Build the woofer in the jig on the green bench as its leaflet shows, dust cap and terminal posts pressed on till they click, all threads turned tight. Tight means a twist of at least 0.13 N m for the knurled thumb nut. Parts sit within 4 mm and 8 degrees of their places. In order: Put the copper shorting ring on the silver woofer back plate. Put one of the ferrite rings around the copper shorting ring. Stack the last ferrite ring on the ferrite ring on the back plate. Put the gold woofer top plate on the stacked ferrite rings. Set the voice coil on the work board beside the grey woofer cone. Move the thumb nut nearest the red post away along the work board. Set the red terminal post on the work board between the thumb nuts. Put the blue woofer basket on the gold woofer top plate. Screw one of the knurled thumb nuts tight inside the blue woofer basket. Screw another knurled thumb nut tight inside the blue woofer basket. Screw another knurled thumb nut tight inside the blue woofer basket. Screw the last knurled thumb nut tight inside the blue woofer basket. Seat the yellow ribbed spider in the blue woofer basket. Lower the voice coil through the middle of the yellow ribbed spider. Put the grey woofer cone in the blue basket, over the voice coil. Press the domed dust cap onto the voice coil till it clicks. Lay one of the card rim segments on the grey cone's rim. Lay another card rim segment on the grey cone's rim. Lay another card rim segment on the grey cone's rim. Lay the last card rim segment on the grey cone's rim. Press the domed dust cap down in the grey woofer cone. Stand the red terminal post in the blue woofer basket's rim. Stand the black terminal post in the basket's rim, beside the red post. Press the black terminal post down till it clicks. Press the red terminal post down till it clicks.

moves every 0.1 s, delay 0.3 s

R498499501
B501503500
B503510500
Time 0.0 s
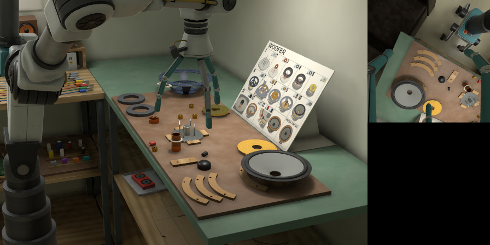C522 R506624568500600500466500594175t500404700i583548700m417548700e450541499

R499498502 B506520500
B508531500
B511541499
B514548499
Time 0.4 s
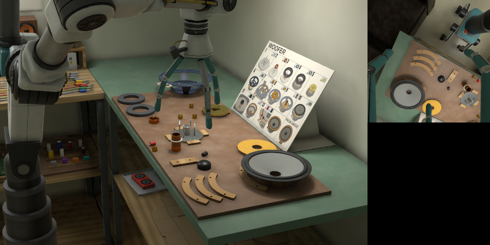C522 R506624570500600501466499594175t500404700i583548700m417548700e450541501

B516554500
B517559500
B518563499
B519565499
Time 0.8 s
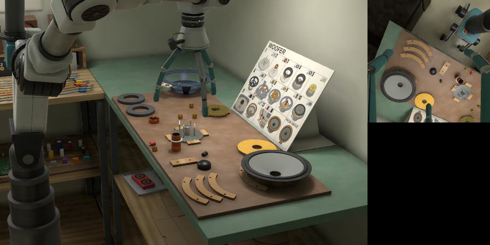C522 R504624590500600500466500594175t500404700i583548700m417548700e449540519

B519565500
B518564500
B517562499
B516557499
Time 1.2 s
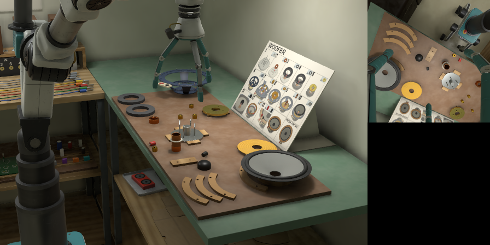C522 R502624618500600500467500594175t500404700i583548700m417548700e447540546

B515551500
B513544500
B510535500
B507526500
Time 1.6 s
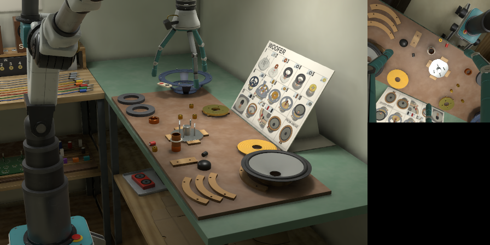C522 R500623645500600500467500594175t500404700i583548700m417548700e445541572

B505516500
hold
hold
hold
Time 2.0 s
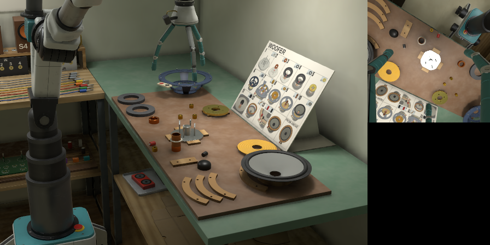C522 R500624659500600500467500594175t500404700i583548700m417548700e444542588

hold
hold
hold
hold
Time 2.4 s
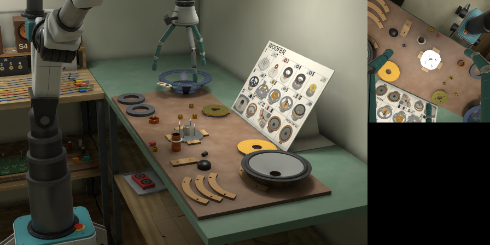C522 R500624658500600500467500594175t500404700i583548700m417548700e444542589

hold
hold
hold
hold
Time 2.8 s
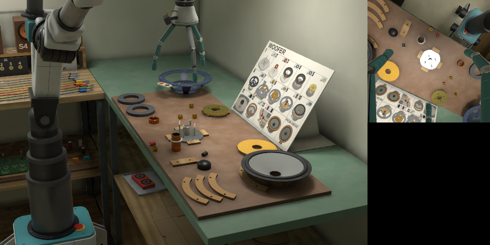C522 R500624659500600500467500594175t500404700i583548700m417548700e444541590

R498499500
R498499496500501500500
R498499492501502500500
R497499487502503500500
R496500483503504500500
R495502479503505500500
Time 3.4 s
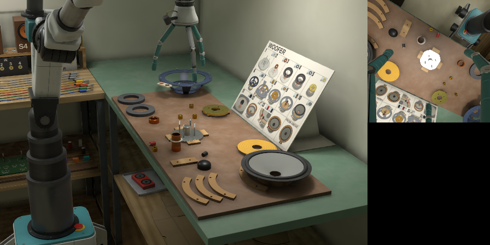C522 R500624659500600500467500594175t500404700i583548700m417548700e444541590

R494504477504505501500
R493507475504505501500
R491509476505505502500
R490513477506505502500
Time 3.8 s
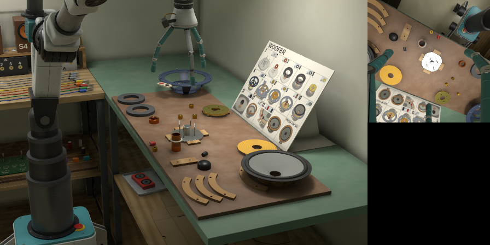C522 R499624652500600504472496596175t500404700i583548700m417548700e440546584

R488516481507505503500
R487520485507503504500
R486522491508502504500
R486525498508500505500e500557480
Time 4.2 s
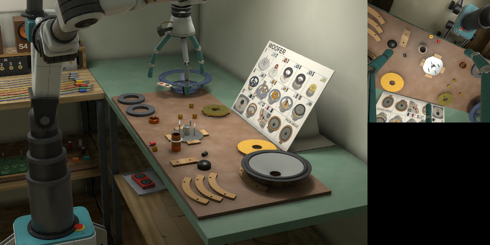C522 R496628644498599511478489597175t500404700i583548700m417548700e435557574

R487526506508497505500e507562484
R487527515508495505500e513562490
R488526523507493504500e519563496
R487525531507490503500e526560503
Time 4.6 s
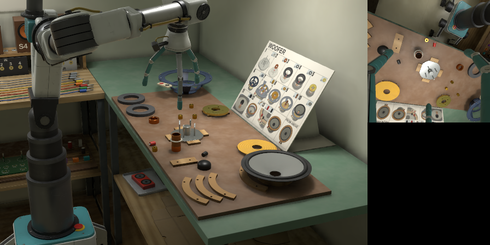C522 R491636642494597521481478596175t500404700i583548700m417548700e433574565

R488522537506488503500e532555510
R488519543504486502500e536549517
R488514546503484501500e540541523
R488511548501483499500e542534528
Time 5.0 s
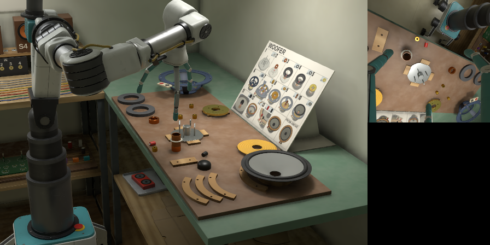C522 R486647652486594530472467590175t500404700i583548700m417548700e442601564

R488507549500482498500e544526533
R487504548499482496500e543518536
R487501546497481495500e543510538
R487499543496482493500e541503540
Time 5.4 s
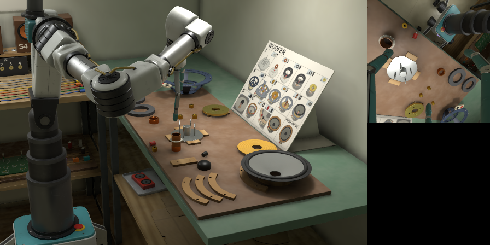C522 R483651665480594529457465583175t500404700i583548700m417548700e453612571

R488497540495482492500e539497540
R488496535494483491500e535492539
R489494531494484491500e531488538
R490494527493486491500e527485535
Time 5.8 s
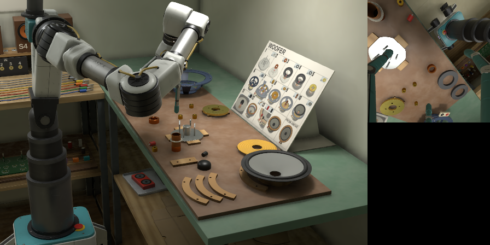C522 R479652680481596521438471573175t500404700i583548700m417548700e470617585

R491494523493487491500e523483532
R493494519494489491500e518483529
R494494516495491492500e514484524
R495495513495492493500e511486520
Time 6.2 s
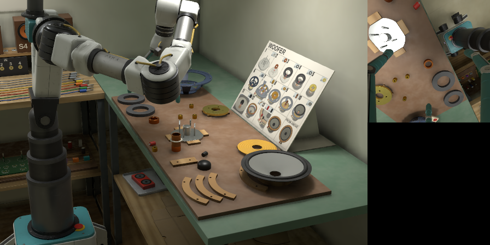C522 R476651690488599510423484562175t500404700i583548700m417548700e482614600

R496496510496494494500e508488516
R497496507497495495500e505491511
R498497505498497497500e503495505
Re500497501
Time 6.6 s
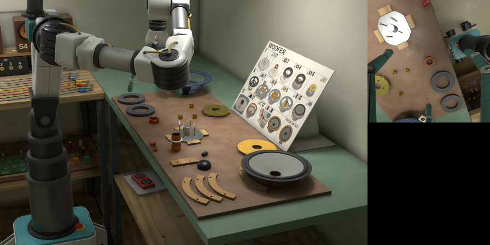C522 R475649695496600502415496553175t500404700i583548700m417548700e489608610

hold
hold
hold
hold
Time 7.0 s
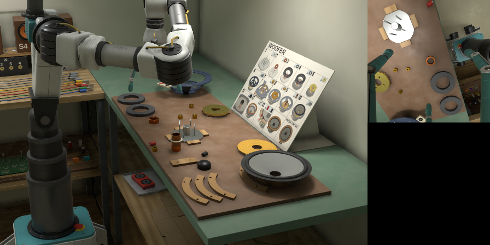C522 R476649696500600500413500550175t500404700i583548700m417548700e491605614

hold
hold
R497498501
R497498502
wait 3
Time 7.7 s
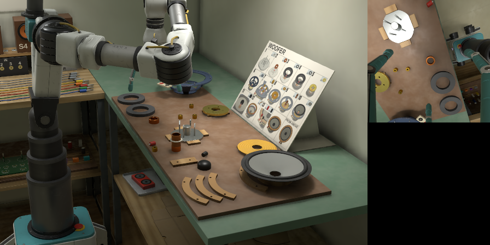C522 R475649696500600500413500550175t500404700i583548700m417548700e491605614

R498497500t500501500i499500500m501500500
R498496500t500507500i494497500m506497500e498493494
R498502501t500512500i490494500m510494500e497490491
R499510501t500511500i490494500m510494500e495488488
R499517501t500511500i491494500m509494500e494490487
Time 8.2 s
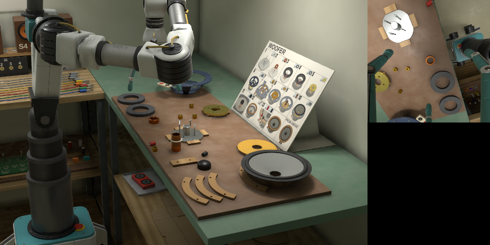C522 R475648696500600500413500550175t500405700i582548700m418548700e491604615

R499520500t500511500i491494500m509494500
R498521500t500511500i491495500m509495500
R498521501t500511500i490495500m510495500
R499520501t500511500i490495500m510495500
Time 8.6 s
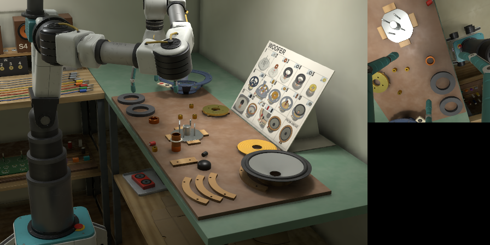C522 R475651697500600500413500550150t500418700i571541700m429541700e490601613

R499520501t500511500i490495500m510495500
R499520500t500511500i490494500m510494500
R499520500500500499500t500511500i490494500m510494500
R498520500t500511500i490494500m510494500
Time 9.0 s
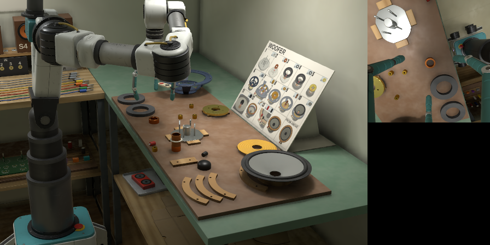C522 R475659697500600500413500550121t500434700i558534700m442534700e489603611

R498520501t500512500i490494500m510494500
R498520501t500512500i490494500m510494500
R499518501t500512500i490494500m510494500
R499512501t500501500i499499500m501499500
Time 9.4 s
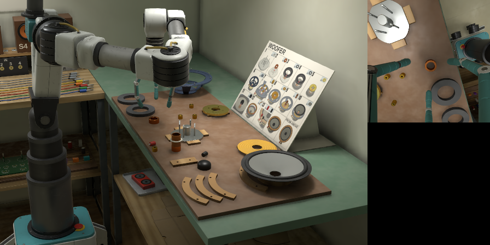C522 R475666696500600500413500550092t500448700i546527700m454527700e489607610

Rt500511498i486492497m514492497
Rt500503500i498499500m502499500
Rt500504500i496498500m504498500
hold
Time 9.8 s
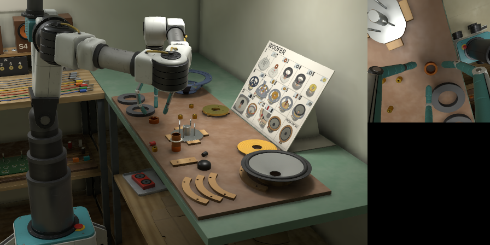C522 R475673696500600500413500550066t500461700i535520700m465520700e488610610

hold
R499508500
R499518500
R498523500
R498521501
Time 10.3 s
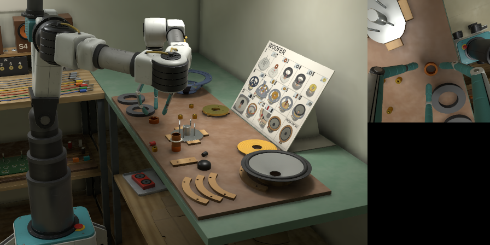C522 R475673697500600500413500550056t500465699i530517699m470517699e488610610

R499513501
hold
hold
hold
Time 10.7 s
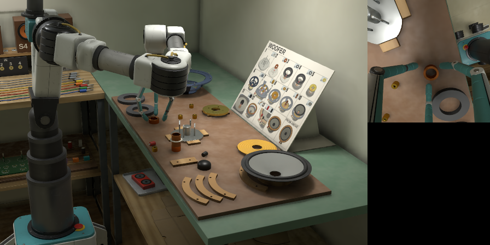C522 R475680696500600500413500550056t500465699i530517699m470517699e488613609

hold
Rt500514500i493496500m507496500
hold
Rt500514500
Rt500508500
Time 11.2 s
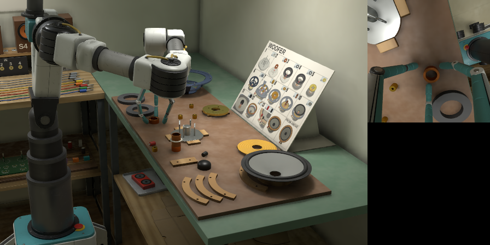C522 R475682696500600500413500550056t500465699i530517699m470517699e488614609

Rm502499500
Rm502498500
Rt500502500m503498500
Rt500503499m504497500
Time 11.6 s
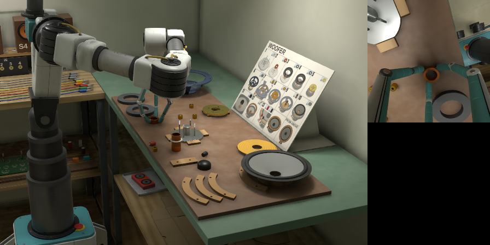C522 R475682696500600500413500550035t500482700i523514699m476514699e488614609

hold
Rt500504499m504497499
hold
Rm504497498
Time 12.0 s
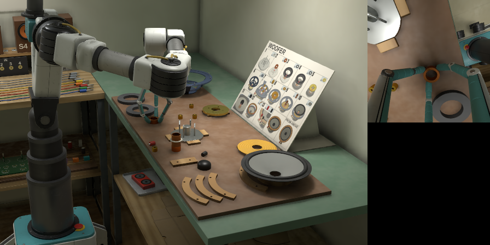C522 R475682696500600500413500550034t500484700i523514699m477514700e488614609

hold
hold
R500487499500502500500e499491495
R504475495500505500500
R515466482500512500500
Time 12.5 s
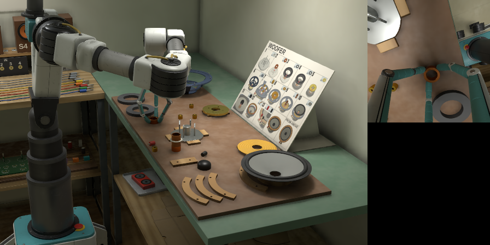C522 R475682696500600500413500550033t500485700i523514699m477513700e487614609

R526465469500520500500
R537468456500528500500
R542473451500533500500
R543478450500534500500
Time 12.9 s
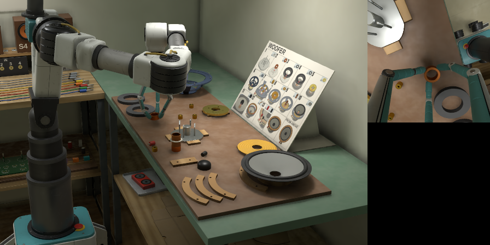C522 R477675694500600500416500555033t500485700i524514700m477513699e487610607

R540483454500531500500
R535489460499524500500
R528495467499518500500
R520504477499512499500
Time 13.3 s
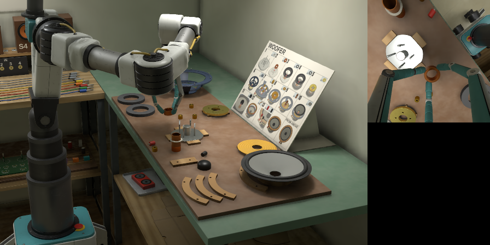C522 R491666678500600501441500581033t500485700i524514700m477513699e477606592

R511510487499508499500
R504510494
hold
hold
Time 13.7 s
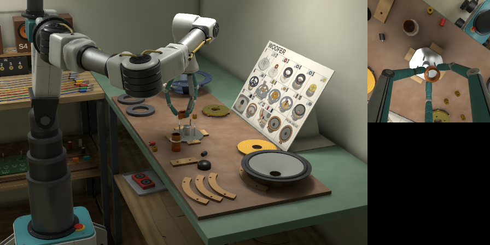C522 R502664666500600500463499593033t500485700i524514700m477513699e470605584

hold
R499499501
R502499501501500504500
R504500501502500508500e502499502
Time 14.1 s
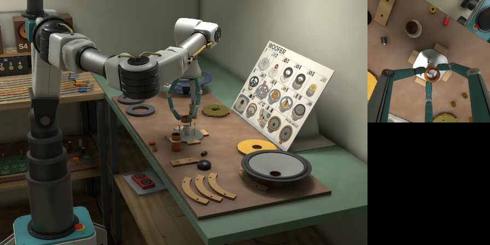C522 R503667664500600500466500594033t500485700i524514700m477513699e469606583

R504501501502500508500
R502503500
R499505500
R498505500
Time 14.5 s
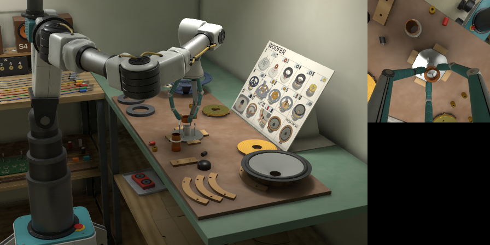C522 R504667664495600501466497594033t500485700i524514700m477513699e470606584

R498506501
R499505501
R499505501
R499505500
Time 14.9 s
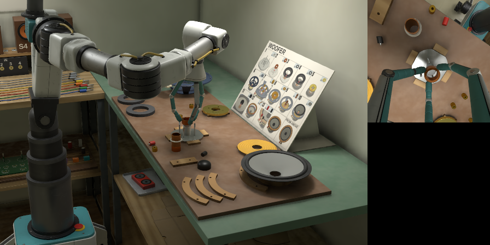C522 R504669664492600502466496594033t500485700i524514700m477513699e470606584

R499505500
R499505500
R499505501
R499506501
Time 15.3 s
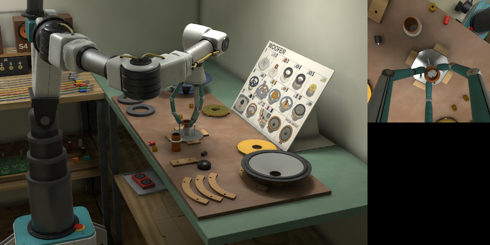C522 R504672664492600502466496594033t500485700i524514700m477513699e470607584

R498506501
R498505501
R498505501
R499505501
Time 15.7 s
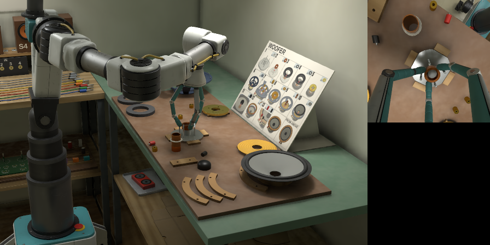C522 R504674664492600502466496594033t500485700i524514700m477513699e470607584

R499505501
R499505500
R499505500
R499505500
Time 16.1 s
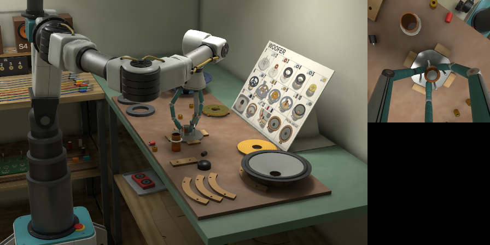C522 R504676664492600502466496594033t500485700i524514700m477513699e470608584

R499505501
R499505501
R498503501
hold
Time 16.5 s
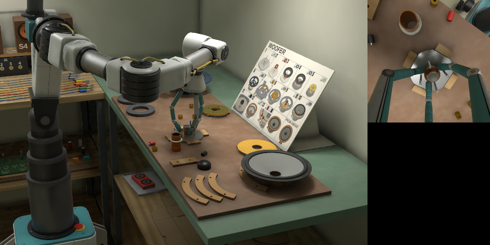C522 R504679664492600502466496594033t500485700i524514700m477513699e470609584

hold
Rt500499500m500500501
Ri499500500m500501500
R499500501i501500500
Rt500499500i502501500m500500499
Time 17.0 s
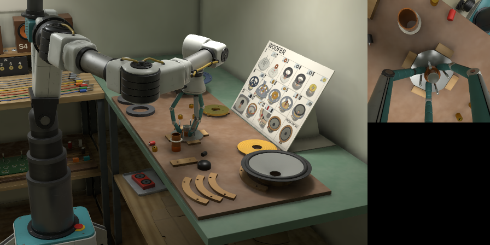C522 R504680664492600502466496594033t500485700i524514700m477513699e470609584

Rt500498500m499501500
Rt500497500i503502500m498501500
Rt500493500i505503500m495503500
Rt500487500i505503500m494503500
Ri503502500m496502500
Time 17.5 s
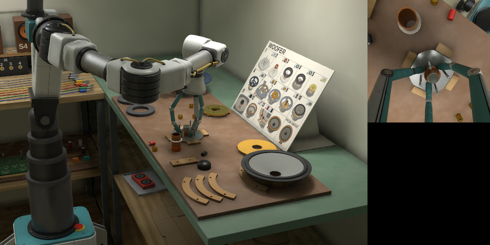C522 R504680664492600502466496594037t500483700i526515700m476514699e470609584

Ri499500500m500500501
Ri497499500m502499500
Ri496498500m503498500
Rt500505499i494497499m506497499
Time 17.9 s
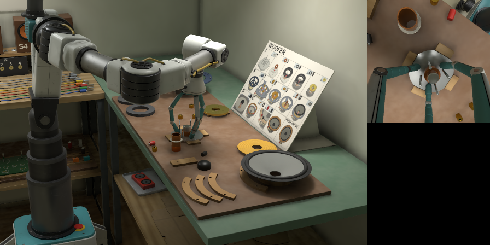C522 R504680664492600502466496594053t500470700i531518700m470517699e470609584

Rt500500499i498499500m502499500
Rt500499500
hold
Ri501500500
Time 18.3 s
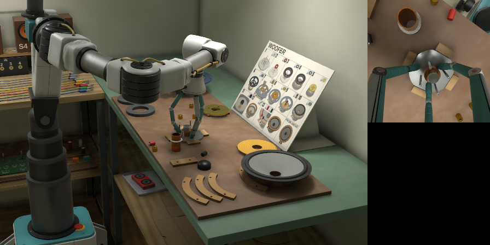C522 R504680664492600502466496594045t500472699i525515699m475515699e470609584

R498492500t500494500i506503500m494503500
R498480500t500489500i510506500m489506500
R497463503500497499500t500485500i514508500m486508500
R493449508501492499500t500484500i515508500m485509500
R484449521501484499500t500483500i515509500m485509500
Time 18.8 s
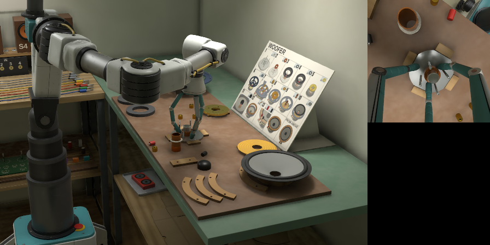C522 R504680664492600502466496594050t500468699i527516700m473515699e470609584

R471461537501475498500t500483500i515509500m485509500
R460480551501467498500t500484500i514508500m486508500e526495530
R455496559501461497500e530499537
R452506561501457498500
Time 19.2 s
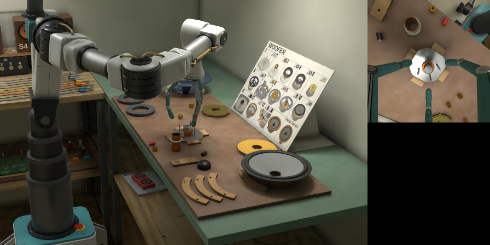C522 R502665667493600502459495591091t500447699i545526700m455526700e471606585

R451511561501455498500
R452512561501455498500
R452512560501456498500
R454512558501459498500
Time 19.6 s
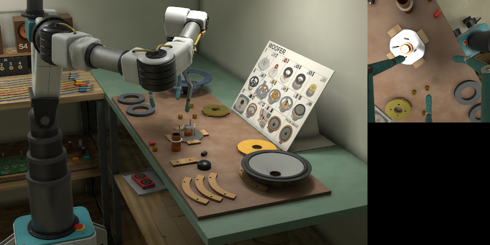C522 R488662685496600501424496565123t500432699i559534700m442534700e482605598

R457512554501464498500e520506562
R462511547501471499500
R468510541501478499500
R475511531501485499500
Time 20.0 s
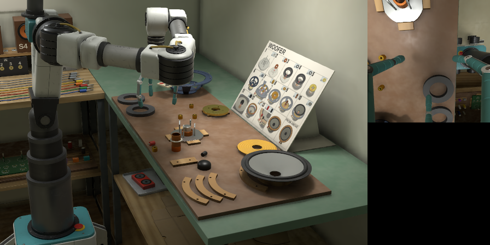C522 R473666706498600499402499518123t500432699i559534700m441534700e493608621

R482513522501490499500
R489512512
R494507505500498500500
hold
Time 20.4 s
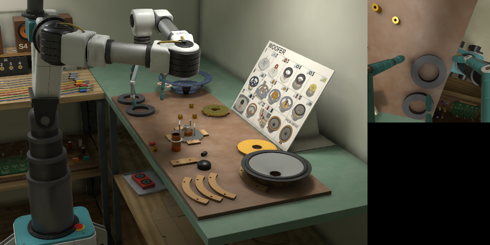C522 R462670721500600500401500488123t500432699i559534700m441534700e498609641

hold
R499499501
hold
hold
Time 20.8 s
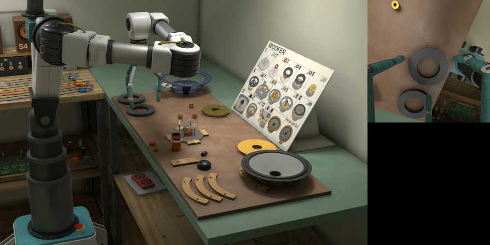C522 R459674724500600500401500483123t500432699i559534700m441534700e498611645

hold
R499509500
R500518500
R500523500
R499521500
R499513501
R498506501
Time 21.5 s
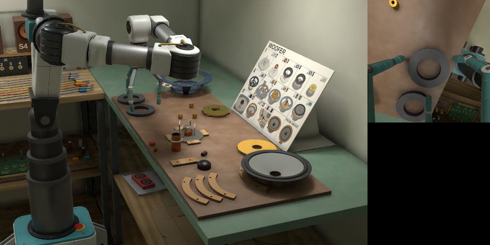C522 R459677724500600500401500483123t500432699i559534700m441534700e498613645

hold
hold
R499499500
hold
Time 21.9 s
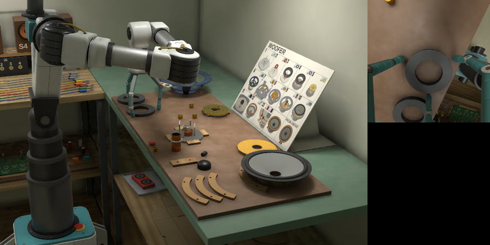C522 R460682724500600500401500483123t500432699i559534700m441534700e497616644

Rt500505500i496498500m504498500
hold
Rt500505500i496498500m504498500
Rt500505500i496498500m504497500
Rt500505500i496498500m504497500
Rt500505500i496498500m504497500
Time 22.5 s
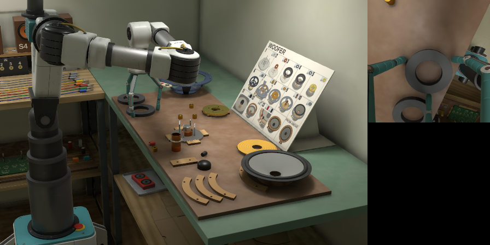C522 R460682724500600500401500483115t500436699i555532700m445532700e497616644

Rt500505500i496497500m504498500
Rt500505500i496497500m505498500
Rt500501500i500499500m505498500
Rt500501500i499499500m501499500
Rt500509500i489494500m510494500
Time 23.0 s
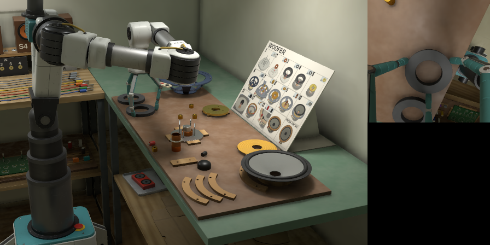C522 R460682724500600500401500483101t500443699i551529700m451528700e497616644

Rt500517498i478488498m520488498
Rt500522498i472484497m527485497
hold
Rm526484496
Ri474486497
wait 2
R501489497
R506479491500501500500
R518473476500504500500
R528473462500507500500
R537476449500511500500
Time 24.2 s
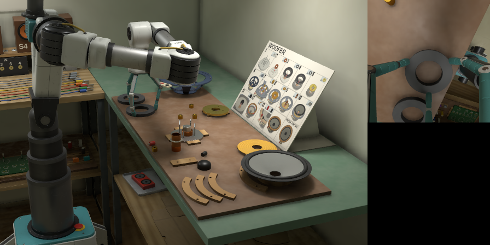C522 R460682723500600500401500483098t500446699i549528700m452528699e497616644

R542478443500513500500e479485423
R544481441500514500500e473486424
R544481441500515500500e469487430
R543482442499515499500e467490436
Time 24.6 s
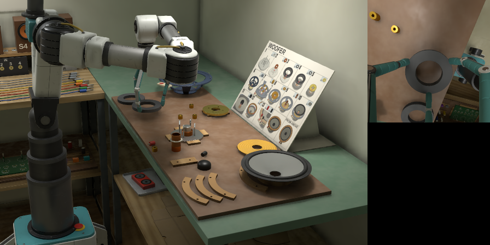C522 R468673712500600500400500490098t500446699i549528700m452528699e495611628

R543482443499515499500e465491441
R541484446499514499500e466492449
R537486450499512500500
R532491457499509500500
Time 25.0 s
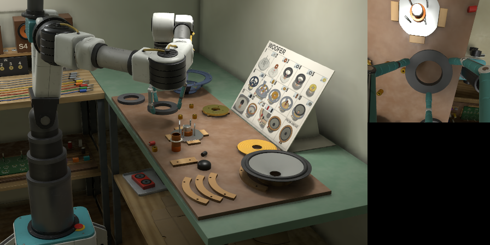C522 R484668691500600501400500508098t500446699i549528700m452528699e485607603

R526497464500506500500
R518505475500504499500
R510511485
R504510494
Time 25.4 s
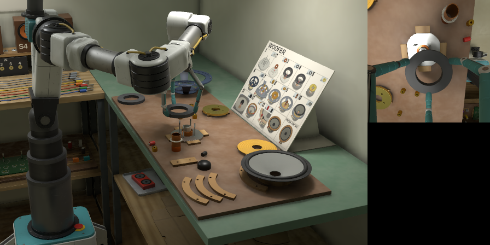C522 R497663673500600500403500522098t500446699i549528700m452528699e475604589

Ri473487497
hold
hold
hold
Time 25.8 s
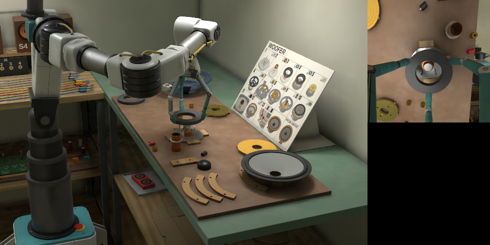C522 R503667666500600500403500526098t500446699i549528700m452528699e470605584

R499498500499501500500
R500499500
R500500500
R500502500
R499504500
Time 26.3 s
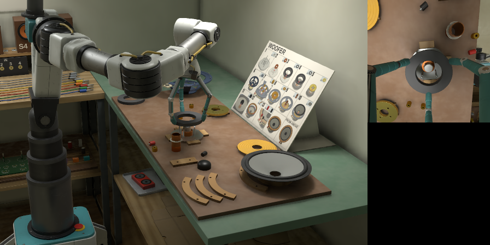C522 R503667666500600500403500526098t500446699i549529700m452528699e470605584

R499504501
R499504501
R499504501
R498505500
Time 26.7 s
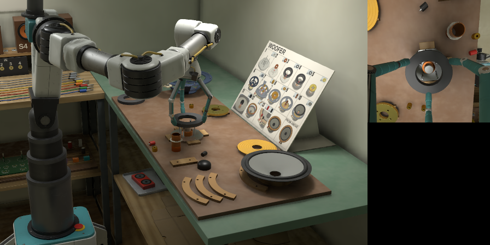C522 R503669666500600500404500527098t500446699i549529700m452528699e471606584

R498505500
R498504501
R499504501
R499504501i474485497
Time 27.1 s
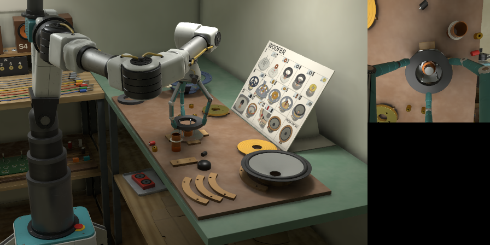C522 R503671666500600499404500527098t500446699i549529700m452528699e470606584

R499504501
R498504501
R498504501
R498505500
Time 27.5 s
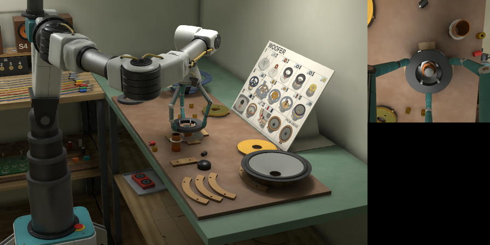C522 R503673666500600499404500527098t500446699i549529700m452528699e470607584

R499505500
R499504500
R499504501
R499504501
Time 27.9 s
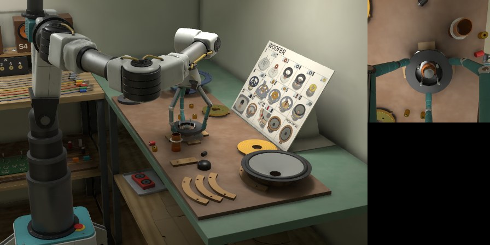C522 R503676666500600499404500527098t500446699i549529700m452528699e470608584

R498504501
R498504501
R498504501
hold
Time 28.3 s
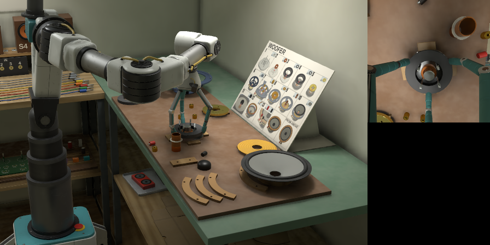C522 R503678666500600499404500527098t500446699i549529700m452528699e470609584

hold
hold
R499499500t500515499i480489498m520488498
Rt500505500i493496500m507496500
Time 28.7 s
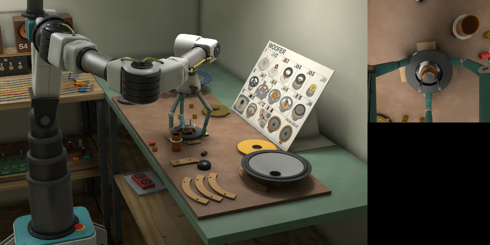C522 R503680666500600499404500527098t500446699i549529700m452528699e470609584

Rt500499500i501500500m499500500
R499499501t500499500i501501500m499500500
Rt500498500i502501500m499501500
Rt500498500i502501500m499501500
Rt500493500i505502500m496503500
Rt500489500i509505500m491505500
Ri507504500
hold
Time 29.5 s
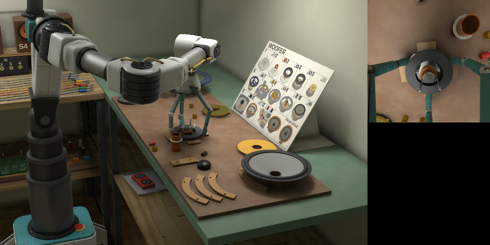C522 R503680666500600499404500527107t500441699i553531700m449530699e470609584

hold
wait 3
R497488503
R494478507500499500500
R486473522e511492510
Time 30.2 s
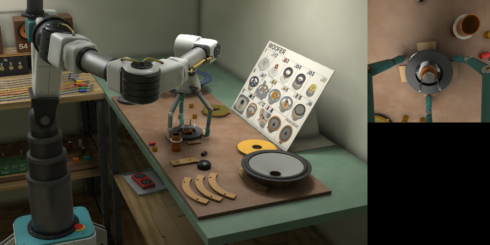C522 R503680666500600499404500527124t500432699i559535700m441534699e470609584

R476477537500498501500
R468485551500498500500
R463491558500497500500
R461495561500497500500
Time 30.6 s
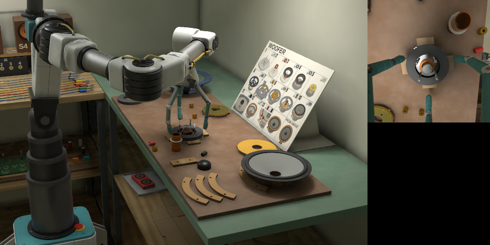C522 R501674670500600500403500526124t500432699i559535700m441534699e471608585

R460497563500496500500
R460498563500496501500e531503560
R459498563500496500500e528501564
R459498562500496500500
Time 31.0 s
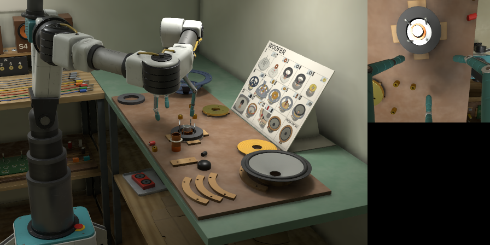C522 R489671689500600500403501523124t500432699i559535700m441534699e483608600

R459498562501496500500
R460498562501496500500
R460498562501496500500
R460498561500496500500
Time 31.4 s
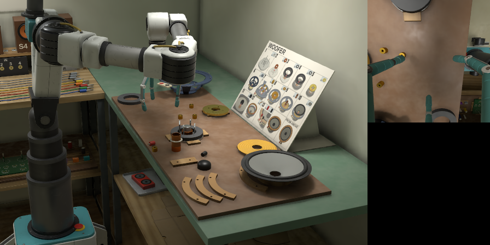C522 R474671714500600499401501517124t500432699i559535700m441534699e496609630

R461499560500496500500
R464499556501497500500
R467500550501497500500
R472501543
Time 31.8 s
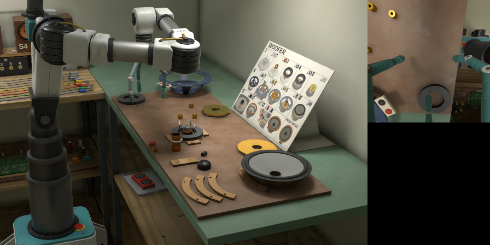C522 R462670733500600499401501513124t500432699i559535700m441534699e498610650

R476502536
R482506526501499500500
R488509517
R494508509
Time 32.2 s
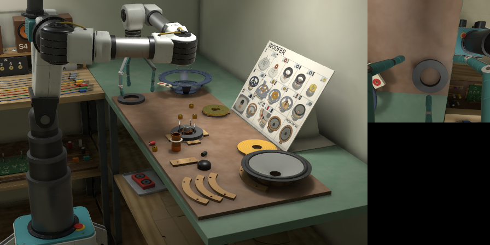C522 R451671750500600499401501510124t500432699i559535700m441534699e496610673

R497504504
hold
hold
hold
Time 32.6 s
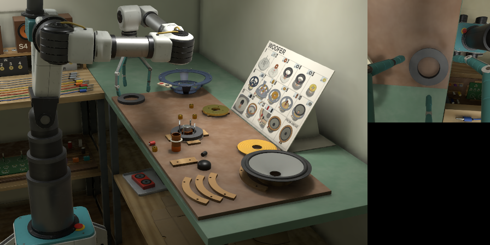C522 R448674755500600500400500509124t500432699i559535700m441534699e494611680

hold
R499509500
R499518500
R499523499
R499521500
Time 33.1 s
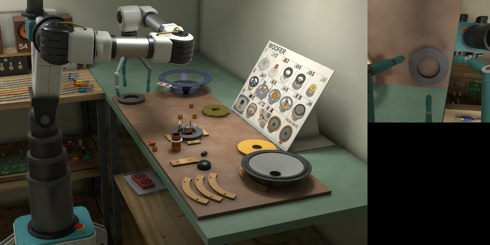C522 R448674756500600500400500509124t500432699i559535700m441534699e494611681

R498514500
hold
hold
hold
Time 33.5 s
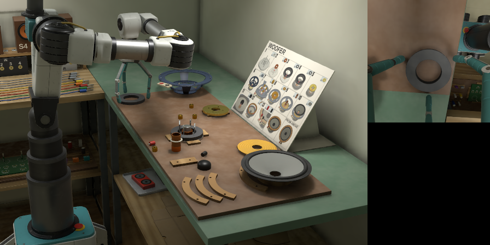C522 R448681755500600500400500509124t500432699i559535700m441534699e493615680

Rt500504500i498499500m503498500
Rt500506500i496497500m504497500
Rt500506500m505497500
Rt500506500i496497500m505497500
Rt500506500i496498500m505498500
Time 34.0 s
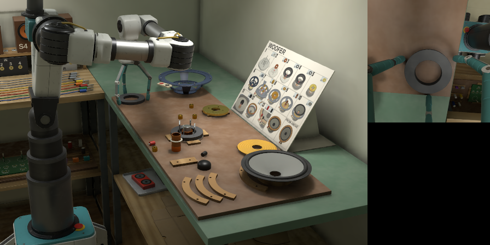C522 R448682755500600500400500509121t500434699i559534700m442533699e493616680

Rt500506500i496498500m505497500
Rt500506500i496498500m505497500
R499499501t500501500i496498500m505497500
Ri496498500m500499500
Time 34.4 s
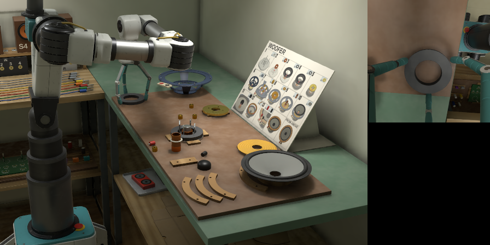C522 R448682755500600500400500509106t500442699i553531700m448530699e493616680

Ri496498500
Ri496497500
Rt500506500i495497500m507496500
Rt500514500i485491499m517490499
Rt500521498i476486497m526485497
Rt500522498i474485497m527484497
Rm526483497
Ri474484497
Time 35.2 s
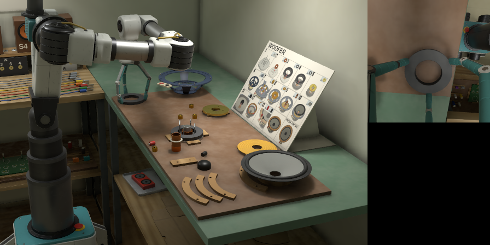C522 R448682755500600500400500509098t500445699i547528699m452529699e493616680

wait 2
R501489497
R505481491500501500500
R514476477500502500500
R522478462500504500500
R530483449500506500500e513489437
R534486443500507500500
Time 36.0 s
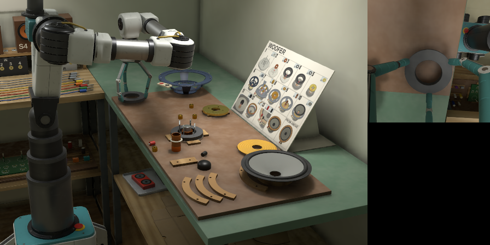C522 R449679754500600500400500510098t500445699i547528700m452529699e494615679

R536488440499508500500
R536489440499509500500
R536489440499510500500
R536490440499510500500
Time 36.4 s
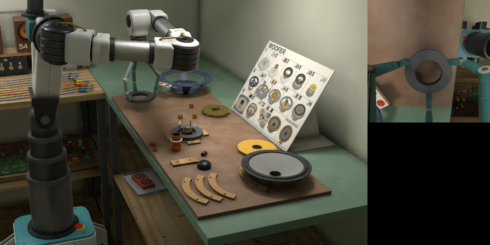C522 R460674736500600501401500517098t500445699i547528700m452529699e498611660

R536490440499510500500
R536489440499511500500i475483497m526482497
R536489440499511499500
R536489440499510499500e470491432
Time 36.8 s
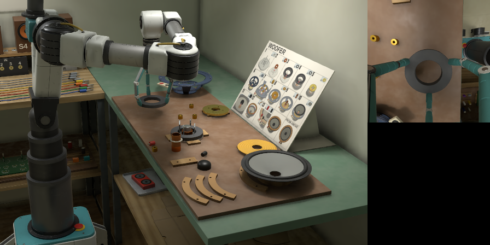C522 R472671715500600501404500528098t500445699i547528700m452529699e496609633

R536489441499509500500e467491435
R535489442500509500500
R532491446500508500500
R529492451499506499500
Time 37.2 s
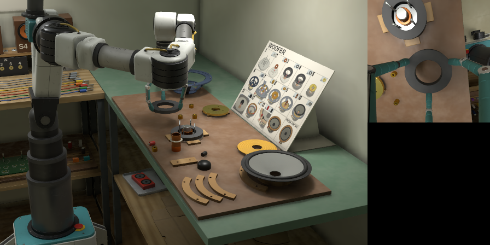C522 R485668694500600500408500540098t500445699i547528700m452529699e488608609

R525494458499505499500
R521496466
R515501475499503500500
R509505484
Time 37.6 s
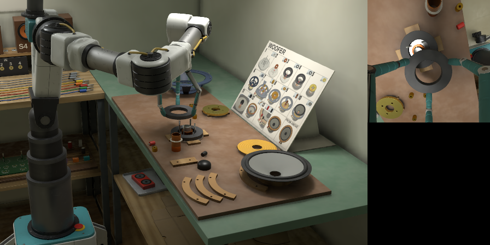C522 R497665675500600501412500548098t500445699i547528700m452529699e477605591

R504505492
hold
R499499500500500499500
hold
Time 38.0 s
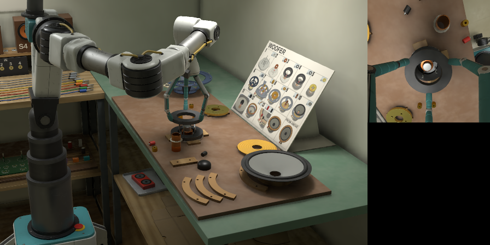C522 R502667666500600500414500550098t500445699i547528700m452529699e471605585

hold
hold
R499498501i476483497m525482497
R500499502501500501500
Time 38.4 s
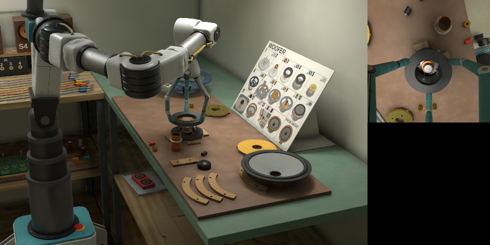C522 R502667666500600500414500550098t500445699i547528700m452529699e470605584

R500501502
R500503501
R499504501
R499504500
R498504501
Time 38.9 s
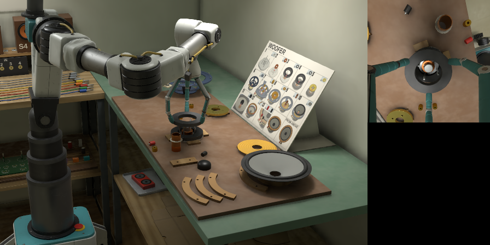C522 R503668666499600501414499551098t500445699i547528700m452529699e470606584

R498505501
R499505501
R499505501
R499504500
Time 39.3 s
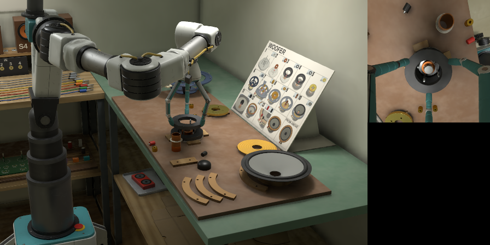C522 R503670666499600501414499550098t500445699i547528700m452529699e470606584

R499504500
R499504500
R499505501
R498505501
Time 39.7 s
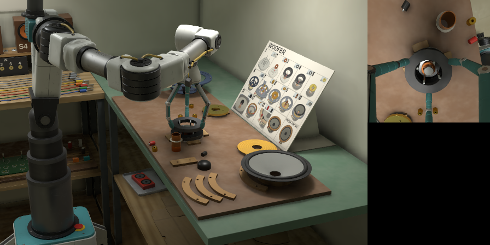C522 R503673666499600501414499550098t500445699i547528700m452529699e470607584

R498505501
R498504501
R499504501
hold
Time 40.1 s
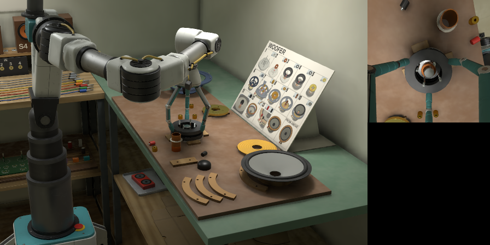C522 R503675666499600501414499550098t500445699i547528700m452529699e470608584

R499500500i476482496m525481497
hold
hold
hold
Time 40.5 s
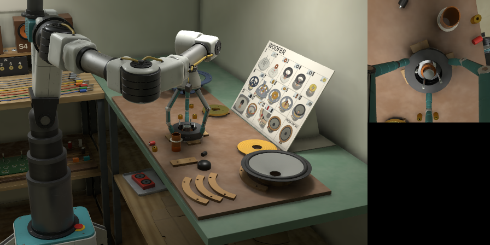C522 R503677666499600501414499550098t500445699i547528699m451528699e470608584

R499499501t500516499i482487498m519486498
Rt500505500i494495500m506495500
Rt500499500i501500500m499500500
Rt500499500i501501500m499501500
Rt500499500i501501500m499501500
Rt500498500i502501500m498501500
Rt500494500i505502500m495502500
R498499500t500489500i509505500m491505500
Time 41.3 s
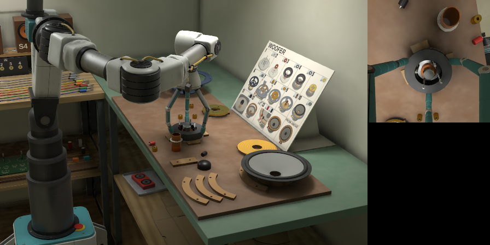C522 R503677666499600501414499550103t500442699i549529700m449530699e470609584

Ri508505500m493504500
Ri505503500
hold
Rt500500501
hold
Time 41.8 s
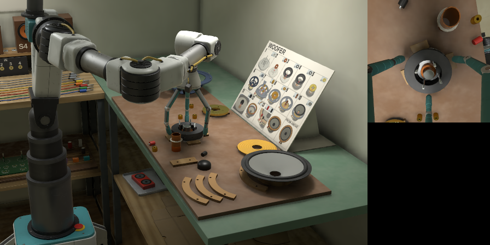C522 R503677666499600501414499550123t500432699i558534700m441534699e470609584

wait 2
R499487502t500502500i498498500m502498500
R501475504t500504500i496497500m504497500
R506464515e512489511
R512462528t500501500i498499500m502499500
R520471544t500507500i490495500m510494500
R525483556499500500500t500501500i499500500m501500500
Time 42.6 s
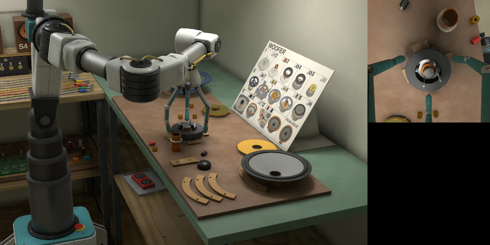C522 R503674666499600501414499551119t500433700i557533700m443533699e470608584

R529496562t500505500i495497500m505497500
R530502564t500498500i505503500m495503500
R529506564500500499500
R528507563
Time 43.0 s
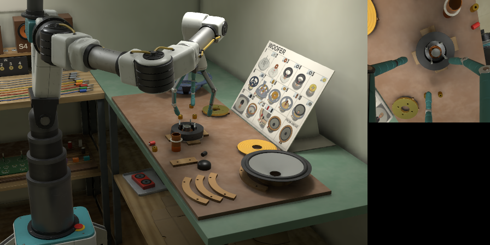C522 R509664679499600501414499550104t500439700i550529700m450528699e481605596

R527507558
R524506552
R521506544500500498500
R517507537
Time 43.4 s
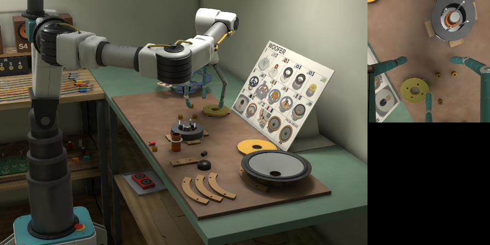C522 R521666703499600500414499550113t500437700i554532700m446531699e494606623

R511510527
R507511517
R503509508
hold
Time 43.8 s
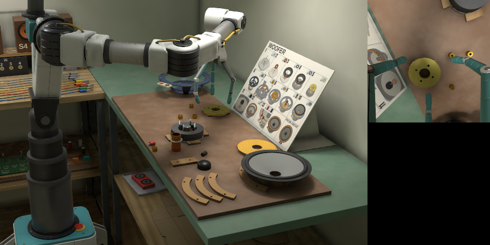C522 R528668717499600500414500550113t500437700i554532700m445531699e497606635

hold
hold
R498508501
R499517502
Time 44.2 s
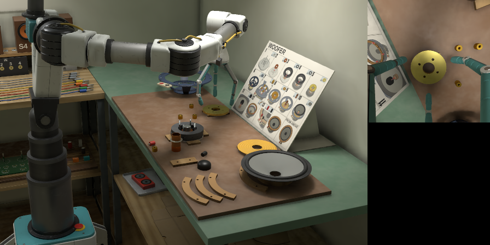C522 R531672721500600500414500550113t500437700i554532700m445531699e498608639

R499523502
R499521501
R498513500
hold
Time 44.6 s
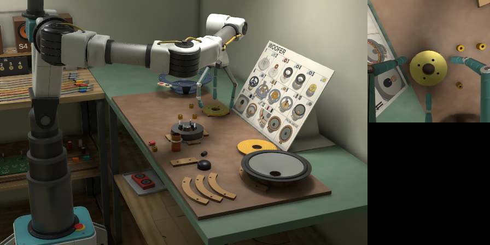C522 R531676721500600500414500550113t500437700i554532700m445531699e497609639

R499501501
hold
hold
hold
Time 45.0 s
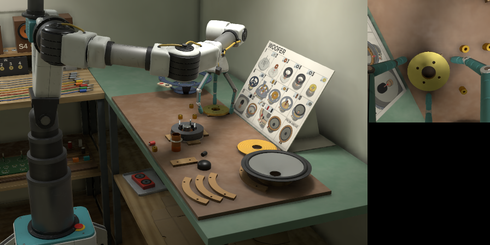C522 R531680721500600500414500550113t500437700i554532700m445531699e497612639

Rt500504500i496497500m504498500
hold
Rt500504500m504498500
Rt500504500i496498500m504498500
Rt500504500i496498500m504497500
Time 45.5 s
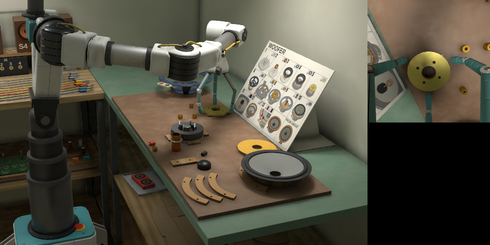C522 R531681722500600500414500550109t500439700i553530700m447530699e497612639

Rt500504500i496498500m504497500
Rt500504500i496498500m504497500
Rt500504500i500500499m505498500
Rt500503500i496498500m504498500
Rt500510499i486492499m514492499
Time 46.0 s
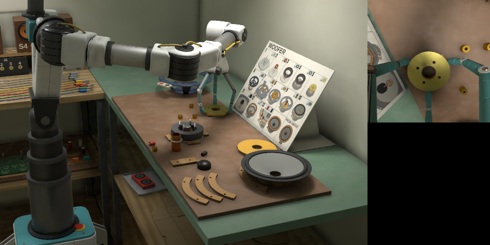C522 R531681722500600500414500550097t500445700i548528700m453527699e497612639

Rt500518498i475486498m523487497
Rt500521497i473484496m527485496
hold
Rt500519498
Rm526485496
Ri474483496
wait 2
R496489497
R494479492
R487473478
R480472464e492488459
R474477450e487490446
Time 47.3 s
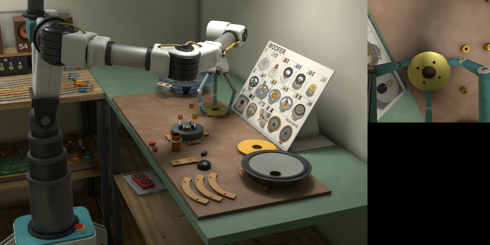C522 R531680721500600500414500550093t500448699i546527699m455526699e497612639

R471479443
R469482441
R469482440
R468483441
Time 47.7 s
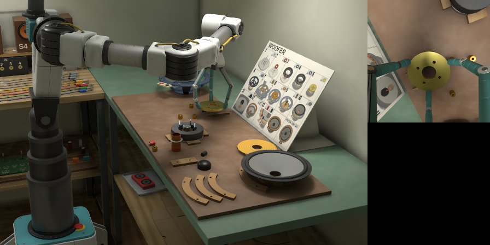C522 R525672711501600500414501550093t500448699i546527699m455526699e495608627

R469484442
R471486447
R474490452
R478495459
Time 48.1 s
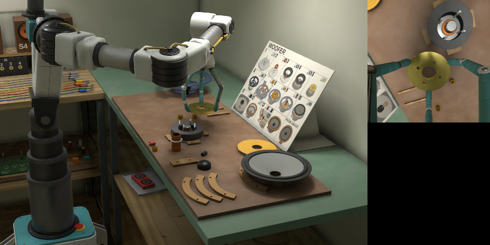C522 R515667690501600500414501550093t500448699i546527699m455526699e487606606

R481500466
R487506477
R492510487
R496508495
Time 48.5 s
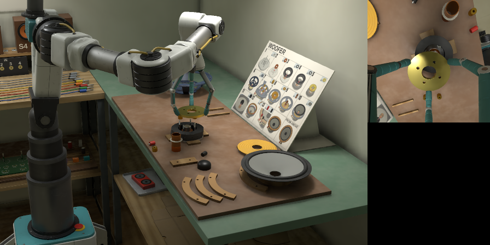C522 R506664672501600500414501550093t500448699i546527699m455526699e476605590

hold
R498500501
hold
hold
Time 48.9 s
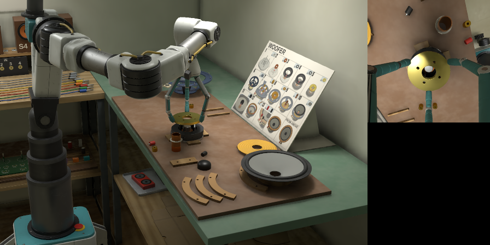C522 R503667666500600500414500550093t500448699i546527699m455526699e470605584

R499497501
hold
hold
R499496501
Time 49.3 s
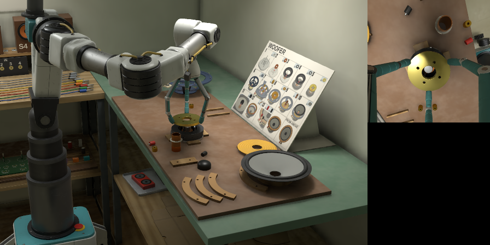C522 R503668666500600500414500550093t500448699i546527699m455526699e470606584

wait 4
R499498501
R499499501500500501500
R499501501
R499502501
R499503501
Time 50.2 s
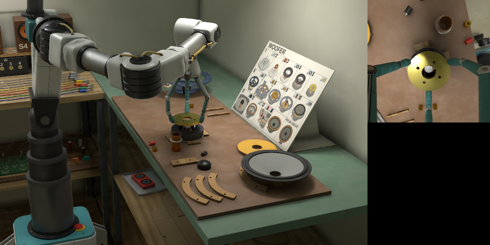C522 R503667666500600500414500550093t500448699i546527699m455526699e471606584

R499503501
R498504501
R498504501
R498504500
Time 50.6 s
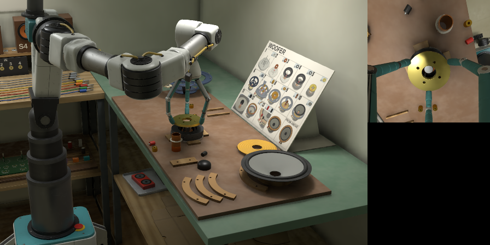C522 R503669666499600500414499550093t500448699i546527699m455526699e471606584

R499504500
R499504500
R499504501
R499504501
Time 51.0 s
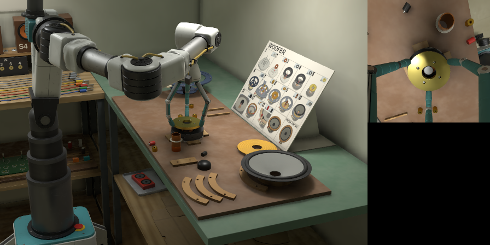C522 R503671666499600500414499550093t500448699i546527699m455526699e471607584

R498504501
hold
R498499501
hold
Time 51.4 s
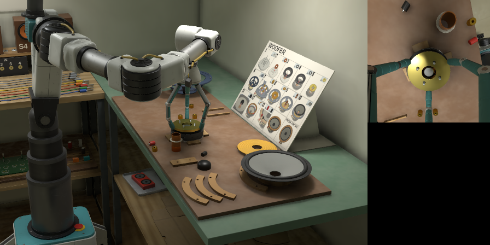C522 R503673666499600500414499550093t500448699i546527699m455526699e470607584

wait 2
R499498501t500514499i481487498m519489497
Rt500505500i493496500m507496500
Rt500499500i501500500m499500500
Rt500499500i501501500m499501500
Rt500498500i501501500m498501500
Rt500498500i501501500m498501500
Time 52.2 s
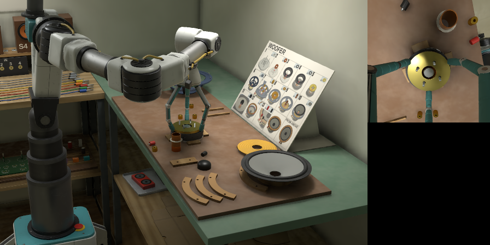C522 R503674666499600500414499550096t500446699i548528700m454527700e470608584

Rt500494500i504502500m495503500
Rt500492500i507504500m492504500
Ri505503500m494503500
hold
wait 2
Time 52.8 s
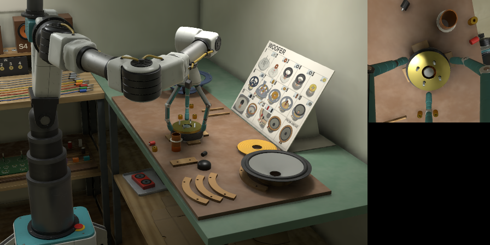C522 R503674666499600500414499550111t500438699i554532700m447531700e470608584

hold
R498499500
R498500500
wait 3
R498489497t500504500i498498500m502499500
R496479493t500509500i493496500m507496500
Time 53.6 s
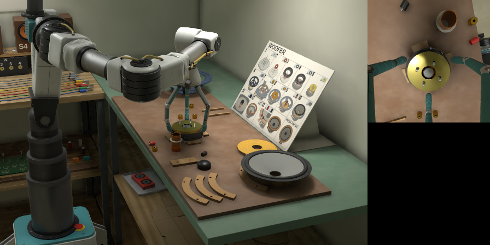C522 R503675666499600500414499550113t500437699i555532700m446531700e470608584

R493475484t500513500i490494500m510494500
R490478476t500513500i490494500m510494500
R488482470t500512500i490494500m510494500
R487485467t500512500i490494500m510494500
R487486467500500499500t500512500i490494500m510494500
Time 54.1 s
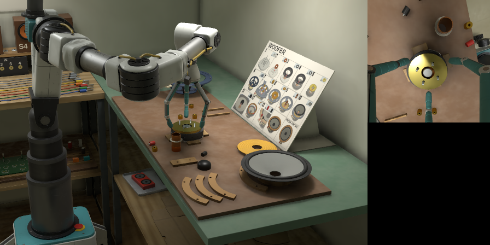C522 R502670664500600500414500550098t500446699i548528700m452528700e468606582

R487488466t500512500i490494500m510494500
R487489466t500510500i490494500m511494500
R488491468t500505500i495497500m505497500
R490498475t500502500i495497500m505497500
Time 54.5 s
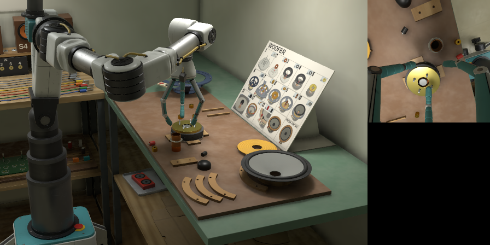C522 R498665653500600500414500550067t500462699i536521700m464520700e459604574

R492504483t500503500i496498499m504498499
R495505491t500509498i489494497m511494497
Rt500500501i499499500m501500500
Rt500497501i502501501m497501501
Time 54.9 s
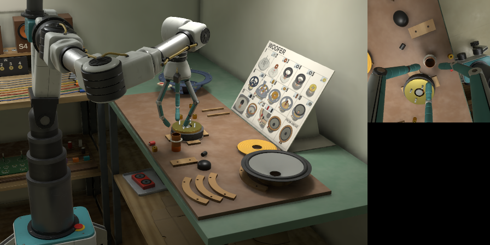C522 R494662641501600500414500550048t500471699i527516700m473515700e447602567

hold
hold
hold
R499509501
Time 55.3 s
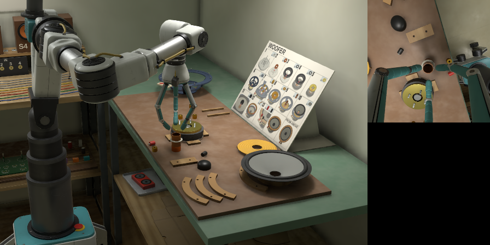C522 R493663639500600500414500550040t500473700i523513699m478513699e445602566

R500518500
R500523500
R500520500
R499513501
hold
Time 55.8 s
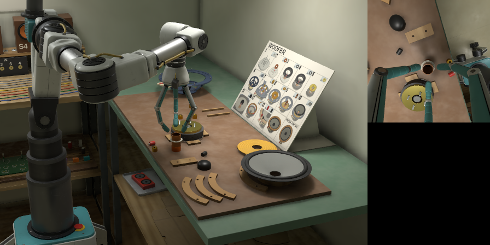C522 R493666639500600500414500550043t500472700i524514700m475514699e444602565

hold
hold
hold
Rt500506500i496497500m504498500
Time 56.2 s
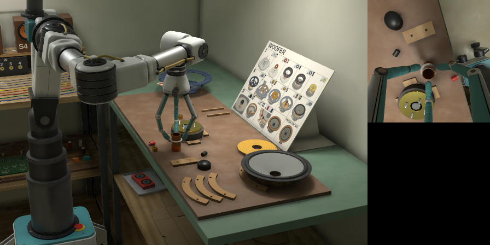C522 R494672639500600500414500550043t500472700i524514700m475514699e444602565

hold
Rt500506500i496497500m504498500
Rt500506500i495498500m504498500
Rt500506500i495498500m504498500
Rt500506500i495498500m504498500
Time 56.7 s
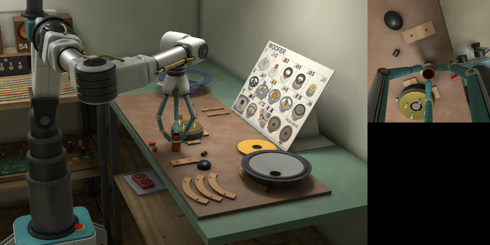C522 R494672639500600500414500550034t500478700i521512699m479512699e444602565

Rt500502499i499499499m501499499
Rt500505498i494496498m507496498
Rt500507497i491494496m510494496
Rm509495497
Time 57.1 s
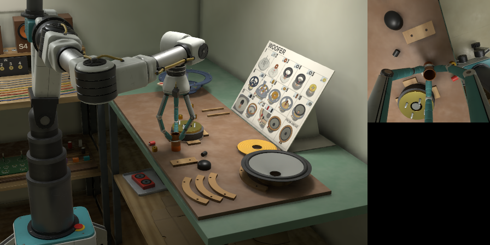C522 R494672639500600500414500550027t500483700i518511700m481511700e444602565

hold
hold
R501488500
R506478497500501500500
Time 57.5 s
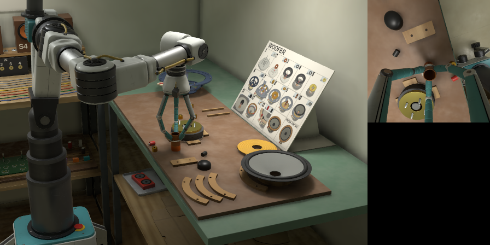C522 R494672639500600500414500550025t500483699i517510699m482510699e444602565

R521473490500503500500
R536477482500505500500i491496497
R551485475500507500500
R558492471500508500500
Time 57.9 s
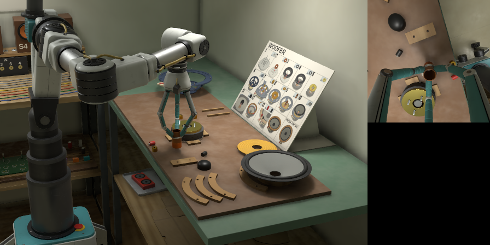C522 R496667638500600500414500551025t500483699i517510699m482510699e445602566

R558497471499508500500
R555501473499508499500e520499511
R548505477499506499500e516500510
R540507480499505498500
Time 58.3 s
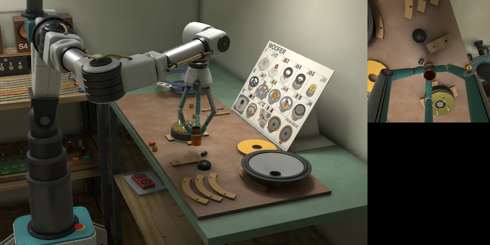C522 R513663630499600501418499558025t500483699i517510699m482511699e448602568

R528513486
R517516492499502499500
R508515496
R502511499500501499500
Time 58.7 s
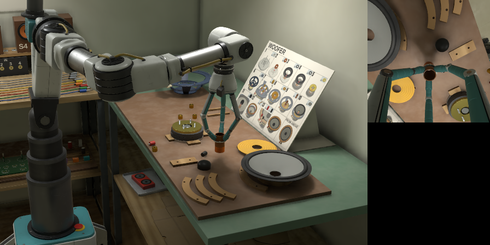C522 R529666621499600500423499564025t500483699i517510699m482511699e455603571

R499507500
R498503501
hold
hold
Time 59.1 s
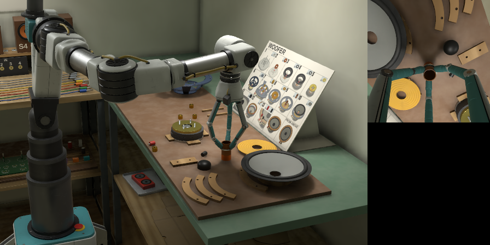C522 R533671619500600500424500565025t500483699i517510699m482511699e457604573

hold
Rt500503499i495498499m504497499
Rt500499500i500500501m500500501
Ri501500500m499501500
R499499500t500498500i501501500m499501500
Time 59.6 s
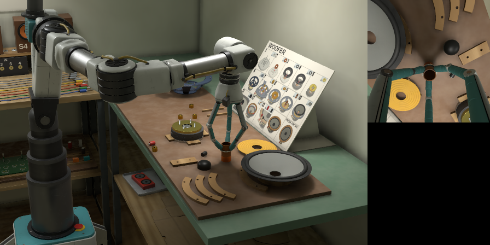C522 R533672620500600500424500565025t500483699i517510699m482511699e456604572

Rt500498500i502501499m498501499
Rt500497500i502501500
Rt500492500i506503500m494503500
Rt500492500m496502500
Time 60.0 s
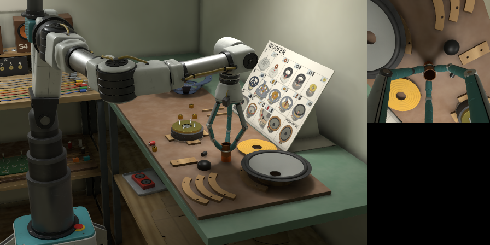C522 R533672620500600500424500565029t500481699i519511699m480512700e456604572

hold
hold
hold
hold
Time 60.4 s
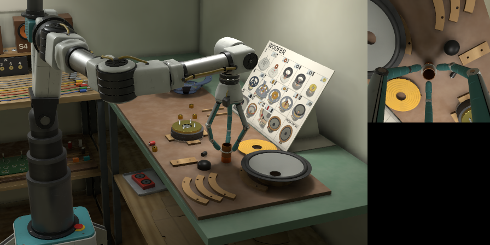C522 R533672619500600500424500565042t500473699i524514699m476514699e456604572

R497486502t500504500i496498500m504498500
R492475503
R474472509t500504500i496497500
R454479514t500501500i499499500m501500500
R437491519t500508498i489494497m510494497
R429500521t500501500i498499500m501499500
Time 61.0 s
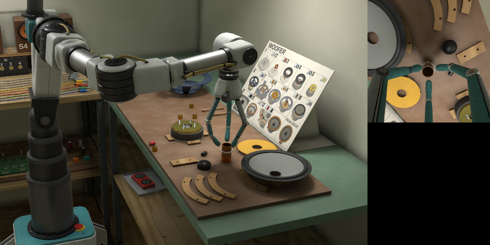C522 R531667620500600500424500565036t500476699i521513699m479512699e456604572

R426507523t500506499i493496498m507496498
R426509523t500498502i504502502m497502502
R430510522t500499501
R436510520t500497501m496502502
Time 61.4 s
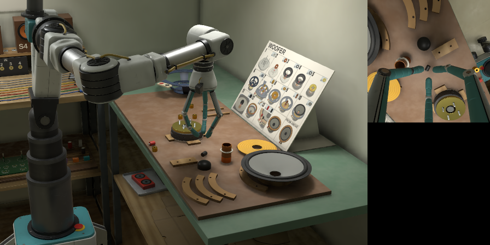C522 R511665626501600500424501565025t500480698i515509698m484509698e447602567

R445509518
R454509515
R466511511
R477513507
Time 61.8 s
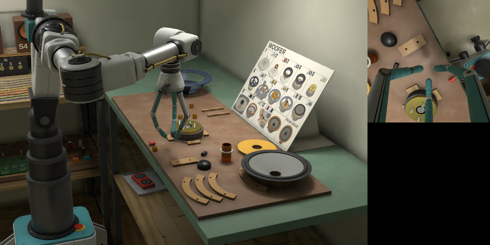C522 R488668633501600500424501565029t500479700i518510700m482511700e436600562

R488510504
hold
R498500501
hold
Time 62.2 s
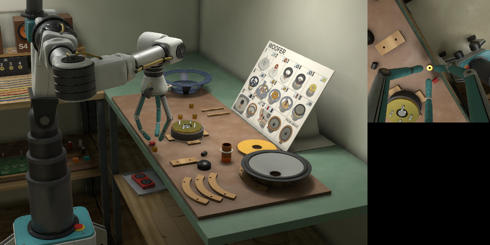C522 R477673637501600500424501565029t500479700i518510700m482511700e432600560

hold
R500508500
R500518500
R500523500
R499521501
R499513501
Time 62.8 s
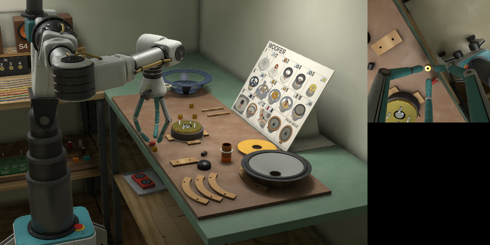C522 R476674637500600500424500565029t500479700i518510700m482511700e432599560

hold
hold
hold
Rt500503500i497498500m503498500
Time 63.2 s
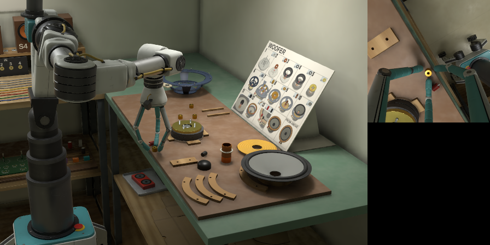C522 R476682637500600500424500565029t500479700i518510700m482511700e432600561

Rt500505500i495497500m505497500
Rt500505500
Rt500505500i495497500m505497500
Rt500505500i495497500m505497500
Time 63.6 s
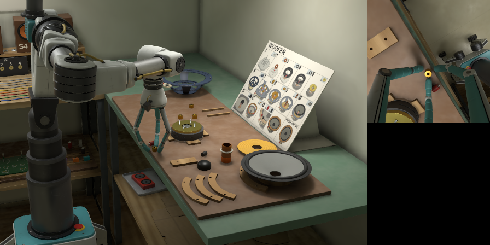C522 R476682637500600500424500565026t500480700i517510700m483510700e432600561

Rt500505500i495497500m505497500
Rt500501500i495497500m501500500
R499499501t500504498i495497497m506497497
Rt500509496i490494495m511494495
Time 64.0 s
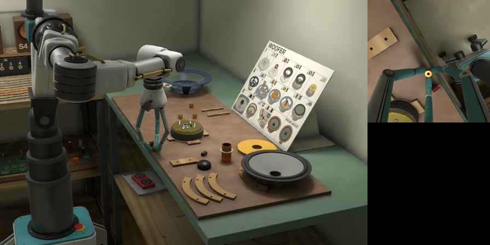C522 R476682637500600500424500565014t500486700i511506700m488507700e432600560

Rm512493495
Ri490495496
Rt500507498
Rm510492496
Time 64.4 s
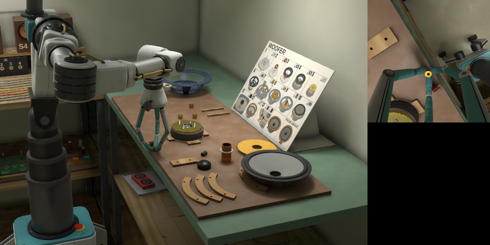C522 R477682637500600500424500565011t500488699i510505699m489507700e432600561

Ri490496496
hold
hold
R499487503500499500500e499503499
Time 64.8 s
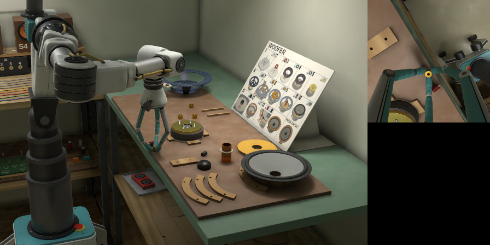C522 R477682637500600500424500565011t500488699i510505699m489507700e432600561

R499477508
R499473525500496500500i490495496m512493495
R499477544500493500500i489495496
R499486561500490500500t500508498
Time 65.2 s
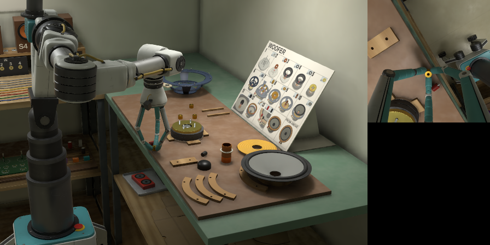C522 R477680637500600500423500564011t500488699i509505699m489506700e432600561

R497493569500488500500m512492495
R492497572500486500500e573511551
R487499572500486500500e569509556
R482499568500487500500
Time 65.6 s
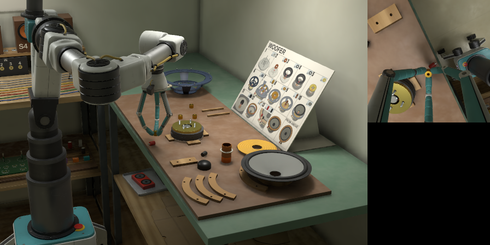C522 R477673652500600500418500558011t500488699i509505699m489506699e446603566

R479501562500488500500
R479504553500490500500t500509497i488495496m513492495
R481508544501492500500
R486514530501495500500m514492495
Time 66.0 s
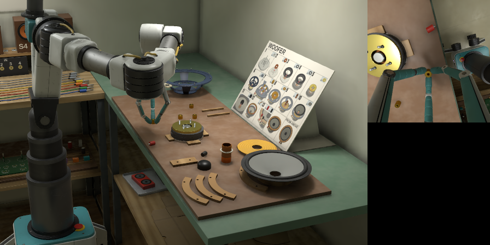C522 R473673676500600500410500544011t500488699i509505699m489506699e472607586

R491518518i487495495m514491494
R495517508
R497513503t500509497i487494495m515491494
R498507501
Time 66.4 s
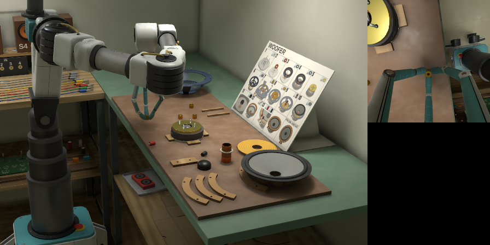C522 R467677690500600500407500535011t500488699i509506699m489507700e485610604

R498504501t500510497i486494495
hold
R499500501
hold
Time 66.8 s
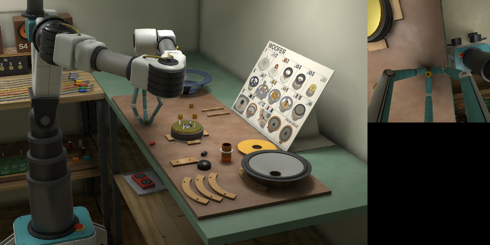C522 R467682692500600500406500535011t500488699i509506699m489507700e486613606

hold
Rt500505498i493497497m508495497
Rt500499500i500500501m500500501
Ri501500500m499500500
Rt500499500i501501500m499501500
Rt500498500i501501499m498501499
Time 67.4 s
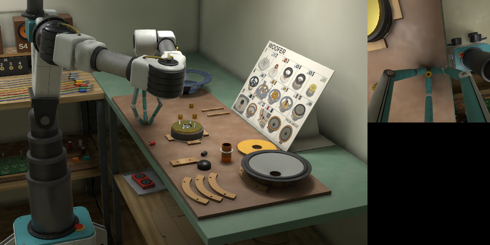C522 R467682692500600500406500535011t500488699i509506699m488507700e486614606

Rt500497500i502502500
Rt500493500i507504500m494503500
Rm495503500
Rm497502500
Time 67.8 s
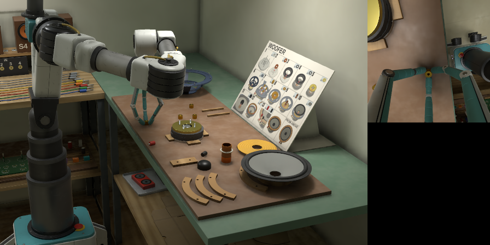C522 R467682692500600500406500535015t500486699i511507699m487508700e486614606

Ri502501500
Ri501500500
hold
hold
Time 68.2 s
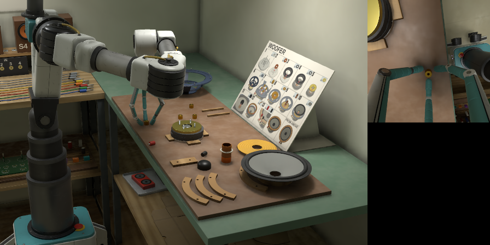C522 R467682692500600500406500535029t500479699i518511700m481511700e486614606

R499488498499498500500i499499500m501499500
R501478494499496501500t500508498i489493496m512493496e496486490
R506474478498487505500t500501500i498499500m502499500
R513479460496476509500t500505499i493496498m507496498
R518486445495465514500t500514495i483490493m517490493
R521490439496458517500t500501500i499499500m502499500
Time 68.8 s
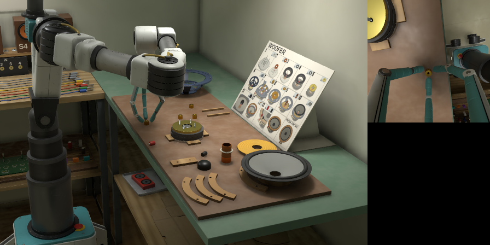C522 R467678690500600500405500532017t500483698i512507698m488507698e486612605

R520493440498457518500t500495502i508505503m492504503
R518495445499460518500m490507504
R515497452500467515500
R512500460500475512500t500499501
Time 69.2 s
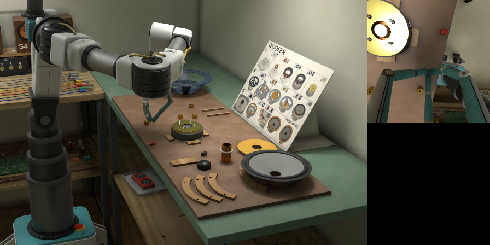C522 R473673671485599492402484493005t500488697i507503696m493503697e477608591

R508504471500484507500
R504508481500490504500
R502507491
hold
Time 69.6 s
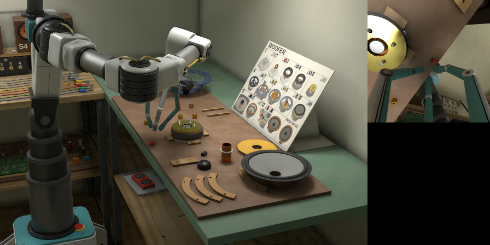C522 R477672654472595484415468458022t500482699i515509699m485509699e469608583

hold
hold
Rt500514499
Rt500524491
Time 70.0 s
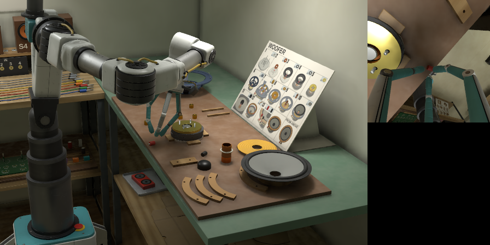C522 R478675650471594483419466453022t500482700i515509699m485509699e467608581

Rt500524490
Rt500523488
Rt500522487
Rt500521487
Rt500518488
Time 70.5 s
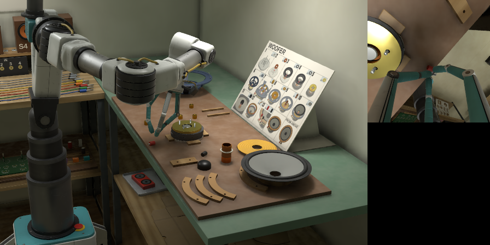C522 R478675651471594483419466453015t500508691i515509699m485509699e467608581

hold
hold
hold
R497505500500499500500
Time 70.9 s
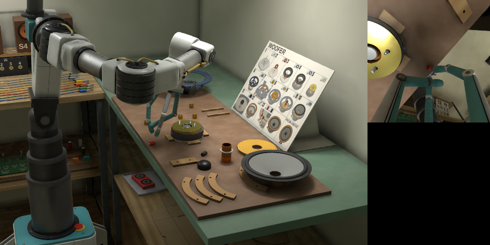C522 R478675651471594483419466453031t500532676i515509699m485509699e467608581

R496510499
R495515498500498500500
R494515497
R494515497
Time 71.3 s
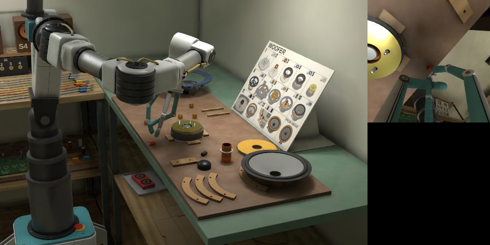C522 R478676651471594483419466452035t500537673i515509699m485509699e467609581

R494513498
R496509499
hold
hold
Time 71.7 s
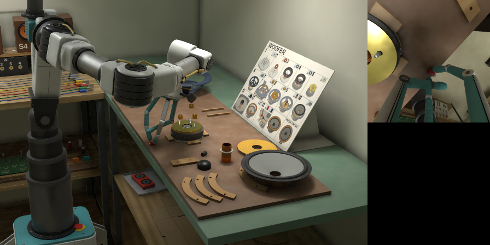C522 R476681649471594482420466451035t500537673i515509699m485509699e466610580

hold
Ri497498500m503498500
Ri494496498m506496498
hold
Ri494497498m506497498
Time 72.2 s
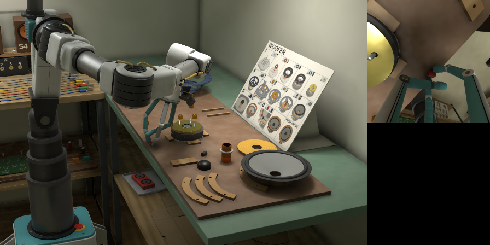C522 R476683649471594482420466451035t500537673i515509699m485509699e465610580

Ri493498498m507498498
hold
Ri494499498m506499498
hold
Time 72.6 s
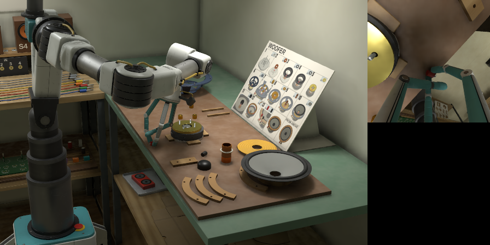C522 R476683649471594482420466451029t500537673i512505698m489505698e465610580

hold
hold
R499488503500499500500
R499478508500497500500e505493503
R500474524500494499500e518495516
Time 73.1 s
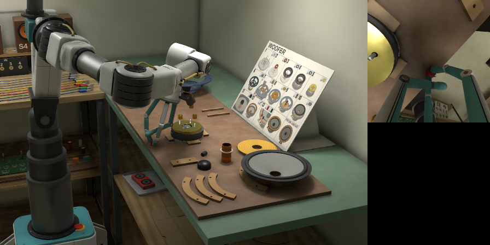C522 R476683649471594482420466451028t500537673i511505698m489505698e465610580

R501478541500490499500e532498532
R502486558500485500500e545501550
R503493566500481500500e549496562
R503497570500479500500e547489568
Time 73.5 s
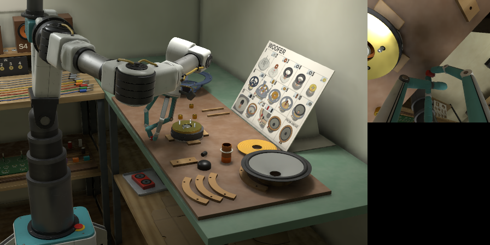C522 R476678652472594482421466449028t500537673i511505698m489505698e467609582

R503498571500479500500e542483572
R502500567500480500500e534478570
R503503561500482500500e526483565
R503506552500486500500e518492555
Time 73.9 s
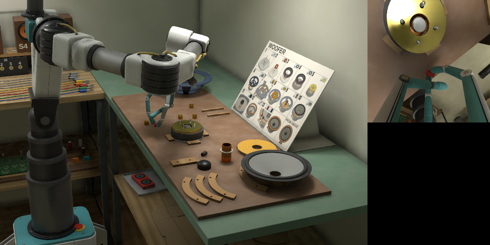C522 R478675672476594476433466434028t500537673i511505698m489505698e484608602

R501509544500489500500
R501514531501493499500
R500517519501495499500
R499515509
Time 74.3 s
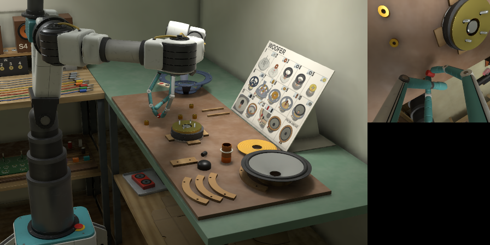C522 R480676694481594471450465421028t500537673i511505698m489505698e495602626

R499510503
R499505502
R499503501
hold
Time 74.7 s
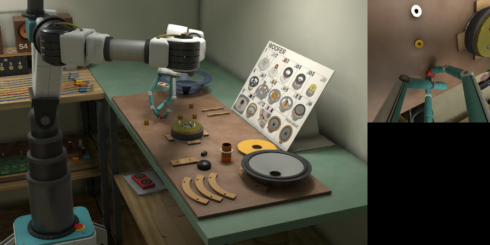C522 R481681702484594470455466418028t500537673i511505698m489505698e497604636

hold
hold
Ri503501500m497501500
Ri502501499m498501499
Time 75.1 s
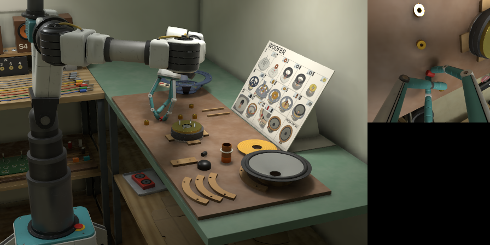C522 R481683702484594470455466417028t500537673i511505698m489505698e497605636

Ri502501499m498501499
Ri503502500m497502500
Ri504503502m496504502
hold
Ri501502501
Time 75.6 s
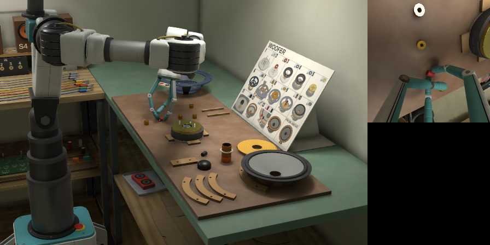C522 R481683702484594470455466417031t500537673i514506697m487506697e497605636

Ri500501501
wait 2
R499491500t500448525i498499500m502499500
R499484501i503502500m497502500
R499479503t500449519i508505500m492505500
R500479506t500464506i513508500m487508500e500483502
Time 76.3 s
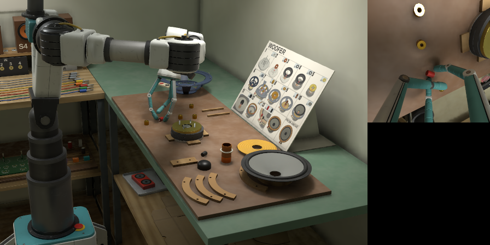C522 R481683702484594470455466417038t500537673i517510700m483509699e497605636

R501482511501501500500t500472502i515509500m485509500e500478507
R503484515501501499500t500479500i515509500m485509500e501479510
R503487518501502499500t500485500i515509500m485509500
R504489519501502498500t500485500i515509500m485509500
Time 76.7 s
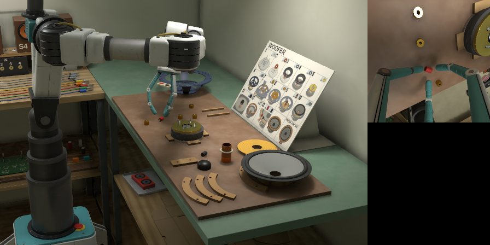C522 R481677703484594470455466417041t500474700i524514700m476514699e497602636

R504490521t500484500i515509500m485509500
R504492521502501498500t500483500i515509500m485509500
R504494521502501498500t500484500i515508500m485508500
R504494521502502498500t500490500
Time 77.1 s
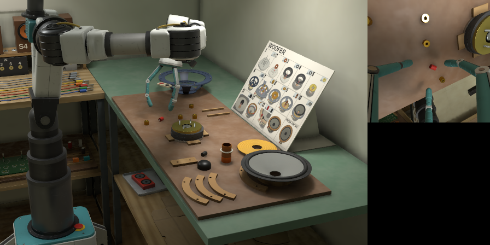C522 R482673708485595472453468418088t500449700i543525700m457525700e498596641

R504494521502502498500
R504495522502502498500
R504495522502501498500
R504496522503501498500
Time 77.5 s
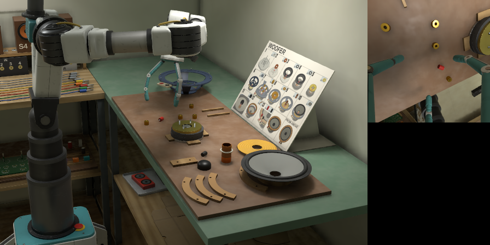C522 R484671716486596474452470418129t500428700i562535700m439535700e498595646

R504495521503502498500
R504495521
R504495521502502498500
R503496522502502498500
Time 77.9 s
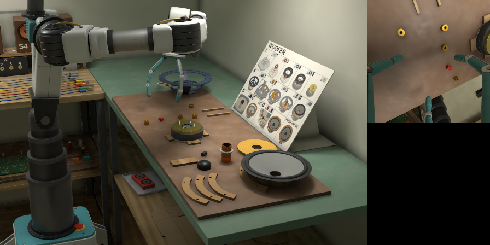C522 R486669723488596476449473418132t500428700i563536700m437536700e498594652

R504496522503502498500
R504496521503502498500
R504496521503502498500
R504495521503502498500
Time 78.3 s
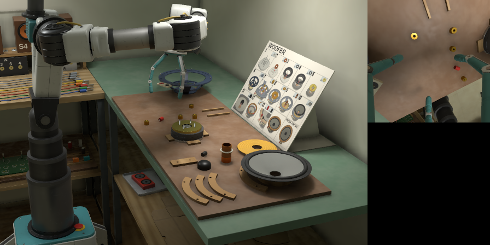C522 R488668731489597479447476419132t500428700i563536700m437536700e498594657

R504495522503502498500
R504495522503502498500
R504496522503502498500
R504496522503502497500
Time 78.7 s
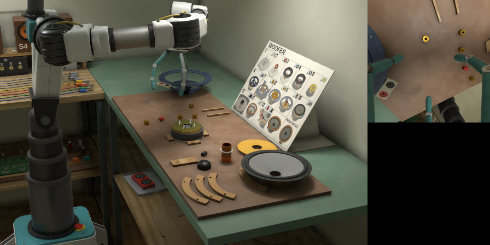C522 R490667739491598483444481419132t500428700i563536700m437536700e498593663

R504496523503502497500
R503496523503502498500t500494499
R504496523503502498500t500493499
R503496523t500491499
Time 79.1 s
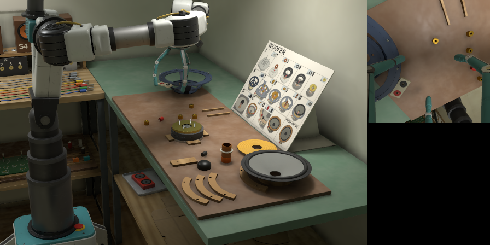C522 R492666746493599486441485420128t500433700i563536700m437536700e497593668

R504496522502502498500t500495499
R503496522503502498500
R504496521
R504495521503501498500t500502500
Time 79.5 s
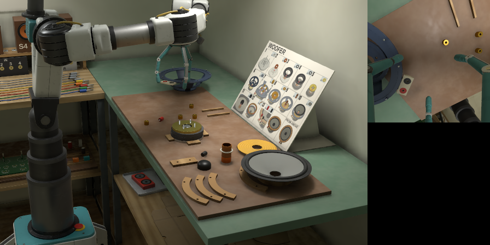C522 R494665753494599489439488421132t500427700i563536700m437536700e496592672

R504495521503501498500t500502500
R504495522503502498500
R504496522t500501500
R504496522502502498500
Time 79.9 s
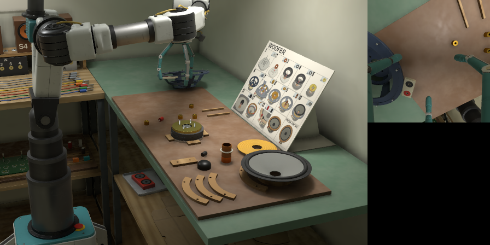C522 R496664760496600492438491422133t500425699i563536700m437536700e495592677

R503496522502501498500
R504495522503501498500
R504496522503501498500
R504496522
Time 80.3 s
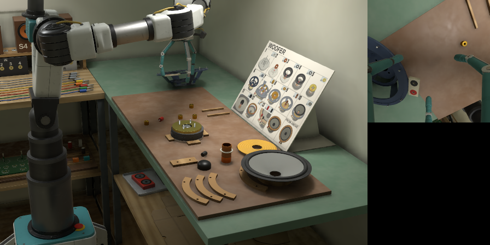C522 R498663768497600494436494424131t500428699i563536700m437536700e493592683

R503497522502501499500t500499501
R503497522502501499500
R504498521502501499500
R504499521502501499500
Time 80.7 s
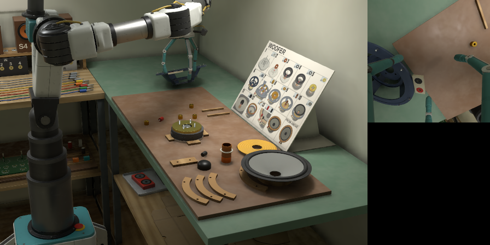C522 R500661775499600497434497425131t500428699i563536700m437536700e491591689

R503503518
R501506514501501499500
R500506508t500500499
R500503504
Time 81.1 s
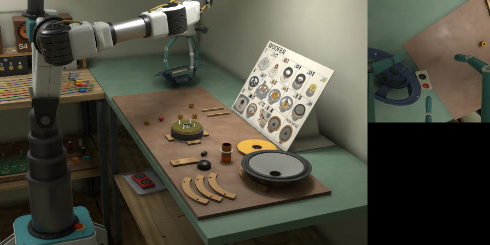C522 R502661783499600499433499426132t500427700i563536700m437536700e488591695

hold
hold
hold
hold
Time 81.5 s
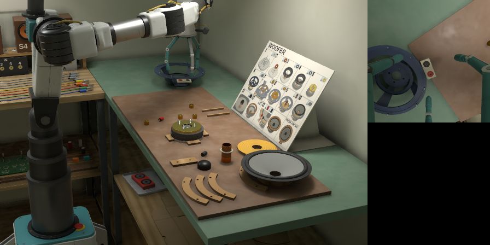C522 R503663787500600500432500426132t500427699i563536700m437536700e486593699

R499499499
R500499499 B500500501
R501499498 B499500503
R502499498500501500500 B499499504
R503499497 B499499505
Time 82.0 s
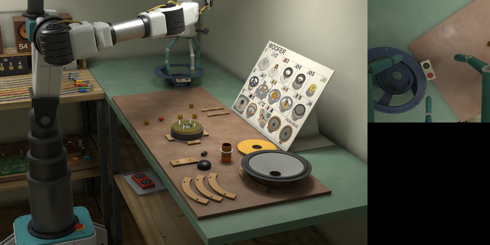C522 R503663786500600500432500426132t500427699i563536700m437536700e486593699

R504499496 B499499506
R505499495500502499500 B498499506
R505499495 B498498507
R506499494500502500500 B498498509
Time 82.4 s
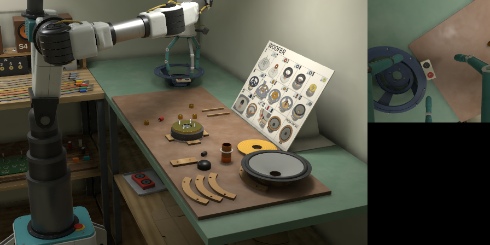C522 R503663787500600500433500426132t500427699i563536700m437536700e486593699

R508499493500502500500 B498498510
R510499492500503500500 B498498511
R510499492500503500500 B497498511
R510499491500503500500 B497497512
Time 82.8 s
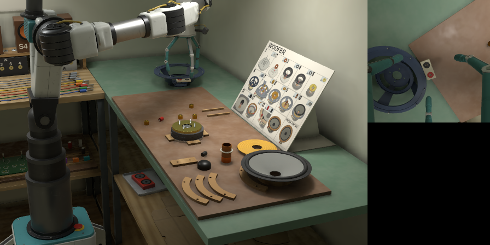C522 R502663787500600500433500426132t500427699i563536700m437536700e487593699

R511499490500503500500 B497497513
R512499489500504500500 B497497515
R514499488500504500500 B496497515
R513499489500504500500 B496496516
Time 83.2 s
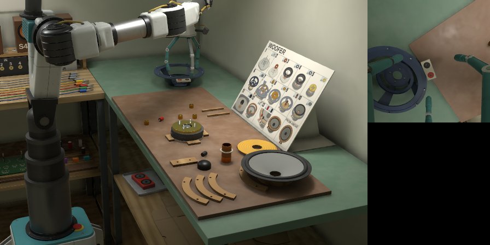C522 R503663787500600500433500426132t500427699i563536700m437536700e487593699

R514499487500504499500 B496496517
R516499486500504499500 B496496518
R516499486500504500500 B496496518
R517498486500505500500 B496496519
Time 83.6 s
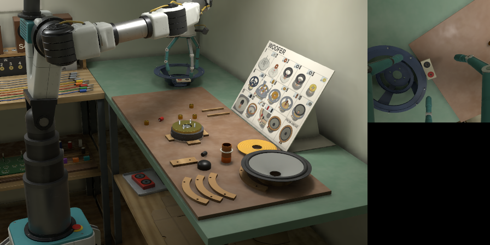C522 R502663787500600500433500426132t500427699i563536700m437536700e488593698

R517499485500505500500 B496496520
R518499485499505500500 B496496520
R519499484499505500500 B495496521
R519499483500505500500 B495495522
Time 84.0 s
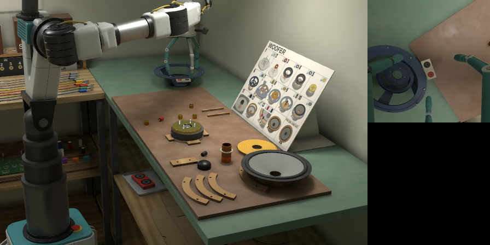C522 R502663787500600500433500426132t500427699i563536700m437536700e490593698

R520499482500506499500 B495495522
R520499482500506499500 B495495522
R521499482500506500500 B495495523
R520499482500506500500 B494495524
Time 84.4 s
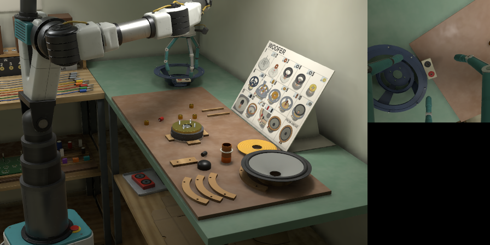C522 R502663788500600500433500425132t500427699i563536700m437536700e490593699

R522499481500506500500 B494495524
R522499481500506500500 B494495524
R522498481500506500500 B495494524
R522499481500506500500 B495494525
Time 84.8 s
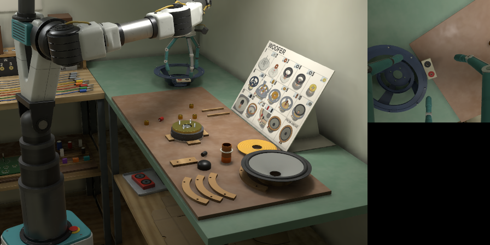C522 R502663788500600500433500426132t500427699i563536700m437536700e492593698

R522499480500506500500 B494494525
R523499480500506500500 B494495525
R523498480499506499500 B494495525
R523499480499506499500e508498484 B495495525
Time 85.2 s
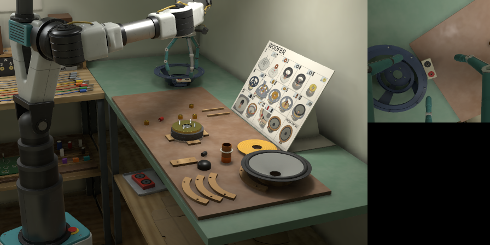C522 R502663788500600500433500425132t500427699i563536700m437536700e494593698

R523499480500506500500e509498484 B494494526
R523498480500507500500 B494494526
R523499479500507500500 B494494526
R523499480500507500500 B495495525
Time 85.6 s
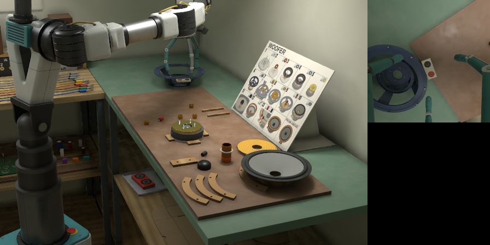C522 R502663788500600500433500425132t500427699i563536700m437536700e496593698

R523499480500506500500 B494495525
R523498480500506500500 B494494525
R522498480500506499500 B494494525
R523499480500506500500 B495495525
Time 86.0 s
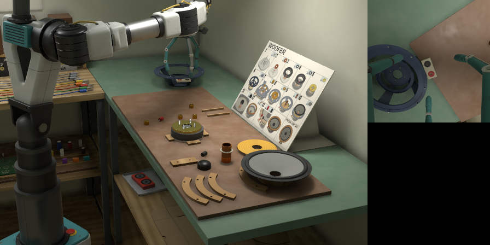C522 R502663788500600500433500426132t500427699i563536700m437536700e498592698

R522500481500506500500 B495495524
R521499481500506500500 B495495524
R521498481500506500500 B494495524
R521498481500506500500 B494495523
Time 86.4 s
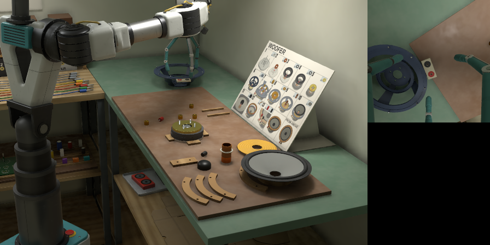C522 R502663788500600500433500425132t500427699i563536700m437536700e500592698

R521498482500506500500 B495495523
R520499482500506499500 B495495522
R520499483499505499500 B495495522
R519498482499505500500 B495495521
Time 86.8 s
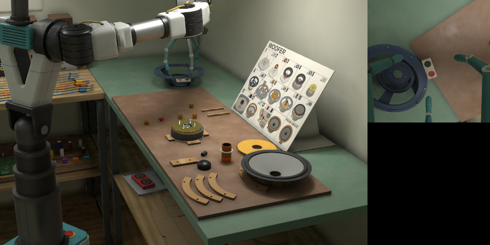C522 R502663788500600500433500426132t500427699i563536700m437536700e501593698

R518498483500505500500 B495495520
R518499484500505500500 B496496520
R517499484500505500500 B496496520
R517499486500505500500 B496496519
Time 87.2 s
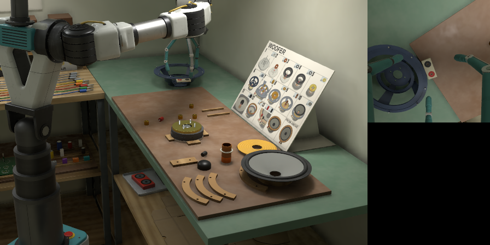C522 R502663788500600500433500425132t500427699i563536700m437536700e503593698

R516499485500505500500 B496496518
R516498485500504500500 B496496517
R515498486500504500500 B496497516
R514498487500504499500 B496497515
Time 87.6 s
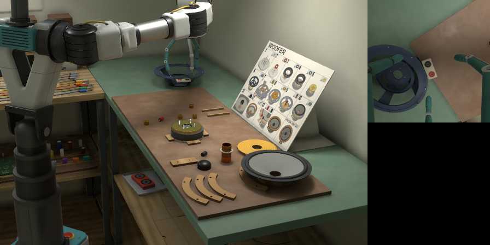C522 R502663788500600500433500426132t500427699i563536700m437536700e505593698

R513498488500504499500 B497497514
R511499489500503500500 B497497514
R512499489500503500500 B497497513
R510499490500503500500 B497497512
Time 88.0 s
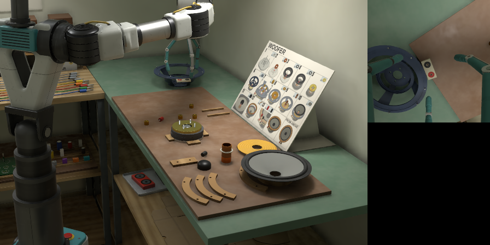C522 R502663787500600500433500426132t500427699i563536700m437536700e506593698

R509498491500503500500 B498497511
R509499492500503500500 B498498510
R508499492 B498498509
R506498493500502500500 B498499508
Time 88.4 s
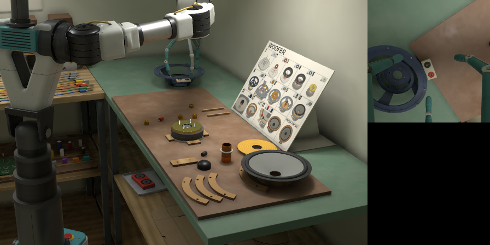C522 R502663787500600500433500426132t500427699i563536700m437536700e508594698

R505498493 B498499507
R505498495500502500500 B498499506
R504498495 B499498505
R503498496 B499499504
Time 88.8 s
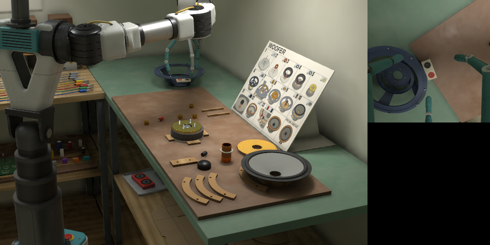C522 R503663787500600500433500426132t500427699i563536700m437536700e508594698

R502499497 B499499503
hold
R500498498500501499500 B500500501
hold
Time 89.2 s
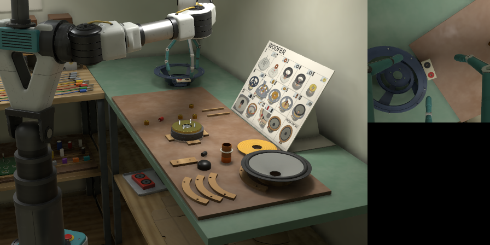C522 R503663787500600500433500426132t500427699i563536700m437536700e509594698

hold
R498498499500500500500
hold
hold
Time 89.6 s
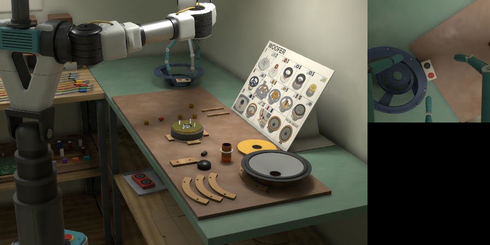C522 R503663787500600500433500426132t500427699i563536700m437536700e509594698

R497495509500494500500
R494491520500486500500
R490492537500472500500
R487495547500461500500
R486500552500454499500
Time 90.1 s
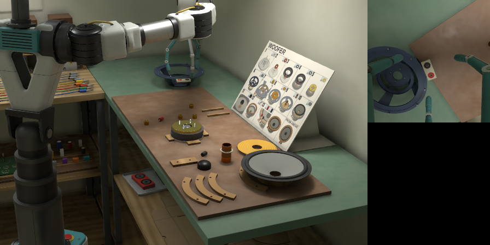C522 R503663788500600500434500425132t500427699i563536700m437536700e509594698

R487502552501454499500
R488504546501460499500
R490505539501468499500
R492509527501478499500
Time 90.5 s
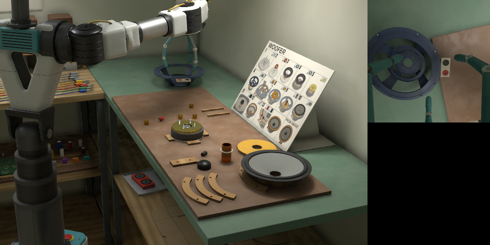C522 R500661802499600499468499405132t500427699i563536700m437536700e499593713

R495511517501487499500
R497508507
R499503502
R499500500501499500500
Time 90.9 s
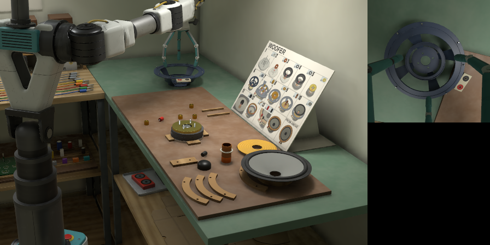C522 R496664817500600499509499400132t500427699i563536700m437536700e483595728

R498499499
hold
hold
R498510498
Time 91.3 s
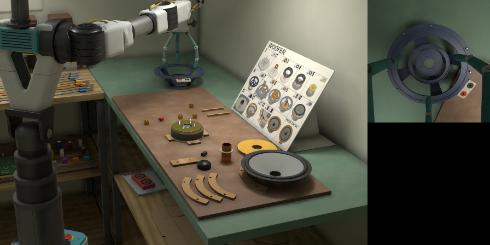C522 R496666819500600500514500401132t500427699i563536700m437536700e480596730

R497522498
R498532498
R498534498
R498530498
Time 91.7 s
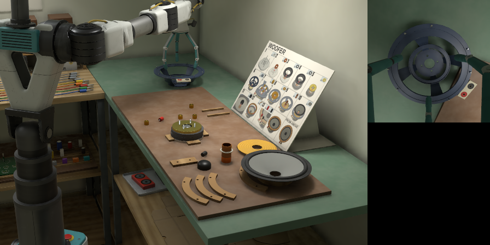C522 R496667820500600500515500401132t500427699i563536700m437536700e480597730

R498525498
R499515499
hold
R498501498i500500499
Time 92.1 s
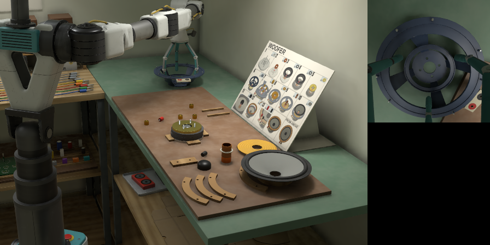C522 R496678819500600500515500401132t500427699i563536700m437536700e481603730

hold
hold
hold
Rt500506500
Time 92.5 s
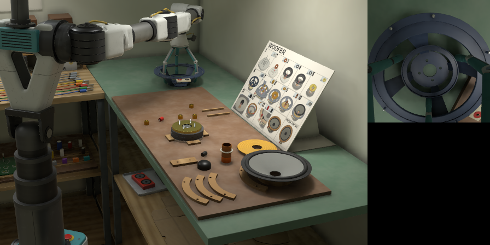C522 R496682819500600500515500401132t500427699i563536700m437536700e480605731

hold
Rt500506500
Ri495498500m503498500
Rt500511501i485491501m513492501
Rt500518501i476486501m523487501
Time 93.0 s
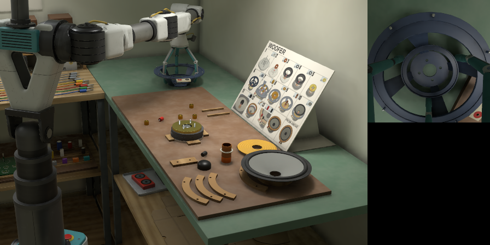C522 R496682819500600500515500401129t500431699i563536699m438536700e480605731

Rt500521500i472484500m526486500
R499499499
hold
hold
Rt500518500m526488500
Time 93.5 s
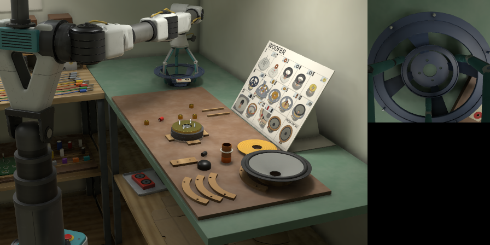C522 R496682819500600500515500401125t500434699i562535699m439534700e481605730

hold
R499497498
R498486497
R496474495
R485468486500502500500
R473467474500504500500
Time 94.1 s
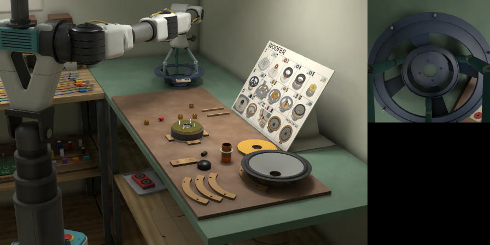C522 R496682819500600500515500401125t500434699i562536699m439534700e480605730

R462473461500507500500i472485501m526488500
R454475453500510500500
R448478447499512500500
R445478446499514501500e525489470
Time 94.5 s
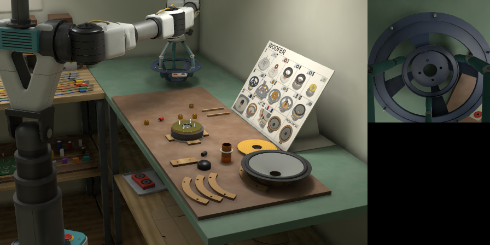C522 R491674814500600500512500401125t500435699i562535699m440535700e487600725

R444479445499515501500e520490474
R444479445499515501500e516491478
R445480445498515501500e512491482
R447481448498514501500
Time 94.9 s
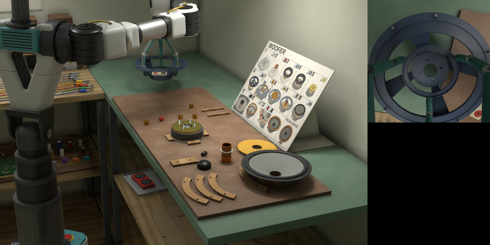C522 R474667797501600501498501400125t500435699i562536699m440536700e499596712

R451482452498512501500
R456484456499509501500i472485500m527488500
R462488463499507501500
R469493470499505501500
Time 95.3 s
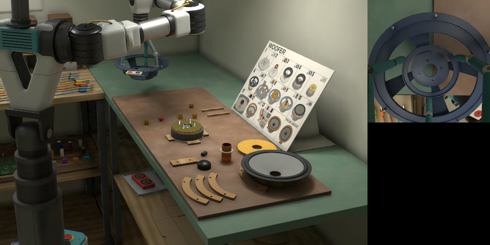C522 R455661779501600501480501402125t500435699i562536699m440536700e504592705

R478497478
R487498488499502500500
hold
Ri471486500m526488500
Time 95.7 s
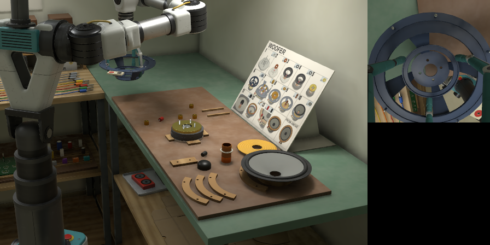C522 R442658766500600501472501404125t500435699i563536699m440536700e505590703

hold
hold
B500500498
B500500491
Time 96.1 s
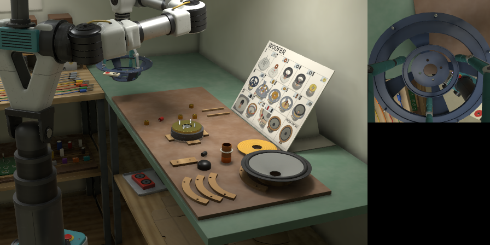C522 R441658765500600500471500404125t500435699i562537699m440536700e505590704

B500500481
B501500470
B501500460
B500500451
Rt501517500i471486500m527489500 B500500443
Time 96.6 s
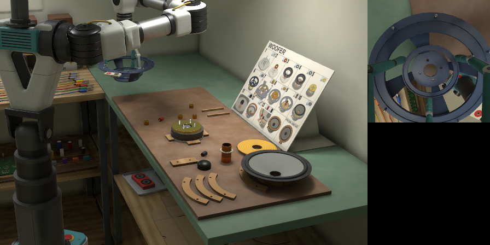C522 R444658763500600500468500405125t500435699i562537699m440536700e506590700

B501500436
B501501430
B501501425
B501500422
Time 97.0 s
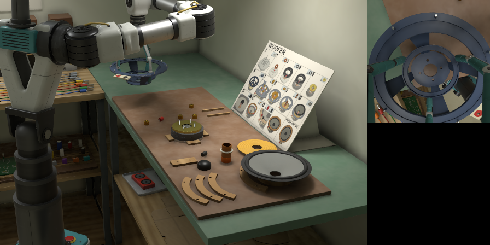C522 R461658750500600500453500412125t500436699i562537699m440536700e513590674

B501500420
B500500419
B500500419
B501500422
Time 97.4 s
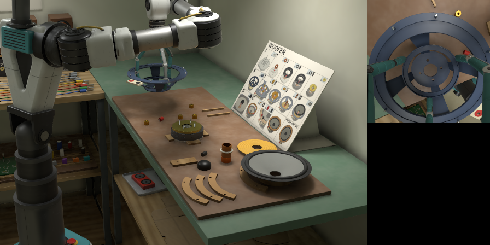C522 R478658732500600500437500422125t500436699i562537699m441536700e514590650

B501501425
R498498501 B501501430
Rt501516500i471487500 B501500436
B500500444
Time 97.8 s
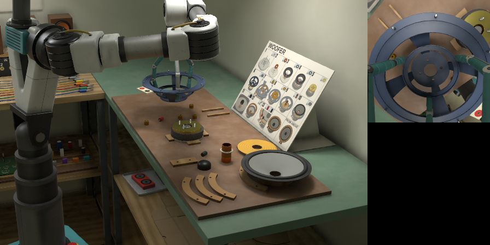C522 R493658704500600500420500440125t500436699i562537699m441536700e509590617

B500500452
B500500461
B501500470
B500500480
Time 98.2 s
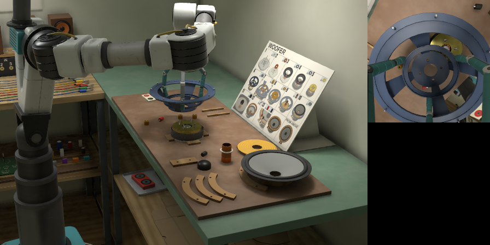C522 R501658678500600500409500458125t500436699i562537699m440536700e496590588

hold
Rt501515501m527490500
hold
hold
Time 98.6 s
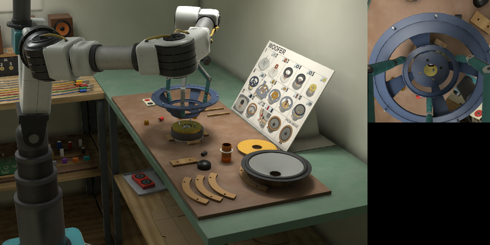C522 R502658668500600500406500465125t500436699i562537699m440536700e492590581

hold
R501501498
R503506496500501500500t501515500i470487500
R503512495
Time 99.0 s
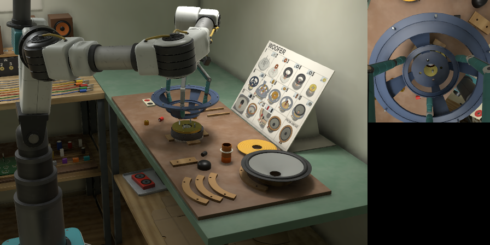C522 R502658668500600500406500465125t500436700i562537699m441537700e492590580

R501515497
R500511499
Rt501515500
Rt501515500m527489500
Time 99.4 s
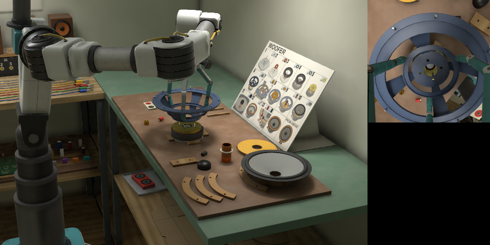C522 R503662667500600500406500466125t500436699i562538699m441537700e492592579

Rt501515500
Rt501515500
Rt501514500
R499498501499500501500t501514500
R499498502498500501500t501514500
R500500502498500502500t501514500
R499501502t501514500
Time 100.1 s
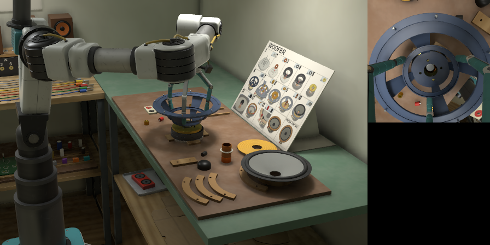C522 R504664667500600500406500466125t500436699i562538699m440537700e492593579

R499502501t501514500
R498503501t501514500m527490500
R498503501t501514500
R498503501t501514500
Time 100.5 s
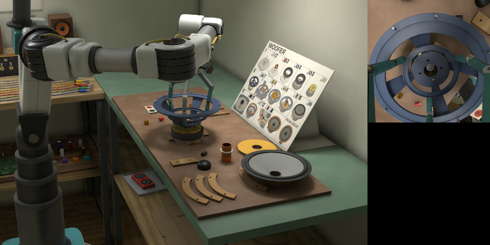C522 R504665667499600498406498466125t500436699i562538699m440537700e492594580

R499503500t501514500
R499503500t502514500
R499503500t502514500
R499503501t502514500
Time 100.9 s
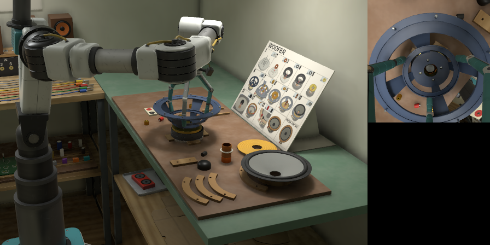C522 R504667667498600498406498466125t500436699i562538699m440537700e492594580

R498502501t502514500
Rt502514500
Rt502514500
Rt502514500m526490500
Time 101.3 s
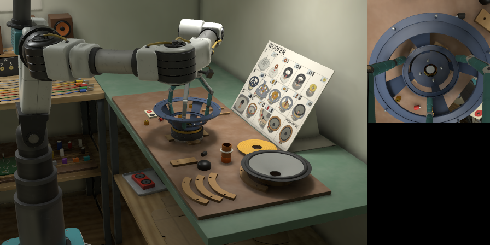C522 R504669667498600498406498466125t500436699i562538699m440537700e493595580

Rt502514500
Rt502514500
R499500500t501510500i477490501m520493500
Rt500503500i492497501m507498501
Rt500499500i501500500m499500500
Rt500499500i501501500m499500500
Rt500498500i501501500m499501500
Rt500498500i502501500m499501500
Rt500497500i502501500m498502500
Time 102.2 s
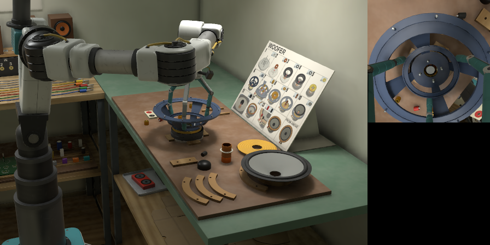C522 R504669667498600498406498466129t500434699i564539699m438538700e493596580

hold
Ri502501500m498502500
Rm498501500
hold
Rm497501500
hold
Ri502501499
Rm498501499
R498493501t500507500i497496500m500497499
R498482501t500512500i492493500m505494499
R499471501t500513500i490493500m507493499
R499464501t500508500i491495501m508495501
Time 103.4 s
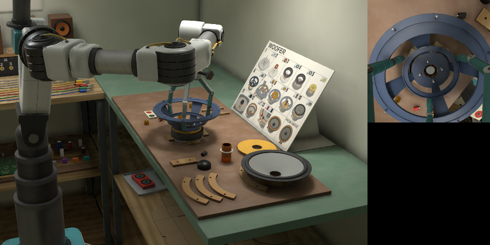C522 R504669667498600498406498466133t500431699i565539699m437539700e493596580

R499464505500498499500t500510500i488493501m512493501
R500468512500493500500t500511499i487492500m513493500
R501475522500487500500t500504500i498499499m501499499
R503482530500481500500t500504500i499499499m501500499e507491528
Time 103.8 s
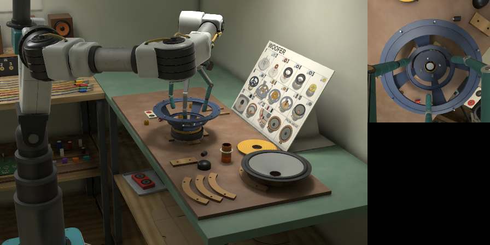C522 R504659667499600498406498466106t500446699i553531700m446531700e492591581

R504488535500475500500t500508501i496498500m504498500e507491531
R504491537500471500500t500512500i489494500m510494500e507494533
R504492538501469500500t500512500i489494500m510494500
R504494538501467500500t500512500i490494500m510494500
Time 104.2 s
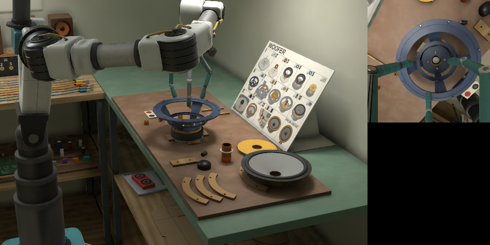C522 R505652674499600498413498451093t500453699i548528699m451528699e494589587

R505495538501466499500t500511500i490494500m510494500
R504497537501465499500t500511500i490494500m510494500
R504500537502465499500t500504500i490494500m511494500
R504504536502466500500t500503500i490494500m511494500
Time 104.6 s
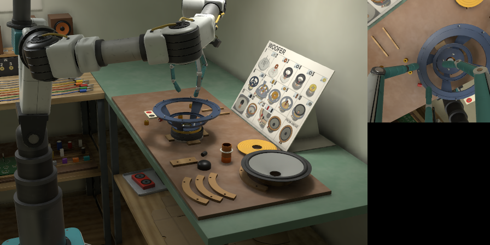C522 R507650687499600498437498422061t500470699i534520699m464521700e496587599

R504511534501468499500t500503499i496498499m504498499
R503519530501471499500t500521494i478488492m522487492
R501526523501474499500t500500501i499499500m502499500
R501531515501478499500t500502500i495497499m505497499
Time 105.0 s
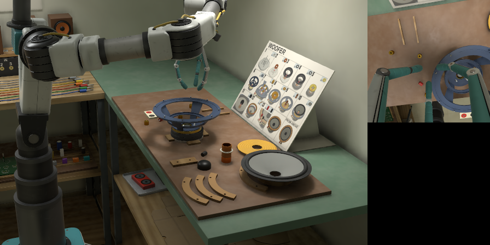C522 R509651700499600499474499404036t500477699i522512699m477513700e497588611

R500534507501484499500t500489503i508505504m492504504
R499536503
R499533501i504502502
R499528501
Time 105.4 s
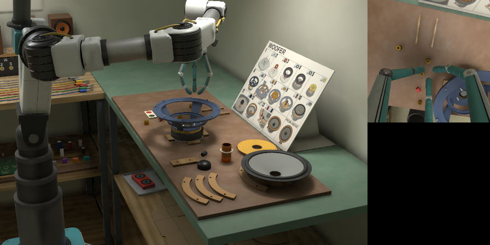C522 R510660707500600500504500400021t500484698i515508697m485509698e498592619

R499520501500500500500
hold
R498503500
hold
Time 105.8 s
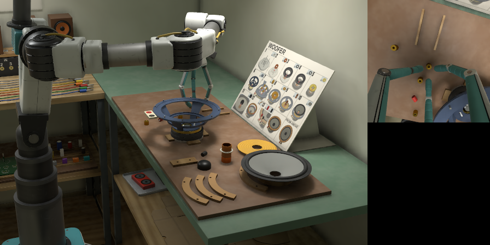C522 R510671708500600500509500400029t500479699i518511699m482510699e498598619

hold
hold
hold
hold
hold
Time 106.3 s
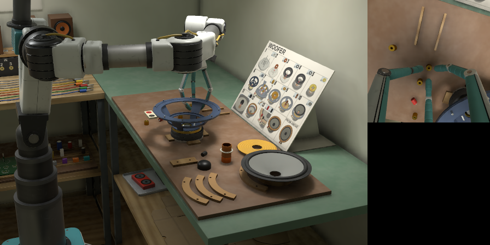C522 R510673708500600500508500400029t500479699i518511699m482510699e498600619

R499499500
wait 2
R499509500
R499518500
R500524500
R500521500
R499514500
hold
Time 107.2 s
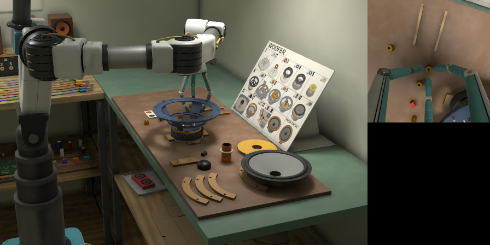C522 R510677707500600500508500400029t500479699i518510699m482510699e498601619

hold
hold
Rt500502500i498499500m502499500
Rt500504500i496498500m504498500
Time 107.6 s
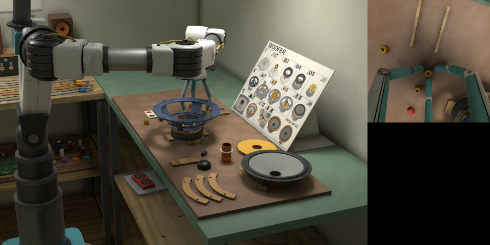C522 R511682707500600500509500400029t500479699i518510699m482510699e498604619

hold
Rt500504500i496498500m504498500
Rt500504500i496498500m504498500
Rt500504500i496498500m504498500
Rt500504500i496498500m504498500
Rt500499500i496498500m504498500
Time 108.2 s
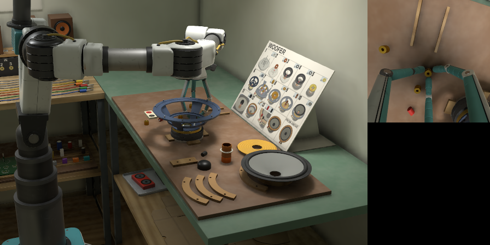C522 R511682707500600500509500400020t500484699i514508699m486508699e498604619

Rt500502500i497498499m503498499
Rt500506498i492495497m508495497
Rt500511496i487493494m513493494
Rt500511496i487493494m514492494
hold
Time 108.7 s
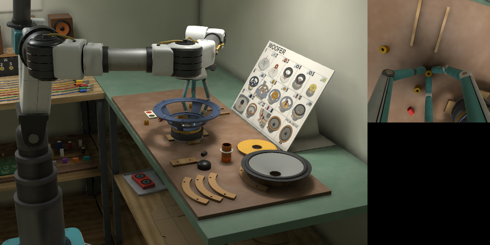C522 R511682707500600500508500400014t500486699i511506700m489506700e498604619

Rt500509497
hold
hold
R499486501
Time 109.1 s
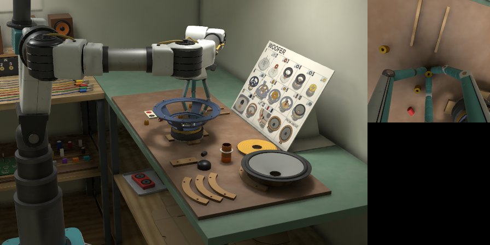C522 R511682707500600500508500400011t500488699i510505699m489506699e498604619

R499472501
R498453501
R498442499500497500500e499470499
R498436493500481500500
R498439484499463500500i487495495m513491494
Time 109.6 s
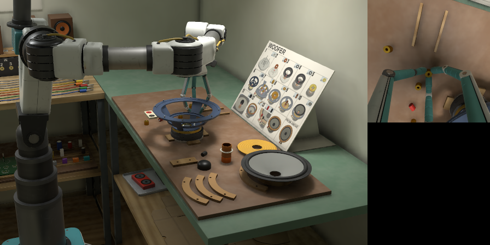C522 R511677708500600500508500400011t500488699i510505699m489506699e498602619

R497453472499449500500
R498469463499443500500
R498484458500441500500
R498494458500440500500
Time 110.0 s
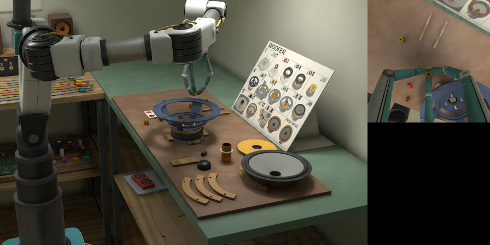C522 R510656704500600500534500406011t500488699i510506699m489506699e498592617

R497499459499440500500
R497503459499440500500
R497505460499440500500e494508462
R498507459499439500500e492508460
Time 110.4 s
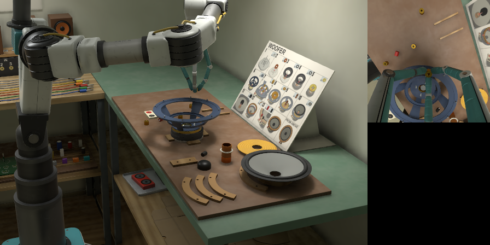C522 R510651690501600501587500450011t500488699i509506699m489506699e497590604

R498512459499439500500e490508459
R497517460499441500500i488494495m515492494
R497525466499448501500
R498529474499456501500
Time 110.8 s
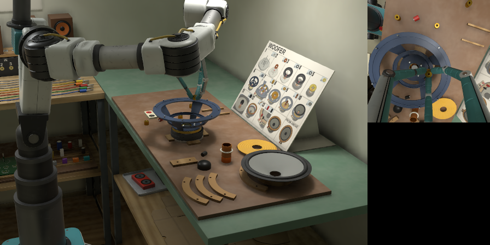C522 R510653676501600500598499520011t500488699i509506699m489506699e495593590

R499529485499469501500
R499524493500480500500
R498515498500490500500
hold
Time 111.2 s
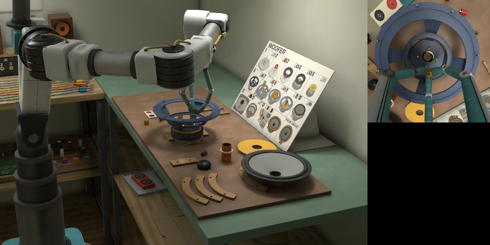C522 R509662664500600500569500572011t500488699i510506699m489506699e492597578

hold
hold
hold
R499499501500500499500
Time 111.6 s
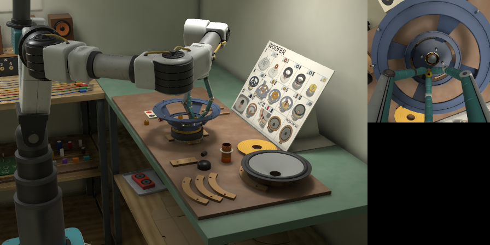C522 R509667663500600500560500580011t500488699i510506699m489506699e491600576

R498500501
R498502501
R498504500
R499505500
R499505500
R498506501
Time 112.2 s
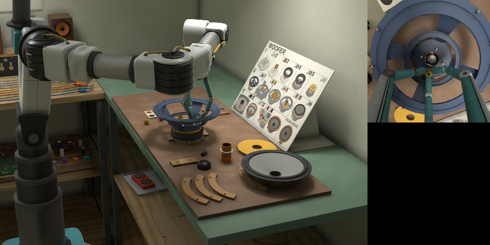C522 R509668663500600500560500580011t500488699i510506699m489506699e491600576

R498505501
R498504501
hold
hold
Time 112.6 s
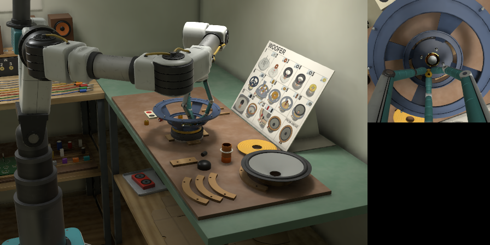C522 R509670663500600500560500580011t500488699i510506699m489506699e491601576

R499500501500524500500
R499500501500549500500
R499500501500567500500e500500500
R498500501500572500500
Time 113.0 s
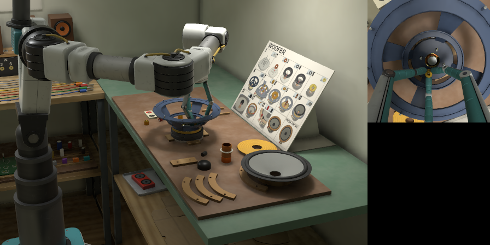C522 R509671663501600500560499580011t500488698i510506699m489506699e491602576

R499500501500574500500
R499499502500574501500
R499499502500574501500e500500499
R499499502500574500500
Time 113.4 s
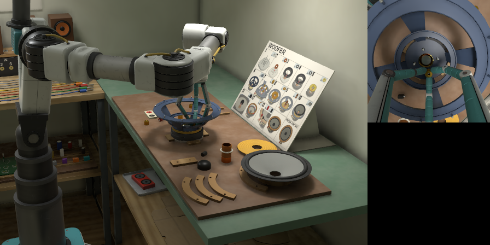C522 R509671663501600500596499528011t500488698i510505699m490507699e491602577

R499499501500574500500t500508498i487496496m514490494
R499499501500574499500
R499500501500574500500
R499500501500573500500e499500498
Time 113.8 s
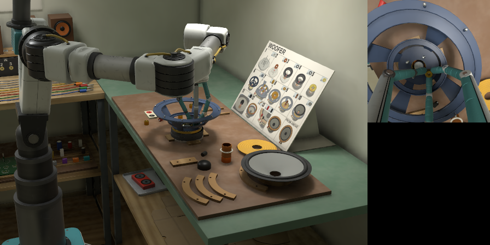C522 R509671663500600500583500444011t500489698i510506699m490507699e491602577

R500500501500573500500
R500500500500574500500i486496495m513488493
R500500500500574500500
R499499500500574500500
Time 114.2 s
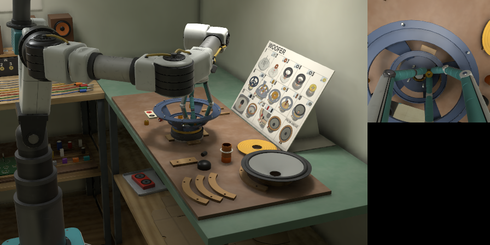C522 R509671663500600500509500400011t500489699i511506699m490508699e491602577

R499499500500574500500e499499498
R499499500500574500500
R499499500500574500500
R499499500500573500500
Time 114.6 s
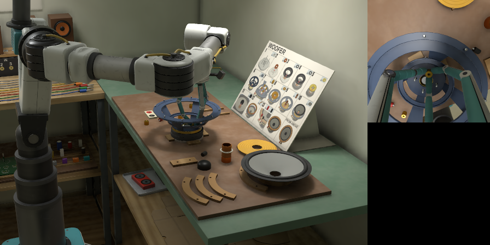C522 R509671663500600500430500429011t500489699i510507699m489507699e491602576

R499499500500573500500
R498499500500574500500e499499498
R498499501500574500500
R498499501500574500500
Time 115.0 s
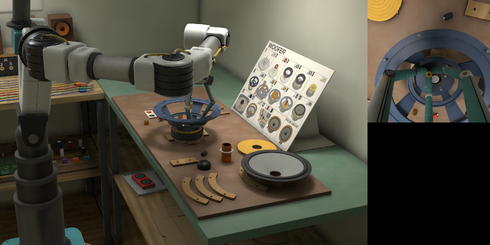C522 R509671663500600501400500509011t500489699i510507699m489507699e491602576

R498499501500574500500
R498499501500570500500m514490494
R499499501500549500500
R499499500500526500500
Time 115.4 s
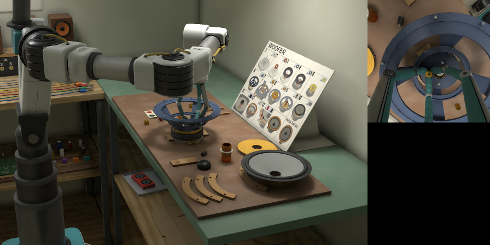C522 R509671663501600501443500582011t500489699i510506699m489506699e491602576

R499499500
hold
hold
hold
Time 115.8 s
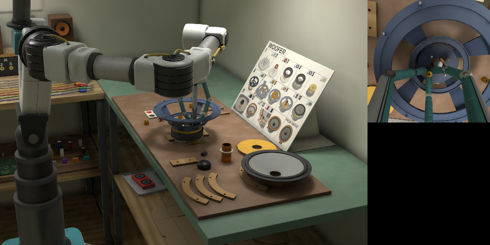C522 R509671663501600500503500600011t500489699i510506699m489506699e491602576

R499497500t500504499i493498498m507495498
R499495500500496501500t500499500i500500501m501500500
R499495501500475501500i501500500m499500500e499496498
R499495501500451500500t500498500i501501500m499500500
R498497501500434499500t500498500i501501499m498501499
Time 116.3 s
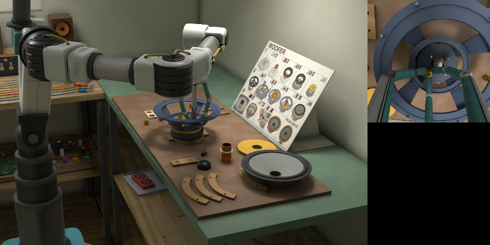C522 R509671663501600500505500600012t500488699i510507699m489507699e491602576

R498498501500427499500t500497499i502501499
R499499500499425500500t500497500i503501500m498502500
R499499500499425500500t500497500i503501500m498501500e500500499
R499499501500425500500t500498501
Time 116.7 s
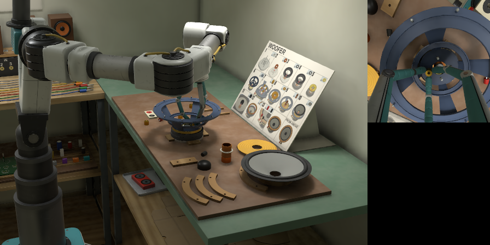C522 R509670663500600500451500587017t500486699i512508699m487508699e491601576

R498499501500425500500m499500500
R499499501500424500500
R499499500500424499500t500499500e499500498
R499499501500424499500
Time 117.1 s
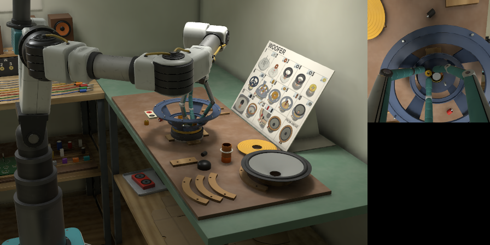C522 R509670663500600500401500517022t500483699i515509699m485509699e491601576

R498499500500425500500i501500500
R498499500500425500500
R499499501500425500500
R499499501500425500500e499499498
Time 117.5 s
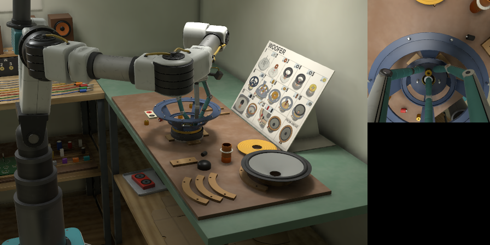C522 R509670663500600500426500433023t500482699i515509699m484509699e491601576

R499498501500425500500
R499498501500425500500i502500501
R499499500500424500500i503501501
R499499500500424500500i502501501
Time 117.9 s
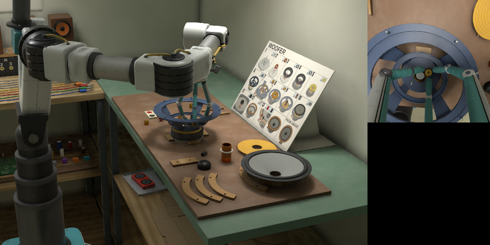C522 R509670663500600500506500400023t500482699i514509699m484509699e491602576

R499499500500424500500e499500497
R498499501500425500500i499500500
R499499501500425500500
R498499501500425500500
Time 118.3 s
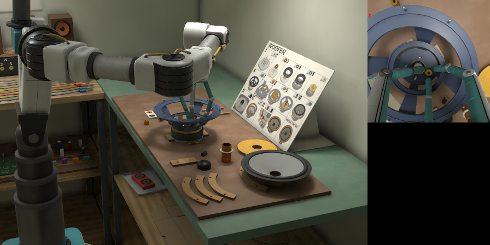C522 R509670663500600500582500442024t500482699i517509700m484509699e491602576

R499499500500425500500
R499498500500425500500e499499497
R499498500500429500500
R499499501500449500500m498502501
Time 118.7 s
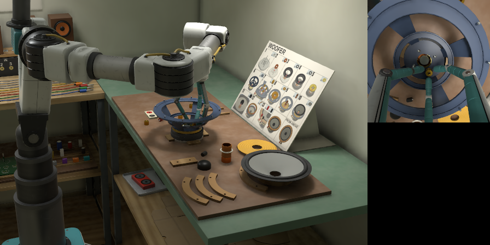C522 R509670663500600500596500528024t500482699i516509700m484508699e491602576

R499499501500473500500
Rm499501501
hold
hold
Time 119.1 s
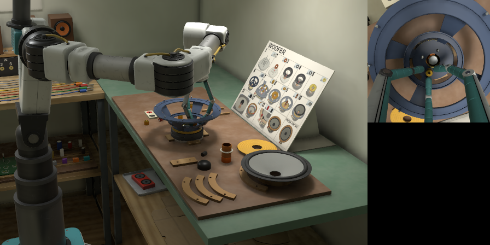C522 R509670663500600500552500586024t500482699i516509700m485509699e491602576

hold
R499501501t500504500i495497500m505497500
R499502501
Rt500504500i495497500m505497500
R499500501500504500500t500504500i496497500m504497500
R498500501500525500500t500504500i499499499m501500499
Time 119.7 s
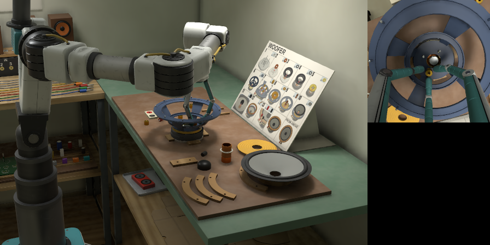C522 R509670663500600500548500587022t500482699i515509700m485509700e491602576

R498500501500548500500t500501500i497499499m503498499
R498500501500566500500t500506497i491496496m510494496
R499499501500573500500t500511496i484492494m515489494e499499498
R499499501500575500500t500513495i481492493m518487492
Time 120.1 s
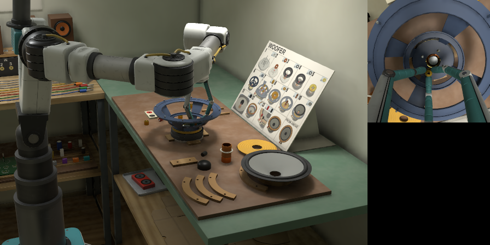C522 R509670663500600500555500583014t500487700i511506700m489507700e491602576

R499498500500575500500
R498498500500575500500i482494493m517486492
R498498500500576500500
R498498500500576500500i481495493e499499497
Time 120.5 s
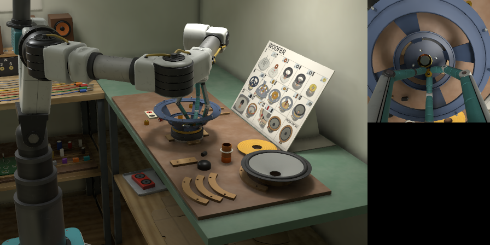C522 R509671663500600500599500517011t500488699i510504699m490507700e491602576

R498498501500576500500
R498498501500575500500
R498498501500575500500
R498498501500575500500i481495493m516485492
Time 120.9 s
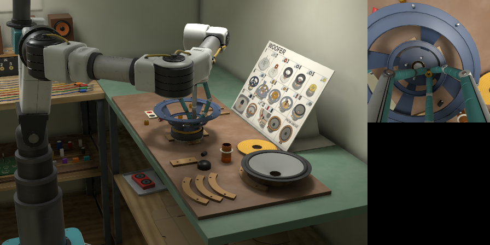C522 R509671663500600500575500433010t500488698i510504699m490507700e491602576

R498498501500575500500e499499497
R498498501500575500500
R498498501500575500500i480496493
R498498502500576500500
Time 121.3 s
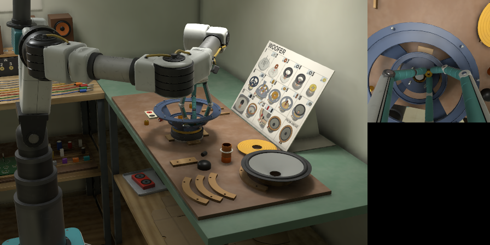C522 R509671663500600500495500400010t500488698i510504699m490507700e491603576

R498498502500576500500e500499500
R498498502500576500500
R498498502500575500500
R498498502500575500500
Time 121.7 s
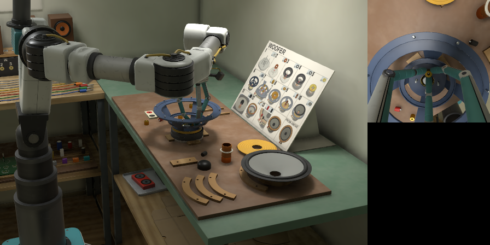C522 R509671663500600500419500442010t500488698i510505699m489506700e491602576

R498498502500575500500
R499498502500575500500e499499498
R499498502500575500500
R499498502500576499500
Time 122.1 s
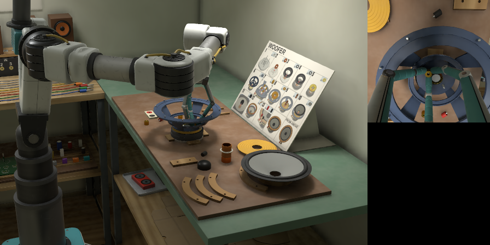C522 R509671663500600500404500527010t500488699i509505699m489506700e491602576

R499498502500572499500
R500498502500551500500
R500498501i481496493
R500498501500509500500
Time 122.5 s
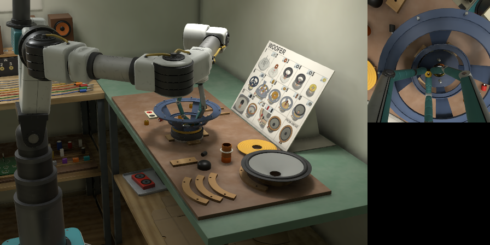C522 R509671663500600500461500592010t500488699i509505699m489506700e491602576

hold
hold
hold
R500495501t500506498i491498497m509493496
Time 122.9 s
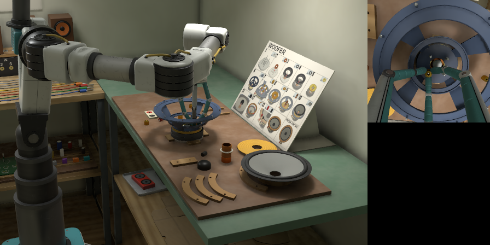C522 R509671663500600500505500600010t500488699i509506699m489506700e491602577

R500493501500495500500t500501500i500500501m500500501
R500493501500474500500t500499500i501500500m499500500
R499494501500451499500t500499500i501501500m499500500e499496497
R499496501500433499500t500498499i501501499m499501499
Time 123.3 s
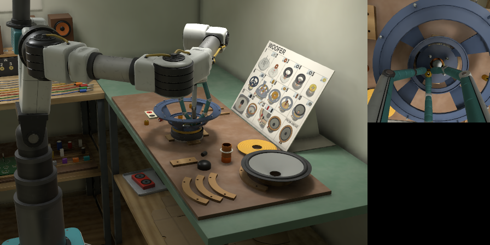C522 R509671663500600500505500600011t500488699i509506699m488506700e491602577

R499498501500427500500t500498499i502501499m498502499
R499499500500425500500t500497500m497502500
R499499500500425500500t500499500i502501500
R498499500500425500500t500499500i503502500m498501500e499500497
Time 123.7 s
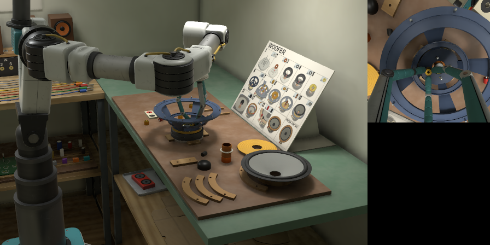C522 R509669663500600500451500587016t500485698i512507700m487507700e491601576

R498499501500425500500t500499501m499501500
R499499501500425499500
R499499501500424499500t500499501
R499499500500424499500t500499500
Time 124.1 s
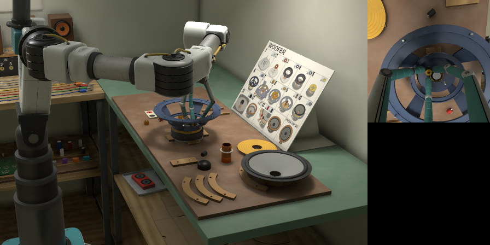C522 R509669663500600500401500516022t500483698i515509699m484509700e491602576

R498498500500424500500e499499498
R498498501500425500500
R499498501500425500500
R499499501500425500500
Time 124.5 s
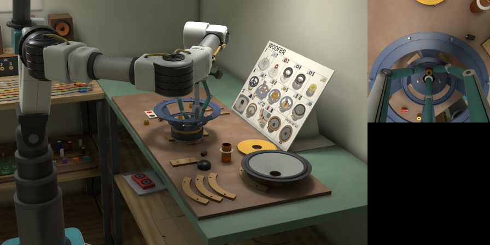C522 R509669663500600500426500433024t500482699i516509699m484509700e491602576

R499499500500425500500
R499499500500425500500i501500501e499500497
R499499501500425499500
R499499501500424499500i502500501
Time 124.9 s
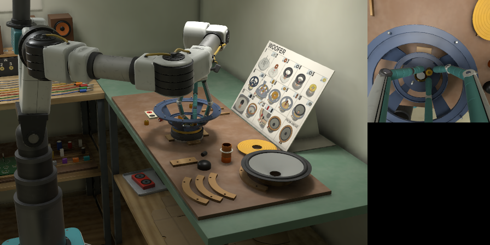C522 R509669663500600500506500400024t500481699i515509699m484509700e491602577

R499499501500424500500
R498499500500424500500
R499499500500425500500i499500500e499499498
R498499500500425500500
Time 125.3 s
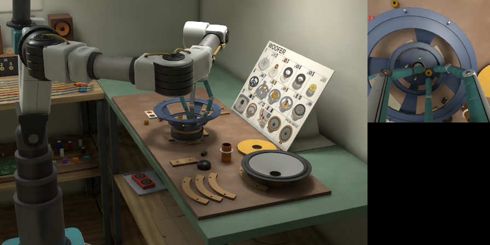C522 R509669663501600500582500442024t500481699i516509700m484509700e491602576

R499498501500425500500
R499499501500425500500
R499499501500429500500
R499499501500449500500i501500500m499502500
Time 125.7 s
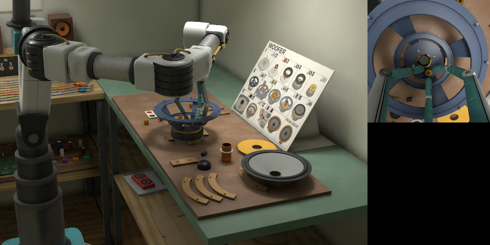C522 R509669663500600500596500528024t500481699i516509700m484508700e491602576

hold
Rm499501500
hold
hold
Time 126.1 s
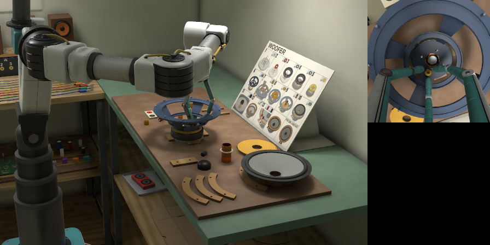C522 R509669663500600500552500586024t500481699i516509700m484509699e491602576

R499501500t500502500i497498500m502498500
R499503500t500505500i495497500m504497500
R499503500
R499502500500504499500t500505500i495497500m504498500
R498500500500524499500t500505500i496498500m504498500e499498498
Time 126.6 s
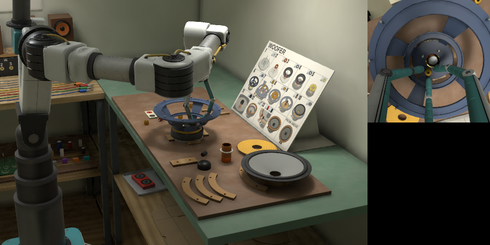C522 R509670663500600500549500587022t500483699i515508700m485509699e491603576

R498499500500548500500t500501499i498499499m501499499
R499499500500566500500t500506498i492495496m507495497
R499499501500573500500t500510496i485492493m514491494
R499499501500575500500t500513495i481491492m516489493e500500500
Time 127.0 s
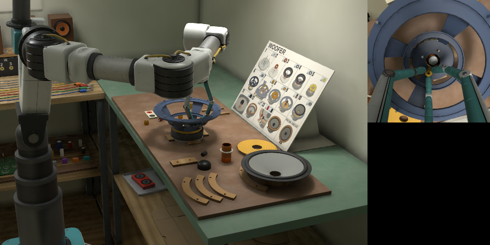C522 R509670663500600500561499579013t500487700i511506700m488507700e491602576

R499499501500576500500i481493493
R499498500500576500500i481494493
R499498500500575500500
R499498500500575500500m515488493e499500498
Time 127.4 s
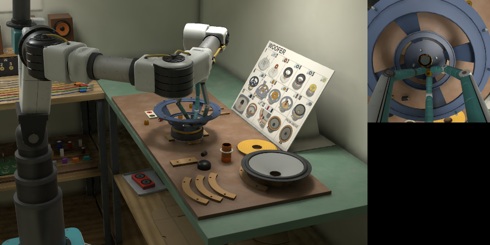C522 R509671663500600500599500517011t500488699i511504699m490507699e491603576

R499498500500575500500
R498498500500576500500
R498498500500576500500i481495493
R498498500500575500500e499499497
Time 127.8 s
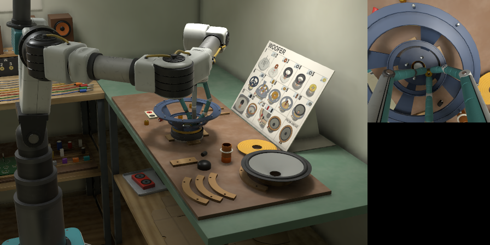C522 R509671663500600500575500434010t500488698i511504699m490507699e491603576

R498498500500575500500
R498498501500575500500
R498498501500576500500
R498498501500576500500i481496493m515488493
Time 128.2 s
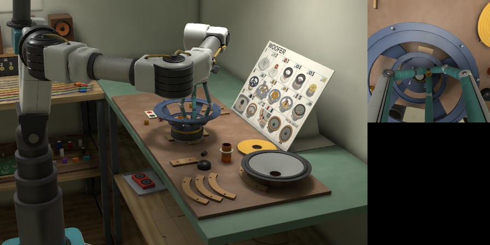C522 R509671663500600500495500400010t500488698i510504699m490507699e491603576

R498498501500575500500e500499500
R498498501500575500500
R498498501500575500500
R498498501500576500500
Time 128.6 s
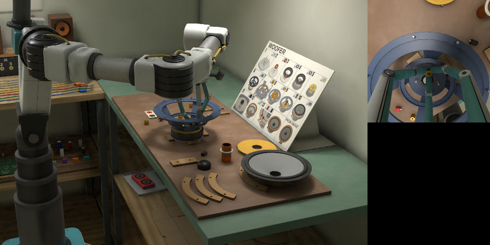C522 R509671663500600500419500442010t500488698i510504699m490507699e491603576

R499498501500576500500
R499498501500575500500e499499498
R499498501500575500500
R499498501500575500500
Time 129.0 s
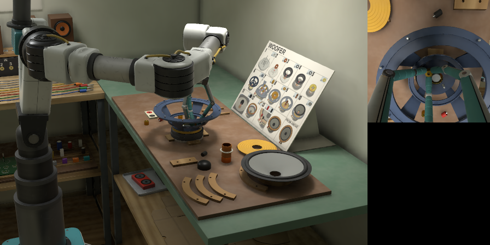C522 R509671663500600500404500527010t500488698i510505699m489506699e491603576

R499498501500572500500
R499498501500551500500i480496493m515487493
R499498501500527500500
hold
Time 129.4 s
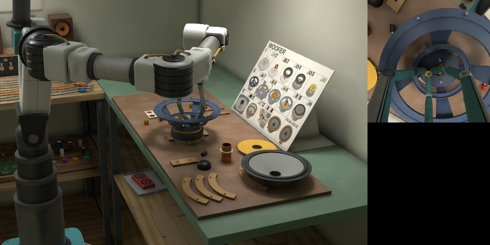C522 R509671663500600500461500592010t500488698i510505699m489506699e491603576

hold
Rt500511496i482495493m516489492
Ri483493493m518491492
R500497501t500505498i492495497m510497497
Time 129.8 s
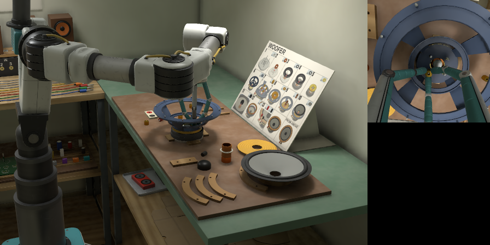C522 R509671663500600500505500600011t500488698i509506699m488505699e491603576

R500494501t500499500i501499500m501501500
R500493501500486500500t500499500i501500500m499502500
R499494501500462500500t500499500i501500500e499496497
R498497500500441500500t500498500i501500499m498502500
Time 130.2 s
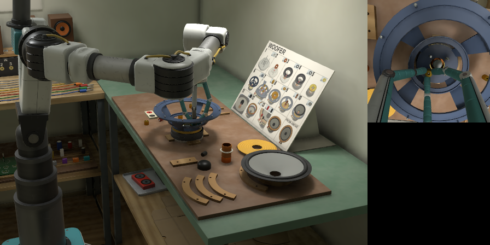C522 R509671663500600500505500600011t500488698i508508699m488503699e491603576

R498499500500429500500t500497500i502501499m497502500
R499499500500426500500i502501500
R499499501500425499500i504501500m498502500
R499499501500425499500t500499501
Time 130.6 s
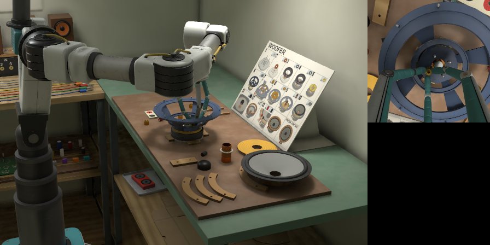C522 R509669663500600500471500596015t500486698i510509699m486505699e491602576

R498499501500425499500t500498501i503500501m500502501e500499500
R498499500500425500500
R498499500500425500500
R499498500500424500500m500501500
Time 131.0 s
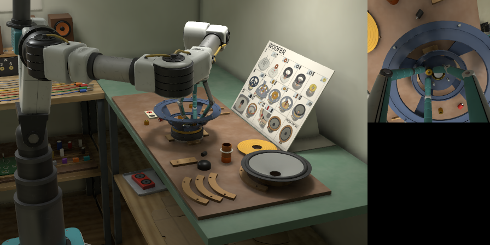C522 R509669663500600500407500538021t500483699i514510699m484507699e491603576

R499499501500424499500e499499498
R499499501500424499500i501500500
R498499501500425499500
R498498500500425500500
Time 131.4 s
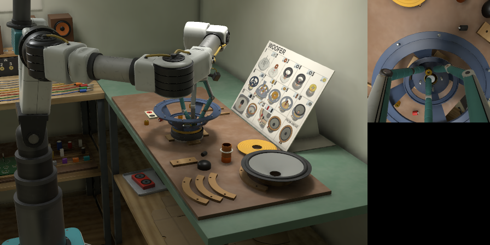C522 R509669663500600500413500451023t500482699i516510700m484509700e491602576

R499499500500425500500
R500499501500425500500i501500500
R499499501500425500500i502500500e499499497
R499499501500425500500
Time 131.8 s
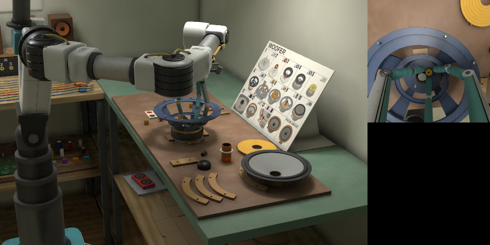C522 R509669663500600500484500401023t500482699i515510700m484509700e491602576

R499498500500424500500
R499498500500424500500
R499499501500424500500
R498499501500425500500e499499497
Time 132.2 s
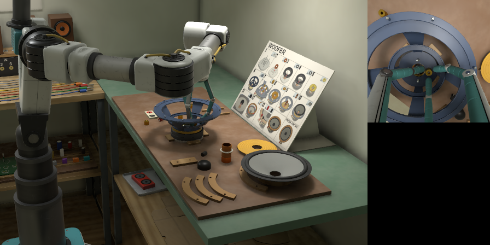C522 R509669663500600500567500425024t500482699i516509699m484509700e491602576

R498499501500425500500
R498499500500425499500
R499499500500425499500
R499499501500438500500
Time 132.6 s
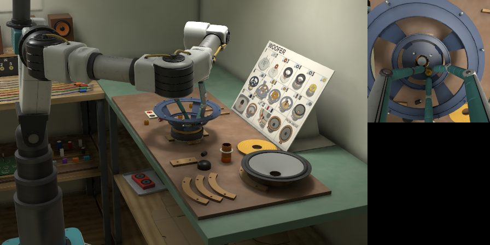C522 R509669663500600500600500506024t500482699i517509699m484509700e491603576

R499498501500462500500
R499499501
R499499500500495500500
hold
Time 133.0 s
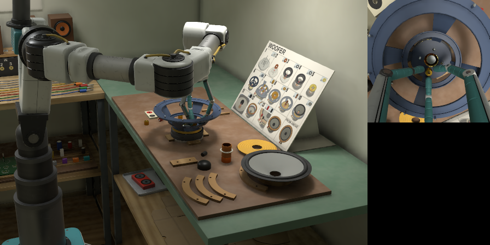C522 R509669663500600500555500583024t500482699i517509699m485509699e491603576

hold
hold
R499501501t500503500i497499500m502498500
R499503501t500505500i496498500m504497500
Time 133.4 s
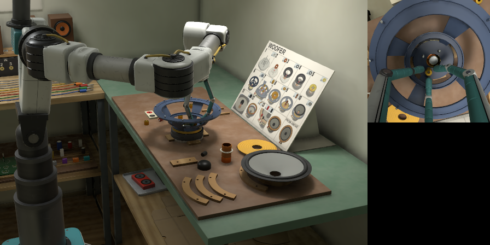C522 R509669663500600500548500588024t500482699i517509699m484509700e491603576

R499504501t500505500i496498500m505497500
R498502501500504500500t500505500i496497500m505498500
R498500501500525500500t500500499i496498500m504498500
R498499501500549500500t500501499i499499499m502499499e500498500
R499499501500566500500t500506498i493497497m508495497
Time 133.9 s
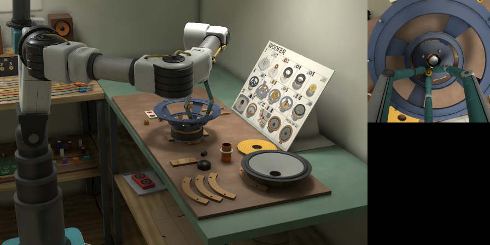C522 R509670663500600500548500588016t500486700i513508699m488507700e491603576

R499499501500573500500t500512497i487494495m514490494
R498498500500575500500t500515495i484492494m516487492
R498498501500576500500m516486492
R498498501500575500500i486491494e499500498
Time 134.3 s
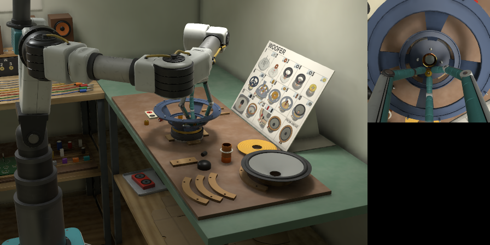C522 R509671663500600500582500558013t500487699i511506699m490508700e491603576

R499498501500575500500m515485492
R498498501500575500500
R498498501500576500500
R498498501500576500500e499500497
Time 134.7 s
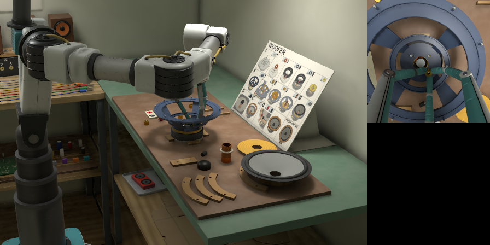C522 R509671663500600500596500472010t500488699i510506699m491508699e491603576

R498498501500575500500
R498498501500575500500m514484492
R499498501500575500500
R499498501500576500500e499500498
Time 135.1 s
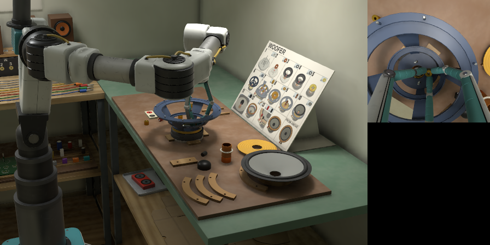C522 R509671663500600500538500408010t500488699i510506699m491507699e491603576

R499498502500576500500
R499498502500576500500
R499498502500575500500
R499498501500575500500m514483492e500500500
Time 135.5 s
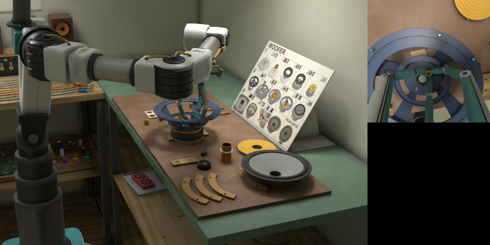C522 R509671663500600500452500412010t500488699i510506699m491507699e491603576

R499498501500575500500
R499498501500575500500
R499498501500576500500
R499498501499576500500e500499500
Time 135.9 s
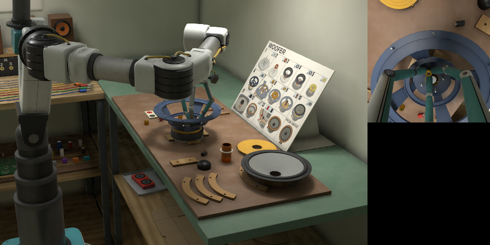C522 R509671663500600500401500483010t500488699i510506699m491507699e491603576

R499498501499576500500
R499498501500575500500
R499498501500571500500
R499498500500550500500
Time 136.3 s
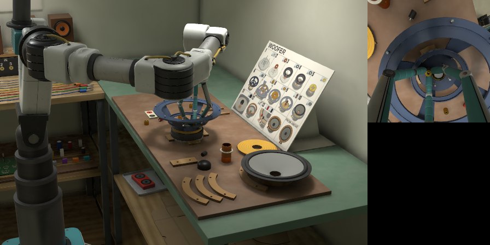C522 R509671663500600500425500566010t500488699i510506699m490506699e491603576

R499498500500527500500
Ri487492495m514483492
R499498500
hold
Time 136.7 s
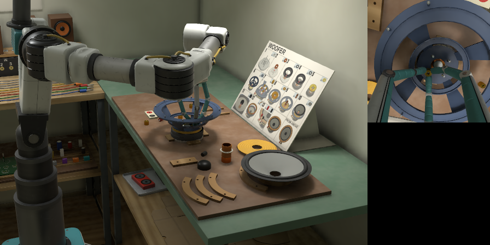C522 R509671663500600500497500600010t500488699i509506699m490506699e491604577

hold
R499495500t500507498i494496498m507492497
R499493500500496500500t500501500i500499500m501500500
R499493500500475500500t500499500i501500500m499500500
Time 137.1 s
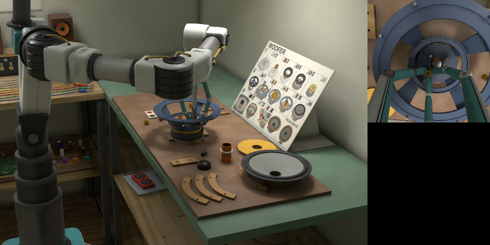C522 R509671663500600500505500600010t500487699i509506699m490505699e491604576

R499494501500451500500t500498499i501500499m499500499e500496500
R499497501500434500500t500498499i501500499m498501499e500497500
R499499501500427499500t500497500i502501500m497502500
R498499501500425499500t500497500i504502500m496503500
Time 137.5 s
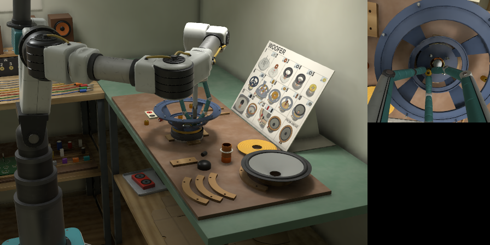C522 R509670663500600500497500600014t500486699i511507700m489506700e491603576

R498499500500425499500t500497501i504502501
R498499500500425500500
R499499501500425500500e499499498
R499499501500425500500i501500500
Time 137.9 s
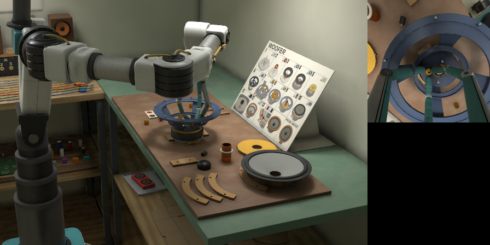C522 R509669663500600500425500566019t500483699i513508699m486508699e491603576

R499499501500424499500
R498499501500424499500
R498499500500425499500
R498499500500425500500
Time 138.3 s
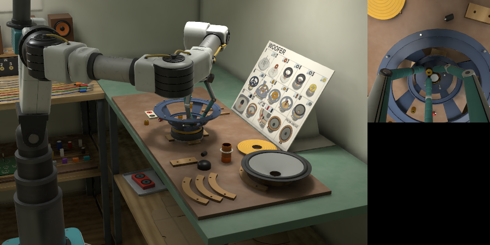C522 R509669663500600500401500483024t500481700i515509700m484509699e491602576

R499499500500425500500e500499500
R499499501500425500500
R499498501500425499500
R499498501500424499500
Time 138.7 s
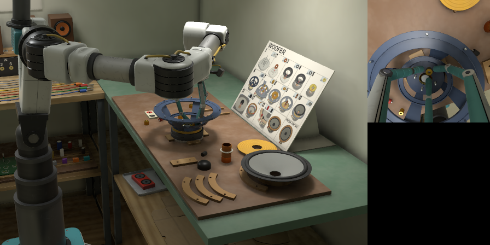C522 R509669663500600500452500412024t500481700i516509699m484509699e491603576

R499498500500424500500
R499499500500425500500e499499498
R499499501500425500500
R499499501500425500500
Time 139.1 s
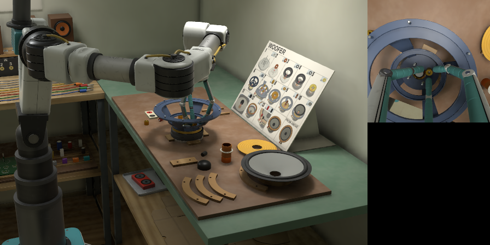C522 R509669663500600500538500408023t500481700i515509699m484509699e491603576

R498499501500424500500
R499499500500425500500
R499499500500425500500e499499498
R499498500500425499500
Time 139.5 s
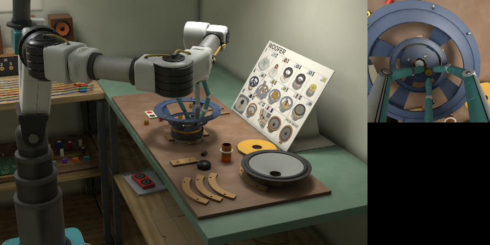C522 R509669663500600500596500472024t500481700i516509699m484509699e491603576

R499498501500429499500m499501501
R499499501500449500500
Rm499501501
R499499501500491500500
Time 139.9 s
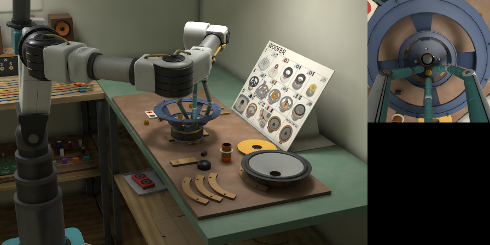C522 R509669663500600500582500558023t500481700i516509699m485508699e491602576

Rm499501500
hold
hold
R498502500t500505500i496498500m504497500
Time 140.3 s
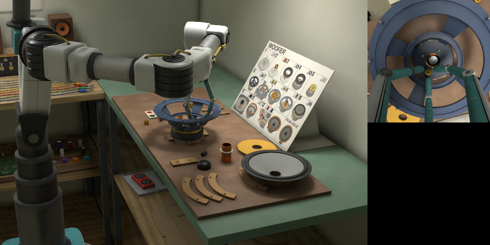C522 R509669663500600500549500587024t500481700i516509699m484509700e491603576

R498504500
R498504500t500505500i496498500m504497500
R499502500500504500500t500505500i496498500m504498500
R499500501500522500500t500501500i496498500m505498500
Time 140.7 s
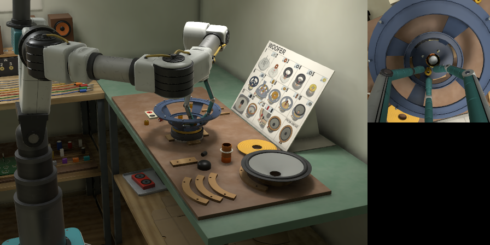C522 R509670663500600500549499587019t500484700i514508699m486508700e491603576

R499499501500544500500t500503499i497498499m504498499
R499499501499560500500t500508497i491495496m510494496
R499499500500567500500t500514495i484492493m515489493e500499500
R499499500500569500500t500514495i482492493m516488492
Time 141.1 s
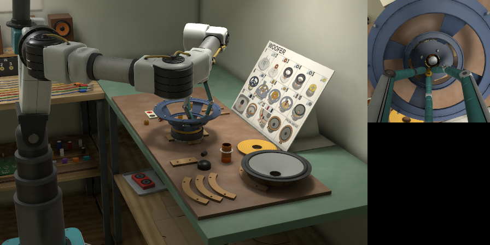C522 R509670663500600501560499580013t500486700i511506700m489507700e491603576

R499499500500569500500i482493493
R498499500500569500500m515487492
R498499501500569500500i482494493
R498498501500569500500m514487493e499499498
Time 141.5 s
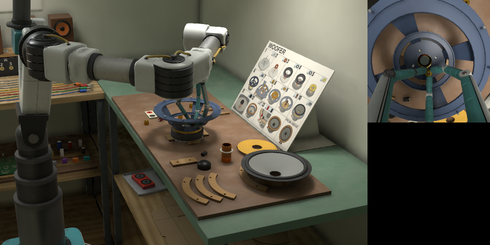C522 R509671663500600500599500514011t500488699i511504699m490507699e491603576

R498498500500569500500
R498498500500569500500
R498499500500569500500
R498499500500569500500t500512496i481495493m515486493
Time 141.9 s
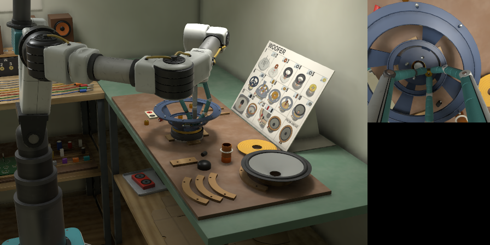C522 R509671663500600500578500437010t500489699i511505699m490507699e491604576

R498498501500569500500e500500500
R498498501500569500500
R498498501500569500500
R498498501500569500500m514486493
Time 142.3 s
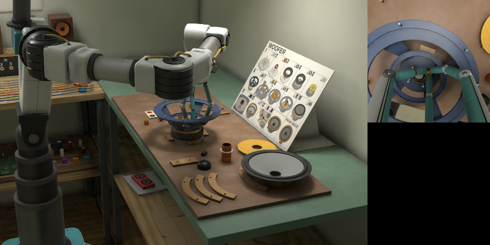C522 R509671663500600500507500400011t500489699i510505699m490507699e491604576

R498498501500567500500
R498498502500558500500m515485492e499499498
R498498502500549500500
R498498502500542500500
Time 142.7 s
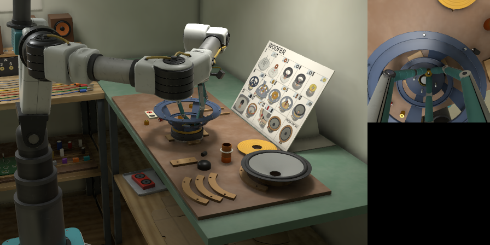C522 R509671663500600500432500427011t500489699i510506699m490507699e491604576

R499499502500539500500
R499498501500538500500i482494493m513484493
R499498501500538500500
R499498501500538500500
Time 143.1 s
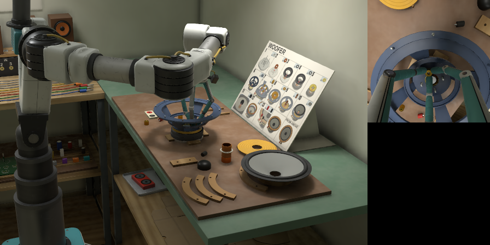C522 R509671663500600500403500477010t500488699i510506699m491507699e491603576

R499498501500537500500i481496493m511483493
R499498501500530500500
R499498501500522500500
R499498501500516500500m510482493
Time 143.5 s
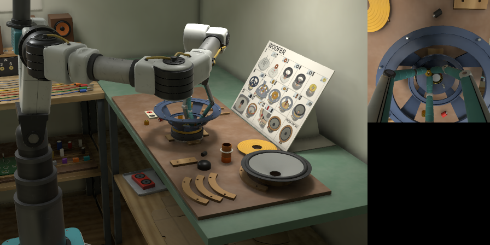C522 R509671663500600500402500522010t500488699i511505699m491508699e491604576

R499498501500513500500
R499498501500513499500i480497493m510481493
R499498501500513499500e500497500
R499499501500499500500
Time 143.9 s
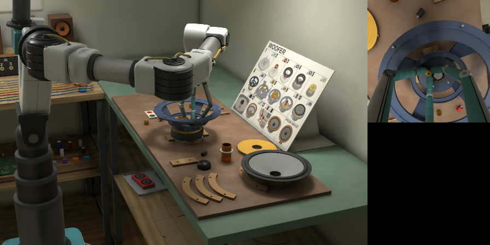C522 R509671663500600500412500547011t500488699i511505699m491508699e491604576

hold
hold
hold
hold
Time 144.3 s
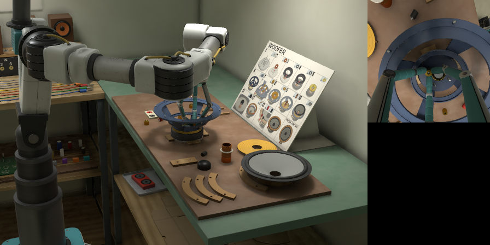C522 R509671663500600500415500553010t500488699i509507699m491507699e491604576

R499496501t500510497i486495495m510488495
R499494501500496500500t500504499i495498498m503494498
R499493501500475499500t500499500i501500500m499500500
R499494501500451499500t500499500m499500500
R498496500500434499500t500498500i501500500m499501500
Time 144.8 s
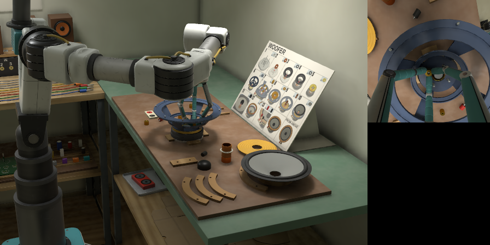C522 R509671663500600500414500551010t500488699i509507699m491507699e491604576

R498499500499427500500t500497500i502501500m498502500
R499500500499425500500t500496500i504502500m496503500
R499499501500425500500m496502500
R499499500500425500500t500498500i503500500
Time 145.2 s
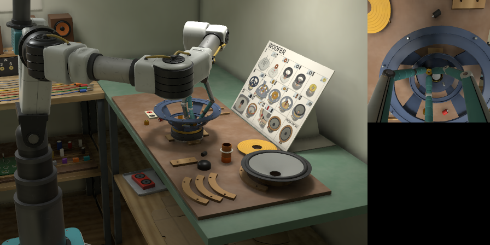C522 R509669663500600500400500508013t500486699i510508699m489507699e491603576

R498499500500429500500i502500500m498500500e499499498
R499499500500450500500t500499500
R499499501500473500500i501500500
hold
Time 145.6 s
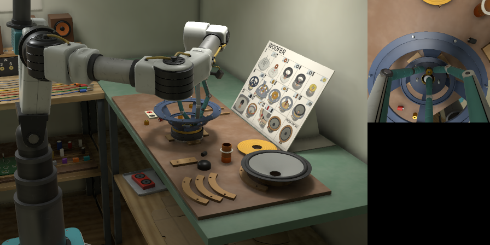C522 R509669663500600500431500428022t500482699i514510699m485510699e491604577

hold
hold
Ri502500500
R498500500t500505500i497497500m504498500
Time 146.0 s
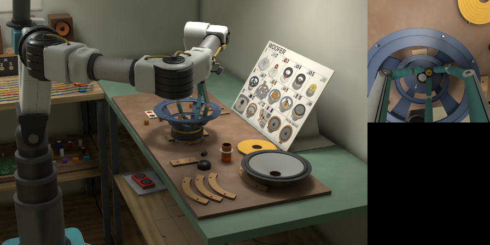C522 R509669663500600500470500405024t500481700i515510699m484509699e491604577

R498503500
R498504499t500505500m504498500
Rt500505500i496498500m504497500
Rt500501500m504497500
Rt500501499i499500500m500499500
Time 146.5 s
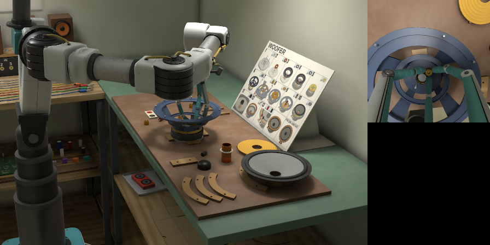C522 R509670663500600500470500405016t500486700i513507699m487508699e491604576

R499499500500507500500t500508497i492495497m508496497
R499500501500519500500t500516494i484491493m516491493
R499499501500529499500t500520493i478487490m522488490
R499499501500535499500t500516494i483490492m517489492
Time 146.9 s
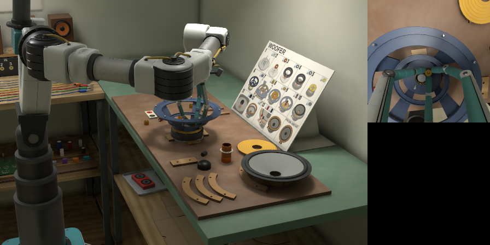C522 R509671663500600500469500405014t500486700i512507700m489506700e491604576

R499499500500537500500t500512496i486492494m512489494
R499499500500538500500t500514495i483491493m513486493
R500499500500538500500t500516494i479491491m513484492
R500499499500538500500t500517494i476492490m514481491
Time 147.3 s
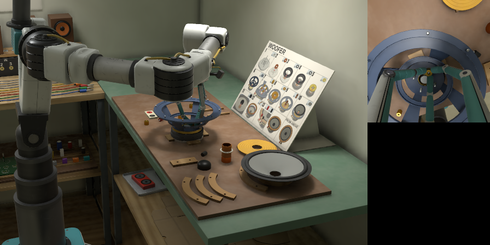C522 R509671663500600500435500424011t500488699i512504699m493508699e491605576

R500499499500533500500i475493490
R499498499499525500500i474495490m511478492e499498497
R498498501500518500500t500518493i478497492m511476491
R498498502500514500500i479499492m511475491
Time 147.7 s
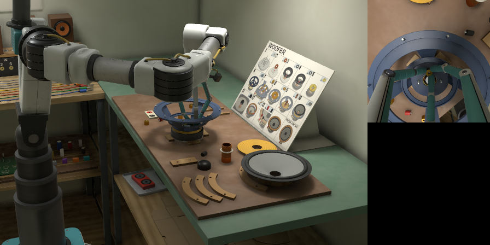C522 R509671663500600500411500454010t500488699i512502698m495510698e491605576

R498498502500513500500i478500493m510473491
R499498501500512500500
R499498502500512500500t501517494i478502493m509472491
R499498502500513500500t501517494i478503493
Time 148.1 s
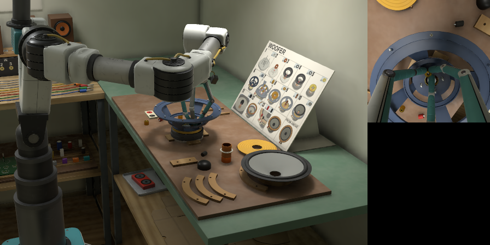C522 R509671663500600500403500475009t500488699i510500698m495511698e491605576

R499499501500499500500t501517494i477504493
hold
Rt501517494i477505492
hold
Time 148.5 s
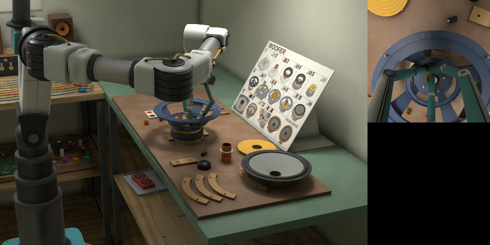C522 R509671662500600500401500489009t500488699i509500698m495511698e491605576

hold
Rt501515495i480503494m509476492
Rt500506498i492501498m505491497
Rt500499500i501500500m499500500
Ri501501500m499500500
Rt500498500i501502500m498500500
Rt500498500m497500500
Rt500497500i501502500m497500500
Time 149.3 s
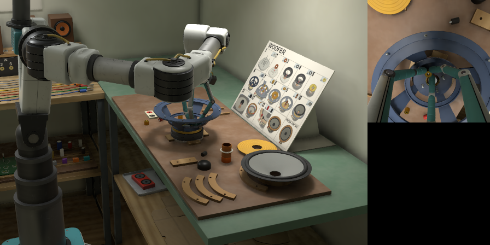C522 R509671663500600500401500483012t500487699i511501698m495513698e491605576

Rt500499500i501502500m497500500
Ri501502499m499500500
R498498500i500501500
R498497500t500499500i501502500m497498500
R499496500i501503501m496497500
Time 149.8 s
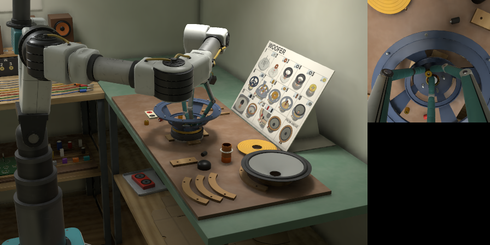C522 R509671663500600500401500483017t500485699i513504698m491513699e491605576

R499495501i502503501m496497501
R499495501t500499501i501503501m497498501
hold
Rm499499500
hold
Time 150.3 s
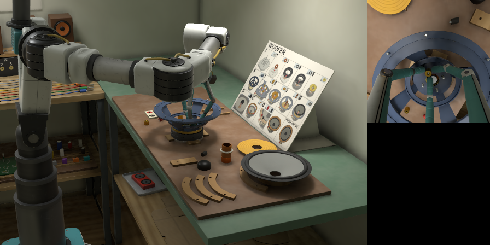C522 R509670663500600500401500483019t500484699i514507699m487510699e491605576

hold
R499487500t500496500i504502500m496502500
R498475502500499500500
R496463510500493500500
R493459521500485500500
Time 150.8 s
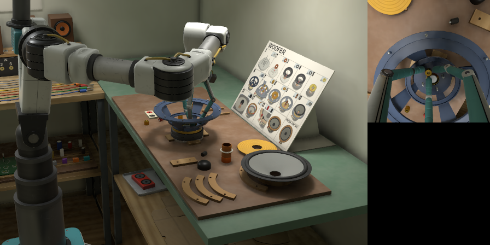C522 R509670663500600500401500483021t500483700i514508699m485509699e491604576

R489465537500470500500
R486474550500457499500
R483482555500448499500
R484486554499445499500
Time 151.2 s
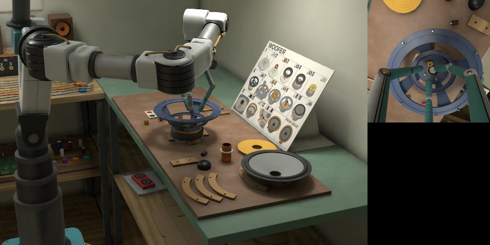C522 R508658667500600501404500472029t500479700i518510699m482511699e492601579

R484490552500444500500e507491547
R485494551500443500500e505494547
R485502551500443500500
R485513550500445500500
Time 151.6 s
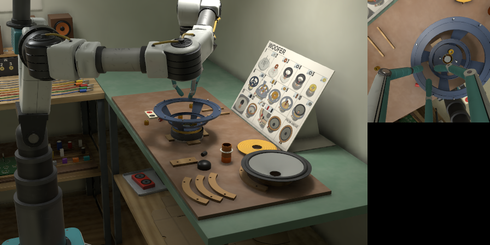C522 R503652685500600500437500423029t500479700i518510699m481511699e497597596

R488528540501452500500
R491539526501462500500
R495543512501477499500
R498540504501489499500
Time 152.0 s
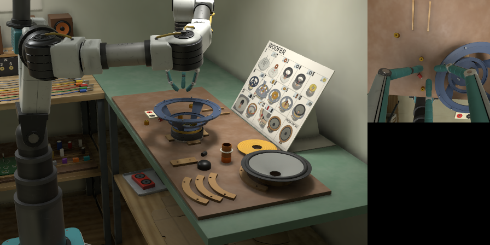C522 R499654702500600499498499400030t500479700i518510699m481511699e498596613

R498533501
R498525500
R498515501
R499506501
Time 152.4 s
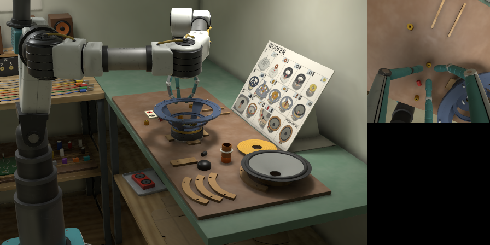C522 R497669707500600500526500403030t500479700i518510699m481511699e498604618

hold
hold
hold
R499508500
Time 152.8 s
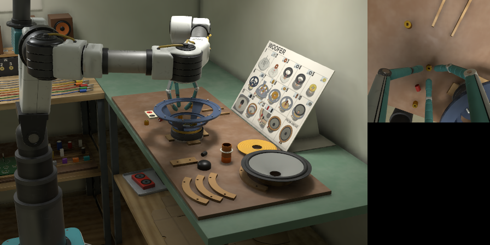C522 R497673707500600500526500403030t500479700i518510699m481511699e498606618

R499518499
R499523499
R499521500
R499513500
hold
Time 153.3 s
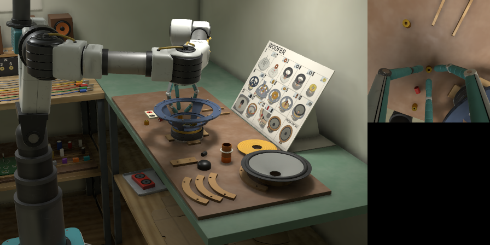C522 R497677707500600500525500403030t500479700i518510699m481511699e498608618

hold
hold
Rt500504500i498499500m502498500
Rt500506500i496498500m504497500
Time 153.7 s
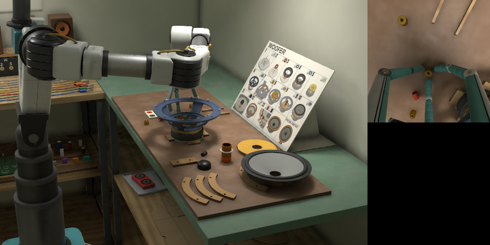C522 R497682706500600500525500403030t500479700i518510699m481511699e498611618

Rt500506500
Rt500506500i496498500m504498500
Rt500506500i496498500m504498500
Rt500506500i496498500m504498500
Rt500506499i496498500m504498500
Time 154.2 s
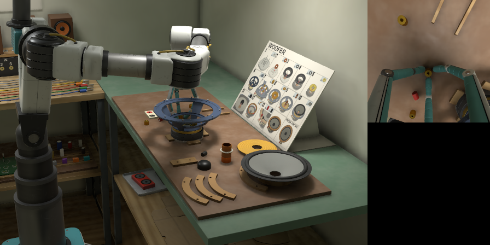C522 R497682706500600500525500403021t500484700i515509699m485508699e498611617

Rt500503499i498498499m503498499
Rt500507497i492495497m508495497
Rt500510495i487492494m514492494
Rt500511495i486492494m515491493
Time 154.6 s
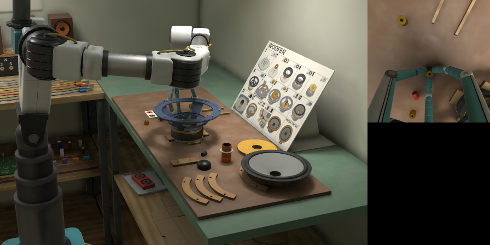C522 R497682706500600500525500403013t500490700i512507700m487507700e498611617

hold
Rt500510497m514491494
Ri487493495
hold
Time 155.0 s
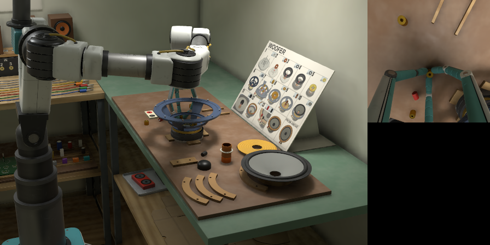C522 R497682706500600500525500403011t500491699i511506699m488507699e498611617

hold
R499486501
R499472501
R498454501
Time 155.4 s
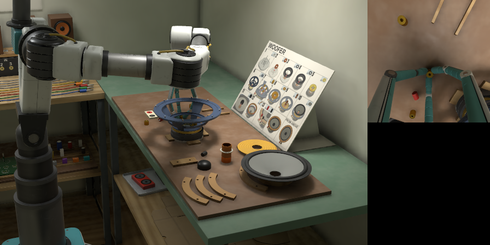C522 R497682706500600500525500403011t500491699i511506699m488507699e498611617

R498444500500497500500
R498439495500482500500
R498442489499464500500
R498455479499450500500
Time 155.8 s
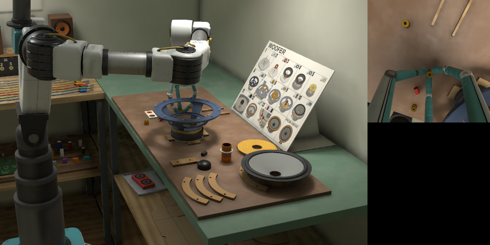C522 R497674706500600500525500403011t500491699i511506699m488507699e498607618

R498468471499444500500
R499482466499442500500
R498491464499441500500i486494495
R498498464499441501500
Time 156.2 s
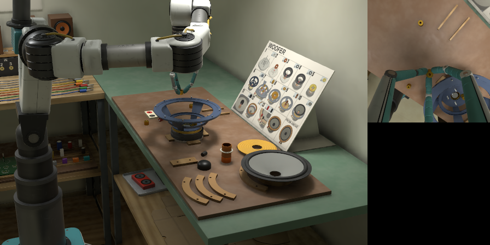C522 R497655703501600500556500417011t500491699i511506699m488507699e498598615

R498502465499441501500
R498505465500441501500
R498508465500441500500
R498512465500441500500e492508461
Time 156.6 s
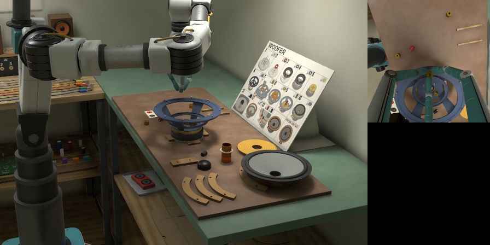C522 R497651691501600500596499473011t500491699i511507699m488507699e498597604

R498517466499442500500
R498524471499446500500
R498529478499453500500
R499529487499466500500
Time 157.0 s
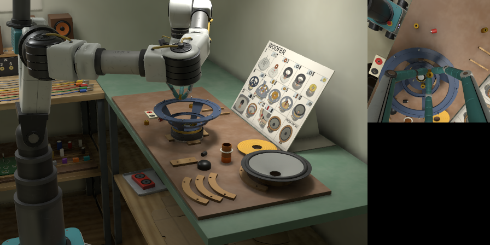C522 R497654679500600501591499541011t500491699i510507699m488507699e496600592

R499524494499478500500
R498515499
R499507500500496500500
R499501500
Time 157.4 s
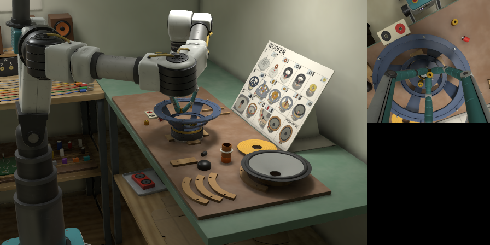C522 R497663670500600500554500584011t500491699i510507699m488507699e493604583

hold
Rt500509497i487493495m515492494
hold
R498499500
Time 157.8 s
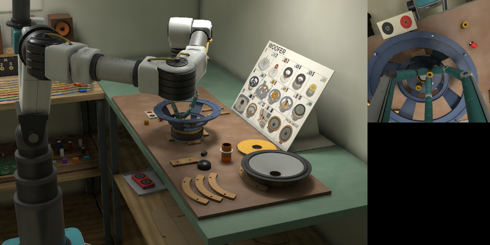C522 R497667669500600500546500589011t500491699i510507699m488507699e493606582

R496499498
R496501498
R497503498
R498504500
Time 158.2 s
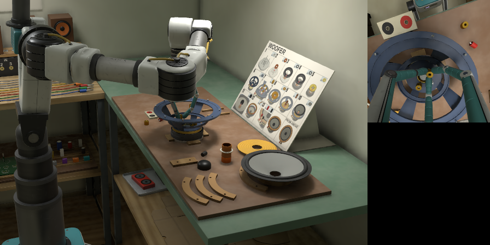C522 R497667669500600500546500589011t500491699i511507699m488507699e493606582

R498505500
R498505501
R498505501
R499504501
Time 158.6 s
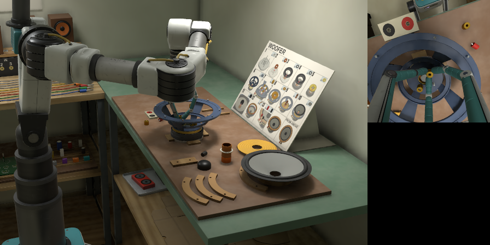C522 R496668668500600500546500589011t500491699i511507699m488507699e493607581

hold
hold
hold
R498499501500524500500
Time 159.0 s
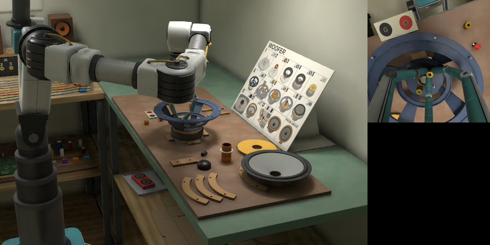C522 R496670668500600500546500589011t500491699i510507699m488507699e493608581

R497499502501548500500
R497499502500566500500
R497499503500572500500e500500499
R498499503500573500500
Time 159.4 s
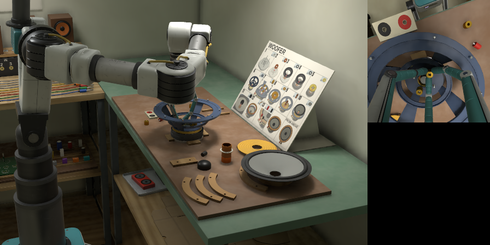C522 R496671668500600500551500586011t500491699i510507699m488507699e493608581

R498498503500574500500t499508498m516491494
R499498503500574500500
R499499503500574500500
R500499503500574499500
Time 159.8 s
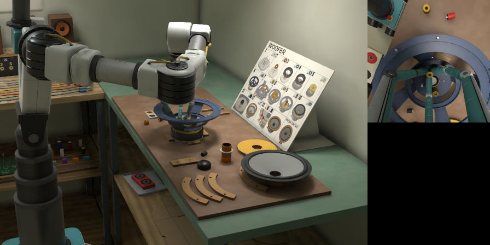C522 R496671669500600500598500522011t500491699i510507699m488508699e493608581

R500499503500573499500
R501499503500573500500e500500500
R501499502500574500500
R501498501500574500500
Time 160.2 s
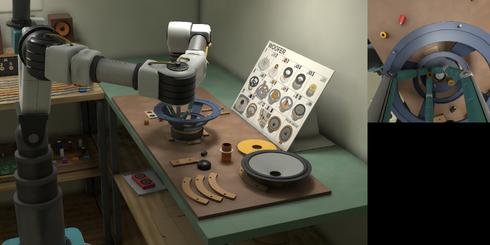C522 R496671670500600500579500439011t500492699i511507699m488508699e493609582

R501498501500574499500t499507497i486494494m515489493
R501499500500574499500
R501499500500574500500
R500498499500573500500
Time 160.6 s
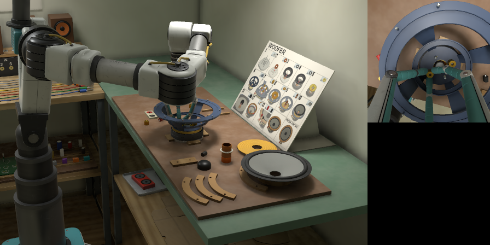C522 R497671670500600500504500400011t500492699i511507699m488508699e493609583

R500498499500573500500
R500499499500574499500i485495495e499500497
R499499499500574499500
R499498499500574500500
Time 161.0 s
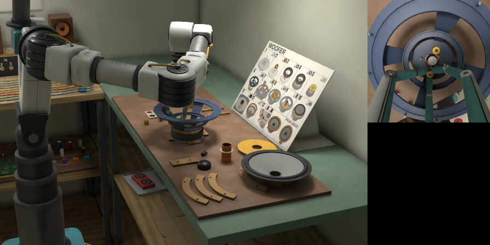C522 R497671670500600500426500433011t500491699i511506699m489508699e493611582

R498498498500574500500
R498498499500574500500
R497498499500574500500
R497498499500574500500
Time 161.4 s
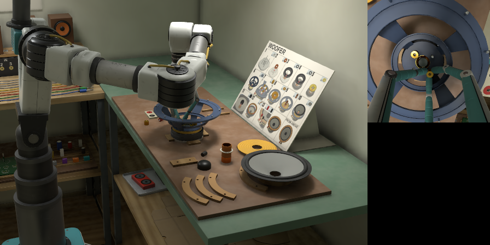C522 R497671669500600500401500514011t500491699i511507699m489507699e493611582

R497498500500570500500e498502496
R497498500500549500500
R498498500500526500500
hold
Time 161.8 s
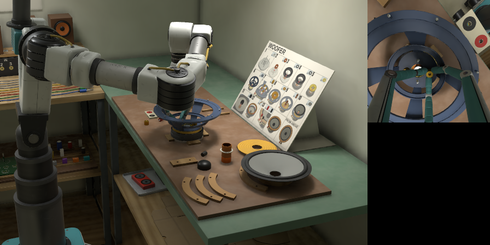C522 R497671668500600500448500585011t500491699i511507699m488507699e492613581

hold
Ri486497495
hold
R498497500t500504499i493498498m507495497
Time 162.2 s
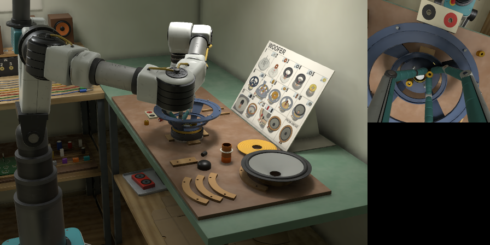C522 R496671668500600500489500599011t500491699i511506699m488507699e492613581

R498495500t500499500i500499500m501500500
R498494501499487499500i501500500m499500500
R498494501499463499500t500498500i502501500m499500500
R499496501500441500500t500498500m499501500
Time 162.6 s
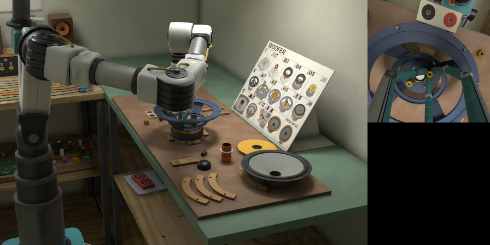C522 R496671668500600500489500599011t500491699i511506699m488507699e492613581

R499498501500429500500t500497500i502502500m499501500
R499499500500426500500t500494500i503502500m496503500
R498499500500425500500e500495498
R499499500500425500500t500496500m498501500
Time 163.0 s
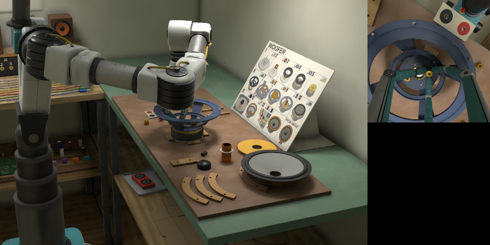C522 R496669668500600500456500590016t500488699i513507699m485508700e492612581

R499499501500425500500m501499500
R499499501500425500500m502499500
R498499501500425500500
R498499501500425500500
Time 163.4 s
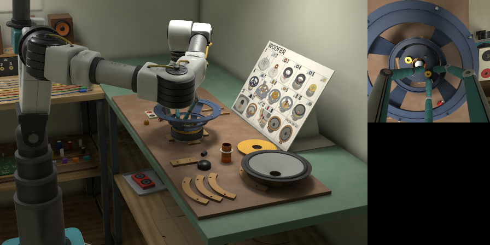C522 R496669668500600500403500522025t500482699i515509699m482511700e493611581

R498499501500425500500
R498498501500425500500m498503501e499496496
R498498501500425500500m497503501
R499498500501425500500
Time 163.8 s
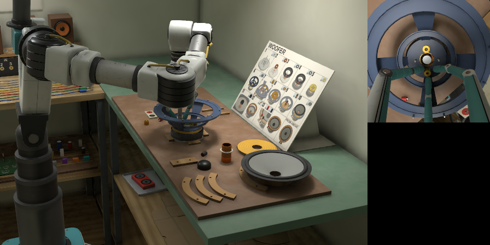C522 R496669668500600500429500430022t500481699i516509699m486507699e493610581

R499499500500425500500m498501500
R499500500500425500500m500499500
R499499501500425500500
R499499501500425500500
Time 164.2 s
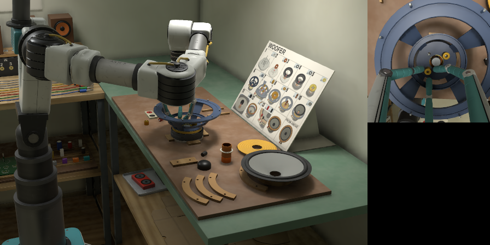C522 R496669668500600500499500400024t500481699i516509699m484510700e493609581

R499499500500425500500e499497496
R498499500500425500500
R498499500500425500500
R498499501500424500500
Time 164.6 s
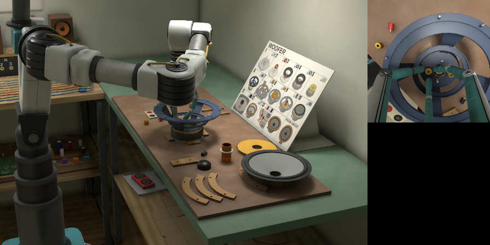C522 R496669668500600500577500436024t500482699i516509699m484509700e493609581

R499499501500424500500
R499498501500425500500
R499498501500425500500
R499499501500438500500e499497497
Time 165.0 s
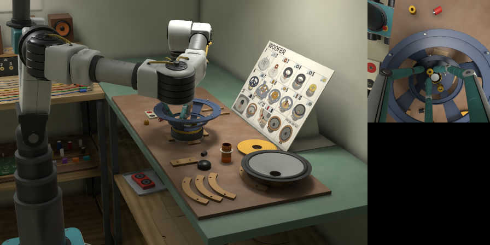C522 R496669668500600500598500520024t500482699i516509699m484509700e493608581

R499499501500462500500
hold
Ri501500501
Ri502500501
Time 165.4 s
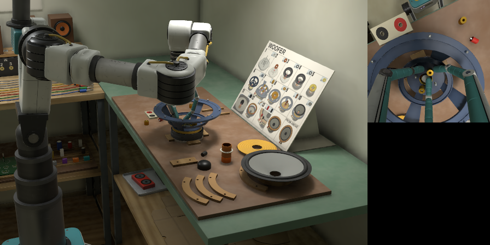C522 R496669668500600500542500591024t500482699i515509699m484509700e492608580

hold
Rt500502500i499498500m503498500
R498502502t500505500i496497500m505497500
R499504503
R499503503t500505500i496498500m505497500
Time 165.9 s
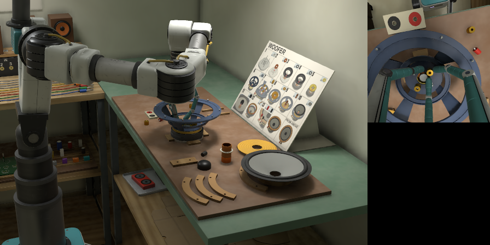C522 R496669668500600500535500594023t500482699i515509699m484509700e493607580

R499501502500504500500t500505500i496498500m501500500
R499500501500524500500t500503499i496498498m505498498
R499500501500548500500t500507497i490495496m511494495
R499500501500566500500t500511495i485491493m517490493
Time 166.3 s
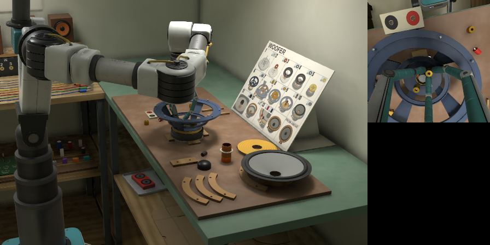C522 R496670669500600500535500594014t500487699i512507700m488507700e493608581

R499499501500573500500t500508497i488495496m512492496
R499499501500575500500t500509497i486495495m512491495
R499499501500575500500t500510496i484495494m513489494e499500497
R499499501500575500500t500512496i482494493m515488493
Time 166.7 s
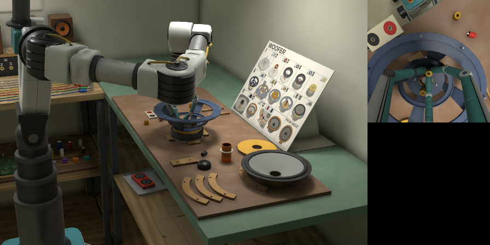C522 R496671669500600500572500569011t500488699i511504699m490507699e493609581

R499498501500575500500i482495493
R499499500500576500500
R499499500500576500500m515488493
R498499500499575500500
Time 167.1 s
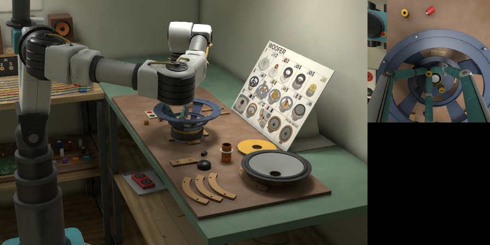C522 R496671669500600500599500487011t500488698i511504699m490507699e493609581

R498498500499575500500
R498498500500575500500
R498498500500575499500e499501497
R498499500500575499500i482496494m515487493
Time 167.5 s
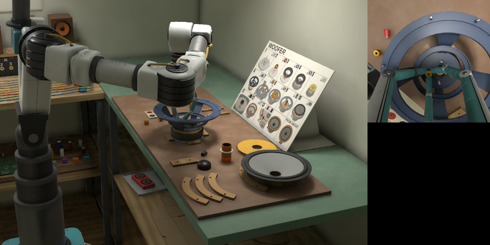C522 R496671669500600500552500414011t500488698i511505699m490506699e493610581

R498499501500575500500
R498498501500576500500
R498498501500576500500
R498499501500575500500e500501499
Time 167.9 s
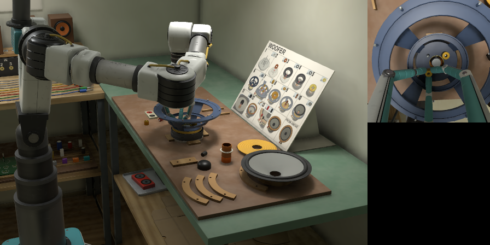C522 R497671669500600500466500406011t500488699i510505699m489506699e493611581

R498499501500575500500
R498498501500575500500
R498498501500575500500
R498498501500575500500
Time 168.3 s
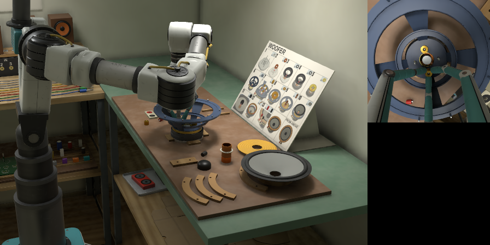C522 R497671669500600500405500468011t500488699i510505699m489506699e493612582

R499498502500575500500
R499498502500576500500
R499498501500572500500e499501499
R499498501500551500500
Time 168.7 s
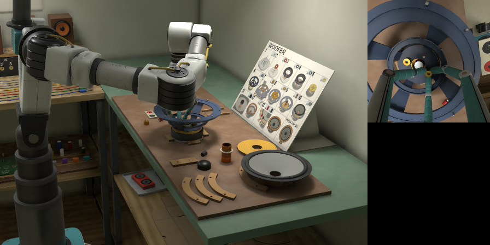C522 R496671669500600500416500554011t500488699i510505699m489505699e493613582

hold
R499499501500509500500i482497494
Rt500508498i487500496m511491495
Ri486499496m512490495
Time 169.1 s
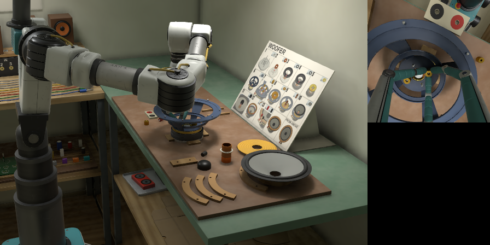C522 R496671669500600500482500598011t500488699i510505699m489505699e493614582

Rt500510497i485498495m513489494
R499497501t500505498i492499498m507495497
R499495501t500500499i500499500m500501500
R499494501500487499500t500499500i501500500m500501500
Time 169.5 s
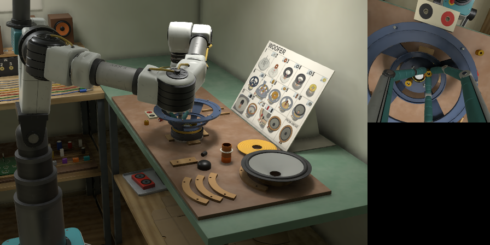C522 R496671669500600500490500599011t500488699i510505699m489505699e492614582

R499495501500463499500t500499500i502500500m499501500
R499496501500441500500t500498500i501501499m498501500
R499498501499429500500t500498500i502501500m498502500
R499499501499426500500t500498500i502501500m497502500
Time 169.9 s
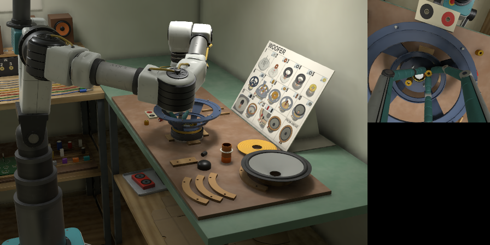C522 R496670669500600500486500599014t500486699i511506700m487506700e493613582

R498499500500425500500i502501500
R498499500500425500500t500498500i502501500m499501500
R499499500500425500500i502501500m500501500e499495496
R499499501500425500500i502501500m500501500
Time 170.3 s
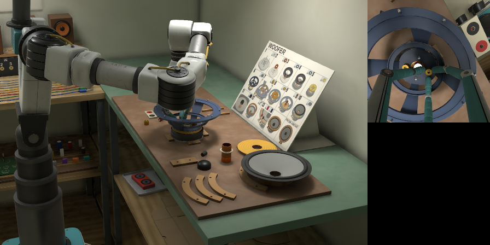C522 R496669669500600500422500563019t500484699i513507699m485507700e493613582

R499499501500424500500
R498499500500424500500
R498499500500424500500m498504500
R498499500500425500500m497504500
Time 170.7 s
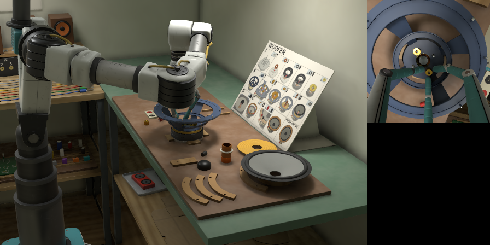C522 R497669669500600500402500479022t500482699i515509699m485507699e493611582

R498499501500425500500m496503501
R498499501500425500500
R498499501500425500500e499496495
R499499500500425500500m500499500
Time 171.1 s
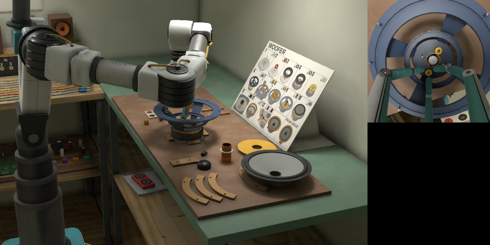C522 R496669669500600500456500410023t500482699i516509699m485509699e493611582

R499498500500425500500t500499500
R499498501500424500500
R499499501500424500500
R499499501500425500500t500499501m501500500
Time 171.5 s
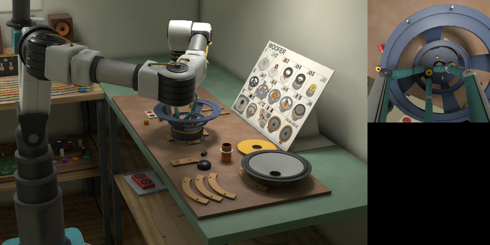C522 R496669669500600500542500409025t500482699i516509699m483510700e493610582

R499499500500425500500
R498499500500425500500t500498501
R498499500500424500500
R498499501500425500500e500496499
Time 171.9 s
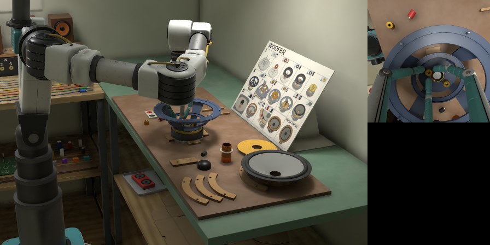C522 R496669669500600500597500477024t500483699i516509699m483510700e493609582

R499499501499425500500
R499499501499438500500t500501500
R499498501500462500500
R498499501500483500500
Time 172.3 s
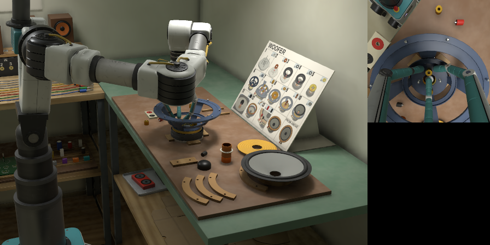C522 R496669669500600500579500561025t500481700i516509699m484510700e493609581

Ri503500501
hold
R499499500i504500502
hold
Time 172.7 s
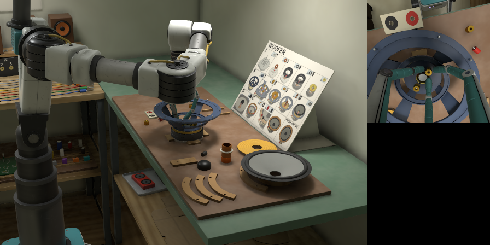C522 R496669669500600500535500594023t500482700i514509699m484510700e493608581

R499500500t500503500i501499501m503498500
R499502501t500506500i497497500m504497500
R499505501i496497500m504497500
Rt500506500i496497500m505497500
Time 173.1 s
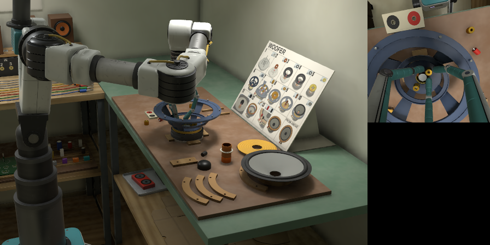C522 R496669669500600500534500594023t500482700i514509699m484510700e493608581

R499501501500504500500t500501500i499500500m501500500
R499500501500525500500t500506497i494496497m507496497
R499500501500549500500t500511495i487492494m513492494
R499500501500566500500t500513495i486492494m514491494
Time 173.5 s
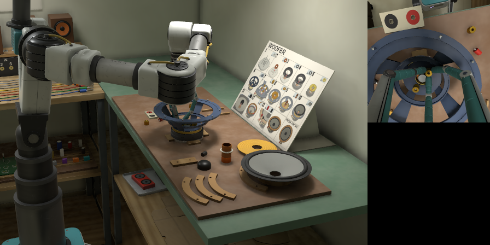C522 R496670669500600500534500594014t500487700i511507700m488507700e493609581

R498499501500573499500t500510497i489494496m510493496
R498499501500575499500t500511496i487493495m511491495e499500497
R499499501500575500500t500512496i486492494m513490494
R499499500500575500500t500514495i484491493m515489493
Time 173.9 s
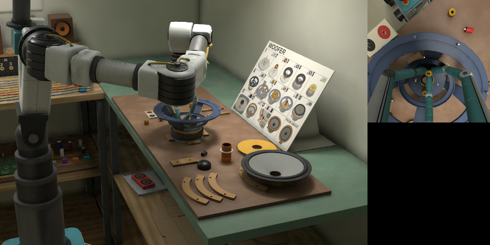C522 R496671669500600500579500561011t500488699i510506699m490507699e493609582

R499499500500576500500
R499499501500576500500i485490494
R498498501500576500500
R498498501500575499500
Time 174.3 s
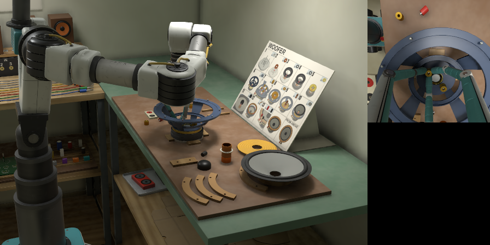C522 R496671669500600500597500477011t500488699i510506699m490507699e493609582

R498498501500575499500
R499499501500575499500i484490493m514488493e499501497
R499499501500575500500
R499499501500575500500
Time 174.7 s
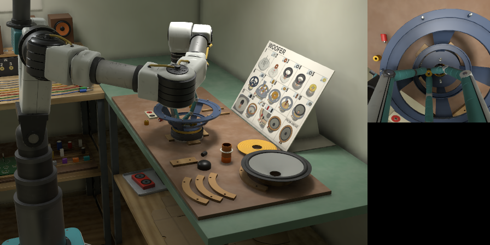C522 R496671669500600500542500409011t500488699i510506699m490507699e493611582

R499499501500576500500
R499498501500576500500
R499498501500576500500
R499499501500575500500t500513496m513487494e499501498
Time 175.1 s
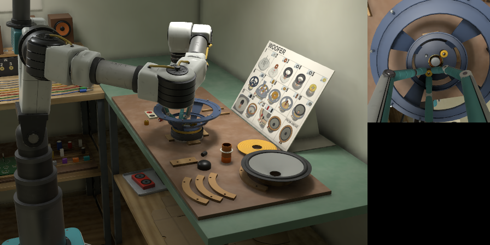C522 R496671669500600500456500410011t500489699i510506699m490507699e493611582

R499499501500575500500
R499498500500575499500
R499498501500576500500
R499499501499576500500
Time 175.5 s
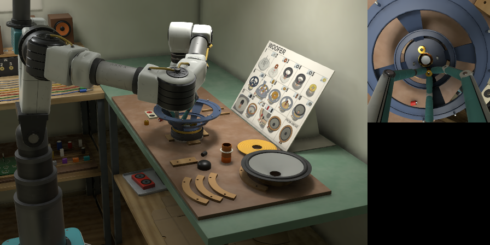C522 R496671669500600500402500479011t500488699i510506699m490507699e493613582

R499499501500575500500
R498498501500575500500
R498498500500571500500
R499498500500551500500
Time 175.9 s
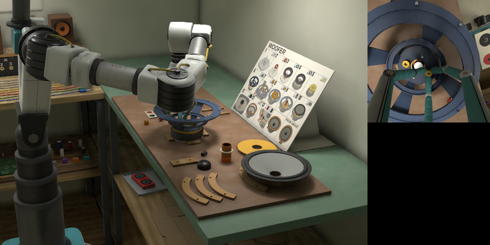C522 R497671669500600500422500563011t500488699i511506699m489506699e492614582

hold
R498499501500509500500t500509497i489494496m509492496
hold
Rt500511496i487494495m511491495
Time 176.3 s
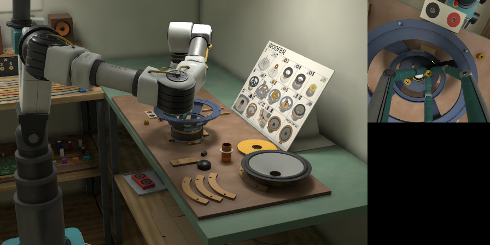C522 R497671669500600500485500599011t500488699i511505699m489505699e492615582

Rt500512496i485493494m513490494
R498497501t500506498i492496497m506495497e500496498
R499495501t500499500i501500500m500500501
R499494501500487499500m499500500
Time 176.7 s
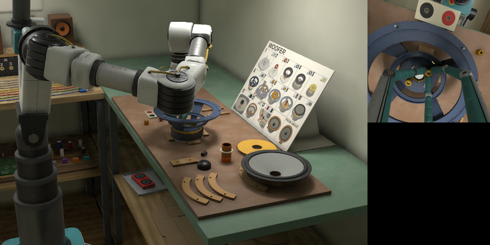C522 R496671669500600500489500599011t500488699i511505699m489506699e492616582

R499495500500463499500t500499500i502501500m499501500
R498496500500442500500t500499500i502501500m498501499
R498498500499430500500t500497500i502501500m497502500
R499499501499426500500t500497500i503501500
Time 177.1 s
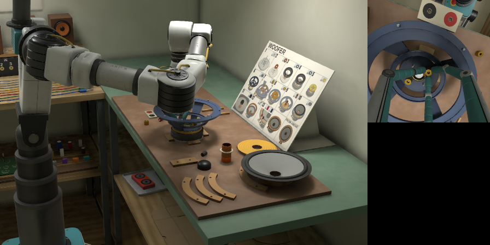C522 R497670669500600500481500598015t500486699i512506699m488506700e493614582

R499499501500425500500t500497500i502501500
R499499501500425500500i502502500m499501500
R499499500500425500500m499501500e499495496
R499499500500425499500
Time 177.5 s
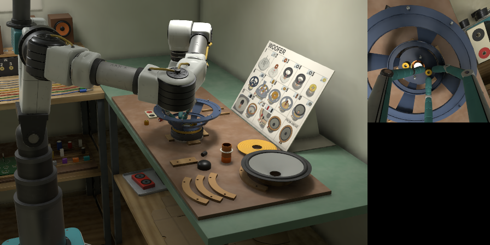C522 R496669669500600500416500554021t500483699i515507699m485508699e493613582

R499499501500425500500
R498499501500424500500m499502501
R498499501500424500500m498503501
R498499500500424500500m497504501
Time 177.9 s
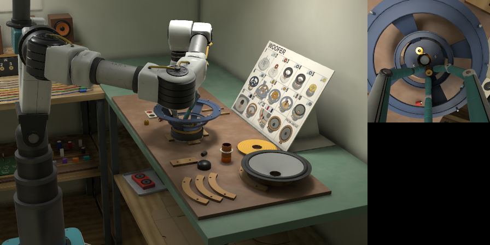C522 R497669669500600500405500468022t500482699i516509699m485507699e493612582

R498499500500425500500m496504501
R499499500500425500500
R499499501500425500500m499500500e499496495
R499498501500425500500
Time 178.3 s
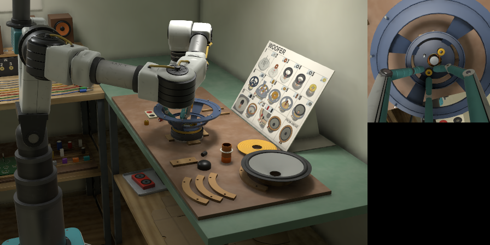C522 R496669669500600500466500406024t500482699i516509699m485510699e493611582

R498498501500425500500
R499499501500425500500m501499500
R499499500500425500500t500499500
R499499500500425500500
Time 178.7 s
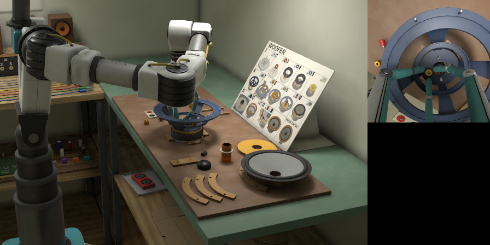C522 R496669669500600500552500415025t500482699i516509699m483510700e493610582

R498499500500425500500t500498501
R498499501500425500500t500498501
R499499501500424500500t500498501
R499499501500424500500e500496498
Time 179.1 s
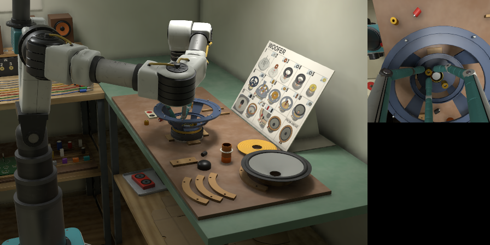C522 R497669669500600500599500487024t500482699i516509699m484510700e493610582

R499499500500425500500t500500499
R499499500500438500500t500501499
R499499500500462500500
hold
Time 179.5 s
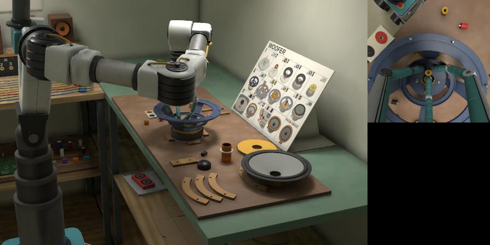C522 R496669669500600500572500569025t500480700i516509699m484509700e493609581

R498498501
Ri502500501
Ri503500501
R498499501t500502500i500499501m502498500
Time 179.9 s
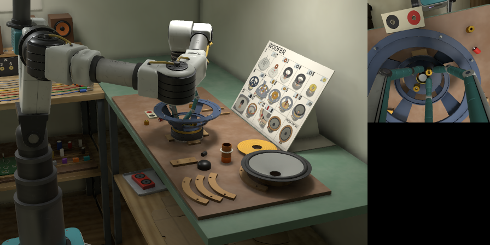C522 R497669669500600500535500594023t500481699i514509699m484509700e493609581

R498501502t500508500i497497500m504497500
R498503502t500504500m504497500
Rt500504500i496497500m505498500
R499501501500504500500t500499500i496498500m505498500
R499500501500525500500t500505499i495497499m506497498
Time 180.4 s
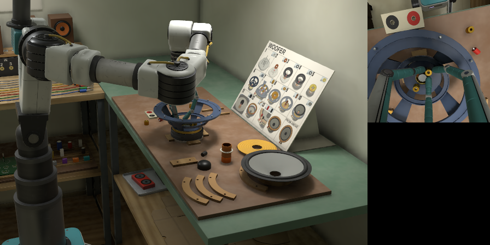C522 R496670669500600500535500594016t500486699i512507699m487507700e493609581

R499500501500548500500t500510496i489494495m511493495
R499500500499566500500t500515494i484491492m516490492
R498500500499573500500t500514495m515489493
R498499501500575500500t500513496
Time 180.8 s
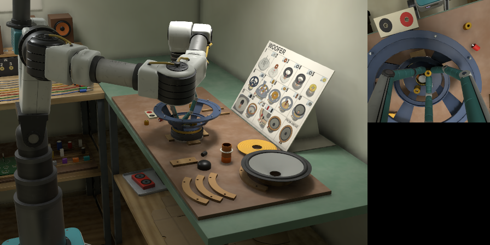C522 R496670669500600500557500582012t500487699i510505699m490507699e493609582

R498499501500575499500m513487493e499500497
R498499501500575499500t500512496
R498499501500575500500
R498499501500575500500
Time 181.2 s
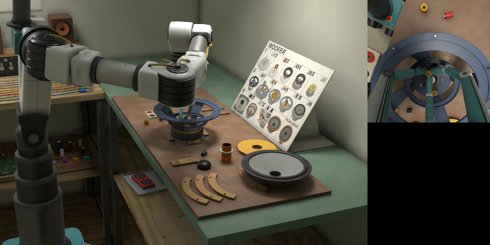C522 R496671669500600500598500520010t500488698i509506698m490508699e493610582

R498499501500575500500
R498499501500575500500
R497499501500576500500
R497499501500576500500m513486493e499501497
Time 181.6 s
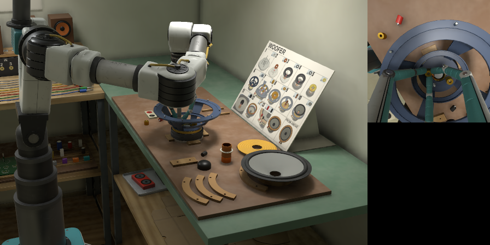C522 R497671669500600500570500428011t500488698i509506698m490507699e493611582

R497499502500575500500
R498498502500575499500
R498498502500575499500
R498499502500575500500
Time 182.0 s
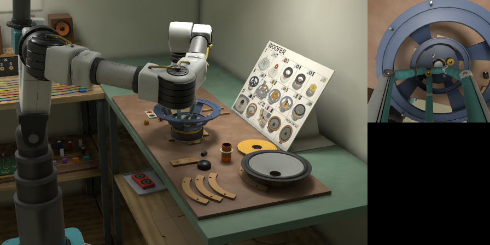C522 R497671669500600500498500400011t500488698i510506699m491507699e493612582

R498499502500575500500m512485493
R498498502500575500500
R498498502500575499500
R499498502500576499500
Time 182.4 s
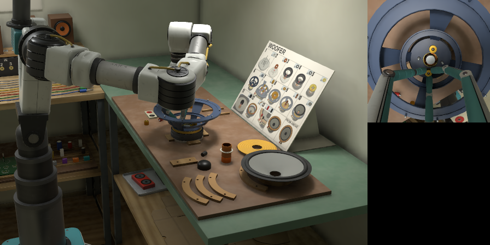C522 R496671669500600500421500439010t500488698i510506699m491507698e493612582

R499498502500576499500e499502498
R499498502500575500500
R499498502500575500500m511486494
R499498502501575500500
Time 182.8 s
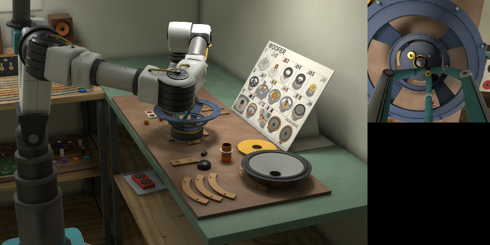C522 R496671669500600500403500523010t500488699i510505698m490506699e493614583

R499498501500571500500
R499498501500551500500
R499498501500527500500
hold
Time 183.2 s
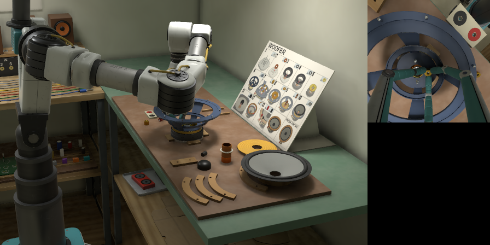C522 R496671669500600500457500590011t500487699i509505698m490505699e493615583

Ri487492495
hold
hold
R499496500t500507498i493496497m506493497
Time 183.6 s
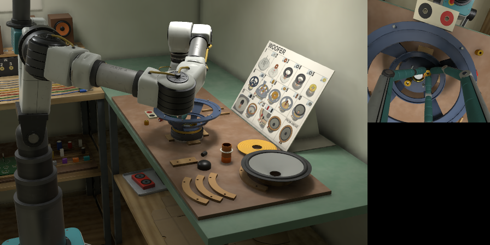C522 R496671669500600500490500599011t500487699i509505698m489505699e492616583

R499495500500496499500t500501500i500500499m500500501
R499494500500475499500t500499500i501500500m499500500
R499495501500451499500t500498500i501500500m499500500
R499497501500434500500t500498500i501500500m498501499e500493497
R499500501499427500500t500497500i503502500m496502500
R499499500499426500500i504503500m497503500
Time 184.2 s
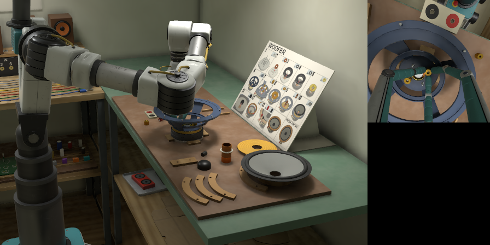C522 R496669669500600500474500597013t500486699i511506699m488506699e492616583

R498499500500425500500t500498500
R498499501500425500500i503502501m499501500
R499499501500425500500m499501500
R499499501500425500500
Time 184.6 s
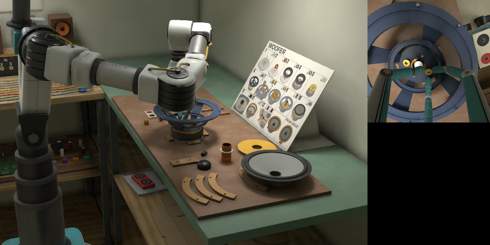C522 R496669669500600500406500534021t500482699i514508699m485509699e493613583

R498499501500424500500
R498499501500424500500m498504501
R498498500500424500500e499495496
R498498501500425500500m495505502
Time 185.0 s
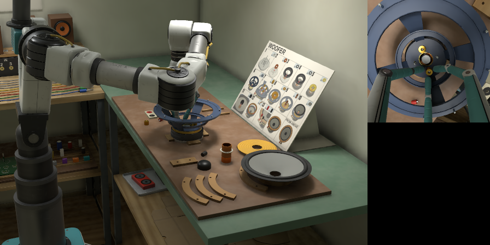C522 R497669669500600500409500458021t500482699i516509699m486506698e493613583

R498498500500425500500
R498499500500425500500m498501501
R499499500500425500500
R499499501500425500500m500499500
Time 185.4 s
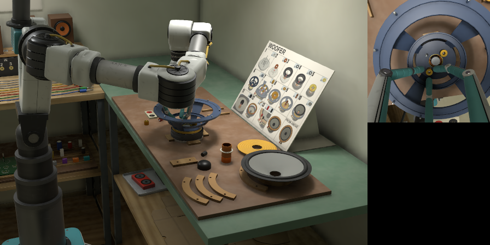C522 R496669669500600500476500403024t500482699i516509699m484510699e493611582

R499499501500424500500m501498499
R499499501500424500500
R498499500500424500500t500498501e499496496
R498499500500425500500
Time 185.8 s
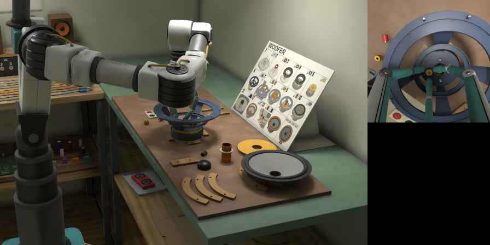C522 R496669669500600500561500421024t500482699i516509699m483511700e493611582

R498499501500425500500
R499499501500425500500t500497501
R499499501500425500500
R499499500500425500500t500500499
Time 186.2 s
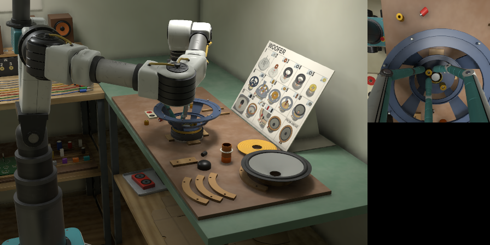C522 R496669669500600500600500499023t500483699i516509699m484509699e493610582

R499499500500429500500t500501499
R499499501500449500500t500501500
hold
R498499501
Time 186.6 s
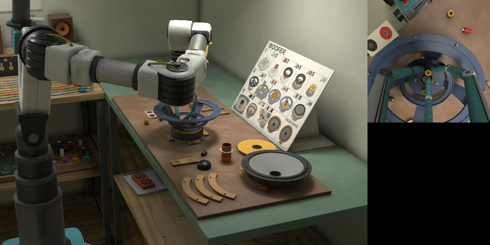C522 R496669669500600500564500577024t500481699i515509699m484509699e493609582

Ri504499501
hold
Ri505500501
R498500500t500506500i498497501m504498501
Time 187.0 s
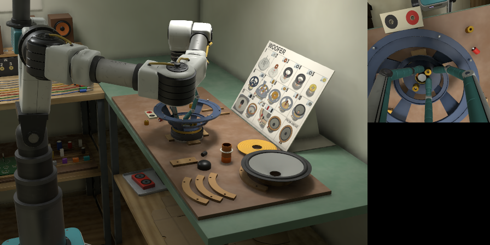C522 R496669669500600500535500594023t500481700i513509699m484509699e493609582

R498502500m509495501
R498503500t500506500i497497500m504498500
R499502500t500501500i496497500
R499501500500512500500t500506498i493496498m507496497
R499500500500534500500t500511496i488493495m514492495e499499497
R499500500499553500500i488493494m515491494
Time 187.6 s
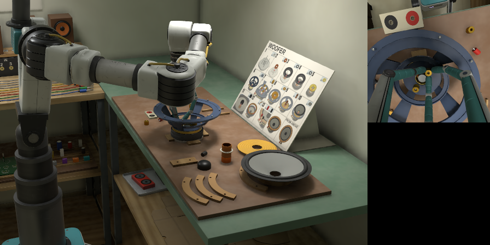C522 R496670669500600500535500594014t500486700i511507700m488507701e493610581

R499499500499564500500i488495495m512491495
R499499501500568500500t500508497i487496495m511490495
R499499501500569499500t500510496i485496494m512489494
R498499500500569499500t500511496i483495494m514488494
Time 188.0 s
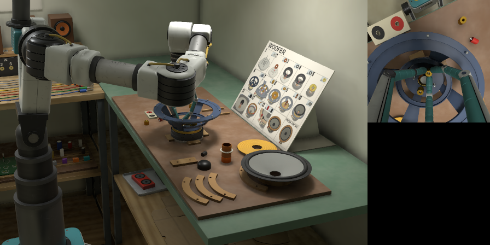C522 R496670669500600500562500578011t500489699i511504699m490508699e493610581

R498499500500569500500t500512496i481494493m515487493
R499499500500569500500m515486493
R499499500500569500500e499500497
R498499500500569500500
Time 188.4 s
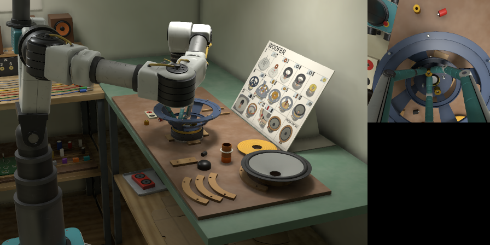C522 R496671669500600500600500509011t500489699i511505699m490507699e493611582

R498499500500569500500
R498499500500569500500
R498499500500569500500i480495493
R497499500500569500500
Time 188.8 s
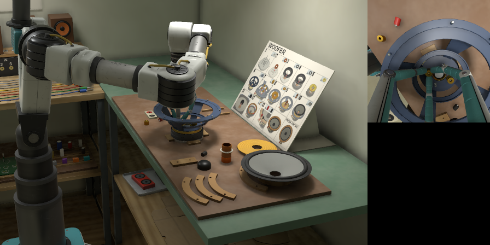C522 R496671669500600500567500426010t500489699i510505699m490507699e493611582

R497499500500568500500
R497499500500568500500
R497499501500569500500
R497499501500564500500e500501499
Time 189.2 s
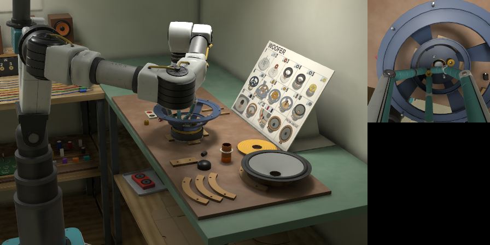C522 R497671669500600500501500400010t500489699i510505699m490507699e492612582

R497498501500554500500
R497498501500544500500
R497499501500540500500i480496493m514486493
R497499501499538500500
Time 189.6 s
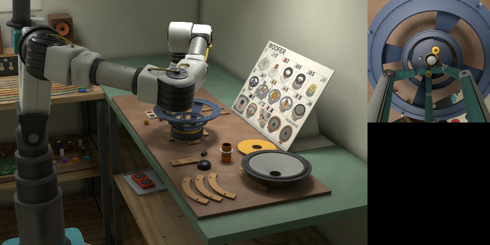C522 R497671669500600500429500430010t500488699i510505699m490507699e492613582

R498499502500538500500
R498498502500538500500i480498493m515486493
R498498502500538500500
R498499502500538500500m514484493
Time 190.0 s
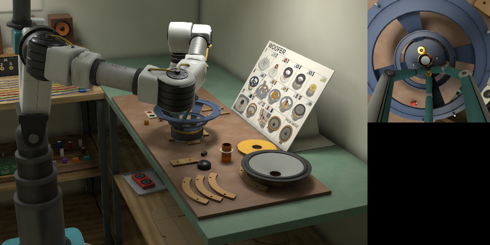C522 R496671669500600500404500474010t500488699i510504699m489506699e493614582

R498499502500538500500
R498499501500534500500i478499492m512483493
R498499501500526500500
R499498500500518500500i480495492m509483493
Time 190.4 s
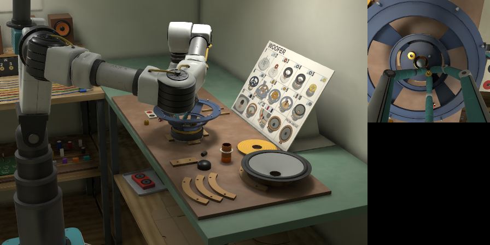C522 R496671669500600500402500518010t500488699i511504699m490507699e493615582

R499498500500514500500
R499499500500513500500
R499499500500513500500
R498498500500513500500i481494492m509481493
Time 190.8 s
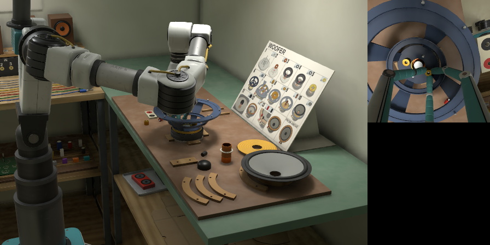C522 R496671669500600500414500551010t500488699i509507699m492507699e493615582

R498498500500513500500
R499499500500513500500
R499499500500513500500
R499499500500513500500
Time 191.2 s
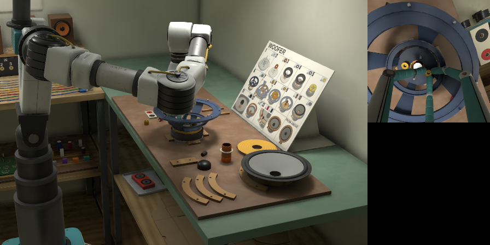C522 R496671669500600500422500562010t500487699i509506699m492507699e492616582

R499499500500500500500
hold
hold
Rt501514495i482494493m508481494
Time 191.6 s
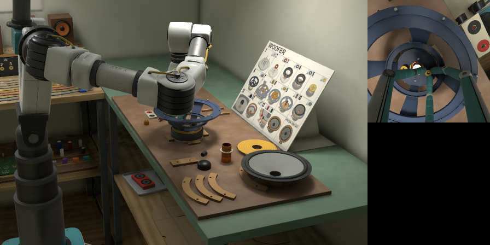C522 R496671669500600500432500573010t500487699i509506699m492507699e492616582

hold
Rt501513496i484494494m511488495
R499497500t500506498i493498497m504492498
R499495500500500500500t500499500i500501500m500499500
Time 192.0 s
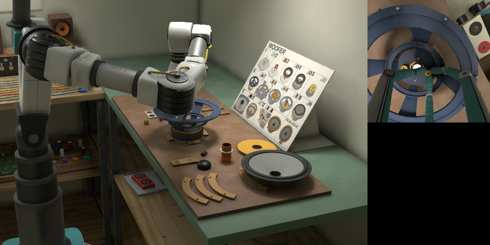C522 R496671669500600500429500570010t500487699i509506699m492508699e492616582

R498494501500487500500i501500500m499500500
R498495501500470499500t500498500i501501500m498500500
R498496501500456499500t500498500i502501500m498500499
R499499501499450500500t500496500i503502500m496501500
R499499501499448500500i504502500m495501500
R499499501500447500500
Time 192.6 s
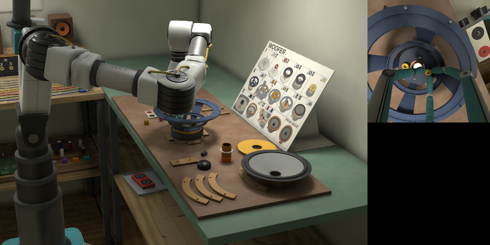C522 R496669669500600500420500560014t500486699i511507699m490509699e492615582

R498498501500459500500t500499500i502501500m497500500
R498498500500476500500
Ri501500500
Rm498503501
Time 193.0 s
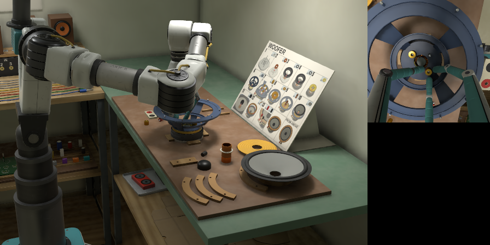C522 R496669669500600500400500503022t500482699i515509699m486509699e493615583

hold
Rm498504501
R498500501t500504500i497498500m502501501
R498503501t500509500i492495500m503500501
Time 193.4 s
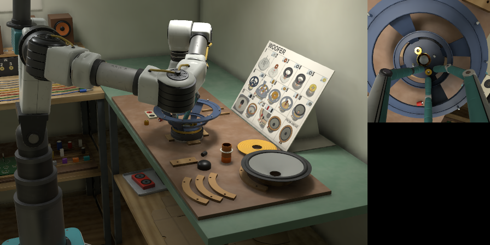C522 R496669669500600500402500482023t500481699i516509699m485507699e493614583

R498505501t500505500i496498500m504499501
Rt500501500i496498500m504498500
Rt500503499m502499499
R499501500t500510497i489493496m508495497
R499501500500504500500t500517494i481488492m516491493
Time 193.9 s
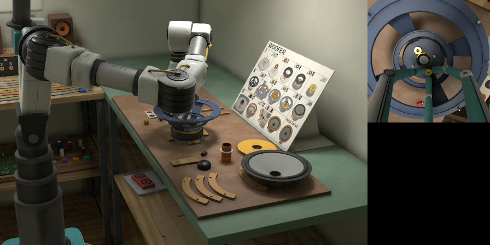C522 R496670669500600500402500483014t500486700i511507700m488507700e493615583

R499500500500515500500t500520492i477486489m521488490
R499500501500527500500t500519493i479486490
R499500500500534500500t500518493m519487491
R498500500500537500500i478487490m517485492
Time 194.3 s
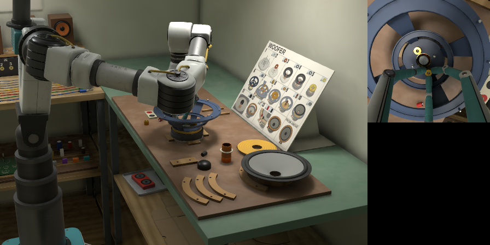C522 R496671669500600500401500485010t500488699i510506699m491506699e493615582

R498500500500537500500i477489489m515484492e499500497
R498500499500538500500i475491489m513483492
R498500499499538500500
R498499499500535500500i473494490m512483493
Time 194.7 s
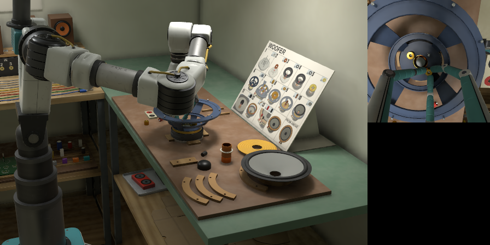C522 R496671670500600500403500524011t500488699i513503699m494508698e492616583

R498499501500528500500i475496491m514481492
R498499501500520500500i475498491m513479492
R498499501500515500500i474499491m512477492
R498499501500513500500i474501491m511475491
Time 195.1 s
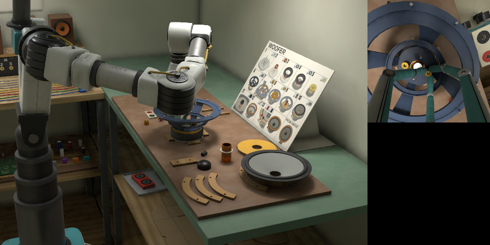C522 R496671669500600500424500565010t500488699i511500698m494510698e492616582

R498499501500512500500
R498499501500512500500i473503491m509473491
R499499502500513499500i474505492m510473491
R501499502500513499500t501518494i477507493
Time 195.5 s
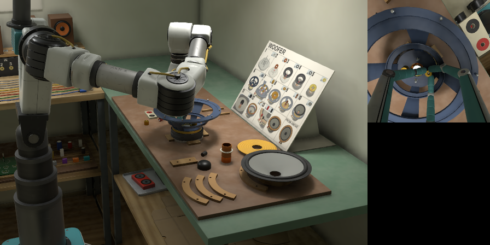C522 R496671669500600500435500576010t500488699i510499698m494510698e492616582

R501499503500513499500
R501499503500512500500
R501499503500512500500
R501499502500515500500
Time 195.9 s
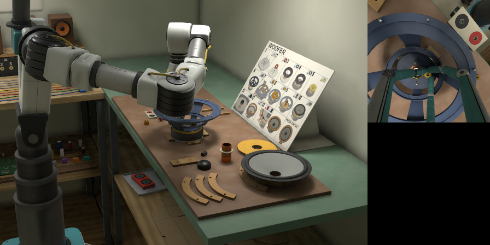C522 R496671669500600500447500585008t500489698i508498697m493510698e492617582

R502499502500523499500t501517493i477504492m511473490
R502499502500527499500
R502499502500521499500t501518493
hold
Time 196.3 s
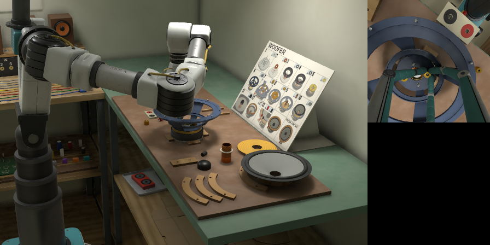C522 R495671669500600500461500592007t500489699i507502698m494510698e492617583

hold
hold
hold
R502495501t501511497i487498496m509485495
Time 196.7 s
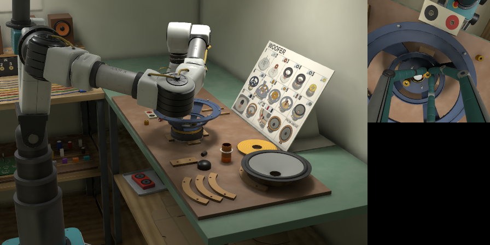C522 R495671669500600500482500598007t500489698i507502698m495511698e492618583

R502493501500496499500t500503499i496501499m502496499
R502493501500478499500t500499500i500501500m499500500
R501494501500457500500t500499500i500501500m498500500
R500495501501442500500t500498499i500501499m497500499
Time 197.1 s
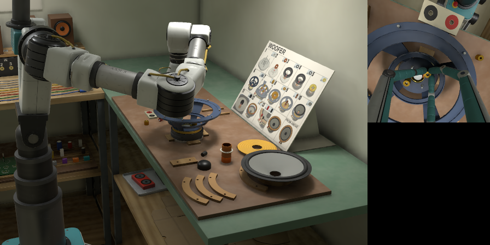C522 R495671669500600500482500598008t500488699i508501698m495511698e492618583

R500497501500436500500t500498499i500501499m497501500
R500498500500435500500t500497500i502501499m497502500
R499498501500434500500t500498500i502501499e500494496
R499499501500434500500t500500501
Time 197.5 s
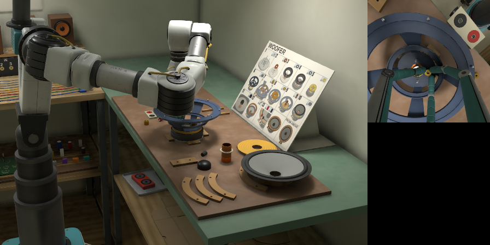C522 R496669669500600500438500578013t500486698i510504699m493512698e493617583

R498499501500438500500t500500501i504503501m497498501
R498499500500456500500t500499500i504504501m495497501
R498499500t500498500i503503501
R499499500500492499500t500499500m496500501
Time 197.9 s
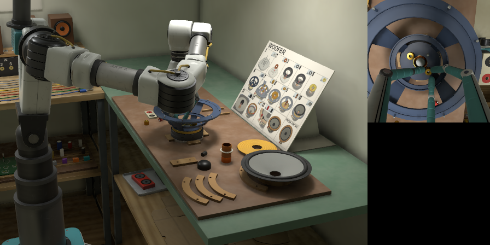C522 R496669669500600500401500511017t500484699i512505697m490513698e493615583

hold
Rm497502501
R498499501500500500500
R498501501t500504500i497499501m501498501
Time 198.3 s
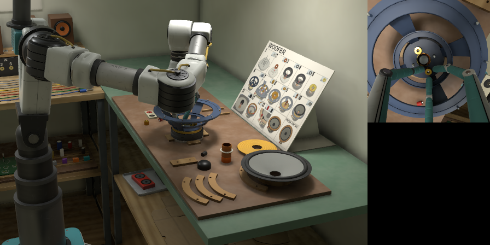C522 R496669669500600500402500482021t500482699i515508699m487509698e493614583

R498505501i492496501
R499506501t500504500i497499500m502498501
Rt500500501i496498500m504498500
Rt500499500i500500499
Rt500504499i494496498m504498499
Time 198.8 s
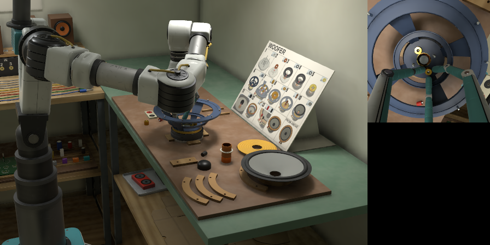C522 R496670669500600500402500482016t500485699i513507700m487507699e493615582

R499501500500507500500t500510496i487492495m510494496
R499500500500519500500t500515494i480489492m517491492
R499500501500529500500i481489492m518490492
R499500501500535500500
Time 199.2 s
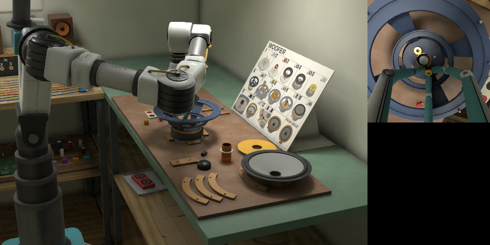C522 R496671669500600500402500482013t500486699i511507699m490506699e493615582

R499499500500537500500t500508498i487493495m510491496
R499499500500538500500t500509497i484494494m509489495
R499499500500538500500t500511496i481495493m509487494
R499500500499538500500t500513495i478495492m510485493
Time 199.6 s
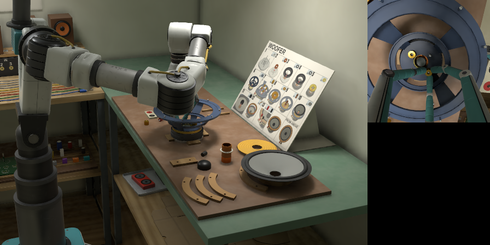C522 R496671669500600500401500515010t500487698i511504699m493508698e493616582

R498499500500533499500t500514495i477496492m511483493
R499499501500525499500t500513496i479498493m513481493
R499499501500518500500i478500493m513480492
R499499501500514500500i478502493m511480493
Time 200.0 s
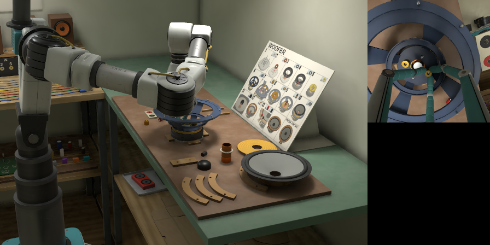C522 R496671669500600500418500557010t500488698i510502698m492509698e492617583

R499499501500512500500i477503493m510478493
R499499501500512500500e499498497
R499499501500513500500i477505493m509477493
R499499501500513500500
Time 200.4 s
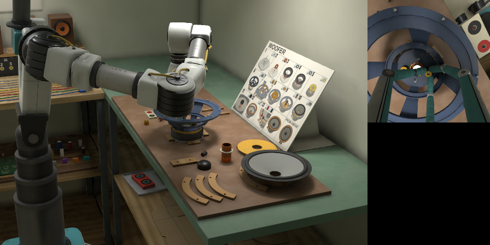C522 R496671669500600500432500574010t500488698i510501698m493509698e492617583

R499499501500496500500
hold
hold
hold
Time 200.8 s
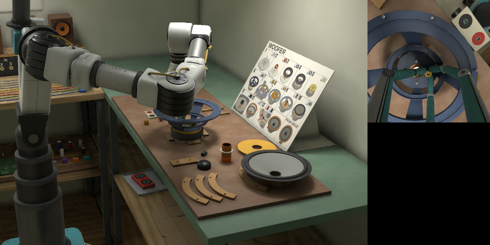C522 R496671669500600500443500582010t500488698i510500698m493510698e492617583

hold
Rt500506498i490500497m506490497
Rt500499500i500499500m501500500
Ri501501500m499500500
Rt500499500i501502500m498500500
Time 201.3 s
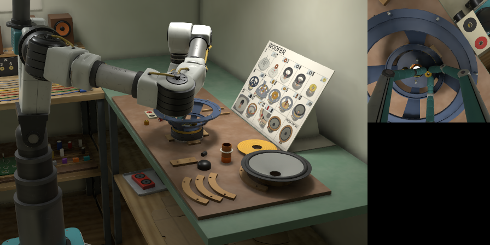C522 R496671669500600500436500577010t500488698i510500698m492510699e492617582

Rt500498500i500503500m497500500
Ri500503500
Rm498500500
Rt500501500
hold
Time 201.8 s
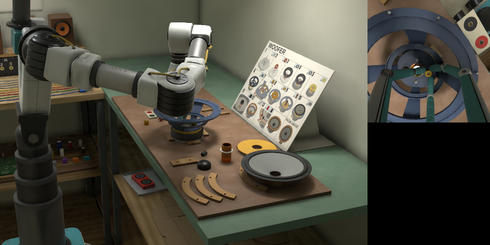C522 R496671669500600500436500577016t500485698i513501699m490511699e492617583

R498498500i499501499
R498497500e500493496
R499495500e500489495
R499495501i500499500e501488497
Re500494497
hold
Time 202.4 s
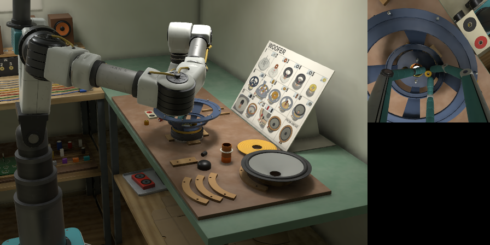C522 R496671669500600500436500577016t500485699i513503698m489511699e492616582

Ri501501501m499500500
hold
hold
R499487500t500495500i505504500m495502500
R498474501500498500500i505506500m495501500e501483499
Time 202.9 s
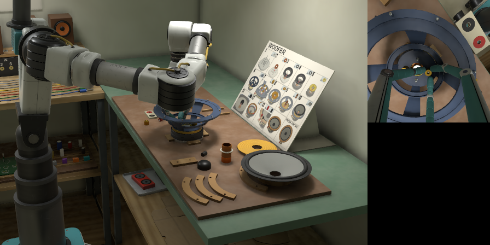C522 R496670669500600500436500577017t500485699i514503699m488511699e493613582

R496460503500490499500t500495501m495500501e503471502
R492455505500479500500i501504501e503462504
R486461510499465500500t500498501e504465509
R481471515500453500500m499499500e504476515
R476483518500446500500e504486517
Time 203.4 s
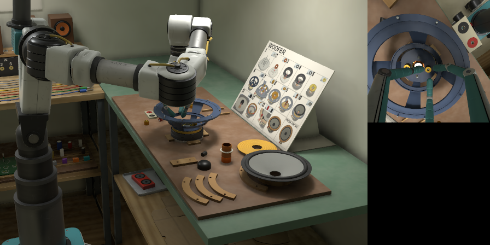C522 R496663669500600500434500575027t500480699i518508699m483512699e493608582

R475490519500444500500e503484516
R476495518500444500500e503487516
R476498518500443500500e503492517
R478500517500443500500
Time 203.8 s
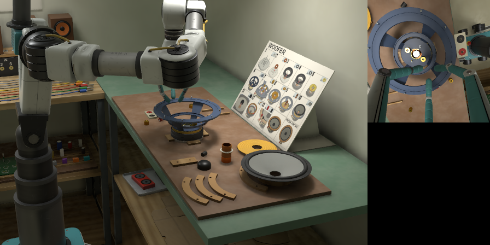C522 R491652673500600500406500535030t500479700i518510700m482511700e495599587

R478500517500443500500
R478502517500443500500
R478504517500443500500
R479506516500443500500
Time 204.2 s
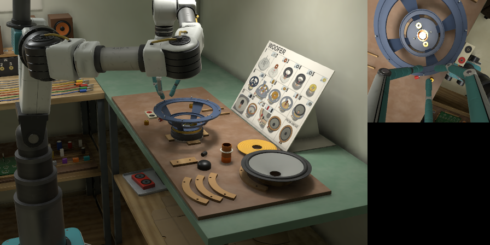C522 R483651680500600500405500468030t500479700i518510700m482511700e496595594

R480508516500444500500
R480511516500444500500
R480516515500443500500
R482522513500443500500
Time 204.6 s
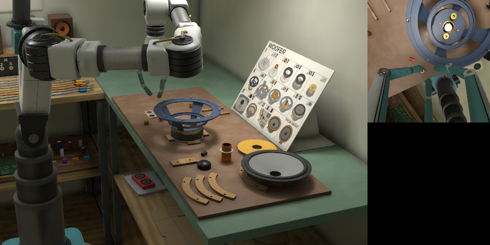C522 R476653685500600500447500416030t500479700i518510700m482511700e498597601

R485528511500445500500
R489532508500453500500
R493534505500464500500
R496531502500478500500e500515496
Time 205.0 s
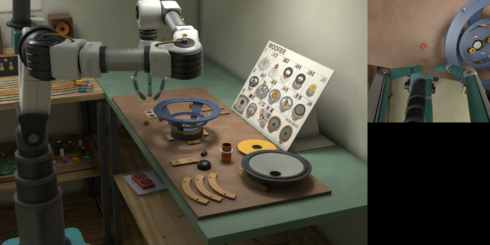C522 R470658690500600500511500401030t500479700i518510700m482511700e498601609

R498525501
R499515501
hold
R499501500
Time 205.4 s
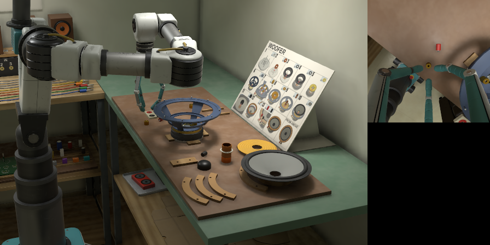C522 R467670692500600499555499417030t500479700i518510700m482511700e498607611

hold
hold
R499499501
hold
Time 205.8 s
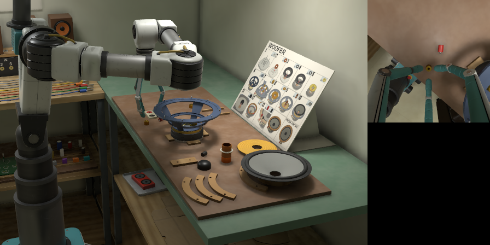C522 R467674692500600500558499418030t500479700i518510700m482511700e498609610

hold
R499499501
hold
R499499501
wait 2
R499509501
R499518500
R498523500
R499520500
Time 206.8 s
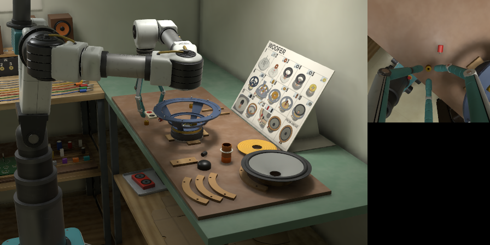C522 R467674692500600500557500418030t500479700i518510700m482511700e498609610

R499513500
hold
hold
hold
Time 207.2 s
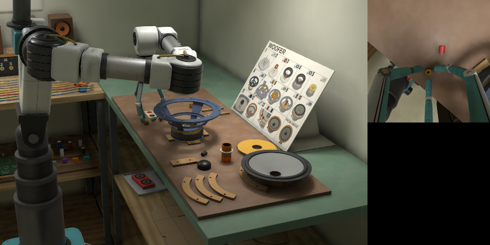C522 R467680692500600500557499418030t500479700i518510700m482511700e498613610

hold
Rt500505500i495497500m505497500
hold
Rt500506500i495497500m505497500
Rt500506500i495497500m505497500
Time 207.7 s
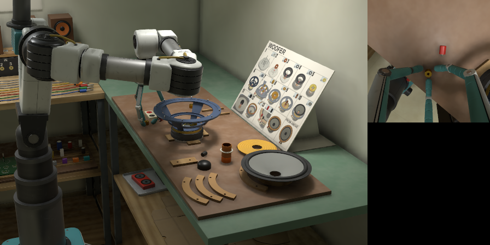C522 R467682692500600500557500418029t500479700i518510700m482511700e498614610

Rt500505500i495497500m505497500
Rt500502500i495497500m501499500
Rt500503499i497498499m503498499
Rt500507497i492496496m509495496
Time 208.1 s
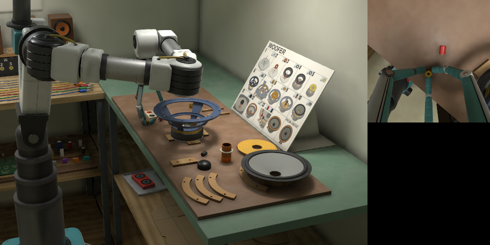C522 R467682692500600500557500418015t500486700i511506700m488507700e498614610

Rt500510496i490494495m512493495
Rt500509497
Rt500507498i490494496
hold
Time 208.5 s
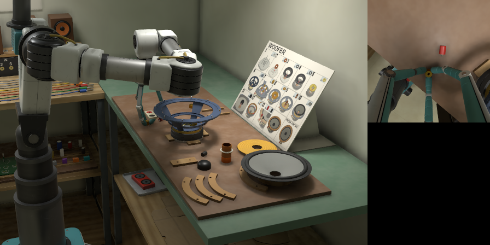C522 R467682692500600500557500418012t500488699i510506700m488507700e498613610

hold
R498486501
R498472501
R498454501
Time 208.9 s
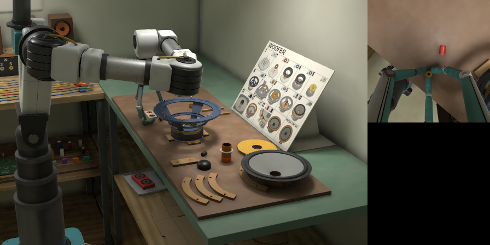C522 R467682692500600500557500418012t500488699i510506700m489507700e498614610

R500443500500497500500
R507436496500482500500
R516438492499465500500e500460485
R529452485499451500500e497463475
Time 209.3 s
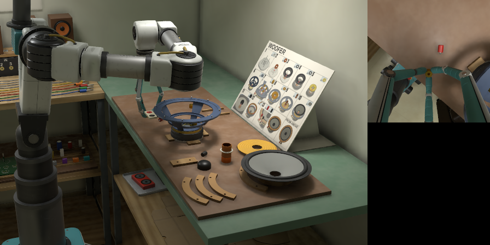C522 R467672692500600500558500418012t500488699i510506700m489507700e498610610

R538469481499444500500t500508498i488495496m511492496e496476469
R543486479500441500500t500509497i487494495m512492495
R544497478500440500500t500510496i486493494m514491494
R544504478500440500500t500511496i485492494m515491494
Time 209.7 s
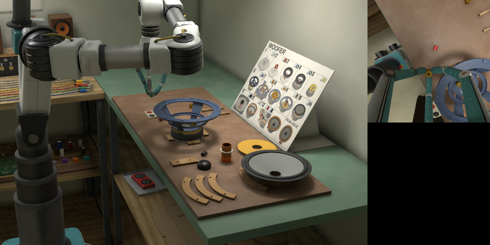C522 R474653689501600500586499448012t500488699i510506700m489507700e498597607

R543507478499440500500
R542513479499441499500t500510497
R541519480499443499500
R533526484500451499500
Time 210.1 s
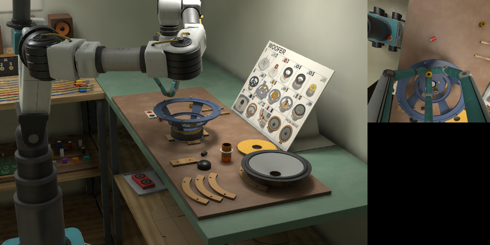C522 R489652681500600500599500516011t500488699i510506699m489506700e497597596

R525529488500461500500
R513529493500473500500
R506525497500483499500
R501516500t500507498i490494496m511494496
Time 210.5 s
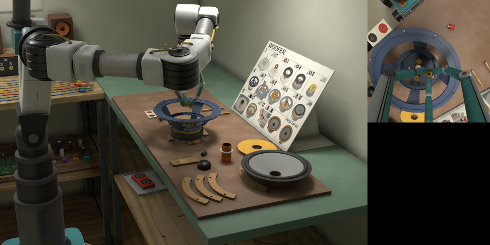C522 R503659674500600500569500572011t500488699i510506699m489506700e495601588

hold
hold
hold
hold
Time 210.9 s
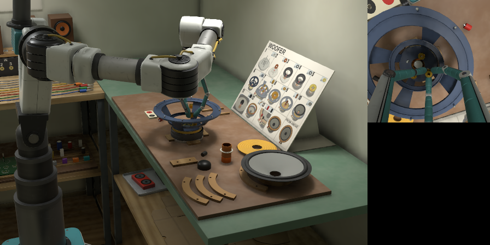C522 R506667673500600500554500584011t500488699i510506699m489507700e494606586

R498499500
R497499498
R497501498
R498502498
R498504500
R499504500
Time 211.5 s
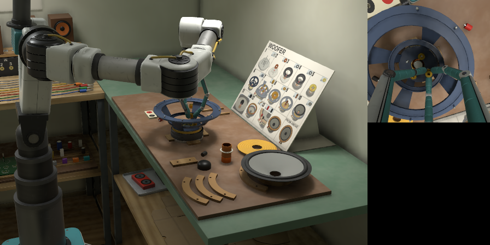C522 R506668673501600500554500584011t500488699i510506699m489507700e494606585

R499505501
R499505500
hold
hold
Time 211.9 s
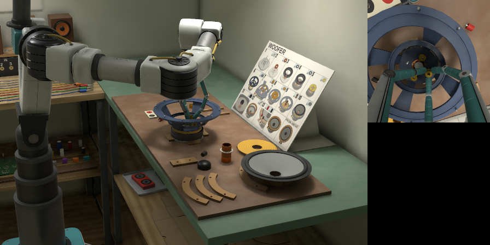C522 R505669672501600500554500584011t500488699i510506699m489507700e494607585

R498500501
hold
hold
hold
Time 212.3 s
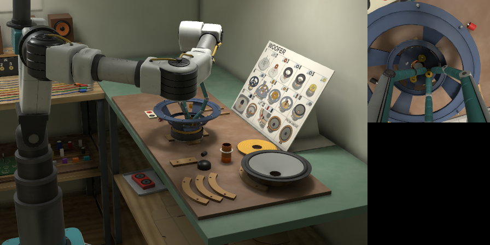C522 R506671672501600500554499584012t500488699i510506699m489507700e494607585

R498499501500524500500e500498498
R498499501500548500500i489494496m513493495
R498499501500566500500t500508497i487494495m514492494
R499499501500571500500t500509497i485494494m514489494
R499499501501573500500t500509497i484495494
R499499502501574500500m513488494
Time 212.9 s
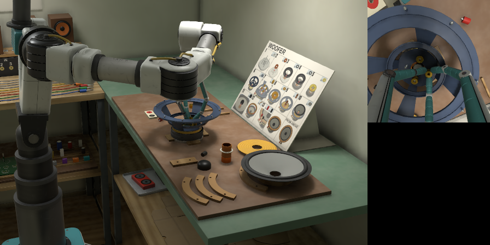C522 R505671672501600500572499570011t500488699i510505699m489508700e494607585

R499499501500574500500
R499499501500574500500t500505499i488498496m509490496e500500501
R499499501500574500500t500506498i486497495m510489495
R499499501500574499500t500508498i485497495m512488494
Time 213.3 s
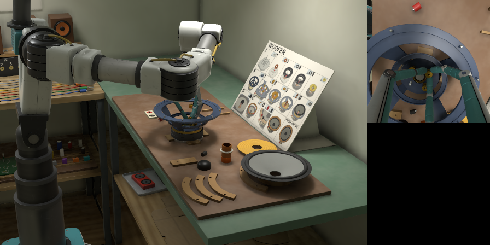C522 R506671673501600500600499492011t500489699i510504699m490508699e494608585

R499499501500573500500t500509497i483496494m514487493
R499499501500573500500
R499499501500573500500m514488494
R499499501500574499500
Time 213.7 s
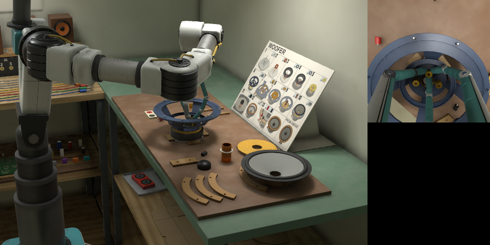C522 R506671673501600500557499418011t500489699i510505699m489507699e494608585

R499498501500574499500e499501498
R498498501500574499500
R498498501501573499500
R498499501501573499500
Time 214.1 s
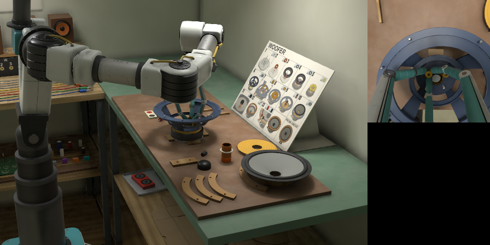C522 R506671672500600499474499404011t500489699i510505699m489507699e494609586

R499499501500574500500
R499499501500574500500
R499498501500574500500e500501499
R498498501500573499500
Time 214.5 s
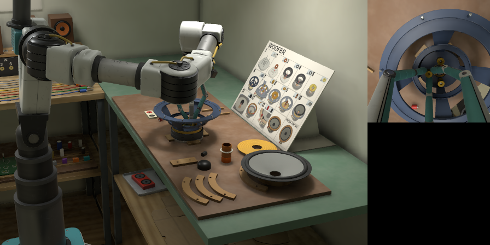C522 R506671672501600500409500458011t500489699i510505699m489507699e494610585

R498498501500573499500i483497494m513487493
R498498501501574500500
R498498501501574500500
R499499501501570500500
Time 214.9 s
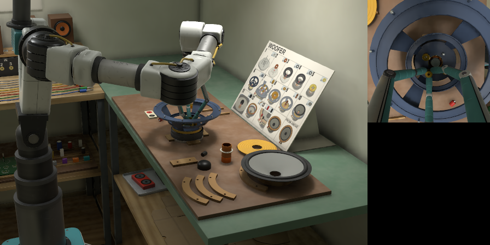C522 R506671672500600499410500543011t500489699i510505699m489507699e494610586

R499499501500549500500
R499498501500526500500
hold
hold
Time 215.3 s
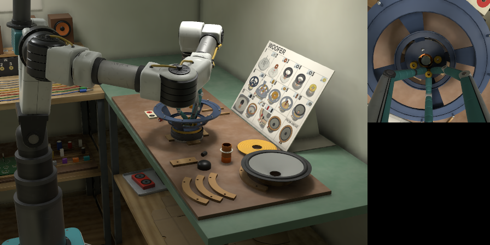C522 R505671672500600500475500597011t500488699i509506699m488506699e494612585

hold
hold
R499496500t500505498i492498497m507494497
R499493500499496499500t500499500i499500500m500500501
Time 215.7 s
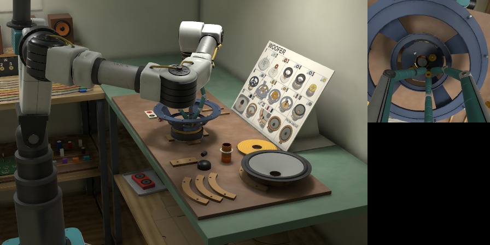C522 R505671672500600500497500600011t500488699i509506699m488506699e494612585

R499493501499475499500i501501500m499500500
R499494501499452500500t500498500i501501500m499500500
R499498501500434500500t500498500i501501499m498501499e499495497
R499499500500427500500t500498500i502501500
R499499500500425500500t500497500i503501500m497502500
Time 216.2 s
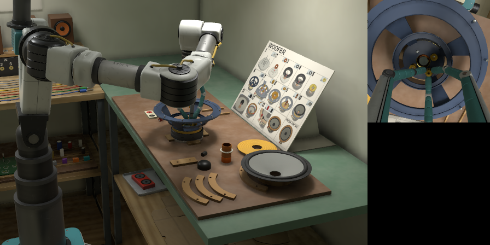C522 R506669672501600500482500598015t500487699i511507700m487507700e494612585

R498499500499425500500m498502500
R499499501499425500500t500498500i503501500
R499499501500425500500
R499499501500425500500t500499500
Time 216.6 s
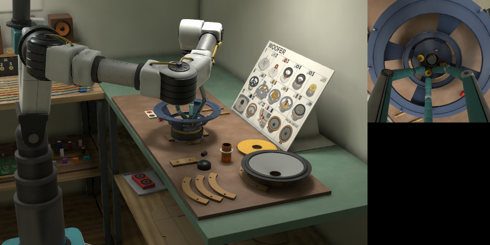C522 R506669672500600500414500551020t500483699i513508699m484508699e494610585

R498499500500425500500
R498499500500425500500i501500500
R498499501500425500500e500495497
R499499501500425500500
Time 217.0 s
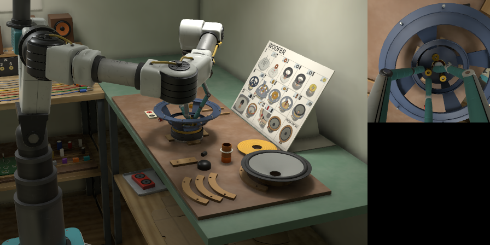C522 R506669672500600500411500455023t500482699i515509699m484509699e494610585

R499499501500425500500
R499498500500425500500
R499499500500425500500
R499499500500425500500
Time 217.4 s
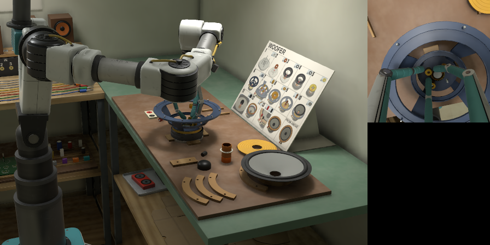C522 R506669672500600500469500405024t500482699i516509699m484509699e494608585

R499499501500424500500
R499499501500424500500
R498498501500425500500
R498499500500425500500e499496498
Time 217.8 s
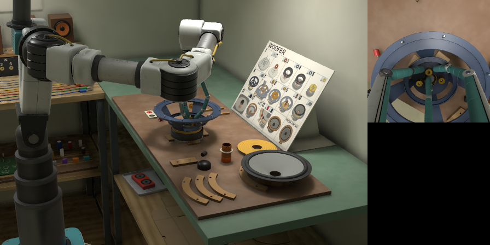C522 R506669672500600500554500416024t500482699i516509699m484509699e494608585

R499499500500425500500
R499499501500425500500
R499499501500425500500
R499498501499425500500i502501501
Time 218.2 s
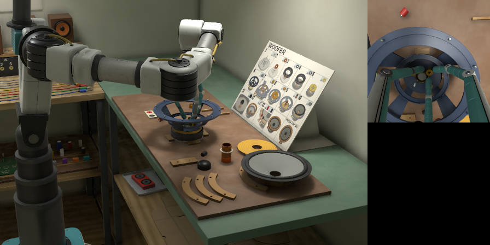C522 R505669672500600500600500490023t500482699i515509699m484509699e494608585

R499498501499429500500
R499498501500449500500
R499499501500473500500
hold
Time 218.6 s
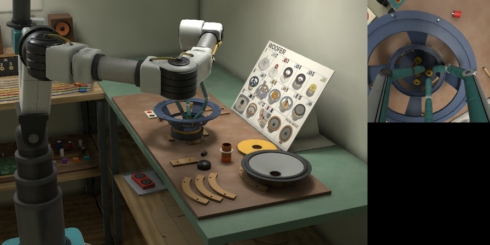C522 R506669672500600500570500571024t500482699i516509700m484509699e494607585

hold
hold
hold
R499501501t500504500i495497499m504498500
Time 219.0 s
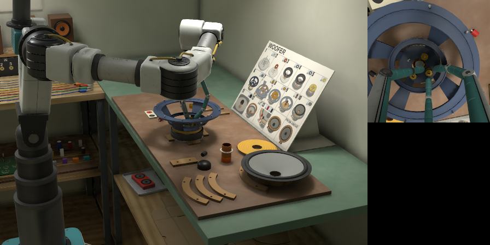C522 R506669672500600500542500591024t500482699i517509700m484509699e494607585

R499502501
R499503501t500504500i495497499m504498500
R499501501500504500500t500504500i496498500m504498500
R499500501500525500500t500504500m504498500
R498499500500549499500t500501499i498499499m502499499
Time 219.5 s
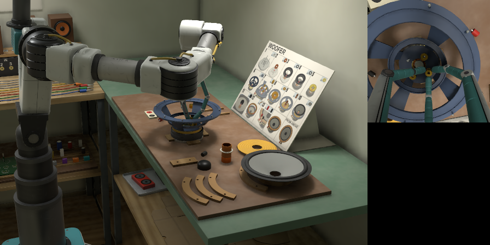C522 R506670672500600500542500591016t500485699i512507699m487507699e494607585

R498499500500566499500t500506497i492496496m508495496e500500499
R498499501500573500500t500511495i485492493m514491493
R499499501501575500500t500513496i483491493m516489493
R499498501501575500500
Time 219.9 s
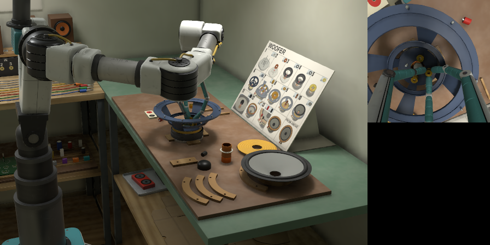C522 R506670672501600500571500571014t500487699i512506699m489507699e494607585

R499498501500575499500
R499498501500575500500m515491494
R499498501500576500500e499500498
R499498501500576500500
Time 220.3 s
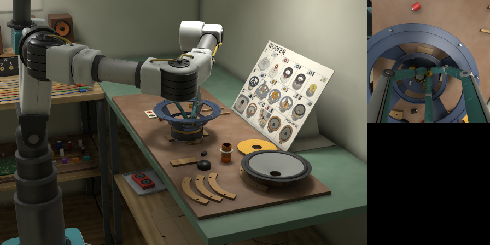C522 R506670672500600500600500490011t500488699i511506699m490506699e494608585

R499498501500576499500
R499499501500575499500
R499498501500575499500
R499498500500575499500
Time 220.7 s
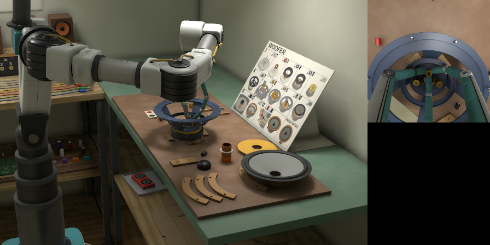C522 R506670672500600500554500416011t500488699i511506699m490506699e494608585

R499498500500576500500
R498498500500576500500
R498498500500576500500e499501497
R498498500500575499500
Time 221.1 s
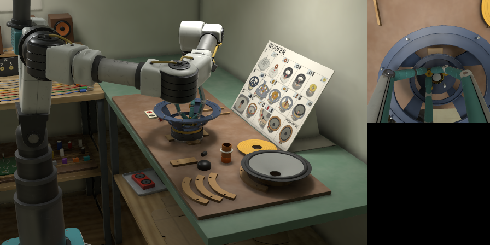C522 R506670672500600500458500409011t500488699i511506699m490506699e494610585

R498498500500575499500
R498498500500575500500i482492493
R499498500500575500500
R499498501500575500500
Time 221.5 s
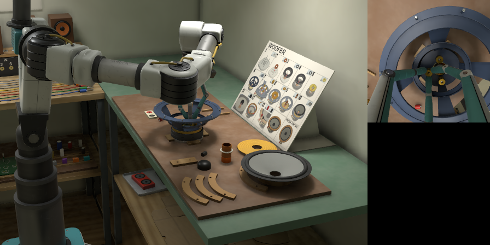C522 R506671672501600500406500466011t500488699i511505699m490506699e494610585

R498498501500576500500
R498498501500576500500e500501499
R498498501500576500500
R498498501500571500500
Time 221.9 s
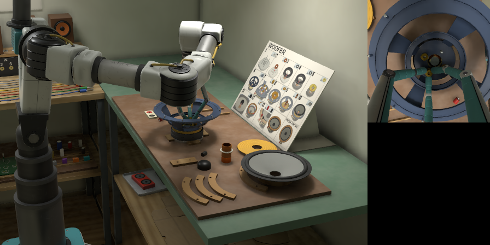C522 R506671672501600500414501552011t500488699i510506699m490506699e494611586

R498498501500550500500
R498498501500526500500
R498498501500509500500
hold
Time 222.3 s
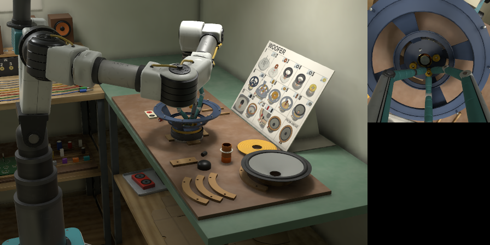C522 R506671672500600500484500599011t500488699i510506699m489506699e494612586

hold
hold
R498496501t500506498i492496497m508496497
R498494501500496500500t500501500i500500501m501500500
R498494501500475500500t500499500i501500500m499500500
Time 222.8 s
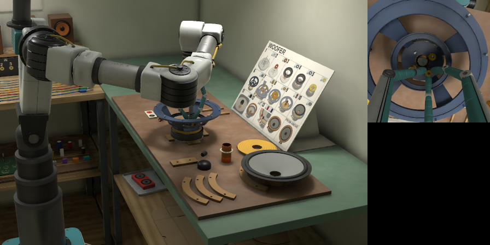C522 R506671672500600500499500600011t500488699i510506699m489506699e494612586

R498495501500451500500t500499500i501501500m499501500
R499497500500434500500t500498499i502501499m499501499
R499499500500427500500t500498500m498501500
R500499500500426500500t500497500i502501500m498501500
R499499501500425499500i502501500m498501500
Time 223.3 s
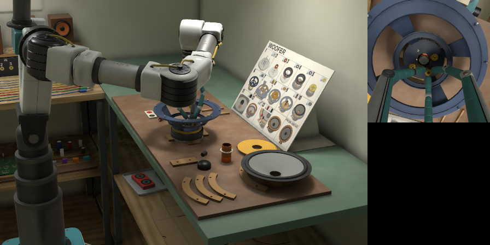C522 R506669672500600500474500597015t500486699i511507699m487506699e494612586

R499499501500425499500t500498500m498501500e500495498
R499499501500424500500i502501500m499501500
R499498500500425500500i502501501
R499499500500425500500
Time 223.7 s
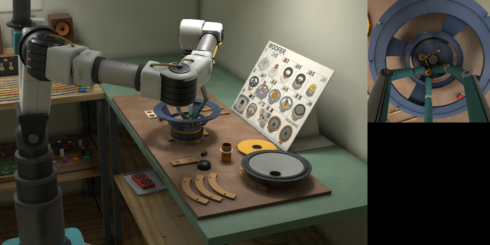C522 R506669672500600500409500542020t500483699i514508699m486508699e494611586

R498499500500425500500t500499500m499501500
R498499501500424500500
R499499501500424500500
R499499501500425499500e499496498
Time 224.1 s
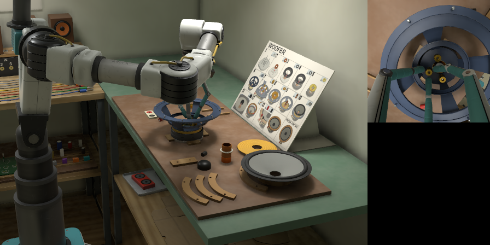C522 R506669672500600500410500456023t500482699i516509699m485508699e494610585

R499499501500425499500t500499501
R498498500500425500500
R498499500499425500500
R499499500499425500500
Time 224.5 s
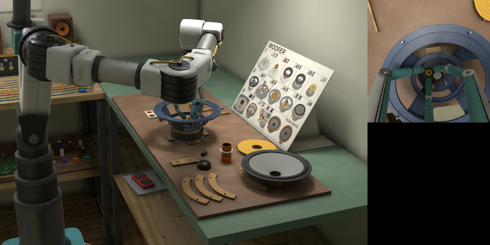C522 R506669672500600500479500402024t500482699i516509700m484509699e494609585

R499499501500424500500
R499498501500424500500
R499498501500425500500
R499499501500425500500
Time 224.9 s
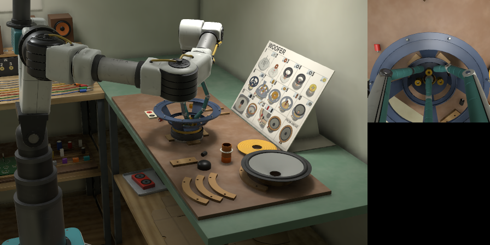C522 R506669672501600500571499430025t500481700i516509700m484509699e494608585

R499499501500425500500e500496498
R499500501499425500500i503500501
R499499500499425500500i504501501
R499499501499428500500
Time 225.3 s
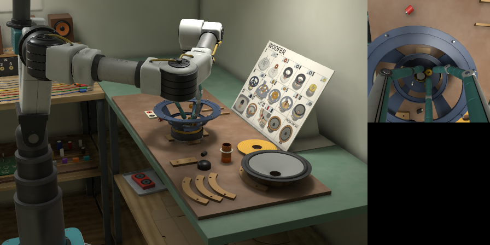C522 R506669672501600500600499501023t500481700i514509699m484509699e494608585

R498498501500449500500i501501500
R498499501500473500500i499500500
hold
R499499500
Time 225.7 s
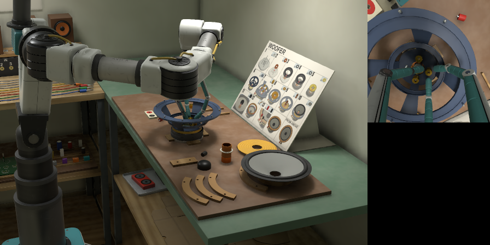C522 R506669672501600500563500578025t500481700i517509700m484509699e494607585

hold
hold
hold
hold
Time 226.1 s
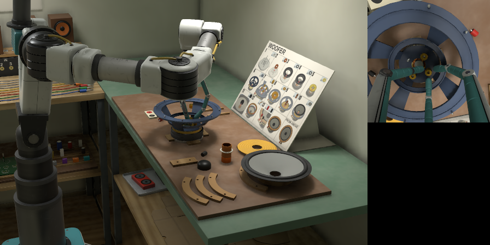C522 R506669672500600500543500590025t500481700i516509700m484509699e494607585

hold
R499498500
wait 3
R498502501t500504500i497498500m502499501
R499504501t500506500i495497500m506496501
R499504501t500506500i495497500m504498500
R499501501500504500500t500506500i495497500m505497500
R498500500500525500500t500503499i496498498m504498498
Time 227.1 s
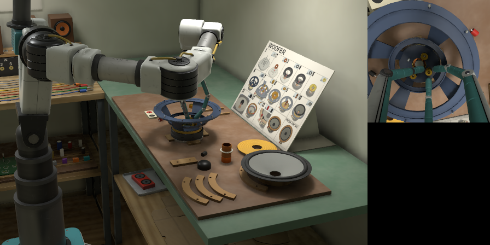C522 R506670672500600500543500590021t500483700i515508700m484509700e494607585

R499500500500549500500t500507497i491495496m510495496
R499500500500566500500t500509495i487493494m513492494
R499499501500573500500t500509496m511491495
R498499501500575500500t500510496i485493494m511490495e499500498
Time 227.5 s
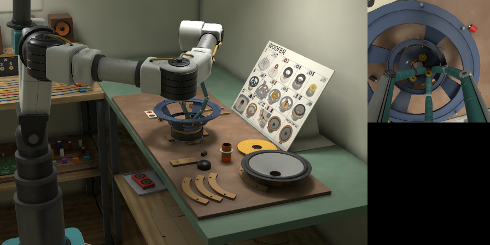C522 R506670672500600500556500583013t500487700i511506700m489507700e494607585

R498498501500575500500t500511497i484492494m513489495
R498498501500575499500t500513496i483491493m515488493
R498499500500575499500t500511497i485492494m513489494
R498499501500575500500t500512496i483491493m515488493
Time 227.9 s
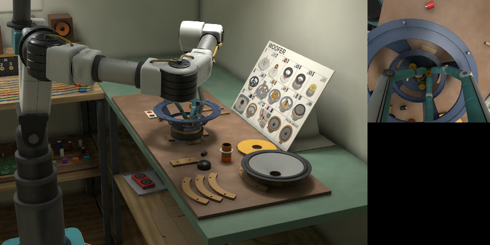C522 R506671672500600500599500512011t500488698i511506699m490507699e494608585

R499498500501575500500
R499498501500575500500
R498498501500576499500
R498498501500576499500e500501499
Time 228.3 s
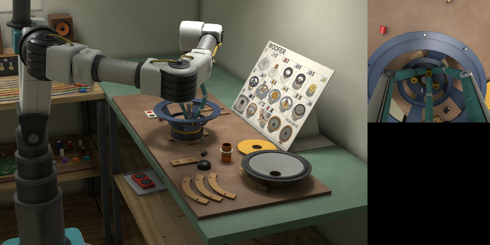C522 R506671672500600500572500430011t500488699i510506699m490507699e494609585

R498498501500575499500
R499498500500575500500
R499498501500575500500m514487493
R499498501500576500500
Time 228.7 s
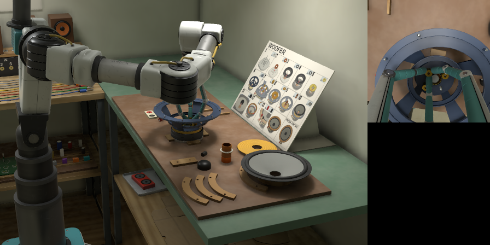C522 R506671672501600500490500401011t500488699i510506699m490507699e494610585

R499498501500576499500
R499498501500575499500e499501498
R499498501500575499500
R499498501501575500500
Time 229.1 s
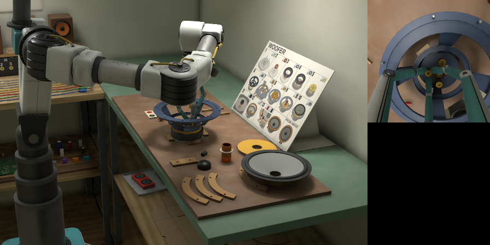C522 R506671672500600500416500446011t500488699i510506699m490506699e494611586

R499498501501575500500
R499498500500575500500
R499498500500576500500
R499498501500576500500
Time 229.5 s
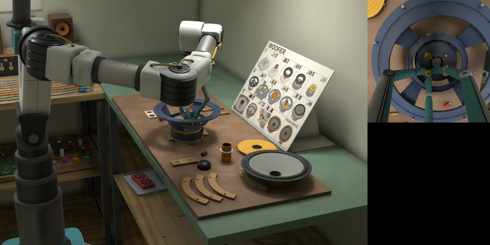C522 R506671672500600500405500531011t500488699i510506699m490506699e494611586

R499498500500571500500e500502499
R499498500500550500500
R499498500500527500500
Rt500510496i487492494m511488494
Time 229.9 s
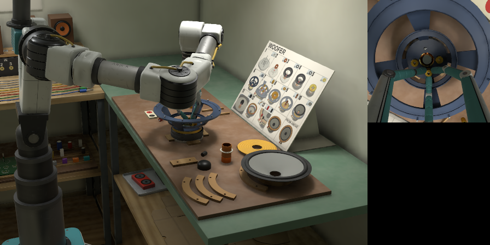C522 R506671672500600500465500594011t500488699i510506699m490506699e494613586

Rt500508498i489493496m509490496
hold
Rt500509497i488493495m510489495
R498497500t500505499i494496498m505495498
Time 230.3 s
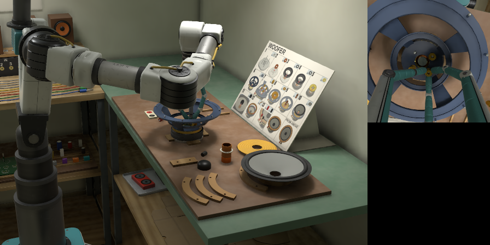C522 R506671672500600500498500600011t500488699i510506699m490506699e494613586

R498495500t500500499i500500499m501500500
R498493500500486500500t500499500i501500500m499500500
R499494501500463500500t500498500i501501500m499500500
R499496501500441500500t500498500i501501500m499500499
R499499501499430500500t500497500i502501500m498501500
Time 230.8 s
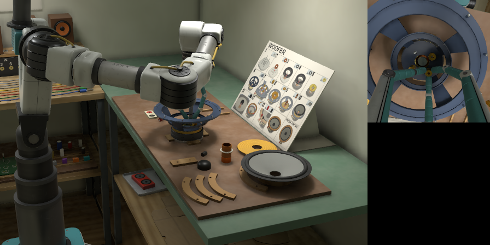C522 R506670672500600500498500600014t500487699i511507699m489507700e494613586

R498500501499426500500t500497500i503502500m496502500
R498499501500425500500t500497500i503502500m497502500
R498499501500424500500i502501500e499496496
R499499500500424500500m498501500
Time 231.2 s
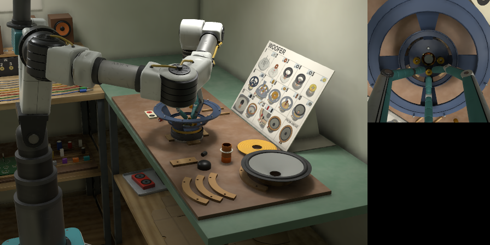C522 R506669672500600500436500577018t500484699i513508699m487507699e494612586

R499499500500425499500
R499499500500425499500
R499499501500425500500
R499498501500425500500
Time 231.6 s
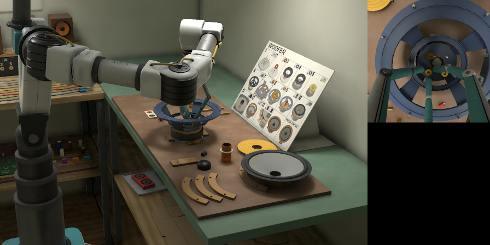C522 R506669672500600500400500498023t500482699i516509699m484509699e494611586

R499498501500425500500
R499499501500425500500
R498499500500424500500e500496498
R498499501500424500500
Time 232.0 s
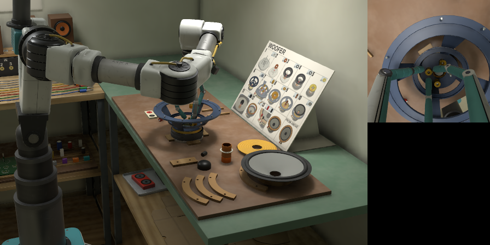C522 R506669672500600500439500421024t500482699i516509699m484509699e494610586

R499498500500425500500
R499498500500425500500
R499499500500425500500
R498499501500425500500
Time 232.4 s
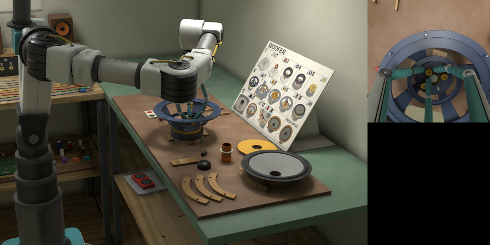C522 R506669672500600500524500403024t500482699i516509699m484509699e494609585

R499499501500425500500
R499499501500425500500e499496497
R499499501500424500500
R499499501500424500500i503500501
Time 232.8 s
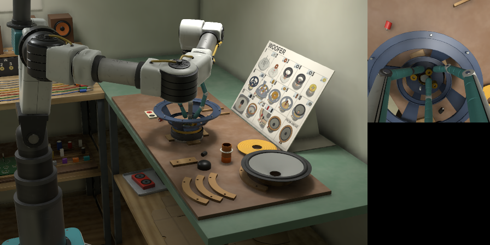C522 R506669672500600500595500468023t500482699i514509699m484509699e494609585

R498499501499425500500i503501501
R499499500499425500500
R499499501500438499500
R499499501500462500500
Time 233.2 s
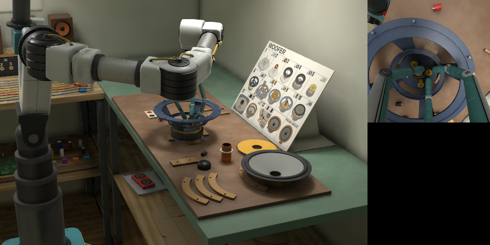C522 R506669672500600500590500545023t500482699i515508699m484509699e494607585

Ri499500499
hold
R498499500500499500500i499500500
hold
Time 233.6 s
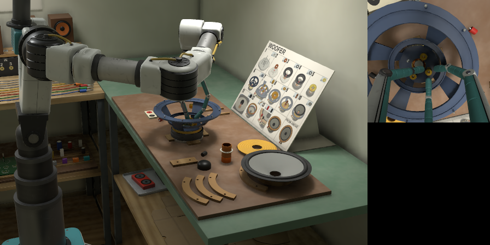C522 R506669672500600500544500590025t500482699i517510700m484509699e494607585

hold
R499501501t500502500i498499500m502499500
R499503501t500507500i496497500m504498500
Rt500504500i496497500
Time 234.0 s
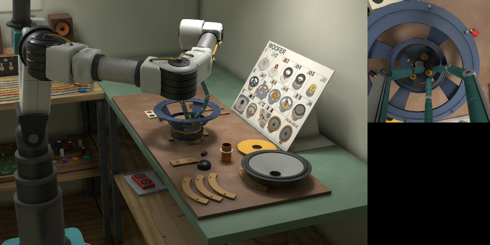C522 R506669672500600500542500591024t500482699i516509700m484509699e494607585

R499501500500504499500t500504500i496497500m504498500
R499500501500525499500t500499500i496498500m504498500
R499499501500549500500i499500500m504498500
R499499501500566500500t500503499i495498498m503498499
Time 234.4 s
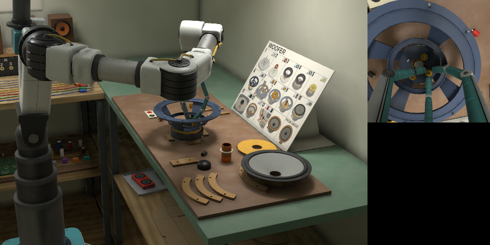C522 R506670672500600500543500590015t500486699i512507700m487507699e494608585

R499499500500573500500t500509497i489495495m510494495e500500499
R498499500500575500500t500514496i483491493m515489493
R498499500500575500500t500513496i483490493m515488493
R498498500501575500500
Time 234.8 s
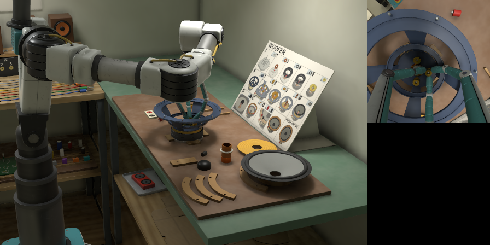C522 R506670672500600500584500554013t500486699i511506699m490508700e494608585

R498498500500575499500i483490493
R498498501500576499500
R498498501500576500500m513488494
R498498501501575500500
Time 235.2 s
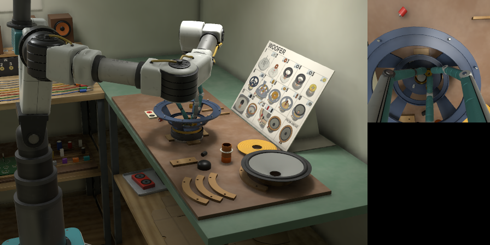C522 R506671672500600500595500468011t500488699i510506699m491508699e494609585

R498498501500575500500e499501498
R498498501500575499500
R498498501500575499500
R498499501500575499500
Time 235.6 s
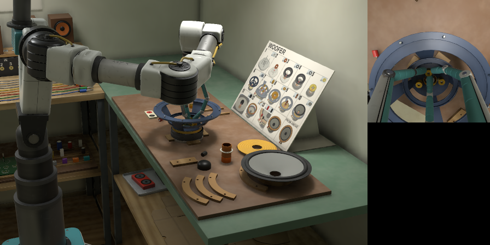C522 R506671672500600500534500406011t500488699i510506699m491508699e494610585

R499498501500576500500
R499498501500576500500
R499498501500576500500
R499498501500575500500e500502499
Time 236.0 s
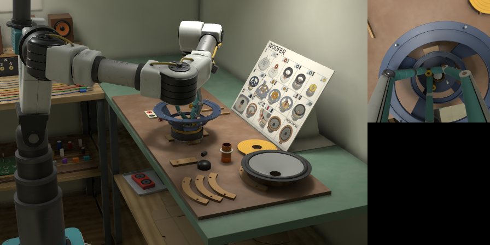C522 R506671672501600500439500421010t500488699i510505699m491508699e494611585

R499498501500575500500
R499498501500575499500
R499498501500576499500t500513495i483491493m512487493
R499498501500576499500
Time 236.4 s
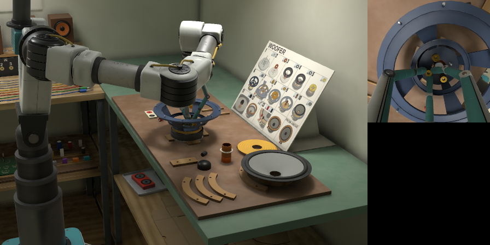C522 R506671672500600500401500487010t500488699i510506699m491508699e494612586

R499498500500575500500
R499498500500575500500
R499498500501571500500e499502498
R499498500500551500500
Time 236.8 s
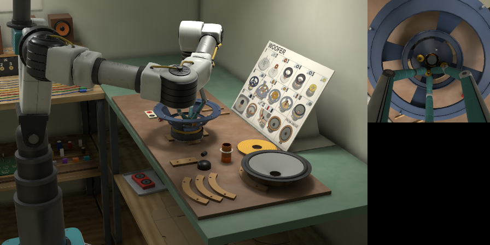C522 R506671672501600500428501570010t500488699i510506699m491507699e494613586

R499498500500527500500
hold
Rt500510497i487491495m511489495
Rt500508497i490492495m509491496
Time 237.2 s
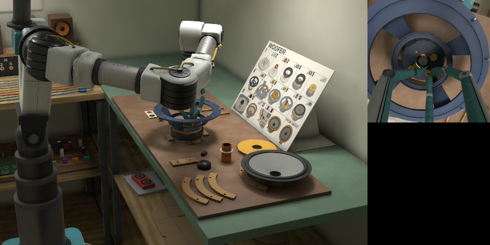C522 R506671672500600500494500600010t500488698i509506699m490507699e494614586

hold
R499497500t500504499i495496498m504495498
R499495500t500501500i499500500m501500500
R499493500500487499500t500499500i500501500m499500500
R499494500500463499500t500499500i501501500m499500500
R498496501500441500500t500498499i501500499m498501499
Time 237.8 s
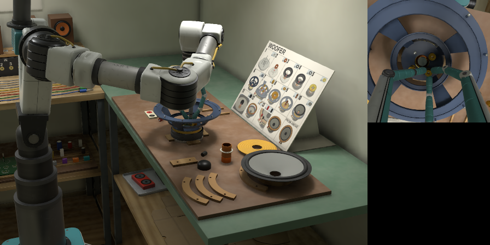C522 R506671672500600500498500600012t500487699i510506699m490508699e494614586

R498499501499429500500t500497500i502501500m497502500
R498499501499426500500i504502500m497502500
R498499501500425500500t500498500m497501500
R498499501500425500500t500498501i503501500
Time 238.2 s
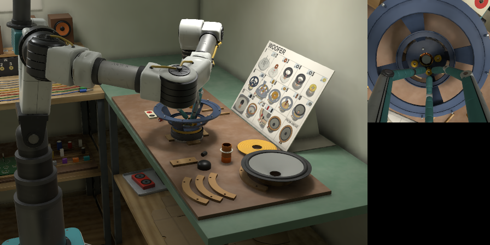C522 R506669672500600500455500589015t500486698i511508699m488508699e494613586

R499499500500425500500t500498501m498500501
R499499500499425500500e500495499
R499499500499424500500
R499499501500424500500m500499500
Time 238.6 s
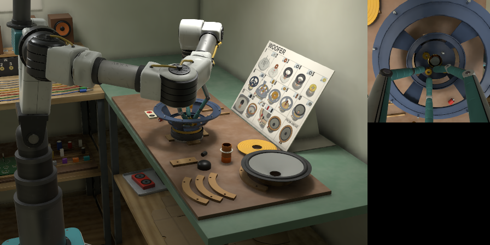C522 R506669672500600500402500521023t500482699i515510699m485510699e494612586

R499499501500425500500
R499499501500425500500
R498499501500425500500
R498499501500425500500t500499500
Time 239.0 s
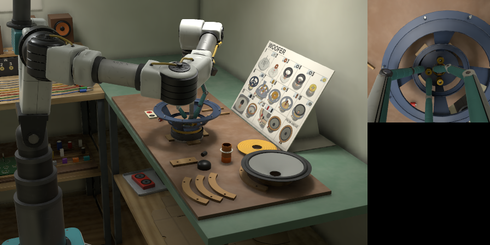C522 R506669672500600500423500436024t500482700i516510699m484510700e494611586

R499499501500425500500e499495496
R499499500500425500500
R499498500500424500500
R498499500500424500500
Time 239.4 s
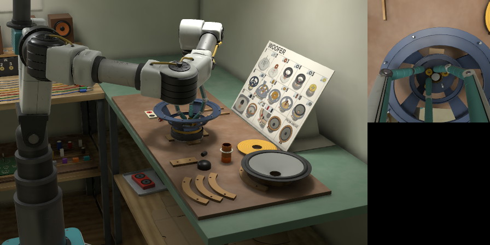C522 R506669672500600500501500400024t500482700i516510699m484509700e494610586

R499498501500425500500
R499499501500425500500
R499498501500425500500
R499499501500425500500
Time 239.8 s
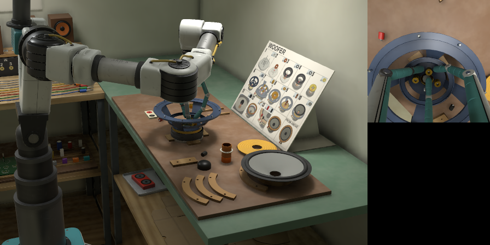C522 R506669672500600500579500439024t500481700i516510699m484509700e494608585

R499498501500425500500i503500501
R498499501499424500500i503500501
R498499501499424500500i504500501
R499499501500438500500e500496498
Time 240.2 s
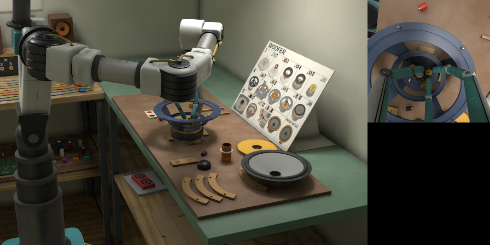C522 R506669672500600500597500523023t500481700i514509699m484509700e494608585

R499499500500462500500i500501500
hold
Ri499500500
hold
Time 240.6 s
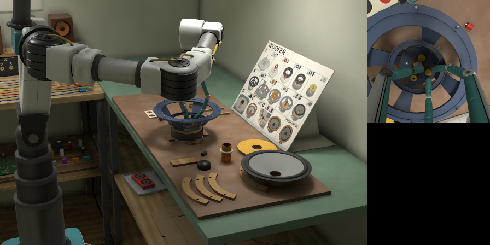C522 R506669672500600500550500587025t500481700i517509700m484509700e494608585

hold
R499501501t500503500i497499500m503498500
R499504501t500505500i495497500m505497500
Rt500505500m505497500
R499502501500504500500t500505500i495497500m505497500
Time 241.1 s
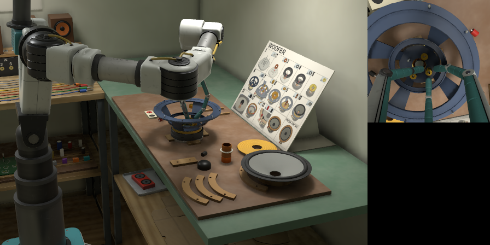C522 R506669672500600500543500590025t500481700i516509700m484509700e494607585

R499500501500523499500t500505500i495497500m504498500
R499499501500544499500t500503499i495498498m505497498
R499499501500560500500t500508497i489494495m511493495
R499499501500566500500t500512495i484492493m515490493
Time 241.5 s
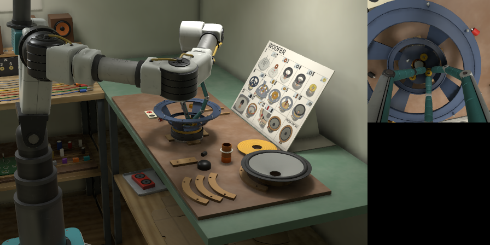C522 R506671672500600500546500589014t500486700i512506700m489506700e494607585

R498499501500569500500t500510496i486494494m512492494
R498499501500569500500t500511496i485494494m513491494
R498499501501569500500t500512496i483493493m515489493
R499499500501569499500m516488493
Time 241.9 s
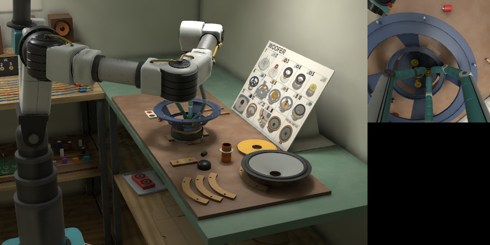C522 R506671672500600499592500540011t500488699i511505699m490506699e494608585

R499499500500569499500i483494493m517488492
R498498501500569500500i482493493m517488492e499500498
R498498501500569500500
R498498501500569500500t500512496m516488493
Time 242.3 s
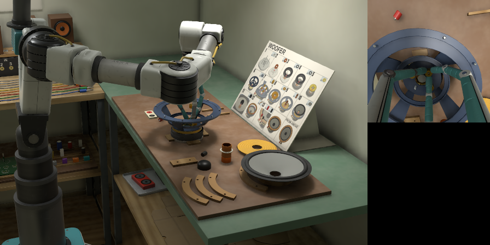C522 R506671672500600500592500460011t500488699i511505699m490507699e494610585

R498499501500569500500
R498499501500569500500
R498498501500569499500
R498498501500569499500i482494493m517487492
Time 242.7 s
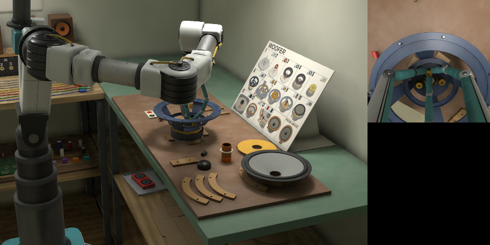C522 R506671672500600500523500403011t500489699i511505699m490507699e494610586

R498498501500569500500
R498498501501567500500
R498498501500558500500e500501498
R498498501500549500500
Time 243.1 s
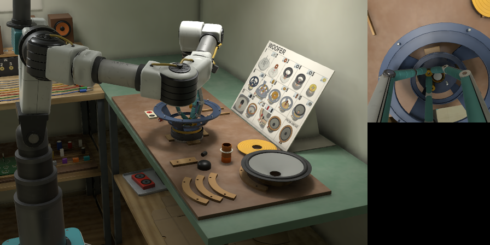C522 R506671672501600500454500411011t500489699i510506699m490506699e494611586

R498498501500542500500
R499498501500539500500
R499498501500538499500
R499498501500538500500
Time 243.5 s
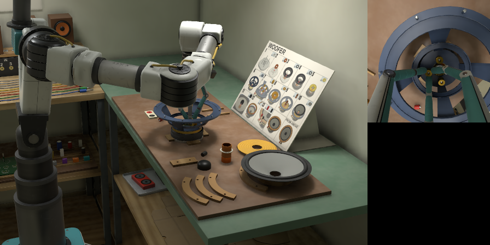C522 R506671672500600500408500460011t500488699i510507699m490506699e494612586

R499498501500538500500
R499498501500538500500i483491493m515487493
R499498501500538500500
R499498501500538499500
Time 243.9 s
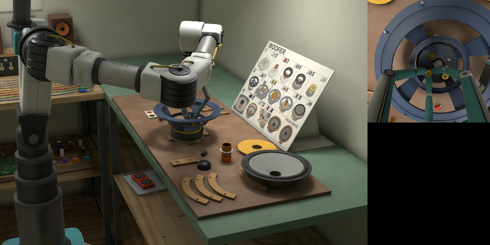C522 R506671672500600500400500505011t500488699i510507699m490506699e494612586

R499498501500538499500
R499498501500538500500
R499498501500538500500
R499498501500538500500i481494493m513485493
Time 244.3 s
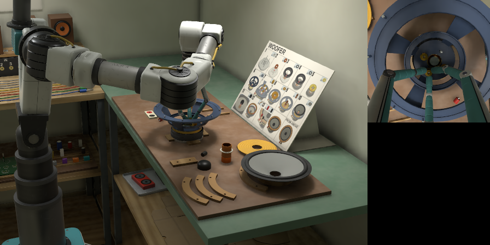C522 R506671672500600500412500548011t500488699i510506699m491507699e494613586

R498498500500538500500e499499498
R498498500500538500500i480495492m511483493
R498498500500538500500
R498499500500536500500
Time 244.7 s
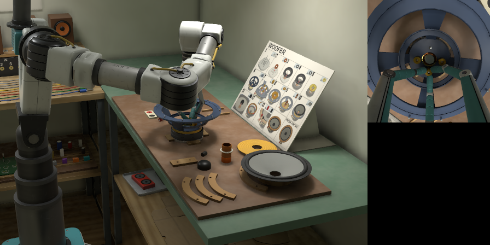C522 R506671673500600500442500582010t500488699i511505699m492507699e494614586

R498498500500525500500i480496493m510482493
R498498500500513500500
Ri479498493m509480493
R498499500500498500500
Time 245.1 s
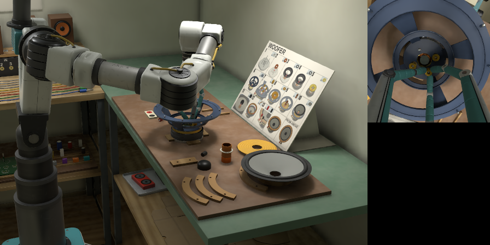C522 R506671672500600500482500598011t500488699i512504699m493508699e494614586

R498499501i478499492m511484493
Ri477499492m514489493
hold
Rm514491494
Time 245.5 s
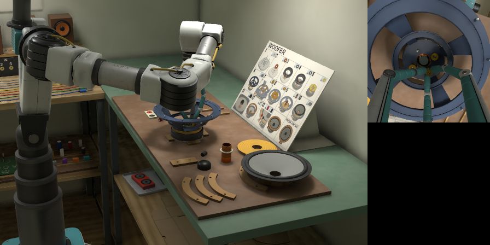C522 R506671672500600500487500599011t500488699i512504699m489502699e494614586

R498497501t500507498i487498496m508494497
R498495501t500501500i498500500m501499500
R498493501500491500500t500499500i501500500m499500500
R498494501500469500500t500498500i501501500m499500500
R498496501500447500500t500498499i501501499m498500499
R499499501499434500500t500497500i502502500m498501500
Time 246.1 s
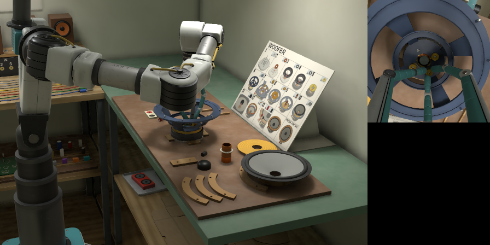C522 R506671672500600500486500599012t500488699i513504700m489503699e494614586

R499499500500430500500t500496500i503503500m496504500
R499498501500428500500i502503500m497505500
R499498500500428500500
R499499501500428500500m498503500
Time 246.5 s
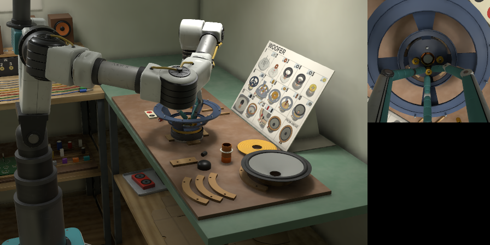C522 R506669672500600500440500580016t500485699i515506699m487503699e494613586

R499499501500428500500t500499500i500501500
R498499501500427500500
R498499500500436500500
R498499500500458500500e499497496
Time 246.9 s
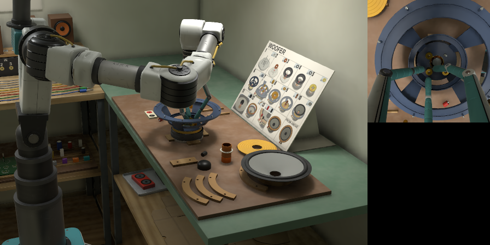C522 R506669672500600500400500508023t500482699i516508699m484508699e494612586

hold
Rm500500501
hold
hold
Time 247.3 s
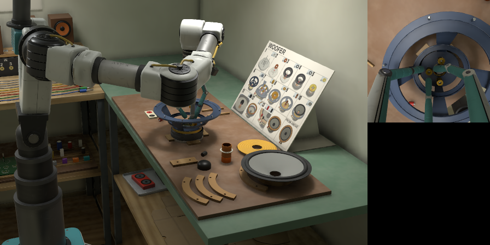C522 R506669672500600500422500438024t500482699i516509699m484509699e494612586

R499502501i499500500m502499500
R498504500t500506501i496498500m505497500
R498505500t500509501
Rt500504501i496498500m505498500
Rt500500499i496498500m505498500
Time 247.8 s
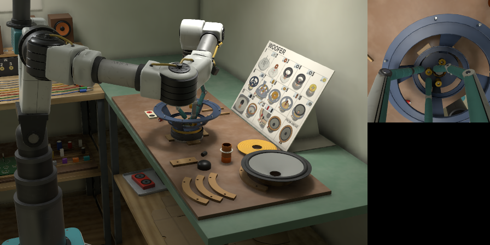C522 R506669672500600500425500434024t500482699i516509699m484509700e494611586

R498499500500502500500i496498500m501500499
R499499500500512500500t500505498i497498498m504498498
R499499501500524500500t500513497i489494496m512493495
R499499501500533499500t500518494i482490492m520488491
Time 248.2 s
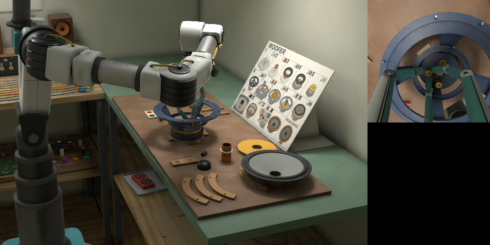C522 R506671672500600500425500434014t500486700i512507700m489506700e494612586

R498499501500537499500t500514496i485492494m517489493
R498499500500537500500i484492493m515487493
R499499500500537500500t500514495i483493493m513486493
R499499500500537500500t500516494i479494492m513484492
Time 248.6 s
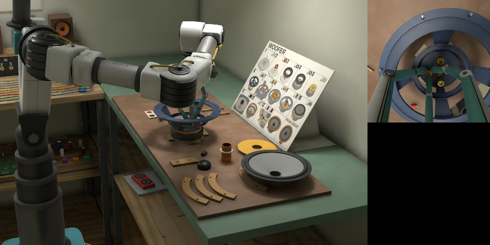C522 R506671672500600500412500453011t500489699i511506699m491507699e494612586

R499499499499536500500t500518494i476494491m514481492
R499499499499530500500t500519493i473495490m514479491
R498499499499522500500i473497490m514478491
R498498500500516500500i475499491m515476490
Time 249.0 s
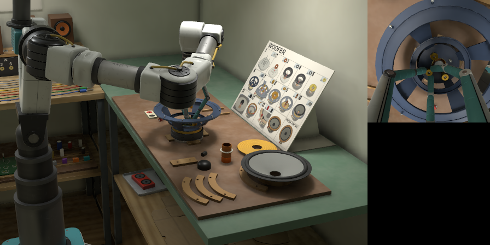C522 R506671673500600500400500495011t500488699i513502699m494509699e494613586

R498498501500513500500i475500491m515475489
R499498501500512500500i475501491m514474489
R499498501500512500500
R498498501500513500500i474503491m513472489e500498498
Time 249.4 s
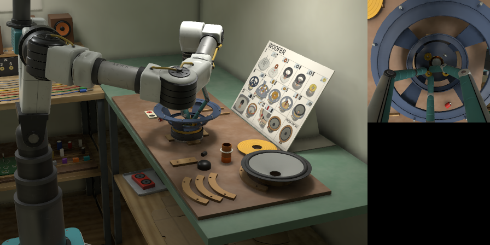C522 R506671672500600500403500525010t500489699i511501698m493510699e494614586

R498498501500513500500
R498498501500513500500t501518493i474506491
R499499501500498500500
hold
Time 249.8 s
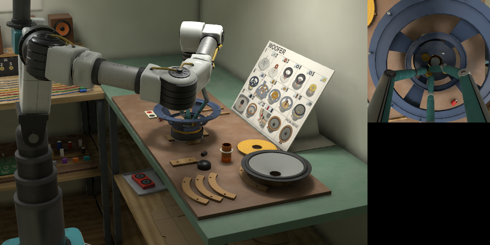C522 R506671672500600500408500539010t500489699i511500698m493510699e494614586

hold
hold
hold
Rt501512496i482501495m511482493
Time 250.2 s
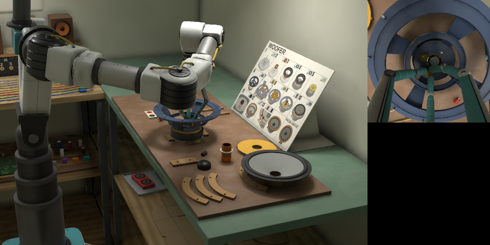C522 R506671672500600500409500542009t500489699i511500698m493510699e494613586

Rt500504499i494501499m503494499
Rt500499500i500501500m499500500
Rt500499500i501501500m498500500
Rt500498500i501502500m497500500
R498499500t500498500i501503500m497500500
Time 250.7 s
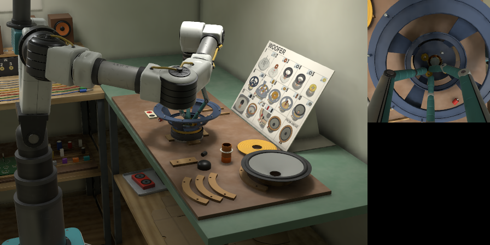C522 R506671672500600500408500540010t500489699i512500698m493511699e494613586

Rt500497500i502503500m497501500
hold
hold
hold
Ri499500499
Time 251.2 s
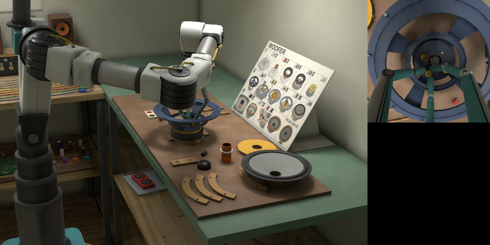C522 R506671672500600500409500540017t500485699i514502699m490511699e494613586

R499498501
R499497501m498501500
R499495501
R499495501m499501500
Ri500501501m499500500
Ri501503501m499498500
Rt500499500i500504501m498497500
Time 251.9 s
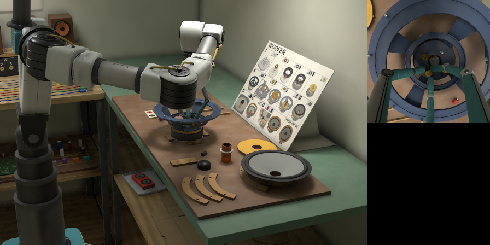C522 R506671672500600500409500540019t500484699i514503698m488512699e494613586

R498498500i500504501
Rm499498500
Rt500499500i501502500m499499500
R499491501t500496500i504503500m496501500
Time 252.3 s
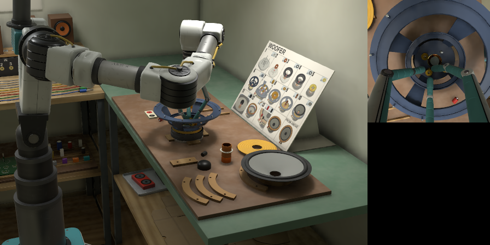C522 R506670672500600500409500540020t500484699i515506699m486511699e494613586

R499479501t500496500
R499464505500496500500e503474504
R499453511500489500500e504459508
R499454527500476500500e507457524
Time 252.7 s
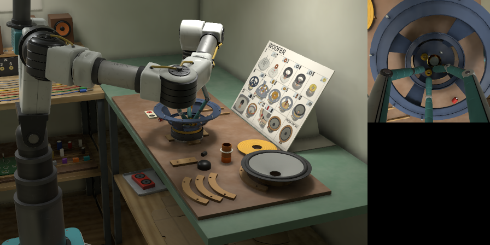C522 R506669672500600500409500540023t500482699i516509699m485509699e494613586

R500465546500462500500e509469544
R500480560500451500500
R501491565500445500500
R500497563500443499500
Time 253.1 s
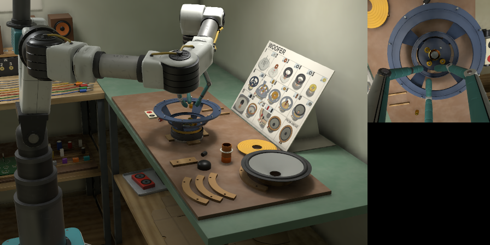C522 R506656676500600500404500529029t500479699i519511699m482511699e496601590

R500500560501442499500
R500501558501441499500
R500502557501441499500
R500505559501441499500
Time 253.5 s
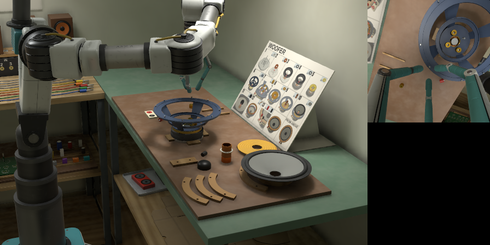C522 R507651696499600499405499469029t500479699i519511699m482511699e498597611

R500510560501442499500
R500520556501446499500
R500531546501452499500
R500538532501463499500
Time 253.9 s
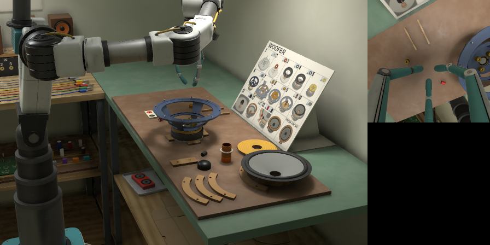C522 R507652716499600499448499415029t500479699i519511699m482511699e497596630

R500540518501474499500
R500536508501485499500
R499529502
R499520500500497500500
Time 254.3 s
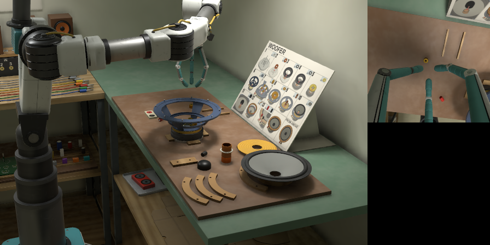C522 R508661733500600499503499400029t500479699i519511699m482511699e493599646

hold
hold
hold
R498501501
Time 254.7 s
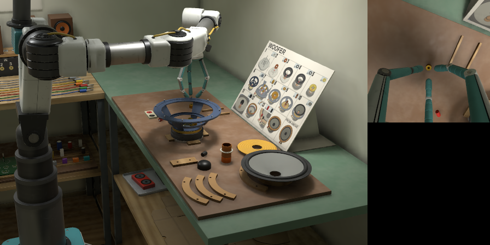C522 R508672735500600500517500401029t500479699i519511699m482511699e492604648

R498509500
R498517500
R498522500
R498520500
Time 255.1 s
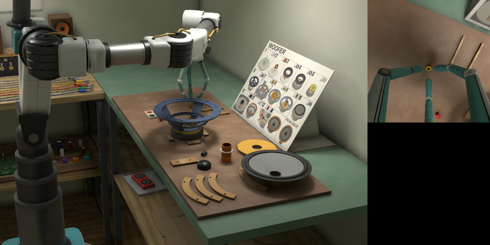C522 R508674735500600500517500402029t500479699i519511699m482511699e492605648

R498513500
R499506500
hold
hold
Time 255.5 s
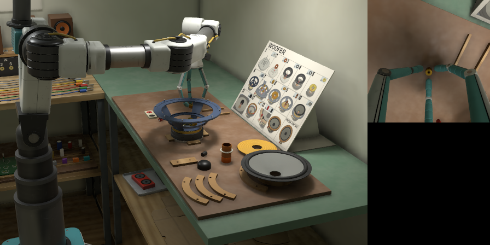C522 R508681735500600499517499401029t500479699i519511699m482511699e492608647

R499499501
hold
Rt500505500i496498500m504498500
hold
Rt500505500i496498500m504498500
Rt500505500i496498500m504498500
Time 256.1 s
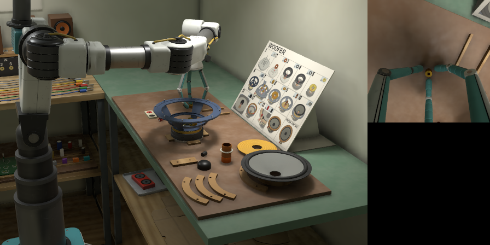C522 R508682735500600499517500401029t500479699i519511699m482511699e492609647

Rt500505500i496498500m504498500
Rt500505500i496498500m504498500
Rt500501500i496497500m504497500
Rt500502499i497498499m502498499
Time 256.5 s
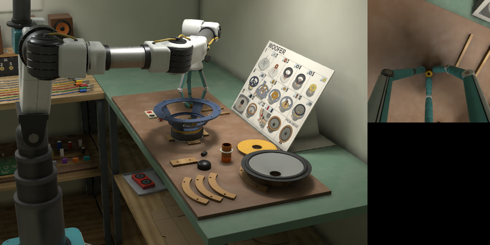C522 R508682735500600500517500401018t500485699i514508699m487508699e492609647

Rt500506498i492495497m507495497
Rt500511496i487493494m512493494
Rt500512496i487493494m514492494
Rt500511496
hold
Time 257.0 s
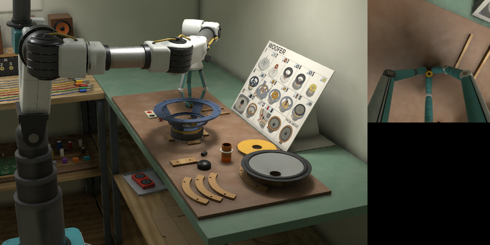C522 R508682735500600500517500401013t500488699i511506700m488507699e492609647

hold
R499486500i487492495
R498473500
R498455500500497500500
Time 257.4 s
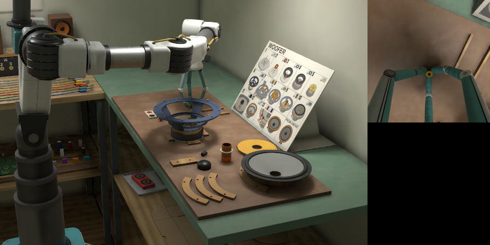C522 R508682735500600500517500401011t500489699i511506699m489507699e492609647

R498445496500492500500
R497440484500480500500
R495443468500467500500
R493456451500455500500
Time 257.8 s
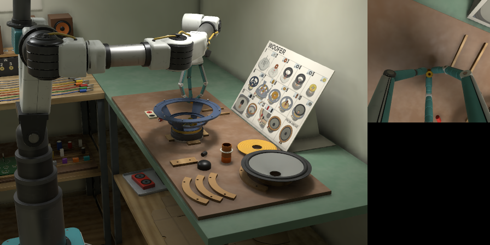C522 R508675735500600500518500402011t500489699i511506699m489507699e492606647

R492471439500448500500
R492485434499444500500
R492492434499442501500
R492495437499442501500
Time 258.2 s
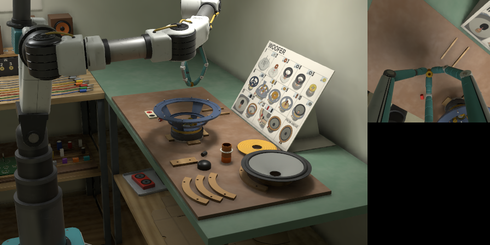C522 R507656726501600500549500413011t500489699i511506699m489507699e495596638

R492496438499442501500
R492496438499442500500
R492497437499441500500
R491499436498442501500t500509497i486493495
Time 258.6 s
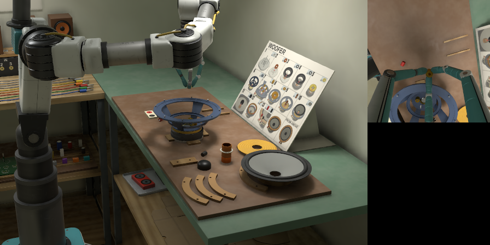C522 R505652703501600501593500463011t500489699i511506699m489507699e498596616

R491502435498444501500
R492511440498450501500
R493520449499457500500
R495529464499466500500
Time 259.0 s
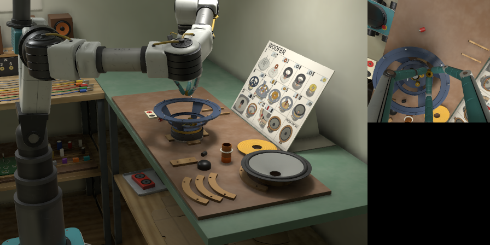C522 R502651681501600501595499531011t500489699i511506699m489507699e497598594

R496533478499474500500
R497530490499483501500
R498525496
R498515499500496500500
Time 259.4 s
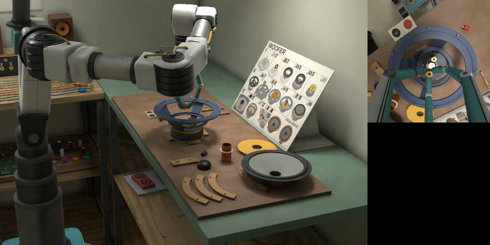C522 R500657663501600500565499576011t500489699i511507699m489506699e491602576

R499507500
hold
hold
hold
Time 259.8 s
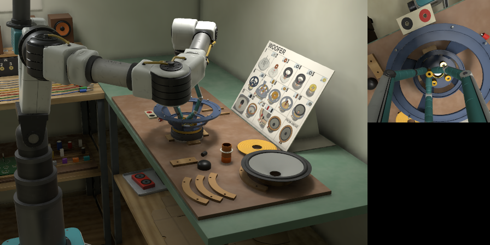C522 R500667660500600500553500585011t500489699i511507699m489506699e490607573

hold
R498499500m514493495
R498500499
R498502499
R499503500
R499504501
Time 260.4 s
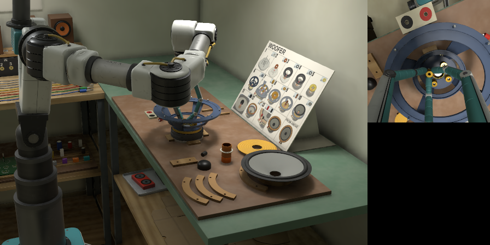C522 R500667660500600500553500585011t500489699i511507699m489507699e489607573

R499505501
R498505501
R498505501
hold
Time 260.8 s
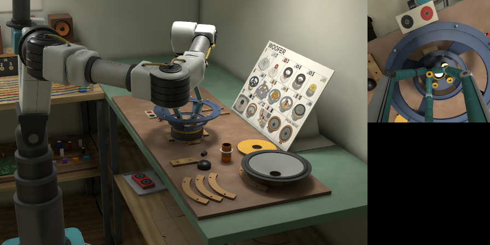C522 R500669659500600500553500585011t500489699i511507699m489507699e489607572

hold
hold
R499499501500524500500
R498499501500549500500e499499497
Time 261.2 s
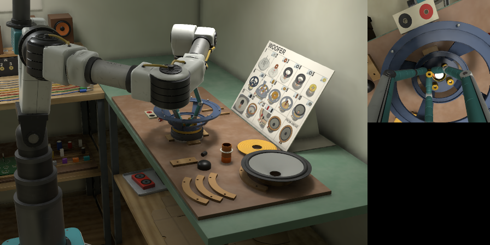C522 R499671659500600500553500585011t500489699i510506699m489507699e489608572

R498499501500567500500
R498499502500572500500t500508497i487496495m512491495
R498499502500573499500t500509497i485496494m513490494
R498499502500574499500
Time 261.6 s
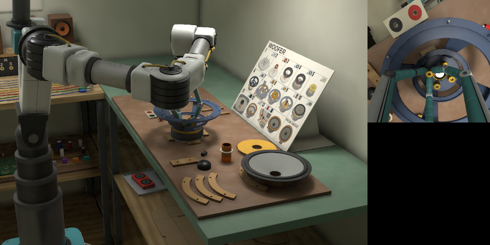C522 R499671659500600500571500570011t500489699i511505699m490508699e489608572

R499499502500574499500e500501500
R499499502501574500500i485495495
R499499502501573500500
R499499502500573500500
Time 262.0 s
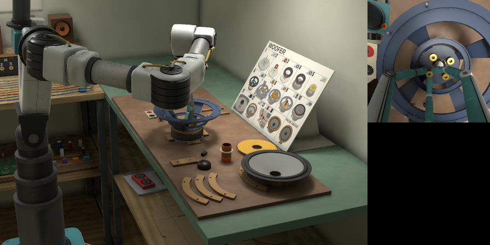C522 R499671660501600500600499492011t500490699i511506699m490508699e489609573

R500499502500574500500
R500499501500574500500t500506498i487497495m510490495e499500499
R500499501500574499500t500507498i485496495m511489495
R500499501500574499500i484496494m513489494
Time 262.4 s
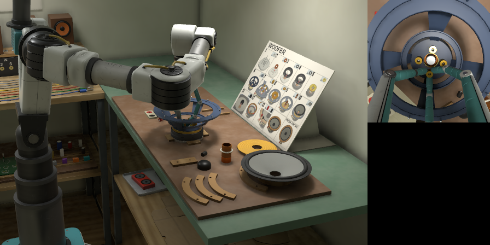C522 R499671660500600500558500418011t500490699i511506699m490508699e490609573

R499499501500574500500t500508497
R499499500500573500500
R499499500500573500500
R499499500500573500500e499500498
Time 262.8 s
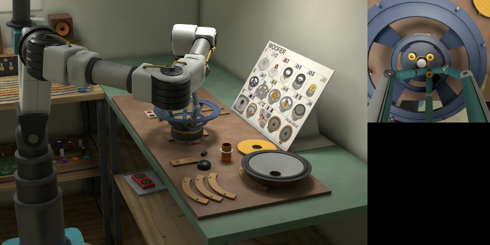C522 R500671660500600499474500403011t500490699i511507699m489507699e490609573

R499499500500574500500
R499499500500574500500i485494495
R499499500500574500500
R498499500500574500500
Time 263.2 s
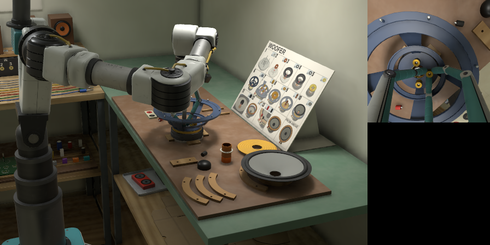C522 R500671660500600500409500458011t500490699i511507699m489507699e489611573

R498499500500574500500
R498499500500574500500
R498498500500574500500m514492494e498500497
R498498500500570500500
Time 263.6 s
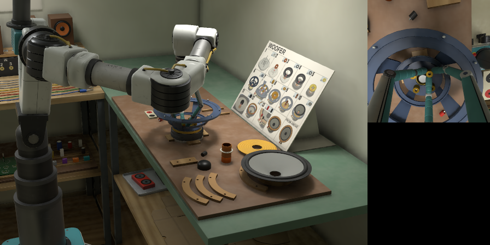C522 R500671660500600500410500543011t500489699i511507699m489506699e489611573

R498499501500549500500
R499499501500526500500
hold
hold
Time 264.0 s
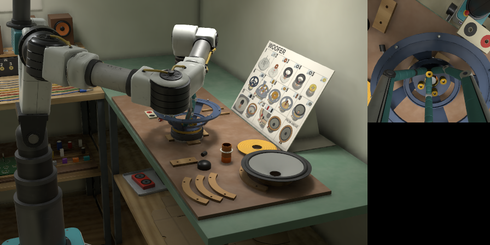C522 R500671659500600500483500599011t500489699i510507699m489507699e489612572

Rt500505499i490496497m510494497
Rt500507498i488496496m511494496
R499497501t500503499i494498498m506497498
R499495501t500501500i499500500m500500499
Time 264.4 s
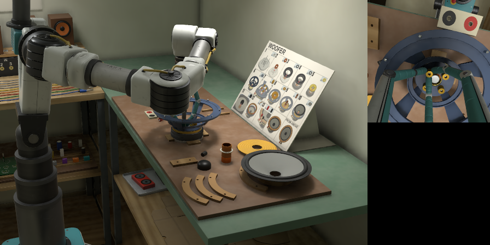C522 R500671659500600500497500600011t500489699i511507699m489507699e489612572

R499494501499487499500t500499500i500501500m499500500
R498494501499463499500t500499500i501501500m499501500
R498496501500441499500t500498499i501501499m498501500
R498498500500429500500t500498500i502501500m498502500
R499499500500426500500t500497500i503501500m497502500e498497495
R499499500499425500500t500497500m498501500
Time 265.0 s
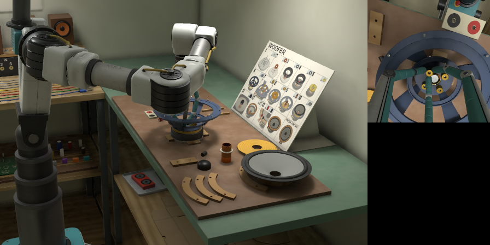C522 R500669659500600500473500596015t500487699i512508700m488507699e489611573

R499499500499425500500t500497500
R498499501500425500500
R499499500500425500500i503500500
R499499500500425500500i505501501
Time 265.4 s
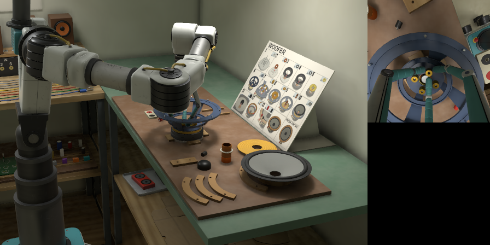C522 R500669659500600500414500551021t500484699i515509700m485509699e489610572

R499499500500425500500e499497497
R498499500500425500500i506502501
R498499500500425500500i504502501
R499498500500424500500
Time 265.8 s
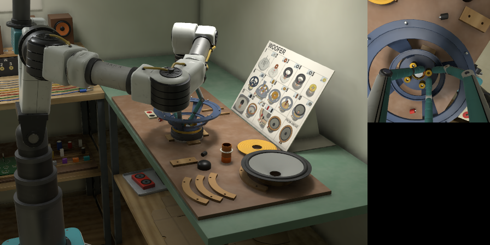C522 R500669659500600500406500465021t500482699i513508698m485509699e489610573

R499498501500424500500i500501500
R499498501500425500500i498500500
R499499501500425500500e499497497
R499500500500425500500m499502501
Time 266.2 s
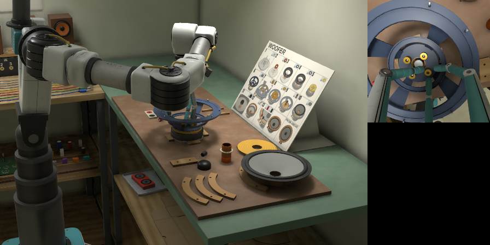C522 R500669659500600500469500405025t500482699i518510700m485509699e489609572

R499500500500425500500
R498500500500425500500m497503502
R498499500500425500500
R499499500500425500500m496503502
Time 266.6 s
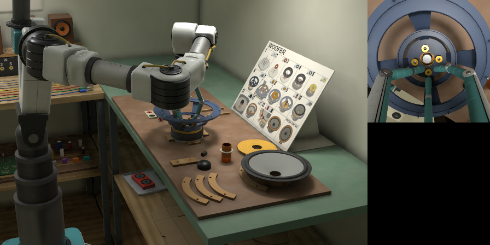C522 R500669659500600500555500416022t500482699i516510700m486507698e489608573

R499499501500424500500
R499499501500424500500m498501500e499497497
R499499501500425500500m501499499
R499498501500425500500t500499500
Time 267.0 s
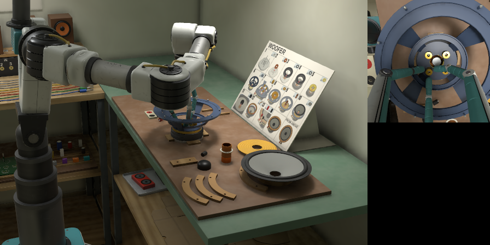C522 R500669659500600500600500501025t500482699i516510700m483510700e489609572

R498498501500438500500
R499499500500462500500t500498501
hold
Rt500498501
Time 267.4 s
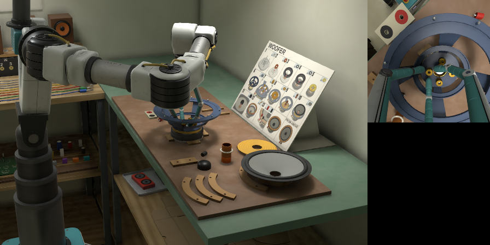C522 R500669659500600500570500572024t500483699i516510700m483510700e489608572

Rt500497501
hold
R498500501t500501501i497498500m502498500
R498501502t500504501i495497500m504497500
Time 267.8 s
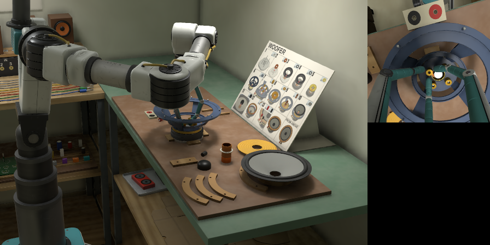C522 R500669659500600500542500591024t500483699i516510700m484510700e489608572

R498503503t500504500m504497500
R498503503t500506500i495497500m505498500
R498501502500504500500i496497500m505498500
R499500501500524500500t500504499i496498499m504498499
R499500501500548500500t500508496i491495496m510494496
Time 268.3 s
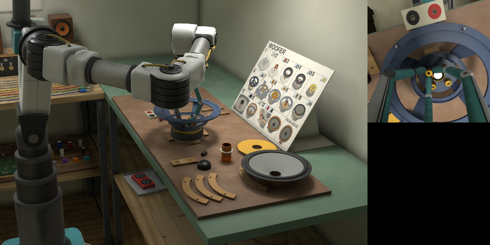C522 R500670660500600500542500591014t500487700i511507700m487507700e489608572

R499500501500566500500t500513495i485491493m515490493e499500498
R498499501500573500500t500514494i484491492m516490492
R498499501500575500500m516490493
R498499501500575500500
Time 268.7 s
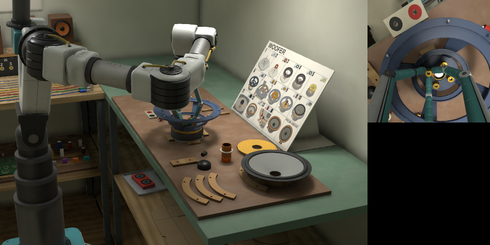C522 R500670660500600500570500571012t500488699i510506700m489507700e489609573

R499499501500575499500i484490493m516489493
R499499501500575499500
R499498501500575500500e499500498
R499498501500576500500
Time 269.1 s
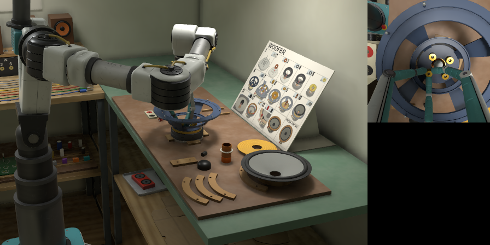C522 R500671660500600500598500480011t500489698i510507699m489507699e489609573

R499498501500576500500
R499499501500576499500
R499499501500575499500
R498498501500575500500
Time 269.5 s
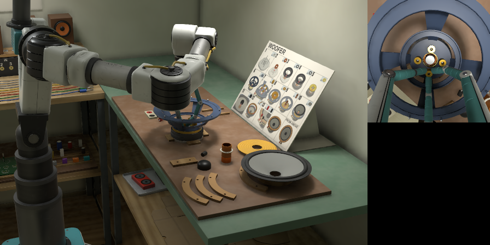C522 R500671660500600500555500416011t500489698i510506699m489506699e489609573

R498498501500575500500e499501497
R498498501500575500500
R498498501500575500500
R498498501500575500500
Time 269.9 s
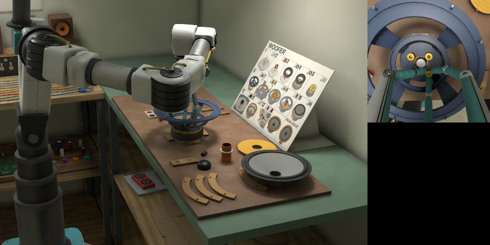C522 R500671660500600500469500405011t500489698i510507699m489506699e489610573

R498499501500576500500
R498498501500576500500e499501499
R498498501500575500500
R498498501500575500500
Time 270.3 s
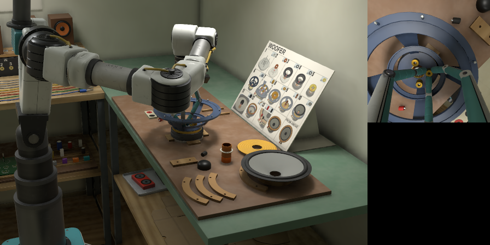C522 R500671660500600500407500464011t500489698i511506699m490506699e489611573

R498498501500575500500
R498498501500576500500
R498498501500575500500e499501498
R498498501500571500500t500513496i482492492m515491493
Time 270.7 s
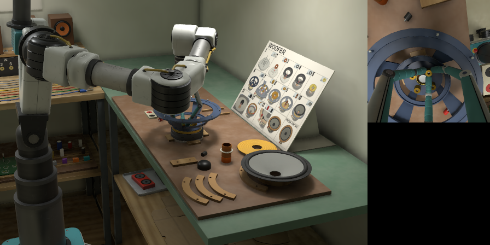C522 R500671660500600500414500551011t500488699i511505699m490505699e489611573

R498498501500550500500
R498498501500527500500
hold
hold
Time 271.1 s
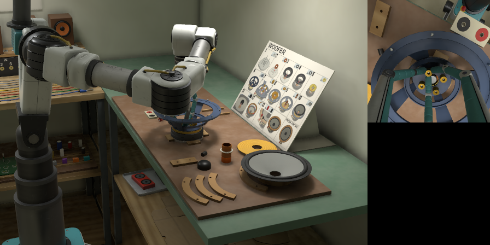C522 R500671660500600500483500599011t500488699i510505699m490505699e489612573

hold
hold
R498496501t500507498i492496497m508495497
R498494501500495500500t500499500i500500501m500500501
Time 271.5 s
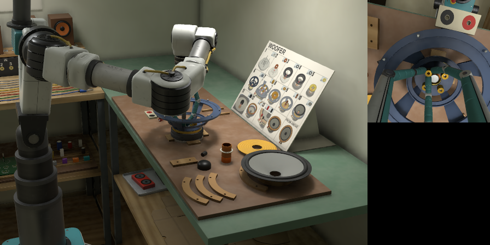C522 R500671660500600500498500600011t500488699i510505699m489505699e489612573

R498493501500475500500i501500500m499500500
R499494501500451500500t500499500i501501500m499501500
R499497501499434500500t500499500i502501499m499501499
R499499500499427500500t500498500i503501500m498501500
R499499500500425500500t500497500i503501500m498501500e499496498
R499499500500425500500i502501500m498501500
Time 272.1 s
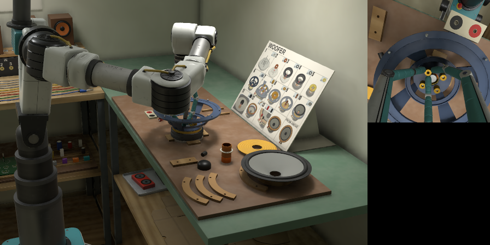C522 R499669660500600500473500596015t500485699i511506699m487506700e489612573

R499499500500425500500i502502500m498502500
R499499501500425500500t500499500
R499499501500425500500
R498499501500424500500i502501501
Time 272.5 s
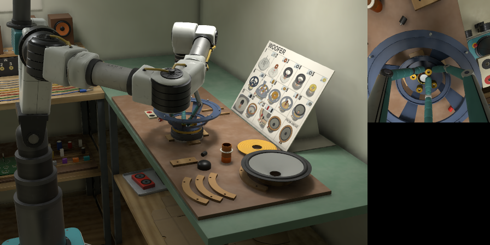C522 R500669660500600500405500531021t500482699i515508699m485507699e490611573

R498499500500424500500e498497495
R498499500500424500500
R499499500501425500500
R499499501500425500500
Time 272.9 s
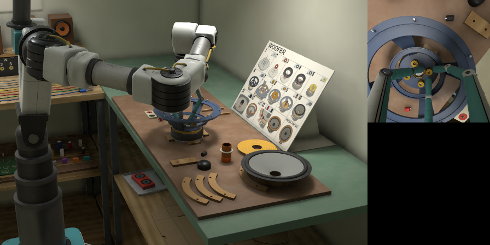C522 R500669660500600499417500445023t500482699i516509699m484509699e490610574

R499499501500425500500
R499499501500425500500
R499499501500425500500e499497496
R499499500500425500500
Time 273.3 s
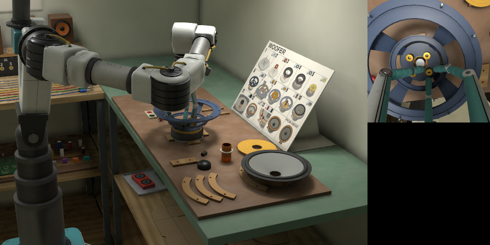C522 R500669660500600500480500402024t500482699i516509700m484509699e489610573

R499498500500424500500m499502501
R499498500500424500500m498502501
R498499500500425500500m498502501
R499499500500425500500m499500500
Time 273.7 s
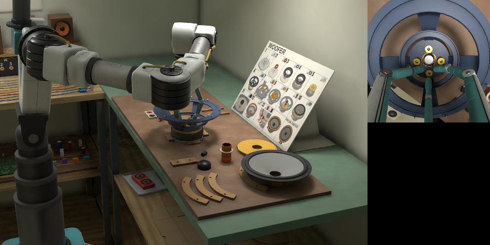C522 R500669660500600500564500423023t500482699i516509700m485508699e490609573

R499499501500425500500
R499498501500425500500e499497498
R499499501499425500500
R499499501499429500500
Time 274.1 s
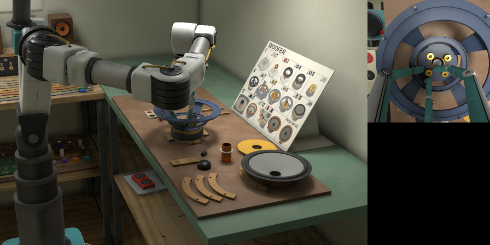C522 R500669660500600500600500502025t500482699i516509700m483510700e489609573

R498499501500449500500
R498499500500473500500
hold
hold
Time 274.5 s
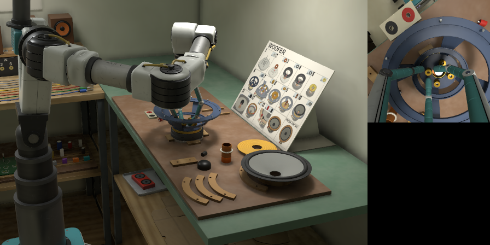C522 R500669660500600500554500584024t500482699i516509700m483509700e489608573

R499499501
hold
R499500501t500504501i495497500m505497500
R499502501t500504500
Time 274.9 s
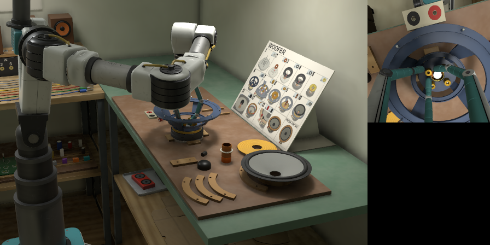C522 R500669660500600500541500591024t500482699i516509700m483509700e489608573

R499503501t500505500i495497500m505497500
Ri499499500m501500500
R499501501500513500500t500506498i493496497m507496497
R499500501500537500500t500511496i487492494m514492494
R499500501500559500500t500514494i483490492m518490492
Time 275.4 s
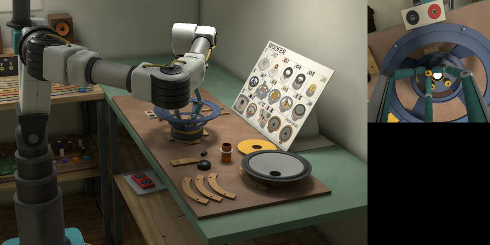C522 R500670660500600500542500591015t500486700i512507700m488507700e489609573

R499499501500570500500t500513495i484491493m516489493e499500497
R499499501500574500500
R499498501500575500500m514488494
R498499501500576499500
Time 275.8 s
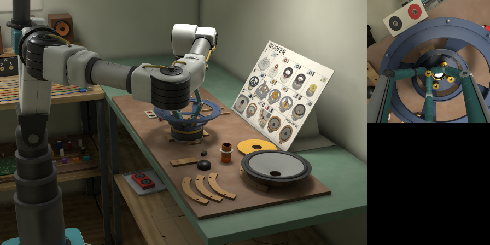C522 R500671660500600500570500571011t500488699i510506699m490507699e489609573

R498499501500575499500
R498499501500575499500
R498498501500575500500e499500497
R498498501500576500500
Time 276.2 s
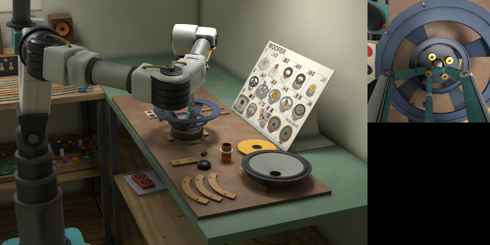C522 R500671660500600500600500491011t500488698i509506698m490507699e489609573

R498498501500576500500m515487493
R498499501500575500500
R498499501500575499500
R498498502500575499500
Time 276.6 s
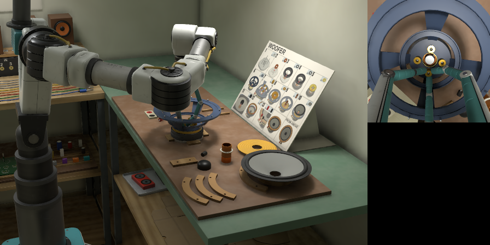C522 R500671660500600500555500417011t500488698i509506698m490507699e490610573

R498498502500575499500
R499498502500575500500e499500498
R499498502501576500500
R499498502500576500500
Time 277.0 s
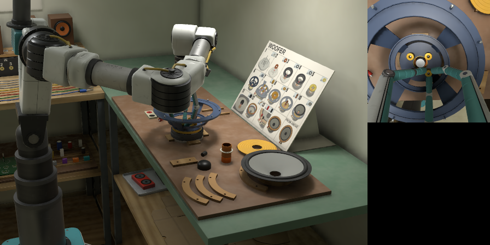C522 R500671660500600499470500405011t500488698i510506698m490507699e489611573

R499499502500576499500m514486493
R499498502500575500500
R499498501500575499500
R499498501500575500500e498502496
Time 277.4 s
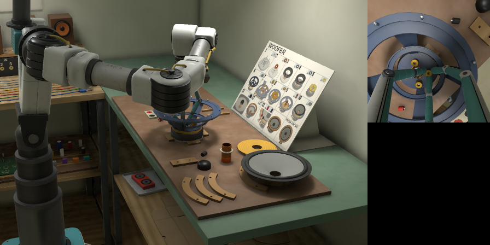C522 R500671660500600500407500464010t500488698i510506699m491507699e489611573

R499498501500576500500
R500498501500576500500
R499498501500575499500
R499498501500562499500
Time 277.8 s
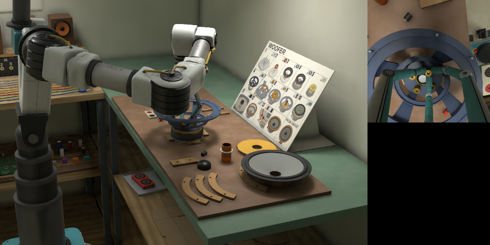C522 R500671660500600500414500551010t500488698i510506699m491506699e489612573

R499498501500538500500i484492494m513486493
hold
Rt500509498i490495497m508489496
hold
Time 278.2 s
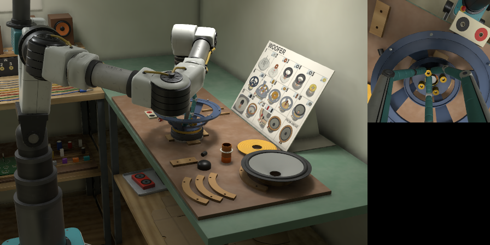C522 R500671660500600500483500598010t500487698i510506699m491506699e489613574

Rm508490496
Rt500507498i492496497m506493497
R499497500t500503499i497499499m502498499
R499495500500496499500t500499500i501500500m500501500
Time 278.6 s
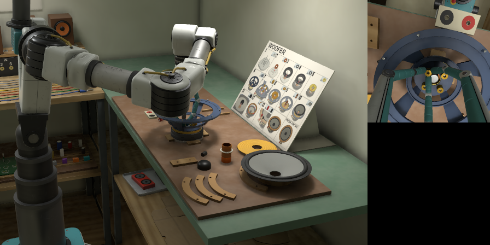C522 R500671660500600500497500600011t500487699i510506699m490505699e489614574

R499495500500476499500i501501500m499500500
R499496501500452500500t500498500i501501500m498500500e500494498
R499497501500434500500t500497500i502501500m498501500
R499498501499427500500t500496500i503501500m497502500
R498499500499425500500t500498500
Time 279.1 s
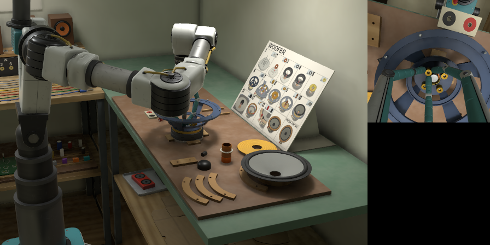C522 R500670660500600500489500599015t500485699i511507700m489506699e489613573

R498499500500425500500i502501500m498502500
R499499500500425500500i502501500
R499499500500425500500m499501500
R499499501500425500500e499496497
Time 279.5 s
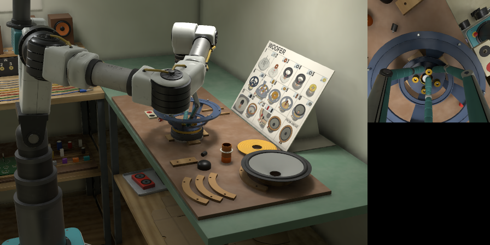C522 R500669660500600500414500551021t500482699i514509700m485508699e489612574

R498499501500425500500
R498499500500425500500i503501500
R498499500500424500500i501500500
R499499501500424500500
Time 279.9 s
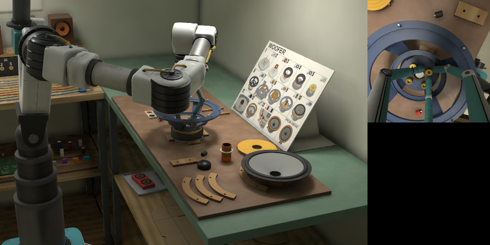C522 R500669660500600500403500476022t500482699i514509699m484509700e489611573

R499498501500425500500
R499498501500425500500
R499499501500425500500e499497496
R499499501500425500500
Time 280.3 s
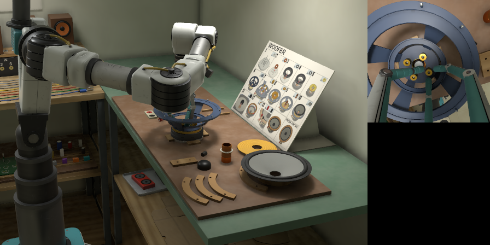C522 R500670660500600500459500409024t500482699i516509699m484509700e489611573

R499499500500425500500
R498499500500425500500m499502500
R498499500500424500500
R499499500500424500500
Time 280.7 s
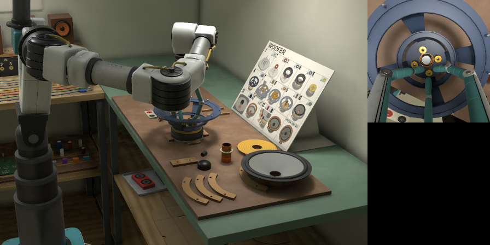C522 R500669660500600500545500411023t500482699i516509699m485508699e490610573

R499498501500425500500
R499498501500425500500e499497497
R499499501500425500500
R499499500500425500500m500499500
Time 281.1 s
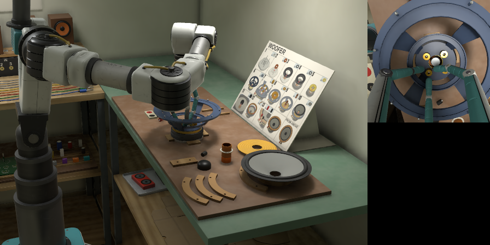C522 R500669660500600500600500491024t500482699i516509699m484510699e489610573

R499499500499429500500
R499499500499450500500
R499499501500473500500t500499500
R498499501500491500500
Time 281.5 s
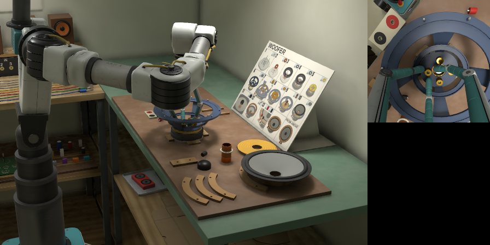C522 R500669660500600500577500564024t500482699i516509699m484510699e489609573

hold
hold
hold
R499501500t500502500i498499500m502499500
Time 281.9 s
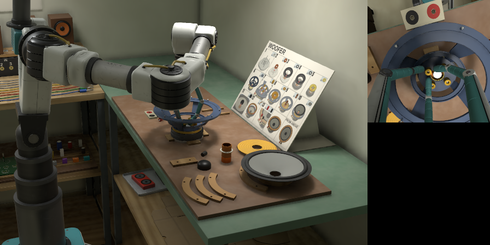C522 R500669660500600500542500591024t500482699i516509699m484509699e489609573

R499503500t500504500i496498500m504498500
Rt500504500
R498501500500504500500t500504500i496498500m504498500
R498500500500525500500t500504500i496498500m504498500
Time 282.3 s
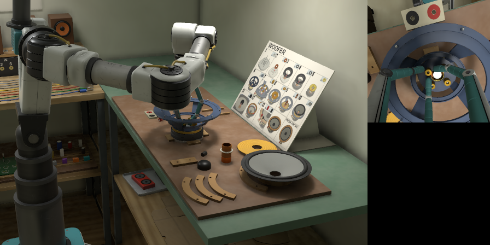C522 R500670660500600500542500591022t500483699i515509699m485509699e489609573

R499499501500549500500t500499500i496498500m504498500e499499497
R499499501500566500500t500502499i496498499m504497499
R499499501500572500500t500508497i490495496m510492496
R498499500500574500500t500514495i484492492m515490492
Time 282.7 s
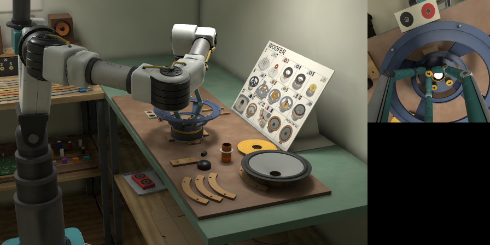C522 R500671660500600500556500583014t500487700i511506700m488507700e489609573

R498499500500575500500i484491492m516489492
R498499500500576500500i484491493m515488493
R498498501500576499500m513487493
R498498501500575499500e499500498
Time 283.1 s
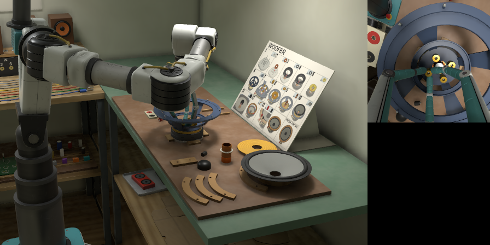C522 R500671660500600500599500513011t500488698i510506699m491508699e489610573

R498498501500575500500
R498498501500575500500
R498498501500575500500
R498498501500575500500
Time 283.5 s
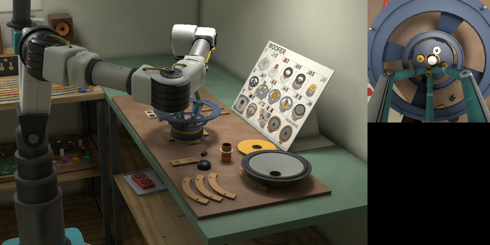C522 R500671660500600500572500431011t500488698i510505699m491508699e489611573

R498498501500575500500e499501498
R498498501500576500500
R498498501500576500500
R498498501500575499500
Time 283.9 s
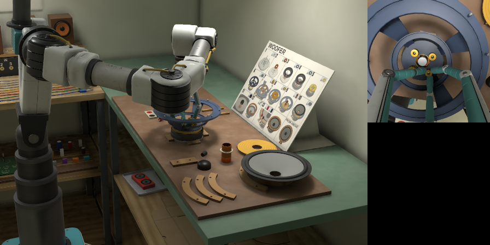C522 R500671660500600500491500400011t500488698i510505699m492508699e489611573

R499498501500575499500
R499498501500575500500
R499498501500576500500m512487494e499501498
R499498501500575500500
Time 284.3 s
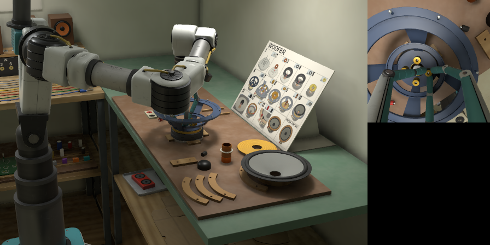C522 R500671660500600500417500445010t500488698i510505699m492508698e489612573

R499498501500575500500
R499498501500575500500
R499498501500576500500
R499498501500576500500e499501499
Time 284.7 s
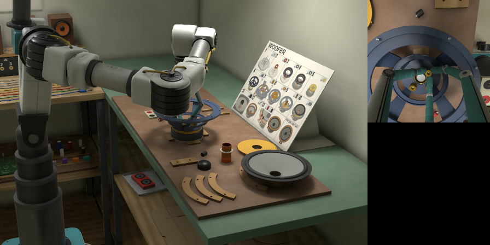C522 R500671660500600500405500530011t500488698i510505699m491508699e489612573

R499498501500571500500
R499498501500550500500
R499498500500527500500
hold
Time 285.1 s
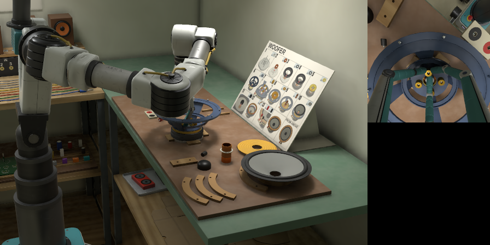C522 R500671660500600500474500597010t500488698i510505699m491507699e489614573

hold
hold
hold
R499495501t500506498i492496497m506493497
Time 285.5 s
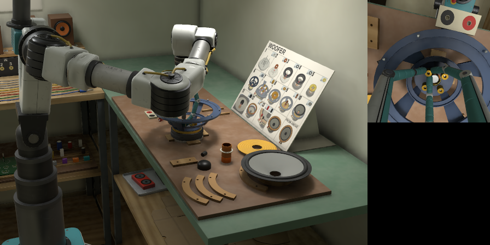C522 R500671660500600500497500600011t500488698i510505699m491508699e489614573

R499493501500496500500t500499500i500500501m500500501
R499493501500475500500i501500500m499500500
R499494500500451500500t500499500i501501500m499501500
R498497500500434500500t500498500i501501499m498501499
R498499500500427500500t500497500i502501500m497502500
R498499501500425499500t500497500i504502500m496501500e499496498
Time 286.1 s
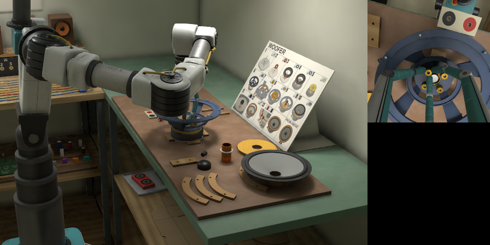C522 R500670660500600500489500599014t500486699i511506700m490508700e489613573

R498499501500424499500m496500500
R499499501500425499500t500498500
R499499500499425500500t500499500i501501500m498500500
R499499500499425500500t500499501
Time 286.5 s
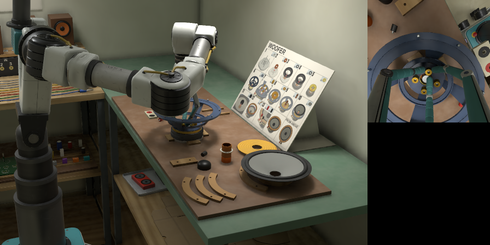C522 R500669660500600500420500560019t500484699i513507699m487510699e489613573

R499499500500424500500i502501501
R498499501500424500500
R499499501500425500500i502501501e499496496
R498499501500425500500
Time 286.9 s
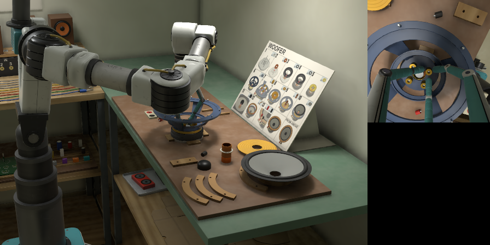C522 R500669660500600500403500475023t500482699i514509699m484509699e489612573

R499499501500425500500
R498499500500425500500
R499499500500425500500
R499498501500425500500
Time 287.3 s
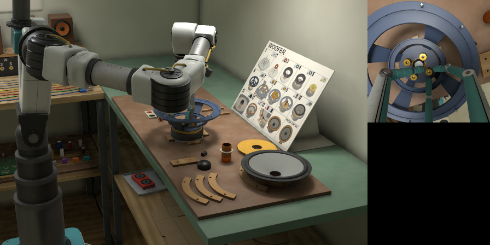C522 R500669660500600500459500409024t500482700i516510700m484509699e489611573

R499498500500424500500m499502501
R499499500500424500500m499502501e499497497
R499499500500425500500
R499499501500425500500
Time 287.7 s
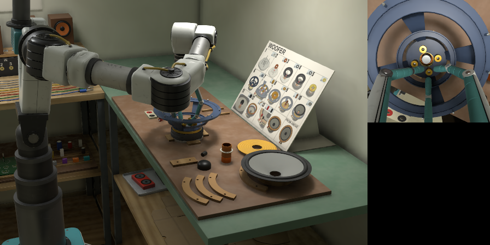C522 R500669660500600500545500411023t500482700i516510700m485508699e489610573

R499499501500425500500
R499499501500425500500
R498499501500425500500
R499499500500424500500e499497498
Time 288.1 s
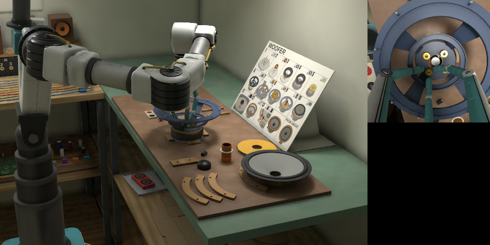C522 R500669660500600500598500480024t500482700i516510700m484510699e489610573

R499499500499428500500
R499499500499449500500
hold
R498499501500491500500t500499500
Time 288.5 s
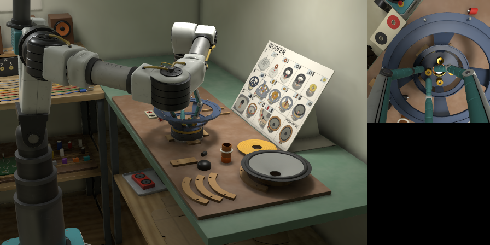C522 R500669660500600500569500572024t500482700i517510700m484510699e489609573

hold
hold
hold
R499502500t500505500i495497500m504497500
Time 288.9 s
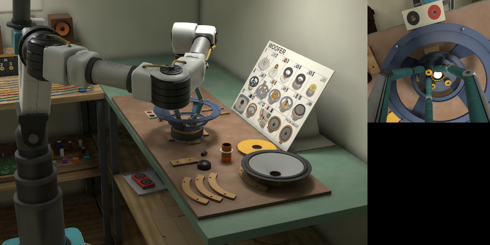C522 R500669660500600500542500591024t500482700i516510700m484510699e490609573

R499504500
R499504501t500505500i495497500m504497500
R499501501500504500500t500505500i495497500m504498500
R499500501500523500500t500501500m505498500
R499499501500545500500t500505498i493496497m506497498
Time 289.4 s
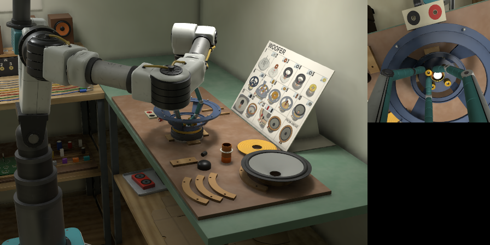C522 R500670660500600500541500591017t500486699i513508700m487507700e489609573

R499499501500561500500t500510496i487493494m512493495
R499499501500567499500t500514494i481491491m516488491
R499499500500568499500i482492492m516488492e498500496
R499499500500569499500t500513495
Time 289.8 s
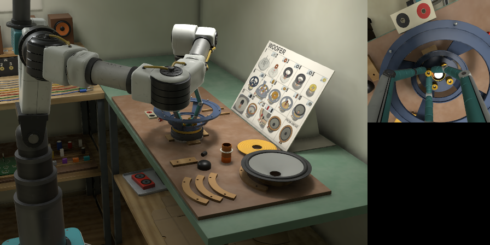C522 R500671660500600500561500580013t500487700i511505700m489507700e489610573

R499498500500569500500i482493493m515488493
R499498500500569500500
R499498500500569500500
R498498501500569500500
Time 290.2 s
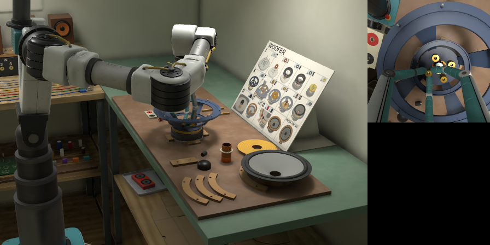C522 R500671660500600500599500512011t500488698i511505699m490507699e489610573

R498498501500569500500
R498498501500569500500e499500497
R498498501500569499500t500512496m514487493
R498498501500569499500
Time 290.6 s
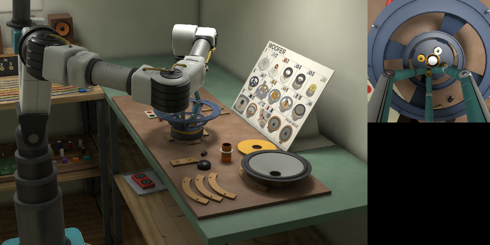C522 R500671660500600500569500428011t500488698i510505699m490507699e489611573

R498498501500569499500
R498498501500569500500
R498498501500568500500
R498498501500567500500
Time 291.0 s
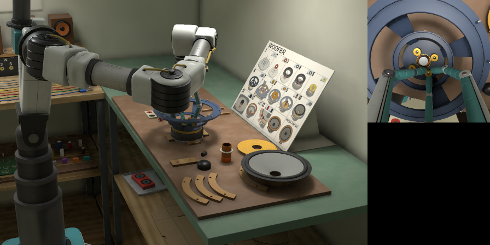C522 R500671660500600500504500400011t500488698i510505699m490507699e489611573

R498498502500559500500e499500498
R498498502500549500500
R499498502500542499500
R499498502500539499500i482493493m514486493
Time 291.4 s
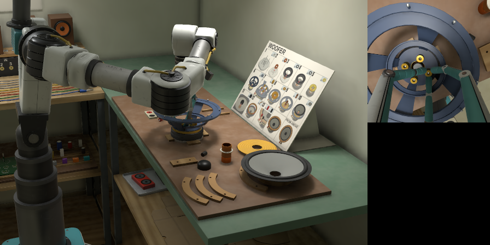C522 R500671659500600500431500428011t500488699i510505699m490506699e489613573

R499498502500538499500
R499498502500538500500
R499498502500538500500i481495492
R499498502500538500500
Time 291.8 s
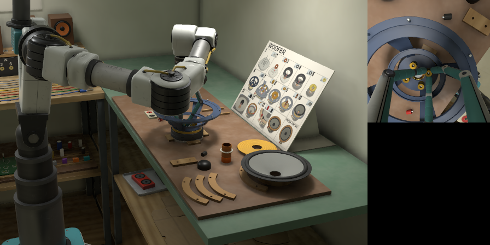C522 R500671660500600500403500475011t500488699i510505699m490506699e489612573

R499498502500538499500
R499498502501538499500
R499498501501538499500
R499498501500538500500
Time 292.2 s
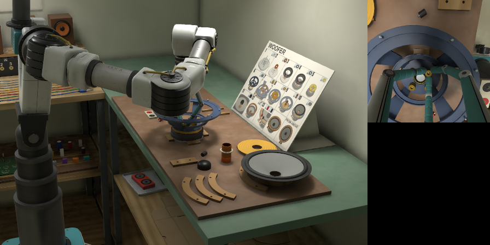C522 R500671660500600499402500520011t500488699i510506699m490506699e489613574

R499498501500538500500i482493493m513485492e499500497
R499498502500538500500
R499498501500538500500
R499498501500536500500i481495493m511483493
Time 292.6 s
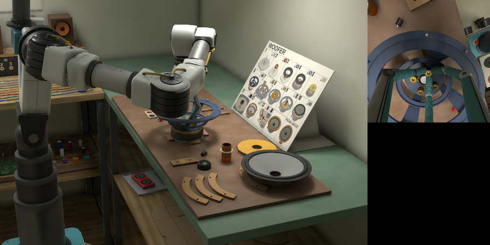C522 R500671660500600500421500561011t500488699i510506699m490507699e489614573

R499498501500530500500
R499498501500522499500i480497493m510481493
R498498500500516500500
R498498501500513500500i478498492m511486494
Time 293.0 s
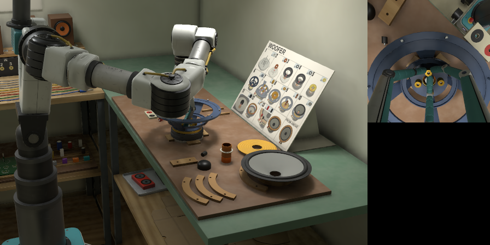C522 R500671660500600500455500589011t500488699i511504699m492508698e489614574

R498498501500513500500
R498498501500512500500i477499493m513488494
R498498501500509500500
Ri479501493m514487493
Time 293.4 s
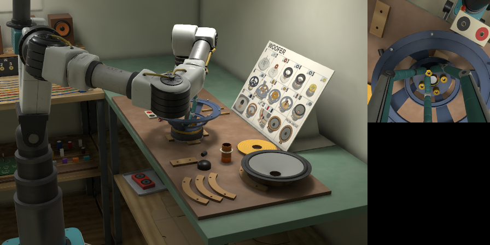C522 R500671660500600500476500597011t500488699i512503699m489503698e489615574

hold
hold
R499496501t500509497i486498495m511489495
R499494501500496499500t500503499i494500498m504496498
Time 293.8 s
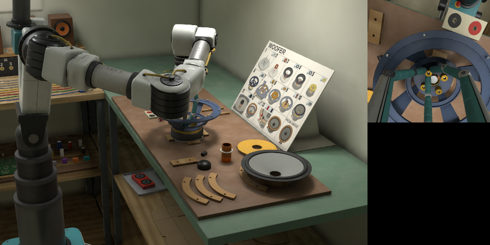C522 R500671660500600500488500599010t500488699i511503699m488505699e489615574

R499494501500478499500t500499500i500501500m499500500
R499494501500457500500t500499500i501501500m499500500
R499496501500441500500t500499500i501501500m498501500e499494496
R499499501499435500500t500498500i502501500m498502500
R499500500500433500500t500496500i505504500m497503500
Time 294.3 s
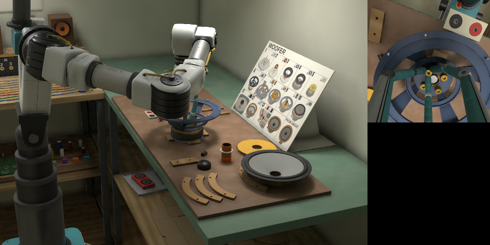C522 R500670660500600500481500598013t500487699i512503699m488505699e489615574

R499499501500433500500
R499499501500433500500i503503500m498502500
R499499501500433500500t500499500i501502500
R499499500500433500500
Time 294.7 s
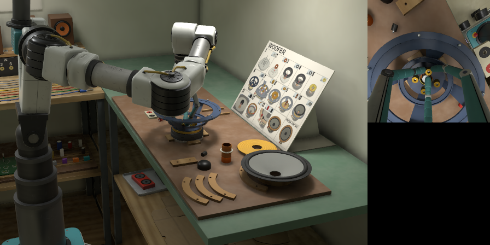C522 R500669660500600500420500560018t500485699i514505700m485507699e489613574

R499499500500433500500i502502500
R498499500500433500500
R498499500500433500500i502502501e499496496
R498498500500433500500
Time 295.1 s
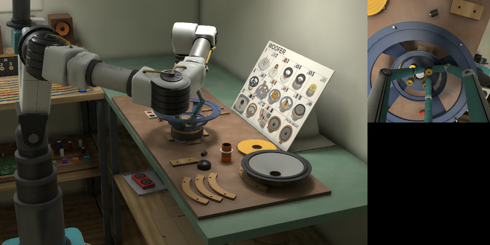C522 R500669660500600500401500485022t500482699i515508699m484508699e489613574

R499498501500433500500i499500500
R499498501500433500500t500499501m500501500
R499499501500437500500
R499499500500455500500
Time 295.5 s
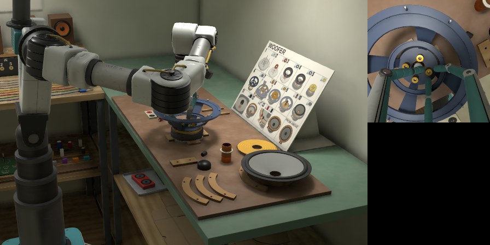C522 R500669660500600500442500419024t500482699i517510700m484509699e489612573

hold
hold
hold
hold
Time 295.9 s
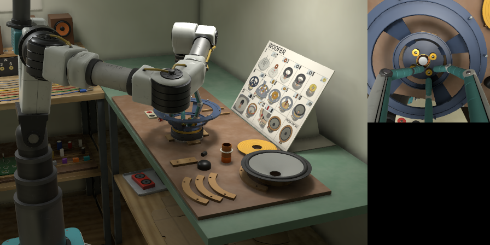C522 R500669660500600499511499401024t500481700i516509699m484509699e490611574

R498502500t500504499i498499500m502500500
R498505500t500506499i493496500m507497500
Rt500505500i496498500m504499500
Rt500504500i496498500m504498500
Rt500499500i499499500m501500500
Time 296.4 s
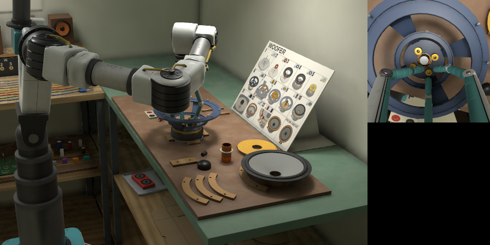C522 R500670660500600500517500401023t500482700i516509699m485508699e489611573

R498500500500502500500t500505498i492495497m507496497
R498500500500512500500t500510496i486492494m513492495
R499499500500524500500t500513496i483491493m515491494
R499499501500533499500t500512496i483491493m515491494
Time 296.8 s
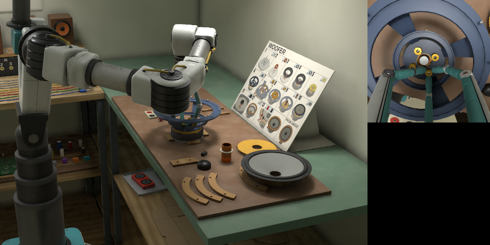C522 R500671660500600499517499401014t500486699i512507700m489507699e489612573

R499499501500536499500i482492493m514490494e499499497
R499499501500537499500t500511496i484493494m512490495
R499499500500537500500i483494494m510488495
R500499500500538500500t500512496i480494493m511486494
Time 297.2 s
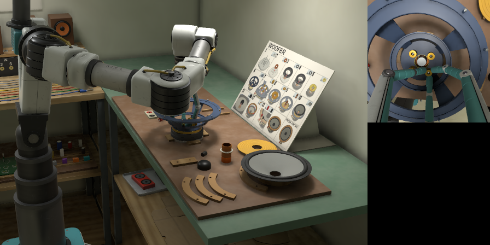C522 R499671660500600500484500401011t500488699i512505699m492508698e489612573

R500499500500538500500t500514495i476494491m511483493
R500499500500538500500t500516494i473495490m512480492
R499499500500536500500i474497490m511478492
R498498501500529500500i476499492m511476492
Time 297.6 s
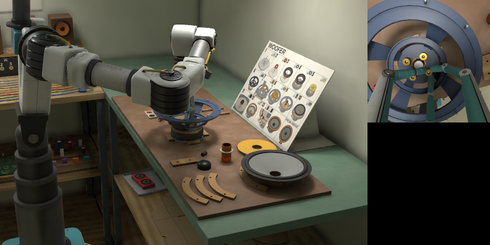C522 R499671660500600500448500415011t500488699i513502699m495509698e489612573

R498498502500521500500t500516494i477502492m510474491
R498498502500516500500i477503492m508473491
R498498502500513500500i476505492m507472491
R498498502500513499500
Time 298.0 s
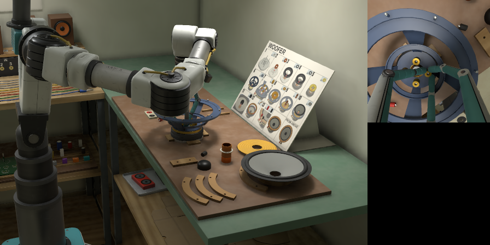C522 R500671659500600500417500444009t500488698i510499698m496511698e489613573

R498498502500512499500t501516494i476507493m508472491
R498498501500512500500
R498498501500512500500
R498498501500513500500t501516494i474507492
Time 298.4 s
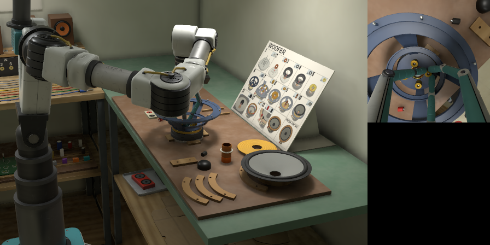C522 R500671659500600500410500456010t500488698i510499698m495511698e489613573

R497498502500513500500
R497498503500513500500
R497498503500511500500
R497498503500508500500t501515494i478509493
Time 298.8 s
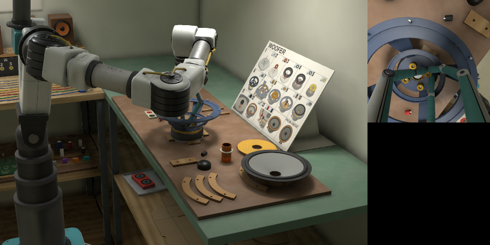C522 R500671659500600500405500469008t500489698i508498698m494511698e489613573

hold
hold
hold
R497495504t501511496i487501495m512483493
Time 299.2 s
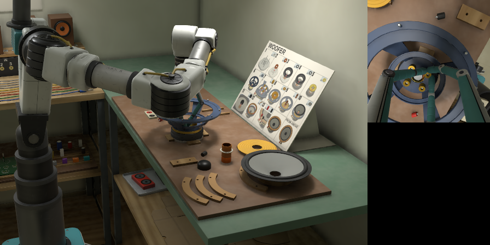C522 R500671659500600499402500482008t500489697i507497697m495511698e489614573

R497492504501496500500t500504499i495502499m503493499
R497491504501478500500t500499500i500501500m499500500e499494496
R497492503500457500500t500499500i500502500m497500500
R497494503500442500500t500499499i500502499
R498498502500436500500t500498500i501502500m497501500
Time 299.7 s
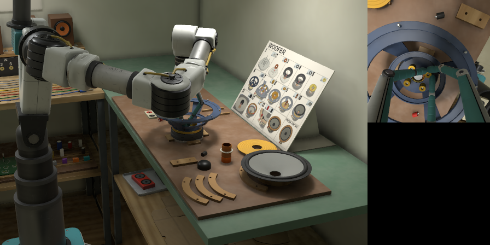C522 R500671659500600500402500480010t500488698i509496698m496512698e489613573

R499499501500434500500t500497500i501502499m497502500
R499499500500434500500t500499500
R499499500500434500500t500501500
R499499500500438500500t500500501i503503501m498500501
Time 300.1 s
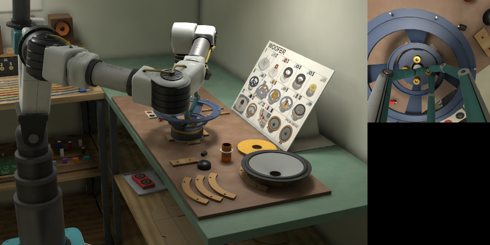C522 R499669660500600499428500431013t500487697i511500698m493512698e489612574

R499498500500456500500i503504501m497499501
Rt500499500
R499499500
hold
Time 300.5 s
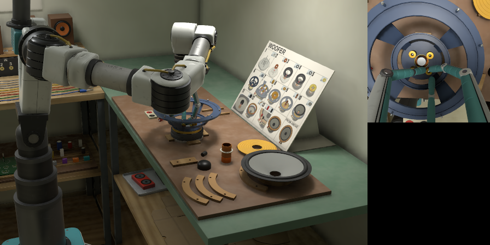C522 R500669660500600500497500400015t500486698i512501697m490513698e489612573

hold
R499503500t500499502i499504502m498496501
R500506500t500505502i497502502m501495501
R499506500t500502501i496501501
Rt500501500i495498500m504497500
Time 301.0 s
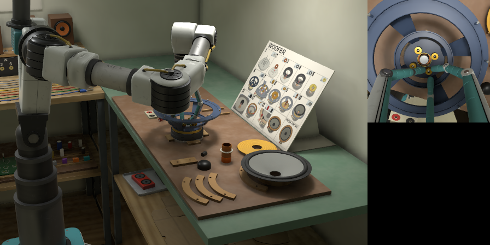C522 R500669660500600499517499401018t500485698i514504698m489511699e489612573

Rt500505499i496498499m503498499
R499500500500502500500t500511497i490494496m509494496
R499500501500512500500t500517494i483490492m516491493e499498497
R499500500500524500500t500517493i481490491m518489492
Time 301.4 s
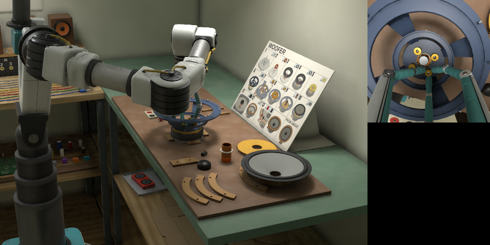C522 R500671659500600500517500401014t500485700i512506700m489506700e489612573

R499499500500533500500
R499499500500536500500
R499499500500537500500t500515495i480493492m516487492
R499499500500538499500i479495492m514485492
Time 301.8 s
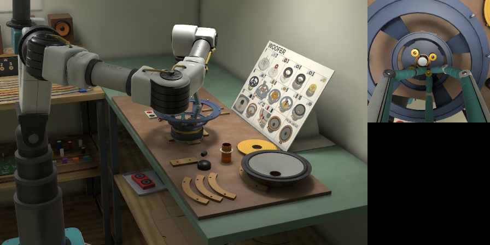C522 R500671660500600500500500400010t500488699i511504699m491507699e489612573

R499499500500538499500i478497492m513484493
R499499500500537499500i477498492m511482493
R500499500500530500500i476499492m509481494
R500499499500522500500m507479494
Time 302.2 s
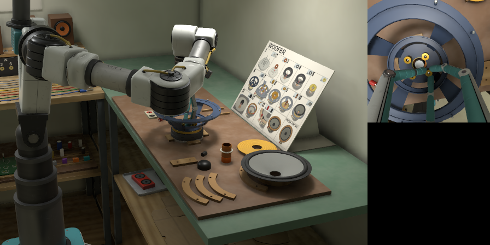C522 R500671660500600500458500409011t500488699i513501699m494509698e489612573

R498499501500516500500i479501493m508477493
R498499501500513500500t500516494i480503494m508476492
R498499502500513500500
R498498501500513500500t501515495i480506494m508475492
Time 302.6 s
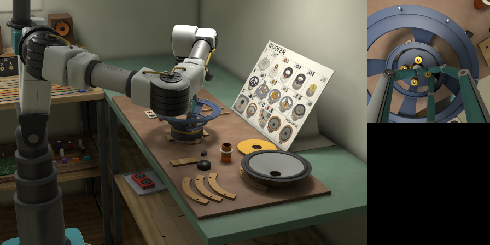C522 R500671659500600500430500429009t500488699i509500698m494510699e489613573

R498498502500513500500
R498498502500512500500
R498498502500512500500
R498498502500513500500
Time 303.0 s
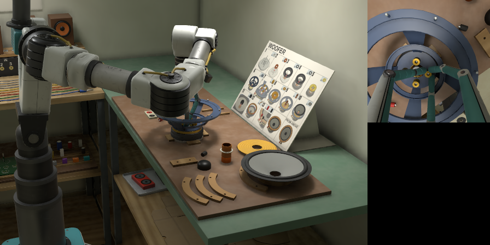C522 R500671659500600500419500442009t500488699i509500698m495511698e489613573

R498499501500500500500
hold
Rt501516494
Rt501515494
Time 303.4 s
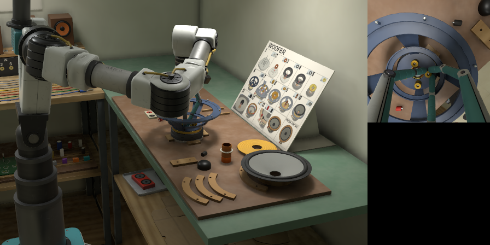C522 R500671659500600500413500451009t500488699i509499698m496512698e489614573

hold
Rt501514495i482503495m508478493
Rt500507498i492501498m505491497
Rt500500501i500501500m500500501
R498498501t500499500i501501500m499500500
Rt500498500i501502500m497500500
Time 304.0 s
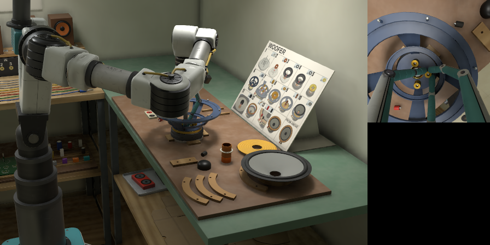C522 R500671659500600500415500447009t500488699i509499698m496512698e489614573

Ri501503500m497500500
Rt500497500i501503500m496501500
Ri501502500m496501500
Rt500499500m498500500
hold
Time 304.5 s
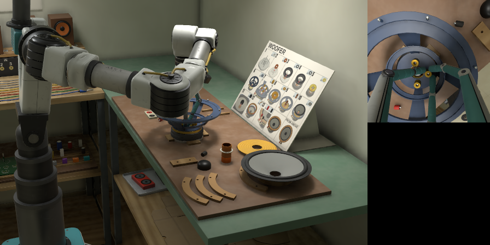C522 R500671659500600500415500447014t500486699i512500698m495514698e489614573

Ri502503501m498498501
Rt500499500i502505501m496497501
R499498501i502505501m495496501
R499497501i502505501
R499495500
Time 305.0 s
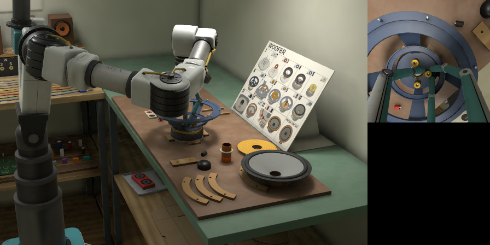C522 R500671659500600500415500447017t500484699i513502698m491513699e489614573

Ri503503501
hold
hold
R499496501i502502500
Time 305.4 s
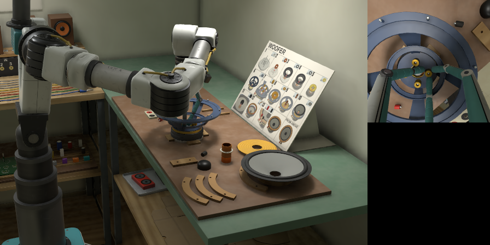C522 R500671659500600500415500447020t500483699i514507699m486509699e489613573

R498487501t500494500i508506500m494503500
R499475501t500488500i514510500m489505500
R500465500t500484500i519512500m485507500e502482500
R504462499500501500500t500483500i514508500m484508500e502474500
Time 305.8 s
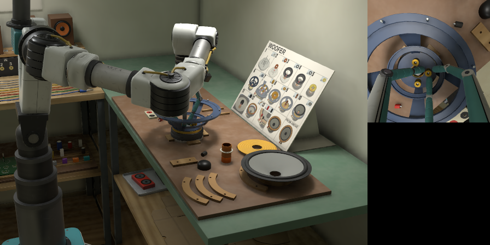C522 R500670659500600500415500447021t500483699i515508699m486509699e489613573

R515467496500503500500t500483500i512506500m484509500e500475497
R526475492500505500500t500483500i512506500m485509500
R534484489500506500500t500483500i514507500m485509500
R537490488500507500500t500483500i515508500m485509500
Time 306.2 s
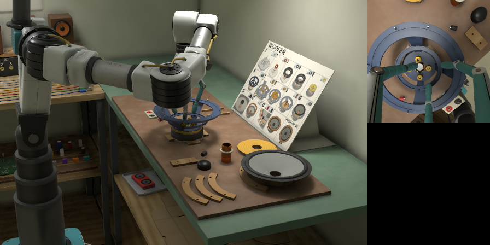C522 R501659659500600500415500448063t500463699i534520699m468518700e490608574

R538494488500508499500t500483500i515509500m485509500
R539496488499508499500t500483500i515509500m485509500
R539497488499509499500t500486500i513508500m486508500
R539498488500509499500t500491500
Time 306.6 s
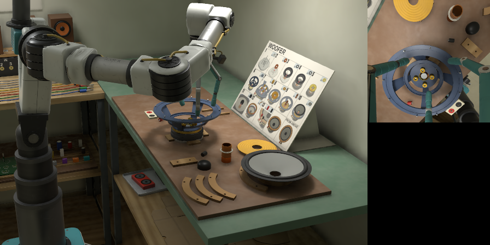C522 R513653655499600500411500454106t500440699i551529699m449530700e489603573

R539498488500510499500
R539498487500510499500
R538498488500510499500
R538498488500509499500
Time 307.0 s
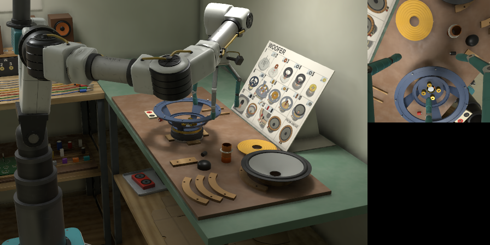C522 R527653651500600500407500464141t500423700i566538700m433539700e490602573

R538500488500509499500
R538502488500509499500
R538507488500509499500
R535512489500508499500
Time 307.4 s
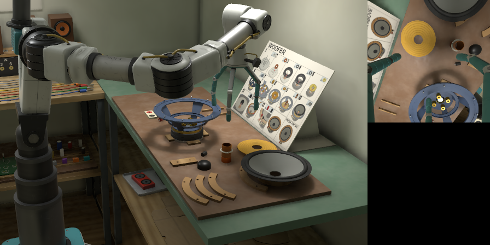C522 R541653646500600500403500475142t500423700i567539700m433539700e491601575

R530521491499507499500
R524528493499506499500
R515533496500505499500
R508535497500504499500
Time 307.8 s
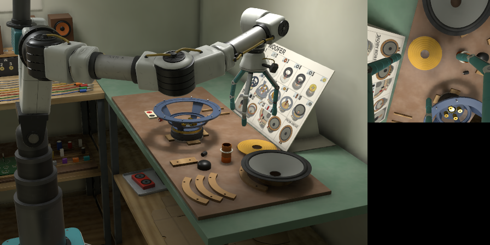C522 R554656642499600500401500485142t500423700i567539700m433539700e492601579

R502531498
R500525499
R499515501
hold
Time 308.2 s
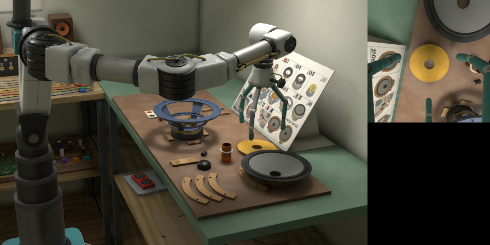C522 R559668640500600500400500491142t500423700i567539700m433539700e493605581

hold
hold
R498508500
R499518500
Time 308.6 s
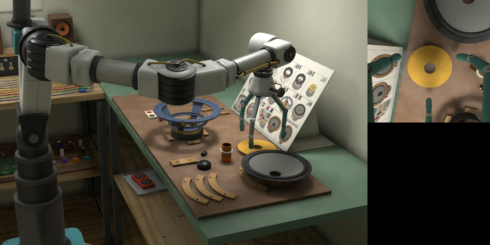C522 R560673640500600500400500491142t500423700i567539700m433539700e493608581

R499524500
R499521500
R498513501
hold
hold
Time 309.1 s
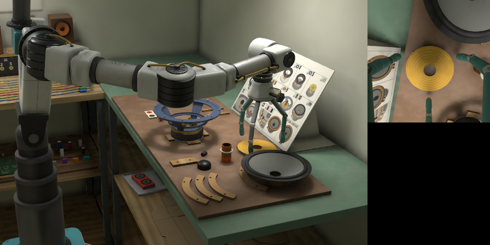C522 R560678640500600500400500491142t500423700i567539700m433539700e492611581

hold
R499498500
hold
hold
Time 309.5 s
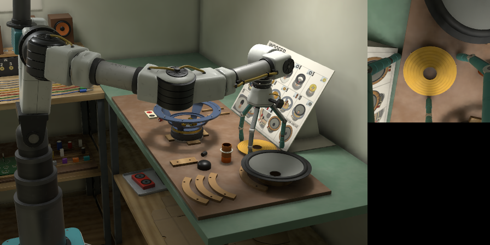C522 R560682640500600500400500491142t500423700i567539700m433539700e492612581

Rt500513500i490494500m510494500
Rt500515500
Rt500514500m509495500
Ri496498500m504498500
Rt500507500i494497500m507496499
Rt500509500i492496500m509494499
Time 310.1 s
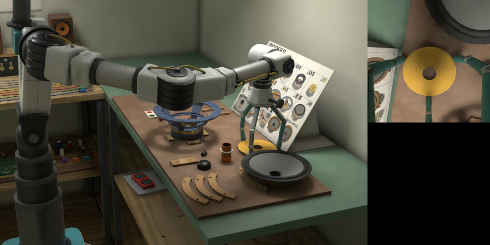C522 R560682640500600500400500491121t500435700i559534699m441534700e492612581

Rt500512500i490495500m511493499
Rt500513500i488493501m513491500
Rt500513500i486491501m516490501
Rt500514500i484489501m518488502
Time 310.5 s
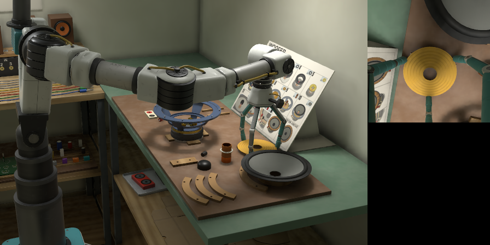C522 R560682640500600500400500491119t500438699i559534699m441534699e492612581

hold
hold
hold
R498486501
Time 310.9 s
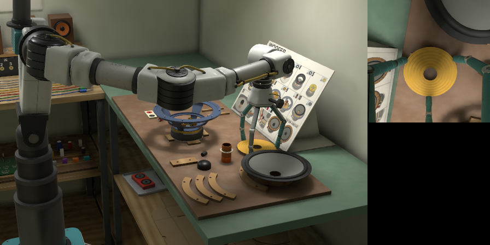C522 R560682640500600500400500491118t500439699i558534699m442534699e492612581

R498472501
R499454501
R497443501
R490435505500499500500
R479435510500497500500
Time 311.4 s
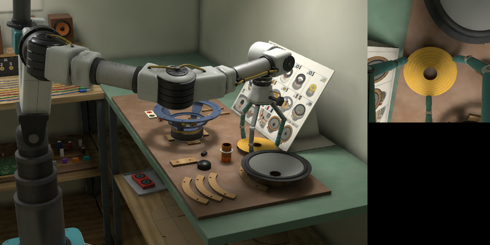C522 R560678640500600500400500491118t500439699i559534699m442534700e492611581

R462449518500494500500
R447467524499492500500e496489490
R436486529499491501500
R432496531500491501500
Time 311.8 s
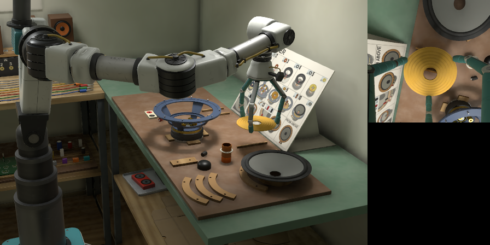C522 R557658641501600500400501490118t500439699i559534699m442534700e493602581

R431503532500491501500
R432506531500491501500e499499497
R436506529500492501500e500496500
R442506527500493502500e501497502
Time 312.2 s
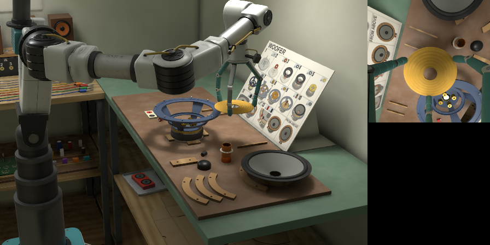C522 R538650650501600500402501480118t500439699i559534699m442534700e492600577

R450506523500495502500
R458507520500496501500
R469510514500497501500
R479511509
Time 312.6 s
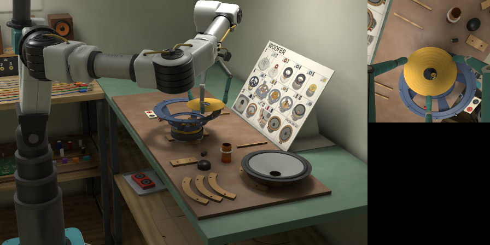C522 R516653660501600500404501471118t500439699i559534699m442534700e492599577

R489509505
hold
hold
hold
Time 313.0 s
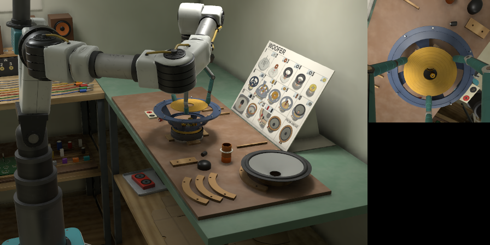C522 R505656666501600500406500467118t500439699i559534699m442534700e493601580

hold
R499499500
R499500500
R499502500
R499504501
R499505501
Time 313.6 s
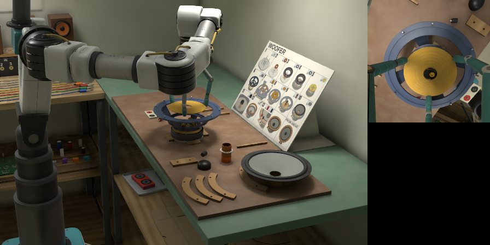C522 R504657666500600500406500467118t500439699i559534699m442534700e493601580

R499506501
R499506500
R499506500
R499505500
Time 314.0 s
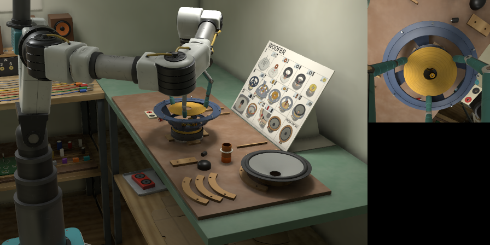C522 R504659666500600500406500467118t500439699i559534699m442534700e493602580

R498505501
R498506501
R498506501
R499506501
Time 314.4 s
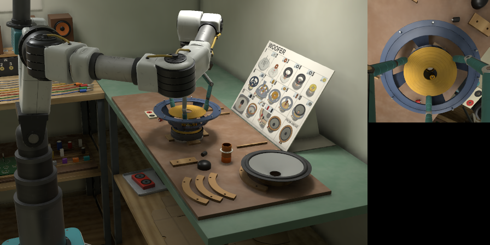C522 R504661666500600500406500467118t500439699i559534699m442534700e493603580

R499505501
R499506500
R499506500
R499506500
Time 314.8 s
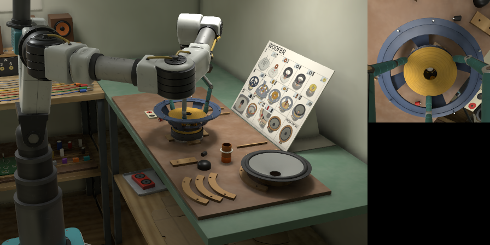C522 R504664666500600500406500467118t500439699i559534699m442534700e492604580

R499505501
R499503501
hold
Rt500501500i497498500m503498500
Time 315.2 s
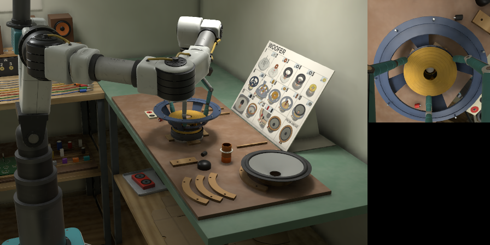C522 R504666666500600500406500467118t500439699i559534699m442534700e492605579

Ri495497501m504497500
Rt500502501i492496501m506495500
Rt500505501i489494501m509494500
Rt500495500i497499500m502498500
Rt500492500i499500501m500501501
Rt500489498i502502500m499503501
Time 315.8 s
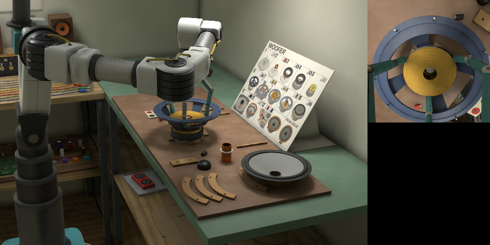C522 R504667666500600500406500467119t500437699i559534699m441534699e492606579

Rt500496499i504503500m498505501
Rt500503500i505503500m498505501
Rt500506501i505503499m498503500
R498499500i501500499m500499499
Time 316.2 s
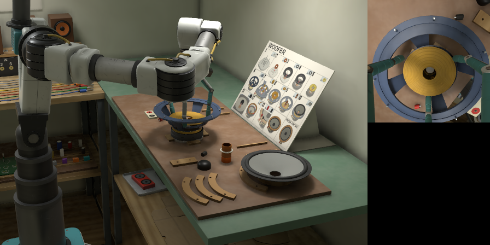C522 R504667666500600500406500467126t500429699i559534700m440534700e492606580

Ri498499500m501496498
Ri497498500m502495498
Rt500501500m500498500
Rm500501501
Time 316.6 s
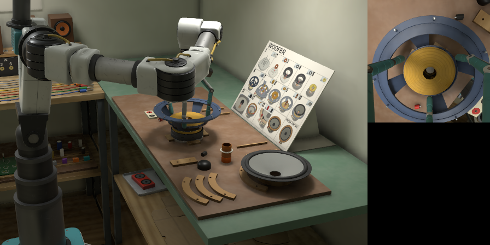C522 R504667666500600500406500467130t500432699i564537699m438538700e492606579

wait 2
R497494501t500503500i496498500m503498500
R496490501t500509500i491495500m508495500
R496490501t500513500i488493500m511494500
Rt500512500i488493500m511494500
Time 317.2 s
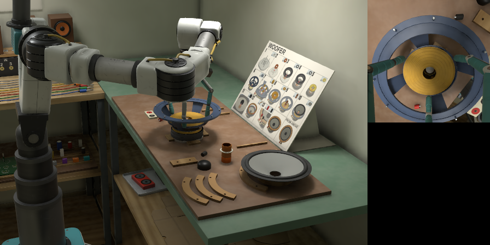C522 R504667666500600500406500467126t500433699i561535699m439536699e492606579

R498497500t500505500i495497500m510494500
Rt500503500i495497501m504497500
Rt500501500i499499500m500499500
Rt500516498i481489498m517490498
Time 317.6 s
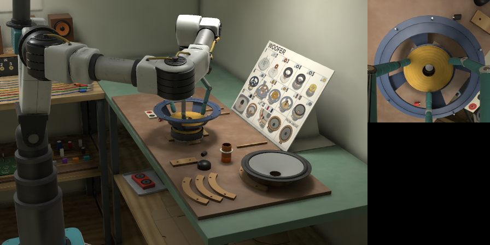C522 R503665666500600500406500467096t500448699i548528699m451529699e492605579

Rt500501500i498499500m502499500
hold
R499500501
R499502501
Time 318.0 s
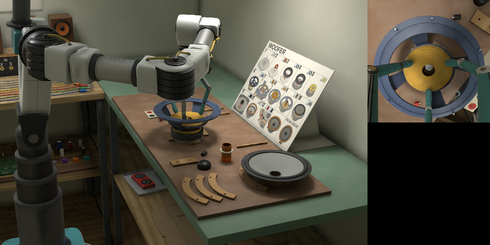C522 R503664666500600500406500467073t500457698i537521698m462521699e492605579

hold
hold
hold
hold
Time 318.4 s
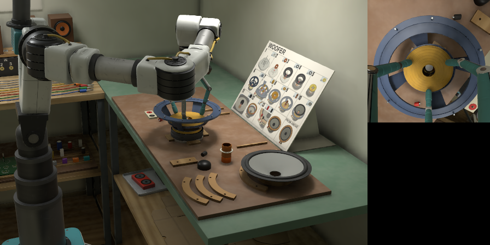C522 R503665666500600500406500467087t500450699i543525699m456525699e492605579

hold
R498500500
R498501500
R498502501
R499502501
R499502501
hold
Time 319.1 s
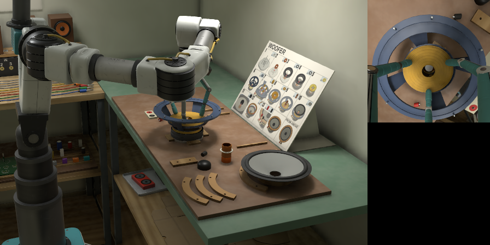C522 R503666666500600500406500467087t500450699i543525699m456525699e492605579

R499499501
hold
hold
hold
Rt500499500
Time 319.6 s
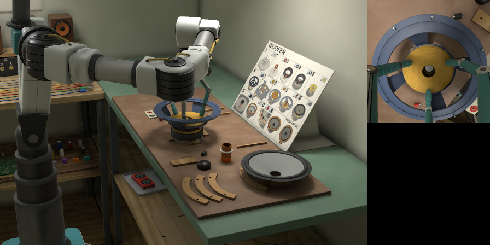C522 R503666666500600500406500467087t500450699i543525699m456525699e492606579

hold
R498499500t500498501
R498500500
R498500499
R499501499
R499501499
hold
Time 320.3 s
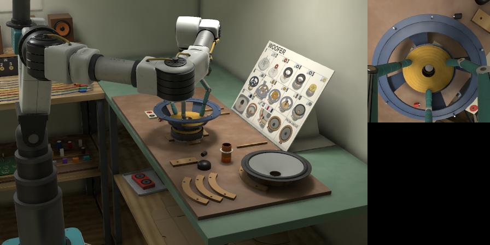C522 R503666666500600500406500467088t500449700i543525699m456525699e492606579

R498501499
Rt500500499
R498501499
Rt500501500
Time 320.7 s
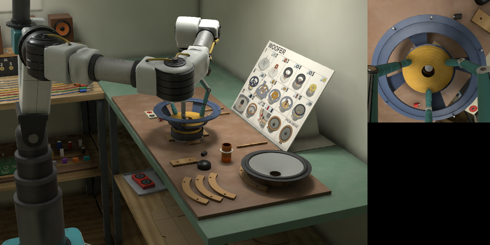C522 R503666666501600500406501467088t500449700i543525699m456525699e492606579

R498500499
Rt500502500
Rt500502500m501500500
R499500500t500501500
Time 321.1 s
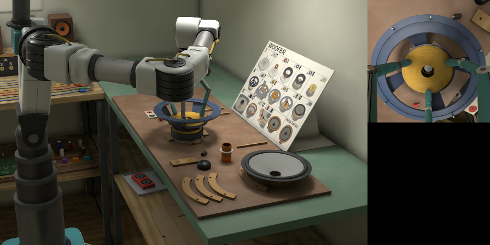C522 R503666666500600500406500467089t500448699i543525699m456525699e492606579

hold
Rt500499500
hold
R499497501
R499496501
R499494501
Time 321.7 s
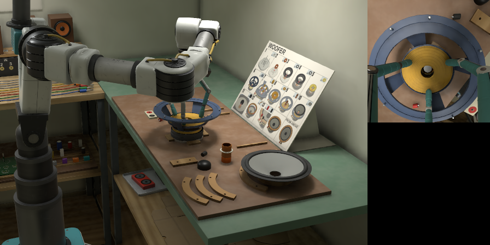C522 R503667665500600500406500467087t500450699i543525699m456525699e492606578

R498493500
R498494500
hold
hold
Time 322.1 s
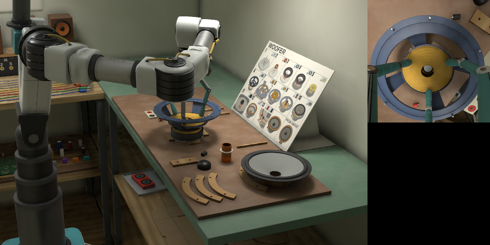C522 R503665665500600500406500467088t500449699i543525699m456525699e492606579

hold
R499487501t500505500i496497500m504497500
R500475500t500511500i491495500m509495500
R504462494t500512500i490494500m510494500
R509459484t500512500i490494500m510494500
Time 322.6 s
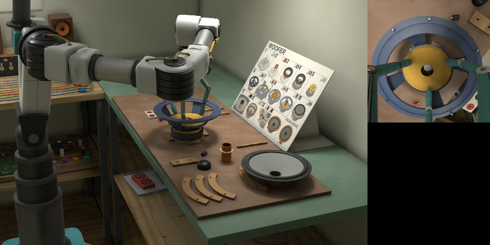C522 R502664665500600500406500467087t500449699i543525699m457525699e492605578

R520469468t500512500i490494500m510494500
R529483454t500504499i495497499m505497499
R536496445t500517496i479488494m521488494
R538502441500499500500t500502500i497499500m502499500
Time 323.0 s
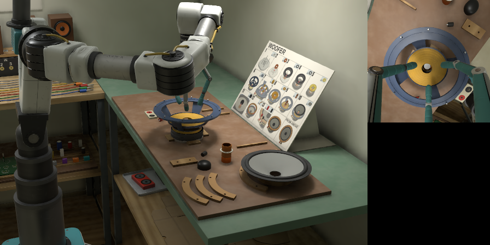C522 R505653662500600500406500467059t500465699i532518699m468518699e492601578

R538505442t500508499i490494498m510495498
R536506444t500494502i508505503m493505503
R533509449i505503502
R529513455e485502479
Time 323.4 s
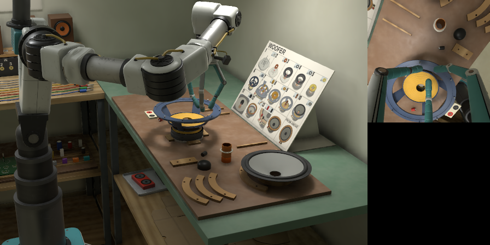C522 R517651643499600500406500466033t500476698i519511697m480511697e486600565

R523518464e488503484
R517520474
R510522484
R505520492
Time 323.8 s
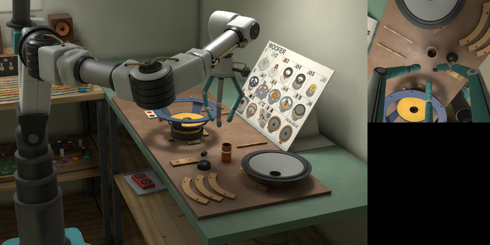C522 R530656624499600500406499466043t500472699i524514700m476514699e478602554

R501513498
hold
hold
hold
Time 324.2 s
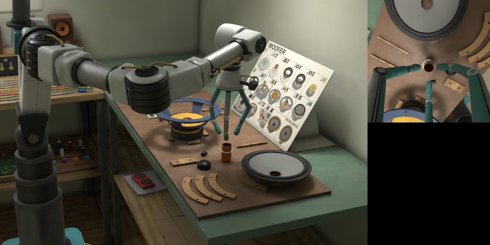C522 R533663620499600500406499466043t500472699i524514700m476514699e477603552

hold
R498508500
R497517500
R497523500
R498521500
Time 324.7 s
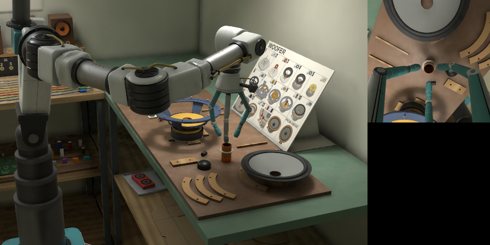C522 R533664620500600500406500466043t500472699i524514700m476514699e477604552

R499513500
hold
hold
hold
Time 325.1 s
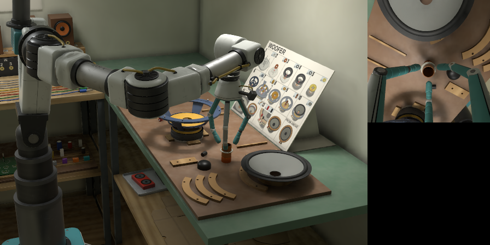C522 R532671620500600500406500466043t500472699i524514700m476514699e476606551

Rt500502501i497498500m501499501
Rt500504501i495497500m503498501
Rt500505500m504497500
Rt500506500i495497500m505497500
Rt500506500i495497500m505497500
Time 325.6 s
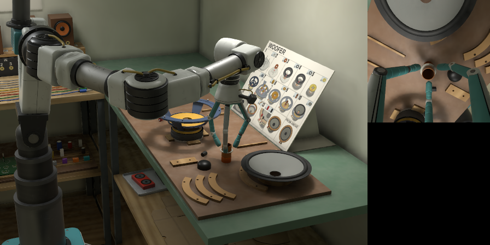C522 R532672620500600500406500466043t500472699i524514700m476514699e476606551

Rt500505500m504497500
Rt500501500i499500500m505497500
Rt500504498i496497498m504497498
Rt500508497i490494496m509495496
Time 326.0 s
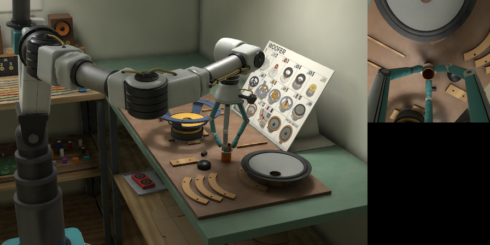C522 R532672620500600500406500466029t500479700i517510700m482511700e476606551

Ri491495497m507496497
Rt500505499i493496498m506497498
hold
Rt500505499m507496498
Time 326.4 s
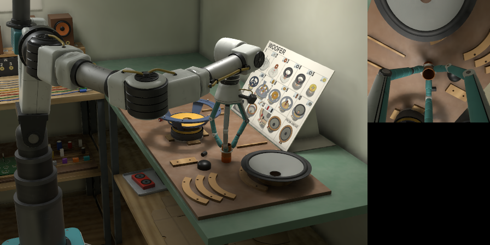C522 R532672620500600500406500466026t500481699i517510699m483510699e476606551

hold
hold
R499487501t500506499i492495498
R499474501m508496498
R498457502
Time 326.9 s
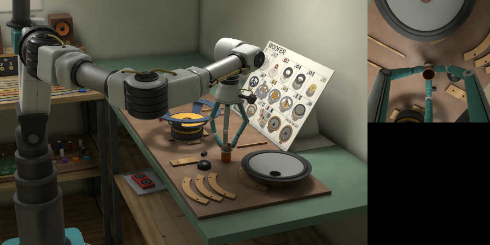C522 R532672620500600500406500466026t500481699i516510699m483510699e476606551

R497447503500499500500t500506498i492495497
R491441512500497500500i491495497
R483443523500495500500m508495497e510481513
R474454538499493500500m509495497
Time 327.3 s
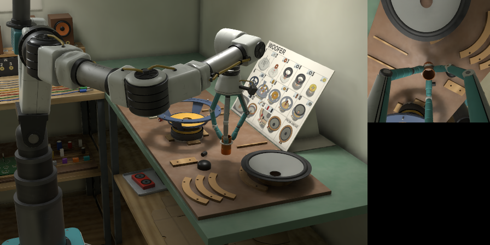C522 R532663620500600500406500466025t500481700i516510700m483510699e476605552

R467468549499492500500t500506498i491494497
R462481556499491500500e517489526
R460489559500491500500e516486527
R460494559500491500500e516487529
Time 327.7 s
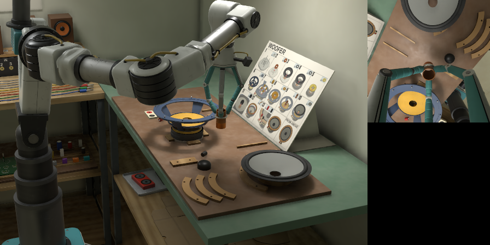C522 R527645628500600500408500460025t500481699i516510700m483510699e479598556

R461498557500491501500
R465505552500492501500
R470512546501493501500
R476520534501495500500
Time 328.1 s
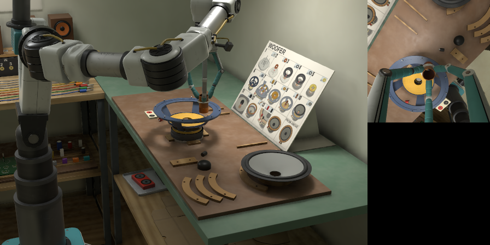C522 R514642648501600500413501451025t500481699i516509700m483510699e486594566

R483525524501497500500
R490525513500498500500
R495522506i490495496
R497514502
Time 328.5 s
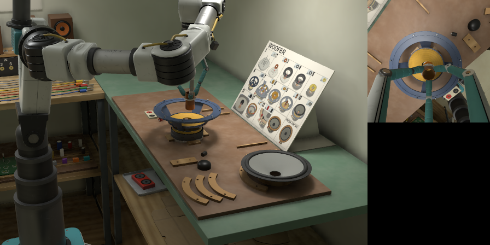C522 R504647663500600500417500444025t500481699i516509700m483510699e491594578

R498506501501499500500
hold
hold
R499499500
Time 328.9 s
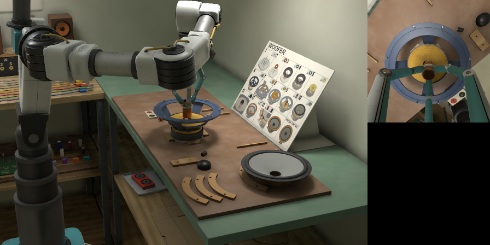C522 R503654665500600500418500443025t500481699i516510699m483510699e492598579

hold
R499499501
R501500502499501502500
R501501502499500503500
R501503502
R499505501
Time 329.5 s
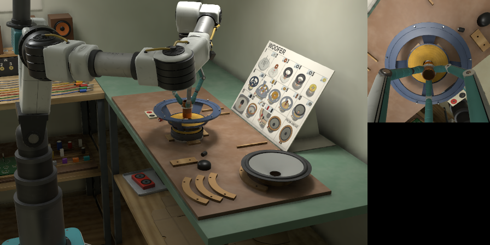C522 R503654665500600500418500442025t500481699i516510699m483510699e492598579

R498505501
R498506501
R499506501
R499506500
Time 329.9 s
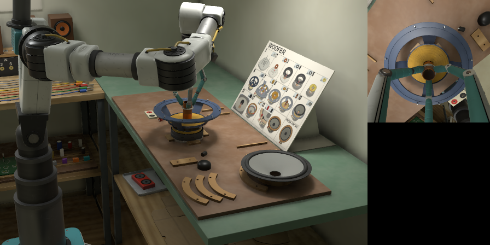C522 R503655666497600500418497442025t500481699i516510699m483510699e493599580

R499505500
R499505500
R498506500
R498506500
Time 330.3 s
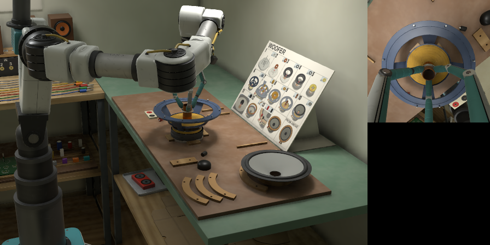C522 R503658666497600500418497442025t500481699i516510699m483510699e492600580

R498506500
R499506501
R499506501t500506499m510496497
R499506500
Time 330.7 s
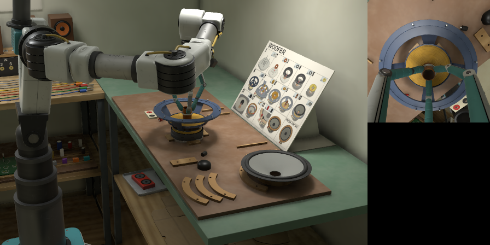C522 R503660666497600500418497442025t500481699i516510699m483510699e492601579

R499506500
R499506500
R499506501
R498504501
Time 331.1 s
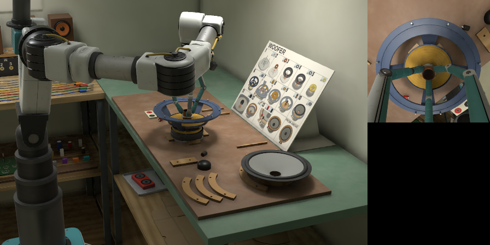C522 R503663666497600500418497442025t500481699i516510699m483510699e492602579

R498502500
hold
hold
R499499501
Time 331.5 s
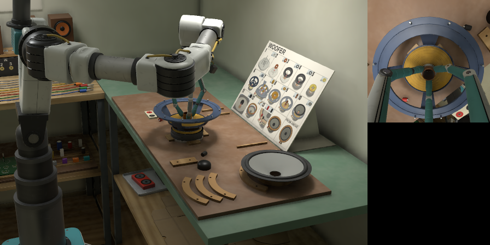C522 R503665666497600500418497442025t500481699i516510699m483510699e492603579

hold
Rt500505499i493496498m507496498
Rt500502499i498499499m503499499
Rt500499500i501500500m499500500
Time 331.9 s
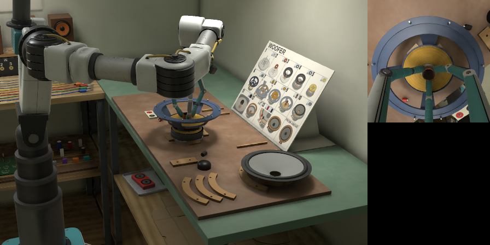C522 R503665666497600500418498442025t500481699i516510699m483510699e492603579

Rt500498500i501501500m499501500
Rt500498500i501501500m498501500
Rt500497500i502501500m498501500
Rt500494500i505502500m496503500
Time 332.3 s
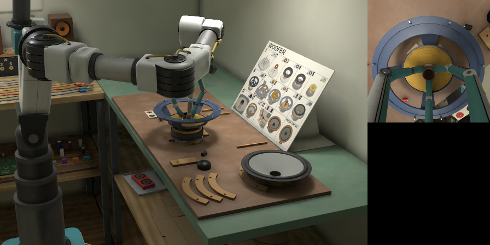C522 R503665666497600500418498442027t500481699i517510699m482511699e492603579

Rt500490500i509505500m492504500
hold
Rm496502500
hold
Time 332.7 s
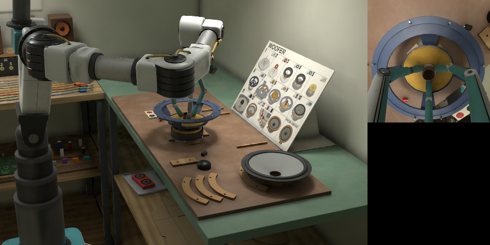C522 R503665666497600500418497442037t500475700i521512699m478513700e492603579

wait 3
R499487500t500494500i505503500m495503500
R500475498t500489500i510505500m490506500
R507463491t500485500i514508500m486508500
R516461480t500484500i515508500m485508500e494482486
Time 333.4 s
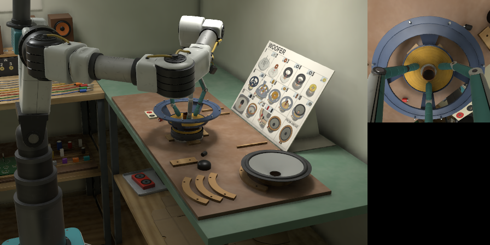C522 R503665666497600500418497442050t500469700i527516699m473516700e492603579

R529469466t500483500i515509500m485509500
R538482455t500483500i515509500m485509500
R544496449500501499500t500483500i515509500m485509500
R545503447t500483500i515509500m485509500
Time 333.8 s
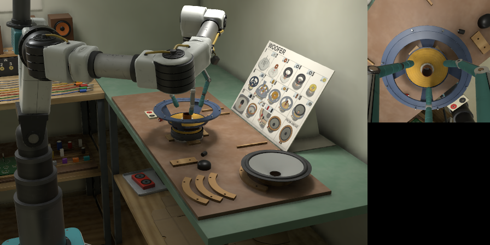C522 R507654661497600500418498442088t500449700i543525699m457525700e491598575

R545507447t500483500i515509500m485508500
R545508447t500483500i515509500m485508500
R546508447t500483500i515508500m485508500
R545508447500500498500t500486500i513507500m487508500
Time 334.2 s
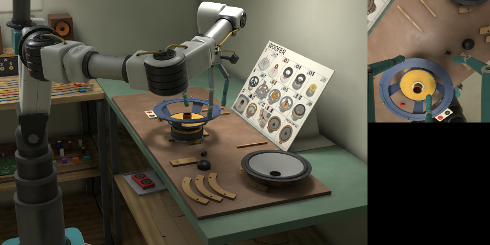C522 R520652646497600500418498443127t500429700i561535700m440535700e487598567

R545508447e491501486
R545508447m497502500e494499491
R545507449
R544508450499500498500
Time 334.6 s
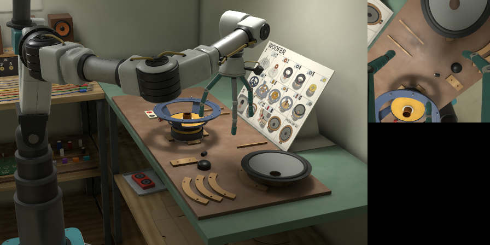C522 R538656625498600501418499443175t500405700i582547700m418548700e482600558

R539509453
R535510458
R530512465
R524514473
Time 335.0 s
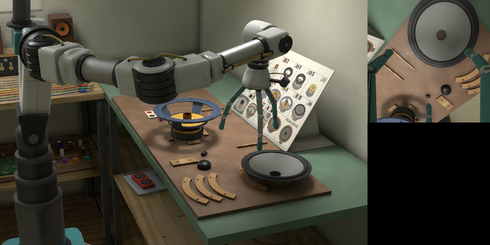C522 R552658610498600501418499443175t500404700i584548700m416548700e481599558

R515516482
R508515490
R502511496
hold
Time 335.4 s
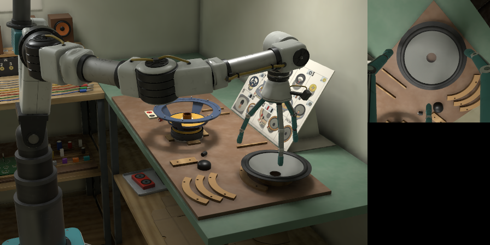C522 R564663596499600500418499443175t500404700i584548700m416548700e482600560

hold
hold
hold
hold
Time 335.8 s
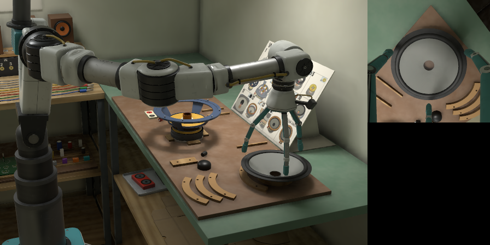C522 R566668593499600500418500443175t500404700i584548700m416548700e483602560

hold
hold
R498498501
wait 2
Rt500498499i501501499m499501499
Rt500491495i507504495m492504495
Rt500481490i516509489m484509489
Rt500477486i521512485m479512485
Rt500482488i517510487m483510487
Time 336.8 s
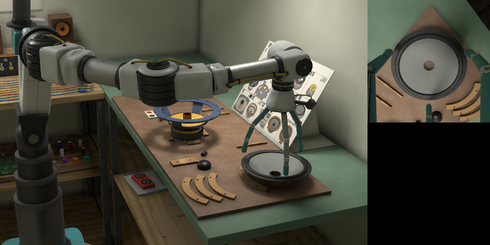C522 R566668593500600500418500443175t500402699i584549699m416549699e483602560

hold
hold
hold
hold
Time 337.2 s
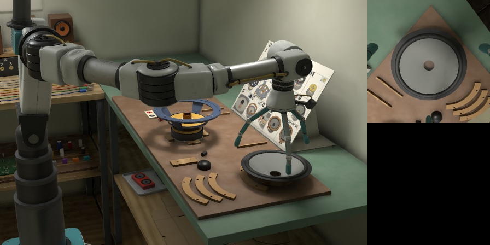C522 R566668593500600500418500443175t500377684i606561684m394561684e483602560

R498507500t500506502i495497502m505497502
R498516500
R498521500i496497502
R498520500t500503501i497498502m503498501
R498512500t500499500i499500501m501499501
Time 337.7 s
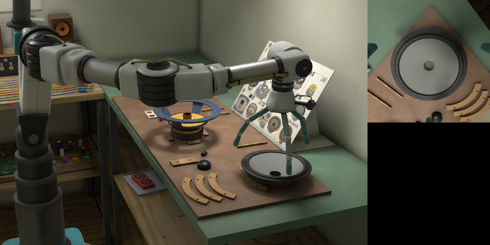C522 R566669593500600500418500443175t500380685i604560683m395561684e483602560

R498505500
hold
hold
hold
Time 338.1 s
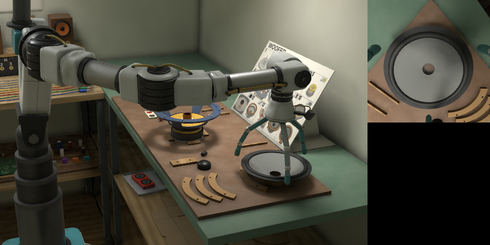C522 R566676593500600500418500443175t500383686i601559685m398559685e482605560

Rt500504503i495497505m505497505
hold
Rt500503502i495497505m506497505
Rt500507504i495496504m506497504
Rt500507504i494496504m506497504
Rt500506504i495497504m505497504
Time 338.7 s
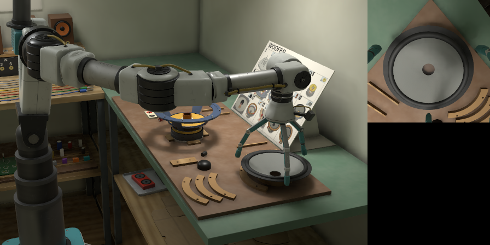C522 R566676593500600500418500443175t500385688i598557689m401557689e482605560

Rt500504503i496498503m504498503
Rt500503503i496498503m504497503
Rt500504503i495497503m501499501
Rt500502501i496498502m504498502
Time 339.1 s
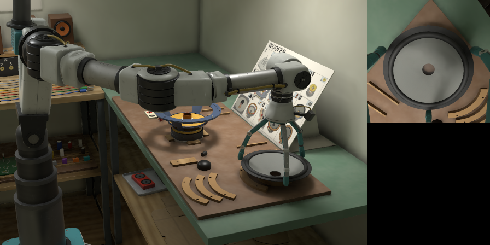C522 R566676593500600500418500443175t500392692i592553694m408553693e482605560

Rt500505501i492496503m509495503
Rm510495504
Rm508495503
hold
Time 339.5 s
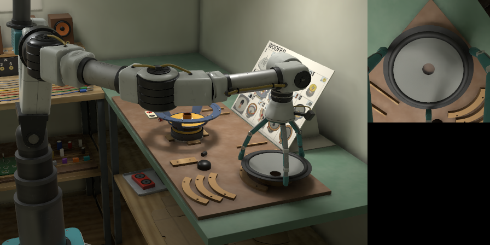C522 R566676593500600500418500443175t500394694i590552696m409552695e482605560

hold
R499487501
R498473502
R494455506500498499500
R487445512500496500500
R476447525500494500500
R465456539500492500500
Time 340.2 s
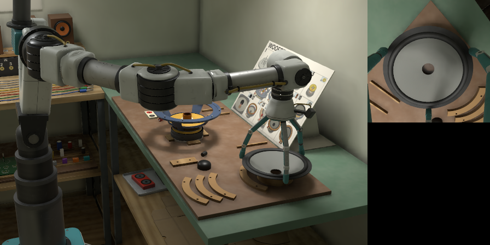C522 R566673593500600500418500443175t500395694i589552696m411551695e482604560

R456470549500490500500
R451480554500489501500e497495497
R449488556500488501500t500504502i495496503m507497503
R449491557500488501500
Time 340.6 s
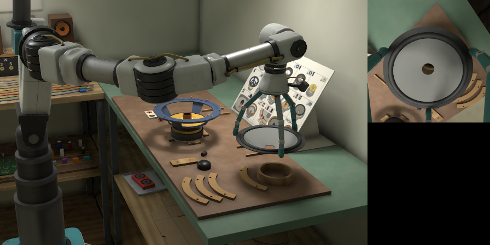C522 R560656600501600500422501438175t500395694i589551696m411551695e481598558

R448493557500488501500
R449492557500488501500
R449492557500487501500
R449492557501487501500e512496520
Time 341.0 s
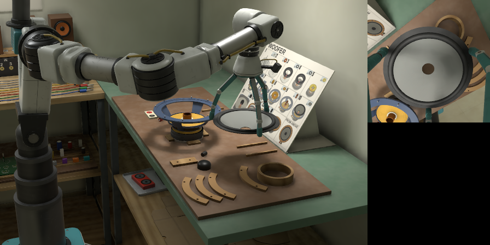C522 R543650619501600500431501428175t500396695i590551696m412551696e481597558

R449492557501488501500
R450493556501489501500
R453496552500491501500
R457500547500492501500i493497502m505498502
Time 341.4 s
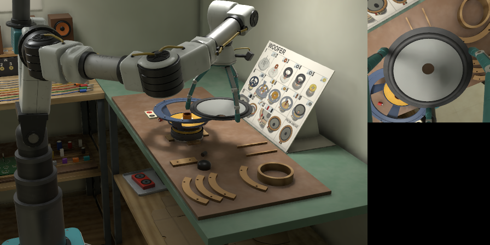C522 R526648639501600500443500418175t500396695i590551696m412551696e484596563

R464508539500494501500
R471514531500495500500
R482519519
R490520510501498500500
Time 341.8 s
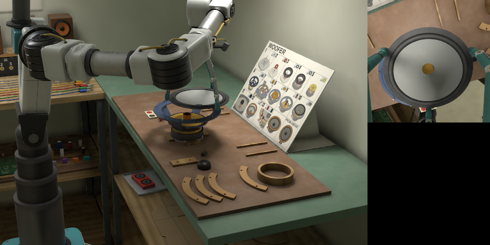C522 R510647657500600500452500412175t500396695i589550696m412551696e490595574

R496514503
hold
R498501501
hold
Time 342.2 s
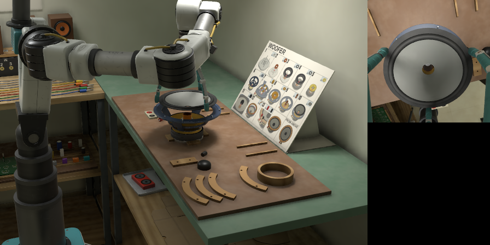C522 R503653665501600499456500410175t500396695i589551696m412551696e492597579

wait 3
R500499500499500500500
R500501500
R500503500
R499504501
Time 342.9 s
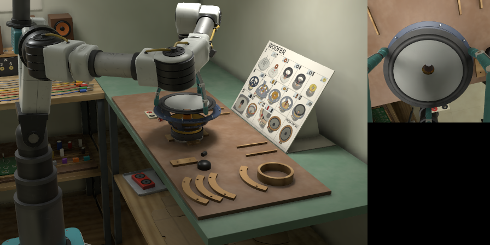C522 R503655666500600500457500410175t500396695i588551696m412551696e492599579

R499505501
R499505501
R499505500
R499504500
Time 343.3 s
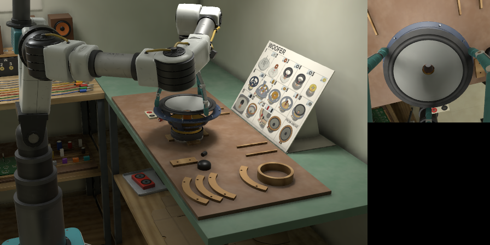C522 R503656666500600500457500410175t500396695i588550696m412551696e492599579

hold
hold
R499499501
Rt501504501i495496502m504496502
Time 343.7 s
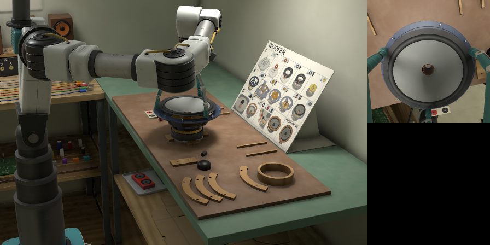C522 R503658666500600500457500410175t500396695i588551696m412551696e492600579

hold
hold
hold
hold
R498499501t500502501i496497502m504498502
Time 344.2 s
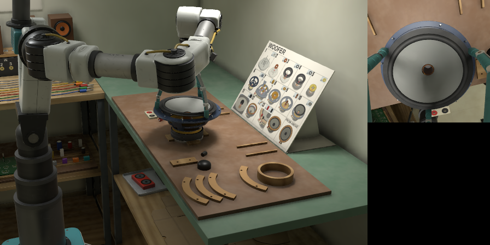C522 R503658666500600499457500410175t500397695i589550696m412550696e492600579

Rt500501500i499499500m501500500
Rt500499500i501500500m499500500
Rt500498499i501501499m499501499
Rt500498498i501501498m498501498
Rt500497498i502501498m498501498
Rt500495496i505503496m494503495
Rt500494496i506504496m494504495
Rt500496498
Rm497502498
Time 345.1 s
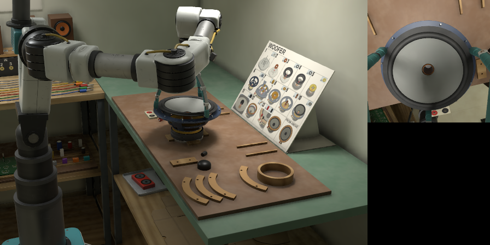C522 R503658666500600500457500410175t500393692i591552693m409552694e492600579

Ri501501499
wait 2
Rt500499500
R499501500
R499503500
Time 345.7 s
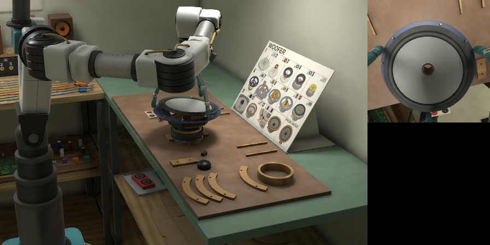C522 R503658666500600500457500410175t500388690i597556689m403556689e492600579

R498504500
R498503500
R498501499
R498500498
R497499498
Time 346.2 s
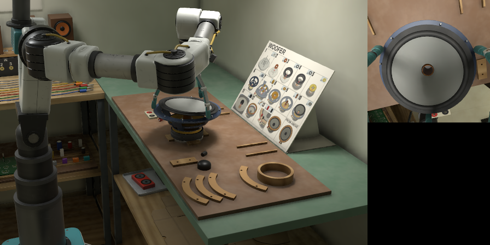C522 R503659665500600500457500410175t500387690i597556689m403556689e492600579

hold
R498498499
R498498499
hold
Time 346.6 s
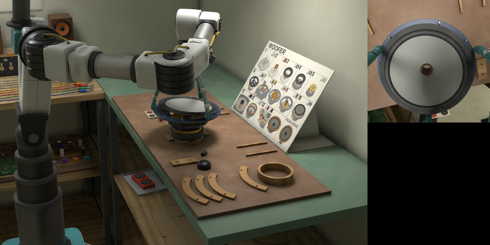C522 R503660665500600500457500410175t500387690i597556689m403556689e492601578

R498499500
R498499500
hold
hold
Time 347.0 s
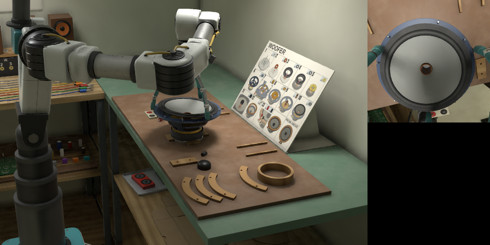C522 R502660664500600500457500410175t500387690i597556689m403556689e492601578

hold
R499491500t500506503i498499502m502499502
R499484498t500511507i493496506m507496506
R501483491t500513508i491495508m510495508
R502487484t500511507i490494508m510494508
R504492479t500512503i489494505m510494505
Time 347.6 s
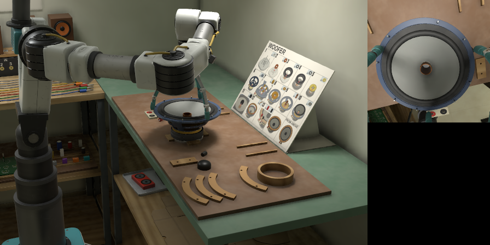C522 R502659664500600500457500410175t500388690i597556689m403556689e492601578

R504494478t500512502i488493503m511493503
R504496478t500512500i489494501m510494501
R504496477t500512500i491495500m510494500
R504497477t500511500i490494500m510494500
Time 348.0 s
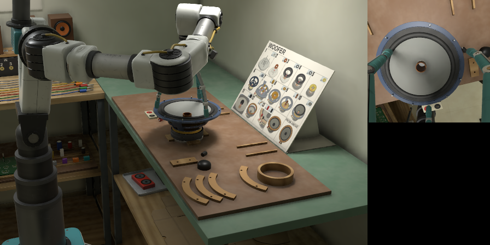C522 R503655659500600500457500410175t500405699i585549699m415549698e490599574

R504497477t500511500i490494500m510494500
R504498477t500511500i490494500m510494500
R504499477t500511500i490494500m510494500
R504499477t500511500i490494500m510494500
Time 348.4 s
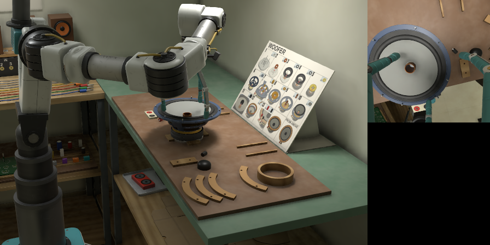C522 R505654651500600500457500410148t500422700i571541700m429541700e487599567

R504499477t500511500i490494500m511494500
R504498478t500511500i490494500m511494500
R504498477t500511500i490494500m511494500
R504498477t500512500i490494500m511494500
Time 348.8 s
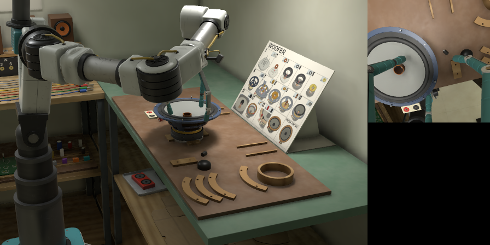C522 R507653643500600500457500410119t500436700i557533700m442533699e483599560

R504499477t500512500i490494500m511494500
R504499478t500512500i490494500m510494500
R505499478t500511500i489494500m510494500
R505499478t500505500i495498500m504497500
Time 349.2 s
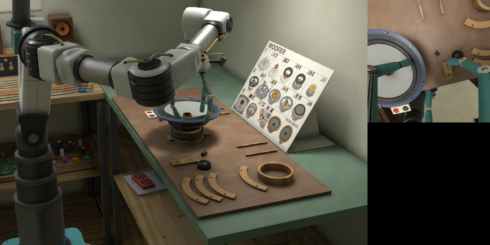C522 R509653635500600500457500410088t500451700i545526700m456525699e478600554

R504500477t500503500i495498500m504498500
R504501477t500504499i496498499m504498499
R504502477500499500500t500510498i489493498m511494498
R504504478t500502500i498498500m502499500
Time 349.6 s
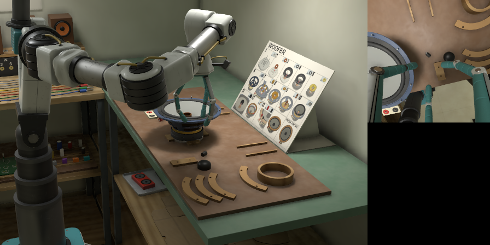C522 R511653627500600500457500410061t500464700i533519700m468519700e474600549

R504507479t500496501i502501501m498501501
R504510480t500494501
R503512482
R502515484
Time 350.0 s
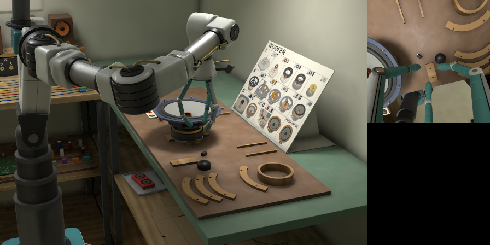C522 R513654619500600500458500409045t500472699i525514698m475514698e469601544

R502517487
R501520490
R501521493e491501492
R500522497
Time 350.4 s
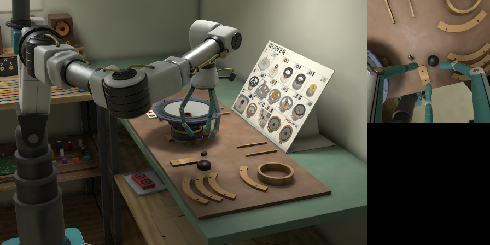C522 R514659612500600500458500409055t500466700i530517700m471517700e465602540

R499522499
R499521500
R499520500
R498513501
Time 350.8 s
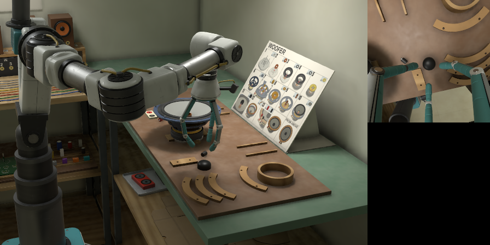C522 R515666609500600500458500409056t500466700i530517700m471517700e463602538

R498506501
hold
hold
R500508500
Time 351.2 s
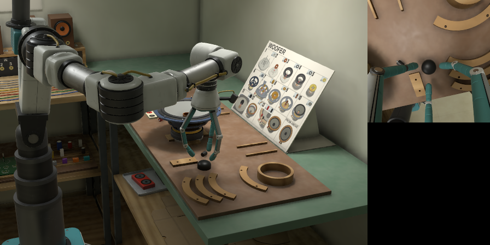C522 R515674609500600500458500409056t500466700i530517700m471517700e462604538

R500517500
R500522500
R499520500
R499513500
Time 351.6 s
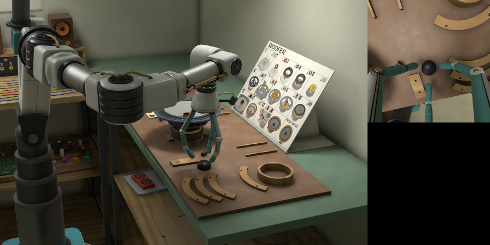C522 R515676609500600500458500409056t500466700i530517700m471517700e462604538

R498506500
hold
hold
hold
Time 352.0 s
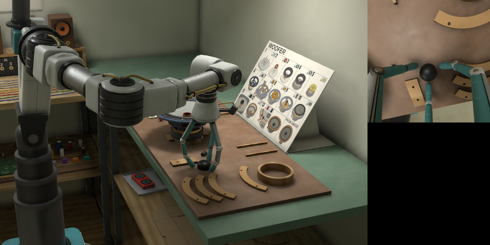C522 R515682609500600500458500409056t500466700i530517700m471517700e462606538

Rt500503500i497498500m502499500
Rt500505500i495497500m504498500
Rt500505500
Rt500505500i495497500m504497500
Rt500505500i495497500m504497500
Rt500505500i495497500m504497500
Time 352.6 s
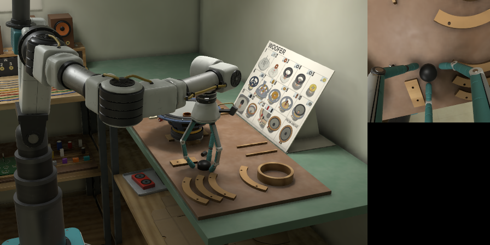C522 R515682609500600500458500409049t500469700i527515700m473516700e462606538

Rt500505500i495497500m504498500
Rt500502499i497498499m503499499
Rt500506498i491495497m508495497
Rt500508497i488493496m511493496
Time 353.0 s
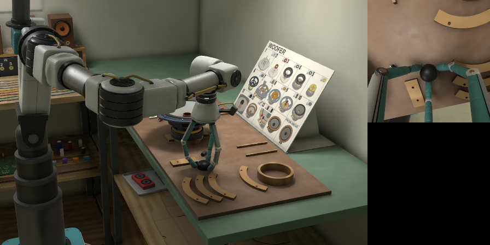C522 R515682609500600500458500409040t500474700i523513700m476513700e462606538

hold
Rm511495497
hold
hold
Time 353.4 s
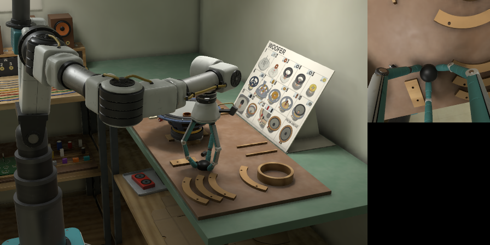C522 R515682609500600500458500409037t500476699i521513699m477512699e462606538

R499487501
R499474501
R499457502
R498446504500499500500
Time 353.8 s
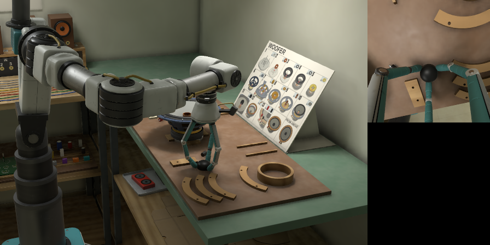C522 R515682609500600500458500409037t500476699i521513699m478513699e462606538

R495441514500497500500
R492442528500495500500
R489453545500493500500e528488526
R486466558500492500500e534489534
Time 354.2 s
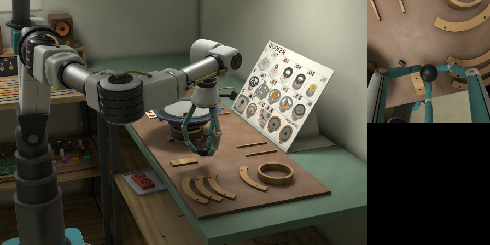C522 R515668609500600500458500409037t500476699i521513699m478513699e462604538

R484479566499491500500
R483488569500491500500
R483492569500491500500
R484494568500491500500
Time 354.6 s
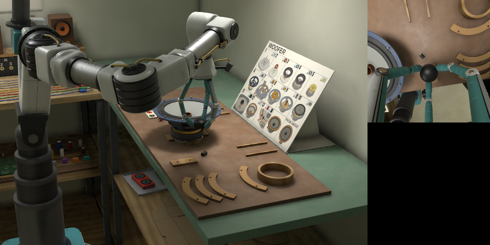C522 R512653625500600500466501406037t500476699i521513699m478513699e471600546

R485497563500492500500
R486501557501494500500e522498543
R488509546501495500500t500507499m510493498
R490515535
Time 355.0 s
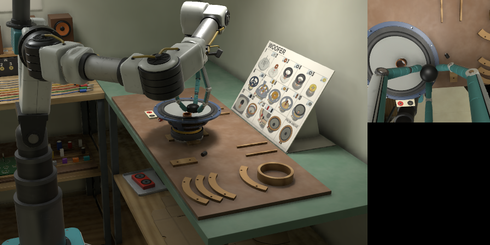C522 R507651648500600500476500403037t500476699i521513699m478513699e484598563

R494519522500498500500
R496519512
R498513505501499500500
R498506501
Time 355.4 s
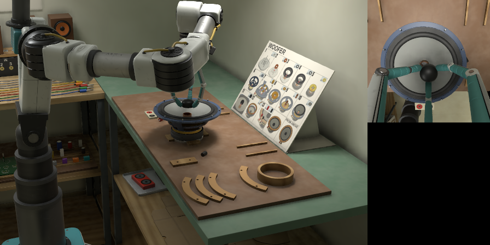C522 R503654664500600500482500402037t500475699i521512699m477512700e491598577

hold
Ri490494497m511495497
hold
hold
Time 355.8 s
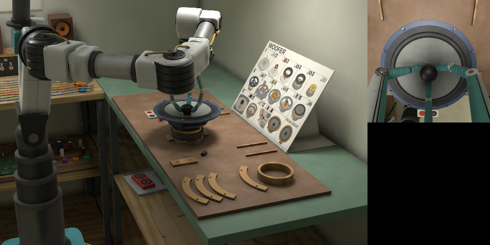C522 R503659666500600500483500402037t500475699i521512699m477512700e492601579

R499499501
R499500502499500500500
R499501502
R499502502
R499504501
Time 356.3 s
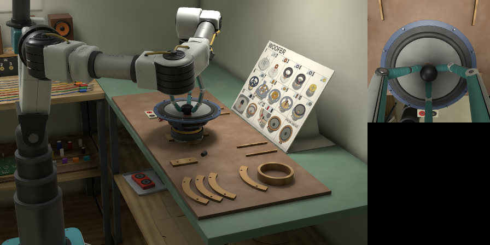C522 R503659666500600501483501402037t500475699i521512699m478513700e492601579

R499505501
R498505501
R498505500
R498505500
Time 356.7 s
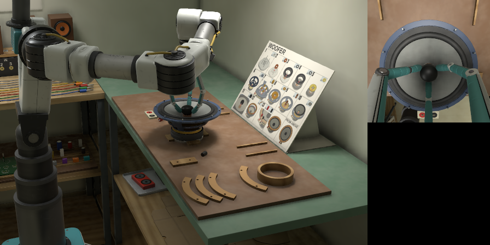C522 R503660666500600500483500402037t500475699i521512699m478513700e492601579

R499505500
hold
R499502501
hold
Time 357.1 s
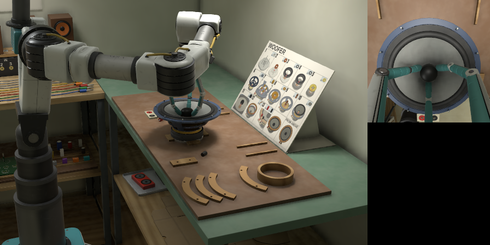C522 R503662666500600500483500402037t500475699i521512699m478513700e492602579

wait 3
Rt500505499i492495498m508495498
Rt500502499i497498499m503498499
Rt500499500i501500500m499500500
Rt500499500i501501500m499501500
Rt500498500i502501500m499501500
R499498500t500498500i502501500m498501500
Rt500498500i502501500m498501500
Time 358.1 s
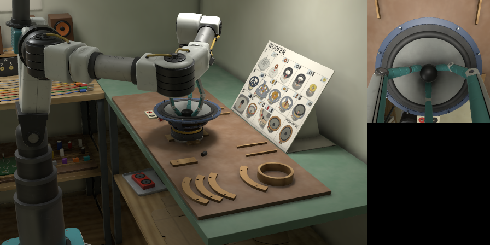C522 R503663666500600500483500402039t500474699i522513699m476513700e492603579

Rt500498500m497502500
Rm499501500
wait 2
R498498501
R498497501
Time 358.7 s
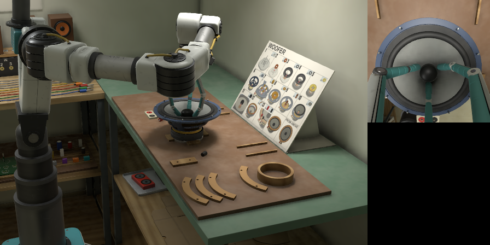C522 R503663666500600500483500402045t500471699i525514700m474515700e492603579

R498495501
R499493501
R499489501
R499486500i501500500
R499486501
R499490501
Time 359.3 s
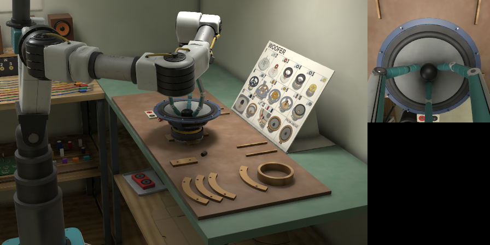C522 R503662666500600500483500402045t500471699i525514700m474515700e492602579

R498494501
hold
hold
hold
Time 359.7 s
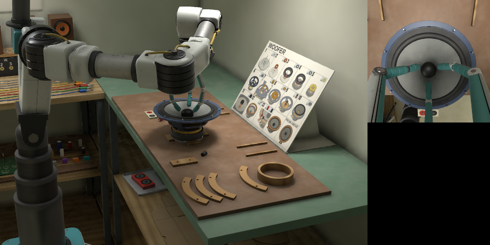C522 R503658666500600500483500402046t500471699i526514700m474515700e492601580

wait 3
R499499500
hold
hold
Rt500505500i495497500m505497500
R499499500t500510500i490495500m510494500
Rt500511500i489494500m511494500
Rt500511500i489494500m511494500
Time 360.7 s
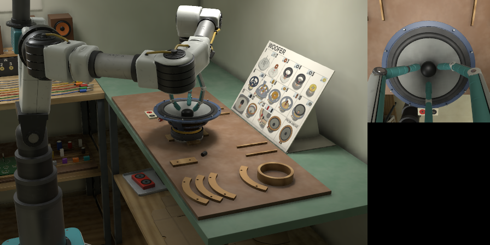C522 R503657666500600500483500402046t500471699i526514700m474515700e492600579

Rt500504499i494497498m506497498
Rt500516494i479488491m521488491
R499500501t500503500i498499500m502499500
Rt500508498i489494497m511494497
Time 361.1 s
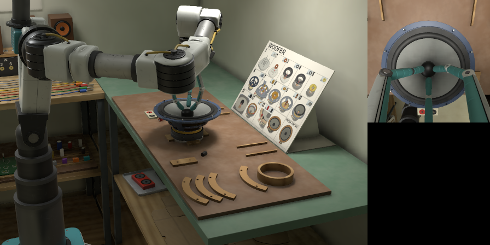C522 R503657666500600500483500402020t500483699i514508700m486508700e492600579

R498501501t500494503i505503503m495503503
R498501500t500500501i498499500m502499500
R498502500t500497502i505503502m495503502
R499503500
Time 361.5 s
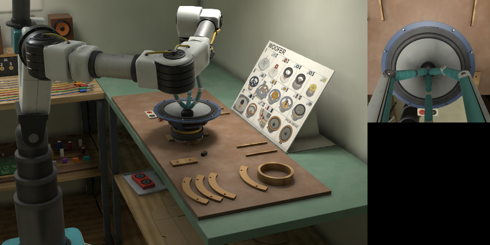C522 R503658666500600500483500402001t500492697i505503697m494503697e492600579

R499504500
R499505500t500499501i504502502
R499506500499500500500i504503502m497502502
Ri505503502m496503502
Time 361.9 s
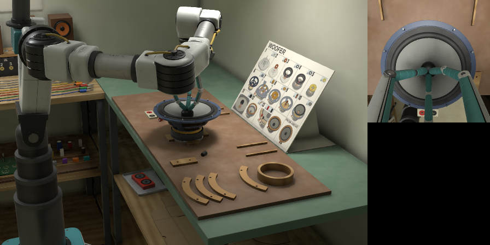C522 R503658666500600500483500402005t500489699i507504698m493504698e492601579

Rt500498501
Ri506503503m495503503
Ri506504503m494503503
Ri507504503m494504503
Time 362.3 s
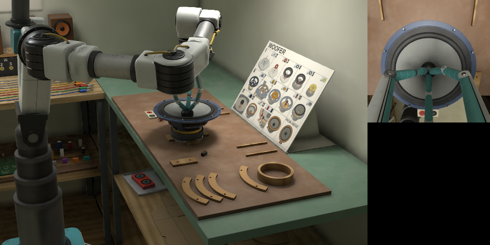C522 R503658666500600500483500402005t500490699i507504698m493504698e492601579

R499506500i508504503m493504503
Rt500497501
Ri509505504m492504504
R499507500m492505504
R499508500i510505504m491505504
Rt500497501m490505504
Ri511506504
Rt500501500i512506505m489505505
Rt500502499m489506505
Ri513506505m488506505
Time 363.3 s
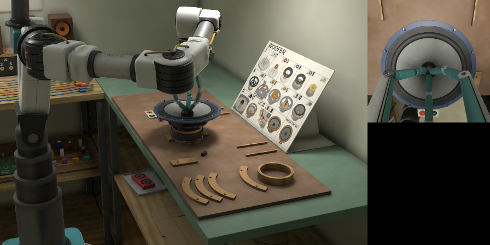C522 R503658666500600500483500402008t500486700i507505698m493505698e492601580

Rm487506505
R499509499i514506505
R499510499m486506505
Ri515507506
Rm485506506
Ri516507506m484507506
Ri517507506
Rm483507506
Ri518507506m482507506
Ri518508506
R499511499i519508506m481507506
R499512499
Ri520508507m480508507
Ri521508507m479508507
hold
Ri522509507m478508507
hold
R499510499t500498500i526510507m474510507
R499500499t500492500i532514506m468513506
R499489496499501500500t500488500i538518504m462517504
R499477484500505500500i511507498m481510500
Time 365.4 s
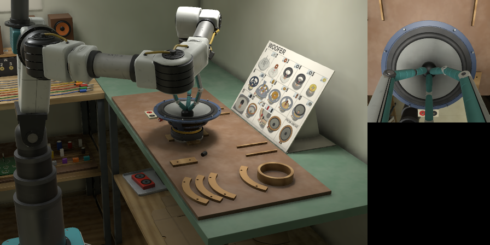C522 R503658666500600500483500401007t500488699i507505698m493505698e492601580

R497467468501509499500i488496496m510497496
R496477450501513499500i481492497m519493497
R497492437500517500500i487494498m516494497e469496441
R498504431500520500500e462502437
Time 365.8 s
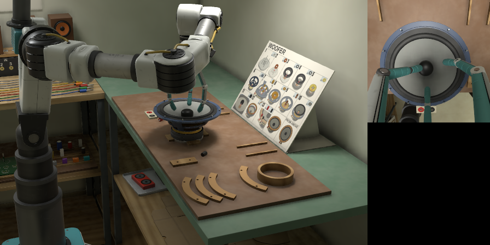C522 R503654663500600499480499402062t500476699i538520702m459520703e492600578

R498509429500522500500e457505438
R497512429499523501500e453507440
R497512429499524501500
R497512430499525500500
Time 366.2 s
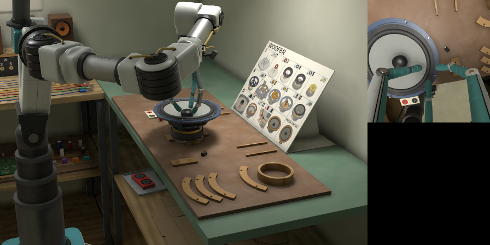C522 R503651641501600500460501408037t500476699i522512700m478513699e483598560

R497512430500526500500
R498512430500526500500
R498512429500525500500
R498513430499523500500
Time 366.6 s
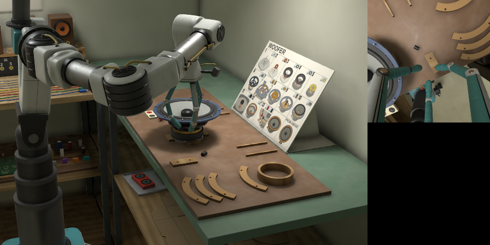C522 R502657614500600500433500426037t500476699i522512700m478513699e461600537

R497513432499521500500
R497515438499518500500
R498517445500516500500
R498521456500512500500
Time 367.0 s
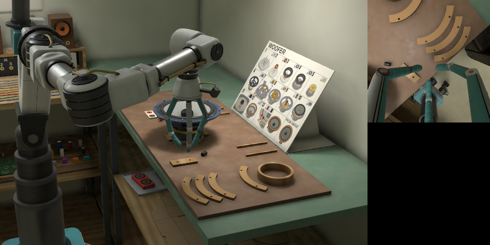C522 R502661592500600500416500446037t500476699i522512700m478513699e446601527

R499523468500509500500
R499524481499506499500e487502496
R499521491499504499500
R499513497
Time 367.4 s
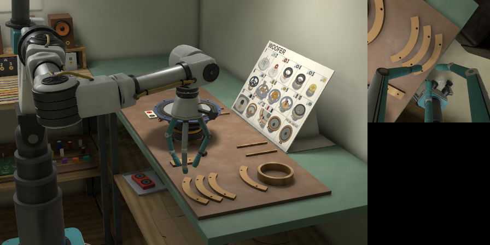C522 R501667574500600501408500462037t500476699i522512700m478513699e430599521

hold
hold
R499499501
hold
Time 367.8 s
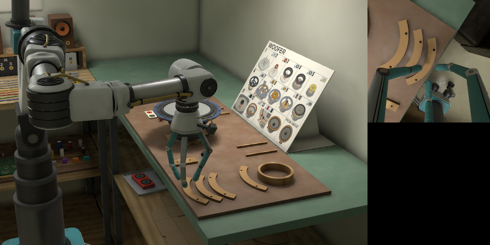C522 R501674570500600500406500466037t500476699i522512700m478513699e427600520

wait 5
R498508501
R498516501
R498521501
R498520501
R498513501
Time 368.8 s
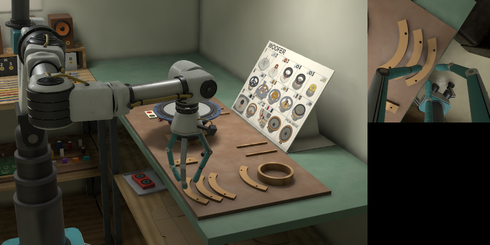C522 R501677570500600500406500466037t500476699i522512700m478513699e427600520

hold
hold
Ri499500500
hold
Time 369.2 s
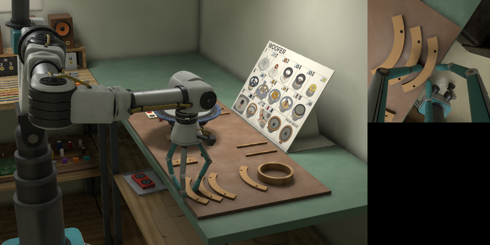C522 R501682570500600500406500466037t500476699i522512700m478513699e427600520

hold
Rt500505500i495498500m504498500
hold
Rt500505500i495498500m504498500
R499499501t500505500i495497500m504498500
Rt500501500i495497500m504497500
Rt500501499i498499499m501499499
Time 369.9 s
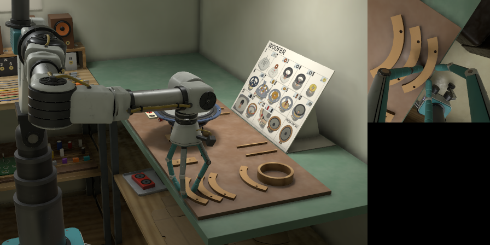C522 R501682570500600500406500466029t500480699i519511700m482511699e427600520

Rt500505498i492496497m505496498
Rt500507498i494496497
hold
Rt500505499i497496499
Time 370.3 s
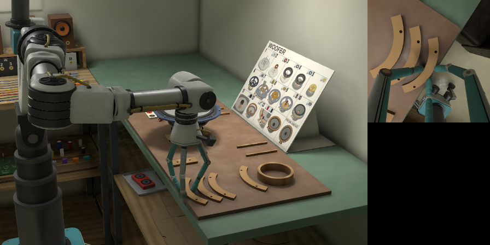C522 R501682570500600500406500466026t500480699i517510700m484510699e427600520

Rm503496499
Ri498495499
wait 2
R499486501
R499472501500499500500
R499455502500496500500
R500444505500491500500
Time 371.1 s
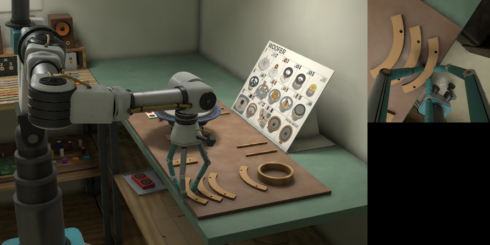C522 R501683570500600500406500466024t500481699i516510699m485510699e427600520

R503440518500480500500
R507443534500468500500
R512457551500456500500m502496499
R515472562499449500500
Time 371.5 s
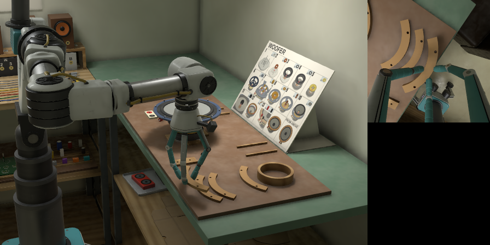C522 R501670570501600500408501462024t500481699i517509699m485510699e427599520

R516485567499445500500
R515492568499443500500e557501531
R514495565500442500500e551499532
R514496563500441500500
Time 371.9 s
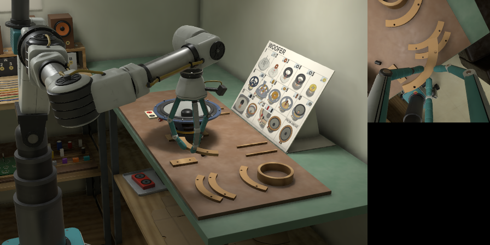C522 R505655585501600500434501425024t500481700i517509699m485510699e441600525

R514496561500441500500
R514496561500441500500
R514496561501441500500t500506498i498496499m501495499
R513496561501441500500
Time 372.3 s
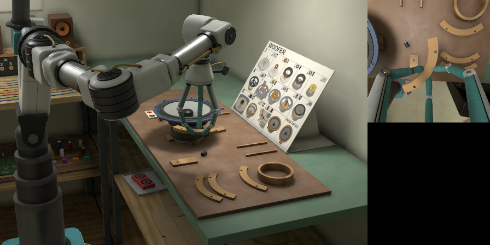C522 R511653607500600500497500400024t500481700i517509699m485510699e461600537

R514497562501441500500
R514497563500441499500e534497550
R515497566500442499500
R515496568500444499500
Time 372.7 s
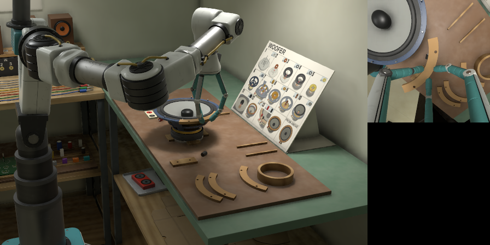C522 R516652628500600500563500422025t500481699i517509699m484509699e477600552

R515496565501450499500
R514497560501458499500
R512498552501467499500
R509500544500475499500
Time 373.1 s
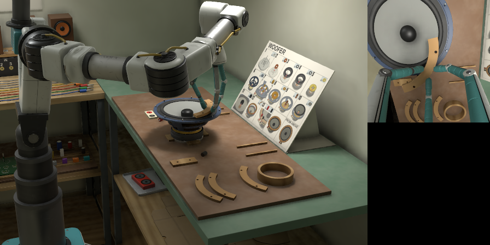C522 R522651650500600500598500480025t500481699i517509699m484509699e489599571

R506505532500483499500
R504509521500489499500
hold
R500503504
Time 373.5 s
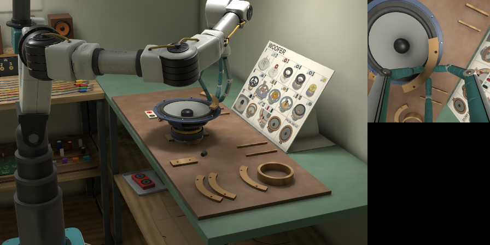C522 R527651669500600500597500524025t500481699i517509699m484509699e495598589

hold
hold
hold
hold
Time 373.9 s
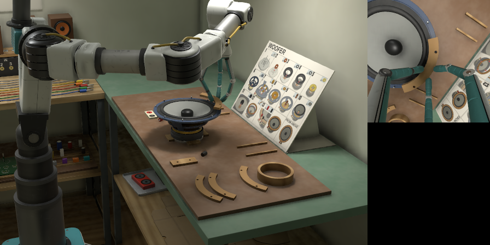C522 R529653675500600500594500533025t500481699i517509699m484509699e496599593

R498499500
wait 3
R498499501500499501500
R496499501500498502500
R496500501499498502500
R497502501
R498504501
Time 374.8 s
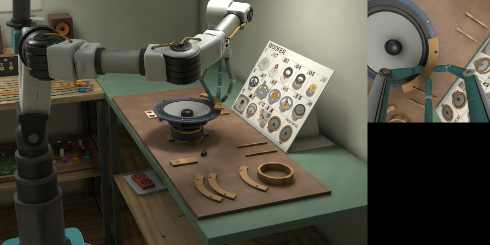C522 R528654674500600500594500534025t500481699i517509699m484509699e496599593

R498504501
R498504501
R499504501
R499503501
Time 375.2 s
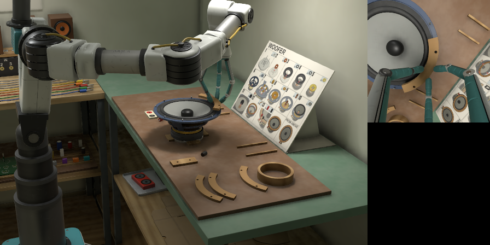C522 R528654674498600499594502535025t500481699i517509699m484509699e496599594

hold
hold
hold
Rt500505499i499497500m502497499
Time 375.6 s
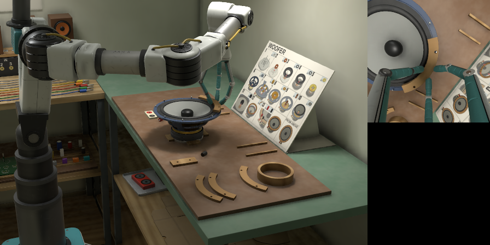C522 R528656675498600499594502535025t500481699i516509699m484509699e496600594

Rt500502500i500499500m501499500
Rt500499500i501500500m499500500
Rt500499500i501501500m499500500
Rt500498500i502501500m498501500
Rt500498500i503501500m497501500
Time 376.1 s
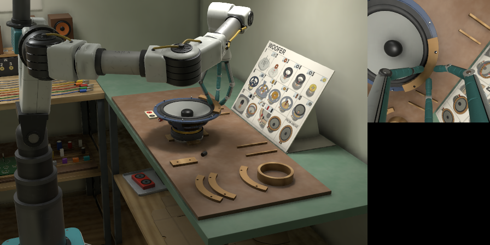C522 R528656675498600499594502535025t500481699i517509699m484510699e496600594

Rt500496500i503501500m497501500
Rt500497500
hold
Rm499501500
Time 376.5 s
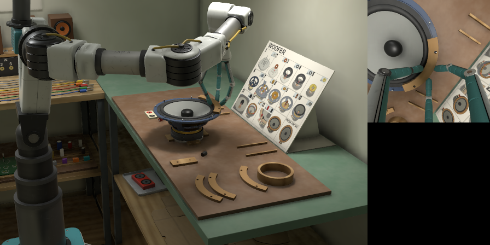C522 R528656675498600499594502535030t500479700i519511699m482511699e496600594

Ri501501500
Rm499501500
hold
hold
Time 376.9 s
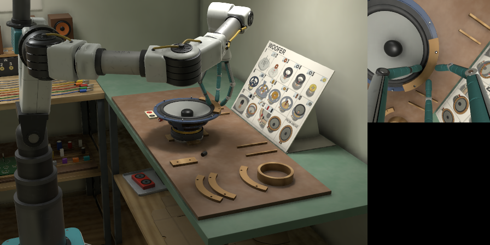C522 R528656675498600499594502535036t500476700i521512699m479512699e496600594

R498487497500503500500
R497478490500507500500
R494477473500518500500
R491485454500529499500
R489496439499542499500
R488503432499551500500
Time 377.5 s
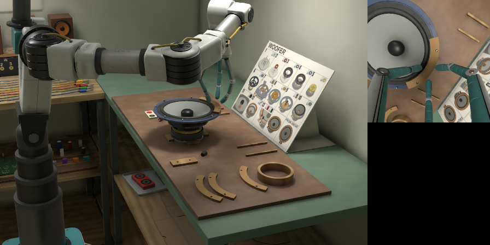C522 R527652673498600499595502530036t500476700i521512699m479512699e496599593

R487508433499556500500e473505439
R488509436499558500500e471504443
R488510440499558500500e469504447
R489509443499559500500
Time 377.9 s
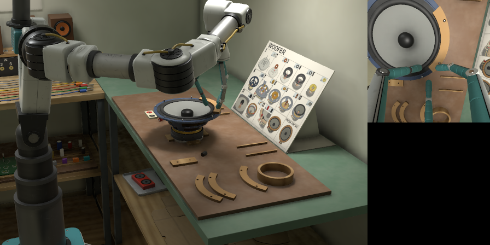C522 R524651652499600500598501481036t500476700i521512699m479512699e491599576

R489509444500559500500
R489508445500559500500
R489508444499559500500
R489508444499559500500
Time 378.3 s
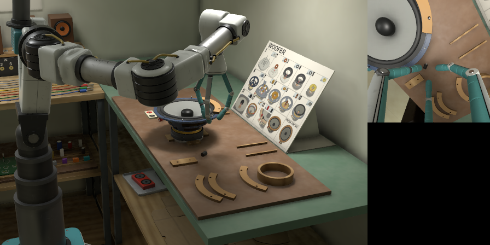C522 R520655631499600500563500422036t500476700i521512699m479512699e480600557

R489508444499559500500
R489508442500559500500
R489509439500559500500
R489510437499557500500
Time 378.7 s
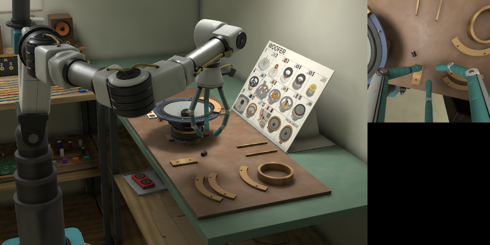C522 R517658612500600500497500400036t500476700i521512699m479512699e468602542

R489513439499552500500
R489516444499545500500
R491520455500536499500
R493523466500527499500
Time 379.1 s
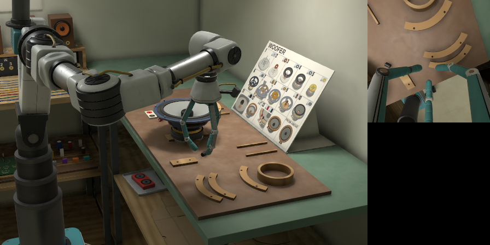C522 R514662590500600500434500425036t500476700i521512699m479512699e452602530

R495524479499518500500
R497522489499511500500
R498514496500506500500
hold
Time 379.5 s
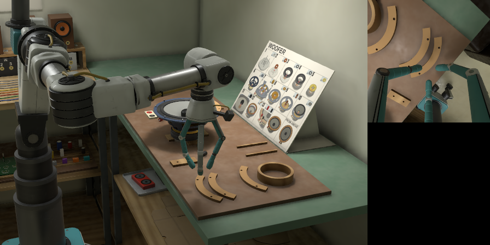C522 R511669575500600501409501459036t500476700i521512699m479512699e438600524

hold
R499499501
hold
hold
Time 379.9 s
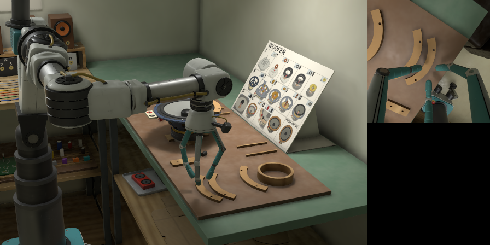C522 R510674573500600501406500466036t500476700i521512699m479512699e436600523

hold
R499508501
R499517501
R498522501
R498519501
R498512501
hold
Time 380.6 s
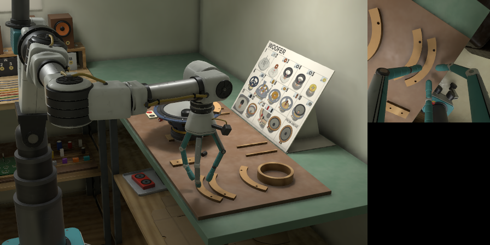C522 R511677573500600500406500466036t500476700i521512699m479512699e436600523

hold
R499499501
hold
hold
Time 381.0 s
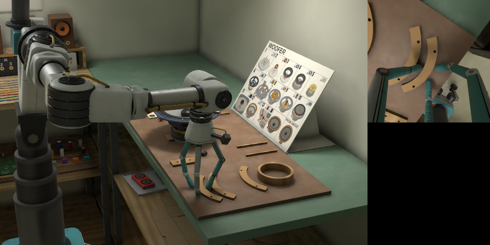C522 R510683573500600500406500466036t500476700i521512699m479512699e437600523

hold
Rt500503500i498499500m502499500
Rt500505500i496498500m504497500
Rt500505500
Rt500505500m504498500
Rt500501500i496497500m504498500
Ri496497500m499500500
Rt500502499i499499499m501498499
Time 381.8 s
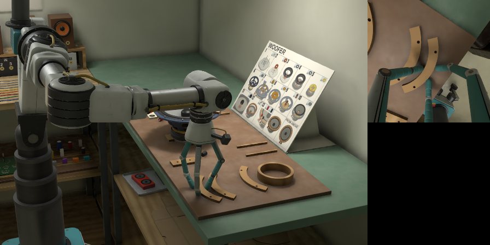C522 R511683573500600500406500466030t500480700i520512699m482510699e437601523

Rt500507498i495497498m506496498
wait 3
R499486500i496496499m504496499
R499472501
R499454502500502500500
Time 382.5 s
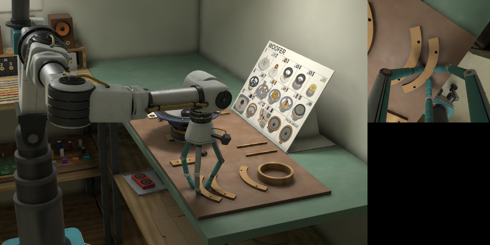C522 R511683573500600501406500466025t500482699i516510699m484510699e437601523

R498443506499504500500
R496439519499509500500
R494443535500515500500
R491458553500520500500t500505499i497496499m504495498
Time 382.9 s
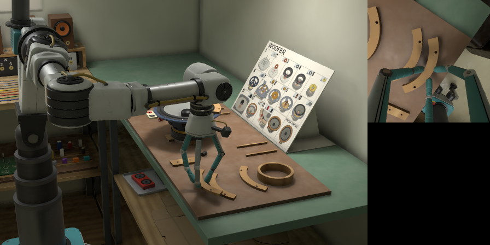C522 R511675573500600501406500466024t500482699i516510699m484510699e436600523

R489473565500523500500e540502519
R488486572500526501500e544500523
R488492575500528501500
R487495575500531501500
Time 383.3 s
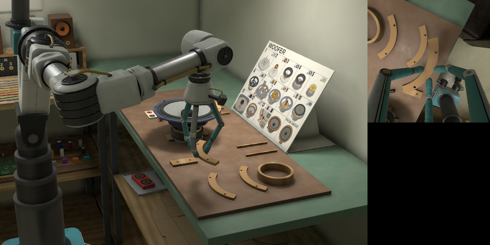C522 R509656583501600501402501481024t500482699i516510699m484510699e443600526

R487496576500532500500m503495499
R487496576500533500500
R488496576500533500500
R488496575501533500500
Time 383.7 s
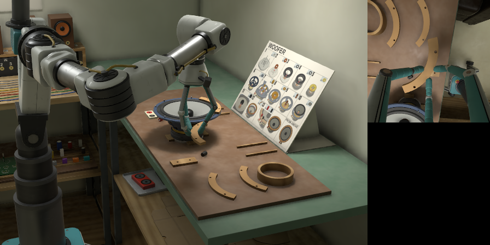C522 R506653608500600500401500513024t500481700i516510699m485510699e459600535

R488496575501533500500e541498553
R487496575501533500500e538495558
R487496575500532500500e535494561
R487496575500529500500
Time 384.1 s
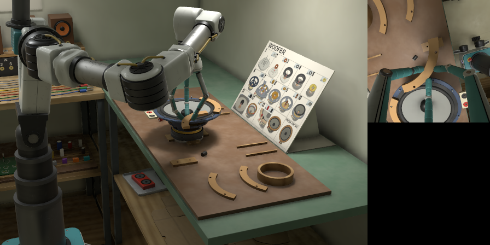C522 R502652634500600499413500550025t500481700i516510699m484509699e477600552

R488496573501527500500
R488497569501523500500
R489498562501520499500
R490499554501515499500
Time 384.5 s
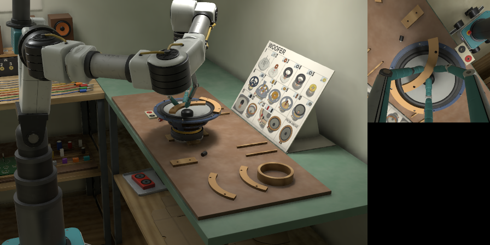C522 R498651660500600499438501578025t500481700i516510699m484509699e490598575

R492501545501512499500i498497499
R494505533501508500500
R496509521500505500500
R497508511
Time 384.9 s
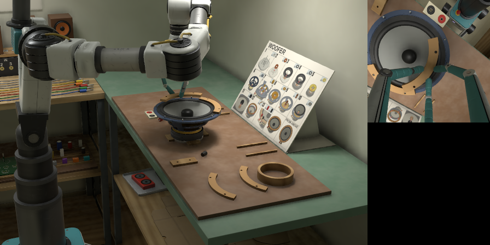C522 R495651682500600499459501591025t500481700i516510699m484509699e497596596

hold
R498500501501500499500
hold
hold
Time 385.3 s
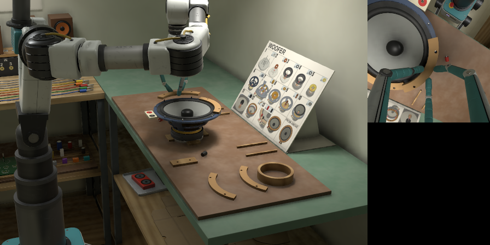C522 R494653691500600499466501594025t500481700i516510699m484509699e498597605

R499499501500500500500
R499499501
R500500500498500500500
R500501499498499499500
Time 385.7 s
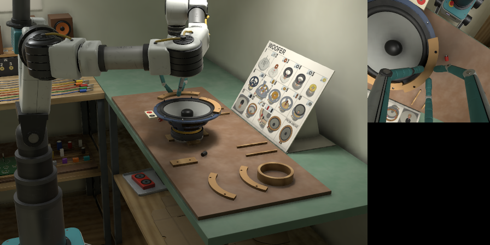C522 R494653691501600500466500594025t500481700i516510699m484509699e498597604

R499502500i499496499m503495499
R499503501
R498503501
R499504501
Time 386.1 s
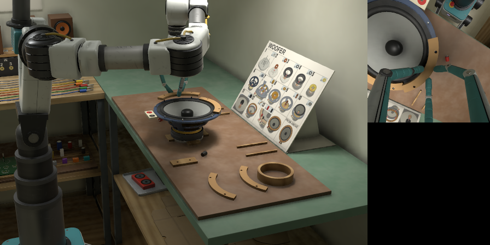C522 R494654691501600499466501594025t500481700i516510699m484509699e498597605

R498504500
R498503500
hold
hold
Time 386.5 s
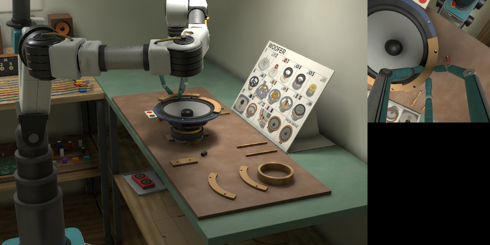C522 R494655691501600499466502594025t500481700i517509699m484509699e498598605

R499499501
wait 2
Rt500503499i499498499m501498499
Rt500499500i500500501m500500501
Ri501500500m499500500
Rt500499500i502501500m498501500
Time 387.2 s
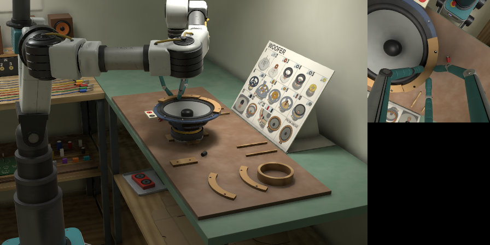C522 R494656691501600499466502594025t500481700i517509699m484509699e498598605

Rt500498500i502501500
Rt500497500i503501500m497501500
Rt500495500i503502500m497502500
Ri502501500
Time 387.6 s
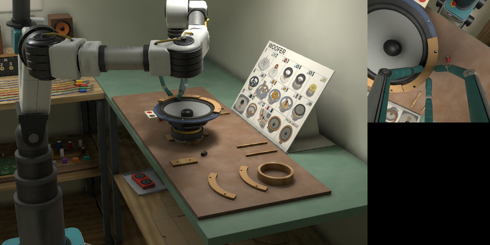C522 R494656691501600499466502594027t500479700i518510699m483510700e498598605

Rt500498500
hold
Rt500501500
hold
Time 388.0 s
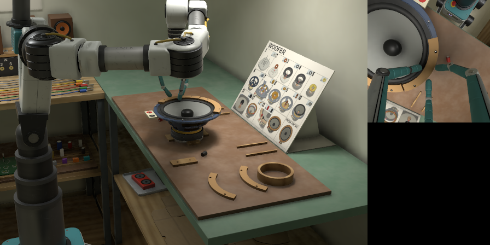C522 R494656691501600499466502594036t500475700i521512699m480512700e498598605

hold
R500489495500499500500e499493493
R502481486500497500500e497481484
R506480467500492500500m499500500e494479465
R510487449500486500500e490488447
R514495434500481501500i500501500e485500434
R516499427500477501500
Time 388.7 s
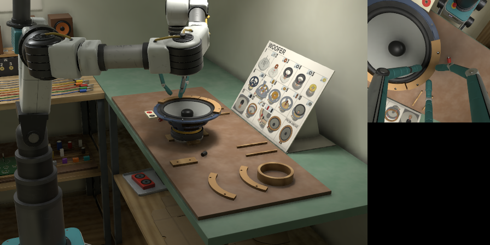C522 R495653688501600499464502593036t500475700i521512699m479512700e498596603

R516500425499473501500
R516501425499471500500
R516500425499469500500
R516501425499467500500
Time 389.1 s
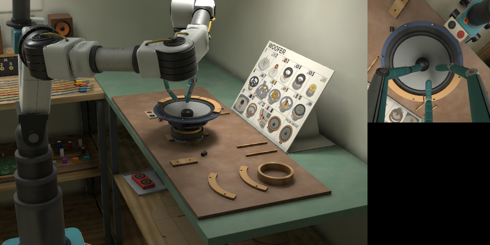C522 R500651666501600499443501582036t500475700i521512699m478512700e493593583

R516501425499466501500
R516501425499465501500
R516501425500465500500
R516500424500466500500
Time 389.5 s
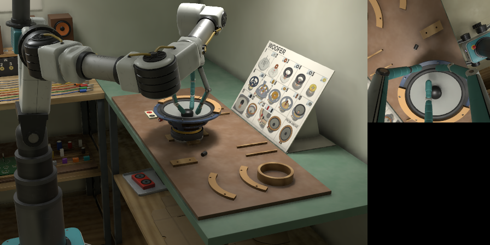C522 R506652640501600500417501556036t500475700i521513699m478512700e482596559

R516500424500467500500
R516501425499468500500
R516505426499470500500
R515510429499472499500
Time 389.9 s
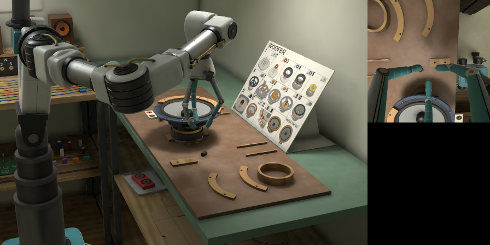C522 R512652613500600500402500519036t500475700i521513699m478512700e467599542

R513521438500476499500
R510532451500480499500
R506539469499485500500
R503540483499490499500
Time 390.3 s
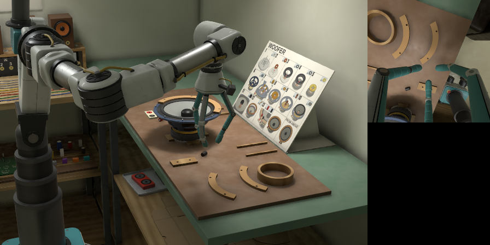C522 R518655588500600500401500484036t500475700i521513699m478512700e453600531

R500535494
R499527498500498499500
R498516501
hold
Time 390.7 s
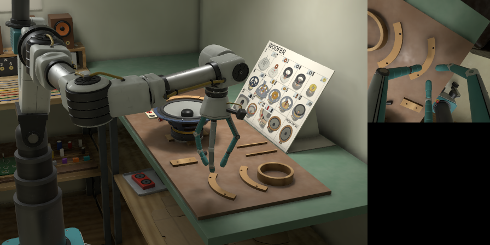C522 R520668577500600500406500467036t500475700i521513699m478512700e446601527

hold
R499499501
hold
hold
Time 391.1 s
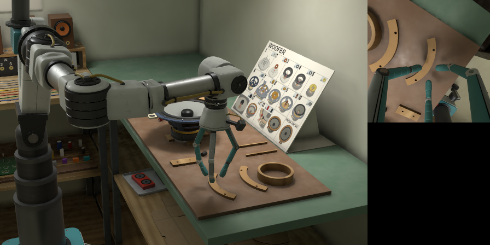C522 R520674576500600500406500466036t500475700i521513699m478512700e445602527

hold
R498508501
R498516501
R498522501
R499519501
R499512500
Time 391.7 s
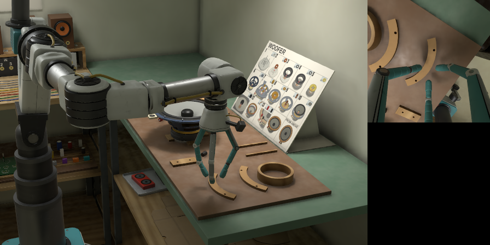C522 R520676577500600500406500466036t500475700i521513699m478512700e445602527

R499505500
hold
hold
Rt500504500i498499501m503499500
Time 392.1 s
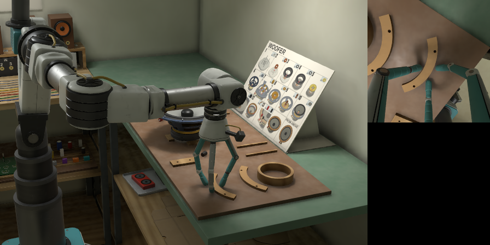C522 R520682577500600500406500466036t500475700i521513699m478512700e445603527

Rt500506500i497498500m505498500
Rt500506500i496497500
Rt500506500i495497500m505497500
Rt500501500i496497500m505497500
Ri500499500m501499500
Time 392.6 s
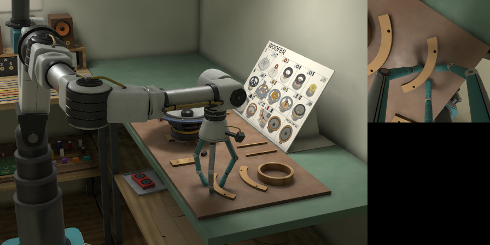C522 R520682576500600500406500466032t500479700i520512700m480511700e445603527

Rt500506498i494496498m506496498
Rt500508497
Rt500508498i494496498m506496498
Rt500506498
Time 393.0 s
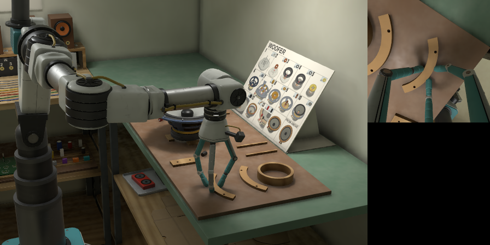C522 R520682576500600500406500466026t500481700i517510700m483510700e445603527

Ri495495498m506495498
hold
hold
R498488505500497500500
R497477511500494500500
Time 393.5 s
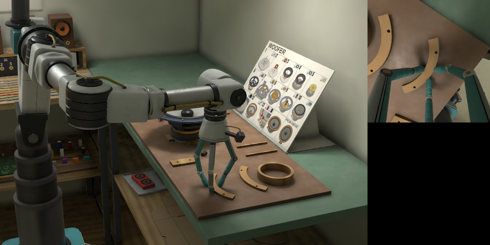C522 R520683576500600500406500466024t500482699i516510699m484510700e445603527

R495468527500485500500
R493465543500475500500t500506499i496494498m504495498
R492466557500464500500
R491466565500455500500e534498521
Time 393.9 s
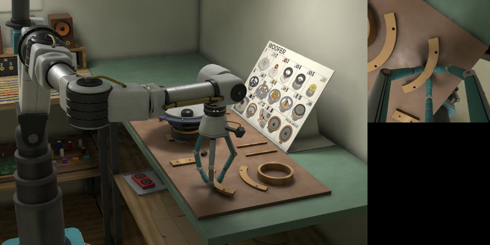C522 R520678578500600500408500462024t500482699i516510699m484510700e446602527

R490467568500449500500e538495526
R489466568500446500500e539493529
R488467568500445500500e540493533
R489468566500447500500
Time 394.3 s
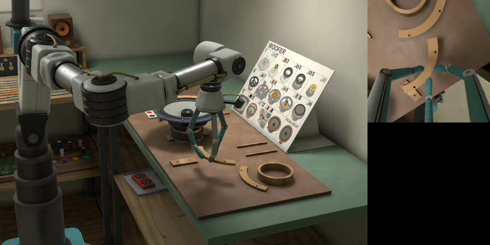C522 R517667597500600500432500426024t500481700i516509699m484510699e454603532

R490471563500453500500
R491475558500460500500
R492482550500469500500
R492489543500477500500
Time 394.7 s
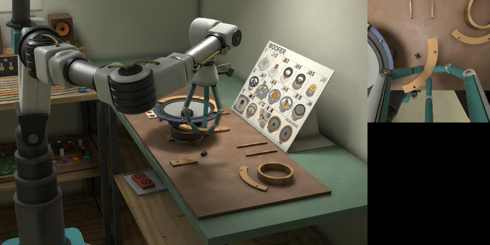C522 R514656621500600500490500400024t500481700i516509699m484510699e469600543

R494499530501485500500i497496499m503495499
R496507519501491500500
R498509509
R498505503500498500500
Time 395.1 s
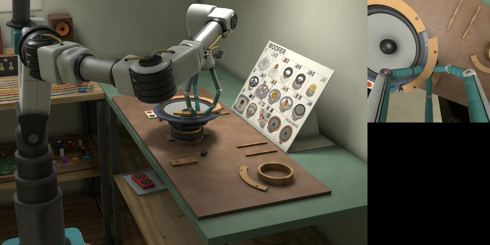C522 R512651637500600500527500404024t500481700i516509699m484510699e480598556

hold
hold
hold
R499499501501500500500
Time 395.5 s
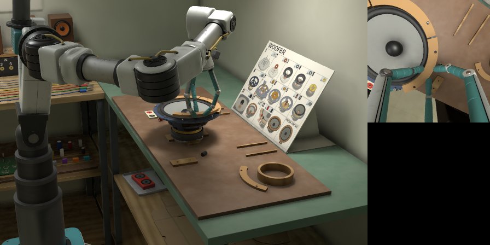C522 R511653641500600500532500405024t500481700i516509699m484509699e482599559

R500500501502499500500
R500501501
R499503501
R498503501
R498504501
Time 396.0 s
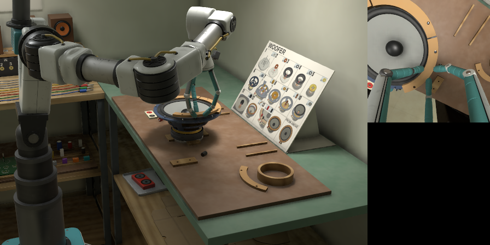C522 R512654641500600501533501406024t500481700i516509699m484509699e482599559

R499504501
R499504501
hold
hold
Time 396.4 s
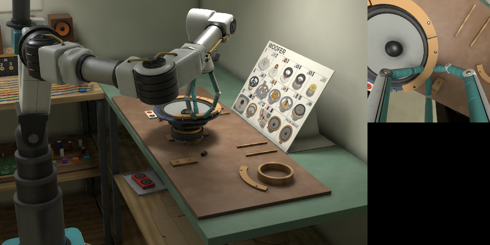C522 R512655641500600502533502406024t500481700i516509699m484509699e481600558

hold
Rt500505498i498496499m502496499
Rt500502500i499499500m501499500
Rt500499500i501500500m499500500
Rt500499500i501501500m499501500
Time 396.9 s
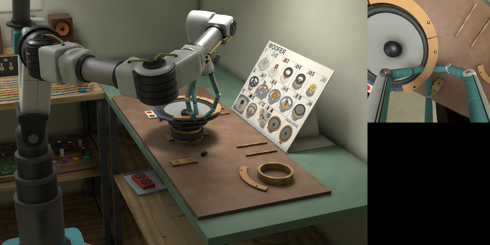C522 R512656641500600502533502406024t500481700i516509699m484509699e481600558

Rt500498500i502501500m498501500
Rt500498500i502501500m498501500
Rt500494500i505502500m496502500
Ri503501500
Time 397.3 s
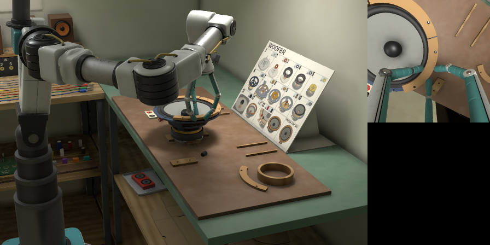C522 R512656641500600502533502406027t500480700i517510699m483511700e481600558

Rt500497500i502501500
Rt500501500
hold
hold
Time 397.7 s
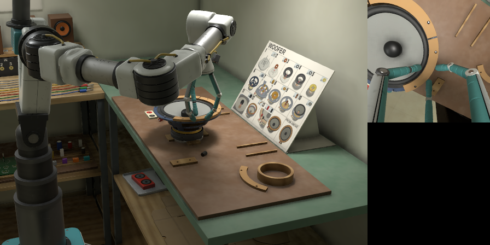C522 R512656641500600502533502406037t500474700i521512700m479513700e481600558

hold
R500488498500503500500t500495500i504503500m496502500
R502480492500506500500t500490500i509505500m491505500
R509482477500515501500t500485500i513508500m487507500e489492485
R515493461500526501500t500484500i515508500m485508500
R521507448499538501500t500483500i515509500m484509500
R524516442499547500500t500484500i514508500m485508500
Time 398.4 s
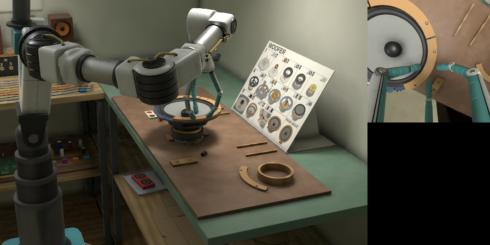C522 R512653640500600502531502405046t500470700i525515700m475515700e481599558

R524521441499552500500
R524522442499554500500
R524522443499555500500i502501500
R523522445499553500500
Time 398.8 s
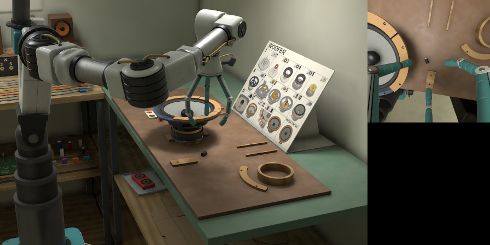C522 R519654625499600502492502400089t500448700i544525700m456526700e474599549

R522521448498548500500
R520520453498541500500
R517518460499532499500
R513517466499523499500
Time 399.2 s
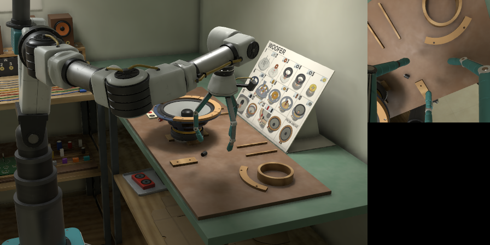C522 R527662604499600502433501426099t500444700i548528700m451528700e466602541

R509516476499515499500
R505515485499509499500
R502510494
R500504498500502499500
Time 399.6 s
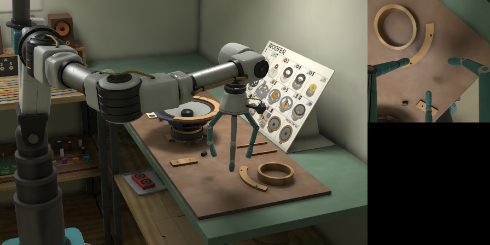C522 R534669589500600501408500460099t500444700i549528700m451528700e461603537

hold
R499499501500500500500
hold
hold
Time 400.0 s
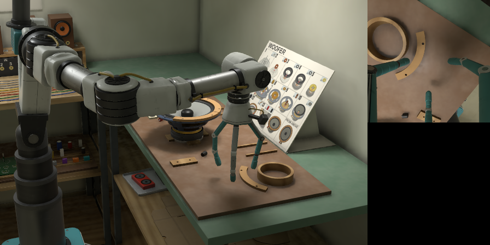C522 R536674585500600500405500468099t500444700i549528700m451528700e460604536

R498508502e500499500
R498517502
R499522502
R499520501
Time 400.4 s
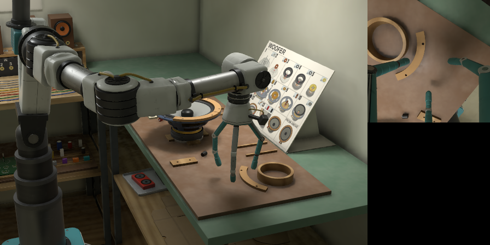C522 R536674585500600500405500468099t500444700i549528700m451528700e460604536

R499512501
hold
hold
hold
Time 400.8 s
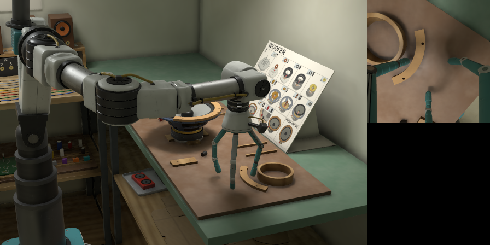C522 R536681585500600500405500468099t500444700i549528700m451528700e461604537

Rt500502500i498499500m502499500
Rt500507500i493496500m507496500
Rt500511500i490494500m510495500
Rt500511500i490494500m510494500
Rt500512500i490494500m510494500
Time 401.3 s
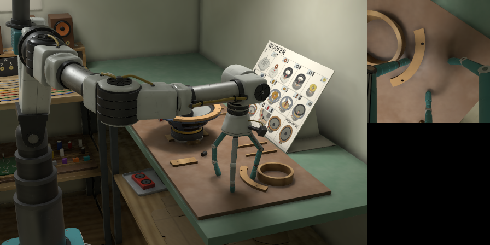C522 R536682586500600500405500468097t500445700i548528700m452527700e461605537

Rt500512500i489494500m511494500
Rt500513500i489494500m511494500
Rt500513500i489494500m511494500
Rt500506498i494496498m506496498
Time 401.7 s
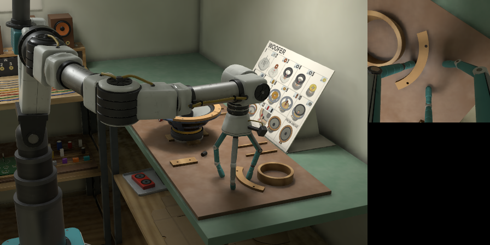C522 R536682586500600500405500468063t500462700i533519700m467519700e461605537

Rt500519495i478487493m523487493
Rt500502500i498498500m503499500
Rt500510498i488493497m512493497
Rt500502500i500500501m500499501
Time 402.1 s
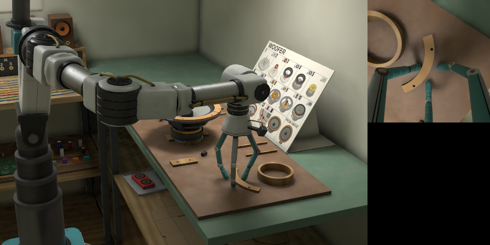C522 R536682586500600500405500468039t500473699i523513699m477513699e461605537

Rt500505499i497498499m503497499
Rt500502500i501500501m499499501
Rt500502500i502501501m498500501
Rt500501500i503501501
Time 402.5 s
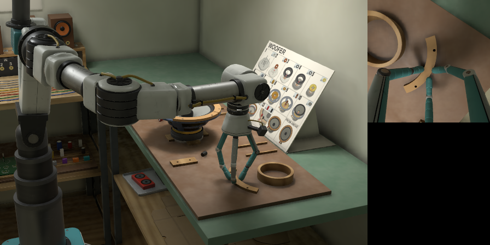C522 R536682586500600500405500468020t500481698i513508697m487509697e461605537

Ri503501501m497500501
Rt500500501i503501501m497501501
Ri502501501m496501501
Rt500497500i504502501m495502501
R498498500500499500500t500495500i505503501m494503501
R498498499500497500500t500495500i505503501m494503501
R498498499500496500500
R498498499500495500500
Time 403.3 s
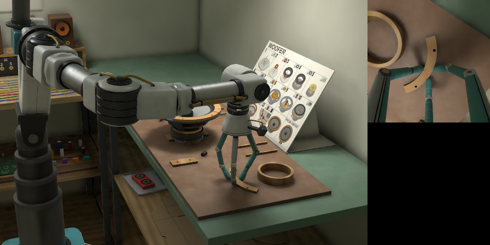C522 R536682586500600500405500468027t500479699i517510699m483510699e461605537

R499499499500496500500
R499500499
hold
R498501501
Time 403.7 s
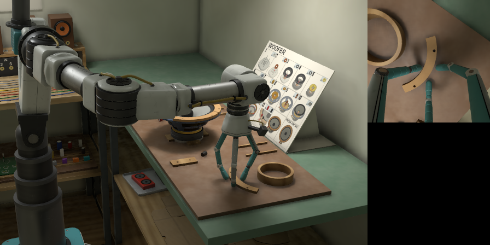C522 R535682585500600500407500464038t500475699i522512700m478513699e460605536

hold
R499500501
hold
Ri500501500
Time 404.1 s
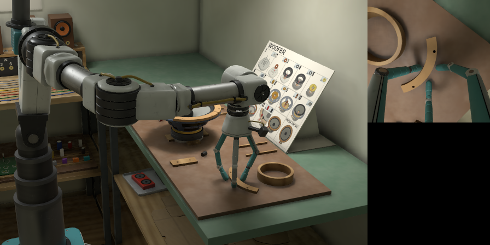C522 R536683585500600500408500462038t500475699i522513699m478513699e460605536

Rm500499500
Ri501501500
Rt500502500i498499500m502498500
Rt500504500i496498500m504497500
Rt500504500
Rt500504500i496498500m504497500
R499500500t500504500i496498500m504497500
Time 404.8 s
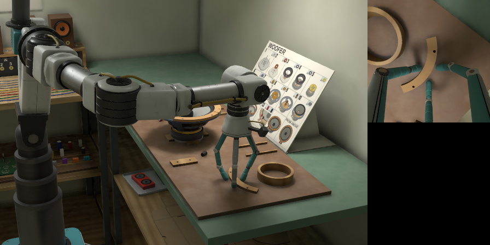C522 R535683585500600500408500462038t500476699i522513699m478513699e460605536

Rt500504500i496498500m504497500
Rt500504500i496497500m505497500
Rt500499500i501500500m505497500
hold
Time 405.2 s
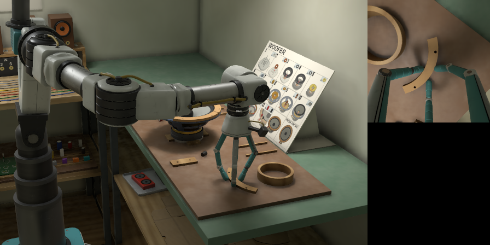C522 R535683585500600500408500462030t500481699i517510699m479513700e460605536

Rm506496500
Rm506496499
hold
Rm507496499
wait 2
Rm506496499
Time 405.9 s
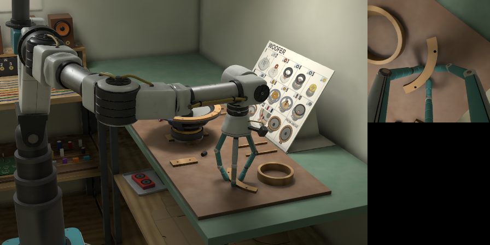C522 R535682585500600500408500462029t500480699i518511700m482511700e460605536

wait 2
Rt500501500i498499500m503497499
Rt500505499i493496498m508495497
hold
Rt500505498
Ri497497499m505495499
Rt500505499m504495499
Ri498496499
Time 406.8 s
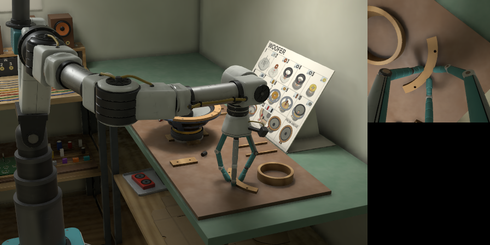C522 R535683585500600500408500462023t500481699i514509699m486510699e460605536

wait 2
R499487500
R499472500
R499452501m503495499
R497439503
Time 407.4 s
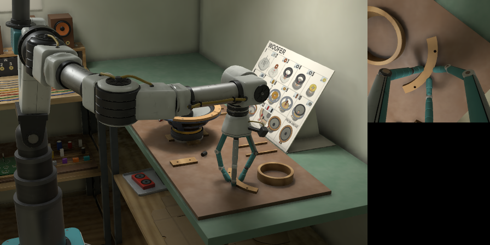C522 R535682585500600500408500462023t500480699i515509699m486509699e460605536

R491433510
R483434520
R471448535500501500500
R462465548e505491504
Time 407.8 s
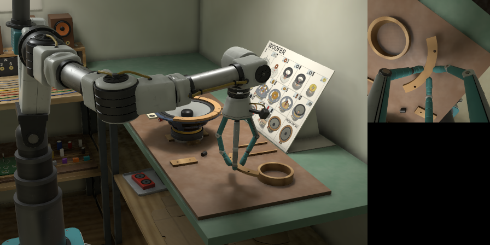C522 R535667585500600500408500462023t500480700i515509699m486509700e460603536

R454482556499502501500i499496499m502495498
R451492560
R450498561500502501500
R450499561
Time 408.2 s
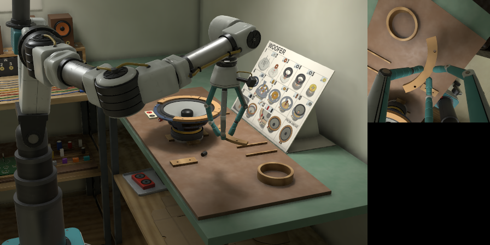C522 R526651597501600500407501463023t500480700i515509699m486509700e462599537

R450499561501502501500
R449499561500502501500e524496524
R450500561500503501500
R451500560
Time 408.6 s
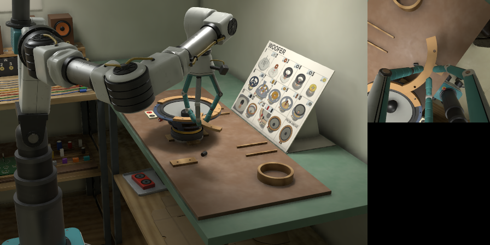C522 R509650618501600500406501465023t500480700i515508699m486509699e467598542

R454500556
R457500551501501501500
R463501544
R468503537501501500500
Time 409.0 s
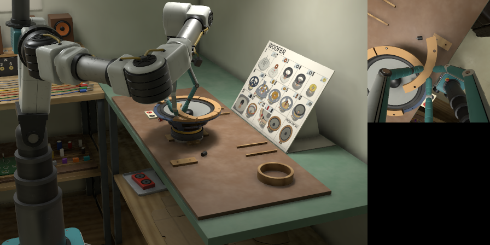C522 R493650639501600499406500467023t500480700i515508699m486509699e477597553

R477507527
R484510518
R492508509
hold
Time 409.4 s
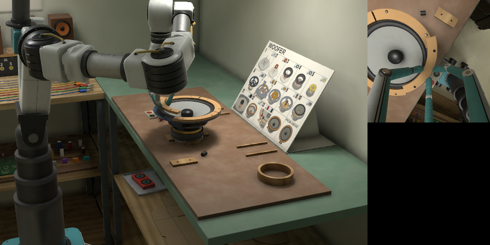C522 R481651654501600500405500468023t500480700i515508699m486509699e486596567

hold
hold
R498499501
R497499501501501499500
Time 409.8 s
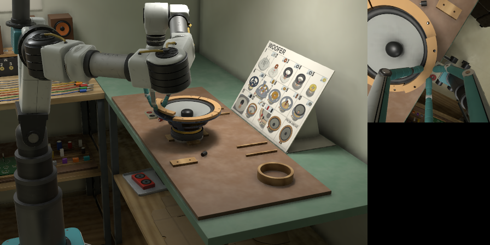C522 R478654657500600500405500468023t500480700i515508699m486509699e489597571

R496500501501502498500
R496501501501502498500
R497503501
R498504501e498500497
R499504500e497498496
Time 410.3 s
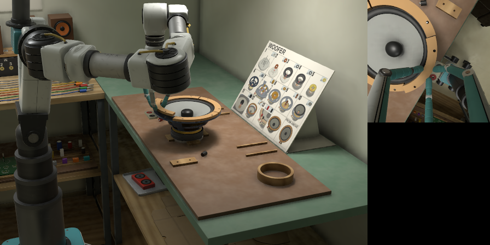C522 R478654657502600501405502470023t500480700i515508699m486509699e488597571

R499503500e498501497
R499503500e498503497
Re498503497
hold
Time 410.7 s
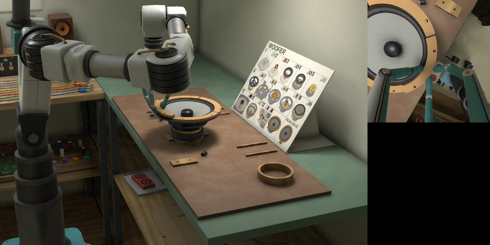C522 R477656657502600501405502470023t500480700i515508699m486509699e488597570

hold
hold
hold
hold
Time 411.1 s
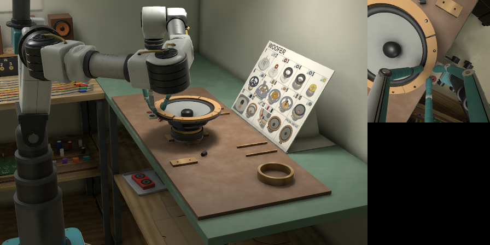C522 R477656657502600501405502470023t500480700i515508699m486509699e488597570

Rt500505499i499497500m502497500
Rt500502500i500499500m501499500
Rt500499500i501500500m499500500
Rt500498500i501501500m499500500
Rt500498500i502501500m498501500
Rt500498500i503501500m497501500
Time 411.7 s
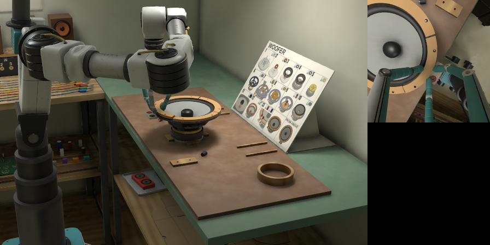C522 R477656657502600501405503470024t500480700i515509699m486510699e488597570

Rt500496500i504502500m496502500
Rt500495500
Rt500497500
Rt500501500i501501500m498501500
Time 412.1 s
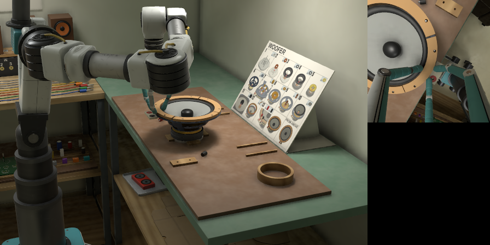C522 R477656657502600501405503470028t500478700i517510699m484510699e488597570

Ri501501500
Rm498500500
Rm499500500
Rm499500500
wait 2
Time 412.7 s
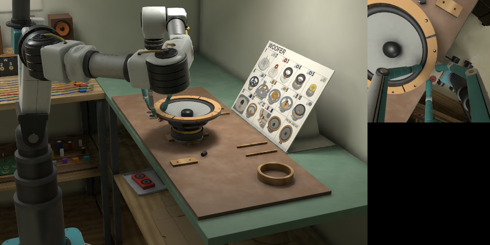C522 R478656657502600501405502470036t500475700i521512699m479512699e488597570

R502490502t500495500i505503500m495503500
R507482504t500490500i509505500m492505500
R521482509
R535490514499500501500
R544498517
R545503517499500501500
R540505514
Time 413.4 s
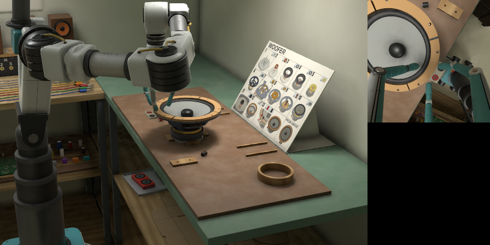C522 R480652658502600502405503470053t500466700i529516699m472517700e489596571

R534507512
R524510509500500500500
R514511506
R506508503
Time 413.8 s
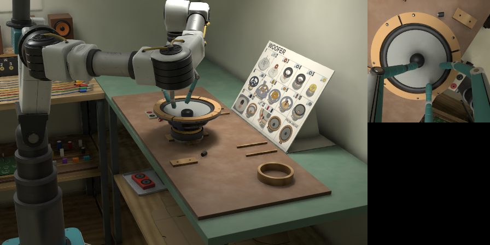C522 R496653663500600500405500470056t500465700i530517699m471517700e491597577

hold
hold
hold
R499506501
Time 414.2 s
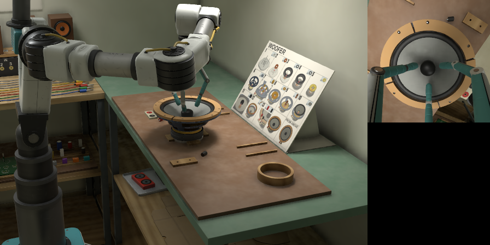C522 R503657666500600500405500470056t500465700i530517699m471517700e492599579

R499513501
R499517501e499505497
R499516501
hold
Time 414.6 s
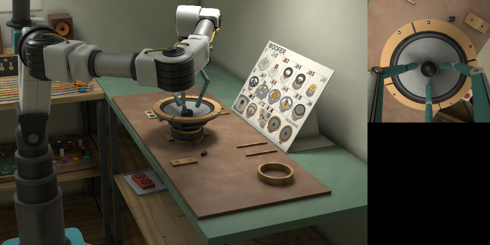C522 R503659666500600500405500470056t500465700i530517699m471517700e492600579

hold
R499502500m499500500
R499502500
hold
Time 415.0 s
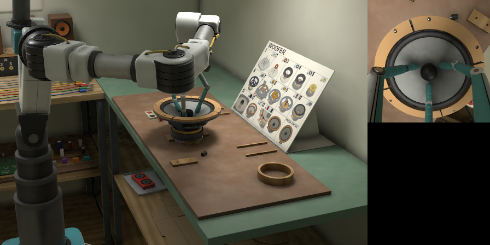C522 R503662666500600501405501470055t500467699i530517699m471517699e492600578

hold
Rt500504500i496498500m504498500
hold
Rt500504500i496498500m504498500
Rt500504500i496498500m504498500
Rt500504500i496498500m503498500
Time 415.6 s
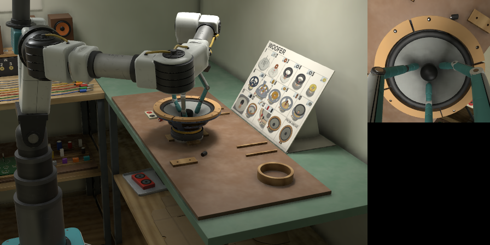C522 R503663666501600501405501470050t500469699i528516699m473516699e492600578

Rt500504500i496498500m503498500
Rt500499500i496498500m503498500
Rt500501500i498499500m501499500
Rt500506499i493496498m507496498
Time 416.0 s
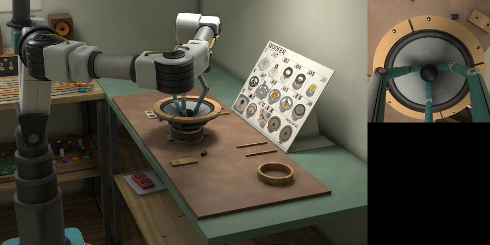C522 R503663666500600500405500470040t500474699i524514699m477514699e492601578

Rt500510498i490494497m510494497
Rt500508498
hold
hold
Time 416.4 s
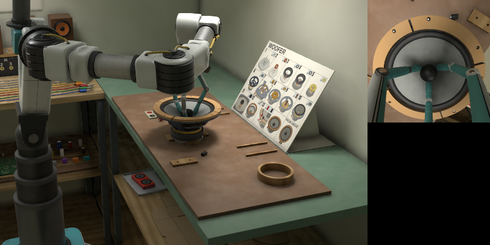C522 R503663666500600500405500470038t500475699i522513699m478513699e492601578

hold
R499497501
R499496501
R499495501
R498495500
hold
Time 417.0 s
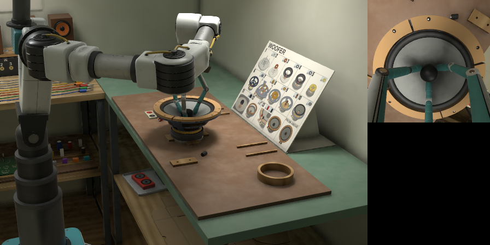C522 R503663666500600500405500470037t500476699i522513699m478513699e492601578

R498496500
R499497501
hold
hold
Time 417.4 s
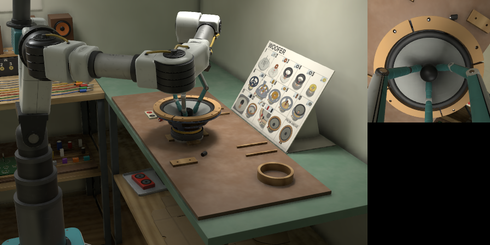C522 R503662666500600500405500470037t500476699i522513699m478513699e492600578

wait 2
R498500500
R498501500
R499502500
R499502501
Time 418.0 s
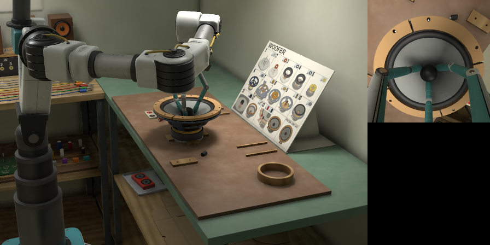C522 R503662666500600500405500470037t500476699i522513699m478513699e492600578

R499502501
hold
hold
hold
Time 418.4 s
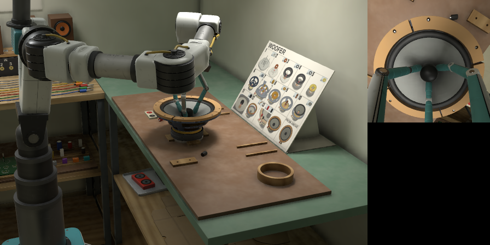C522 R503662666500600500405500470037t500476699i522513699m478513699e492600578

Rt500505499i493495498m508496498
Rt500502499i498498499m503499499
Rt500499500i501500500m499500500
Rt500499500i501501500m499500500
Rt500498500i501501500m498501500
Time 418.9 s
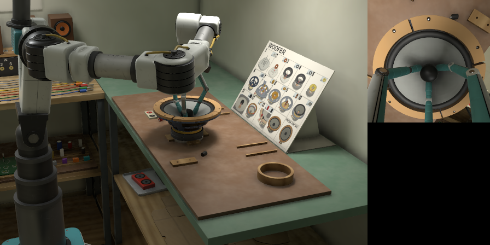C522 R503663666500600500405500470037t500476699i522513699m478513699e492601578

Rt500498500i502501500m498501500
hold
Rt500498500
hold
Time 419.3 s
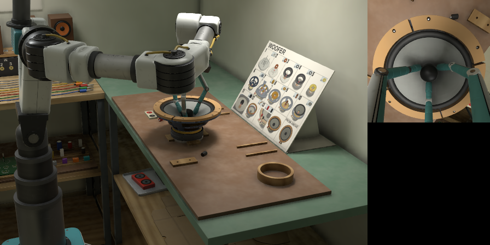C522 R503663666500600500405500470041t500474699i524514699m477514699e492601578

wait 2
R498491501
R498481501
R498472501
R499468500
R499469500
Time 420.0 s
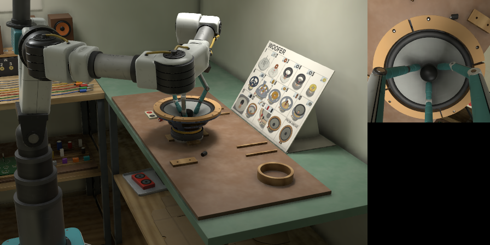C522 R503663666500600500405500470045t500471699i525515699m475514699e492600578

R499473500
R499482501
hold
hold
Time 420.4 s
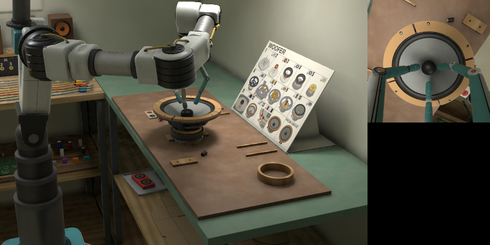C522 R503653666500600500405500470045t500471699i525515699m475514699e492596579

hold
B499501500
B495507500
B487519499
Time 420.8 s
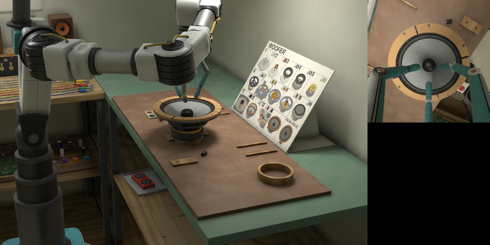C522 R503649666500600500405500470045t500471699i525515699m475514699e492595580

B479532499
B473541499
B469546498
B469544498
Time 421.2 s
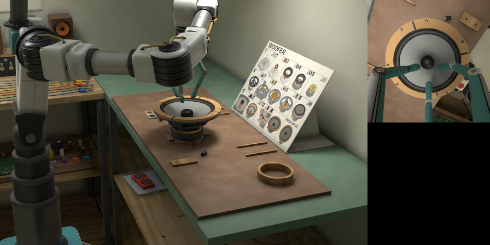C522 R499649668499600501404500471045t500471699i525515699m475514699e489595582

B474537499
B481526499
B489514499
hold
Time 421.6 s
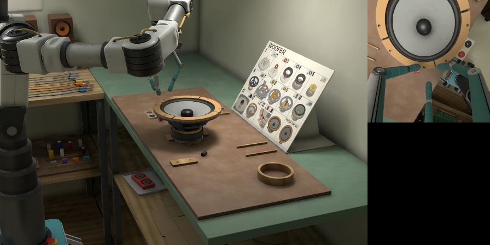C522 R478648684500600500404500471045t500471699i525515699m475514699e471594596

hold
hold
hold
hold
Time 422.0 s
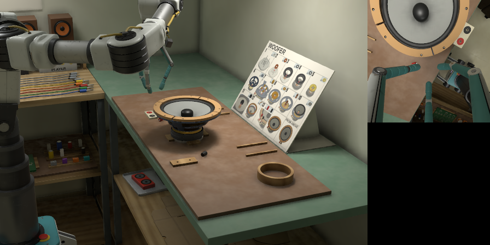C522 R473649686500600500404500471045t500471699i525515699m475515699e462595599

hold
hold
hold
hold
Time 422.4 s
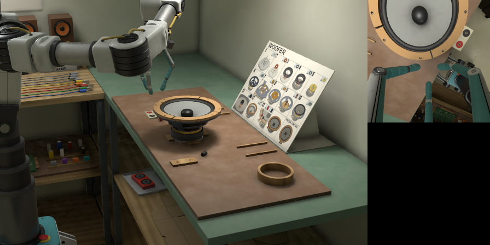C522 R474649685500600501404500471045t500471699i525515699m475515699e462595599

Rt500502500i498499500m502499500
Rt500514500i490494500m510494500
Rt500525493
Rt500525492
Rt500524490m502499500
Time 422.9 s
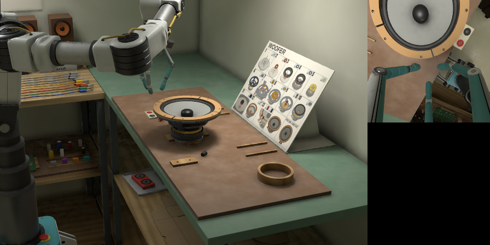C522 R474649686500600500404500471043t500472699i524514699m476514699e463595600

Rt500522489
Rt500520490
Rt500517491
Rt500515493
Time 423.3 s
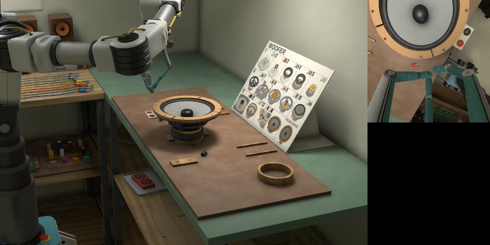C522 R474649685500600500404500471014t500505689i515509699m485509699e463595599

Rt500514493
Rt500511494
Rt500506497
hold
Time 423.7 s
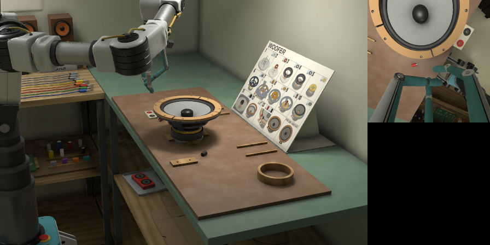C522 R474649685500600500404500471030t500529677i515509699m485509699e463595599

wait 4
R498499502
hold
hold
hold
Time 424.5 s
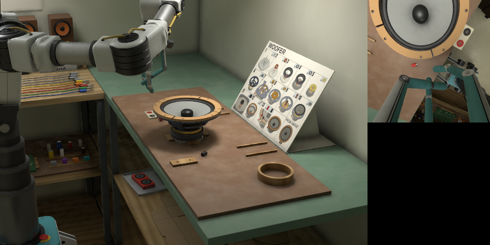C522 R474649685500600500404500471035t500537673i515509699m485509699e463595599

hold
R501495505500481500500
R502491509500461500500
R503491513500446500500
R503494514500442499500
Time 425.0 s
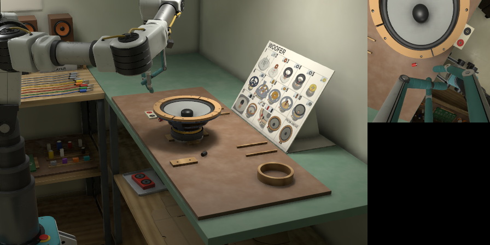C522 R474649686500600500404500471035t500537673i515509699m485509699e463595600

R504498514500441499500
R504499514500440499500
R503501513500440500500
R503502512500440500500e502500507
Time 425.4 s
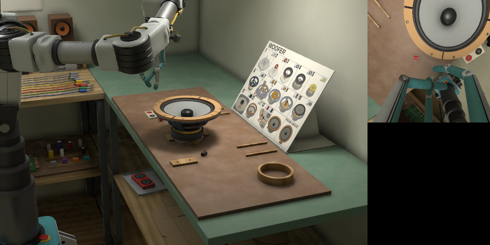C522 R475647689500600500432500427035t500537673i515509699m485509699e464595604

R502504510500441500500e502502507
R502505509500441499500e502504507
R501506509500440499500e502507505
R501507508500440500500e501506503
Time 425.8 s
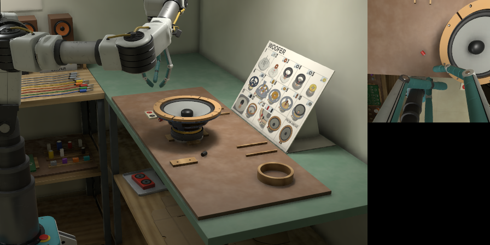C522 R477647694500600500497500400035t500537673i515509699m485509699e466596608

R501508506500440500500
R500509505500440500500
R500510505500440500500
R500510504500441500500
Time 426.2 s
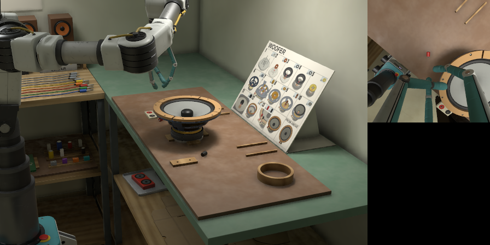C522 R478649696500600500563500422035t500537673i515509699m485509699e466597611

R500510504500441500500
R500511503500441500500
R500513502500440500500
R499514502500440500500
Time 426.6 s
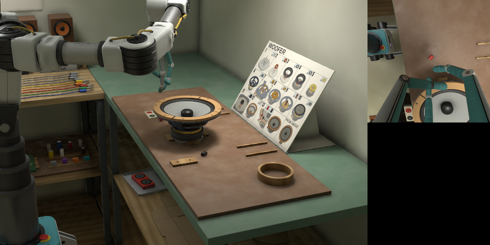C522 R478653698500600500598500482035t500537673i515509699m485509699e467599612

R499516502500440500500
R499518502500444500500
R499526501500460500500
R499532500500479500500
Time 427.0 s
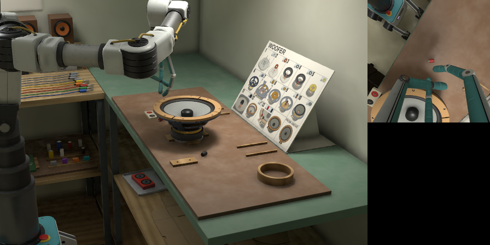C522 R479658699500600500586500551035t500537673i515509699m485509699e467601613

R499531500
R498526500
R498516501
hold
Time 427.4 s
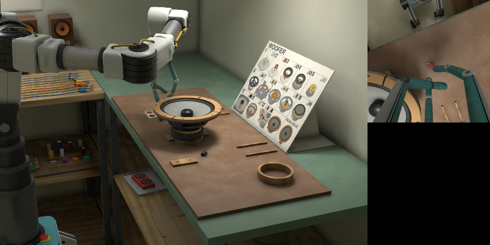C522 R479666699500600500550500587035t500537673i515509699m485509699e467606612

R499501501
hold
hold
R499504502500499500500
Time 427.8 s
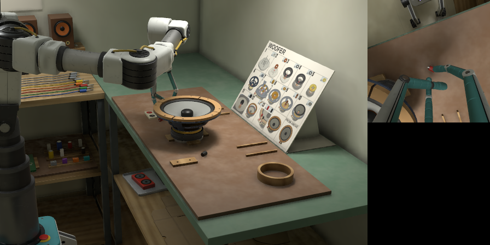C522 R479673699500600500549500587035t500537673i515509699m485509699e466609612

R499510502500498500500e500502499
R499515502500497500500
R499516502
R499516501
R499515501
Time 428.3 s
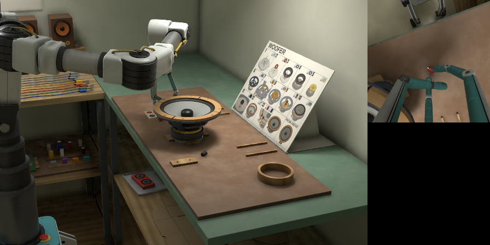C522 R479676699500600500548500588035t500537673i515509699m485509699e466610612

hold
R499504500
hold
hold
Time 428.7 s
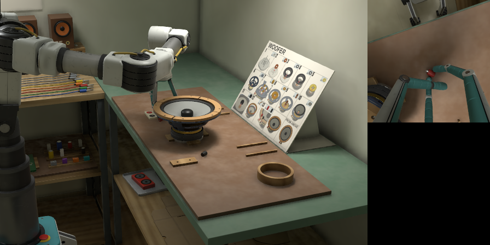C522 R479682700499600500546500589035t500537673i515509699m485509699e466612612

Ri498499501m503498500
Ri494497498m506497498
Rm506497498
Ri494497498m506497498
Ri494497498m506497498
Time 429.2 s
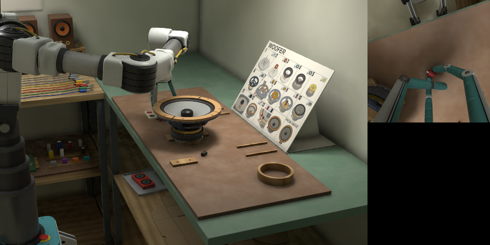C522 R479682699500600500546500589034t500537673i515508700m486508699e466612612

hold
Ri494499498m505499498
hold
hold
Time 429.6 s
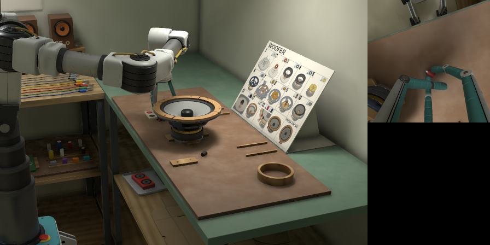C522 R479682699500600500546500589029t500537673i512505698m489505698e466612612

R497489502500505499500
R494481505500512499500
R486481510500527500500
R479490515500538500500
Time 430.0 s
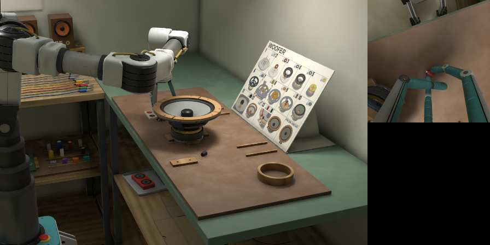C522 R479682699500600500547500589028t500537673i512505698m489505698e466612612

R479503515500537500500
R484511511500528500500
R490512506500516500500
R495509502
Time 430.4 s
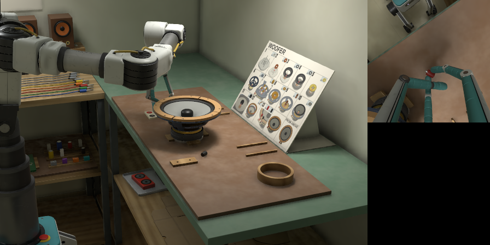C522 R475677703500600500572500569028t500537673i512505698m489505698e467610614

R498505501
R499503501
hold
hold
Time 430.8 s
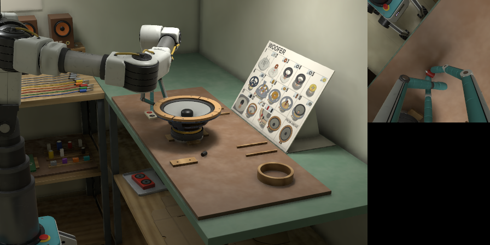C522 R472681705500600500584500554028t500537673i512505698m489505698e467613616

hold
Ri503501500m497501500
Ri502501499m498501499
Ri502501499m498501499
Ri503502500m497503500
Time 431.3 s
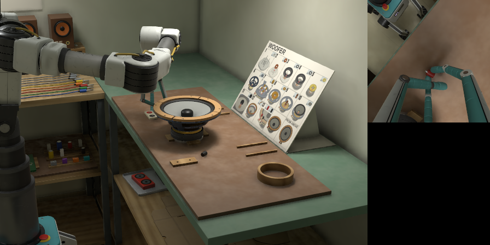C522 R472682705500600500584500554028t500537673i512505698m489505698e467613616

Ri504504502m496504502
Rm498503502
Rm499501501
Rm499501501
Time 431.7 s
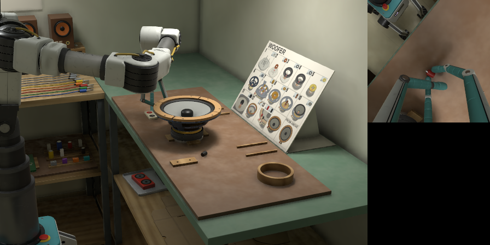C522 R472682705500600500584500554032t500537673i514506697m486506697e467613616

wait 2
R499489500500505501500
R499480501499513502500
R500477502496529504500
R501481503494544505500
R503487504491554506500
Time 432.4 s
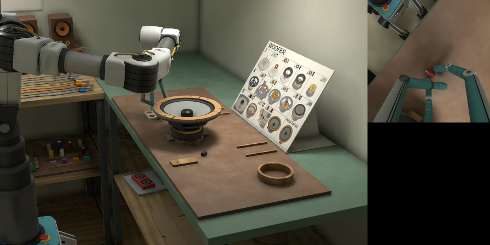C522 R472682705500600500585500553038t500537673i517510699m482510699e467613616

R504490503489558505500
R504491504488558504500e503493519
R505493505486558503500e503485519
R506494506485558502500e502485520
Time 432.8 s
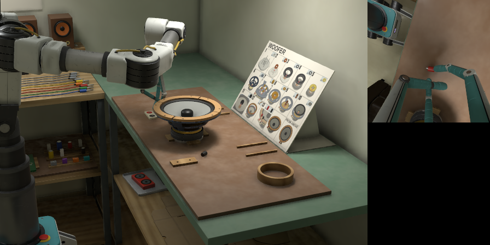C522 R472675705493600496599507511038t500537673i517510699m483510699e468611620

R507496506483558501500e501487521
R506497506482558500500e501485522
R507499505480557499500e501488523
R507499506479557497500e500489524
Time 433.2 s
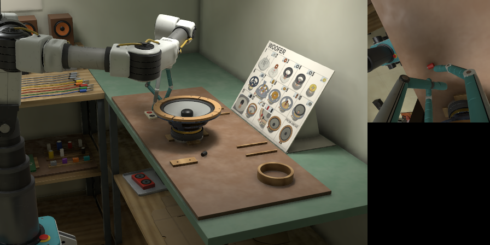C522 R473673706483598488583508444038t500537673i517510699m483510699e469607628

R507500506477556496500e499488526
R507500506476555495500e498490527
R508501506475554495500e498495531
R508503507473554494500e496496532
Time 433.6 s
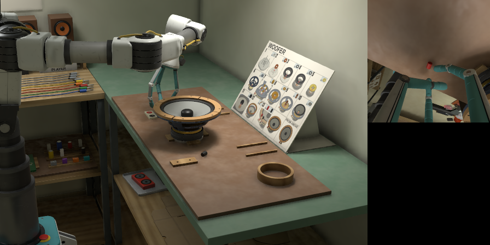C522 R475672707472594482528490405038t500537673i517510699m483510699e469603636

R508505507472552493500e495497535
R506508506475544493500e495501531
R504510504480534494500
R502508502487521496500
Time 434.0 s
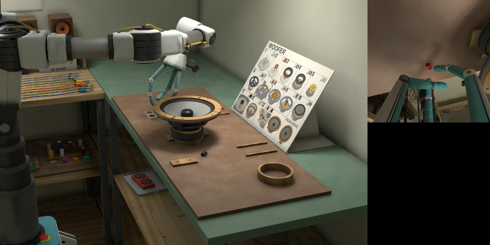C522 R478672709462589475465462415038t500537673i517510699m483510699e468600646

hold
hold
hold
hold
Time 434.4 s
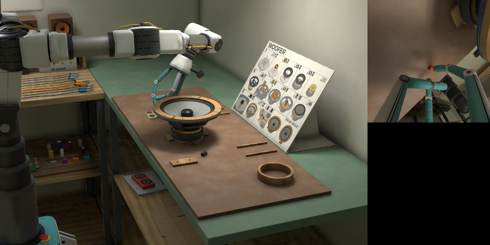C522 R480675710456585471431447451038t500537673i517510699m483510699e467601654

R496504498500501500500
R492509496500502500500
R490513494500503500500
R490514494
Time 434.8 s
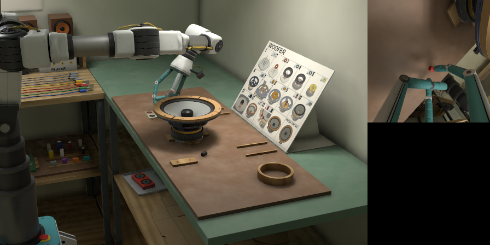C522 R480676710456585471429447454038t500537673i517510699m483510699e467601655

R490513495
R491512495500501500500
R493508497
hold
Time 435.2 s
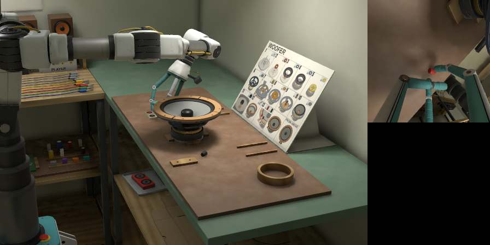C522 R477681708455585472428447455038t500537673i517510699m483510699e468603651

hold
hold
R499499500i498499501m502499501
Ri494497498m506497498
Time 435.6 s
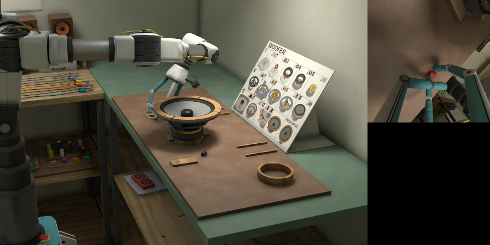C522 R475683707455585472428447456038t500537673i517510699m483510699e468605649

Ri494497498
Ri494497498m506496498
Ri495497498m505497498
Ri494497498m506497498
hold
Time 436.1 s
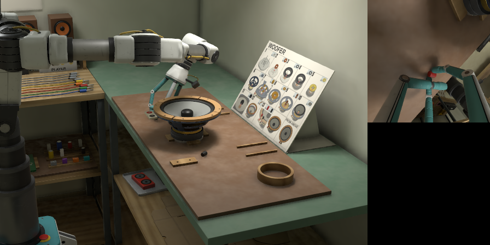C522 R475683707454585472428447456031t500537673i512507698m487507698e468605649

hold
hold
R499488500
R499475500
R499458501
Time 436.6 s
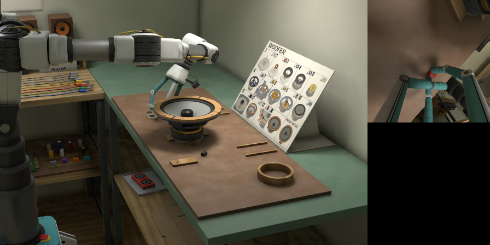C522 R475683707454585472428447456029t500537673i511506698m488506698e468605649

R498447500502500499500e500468493
R497438493509498494500e500452467
R495435484518496487500e499449436
R492444469527493480500e494463400
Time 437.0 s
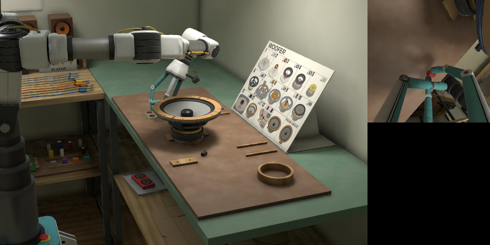C522 R475677707455585472428447456029t500537673i511505697m488505698e468601648

R489457457532492476500
R489472450534491473500
R488483448534491472500
R487491450533490471500
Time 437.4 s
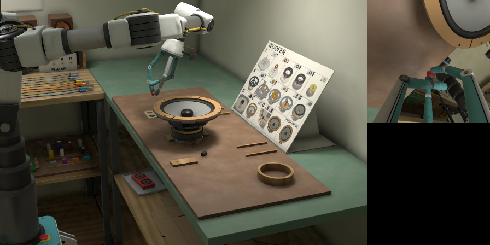C522 R475657704467594486424465445028t500537673i511505697m488505698e468585629

R487496451530491471500
R488499453528492471500
R489501454526493471500
R489502453525493471500
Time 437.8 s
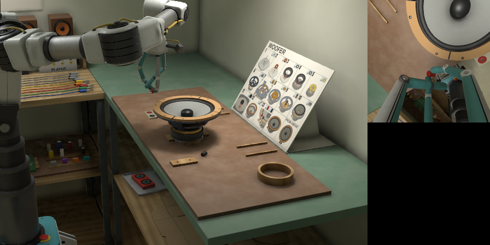C522 R475650688500597524428517433028t500537673i511505697m488505698e454587585

R489503453524494472500
R490503455520496475500e382524451
R493504461516497480500
R496507473511499486500
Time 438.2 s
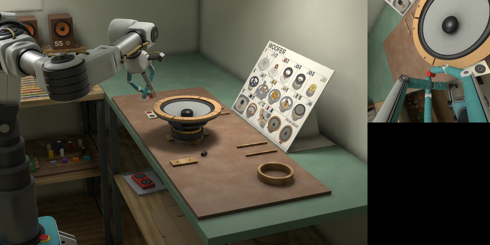C522 R473650674528579555448560440028t500537673i511505697m488505698e423599551

R499510483507500491500
R499508492
hold
hold
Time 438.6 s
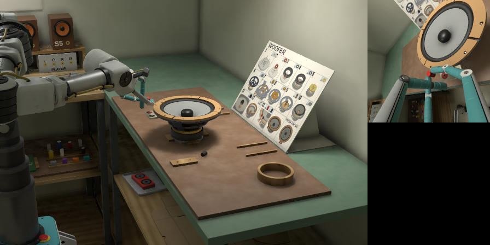C522 R471650661543557570469582452029t500537673i511505697m488505698e388605538

hold
hold
hold
hold
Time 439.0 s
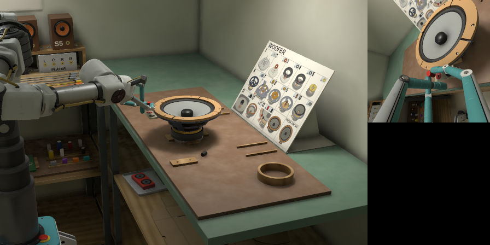C522 R472652658545553572472585455029t500537673i511505697m488505698e383606538

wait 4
R499500502
R499502502
R498504502
R498504502
R498504502
R499503502
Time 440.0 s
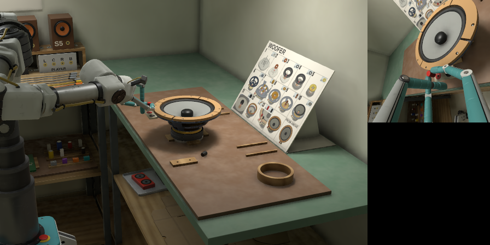C522 R472652658545553572472585455029t500537673i511505697m488505698e383606538

R499504501
R499504501
hold
hold
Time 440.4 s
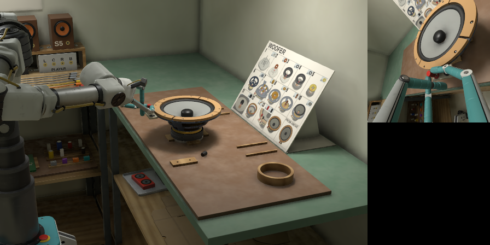C522 R472654659545553572472585455029t500537673i511505697m488505698e384606538

hold
hold
Ri502501499m498501499
hold
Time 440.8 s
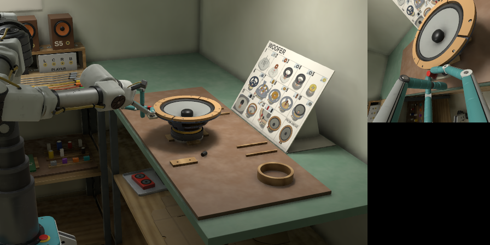C522 R472656658545553572472585455029t500537673i511505697m488505698e384606538

Ri502501499m498502499
Ri504502501m497502501
Ri502502502
Ri500501501m500501501
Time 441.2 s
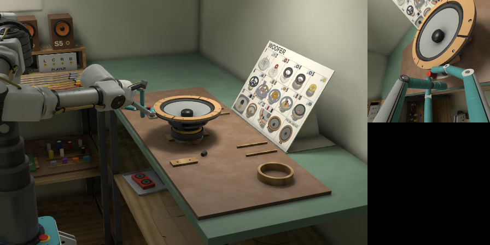C522 R472656658545553572472585455031t500537673i513506697m487506697e384606538

Ri499501501m501500501
Ri500501501m501500501
hold
Rm499501501
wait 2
R499486501501501501500
R501475499502504505500
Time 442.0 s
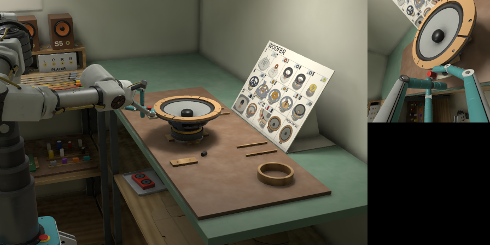C522 R472656658545553572472585455035t500537673i515509699m485509699e384606538

R511471490508512517500
R522476480515522529500
R530486473520529538500e502498500
R530493472522533542500e503498500
R528498474522534542500e507497501
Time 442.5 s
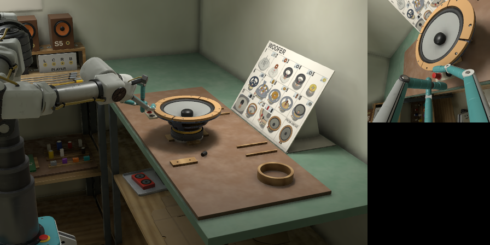C522 R473650657545554571464584459035t500537673i515509699m484509699e383605538

R526501476522535542500e507496501
R525500477522536541500
R523502478522537541500
R524502479522537541500
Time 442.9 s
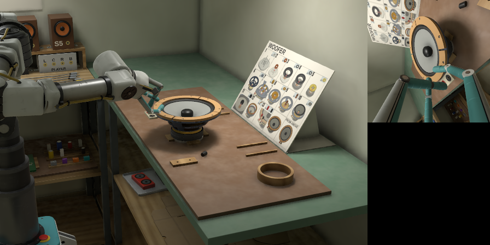C522 R483647647544558569420560500035t500537673i515509699m484509699e385604538

R523503479522538540500
R523503478521538540500
R523504478521539539500
R523506479521539539500e514499503
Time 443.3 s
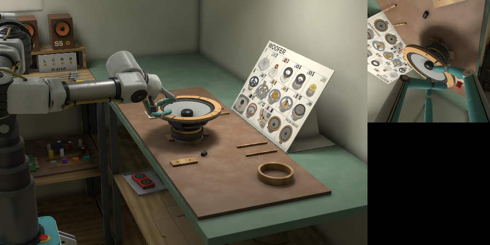C522 R492648639544561566413511548035t500537673i515509699m484509699e388602538

R523510479521540538500e512501502
R522515479521541538500
R522522480521541537500
R518532484520541536500
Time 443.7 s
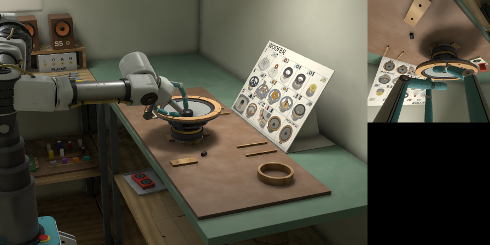C522 R500651631543565562450460577035t500537673i515509699m484509699e393600539

R513541488519538532500
R507544493513527522500
R502542497
R499535499502505504500
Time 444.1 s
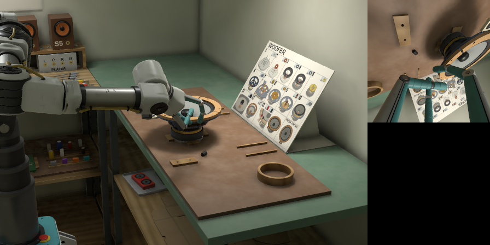C522 R508658624542569559512431572035t500537673i515509699m484509699e398600540

R498527501
R498516501
hold
hold
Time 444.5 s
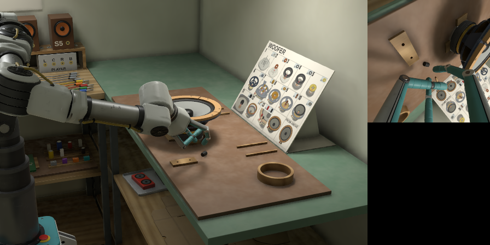C522 R510673621542570557542429557035t500537673i515509699m484509699e401601541

hold
hold
hold
hold
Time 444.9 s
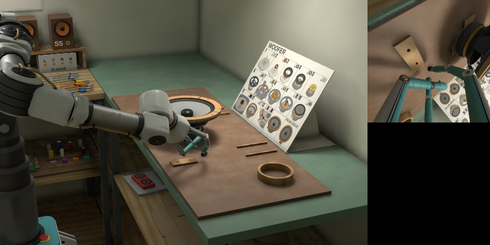C522 R510678621542571557542429557035t500537673i515509699m484509699e402601542

R499497501
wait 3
R501502504
R504507507500502500500
R506510510
R507511511500503500500
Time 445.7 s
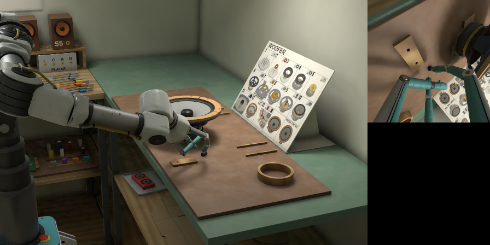C522 R510677621542571557542429557035t500537673i515509699m484509699e402601542

R506510511
R505509510
R503506507
R501502505
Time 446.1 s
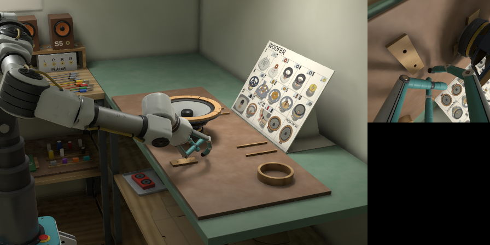C522 R513681624543571556544429555035t500537673i515509699m484509699e405602543

hold
hold
hold
hold
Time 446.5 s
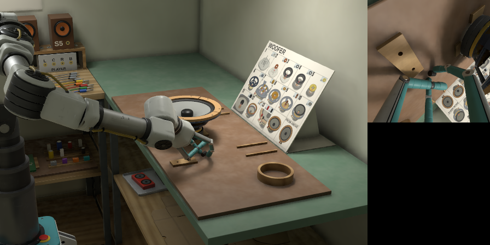C522 R514684626543571556544429555035t500537673i515509699m484509699e408604544

Ri497499501m502499501
Ri494497498m506497498
Rm506497498
Ri494496498m506497498
Ri494496498m506497498
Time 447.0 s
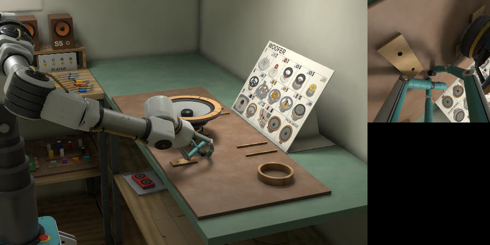C522 R514684626544571556544429555035t500537673i515509699m485509700e408604544

hold
Ri494498498
hold
hold
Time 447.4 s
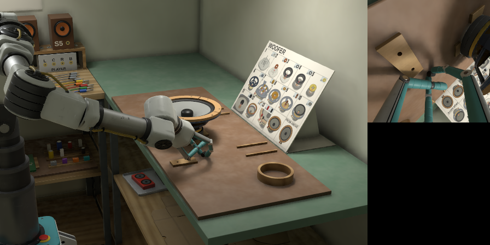C522 R514684626544571556544429555029t500537673i511506698m488506698e408604544

R498487501
R498473501
R499454501
R498444501498497498500
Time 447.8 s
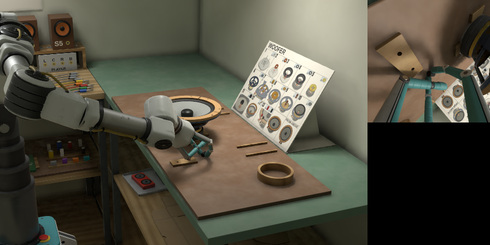C522 R514684626544571556544429555029t500537673i511506698m488506698e408604544

R497442503492486491500
R494446504486474482500
R489456507481464475500
R484465510479459472500e496501498
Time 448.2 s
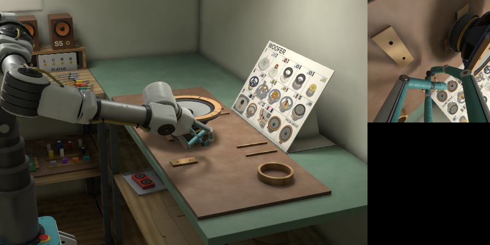C522 R514672626544570556543429556028t500537673i511505698m488505698e406602543

R481474513479458471500e495502497
R479480514480457470500e495502497
R478486514480457469500e494501498
R477489514481457469500
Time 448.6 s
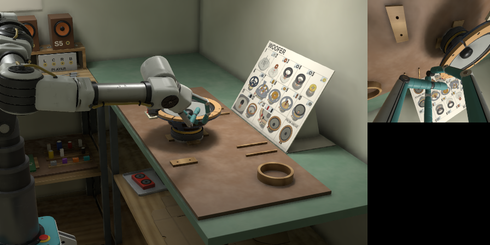C522 R511656628541571557501437578028t500537673i511505698m488505698e404600542

R477493514481457469500
R478494515482456469500
R477495514482456468500
R477496515483456467500
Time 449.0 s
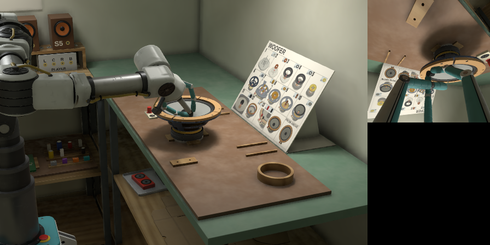C522 R504650633537571560443467575028t500537673i511505698m488505698e402601542

R477497514484457467500
R477498515485457467500
R477498515485457467500
R476498516486457466500e495504498
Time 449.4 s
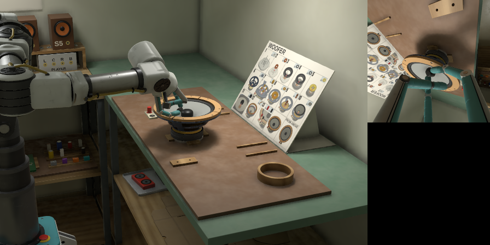C522 R495649638531572562406514531028t500537673i511505698m488505698e400601541

R474497516487457466500
R472498517487457466500
R470499518488458467500
R470501519489462469500
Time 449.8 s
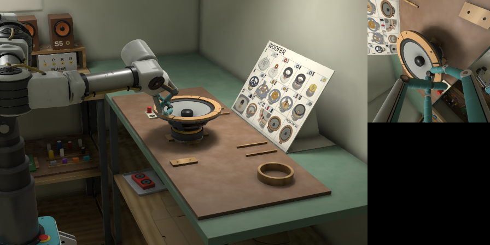C522 R488649643528572564414548484028t500537673i511505698m488505698e399601541

R476505515493471476500
R482508511495480484500
R490507506
hold
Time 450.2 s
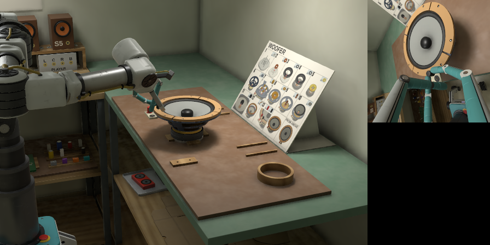C522 R478649650523571566462569439028t500537673i511505698m488505698e396602540

hold
hold
hold
R499499501
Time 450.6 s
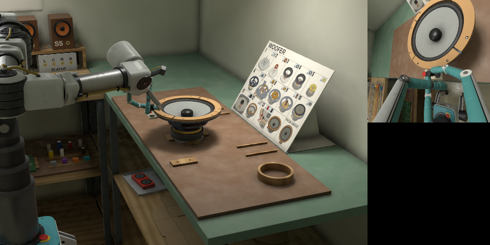C522 R474651651522571567477570433028t500537673i511505698m488505698e396602540

hold
R499500501500500499500
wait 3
R499499499
R499499498
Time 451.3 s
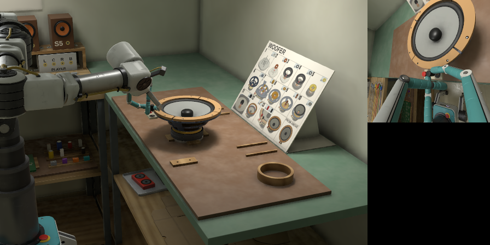C522 R474652652522571567478571433028t500537673i511505698m488505698e395602540

R499500498
R499502499
R499503500
R498504501
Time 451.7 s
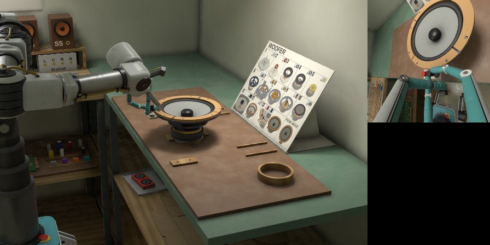C522 R475652651522571567478571433028t500537673i511505698m488505698e395602540

R498504501
R498504501
R499504501
R499503501
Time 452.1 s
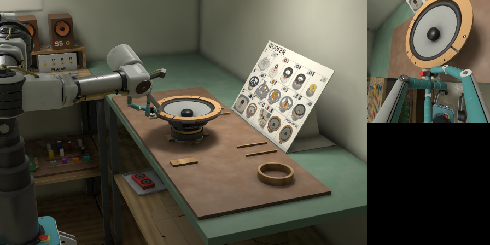C522 R474653651522571567478571433028t500537673i511505698m488505698e395602540

R499502501
hold
hold
hold
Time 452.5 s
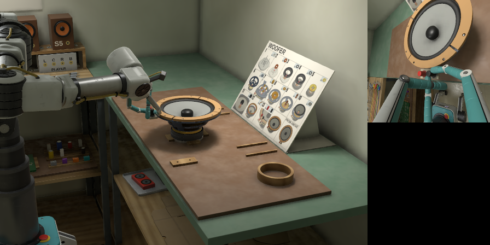C522 R474655651522571567478571433028t500537673i511505698m488505698e395602540

Ri502501499m498502499
hold
Ri502502499m498502499
Ri503503500m496502501
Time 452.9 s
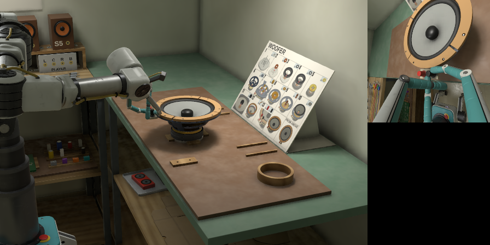C522 R474655651522571567478571433028t500537673i511504698m488504698e395602540

Ri504503502m498502502
Ri502502501m500501501
Ri500501501m501501501
Ri499500501
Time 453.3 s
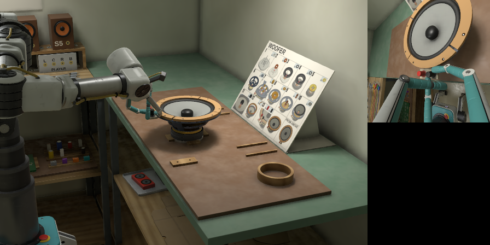C522 R475656651522571567478571433033t500537673i514507697m485507698e395602540

Rm500501501
Ri500500501
hold
hold
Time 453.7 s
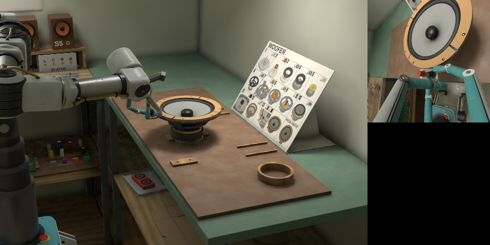C522 R474656651522571567478571433035t500537673i515508699m485508699e395602540

hold
Ri494497498m506497498
hold
Ri494497498m506497498
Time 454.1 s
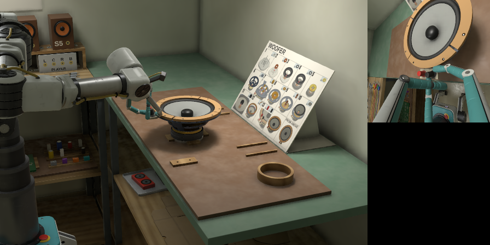C522 R475656651522571567478571433035t500537673i515509699m485508699e395602540

Ri494497498m506497498
hold
hold
Ri495499498m505499498
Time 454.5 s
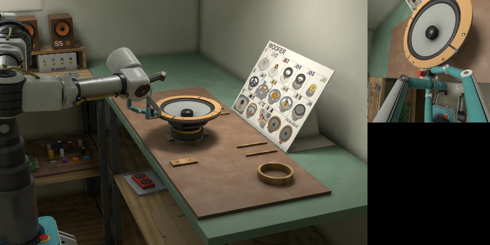C522 R475656651522571567478571433028t500537673i511505698m489505698e395602540

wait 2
R498498500
R498497500
R498497499
R498498499
R498499499
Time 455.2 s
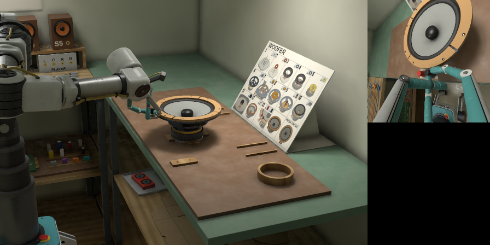C522 R474656651522571567478571433027t500537673i510505697m490504697e395602540

hold
R498500500
R499501501
R499502501
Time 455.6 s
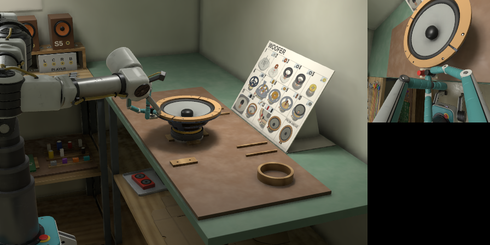C522 R474655650522571567478571433027t500537673i510505697m490504697e394602539

hold
hold
R498500501
hold
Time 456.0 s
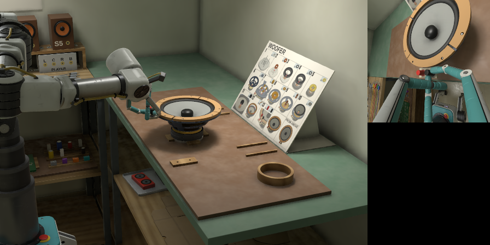C522 R474656650522571567478571433027t500537673i510505697m490504697e394602539

hold
hold
R499498501
R499496501
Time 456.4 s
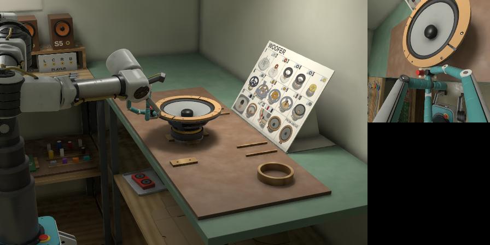C522 R474656650522571567478571433027t500537673i510504697m490504697e394602539

hold
hold
R499498502
hold
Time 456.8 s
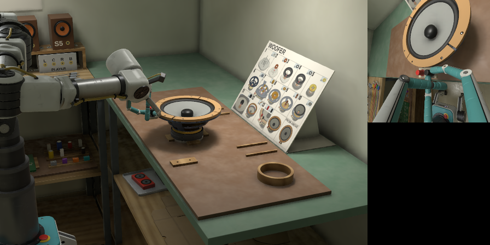C522 R474656650522571567478571433027t500537673i510504697m490504697e394602539

R499499501
R499500501
R498501501
R498501501
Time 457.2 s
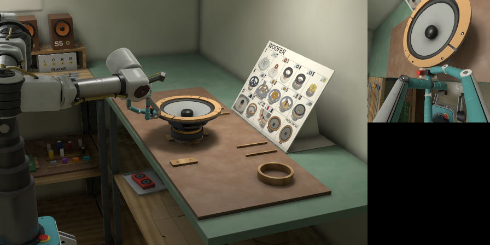C522 R474656650522571567478571433027t500537673i510504697m490504697e394602539

R498501501
hold
R499500501
hold
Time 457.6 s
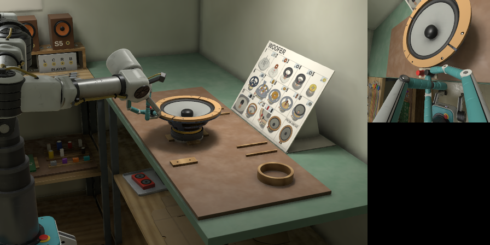C522 R474656650522571567478571433026t500537673i510504697m490504697e394602540

hold
hold
R499500501
hold
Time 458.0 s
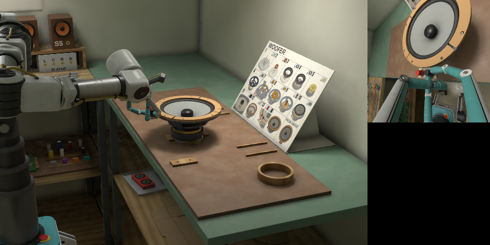C522 R474657650522571567478571433026t500537673i510504697m490504697e394602539

hold
R499500501
hold
hold
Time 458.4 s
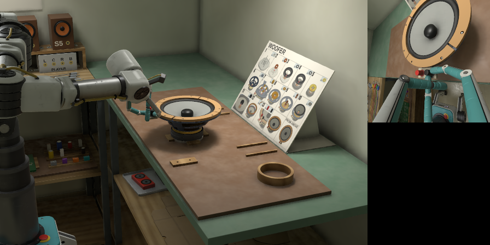C522 R474657650522571567478571433026t500537673i510504697m490504697e394602540

hold
Ri502501499m498501499
hold
hold
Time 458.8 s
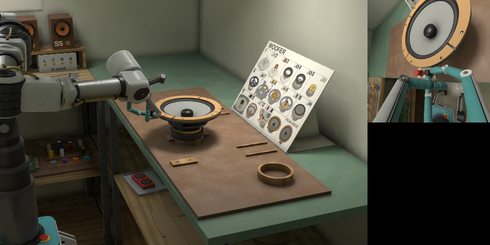C522 R474657650522571567478571433026t500537673i510504697m490504697e394602540

Ri504502500m497502500
Ri504503502m496503502
R498498501i502502502m498502502
Rm500501501
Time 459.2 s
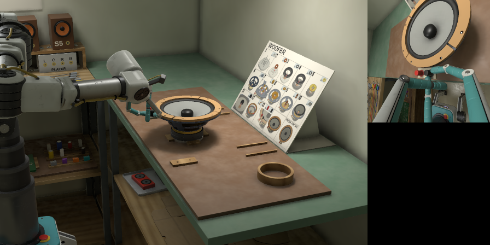C522 R474657650522571567478571433029t500537673i512505696m488505696e394602540

Ri499501501m501501501
Ri498501501m500501501
Ri499502501m499501501
Ri500502501m499502501
Ri502503501m498503501
Ri504504502
Ri505505502m498504502
R499494500i502502501m499502501e499505500
R499485500i499500500m500499500
R499471503493499503500t500499500i499499499m500499499
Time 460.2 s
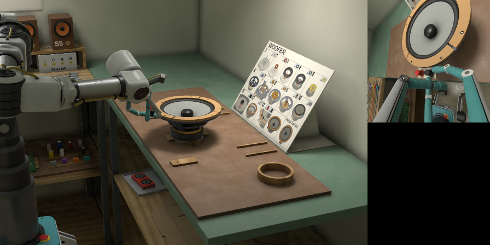C522 R474657650522571567478571433033t500537673i514508699m485508699e394602540

R499458506480499507500t500476513i504501499m496502499
R501457510467499511500t500460521i505503500m494504500
R504467513458500513500t500459520i504502501m496503501
R505484514457501512500t500473512i500500501m500500501
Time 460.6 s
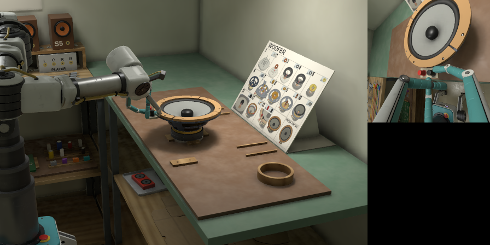C522 R474653650521572566477570432034t500537673i514508699m485508699e395602540

R504503513461501511500t500486505i498499500m503499500
R502516509469501508500t500492503i496498500m504498500
R500521505478501506500m504498500
R499516502487500503500
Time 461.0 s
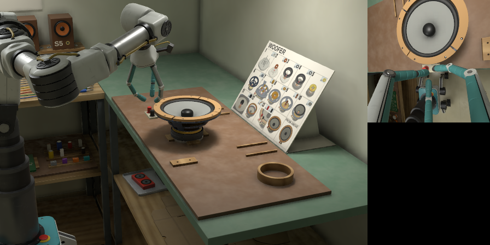C522 R474644651509595531471533410022t500491696i519510700m480511699e427597554

Rt500499500m501499500
Rt500499500
R498500501499500500500
hold
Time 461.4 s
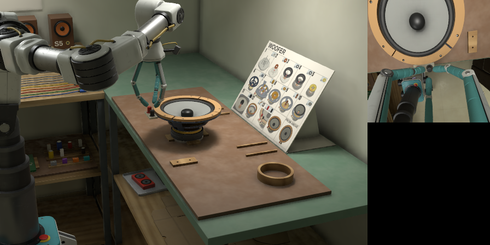C522 R475650651500600502468502405021t500484699i515509699m485509699e444595569

hold
Rt500502500i498499500m502499500
R498499500t500504500i496498500m504498500
Ri496498500
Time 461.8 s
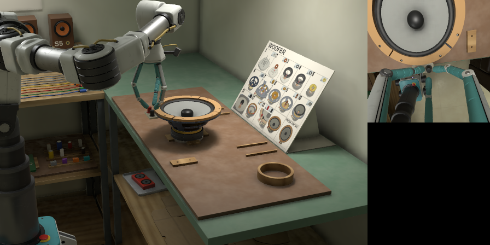C522 R475651651500600500469500405022t500483699i515509699m485509699e445595570

R499500500t500504500i496498500m504498500
R499501500t500504500i496497500m504498500
R499502500t500504500i496497500m504498500
R499503500t500504500i496497500m504497500
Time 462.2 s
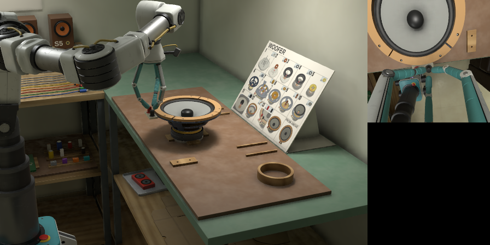C522 R474651651500600500469500405012t500487699i511506699m489507699e445595570

R499504501t500504500i496498500m504497500
R499504501t500504500i495498500m504497500
R498504501t500504500m504498500
R498505501t500501500i497499499m502499499
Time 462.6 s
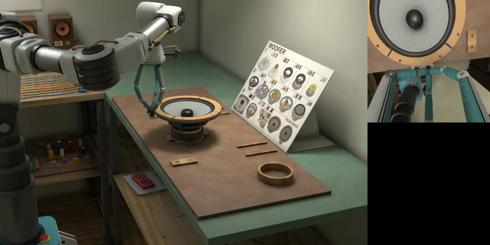C522 R475652651500600500469500405002t500492699i506503700m493504699e444595569

R499506501t500503498i494496497m506497497
R499507501t500506497i490494495m510494495
hold
hold
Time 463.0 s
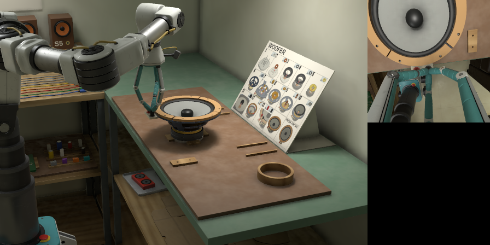C522 R474653651500600500469500405001t500494700i506503700m494503700e444596569

hold
R499498501
R499493502
R496490508
R493490515m509495497
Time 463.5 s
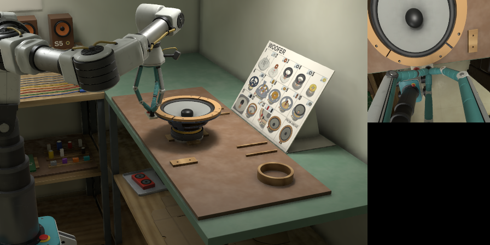C522 R474654651500600500469500405001t500494699i506503699m494503699e444596569

R491494521t500507498i489494496m510494496
R492498519t500508497i488493495m512494495
R494500512t500509496i487493494m513493494
Rt500510496i485492494m514492494
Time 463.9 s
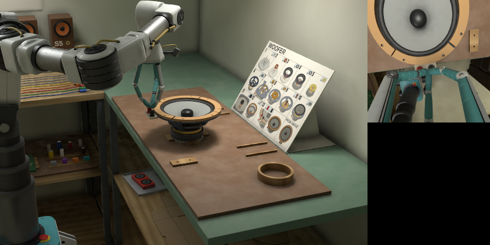C522 R473651654500600500469500405000t500494699i505502699m495502699e446595571

Rt500511496i484491493m516491493
Rt500506498i490494496m510495496
R498499502t500502499i495497498m505498498
R497499504i495498498m504498498
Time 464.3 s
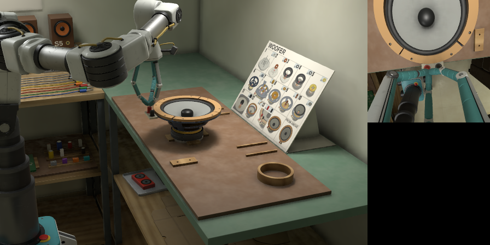C522 R472651658500600500469500405000t500495698i504502699m496502699e448595574

R497500505t500502499i495498498
R497502504
R498503502
R498503501t500500501i498499500m501499501
R499503500t500502501m502499501
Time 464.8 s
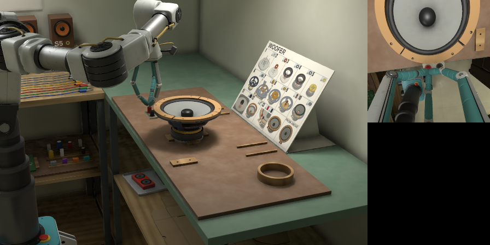C522 R472652659500600500469500405000t500494698i505503699m495503699e449595575

R499504500t500503501
R499505501t500501500m503499499
R499506501t500505498i493496498m508496497
R499507501t500514494i481489492m520489491
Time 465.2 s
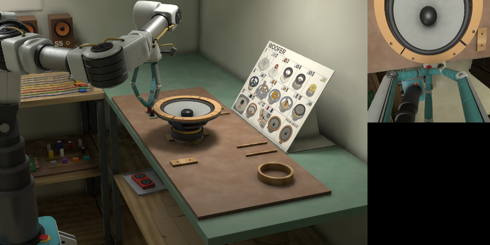C522 R471653659500600500469500405000t500493700i505503700m494503700e449595575

Rt500529486i465480480m537479478
Rt500539478i451472466m550472464
hold
Ri454472467
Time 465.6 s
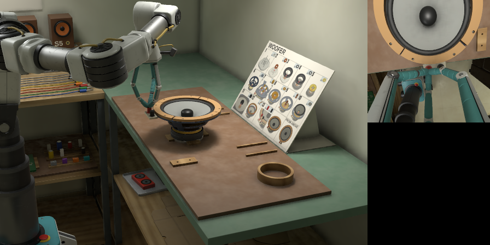C522 R471653659500600500469500405000t500494699i504502699m494502700e449595575

hold
hold
R500492500t500533483i457473470m546473468
R500478498t500508495i481486488m523487486
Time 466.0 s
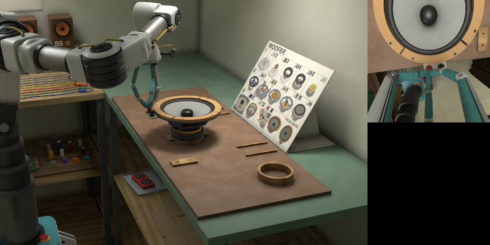C522 R471654659500600500469500405000t500498697i502503698m495503700e449596575

R500459491t500469503i523509501m482512499
R499447481t500443506i554521508m460535503
R500445467i554526511m456538508
R500451457t500468501i537518502m470525502
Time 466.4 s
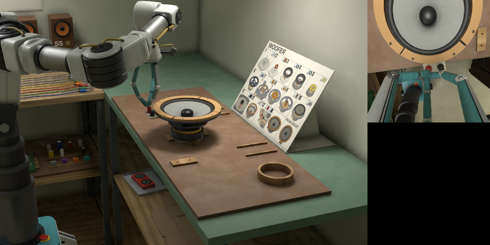C522 R472652659500600500469500405007t500504694i486504692m496490697e449595575

R501459453t500491499
R501465456
R501472463e479496480
R500478471
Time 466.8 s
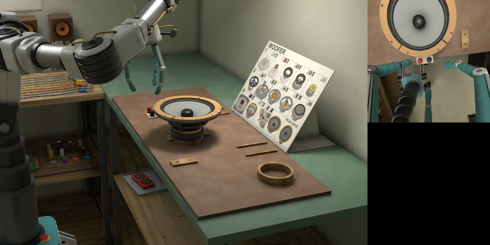C522 R472633647500600500469500405092t500445700i543527700m455526700e442590568

R499486482
hold
hold
hold
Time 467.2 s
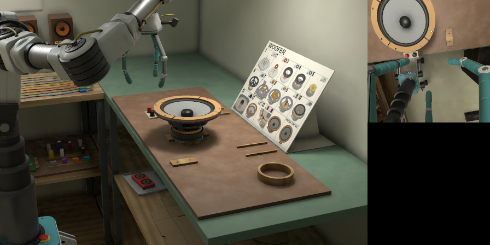C522 R473624635500600501469501405099t500444699i548528700m452528700e437589563

hold
hold
hold
hold
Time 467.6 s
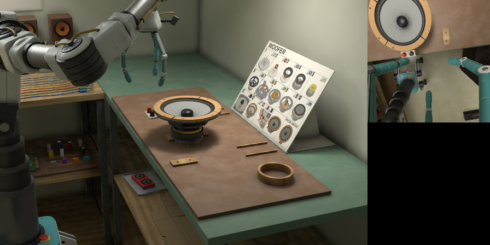C522 R473623633500600500469500405099t500444699i548528700m452528700e436589562

hold
hold
hold
hold
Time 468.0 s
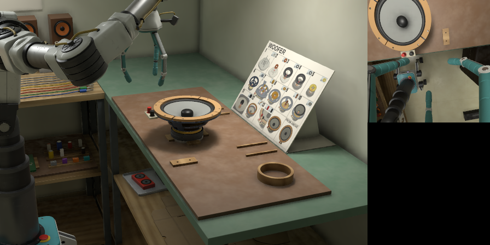C522 R473623633500600500469500405099t500444699i548528700m452528700e436589562

hold
hold
hold
hold
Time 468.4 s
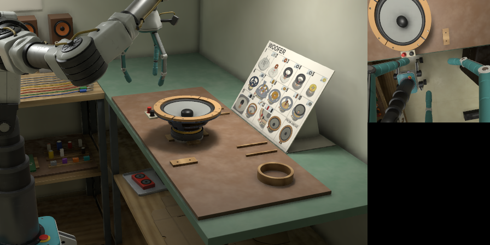C522 R473623633500600500469500405099t500444699i548528700m452528700e436589562

done
